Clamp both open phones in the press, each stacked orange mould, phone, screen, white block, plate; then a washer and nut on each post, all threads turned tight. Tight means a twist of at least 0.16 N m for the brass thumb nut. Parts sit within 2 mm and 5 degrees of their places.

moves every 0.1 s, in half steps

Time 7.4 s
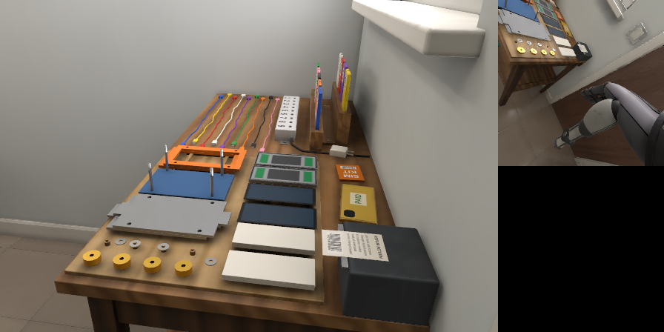C525 R421548303500600500597500523081t513490603i518589604m503590605r489590602e385479363

R499498501
R499504501
R499516501e500516500
R500528503e500530500
R500530503e500536500
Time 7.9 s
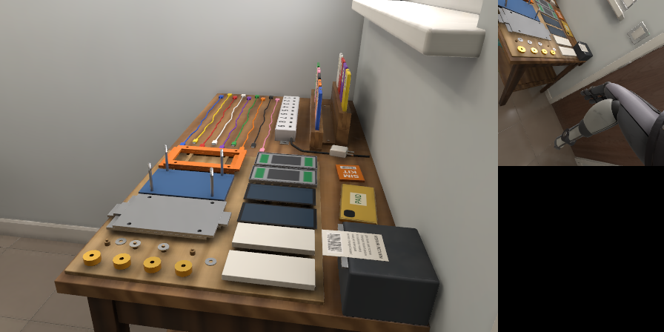C525 R421550303500600500597500523081t513490603i518589604m503590605r489590602e385481363

R500520503
hold
hold
hold
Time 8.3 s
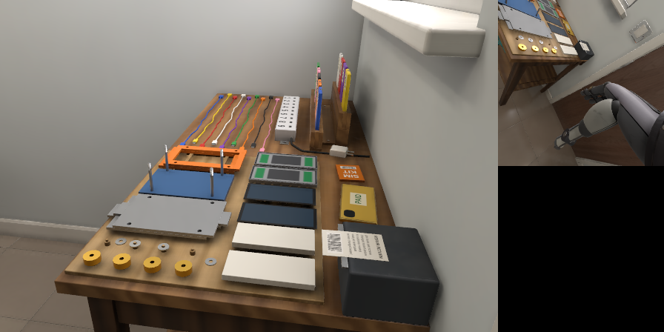C525 R421553303500600500597500523081t513490603i518589604m503590605r489590602e385484363

R499500501
B505503497
B512509491
B522515484
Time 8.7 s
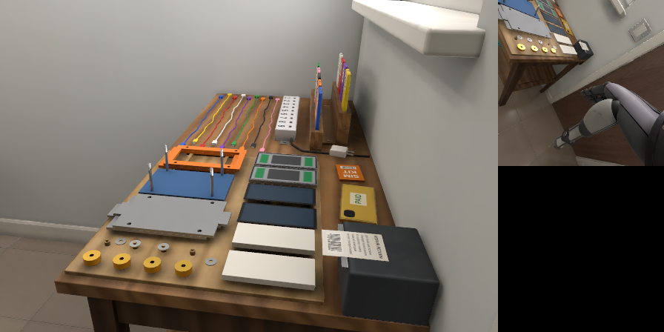C525 R421553304500600501598500521081t513490603i518589604m503590605r489590602e387484364

B531521478
B540526472
B546530467
B551533463
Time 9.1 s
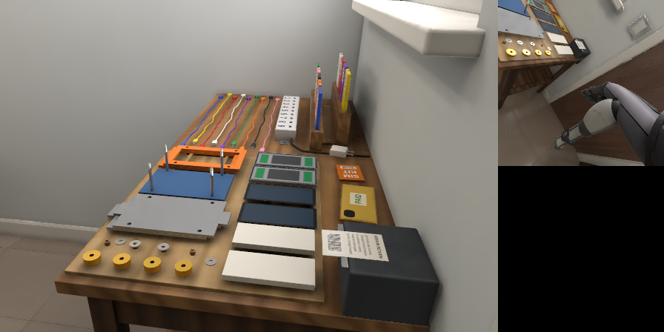C525 R428553310500600500599500513081t513490603i518589604m503590605r489590602e397484372

B555536460
B558538459
B559538458
B558537459
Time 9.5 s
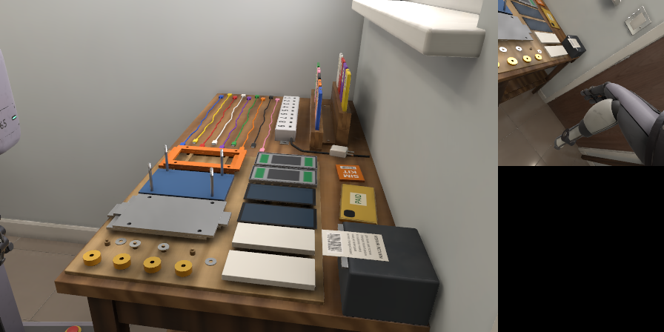C525 R438553318500600500600500501081t513490603i518589604m503590605r489590602e414484383

B555535460
B551533463
B546530467
B539526472
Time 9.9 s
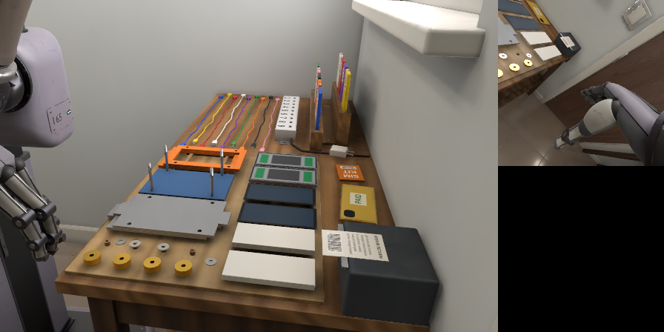C525 R447553324500600500600500491081t513490603i518589604m503590605r489590602e431484391

B531521477
B522516483
B514510490
hold
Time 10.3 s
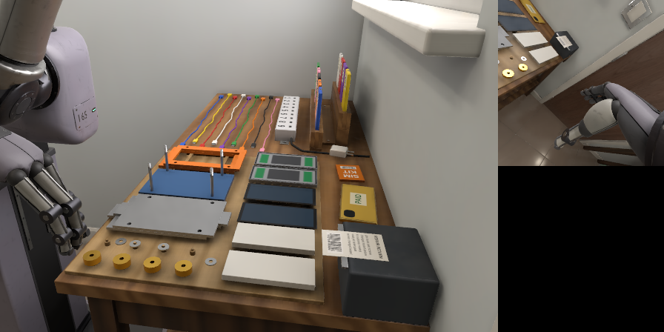C525 R451553326500600500599500486081t513490603i518589604m503590605r489590602e439484394

hold
hold
hold
hold
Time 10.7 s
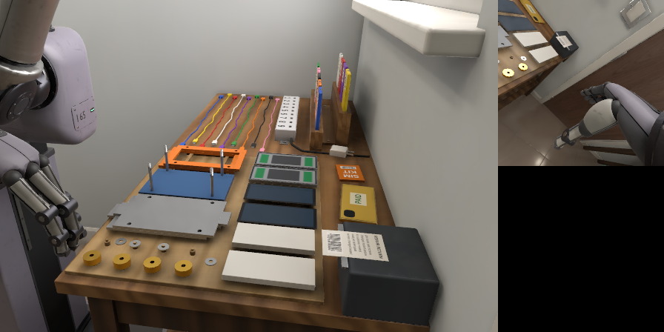C525 R450553325500600500599500486081t513490603i518589604m503590605r489590602e439484394

hold
hold
Ri501500500r500489501
Rm501500500r500467495
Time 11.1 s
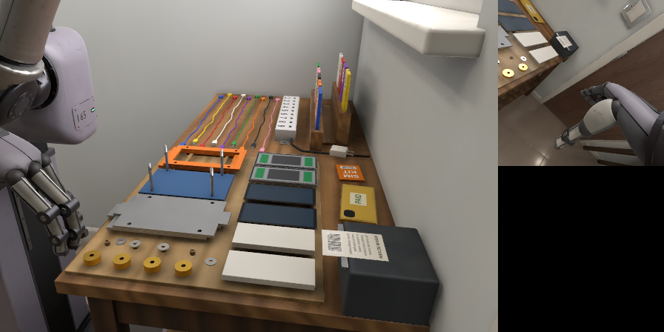C525 R451553326500600500599500486081t513490603i518589604m503590605r489583603e439484394

Ri502500500m502500500r501449473
Rr502458459
Rr502480461
hold
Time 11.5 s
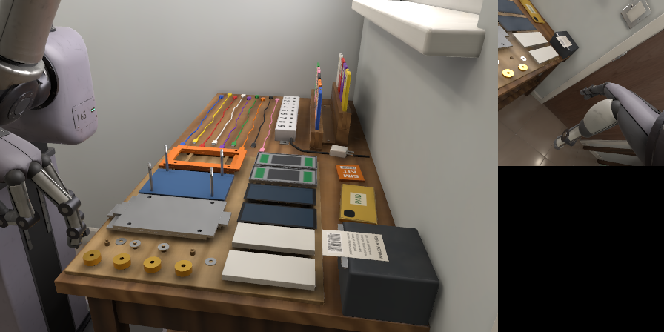C525 R451553326500600500599500486081t513490603i520589604m505590605r491534560e439484394

hold
Rr500500497
R501500501
R507502504500496497500
R519508509500490497500
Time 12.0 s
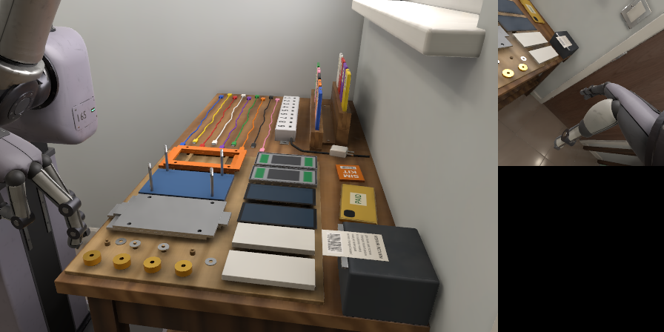C525 R451553326500600500599500487081t513489603i520589604m505590605r492534555e439484394

R532514516501484493500
R547520523501478490500
R563526532500470486500e494498489
R578532543501464482500e493498487
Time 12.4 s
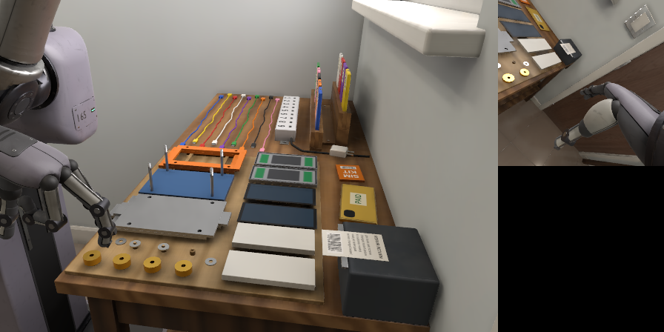C525 R457556328504600501600496497081t513489603i520589604m505590605r492534555e439484393

R592536554499458477500e490498485
R602540566498452473500e494500483
R614544580495448470500e497502483
R619546596493446469500e498502484
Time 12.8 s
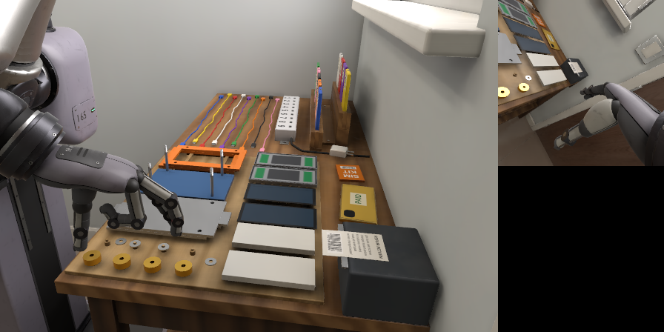C525 R472562337517599503596483521081t513489603i520589604m505590605r492534555e438484391

R622548612489446468500e500504486
R623550629486446468500e501504487
R620550646483448465500e504506490
R614548665482448467500e505506491
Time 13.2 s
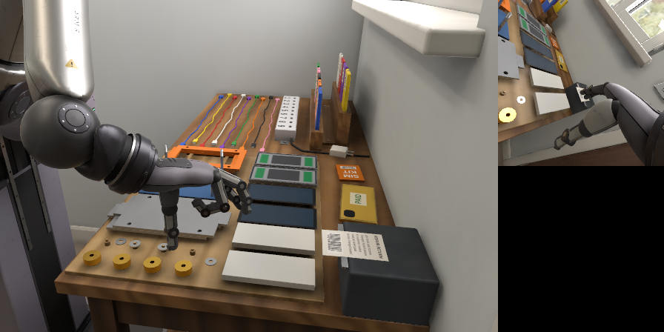C525 R492570356532595504582470549081t513489603i520589604m505590605r492534555e438485389

R606542682481448465500e507508493
R592532700479446467500e507506496
R578520714479446464500e507506496
R563504727479446464500e504506496
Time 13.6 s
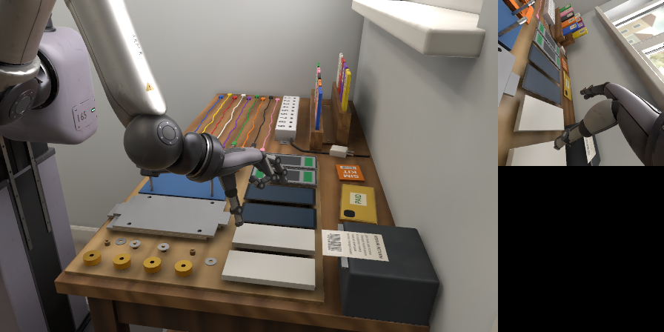C525 R508576385547588505559464572081t513489603i520589604m505590605r492534555e439486388

R544488736481444462500e504504496
R524472743481444462500e503504497
R504456740480446460500e501502499
R488446731479450464500e499500499
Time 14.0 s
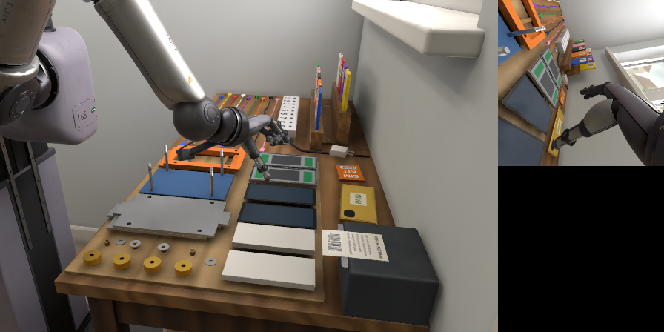C525 R514573421562578513528464589081t513489603i520589604m505590605r492534555e440486388

R476440711475460471500e497498500
R471448676471476487500e496494504
R467466631469492507500e495492509
R460488586470504529500e493492513
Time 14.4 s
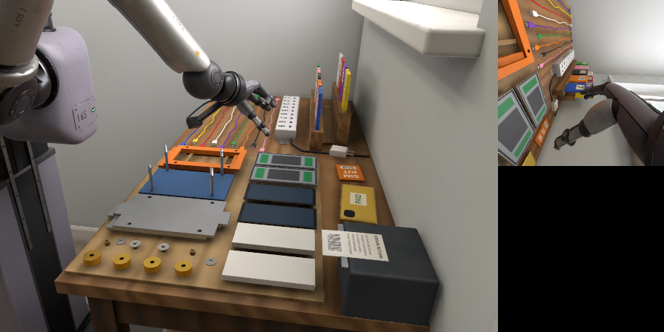C525 R511565450568573512510475596081t513489603i520589604m505590605r492534555e439485389

R451504555474510545500e495492514
R440512540479510554500
R429512535485506560500
R423508535489502561500e496494513
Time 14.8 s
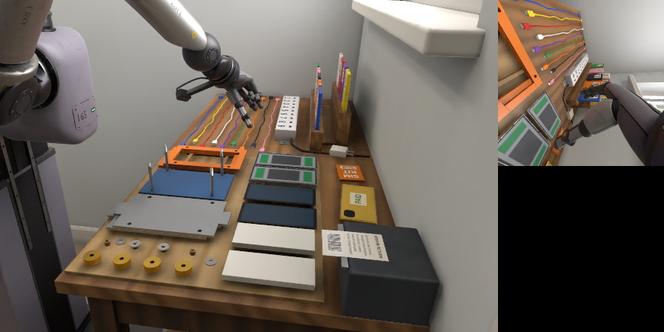C525 R502567457548588499519491598081t513489603i520589604m505590605r492534555e438484392

R419502536495498558500e496494513
R419494539499496554500e495494514
R422488539501492548500e495494511
R429484537504492542500e496496510
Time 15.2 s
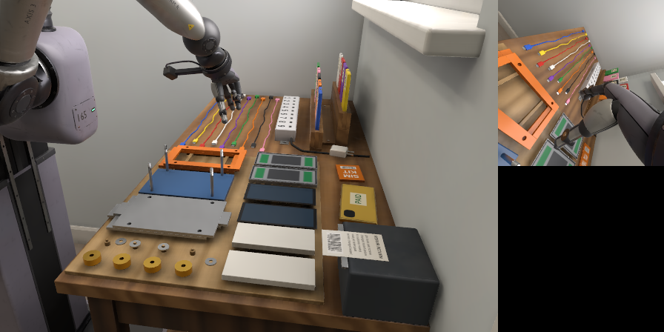C525 R489567462520598496519500598081t513489603i520589604m505590605r492534555e438483394

R439484533504492537500e497498509
R450484527505492530500e499498507
R462486519505494521500e499498504
R476490513503496514500
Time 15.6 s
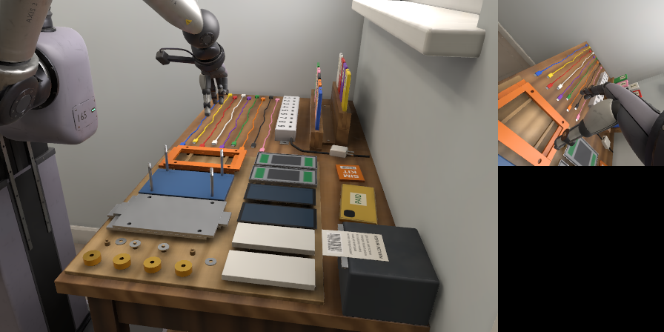C525 R480565466503600499515501599081t513489603i520589604m505590605r492534555e437483395

hold
R493498504
hold
R499500501
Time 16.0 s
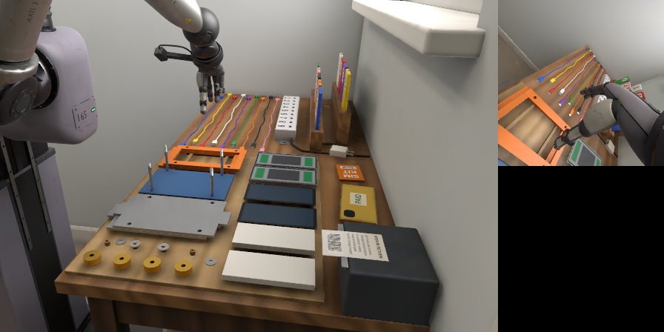C525 R478564467500600500514500599081t513489603i520589604m505590605r492534555e437482395

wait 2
R502516504t500505501i500492501m500495500
R500534508t500512501i500485501m500488500
R500562514503500500500t500512501i500487500m500488500
R501584520t500512500i500489500m500488500
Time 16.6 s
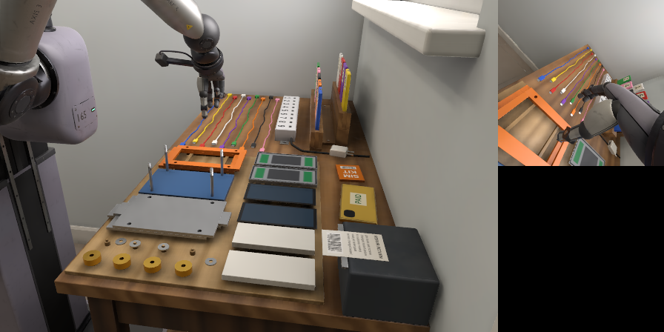C525 R479568468500600500514500599065t513500605i520575605m505579605r492534555e440484396

R501600523t500512500i500488500m500488500
R499602524t500512500i500488500m500488500
R499588521501500499500t500512500i500495500m500488500
R499568516t500504500i500495500m500495500
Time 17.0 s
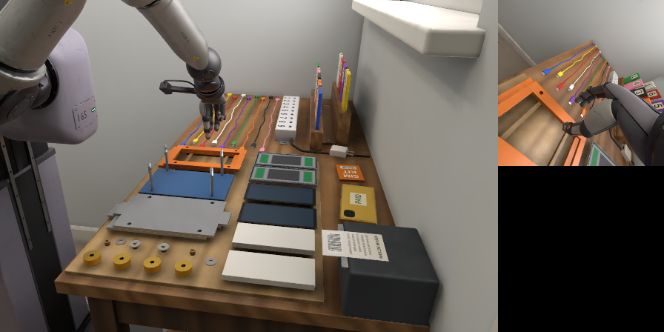C525 R479583472500600501514499599038t513513605i520563605m505565605r492534555e449492399

R499542510t500503500i500497500m500495500
Rt500499500i500499500m500499500
Rt501511498i500495499m500494498r500500499
Rt500503500i500499500m500499500r500499500
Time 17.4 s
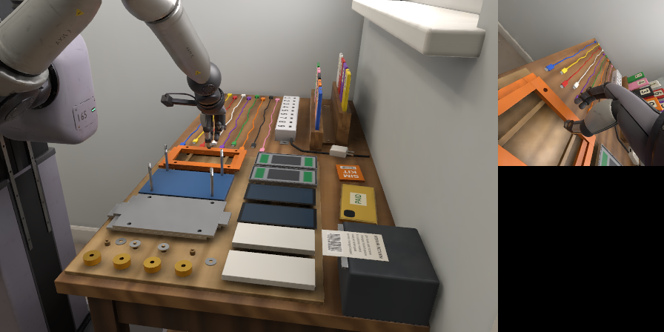C525 R479589473500600501514498599030t513517604i520560605m505560605r492534555e452495400

Rt500510498i500495499m500495499r500500499
Rt499497501i500502501m500502501r500500501
Ri500502500
hold
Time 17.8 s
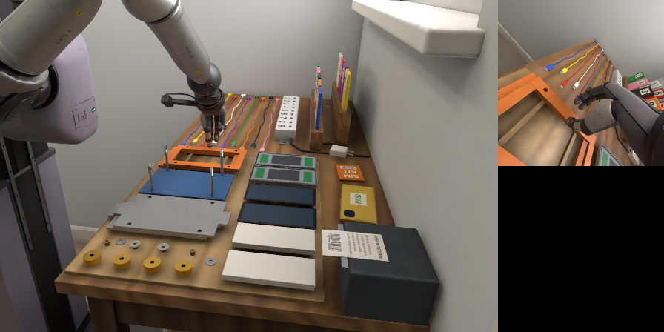C525 R479589473500600502514498599027t512520604i520559605m505559605r492534555e452495400

Rt500498500i500501500m500501500
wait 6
R499498501
hold
hold
R499512501
R497522500
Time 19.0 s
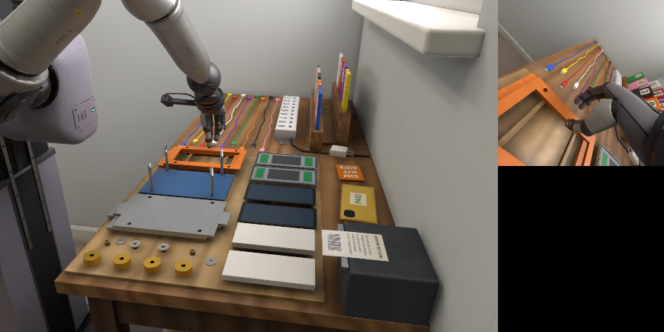C525 R479589473500600502514498599029t512518604i520560605m505560605r492534556e452495401

R497532500
R499532501
R499524501
hold
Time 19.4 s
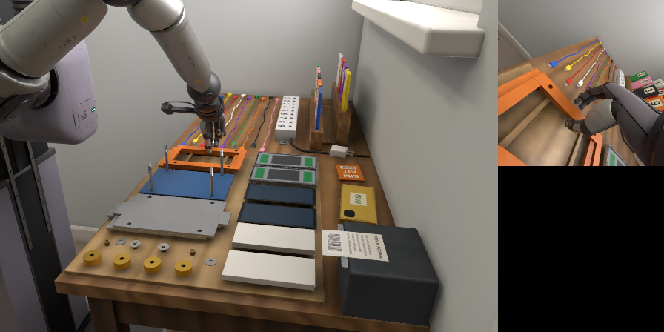C525 R479593473500600502514498599029t512518604i520560605m505560605r492534556e455498401

hold
Rt500505500i500496500m500496500
Ri500495500m500495500
Rt500505500i500495500m500495500
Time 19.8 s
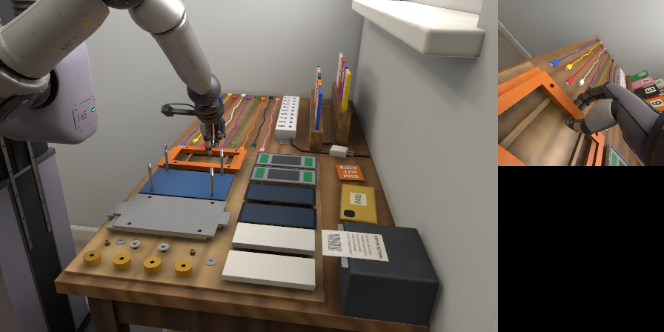C525 R479594473500600502514498599023t512522605i520557605m505557605r492534556e455499401

Rt500504500i500495500m500495500
Rt500504500i500495500m500495500
Rt501500500i500498500m500499500
Rt501506498i499498499m500498499r500500499
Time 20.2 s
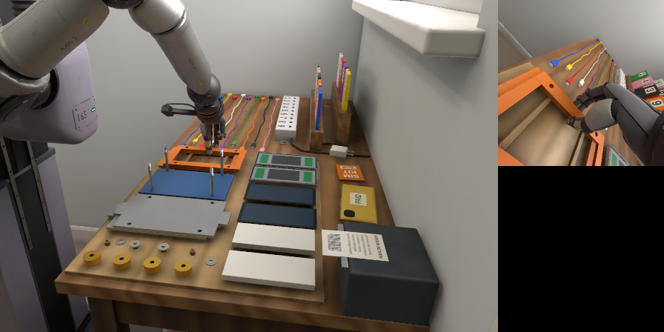C525 R478594473500600502514498599018t513523605i520553606m505554606r492534556e455499401

Rt501512496i499496498m500496498r500500497
Rt501515495i499494497m500494497
Ri499493498
Rt501513496m500493497r500500498
Rr500500498
Rr500500498
hold
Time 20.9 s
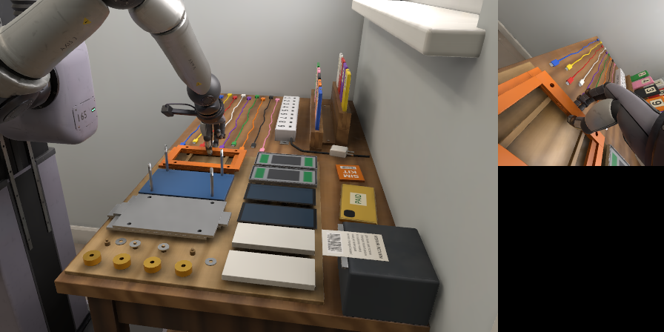C525 R479594473500600502514498599016t513525604i520553605m506553605r492534551e455499401

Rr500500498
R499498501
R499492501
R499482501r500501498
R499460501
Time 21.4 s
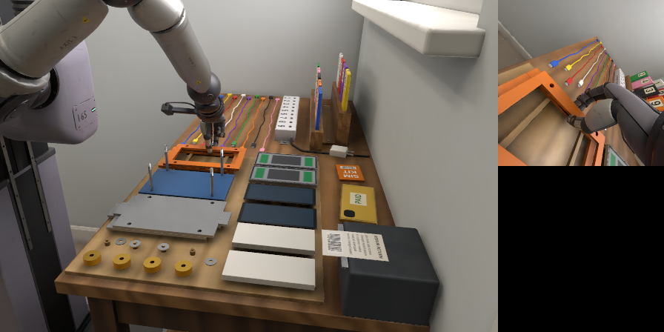C525 R479593473500600502514498599016t513525604i520553605m506553605r492535548e455498401

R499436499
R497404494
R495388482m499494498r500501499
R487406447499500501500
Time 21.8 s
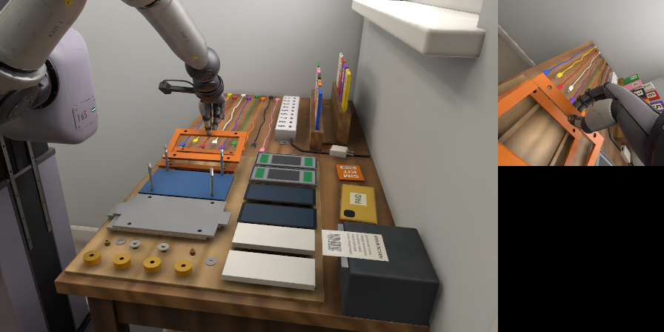C525 R478579471500600502514498599005t513532602i519549604m505550604r492535547e448491399

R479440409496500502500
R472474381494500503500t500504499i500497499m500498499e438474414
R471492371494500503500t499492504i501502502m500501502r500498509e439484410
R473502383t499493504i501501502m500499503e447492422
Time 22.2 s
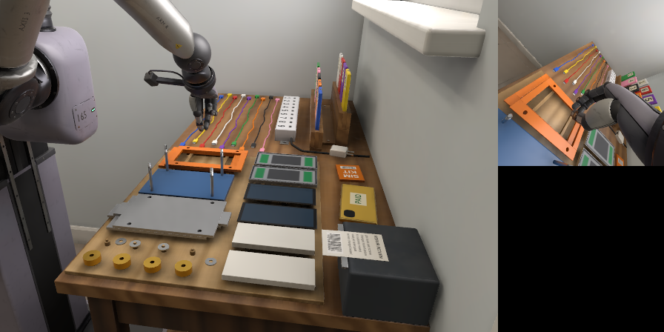C525 R475574454499600499514501599002t513533603i519548605m505548604r492534551e438486387

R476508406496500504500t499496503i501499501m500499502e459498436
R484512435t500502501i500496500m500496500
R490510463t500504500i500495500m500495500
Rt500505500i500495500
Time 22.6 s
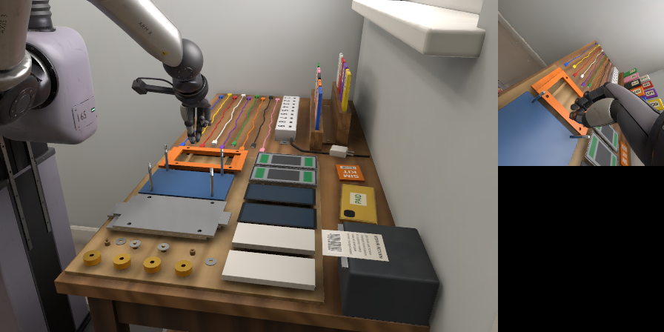C525 R472576443498600498514502599000t513533604i520544606m505544605r492534556e433486378

Rt500503499i500499499m500499499
Rt501509497i499496498m500496498r500500498
R500500503t501512495i498495498m500494497
R505506518t501506498i499499500m500499499
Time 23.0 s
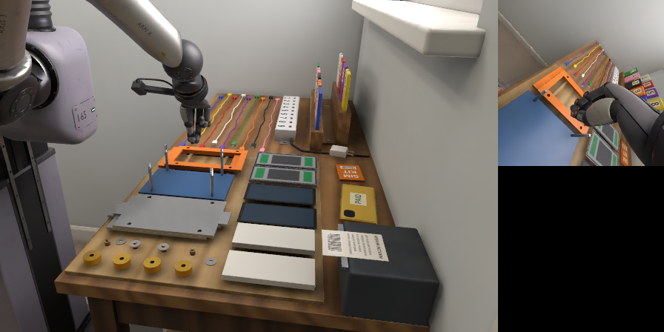C525 R472576443498600498514502599000t513537604i519543605m506542605r492534554e433486378

R510512539501500499500t500491501i501510501m500511501r500500501
R518524572t500479501i501518501m500520501
R526536601503500497500t500478501i501518500m500520501
R529544621503500497500i500513499m500513500
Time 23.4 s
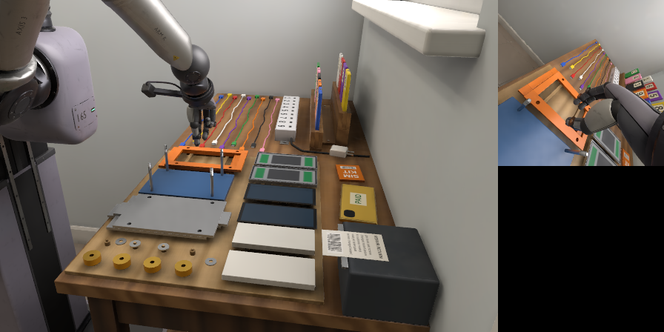C525 R475580453499600498514502599030t513518605i520560606m506562606r492534555e439487384

R531548628506500497500
R526548612
R518544586
R510532553503500497500
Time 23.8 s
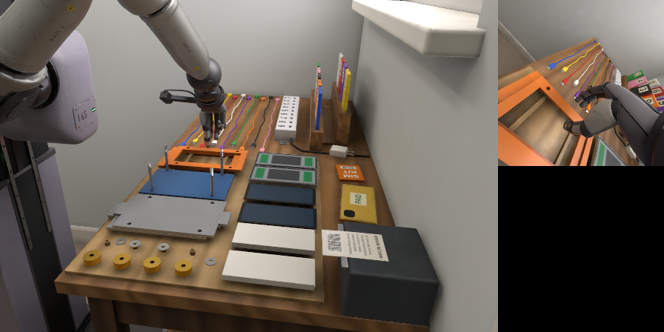C525 R479587470499600500514500599038t513514605i520564605m506565606r492534555e450493398

R504518528
hold
hold
hold
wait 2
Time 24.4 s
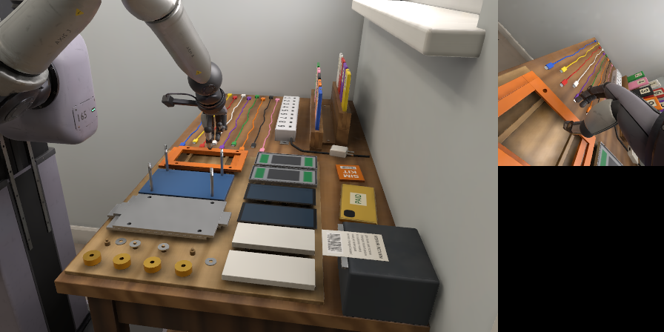C525 R479588472501600501514499599038t513514605i520565605m506565606r492534555e452495400

R500512503
R502522504501500501500
R502532504
R500532503
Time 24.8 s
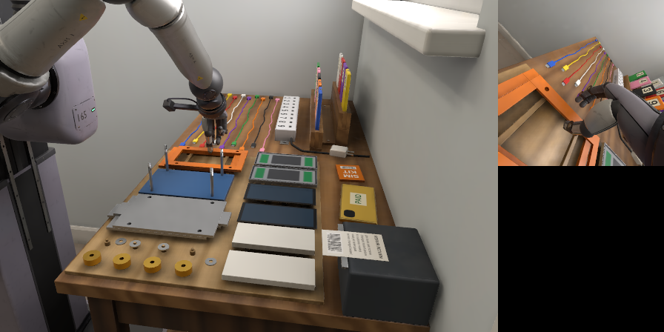C525 R480592473500600502514498599038t513514605i520565605m506565606r492534555e454497401

hold
R499512501
R499504501
Rt500505500i500497501m500495500
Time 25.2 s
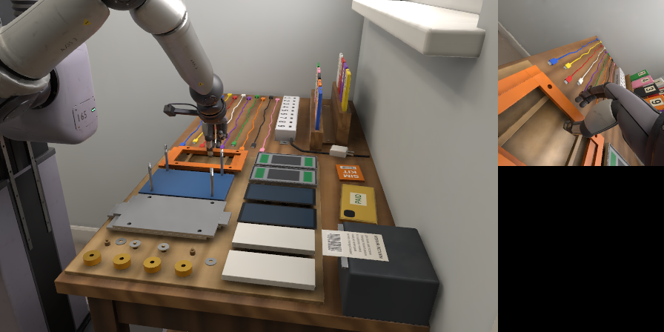C525 R480594473500600502514498599038t513514605i520564605m506565606r492534555e455499401

Rt500506500i500496501
Rt500506500i500495500m500494500
Rt500505500i500493500m500494500
Rt500504500i500493500m500494500
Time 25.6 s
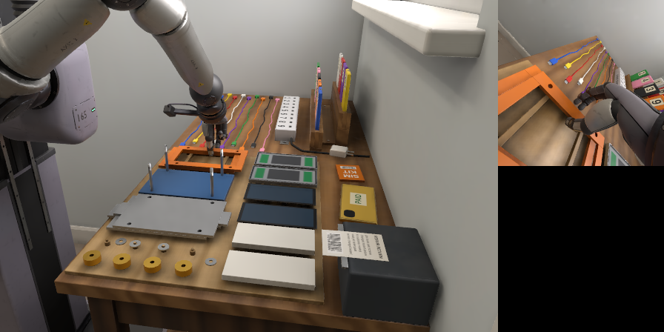C525 R480594473500600502514498599024t513521605i520558606m506557606r492534555e455499401

Rt500505500i500494500m500494500
Rt500505500i500493500m500494500
Rt500502500i500493500m500494500
Rt500504499i499497499m500498499
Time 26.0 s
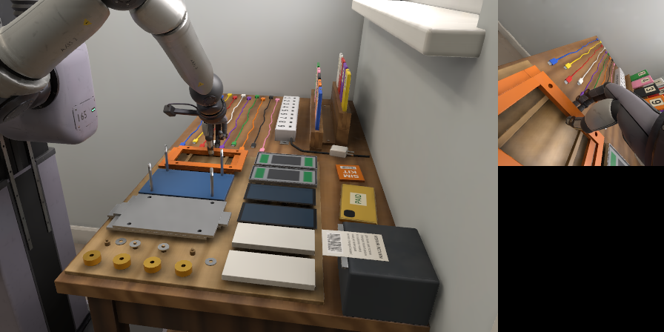C525 R480594473500600502514498599017t513522605i521552606m506552606r492534555e455499401

Rt500510497i499497498m499497498r500500499
Rt501517495i499495498m499495497r500500497
Ri499494498m499494497
Rt501516495i499492497m500492496
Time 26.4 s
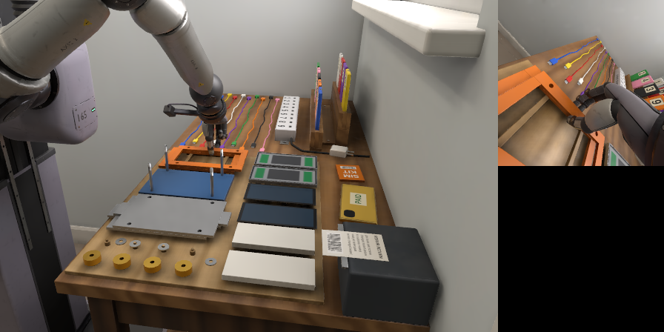C525 R480594473500600502514498599016t513524604i520552606m505552605r492534553e455499401

Rm500492497r500500498
Rr500500498
Rr500500498
hold
Rr500500498
hold
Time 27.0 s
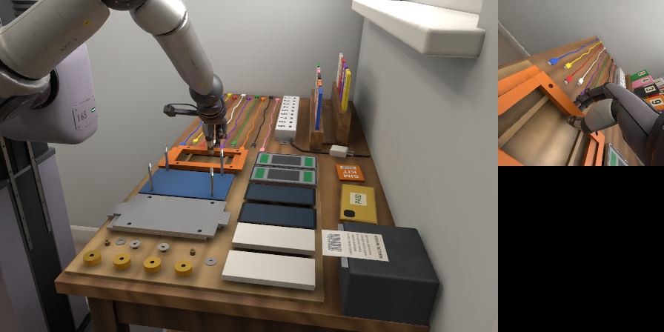C525 R480594473500600502514498599015t513524604i521552605m505552605r492534549e455499401

hold
R499492501t502515496r500501499
R500484500
R500472500
R500464500t502516495i498493498r500501499
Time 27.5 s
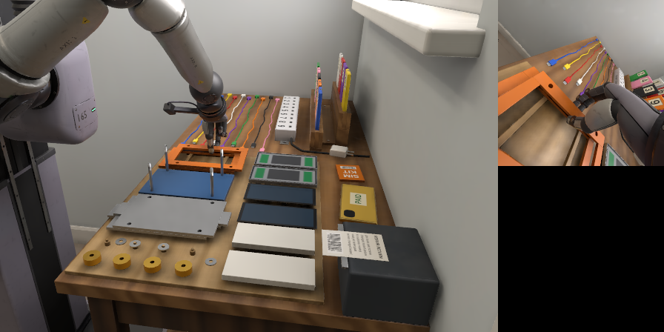C525 R480592473500600502514498599016t513524605i521552605m505552605r492535548e455498401

R499470501
R499480501
hold
hold
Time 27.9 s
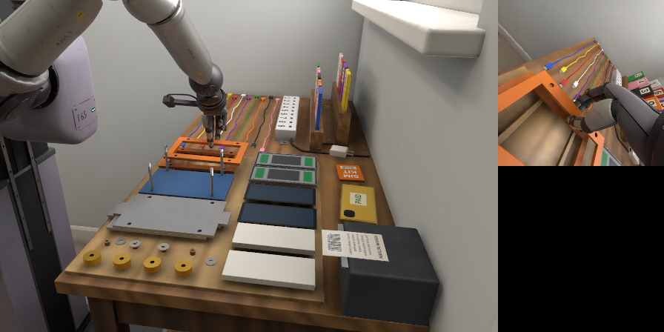C525 R480589473500600502514498599016t513524605i520552605m505552605r492536547e453496400

hold
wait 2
R499480501
R499456499
R497424492
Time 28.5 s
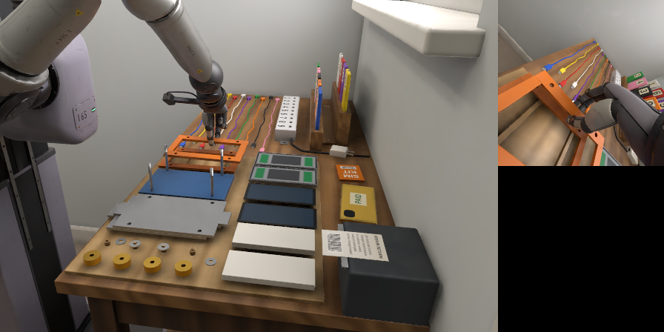C525 R480587473500600502514498599016t513524605i520552605m505552605r492536547e452494400

R492406476
R484422441497498500500
R475452407494496500500
R470480381e441476414
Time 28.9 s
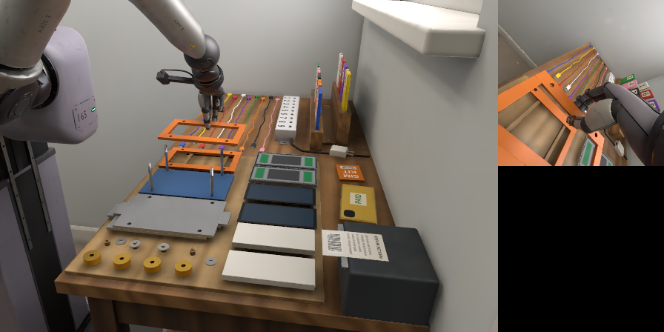C525 R478575466500600501513499599016t513524605i520552605m505552605r492536547e443487393

R468496374494496500500
R470504389
R473508412496498502500
R481512438496498502500
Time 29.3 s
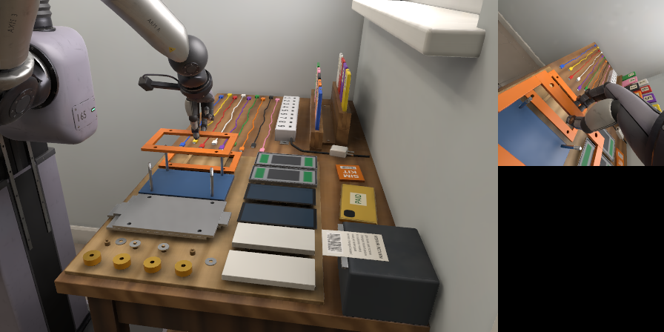C525 R474575448500600499512501599016t513524605i520552605m505552605r492536547e435486380

R488516461
R494514480t500516495
R497508492
hold
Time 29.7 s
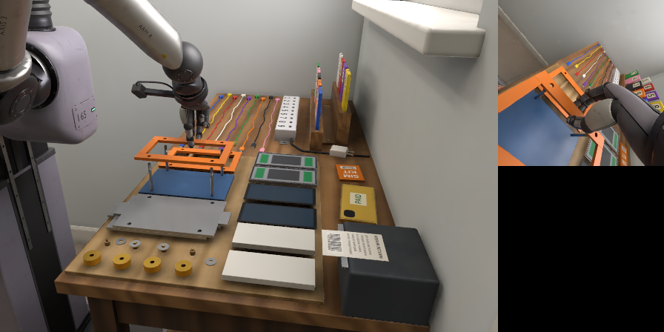C525 R472577442500600498511502599016t513524605i520552605m505552605r492536547e434487377

hold
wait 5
R500504503500502500500
R500508503500504500500
R500510503
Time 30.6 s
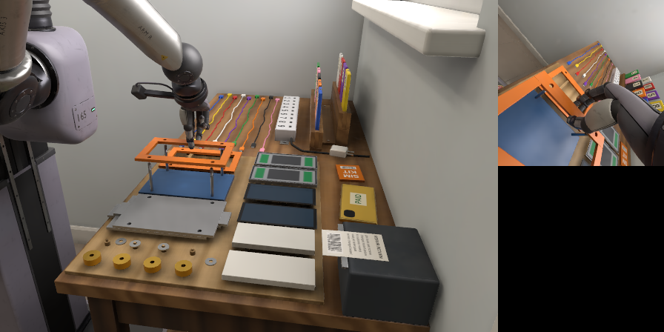C525 R472577442500600498512502599016t513524605i520552605m505552605r492536547e434487377

R500510503
R500510503500502500500
R499510501
R499508501
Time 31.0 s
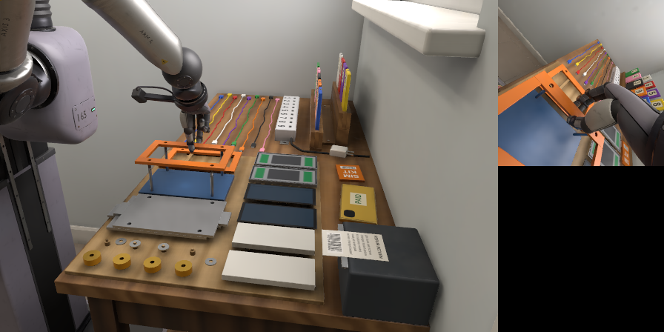C525 R472579442500600498513502599016t513524605i520552605m505552605r492536547e435487377

hold
hold
hold
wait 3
R499504501
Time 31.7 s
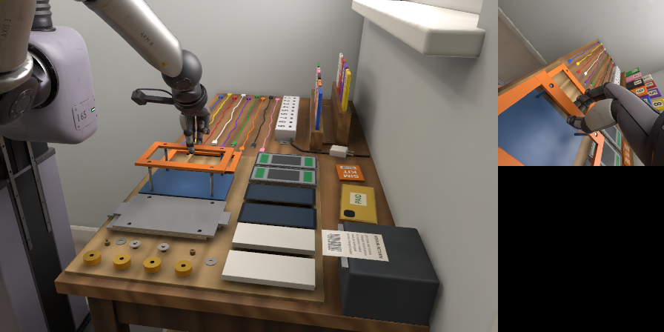C525 R472580442500600498513502599016t513524605i520552605m505552605r492536547e435488377

R499510501
R499514501
R500516503
R500516503
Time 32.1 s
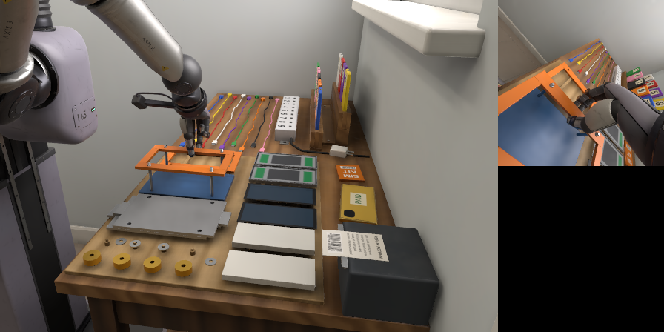C525 R472582442500600498513502599016t513524605i520552605m505552605r492536547e437489377

R500516503
R499512501
hold
hold
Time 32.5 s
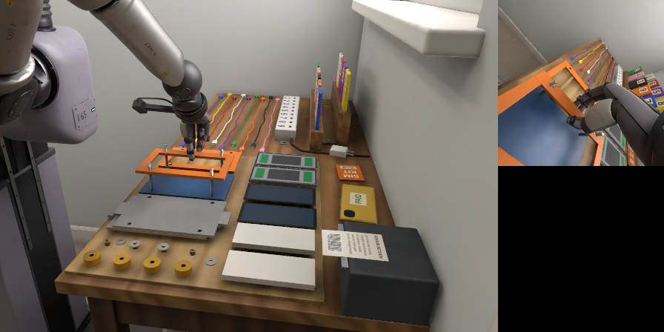C525 R472584442500600498513502599016t513524605i520552605m505552605r492536547e438490377

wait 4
R500504503501500499500
R499512501
R499524501
R500534500
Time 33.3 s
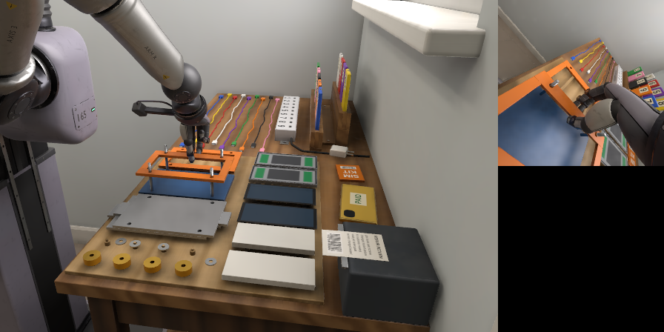C525 R472586442500600499513501599016t513524605i520552605m505552605r492536547e439491377

R501538501
R500540500
R499534501
R499526501t501512497i500495499m500495498
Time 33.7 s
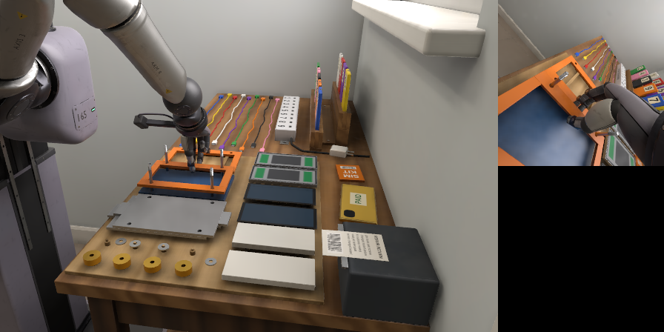C525 R472592442500600499513501599016t513524605i520552605m505552605r492536547e443494377

R499516501t500504499i500498499m500498499
Rt500499500i500501500m500501500
Rt500498500i499502500m500502500
Rt500497500i499503500m500503500
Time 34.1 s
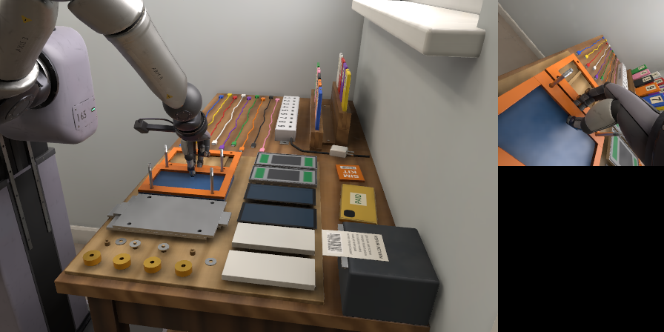C525 R472593443500600499513501599019t513523605i520554606m505554606r492536547e444495377

Rt500495500i500504500m500504500
R499502501500498500500t500493500i500506500m500506500r500499504
Rt500492500r500498505
Rt500493500r500498505
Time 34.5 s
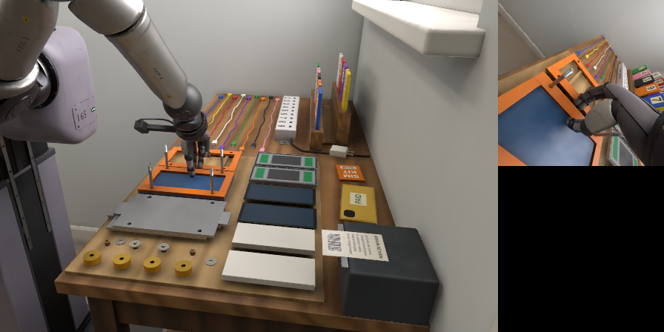C525 R472593443500600499513501599028t513519604i520560605m506559606r492534550e445496377

Rr500499504
Rr500500503
hold
hold
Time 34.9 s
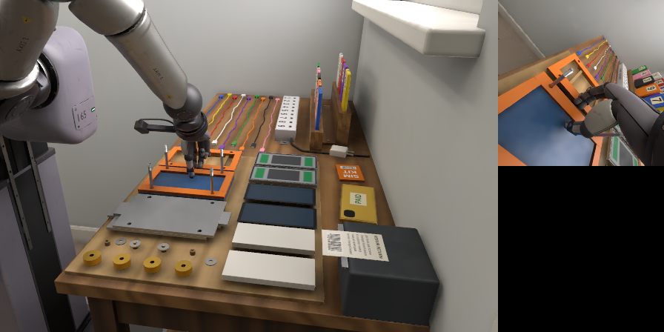C525 R472593443501600499513501599032t513516604i520561605m506560606r492534555e445496377

R500482500t500499501r500500501
R500458500m499501499
R503424500t500502501
R510400501t500498500i500505500m500505500
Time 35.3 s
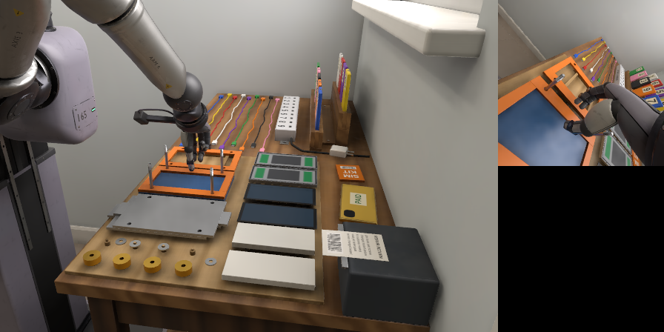C525 R473587442500600499513501599033t513515605i520561606m505561605r492534556e441493376

R538400500t500490500i500513500m500513501
R574418498t500482500i500520500m501520501
R607450497503502500500m500516500
R629478495t500491499
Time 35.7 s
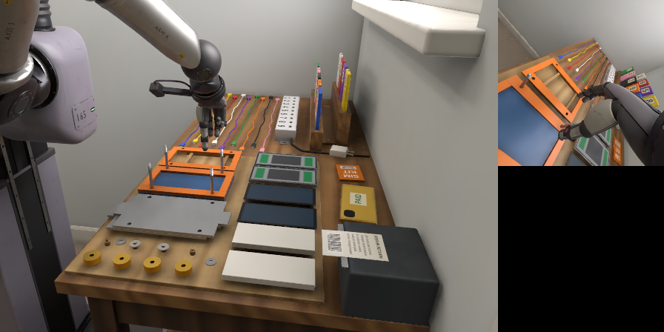C525 R483575442500600499513501599069t512499605i520580606m505581606r492534556e437489377

R638494493e566544526
R641504493
R640510495501502499500
R636520496
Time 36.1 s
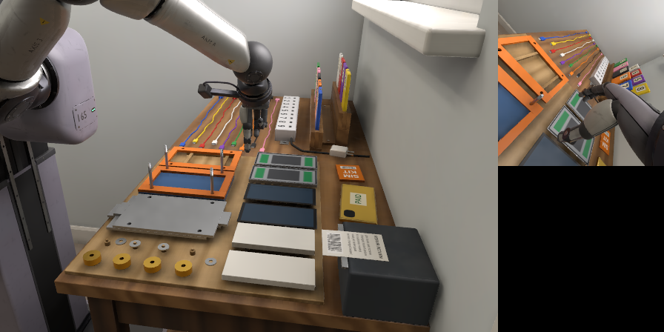C525 R505575441500600500514500599072t512497604i520581606m505582605r492534556e448497381

R620544495
R599566494501500499500
R566574497
R537566499501500499500
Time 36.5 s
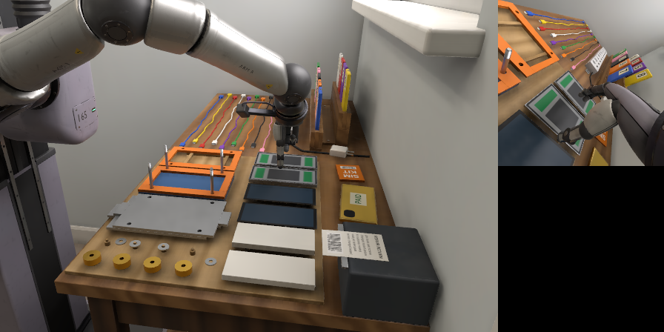C525 R520585440500600501514499599072t512497604i520581606m505582605r492534556e459509387

R513544501
hold
R499508501
hold
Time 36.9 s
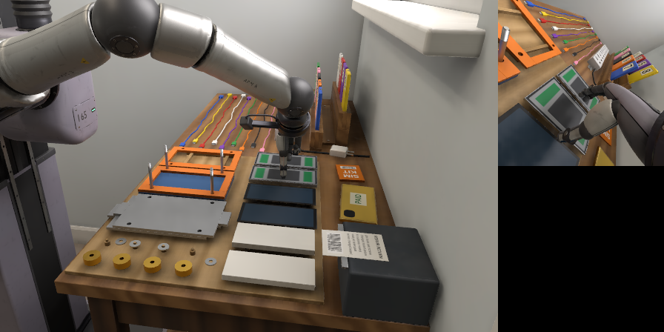C525 R521589440500600501514499599072t512497604i520581606m505582605r492534556e461513387

hold
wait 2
R499506501
R497516500
R497522500
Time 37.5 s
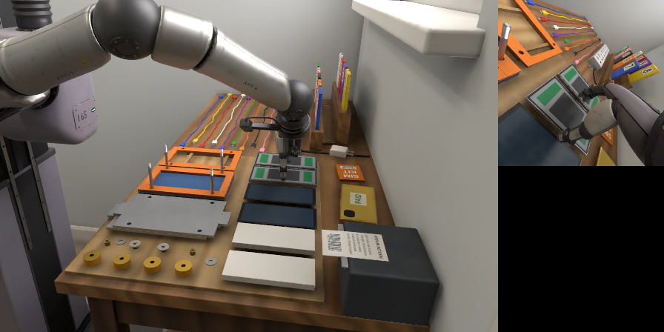C525 R521591440500600501514499599072t512497604i520581606m505582605r492534556e461514387

R497522500
R499516501
hold
R500502508
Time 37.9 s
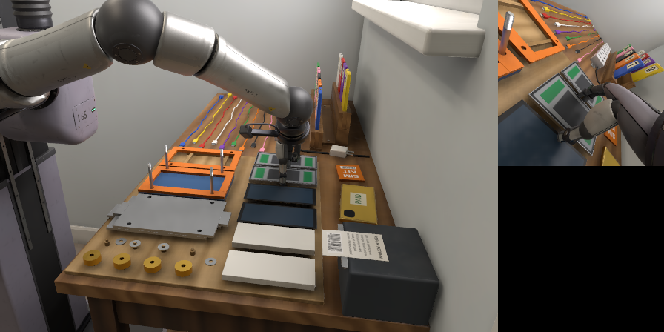C525 R521593440501600501514499599072t512497604i520582606m505582605r492534556e462516387

R500500517
R501498523
R501500525
R501498520
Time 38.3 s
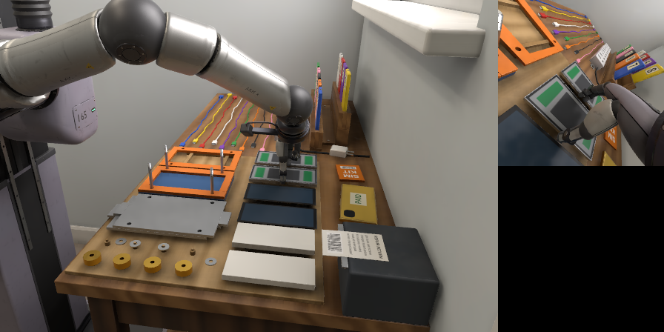C525 R521593443500600501514499599072t512497604i520581606m505582605r492534556e462516389

hold
hold
hold
R499496499
R497492494
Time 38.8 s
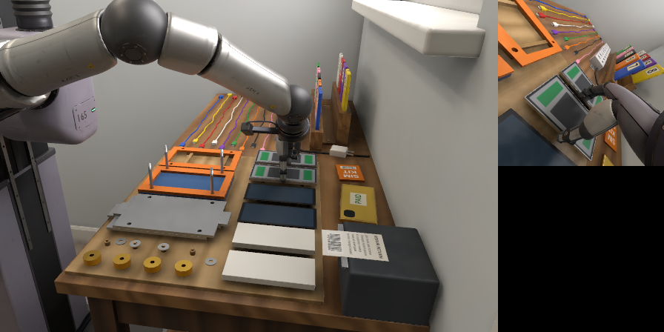C525 R522593444500600501514499599073t512497604i520581606m505582605r492534556e463516390

hold
hold
hold
hold
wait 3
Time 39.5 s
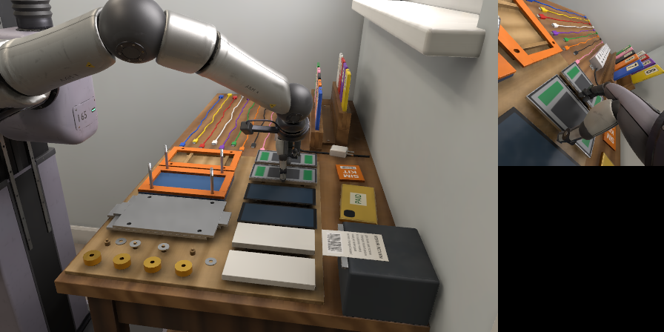C525 R521592443501600501514499599073t512497604i520581606m505582605r492534556e462515389

R499498501500502500500t500498500i500502500m500501500
R499500501
R499508501t500499500
R499514501
R499514501
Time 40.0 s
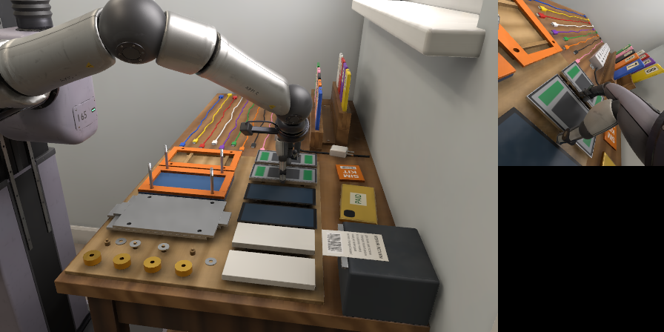C525 R521593443500600501515499599076t512495604i520584606m505583605r492534556e462516389

R499510501
hold
Rt500505500i500497500m500496500
Rt500506500i500496500m500495500
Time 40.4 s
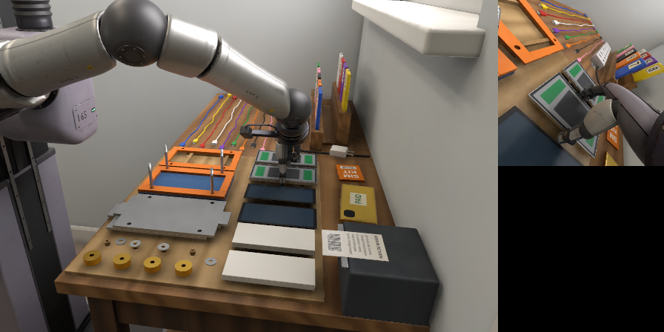C525 R521595443500600501515499599074t512496604i520583606m505582605r492534556e463517389

Ri500496500
Ri500496500m500501500
Ri500501500m501500500
Rt500507501i500499500m500497500r500500499
Rt501512501i500497501m500495500r500500498
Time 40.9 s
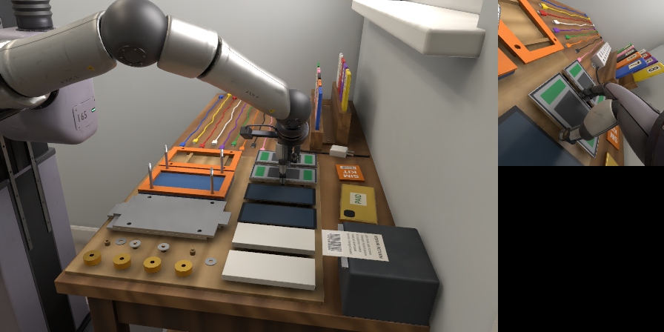C525 R521595443500600501515499599068t512500604i520580605m505580605r492534555e463517389

Rt501513501i500494501m500493500r500500497
hold
Rr500500498
Rr500500498
Rr500500498
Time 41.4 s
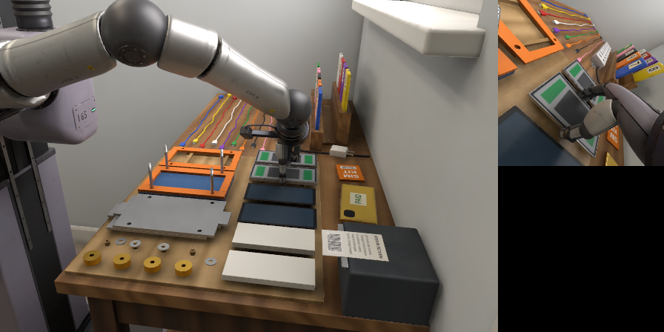C525 R521595443500600501515499599066t513501605i520580606m506580605r492534551e463517389

hold
Rr500500498
hold
R499496501
R499492501r500501498
R499482501
R499458501
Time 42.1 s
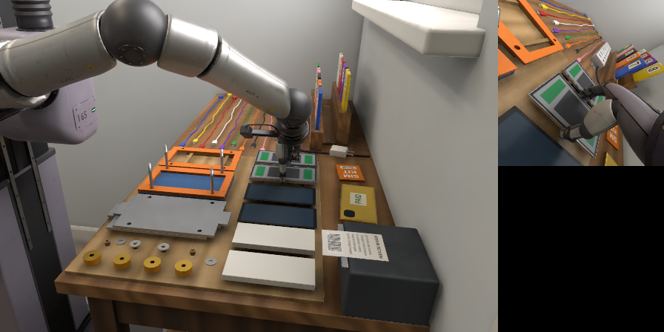C525 R522594443500600501515499599066t513501605i520580606m506580605r492534548e462516389

R496434502
R483406498r500501499
R464390494
R432404485
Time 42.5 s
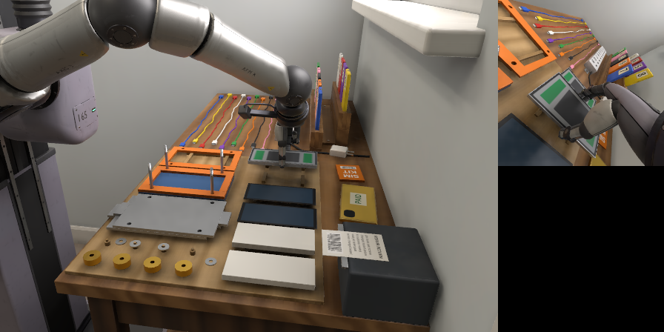C525 R520582443501600501515499599066t513501605i520580606m506580605r492535547e459509388

R397430478499500501500
R373462471
R359482469
R353492469
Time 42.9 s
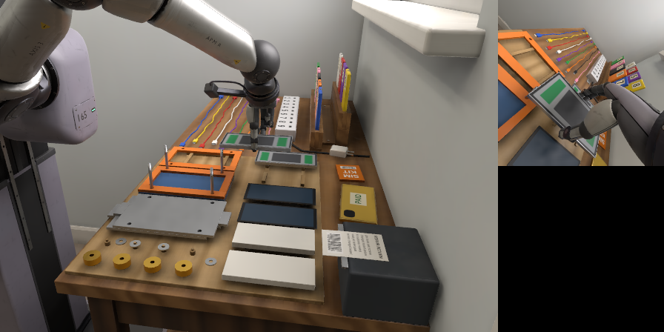C525 R503574438501600501515499599066t513501605i520580606m506580605r492536547e447497379

R353496469e406452442
R353500469e405460446
R358510470e411470452
R383542478e445492459
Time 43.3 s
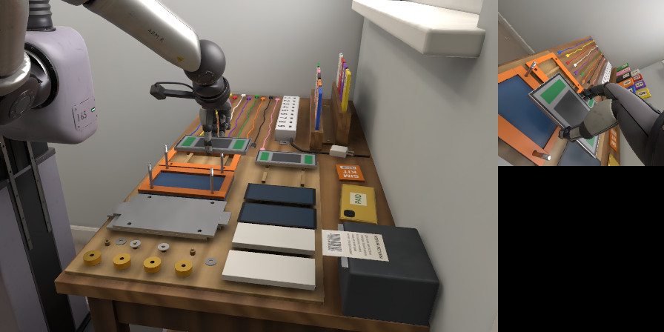C525 R481574433501600501515499599066t513501605i520580606m506580605r492536547e432490370

R416572484500498503500e488516472
R452584493
R477576498
R492550500
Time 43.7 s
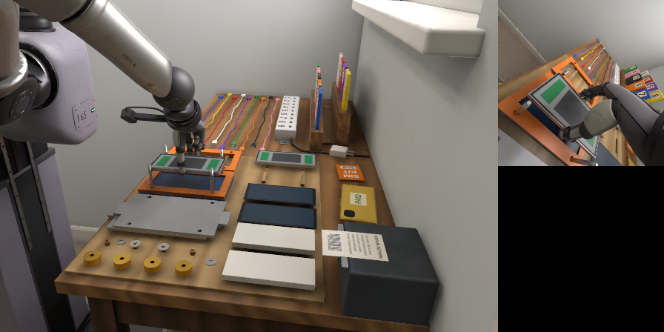C525 R471585431500600501514499599066t513501605i520580606m506580605r492536547e432493366

hold
hold
hold
hold
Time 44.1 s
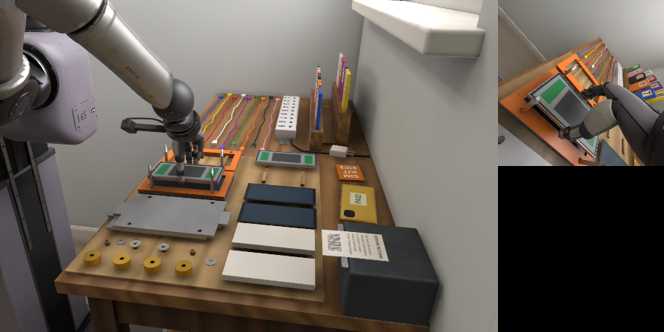C525 R470588430499600501514499599066t513501605i520580606m506580605r492536547e434495366

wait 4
R500498503
hold
hold
R500508503
R500516503
R500520503501500501500
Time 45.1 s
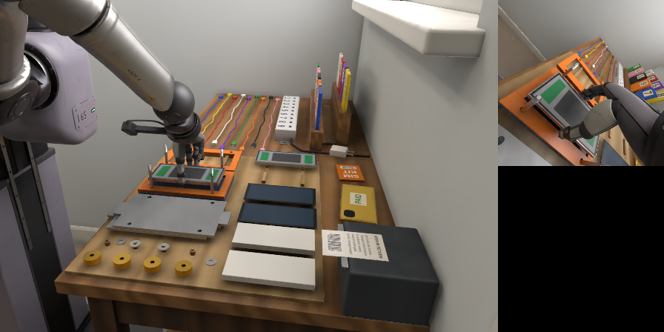C525 R470590431499600501514499599066t513501605i520580606m506580605r492536547e435495366

R500518503t500509500i500496500m500495500
Rt500503500i500499500m500498500
Rt500499500i500501500m500501500
Rt500498500i500502500m500502500
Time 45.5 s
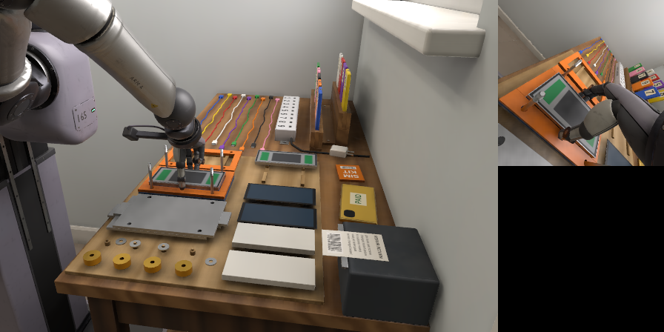C525 R471592431499600502514498599069t513500604i520581606m506581605r492536547e437497366

R500500503t500497500i500503500m500504500
hold
Ri500500501m500502500
Ri500499500
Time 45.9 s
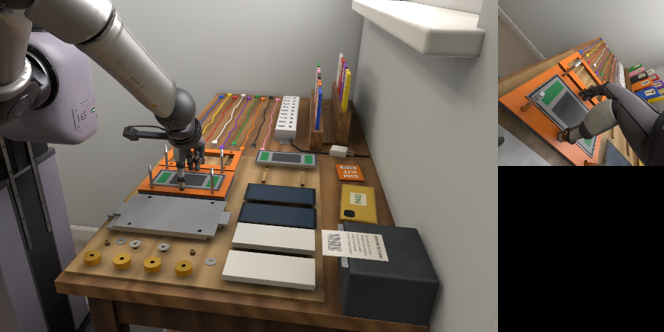C525 R471592431499600502514498599074t513497604i520583606m506584605r492536547e437497366

hold
hold
R500480500m500501500
R501458501
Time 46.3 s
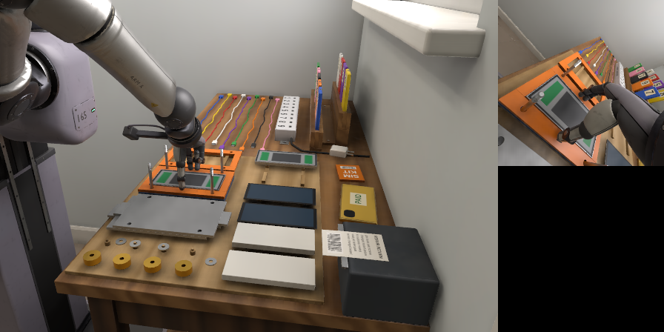C525 R471591431499600502514498599073t513497604i520582606m506584605r492536547e437497366

R506426500t500498500r500499502
R514406500i500501500r500499504
R547410494t500498500i500502500r500499506
R580430488
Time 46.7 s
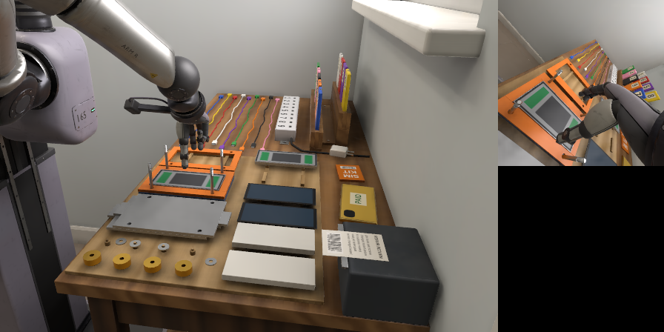C525 R474578430499600502514498599077t513495604i520584605m506584605r492534552e430492366

R610460483499500499500r500499504
R627484479
R634498478r500500502
R637504478
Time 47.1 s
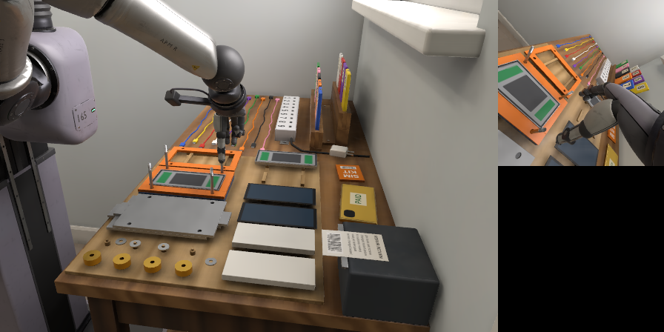C525 R493575427499600501514499599077t513495604i520584606m506584605r492534555e437494369

R635512476500500497500
R630524479
R611550481
R589570485
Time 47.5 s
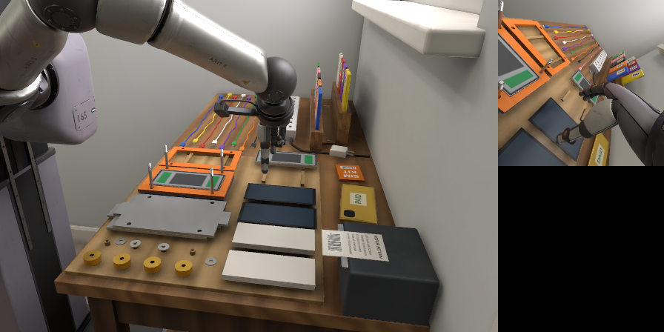C525 R513579424500600501514499599077t513495604i520584606m506584605r492534555e449504373

R558576491
R531566496
R511544500
hold
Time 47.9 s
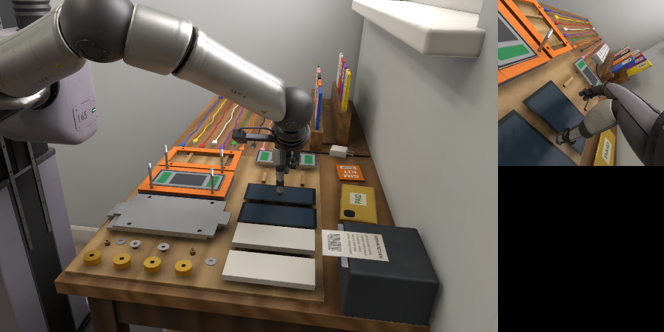C525 R519589423500600501514499599077t513495604i520584606m506584605r492534555e456513376

hold
hold
R499500501
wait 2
R497508503
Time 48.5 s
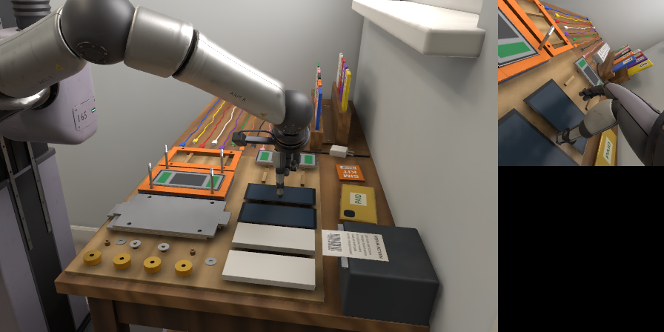C525 R519590423500600501514499599077t513495604i520584606m506584605r492534555e456513376

R497518506
R496528507
R497528506
R497520503
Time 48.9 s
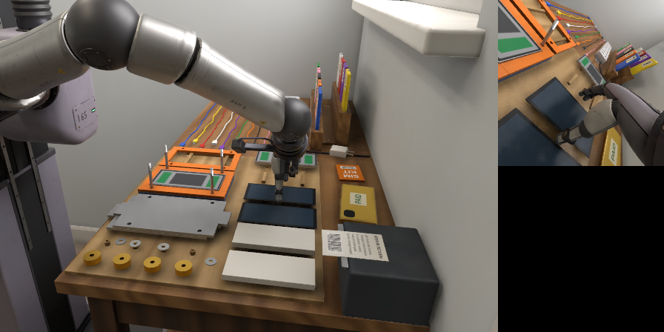C525 R518594423500600501514499599077t513495604i520584606m506584605r492534555e457515376

hold
R498504496
R497502492
R497500492
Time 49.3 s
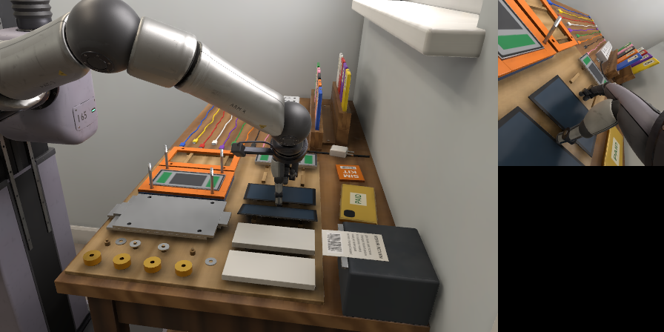C525 R518595422500600501514499599077t513495605i520584606m506584605r492534555e457516375

Rt500499500
hold
Rt500499500i500499500
R500496503t500504501i500498501m500498500
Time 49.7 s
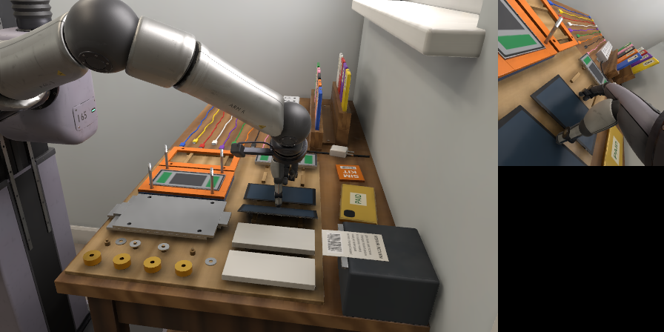C525 R518595422500600501514499599076t513495605i520584606m506584605r492534555e457516375

R500492506t500509501i500496501m500496500r500500498
Rt500512501i499495501m500494500
Rr500500497
R500496506t500493499i500503499m500502500r500500502
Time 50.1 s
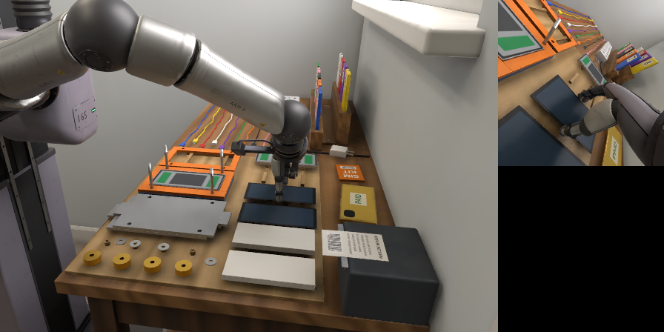C525 R518594422500600501514499599061t513506606i519579607m506579605r492534553e457516375

hold
hold
hold
hold
R497498506499498501500
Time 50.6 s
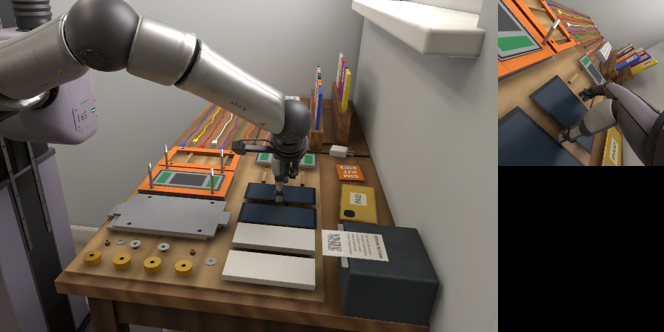C525 R518594423500600501514499599074t513496605i520583606m506582605r492534556e457516375

R499500510
R499508510
R499514507
R500514503
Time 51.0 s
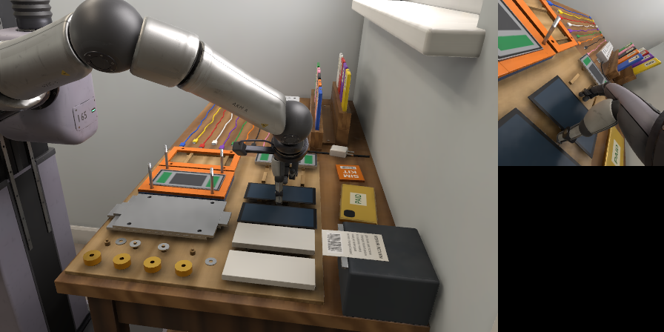C525 R518595424499600501513499599074t513496605i520583606m506582605r492534556e458516376

R499508501
hold
Rt500502500i500497500m500496500
Rt500503500i500496500m500495500
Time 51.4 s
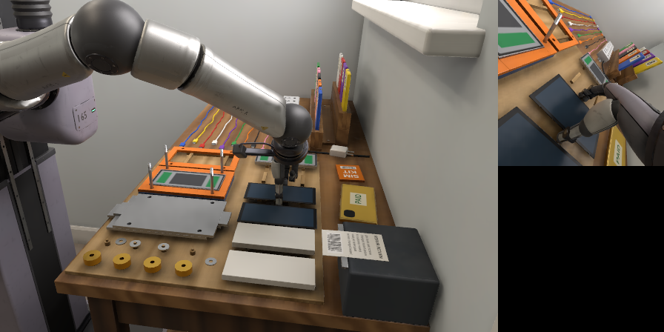C525 R518596424500600501513499599071t513497605i520581606m506580605r492534556e458517376

hold
Rt500503500i500497500m500495500
Ri500497500m500495500
Rt500500499i500497500m500499500
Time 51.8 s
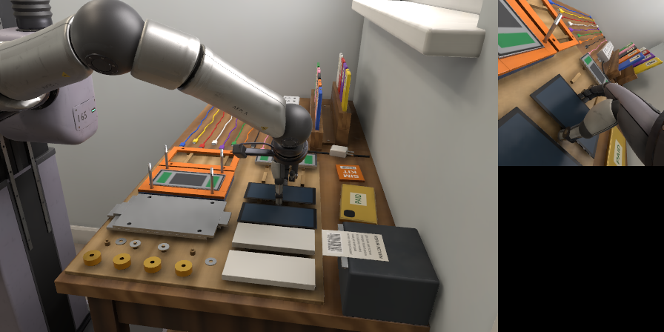C525 R518596424500600501513499599065t513499605i520577606m506576605r492534556e458517376

Rt500498500i500497500m500501500
Ri500497500
Rt500502500i500501500m500499500
Rt500508501i500499500m500497500r500500499
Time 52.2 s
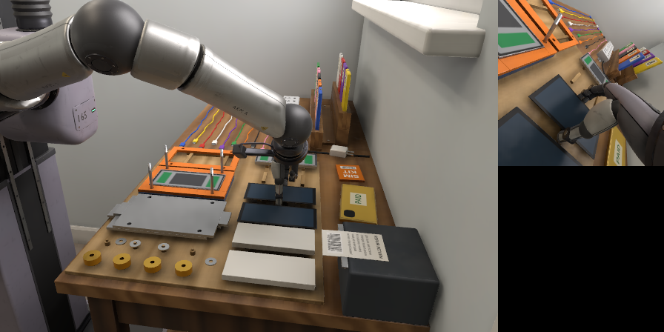C525 R518596424500600501513499599066t513498605i520576606m506577605r492534556e458517376

Rr500500497
Ri500497500
hold
Rm500497500r500500498
Rr500500498
Rr500500498
hold
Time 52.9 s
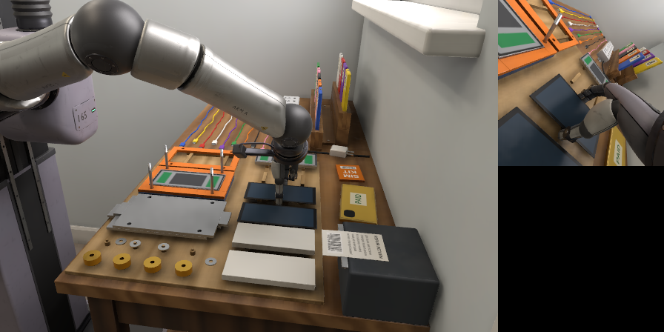C525 R518596424500600501513499599064t513500605i520576605m506576605r492534551e458517376

R499498501
R499492501r500501499
R499484501
R499462501
R499438501e485460505
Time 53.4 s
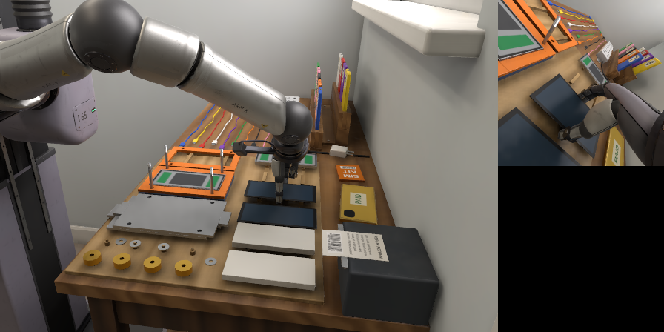C525 R518594424500600501513499599064t513500605i520576605m506576605r492535550e458516376

R492408503
R478390506
R445396511
R410418517
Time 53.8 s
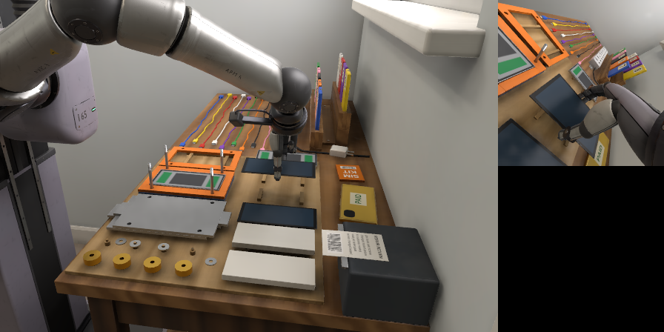C525 R516580424500600501513499599064t513500605i520576605m506576605r492535550e453506376

R382450520
R365474524500502500500
R358490525
R356496527
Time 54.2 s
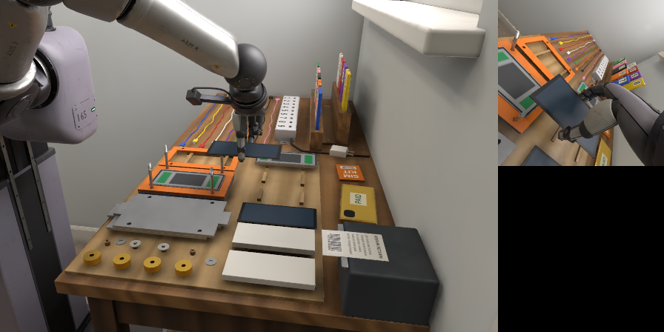C525 R497574427500600501514499599064t513500605i520576605m506576605r492535550e440495371

R355502525500500500500
R361512525
R386542522
R420572515
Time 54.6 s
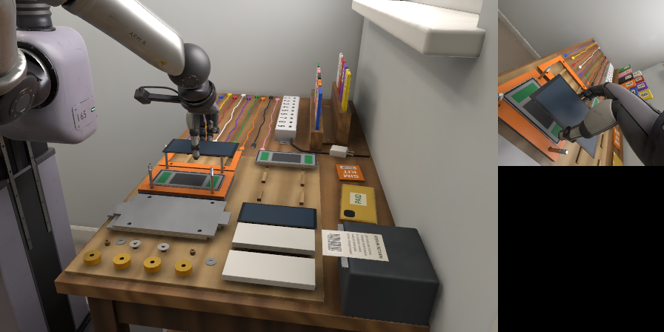C525 R476576430501600501514499599064t513500605i520576605m506576605r492535550e429490367

R455582510
R479574505
R492548503500500500500
R496526502
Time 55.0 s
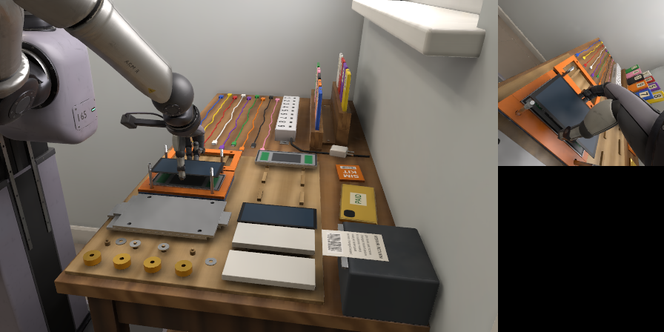C525 R471587431500600501514499599064t513500605i520576605m506576606r492535550e434494366

hold
hold
R500500503
hold
hold
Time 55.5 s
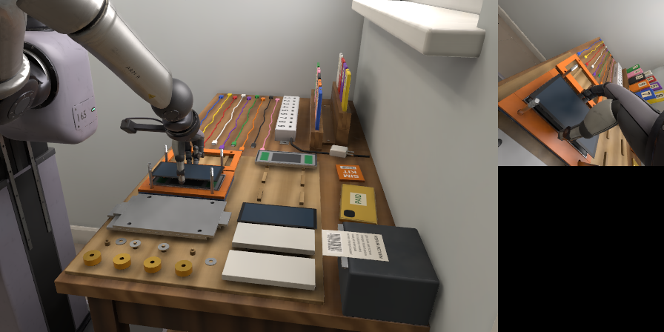C525 R470589431501600501514499599064t513500605i520576605m506576606r492535550e435495366

R500506503
R501514501
R501518501
R501518501t500503500m500498500
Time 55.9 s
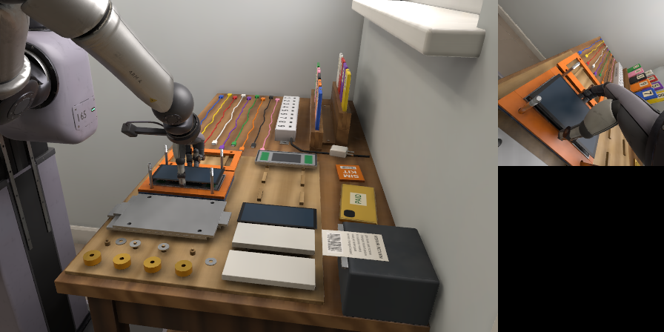C525 R471590431501600501514499599064t513500605i520576605m506576606r492535550e436496366

Rt500501500i500499500m500499500
Rt500499500i500501500m500501500
Rt500498500i500503500m500502500
R499500501t500497500i500504500m500504500
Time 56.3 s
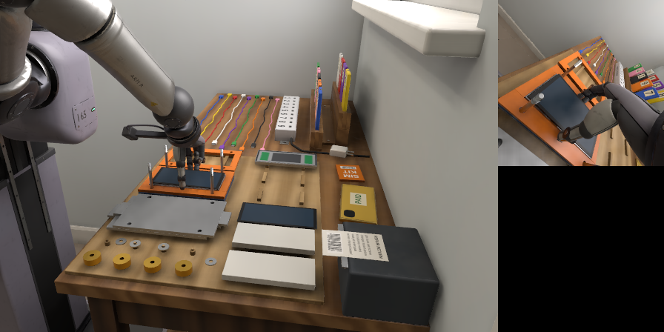C525 R471592431501600501514499599068t512498605i520578606m506577606r492535550e437497366

Ri500504500m500504500
Rt500499500i500505500m500506500r500499502
Rr500499504
hold
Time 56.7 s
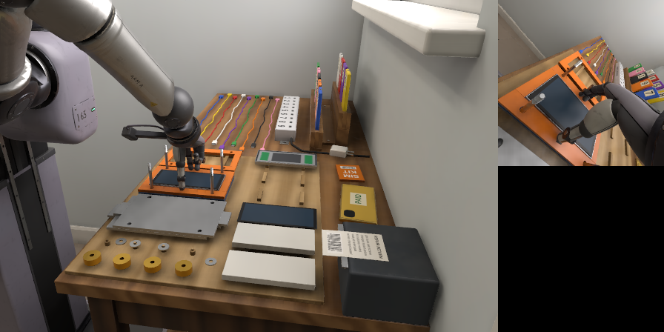C525 R471592431501600501514499599075t512496605i520584605m506583606r492534552e437497366

hold
R499478501r500500501
R500456500t500499500r500500501
R504422496r500500502
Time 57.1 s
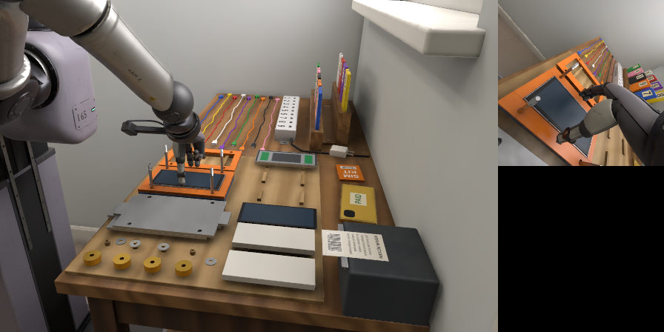C525 R471588431501600501514499599076t512495605i520584605m506584606r492534554e435495366

R512402487t500503500i500496500m500497500e436458500
R536410462t500503501i500499501m500499500e443474490
R559434435t500506501i500498500m500498500r500500498e464496480
R578462411501500501500t500499500i500501500m499500500r499500500e491520472
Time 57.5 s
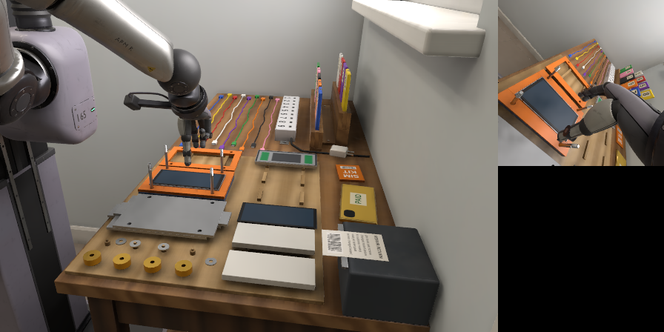C525 R476575425501600501514499599070t513499606i520581606m506582606r492534554e427491364

R589484397t500503500i500498500m500498500r500500499
R593496393m500498500r500500498
R594504391
R594504391t500502500i500499500m500498500r500500498
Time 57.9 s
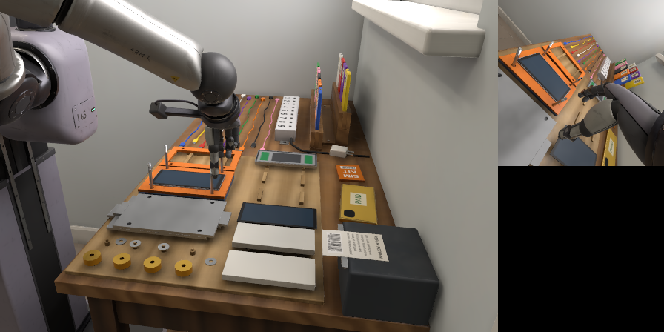C525 R491575408500600502514498599067t513501606i520580606m505580606r492534553e429496360

R594506391t500496499i500503499m500500499r500500503
R593510393t500501500i500501500m500498500r500500502
R589518394t500498499i500499499m500501500r500500502
R581540406t500501500i500499500m500498500
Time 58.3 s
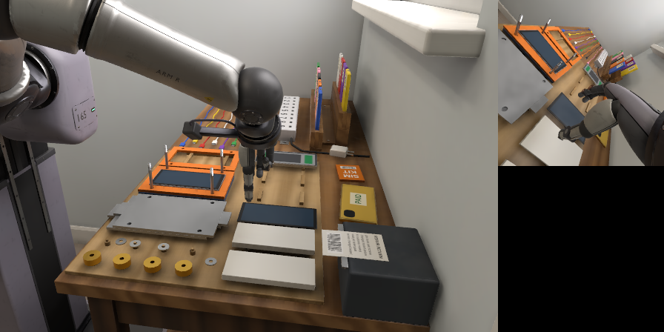C525 R505576392500600502514498599067t513500605i520580606m505579605r492534555e436504358

R568560422t500503500i500499500m500497500r500500498
R547570448t500499500m500501500r500500501
R525566471i500499500m500502500r500500501
R508544488
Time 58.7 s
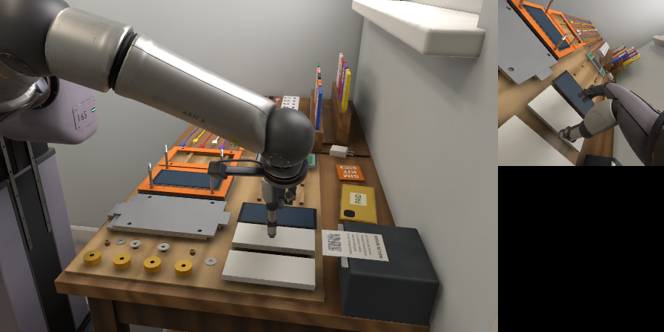C525 R513587383500600502514498599067t512500605i520580606m505579605r492534555e444514359

R501524499
hold
hold
hold
R499498501
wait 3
R499508501
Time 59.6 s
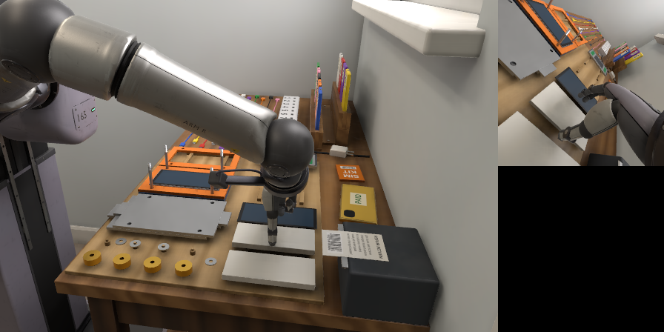C525 R513589383500600502514498599068t512500605i520579606m505580605r492534555e445515359

R500520503
R500528503
R500530503
R497522503499500501500
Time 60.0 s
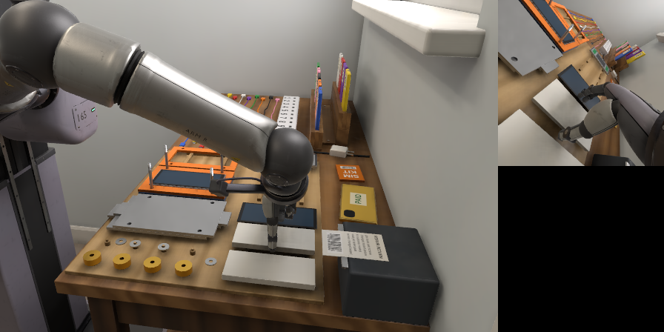C525 R513592383500600502514498599068t512499605i520579606m505580605r492534555e446517359

hold
hold
Rt500502500i500497500m500496500
Rt500503500m500495500
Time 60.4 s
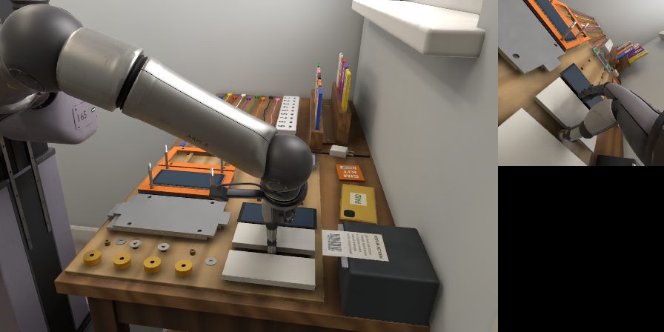C525 R513594383500600501514499599066t512500605i520579606m505579605r492534555e447518359

Ri500497500m500495500
Rt500502500i500497500m500495500
Rt500502500i500497500m500495500
Rt500502500i500496500m500495500
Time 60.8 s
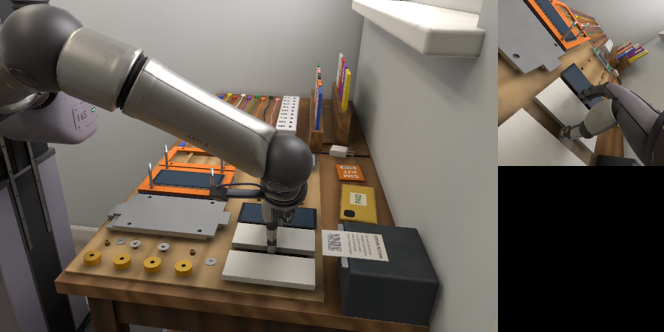C525 R513594383499600501514499599058t513503605i520575606m505573605r492534555e447518359

Rm500498500
Rt500498500i500496500m500501500
Ri500496500m500501500
hold
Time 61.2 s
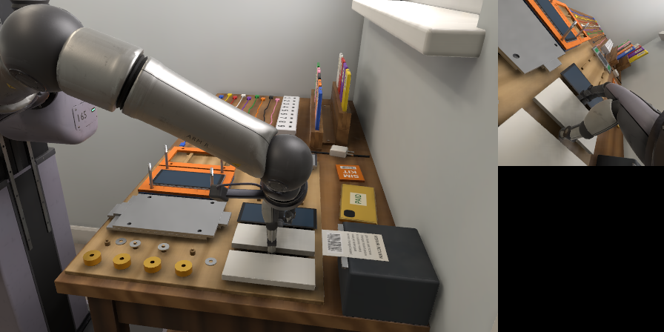C525 R513594383500600501514499599058t513501605i520571606m505572605r492534555e447518359

Rt500502500i500500499m500498500
Rt500508500i500499499m500496499r500500498
Ri500499500
Ri500496500m500496499r500500497
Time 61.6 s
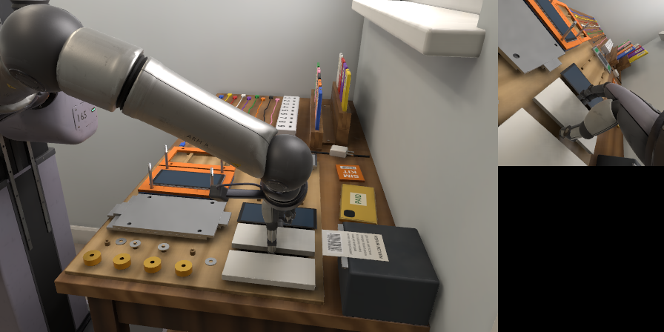C525 R513594383500600501514499599055t512504605i520571605m505571605r492534554e447518359

Rm500495500
Rr500500498
Rt500507500m500496500r500500498
hold
Rr500500498
hold
R500492503
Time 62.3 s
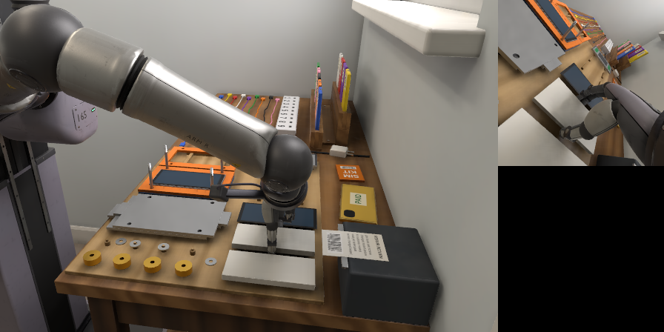C525 R513594383500600501514499599054t512503605i520570605m505570605r492534550e447518359

R500482503t501507500r500501499
R500460503
R497436503
R488408513
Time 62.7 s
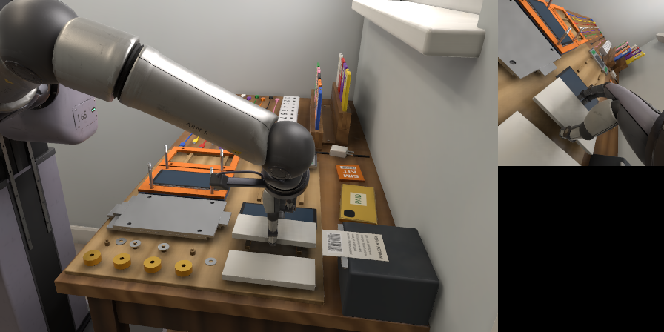C525 R513588383500600501514499599054t513503604i520570605m505570605r492535549e446516359

R475392526
R452406554
R430432580
R415462599
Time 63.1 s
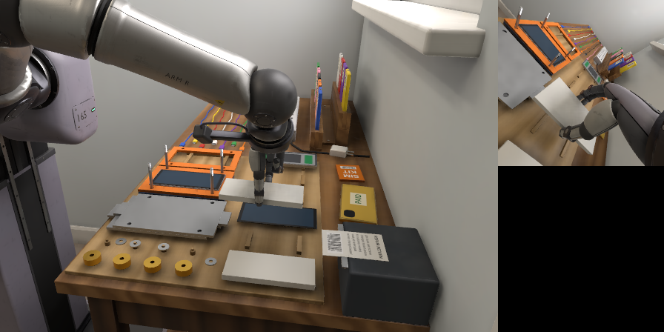C525 R506575391500600501514499599055t513503604i520570605m506570605r492535549e439506359

R406482609
R403492612
R401496613
R401498613501498499500
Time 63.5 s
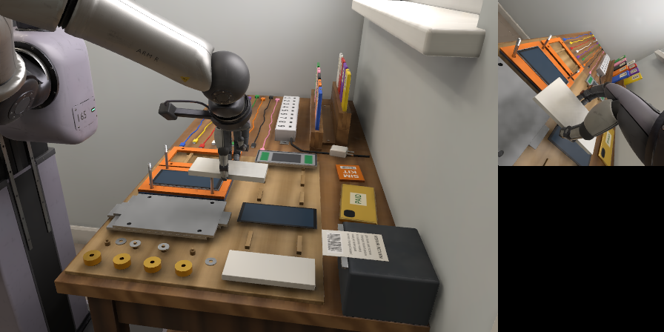C525 R491574408500600501514499599054t513503604i520570605m506570605r492535549e430498359

R401498613
R401500613
R406506609500500500500
R419534591
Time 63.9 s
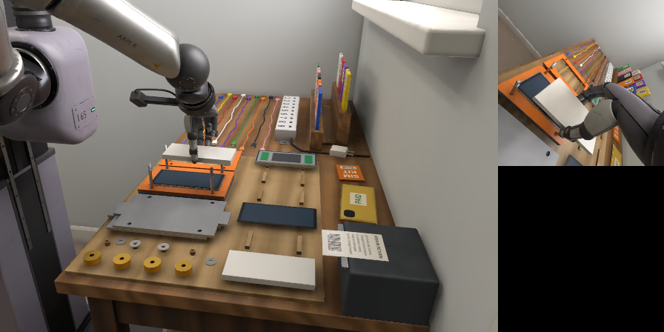C525 R477574425501600501514499599054t513503604i520570605m506570605r492535549e426492363

R438564568
R463578542
R482572522
R492548509
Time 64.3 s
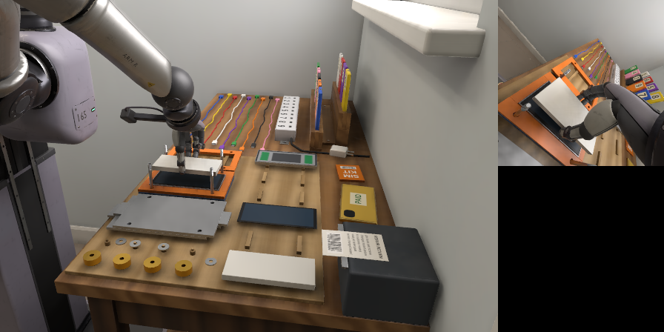C525 R471585432500600501514499599054t513503604i520570605m506570605r492535549e432493366

hold
hold
R499502501
hold
Rt499507500r500501499
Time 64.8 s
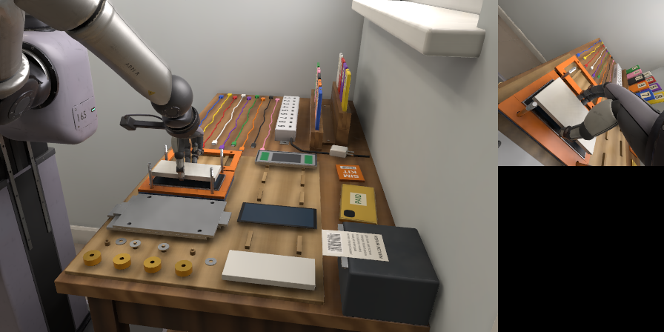C525 R470587432500600501514499599054t513503604i520570605m506570605r492535549e434494366

hold
hold
R501506501
R501514501499500499500
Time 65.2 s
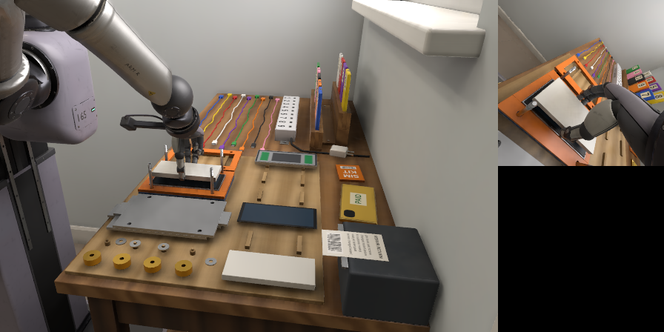C525 R470587432500600501514499599055t512503604i520570605m506570605r492536548e434494366

R501520501
R500518503t500505500i500498500m500497499
R500512503t500502500i500499500m500499500
Rt500499500i500501500m500501500
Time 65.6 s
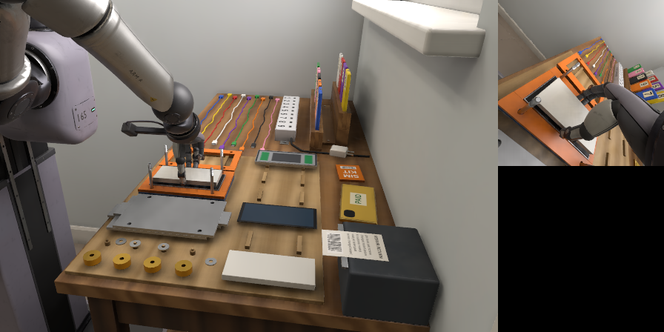C525 R470590432501600501514499599055t512502604i520570605m506570605r492536548e436496366

Rt500498500i500502500m500502500
Rt500497500i500504500m500504500
Rt500496500i500505500m500505500
Rt500496500i500509500m500509500r500499503
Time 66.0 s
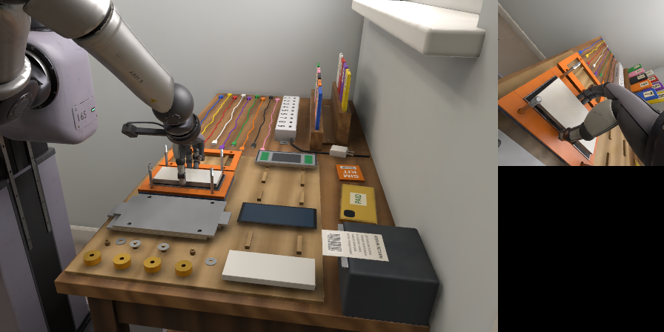C525 R471591432501600501514499599063t512499604i520574605m506574605r492536548e436496366

Rt500499500r500498505
Rr500498506
hold
Rr500500503
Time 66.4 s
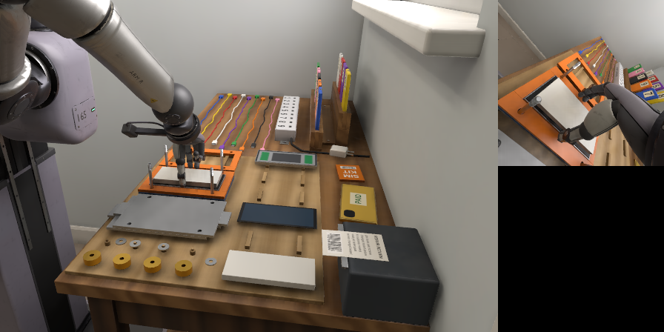C525 R471591432501600501514499599071t512498604i520581605m506581605r492534554e436496366

hold
Rt501500500
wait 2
R499486501
R499474501
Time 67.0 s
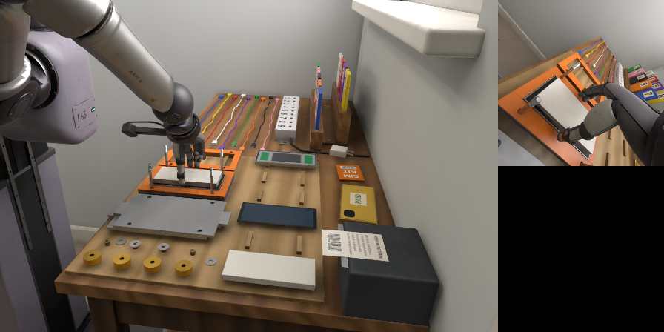C525 R471590432501600501514499599071t513498604i520581605m506581605r492534555e436496366

R499464501
R499464501
R500472503
hold
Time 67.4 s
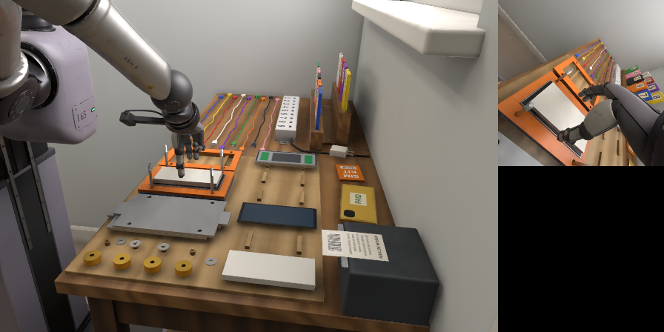C525 R470585432501600501514499599071t513498604i520581605m506581605r492534555e433493366

hold
hold
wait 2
Rt500499500i499501500m499495499
Rt500496500i497504500m498477493
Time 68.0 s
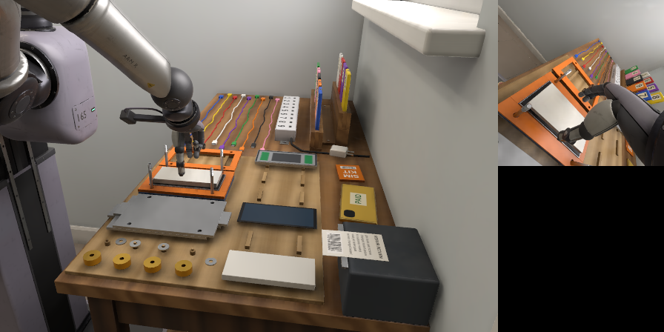C525 R471584432501600501514499599070t513498604i520581605m505580605r492534555e432493366

Rt500494499i494506499m499460475
Rt500493499i494506499m501464463
Rm501481470
hold
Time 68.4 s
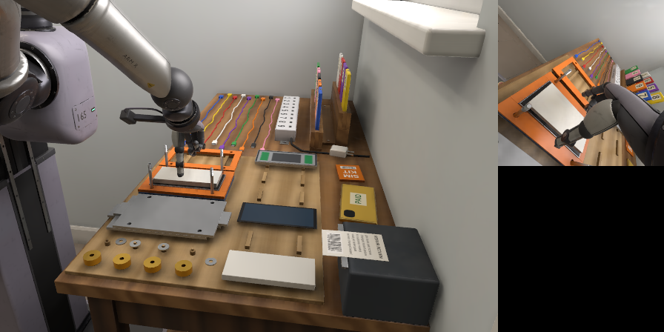C525 R471584432501600501514499599061t513490603i514589604m505538570r492534555e432493366

Rm500498494
Rm500499495
R499496501t500504501i499496501
R500480500t500512501i499489501
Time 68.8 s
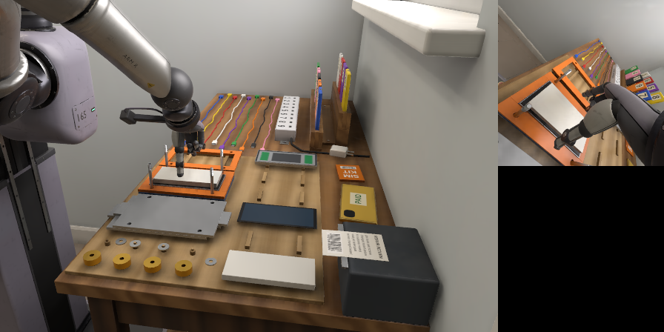C525 R471584432501600501514499599059t513490603i513588604m505536563r492534555e432493366

R504462496t500512501i500489501e473482502
R515444476t500513500i500488500e459480494
R530436451t500504500i500496500
R546450422t500503500i500498500
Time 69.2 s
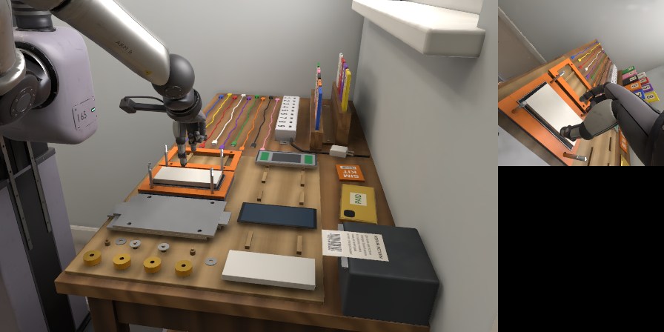C525 R472578429501600500514499599038t513505605i513574605m505536562r492534555e427490365

R558468401t500504500i500497500
R566488389t500509500i500492500m500500498r500500498
R569498383t500501500i500498500m500501500r500499500
R569506383t500499500i500501500m500500501r500500501
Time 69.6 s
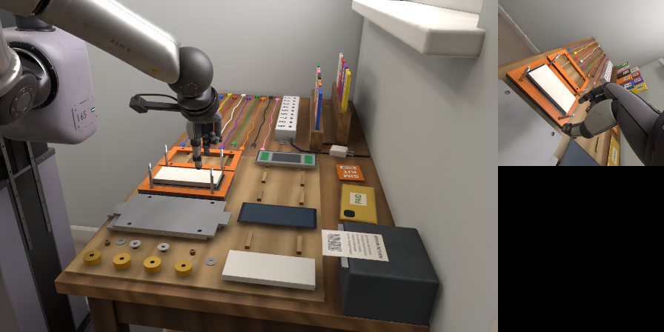C525 R482574413501600501514499599030t513510605i513569605m505536561r492534554e424494359

R565518391r500500501
R550548412497500500500
R535576440
R519582468
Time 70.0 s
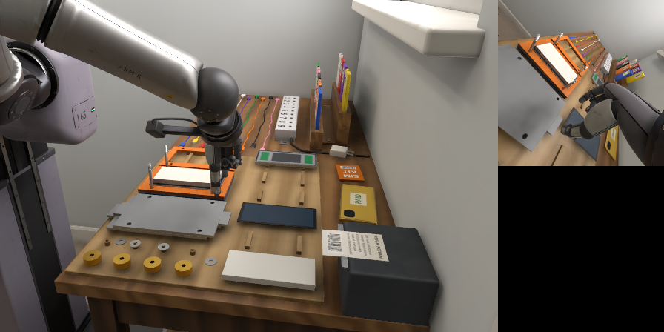C525 R491579398501600501514499599034t513507605i513571605m505536563r492534556e428501355

R508572486
R503546497
R500524500
hold
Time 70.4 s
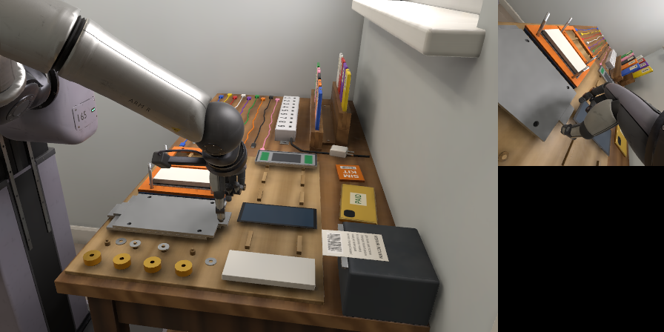C525 R492589396501600500514500599034t513507605i513571605m505536563r492534556e432506354

hold
hold
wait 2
R497510503500500503500
R497520503
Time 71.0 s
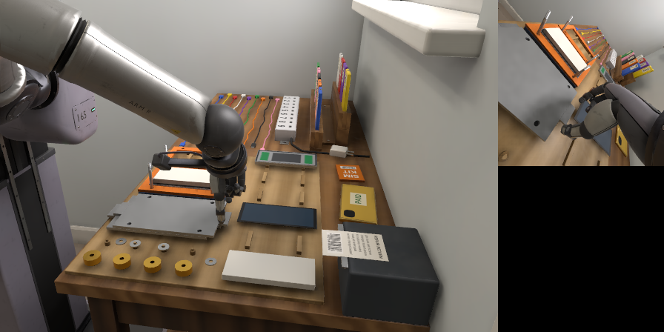C525 R492589396501600500514500599034t513507605i513571605m505536563r492534556e432506354

R497530503
R499530504
R497522503
R500512503
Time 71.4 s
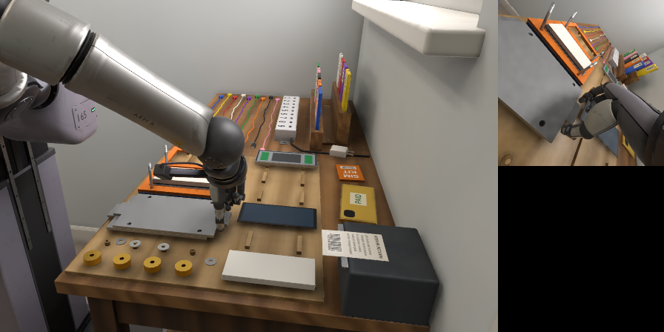C525 R492594396500600500514500599034t513507605i513571605m505536563r492534556e434508354

hold
Rt500504500i500496500
Rt500505500i500495500
R499498501t500505500i500495500
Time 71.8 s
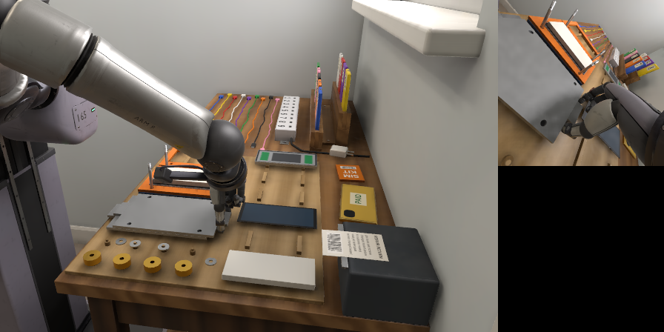C525 R492595396500600500514500599030t513510605i513568605m505536563r492534556e434508354

Rt500504500i500495500
Rt500504500i500495500
Rt500504500i500495500
Rt500504500i500499500
Rt500504499i501495499m500500499
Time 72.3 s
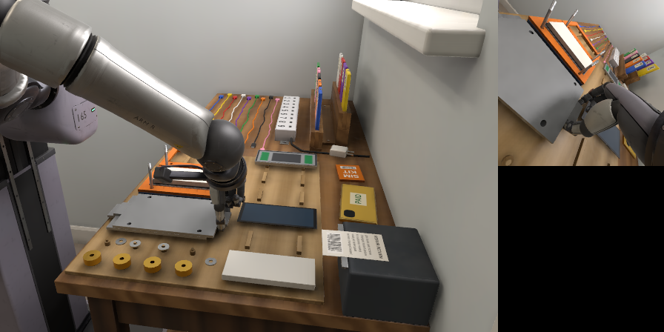C525 R492594396500600500514500599023t513514605i513564606m505536563r492534556e434508354

Rt500511498i501488498m500500498r500500498
Rt501518496i502480495m500500497
Rt501519496i502480495r500500497
Rt502521495i503479495m500500497
Ri503480495r500500498
Rm500500497r500500498
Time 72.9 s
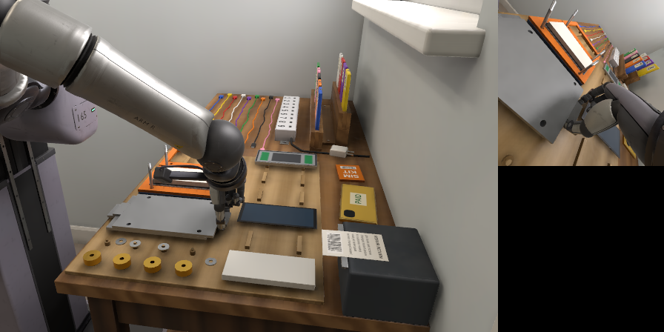C525 R492594396500600500514500599021t513515604i513562605m505536558r492534552e434508354

Rr500500498
Rm500500497r500500498
hold
Rm501500498r500501498
R499488501
R497476503m500501498r500501498
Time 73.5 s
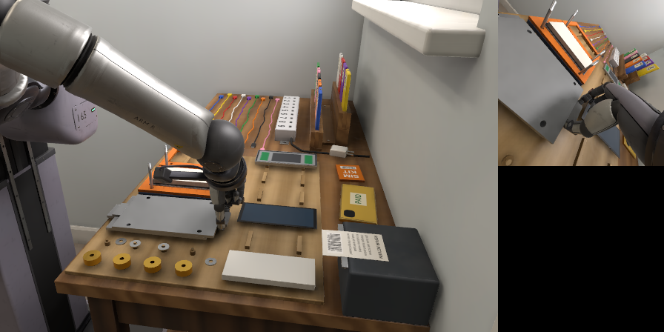C525 R492594396500600500514500599021t513515604i514562605m506536554r492535549e434508354

R494446503
R487418505
R476386505
R462368508m500501500r500501499
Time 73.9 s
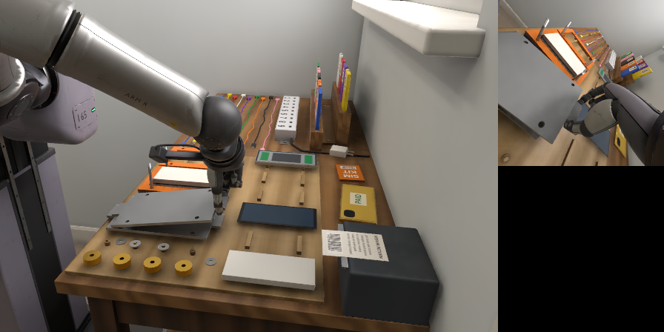C525 R490584396500600500514500599022t513515604i514562605m505537553r492535547e429503354

R444360510
R431366512e400444507
R427386513
R428412515e415486488
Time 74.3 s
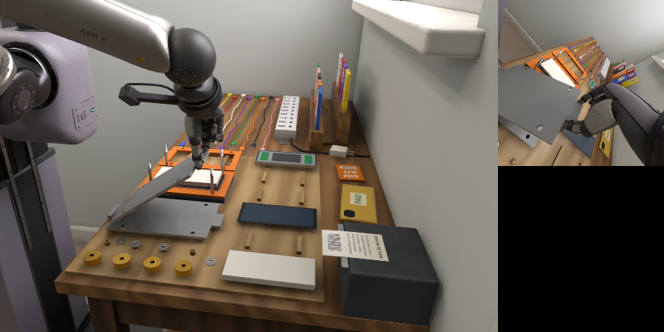C525 R481564397500600500514500599022t513515604i514562605m505538553r492536546e414495355

R432430513e428550446
R428436515500498503500e437606416
R410434514e441652403
R390434515e447666417
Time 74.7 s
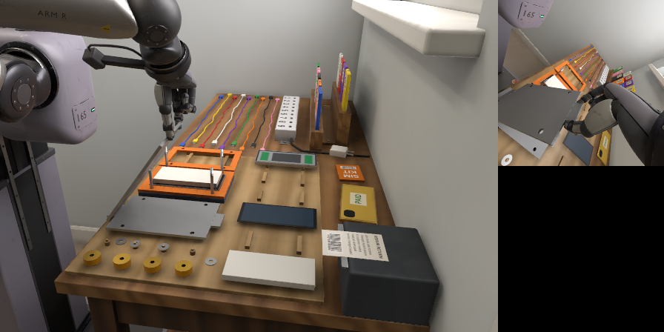C525 R470553400499600501512499599022t512515604i514562605m505538553r492536546e404506345

R372440516499502499500e452662438
R372446516499504499500e459638459
R391444513t504521495e473590480
R420440518e486538492
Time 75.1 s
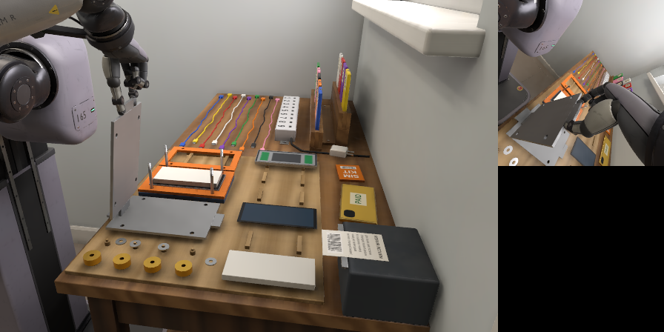C525 R451544402501600500514500599022t513515604i514562605m505538553r492536546e397528336

R451438534e503486503
R478446559e521452509
R497462588e540430516
R510478611e559416525
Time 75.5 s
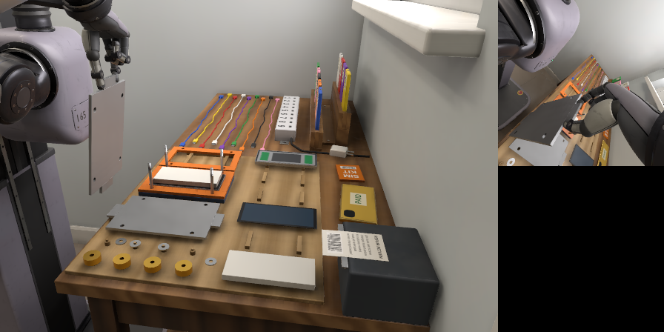C525 R445536408500600500514500599022t515515605i514562605m505538553r492536546e399524337

R517490631e572404538
R519496634
R518498618
R521500589
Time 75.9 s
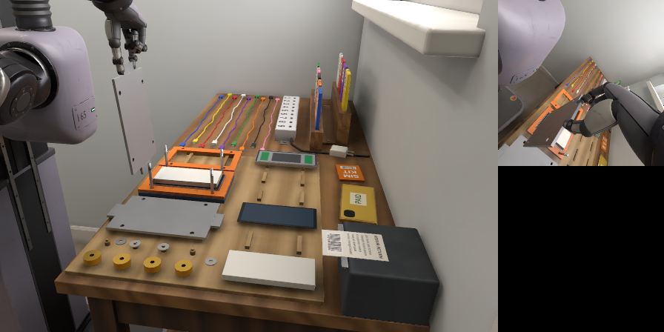C525 R448535428500600499514501599022t515515605i514562605m505538553r492536546e409509344

R535500550
R557502518
R582506498
R604514488
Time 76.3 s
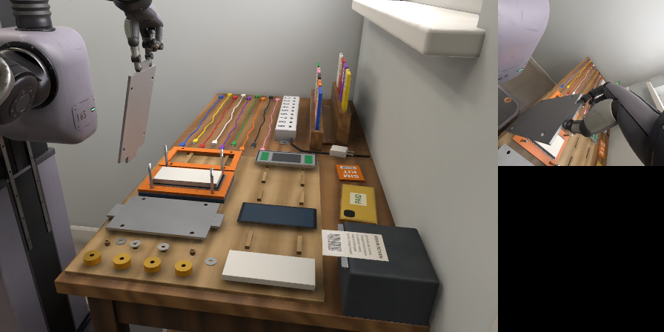C525 R455535433499600500514500599022t515515605i514562605m505538553r492536546e416503348

R618524485t500521495
R623538484
R620554484
R614568484
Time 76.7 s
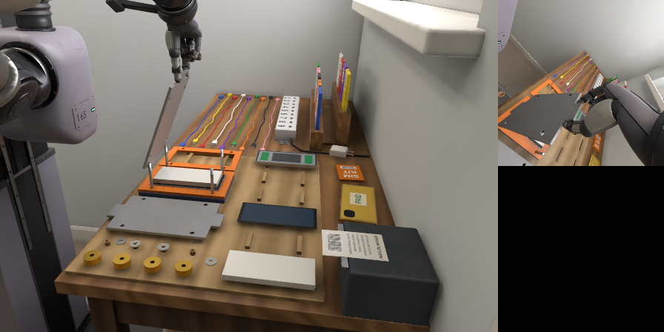C525 R473540431499600500514500599022t514515604i514562605m505538553r492536546e425504352

R604582486
R596594489
R583604491
R569610491
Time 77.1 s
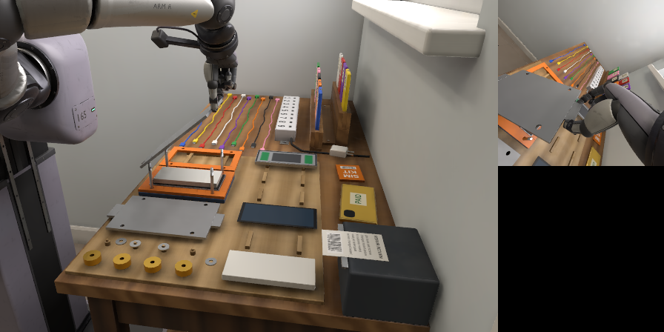C525 R488554429499600500514500599022t514515604i514562605m505538553r492536546e434507355

R551606493
R535598495
R521582498
R513566501
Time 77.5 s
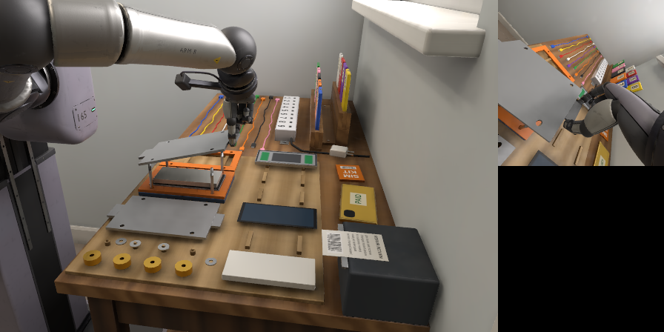C525 R496570427499600500514500599022t514515604i514562605m505538553r492536546e440513356

R507554501
R503540503
R500524503
R499512501499500499500
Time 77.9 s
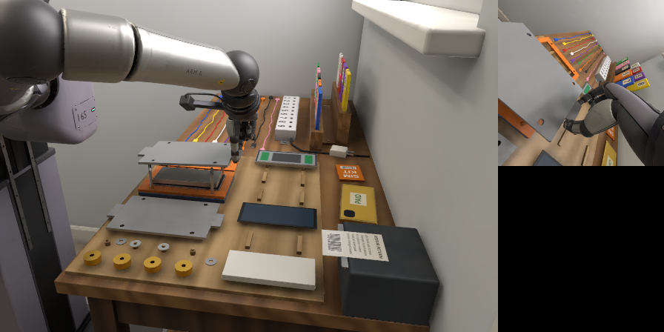C525 R497577427500600500514500599022t514515604i514562605m505538553r492536546e442516356

hold
hold
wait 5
R496498504
R493498504
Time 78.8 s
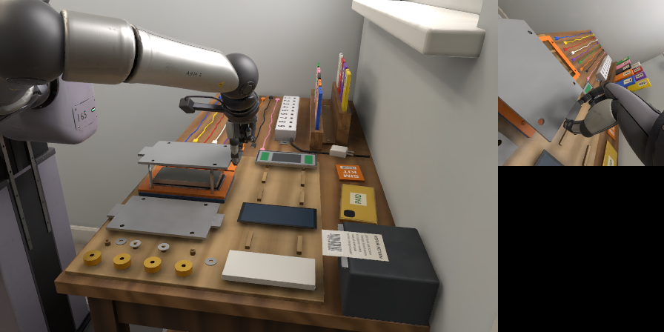C525 R497578427500600500514500599022t514515604i514562605m505538553r492536546e442516356

R490500505
R489500503
hold
hold
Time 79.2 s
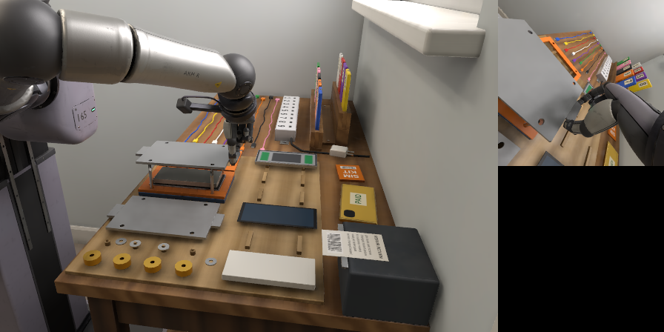C525 R495578427500600500514500599022t514515604i514562605m505538553r492536546e442515356

R497498503500498500500
hold
R500498503500496500500
R500498503500496500500
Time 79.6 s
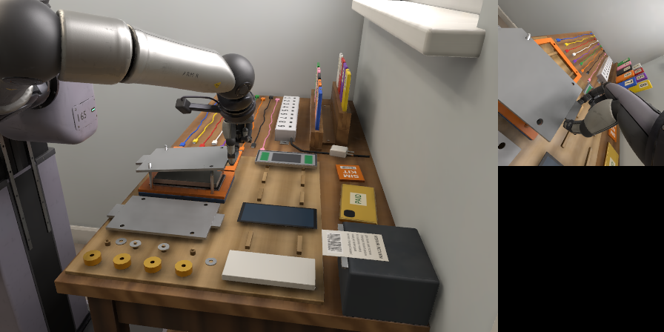C525 R495578427500600500513500599022t514515604i514562605m505538553r492536546e442515356

R500498503500496500500
hold
hold
R500498503500502500500
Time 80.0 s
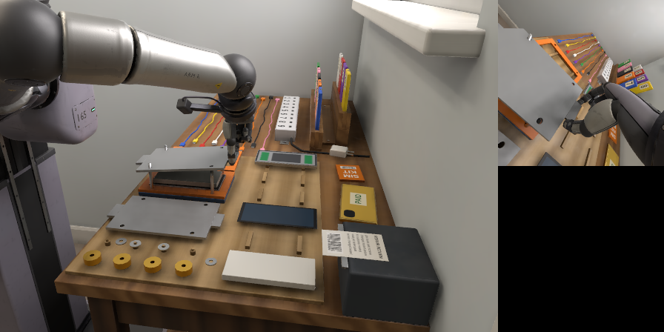C525 R495578427500600500511500599022t515515605i514562605m505538553r492536546e442516356

R500498503500504500500
R499498501500506500500
hold
hold
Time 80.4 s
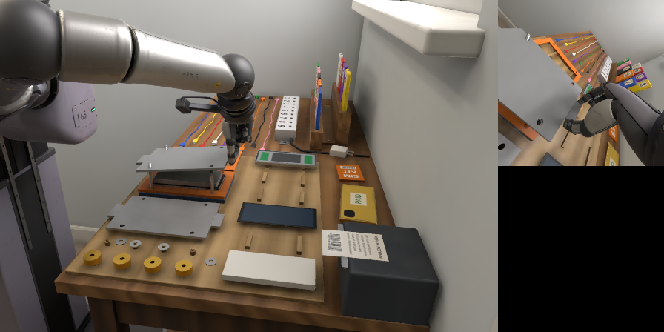C525 R495578427500600500514500599022t514515605i514562605m505538553r492536546e442515356

hold
R500498503
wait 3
R500496503499500499500
hold
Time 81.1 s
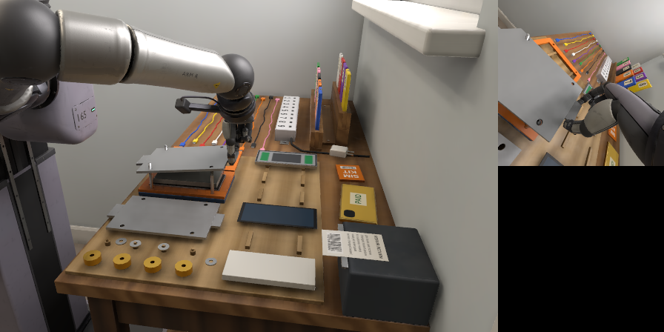C525 R495578427500600500514500599022t514515605i514562605m505538553r492536546e442515356

hold
R500500503
R500504503
R500506503
hold
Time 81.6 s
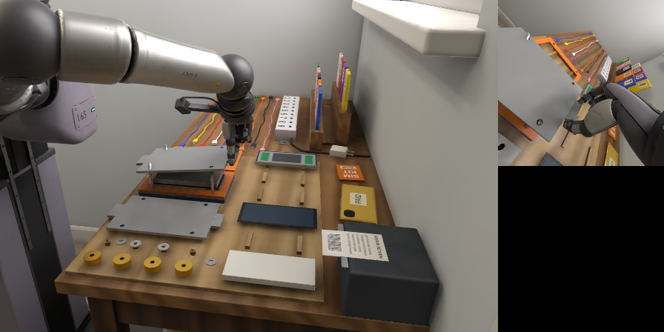C525 R495578427500600500514500599022t514515605i514562605m505538553r492536546e442515356

hold
hold
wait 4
R499504501497502500500
R499510501
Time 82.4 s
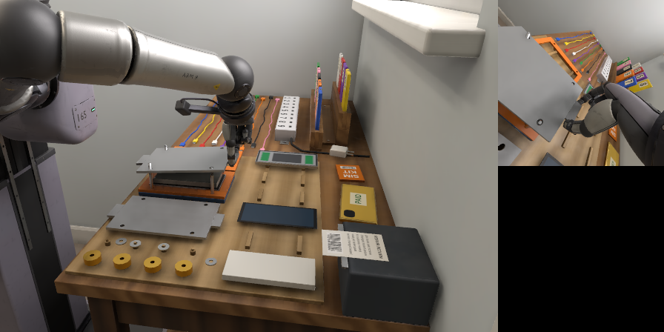C525 R495579427500600500514500599022t514515605i514562605m505538553r492536546e442516356

R497516503
R497518503e504512498
R497520503
R499518501
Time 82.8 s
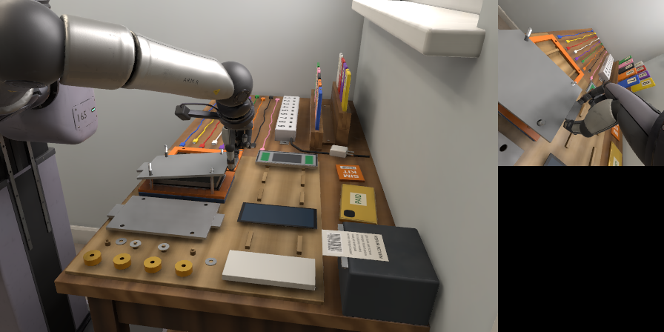C525 R495582428500600499515501599022t514515604i514562605m505538553r492536546e442517356

hold
hold
R499502501
hold
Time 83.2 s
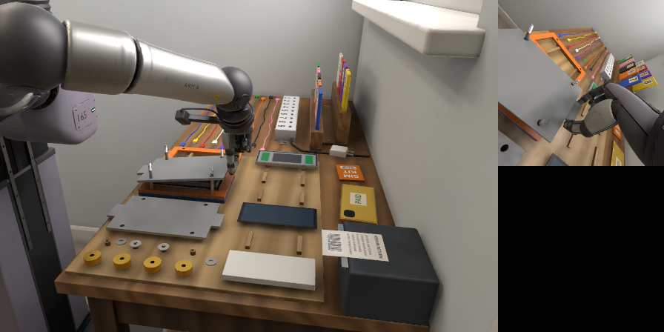C525 R495583427500600499515501599022t514515604i514562605m505538553r492536546e443517356

Rt503521495i501480495
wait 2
R499506501500498500500
R499514501
R499522501
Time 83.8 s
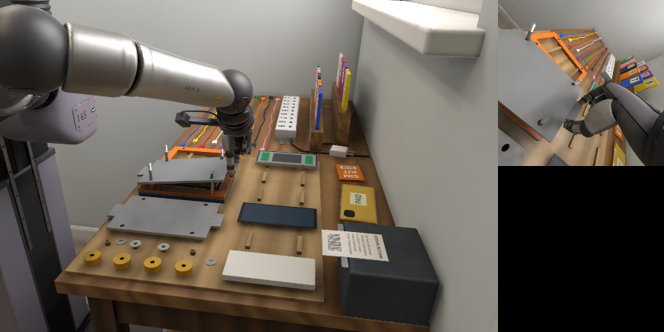C525 R495585427500600499514501599022t514515604i512562605m505538553r492536546e443518356

R500526503
R500526503
R500524503
hold
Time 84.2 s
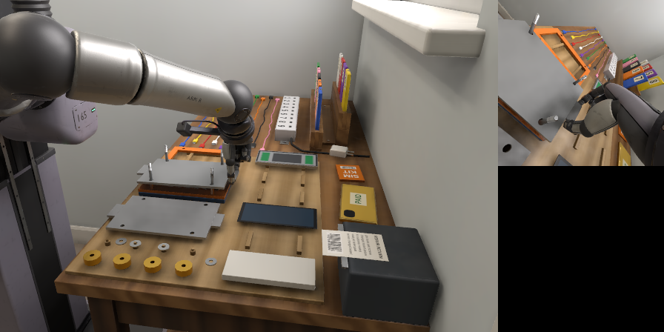C525 R495589427500600499514501599022t514515604i512562605m505538553r492536546e444520356

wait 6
R499500501500500500500t501511498i501490498
Rt501500500i500499500
Rt500498500i500501500
Rt500498500i500503500
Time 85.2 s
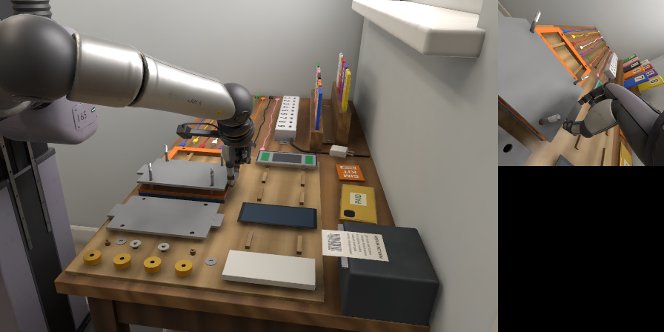C525 R495590427500600500513500599025t514513605i512563605m505538553r492536546e444520356

Rt500497500i500504500
Rt500495500i500506500m500499502r500499502
Rt499496500i500504500m500499505r500498505
Rt499498500r500498507
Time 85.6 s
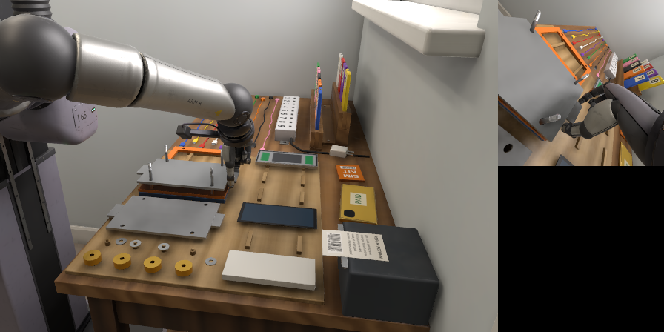C525 R495590427500600499514501599031t513509605i512569605m505537555r492535549e444520356

Rm500500505
Rm500500505r500500504
hold
hold
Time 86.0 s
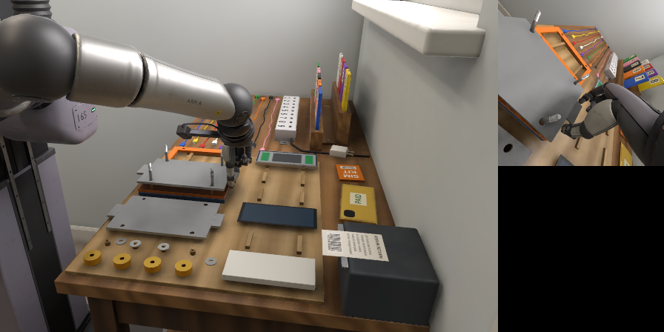C525 R495590427500600499514501599032t513509605i512569605m505537561r492534555e444520356

R499486504m500500501
R499472504
R499462504
R499462501
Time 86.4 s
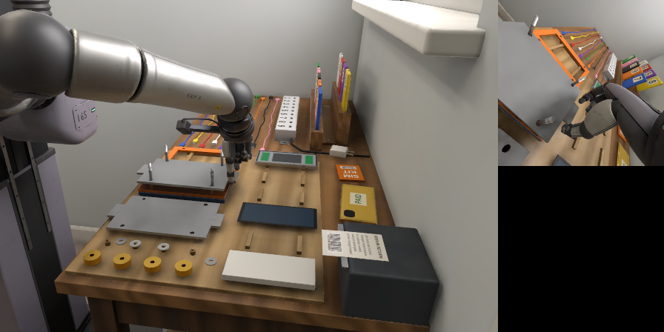C525 R495587427500600499514501599032t513509605i512569605m505537562r492534555e444519356

R499472501
hold
hold
hold
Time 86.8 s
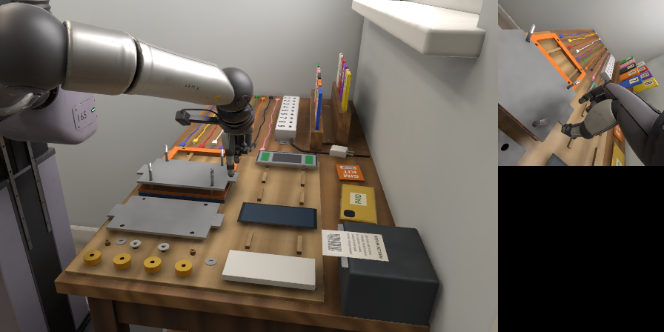C525 R495583427500600499514501599032t513509605i512569605m505537562r492534555e443518356

hold
hold
Rt500498501i501503501m500500504
Rt500492501i503510501m499503519
Rt500486500i505515500m499521536
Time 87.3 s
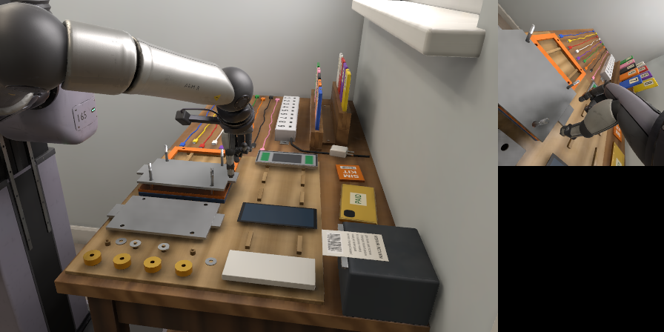C525 R495583427500600499514501599041t513503606i514577606m504537575r492534555e443518356

Rt500484498i505515498m500541536
Ri505509498m501548522
Rm501531506
Rm501516500
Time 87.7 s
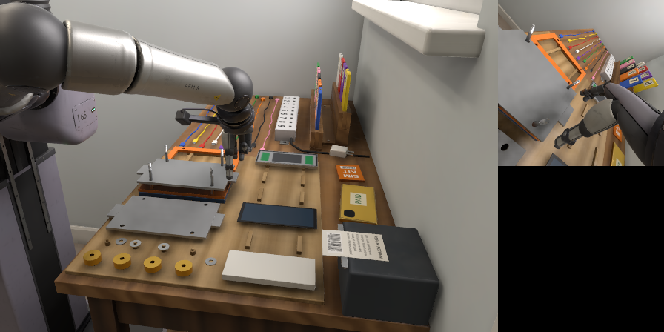C525 R495583427500600499514501599081t513490603i519587605m505585605r492534555e443518356

hold
R499496501t500503501i500496500m500494500
R499478504t500511501i500488500m500487500
R496460513m500487500
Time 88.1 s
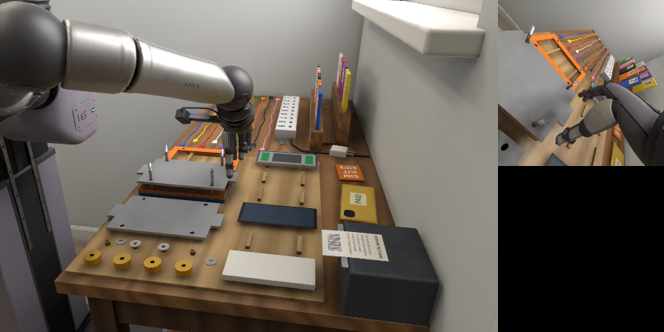C525 R495582427500600500514500599069t513497605i519578607m505579605r492534555e443517356

R484446540t500512500i500493499m500488500
R472446573501500499500t500510499i500492499m500488500
R459462604t500512500i500488500m500488500
R451480625503500500500t500513500i500488500m500493500
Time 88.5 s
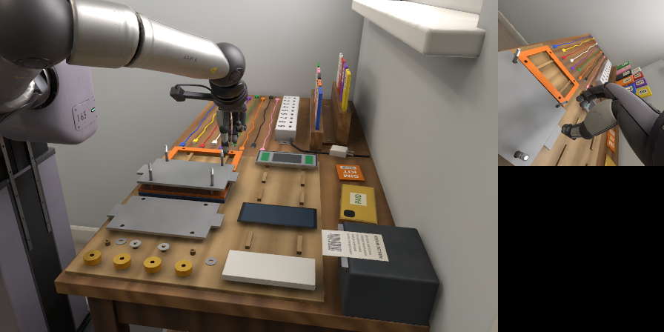C525 R491575438501600500514500599043t513510604i519566605m505564605r492534555e443512359

R446496633t500510500i500495500m500495500e538458574
R444504635t500503500i500496500m500497500
R446510636t500503500
R446520633t500503500i500497500m500498500
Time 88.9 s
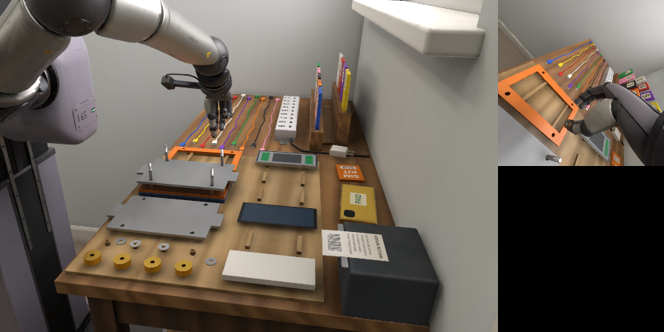C525 R482575459500600500514499599031t513517604i519561605m505560605r492534555e449505372

R451546619503500500500t500502500i500499500m500499500
R459570596t500506499i500496499m500497499
R474578563t500499500i501500500m500501500
R484570534t500499500
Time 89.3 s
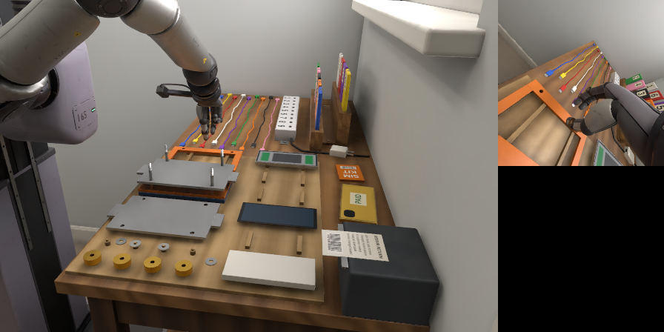C525 R477585473500600501514499599027t513520604i520559605m505559605r492534555e454501389

R493548516
R496526504i500501500
R499510501
hold
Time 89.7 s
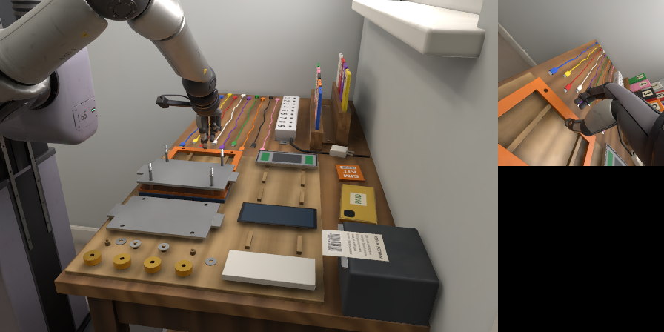C525 R476590474500600502514498599029t513519604i520560605m505561605r492534555e456502393

hold
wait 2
R500512500
R499522501499498499500
R499532501
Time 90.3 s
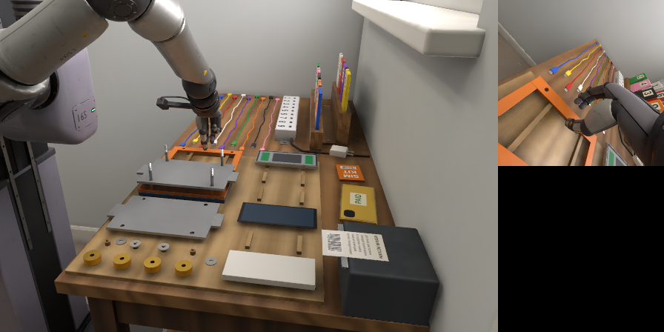C525 R476591474500600502514498599029t513519604i520560605m505561605r492534555e457503394

R500534503
hold
R500514500
hold
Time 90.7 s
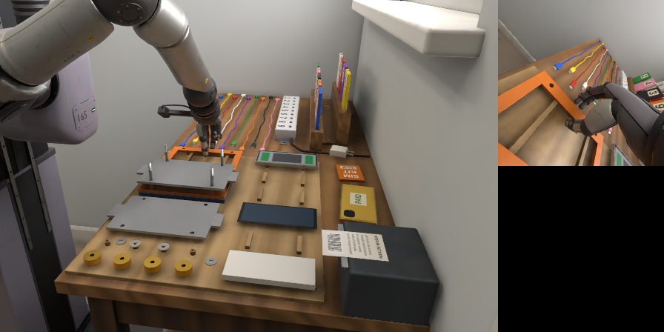C525 R476595474501600501513499599029t513519604i520560605m505561605r492534555e458504396

Rt500504500i500496500m500496500
R499500501i500495500
Rt500504500i500495500m500495500
Rt500504500i500495500m500495500
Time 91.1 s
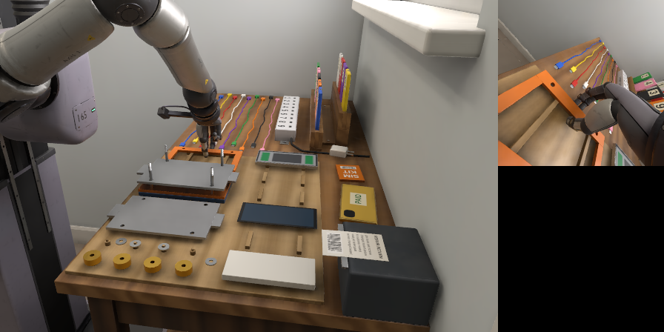C525 R476596474501600501513499599021t513522604i520556605m505557605r492534555e458504396

Ri500495500m500495500
Rt500499500i500499500m500495500
Rt500503499i499498499m500499499
Rt501509498i499496499m500498499r500500499
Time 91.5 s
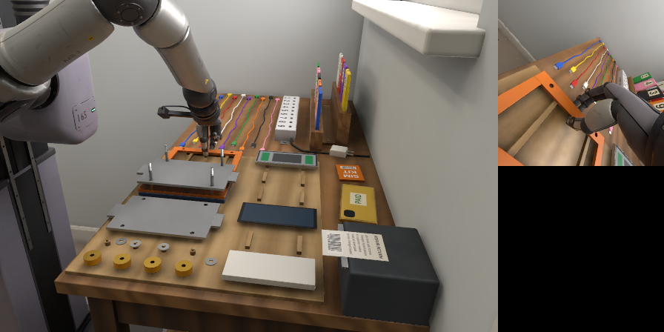C525 R476596474501600501513499599018t513523604i520553605m505553605r492534555e458504396

Rt501515496i499494498m500496498r500500497
hold
Rt501514496i499492498m499494498
Rr500500498
Rr500500498
Rr500500498
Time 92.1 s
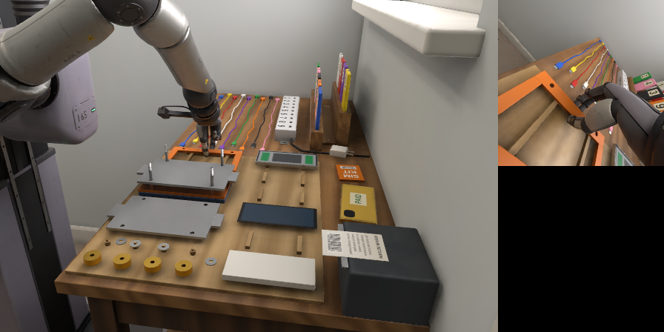C525 R476596474501600501513499599016t513525604i520553606m505553605r492534551e458504396

hold
Rr500500498
hold
R500498500
R500492500r500501499
R499482501
R499458501
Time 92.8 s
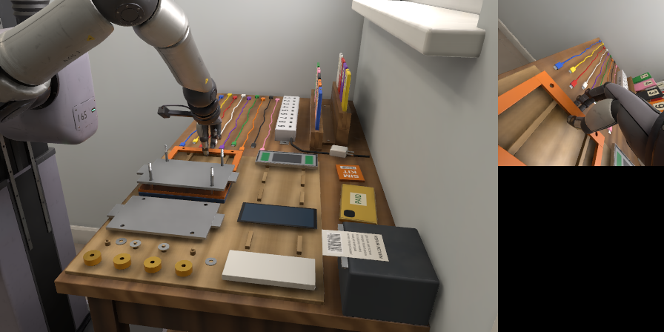C525 R476595474501600501513499599016t513524604i520553605m505553605r492535548e458504396

R499432501
R498400496r500501499
R497382486499500501500
R493398449
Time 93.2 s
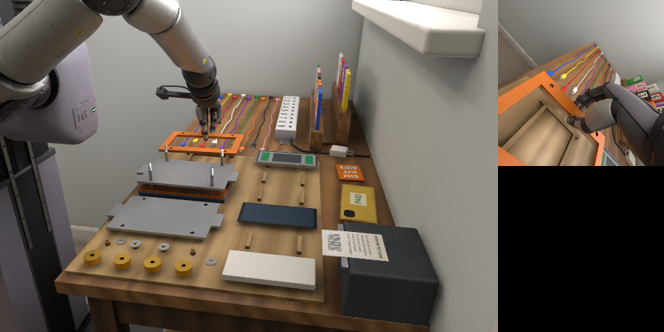C525 R476582474501600501513499599016t513524604i520553605m505553605r492536547e454500390

R486432410497502503500
R484468377496502504500e445512377
R482490365496502504500e440524374
R484502377494502503500e444530390
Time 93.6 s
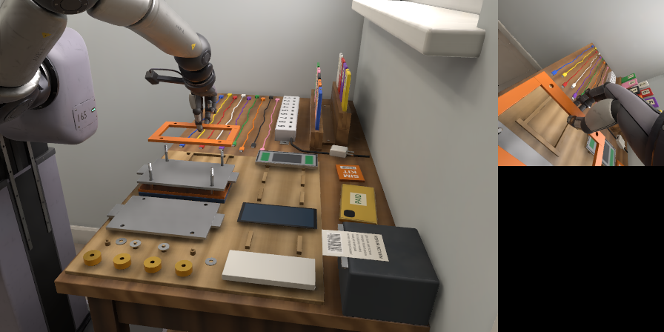C525 R474574458499600500514500599016t513524604i520553605m505553605r492536547e446500373

R484508400e451528415
R489512430496500502500e466522443
R493516455
hold
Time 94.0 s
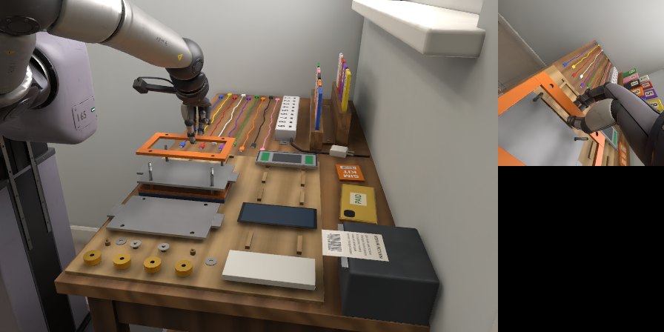C525 R473576444498600498514502599016t513524604i520553605m505553605r492536547e439503362

R498508490
hold
hold
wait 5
R499502501501500501500
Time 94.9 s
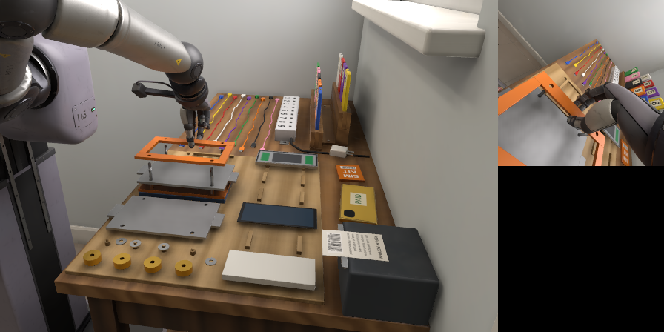C525 R472577442498600498514502599016t513524604i520553605m505553605r492536547e439504361

R499506501503500500500
R499510501
R499512501
R499512501
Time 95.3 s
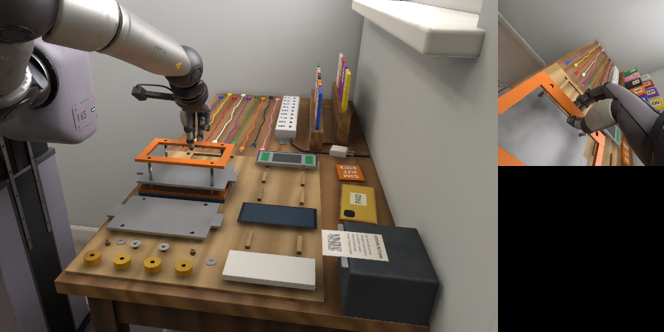C525 R472578442498600499514501599016t513524604i520553605m505553605r492536547e439505360

R499510501
R499508501
hold
hold
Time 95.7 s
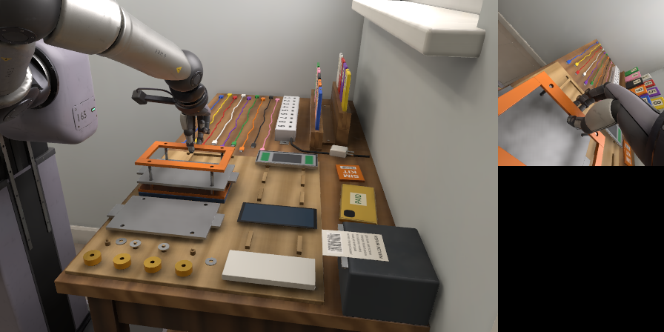C525 R472580442498600499514501599016t513524604i520553605m505553605r492536547e440505360

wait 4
R500502503
R500508503
R499514501
R499516501
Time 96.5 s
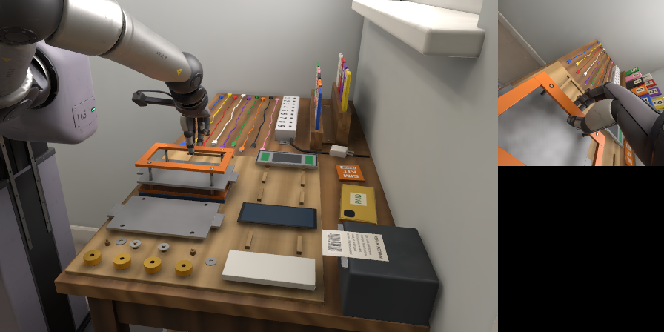C525 R472581442498600499514501599016t513524604i520553605m505553605r492536547e440505361

R499516501
R500516503
hold
hold
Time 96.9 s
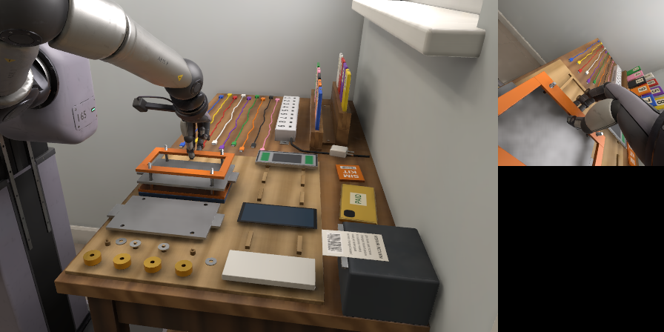C525 R472583442498600499514501599016t513524604i520553605m505553605r492536547e441506361

hold
hold
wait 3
R497502500
R499508499501502501500
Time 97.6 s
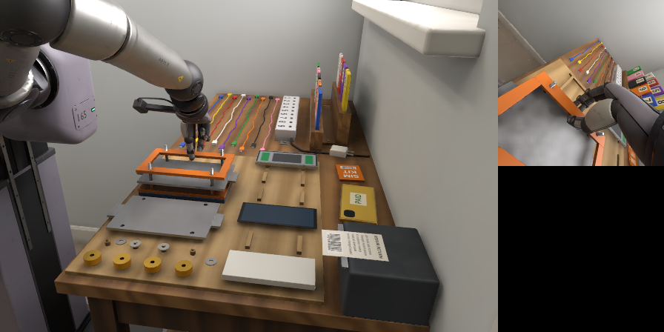C525 R472584442498600499514501599016t513524604i520553605m505553605r492536547e441506361

R499514499
R500518500
R499518501500500500500
R499518501t500510497i499494498m500495498
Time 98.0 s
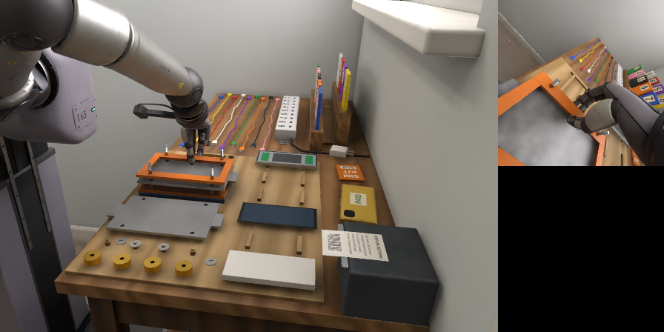C525 R472587442497600500515500599016t512524604i520553605m505553605r492536547e442507361

Rt500503499i500498499m500498499
Rt500499500i500501500m500501500
Rt500498500i500502500m500502500
Rt500497500i500503500m500504500
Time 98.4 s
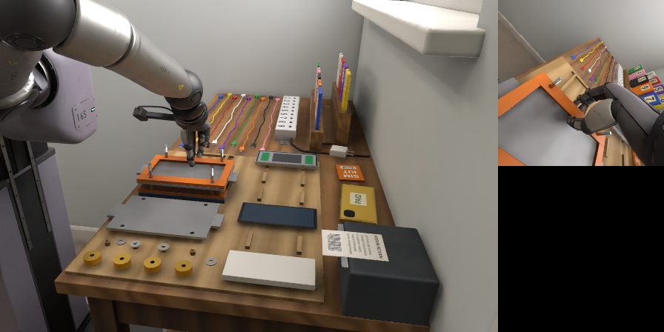C525 R472587442498600500515500599019t512523604i520555605m505555605r492536547e443507362

Rt500495500i500504500m500504500
Rt500494500i500505500m500504500r500499504
Rt501493501
Rt501493501r500499505
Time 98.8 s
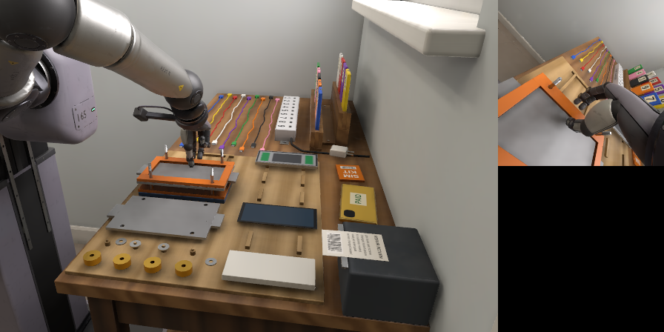C525 R472587442498600500515500599027t513520604i520560605m505559605r492535550e443507362

Rr500499504
Rr500499504
Rt500495501
hold
hold
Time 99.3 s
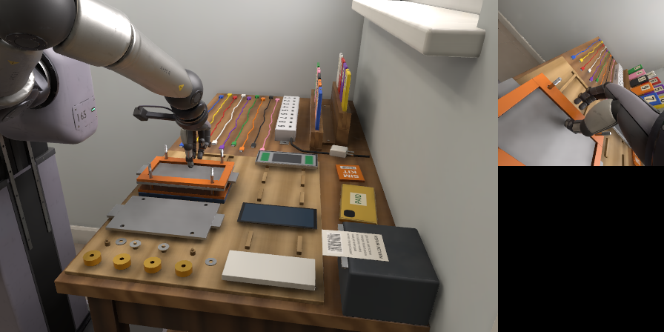C525 R472587442498600500515500599030t513517605i520560605m505559605r492534555e443507362

hold
hold
R500484500t499487500i500509500m500509500
R501462501t500476498i500517500m500518500
R519432509t500471497i500520500m500523500
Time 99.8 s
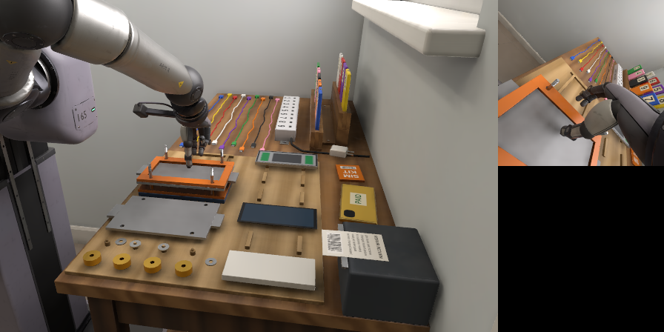C525 R472585442498600500515500599059t513501605i520572606m505572606r492534555e442507361

R540416519501500499500t500486499i499514500
R574430532t500497500i500509499
R603458542t500504501
R623484550501498499500i500502500
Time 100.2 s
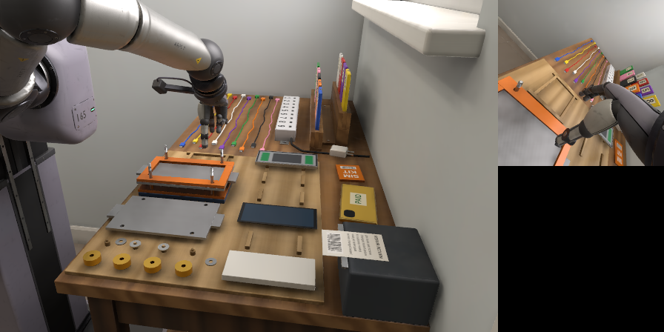C525 R484575447498600500515500599079t513493604i520584605m505584605r492534555e444506364

R632496556
R633502557
R632504556e573554583
R632510556503500497500
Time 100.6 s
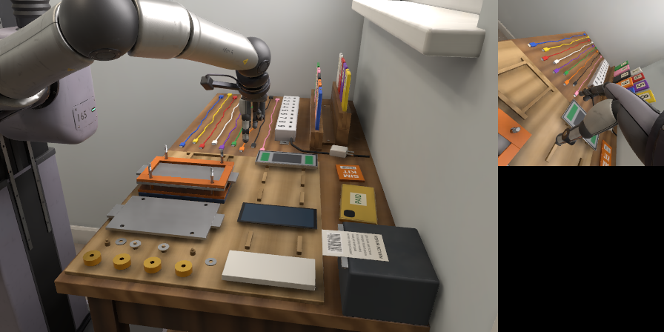C525 R504575455498600500514500599078t513494604i520585606m505584605r492534555e456512376

R629518553
R615542548
R595564540501500496500
R563574526
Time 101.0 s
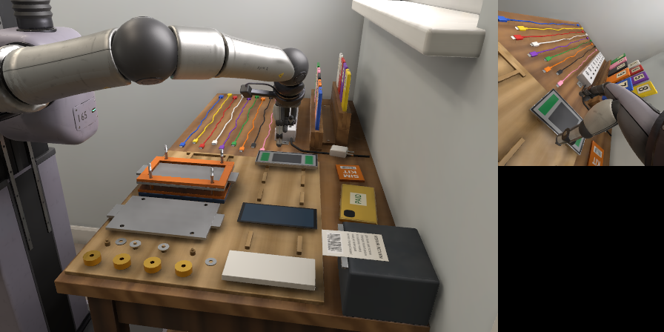C525 R522582462499600502513498599078t513494604i520585606m505584605r492534555e465523390

R536568515
R514546505
hold
hold
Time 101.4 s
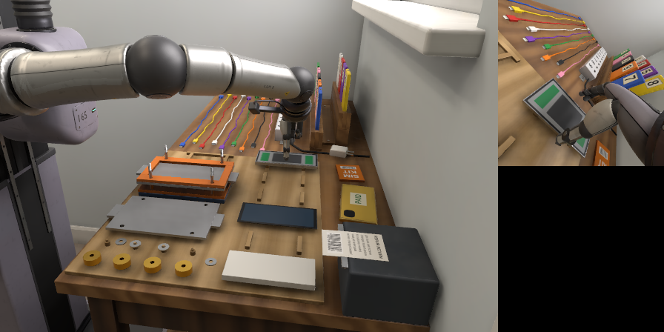C525 R525589463500600502514498599078t513494604i520585606m505584605r492534555e467530395

hold
R499500501
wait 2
R499510501
R497522500499500501500
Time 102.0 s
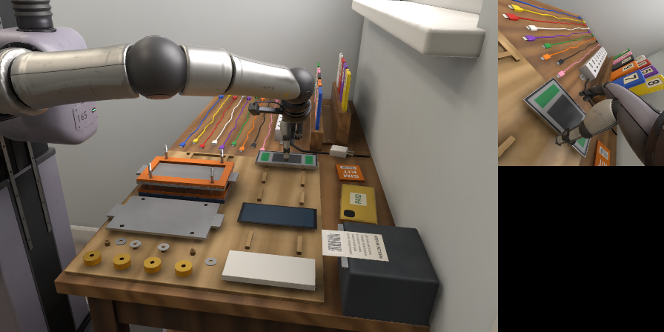C525 R525589463500600502514498599078t513494604i520585606m505584605r492534555e467530395

R497530500
R497530500
R499522501
hold
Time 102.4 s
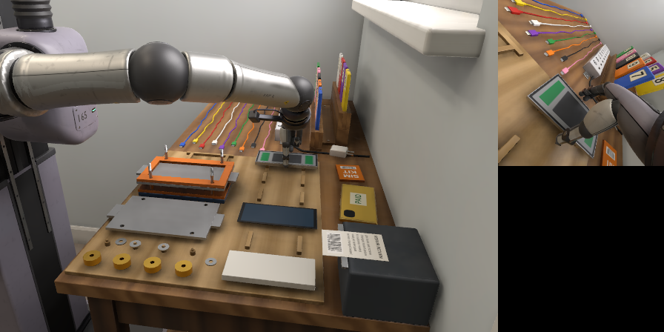C525 R525594463499600501514499599078t513494604i520585606m505584605r492534555e468532395

hold
Rt500505500i500497500m500496500
Rt500506500i500496500m500495500
Rt500506500i500496500m500495500
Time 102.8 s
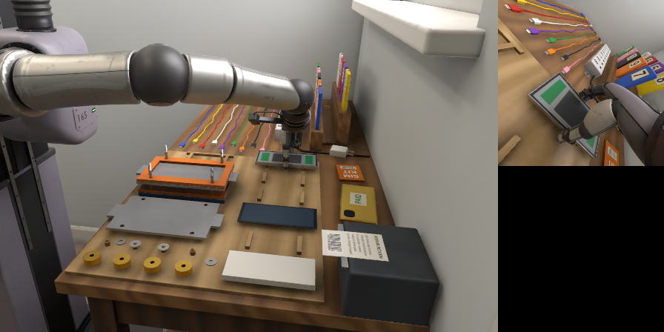C525 R525595463500600501514499599071t513498604i520582606m505581605r492534555e468533396

Rt500505500i500497500m500495500
Rt500501500i500496500m500499500
Rt500502500i500501500
Rt500507501i500499500m500498500
Rt500513501i500497501m500495500r500500498
Rt500514501i500495501m500494500
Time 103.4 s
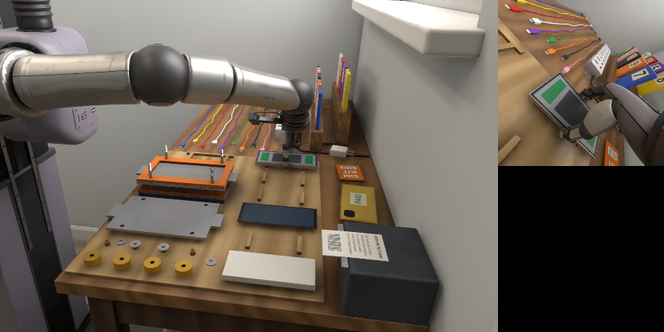C525 R525595463499600501514499599066t513501605i520580606m505580605r492534554e468533396

Rm500493500r500500497
Rt500512500i500494500
Rr500500498
Rr500500498
hold
Ri499495501r500500498
hold
Rr500501498
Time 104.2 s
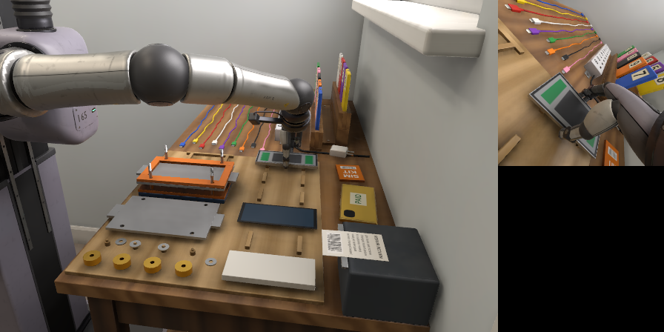C525 R525595463499600501514499599066t513501605i520580606m505580605r492534549e468533396

R497498500
hold
hold
Rr500501499
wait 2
R499490501
R499480501
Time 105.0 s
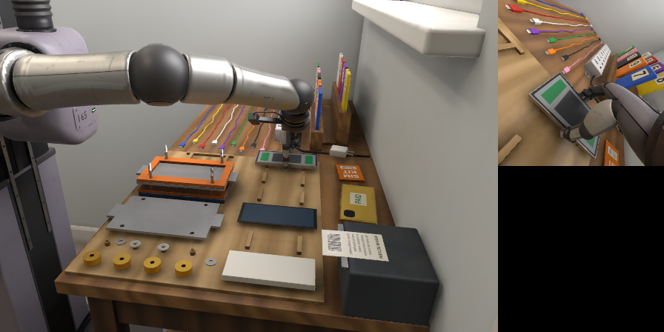C525 R525595463499600501514499599066t513501605i519580606m505580605r492536547e468533395

R499454501
R496426499
R481398491
R461386477e473428450
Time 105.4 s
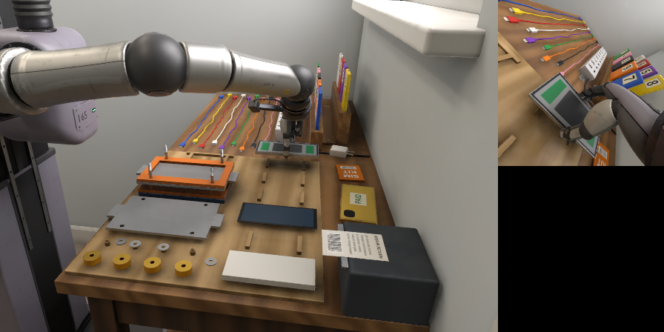C525 R524586463500600501514499599066t513501605i519580606m505580605r492536547e467527394

R427406458e458426416
R399436441e445432393
R378468429e430440382
R368486425500500500500e422450382
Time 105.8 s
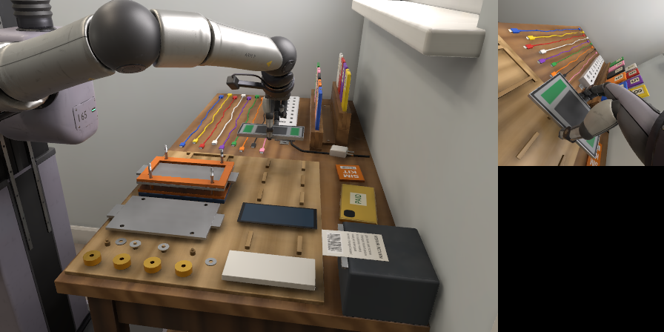C525 R512574455500600501514499599066t513501605i519580606m505580605r492536547e460516380

R363494423e413460388
R361498423500500500500e406470392
R362498422
R363502423
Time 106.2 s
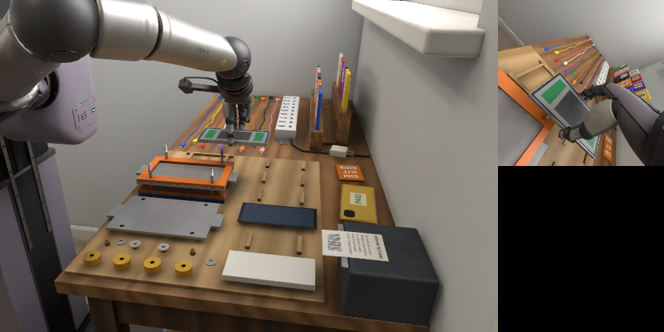C525 R491573443501600501514499599066t513501605i519580606m505579605r492536547e446510363

R371514427
R382530436
R414546454
R448552473
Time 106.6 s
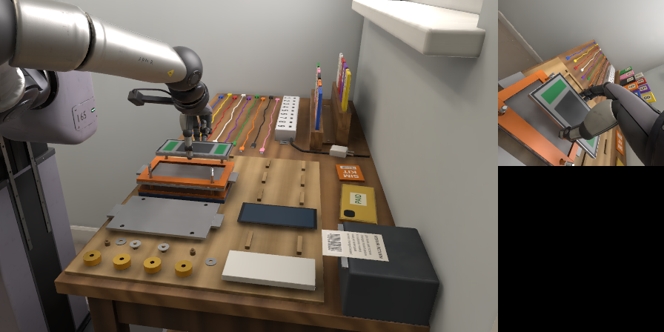C525 R473577432501600501514498599066t513501605i519580606m505579605r492536547e431511351

R477542489
hold
hold
hold
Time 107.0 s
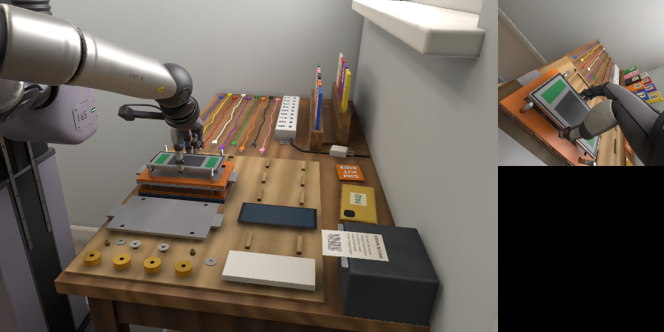C525 R470582430500600501514499599066t513501605i519580606m505579605r492536547e430513349

hold
hold
R500498503
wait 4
R500498503
R502500504
hold
hold
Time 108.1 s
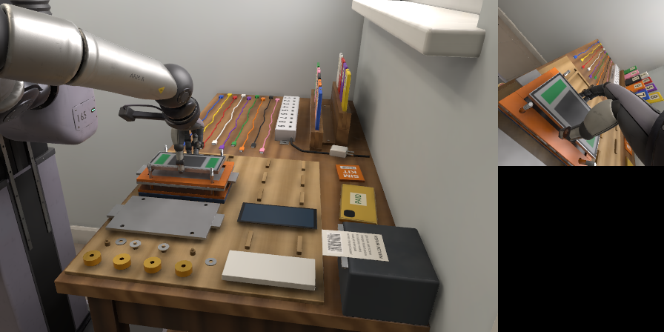C525 R471583430500600501514499599066t513501605i519580606m505579605r492536547e431513349

hold
R499498501
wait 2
R500506503500498500500
R500514503
R500518503
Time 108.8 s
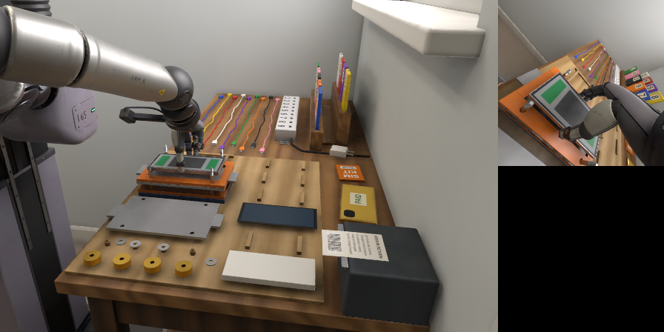C525 R471584430500600501513499599066t513501605i519580606m505579605r492536547e431513350

R500518503500498500500t499509501i501496501m500495500
Rt500503500i500499500m500498500
Rt500499500i500501500m500501500
Rt500498500i499502500m500502500
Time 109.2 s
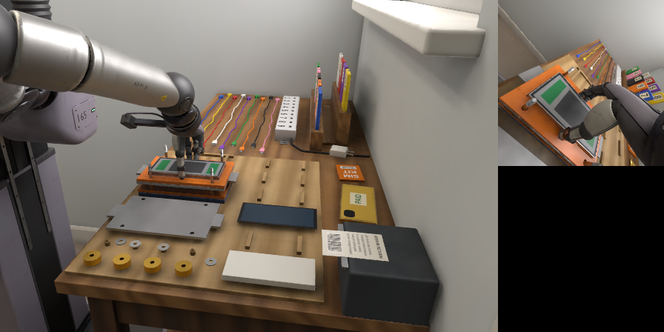C525 R471586430500600501512499599068t513500604i520581606m505581605r492536547e432514350

Rt500497500i500504500m500504500
Rt500495500i500504500m500505500
Rt500495500i500501500m500503500r500500501
Rr500499504
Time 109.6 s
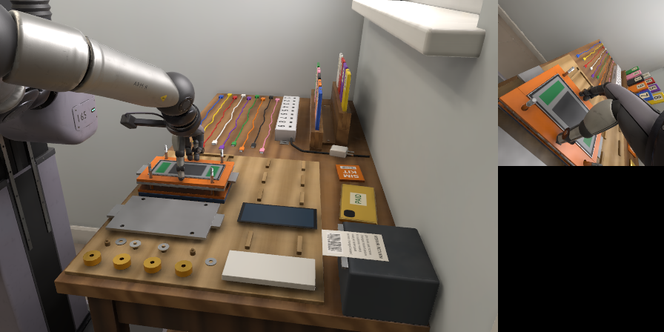C525 R471586430500600501512499599078t512494604i520584606m505585605r492536548e432514350

Ri500499500r500499504
Rr500499503
hold
hold
R499476501
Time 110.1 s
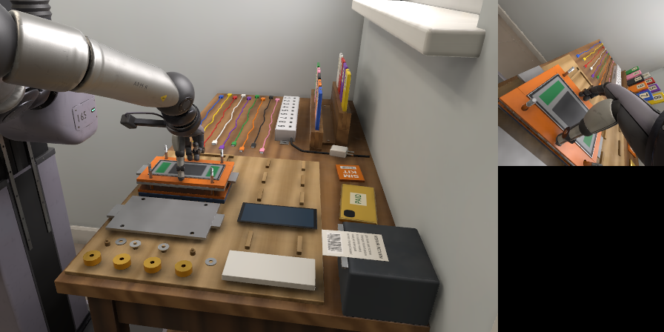C525 R471586430500600501512499599078t512494604i520584606m505585605r492534551e432514350

R504454498
R531434482i500501500r500500502
R561432464r500500503
R595450443
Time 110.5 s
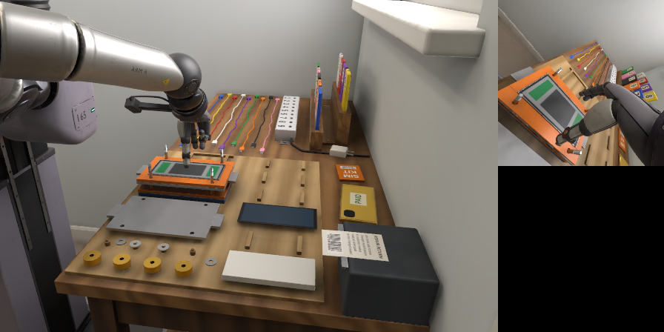C525 R476577427500600501513499599079t512494605i520585606m505585605r492534554e430513349

R615472430r500500502e524526501
R626490421499502501500e537530507
R631502420
R631508417
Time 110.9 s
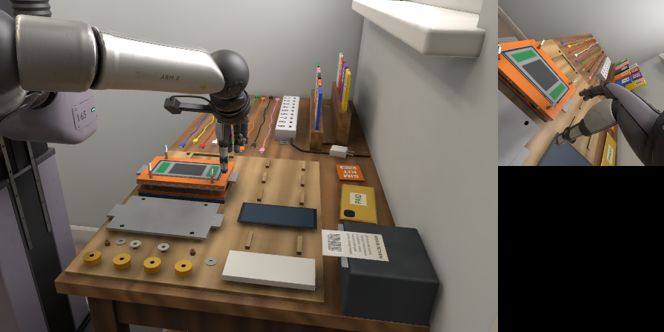C525 R495575415499600501513499599079t512494605i520585606m505585605r492534555e435517350

R629516418500502500500
R617540426
R599566439
R567580458
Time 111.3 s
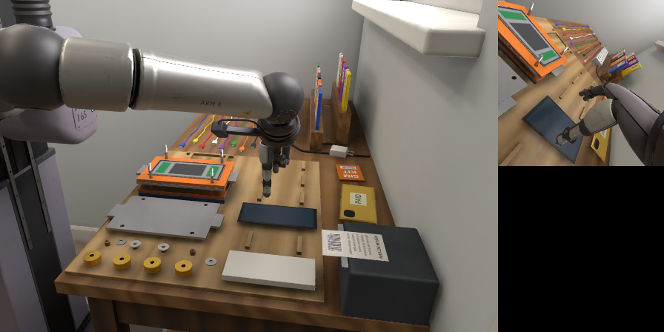C525 R513581404499600502514499599079t512494605i520585606m505585605r492534555e444522355

R538576478
R515552490
hold
hold
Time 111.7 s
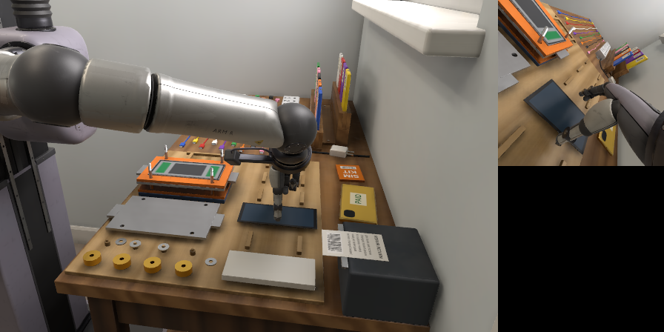C525 R516590402499600501514499599079t512494605i520585606m505585605r492534555e448528357

R499502501
hold
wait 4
R497510503t500502501i500501500m500499500
R496522504500500497500t500506501i500499500m500497500r500500499
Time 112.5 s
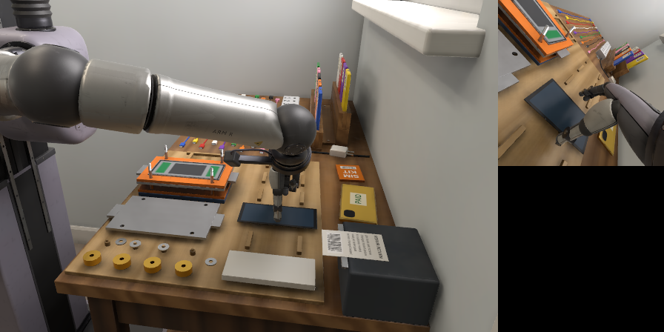C525 R516590402500600501514499599078t512494605i520585606m505585605r492534555e448528357

R496534504t500501500i500501500m501500500r500499500
R496536504t500504501i500498500m500498500r500500499
R497526503t500503501r500500498
Rm500498500
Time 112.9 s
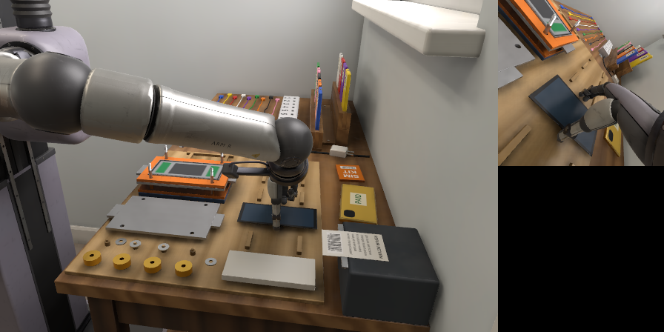C525 R516595402500600501514499599072t513499606i520583606m505582605r492534554e448530357

Rt500497499m500501500r500500502
Rt500499500i500499500m500498500r500500502
Rt500501500m500497500r500500499
Ri500499500
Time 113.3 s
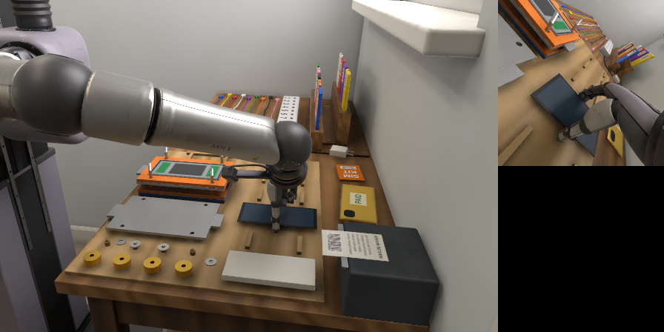C525 R516596402501600501514499599071t513498606i520582606m505581605r492534554e448530357

Rt500502500i500499500m500498500
Rt500502500i500498500r500500498
Rt500502500m500498500r500500498
Rt500502500r500500498
Rt500502500i500499500r500501498
Rm500498500
Rt500502500i500499500
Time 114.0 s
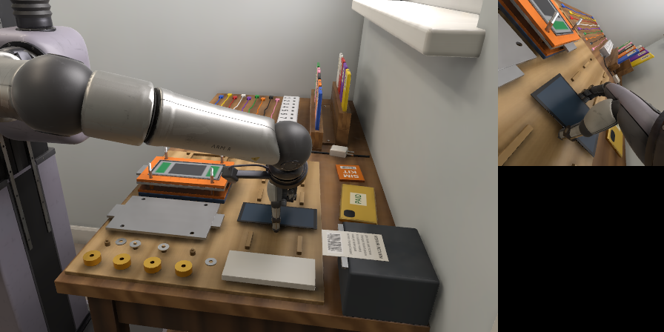C525 R516596402501600501514499599065t513501605i519579606m505578605r492535550e448530357

hold
Rt500503500m500498500
Ri500499500
hold
Rm500497500
Ri500499500
R499492501
R499484501t500503500
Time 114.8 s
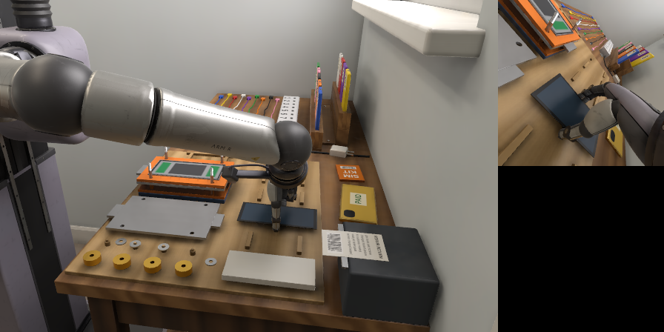C525 R516596402501600501514499599065t513501605i519578606m505578606r492535550e448530357

R499462501
R497440503t499504500i500499500
R493410507i500498500e484466493
R482390513m500497499
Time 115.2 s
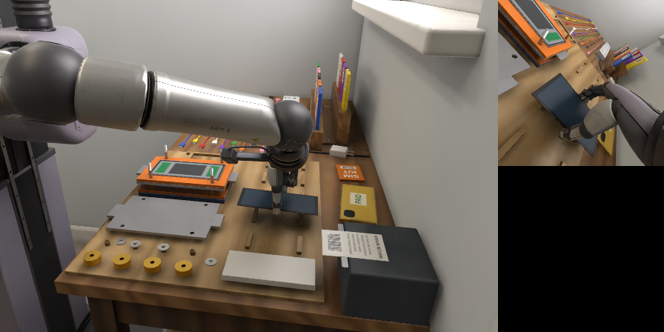C525 R516587403501600501514499599064t512501605i519578606m505578605r492535550e447527356

R456396530t500504500
R426418546
R401448564
R388472573t501505500i500498500m500496500
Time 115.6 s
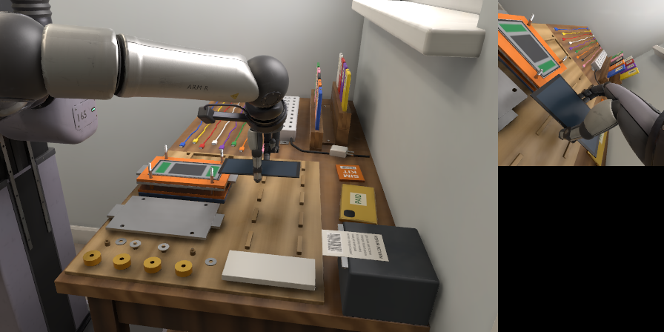C525 R505574409501600501514499599064t512501605i519578606m505577605r492535550e440519353

R381488577
R378496577500498503500
R376498579e458482483
R379502578
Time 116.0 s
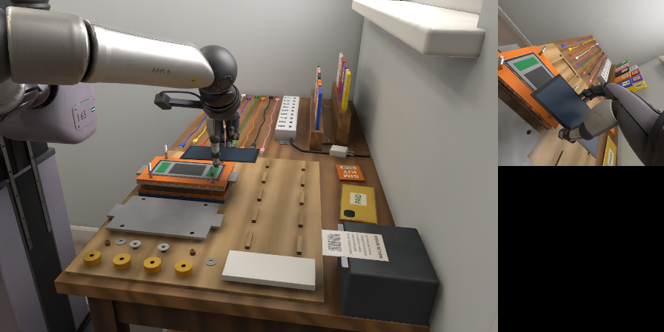C525 R486574421500600501514499599063t513501604i519577605m505577605r492535550e433515349

R386516574
R400532565t499506501
R429546546
R458550527
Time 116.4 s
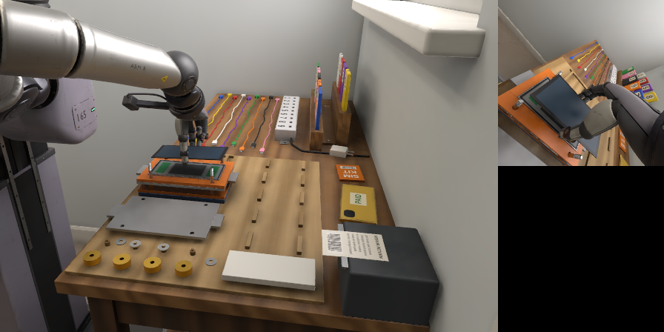C525 R472578430500600501513499599063t513501605i519577605m505577605r492535550e430512349

R482538513
hold
R497508503
hold
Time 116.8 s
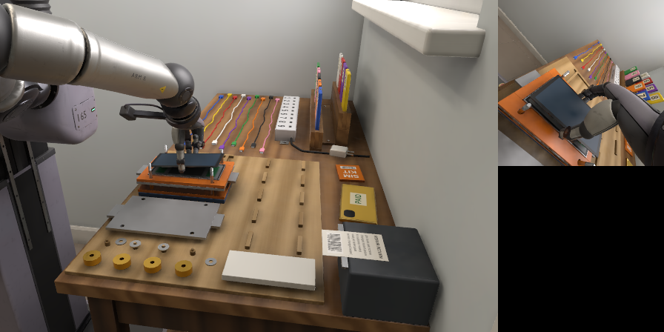C525 R470582431500600501513499599063t512501605i519577605m505577605r492535550e431513350

hold
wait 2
R501506501500500508500
R504514501502498516500
R504518501503498517500
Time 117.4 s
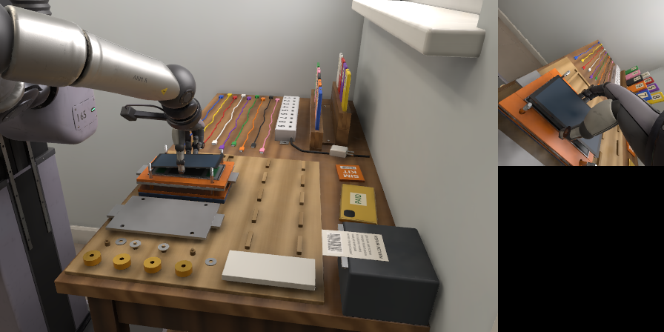C525 R470583431497600501513499599063t512501605i519577605m505577605r492535550e432514350

R503518500502498513500t501504500m500497500
R501512501t500501500i500499500m500499500
Rt500499500i500501500m500501500
Rt500498500i500503500m500502500
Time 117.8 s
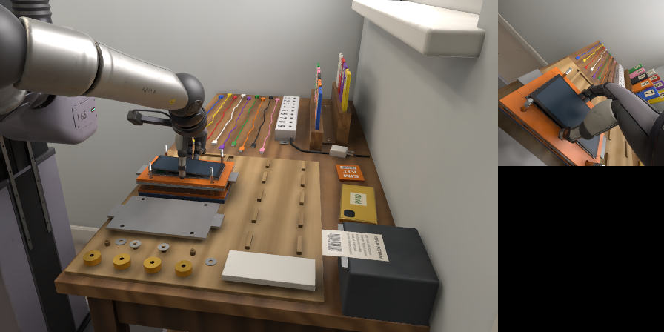C525 R471586430491600502512499599065t513500605i519578605m505577605r492535550e434516350

Rt500497500i500504500m500504500
hold
Rt500499500
hold
Rm500501500
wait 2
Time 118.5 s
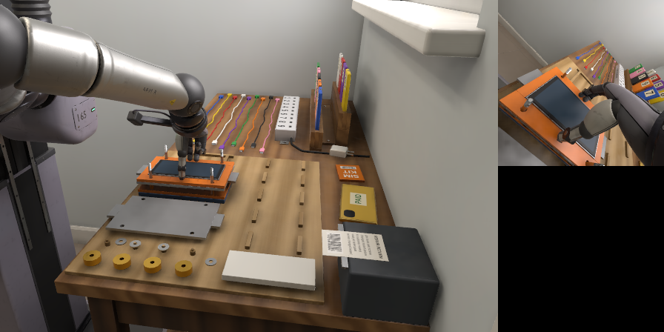C525 R471586430491600502512499599072t512497605i519581605m505581605r492535550e434516350

R500476500t500503500i500499500m500498500r500499506
R503454494t500506501i500497501m500496501r500499504
R518434470t500500499i500499500m500499501r500499505
R534432441500500497500t500498500
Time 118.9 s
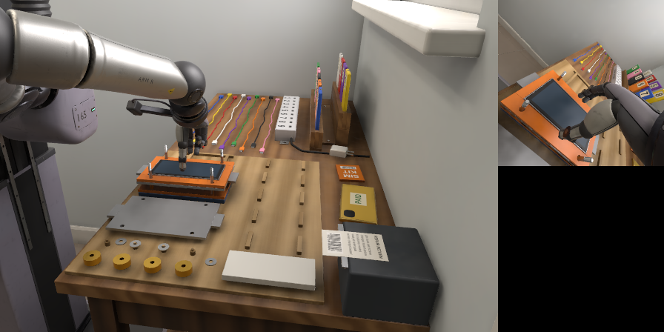C525 R472579428491600502512499599067t513500605i519580606m505579606r492534555e432515349

R553448409
R565470388498502496500
R573490373498502496500e474536475
R577500369498502496500e481534479
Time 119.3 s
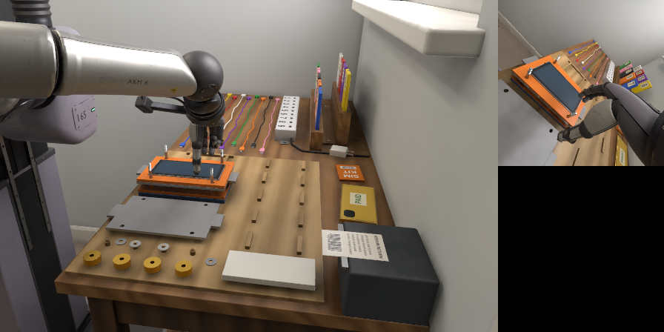C525 R482574411494600502513499599070t513498605i519580605m505580606r492534556e426518345

R577504366498502496500e495532487
R577502366498502493500
R575504368
R575504368497500494500
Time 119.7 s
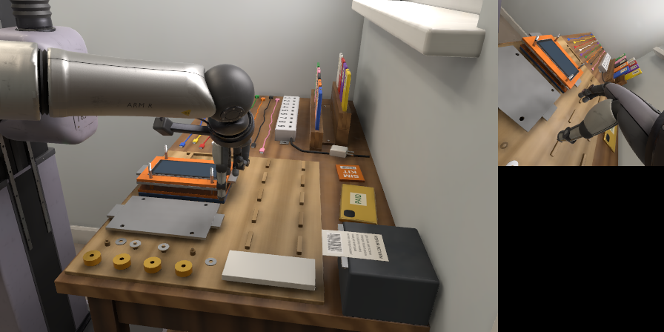C525 R494575390496600502514498599070t513498605i519580605m505580606r492534556e426522343

R575506368497500494500
R575512370497502494500
R569534381497502494500
R559558396498502496500
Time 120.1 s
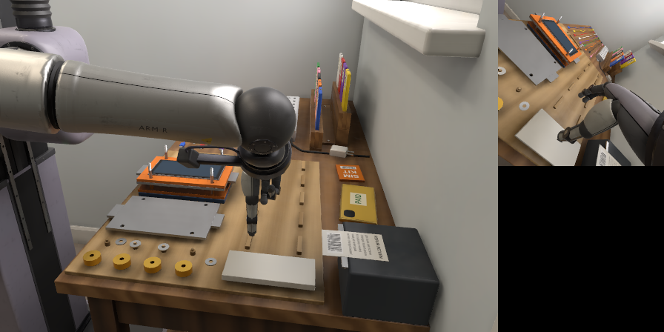C525 R506578371499600502514499599070t513498605i519580605m505580606r492534556e432524346

R540572428
R523570458
R509548484
hold
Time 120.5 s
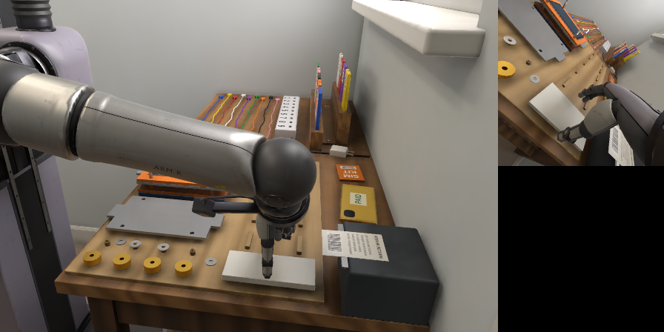C525 R510588364499600502515499599070t513498605i519580605m505580606r492534556e438530349

hold
hold
R499500501
hold
hold
R499498501
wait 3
R499508504500500497500t500502500i500499500m500499500
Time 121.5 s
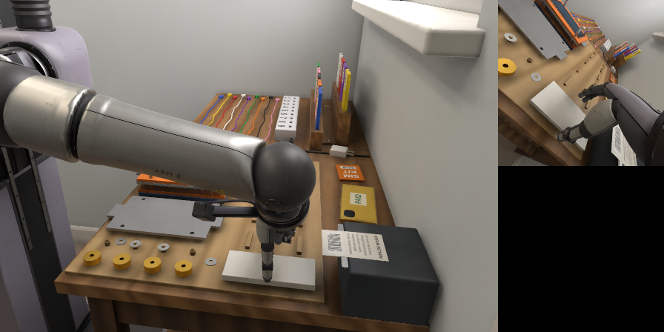C525 R510589363500600501515499599070t513498605i519580605m505580606r492534556e439530349

R499520504t500503500i500498500r500500499
R499528504t500501500i500499500
R497530503500498500500t500502500i500498500m500498499
Rt500499500i501500500m500501500
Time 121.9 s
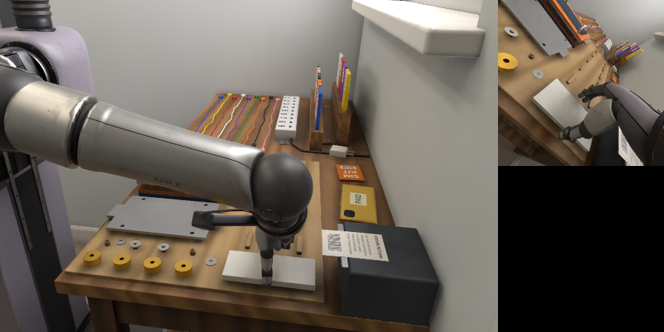C525 R510593364501600501515499599066t513500605i519578605m505579605r492534555e439532348

Rm500501500r500500501
Ri500501500m500501500
R499500501t500503500i500496500m500496500
hold
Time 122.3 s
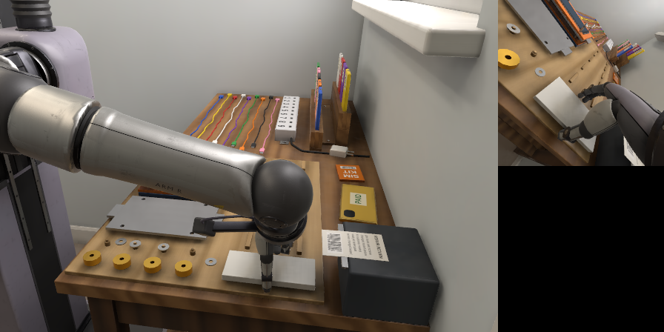C525 R510594364500600501514499599066t513500605i520578605m505578605r492534556e439532349

Ri500495500m500495500
Rt500503500i500495500m500495500
Ri500495500m500495500
Rt500503500i500495500m500495500
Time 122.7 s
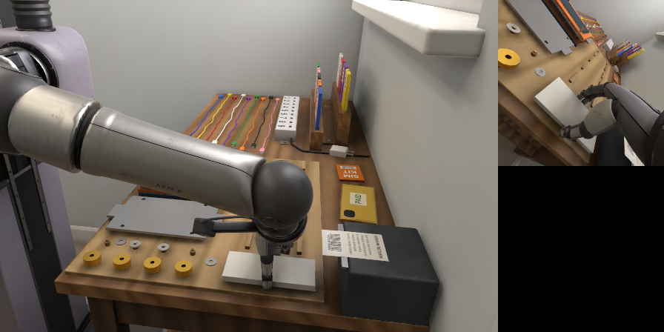C525 R510594364500600501514499599056t513503605i520572605m505572606r492534556e439532349

Rt500498500i500501500m500495500
Rt500503500i500499500m500499499r500500499
Rt500508500i500497500m500499499r500500497
hold
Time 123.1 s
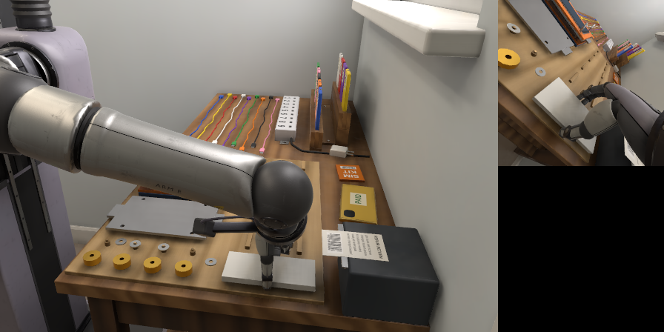C525 R510594364500600501514499599055t513504605i520571605m505571605r492534554e439532349

Rm500497500r500500497
Ri499496500m500496500r500500498
Rr500500498
Rr500500498
hold
hold
Ri500496500r500501498
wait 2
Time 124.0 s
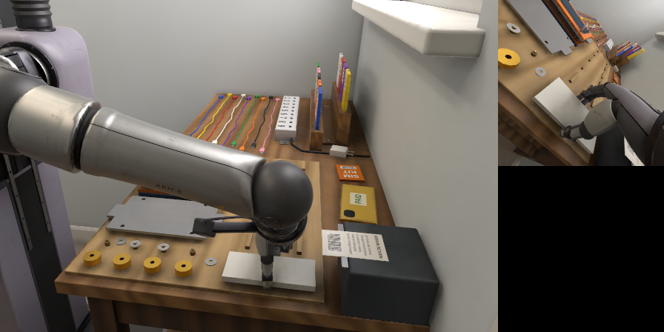C525 R510594364500600501514499599055t513504605i520571605m505571605r492535548e439532349

hold
R499490501
R499478501
R497452503
R496426507
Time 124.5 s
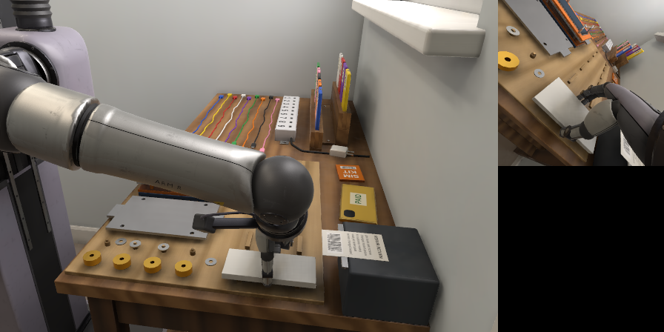C525 R510592364500600501514499599055t513504605i520571605m505571605r492535548e439531349

R487400523e471464490
R473390546
R454410578
R437442605
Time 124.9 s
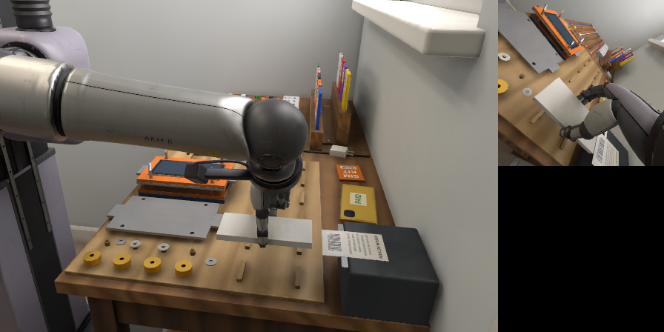C525 R507577369501600501514499599055t513504605i520571605m505571605r492535548e434525346

R426472625
R422488635
R419494638
R418496640
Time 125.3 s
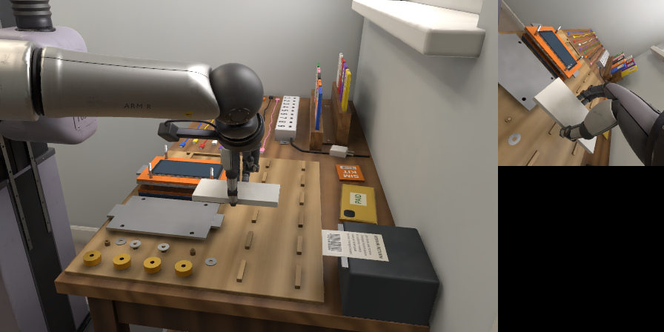C525 R496574388501600501514499599055t513504605i520571605m505571605r492535548e425522343

R418498640
R419498638e493486502
R419498638
R419500638
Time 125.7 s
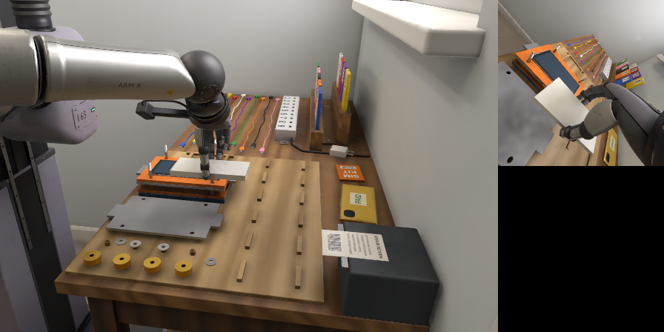C525 R484574409501600501514499599055t513504605i520571605m505571605r492535548e423519343

R423508634
R427520624
R446536592
R465546558
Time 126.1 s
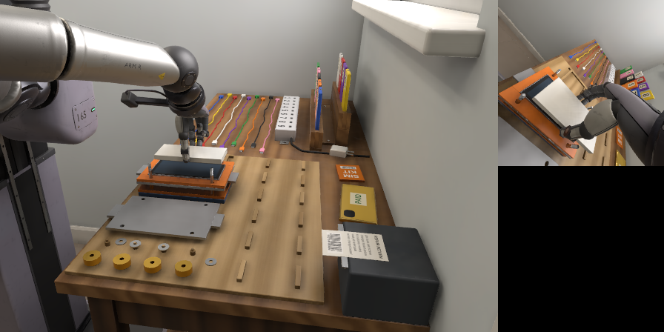C525 R473576428501600501514499599055t513504605i520571605m505571605r492535548e428513348

R482538527
hold
hold
hold
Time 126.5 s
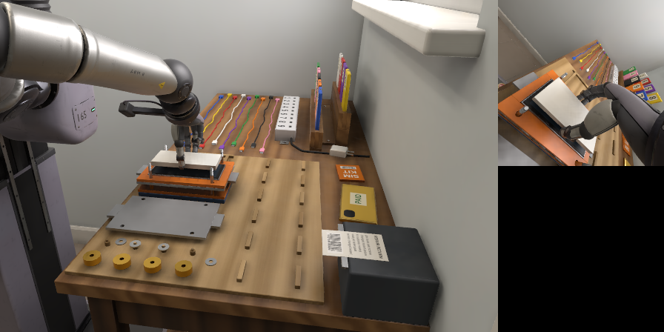C525 R470581431500600501514499599055t513504605i520571605m505571605r492535548e431513349

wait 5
R500500503
hold
hold
hold
R501508501499502501500
R501514501500502503500
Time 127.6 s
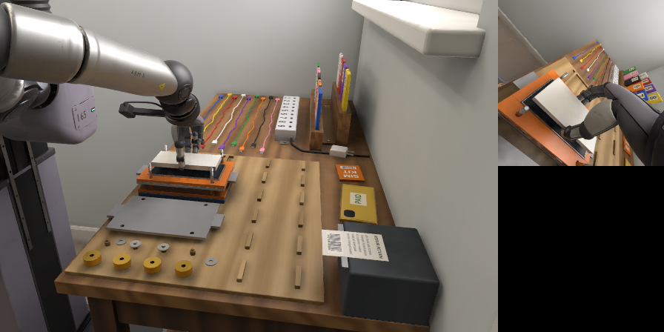C525 R471582431500600501514499599055t513504605i520571605m505571605r492535548e431513350

R501518501
R500518500t501506500i500497500m500497500r500501500
R499512501t500502500i500499500m500499500
Rt500499500i500501500m500501500r500499500
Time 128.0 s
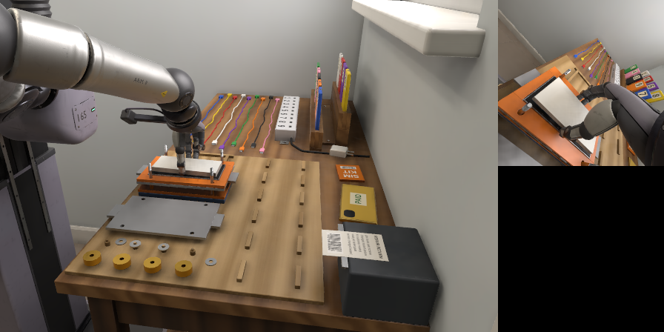C525 R471584431499600502515499599055t513503605i520571605m505571606r492535548e432514350

Rt500498500i500502500m500502500r500499500
R500500503t500497500i500504500m500504500
Rt500496500i500505500m500505500
Rt500496500i500507500m500507500r500500503
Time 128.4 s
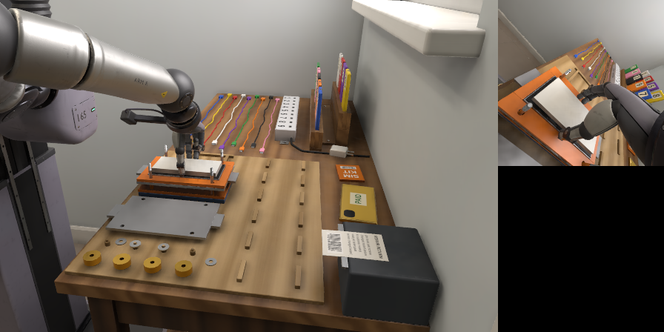C525 R471585431499600501515499599064t513499605i520576606m505576606r492534548e432514350

Rt500499500r500499505
hold
Rr500500504
hold
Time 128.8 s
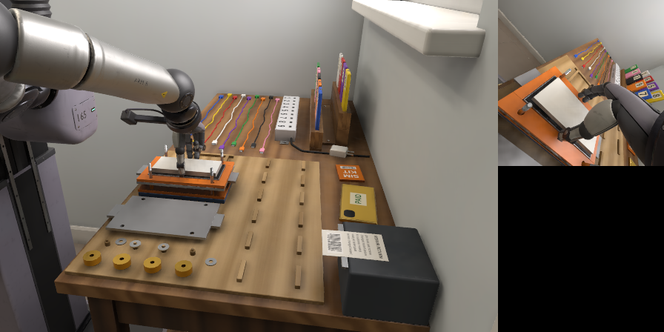C525 R471585431499600501515499599069t513499605i520580606m505580606r492534554e432514350

hold
R499486501
R499474501
R499464501
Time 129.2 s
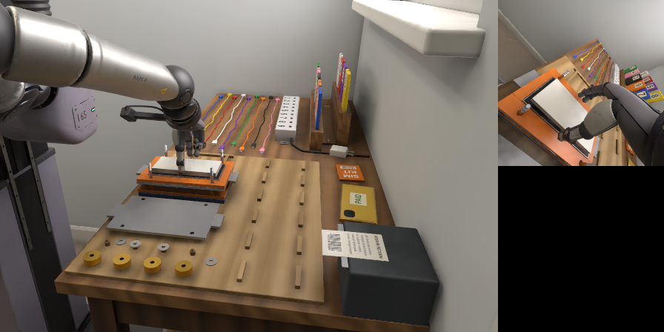C525 R471582431499600501515499599069t513499605i520580606m505580606r492534555e432513350

R499462501
R500472503
hold
hold
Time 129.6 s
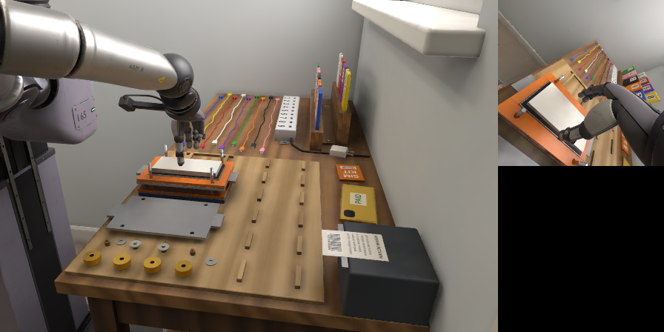C525 R471578431499600501515499599069t513499605i520580606m505580606r492534555e430512349

hold
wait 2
Rt500499500i499502500m500495499
Rt500496500i497505500m499480493
Rt500493499i494507499m499463477
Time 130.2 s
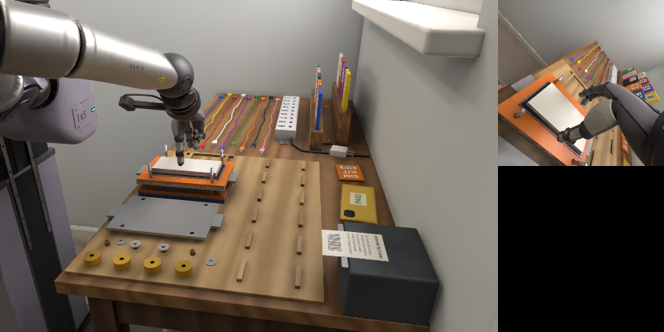C525 R471578431499600501515499599066t513496605i518584606m504565601r492534555e430512349

Rt500492499i494506498m500465464
Rm501479467
Ri498502499
Rm501498492
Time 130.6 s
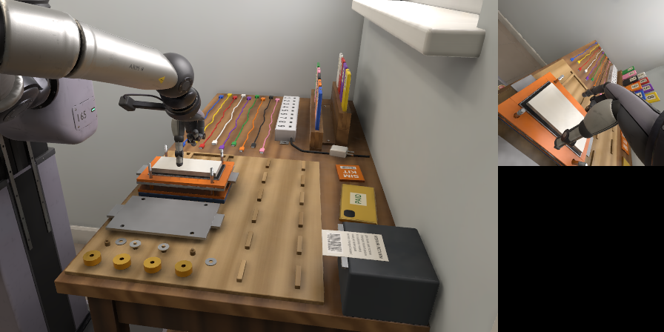C525 R471578431499600501515499599061t512490603i513589604m505537565r492534555e430512349

Rm500500497
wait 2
R500496500t500502501i500498501
R504484493t500514501i500486501
R512470476t500516501i500484501e481514485
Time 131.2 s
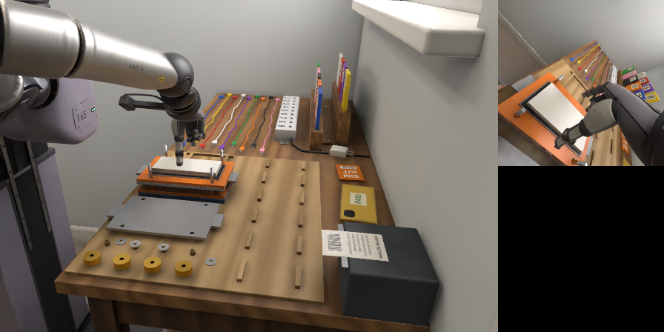C525 R471578431499600501515499599056t512492604i513584605m505537563r492534555e430512349

R530470445t501511500i500487500
R544476415
R555488389t501515499i500486501
R561494377497500500500t499503498i500496500
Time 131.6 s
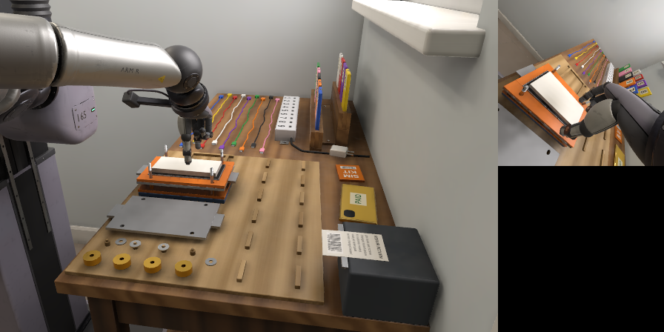C525 R476574420499600502515499599033t513508605i513569605m505537563r492534555e425517345

R564502371t499499499i500503500
R561516377
R549548401497498500500t500497500i500504500
R533578430
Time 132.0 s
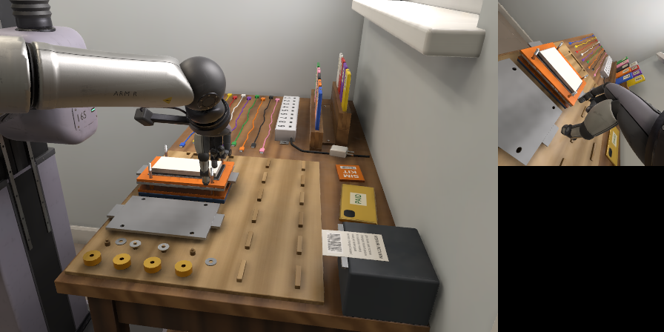C525 R486576401499600501515499599034t512507604i513571605m505537563r492534555e422522342

R520588461
R508578483
R503552494
hold
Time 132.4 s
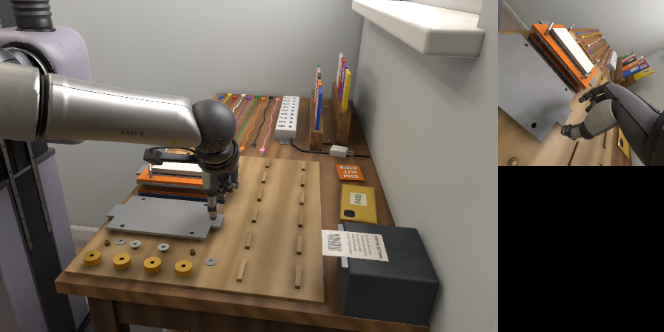C525 R489588396499600500514500599035t512507605i513571605m505537563r492534555e424525342

hold
hold
hold
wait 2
R499512504
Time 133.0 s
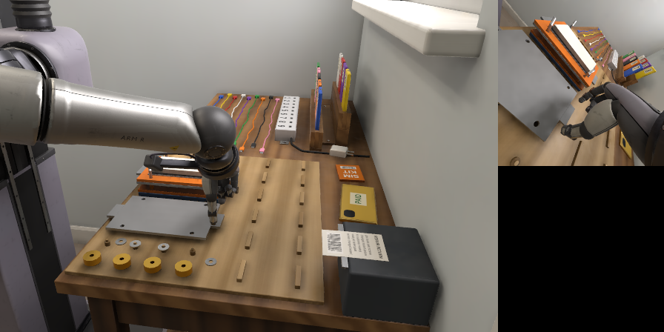C525 R489590396499600500514500599035t512507605i513571605m505537563r492534555e425526342

R500524506500502497500
R499534504
R500534503
R499524501
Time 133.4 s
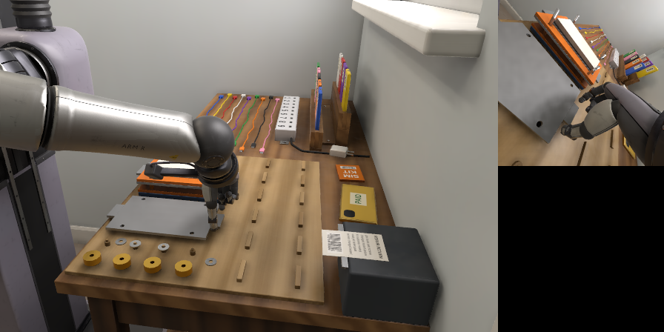C525 R489594396500600500515500599035t512507605i513571605m505537563r492534555e425527342

hold
hold
Rt500504500i500496500
Rt500505500
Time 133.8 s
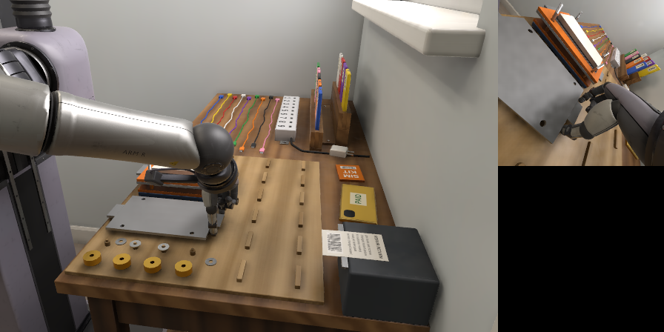C525 R489596396501600500515500599034t513507605i513571605m505537563r492534555e426527342

Rt500505500i500495500
Rt500504500i500495500
Rt500504500i500495500
Rt500504500i500495500
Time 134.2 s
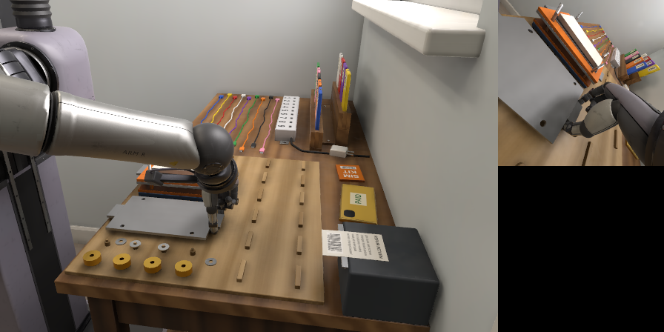C525 R489596396501600500515500599025t513513605i513564606m505537563r492534555e426527342

Rt500504500i500495500
Ri500495499
Rt501512498i501488498m500500497r500500498
Rt501519496i502481495
Rt501520495i502481495m500500497r500500498
Rt502522495i503479494m500500497r500500498
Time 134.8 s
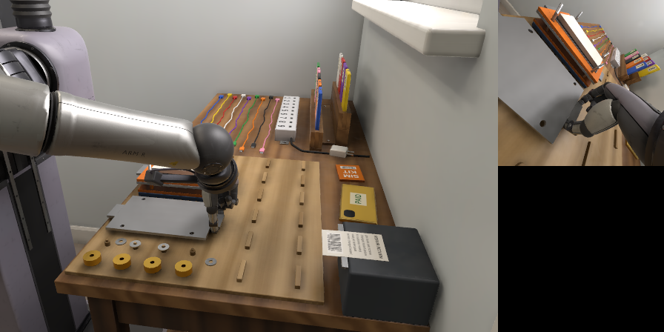C525 R489596396501600500515500599022t513515604i513562605m505537559r492534553e426527342

Rr500500498
Rm500500497r500500498
Rt501521495r500500498
hold
Rm500500498r500500498
Re499506499
R500490503
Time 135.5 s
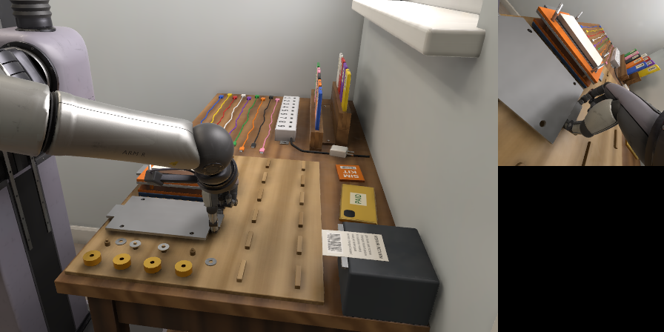C525 R489596396501600500515500599022t513515605i513562605m505537555r492534549e426527342

R497476503m500501498r500501498
R493446504
R486418503
R472388506
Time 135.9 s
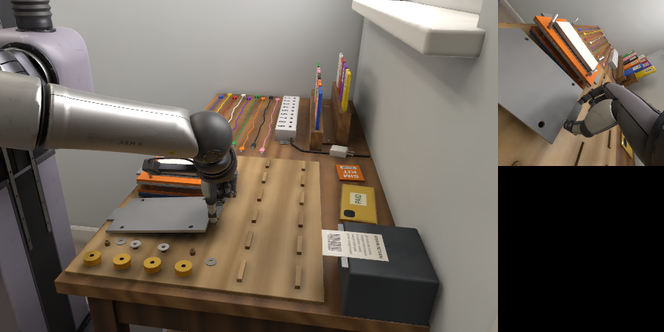C525 R488590396501600500515500599022t513515605i513562605m505538553r492535547e423526341

R459370508t502521495r499501500
R440362512
R424364514
R407374517
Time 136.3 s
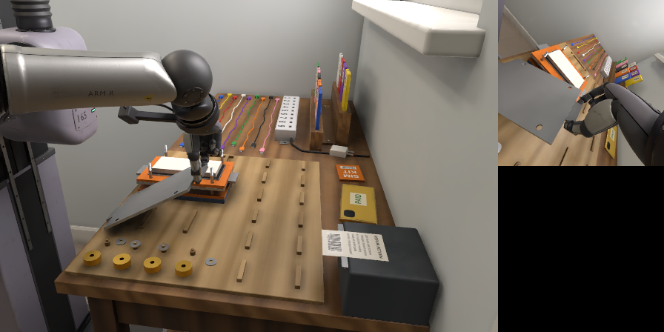C525 R481570397501600500515500599022t513515605i513562605m505538553r491536547e414523339

R393386520
R379402520
R369416522
R365432524
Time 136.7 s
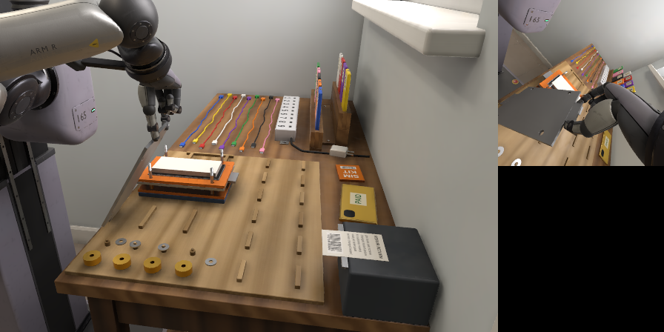C525 R463553400501600500515500599022t512515605i514562605m505538553r491536547e403527337

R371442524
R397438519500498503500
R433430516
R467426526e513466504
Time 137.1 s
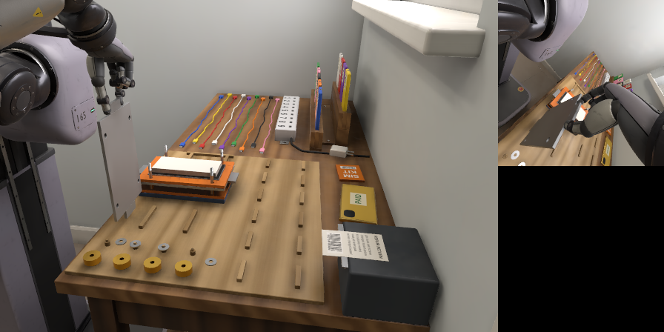C525 R446544403501600500515500599022t512515605i514562605m505538553r491536547e396533336

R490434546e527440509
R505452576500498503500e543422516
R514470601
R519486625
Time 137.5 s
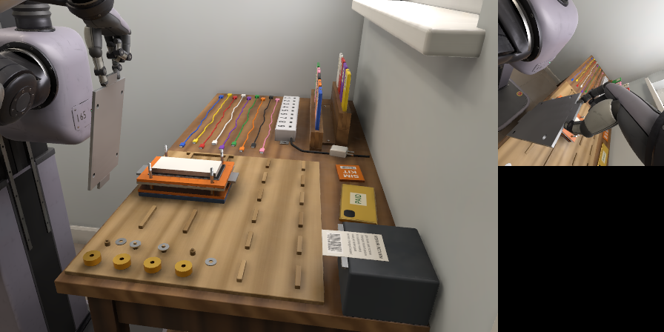C525 R445535411500600500514500599022t513515605i514562605m505538553r491536547e401522338

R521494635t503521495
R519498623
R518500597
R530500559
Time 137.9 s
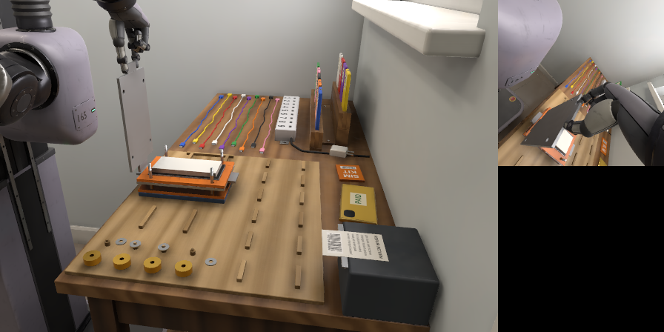C525 R448535430500600499513501599022t513515605i514562605m505538553r491536547e411507345

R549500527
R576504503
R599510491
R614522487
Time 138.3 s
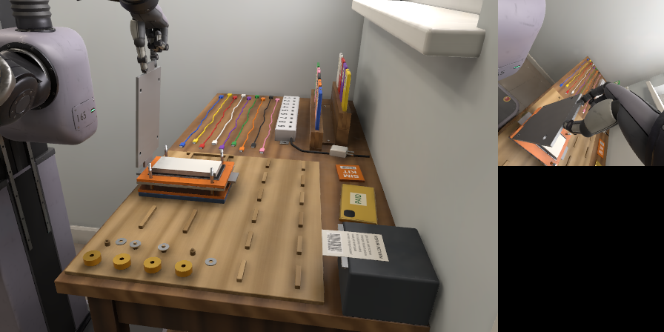C525 R457535433499600500514500599022t514515605i513562605m505538553r491536547e417503349

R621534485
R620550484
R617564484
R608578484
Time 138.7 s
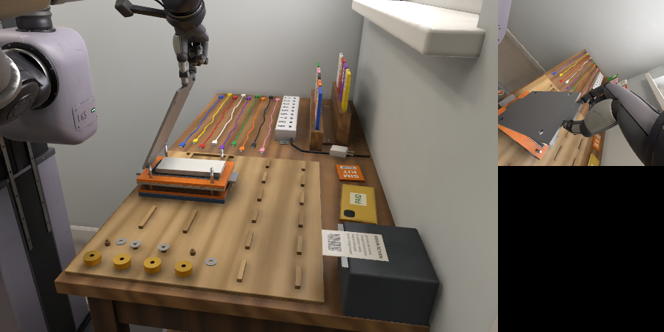C525 R476542430499600500513500599022t514515605i514562605m505538553r491536547e427504352

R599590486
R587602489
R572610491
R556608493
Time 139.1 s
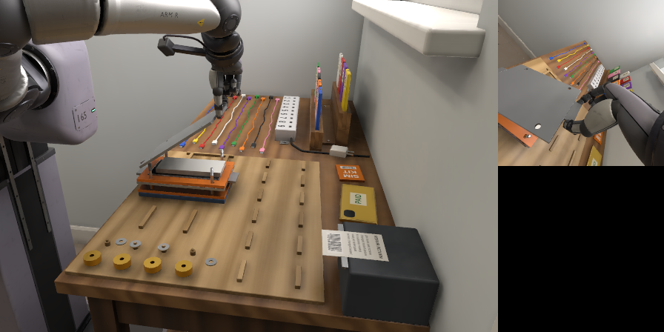C525 R491557428499600500513500599022t514515605i514562605m505538553r491536547e436509355

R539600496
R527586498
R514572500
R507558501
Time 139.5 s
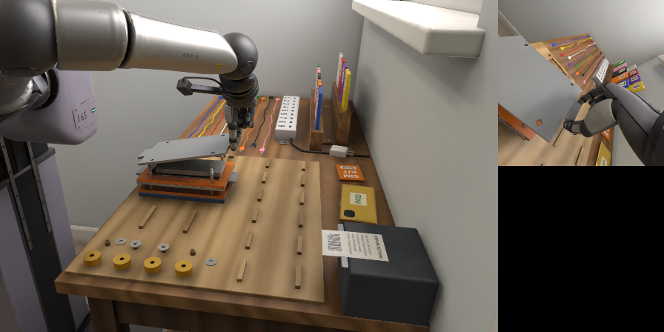C525 R496572427499600500513500599022t514515605i514562605m505538553r491536547e441514356

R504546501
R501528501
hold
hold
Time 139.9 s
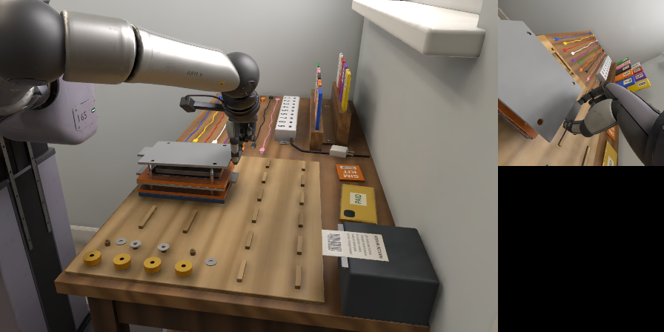C525 R497578427500600500513500599022t514515605i514562605m505538553r491536547e443516357

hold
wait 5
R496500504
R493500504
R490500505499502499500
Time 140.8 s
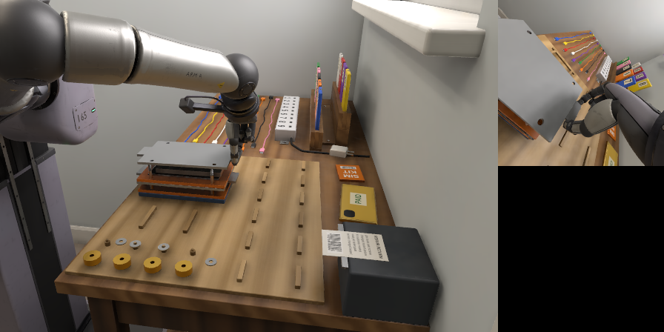C525 R496578427500600500514500599022t514515605i514562605m505538553r491536547e442516356

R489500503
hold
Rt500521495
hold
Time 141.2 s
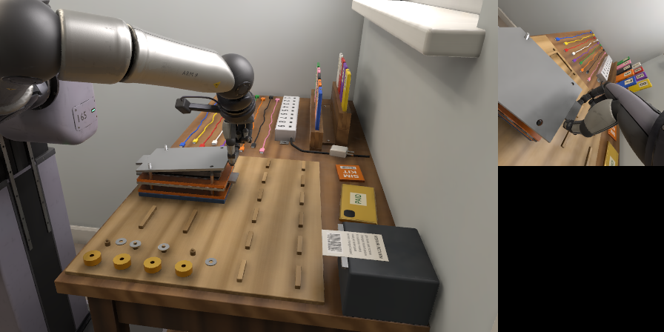C525 R495578427500600500514500599022t513515605i514562605m505538553r491536547e442515356

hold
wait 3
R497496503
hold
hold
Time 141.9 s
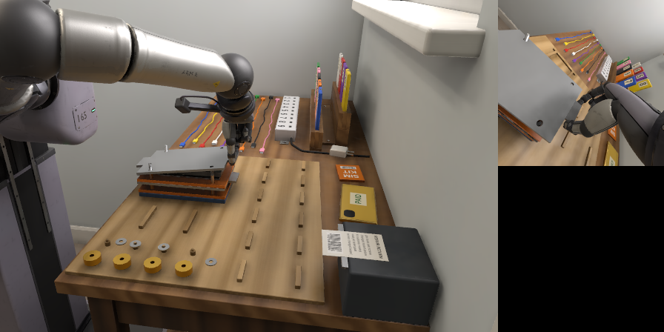C525 R495578427500600500514500599022t513515605i514562605m505538553r491536547e442515356

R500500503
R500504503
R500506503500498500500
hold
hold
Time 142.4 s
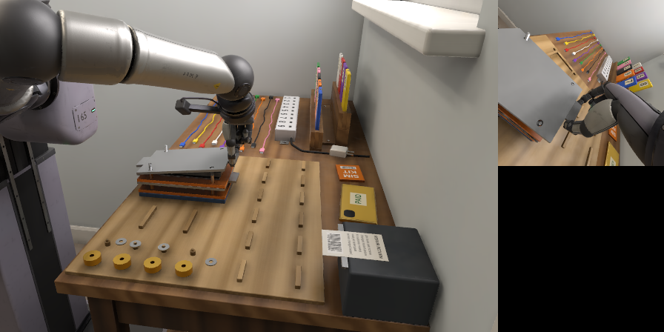C525 R495579428500600500514500599022t513515605i514562605m505538553r491536547e442516356

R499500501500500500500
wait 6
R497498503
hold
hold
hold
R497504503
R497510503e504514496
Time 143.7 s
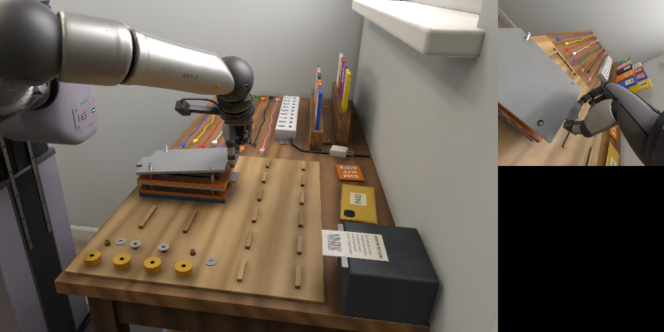C525 R495579428500600500514500599022t513515605i513562605m505538553r491536547e442516356

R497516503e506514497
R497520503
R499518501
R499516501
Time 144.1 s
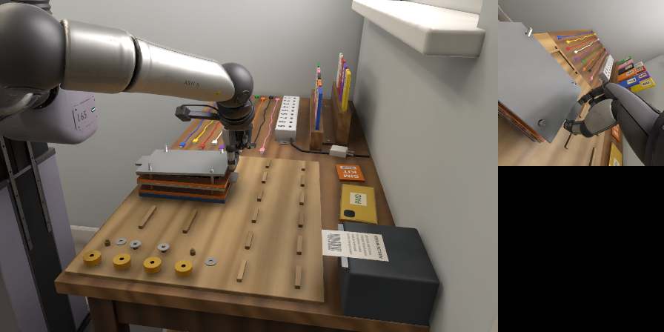C525 R495582428500600500514500599022t513515605i513562605m505538553r491536547e443518355

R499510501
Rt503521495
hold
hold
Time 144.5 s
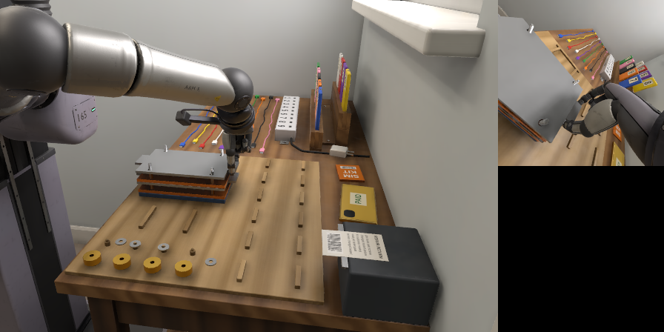C525 R495584427500600500514500599022t513515605i513562605m505538553r491536547e443518355

hold
R499498504
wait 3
Rt501516497i501484497
Rt500506499i500495499
Rt500499500i500501500
Rt500498500i500502500
Rt501497500i501503500
Rt501496500i501504500
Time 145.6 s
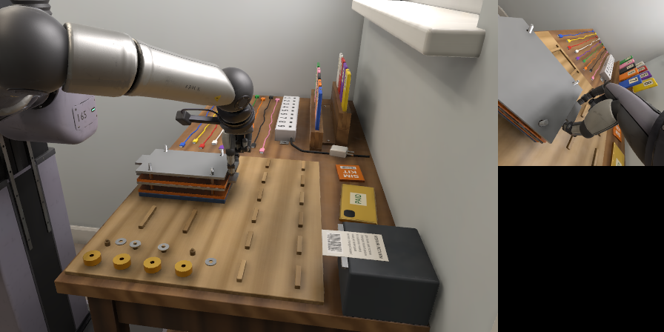C525 R495583428500600500514500599027t513512605i513565605m505538553r491536547e443518356

Rt500495500i500506500m500499504r500499504
Rt499497500m500500505r501498505
Rm500500505r501498506
Ri499501500m500500505r500499504
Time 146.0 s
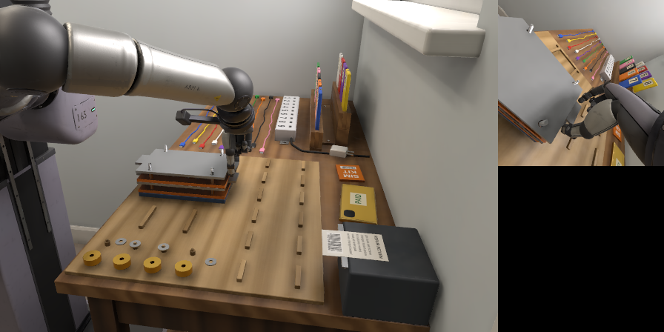C525 R495583428500600500514500599033t513508605i513570606m505537558r492534553e443518356

Rm500499504r500500503
R499500501m500499503
hold
Rm500500501
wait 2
R499494501
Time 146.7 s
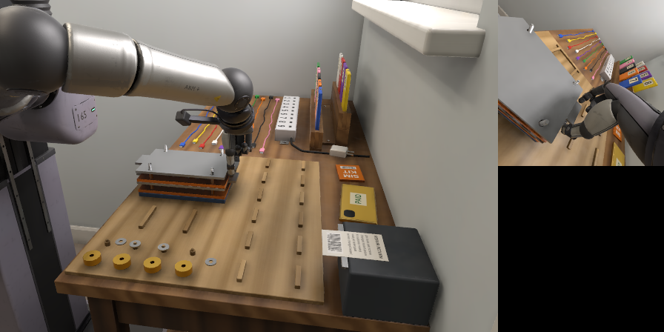C525 R495584428500600500514500599033t513508605i512571606m505537562r492534555e443518356

R499484501e500486500
R500466503e500468500
R500448503e500452500
R500432503e497440500
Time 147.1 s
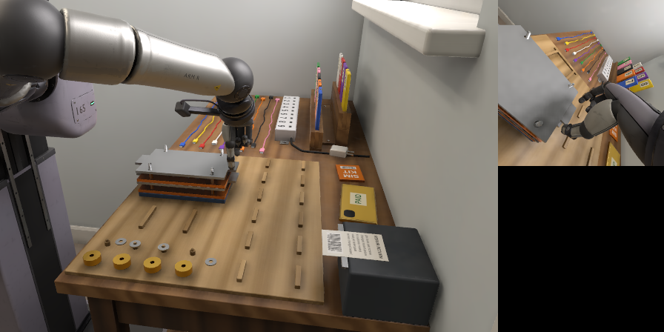C525 R495578428500600500514500599033t513508605i512571606m505537562r492534555e443515356

R499432501e497440500
R499436501e497442500
R499446501e500446500
R497446503e500446500
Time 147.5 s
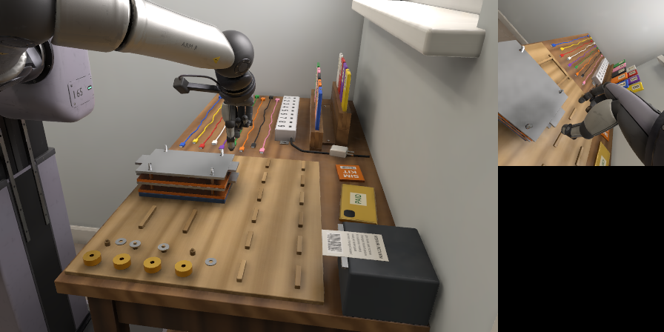C525 R495569427500600500514500599033t513508605i512571606m505537562r492534555e442506356

R499446504e500446500
R499446504e500446500
R500446503e500448500
R499456501e503452500
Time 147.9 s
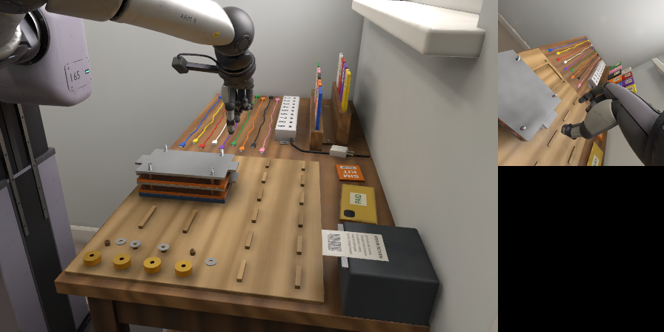C525 R495560428500600500514500599033t513508605i512571606m505537562r492534555e442497356

R499470501e503464500
Re503478500
hold
hold
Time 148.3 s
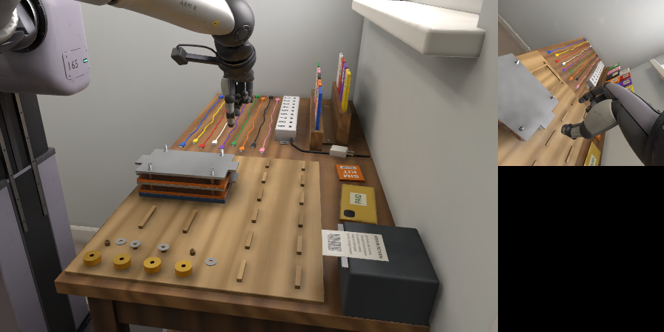C525 R495558428500600500514500599033t513508605i512571606m505537562r492534555e443493356

hold
hold
B498502500
B491509500
R499498504 B481520500
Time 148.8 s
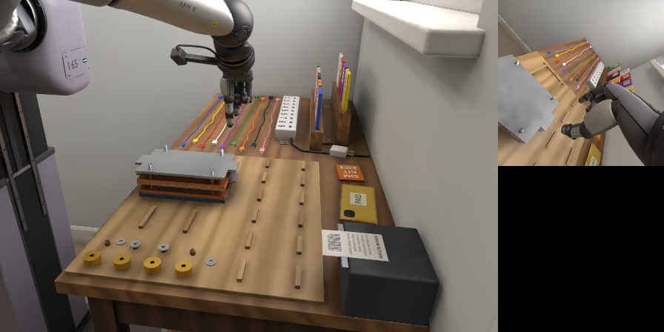C525 R494558429500600500514500599033t513508605i512571606m505537562r492534555e442493357

B472532499
B465540499
B460544499
B459544499
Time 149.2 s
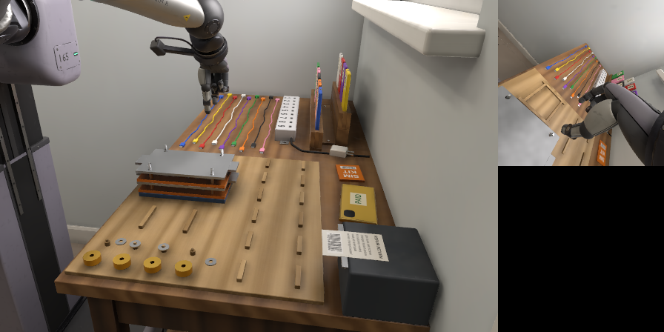C525 R480558449500600500514500599033t513508605i512571606m505537562r492534555e430492374

B462541499
B468535500
B476526500
B487515500
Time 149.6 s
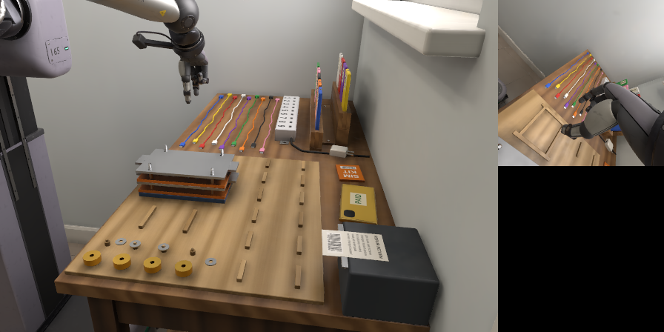C525 R469558464500600500514500599033t513508605i512571606m505537562r492534555e418493391

hold
hold
hold
hold
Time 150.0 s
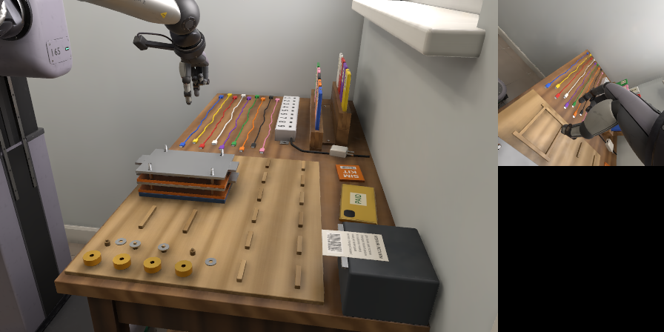C525 R470558463500600500514500599033t513508605i512571606m505537562r492534555e418493392

hold
hold
Rt500499500i500502500
Rt500493500i500508500
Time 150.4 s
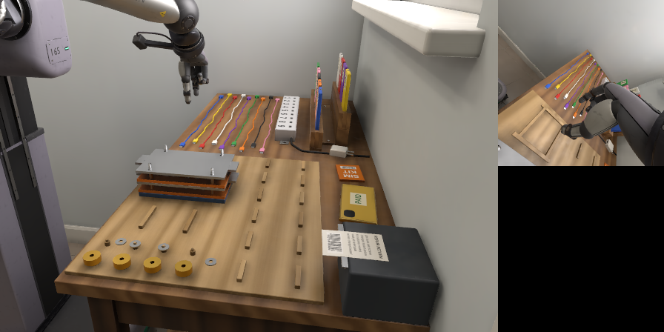C525 R470558464500600500514500599034t513507605i512572606m505537562r492534555e418493392

Rt500487500i500514500
Rt500484499i500515499
Rt500488498i500510498
hold
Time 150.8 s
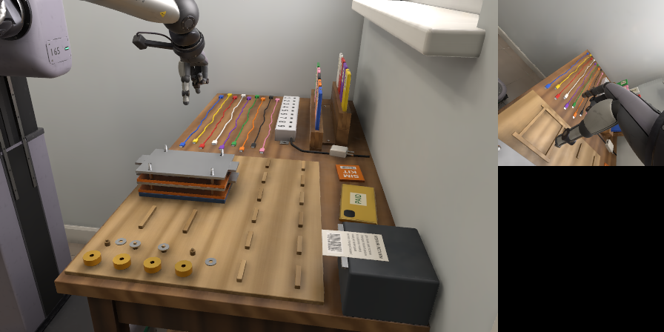C525 R470558464500600500514500599059t513491604i512588604m505537562r492534555e418493392

hold
hold
R492504482500498500500t500506501i500497501
R487512458500496500500t500511499i500490500
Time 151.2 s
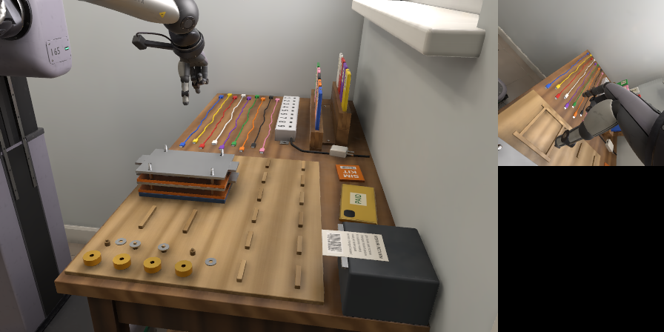C525 R469558463500600500514500599056t513493604i512587604m505537562r492534555e417493392

R479522423500494500500t500514494i500489497
R471530393500492500500t500514487i500486488
R467534372500492500500t500510488i500489487
R464538364500492500500t500510492i501490491
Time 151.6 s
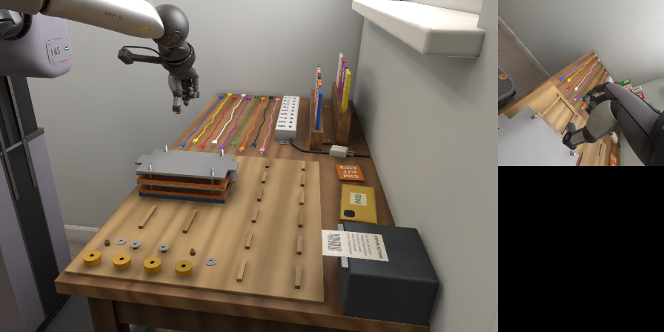C525 R466563446500600500510500599030t513510592i513569593m505537562r492534555e409497384

R463538361500492500500t501510497i502490497
R462540360t500503499i500498499
R462540360497492500500t501505499i501496499m500500499r500500499
R462542360t500501500i500497500m500500501r500500501
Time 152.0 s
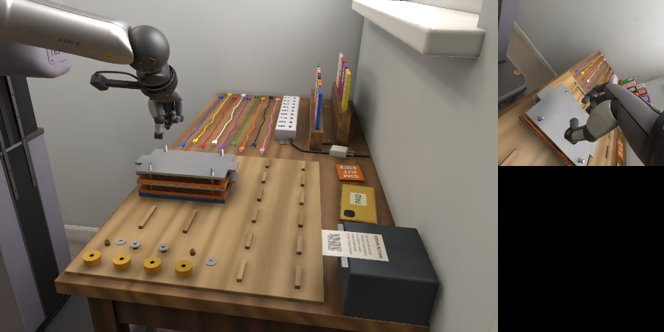C525 R460569424501600500506500600020t514517590i514562591m505537562r492534555e397504377

R462546362499492501500r500500501
R464552364499492501500t500501501m500500501
R465562368500492500500t500503500i500496499m500500499r500500499
R467572372500492500500t500501500i500499500m500500499r500500499
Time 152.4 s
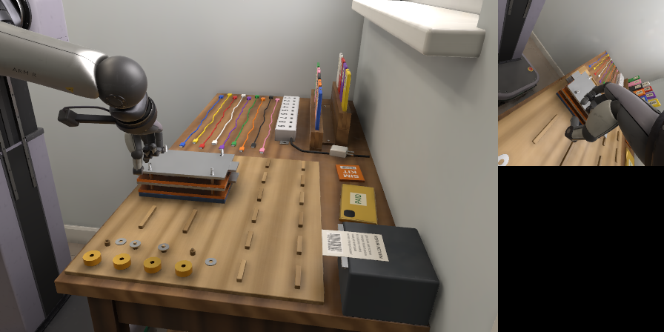C525 R455577403500600500502500600016t513519591i514558591m505537562r492534555e389509374

R467582381500492500500t500503499i500497499e493530496
R471584390t501500500i500502501r500500501e508530500
R475576410497494500500
R481558433497494500500t500499500
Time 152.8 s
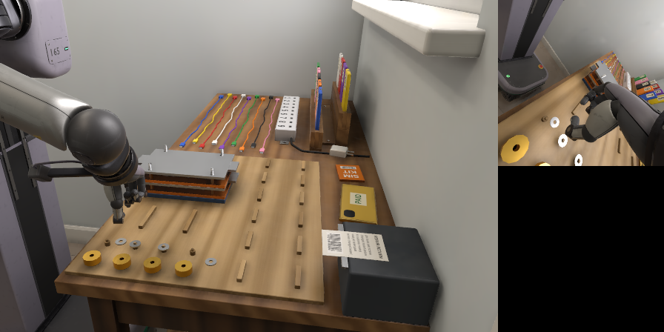C525 R451590386500600501499499600016t514520590i514560592m505536562r492534556e389513373

R489536459497494500500t500499500
hold
hold
hold
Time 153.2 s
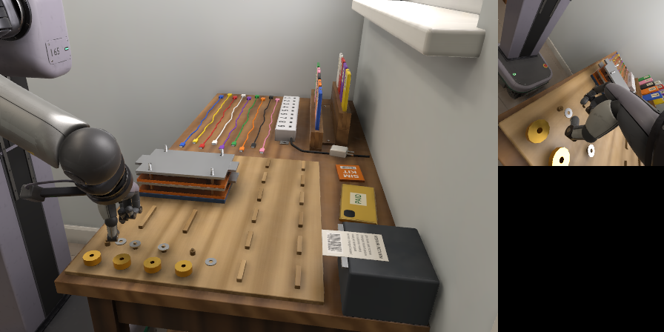C525 R450593382500600500497500600017t514519590i514560592m505536562r492534556e391514374

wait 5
R501498501
hold
hold
hold
hold
R499514504
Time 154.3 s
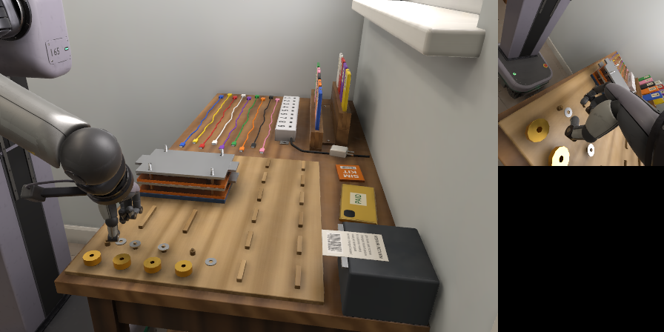C525 R450593382500600500497500600017t514519590i514560592m505536562r492534556e391514374

R499530504
R497538506
R499538504
hold
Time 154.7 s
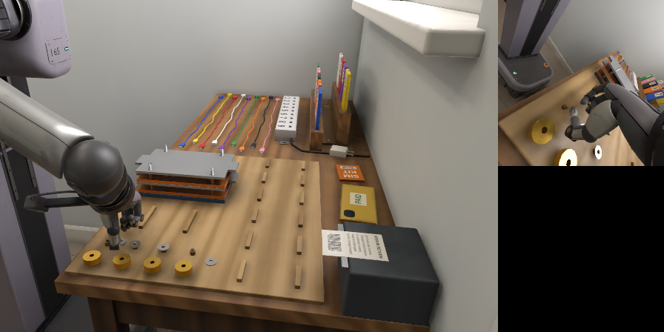C525 R450598383500600500497500600017t514519590i514560592m505536562r492534556e393516374

R500514503
hold
Rt500504500i500496500
Rt500505500i500495500
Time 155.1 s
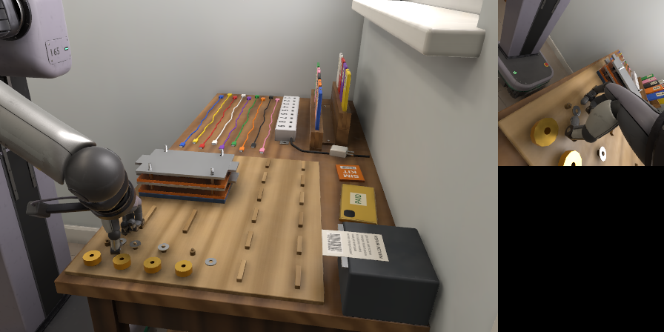C525 R450600383500600500497500600016t514520590i514559591m505536562r492534556e394516375

hold
Ri500496500
Ri500496501
Rt500502500i500496501
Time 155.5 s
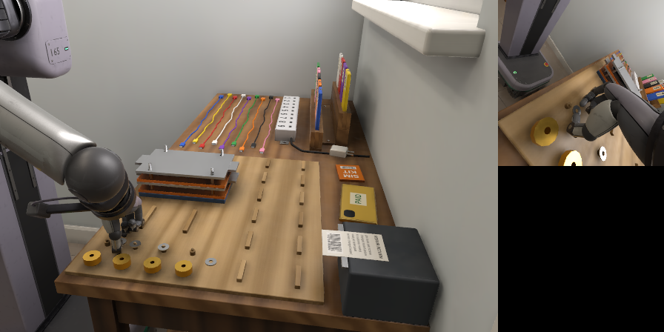C525 R450600383500600500497500600008t514524590i515554591m505536562r492534556e394516375

Rt500503500i500496501m500500501
Ri500495500
Rt500503500
Rt500500499i500499499
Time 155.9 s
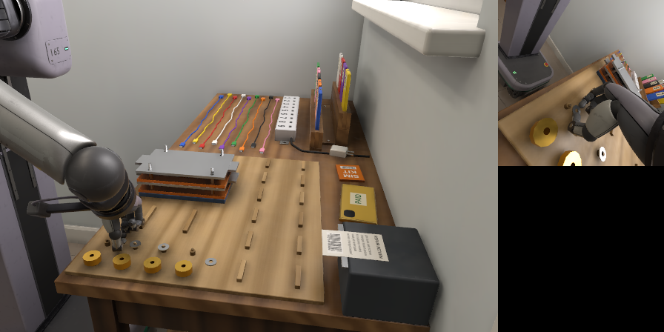C525 R450600383500600500497500600005t514526591i515550592m505536562r492534556e394516375

Rt501502498i501497498m500500498r500500498
Rt501503498m500500497
Ri501496499r500500497
Rm500500497
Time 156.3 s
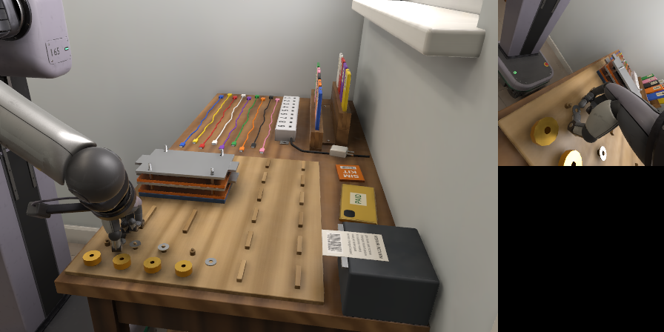C525 R450600383500600500497500600005t515526590i516550591m505536560r492534553e394516375

Rm500500497r500500498
Rr500500498
Rm500500497r500500498
hold
Rr500500498
R499498501m500501499r500501498
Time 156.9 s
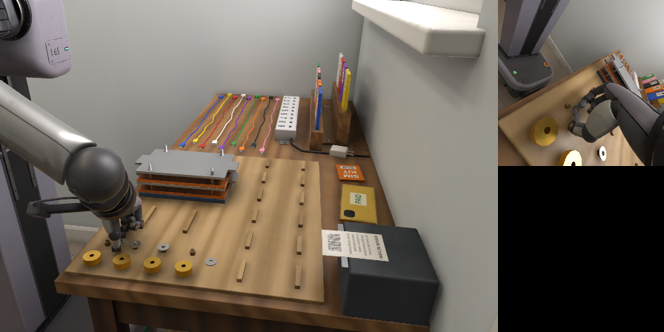C525 R450600383500600500497500600005t515526590i516550591m505536555r492534550e394516375

R499492501
R499480501
R499456501
R499430507
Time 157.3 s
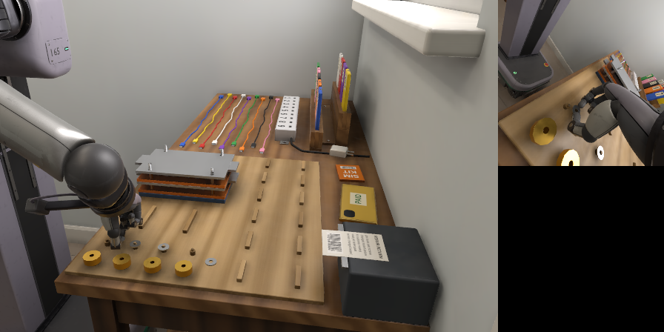C525 R450598383500600500497500600006t515525590i516550592m505537555r492535549e393515374

R502404524
R504390545
R508402576
R510424606
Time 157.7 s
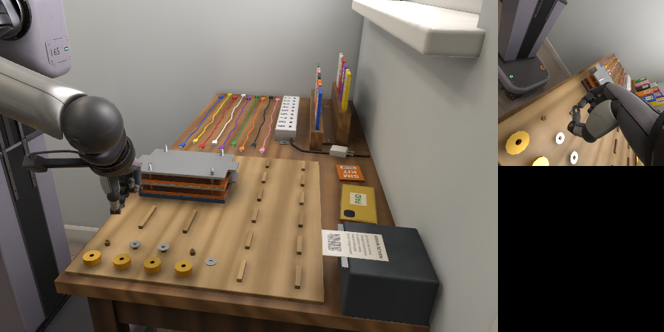C525 R451583388501600500497500600006t515525590i516550592m505537555r492535549e387512373

R514454628
R515474638
R515490638e530492506
R512498627
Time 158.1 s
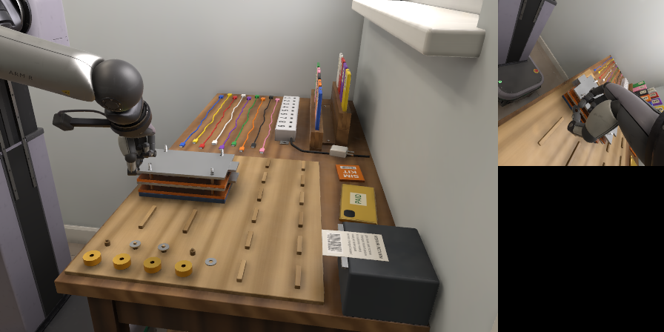C525 R453577408500600499497501600006t515525590i516550592m505537555r492535549e388509373

R509510599
R506518566
R503518538
hold
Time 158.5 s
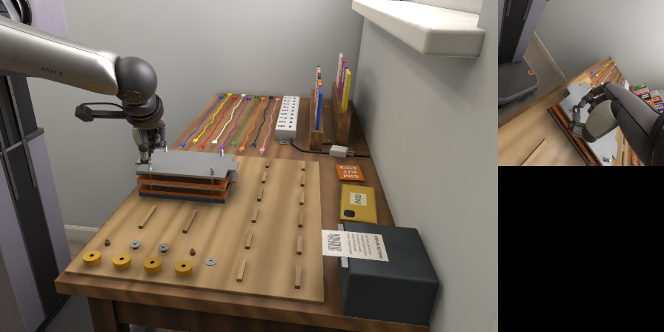C525 R454579420500600499497501600006t515525590i516550592m505537555r492535549e393509375

R500506508
hold
hold
hold
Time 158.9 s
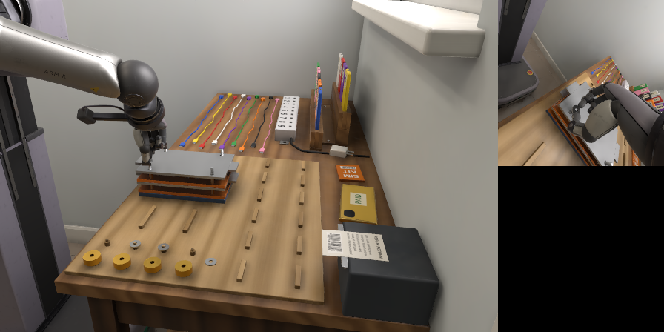C525 R454580421500600500497500600006t515525590i516550592m505537555r492535549e394509375

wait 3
R503500503
R504502504
R504506504
R503508503
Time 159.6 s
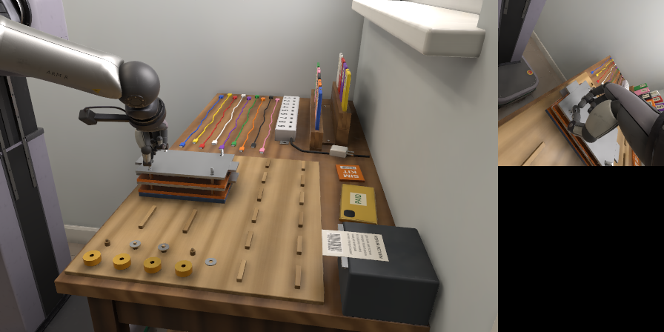C525 R455581421500600500497500600006t515525590i516550592m505537555r492535549e394509375

R501508501
R500508503
hold
hold
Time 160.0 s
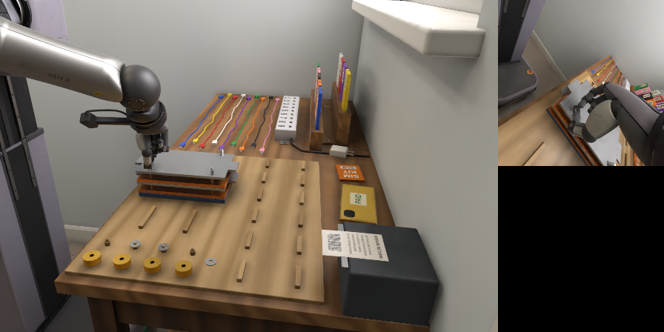C525 R455582422500600500497500600006t515526590i516550592m505537555r492535549e395509375

hold
hold
R499508501
R499514501t500503499i500497498
R499516501t500501500i500499500
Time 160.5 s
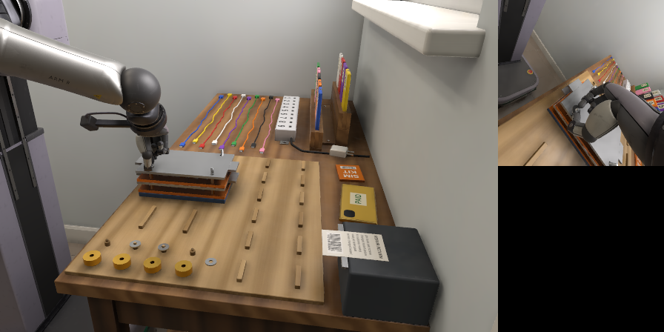C525 R455584422500600500497500600006t515525590i515550591m505537555r492535549e395509375

Rt500499500i500501500
Rt500498500i500502500
Rt500496500i500504500
Rt499493501i499509500m500499503r500499503
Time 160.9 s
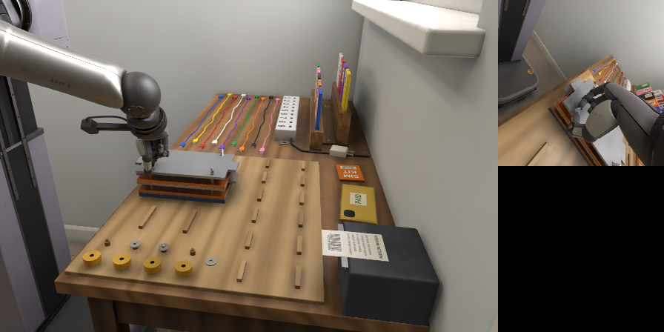C525 R455585422500600500497500600010t515523590i515553592m505537555r492535549e396510375

Rt499495500m500500505r500499504
Ri499505500m500500505r500499505
Rm500500504
Rm500500503r500500503
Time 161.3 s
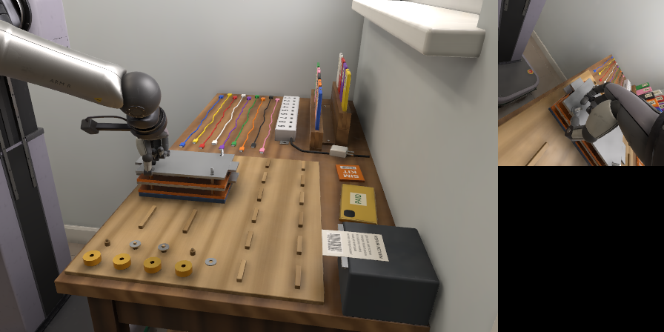C525 R455585422500600500497500600017t514519590i514560592m505537561r492534554e396510375

hold
hold
R501476501
R501454496500504500500
R502442466500522500500
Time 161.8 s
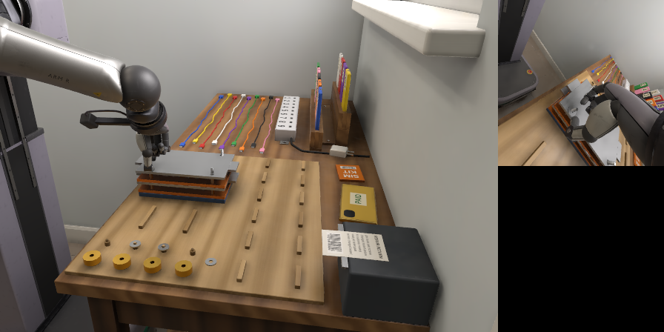C525 R455581421500600500498500600017t514519590i514560592m505537562r492534556e395509375

R502444428501544501500
R502462390501562501500
R503484366500570500500
R504510356500574500500
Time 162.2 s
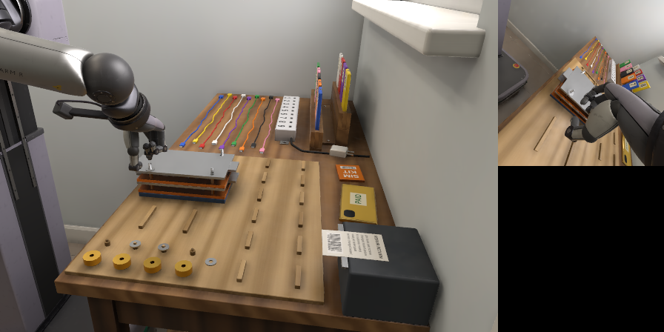C525 R456575405500600500528500596017t514519590i514560592m505537562r492534556e384510373

R504534356500574500500
R503560366500574500500
R502578381499572501500
R502580408499560501500
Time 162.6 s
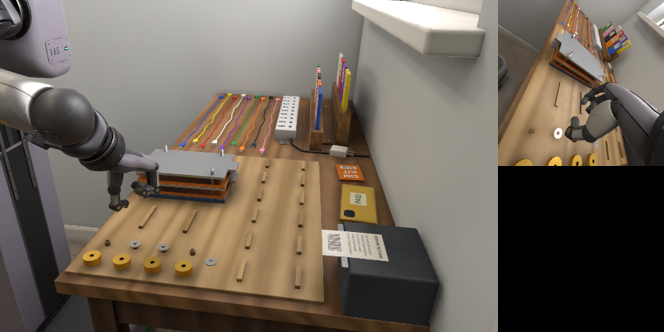C525 R457584384500600501563499578017t514519590i514560592m505537562r492534556e376515372

R501568435497546500500
R500544462
hold
R500508494499506499500
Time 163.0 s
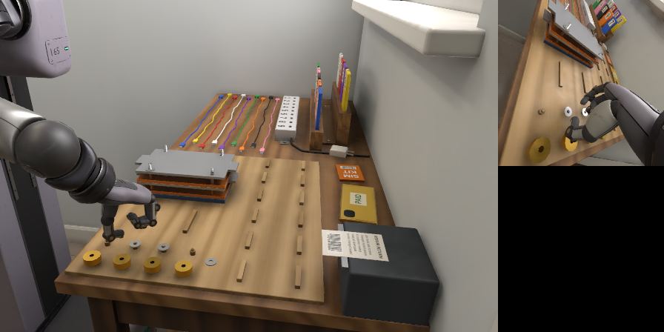C525 R457592378500600500574500567017t514519590i514560592m505537562r492534556e376516372

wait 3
R500498503
hold
hold
R502512507
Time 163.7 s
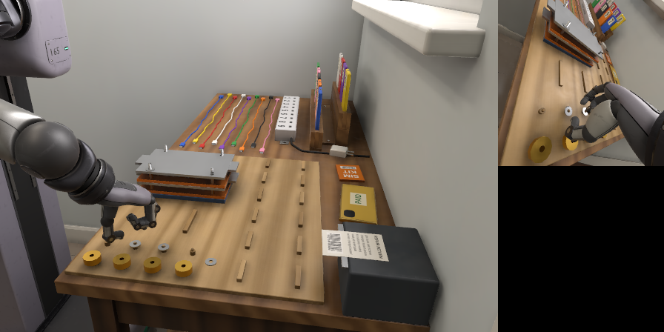C525 R457592377500600500575500567017t514519590i514560592m505537562r492534556e376516372

R503528511
R503538511
R502536507
R499524504
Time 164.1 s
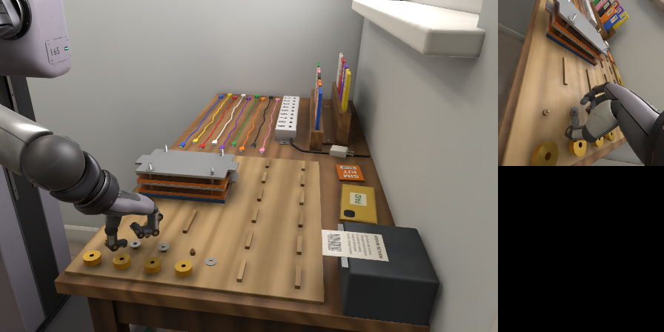C525 R457597379500600500575500567017t514519590i514560592m505537562r492534556e379516372

R500512503
hold
Rt501504500i500496500
Rt501505500i500495500
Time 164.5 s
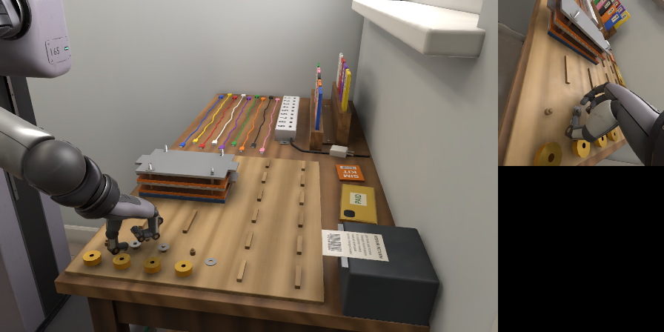C525 R457598379500600500575500567014t514520590i514558592m505537562r492534556e380516372

Ri501495500
Ri500495500
Rt500502500i500495500
Rt500502500i500495500
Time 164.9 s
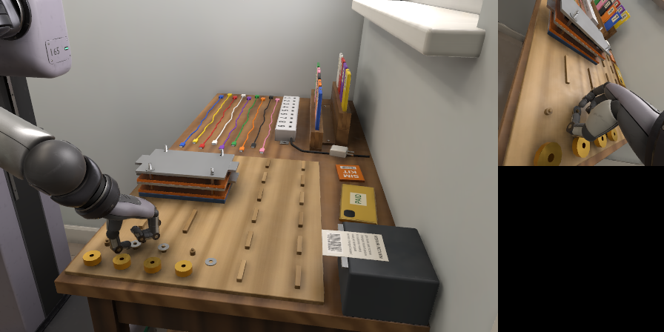C525 R457598379500600500575500567008t515524590i515552592m505537562r492534556e380516372

Rt500503500i501495500
Rt500499500i500499500
Rt500501499i500497498m500500499r500500499
Rt500503498m500500497r500500497
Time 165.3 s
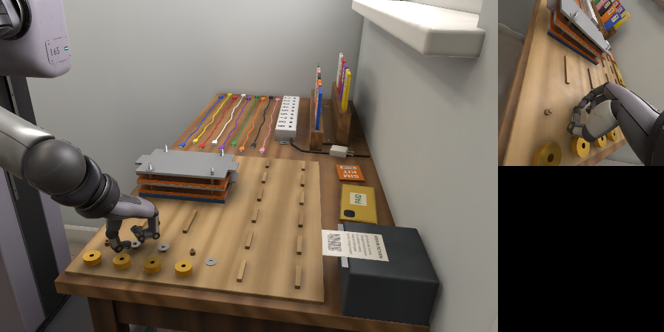C525 R457598379500600500575500567007t514524590i515550592m505537561r492534555e380516372

Rt501504498i501496498
Rm500500497
Rm500500497r500500498
Rr500500498
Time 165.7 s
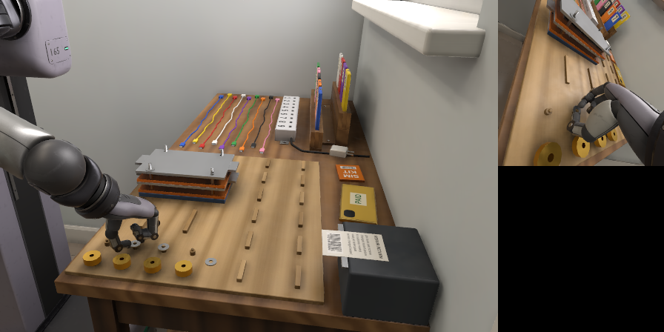C525 R457598379500600500575500567006t516525590i515550592m505537557r492534552e380516372

Rt499504499m500500497r500500498
hold
Rm500500498r500501498
R499498501
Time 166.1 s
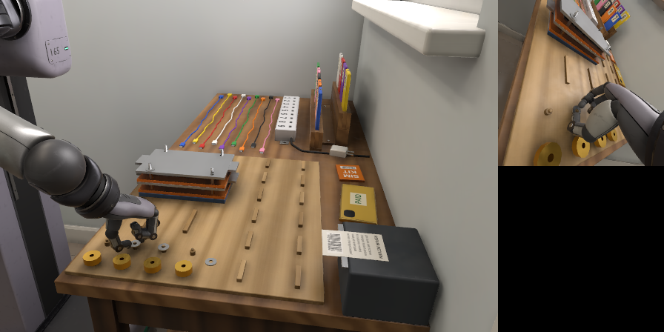C525 R457598379500600500575500567006t515525590i515550592m505537555r492534550e380516372

R499490501
R500476503
R503446506i500495498r500501499
R507420513
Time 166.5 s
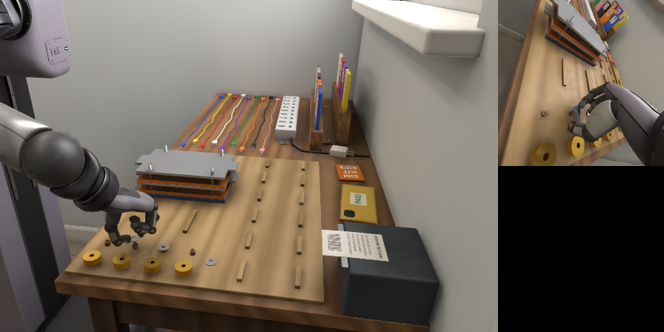C525 R457594379500600500575500567006t514525591i515550592m505537554r492535549e378515372

R524398533
R541396558
R562416586
R578444607e571466506
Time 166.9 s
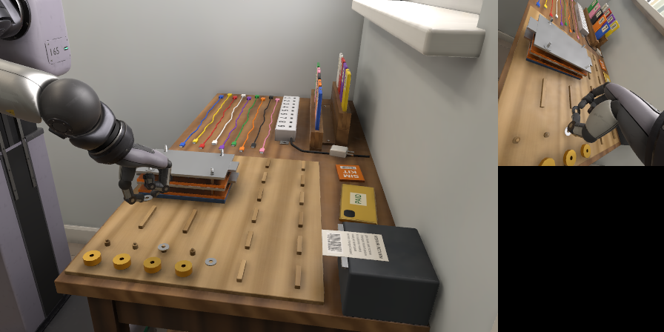C525 R464579388500600500575500567006t514525591i515549592m505537554r492536548e377514372

R587470621e592462513
R590488626501498501500
R589496625
R583500616
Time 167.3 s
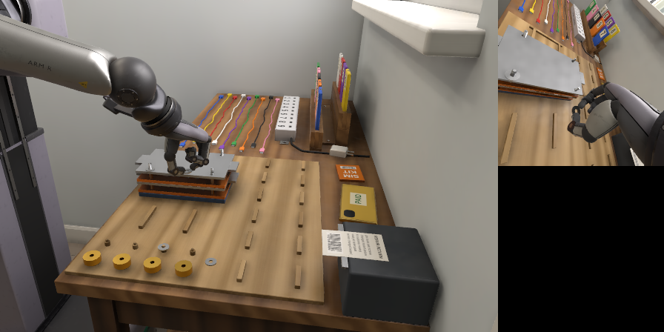C525 R477577406499600500574500567006t514525591i515549592m505537554r492536548e392507375

R564510593
R543520565
R524520536
R510512518
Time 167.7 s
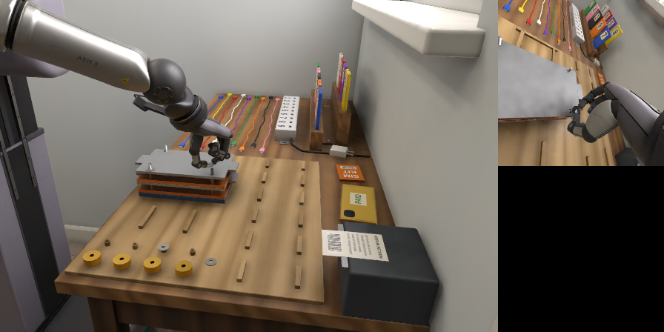C525 R484580416499600500574500567006t514525591i515549592m505537554r492536548e404505379

Rt501505497
hold
hold
hold
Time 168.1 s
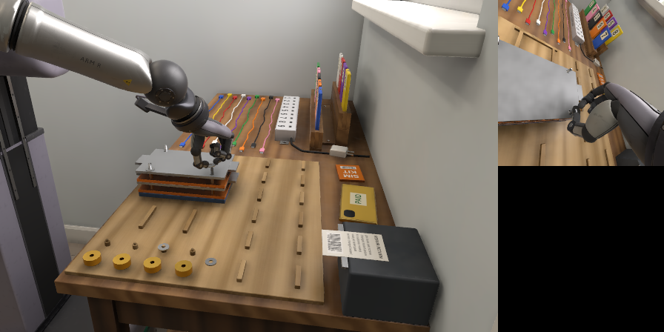C525 R485580417500600501574500567006t515525590i515550592m505537554r492536548e405505380

hold
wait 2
R501502501
R504504501
R504508501
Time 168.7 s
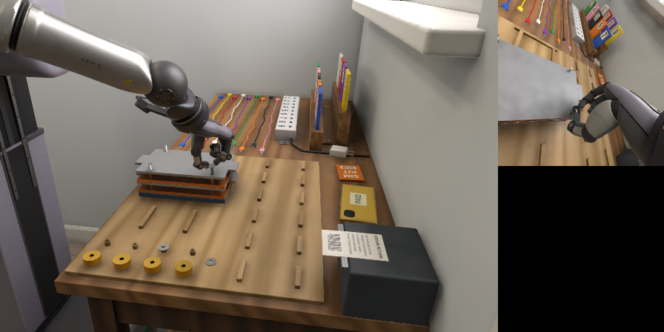C525 R485580416500600501574500567006t515525590i515550592m505537554r492536548e405505380

R503508503
R500508503
R500506503
hold
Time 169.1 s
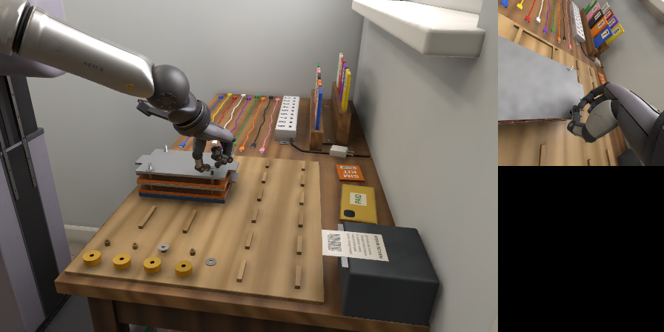C525 R486582416500600500574500567005t515526590i515550592m505537554r492536548e406506380

R500502503t500503499i501496498
Rt500502499i501497499m500500501r500499501
Rm500500502r500499502
hold
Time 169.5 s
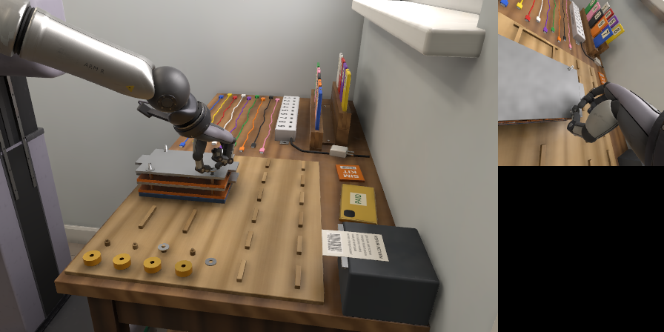C525 R486582417500600501574500567005t515525590i515550592m505537555r492535549e406506380

hold
R499508501
R499514501
R499516501t500501500i500499500
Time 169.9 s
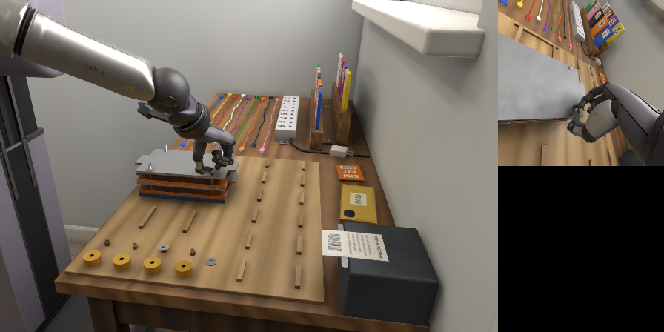C525 R486583417500600501574500567005t515525590i516550592m505537556r492535550e407506380

Rt500499500i500501500
Rt500497500i500502500
Rt500496500i500504500
Rt500495500i500505500
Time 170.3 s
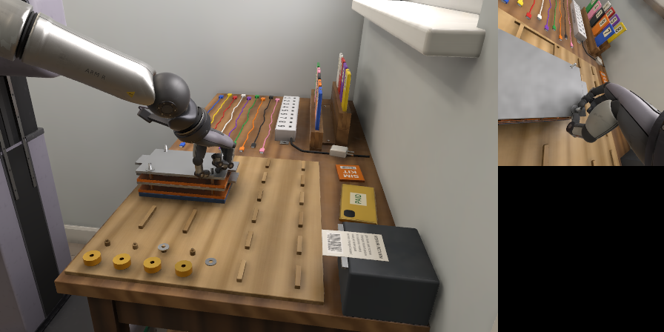C525 R486585417500600501574500567009t515523590i516551592m505537556r492535550e407507381

Rt499495500i498511499m500500503r500499502
Rt499497500i498510499m500500504r500499504
Rt499499500i498508499m500500504
Ri500501500m500500503r500500503
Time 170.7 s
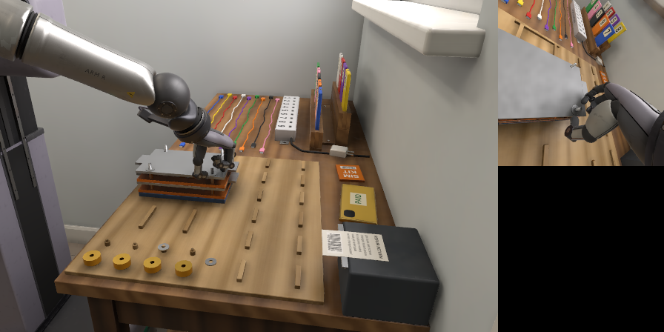C525 R486585416500600501574500567019t514519590i514562591m505537560r492534553e407507381

Ri500498500
hold
Ri500498500m500500501r500500501
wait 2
R497476503499500499500
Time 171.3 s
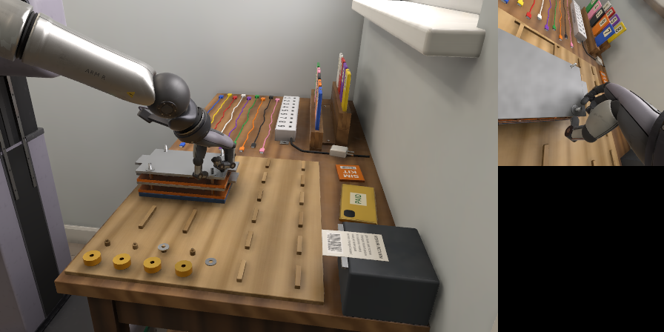C525 R486585416500600501574500567017t514519590i514560591m505537562r492534556e407507381

R497454497
R485440469
R468444434
R452462400
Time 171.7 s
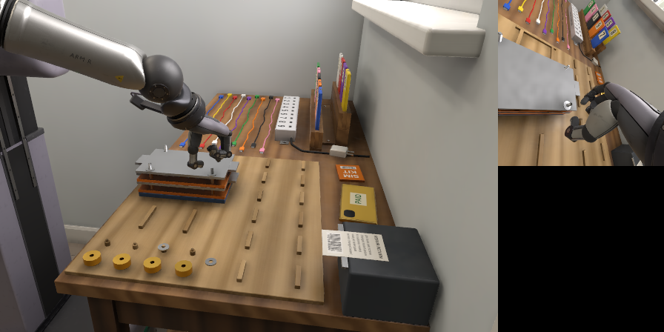C525 R483577411500600500574500567017t514519590i514560591m505537562r492534556e402505379

R443482377
R440508369
R441532370
R446560380
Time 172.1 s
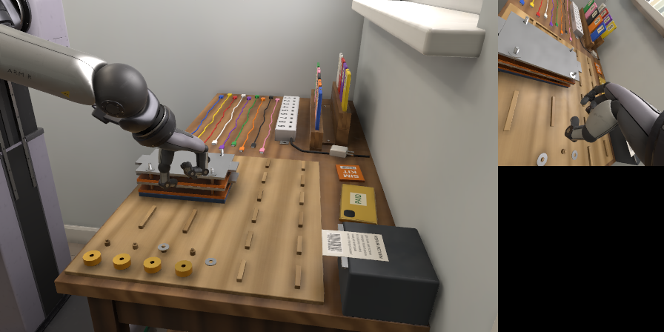C525 R475578391500600500574499567017t514519590i514560591m505537562r492534556e390508374

R452578394
R461578416497502500500
R473568441
R483544465
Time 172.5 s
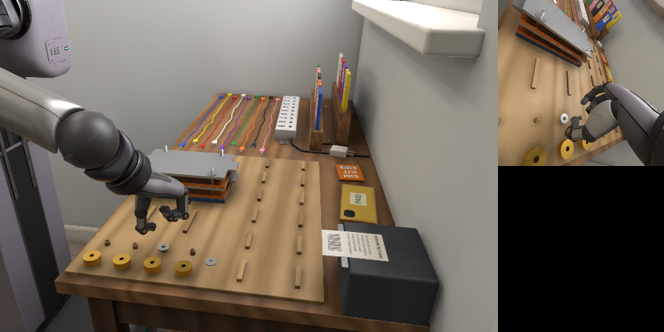C525 R469590378500600500574500567017t514519590i514560591m505537562r492534556e388513373

hold
R497508494500500500500
hold
hold
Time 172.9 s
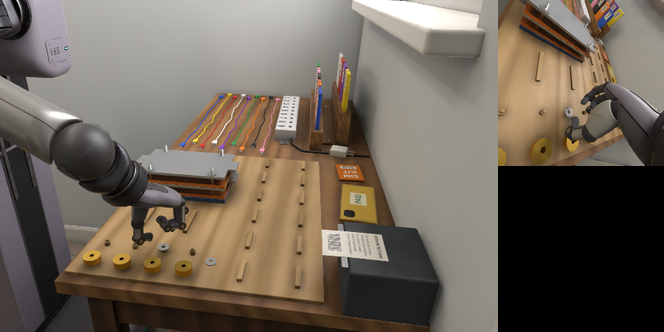C525 R468592376500600500575500567017t514519590i514560591m505537562r492534556e389514373

hold
hold
R500514506
R503528508
R503538508
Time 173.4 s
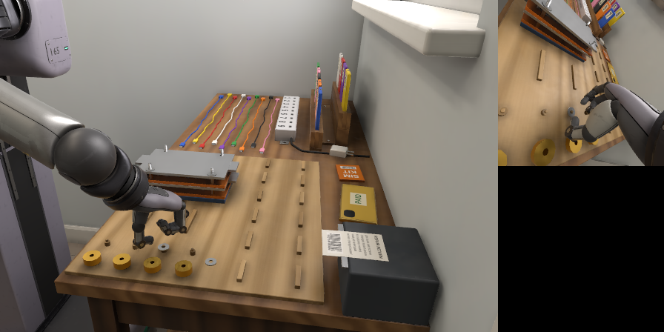C525 R468594377500600500574500567017t514519590i514560591m505537562r492534556e389514373

R503536506
R500526503
hold
hold
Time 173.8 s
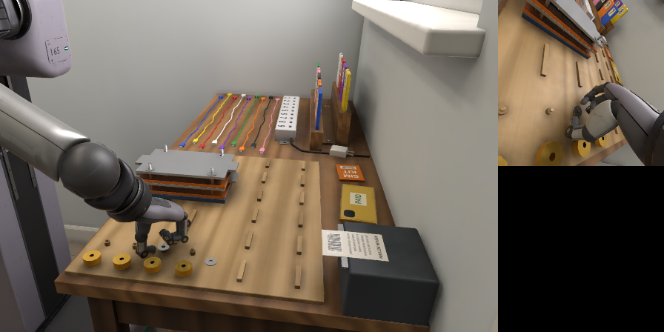C525 R469598377500600500574500567017t514519590i514560591m505537562r492534556e392516374

Rt500504500i500496500
hold
Ri501495500
Rt501503500i501495500
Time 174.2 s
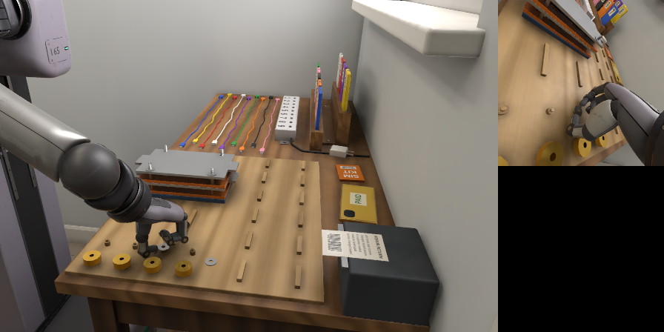C525 R469599377500600500575500567011t514522590i515555591m505537562r492534556e392516374

Ri501495500
Rt500502500i500495500
Rt500503500i500495500
Rt500499500i499500500
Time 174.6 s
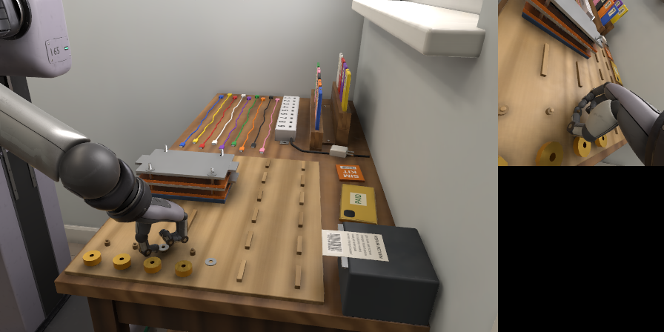C525 R469598377500600500575500567007t515524591i515550592m505537562r492534556e392516374

Rt500501499i500498499m500500499r500500499
Rt500503498i501497498m500500497r500500497
hold
Rt501504499i501496499m500500497
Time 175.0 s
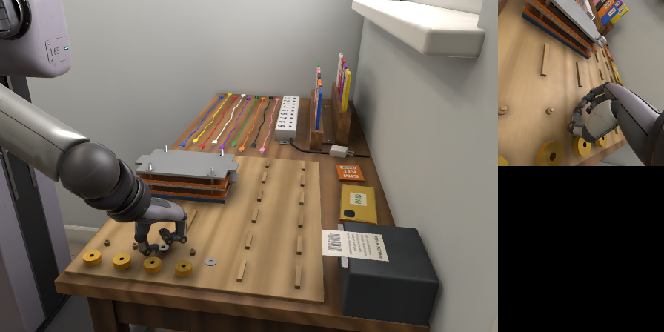C525 R469598377500600500575500567006t515525590i515550591m505537560r492534553e392516374

Rt500503499m500500497r500500498
Rr500500498
Ri500496498m500500497r500500498
hold
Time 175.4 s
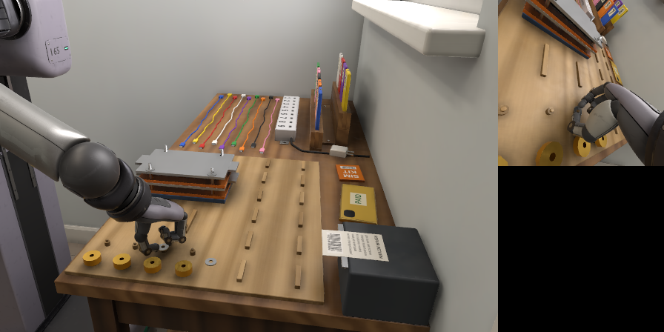C525 R469598377500600500575500567006t515525590i515550592m505537556r492534551e392516374

Rm500500498r500501498
R500498503
R500490503
R500478503
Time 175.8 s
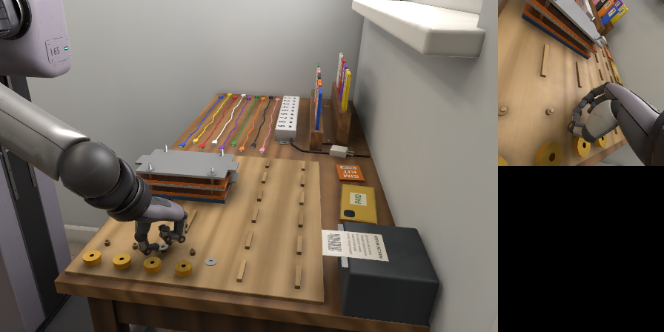C525 R469598377500600500575500567006t515525590i515550591m505537555r492535549e392516374

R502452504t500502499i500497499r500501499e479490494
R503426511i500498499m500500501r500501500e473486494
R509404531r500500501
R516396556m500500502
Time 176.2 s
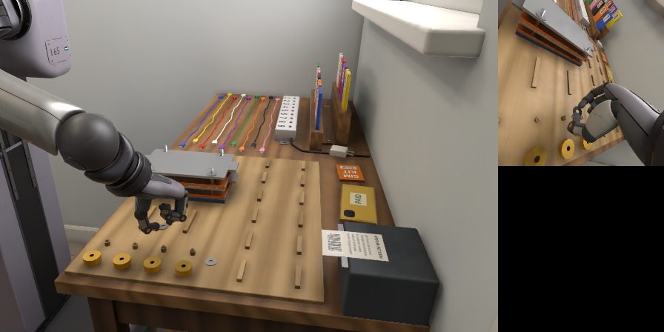C525 R470587379500600500575500567006t515525590i515550592m505537556r492535549e388514373

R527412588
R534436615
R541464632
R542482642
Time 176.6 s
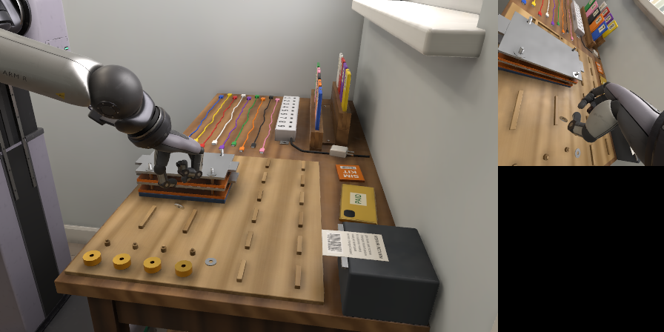C525 R475578396500600499575500567004t515527590i515549591m505537557r492535550e389509374

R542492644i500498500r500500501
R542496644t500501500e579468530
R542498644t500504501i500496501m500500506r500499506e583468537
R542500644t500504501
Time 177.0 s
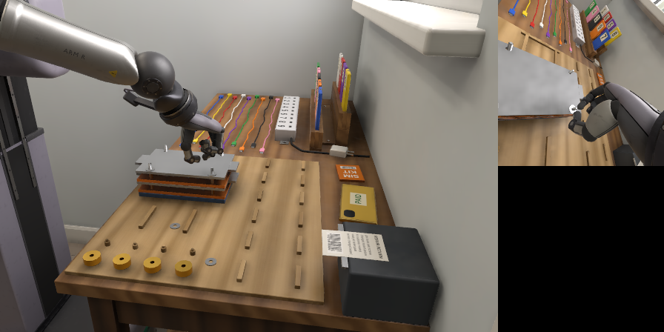C525 R481577418500600499575500567000t515529590i516546592m506536560r492534553e400504378

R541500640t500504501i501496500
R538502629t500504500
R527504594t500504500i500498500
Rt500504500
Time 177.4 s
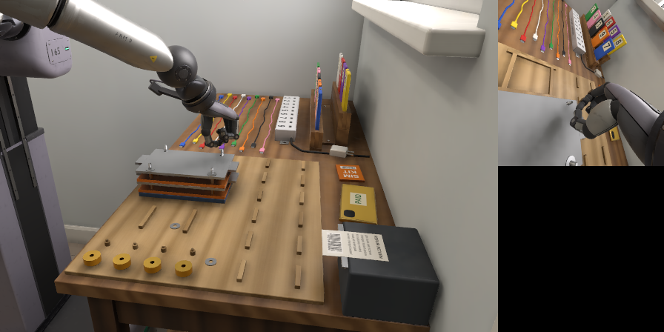C525 R487578436500600499574500567000t515533591i516543592m505537563r492534556e414498387

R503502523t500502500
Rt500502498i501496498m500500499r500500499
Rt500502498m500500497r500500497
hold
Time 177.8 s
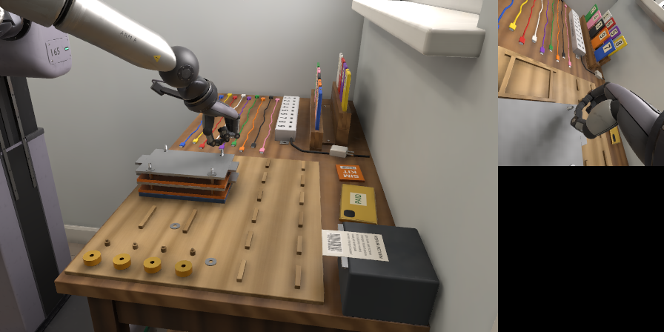C525 R487578438500600500575500567000t514533590i516542592m506537561r492534554e415497388

hold
Rt500499499i499502499
Rt500492500i499510500m500500501r500500501
Rt500487501i498516500m500500502r500500502
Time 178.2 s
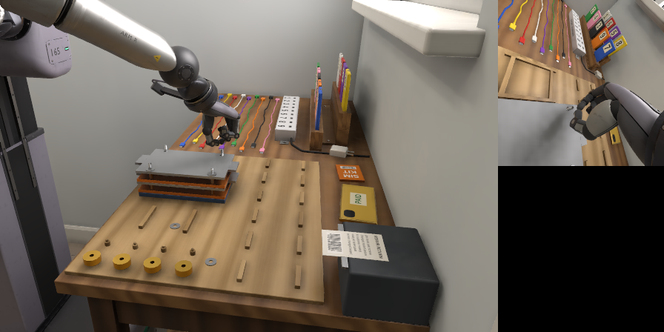C525 R487578438500600500575500567001t514529590i516548591m506537560r492534553e415497388

Rt499487502i498514501r500500502
Rt500492501i499509500m500500502
Rt500497500
Rt500499499
R499496501
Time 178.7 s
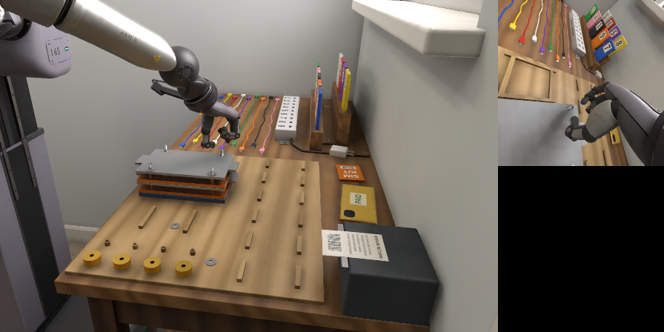C525 R487578438500600500575500567017t514519591i514560592m506537562r492534555e415497388

R494488492500492500500
R488478478500482500500
R477478448500474500500
R465484418500470500500
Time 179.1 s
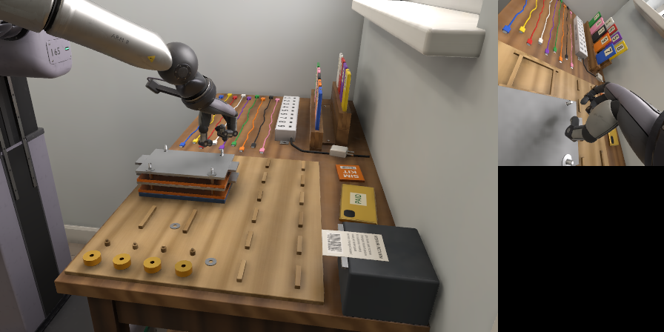C525 R485576433500600500568500573017t514519591i514560592m506537563r492534555e412500385

R456492392500470500500
R450496378500470500500
R447498373500468500500
R447500373500468500500
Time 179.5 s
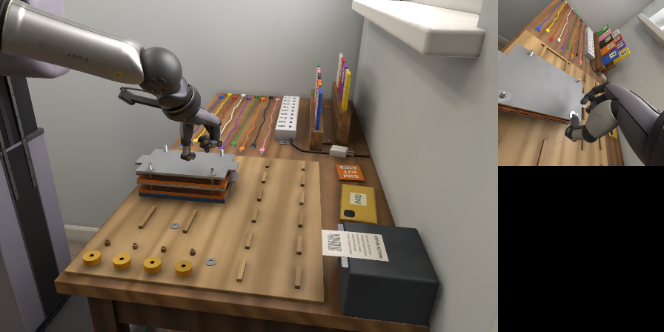C525 R478575414500600500556500583017t514519591i514560592m506537563r492534555e401506378

R448516377500468500500
R451536385500468500500
R462566409500468500500
R474588437500470500500
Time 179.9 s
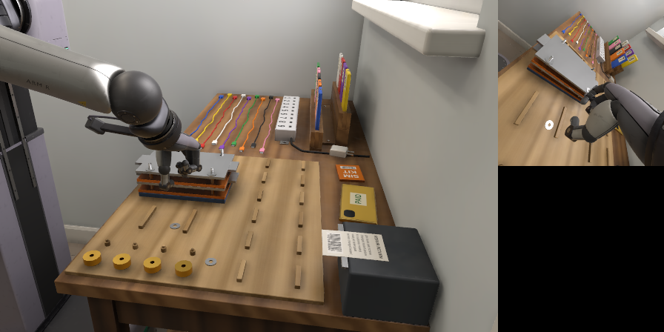C525 R471581397500600500541500591017t514519591i514560592m506537563r492534555e395511375

R485590466500474500500
R494578486499480499500
R496550496
R497526500
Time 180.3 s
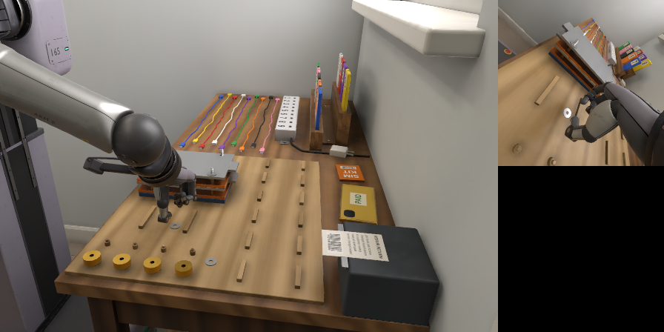C525 R470593394500600500531499595017t514519591i514560592m506537563r492534555e400515377

hold
hold
R500500503
hold
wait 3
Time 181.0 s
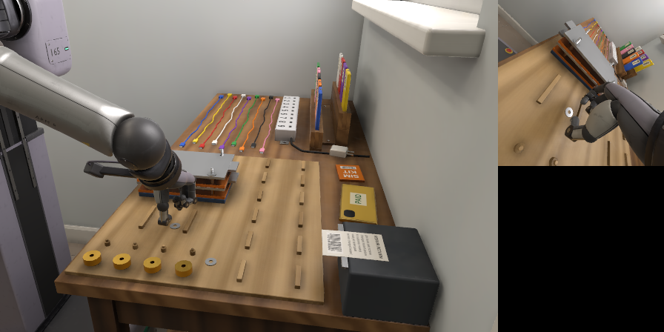C525 R470594394501600500531500595017t514519591i514560592m506537563r492534555e400516377

R500514506499500501500
R502528507
R502536507500500503500
R500534506
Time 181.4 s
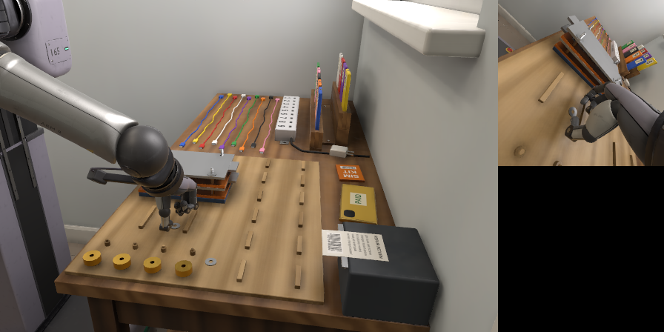C525 R470598395500600500531500595017t514519591i514560592m506537563r492534555e402517378

R499524504
hold
hold
Rt500504500i500496500
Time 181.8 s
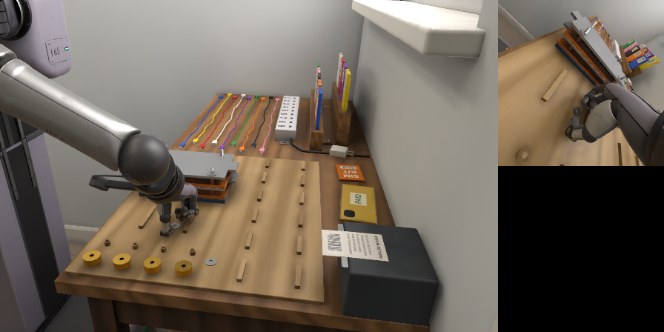C525 R470600395499600500531500595017t514519591i514560591m506537563r492534555e403518378

Rt500505500i500495500
hold
Rt501503500i501496501
Ri501496501
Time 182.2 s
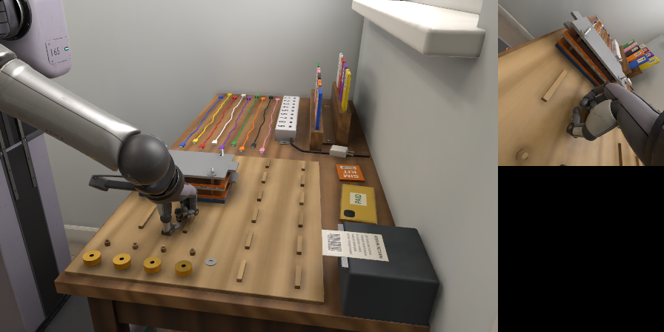C525 R470600395499600500531500595009t514524591i515554591m506537563r492534555e403518378

Ri500496501
Rt500502500i500495500
Rt500503500i500495500
Rt500503500i500497500
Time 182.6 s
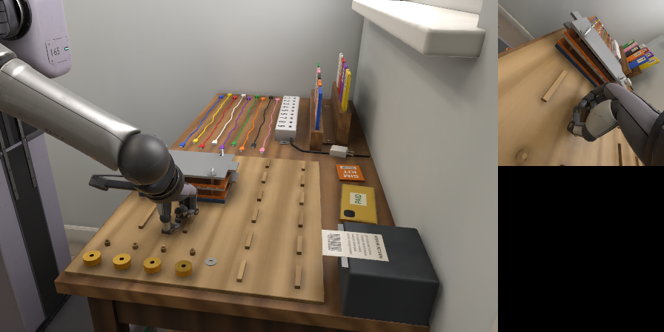C525 R470600395499600500531500595006t515525591i515550592m506537563r492534555e403518378

Rt500501499i500498499m500500499
Rt500503498i501496498m500500497r500500498
hold
Rt501505498i501495498m500500497r500500498
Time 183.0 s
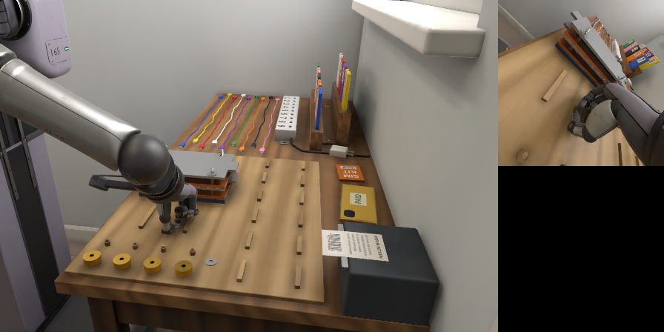C525 R470600395499600500531500595006t514525591i515550592m506537560r492534553e403518378

Rm500500497r500500498
hold
Rm500500497r500500498
hold
Rm500500498r500500498
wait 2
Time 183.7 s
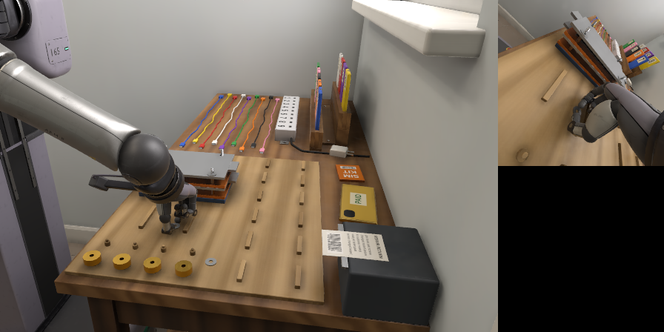C525 R470600395499600500531500595006t514525591i515550592m506537555r492534550e403518378

R500492500m500501499r500501499e491506497
R500480500e490496496
R501454501e483486492
R500428506
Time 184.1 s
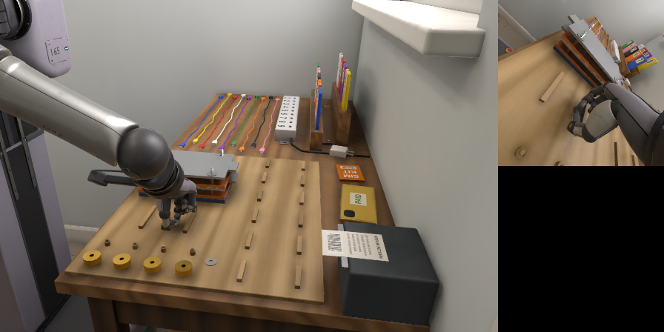C525 R470596395499600500531500595006t515525591i515550592m506538554r492535549e402518378

R505400515
R509386531
R523400563
R535426594
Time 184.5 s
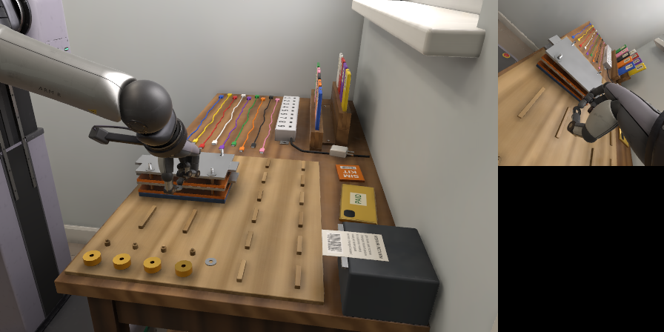C525 R472581400500600500531500595006t515525591i515550592m506538554r492535549e399512376

R546458618
R550478630
R553492636e568488536
R552496637e575494543
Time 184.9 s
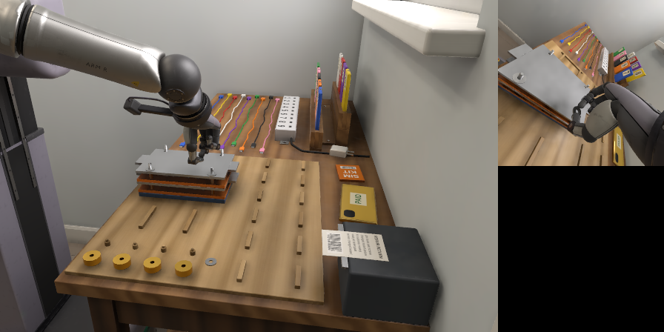C525 R480577419499600500531501595006t515525591i515550592m506538554r492535549e407508381

R549498632
R545502622
R535510594
R523520566
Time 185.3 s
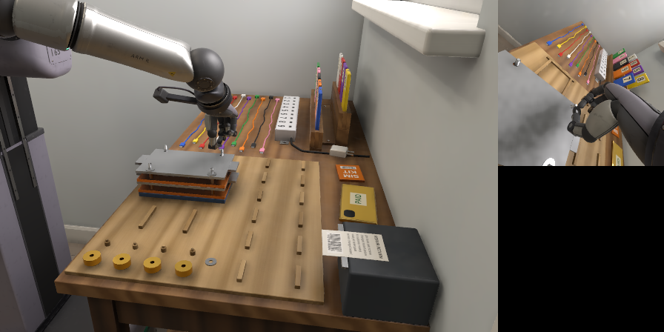C525 R487578437499600500531501595006t515525591i515550592m506538554r492535549e418507388

R512518536
hold
hold
hold
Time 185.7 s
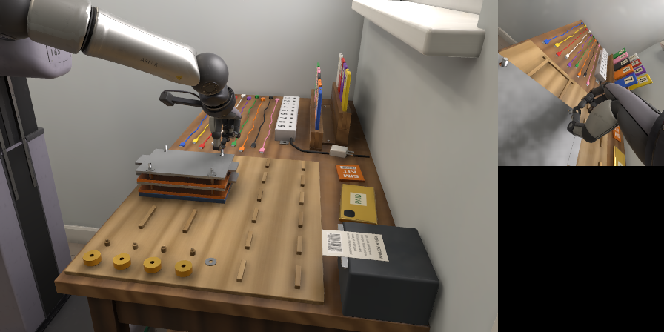C525 R488580440499600500531500595006t515525591i515550592m506538554r492535549e421508390

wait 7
R496500502
hold
hold
R499498501
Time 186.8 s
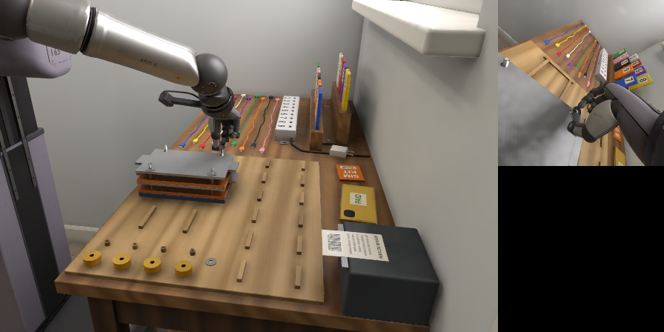C525 R488580440499600500531500595006t515525591i515550592m506538554r492535549e421508390

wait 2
R502500504
R503504506
R503506506
R502508504
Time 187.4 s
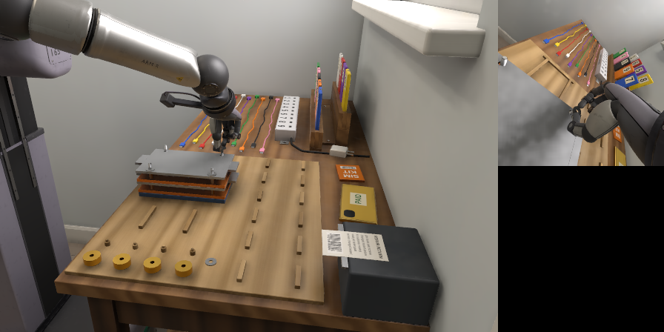C525 R488581440499600500531500595006t515525591i515550592m506538554r492535549e421509391

R500508503
R499508504
hold
hold
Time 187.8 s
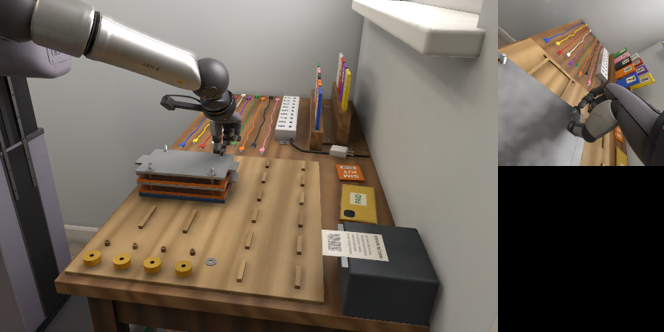C525 R488582440499600500531500595006t515525591i515550592m506538554r492535549e422509391

hold
R499498501
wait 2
R499506501
R499514501t501504499i500497499r500500499
R499516501t500501500i500499500r500500499
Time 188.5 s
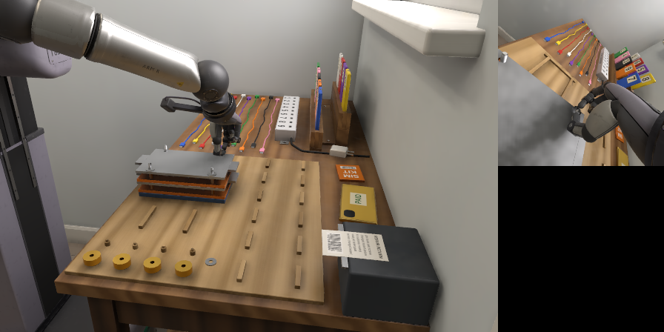C525 R488583440499600500531500595006t515525591i515550592m506538554r492535548e422510391

Rt500499500i500501500r500500501
Rt500497500i500502500r500500501
Rt500496500i500504500
Rt499493500i499509500m500499503r500499502
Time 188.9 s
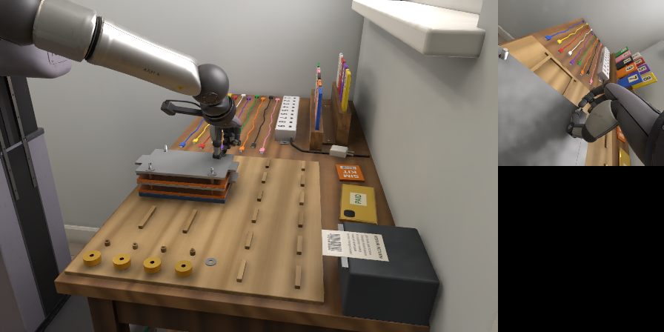C525 R488585440499600500531500595011t515522591i515553592m506538554r492535549e422510391

Rt499496500m500500505r500499504
Rm500500505r500499505
Rm500500505
Rr500500502
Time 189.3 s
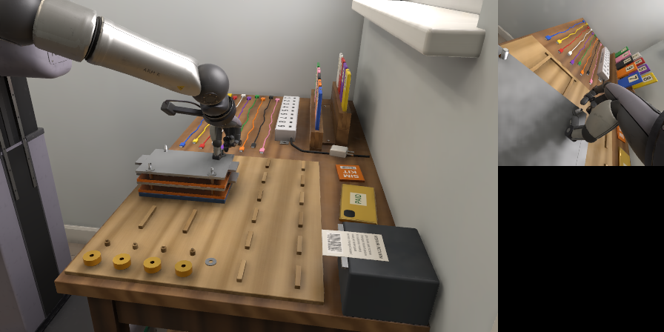C525 R488585440499600500531500595017t514519591i514559592m506537561r492534554e422511391

Rr500500501
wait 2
R499478501499500499500
R499460499500502497500
R498444473500518497500
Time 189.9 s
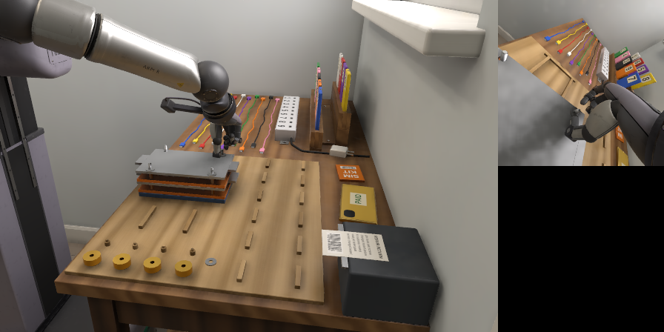C525 R488582440500600500531500595017t514519591i514559592m506537562r492534555e421509391

R497444445500536500500
R496458408500552500500
R497474384500558500500e431484454
R496488370500562500500
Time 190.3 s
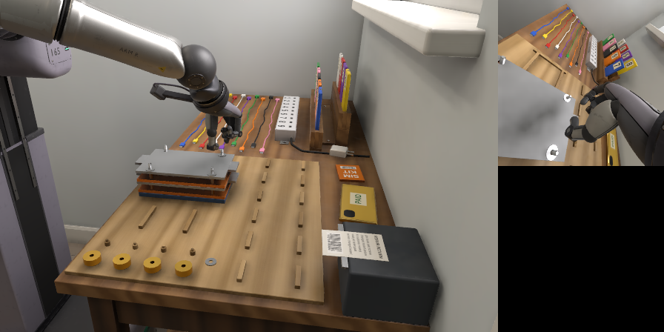C525 R488576429500600500551500586017t514519591i514559592m506537562r492534555e414504385

R496494364500562500500
R496498361500562500500
R495502360500562500500
R496512361500562500500
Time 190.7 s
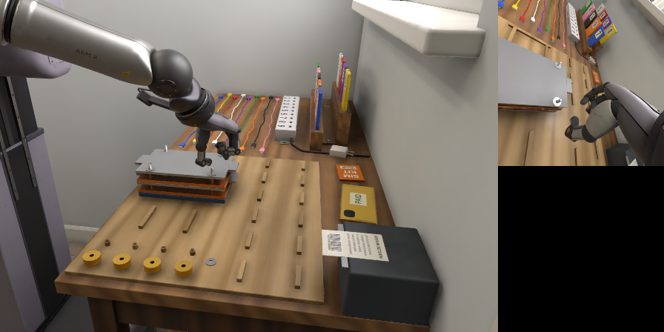C525 R488575407500600500576500564017t514519591i514559592m506537562r492534555e404504380

R495522363500562500500
R495540369497562500500
R496554376497562500500
R495568386497562500500
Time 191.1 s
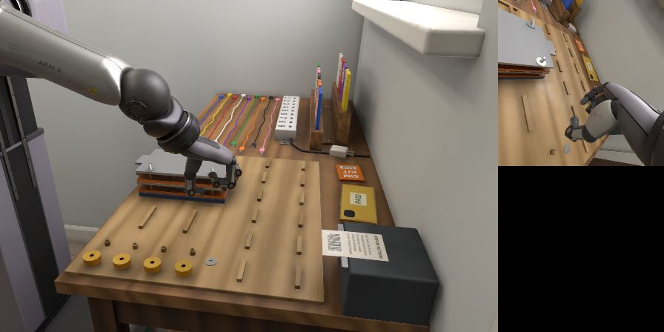C525 R488580387500600500593500536017t514519591i514559592m506537562r492534555e400505378

R497576398500560500500
R498570418499550499500e517522505
R498556441499536499500e519526504
R499534466497522500500
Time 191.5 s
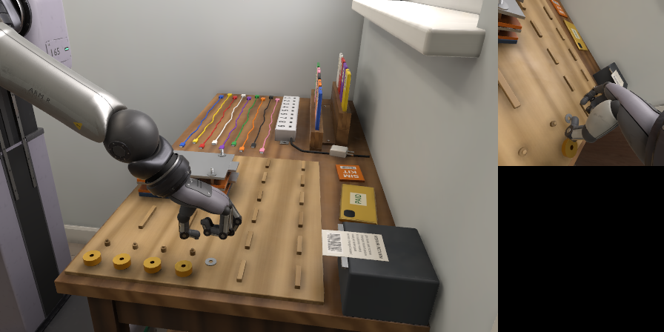C525 R487591372500600500600500508017t514519591i514559592m506537562r492534555e402508378

R498516484
R498506496
R499502499500502500500
hold
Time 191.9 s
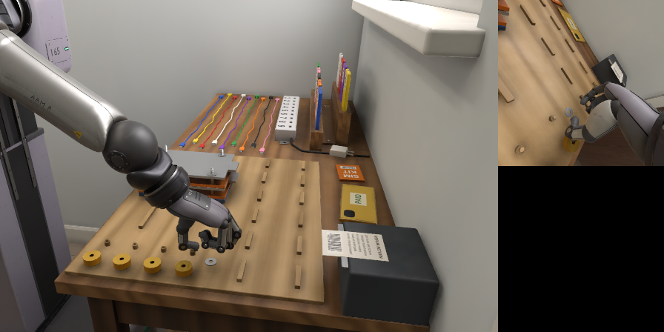C525 R487594370500600500600500503017t514519591i514559592m506537562r492534555e403509379

hold
hold
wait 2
R502512504
R503526506
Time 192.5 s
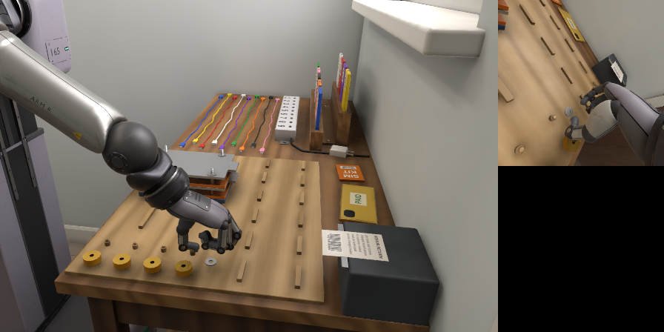C525 R487594370500600500600500503017t514519591i514559592m506537562r492534555e403509379

R503534506
R502534504
R500524503
hold
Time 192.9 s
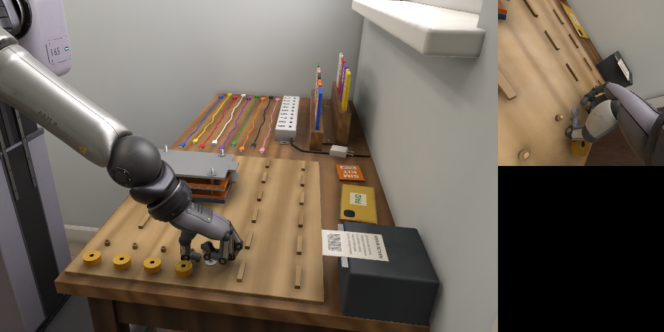C525 R488599370500600500600500503017t514519591i514559592m506537562r492534555e405513379

hold
Rt500505500i500496500
Ri500495500
hold
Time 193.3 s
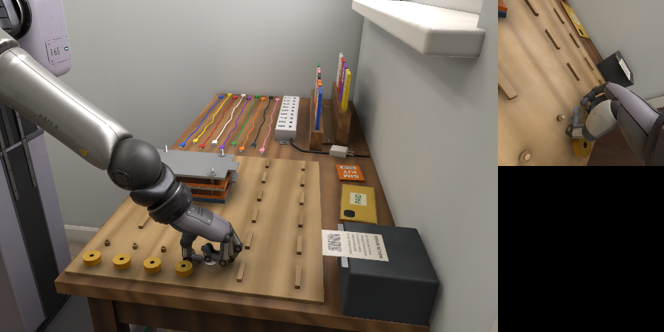C525 R488600370500600500600500503012t514522591i514556591m506537562r492534555e405513379

Rt501503499i501495500
Ri501495500
Rt500502500
Rt500502500i500496500
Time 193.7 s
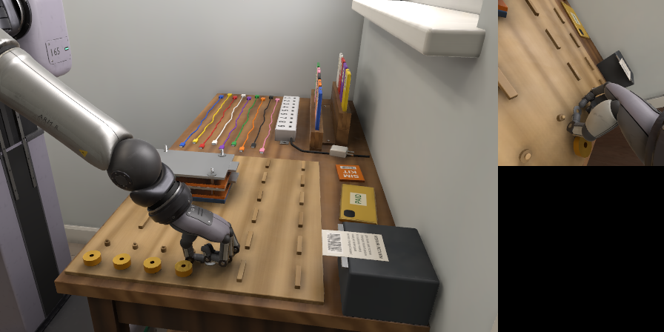C525 R488600370500600500600500503006t515525590i515551591m506537562r492534555e405513379

Rt500503500i500496501
Rt500500499i500499499
Rt500503498i500497498m500499498r500500498
Rm500500497
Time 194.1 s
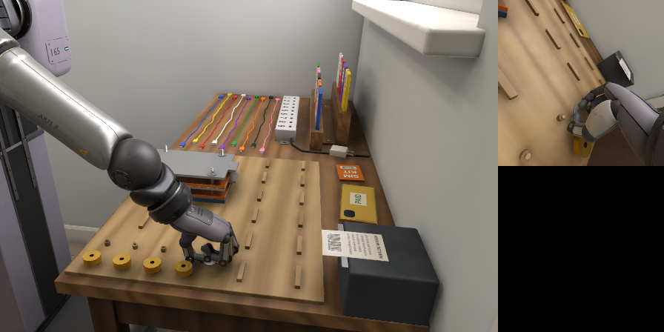C525 R488600370500600500600500503006t514525590i515550591m506537561r492534555e405513379

Rt501504499i501496499r500500497
Rm500500497
Rr500500498
Rt500504498m500500497r500500498
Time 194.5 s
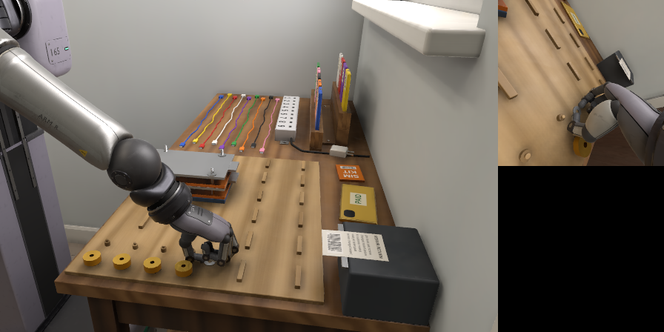C525 R488600370500600500600500503006t515525591i516550591m506537557r492534551e405513379

hold
Rm500500498r500501498
R499498501
R499490501
R499476501
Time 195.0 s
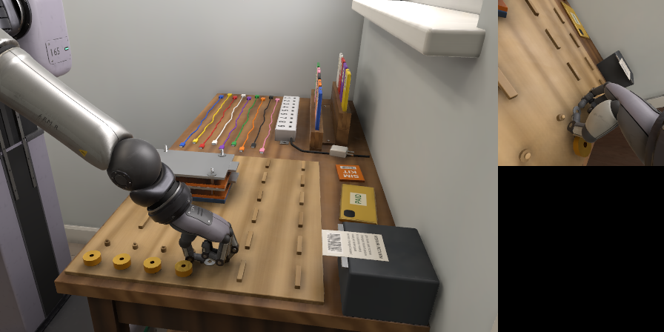C525 R488600370500600500600500503006t515525591i516550592m506537555r492535549e405513379

R499448504m500501499r499501499
R498418511
R490394531
R478386556e460406501
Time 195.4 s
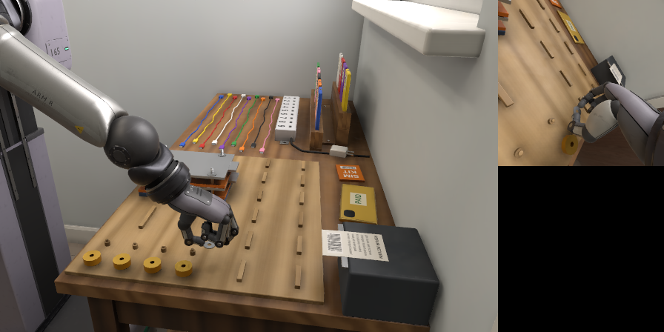C525 R488590371500600500600500503006t515525590i516550592m506538554r491536548e403506379

R464406587e471388516
R454432613e500368547
R448462622500500500500e544350591
R447480618e579352635
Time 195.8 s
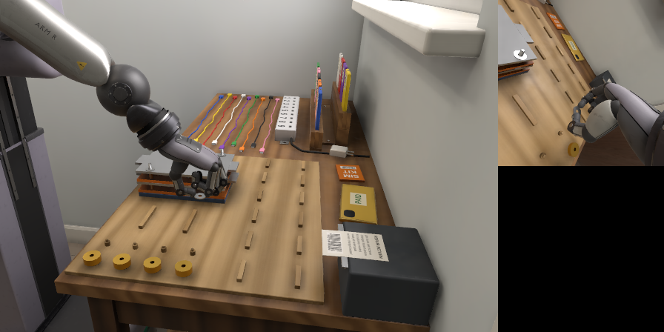C525 R482578386501600499600499504006t515525590i516550592m506538554r491536548e402486385

R445492613e595372667
R443496616e590402681
R441496623e576430682
R440496633e556450677
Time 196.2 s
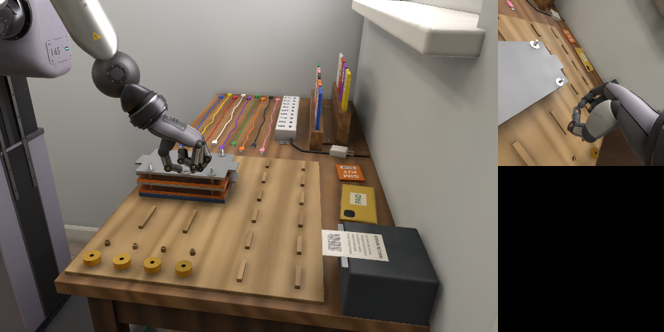C525 R474577405500600500600500504006t515525590i516550592m506538554r491536548e416468411

R438498639
R438498642
R439500640
R442500635
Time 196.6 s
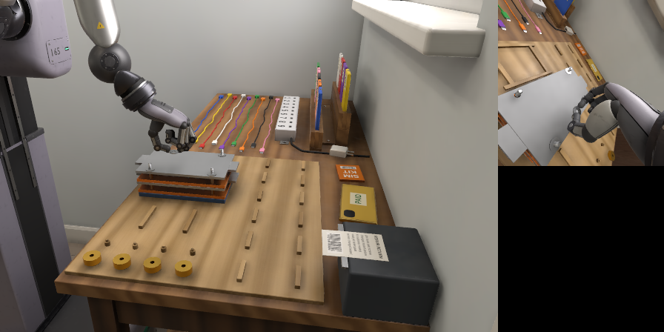C525 R465577427500600500600500503006t515525590i516550592m506538554r491536548e421463437

R447506618e492494602
R457516589e499504559
R471522557e509510522
R485518530
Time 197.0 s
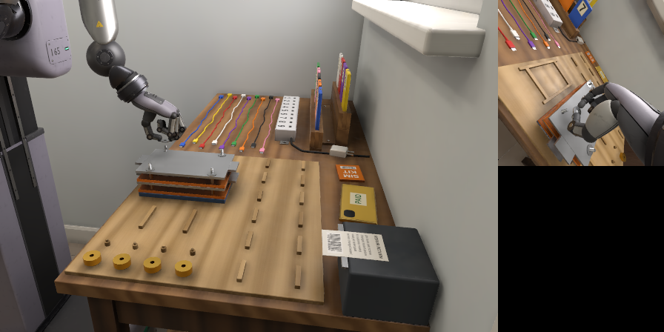C525 R457578442500600499600500503006t515525590i516550592m506538554r491536548e420463450

hold
hold
hold
hold
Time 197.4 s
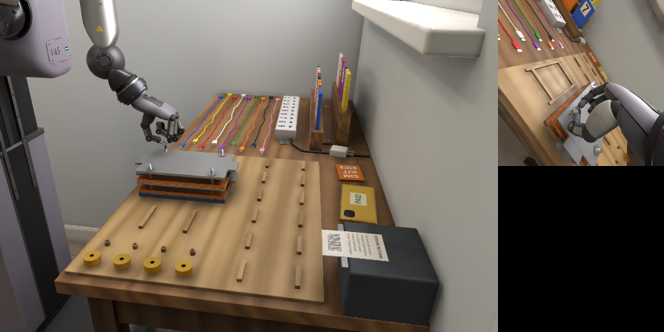C525 R457580444500600500600500504006t515525590i516550592m506538554r491536548e421464450

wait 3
R499500501
Rt500503499i500495497
hold
hold
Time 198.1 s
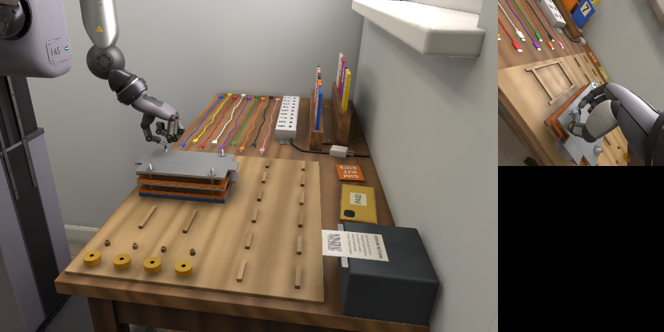C525 R457580444500600500600500504006t515525591i515550591m506538554r491536548e421464450

R501502501
R503506503e505506489
R506508503e508506483
R503510503e509508479
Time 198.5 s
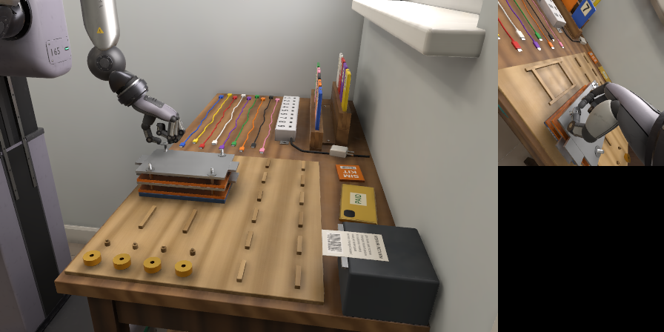C525 R457581444500600500600500504006t515525591i515550591m506538554r491536548e422465449

R501510501
R499508501
R499506501
hold
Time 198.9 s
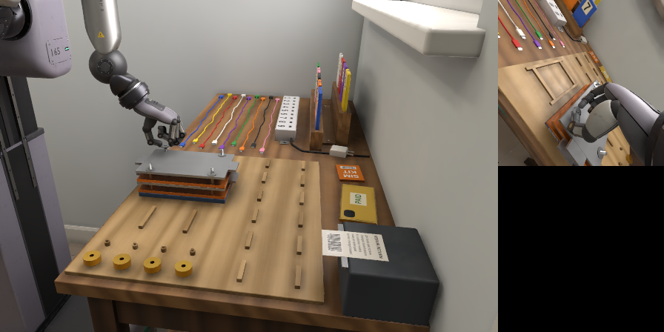C525 R457582444500600500600500504006t515525591i515550591m506538554r491536548e423466447

hold
hold
R499508501
R499514501i500497499
R499516501t500501500i500499500
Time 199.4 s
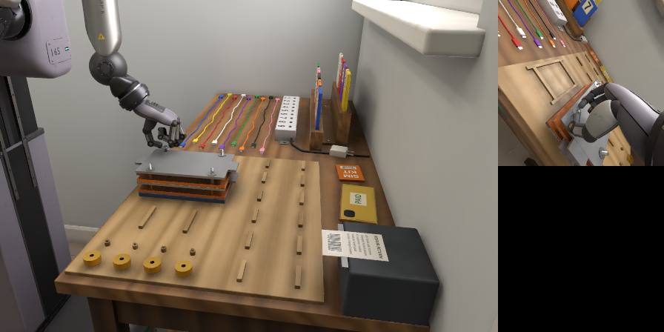C525 R457583444500600500600500504006t515525591i515550591m506538554r491536548e424467447

Rt500499500i500501500
Rt500497500i500502500
Rt500496500i500504500
Rt499494501i499509500m500499503r500499503
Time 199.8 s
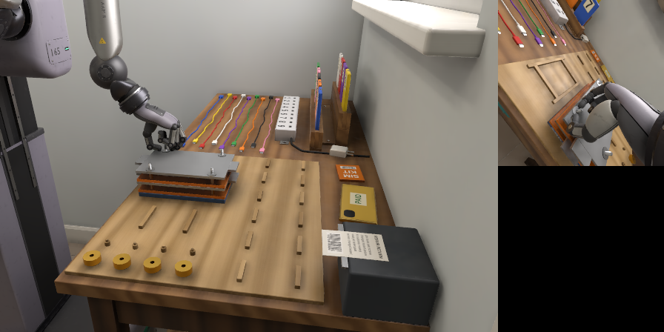C525 R457585444500600500600500504010t515522591i515552592m506538554r491536548e425468447

Rt499496500m500500505r500498505
Rm500500505r501498505
Rt500500499m500500505r501499504
hold
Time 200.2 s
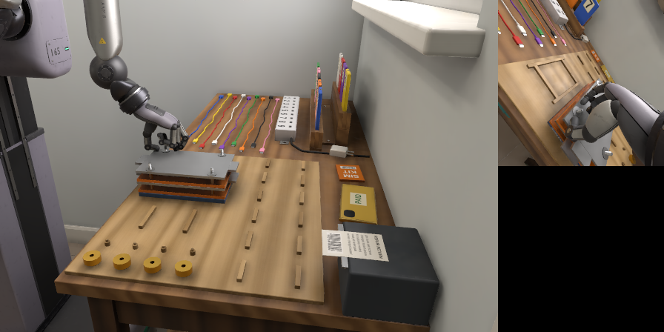C525 R457585444500600500600500504017t514519591i514559591m506537560r492534554e425468447

hold
Rr500500501
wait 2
R500480500
R500462500
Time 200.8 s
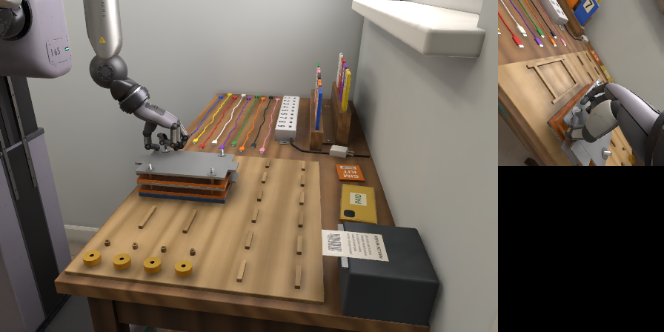C525 R457584444500600500600500504017t514519590i514559591m506537562r492534555e425468447

R499448501
R499446501
R499460501
hold
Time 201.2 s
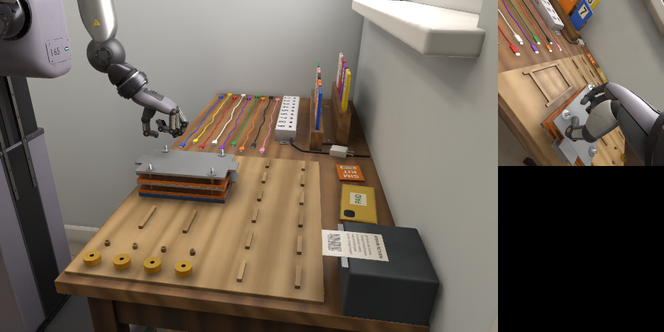C525 R457576444500600500600500504017t514519590i514559591m506537562r492534555e418461446

hold
hold
R499498501
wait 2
Rt500498503i500504504m499499504
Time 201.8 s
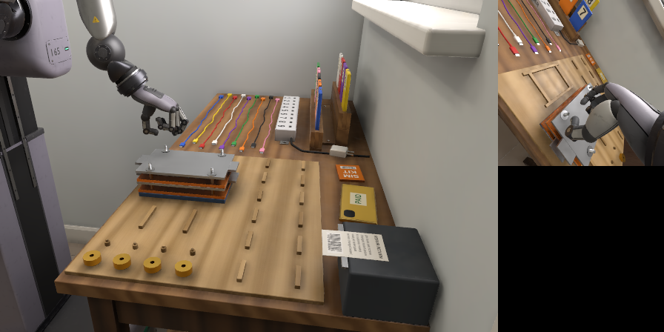C525 R457576444500600500600500504017t514519591i514560592m506537562r492534555e417460446

Rt500491511i500513512m499502519
Rt501479514i501523513m498521536
Rt501476509i505523507m500541536
Rt499481502i505512501m500548522
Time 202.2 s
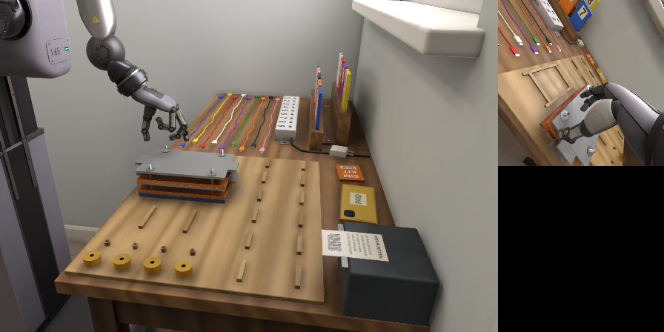C525 R457576444500600500600500504066t515497605i517586605m504564602r492534555e417460446

Rt498490499i505506499m502531507
Rt498495499m501517501
hold
hold
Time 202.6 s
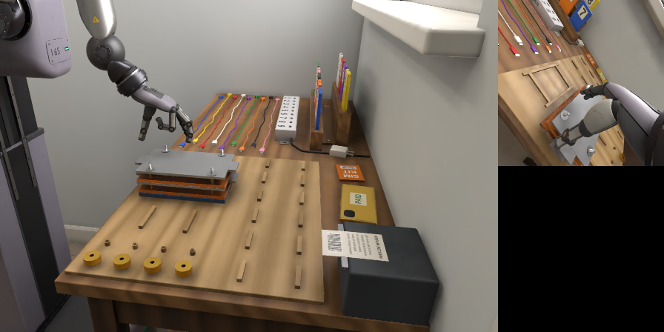C525 R457576444500600500600500504081t512490603i520589604m505589606r492534555e417460446

hold
Re500502514
Re501504528
R500496497500498500500t500504501i500495501m500495500e499502530
R497490483500490500500t500511501i500488501m500488500
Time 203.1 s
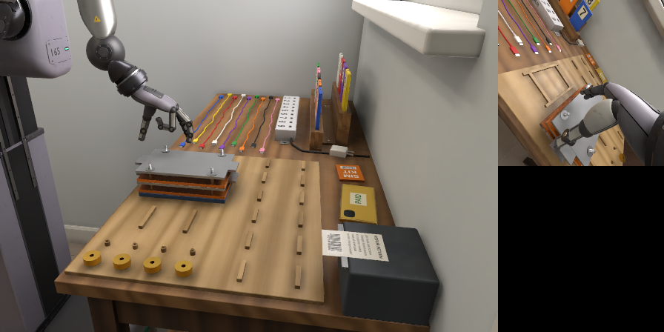C525 R457576444500600500600500504081t512491604i520588605m505588606r492534555e417460449

R492484459500480500500t500513501i500487501
R484484421500470500500t500512500i500489500m500489500
R475490386500466500500t500511500i500489500m500489500
R469494364500464500500t500512500i500490500m500488500
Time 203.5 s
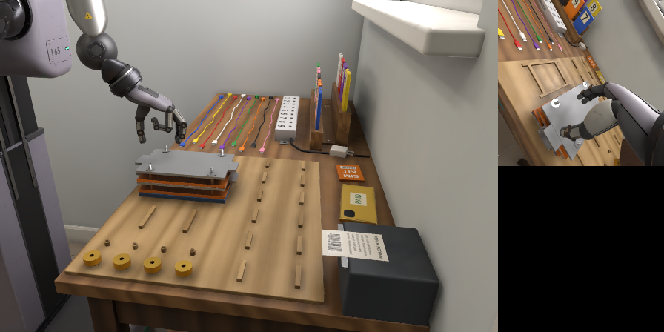C525 R456573434500600500599500516054t513506605i520572606m505573606r492534555e415458435

R466500355500464500500t500506500i500496500m500493500e410518292
R466502358500466500500t500504500i500496500m500494500e398530316
R468504365499468499500t500499500i500499500m500499500e421530374
R468506365497468500500t500504499i499496499m500497499r500500499e464528430
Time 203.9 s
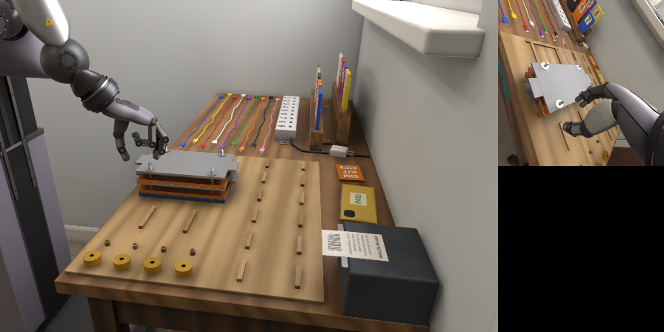C525 R452573412501600501594499534040t513512605i520565606m505565606r492534555e402462406

R466512361497468500500t500503500i500498500m500499500r499500500e505528466
R465522360497464503500t500504500i500497500m500497500e527540468
R463536358499464504500t500501500i501500500m501500500e536558457
R465552362499464504500i500501500
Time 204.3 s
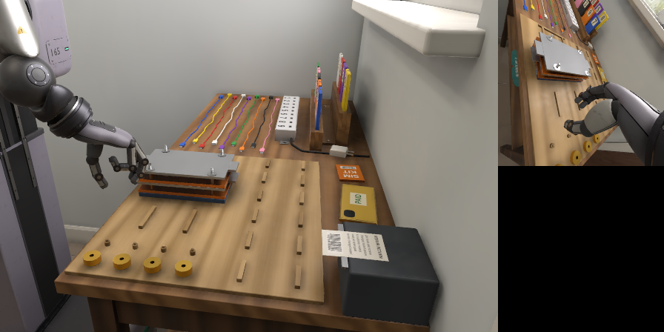C525 R447576391501600500587499550034t513516604i520563605m505563605r491534555e403467400

R466566369500464503500t500499500i500501500m500501500r501500500
R471566390499468501500
R476558414499476501500
R484538447
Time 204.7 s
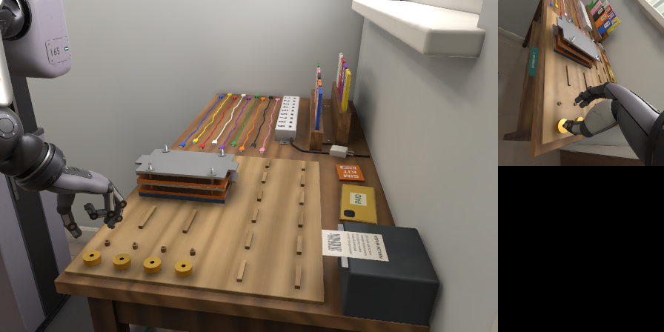C525 R443586372500600501577499564036t513515604i520564605m505564605r492534555e408481391

R491520472497492500500
hold
hold
R499500501500500500500
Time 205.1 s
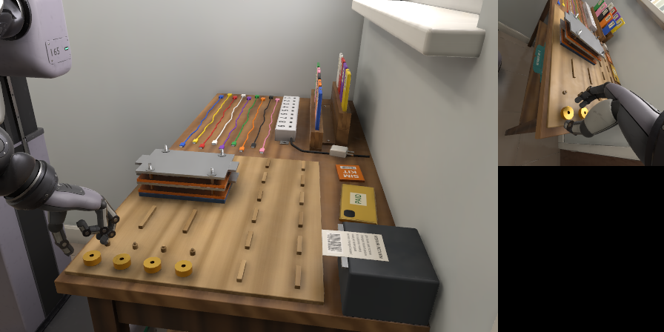C525 R442589368500600500574500567036t513515604i520564605m505564605r492534555e409485389

hold
hold
R500498503
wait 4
R501498501
hold
hold
R500498503
hold
R500498503
hold
hold
R502506504
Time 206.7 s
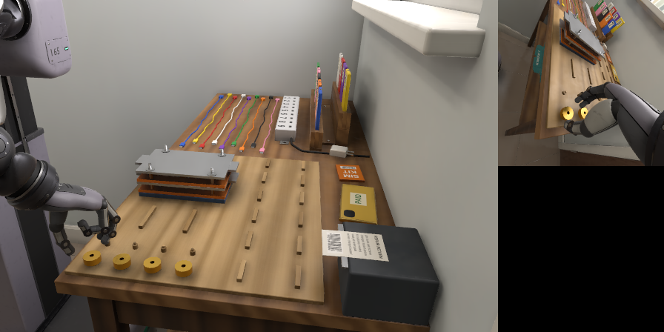C525 R442589368500600500575500567036t513515604i520564605m505564605r492534555e409485389

R503516506
R503524506e495518487
R503526506e494520486
R502524504e495520487
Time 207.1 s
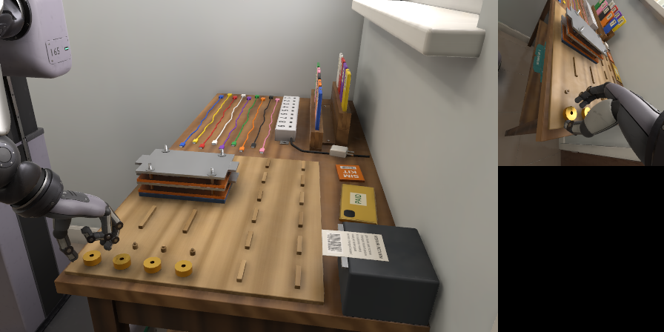C525 R443592369500600500575500567036t513515604i520564605m505564605r492534555e409487388

R500524503e498520490
R500518503e501516493
Re501510496
hold
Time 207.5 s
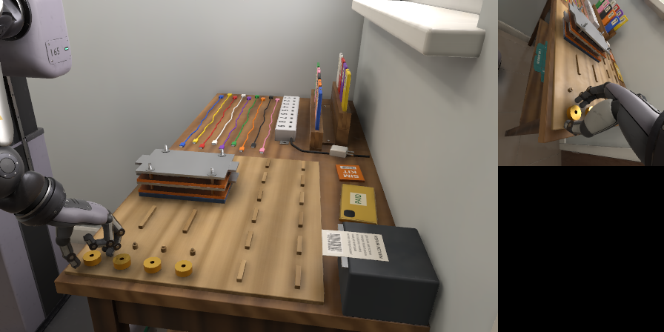C525 R443595369500600500575500567036t513515604i520564605m505564605r492534555e409489387

R499500501t500502500i500498500m500498500
Rt500505500i500495500m500495500
Ri500495500m500495500
Rt500504500i500495500m500495500
Rt500504500i500495500m500495500
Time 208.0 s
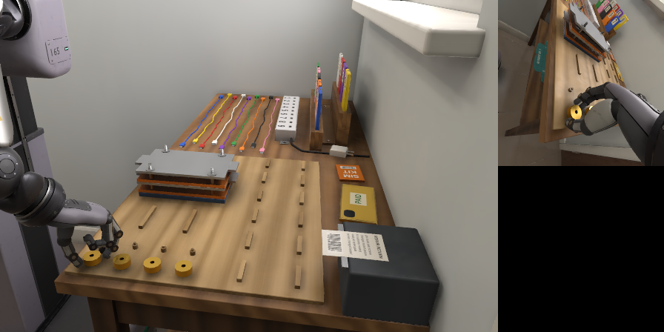C525 R443595369500600500575500567026t513520604i520558605m505558605r492534555e409489387

Rt500504500i500495500m500495500
Rt500504500i500494500m500495500
Rt499500500i500498500m500499500
Rt500505499i499498499m500498499
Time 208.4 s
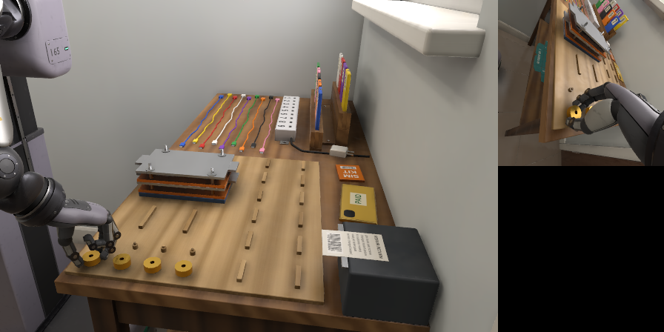C525 R443595369500600500575500567021t513521605i520554606m505555606r492534555e409489387

Rt501510497i499497498m500496498r500500498
Rt502513496i499496498m500495497
Rt501512497i499495499m500495498r500500497
Ri499494499m500494498
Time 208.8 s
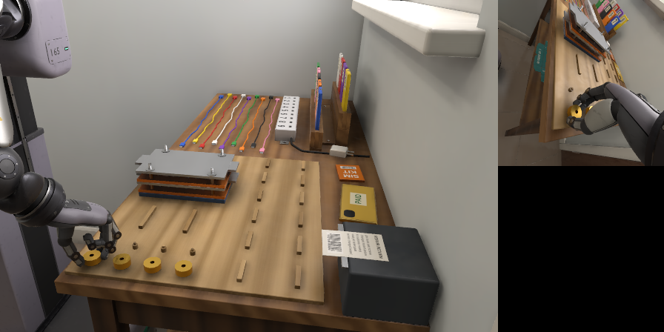C525 R443595369500600500575500567019t513523604i520555605m505555605r492534553e409489387

Rr500500498
Rr500500498
hold
Rr500500498
hold
R499492501r500501498
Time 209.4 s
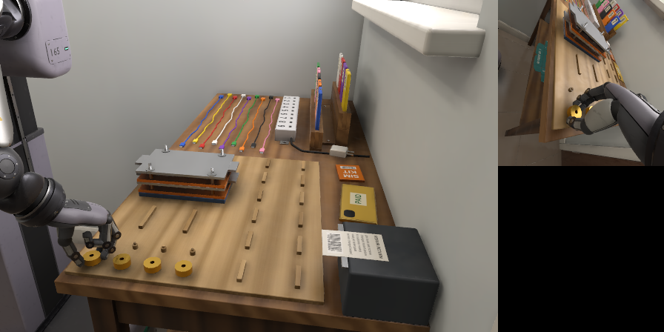C525 R443595369500600500575500567019t513523604i520554605m505555605r492534549e409489387

R499482501
R500458503
R500432506r499501499
R505406521501486499500
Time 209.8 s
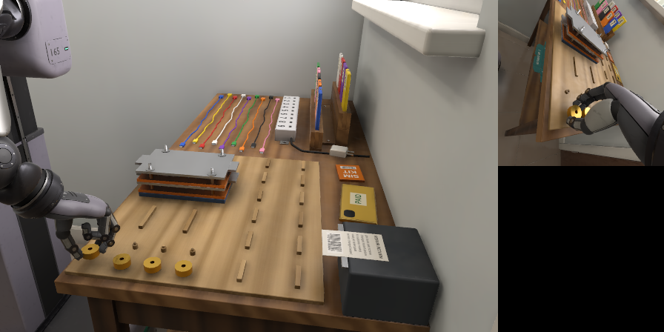C525 R443591369500600500575500567019t513523604i520554605m505555605r492535548e409486388

R508390544501468499500
R515398575500452500500e509426563
R521420605500444500500e515434569
R525450628500440500500e522450567
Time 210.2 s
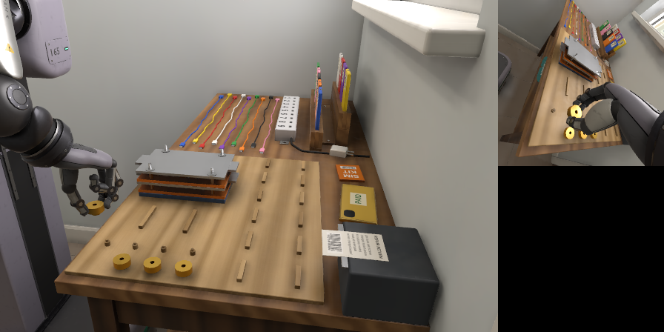C525 R445575378500600500560500580019t513523604i520554605m505555605r491535547e410474397

R528474642500440500500e529464566
R530488646500438500500e536474564
R530496649500438500500e537482565
R528498645500438500500e540488565
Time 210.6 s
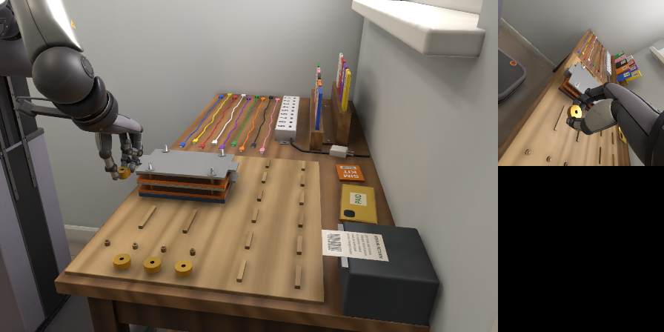C525 R449572400501600500531500595019t513523604i520554605m505555605r491535547e414469408

R527500638500440500500e540494565
R520508613501448501500e537504551
R515518580501460501500
R508520546501474501500
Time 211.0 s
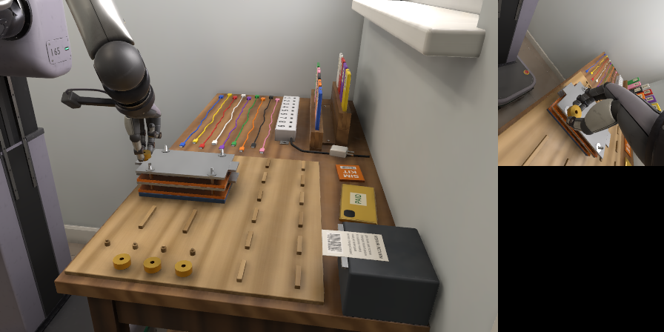C525 R453573418500600500502500600019t513523604i520554605m505555605r491535547e420469417

R503514523
hold
hold
hold
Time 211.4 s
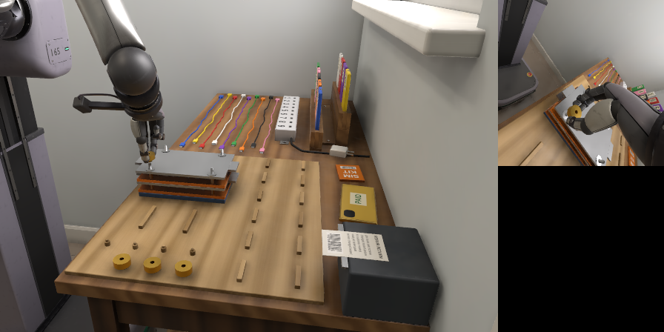C525 R454575421500600501496499600019t513523604i520554605m505555605r491535547e422471418

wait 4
R500502503
R500504506
R500506506
R500506506
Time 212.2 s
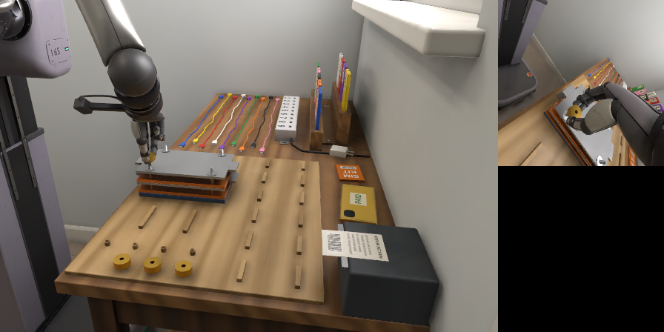C525 R454576421500600501496499600019t513523604i520554605m505555605r491535547e422471418

R500508503
R500508503
hold
hold
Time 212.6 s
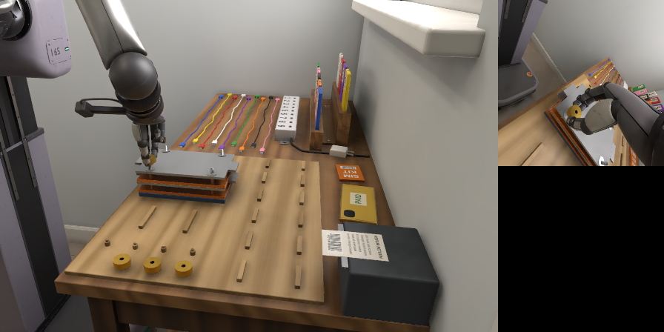C525 R454577421500600501496499600019t513523604i520554605m505555605r491535547e423472417

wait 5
R499498501
hold
hold
Re493498487
R499500501e482500469
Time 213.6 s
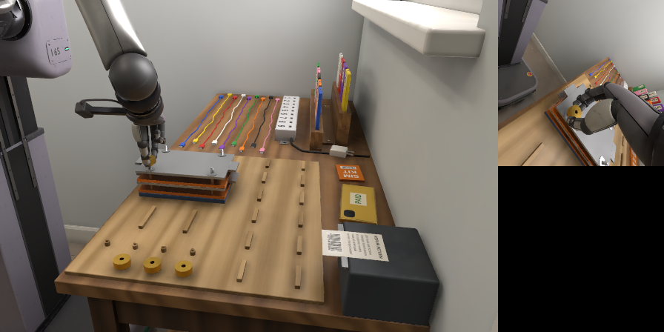C525 R454578421500600501496499600019t513523604i520554605m505555605r491535547e423472417

Re473502453
Re467504444
R499500501
R499504501499502499500
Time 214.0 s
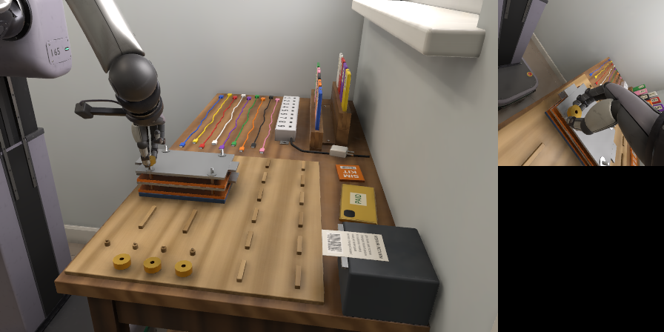C525 R454578421500600501497499600019t513523604i520554605m505555605r491535547e419473410

R500506503499530499500
R500506503499576499500
R499502501500616500500e432480450
R500498500500642500500
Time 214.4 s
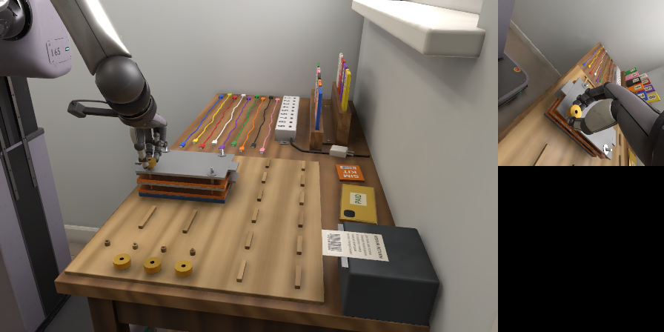C525 R454579421501600500525500597019t513523604i520554605m506555605r491535547e414471406

R500500500500640500500
R497500500500624503500
R494502503500608506500e346614352
R494502503500600506500e355660363
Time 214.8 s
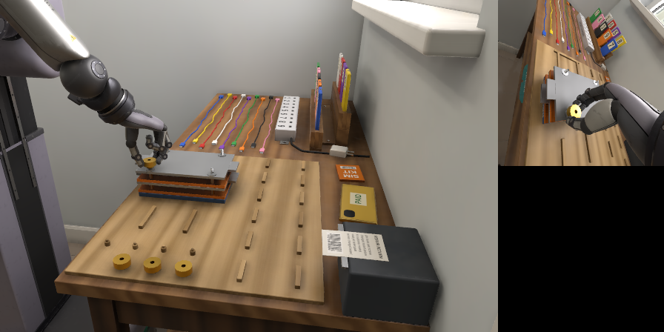C525 R454579421501600500582499557019t513523604i520554606m505554605r491535547e395476387

R496502504499610504500
R499498501497626500500e454644438
R500498497496644499500t505510498r500501499
R501498496497654497500
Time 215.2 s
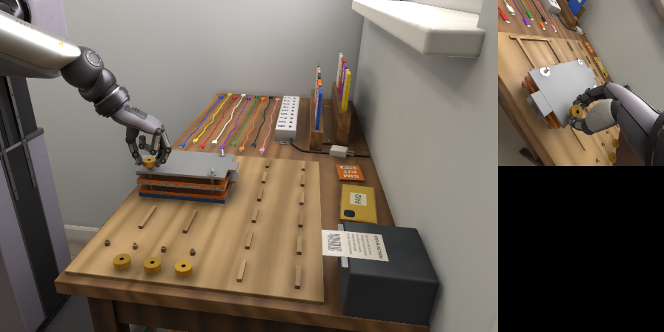C525 R453579421497600500600503500019t511524604i520555606m505556606r491536547e384498374

R501498499497658497500t505509498i499492498m499491497e643470552
R500498500497656494500
R500500503496656496500t500509497m499494498
R500500503496656499500
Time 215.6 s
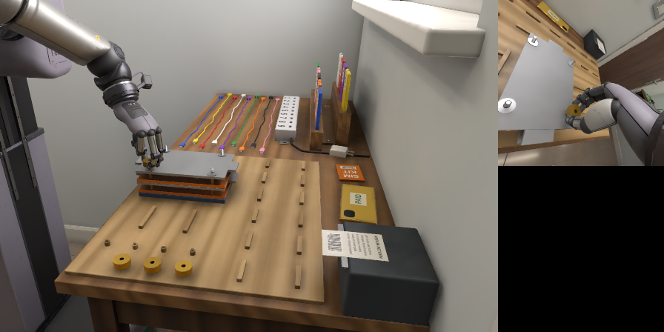C525 R454579421498600501567502425019t515522605i521554606m504553605r491536547e405494383

R499498504497656500500t499512497i498493498m500497499
R499498504497652500500e579520553
R497498506497622500500
R497498503499586501500
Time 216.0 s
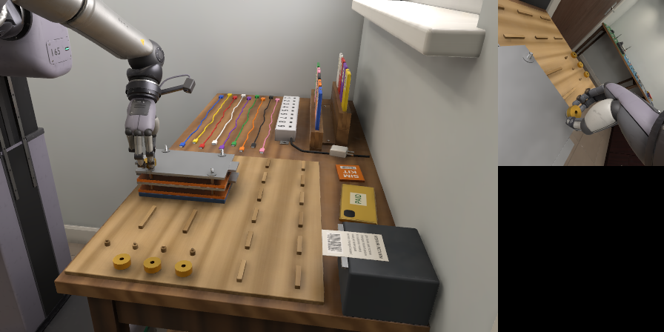C525 R454579421499600501493501400019t513522604i520553605m504553605r491536547e419496392

R497498503499556501500
R497498503500542500500
R495504514502532504500e521474533
R495502509500532503500e532408588
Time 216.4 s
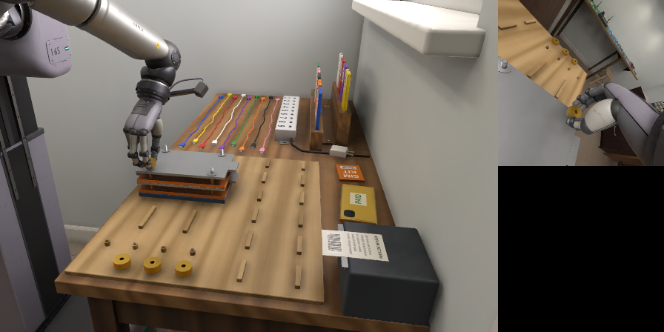C525 R454579421499600501466501406019t513523604i520554606m504554605r491536547e422497394

R497500503500534500500e532384612
R499496499497538497500t500509498e524396611
R498496496497542497500e518428594
R497498497499570499500e521448600
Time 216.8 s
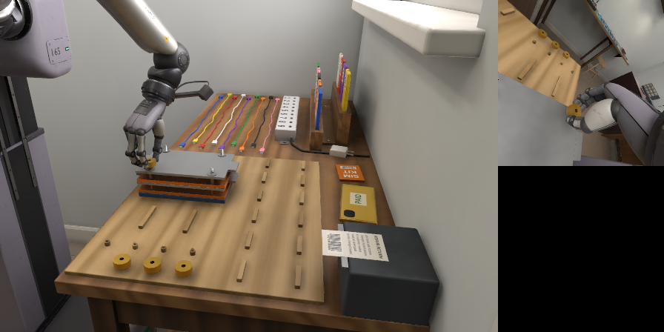C525 R454579422499600501449500414019t514524604i520555606m504554605r491536547e426481410

R497498497500604500500t498510497e526462610
R497498500499632499500e529478612
R499498501499648499500e530496602
R499498501499654499500t500513497i499495499m501499500e530510591
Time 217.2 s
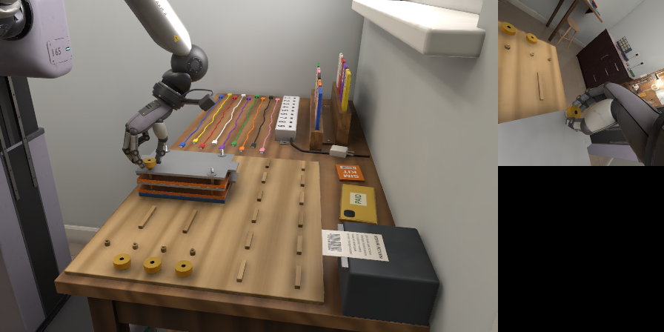C525 R453579421498600501409499458019t512521605i520552605m504552605r491536547e430477426

R499498501499658499500e529522585
R500498503499658499500e529532585
R500498503497656500500e532548594
R499498501497650500500t504514497i500498499e536572608
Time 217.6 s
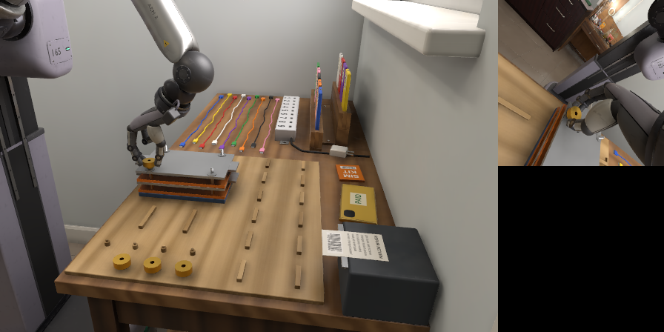C525 R453579421498600501408498539019t510520605i520551605m505553605r491536547e435481440

R503498500497630497500e534592612
R504498501497590494500e525580587
Rt506514497m500498499
R503498500t506514497i499497499m499496499
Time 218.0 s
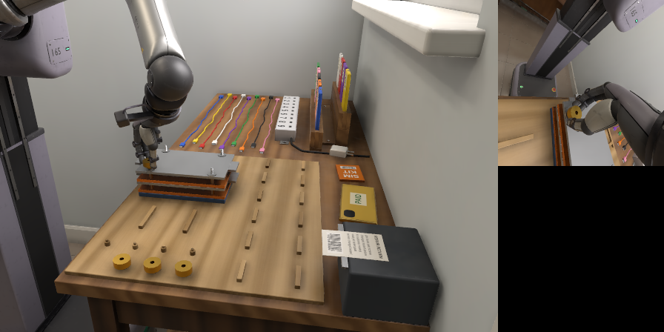C525 R453579421499600501444499583019t511522605i521553605m505554605r491536547e439492454

R500498500
Rt503512497i499494498
R497498500500500500500
hold
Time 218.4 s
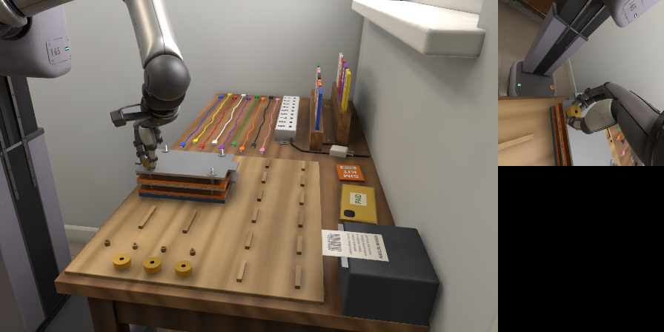C525 R454579421500600501446500584019t513523605i521554605m504554606r491536547e439493455

R497498500500476500500t501506499i499497499m500498499e498492496
R497498500500436500500t501500500i500501500m501500500e493474487
R497498500500396500500t500499500i500502500m500502500e487458482
R497498500500370500500t500498500i500503500m500503500e481448479
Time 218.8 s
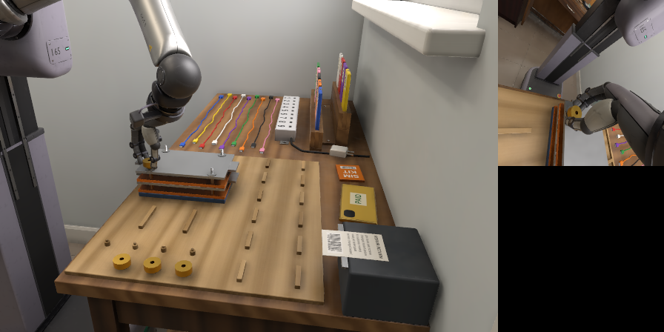C525 R453579421499600501421499562023t514520605i521555605m505556606r491536547e438490453

R500498500500358500500t500497500i500504500m500504500e478444482
R503498503500354497500t499495500i500506500m500506500r500499502e476446491
R504498504500354497500t498496499r500499504e472446498
R503498503500354497500t499499499i499503500r500499504e469448504
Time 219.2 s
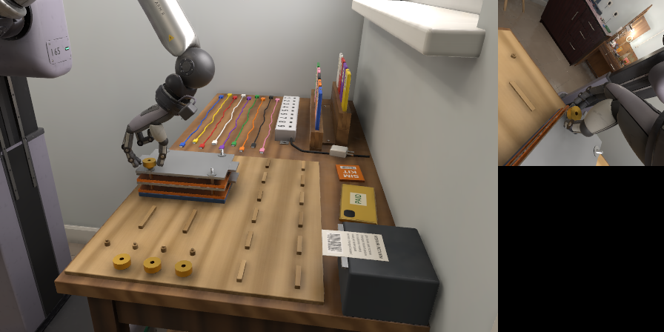C525 R453579421500600500400500490033t513516604i521561605m505561606r491535549e435482451

R503498503500354500500r500499505e468448505
R501498501500352500500m501500499r500499504e465448505
R503498503500352500500t500501500r501499504e462450508
R503498503500352500500e461452512
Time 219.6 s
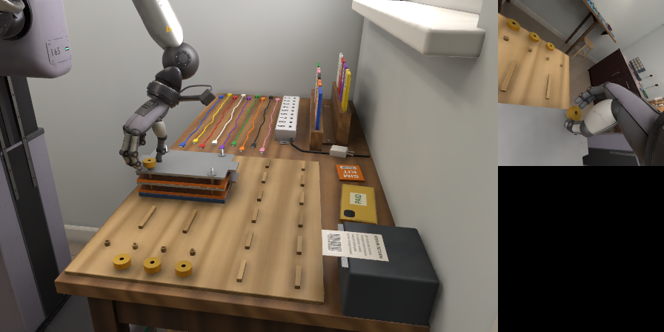C525 R453579421500600500436500423032t513517604i520562605m505562605r492534554e430474452

R502496504500354500500e461456515
R500496503499358499500e462460514
R500498506500366500500e466468515
R499500504500380500500e473476511
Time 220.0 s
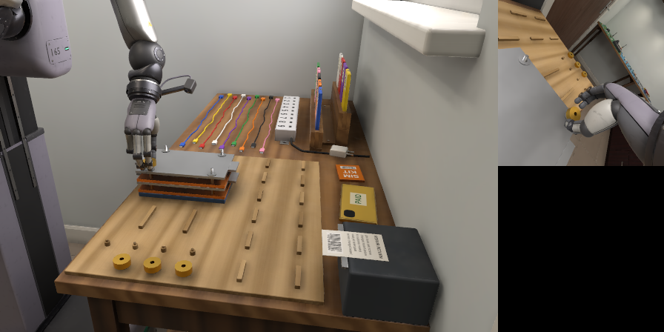C525 R454579420501600499506499400032t513517604i520562605m506562605r492534555e424467454

R497502506501394501500e483478484
R496502504502400504500e488476423
R496502504503394503500e484478345
R499500504501384501500e468490283
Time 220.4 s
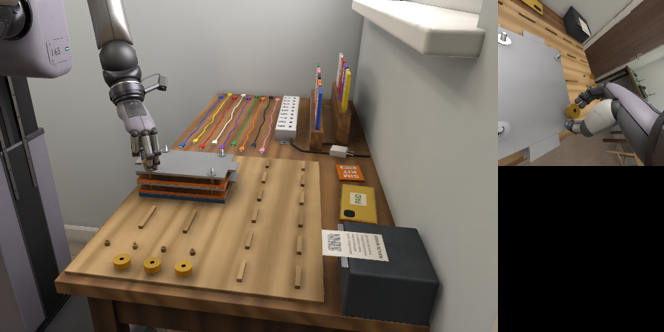C525 R453579421498600499557501418032t513517604i520562605m506562605r492534555e421464446

R503500506503372497500e442510247
R503498506501364496500e409534244
R503498506501368496500e383558260
R500498506501378496500e365578290
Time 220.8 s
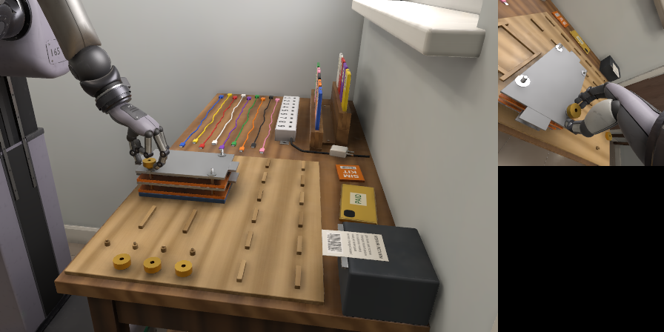C525 R453579421498600500596501474032t513517604i520562605m506562605r492534555e411466408

R500498506501384496500
R502498504501378496500
R500500503500368497500
R500500503500360497500
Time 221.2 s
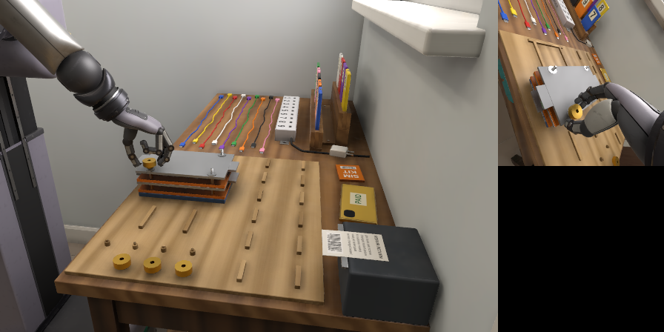C525 R453579421499600500593501537032t513517604i520562605m506562605r492534555e395477387

R500498500500354497500e537494519
R500496500501354499500e582480553
R500496503503362497500e604476573
R503494506504400498500
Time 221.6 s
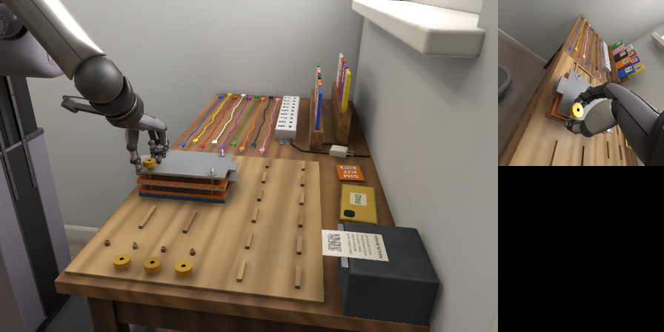C525 R453579420500600499542501591032t513517604i520562605m506562605r492534555e403475392

R502496507
hold
Rt500504500i500495500m500496500
hold
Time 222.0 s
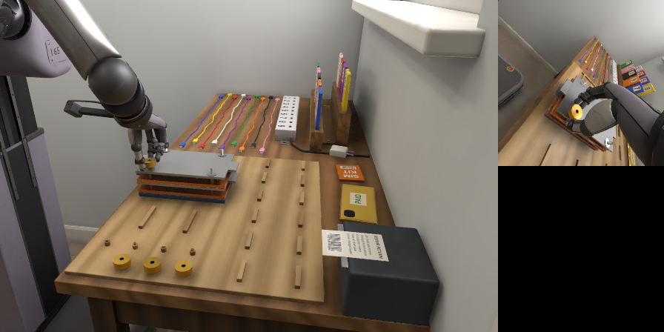C525 R453579421500600501526499596028t513519604i520559605m506560605r492534555e409474397

Ri500495500m500496500
Rt499503500i500495500m500496500
Rt499503500i500495500m500496500
Rt500503500i500499500m499500500
Rt500501500i500498500m500499500
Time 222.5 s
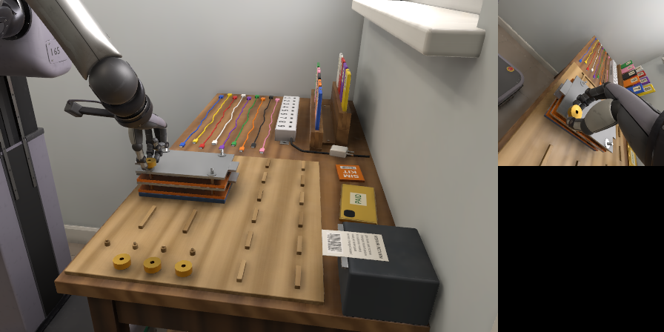C525 R454579421500600501526499596022t513522604i520555606m505557605r492534555e409474397

Rt501505499i499496499m500497499r500500499
Rt501509498i499493498m500494498r500500497
Rt501510498
R500498503499510499500t501510497i499492498m500493498
R500498503499548499500i499493498r500500498e483484503
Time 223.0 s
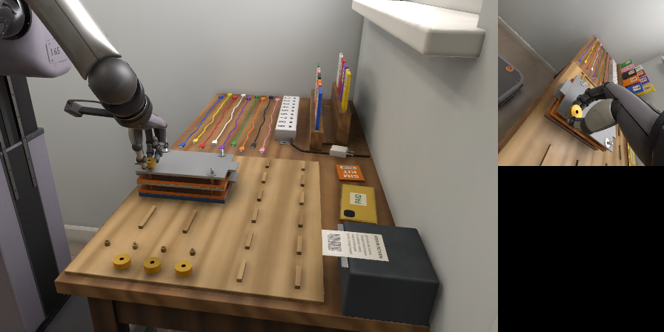C525 R454579421500600501529499596019t513523604i520554606m506556605r492534552e409474397

R501498501500590500500r500500498
R500498500500620500500t501511497m499495498r500500498
R499500499499634501500r500500498
R496500502500636503500e353622370
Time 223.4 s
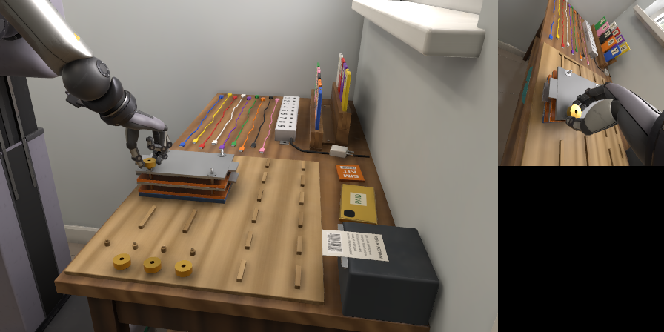C525 R454579421502600500578499562019t514522604i520554605m505554605r492534550e399475390

R494500503502636504500t500512497m500497499r500501498e371666381
R497500503500638503500
R499498499500644500500e499608463
R500496497499650499500t503510498m500494498r499501499
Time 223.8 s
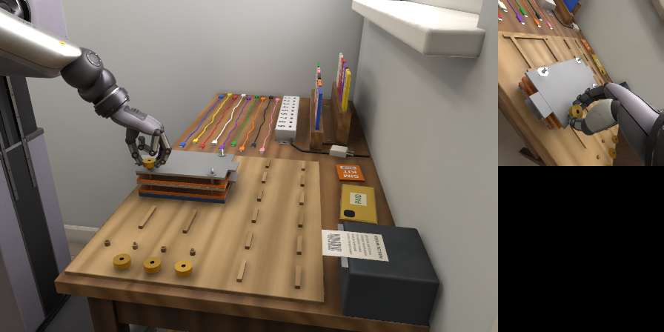C525 R453579421498600500600502494019t511524604i520555605m505556605r492535548e385496375

R500496497498654496500
R500498500498654496500
R500498500498652496500
R500500503497650497500
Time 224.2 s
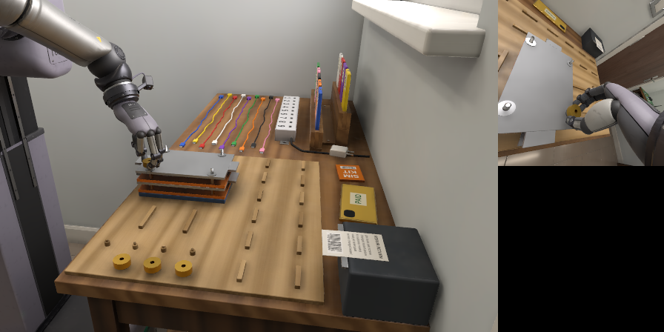C525 R454579421499600501565501424019t514522604i520554605m505554604r491536547e403495382

R500500503499650499500t499511497m500497499r500501499
R499500504497652500500e589516560
R499500504497650500500e568528545
R499500513499624501500e543576516
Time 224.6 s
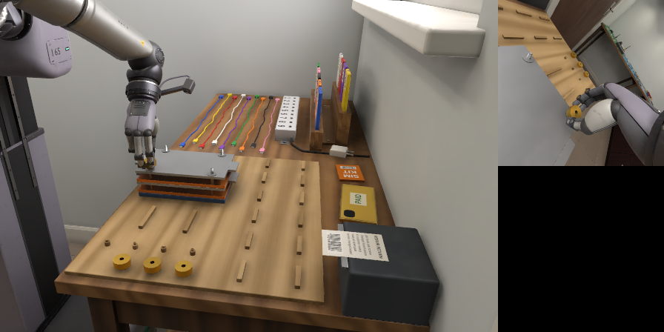C525 R454579421500600500491500400019t512522604i520553605m505554604r491537546e418497391

R499500510500590500500e506624479
R499500504500556500500e485646466
R498498496500534500500e477620472
Rt502508498i498491497m500494498
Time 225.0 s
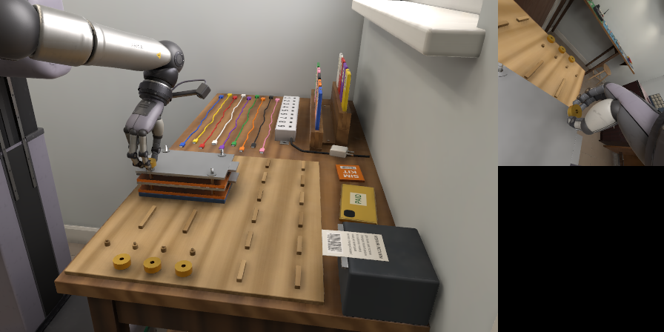C525 R454579421499600501460500408019t512524604i520555606m505555605r491537546e419515388

hold
hold
Rt502511497i499494498m500496499
hold
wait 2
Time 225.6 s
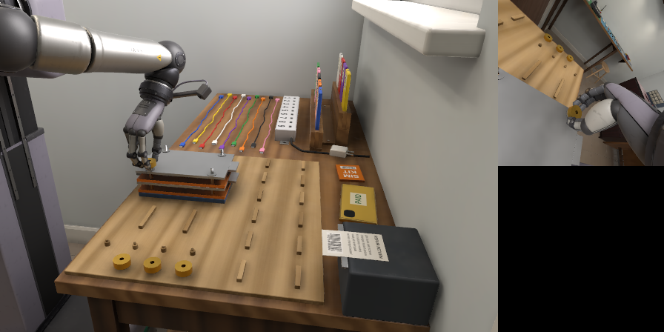C525 R454579421500600500458500409019t512522604i520553605m505554605r491537546e418519387

R499498501500454500500t501506499i500497500m500498500e494468492
R499498501501410499500t500499500i499500500m500499500e484438491
R499498501501370499500t500498500i500501500m500501500
R499500501500354500500t500497500i500503500m500503500
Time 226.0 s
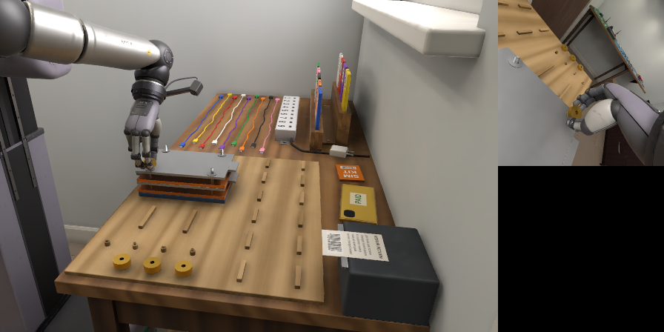C525 R454579421500600501491501400022t512520604i520554605m505555605r491537546e416512386

R497500503500348500500t500497500i500504500m500504500
R496500504500348500500t499497500i500504500m500504500
R495498506500346500500
R496496507500346500500t500499500i500502500m500502500r500500501
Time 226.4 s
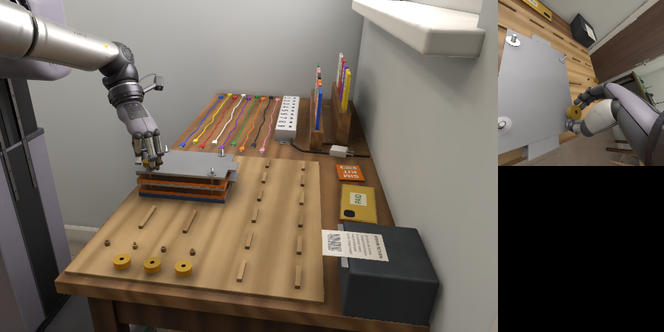C525 R454580421499600502566502425030t512517604i520559605m505559605r491537546e401509378

R497496506500346497500i500502500m500502500r500499504
R497498506500350497500t501501500i500502500
R499498504501358496500r500499504e381536486
R500498503501368496500r500499504
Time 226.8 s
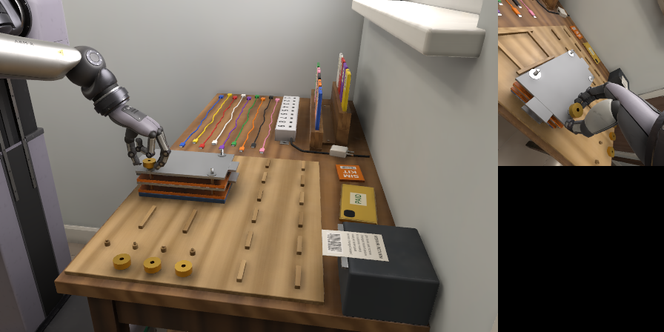C525 R453580421497600501600503495031t512517604i520561605m505561605r491536550e378515372

R504496501501376496500r500499504
R504498501503382494500r500499503
R506496500503384494500
R504496501503382494500
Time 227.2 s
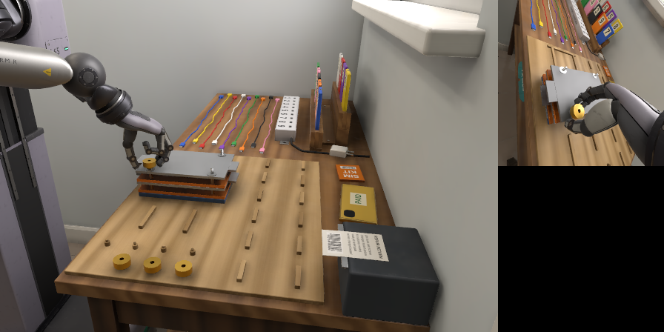C525 R453580421497600500583502556031t513517604i520561605m505561605r491534555e374516372

R504494501503376497500e567476502
R504494504503368497500r500500501
R503494506504358498500
R502496507506350497500
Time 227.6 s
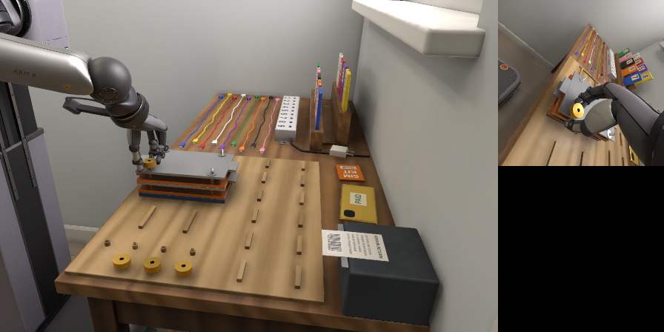C525 R453580420498600498530502595031t513517604i520561605m505561605r491534555e385511373

R502496507507346498500
R502496507506346500500e623490545
R502496507504346498500
R500496506503346500500
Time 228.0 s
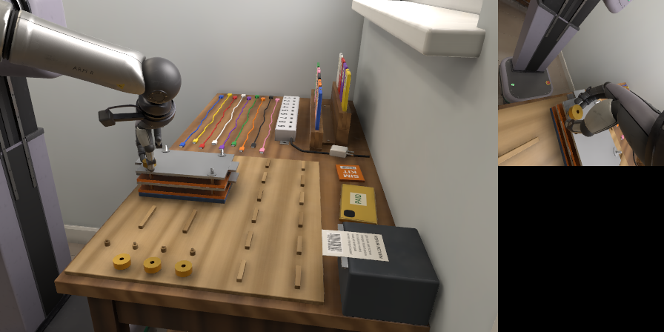C525 R454580421499600500451500587031t513517604i520561605m505561605r491534556e404509379

R499496504503346500500
R500498503501346501500
R499498501500346500500e568486553
R499498501500346500500
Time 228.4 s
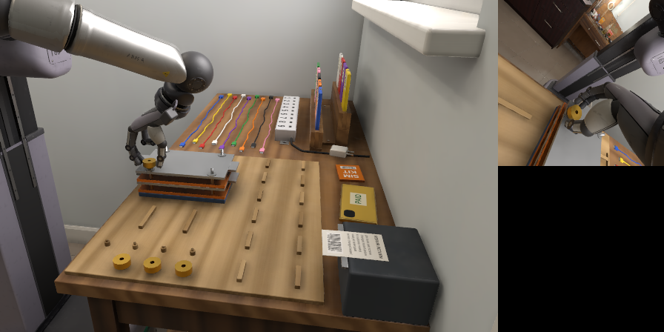C525 R454580421500600500403500523031t513517604i520561605m505561605r491534556e418507388

R499498501500346500500
R499496501500362500500e525484526
R500498503500406500500
R499498501500448500500
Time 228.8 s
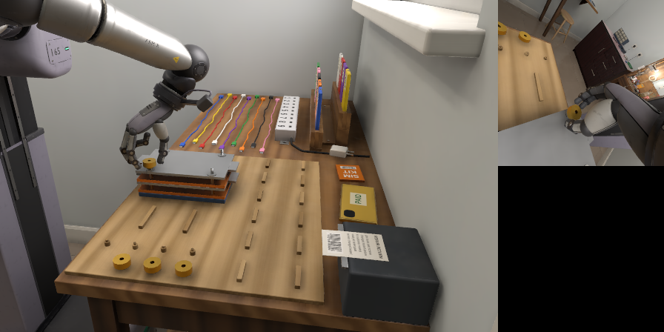C525 R453579421500600500413500452031t513517604i520561605m505561605r491534556e422504393

R500498503500480500500
Rt500505500i500495500m500495500
hold
Rt500505500i500495500m500495500
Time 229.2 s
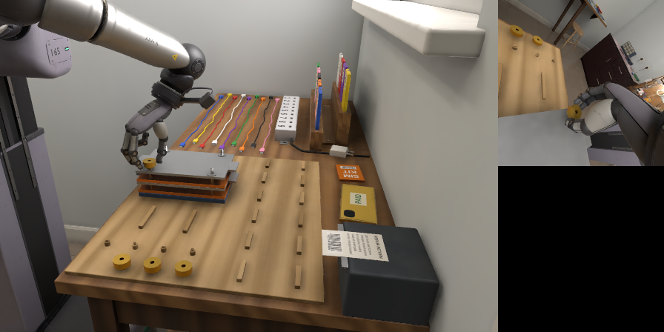C525 R454579421500600501417500444025t513520605i520557605m505558605r491534556e423504393

Rt500499500i500495500m500495500
Rt500499500i500497500m500495500
Rt500501500i500499500m501500500
Rt500507499i500498499m500499499r500500499
Rt501511497i499496498m500497498r500500497
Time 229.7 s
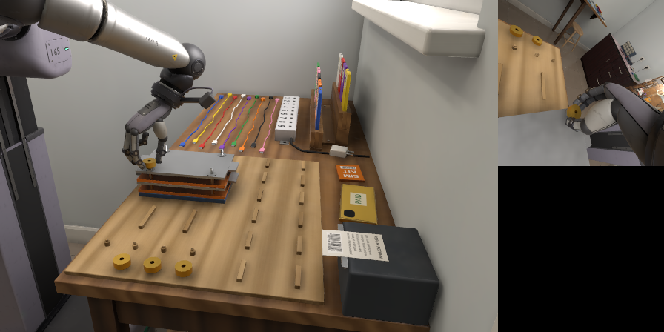C525 R454579421500600500417500444021t512521605i520555605m505555605r491534555e423504393

R499500501500516500500t501512497i499494498m500495498
R499498501500558500500t501509498
R499498501499600501500t501506499i499495499m500496499r500500498
R499498501499630501500t501507499r500500498e474520472
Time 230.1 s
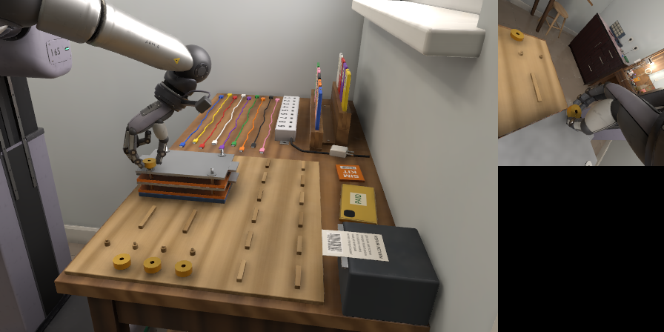C525 R454579421500600500404500472020t512522604i520555605m505554605r491534552e422505392

R499498501499644501500i499496499r500500498
R499498501499648501500t502508498r500500498
R499498501499650501500t503509498r500501498
R499498501499650501500t503511497i500496499m500496498r500501498
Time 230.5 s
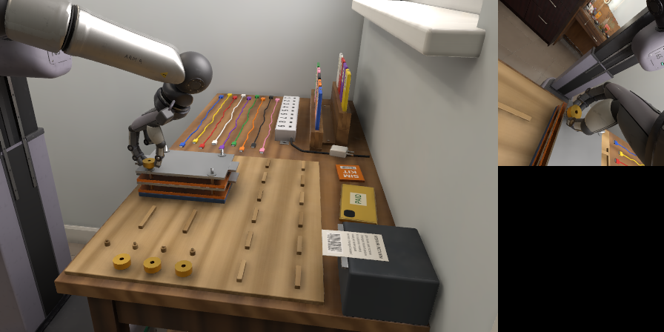C525 R454579421500600500412500548020t512522604i520554605m505554605r491535549e416507386

R499498501499652501500t503512497i500495499r500501498e406516442
R499498501500652500500r500501498
R497498500500652500500m499495498
R497498500500650500500
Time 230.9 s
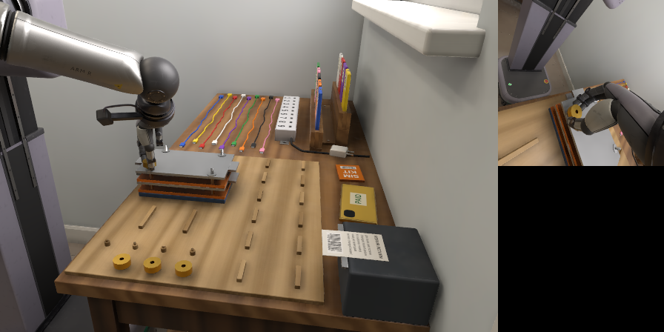C525 R454579421499600499474501597020t512523604i520554605m505555605r491536547e401509377

R496498502500650500500
R497500503500648500500
R497500503501644499500
R497500503501634499500t504509498i498494498m500493498
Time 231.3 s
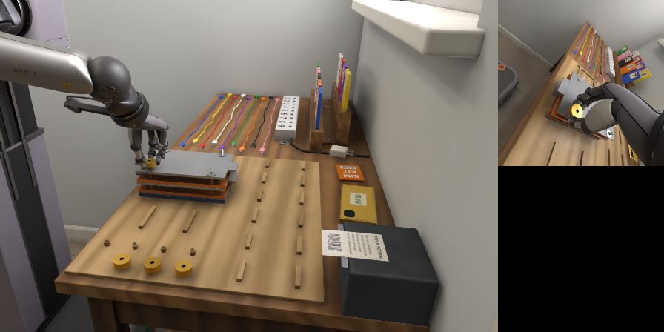C525 R454580421498600499550502587019t512524604i521555606m504556605r491536547e383512372

R499498504501626499500
R499498504500618497500
R499498504500616497500
R499498504498616496500
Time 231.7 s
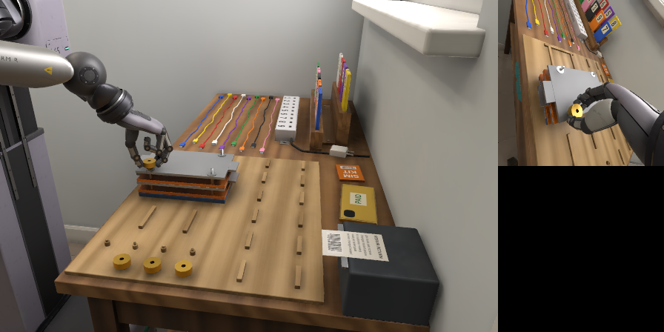C525 R453580421497600500592503540019t513524604i520556605m504556605r491536547e373515372

R499498504498622496500
R499498504497630497500e571478501
R500498503497638497500
R500498503497644497500t501508498i499491498
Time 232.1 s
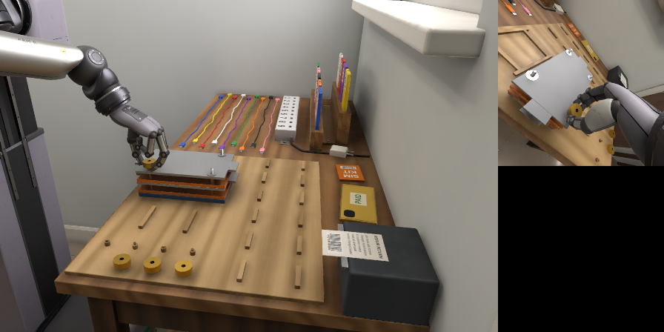C525 R453580421497600502596503473019t514524604i520556605m504555605r491536547e381513372

R500498503496648496500
R500498503494650497500
R500498503494650497500
R499498504494650500500e621502562
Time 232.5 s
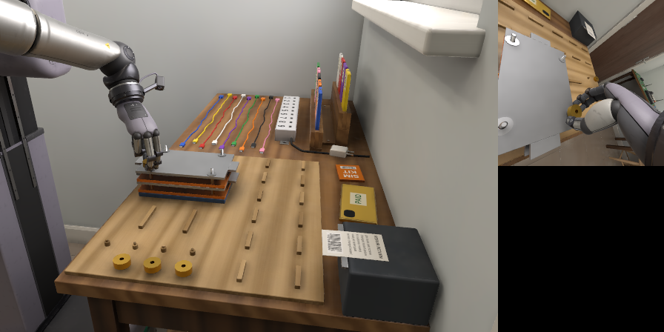C525 R454580421499600502548502412019t513522604i520554605m504554605r491536547e404508379

R497498503494650500500t500511497i499495498m501496498
R497498506496648502500e582490558
R497498506497614500500e559472551
R499496504497572500500
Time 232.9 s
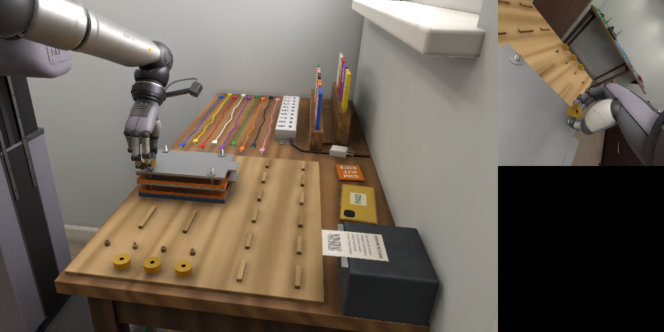C525 R454580421499600501478501402019t512523604i520554605m505555605r491536547e418507388

Re518474519
hold
hold
hold
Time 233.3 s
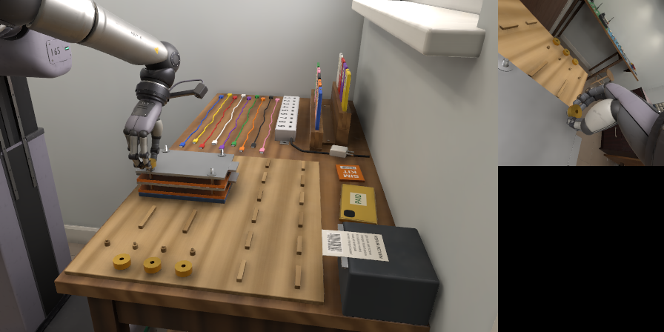C525 R454580421499600501469500405019t512523604i520554605m506555605r491536547e420504391

hold
Rt503510497i499495499
hold
R497498503500484500500t502506499i499497499m500497499
R499498501500444500500t500501500i500499500m500499500
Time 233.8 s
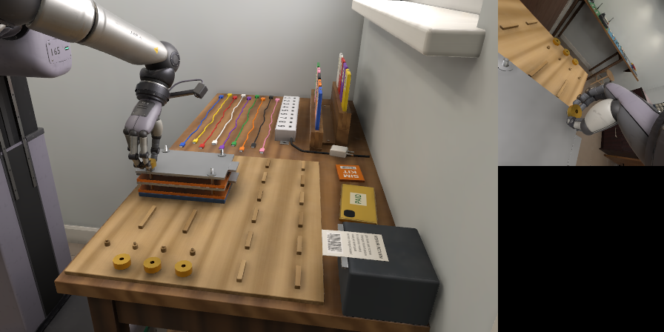C525 R454580421500600501470501405020t513522604i520555605m506555605r491536547e420504391

R499498501501400499500t499499500i500501500m500501500
R499498501501370499500t499498500i500502500m500503500
R497498503500356500500t499497500i500504500m500504500
R497498503500352500500m500504500e399496438
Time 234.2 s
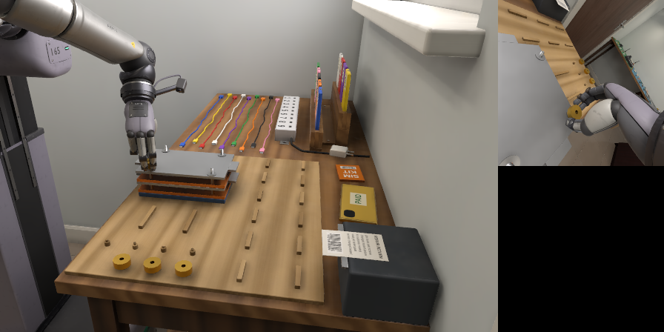C525 R454580421500600501527501404025t512519604i520557605m506558605r491536547e414500386

R496498504500350500500t499498500
R497496506501350499500t500499500i500502500m500502500r500499503
R497496506500352497500r500499504
R499496504500358497500m500501500r500499504
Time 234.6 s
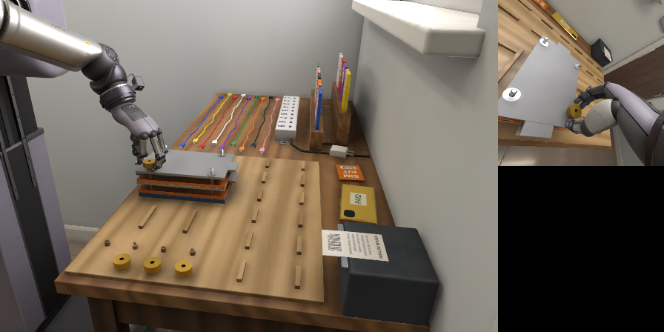C525 R453580421498600502588503452030t512518604i520560605m506561605r491535550e393503376

R499498504500364497500i500501500r500499505
R502498504501372496500
R503498506501378496500r500499503
R504496504503384494500
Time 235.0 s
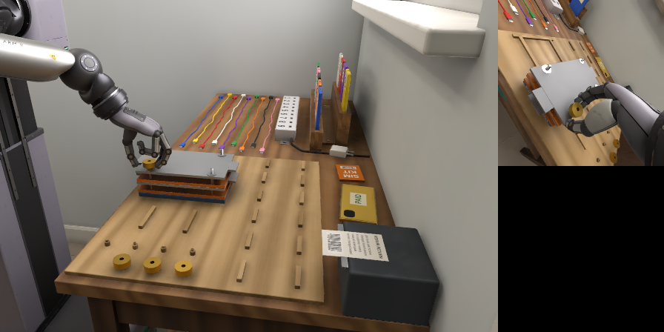C525 R453580421497600500598503519031t512518604i520561605m506561605r491534554e375512372

R504496504503388494500
R504496501501390496500
R504496501501390496500
R504496501503384497500
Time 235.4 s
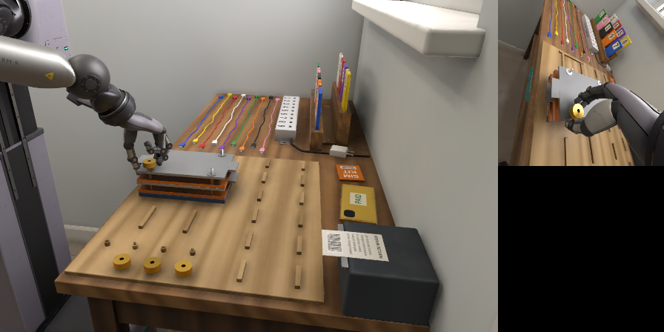C525 R453580421498600499571502571031t512518604i520561605m506561605r491533555e377510372

R504496504503378497500
R503496506504368498500
R503494508506358497500
R502496510507352498500
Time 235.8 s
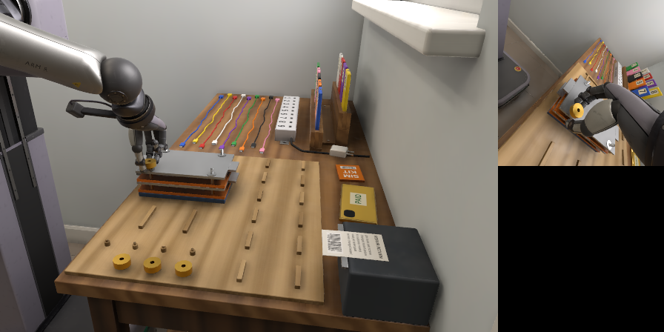C525 R453580420498600498512502599031t512518604i520561605m506561605r491533555e392504375

R502496510506350500500
R500496508506348500500
R500498506503348500500e604496559
R499498504503348500500
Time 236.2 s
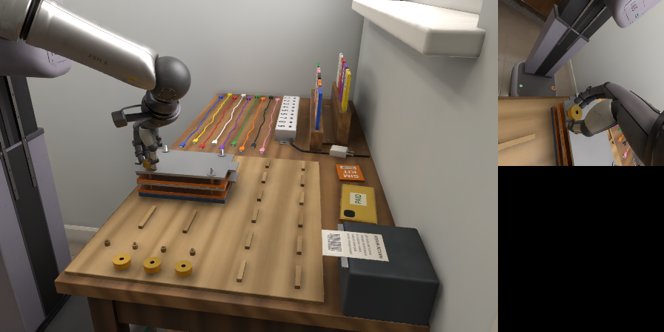C525 R454579421500600500437500577031t512518604i520561605m506561605r491533555e410502383

R499498501501350501500
R499498501500350500500
R500496503500350500500
R500498503500350500500e539484543
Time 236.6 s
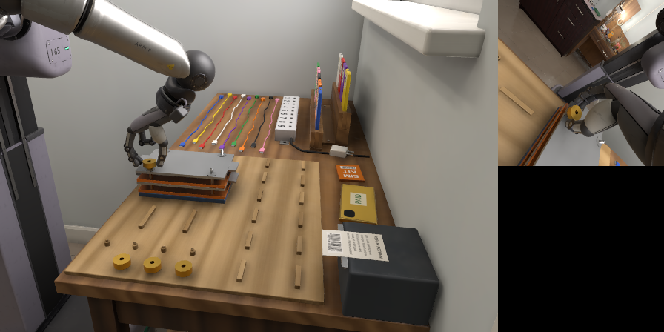C525 R454580421500600500400500508031t512518604i520561605m506561605r491533555e421500392

R499498501500358500500
R499498501500394500500
hold
hold
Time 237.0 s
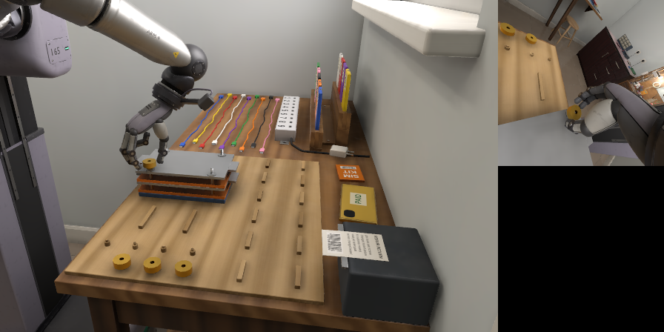C525 R453579421500600500415500448031t512518604i520561605m506561605r491533555e424498396

R500498503t501504500i500496500m500496500
Rt501505500i500495500m500495500
Rm500495500
R500498503500500500500t500501500i500495500m500495500
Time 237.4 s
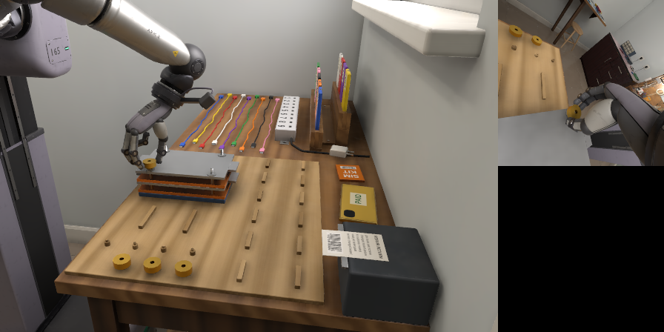C525 R454579421500600500417500445023t513521604i520557605m506557605r491533555e424497397

Rt500499500i500495500m500495500
Ri500495500m499500500
Rt500505499i499499499m500499499
Rt501509498i499498498m500497498r500501499
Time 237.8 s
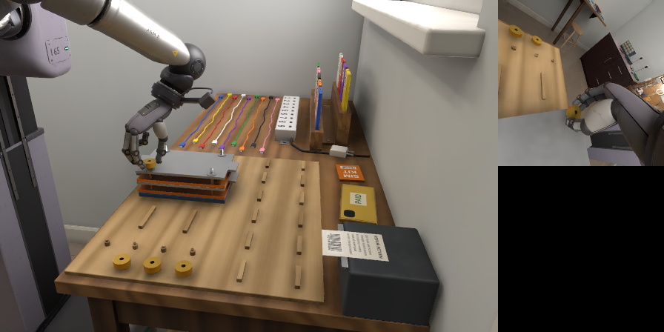C525 R454579421500600500417500445021t512521604i520555605m505555605r491533555e424497397

R500500503500506500500i499497499r500500497
R499498501500544500500i499496499
R499498501500588500500m500496499r500500498
R499498501499624501500r500500498
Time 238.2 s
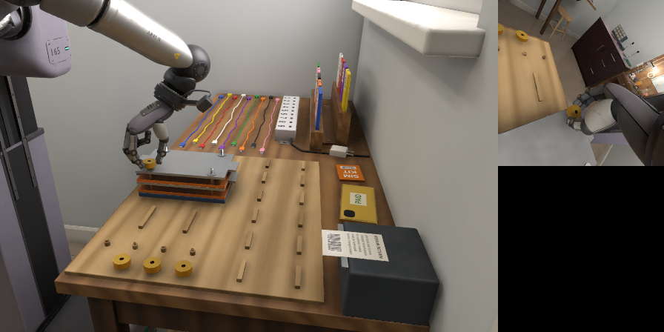C525 R454579421500600501405500467020t512522604i520555605m506554605r491534552e424498396

R499498501499642501500t501507499r500500498e468524461
R499498501499648501500r500500498
R499498501499650501500t501508498r500501498
R499498501499650501500t501509498i499496499r500501498
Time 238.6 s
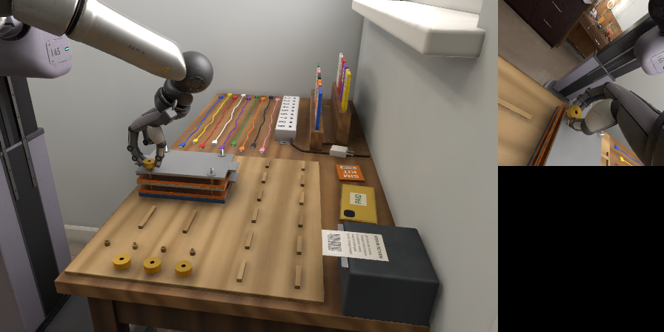C525 R454579421500600500410500543020t512522604i520554605m506554605r491534549e418501389

R499498501499650501500t502510498i499495499m499495499r500501498
R499498501500650500500t502510498m499495498e398512436
R499498501500650500500r500501499
R499500501500650500500r500501499
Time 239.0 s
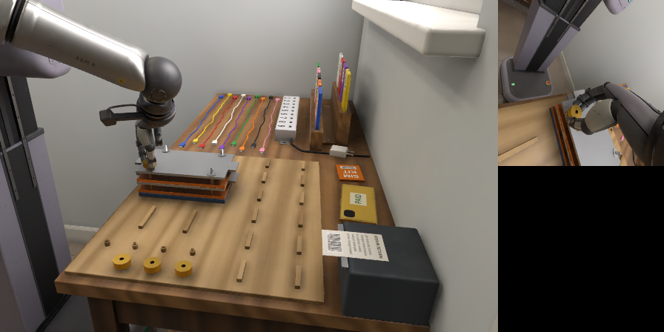C525 R454579421500600499468501595019t511523604i520555605m505555605r491535548e404502380

R499500501500650500500
R499500501500644500500e380522464
R499500501500636500500
R497500503501624499500
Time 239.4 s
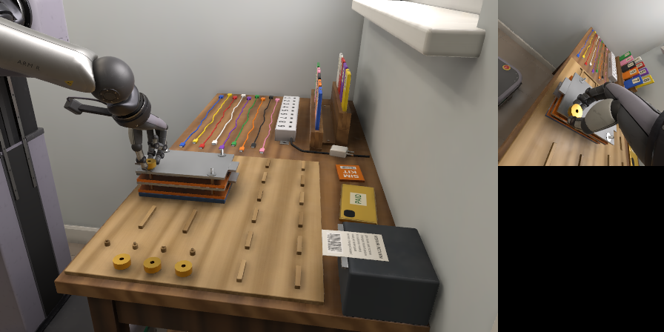C525 R454580421498600499543502590019t512525604i520556606m505556605r491536547e386505374

R499500504501614499500i499493498m500492497
R497500506501606499500e437538490
R497500506501604499500
R499500504500606497500
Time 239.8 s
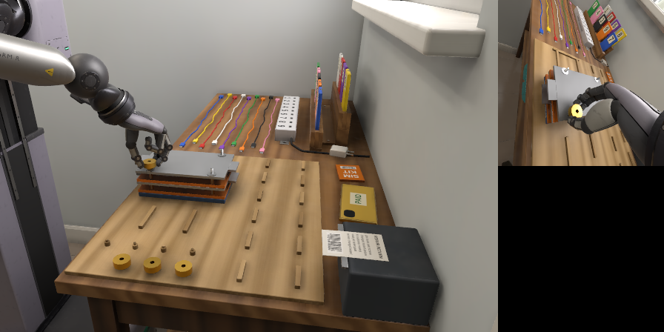C525 R453580421497600501585502552019t511524604i520556605m505556605r491536547e376509372

R500498503497610497500
R499498501497614497500
R500498503497620497500
R500498503497628497500
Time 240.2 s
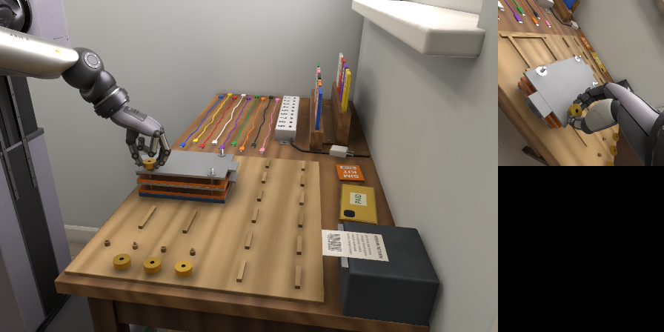C525 R453580421497600501600503494019t512524604i520556605m505556605r491536547e379507372

R500498503497636497500
R500498503496644496500
R500498503494648497500
R500498503494650497500m500495498
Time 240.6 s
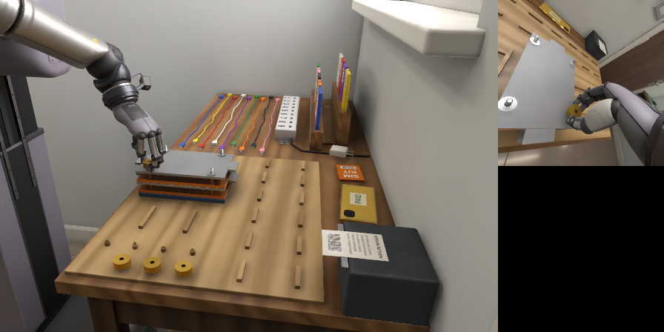C525 R454580421498600502568502427019t514523604i520555605m505553604r491536547e401499379

R499498504496650499500e617504569
R499498504496650499500
R499498504497650500500
R497498506497626500500e551522534
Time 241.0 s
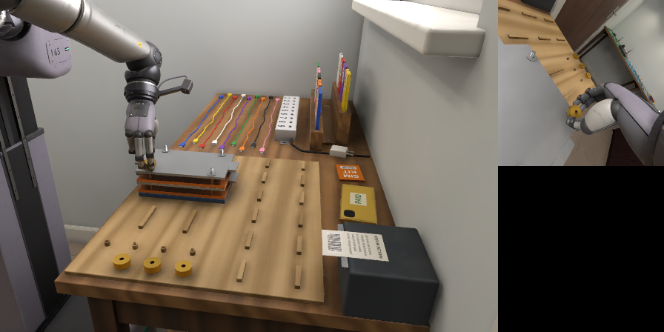C525 R454580421500600501495501400019t512522605i520554605m505553604r491536547e417499389

R497498506499584501500
hold
R497498503
hold
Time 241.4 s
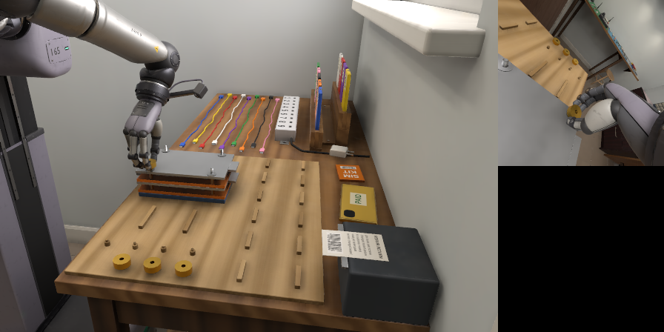C525 R454580421500600501469501405019t512522604i520554605m505554604r491536547e421501392

hold
hold
hold
R497498503500456500500t500505499i500498500m500498500
R499498501500412500500t500501500i500499500m500499500
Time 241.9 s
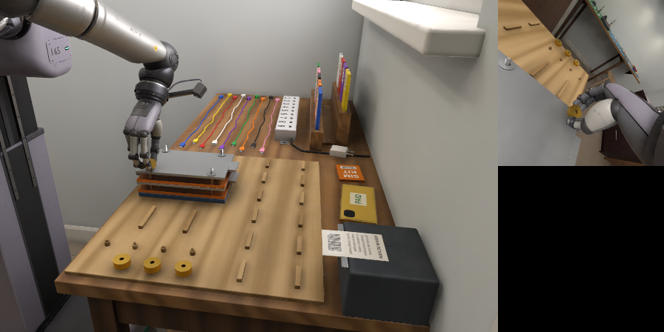C525 R454580421499600501477501403020t513522605i520555605m505554605r491536547e421501392

R499498501501374499500t500498500i500501500m500501500e451480467
R499498501501358499500t500497500i500503500m500503500
R499498504501352499500t499496500i500504500m500504500
R499498504500350497500i500504500m500504500e385506433
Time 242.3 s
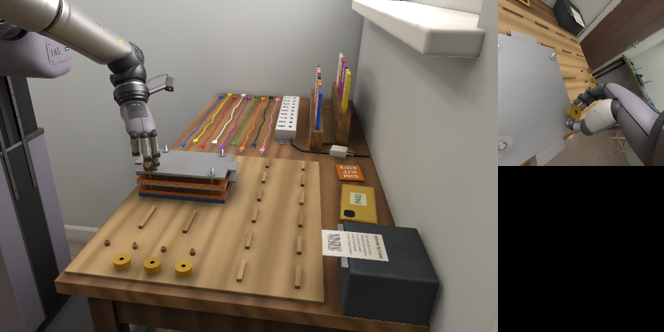C525 R454580421499600502549502413027t512518605i520558605m505557605r491536547e412498385

R497498506500348497500t500498500i500503500m500503500r500499502
R497498506500350497500i500502500m500503500r500499504
R497498506499354499500r500498505
R497498506499360499500i500501500r500499505
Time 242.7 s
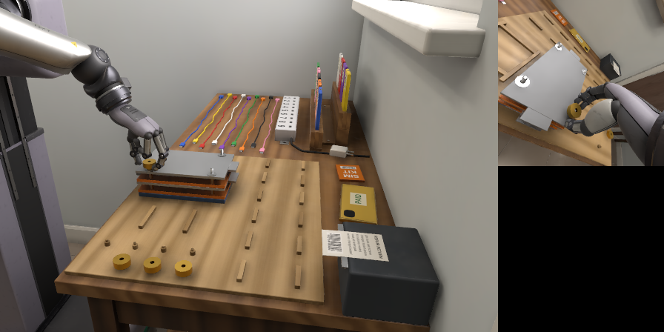C525 R453580421498600501596503472031t512517605i520561605m505561605r491534552e390502375

R500498506500368497500m501501500r500499504
R503498506501376496500
R503498506504382496500
R504498504503388494500e499478501
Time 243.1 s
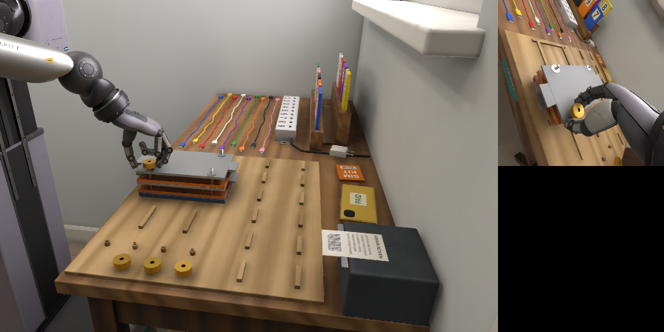C525 R452580421497600501593503537032t512517605i520561605m506562605r491534555e376509372

R506496503501396496500e521472504
R506496500501400496500
R504496501501394496500
R503496503503386497500r500500501
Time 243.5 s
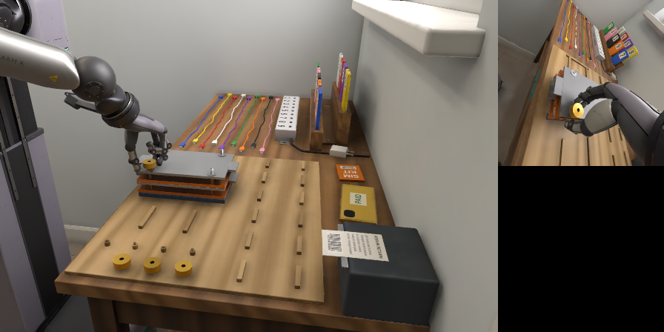C525 R453580420498600499560502580032t512517605i520561605m506562605r491533555e380506373

R503496506504374498500
R503496508504364498500
R502496510507354498500
R502494510507350498500
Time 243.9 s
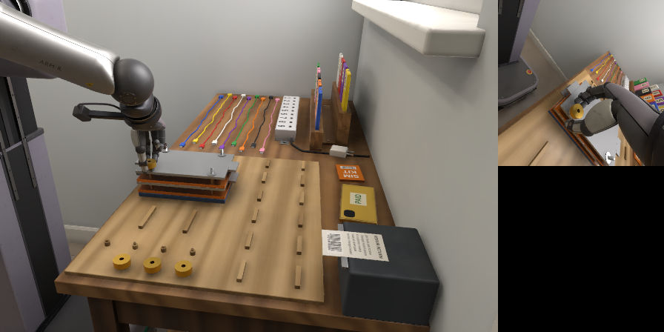C525 R453580420499600498492501600032t512517605i520561605m506562605r491534556e394503376

R500496508506348500500e615496550
R500496506504348498500
R500498506503348500500
R500498503501350501500
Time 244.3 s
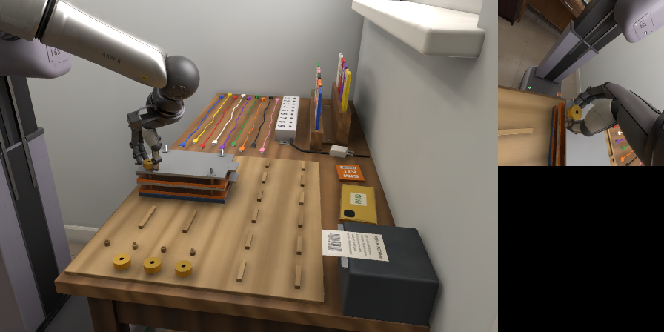C525 R454580421500600500423500563032t512517605i520561605m506562605r491534556e411502384

R500498503501350501500
R499498501500350500500
R499498501500350500500e544482547
R499498501500350500500
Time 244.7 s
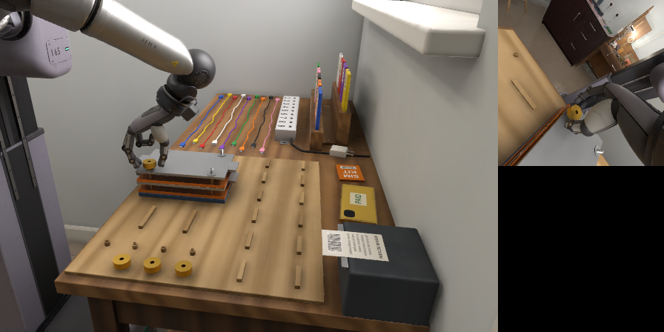C525 R454580421500600500401500488032t512517605i520561605m506562605r491534556e422500393

R500498503500374500500
R500496503500416500500
hold
hold
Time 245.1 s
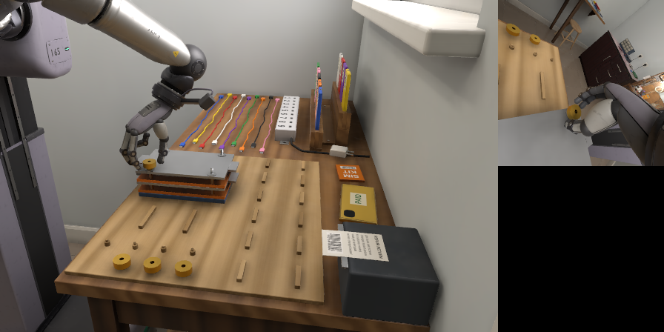C525 R454580421500600500416500446032t512517605i520561605m506562605r491534556e424497397

Rt500506500i500495500m500496500
hold
Rt500506500i500495500m500496501
Rt500501500i500495500m500496501
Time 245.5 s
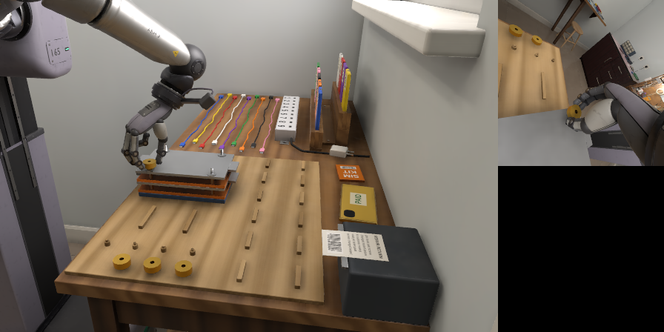C525 R454580421500600500417500445023t513521605i520556605m506557605r491534556e424497397

Ri500495500m500495500
Ri500499500m500494500
Rt500504499i499498499m500498499
Rt501510498i499496499m499497499r500500499
Rt501513497i499494499m499496498r500500497
hold
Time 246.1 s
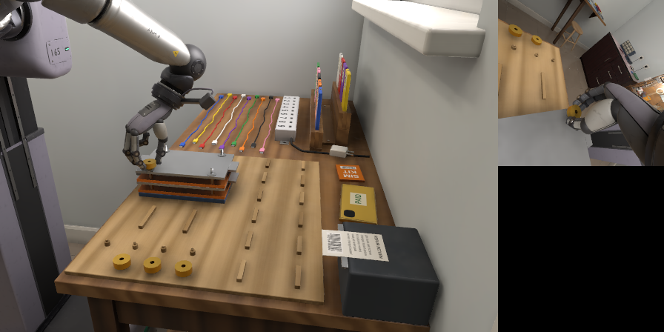C525 R454580421500600500416500445020t513522605i520554606m505555606r491534554e424497397

R499500501500524500500i499493498m500495498
R499500501500566500500r500500498e494518486
R499500501499606501500m500495498r500500498
R497498503499632501500
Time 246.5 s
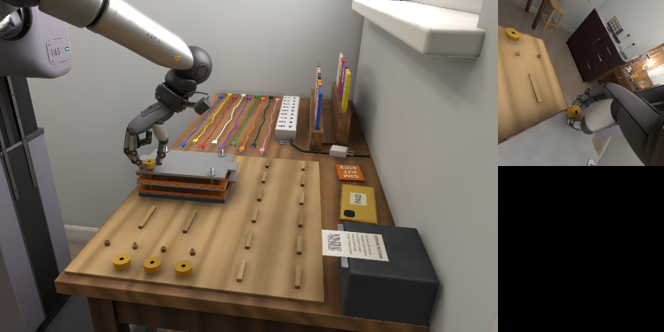C525 R454580421500600500403500476019t512522605i520553605m505554605r491534551e424498396

R497498503499644501500t502513497r500500498
R500498503499648501500t502514496i499493498m500494498r500501498e448520448
R500498503500650500500t503515496r500501498
R499498501499650501500t503516496r500501498
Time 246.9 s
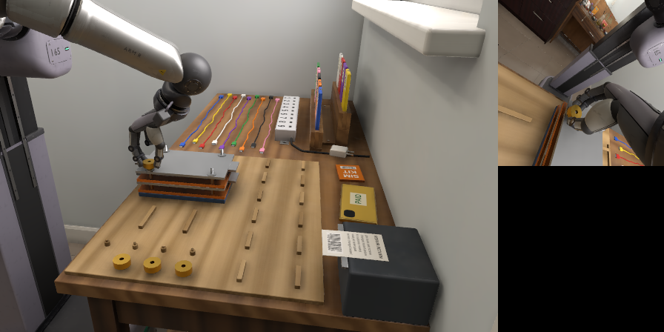C525 R454580421500600500414500552019t511523605i520553605m505554605r491534549e417501389

R499498501499650501500
R499500501500650503500i498492498r500501499
R499500501500650500500m500493497r500501499
R499500501500650500500e374520447
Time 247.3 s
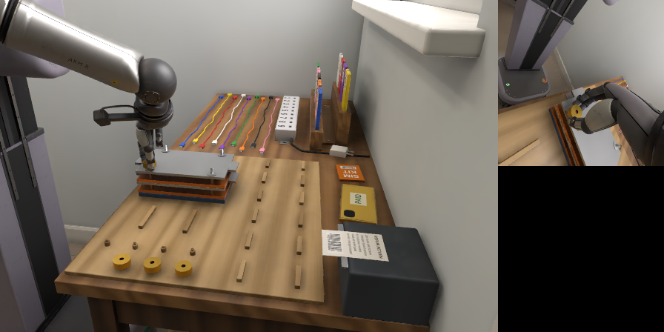C525 R454580421499600499478501597018t511523605i520554606m505555606r491536547e402502379

R499500501500646500500
R499500501500640500500
R499500501500632500500
R499500504501620499500t504513496i498490497m499491497
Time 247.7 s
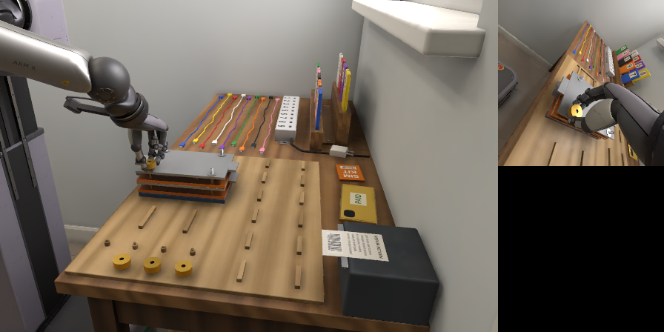C525 R454580421498600499550502587018t511525604i520555606m505556606r491536547e385505373

R499500504501608499500
R497500506501600499500e450528494
R499500504499600499500
R499500504499602499500
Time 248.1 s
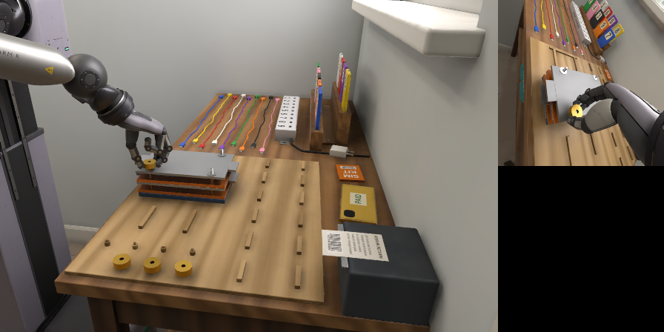C525 R453580421498600501588502548018t511524604i520555606m504555606r491536547e376509372

R499500501496608499500
R499498501497616497500
R500498500497622497500
R500498500497630497500
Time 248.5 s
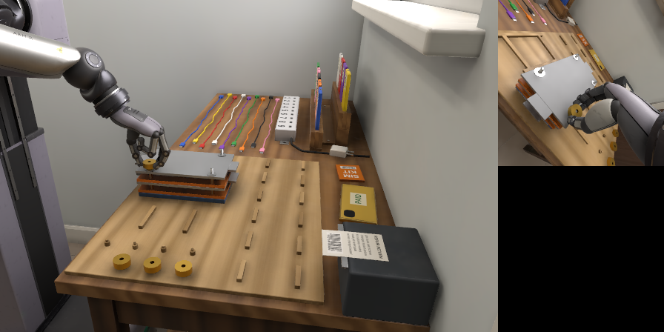C525 R453580421497600501599503489018t513524604i520555606m504555606r491536547e381506373

R499498501497638497500
R500498503494644497500
R500500503494648497500
R500498503493650499500
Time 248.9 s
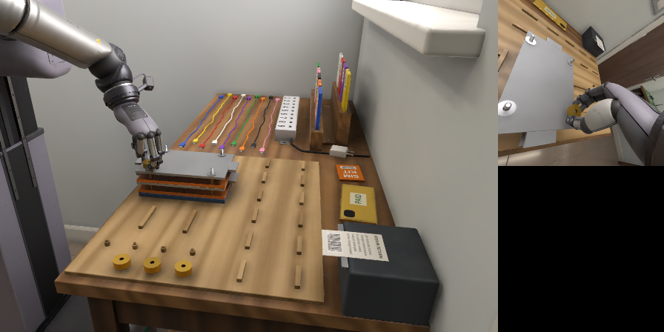C525 R454580421499600502564502423018t514523605i520554606m504553605r491536547e403498380

R499498504496650499500t500514496m501495498e612506567
R499498504497650500500
R499498504497644500500
R497498506499608501500e542522528
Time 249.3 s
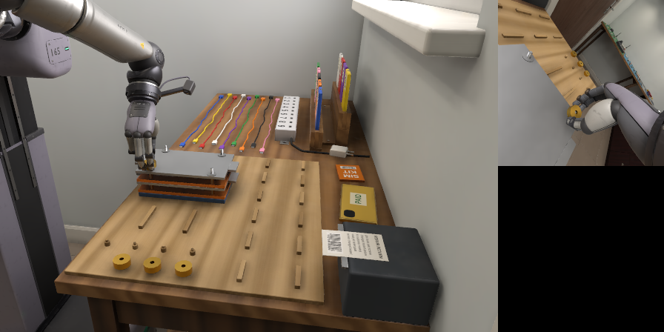C525 R454580421500600501491501400019t512522605i520553606m506554605r491536547e418499390

R497498506499566501500
hold
hold
hold
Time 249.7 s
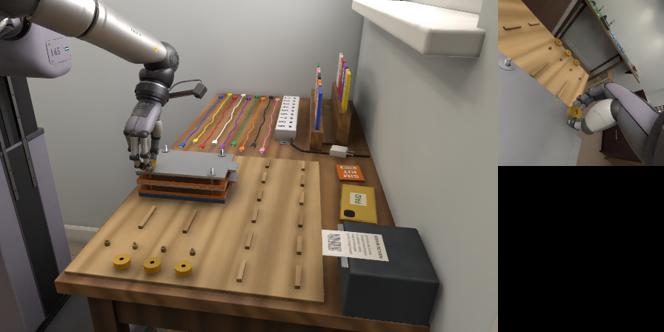C525 R454580421500600501471501404019t511523604i520553606m506554605r491536547e421501392

hold
R497498503500460500500t504512497i499493498
R497498503500422500500t501505499i500497499m500498499
R497498503501390499500t500499500i500501500m500501500e458482472
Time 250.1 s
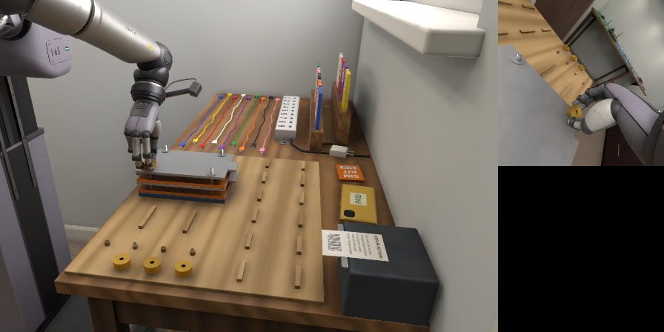C525 R454580421499600501492501400020t512522605i520554606m506555605r491536547e420500391

R497498503501384499500t499498500i500502500m500502500
R499498504500410500500t498497500i499503500m500504500
R499498504t499496500i499504500m500504500
Rt500496500i500506500m500505500r500499503
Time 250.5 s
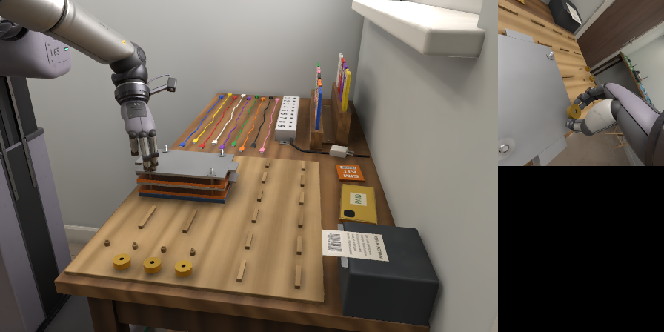C525 R453580421499600501537501407028t511518605i519558606m506559605r491536547e413498387

R500500503500492500500t501507500i500493500m500495500r500498508
Rt502507500i500493500m500495500
Rt501507500i500492499m500494500
Rt501502499m500499499
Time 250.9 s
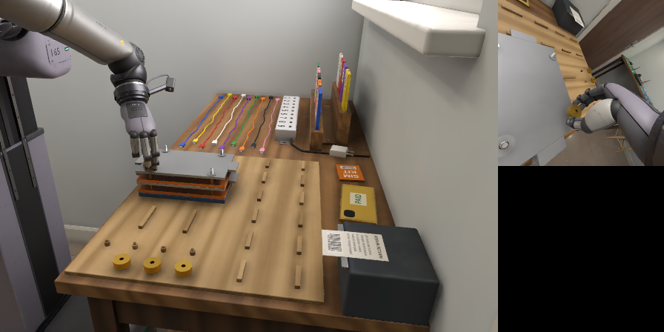C525 R454580421499600501539501408020t512522605i520555606m506555605r491534555e413498386

Rt501511497i499492498m499496498
R499498504t502519494i498488497m499492497r500500498
R499498504500504500500t503524492i498486495m499490496
R499498501500524500500i498486495r500500498
R499498501500548500500i497485495m500489496r500500498
R499498501500568500500m500490496r500500498e535512524
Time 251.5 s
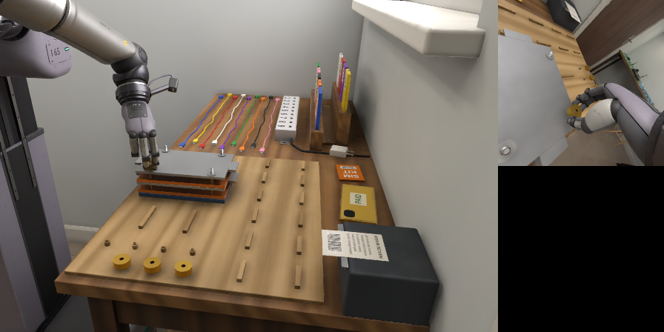C525 R454580421499600501530501405018t512524604i521554606m505554605r491534553e414498387

R499498501497578500500r500500498
R499498501497582500500
R497498503499578501500r500501498e526518516
R497498503500558500500
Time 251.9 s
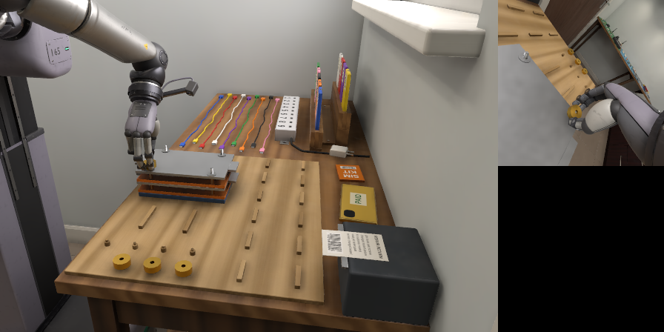C525 R454580421500600500489500401017t508524604i520553606m505554605r491534550e420500391

R497498503500534500500t508523491i498487495r500501498
hold
Rt511523492r500501498
hold
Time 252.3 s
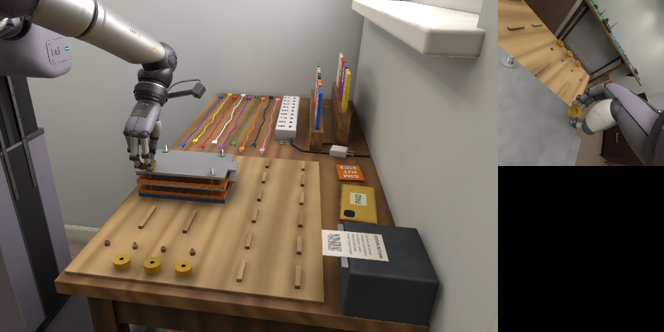C525 R454580421500600501474500403016t507525604i521553606m505554605r491535548e421501392

hold
R499498501500464500500t506512497i498493498m500495498
R499498501500428500500t499500500i500499500m500500501r500500501
R499498501501396499500t500499500i500502500m500502500e460484473
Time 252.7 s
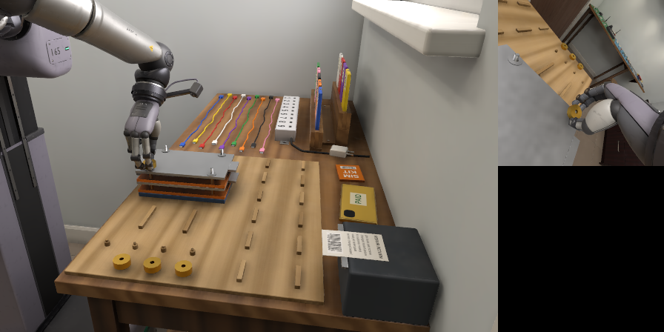C525 R454580421500600501488501401018t508523604i522554606m505554605r491536547e420500391

R499498504501388499500t499498500i500503500m500503500
R499498504500414500500t499498499i500503499m500504499
Rt501495500i500507500m500506500r500499502
Rt503496500i499506500m500504500r500499504
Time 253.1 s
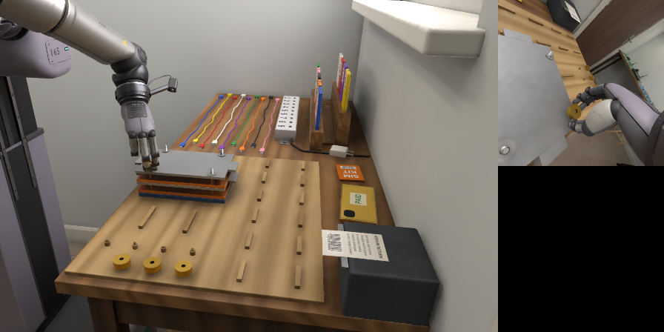C525 R453580421499600501536501407026t508520604i522558605m505559605r491535549e413498386

Rt505506501i498494500m500496501r500498507
Rt504506500i499493499m500496500
Rt502506500i499493500m500495500
Rt501501500i500499500m500494500
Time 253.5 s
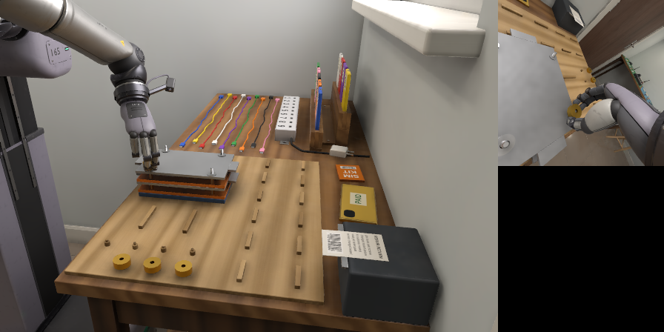C525 R453580421499600501539501408022t512522605i520556606m505556606r491533555e413498386

hold
Rt502510497i499493498m500496498r500500499
Rt502519494i498489497m500493496r501500497
Rt502521493i498488497m500492496
R500498503500504500500i498489496
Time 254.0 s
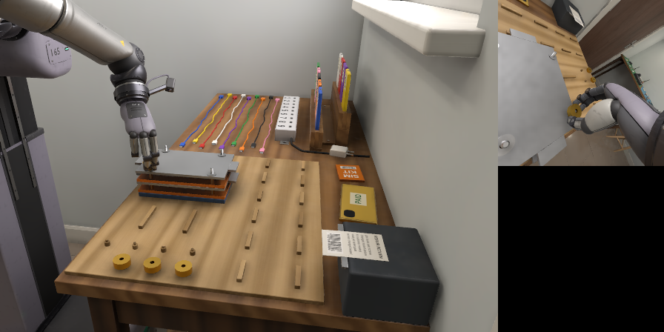C525 R453580421499600501538501408019t512524604i520555606m505555605r492534553e413498386

R500498503500524500500i498488496m499491496r500500498
R501498501500548500500r500500498
R500498503500568500500t504520493r500500498e532514519
R499498501500578500500r500500498
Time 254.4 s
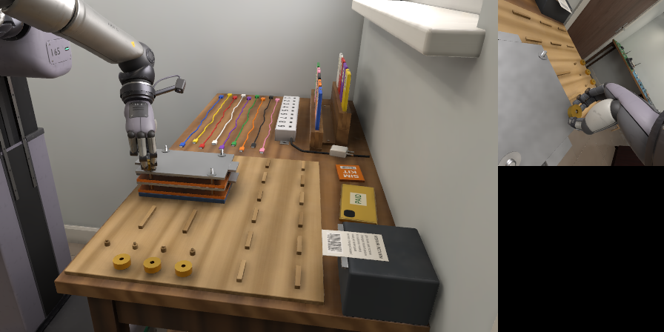C525 R454580421500600501515501401018t509524604i520554605m505555605r492534551e416499388

R497498500497582500500
R496498502499578501500t508522492i498488496m500489495r500500498
R496496502499558501500t510525491i498488496m500488495r500501498
Rt512527489i497487495m500487494
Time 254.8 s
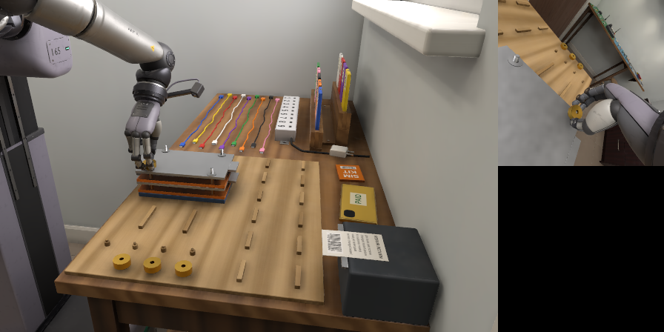C525 R454580421500600501478501402016t506525604i521552605m505555605r492534548e420501391

hold
Rt513527489m499486494r499501499
Rt514527489
hold
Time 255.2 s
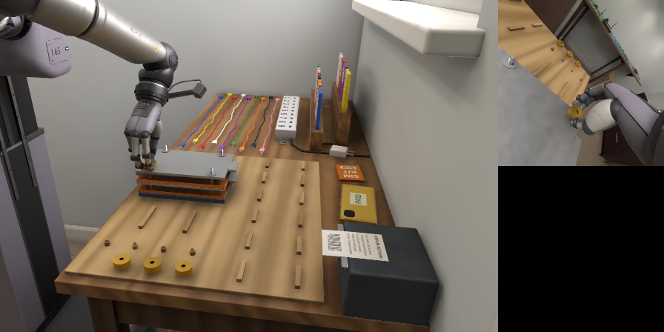C525 R454580421499600501474501403016t506525604i521552605m506555605r491535547e421501392

Rt511521493i497490497m499489496r500501500
Rt504507499i499497499m500496499r501500500
Rt500499500i500501500m500501500
Rt500498500i500502500m500502500r500499500
Rt500497500i500503500m500503500
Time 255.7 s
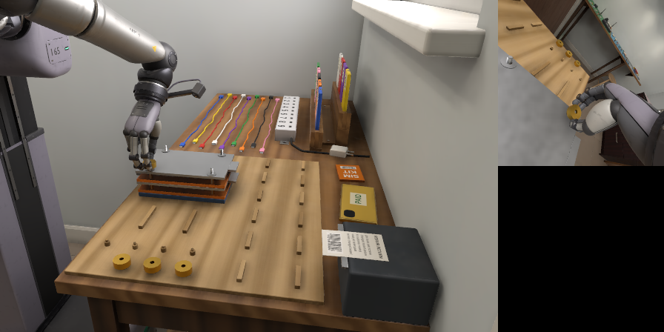C525 R453580421499600501474501403021t506522604i522555605m506557605r492535547e421501392

Rt500496500i500503500m500504500
Rt503492500i499508500m500507500r500499504
Rt505494501m500505500
Rt505496501i499505500r500499505
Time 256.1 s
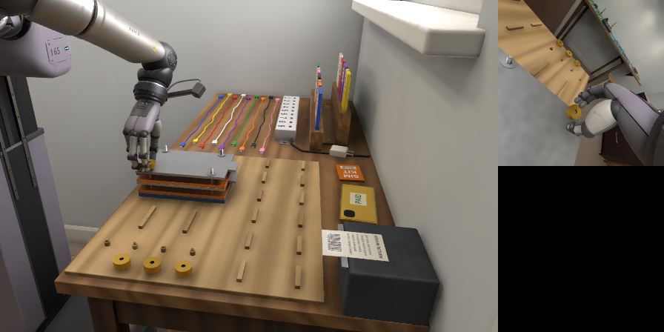C525 R453580421499600501474501403035t509515604i521563605m506563605r492534551e421501392

Rt504499500r500500505
hold
hold
R500496503
R500480500499500499500
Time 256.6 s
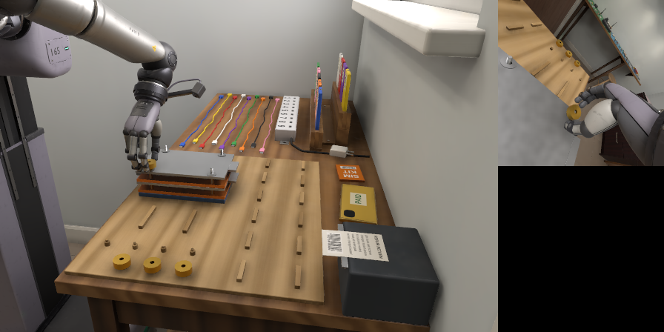C525 R453580421499600501474501403036t512515604i520564605m506563605r492534555e421501392

R498464493499494499500
R499460466499460499500e451484465
R498468438499420499500e410490438
R498480415500386500500e366506415
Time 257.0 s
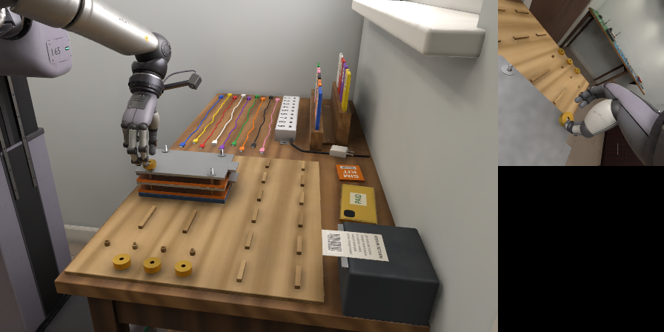C525 R454575417500600500489500401036t512515604i520564605m506563605r492534555e415498388

R497488404500370500500e325530406
R497494404500366500500
R497498407499368499500
R499502411497370497500
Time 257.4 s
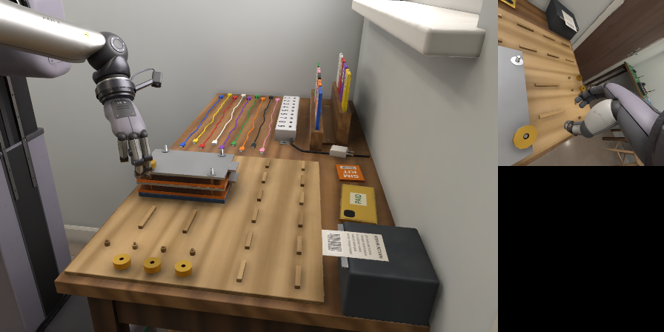C525 R454574401499600502555502416036t512515604i520564605m506563605r492534555e386505374

R500508412497372497500
R499514414497376497500e346624520
R499520414497380497500e397580524
R499526414497384497500e442540517
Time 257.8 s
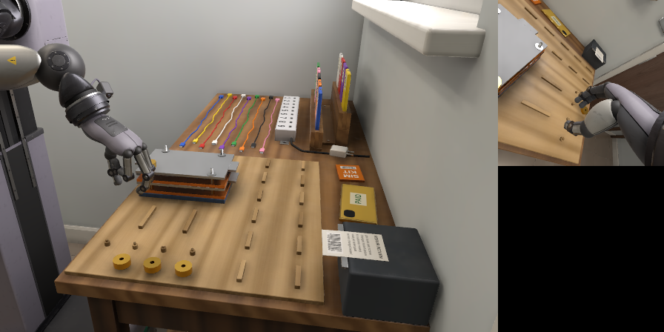C525 R454576389498600502595503468036t512515604i520564605m506563605r492534555e360525374

R500532418498388496500
R502536422500388494500
R502538431500388494500
R502538439500386494500
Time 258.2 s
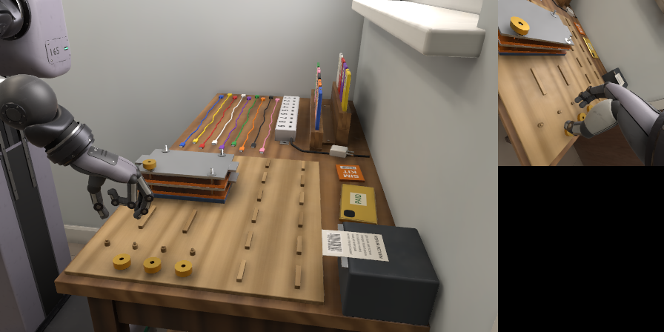C525 R453582376497600501596502527036t512515604i520564605m506563605r492534555e360525374

R501536446500388494500
R503532453500406494500
R506524462500428494500
R506514476500456494500
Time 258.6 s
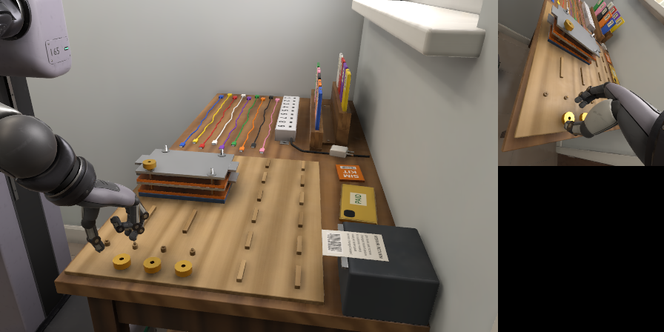C525 R453588368498600500569501572036t512515604i520564605m506563605r492534555e376513372

hold
hold
hold
hold
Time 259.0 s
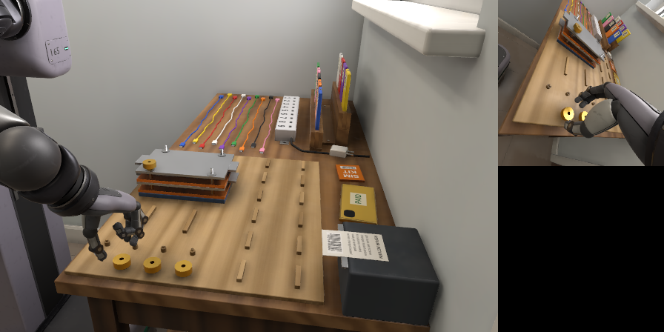C525 R454589367500600500562500579036t512515604i520564605m506563605r492534555e382511372

hold
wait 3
R502508504
R504520507
R504526507
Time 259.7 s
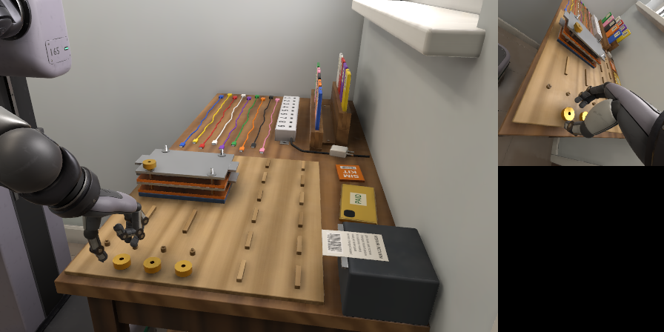C525 R454590367500600500562500579036t512515604i520564605m506563605r492534555e382511372

R504526507
R503524503
R501522501499500499500
R499516501
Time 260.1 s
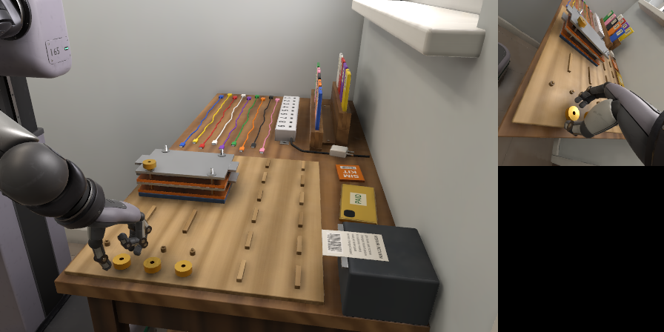C525 R455594367500600500562500579036t512515604i520564605m506563605r492534555e385512373

hold
hold
Rt501504500i500495500m500495500
Rt501505500
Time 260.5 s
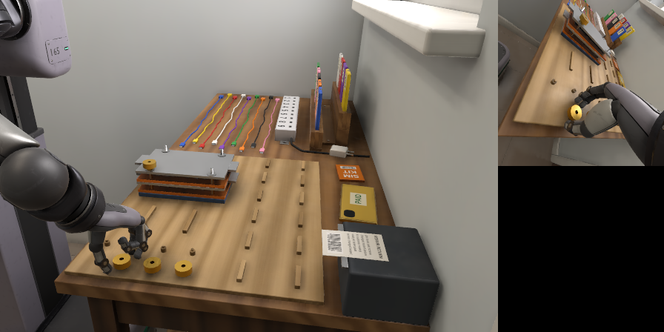C525 R455595367500600500562500579034t512516604i520562605m506562605r492534555e385512373

Ri500494500m500495500
Rt500504500i500494500m500494500
Rt500503500i500494500m500494500
Rt500503500i499494500m500494500
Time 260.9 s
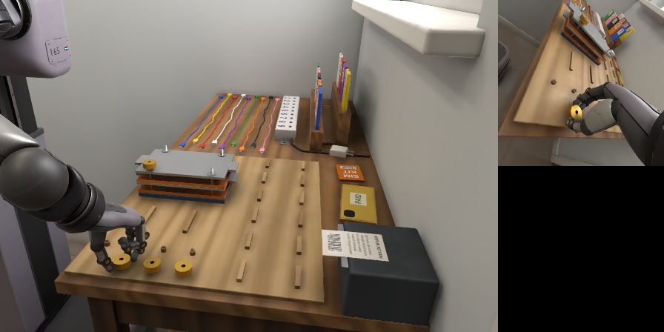C525 R455595367500600500562500579022t513520604i520555606m506555606r492534555e385512373

Rt500499500i499494500m500500499
Rt500503499i499498499m499498499
Rt501509498i500498498m499496498r500500499
Rt501513497i500497498m499495498r500500497
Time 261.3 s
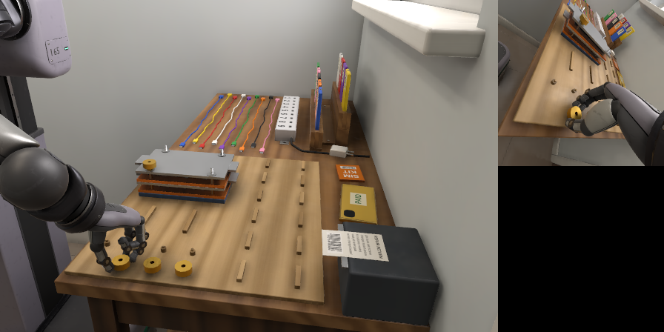C525 R455595367500600500562500579021t513520604i520553605m505554605r492534555e385512373

Rt501509498i500497499
Rm500496499
Rt500507499r500500498
Rr500500498
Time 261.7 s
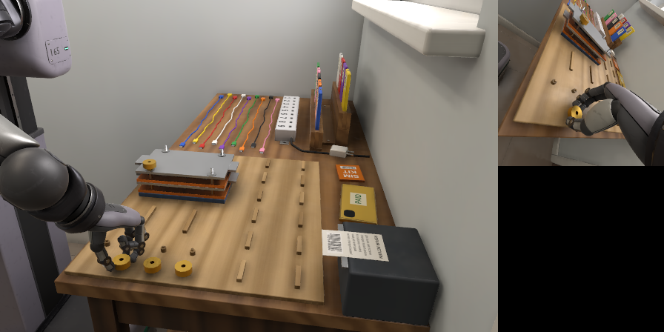C525 R455595367500600500562500579020t513521604i520553605m505554605r492534552e385512373

hold
Rr500500498
hold
hold
R500492503m500495498r500501498
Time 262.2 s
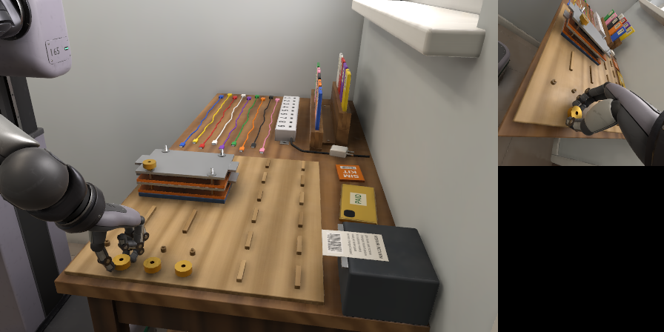C525 R455595367500600500562500579020t513521604i520553605m505554605r492534549e385512373

R500484503
R500468503
R499456501
R500450500
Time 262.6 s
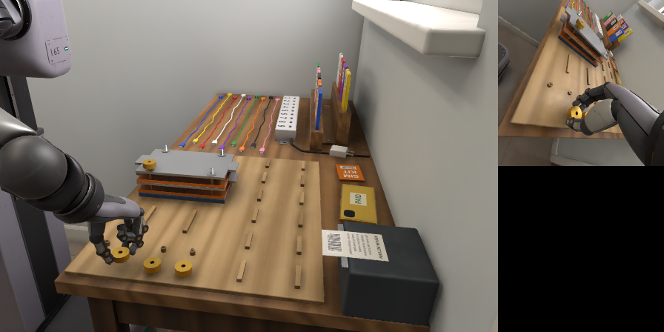C525 R455591367500600500562500579020t513521604i520553605m505554605r492535548e384511372

R499452501
R500466503
R500480503
hold
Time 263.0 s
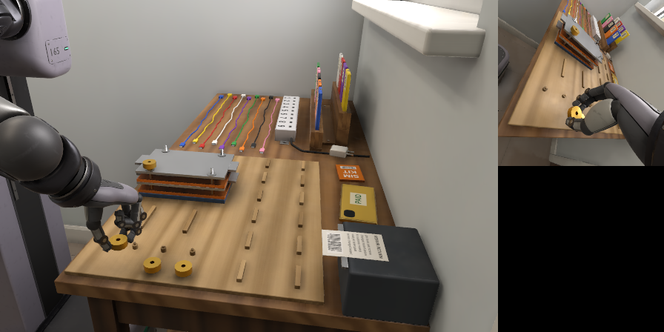C525 R455586367500600500562500579020t513521604i520553605m505554605r492535547e381511372

hold
hold
R500476500510476507500t499509498r500501499
R503452506519454512500
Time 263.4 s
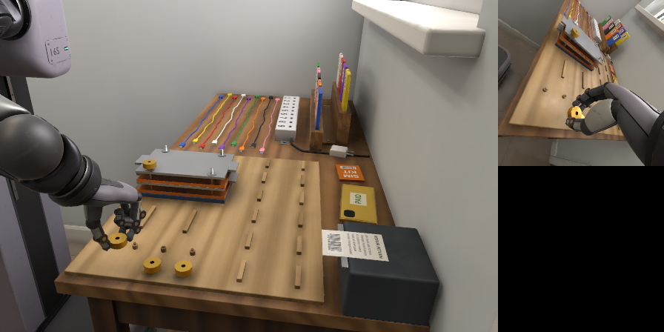C525 R454584367498600502558499582020t512521604i520553605m505554605r492536547e381510372

R516426526529442513500
R530414553533444512500t500509498
R541424582531462508500t501510497i499496499m500494497
R547444602528484502500
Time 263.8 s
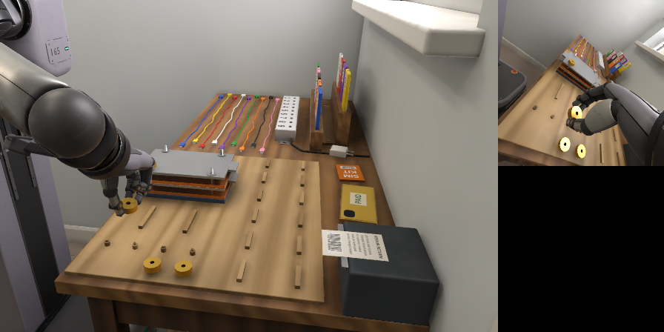C525 R459573375490598516535488593019t512521604i520552605m505554605r492536547e395506376

R550468616524512495500t501511497
R550486622524536487500
R549494623523562478500
R547498625526582472500
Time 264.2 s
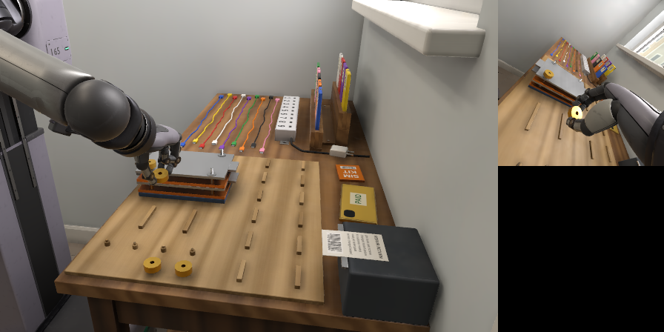C525 R467571394501596529550475583019t512521604i520552605m505554605r492536547e393505375

R547496625530596471500
R549496629533602474500
R552494629529602484500
R553494630523598497500
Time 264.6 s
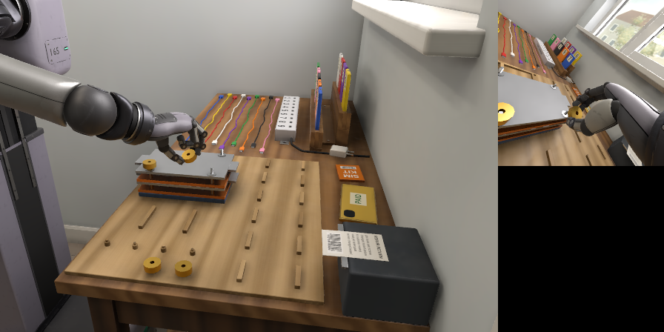C525 R476571413529589535579457543019t512521604i520552605m505554605r492536547e381511372

R555492629508588518500e590436524
R553494624491578536500e649382558
R547500608473566555500e680348601
R538510588458556565500e679348639
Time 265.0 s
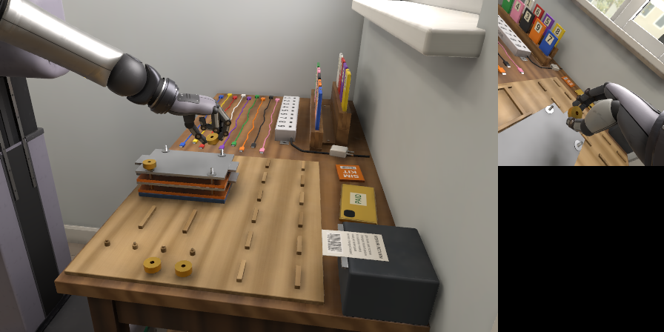C525 R485570432524595521596473509019t512521604i520552605m505554605r492536547e398498379

R530514573455544568500e661364671
R519522556466530551500e620408649
R510528539480516530500e577456602
R502526521e540490551
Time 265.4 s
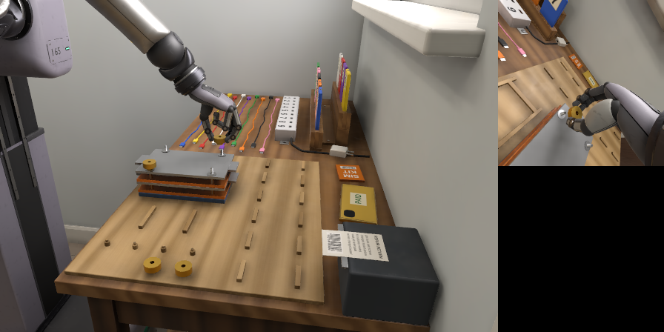C525 R487574439501600501600499495019t512521604i520552605m505554605r492536547e419481401

Re519502521
hold
hold
hold
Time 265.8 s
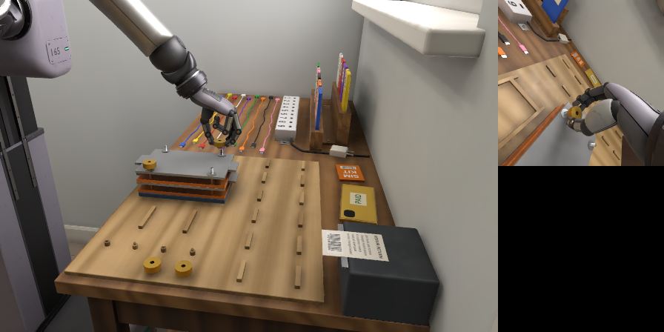C525 R487575439500600500600500495019t512521604i520552605m505554605r492536547e421481403

hold
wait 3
R502498507
R505498510
R505498510
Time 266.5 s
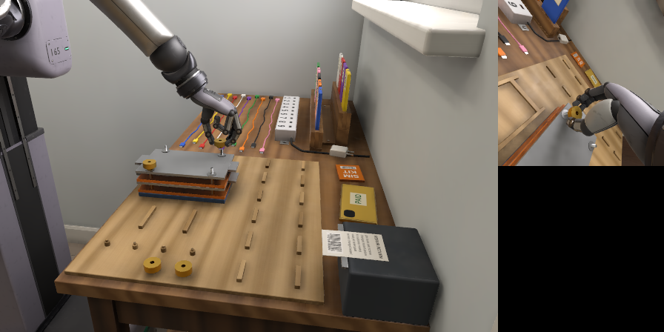C525 R487575440500600500600500495019t512521604i520552605m505554605r492536547e422481404

hold
hold
hold
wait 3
R499502504
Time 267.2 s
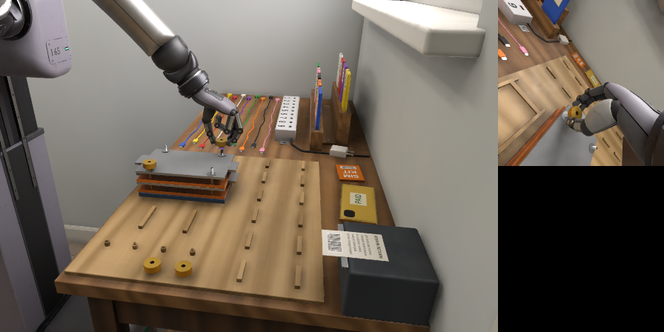C525 R488575441500600500600500495019t512521604i520552605m505554605r492536547e422481404

R499506504
R499508504
R500508503
R499508501
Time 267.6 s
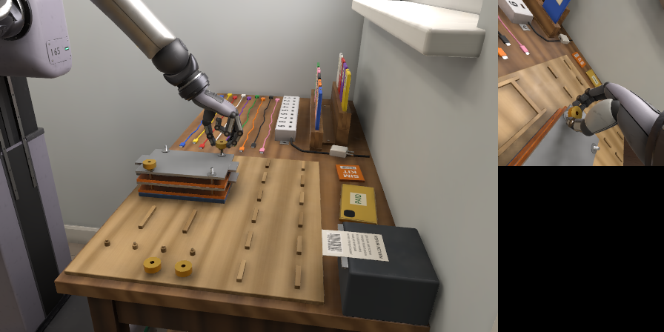C525 R488577441500600500600500495019t512521604i520552605m505554605r492536547e423482404

R499508501
hold
hold
hold
hold
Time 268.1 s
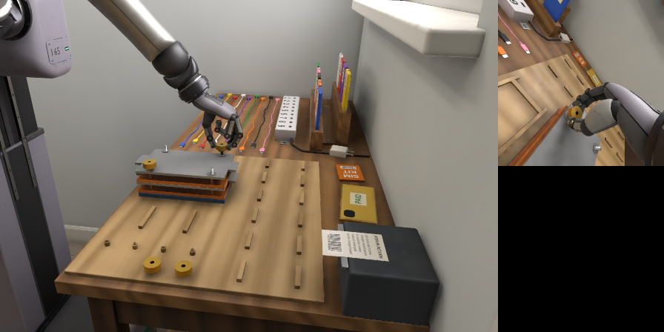C525 R488578441500600500600500495019t512521604i520552605m505554605r492536547e423483404

R500502503500502500500
R500506503500510500500
R500508503500546500500t502511498m500493498
R501504501500588500500
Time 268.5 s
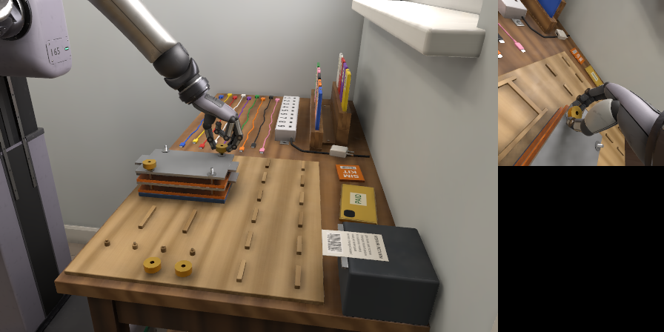C525 R488579441499600501599501484019t513521604i520552605m505554605r492536547e424484405

R501500501499622499500
R501498501497640500500
R501498501497646500500
R501498501497648500500
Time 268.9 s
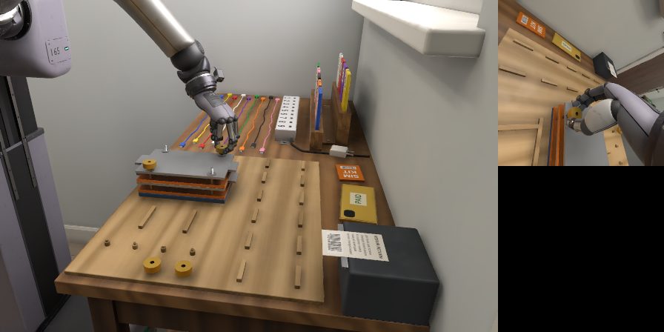C525 R489579440500600500563501423019t512521604i520551605m505553605r492536547e432486415

R499498501497650500500
R499500501499650501500
R499500501500650500500
R499498501500650500500
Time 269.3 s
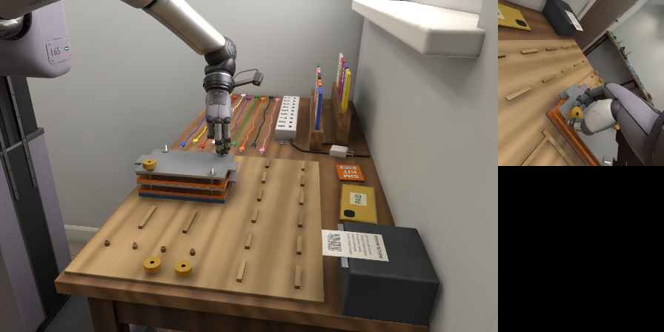C525 R488579440500600500489500401019t511521604i520551605m506554605r492536547e438494426

R499498501500650500500
R500498503499650501500
R499500501499650501500
R499498501500650500500
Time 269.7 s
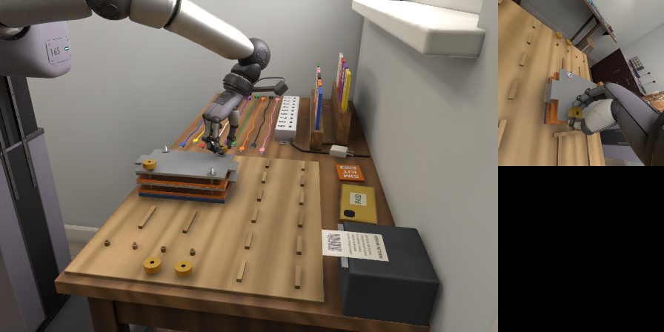C525 R488579439499600500422500438019t512522604i520553605m506555606r492536547e442505431

R497500503500650500500t504510497m499491496
R499500501500650500500
R499500501500650500500
R499498501500650500500
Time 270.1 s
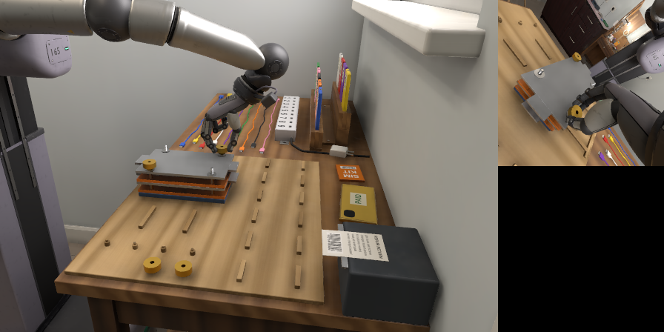C525 R487579440500600500401500512019t514523604i520553605m505554605r492536547e443514429

R497500500499652501500t500509498e467496395
R499498501499652501500e451494371
R499498501501652501500e438496359
R500498503500652500500
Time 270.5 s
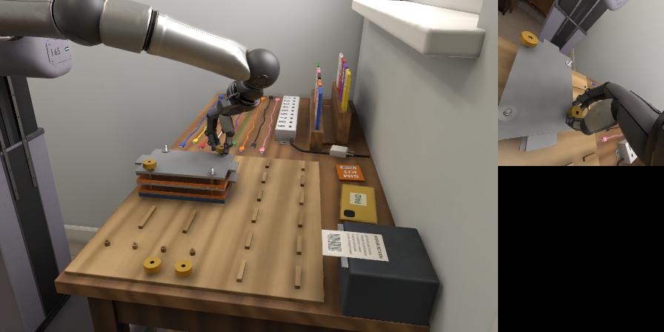C525 R487579440499600499439500579019t514522604i520553605m505554605r492536547e437513412

R500496503501652499500
R500496503501652499500
R500498503501652499500
R500498503501644499500
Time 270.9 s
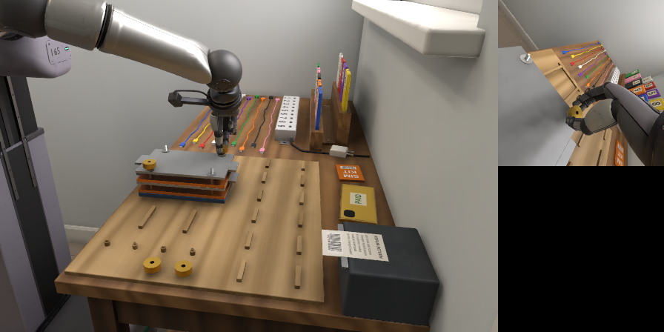C525 R487579440499600498514502599019t514522604i520553605m505554605r492536547e425508395

R500498503504608498500
hold
R499498501504530498500t499510497
hold
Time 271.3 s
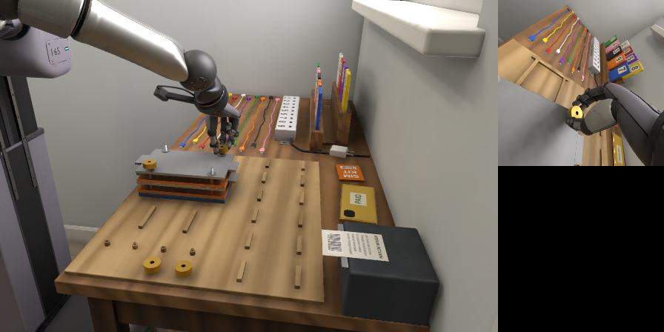C525 R487579441499600501548500587019t513522604i520552605m505554605r492536547e419502390

hold
hold
hold
R500498500499456499500t500508498i499497499m500494498
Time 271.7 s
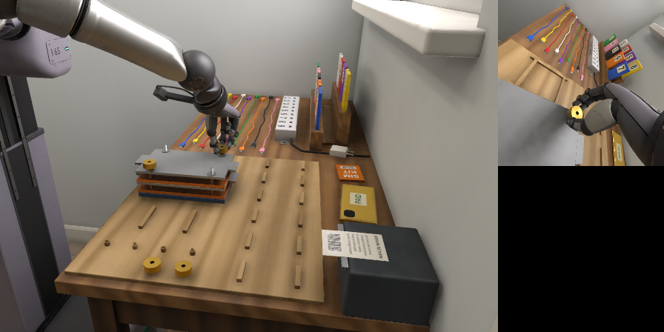C525 R487579441499600501549500587019t512522604i520552605m505554605r492536547e419502390

R500498500499412499500t500503500i500499500m500498500
R500500500500374500500t500499500i500501500m500501500
R500500500503358500500t499498500i500502500m500502500
R500500503503354500500t499496500i500503500m500503500
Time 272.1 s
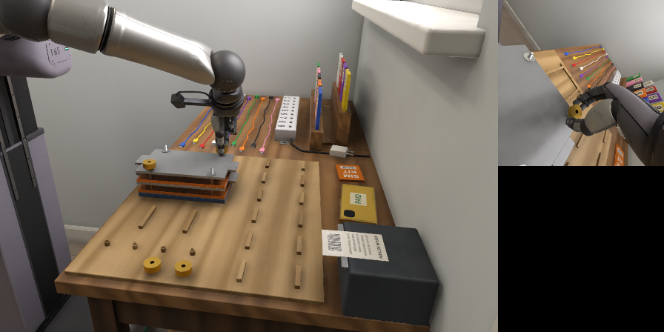C525 R488579440500600499489501599023t513520604i520556606m505556605r492536547e426510395

R497498503503352500500i500503500m500504500
R496496504503350500500t500498500
R497496503501350501500
R499496504501350501500i500503500m500502500r500499504
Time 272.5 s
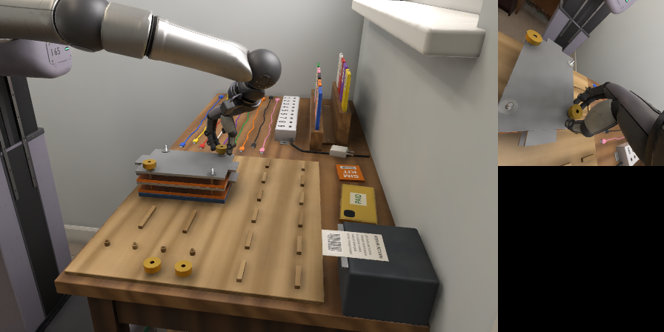C525 R488580440501600501422500562029t512518604i520558606m505560605r492536547e437516412

R499496504499350501500
R497494503499350501500r500500505
R497494503499350501500r500499505
R499494501499350501500
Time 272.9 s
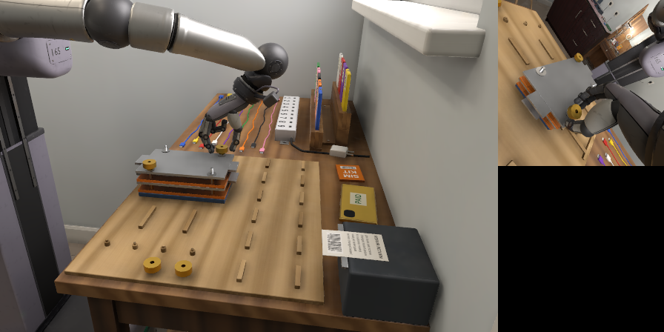C525 R488579440500600501401500487031t512518604i520561606m505561605r492534553e442516427

R499496501499350501500r500499503
R500498500500352500500
R497498500500352500500
R497498500500352500500
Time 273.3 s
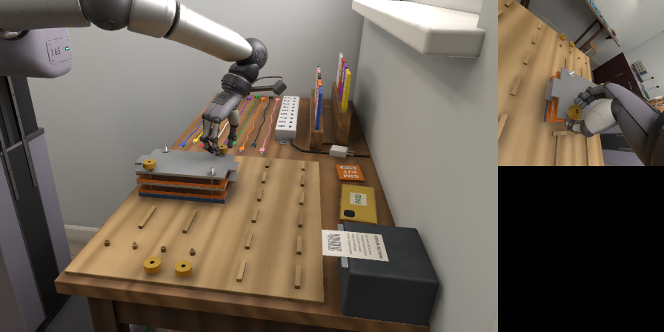C525 R488579440500600500440500420031t512518604i520561606m505561605r492534555e442509427

R496498502500350500500
R497498503500350500500
R497498503500352500500
R496498504500352500500
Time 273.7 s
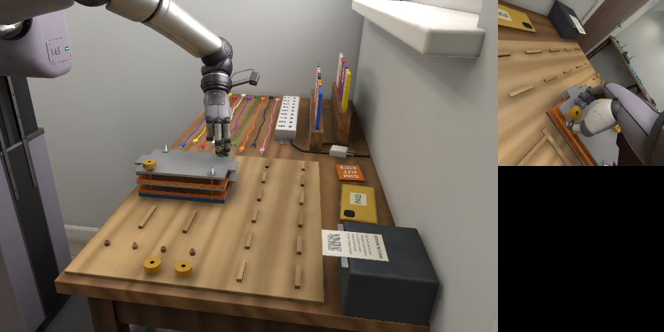C525 R488579440500600500515500401031t512518604i520561606m505561605r492534555e438499419

R496498504501352501500
R494498503499350501500
R494498503500350500500
R494498503500350500500
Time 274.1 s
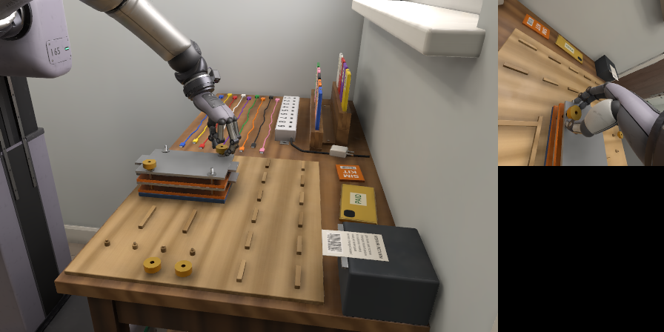C525 R488579440500600500581500441031t512518604i520561606m505561605r492534555e430492407

R496498504500358500500
R496498504500396500500
R496498504500438497500e471502467
hold
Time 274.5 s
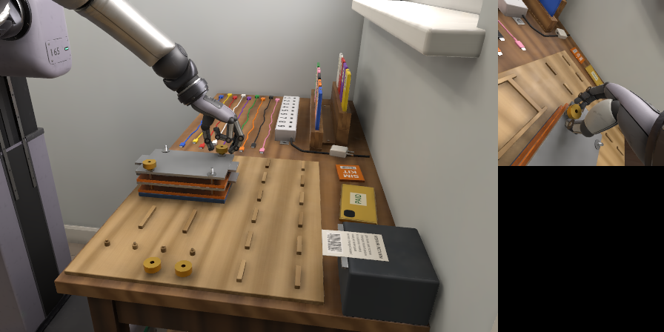C525 R487579440500600500600500491031t512518604i520561606m505561605r492534555e422491398

Rt500503501i499495500m501496500
R500498503500498500500t500504501i499494500m501495500
Rt500504500i500494500m500495500
Rt500506500i500494500m500495500
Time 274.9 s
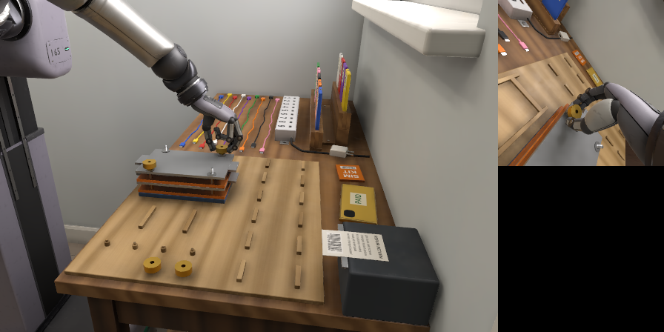C525 R488579440500600500600500494022t513521605i520556606m505557605r492534555e422491397

Rt500506500i500499500m500495500
Rt500502499i500497499m500499499
Rt501506498i499495498m500497498r500500499
Rt501508497i499494498r500500497
R499498501500506500500
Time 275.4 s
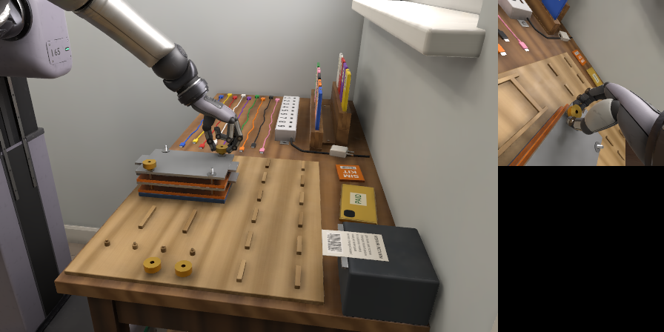C525 R488579440500600500600500493020t513523604i520554605m506555605r492534553e422491397

R499498501500544500500
R499498501500588500500m500496499r500500498
R499498501499622501500r500500498
R499498501499640501500t501508498r500500498e563516579
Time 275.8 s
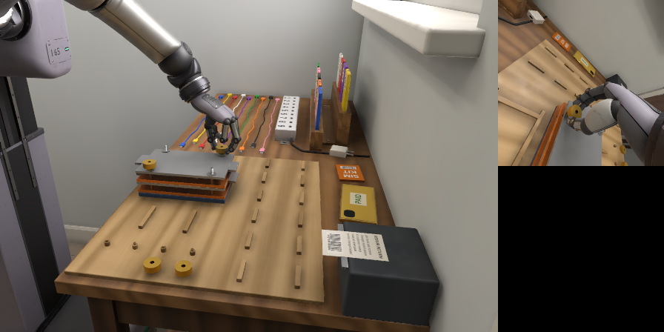C525 R488579440499600501588501452020t513522604i520554605m506555605r492534551e426491402

R499498501497646500500t501509498r500500498
R497498503497648500500m499497499r500500498
R497498503497648500500t502511498i499495499m499496499r500501498
R497498503497648500500t502512497r500501498
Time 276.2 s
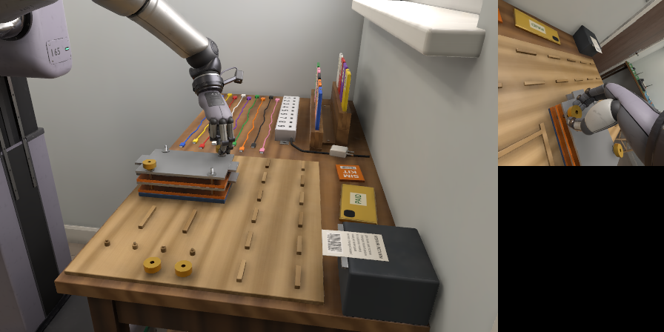C525 R488579440499600501528501404020t512522604i520554605m505554605r492535548e435496414

R497498503497648500500m500496498
R497498503497648500500r500501499
R497498503500648500500
R497498503500648500500
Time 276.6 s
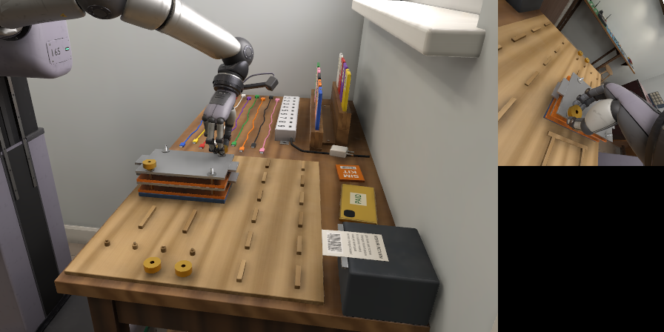C525 R488579440500600500451500413019t512523604i520554606m505555605r492536547e441504424

R497498503500648500500
R497498503499648501500
R497498503499650501500
R497498503499650501500
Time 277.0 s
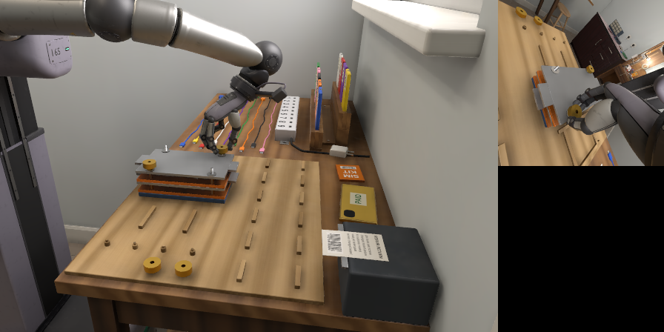C525 R488579440500600500403500474019t513523604i520555606m505555605r492536547e443514429

R497498503500650500500
R499498501500648500500i499493498
R499498501499648501500
R499498501499648501500
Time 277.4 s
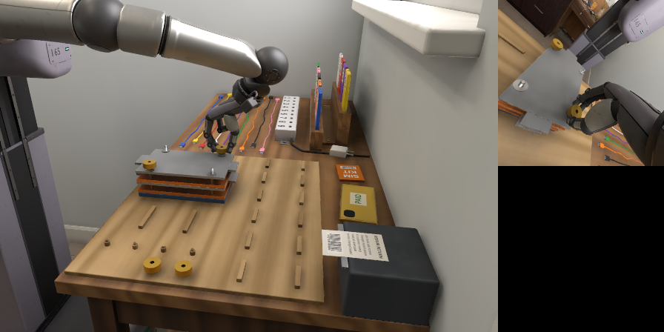C525 R488579440500600500414500550019t513523604i520554605m505555605r492536547e440517421

R499498501499650501500
R499498501500650500500
R499498501501650501500
R499498501501650501500
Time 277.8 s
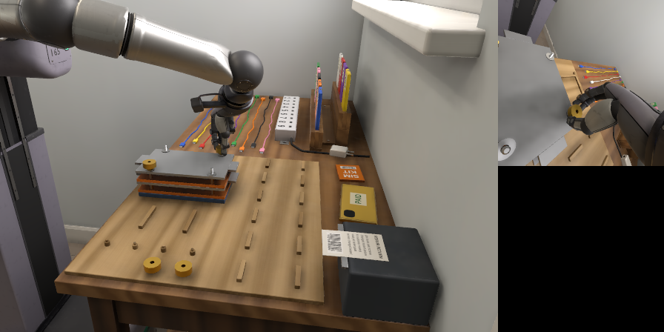C525 R488579440500600499475501597019t513523604i520554605m505555605r492536547e431513402

R499498501503650500500
R497498503501644499500
R497496503501606499500
R497498503501562499500
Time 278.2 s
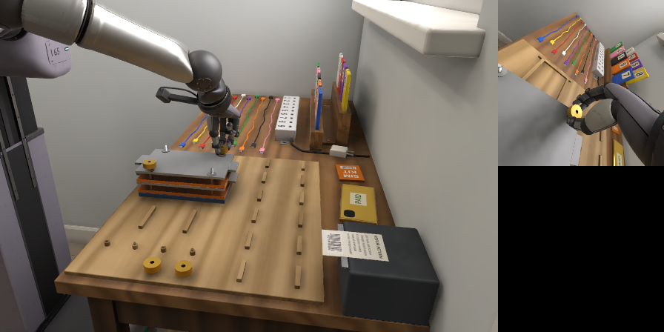C525 R487579440500600499543501590019t512523604i520554605m505555605r492536547e420505390

R499498501503528500500
hold
hold
hold
hold
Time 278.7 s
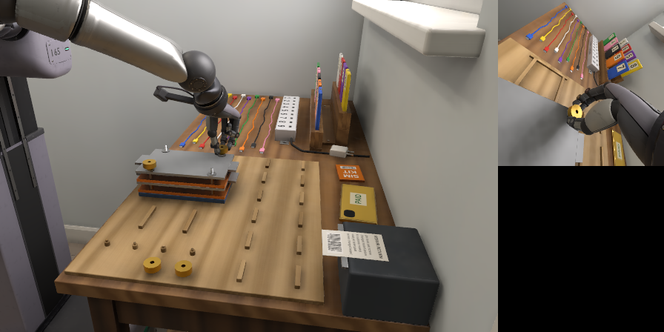C525 R487579440499600501550500587019t512523604i520554605m505555605r492536547e419503389

R500498503499456499500t502508498i499495498m500497499
R500498503499412499500t501503500i500498500m500499500
R500498503500374500500t500499500i500501500m500501500
R497498503503358500500t499498500i500502500m500502500
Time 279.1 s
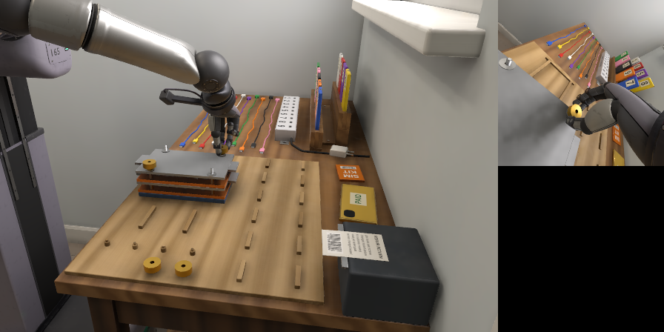C525 R488579440500600499519501598021t514522604i521556606m505556605r492536547e422509392

R497498503503352500500t499497500i500503500m500503500
R497498503503350500500t499496500i500503500m500504500
R496496504503350500500i500503500
R496496504501350501500i500503500r500499503
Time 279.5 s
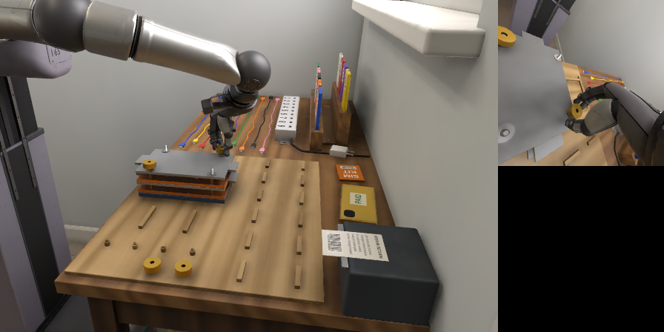C525 R488580440500600500444500583029t512518604i521559606m505560605r492536547e435515407

R496496504501350501500i499502500m500501500r500499504
R497496503499350501500m500501500r500499505
R497494503499350501500r500499505
R499496501499350501500r500499504
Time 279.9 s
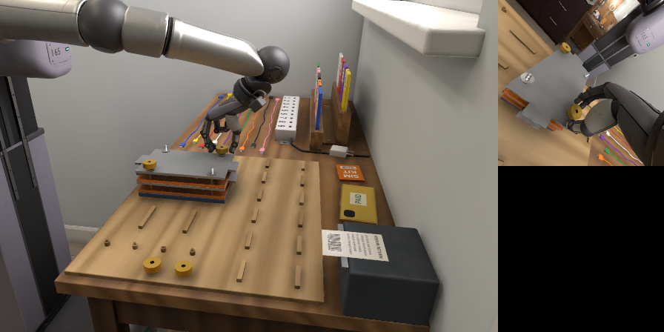C525 R488580440500600501402500518031t512518604i520561606m505561605r492534553e442518425

R499496501499350501500
R500496500500352500500
R499498501500352500500
R497496500500352500500
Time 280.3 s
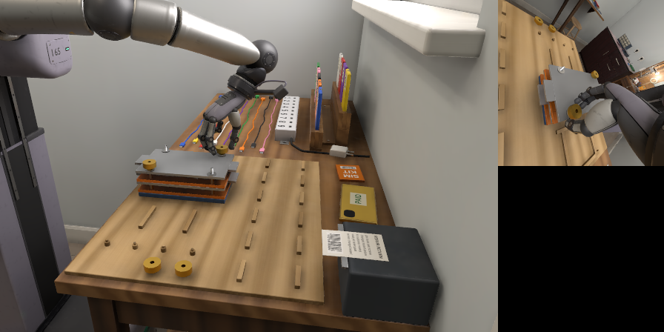C525 R488579440500600501418500442031t512518604i520561606m505561605r492534555e442512427

R497498500500350500500
R497498500500350500500
R497498503500350500500
R497498503500352500500
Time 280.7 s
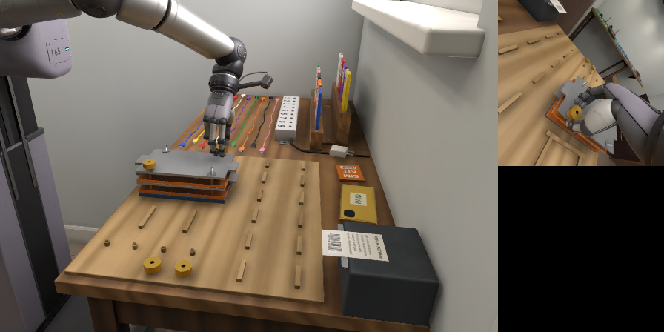C525 R488579440500600500485500401031t512518604i520561606m505561605r492534555e439502421

R496498504500352500500
R496498504500352500500
R496498504500350500500
R496498504500350500500
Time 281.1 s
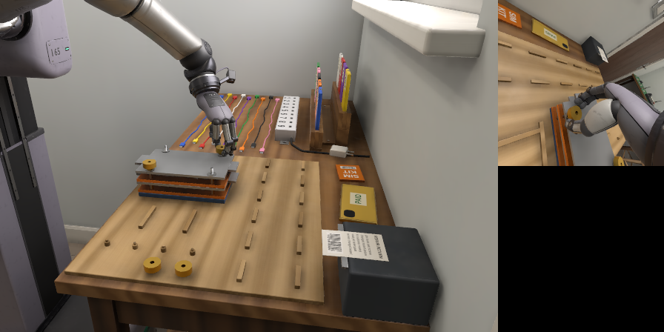C525 R488579440500600500559500420031t512518604i520561606m505561605r492534555e433495410

R496498504500350500500
R496498504500358500500
R496498504500396500500
R496496504500438497500
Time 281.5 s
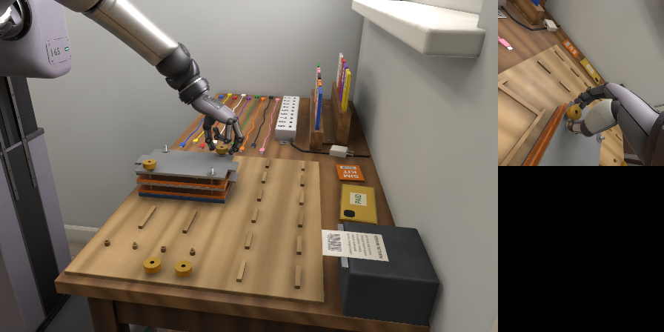C525 R488579440499600500598501481031t512518604i520561606m505561605r492534555e423492398

hold
Rt500504500i500494499m500496500
Rt500505500i500493499
Ri500494500m500496500
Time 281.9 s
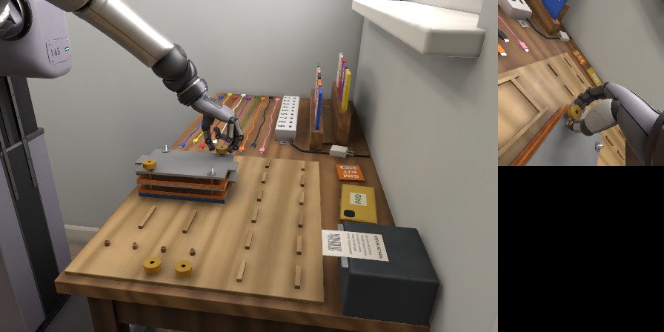C525 R487579440500600500600500493025t512520604i520557605m505558605r492534555e422491397

Rt500504500i500496500m500496500
Rt500499500i500501500m500495500
R499500501t500501500i500498500m500499500
Rt501506499i499496499m500499499
Rt501509498i499495499m500498499r500500498
R499500501499508501500m500497499
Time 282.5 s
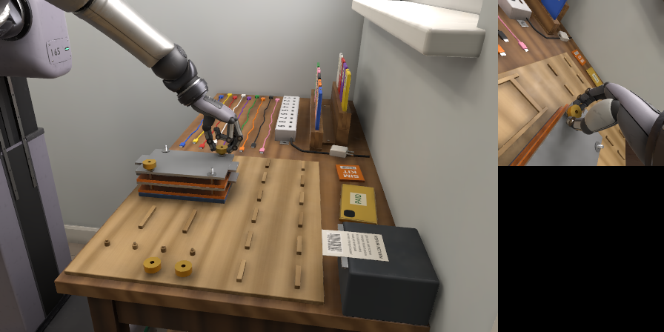C525 R488579440500600500600500493021t513523604i520555606m505556605r492534555e422492397

R499500501499544501500t500508498i500495499m500496499r500500497
R499500501499586501500e539508540
R499500501500622500500r500500498
R499498501500640500500t501508498r500500498
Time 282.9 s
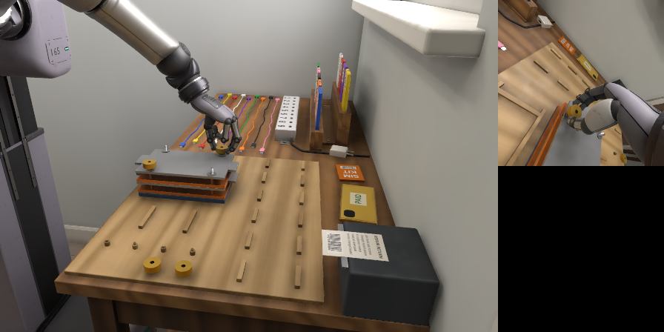C525 R488579440499600500592501460020t512523604i521554606m505556605r492534552e426492401

R499498501499646499500
R499498501497648500500t502509498i499495499r500500498
R497500503497648500500t502511497m500496498r500501498
R497498503497648500500t503512497i499495498
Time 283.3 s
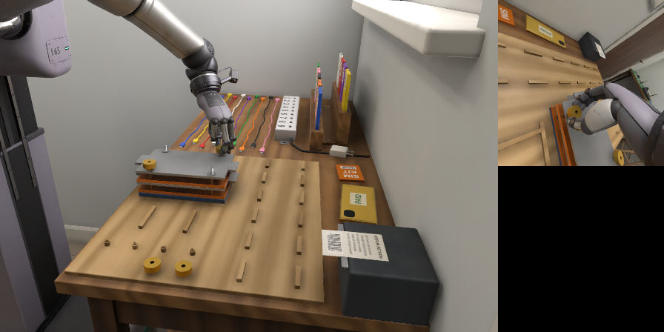C525 R488579440500600501537501407019t512522604i521553606m505555605r492534549e435496414

R497498503499648501500r500501498
R497498503499648501500
R497498503499648501500
R497498503499648501500
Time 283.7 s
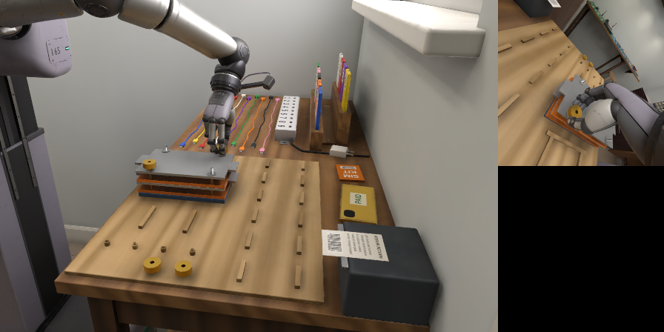C525 R488579440500600500459500409019t512523604i521554605m505555605r492535547e441505424

R497498503500648500500i498494499r500501500
R497498503500650500500
R497498503500650500500
R497498503499648501500
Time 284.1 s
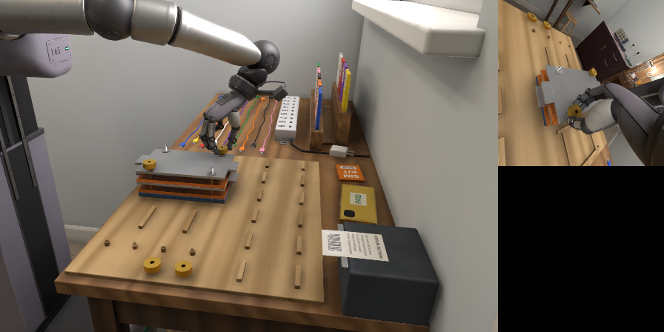C525 R488579440500600501406500465019t513523604i520555606m505555605r492536547e443514429

R499500501499648501500
R499500501499648501500
R499498501499650501500
R499498501499650501500
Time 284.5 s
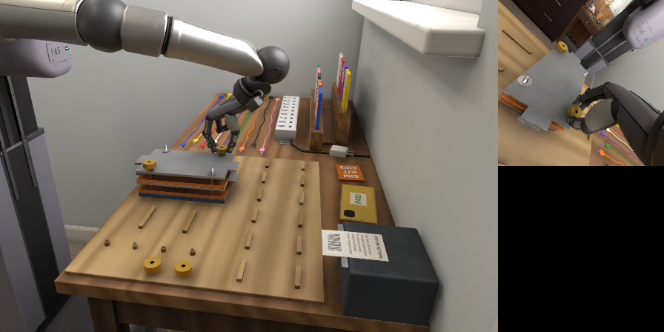C525 R488580440500600500409500542019t513523604i520554606m505555604r492536547e440517421

R499498501500650500500
R497498503500650500500
R497498503501650501500
R497498503501650501500
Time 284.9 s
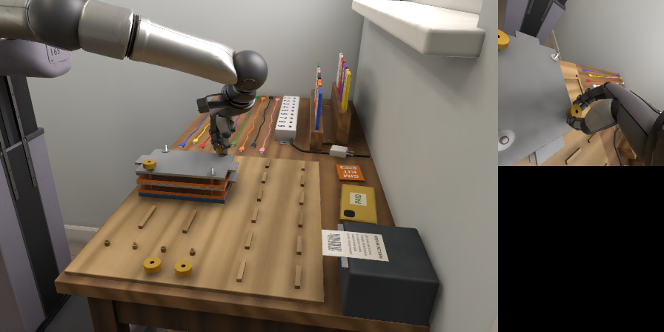C525 R488579440500600499466501594019t513523604i520554606m505555604r492536547e431513401

R497498503501650501500
R497498503501642499500
R499498504504606498500
R499498504504562498500
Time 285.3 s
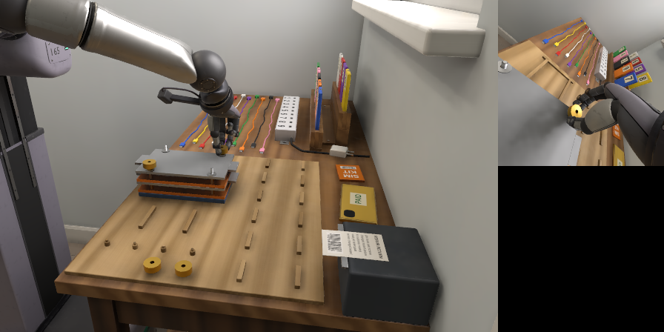C525 R487579440499600499539501592019t512523604i520554606m505555605r492536547e420506390

hold
R500498503500510500500t502507499i499495499m500497500
hold
Rt502508498i499495498
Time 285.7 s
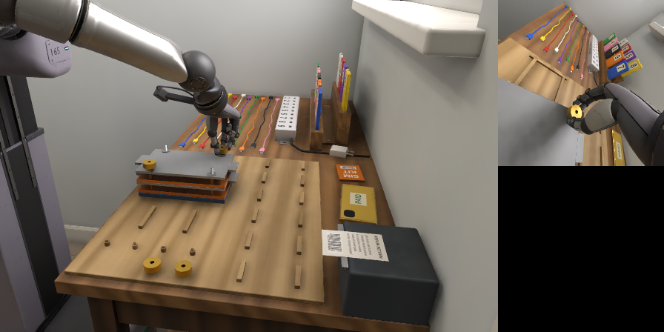C525 R487579440499600500550500586020t512522605i520554606m505555605r492536547e418504389

hold
hold
R499500501500456500500t501504499i500498499m500499499
R499500501500412500500t500500501i500500501m500499500
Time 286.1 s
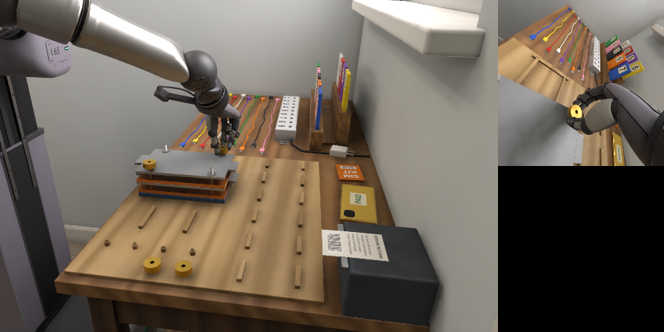C525 R488579440499600500542501591020t512522604i520555605m505556605r492536547e419504389

R499500501500374500500t500498500i500501500m500501500
R499500501503358500500t499497500i500502500m500503500
R497500503503352500500t499496500i500503500m500504500
R497498503503350500500t500496500i499506500m500505500r500499502
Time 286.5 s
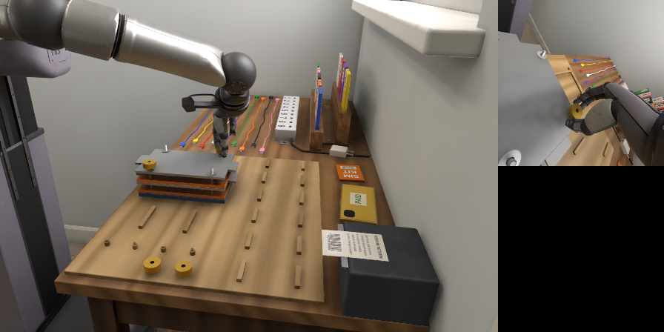C525 R488580440500600499471501596027t512519605i520558606m505559605r492536547e428513398

R496496504503350500500m500503500r500499504
R497496506501350501500i500503500r500498505
R497496506501350501500i500500499r500499505
R497496503501350501500r500499504
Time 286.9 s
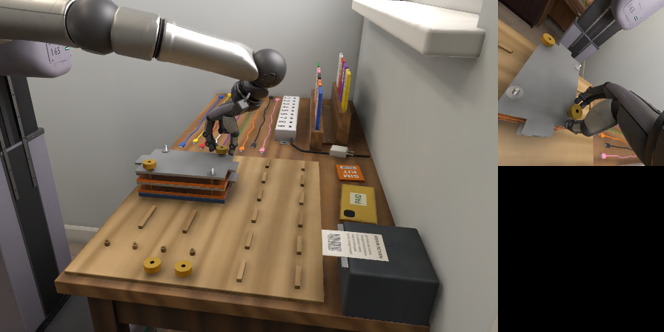C525 R488580440500600501411500546032t512517605i520562605m505561605r492534553e439517417

R497496503499352501500i500499500r500500503
R499496501499352501500
R499494501497350500500
R499496501500350500500
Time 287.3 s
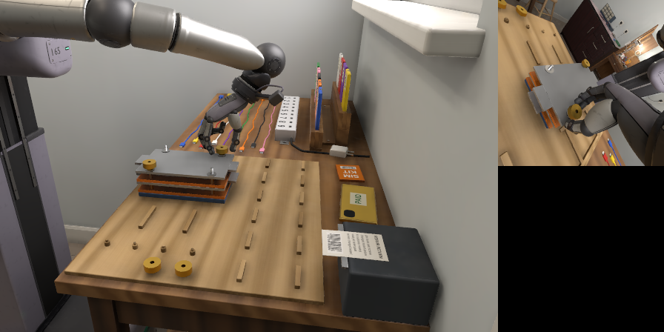C525 R488580440500600500405500469032t512517605i520561606m505561605r492534555e442516428

R499496501500350500500
R497498500500352500500
R497498500500352500500
R497498500500352500500
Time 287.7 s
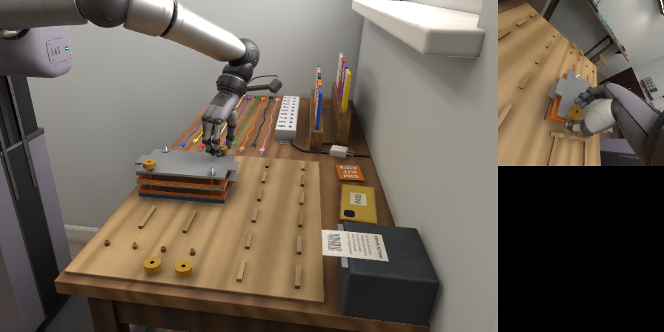C525 R488580440500600500455500411032t512517605i520561606m505561605r492534555e441507425

R497498503500350500500
R497498503500350500500
R496498504500350500500
R496498504500352500500
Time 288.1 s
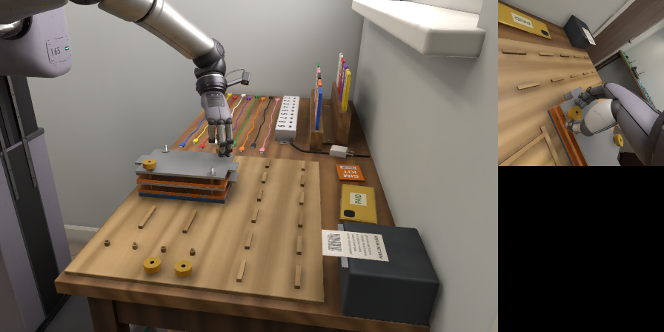C525 R488580440500600500533500406032t512517605i520561606m505561605r492534555e437498416

R496498504500352500500
R496498504500352500500
R496498504500350500500
R496498504500358500500e434490421
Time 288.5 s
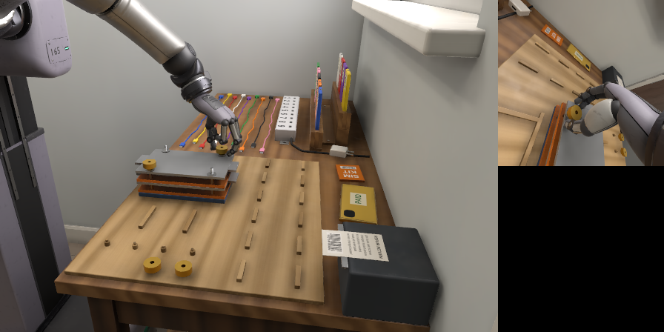C525 R488580440499600500590501457032t512517605i520561606m505561605r492534555e428493403

R494498503499394499500
hold
R497498503
R499498504500490500500t500505500i500495500m500496500
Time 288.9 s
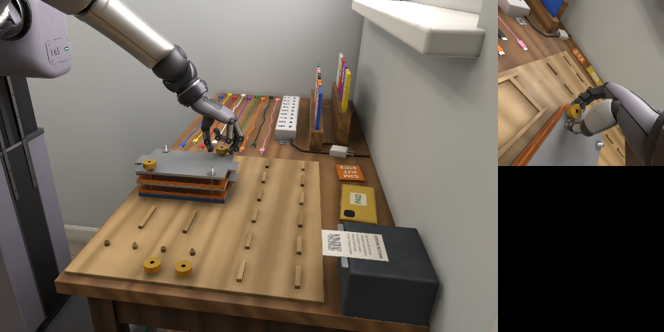C525 R487580440500600500600500492032t512517605i520561606m505561605r492534555e422492396

R500498503t500506500i500494500m500495500
Ri500494500m500495500
Rt500505500i500494500m500495500
Rt500500499i500499500m500495500
Rt500503499i500497499m500499499
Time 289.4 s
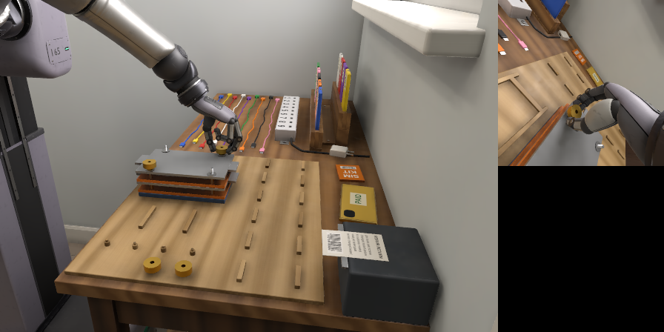C525 R488579440500600500600500493022t512521605i520556606m505555606r492534555e422492396

Rt501508498i499495498m500498498r500500499
Rt501513497i499493498m500496498r500500497
R497498503500508500500m500495498
R499498501500544500500
R500498503500588500500r500500498
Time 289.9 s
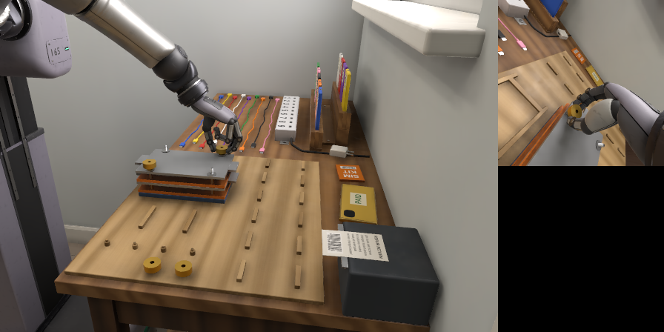C525 R487580440500600500599500488020t512523604i520555606m506556605r492534553e422492397

R500498503500622500500t502511497r500500498
R500498503499640499500r500500498e563520576
R499498501497646500500
R499498501497648500500r500500498
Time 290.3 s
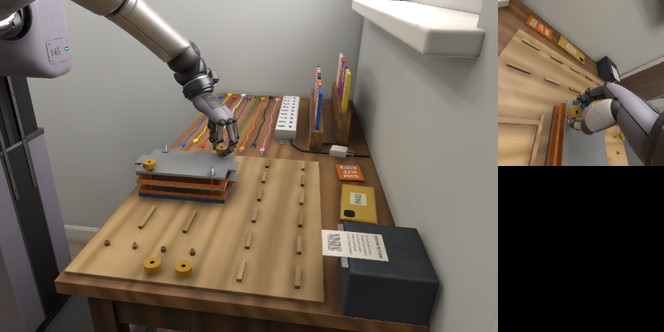C525 R488580440500600501569501428020t512522604i520554605m506555605r492534550e431495407

R496498502497648500500
R497498503497648500500
R497498503499650501500t503512497r500501498
R497498503499650501500
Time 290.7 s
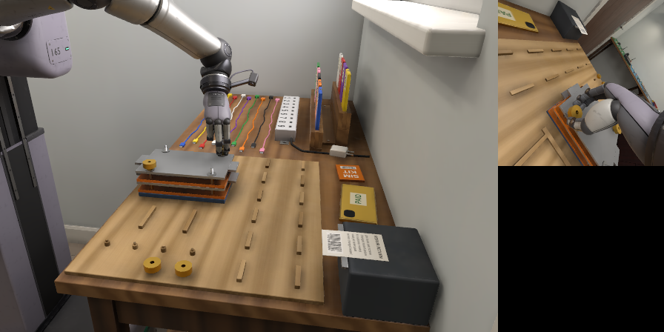C525 R488580440500600500497500400020t512522604i520554605m506555605r492534548e439501419

R497498503499648501500
R497498503499648501500
R497498503500648500500r500501499
R497498503499648499500
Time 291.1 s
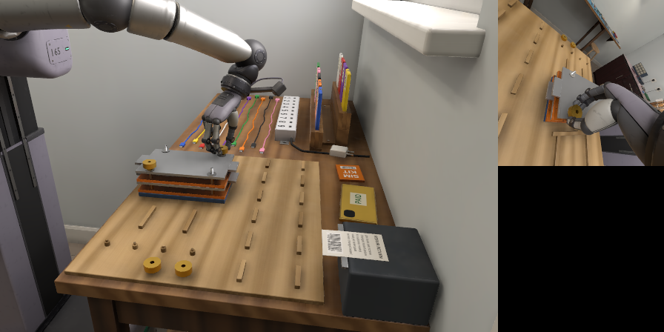C525 R488580440499600500426500432020t512523604i520554605m506556605r492535547e442511427

R497498503499648499500
R497498503499648501500
R497498503499648501500
R499498501499648501500t501508498i499495498m499497499
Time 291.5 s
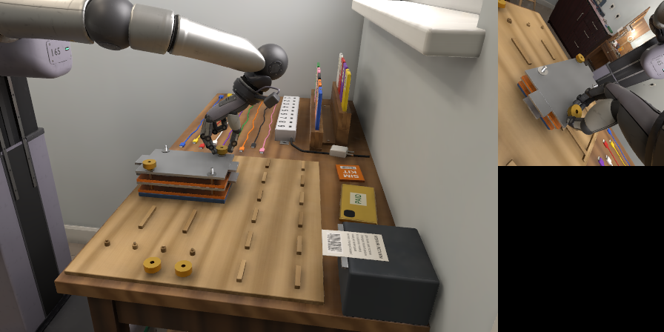C525 R488580440500600500400500505020t513523604i520555606m506555605r492536546e442518427

R499498501499650501500
R499498501500650500500i499495499r500500501
R499498501501650501500
R499496501501650501500t501509498m500496499
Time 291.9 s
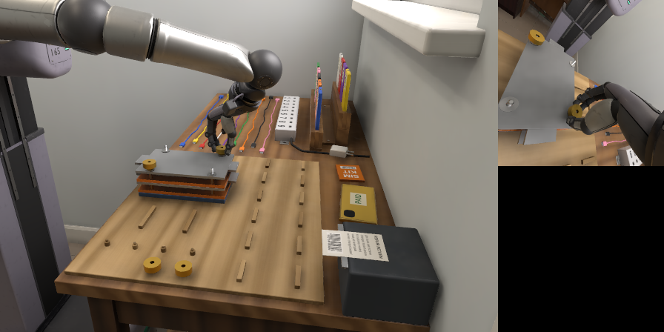C525 R488580440501600499433501574020t513523604i520555605m505556605r492536547e436516411

R497496503501650501500t501510498i499494499
R497498503501650501500t502511497i499493498m500495498
R499498504501650501500
R499498504503642500500r500501499
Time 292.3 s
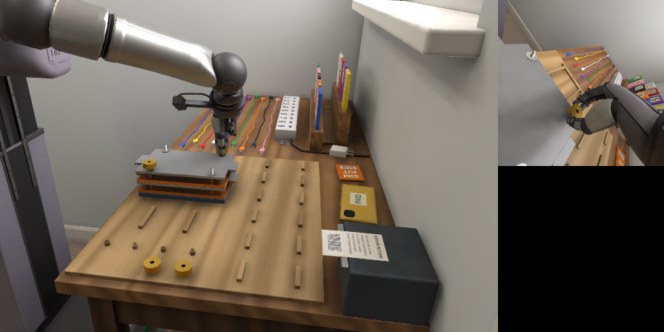C525 R488580440499600499506501600019t513523604i520555606m505556605r492536547e424511393

R499496504503606500500
R499496504504564498500
hold
hold
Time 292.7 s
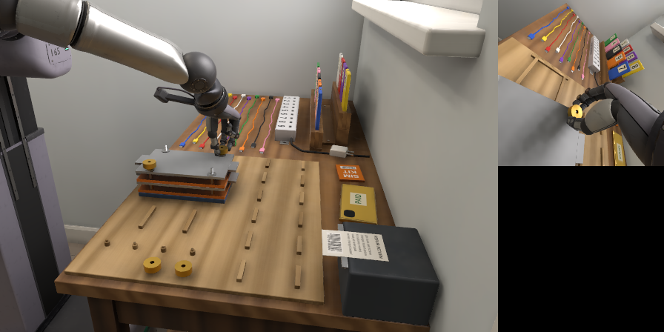C525 R487580440499600501550500587019t512523604i520554605m505555605r492537546e418505389

hold
hold
R499498501
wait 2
R499498501499456499500t501506499i499497499m500498499
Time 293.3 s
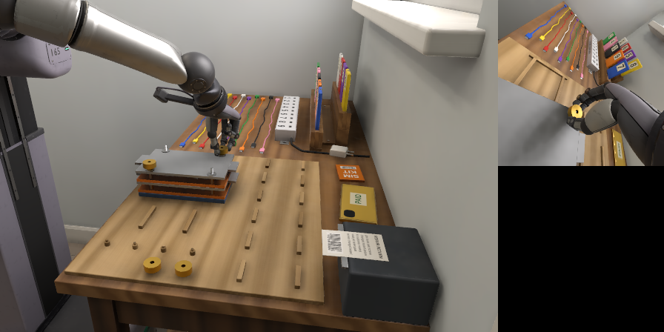C525 R487580440500600501550500586019t512523604i520554605m505555605r492537546e418505388

R499498501499412499500t500499500i500499500m500499500
R500498503500374500500t500498500i500501500m500501500
R500498503501358501500t499497500i500502500m500503500
R497498503503352500500t499497500i500503500m500504500
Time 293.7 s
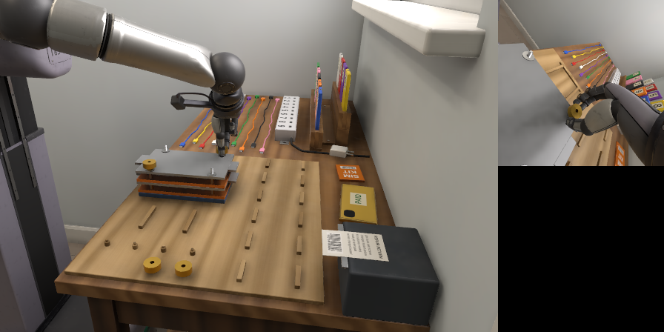C525 R488580440500600499491501600025t512520604i520557606m505558605r492537546e425512394

R496496504503350500500t500497500i500503500
R496496504503350500500
R497496503501350501500i500503500m500501500r500498503
R497496503501350501500m500501500r500499504
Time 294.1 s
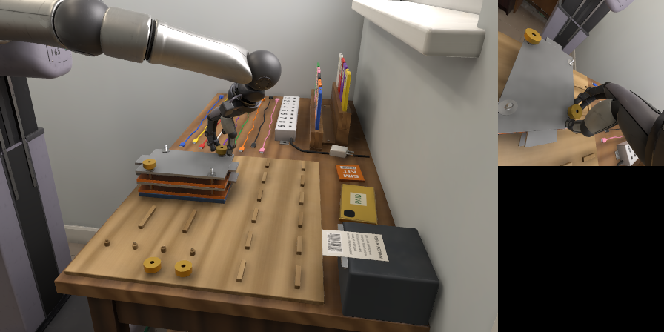C525 R488580440501600500422500563030t512518604i521561606m505560605r492535548e437517412

R497496503500350503500r500499504
R497494503499352501500r500499505
R497494503497352500500r500499504
R499494501499350499500r500499504
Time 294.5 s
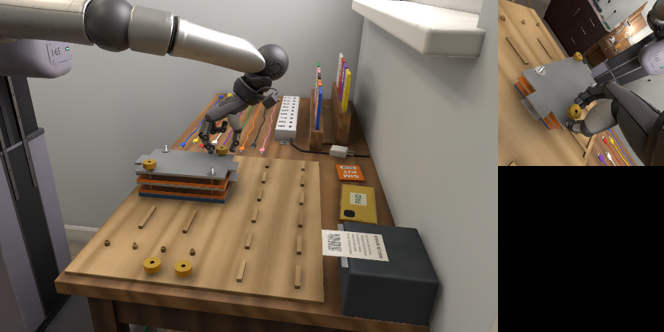C525 R488580440500600501401500489031t512518604i520562606m505561605r492534554e442518427

R499498501500350500500
R500498500500350500500
R497498500499350501500
R497498500499350501500
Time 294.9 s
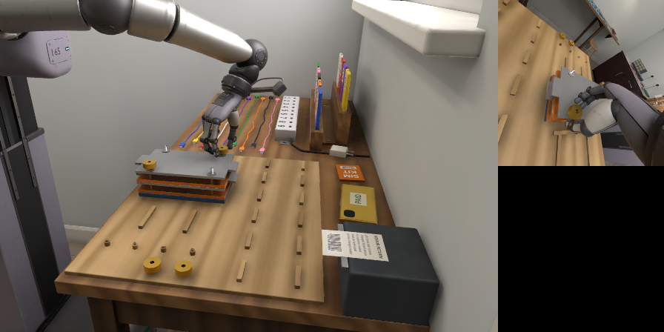C525 R488580440500600500439500421031t512518604i520562606m505561605r492534555e442510426

R497498500500352500500
R497498503500352500500
R497498503500352500500
R496498504500350500500
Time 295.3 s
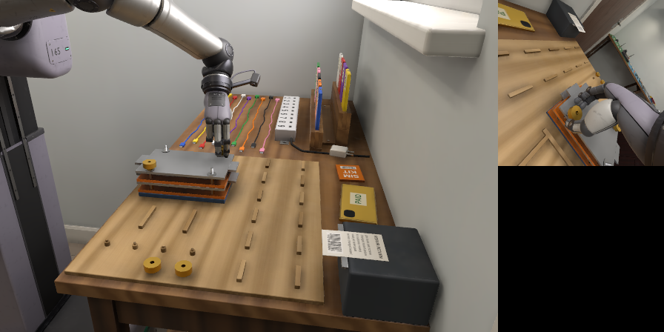C525 R488580440500600500513500401031t512518604i520562606m505561605r492534555e438501418

R496498504500350500500
R494498503500352500500
R494498503500352500500
R496498504500352500500
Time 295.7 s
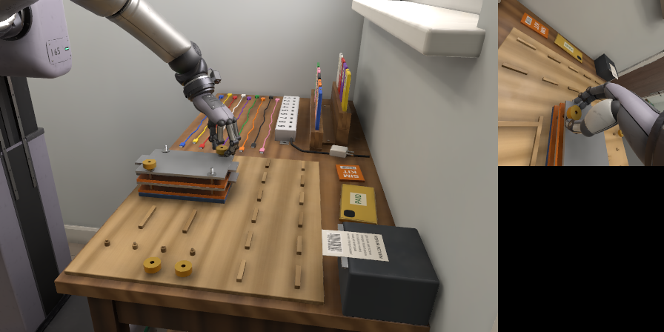C525 R488580440500600500580500440031t512518604i520562606m505561605r492534555e430494406

R496498504500358500500e434490421
R496498504500394500500
hold
hold
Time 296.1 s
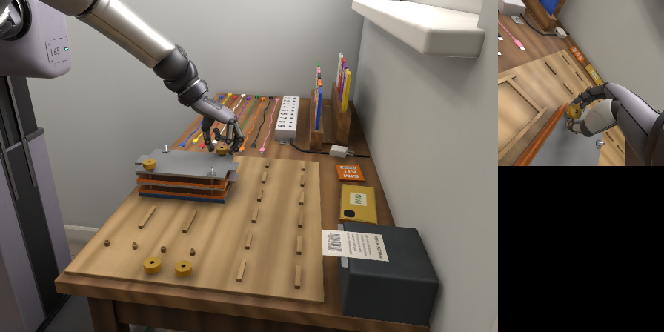C525 R487580440500600500599500490031t512518604i520562606m505561605r492534555e422493396

R499498504t500504500i499494499m500496500
Ri499493499
Rt500504500i500494500m500495500
R499498501500500500500t500504500i500496500m500495500
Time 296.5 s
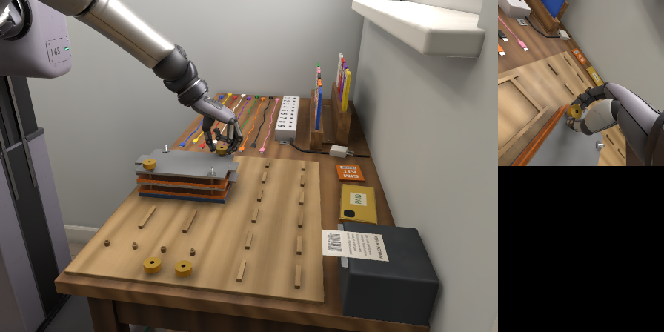C525 R487580440500600500600500492022t513522604i520556606m505556605r492534555e422493396

Ri500501500m500495500
Rt500501500i500498500m500499500
Rt501507498i499495498m500498498r500500499
Rt501509498i499493499m500496498r500500497
R499500501500506500500
R499498501500544500500t501509498i499494499m500495499
R499500501500586500500r500500498
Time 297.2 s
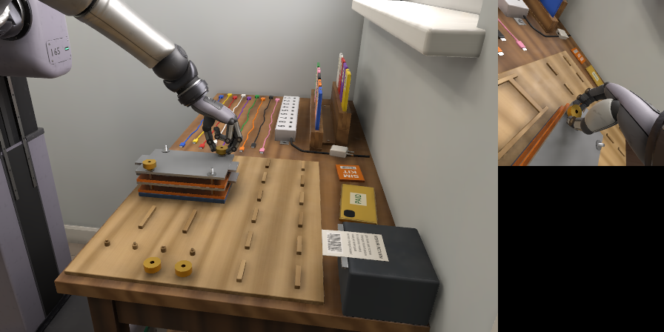C525 R487580440500600501599501487020t513523604i520555606m505555605r492534553e422493396

R500500503499622501500t501510497i499494498m500495498r500500498
R500500503497640500500r500500498e564520577
R499498501497646500500t501511497i499494498m500495498r500500498
R497498503497648500500t501513496r500500498
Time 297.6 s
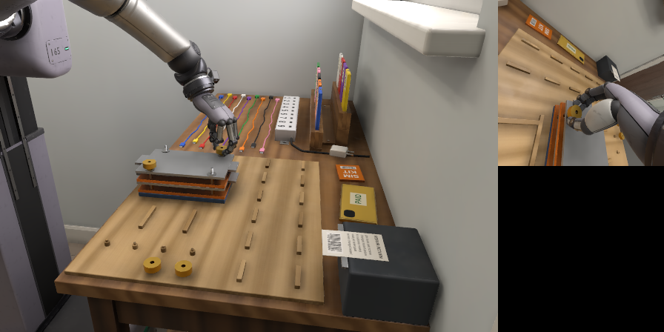C525 R488580440499600501569501428019t512522604i520554605m505554605r492534550e431495407

R497498503497650500500t502514496i499494498m500495498r500501498
R497498503497650500500r500501498
R497498503497648500500
R497498503497648500500m500494498r500501499
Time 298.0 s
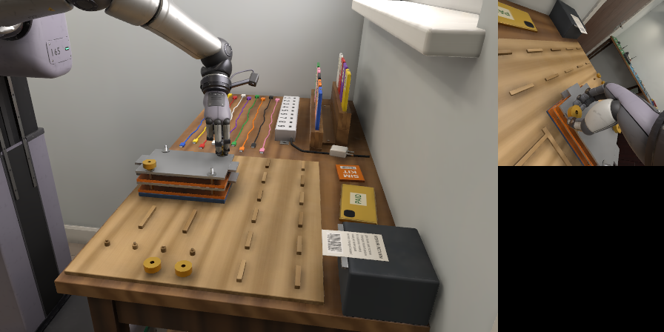C525 R488580440500600500496500400019t512523604i520554605m505555605r492535548e439502419

R497498503499648501500
R497498503500648500500
R497498503500648500500
R497498503500648500500
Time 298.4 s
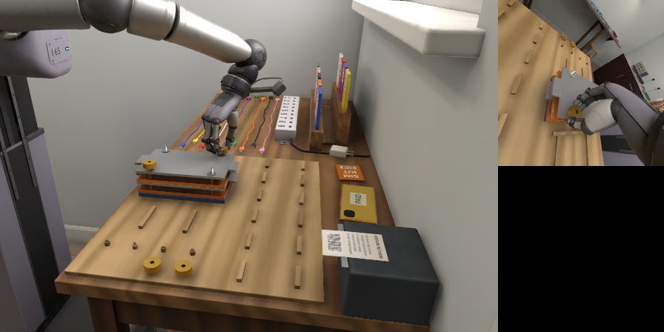C525 R488580440500600501426500432019t512523604i520554605m505555605r492536547e442511427

R497498503499648501500
R497498503499648501500
R499498501499648501500
R499498501499650501500
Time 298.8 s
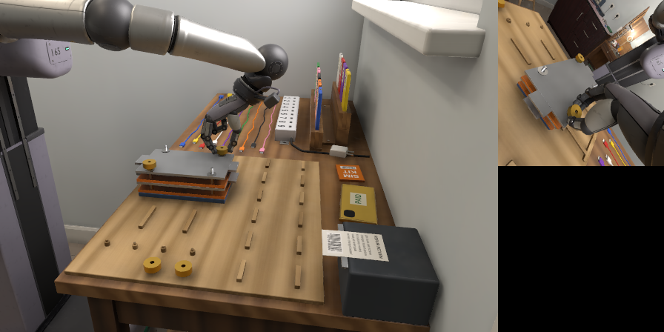C525 R488580440500600500400500505019t513523604i520555605m505555605r492536547e442518427

R499498501499650501500
R499498501499650501500
R499498501500650500500
R497498503500650500500
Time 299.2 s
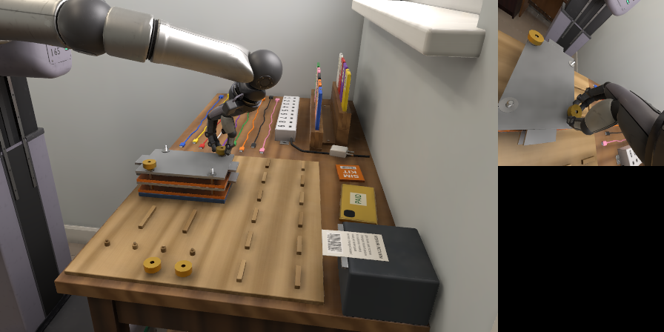C525 R488580440500600499433501575019t513523604i520555605m505555605r492536547e436517411

R497498503501650501500
R499498501501650501500
R499498501501650501500
R497498503501642499500
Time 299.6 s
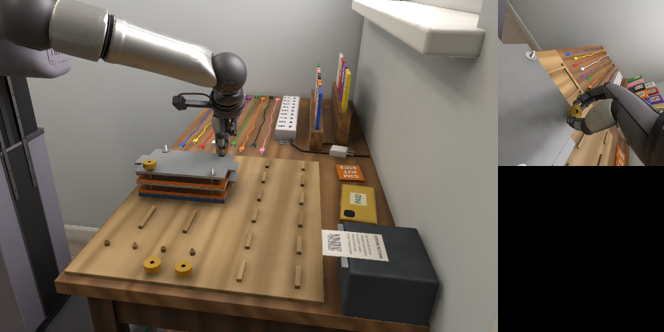C525 R488580440499600499507501600019t513523604i520555605m505555605r492536547e424512393

R497498503504606498500
hold
hold
Rt503511498i499494499m500495498
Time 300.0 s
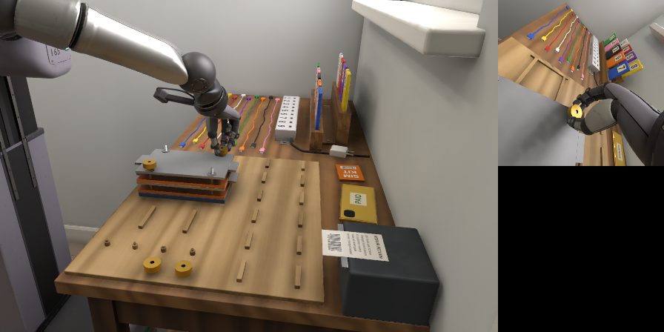C525 R487580440500600501550499587019t512523604i520554605m505555605r492536547e418506388

Rt503509498i499495499m500496498
hold
R499498501500496500500t502507498i499496499m500497499
R499498501497476500500t500503500i500499500m500499500
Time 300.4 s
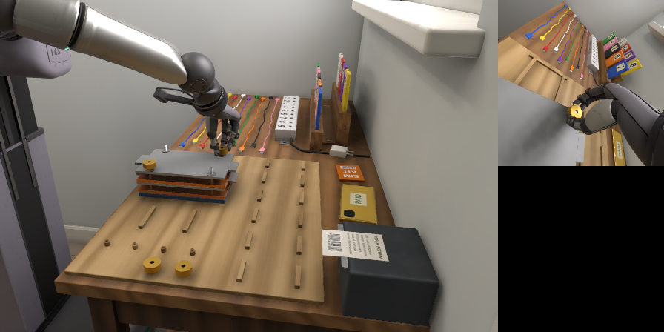C525 R488580440500600501550499586020t513523604i520554605m505555605r492536547e418506388

R499498501497450500500t500499500i500501500m500501500
R499498504500430500500t500498500i500502500m500502500
R499498504500422500500t500497500i500503500m500503500
R497498503503440500500t500496500i500504500m500504500
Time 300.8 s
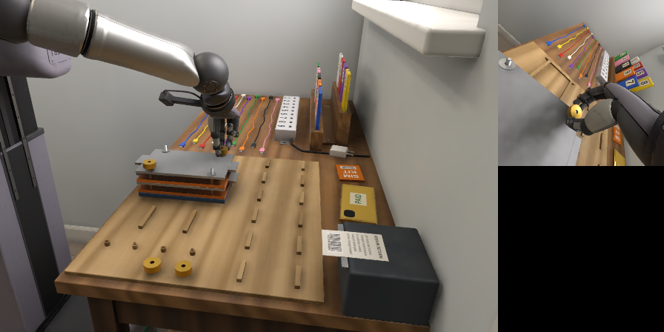C525 R488580440499600500523500597024t513520604i520557606m505557605r492536547e421510390

Rt500496500i500504500m500504500r500499504
Rt500498500r500498505
R499498501t500505500i500494500m500495500r500498507
Rm500495500
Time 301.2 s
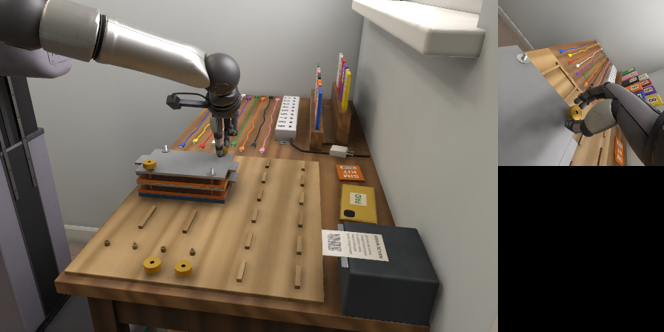C525 R487580440500600501508499600029t513518604i520559606m505560605r492534552e423512392

Rt500505500i500493500m500495500r500500503
Rt500499500i499493500m500495500
Rt500499500i499499499m500495500
Rt500505499i499496499m500498499
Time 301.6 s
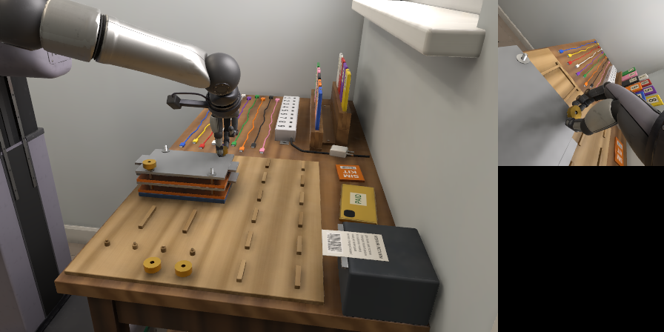C525 R487580440499600501508499600022t513519605i520554606m505554606r492534555e423512392

Rt501516496i499493497m500496497r500500498
Rt502522493i499489496m499493496
R499498501499504499500t501517495i499491497m500494497r500500497
R500498503499528499500m500493498
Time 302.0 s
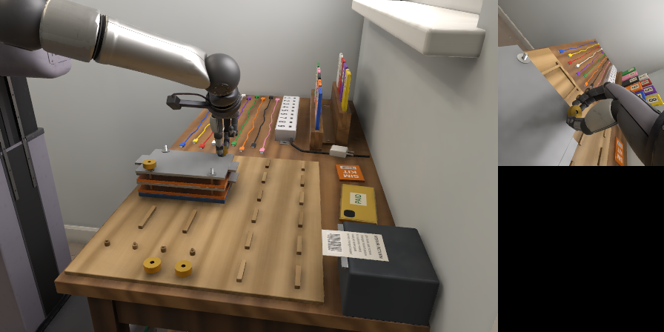C525 R487580440499600501508499600019t513523604i521553605m505555605r492534553e423512392

R500498503499556499500t501515496r500500498
R499498501500578500500r500500498
R499498501500590500500t502517495i498491497m499492497r500500498
R501498501500594500500t503519494i497490497m499491496r500500498
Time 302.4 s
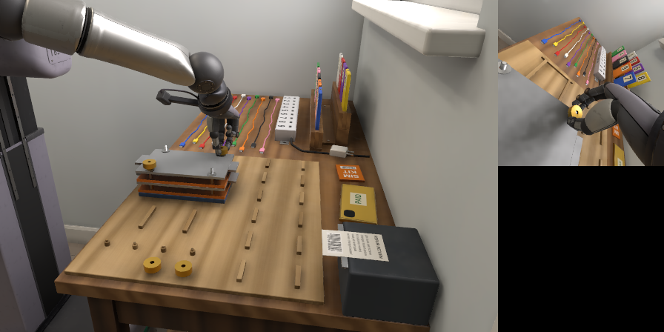C525 R487580440500600500540500592019t511523604i521553605m506555605r492534551e419508389

R500498503500592500500t504521493i497489496m499489495r500500498
R500498503501568499500t506521493i497488496r500501498
R500498500
Rt510522493r500501499
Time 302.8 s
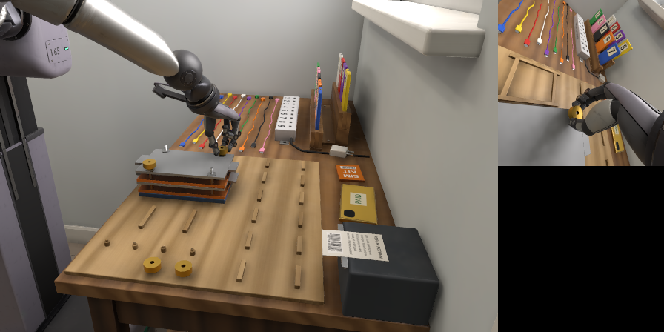C525 R487580441500600500572500569017t508523604i520551605m505555605r492535548e418496391

R501498499500508500500
hold
Rt511522492r500501499
hold
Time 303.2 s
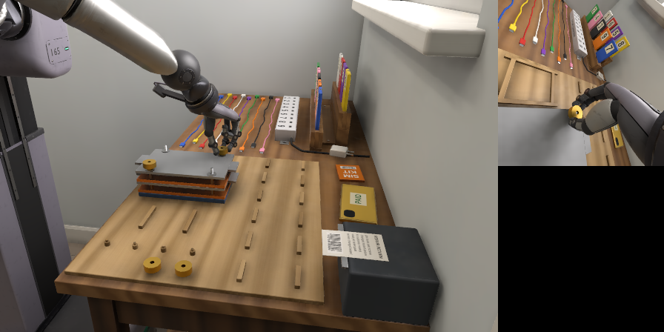C525 R487580440500600500575500567017t508524604i521552605m505555605r492535548e418495392

hold
R501498501500466500500t508516495i498492497m500491497e494552478
R501498501500430500500t502506499i499497499m500497499
R501498499501398501500t499500500i500501500m500501500
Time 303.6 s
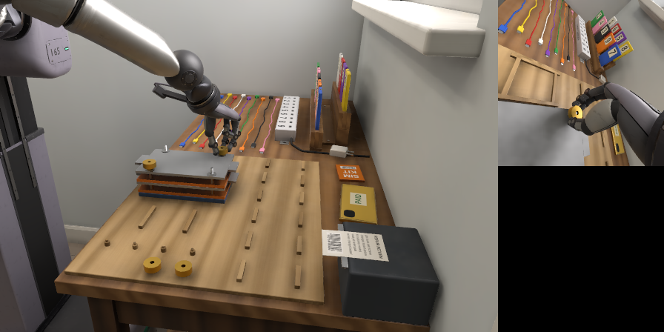C525 R487580441500600499566501575019t510522604i521552605m505555605r492536547e418500390

R500498497503388500500t499499500i500502500m500503500
R500498500503410500500t498498500i500503500m500504500
R497498503504444498500t499496500i500502500m500504500
Rt501495500i499506500r500499504
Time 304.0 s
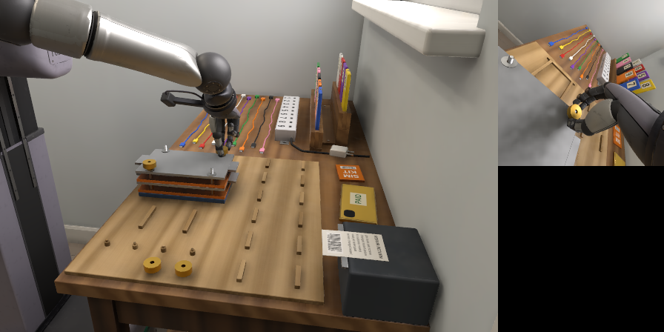C525 R488580440500600500522500598025t509520604i521556606m505559605r492536547e421511390

Rt503506500i499497500m500497500r500498509
Rt503507500i499494500m500495500
hold
Rt501500500i500497500m500495500
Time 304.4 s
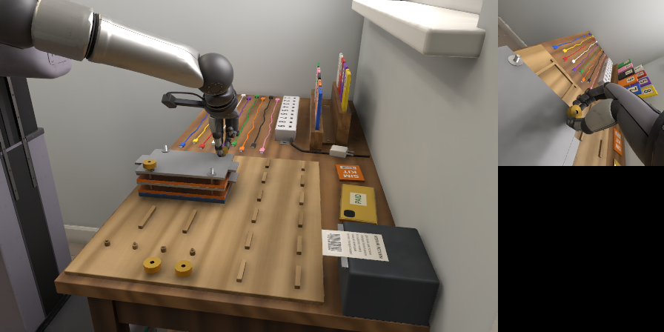C525 R487580440500600501518499598021t512522605i520554606m505556605r492534556e421511391

Rt501505499i500496499m500499500
Rt502516496i499491497m500495498r500500498
Rt503526490i498487495m500490495
Rt504529488i497485494m499488494r500500497
R500498503500502500500t504529488i497485494m499488495
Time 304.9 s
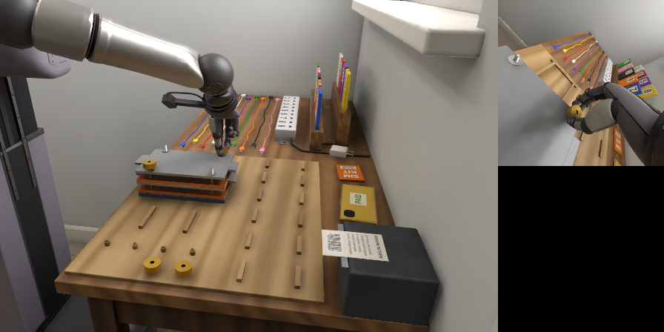C525 R487580440500600501518499598017t512524604i521553606m505554605r492534554e421512391

R500498503500522500500i497484494r500500498
R500498503499546501500r500500498
R500498503499566501500r500500498
R500498503500576500500
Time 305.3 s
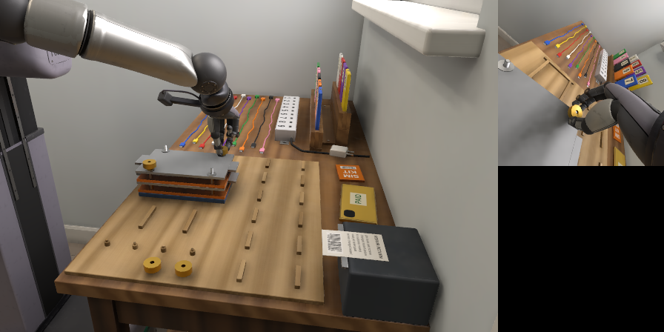C525 R487580440499600500535500594017t509524604i521552605m505555605r492534551e419509389

R501498501500582500500r500500498
R501498501501580499500e498406523
R503498500501562499500t512528489i497487495m500486494r500500498
Rt515528489r500501498
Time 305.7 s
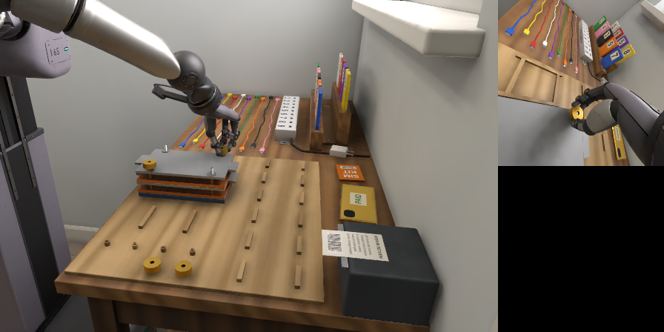C525 R487580441499600500569500572015t503525603i521550605m505556605r492534549e418498391

hold
Rt518528488
hold
Rt519528488i496488495m498485493r500501499
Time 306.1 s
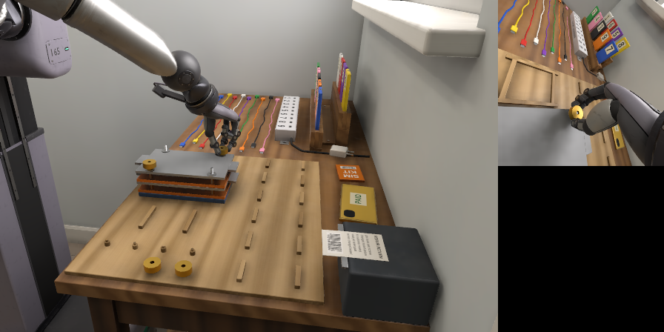C525 R487580440500600501574499567015t504525603i522550605m507556605r492535548e418495392

R503498500497502500500t515523492i496490496m498487495
Rt506509498i498496498m499495498
Rt499500500i501500500m501500500r500499501
Rt500498500i501501500m501502500
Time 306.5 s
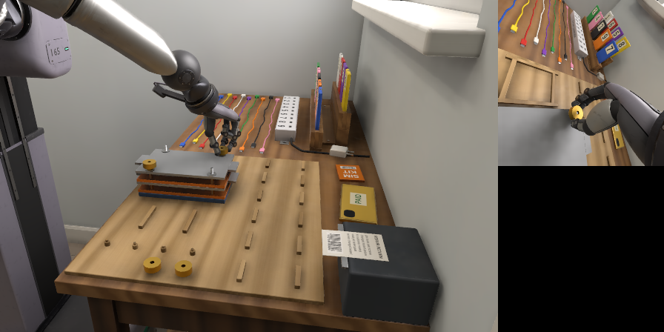C525 R487580441500600500574500567017t503524603i522551605m507557605r492536547e419494393

R501498499500502500500t500497500i500503500m500503500
R501498499t501496500i500504500m500504500
Rt504490500i499513500m499510500r500499503
Rt506491501i499515500m499507500r500499505
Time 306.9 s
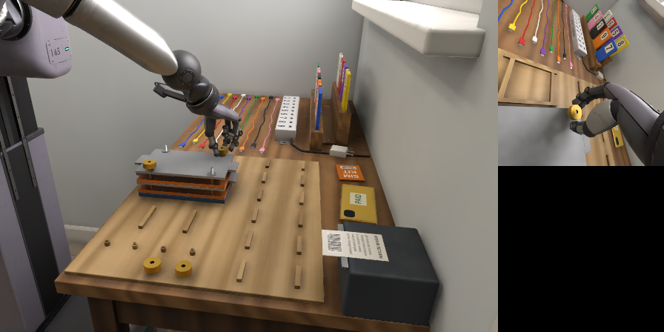C525 R488580440500600501575500567029t504519604i523557605m507562605r492534548e419494393

Rt507494501i497510500m499503500r500499505
Ri498502500m499500500r500500504
Rt503500500r500500503
Rt502500500
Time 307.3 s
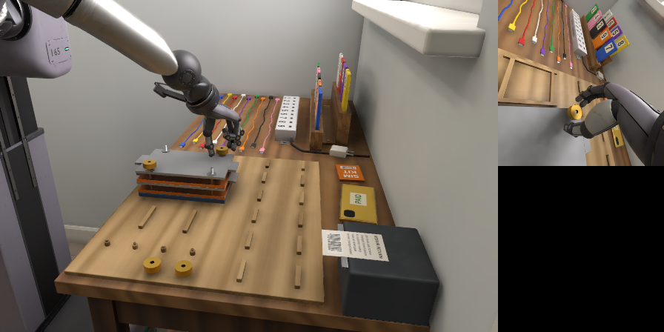C525 R488580440500600501575500566041t511513604i520566605m505566605r492534555e419494393

hold
Rt501500500
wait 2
R497480500t500503500i500498500m500498500
R497464494499494499500t501512498i499494499m500494498r500500499
R496460475499464499500t500505500i499497500m500497500r499500500e469532463
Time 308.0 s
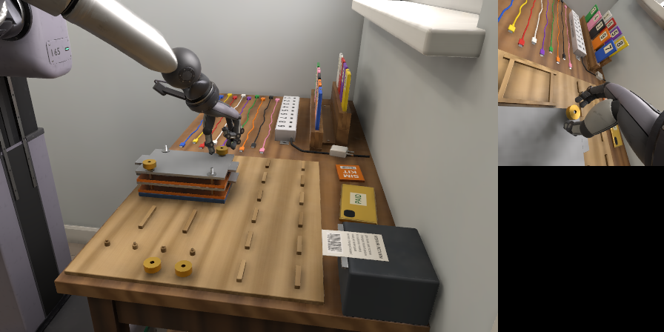C525 R488578440500600500574500567034t513517604i520563605m505563605r492534555e418493392

R493470452499430499500t500498500i500501500m500500501r500500501e466578449
R489480427500398500500m500502501r500500501e479602455
R488488411501378501500i500501500
R486492404503366500500
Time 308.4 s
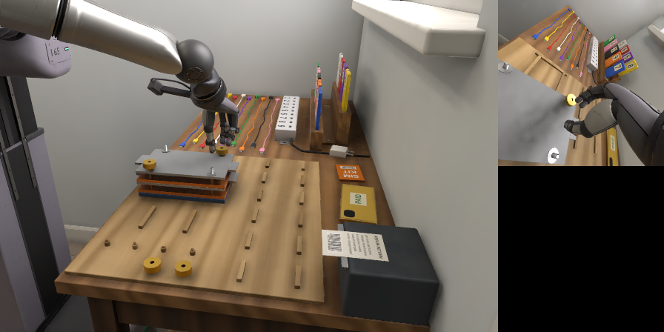C525 R487574430499600499540502592036t513515604i520564605m505563605r492534556e415505386

R484494403503360500500
R484496403503358500500
R484496403503358500500
R484496403501358501500
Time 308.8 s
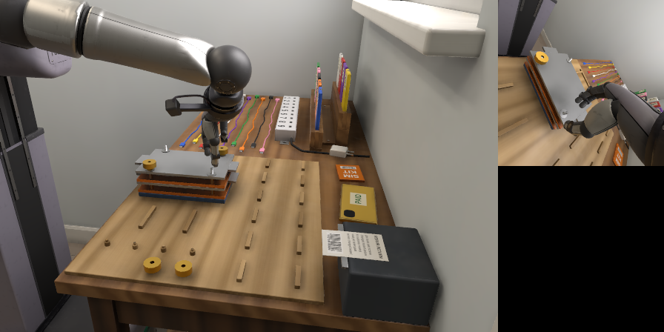C525 R485574415501600499468501595036t513515604i520563605m505564605r492534556e424512393

R484496403501360501500
R484498403499360501500
R484500403499360501500
R484504403497360503500
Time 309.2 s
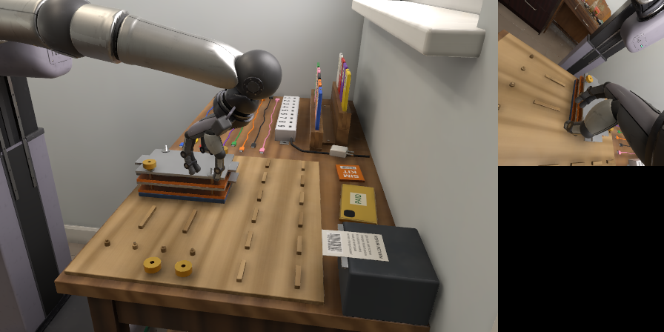C525 R483575399501600501412500548036t513515604i520563605m505564605r492534556e434517407

R486508401496358502500
R487516403496358502500
R487524403496358502500
R487534408497358500500e451446432
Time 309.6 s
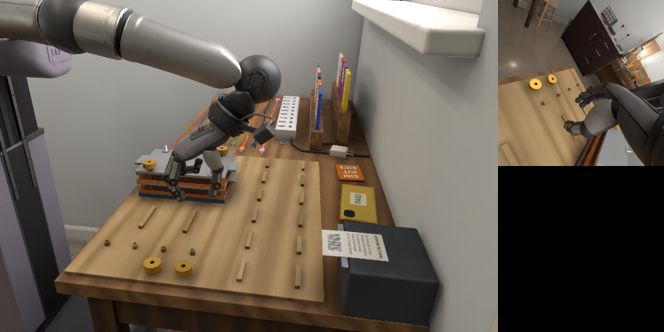C525 R481577384500600501403501476036t513515604i520563605m505564605r492534556e433515405

R488542414499360501500
R486544424500360500500
R488544434500362500500
R489538448500380500500
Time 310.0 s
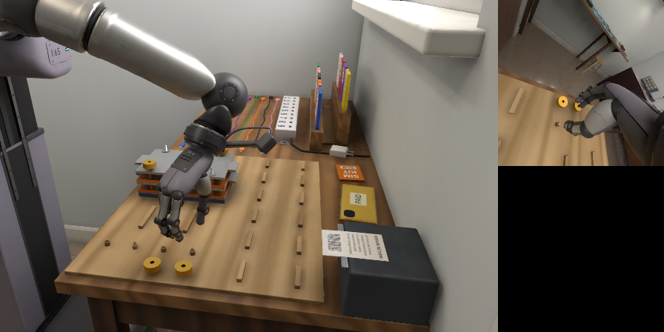C525 R480584370500600500445500417036t513515604i520563605m505564605r492534556e424507394

R492532462500406500500
R494522478500440500500
R497512489500468500500
hold
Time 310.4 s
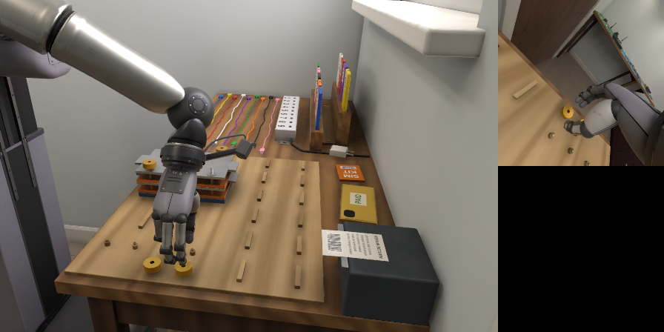C525 R479588365500600500483500401036t513515604i520563605m505564605r492534556e417505388

hold
hold
R499498501
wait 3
R498508496
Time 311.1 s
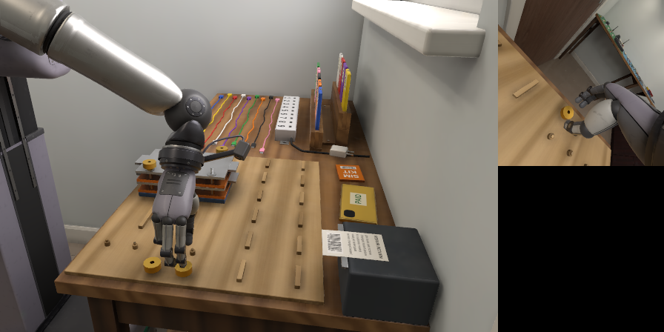C525 R479589365500600500485500401036t513515604i520563605m505564605r492534556e417506387

R498516493
R497524492
R498526496
R499524499
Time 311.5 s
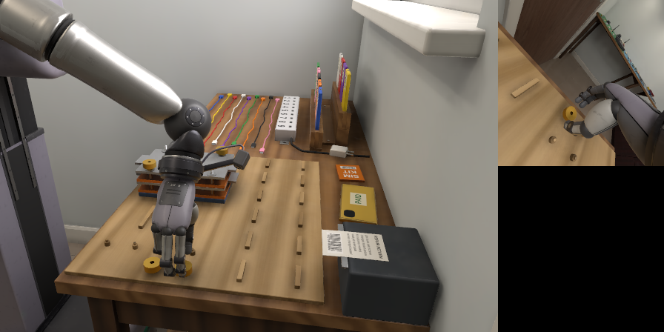C525 R478592364500600500485500401036t513515604i520563605m505564605r492534556e418507388

R500522500
R499516501
hold
hold
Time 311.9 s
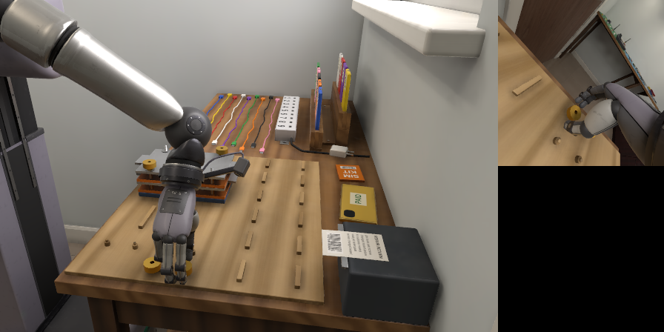C525 R478595364500600500485500401036t513515604i520563605m505564605r492534556e418509388

Rt500504500i500496500m500495500
Rt500505500
Ri500496500m500495500
Rt500504500i500496500m500495500
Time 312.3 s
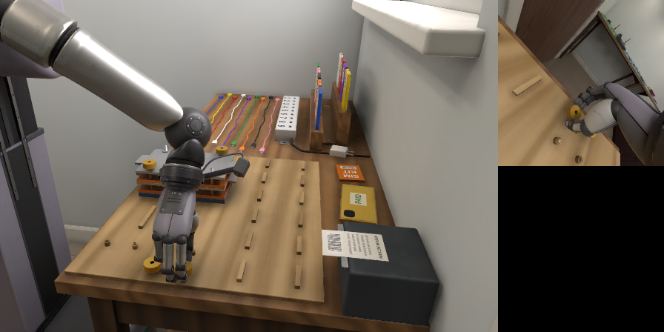C525 R478595364500600500485500401027t513519604i519559605m505558605r492534556e419509388

Rt500503500i500496500m500495500
Rt500503500i500496500m500494500
Rt500501500i500496500m500497500
Rt500499500i500495500m500500499
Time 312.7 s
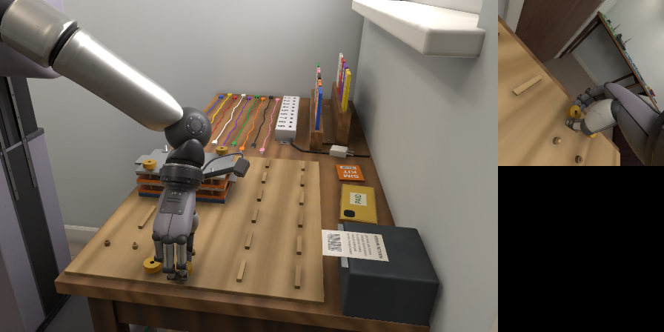C525 R478595364500600500485500401022t513520604i520555605m505554606r492534556e419509388

Ri500497500
Rt500506499i500500499m500496499
Rt501511498i500499499m500494499r500500498
Rt501508498m500496499
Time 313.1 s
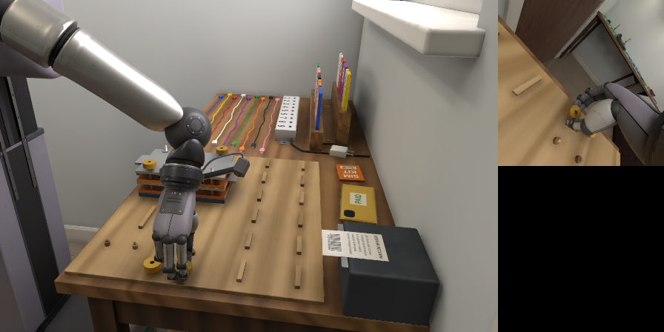C525 R478595364500600500485500401021t513521604i520554605m506554605r492534555e419509388

Rt501508498i500497499m500495498r500500497
hold
Rr500500498
Rt500508499r500500498
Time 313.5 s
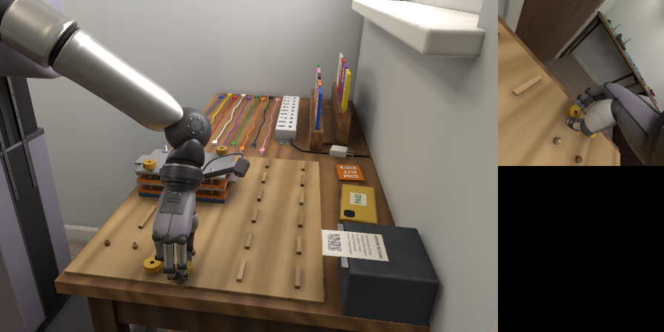C525 R478595364500600500485500401020t513521604i520554605m506553605r492534552e419509388

hold
Rr500500498
hold
R499496501
R499488501r500501498
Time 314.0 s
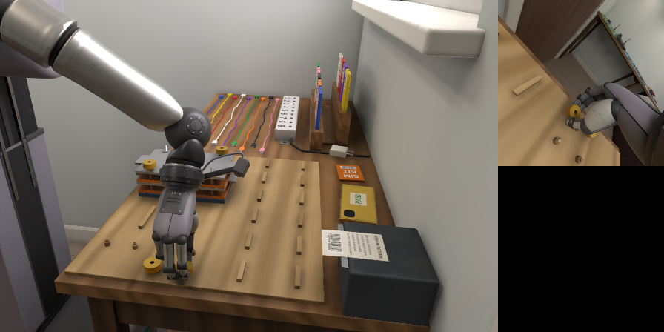C525 R478595364500600500485500401020t513521605i520554605m506553605r492534550e419509388

R499476501
R499450504
R500424508499494499500
R501398528500466500500r500501499
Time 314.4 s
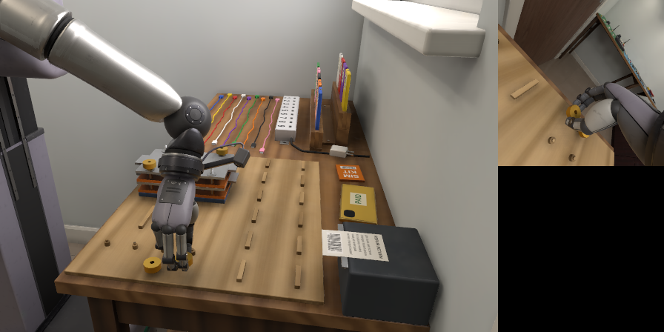C525 R478590364500600500486500401020t513521605i520554605m506553605r492535548e417506387

R504388554500434500500
R508404587500408500500
R510430617500394500500t500509498m499495498r500501500e434464471
R513458638500388500500t500510497i499496499m499494498
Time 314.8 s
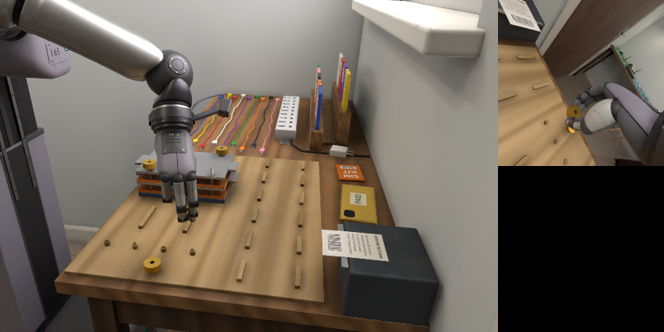C525 R480575374500600500525500403020t513521605i520554605m506553605r492536547e407497383

R516478650500388500500t500512497
R516490652500388500500t500511497
R516496652500388500500i499495499
R514498648501388499500m500493497
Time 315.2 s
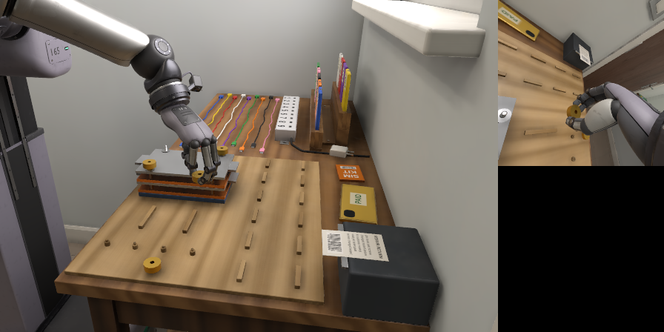C525 R482572397500600500576500435020t513522604i520554605m505553605r492536547e403495382

R514500637501390499500
R510510606501408499500e511504505
R506520572501432499500
R503520541501460499500
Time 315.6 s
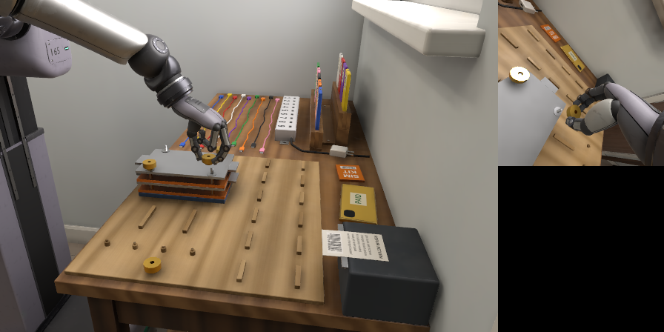C525 R484574415500600500598500481020t513521604i520554605m505553605r492536547e405494382

hold
R500504508500492500500
hold
hold
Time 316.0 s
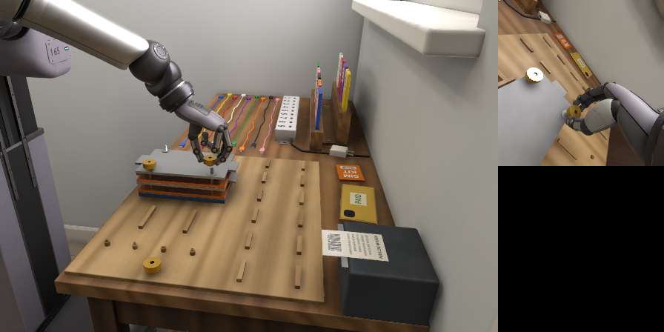C525 R484575417501600500599499490020t513521604i520554605m505553605r492536547e405495383

hold
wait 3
R501502501
R504504501
R504508501t499511498
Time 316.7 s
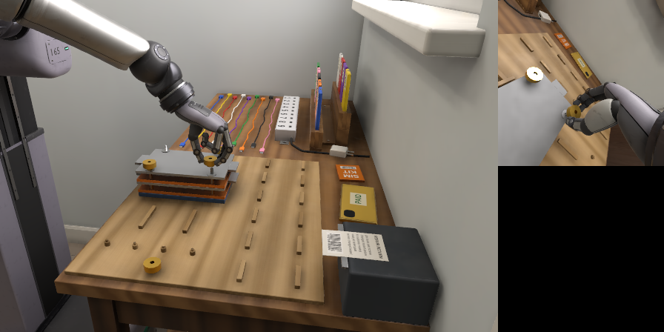C525 R484576417500600500599500489020t513521604i520554605m505553605r492536547e406495383

R503508500
R501508501
R499508501
hold
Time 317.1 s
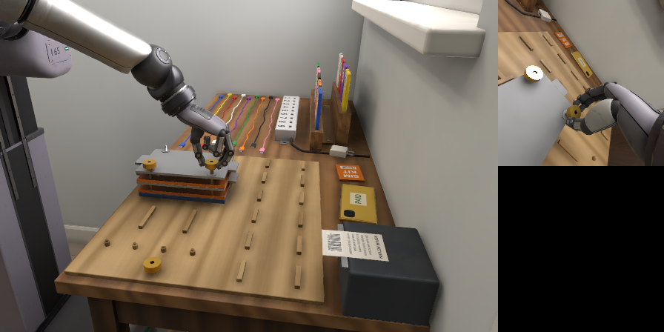C525 R485577417500600500599500490020t512521605i519554605m505553605r492536547e407496383

hold
hold
hold
R499502501
R499506501500508500500
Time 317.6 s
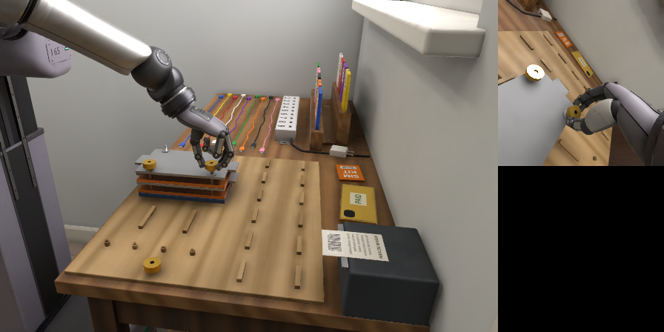C525 R485578417500600500599500490020t512521605i519554605m505553605r492536547e407496383

R500508503500546500500
R500504503500588500500
R500502503500624500500
R499498501499640499500e582504561
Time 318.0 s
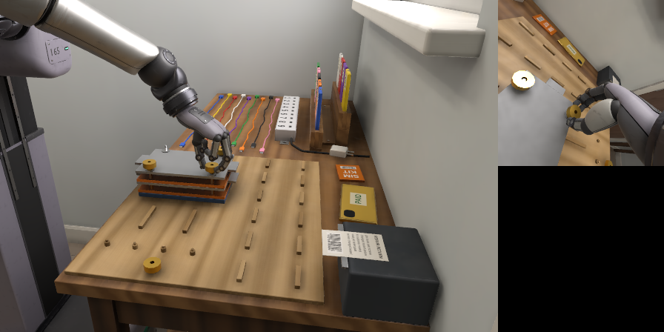C525 R485579417500600501590501456019t511521605i520554605m505553605r492536547e412496386

R499498501499646499500
R499498501499648499500
R499500504499650499500
R499500504499650499500t503512497i500497499m500494498
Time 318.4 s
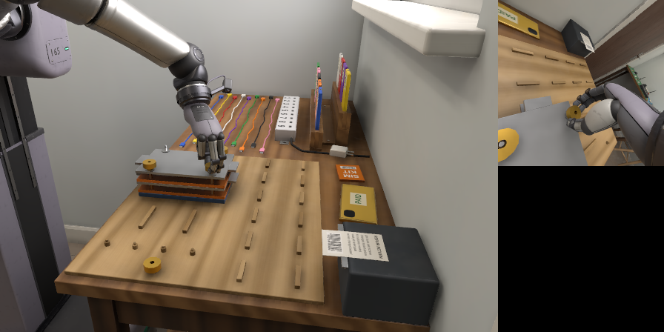C525 R485579416500600501533500406020t510521605i519553605m505552605r492536547e425498397

R499498504500650500500
R499498504500650500500
R502498504500650500500
R502500504500652500500
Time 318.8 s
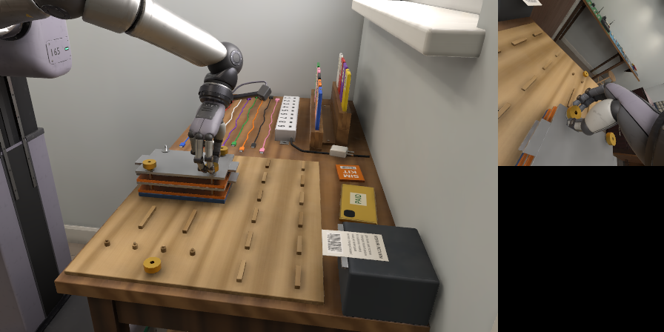C525 R484579417501600500456500410020t510521604i520553605m505553605r492536547e434504407

R502500504500652500500t505512497
R503498503501650499500
R503498503501650499500
R503498500501650499500
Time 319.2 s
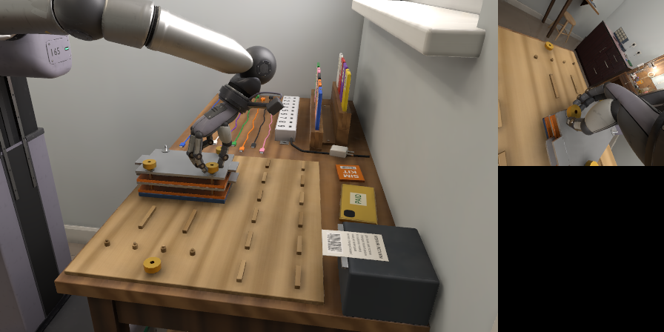C525 R484579417501600500405500469020t512522604i520555605m506554605r492536547e438512413

R503500500501650499500
R503500497501652499500
R503498497501652499500
R503498497501652499500
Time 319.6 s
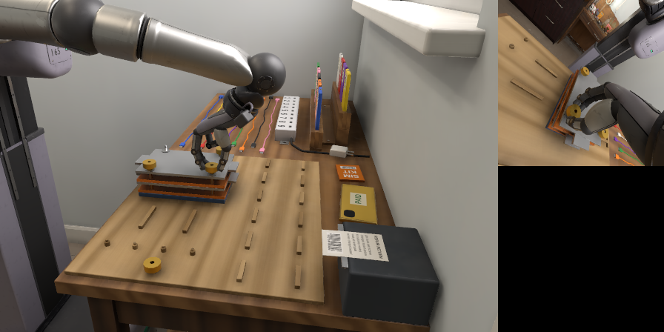C525 R484579417501600499411501546019t513522604i520555605m506553605r492536547e436517409

R501498496501652499500
R501498496503652500500
R500498497503654500500
R500498497503654500500t501510498i499494499m499492497
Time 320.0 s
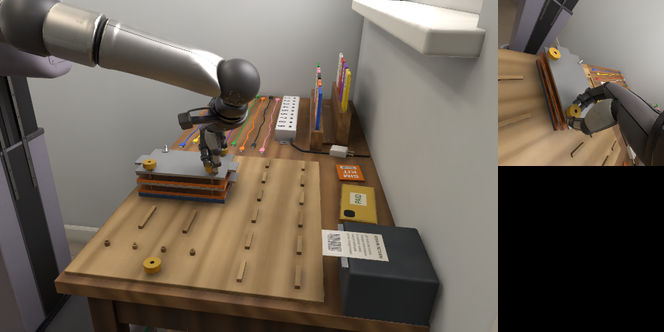C525 R485579417500600499471501596019t513522604i520555605m506553605r492536547e424514393

R500498497501654499500
R499498499503646497500e396472429
R499498499503608497500
R499498501504564496500
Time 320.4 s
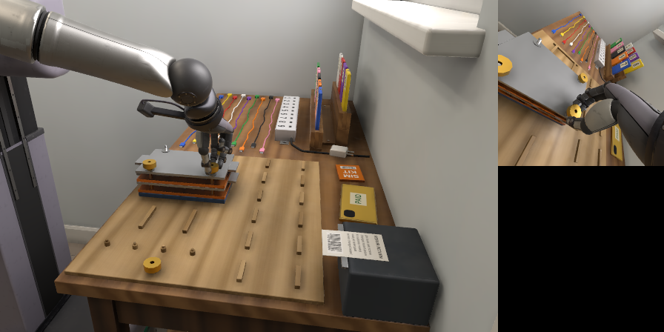C525 R485579417499600499544502590019t513522604i520555606m505553605r492536547e409510382

hold
hold
hold
R499498499499502499500t502509498i499496499m500494498
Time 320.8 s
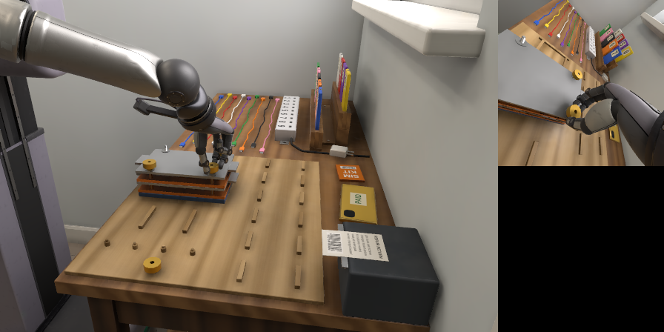C525 R485579417500600500555500584019t513522605i520554605m505553605r492536547e407509380

Rt502507498i499497499
hold
hold
hold
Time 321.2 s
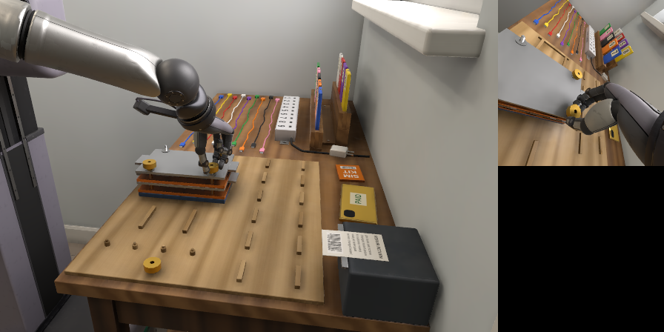C525 R485579417500600500555500583020t513522604i520555605m505553605r492536547e407509380

R499500501500456500500t501506499m500495498
R499500501500412500500t500502500i500499500m500498500
R499500501500374500500t500499500i500501500m500501500
R499500501500358500500t499497500i500501500m500502500
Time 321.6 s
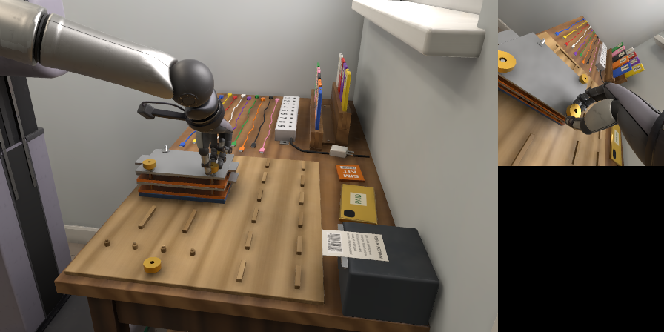C525 R485579417500600499525501597021t514522604i520557606m504554606r492536547e413512384

R497498503501352501500t499496500i500502500m500503500
R496498504501350501500t499495500i500503500m500504500
R493496504501350501500t499497500i500503499m501507499r500499504
R493496504501350501500m501506499r500498505
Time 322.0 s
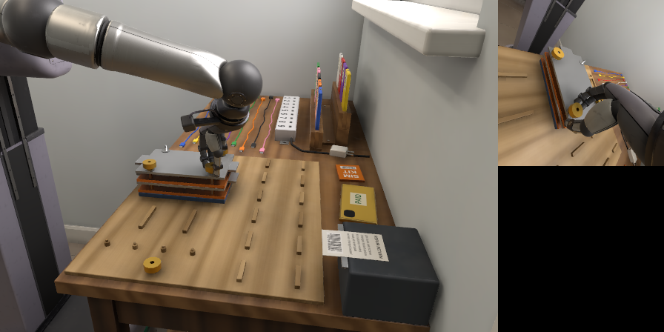C525 R485580416501600499449501586030t513517604i520561606m504559606r492536548e428516398

R496496504501350501500r500498506
R497494506499350501500m500501500r500499504
R499494504499350501500i500499500m500499500r500500503
R499494504499350501500r500500502
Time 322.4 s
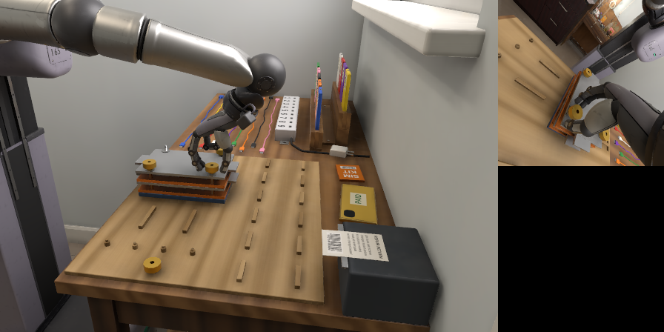C525 R484579417501600500403501523033t513517604i520562605m505563605r492534554e437517411

R499496501499350501500
R499498501499350501500
R499498501499350501500
R497498503499350501500
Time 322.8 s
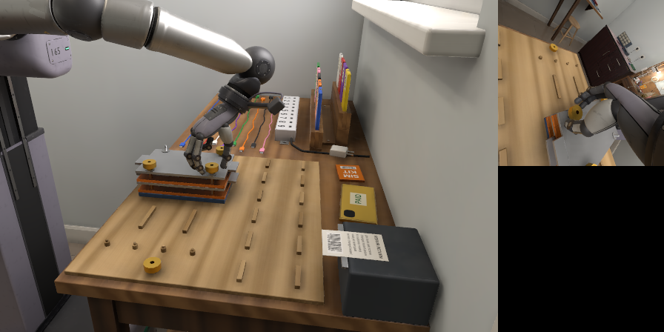C525 R485579417501600500416501447032t513517604i520561605m505562605r492534555e437510412

R497498503499350501500
R497498503500350500500
R497498503500350500500
R496498504500350500500
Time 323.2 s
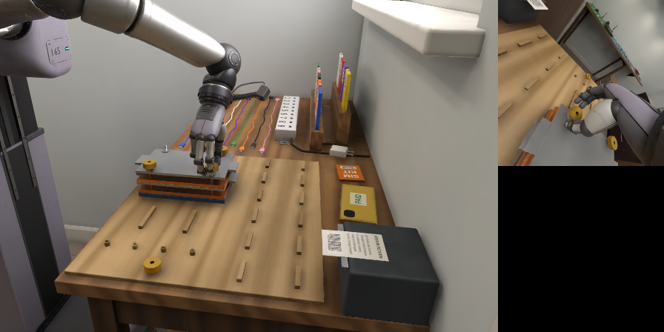C525 R485579416501600500480500402032t513517604i520561605m505562605r492534555e432502405

R496498504499350501500e433466428
R497498506499352501500
R497498506499352501500
R497498506500350500500
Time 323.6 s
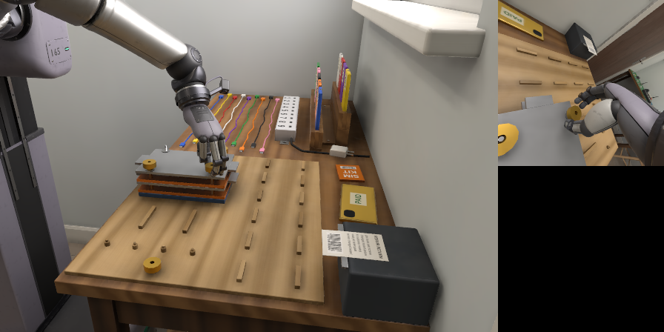C525 R485579416500600500555500417032t513517604i520561605m505562605r492534555e421497394

R496498504500350500500e407502426
R496498504499358499500
R497496503500394497500
R499496504
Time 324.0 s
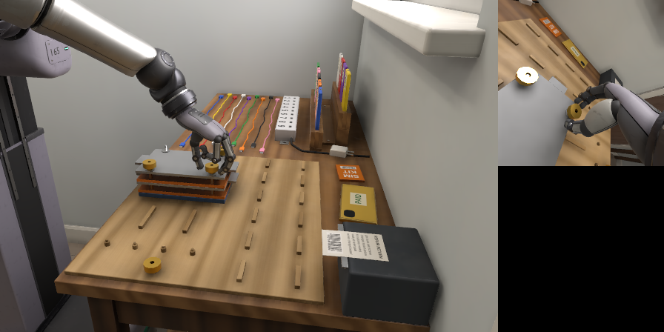C525 R484579417500600500597500477032t513517604i520561605m505562605r492534555e409497384

R500496503500472497500
Rt500504500i500497500m500497500
Rt500505500i500496500m500496500
Ri500496500m500496500
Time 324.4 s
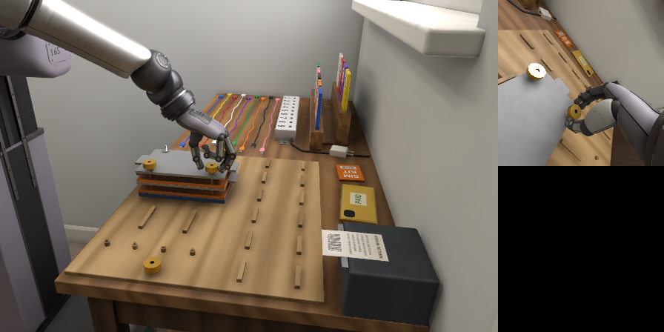C525 R484579417501600500599499489027t513519604i520559605m505559605r492534555e407497383

Rt500504500i500496500m500496500
Rt500504500i500496500m500496500
Rt500499500i500501500m500496500
Ri500501500m500496500
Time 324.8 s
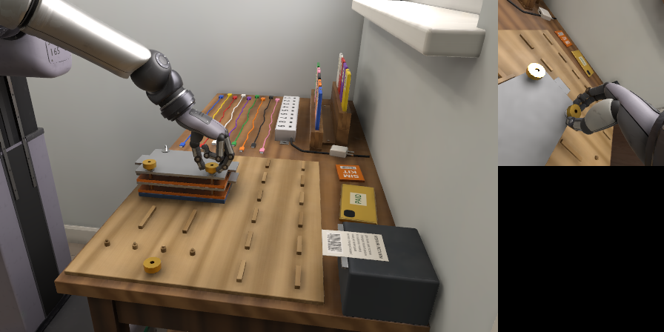C525 R484579417501600500599499489022t513521605i520557605m505555605r492534555e407497383

Rt500503500i499498500m501500500
Rt500508498i499495499m500498499r500500499
Rr500500497
R499500504500508500500t500506499i500497499
R500500503499544501500t500506499i500496499m500497499
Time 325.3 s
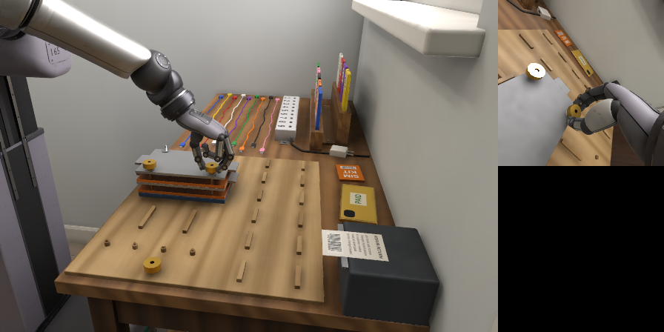C525 R484579417501600501599499487020t512522604i520556605m505555605r492534553e407497383

R500500503499588501500t501508498r500500498
R500500503500622500500r500500498e569504546
R500498503500640500500t502509498i499495499m500496499r500500498
R499498501499646499500t502510498m500496498r500500498
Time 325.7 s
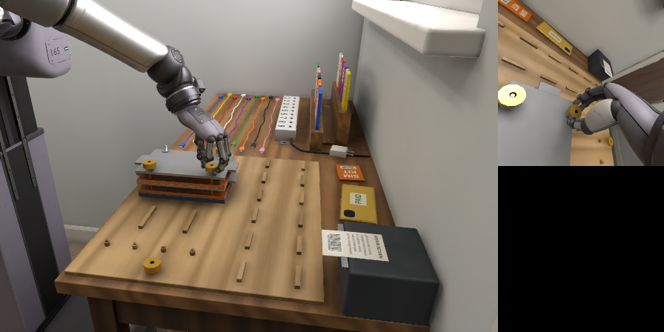C525 R484579417500600501574501432020t512522604i520555605m505554605r492534551e415497388

R499498501499650499500t503511497i499495499m500495498r500500498
R500498503499650499500t503512497r500500498
R500498503499650499500m499497499r500501498
R500498503500650500500
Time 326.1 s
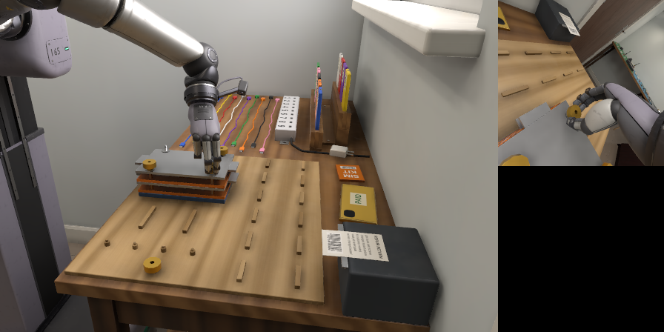C525 R484579417501600500503500400020t512522604i520554605m505554604r492535548e428499400

R500498503500652500500
R500498503500652500500
R500498503500650500500r500501499
R500498503501650501500
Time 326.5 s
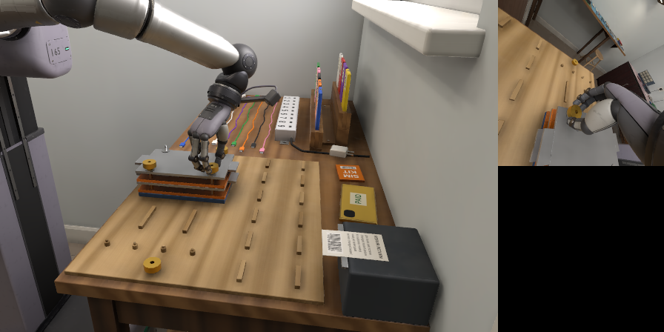C525 R484579417501600500431500428019t512523604i520555605m505554605r492536547e435506409

R500498500501650501500
R500498500501650501500
R500498500500650500500
R500500500500650500500
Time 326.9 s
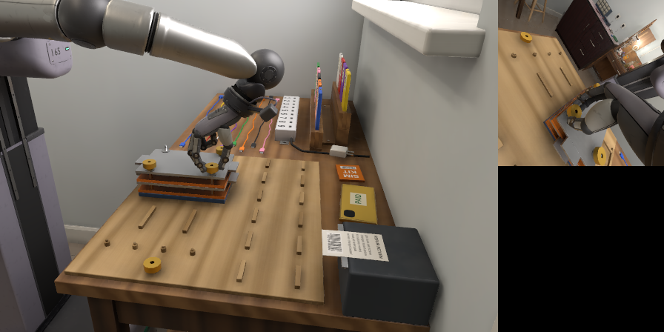C525 R484579417500600500400500499019t512523604i520555605m505554605r492536547e438515414

R499500499500652500500
R499500499500652500500
R499498499500652500500
R499498499501650499500
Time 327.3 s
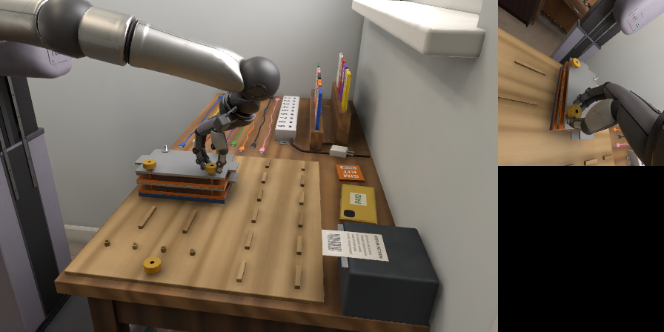C525 R485579417500600499430501571019t512523604i520555605m505554605r492536547e434517406

R497498500501650499500
R497498500501652499500t504511497i499494498
R497498500503652500500e387482399
R497498500501652499500
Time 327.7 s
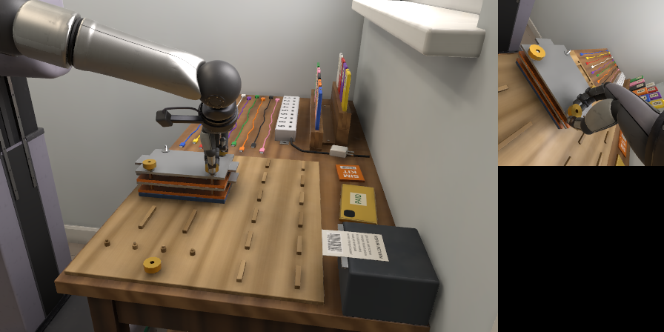C525 R485579417499600498502502600019t513524604i520556605m505555605r492536547e420514389

R499498501503644497500
R497498503503606497500
R497498503504564496500
hold
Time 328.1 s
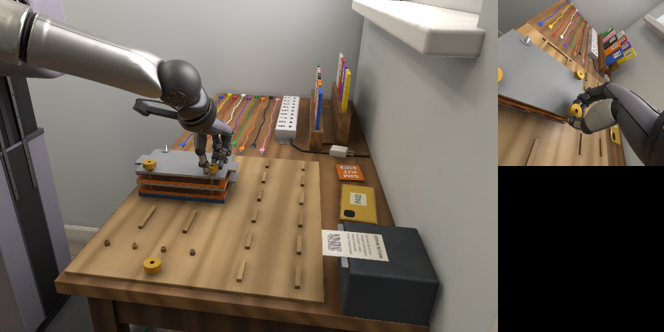C525 R485579417500600500554500584019t513524604i520556605m505555605r492536547e407510380

hold
hold
Rt502509498m500495499
hold
hold
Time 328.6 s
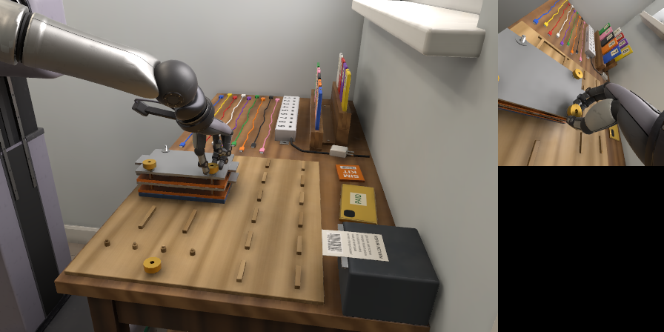C525 R485579417500600500556500583019t513523604i520556605m505554605r492536547e406510380

R497498503499456501500t501505499i499496499m500498499
R499498501499412501500t500501500i500501500m500501500
R499500501499374501500t500499500i500502500m500502500
R499498504500358500500t500497500i500503500m500503500
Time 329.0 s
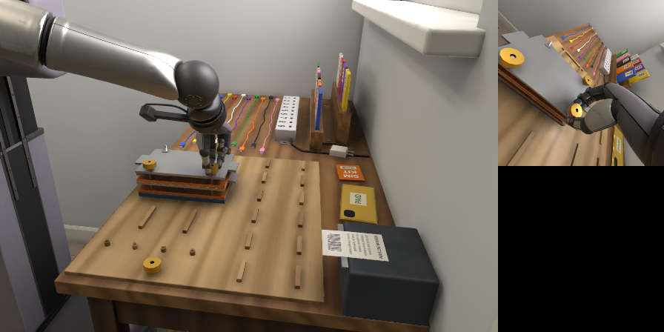C525 R485580416500600498516502599022t514523604i520558605m504557605r492536547e412512383

R499498504503352500500t500496500i500503500m500503500
R497496506503350500500t500496500m500503500
R497496506503350500500
R497494506501350501500
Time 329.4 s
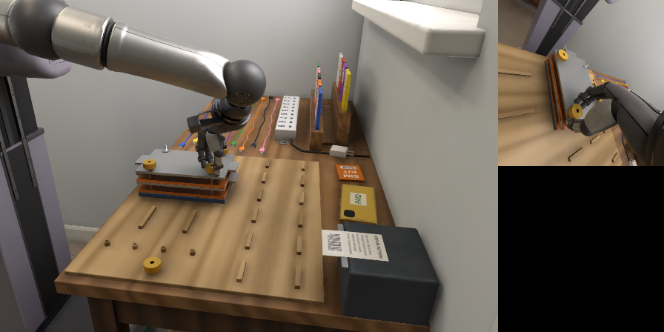C525 R485580417501600500441501581029t513519604i520561605m504560605r492536547e428516398

R497496503499350501500r500499504
R497494503499350501500t499499500m501501500r500498505
R499496501499350501500r500498506
R499496501499350501500r500499505
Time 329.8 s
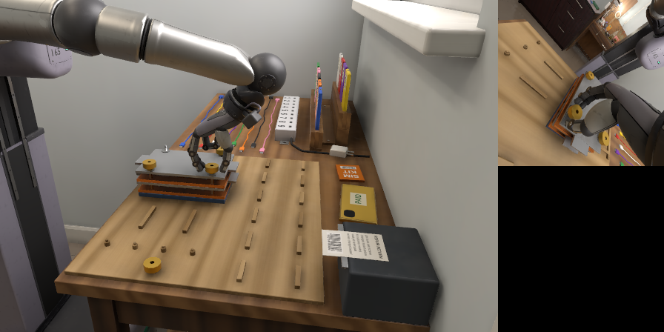C525 R484580417501600500401501514030t513518604i520561605m505561605r492534553e437517411

R499496501499350501500t500499500
R499496501499350501500
R499496501499350501500r500500501
R499498501500350500500
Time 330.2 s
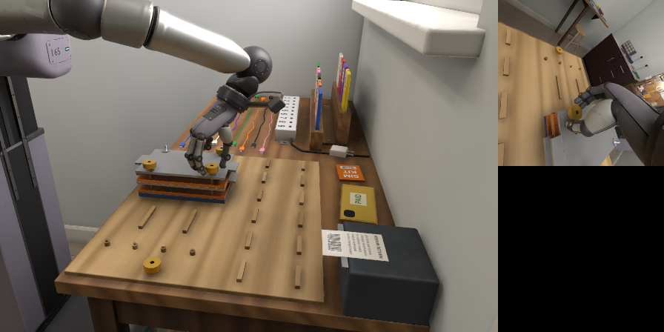C525 R485579417501600500421501439031t513517604i520561605m505561605r492534555e437511412

R497498503500350500500
R497498503500350500500
R497498503499350501500
R496498504499350501500
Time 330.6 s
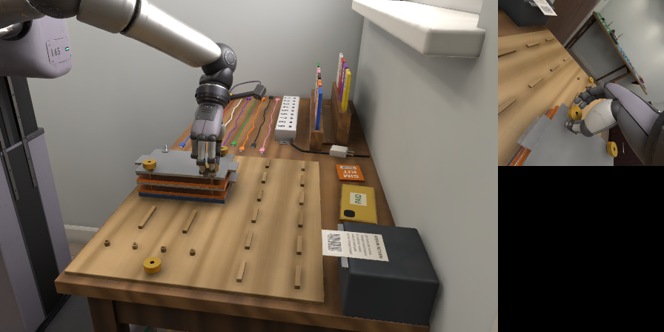C525 R485579416501600500489500401031t513517604i520561605m505561605r492534555e432502404

R496498504500350500500e433470426
R496498504500350500500
R497498506500352500500
R497498506499350499500
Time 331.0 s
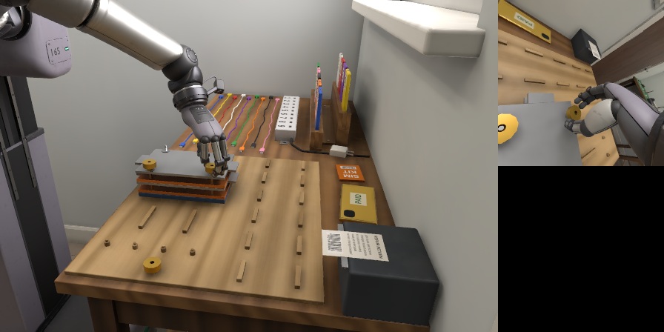C525 R485579416500600501563501422031t513517604i520561605m505561605r492534555e421498393

R497498506499350499500
R497498506499358499500e418506442
R496496504499394499500
hold
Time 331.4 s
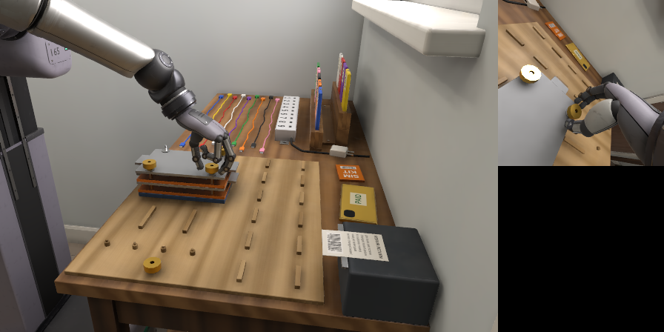C525 R484579417500600500598500481031t513517604i520561605m505561605r492534555e409498384

R500496503
Rt500504500i500496500m500495500
Rt500505500i500495500
Ri500495500m500495500
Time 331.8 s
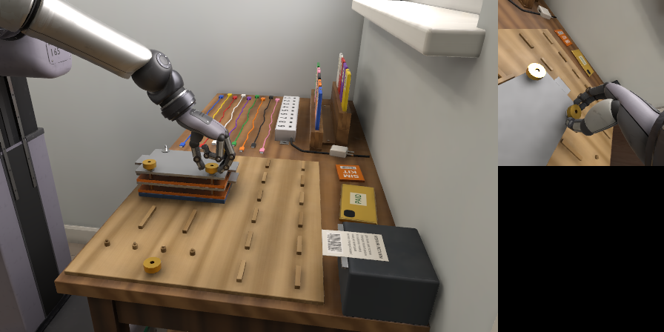C525 R484579417500600500599500488024t513521604i520557605m505557605r492534555e407498382

Rt500504500i500495500m500495500
Rt500499500i500495500m500495500
Rt500501500i499499500m500499500
Rt500506499i499498499m500498499r500500499
Rt501511497i499496498m500496497r500500497
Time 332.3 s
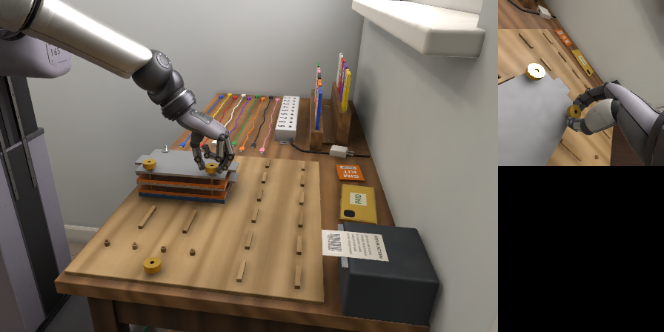C525 R485579417500600500599500488021t513521605i520555605m505555606r492534555e407498382

R497500503500506500500t501512497i499495498
R499500501500544500500t501512497i499494498m500494498
R500498503500586500500r500500498
R500498503500622500500r500500498
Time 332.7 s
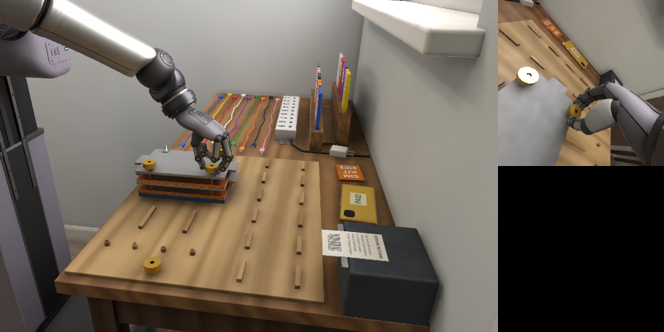C525 R484579417500600500593501463020t513522604i520555605m506555605r492534552e409498384

R500498503500640500500r500500498
R499498501499648499500t501509498i499495499m499495498r500500498e588506572
R499498501499650499500t501511497r500500498
R499498501499650499500t502512497m500494498r500501498
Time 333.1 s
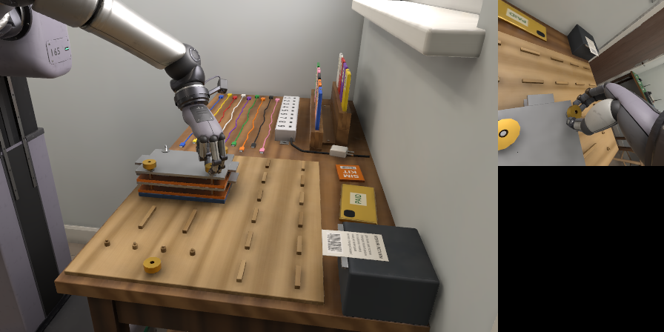C525 R485579417500600501541501409020t512522604i520554605m505554605r492534549e422498394

R499498501499650499500m500495498r500501498
R499498501497650500500
R499498501499650501500
R500498503500650500500r500501499
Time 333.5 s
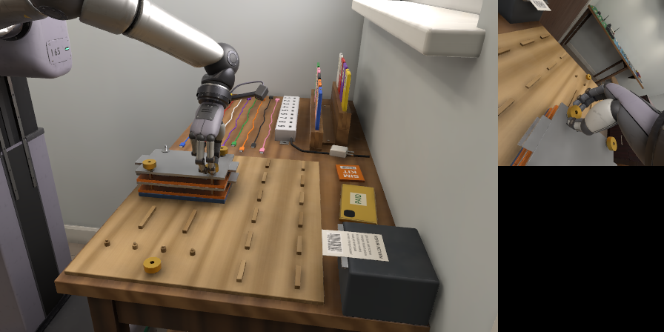C525 R484579417500600500463500407020t511522604i520554605m505554605r492535548e432503405

R499498501500650500500
R499498501500650500500
R499498501500650500500
R499498501500650500500
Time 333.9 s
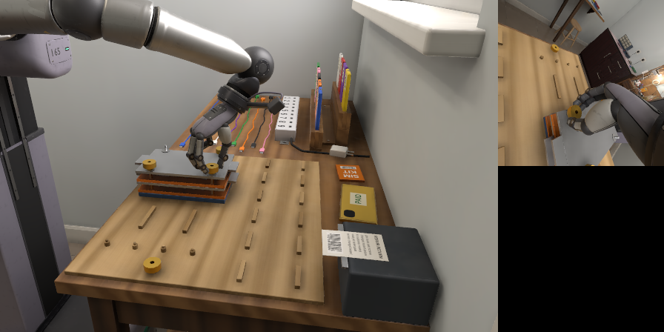C525 R484579417501600500408501462019t511522604i520554605m505555605r492536547e437511412

R499500501500650500500
R499500501500648500500
R499498501500648500500t504511497i500494499r500501500
R500498500500648500500
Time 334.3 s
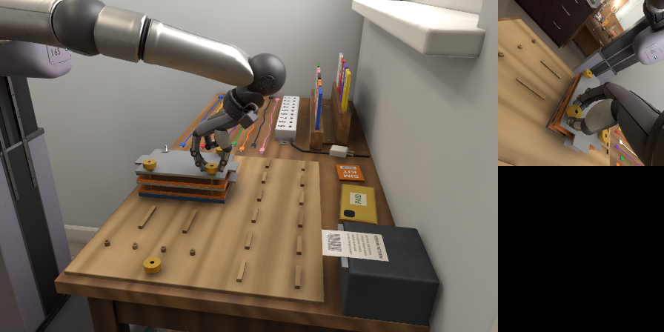C525 R484579417501600500408501539019t512523604i520554605m505555605r492536547e437517411

R500498500500650500500
R499498499501650501500
R499498499501652501500
R497498500503652500500
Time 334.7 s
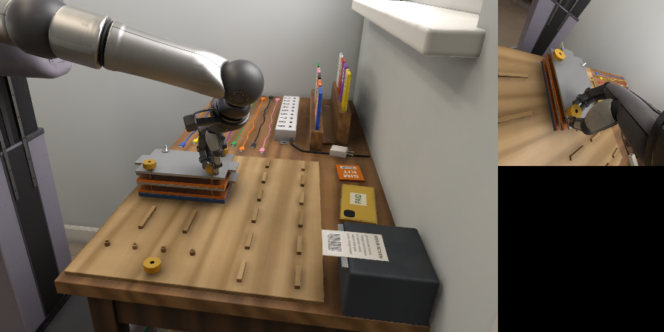C525 R485579417500600499463501593019t513523604i521555606m505555605r492537547e427516397

R497498500501652499500e385482397
R497498500501650499500
R499498501501642499500
R497498503503606497500
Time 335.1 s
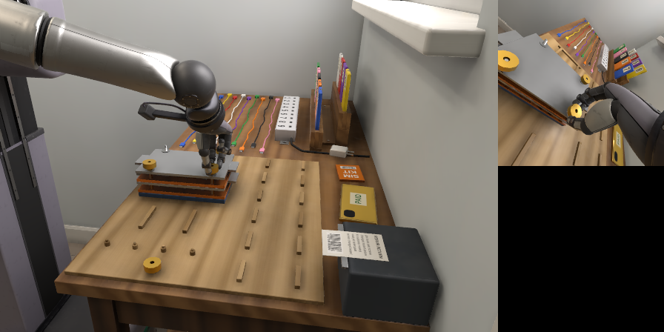C525 R485579417499600499539502592019t513523604i521555606m505555605r492537547e411513383

hold
hold
hold
R497498503499504499500t503510498i498493498
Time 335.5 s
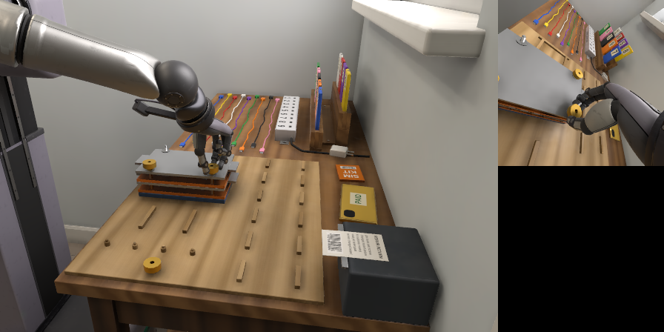C525 R485579417500600500556500583019t513523604i521555606m505555605r492537547e406511380

hold
hold
hold
hold
R499500501499456501500t502508498i499495498m500496499
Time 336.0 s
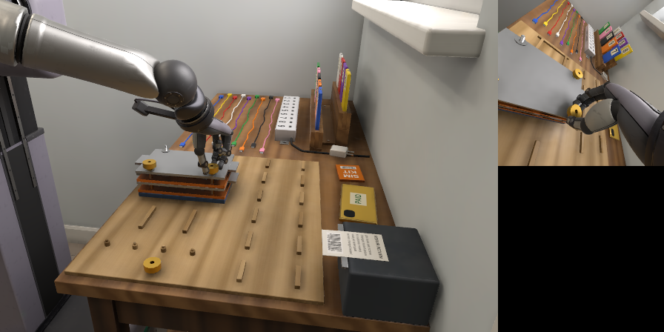C525 R484579417500600500556500583019t513523604i520555606m505555605r492537547e406511380

R499500501499412501500t501503500i500498500m500498500
R499500501500374500500t500499500i500501500m500501500
R497500503503356500500t499497500i500501500m500502500
R497500503503350500500t499496500i500502500m500503500
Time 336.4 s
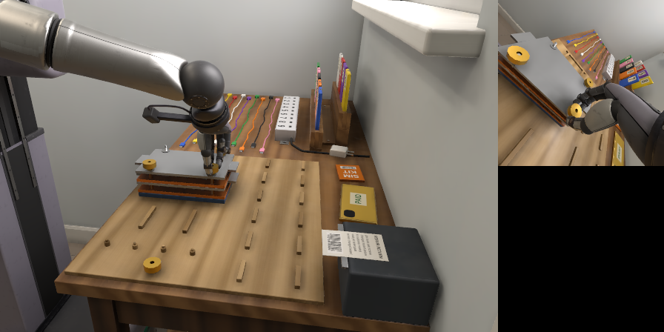C525 R485580416500600499507501600023t513522604i521558606m505557606r492537547e416514386

R497498503503348500500t500495500i500503500m500504500
R499496504501350501500t500497500i499505499m500504499r500498504
R497496506500350500500i499503499r500497505
R497494506499350501500r500498506
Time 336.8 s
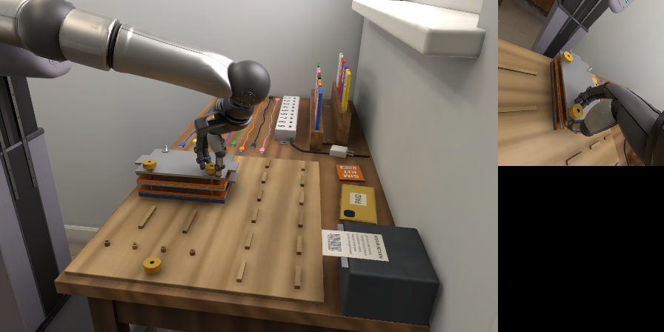C525 R485580416501600500433501575031t513518604i520562605m505561605r492534550e431517402

R497496506499350501500r500499505
R499494504499350501500i500499500
R499496501499350501500m500499500
R499496501499350501500
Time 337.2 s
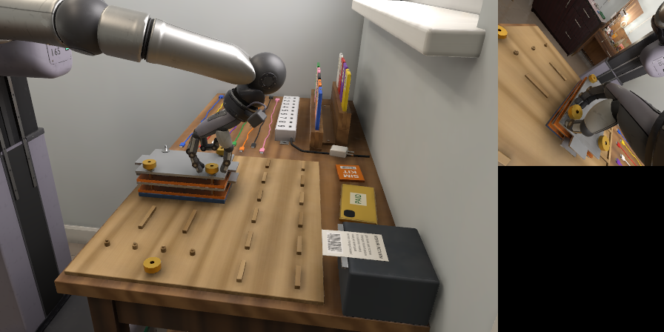C525 R484580417501600500400501505032t513518604i520561605m505562605r492533555e437516413

R499496501499350501500
R497496503499350501500
R497498503499350501500
R497498503499350501500
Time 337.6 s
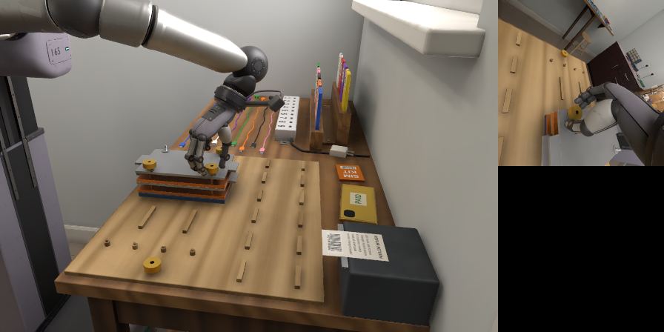C525 R485580417501600500427501431031t513518604i520561605m505561605r492533555e436509410

R497498503499350501500
R497498503500352500500
R497498503500352500500
R497498506500352500500e434470427
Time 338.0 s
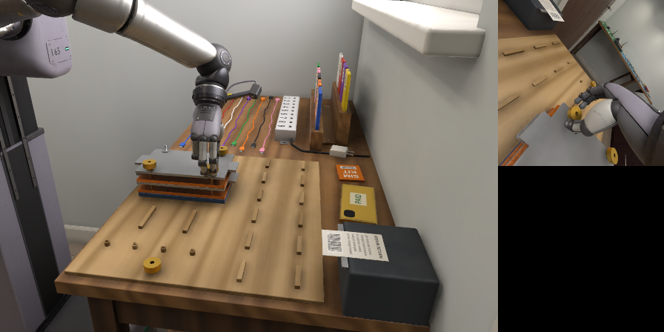C525 R485580416501600500498500400031t513518604i520561605m505561605r492533555e430501402

R497498506499350501500
R497498506499350501500
R496498504499350501500
R496498504500350500500
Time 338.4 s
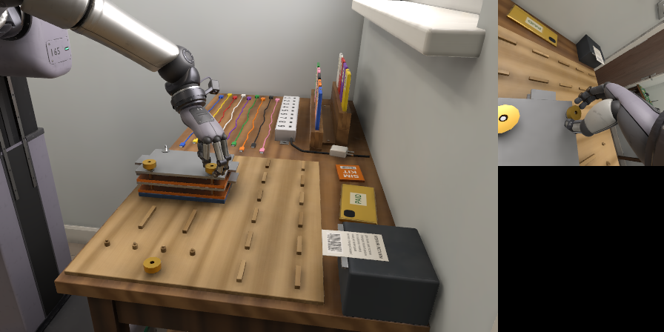C525 R485580416500600500570500429031t513518604i520561605m505561605r492533555e418498390

R496498504499358499500e416506440
R497496506500394497500
R499496504
R500496503500472497500
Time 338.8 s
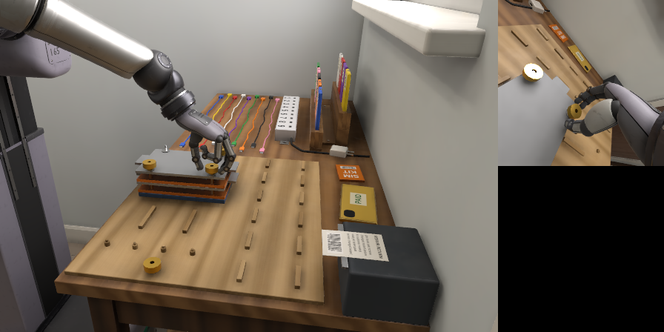C525 R484579417500600500599500483031t513518604i520561605m505561605r492533555e407498383

R500498503t500504500i500497500m500497500
Rt500505500i500496500m500496500
Ri500496500m500496500
Rt499504500i500496500m500496500
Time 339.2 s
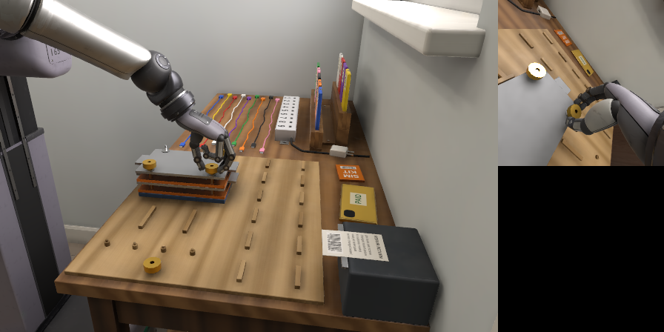C525 R484579417501600500599499488024t513521604i520558605m505557605r492533555e407498382

Rt499499500i500496500m500496500
Ri500501500m500496500
Rt500503499i500499500m501500500
Rt501509498i500497499m500498499r500500499
Rt501511498i499495499m500497499r500500497
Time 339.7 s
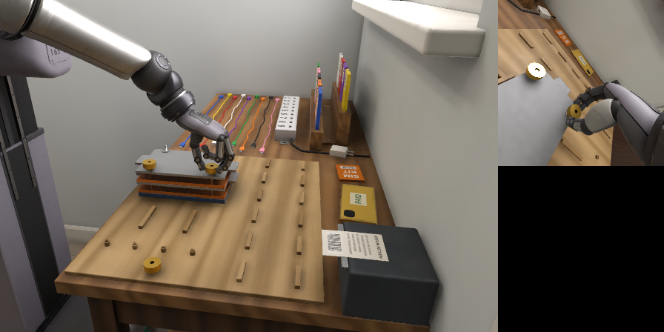C525 R484579417501600500599499487021t513522604i520556605m505555605r492534555e407498382

Rt501508499i499496499
R500498503500508500500m500496499
R500500503501544501500r500500498
R500500503501588501500t501508498r500500498
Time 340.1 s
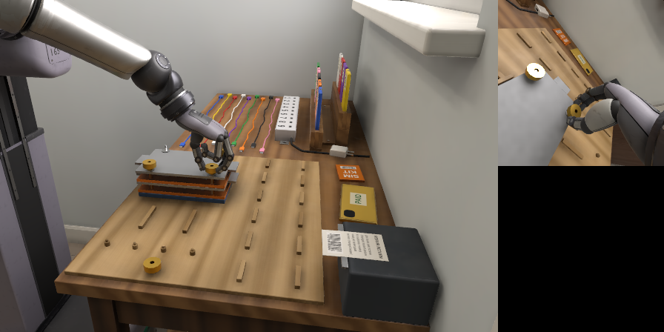C525 R484579417501600500598500482020t513523605i520556605m505555605r492534552e407498383

R500500503500622500500i500496499r500500498
R500500503497640500500t501509498i500495499m500496498r500500498
R501500501497646500500t501510497m500495498r500501498e590512571
R501500501499650499500t502511497i499495499
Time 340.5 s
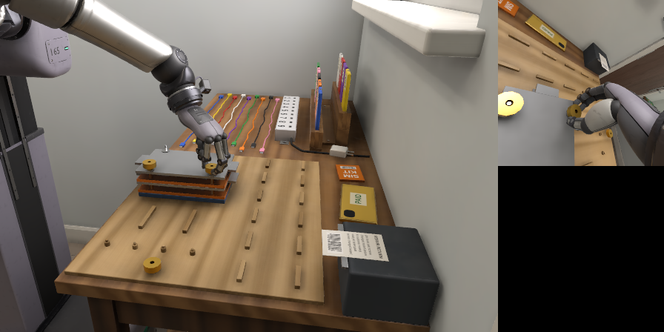C525 R484580417500600501566501425020t512522605i520555605m505555605r492534549e419498391

R499498501499650499500r500501499
R499498501499650499500t503512497i499497499r500501499
R500498503499650501500
R500498503500650500500
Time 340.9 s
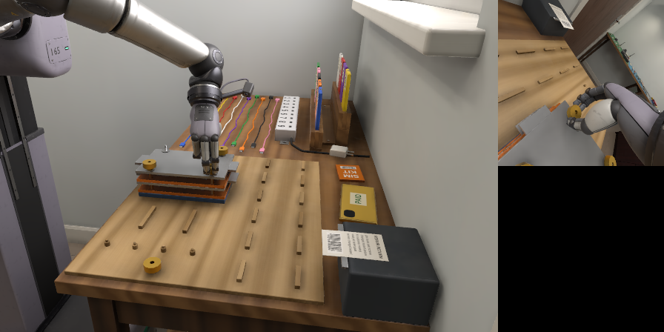C525 R484580417501600500492500400020t511522604i520554605m505554605r492535548e430502402

R500498503500650500500r500501499
R499498501500650500500
R500498500500652500500
R500498500500652500500
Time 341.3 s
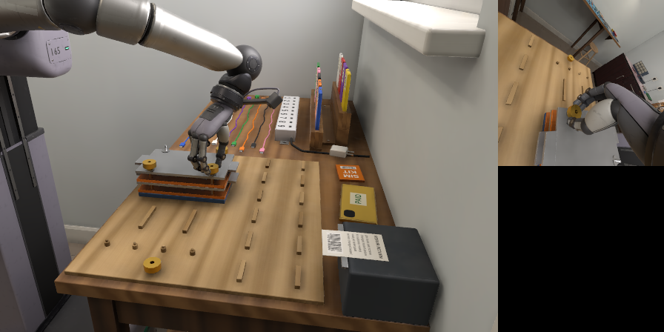C525 R484580417501600500423500436020t511522604i520555605m505555605r492536547e436510410

R500498500500652500500
R500500500501650499500
R500500500501650499500
R499498499501650499500
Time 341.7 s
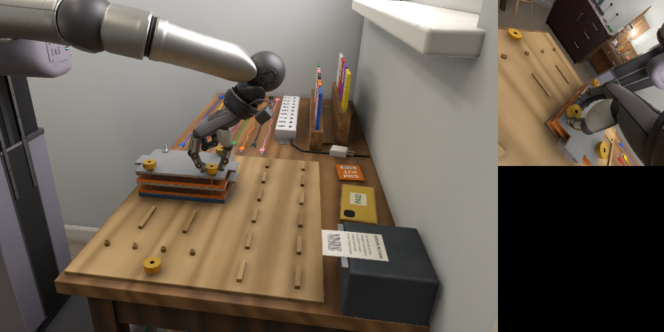C525 R484580417501600499401501510020t512523604i520555605m505555605r492536547e437517413

R499498499500650500500t504511497i500495499
R499498499501652501500
R499498499501652501500
R499498499503652500500
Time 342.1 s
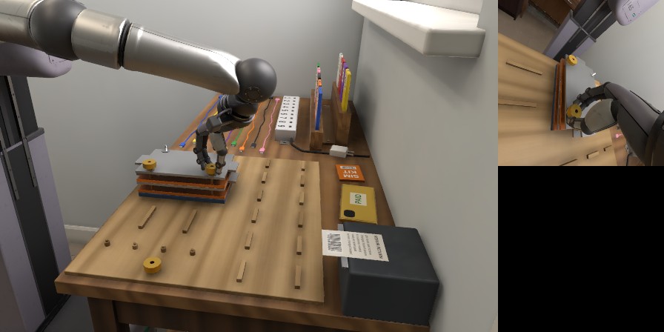C525 R485580417500600499437501578020t512523604i520555605m505555605r492536547e431517401

R497498500501652499500
R497498500501652499500
R497498500501652499500
R497498500503644497500
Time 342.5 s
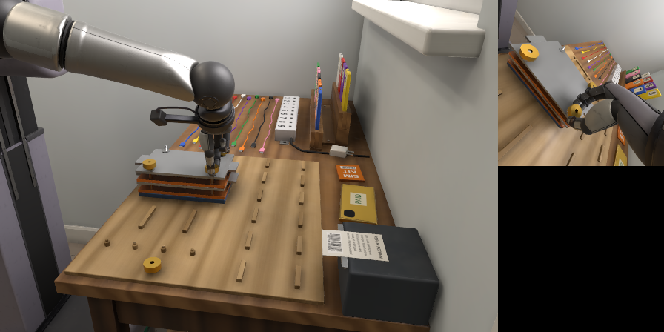C525 R485580417499600498512502599020t513523604i521556605m506555605r492536547e415514385

R497498503504608496500
R497498503504564496500
R497498503
hold
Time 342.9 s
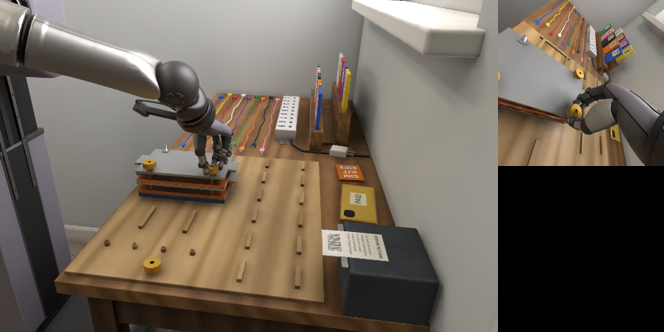C525 R485580417500600500556500583020t513523604i521556605m506555605r492536547e406511380

hold
hold
hold
R497498503499456501500t502508498i499496499m499496499
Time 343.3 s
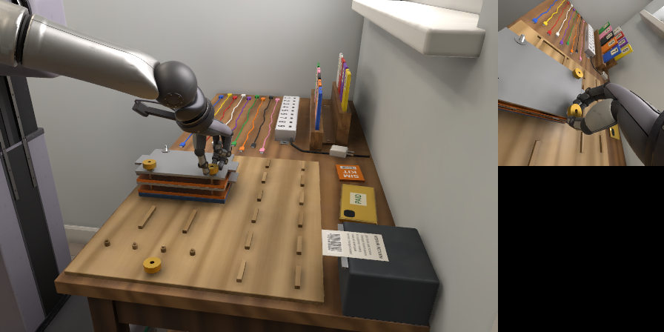C525 R485580417500600500556500583020t513523604i521556605m505555605r492536547e406511380

R497498503499412501500t501503500i500499500m500499500
R499500501500374500500t500499500i500501500m500501500
R500498503501358499500t499497500i500502500m501502500
R497498503503352500500t499496500i500503500m501503500
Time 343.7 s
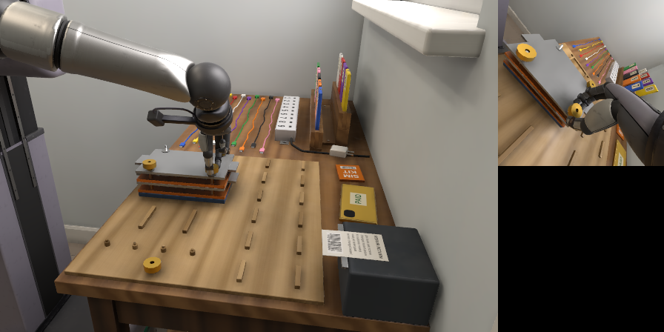C525 R485580416500600499498501600024t513522604i521558606m505558605r492536547e416514386

R496496504503350500500t499496500i500503500m500504500
R496496504501350501500t500497500
R499496504500350500500
R499496504500350500500r500499504
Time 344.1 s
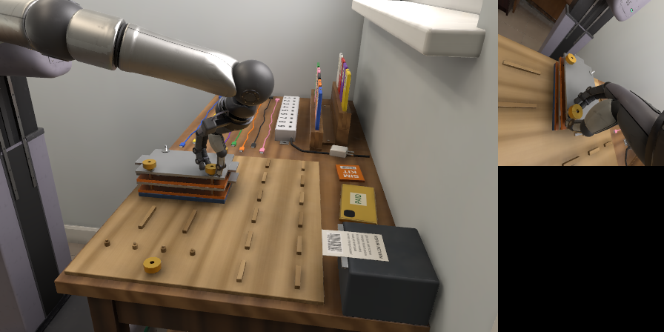C525 R485580417501600500427501568030t513518604i521561606m505561605r492536547e431517402

R497496503499350501500t500499500
R497494503499350501500i499500500r500499504
R499494501497350500500r500499504
R499496501499350501500r500499504
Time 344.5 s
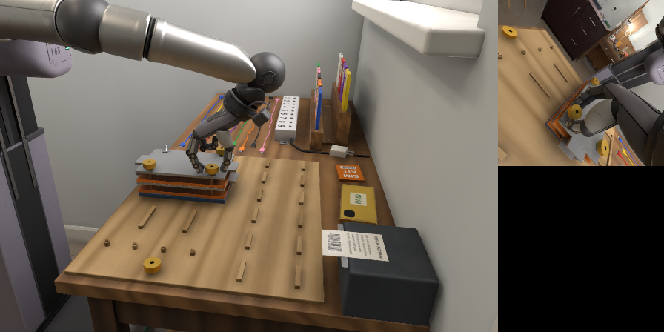C525 R484580417501600500400501495031t513518604i520561606m505561605r492534553e437516413

R499496501499350501500
R499498501499350501500r500500502
R499498501499350501500r500500501
R499498501500350500500e468450453
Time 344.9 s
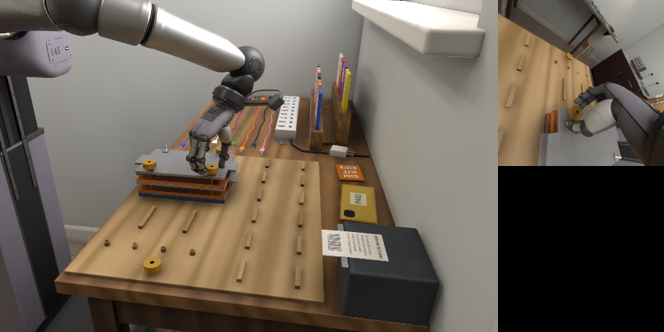C525 R485580417501600500434500425031t513518604i520561606m505561605r492534555e436509410

R497498503500350500500
R497498503500350500500
R496498504499350501500
R496498504499350501500
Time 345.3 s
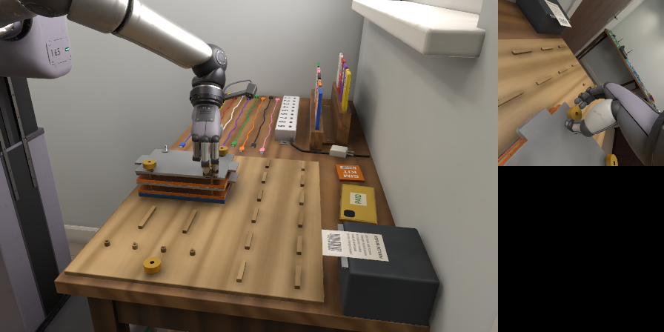C525 R485580416501600500508500400031t513518604i520561606m505561605r492534555e430502402

R496498504499352501500e426474424
R496498504500352500500
R497498506500350500500
R497498506500350500500
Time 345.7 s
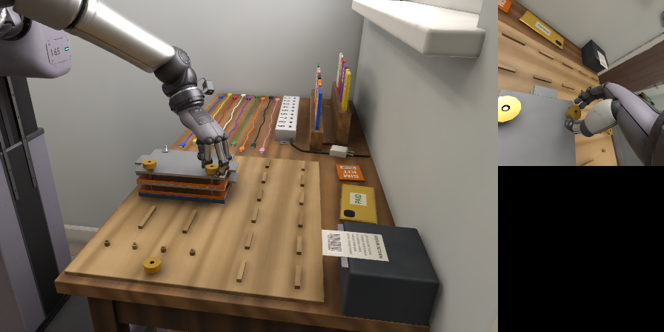C525 R485580416500600501577501436031t513518604i520561606m505561605r492534555e418498390

R497498506499356499500e416506440
R497496506500394497500
hold
R500496503500474497500
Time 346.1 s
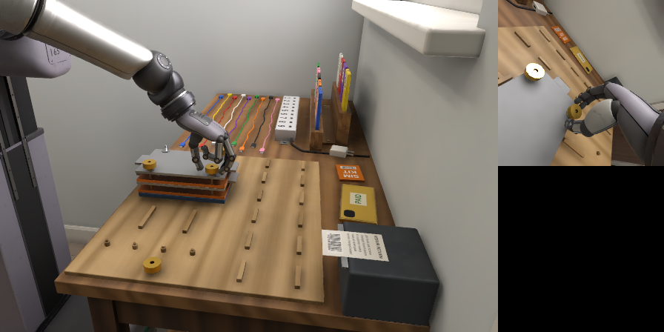C525 R484580417500600500599500485031t513518604i520561606m505561605r492534555e407499383

Rt500504500i500495500m500496500
Ri500494500m500495500
Rt500504500i500494500m500495500
Rt500504500i500494500m500495500
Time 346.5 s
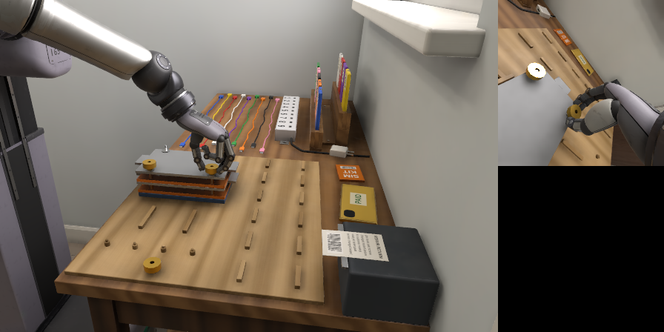C525 R484580417500600500599500487022t513521604i520556606m505556605r492534555e407499382

Rt500499500i500499500m500495500
Rt499500500i500498499m500499500
Rt500506499i499495499m500498499
Rt501511497i499493498m500497498r500500497
R497500503500506500500m500496498
R497500503500544500500t501511498i499493498m500495498
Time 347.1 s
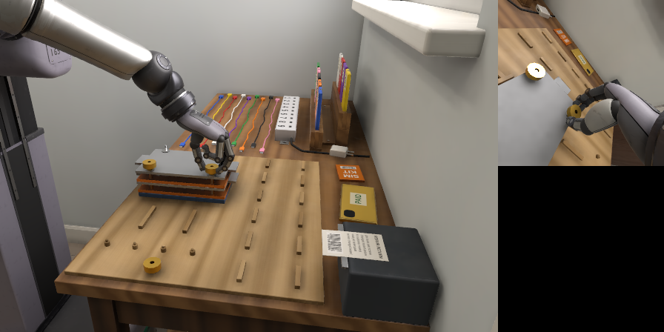C525 R485580417500600500599500486020t513522604i520554606m505554605r492534553e407499382

R499500501500586500500r500500498
R499500501500622500500r500500498
R499498501500640500500t501511497i499492498r500500498
R499498501499648499500t502513497m500494498r500500498e588506572
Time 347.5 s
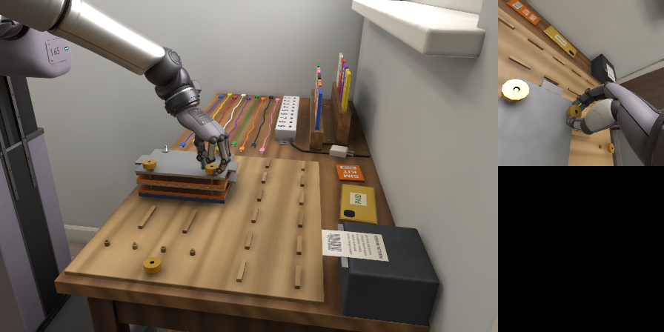C525 R484580417500600501579501438019t512522604i520554606m505554605r492534551e415498388

R499498501499650499500t502514496i499491498r500500498
R499498501497650500500r500500498
R497498503499650501500i498493498r500501498
R499500504499650501500
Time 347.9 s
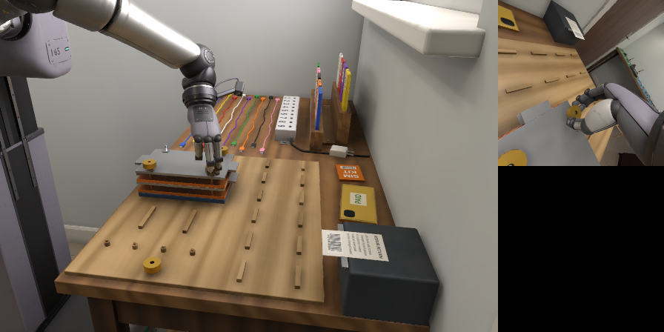C525 R485580417500600501511501401019t511521604i520552606m506553605r492534548e428501400

R499500504500650500500
R499500504500648500500t504516496r499501499
R499498504500648500500
R497500503500648500500
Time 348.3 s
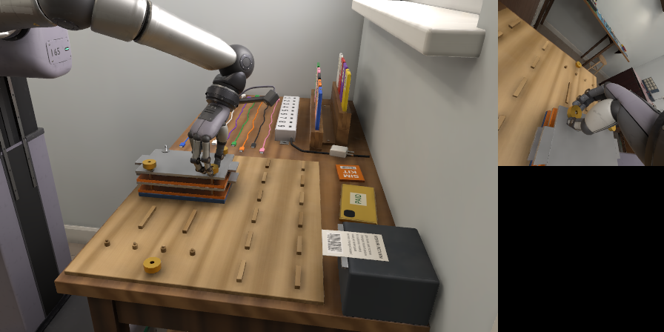C525 R484580417501600500436501423019t511522604i520553606m506554605r491536547e435508409

R500500503500648500500
R499498501500650500500t505514496i499492497m499493497
R499498501500650500500
R500498500500650500500
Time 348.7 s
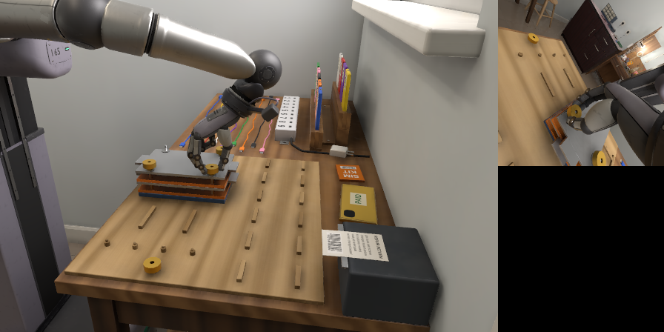C525 R484580417501600500400501492019t513523604i520554606m505554605r491536547e438515413

R500500500500648500500
R500500500500650500500
R500500500501650501500
R499498499501650501500
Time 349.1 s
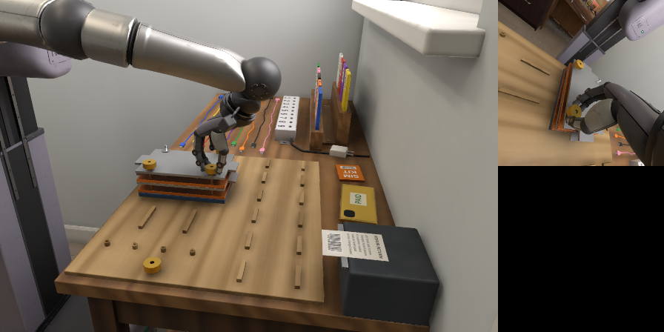C525 R484580417501600499424501565018t514523604i520554605m505554605r491536547e433518405

R499498499501650501500
R499498499500650500500
R497498500501652499500
R497498500501652499500
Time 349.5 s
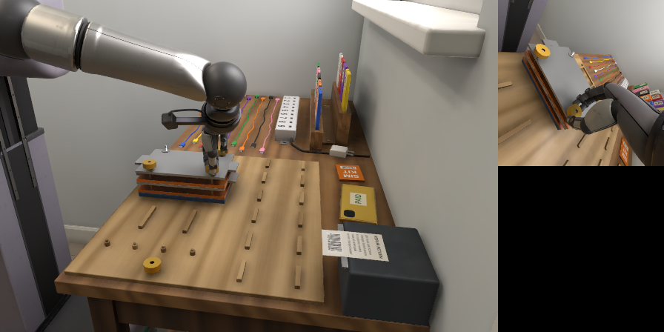C525 R485580417500600498493502600018t514523604i520554606m505554605r491536547e419515389

R497498500503644497500
R497498503503606497500t501513496i498490497m500494498
hold
R497498503503526497500
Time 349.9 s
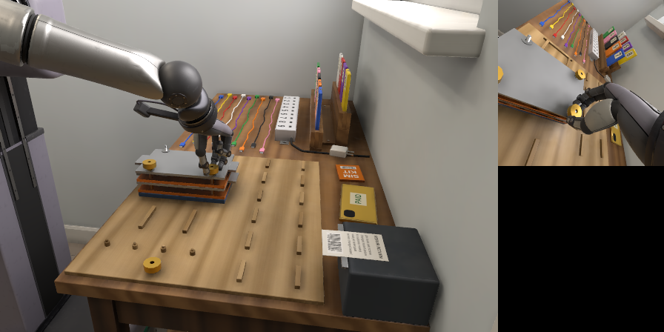C525 R485580417500600500554501584019t513523604i520554606m505554605r491536547e407511380

hold
hold
hold
R499498501499470499500t503510497i499493498m500495498
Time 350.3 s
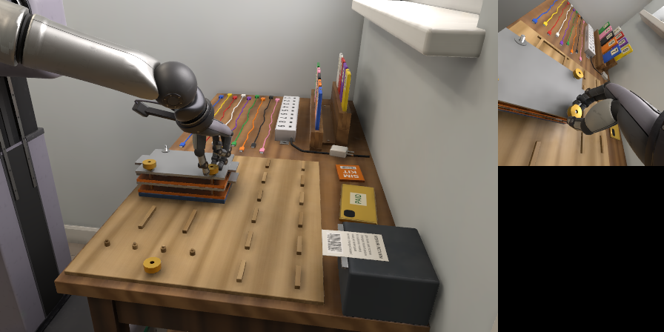C525 R484580417500600500557500582019t512523604i520554605m505554605r491536547e406510380

R499498501499442499500t501503499i500498499m500498499
R499498501500416500500t500499500i500501500m500501500
R499498501500410500500t499498500i500502500m500502500
R497498503500430500500t498497500i500502500m500503500
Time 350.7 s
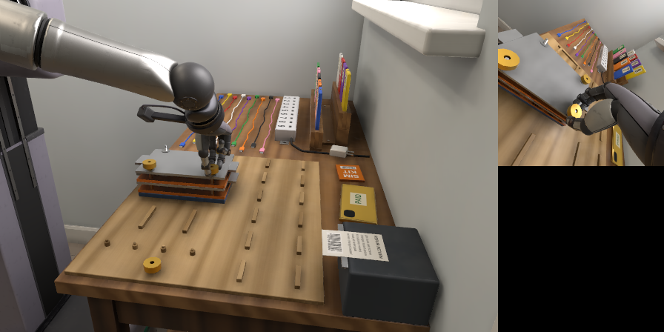C525 R485580417500600500525500597022t513522604i521557606m505556605r491536547e412513383

Rt499496500i500503500m500504500
Rt500496500i499505500m500505500r500499504
Rt500504500i499494499m500496500r501498509
Ri499493499m500495500
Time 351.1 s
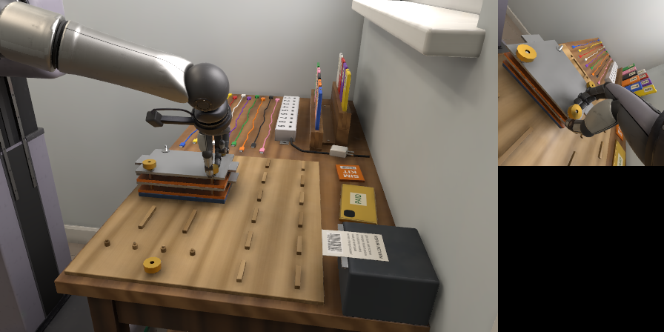C525 R484580417500600500507500600028t512519604i520559606m505560605r491534551e416514386

Ri500494500
Rt500499500i500499500m500499500
Rt501508499i499496499m500497499r500500499
Rt502516495i499492497m500493497r500500497
R499498501500504500500t502522492i498489496m500490495
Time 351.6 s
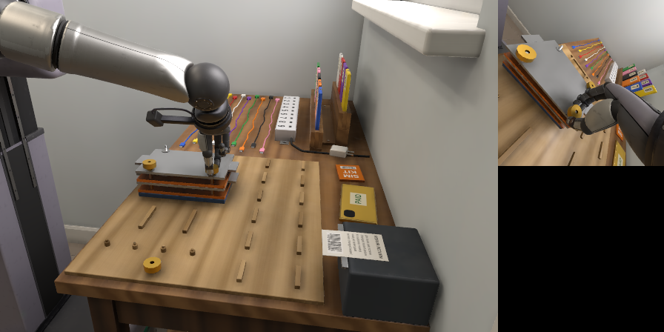C525 R484580417500600500507500600020t512523604i520555605m505555605r492534554e416514386

R499498501500528500500t502517494i499491497m500492496r500500498
R499498501500556500500t502513496i499493498m500494498r500500498
R499498501500580500500r500500498
R499498501500590500500r500500498
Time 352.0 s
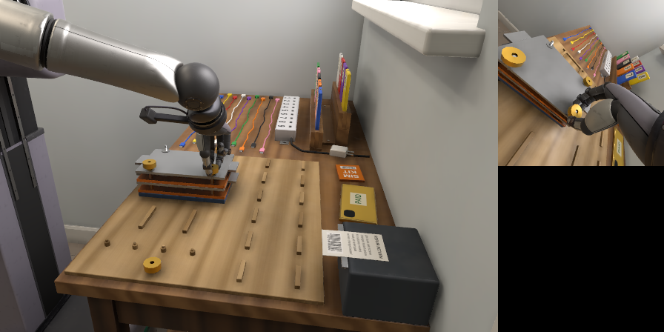C525 R484580417500600499529501596019t512524604i520555605m505555605r492534551e411513383

R499498501501594499500t502514496i498492498m500493498r500500498
R500498503501590499500t503514496m499492497r500500498
R500498503501568499500r500500498
Rt506516495i498491497m499490496r500501498
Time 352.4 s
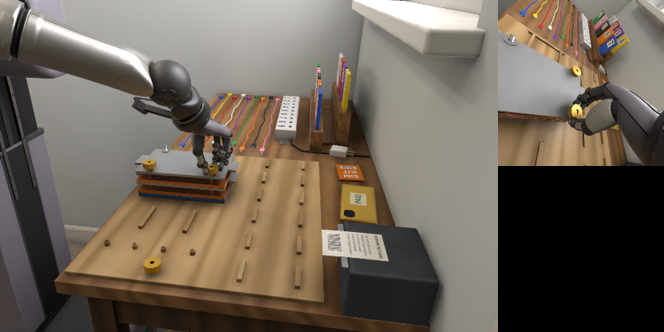C525 R484580417500600499569501572018t509524603i520554605m505556605r492534549e405508379

Rt507518494i498490497m500490496
Rt508519494m500489496
Rm500490496r499501499
R500498500500502500500
hold
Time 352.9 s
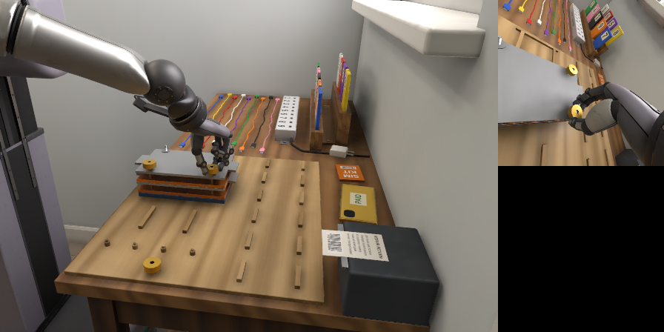C525 R484580417500600500574500567018t509524604i520554605m505555605r491536547e404507379

hold
R501498499500464500500t507515496i498493498m500492497
R500498500500428500500t502505499i499498499m500497499
R501498501500396500500t500499500i500501500m500501500
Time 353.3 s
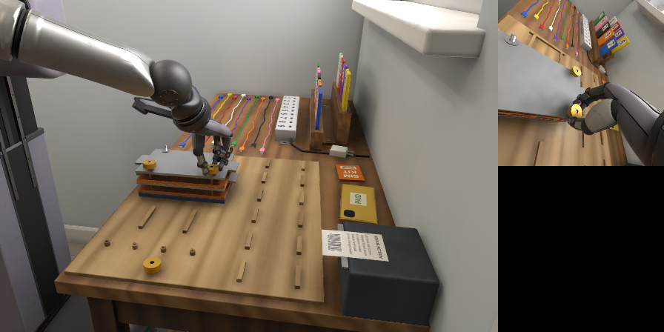C525 R484580417500600499560501580020t511524604i520556605m505556605r491536547e405509379

R500498503501388499500t499498500i500501500m500502500
R499498504503412500500t498497500i500501500m500503500
Rt499495500i500502500m500504500
Rt501496500i499504499r500499504
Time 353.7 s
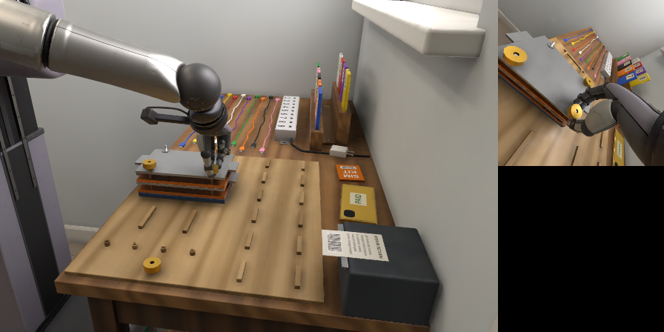C525 R484580417500600500520500598027t510520604i521559605m505560605r491536547e413513384

R497496503501492499500t503504501i499495500m500495500r501498509
Rt503505501i499495500m500495500
Rm500495500
Rt501501500i500499500m500499500r500500501
Rt501511497i499494499m500495498r500500499
Rt502522492i499489496m500490495r500500497
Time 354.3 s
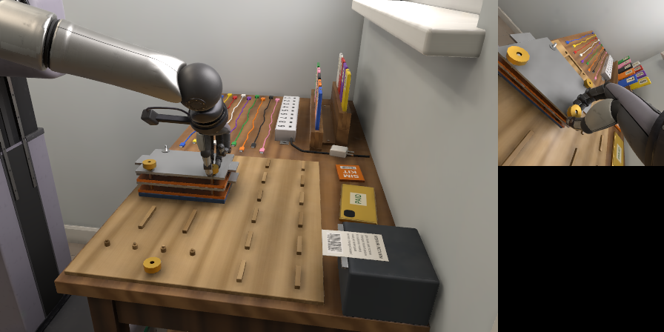C525 R484580417500600500518499598021t512523605i520556606m505556606r492534555e413513384

R500500503499504501500t503528488i498486495m499487494
R500500503499524501500i498486495r500500497
R500498503500548500500i498485495m499487495
R500498503499568499500r500500498
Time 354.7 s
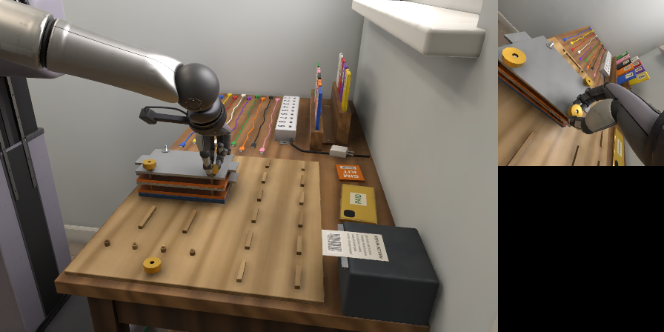C525 R484580417500600500527500596017t511525604i520555605m504555605r492534552e412513383

R500498503499578499500i498486495r500500498
R501498501500582500500
R501498501501580499500t509526489m500486494r500500498
R503498500501560499500
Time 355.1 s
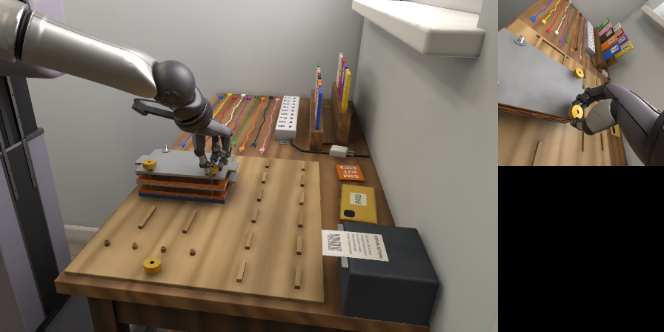C525 R484580417499600499563501577016t506525603i521553605m504556605r492534550e405508380

hold
R501498501501516499500t513526489r500501499
hold
hold
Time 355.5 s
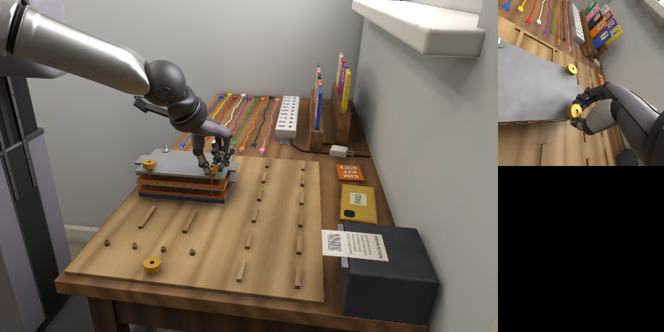C525 R484580417500600500574500567015t506526603i522553605m505554605r492535548e404506379

Rt514526489i496486495m500488495r500501499
Rt511520493i497489496m500491496
Rt504507499i499496499m500497499
Rt500499500i501501500m500501500r500499501
Rt500498500i500502500m500502500
Rt501497500i500503500m500503500
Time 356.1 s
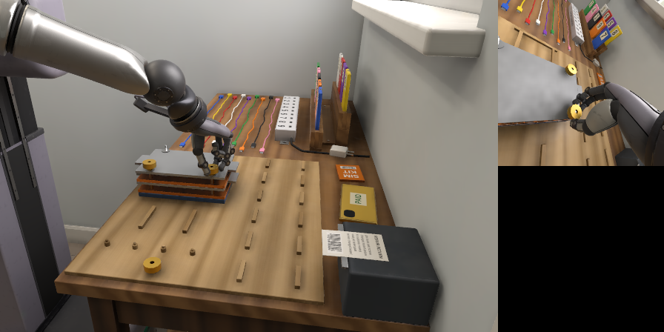C525 R484580417500600500575499567020t505523604i522555605m505556605r492534548e404506379

R499498501t501497500i500504500m500504500
Rt504491500i499508500m500507500r500500503
Rt505493500i499506500r500499505
Rt505495500r500499505
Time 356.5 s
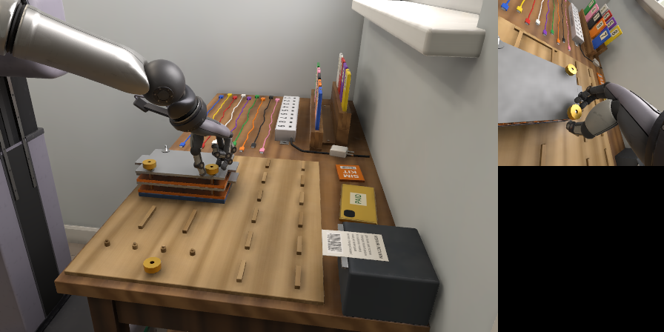C525 R484580417500600500575499567035t510516604i521563605m505563605r492534552e404506379

Rt503499501i499501500r500500504
R499496501t502500501
R499480499
R497464494499494501500e487502493
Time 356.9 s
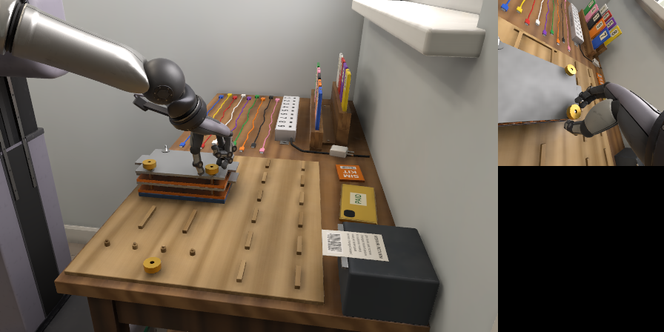C525 R484579417500600500575499567036t512515605i520563605m505564605r492534555e404506379

R491462478499462501500e488522492
R485470461499426501500e503536497
R479482444500390500500
R475486436503370500500
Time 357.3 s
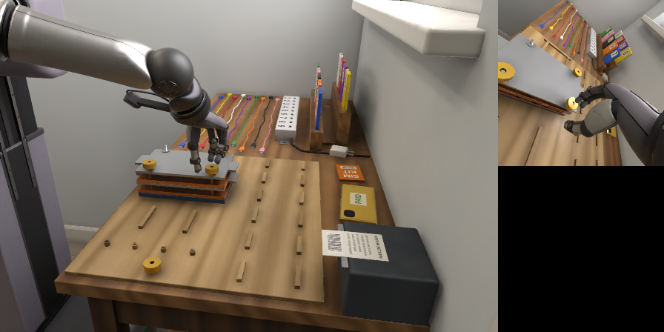C525 R482575410499600498545502589036t512515605i520563605m505564605r492534555e403510379

R474488431503358500500
R473492430503354500500
R472496427503352500500
R471498426503352500500
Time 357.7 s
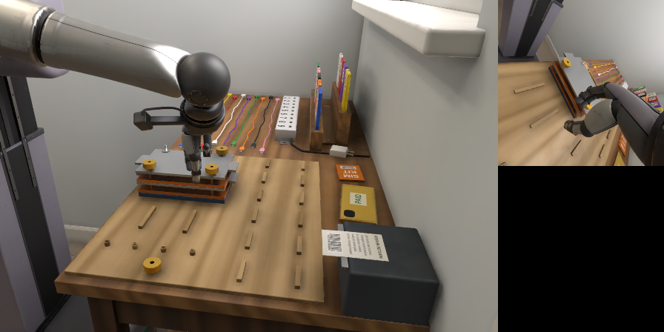C525 R478574398501600499470501596036t512515605i520563605m505564605r492534555e415513385

R470502424501352501500
R470502424500352503500
R470508424499352501500
R471516426499352501500
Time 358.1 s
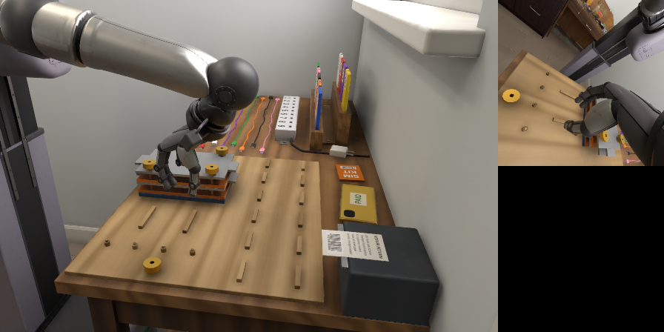C525 R474575387501600501412501547036t512515605i520563605m505564605r492534555e426516395

R471524426497350500500
R472530427496350502500
R474536431496350502500
R477540437499352501500
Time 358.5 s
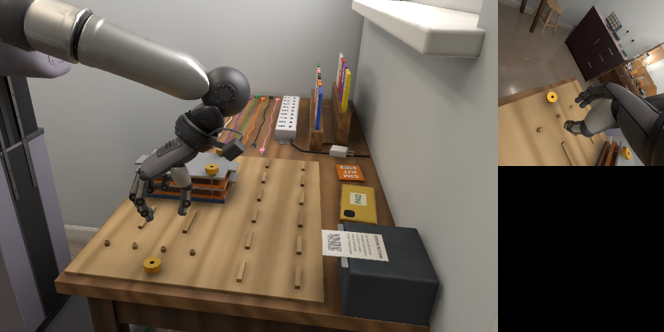C525 R470581375501600500405501470036t512515605i520563605m505564605r492534555e424513393

R480540448499352501500
R483538457500354500500
R485532469500372500500
R488528478500400500500
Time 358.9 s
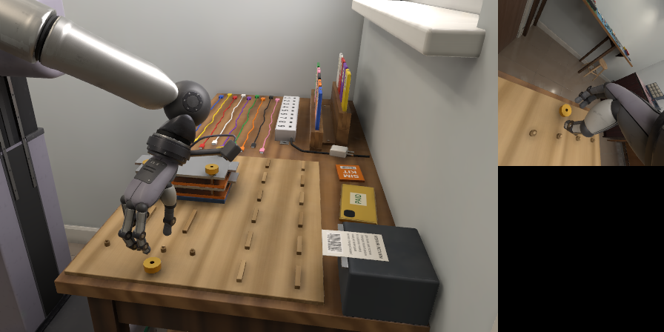C525 R468586368501600500450500414036t512515605i520563605m505564605r492534555e413509384

R493520487500436500500
hold
R499504499500486500500
hold
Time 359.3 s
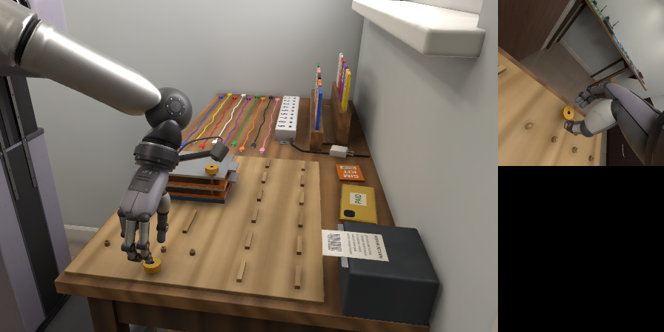C525 R467589366500600500469500405036t512515605i520563605m505564605r492534555e408508381

hold
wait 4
R497508497499500501500
R494516495
R496524493
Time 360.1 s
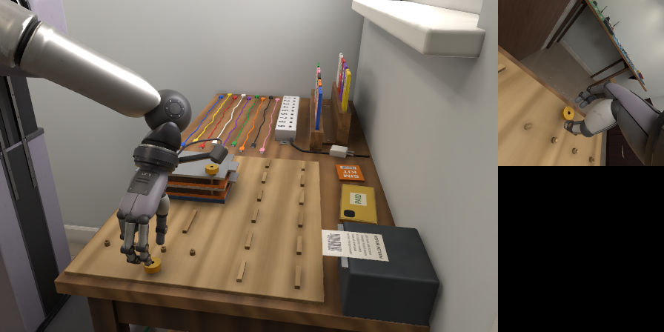C525 R467590366500600500469500405036t512515605i520563605m505564605r492534555e408509381

R497526497
R499526499
R499522501
R499514501
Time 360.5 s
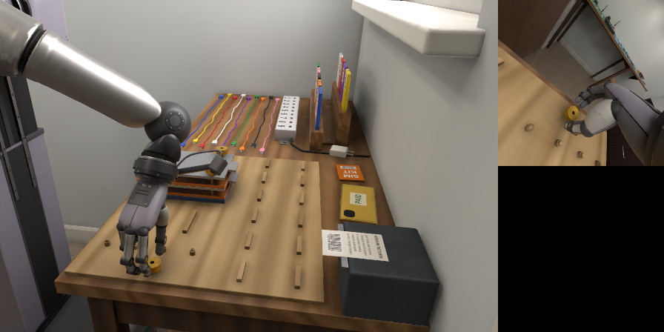C525 R466594365500600500469500405036t512515605i520563605m505564605r492534555e410510382

hold
R499502501
Rt500505500i500496500m500497500
Rm500496500
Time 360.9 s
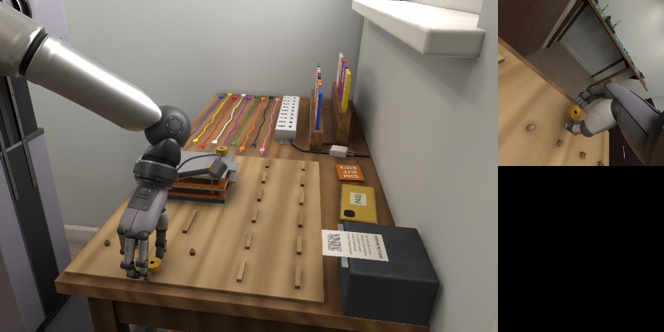C525 R466595365500600500469500405034t512516605i520562605m505563605r492534555e410511382

Rt500505500i500496500m500496500
Rt500505500i500496500m501496500
Rt500505500i500496500m501496500
Rt500505500i500496500m500496500
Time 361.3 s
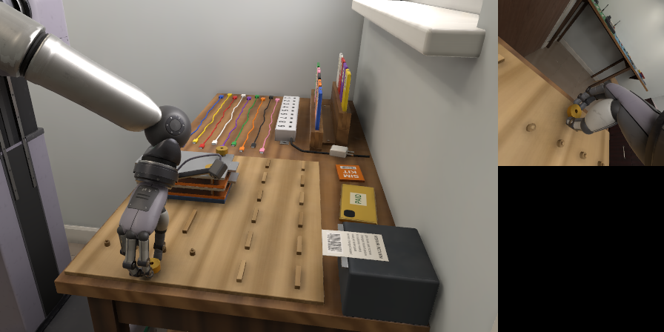C525 R466595365500600500469500405023t512522605i520557605m506558605r492534555e410511382

Rt500499500i500500501m500496500
Rt500502499i500499500m500499500
Rt501507498i499497499m500499499r500500499
Rt501510498i499496499m500498499r500500497
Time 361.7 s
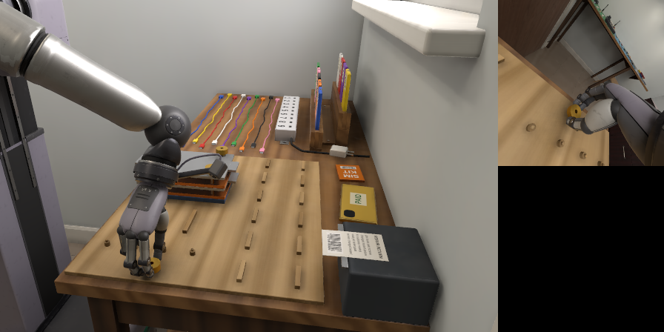C525 R466595365500600500469500405021t512523604i520556605m506556605r492534555e410511382

Rt501508498i499497499
hold
Ri500496499m500497499r500500498
Rt500507498r500500498
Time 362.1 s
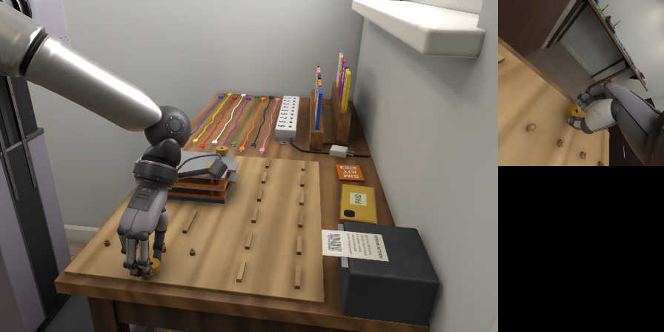C525 R466595365500600500469500405020t513524604i520557605m506557605r492534552e410511382

Rm500496499r500500498
Rt500508498i499495499r500500498
Rr500500498
R500496503t501509498m499495498r500501498
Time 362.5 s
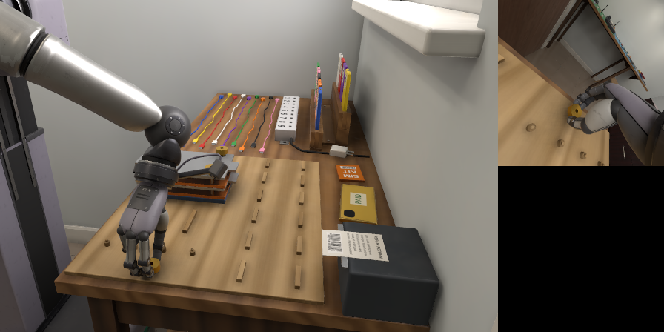C525 R466595365500600500469500405020t512524604i520556605m506556605r492534549e410511382

R500488503
R500474503
R499448504r499501499
R497422509500496500500t501510498
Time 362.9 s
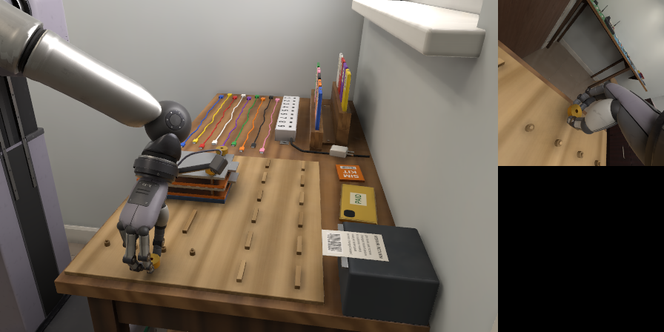C525 R467592365500600500469500405020t512524604i520556605m505556605r492535548e409509382

R495398531500470500500i499495499
R492388558500438500500
R487404592500412500500t501510497i499494498
R482432621500400500500
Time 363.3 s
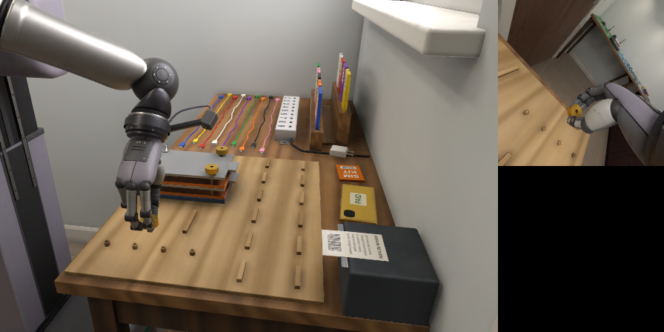C525 R466577372500600500493500400019t512524604i520556605m505556605r491536547e400503378

R481462642500396500500t501511497
R480480652500394500500e456510486
R480492655500394500500
R481496658500394500500
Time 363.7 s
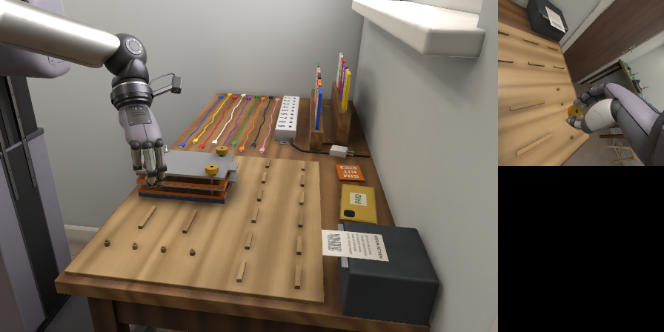C525 R463572394500600499547500412019t512524604i520556605m505556605r491536547e392503375

R481498658501394499500
R481498658501394499500
R479498656500392500500
R480498655500392500500
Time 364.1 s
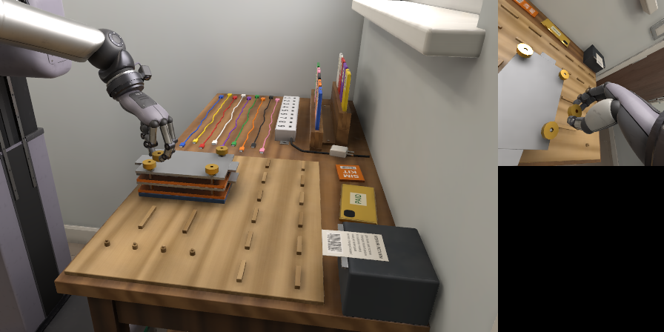C525 R460572417501600499587499451019t512524604i520556605m505556605r491536547e392502375

R480500649501392501500
R481502639501398501500e537484516
R485512609501414501500
R491520577503436500500
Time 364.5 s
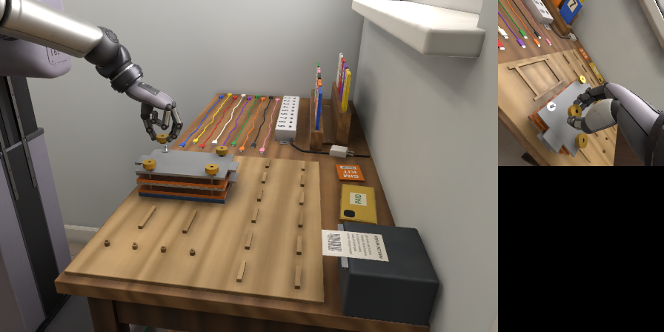C525 R457572439500600499600500503019t512524604i520556605m505556605r491536547e398499378

R496520543503462500500
hold
hold
R499502504500498500500
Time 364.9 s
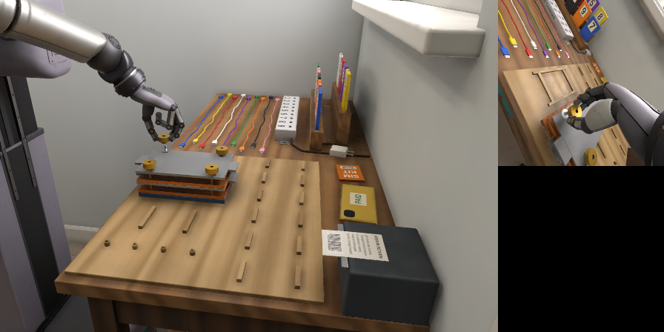C525 R456575444500600500598500520019t512524604i520556605m505556605r491536547e400500379

R500500503
hold
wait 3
R500502503
R502506504
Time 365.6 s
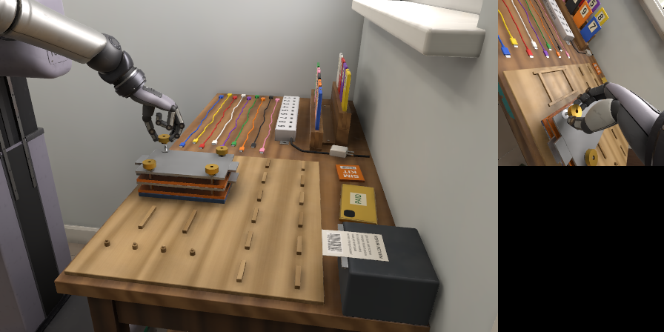C525 R456575444500600500598500520019t512524604i520556605m505556605r491536547e400500379

R502508504
R502508504
R500508503
R499508501
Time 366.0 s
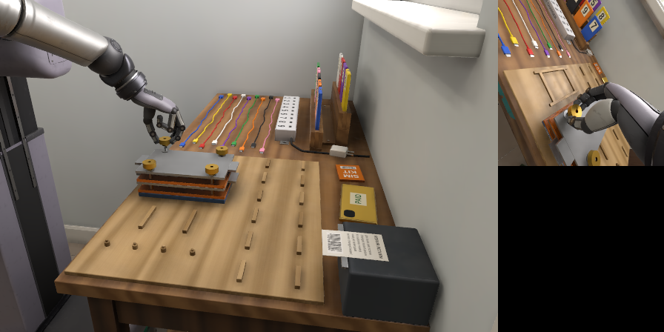C525 R456577444500600500598500520019t512524604i520556605m505556605r491536547e401500379

hold
hold
hold
hold
R500504503
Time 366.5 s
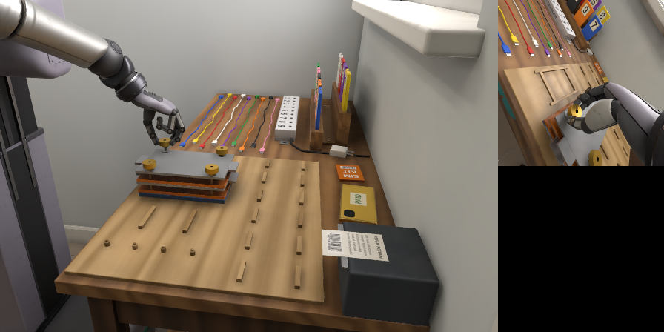C525 R456577444500600500598500520019t512524604i520556605m505556605r491536547e401501379

R500508503500508500500
R501508501500544500500
R501506501499588501500
R500502503500622500500e604506562
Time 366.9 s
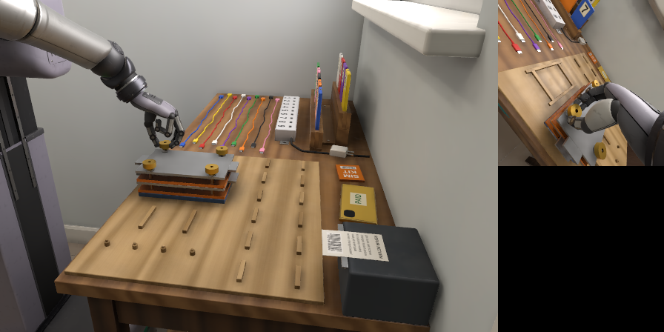C525 R457579444499600500600501495019t512524604i520556605m505556605r491536547e406501381

R500498503500642500500
R501498501500648497500
R500498500499650499500e599528585
R500498500497650500500e585522585
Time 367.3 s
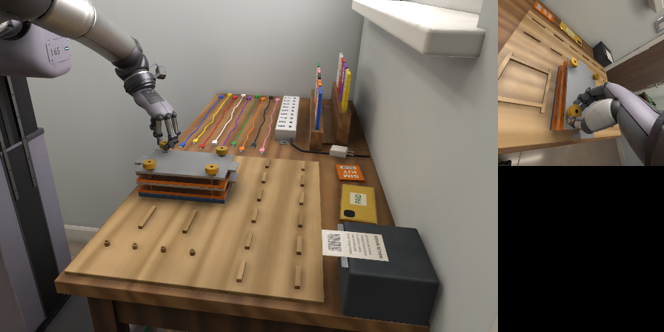C525 R457579444500600501567501426019t511524604i520555605m505555604r491536547e423503393

R499498501497650500500e570498586
R497498500497650500500e556474583
R497498500497650500500
R497498500499652499500e527482550
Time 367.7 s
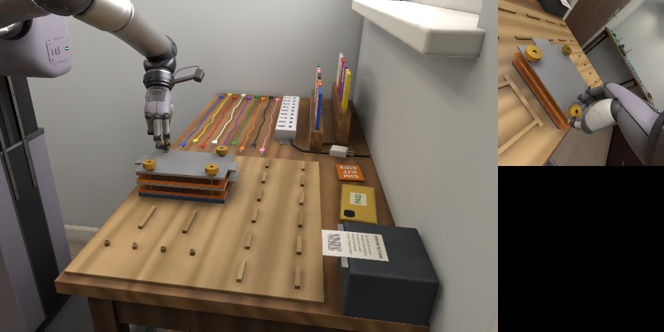C525 R457579444500600501494501400019t511524604i520555605m505555604r491536547e432502406

R497498500500652500500
R497498500500652500500
R497498500500650500500
R497498500500650500500
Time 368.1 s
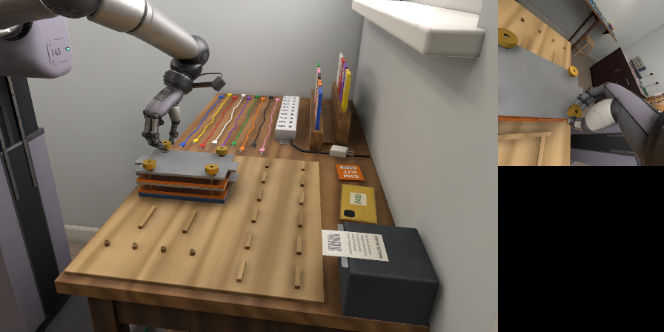C525 R457579444501600500424501435019t511524604i520555605m505555604r491536547e434503409

R496498499501650501500
R496498499501652501500
R496498499501652501500
R496498502501652501500i499496500m501496499e444516425
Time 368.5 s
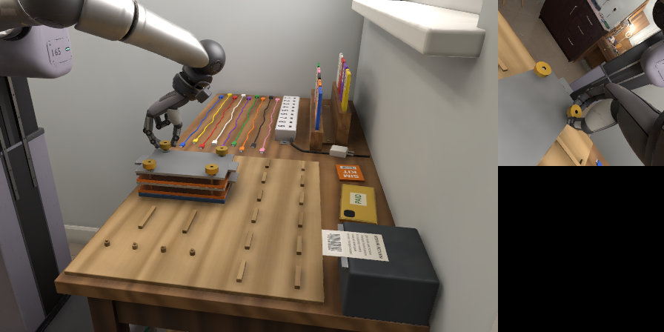C525 R457579444501600500400501509019t511523605i520555605m505555604r491536547e431506402

R496498502500650500500
R496498502500650500500
R496498502500652500500
R496500502503652500500
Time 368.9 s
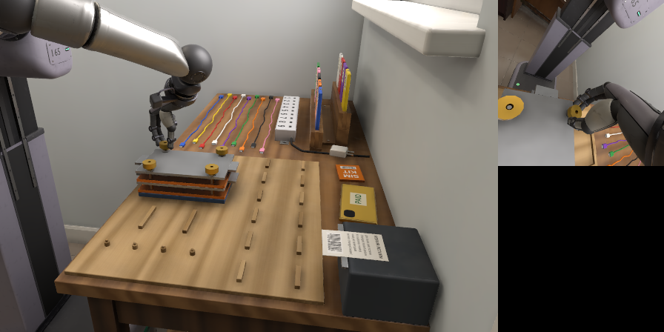C525 R457579444501600499437501577019t510523604i520555606m506555605r491536547e420507390

R496500502503652500500
R497500503503652500500
R497498503503644497500
R497498503504606498500t505512497
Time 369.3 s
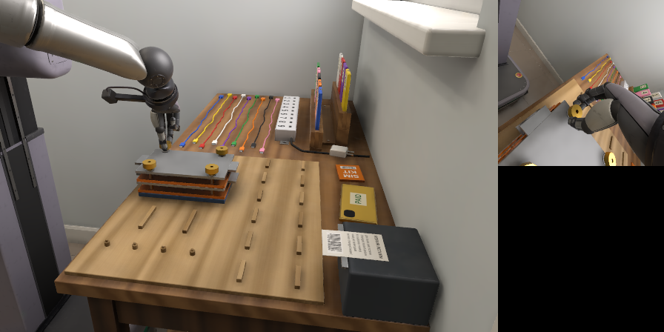C525 R457579444500600498510502599019t510524604i520555606m506556605r491536547e406504381

R497498503506564497500
hold
hold
hold
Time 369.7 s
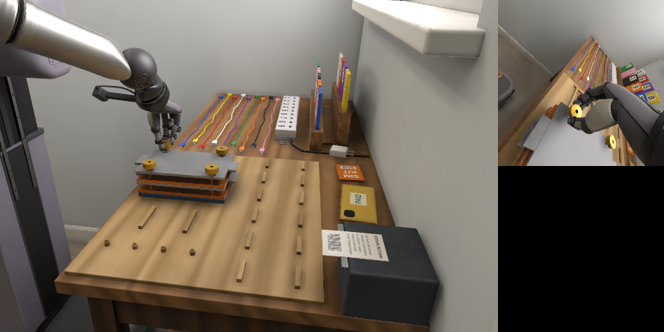C525 R457579444500600501529499596019t511524604i520555606m506556605r491536547e401503379

hold
hold
R497500503497456500500t503509498i500496499m500496499
R497500503497412500500t501503500i500499500m500499500
R497500503499372499500t500499500i500501500m500501500
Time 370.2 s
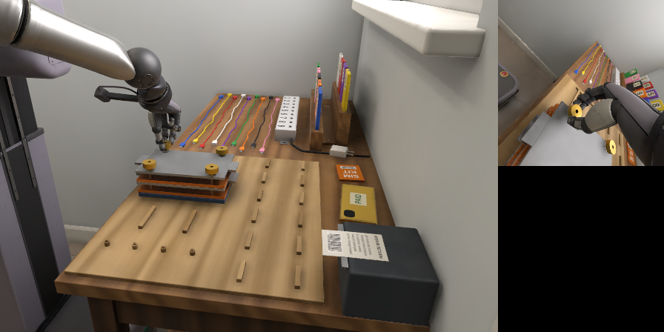C525 R457579444500600499514501599020t511524605i520556606m506556605r491536547e404504380

R497498503501356499500t500498500i500502500m500502500
R499498504503350500500t500497500i500503500m500503500
R502496504503348500500t500496500i500504500m500504500
R502498504501348501500t500495500i500504500m500504500r500499504
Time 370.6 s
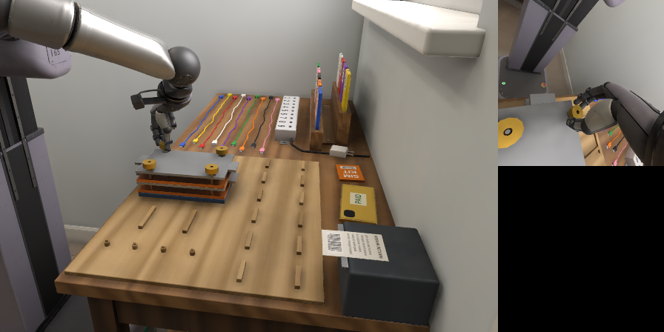C525 R457579444501600500441501581027t511521605i520559606m506560605r491536547e417506388

R502498504501350501500t501496500m500501500
R500498503500350500500t501498500r501499505
R499498501500350500500r501499504
R499498501497350500500i500500499r500499504
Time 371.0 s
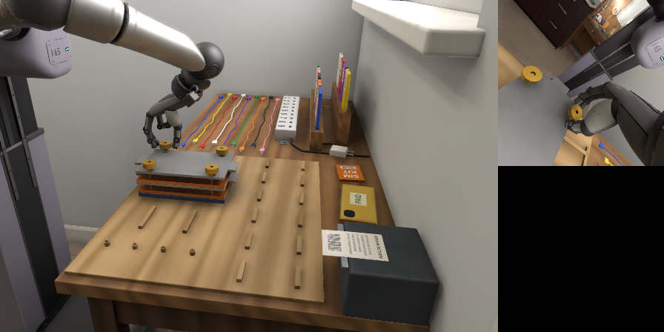C525 R457579444501600501401501513032t512517605i520562606m506561605r492534553e429506400

R500498503497350500500
R500498503497350500500e527482547
R500498503499350501500
R499498501499350501500
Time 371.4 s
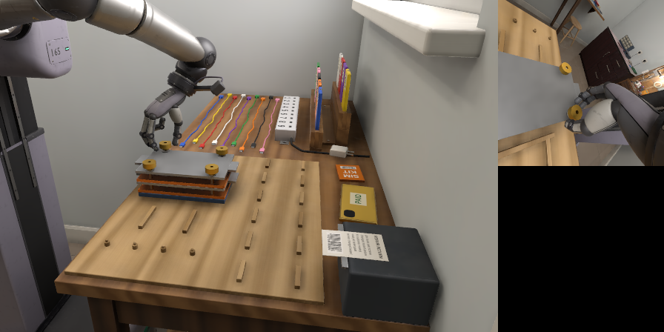C525 R457579444501600501422501438032t512517605i520562605m506561605r491534555e434503408

R499496501499350499500
R497498503499350499500
R497498503499352499500
R499498501499352501500e472464471
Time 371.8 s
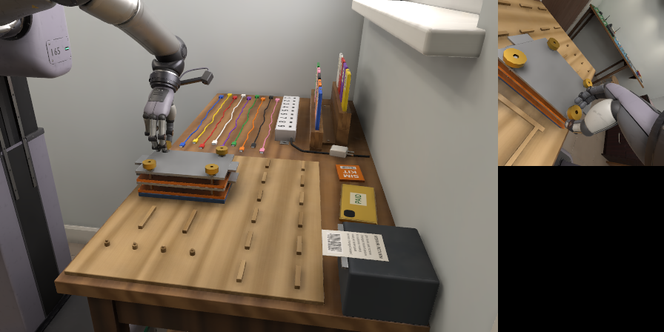C525 R457579444501600501490501401032t512517605i520562605m506561605r491534555e433498409

R499498501499352501500
R499498501497350500500
R499498504499350499500
R497498506499350499500e423476422
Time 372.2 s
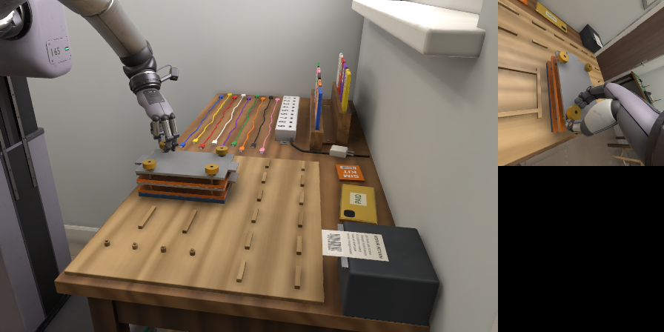C525 R457579444500600500564500423032t512517605i520562605m506561605r491534555e427492402

R497498506500350500500
R497498503499350499500
R497496503499356499500
R496496504500392497500
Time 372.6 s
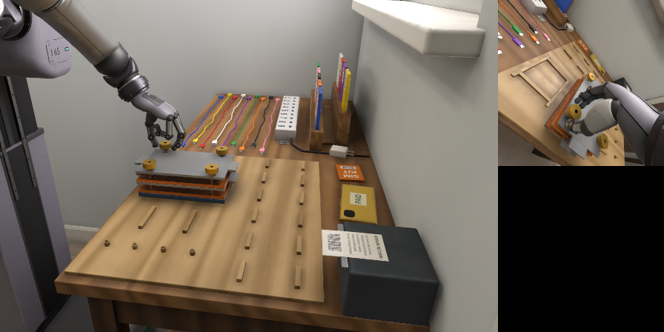C525 R457579444499600500600501491032t512517605i520562605m506561605r491534555e413489390

R497496506500436497500
R499498504
Rt500505500i500497500m500496500
Rt500506500i500496500m500495500
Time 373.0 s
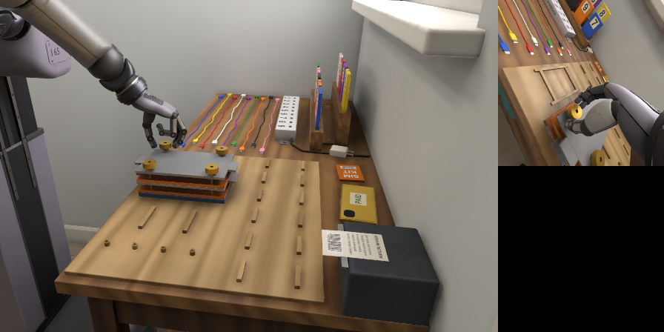C525 R457579444501600500598499519030t512518605i520561605m506560605r491534555e407488387

Ri500496500m500495500
Rt500505500i500496500m500495500
Rt501500500i500496501m500499500
Ri500496500
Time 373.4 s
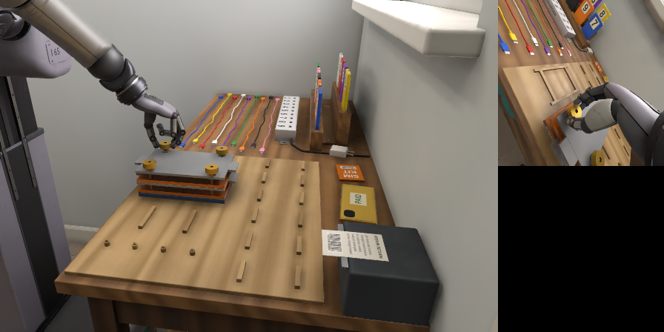C525 R457579444501600500598499519022t512522605i520557605m506557606r491534555e407488387

Rt500504499i500500499m500497499
Rt500510498i499499499m499495498r500500499
R499500501500506500500t500511497i499498499m499495498r500500497
R500500503500544500500e526514508
R501498501500588500500i500496500
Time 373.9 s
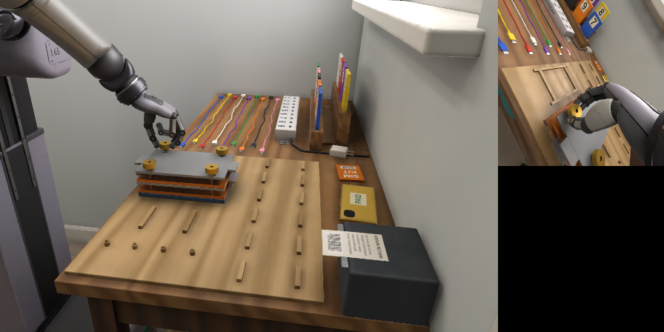C525 R457579444501600500599499514020t512524604i520557605m505556605r491534553e408488387

R501498501500624500500t501508498i500496499r500500498
R501498501500640500500t501509498m500495499r500500498
R501498501500646500500r500500498
R500498500500648500500t502512497i499497499r500501498e583530578
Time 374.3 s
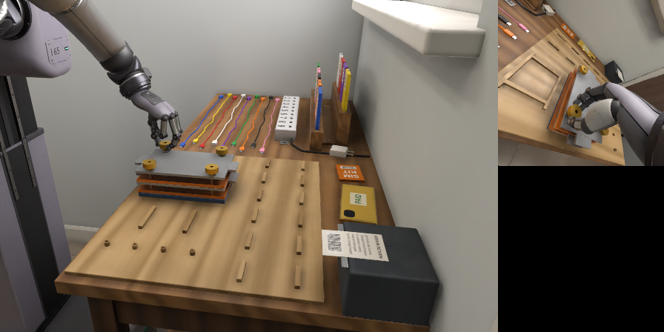C525 R457579444500600501586501449019t511523605i520555605m505555605r491534551e421491396

R499498501497650500500t502513496i499497499m500495498r500501498
R499498501499650501500m500496498r500501498
R499498501499652501500t502513497r500501498
R499498501500652500500
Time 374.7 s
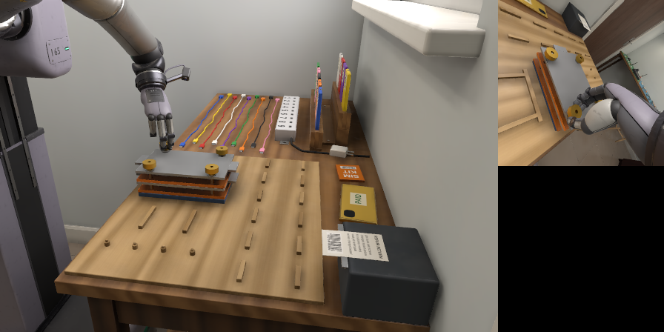C525 R457579444500600501524501403019t511523604i520555605m505554605r491535548e431496406

R499498501500652500500
R499498501499650501500e513542504
R500498500500650503500
R499500499500650503500
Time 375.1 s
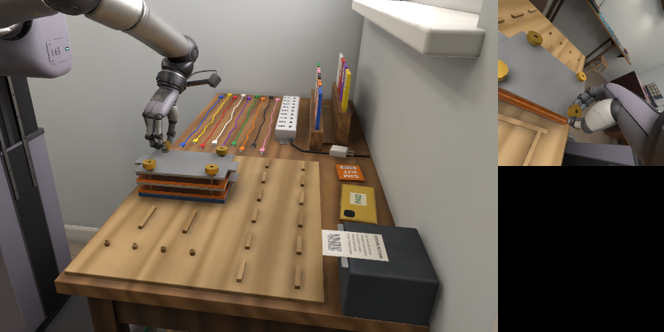C525 R457579444500600501446501416019t511524605i520555605m505555605r491535547e434502409

R499498499500650500500
R497498500500650500500
R497498500500650500500
R497498500500652500500
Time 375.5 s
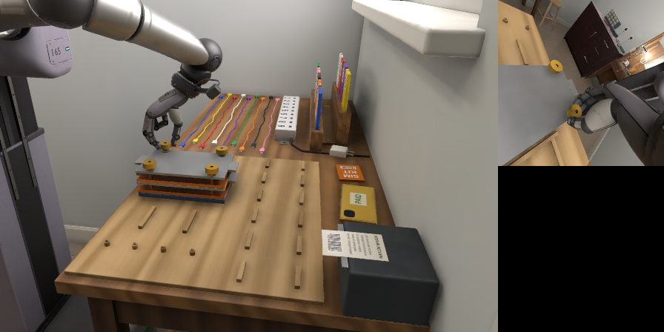C525 R457579444501600501402501479019t511523605i520555605m505555605r491535547e432506404

R497498500501652501500
R497498500501652501500
R497498500501652501500t504513496i499496499r500501499
R499498501500652500500
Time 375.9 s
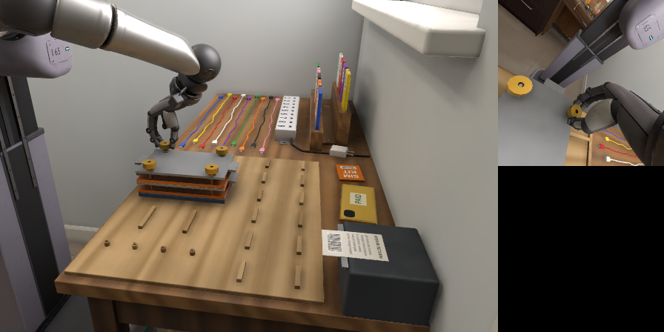C525 R457579444501600500417501556019t511524605i520555605m505555605r491536547e423507393

R499498501500652500500
R497498503501650499500e399500429
R497498503501650499500
R497498503501644499500t503511497i499495499
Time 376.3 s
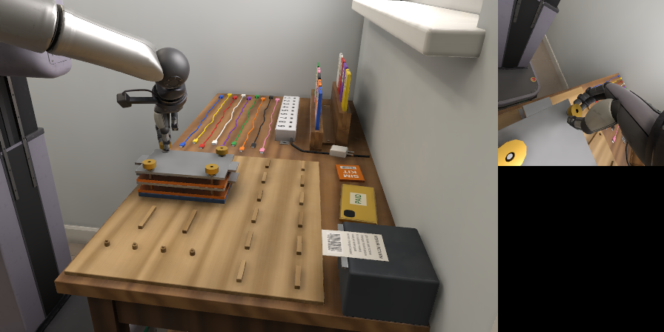C525 R457579444500600498482502598019t512524604i520556605m505556605r491536546e409507382

R497498503504606498500
R499498504506564497500
R499498504
R499498504501510499500
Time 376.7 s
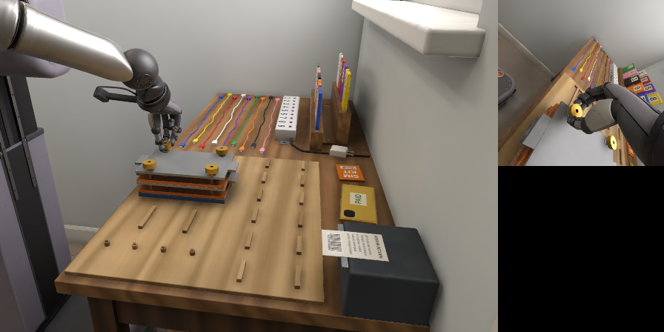C525 R457579444500600500528500596019t512524604i520556605m505556605r491536546e401505378

hold
hold
hold
R499498501499456499500t501509498i499496499m500496499
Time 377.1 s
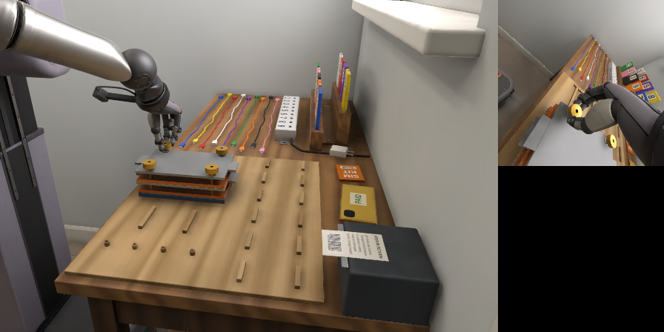C525 R457579444501600500529500596019t512524604i520556605m505555605r491536546e401505378

R499498501499412499500t500503500i500499500m500499500
R497498503500374500500t500499500i500501500m500501500
R499498504501356501500t500498500i500502500m500502500
R499498504501350501500t500496500i500503500m500503500
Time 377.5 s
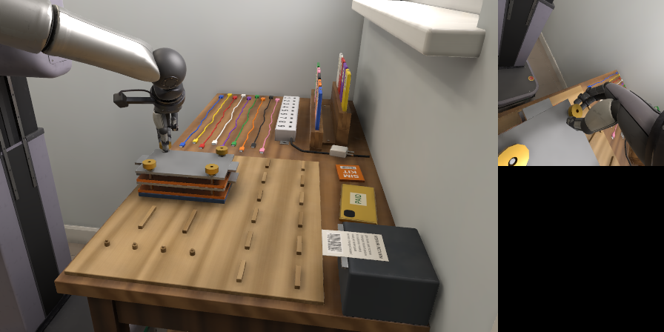C525 R457580444501600499468501595023t512522605i520558605m505558605r491536546e410507382

R499498504503350500500t500496500i500504500m500503500
R499496504503350500500i500502500
R499496504500350500500t500497500m500502500r500498504
R500496503500350500500m501501500r500499504
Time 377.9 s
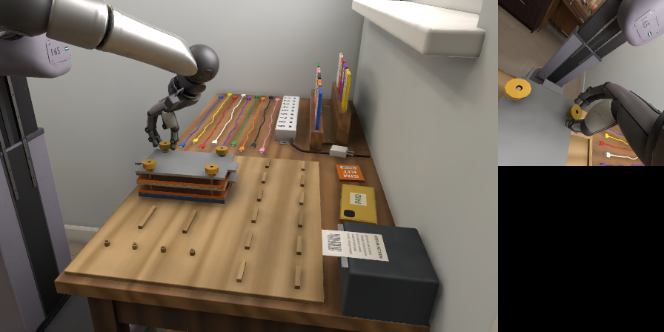C525 R457579444501600501410501543030t512518605i520561605m505561605r491535548e424508393

R499498501499350501500r500499504
R499498501499350501500r500499505
R499498501497350500500e537488557
R500498503499350499500r500499504
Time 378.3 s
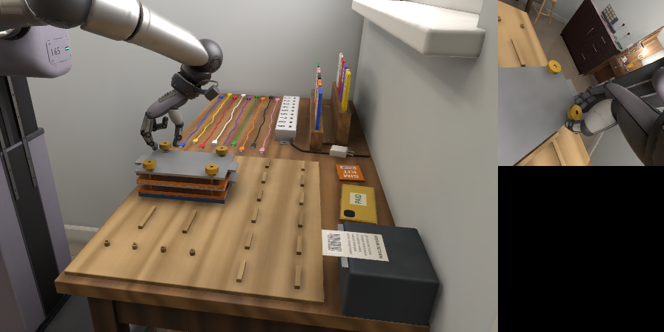C525 R457579444501600501406501465031t512518605i520561605m505561605r491534554e432506404

R500498503499350499500
R500498503500350500500
R499498501497350500500
R499498501497350500500
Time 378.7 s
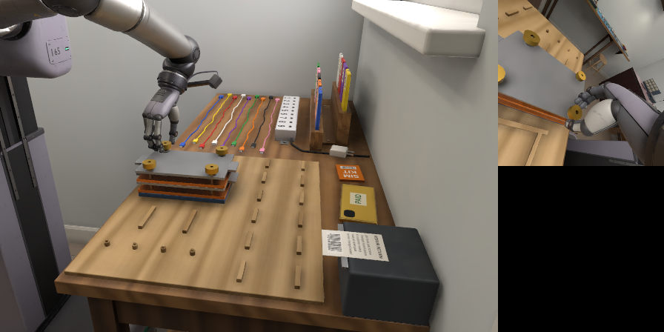C525 R457579444501600501460501408031t512518605i520561605m505561605r491534555e434502409

R499498501497350500500
R497498503499350501500e474466472
R497498503499350501500
R497498503500350500500
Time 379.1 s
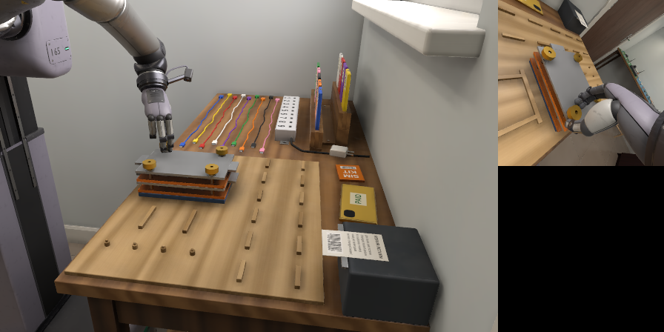C525 R457579444500600501538501408031t512518605i520561605m505561605r491534556e431496406

R497498503499350499500
R499496504499350499500
R499496504499350499500e406482414
R499496504499350499500
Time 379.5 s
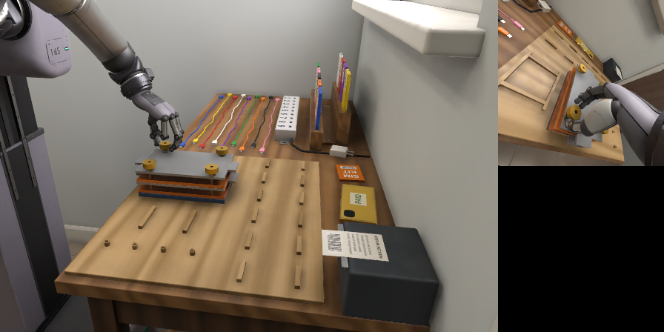C525 R457579444500600500593501463031t512518605i520561605m505561605r491534556e420491395

R496498504499358499500
R496498504500394497500
R497498503500436497500
R499498504
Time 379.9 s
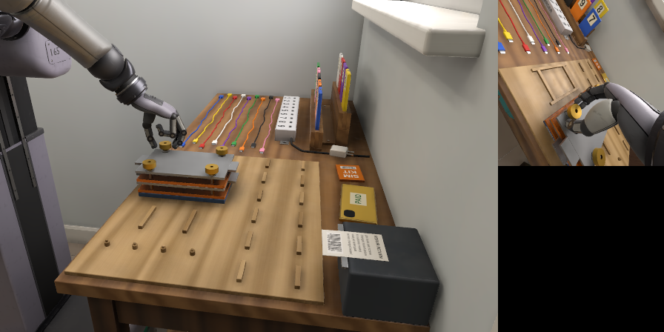C525 R457579444501600500599499517031t512518605i520561605m505561605r491534556e408490386

R500498503t501505500i500496500m500495500
hold
Rt500505500i500496500m500494500
Rt500505500i500495500m500494500
Rt500499500m500499499
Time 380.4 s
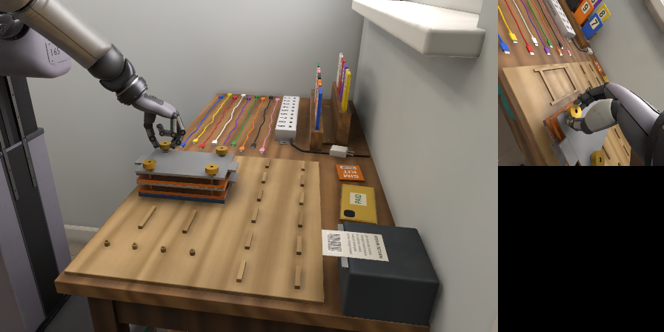C525 R457579444501600500598499519021t513522605i520556605m506556606r491534556e407490386

Rt500502500i500499500m500498499
Rt500507498i500499499m500496498r500500499
Rt501512497i499497499m499494498r500500497
R499500501500508500500t501509498
R500500503500544500500t500508498m500494498
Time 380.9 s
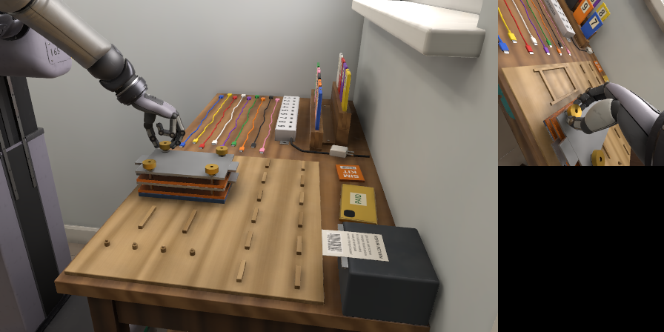C525 R457579444501600500599499517020t513523604i520556605m505555605r491534553e407490386

R500500503501588501500i500496499r500500498
R501500501501622501500r500500498e587518560
R501500501500640500500
R499500501499648499500r500500498e597526578
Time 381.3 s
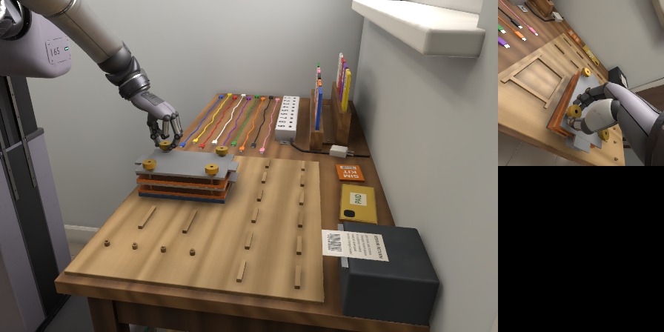C525 R457579444500600501590501457020t512522604i520555605m506555605r491534551e417491392

R499498501497650500500t502511497i499497499r500501498
R499498501497650500500t502512497i499497499r500501498
R499498501499650501500t502513496m499495498r500501498
R499498501500650500500t502513497i499497499
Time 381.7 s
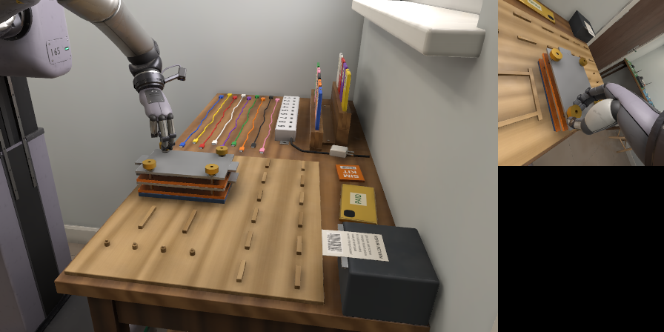C525 R457579444500600501532501405019t512523604i520555605m505554605r491535548e430496404

R499498501500650500500r500501499
R499500501500650500500t503512497r500501499
R499500501499650501500e516522518
R499500501499650501500
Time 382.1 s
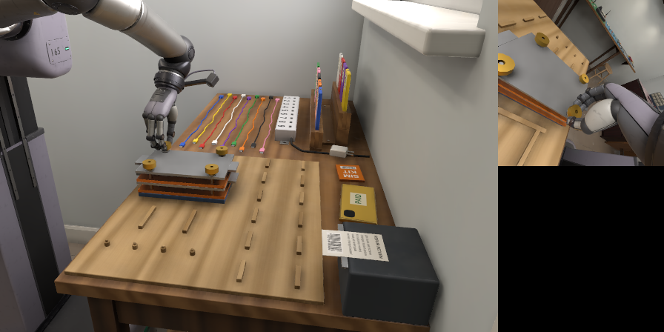C525 R457579444500600501455501411019t512523604i520555605m505554605r491536547e434501409

R499498501500650500500
R499498501500650500500
R499498501500650500500
R499498501501650501500
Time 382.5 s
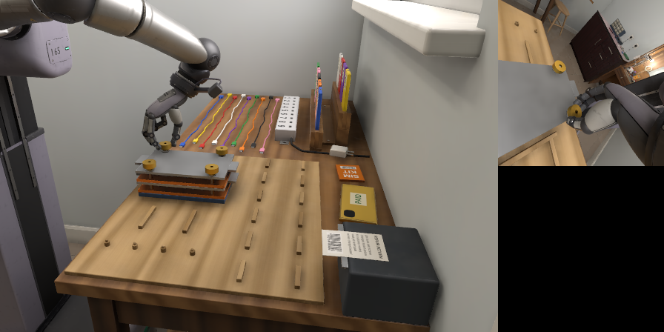C525 R457579444501600501404501470019t513523604i520555605m505554605r491536547e433504406

R499498501501650501500e459522436
R499498501501650501500
R497498500501650501500
R497498500500650503500
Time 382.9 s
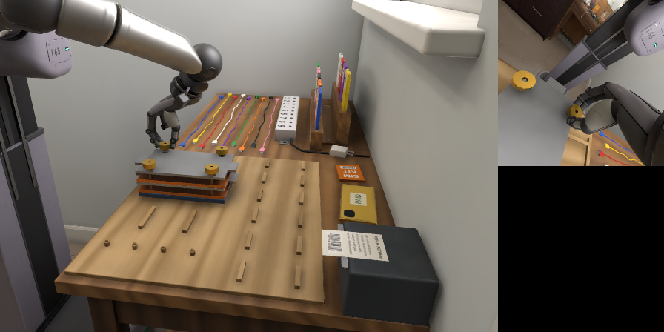C525 R457579444501600501412501548019t513523604i520555605m505554605r491536547e426507396

R499498501500650503500
R499498501501650501500e404502424
R499498501500650500500
R499498501500650500500
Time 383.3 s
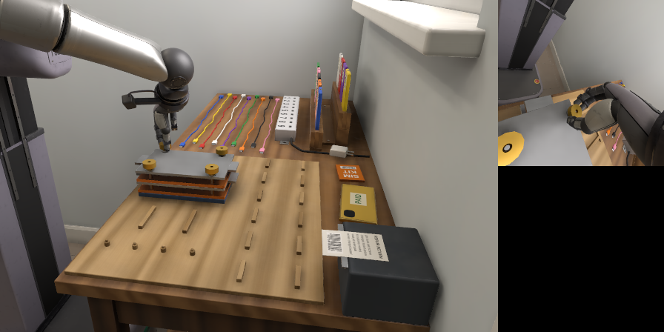C525 R457580444501600499473501596019t513524604i520556605m505555605r491536547e413507384

R497498503503644500500
R497498503504606498500t501510497i499494499
R499498504504562498500
R499498504
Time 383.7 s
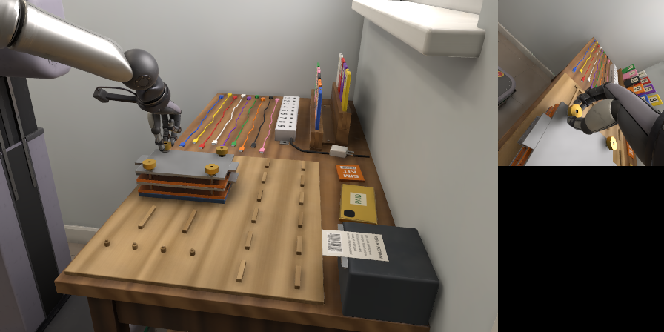C525 R457579444500600500528500596019t512524604i520556605m505555605r491536547e402504379

hold
Rt502509498i500495499m501495499
Rt501508498i500497499m501496499
hold
hold
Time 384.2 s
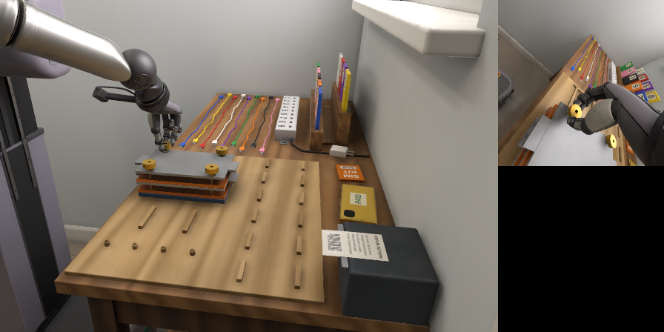C525 R457579444501600501530499595020t512523604i520555605m506555606r491536547e401503378

R499500501499456499500t501504499i500498499m500498499
R499500501499412499500t500501500i500500501m499500500
R499500501500374500500t500498500i500501500m500501500
R500498503500358500500t500497500i500502500m500502500
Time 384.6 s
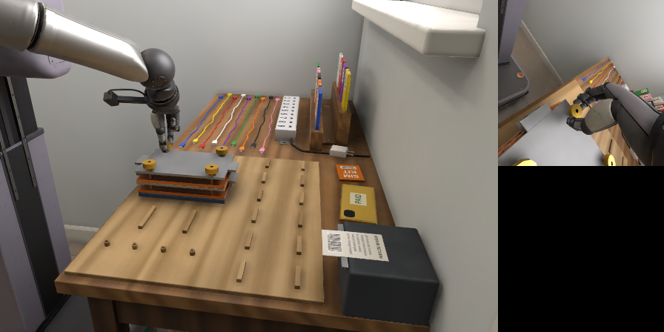C525 R457580444501600499487501599023t512522604i520557605m505557606r491536547e406506381

R499498504501352501500t500496500i500503500m501504500
R499496504501350501500t500496500i500503500
R499496504501348501500m500503500
R499498504500348500500r500499503
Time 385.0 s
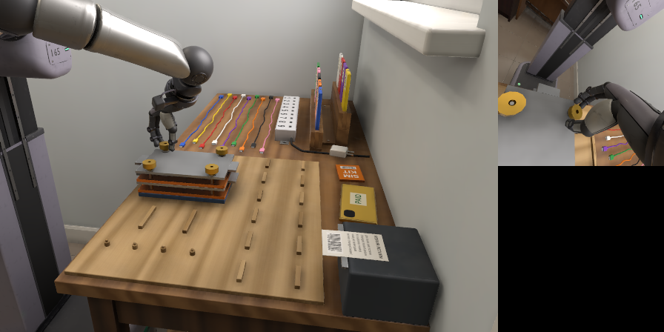C525 R457580444501600500420501560030t512518604i520560605m506561606r491536547e421507391

R500498503500350500500r500499504
R500498503500350500500r500499505
R500498503499350501500r500499505
R500498503497350500500
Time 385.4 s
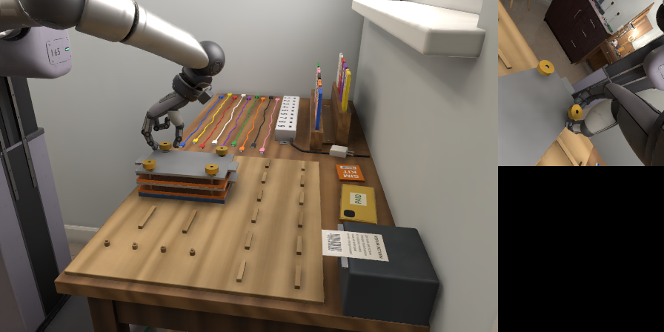C525 R457580444501600501401501484031t512518604i520561605m506562606r491534553e431506402

R500498503497350500500r500500503
R499498501497350500500
R499498501499350501500
R499496501499350501500
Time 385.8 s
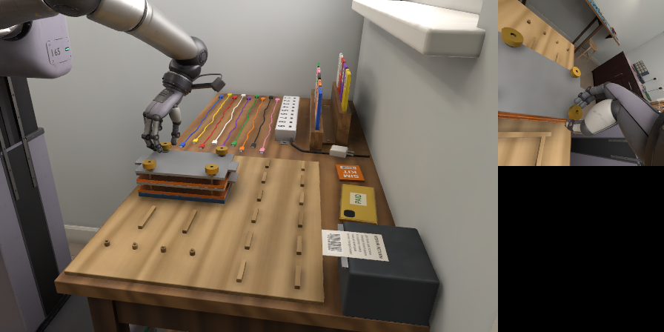C525 R457580444501600501443501418031t512518604i520561605m506562606r491534555e434502409

R499498501500352500500e490468496
R499498501500352500500
R499498501499352499500
R497498503499350499500
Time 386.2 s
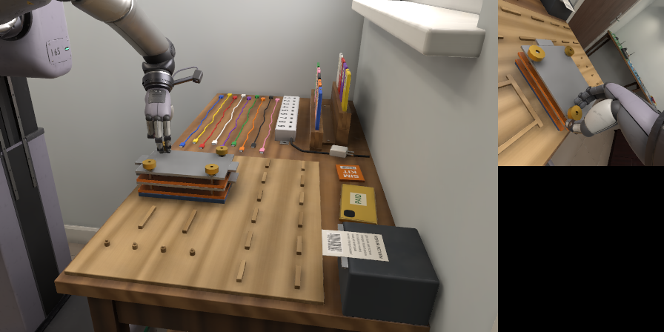C525 R457580444500600501518501402031t512518604i520561605m506562606r491534556e432497408

R499498504499350499500
R499498504497350500500e440470435
R497498503499350499500
R497498503499350499500
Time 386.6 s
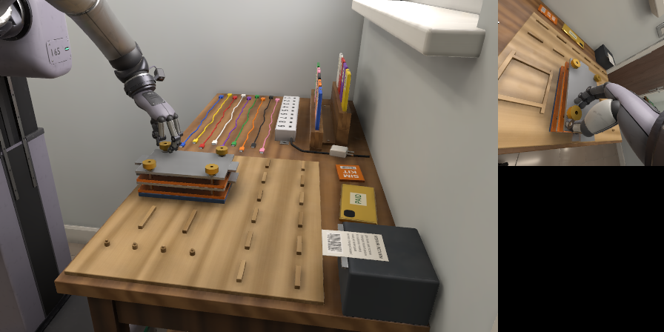C525 R457580444500600501583500444031t512518604i520561605m506562606r491534556e424491399

R496496504499350499500
R496496504499356499500e402484429
R496496504499392499500
hold
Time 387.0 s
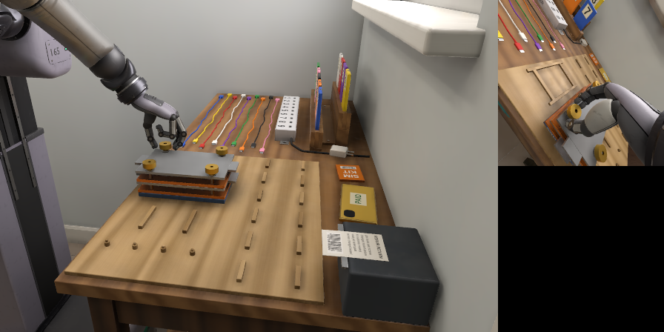C525 R457579444500600500599500511031t512518604i520561605m506562606r491534556e410488388

hold
Rt501504500i500496500m500495499
Ri500495500m500494499
Rt500504500i500495500m500494500
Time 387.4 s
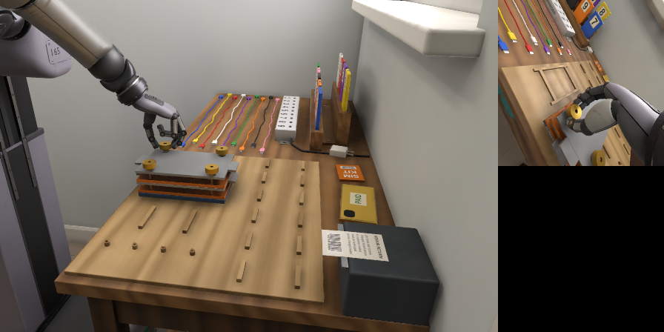C525 R457579444500600500598500518024t513521604i520557605m506557605r491534556e408488387

Rt500504500i500495500m500495500
Ri499499500m499500500
Ri499498499m500499499
Rt501507498i499496498m500497498r500500498
Rt501510497i499494498m500494498
R500500503500506500500r500500498
R500500503500544500500t501510498i499494499r500500498
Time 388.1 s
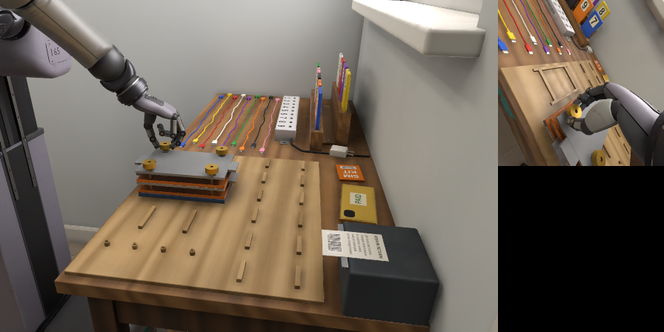C525 R457579444500600500599500516020t512523604i520555605m505555605r491534553e408488387

R500500503500588500500r500500498
R500498503500622500500t501507498i500496499m500497499r500500498
R500498503500640500500r500500498e594522572
R500498503500646500500t501508498m500496499r500500498
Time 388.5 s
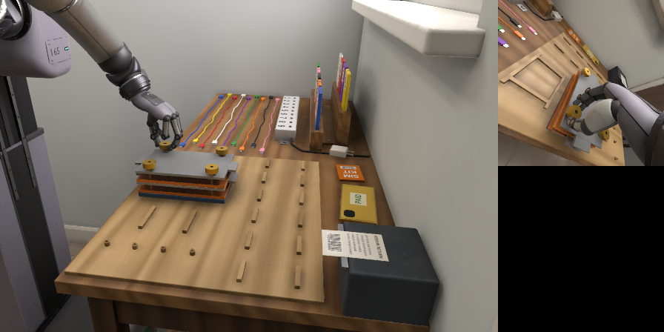C525 R457580444500600501590501456020t512522604i520554605m505555605r491534551e418490394

R499498501499650499500t502510498i499496499r500500498
R499498501499650499500t503511497m500495498r500501498
R499498501497650500500t503512497r500501498
R499498501499650501500r500501498e545544548
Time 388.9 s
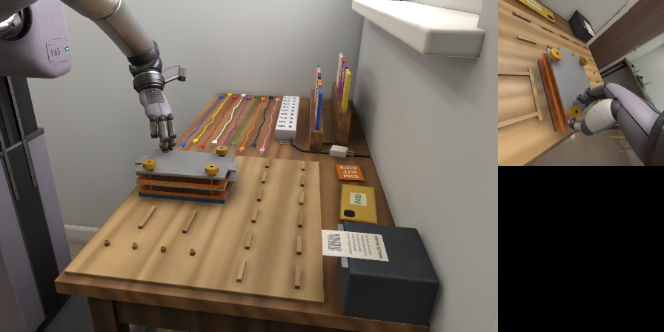C525 R457580444500600501532501405020t511522604i520554605m505554605r491535548e430495405

R500498503500650500500m500496499
R500498503500650500500
R500498503500650500500
R500498503500650500500
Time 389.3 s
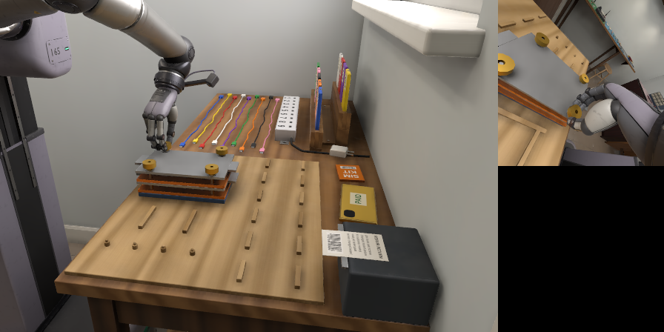C525 R457580444501600501454501411020t511523604i520554605m506555605r491536547e434501409

R499500501501652501500
R500500500501652501500
R500498500501650501500
R500498500500650500500e469526446
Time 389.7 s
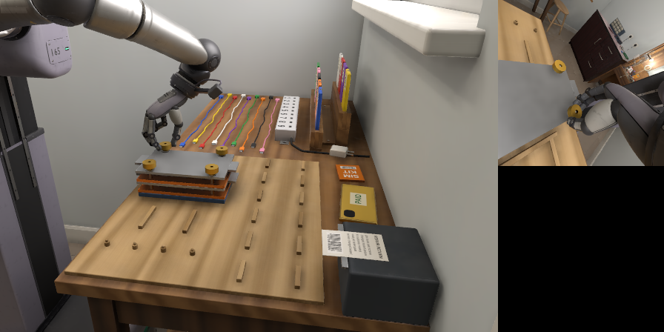C525 R457580444501600501404501471020t512523604i520555605m506555605r491536547e433505406

R499498501499650501500t504510498i499495499m499495498r500501499
R499500501500650500500
R500500500501650501500
R499498501501650501500
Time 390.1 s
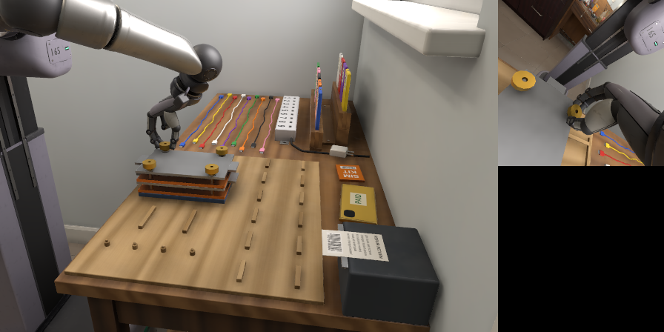C525 R457580444501600500413501548019t513523604i520555605m505555605r491537546e426508396

R500498500501650501500
R499498501501650501500
R499500501501650501500
R499500501500648500500
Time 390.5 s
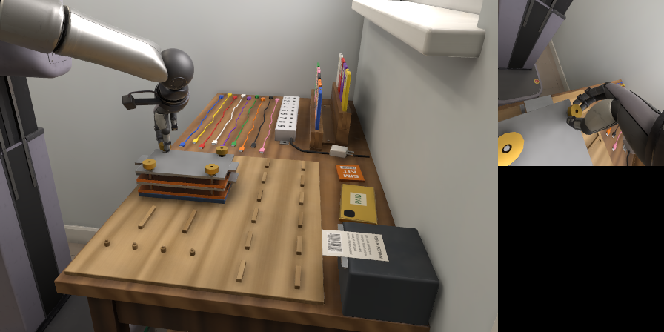C525 R457580444500600499474501597019t513523604i520555605m505555605r491537546e413507384

R499500501501642499500
R497498503501606499500
R499498504504564498500
Rt501509497i499493498
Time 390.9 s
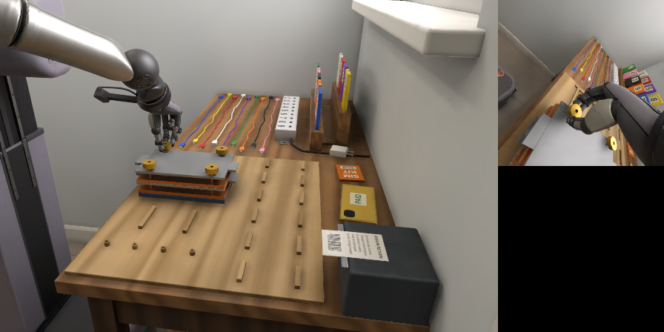C525 R457580444500600500528500596019t513523604i520555605m505555605r491537546e402504379

hold
hold
hold
hold
R499498501499456499500t501508498i499496499m500496499
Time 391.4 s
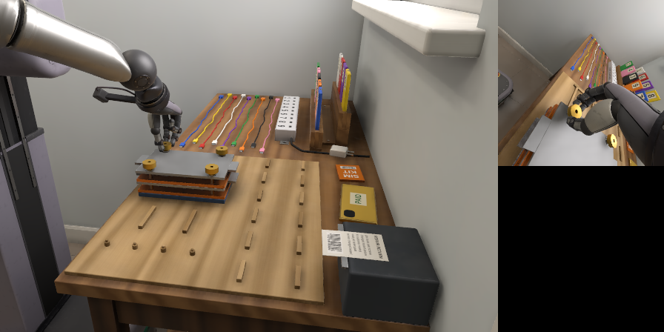C525 R457580444500600500530499595019t513523604i520555605m505555605r491537546e401504378

R499498501499412499500t500503500i500498500m500499500
R499500501499374499500t500499500i500501500m500501500
R499498501500356500500t500498500i500501500m500502500
R500498503501350501500t500496500i500502500m500503500
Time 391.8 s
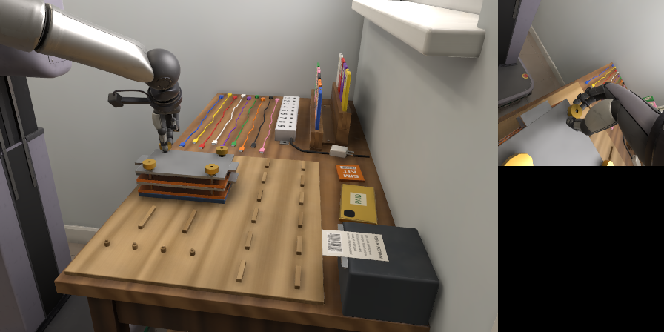C525 R457580444501600499478501598023t513522604i521557606m504557605r491537546e410506382

R499498504501350501500i500503500m500503500e594514569
R499496504501350501500
R499498504501350501500i500502500m500502500r500500501
R500496503500350500500t500499500i500502500r500499504
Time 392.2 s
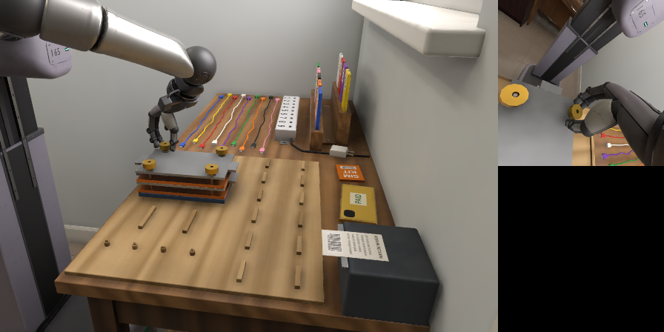C525 R457580444501600500415501552029t512519604i521560606m504560605r491537547e424508393

R499498504499350501500i499501500m501501500r500499504
R499498501499350501500m501501500r500499504
R499498501497350500500r500499504
R499498501499350499500r500499504
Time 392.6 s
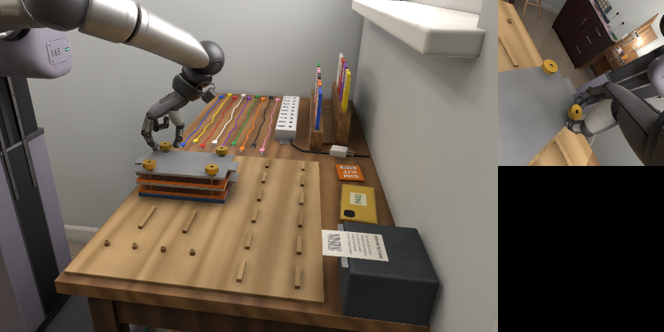C525 R457580444501600501403501475031t512518604i520561606m505561605r491535552e432506405

R499498501499350499500r500499503
R499496501499350501500r500499502e509476522
R499498501499350501500
R500498503497350500500
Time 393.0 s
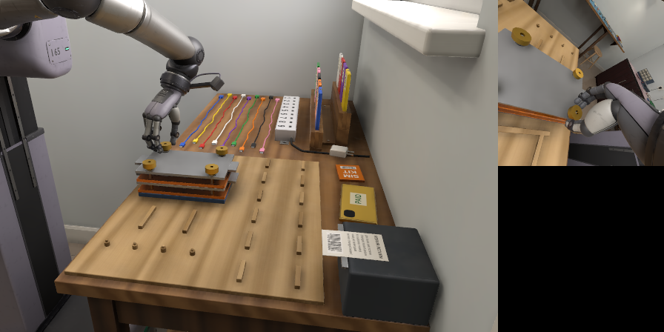C525 R457580444500600501450501413031t512518604i520561606m505561605r491534555e434502409

R500498503499350499500
R499498504499350499500
R497498503500350500500
R497498503499350501500e452466446
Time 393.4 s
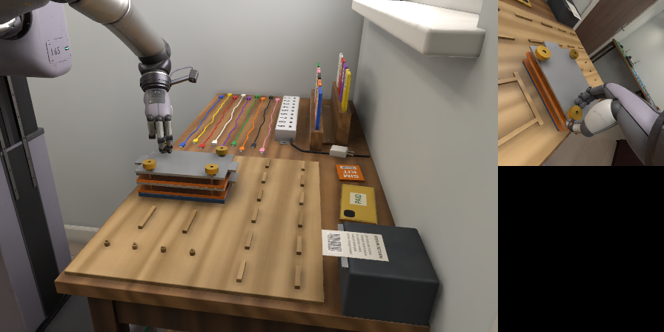C525 R457580444501600501528501404031t512518604i520561606m505561605r491534555e431496406

R497498503497350500500
R497498503499350499500
R497498503499350499500
R496498504499350499500e397484417
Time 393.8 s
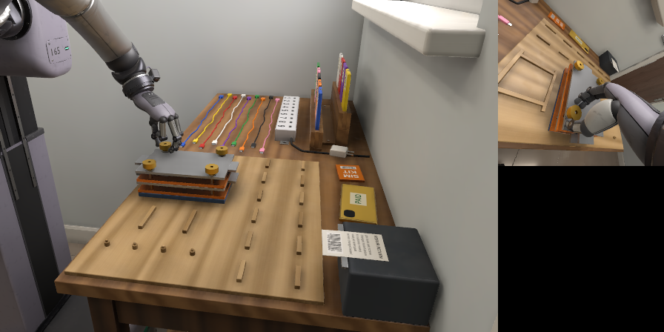C525 R457580444500600501588501453031t512518604i520561606m505561605r491534555e421492395

R496496504499356499500
R497496506500394497500
R499496504500436497500
hold
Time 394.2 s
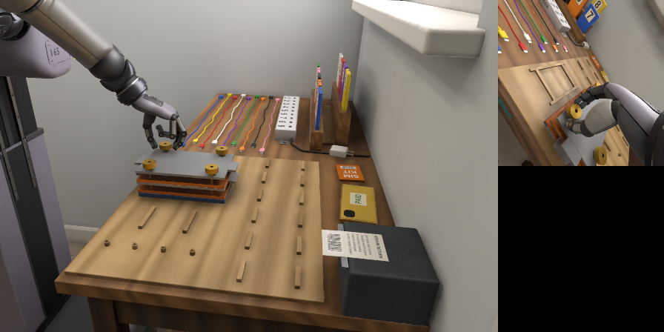C525 R457580444500600500599500514031t512518604i520561606m505561605r491534555e408489387

Rt500503501i500495500m500495500
Rt500504501i500494500
Rt500504500i500494500m500495500
Rt500506500i500494500m500494500
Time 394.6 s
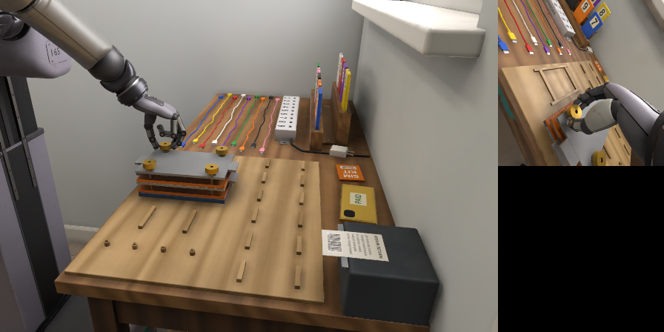C525 R457580444501600500598499518023t512521605i520556606m505557605r491534555e408489386

Rt500501500i500498500m500494500
Rt500503499i500497499m500499499
Rt501509498i499494498m500497498r500500499
Rt501514496i499492498m500495497r500500497
R499498501500508500500
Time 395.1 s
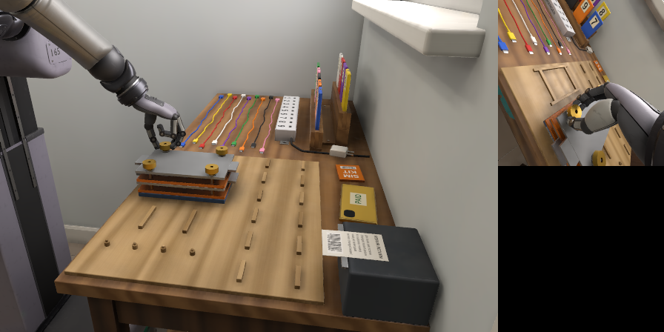C525 R457580444501600500598499518020t512523604i520555606m506555605r491534553e408489386

R499498501500544500500t501513497i499492498m499494498
R500500503501588501500r500500498
R500500503500624500500t502513496i498491497r500500498e586520554
R500500503500642500500
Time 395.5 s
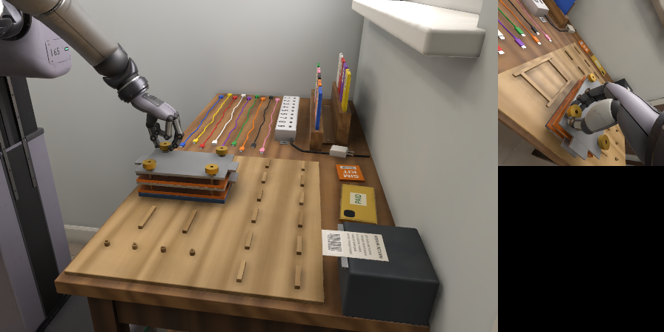C525 R457580444500600501597500474019t512522604i520554606m505554605r491534551e414491390

R499498501500648500500t503514496m500494498r500501498
R499498501500648500500t503516496m500494498r500501498
R499498501497648500500r500501498
R497498503497650500500r500501498e558540561
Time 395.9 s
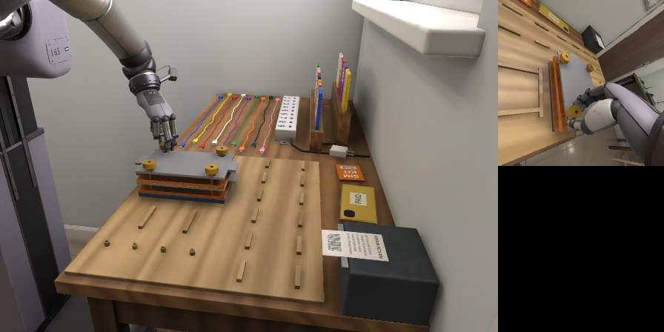C525 R457580444500600501549501413019t512522605i520553605m505553605r491535548e428495402

R499498504499650501500
R499498504500650500500
R499498501500650500500
R500498503500650500500
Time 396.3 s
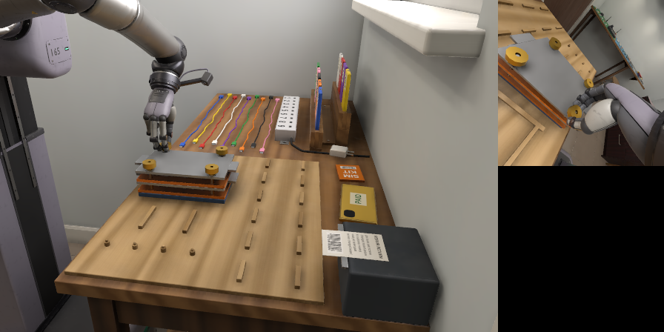C525 R457580444500600501472501404019t512522605i520554605m505554605r491535547e434501408

R500498503500650500500
R500498503500650500500
R500498503501650501500
R500498503501650501500e478530457
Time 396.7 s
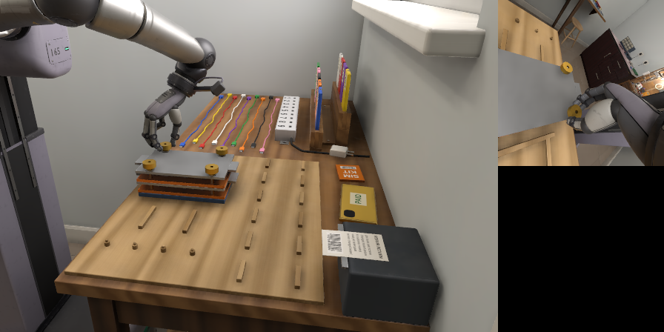C525 R457580444501600501412501453019t512523605i520555606m505554605r491535547e434506407

R499498501501650501500
R500500500500650500500
R500500500499650501500
R500498500500650503500
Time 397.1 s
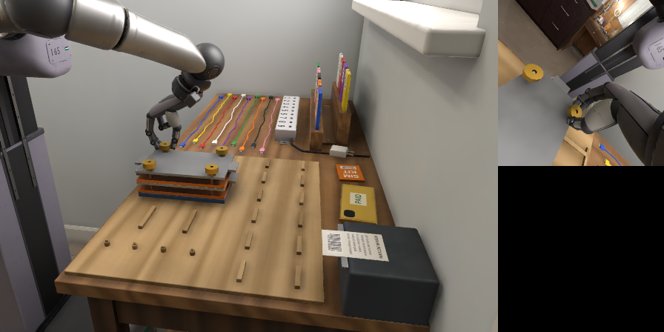C525 R457580444501600500405501530019t512523605i520555606m505554605r491535547e428509398

R500498500501650501500
R500498500501650501500
R499498501500650500500
R499498501500650500500
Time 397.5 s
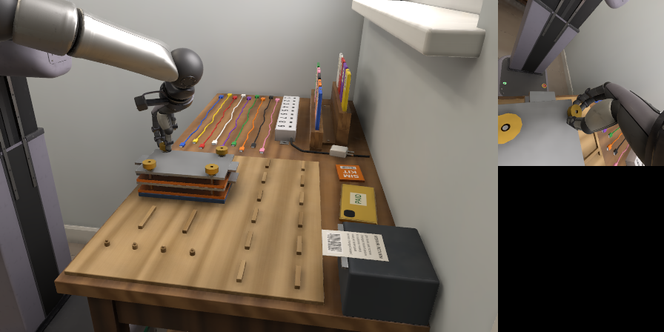C525 R457580444501600499455501590019t512523605i520555606m505555605r491535547e416509386

R499500501500650500500
R499500501503642500500e411486454
R500498503504606498500
R500498503504562498500
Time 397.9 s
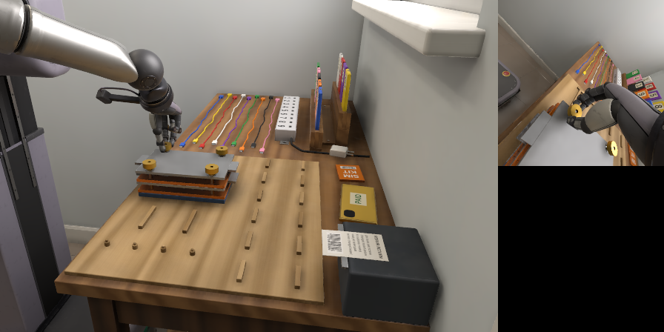C525 R457580444500600500524500597019t512524605i520555606m505555606r491535547e403506379

hold
hold
hold
hold
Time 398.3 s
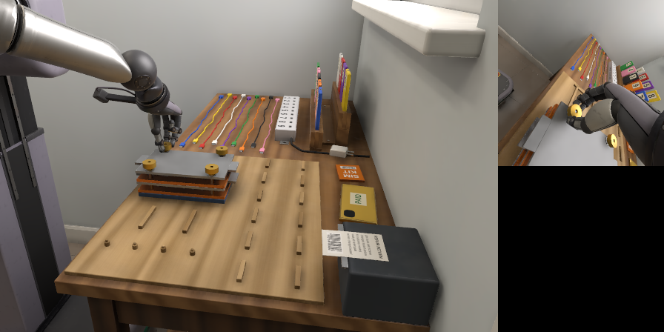C525 R457580444500600500530500595019t513523605i520555606m505555605r491535547e401506378

R499500501499462499500t501511497i499492498m500494498r500501499
R499500501499424499500t501504499i500497499m500498499r500501500
R499500501500390500500t500499500i500501500m500501500r500499500
R500498503501382501500t499498500i500502500m500502500r500499501
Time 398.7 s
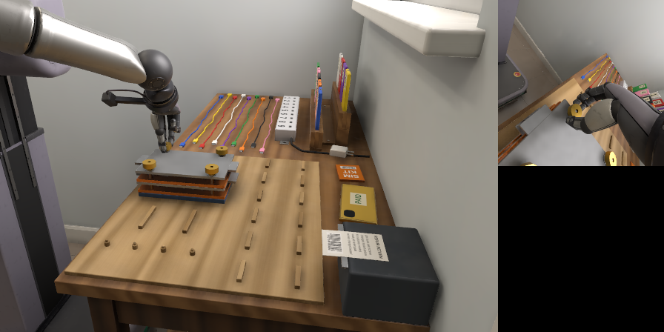C525 R457580444501600499494501600021t514523605i520557606m505556606r491535547e405507380

R499498504503410500500t499496500i499503500m500503500
R499496504503446500500t499495500i500504500m500504500
Ri500504500m500505500r500499503
Rt500506500i500494500m500495500r500499508
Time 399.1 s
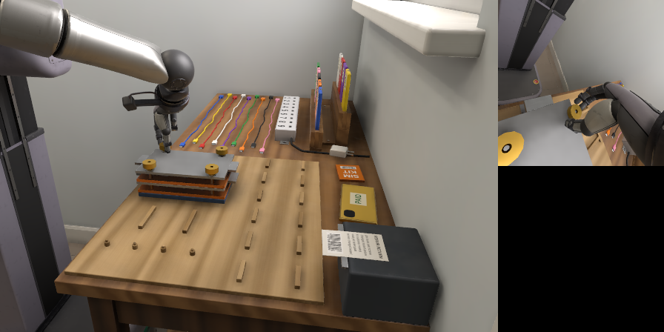C525 R457580444501600501463499593030t512518605i520561606m505561606r491534549e412509384

Rt500506500m500494500
Rt500506500i500493500
Rt500501499i500497499
Rt501510497i499494498m500495498r500500499
Rt502519494i498490497m500491496r500500497
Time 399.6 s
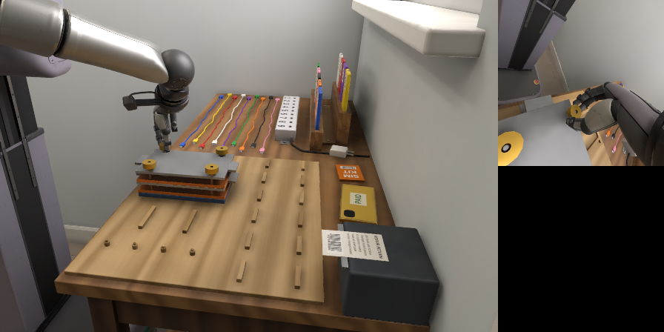C525 R457580444501600501463500593020t513522604i520555606m505555606r491534555e413509384

R499500501500504500500t502524492i498487496m500489495
R499500501500528500500r500500498
R499498501500556500500t503523492r500500498
R499498501500578500500t503519494i498489497m499491497r500500498
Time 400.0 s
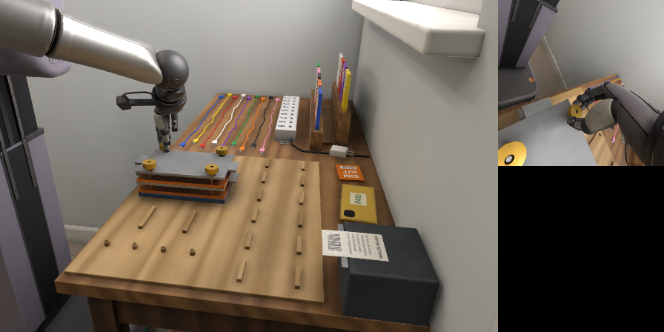C525 R457580444501600500478500598019t511523604i520554606m505554605r491534552e410508383

R499498501500590500500t503516495i499491497m499493497r500500498
R499500501500594500500t504518495i498490497m500492497r500500498e444490475
R499500501500592500500t504517495r500501498
R500498503501568499500t504519493i498489496m500491496r500501498
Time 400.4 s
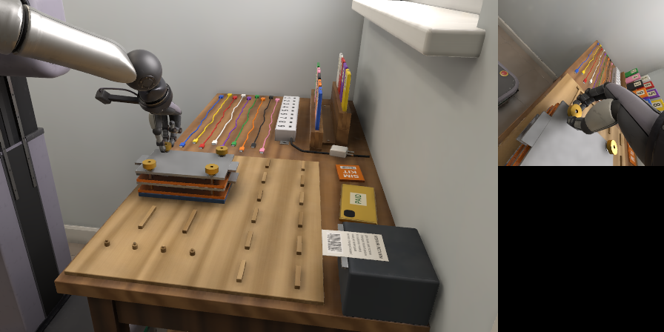C525 R457580444501600499526500596019t512523604i520555606m505555605r491535549e402506378

Rt504521493i498487496m499490496r500501498
Rt504523492m499489496r500501498
Rt504516495i499491497m500493497
Rt505518494i498490497m500492497
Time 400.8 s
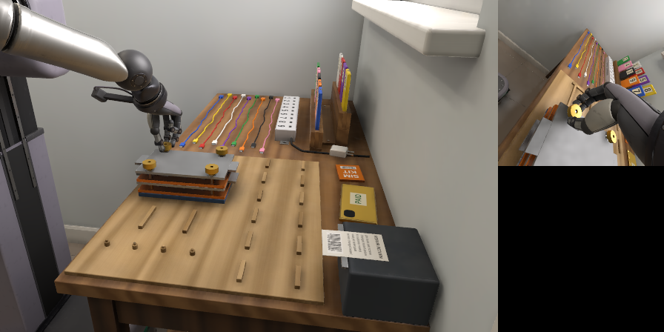C525 R457580444501600500537499593019t511523604i521554606m505554605r491536547e400505377

Rt505521493i498489496m500491496
R499498501499494501500t504517495i498491497m500493497
R499500501499458501500t501506499i500497499m500498499e514520502
R499500501499416501500t500499500i500501500m500501500
R499500501500382500500t500498500i500502500m500502500
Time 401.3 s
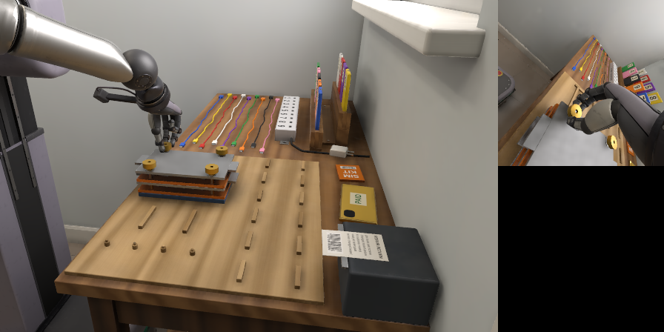C525 R457580444501600499522501598021t512523604i521556606m505556605r491536547e402507378

R500498503503372500500t499496500i500502500m500503500e577530537
R499496504503400500500t499495500i500503500m500504500
R499496504503440500500t500496500i500505500m500505500r500499504
Ri499504500m500503500r500498505
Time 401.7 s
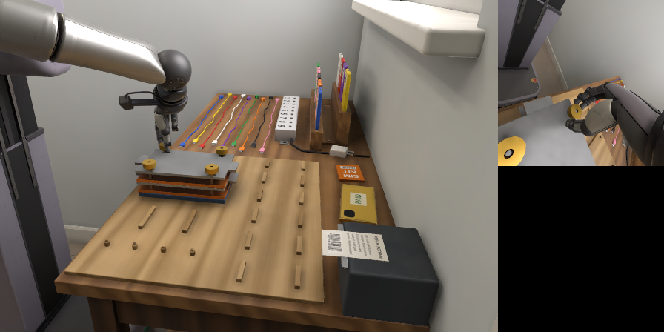C525 R457580444501600500466500594029t511518604i521560606m505560605r491536548e411510383

Rt501506500i499493500m501495500r500498508
Rt501506500i499493500m501495500
Ri500493500m500494500
Rt501500500i500498499m500494500
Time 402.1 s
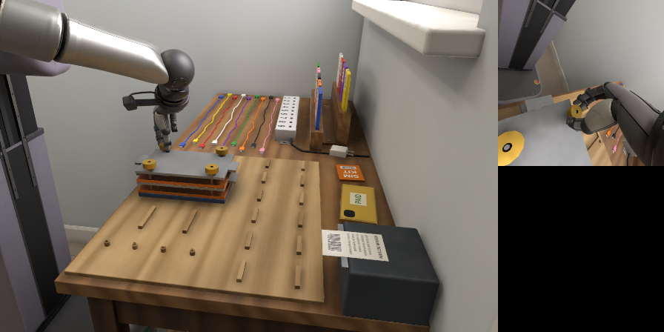C525 R457580444500600500463500593022t512522605i520556606m505556606r491534556e412510383

Rm500497500
Rt501509498i499493498m500497498r500500499
Rt501517495i499490497m500494496r500500497
Rt501517495m499493497
R500498503500504500500r500500497
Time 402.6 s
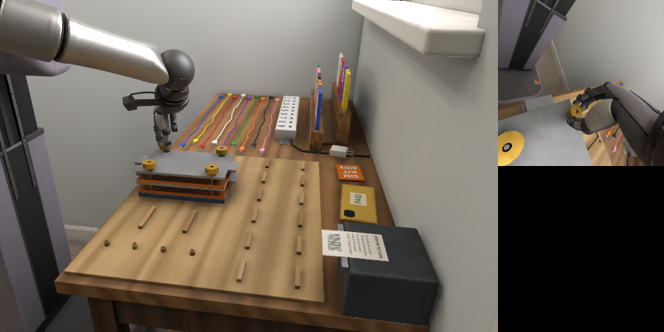C525 R457580444501600500463500593019t512524604i521554605m505555605r491534553e412510383

R500498503500528500500i498491498
R500498503500556500500r500500498
R499498501500578500500r500500498
R500498503500590500500t503517495i498490497m500492497r500500498
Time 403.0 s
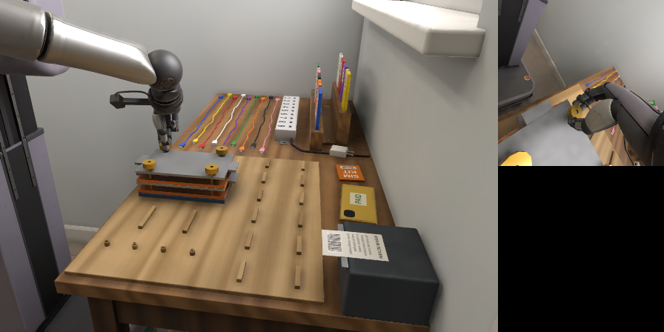C525 R457580444500600500489500599018t510524604i521554606m505555605r491534550e408510381

R501498501500594500500t505519494i498489497m500490496r500501498
R501500501501592499500t507522493i498488496m500489495r500501498
R500498503501568499500r500501498
Rt510521493i497487496
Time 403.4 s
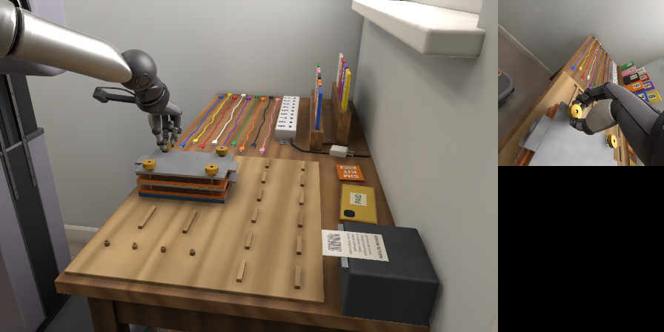C525 R457580444501600500533500594017t507525604i521553606m505555605r491535548e400507377

R500498503503518500500r500501499
hold
Rt511521492r500501499
hold
R501498501497494500500t509517495i497491497m500492497
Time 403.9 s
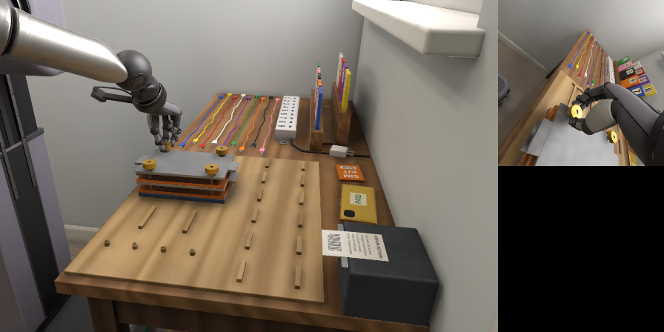C525 R457580444501600501537499593017t509524604i521552606m505555605r491536547e399507377

R501500501497464500500t502506499i499497499m500497499
R501498501497428500500t499499500i500501500m500501500r500500501
R501500501500398500500t499498500i500502500m500502500
R501498501503388500500t499497500i500503500m500503500
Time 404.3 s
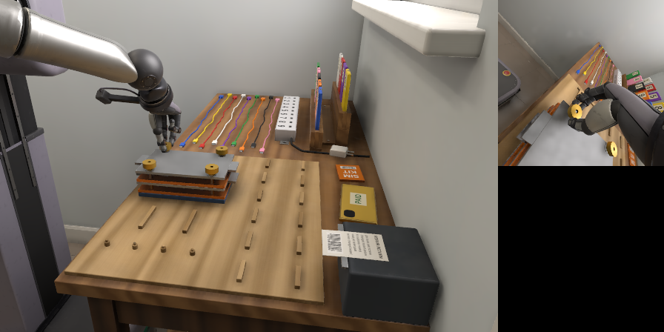C525 R457580444501600499511501599021t509522604i522556606m505557605r491536547e403508379

R499498504503412500500t499496500i500503500m500504500
Rt502495500i499506499m500506500r500498503
Rt503496500m500503500r500498505
Rt504506501i498493500m500495500r500498507
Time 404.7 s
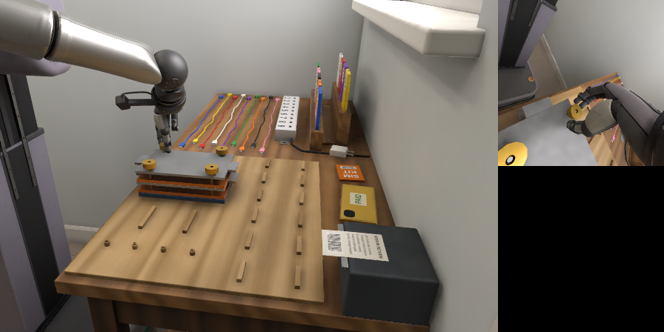C525 R457580444501600500473500596032t510518604i521561605m506562605r491534550e410509382

Rt503506500i499495500m500495500
Rt502506500i499494500m500495500
Rt501501500i500493500m500494500
Ri500498500
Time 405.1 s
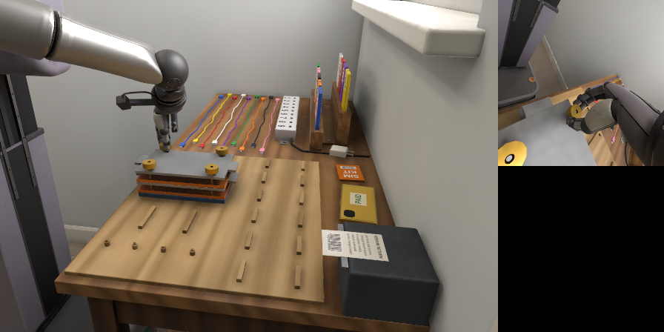C525 R457580444501600500473500596021t512522605i520555606m505556606r491533555e410509382

Rt501502499i500497499m500499499
Rt502513496i499494497m500496497r500500499
R500500500t503523492i498489496m499492496r500500497
R500498500500504500500t503525491i498487496m499489496
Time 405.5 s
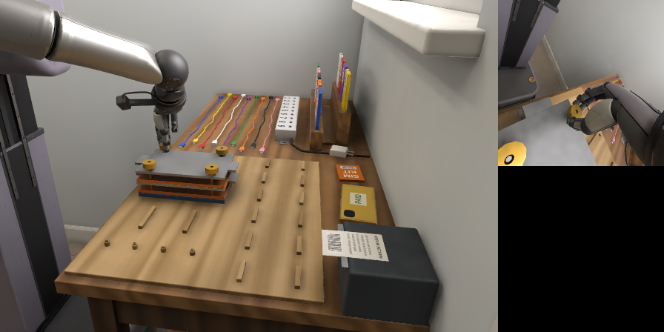C525 R457580444501600500473500596019t512523604i520554605m505555605r491534554e410509382

R500498503500524500500i498487496
R500498503500548500500t503524491i498486495r500500498
R500498503500568500500m500489495r500500498
R500498503500578500500t505526490r500500498
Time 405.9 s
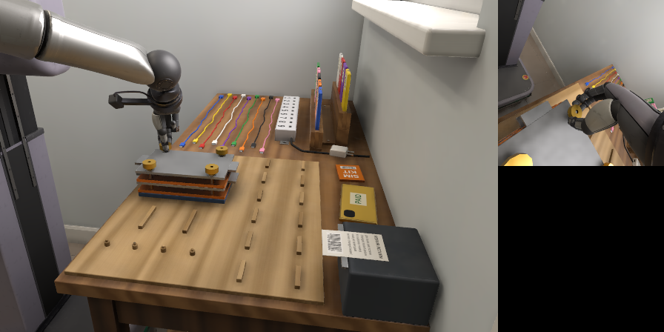C525 R457580444501600500491500600017t509524604i521553605m505555605r491534551e407509380

R501498501500582500500t507527489i497487495m500487494r500501498
R503498503501578499500r500501498e458490483
R503498503503558500500t511526490r500501498
R503498503503536500500t513526490r500501498
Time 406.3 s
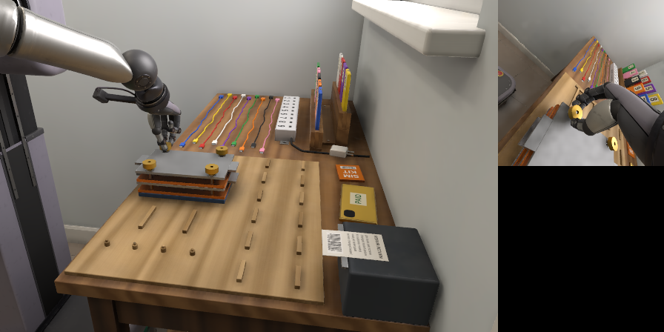C525 R457580444501600500531500595016t505525603i521552605m507555605r491535549e400507377

R501498501
Rt515526489i496487495m498487494r500501499
hold
Rt516527489
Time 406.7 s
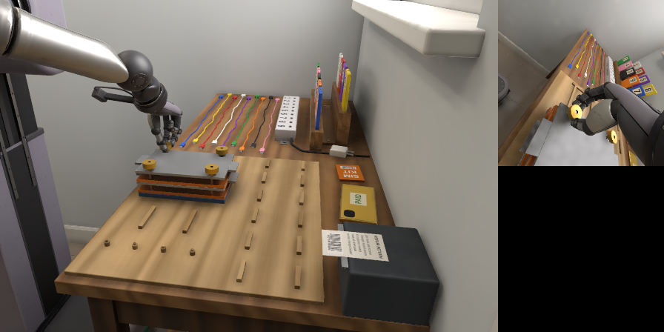C525 R457580444500600501537499593016t505525603i521553605m506554605r491536547e399507377

Rt513520493i498489496m499491496
Rt505507499i499496499m500497499
Rt499499500i500501500m501501500
Rt500498500i500502500m501502500
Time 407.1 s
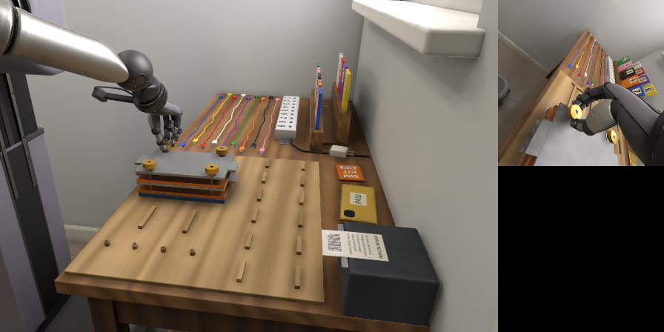C525 R457580444500600501537499593019t504523604i521554605m506555605r491536547e399507377

Rt500497500i500503500m500503500
Rt501496500i500504500m500504500
Rt504488500i499512500m500512500r500499504
Rt506486501i499514500m500513500r500498505
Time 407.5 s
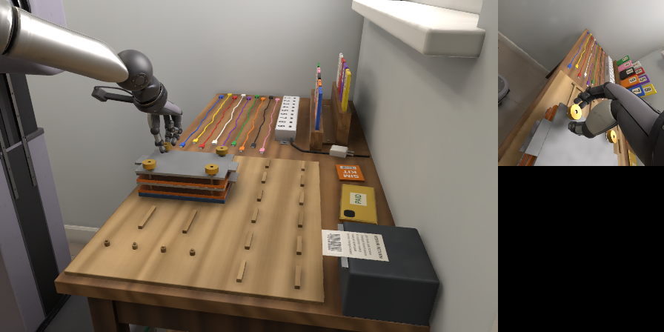C525 R457580444500600501538499593036t507515604i521563605m506564605r491535549e399507377

Rt506490501m499509500r500498506
Rm499504500r500499504
Rr500500503
hold
R499496501t501500500
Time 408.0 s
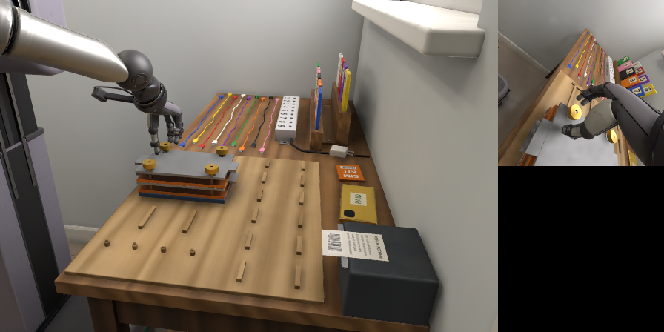C525 R457580444500600501538499593050t512508605i520570605m505570605r491534555e399507377

R499480501
R499458501497498500500
R494428503497486500500
R487402505499472501500
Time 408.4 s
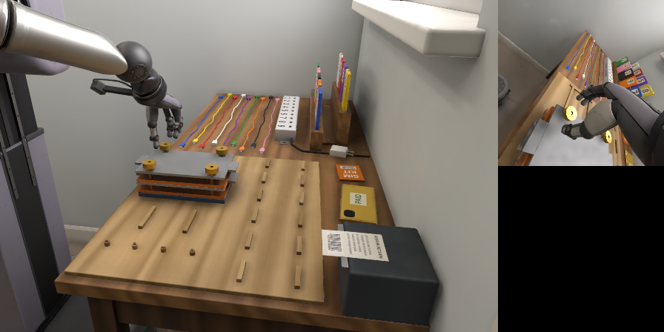C525 R457575444500600500536500593050t512508605i520571605m505570605r491534555e398505377

R466390507500460500500
R444388510500454500500
R425396515500450500500
R418404514500450500500
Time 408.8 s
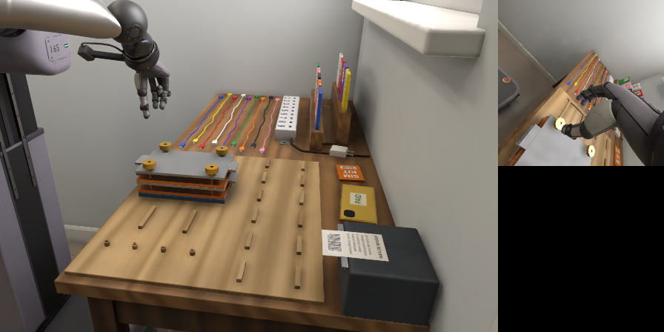C525 R450558445501600500515500599050t512508605i520571605m505570605r491534555e393502375

R428422512500450500500
R444442510501452501500
R465464508500466503500
hold
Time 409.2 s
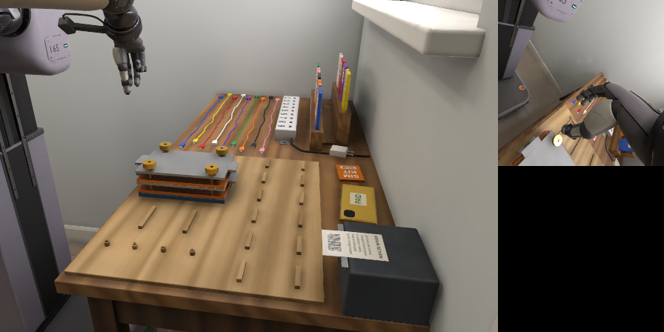C525 R440548446501600500490500599050t512508605i520571605m505570605r491534555e390501375

hold
R497498503500496500500
hold
hold
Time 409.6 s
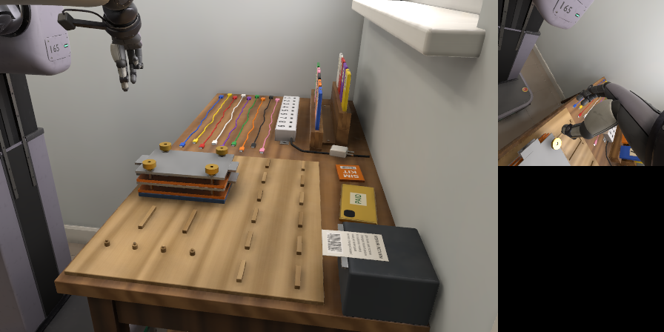C525 R440547447500600500486500599050t512508605i520571605m505570605r491534555e391500375

hold
hold
hold
hold
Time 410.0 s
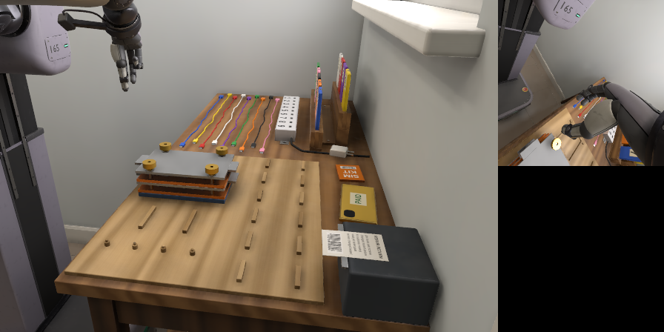C525 R439547447500600500486500599050t512508605i520571605m505570605r491534555e391500375

hold
hold
hold
hold
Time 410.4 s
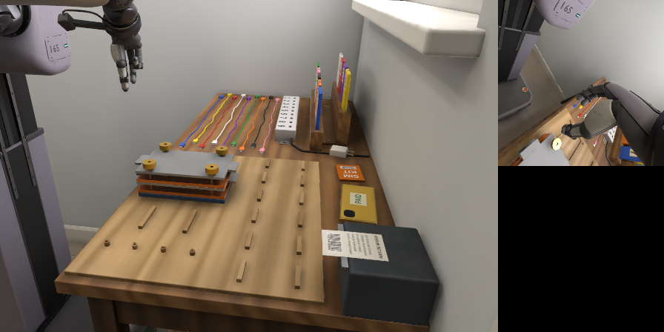C525 R439547447500600500486500599050t512508605i520571605m505570605r491534555e391500375

done
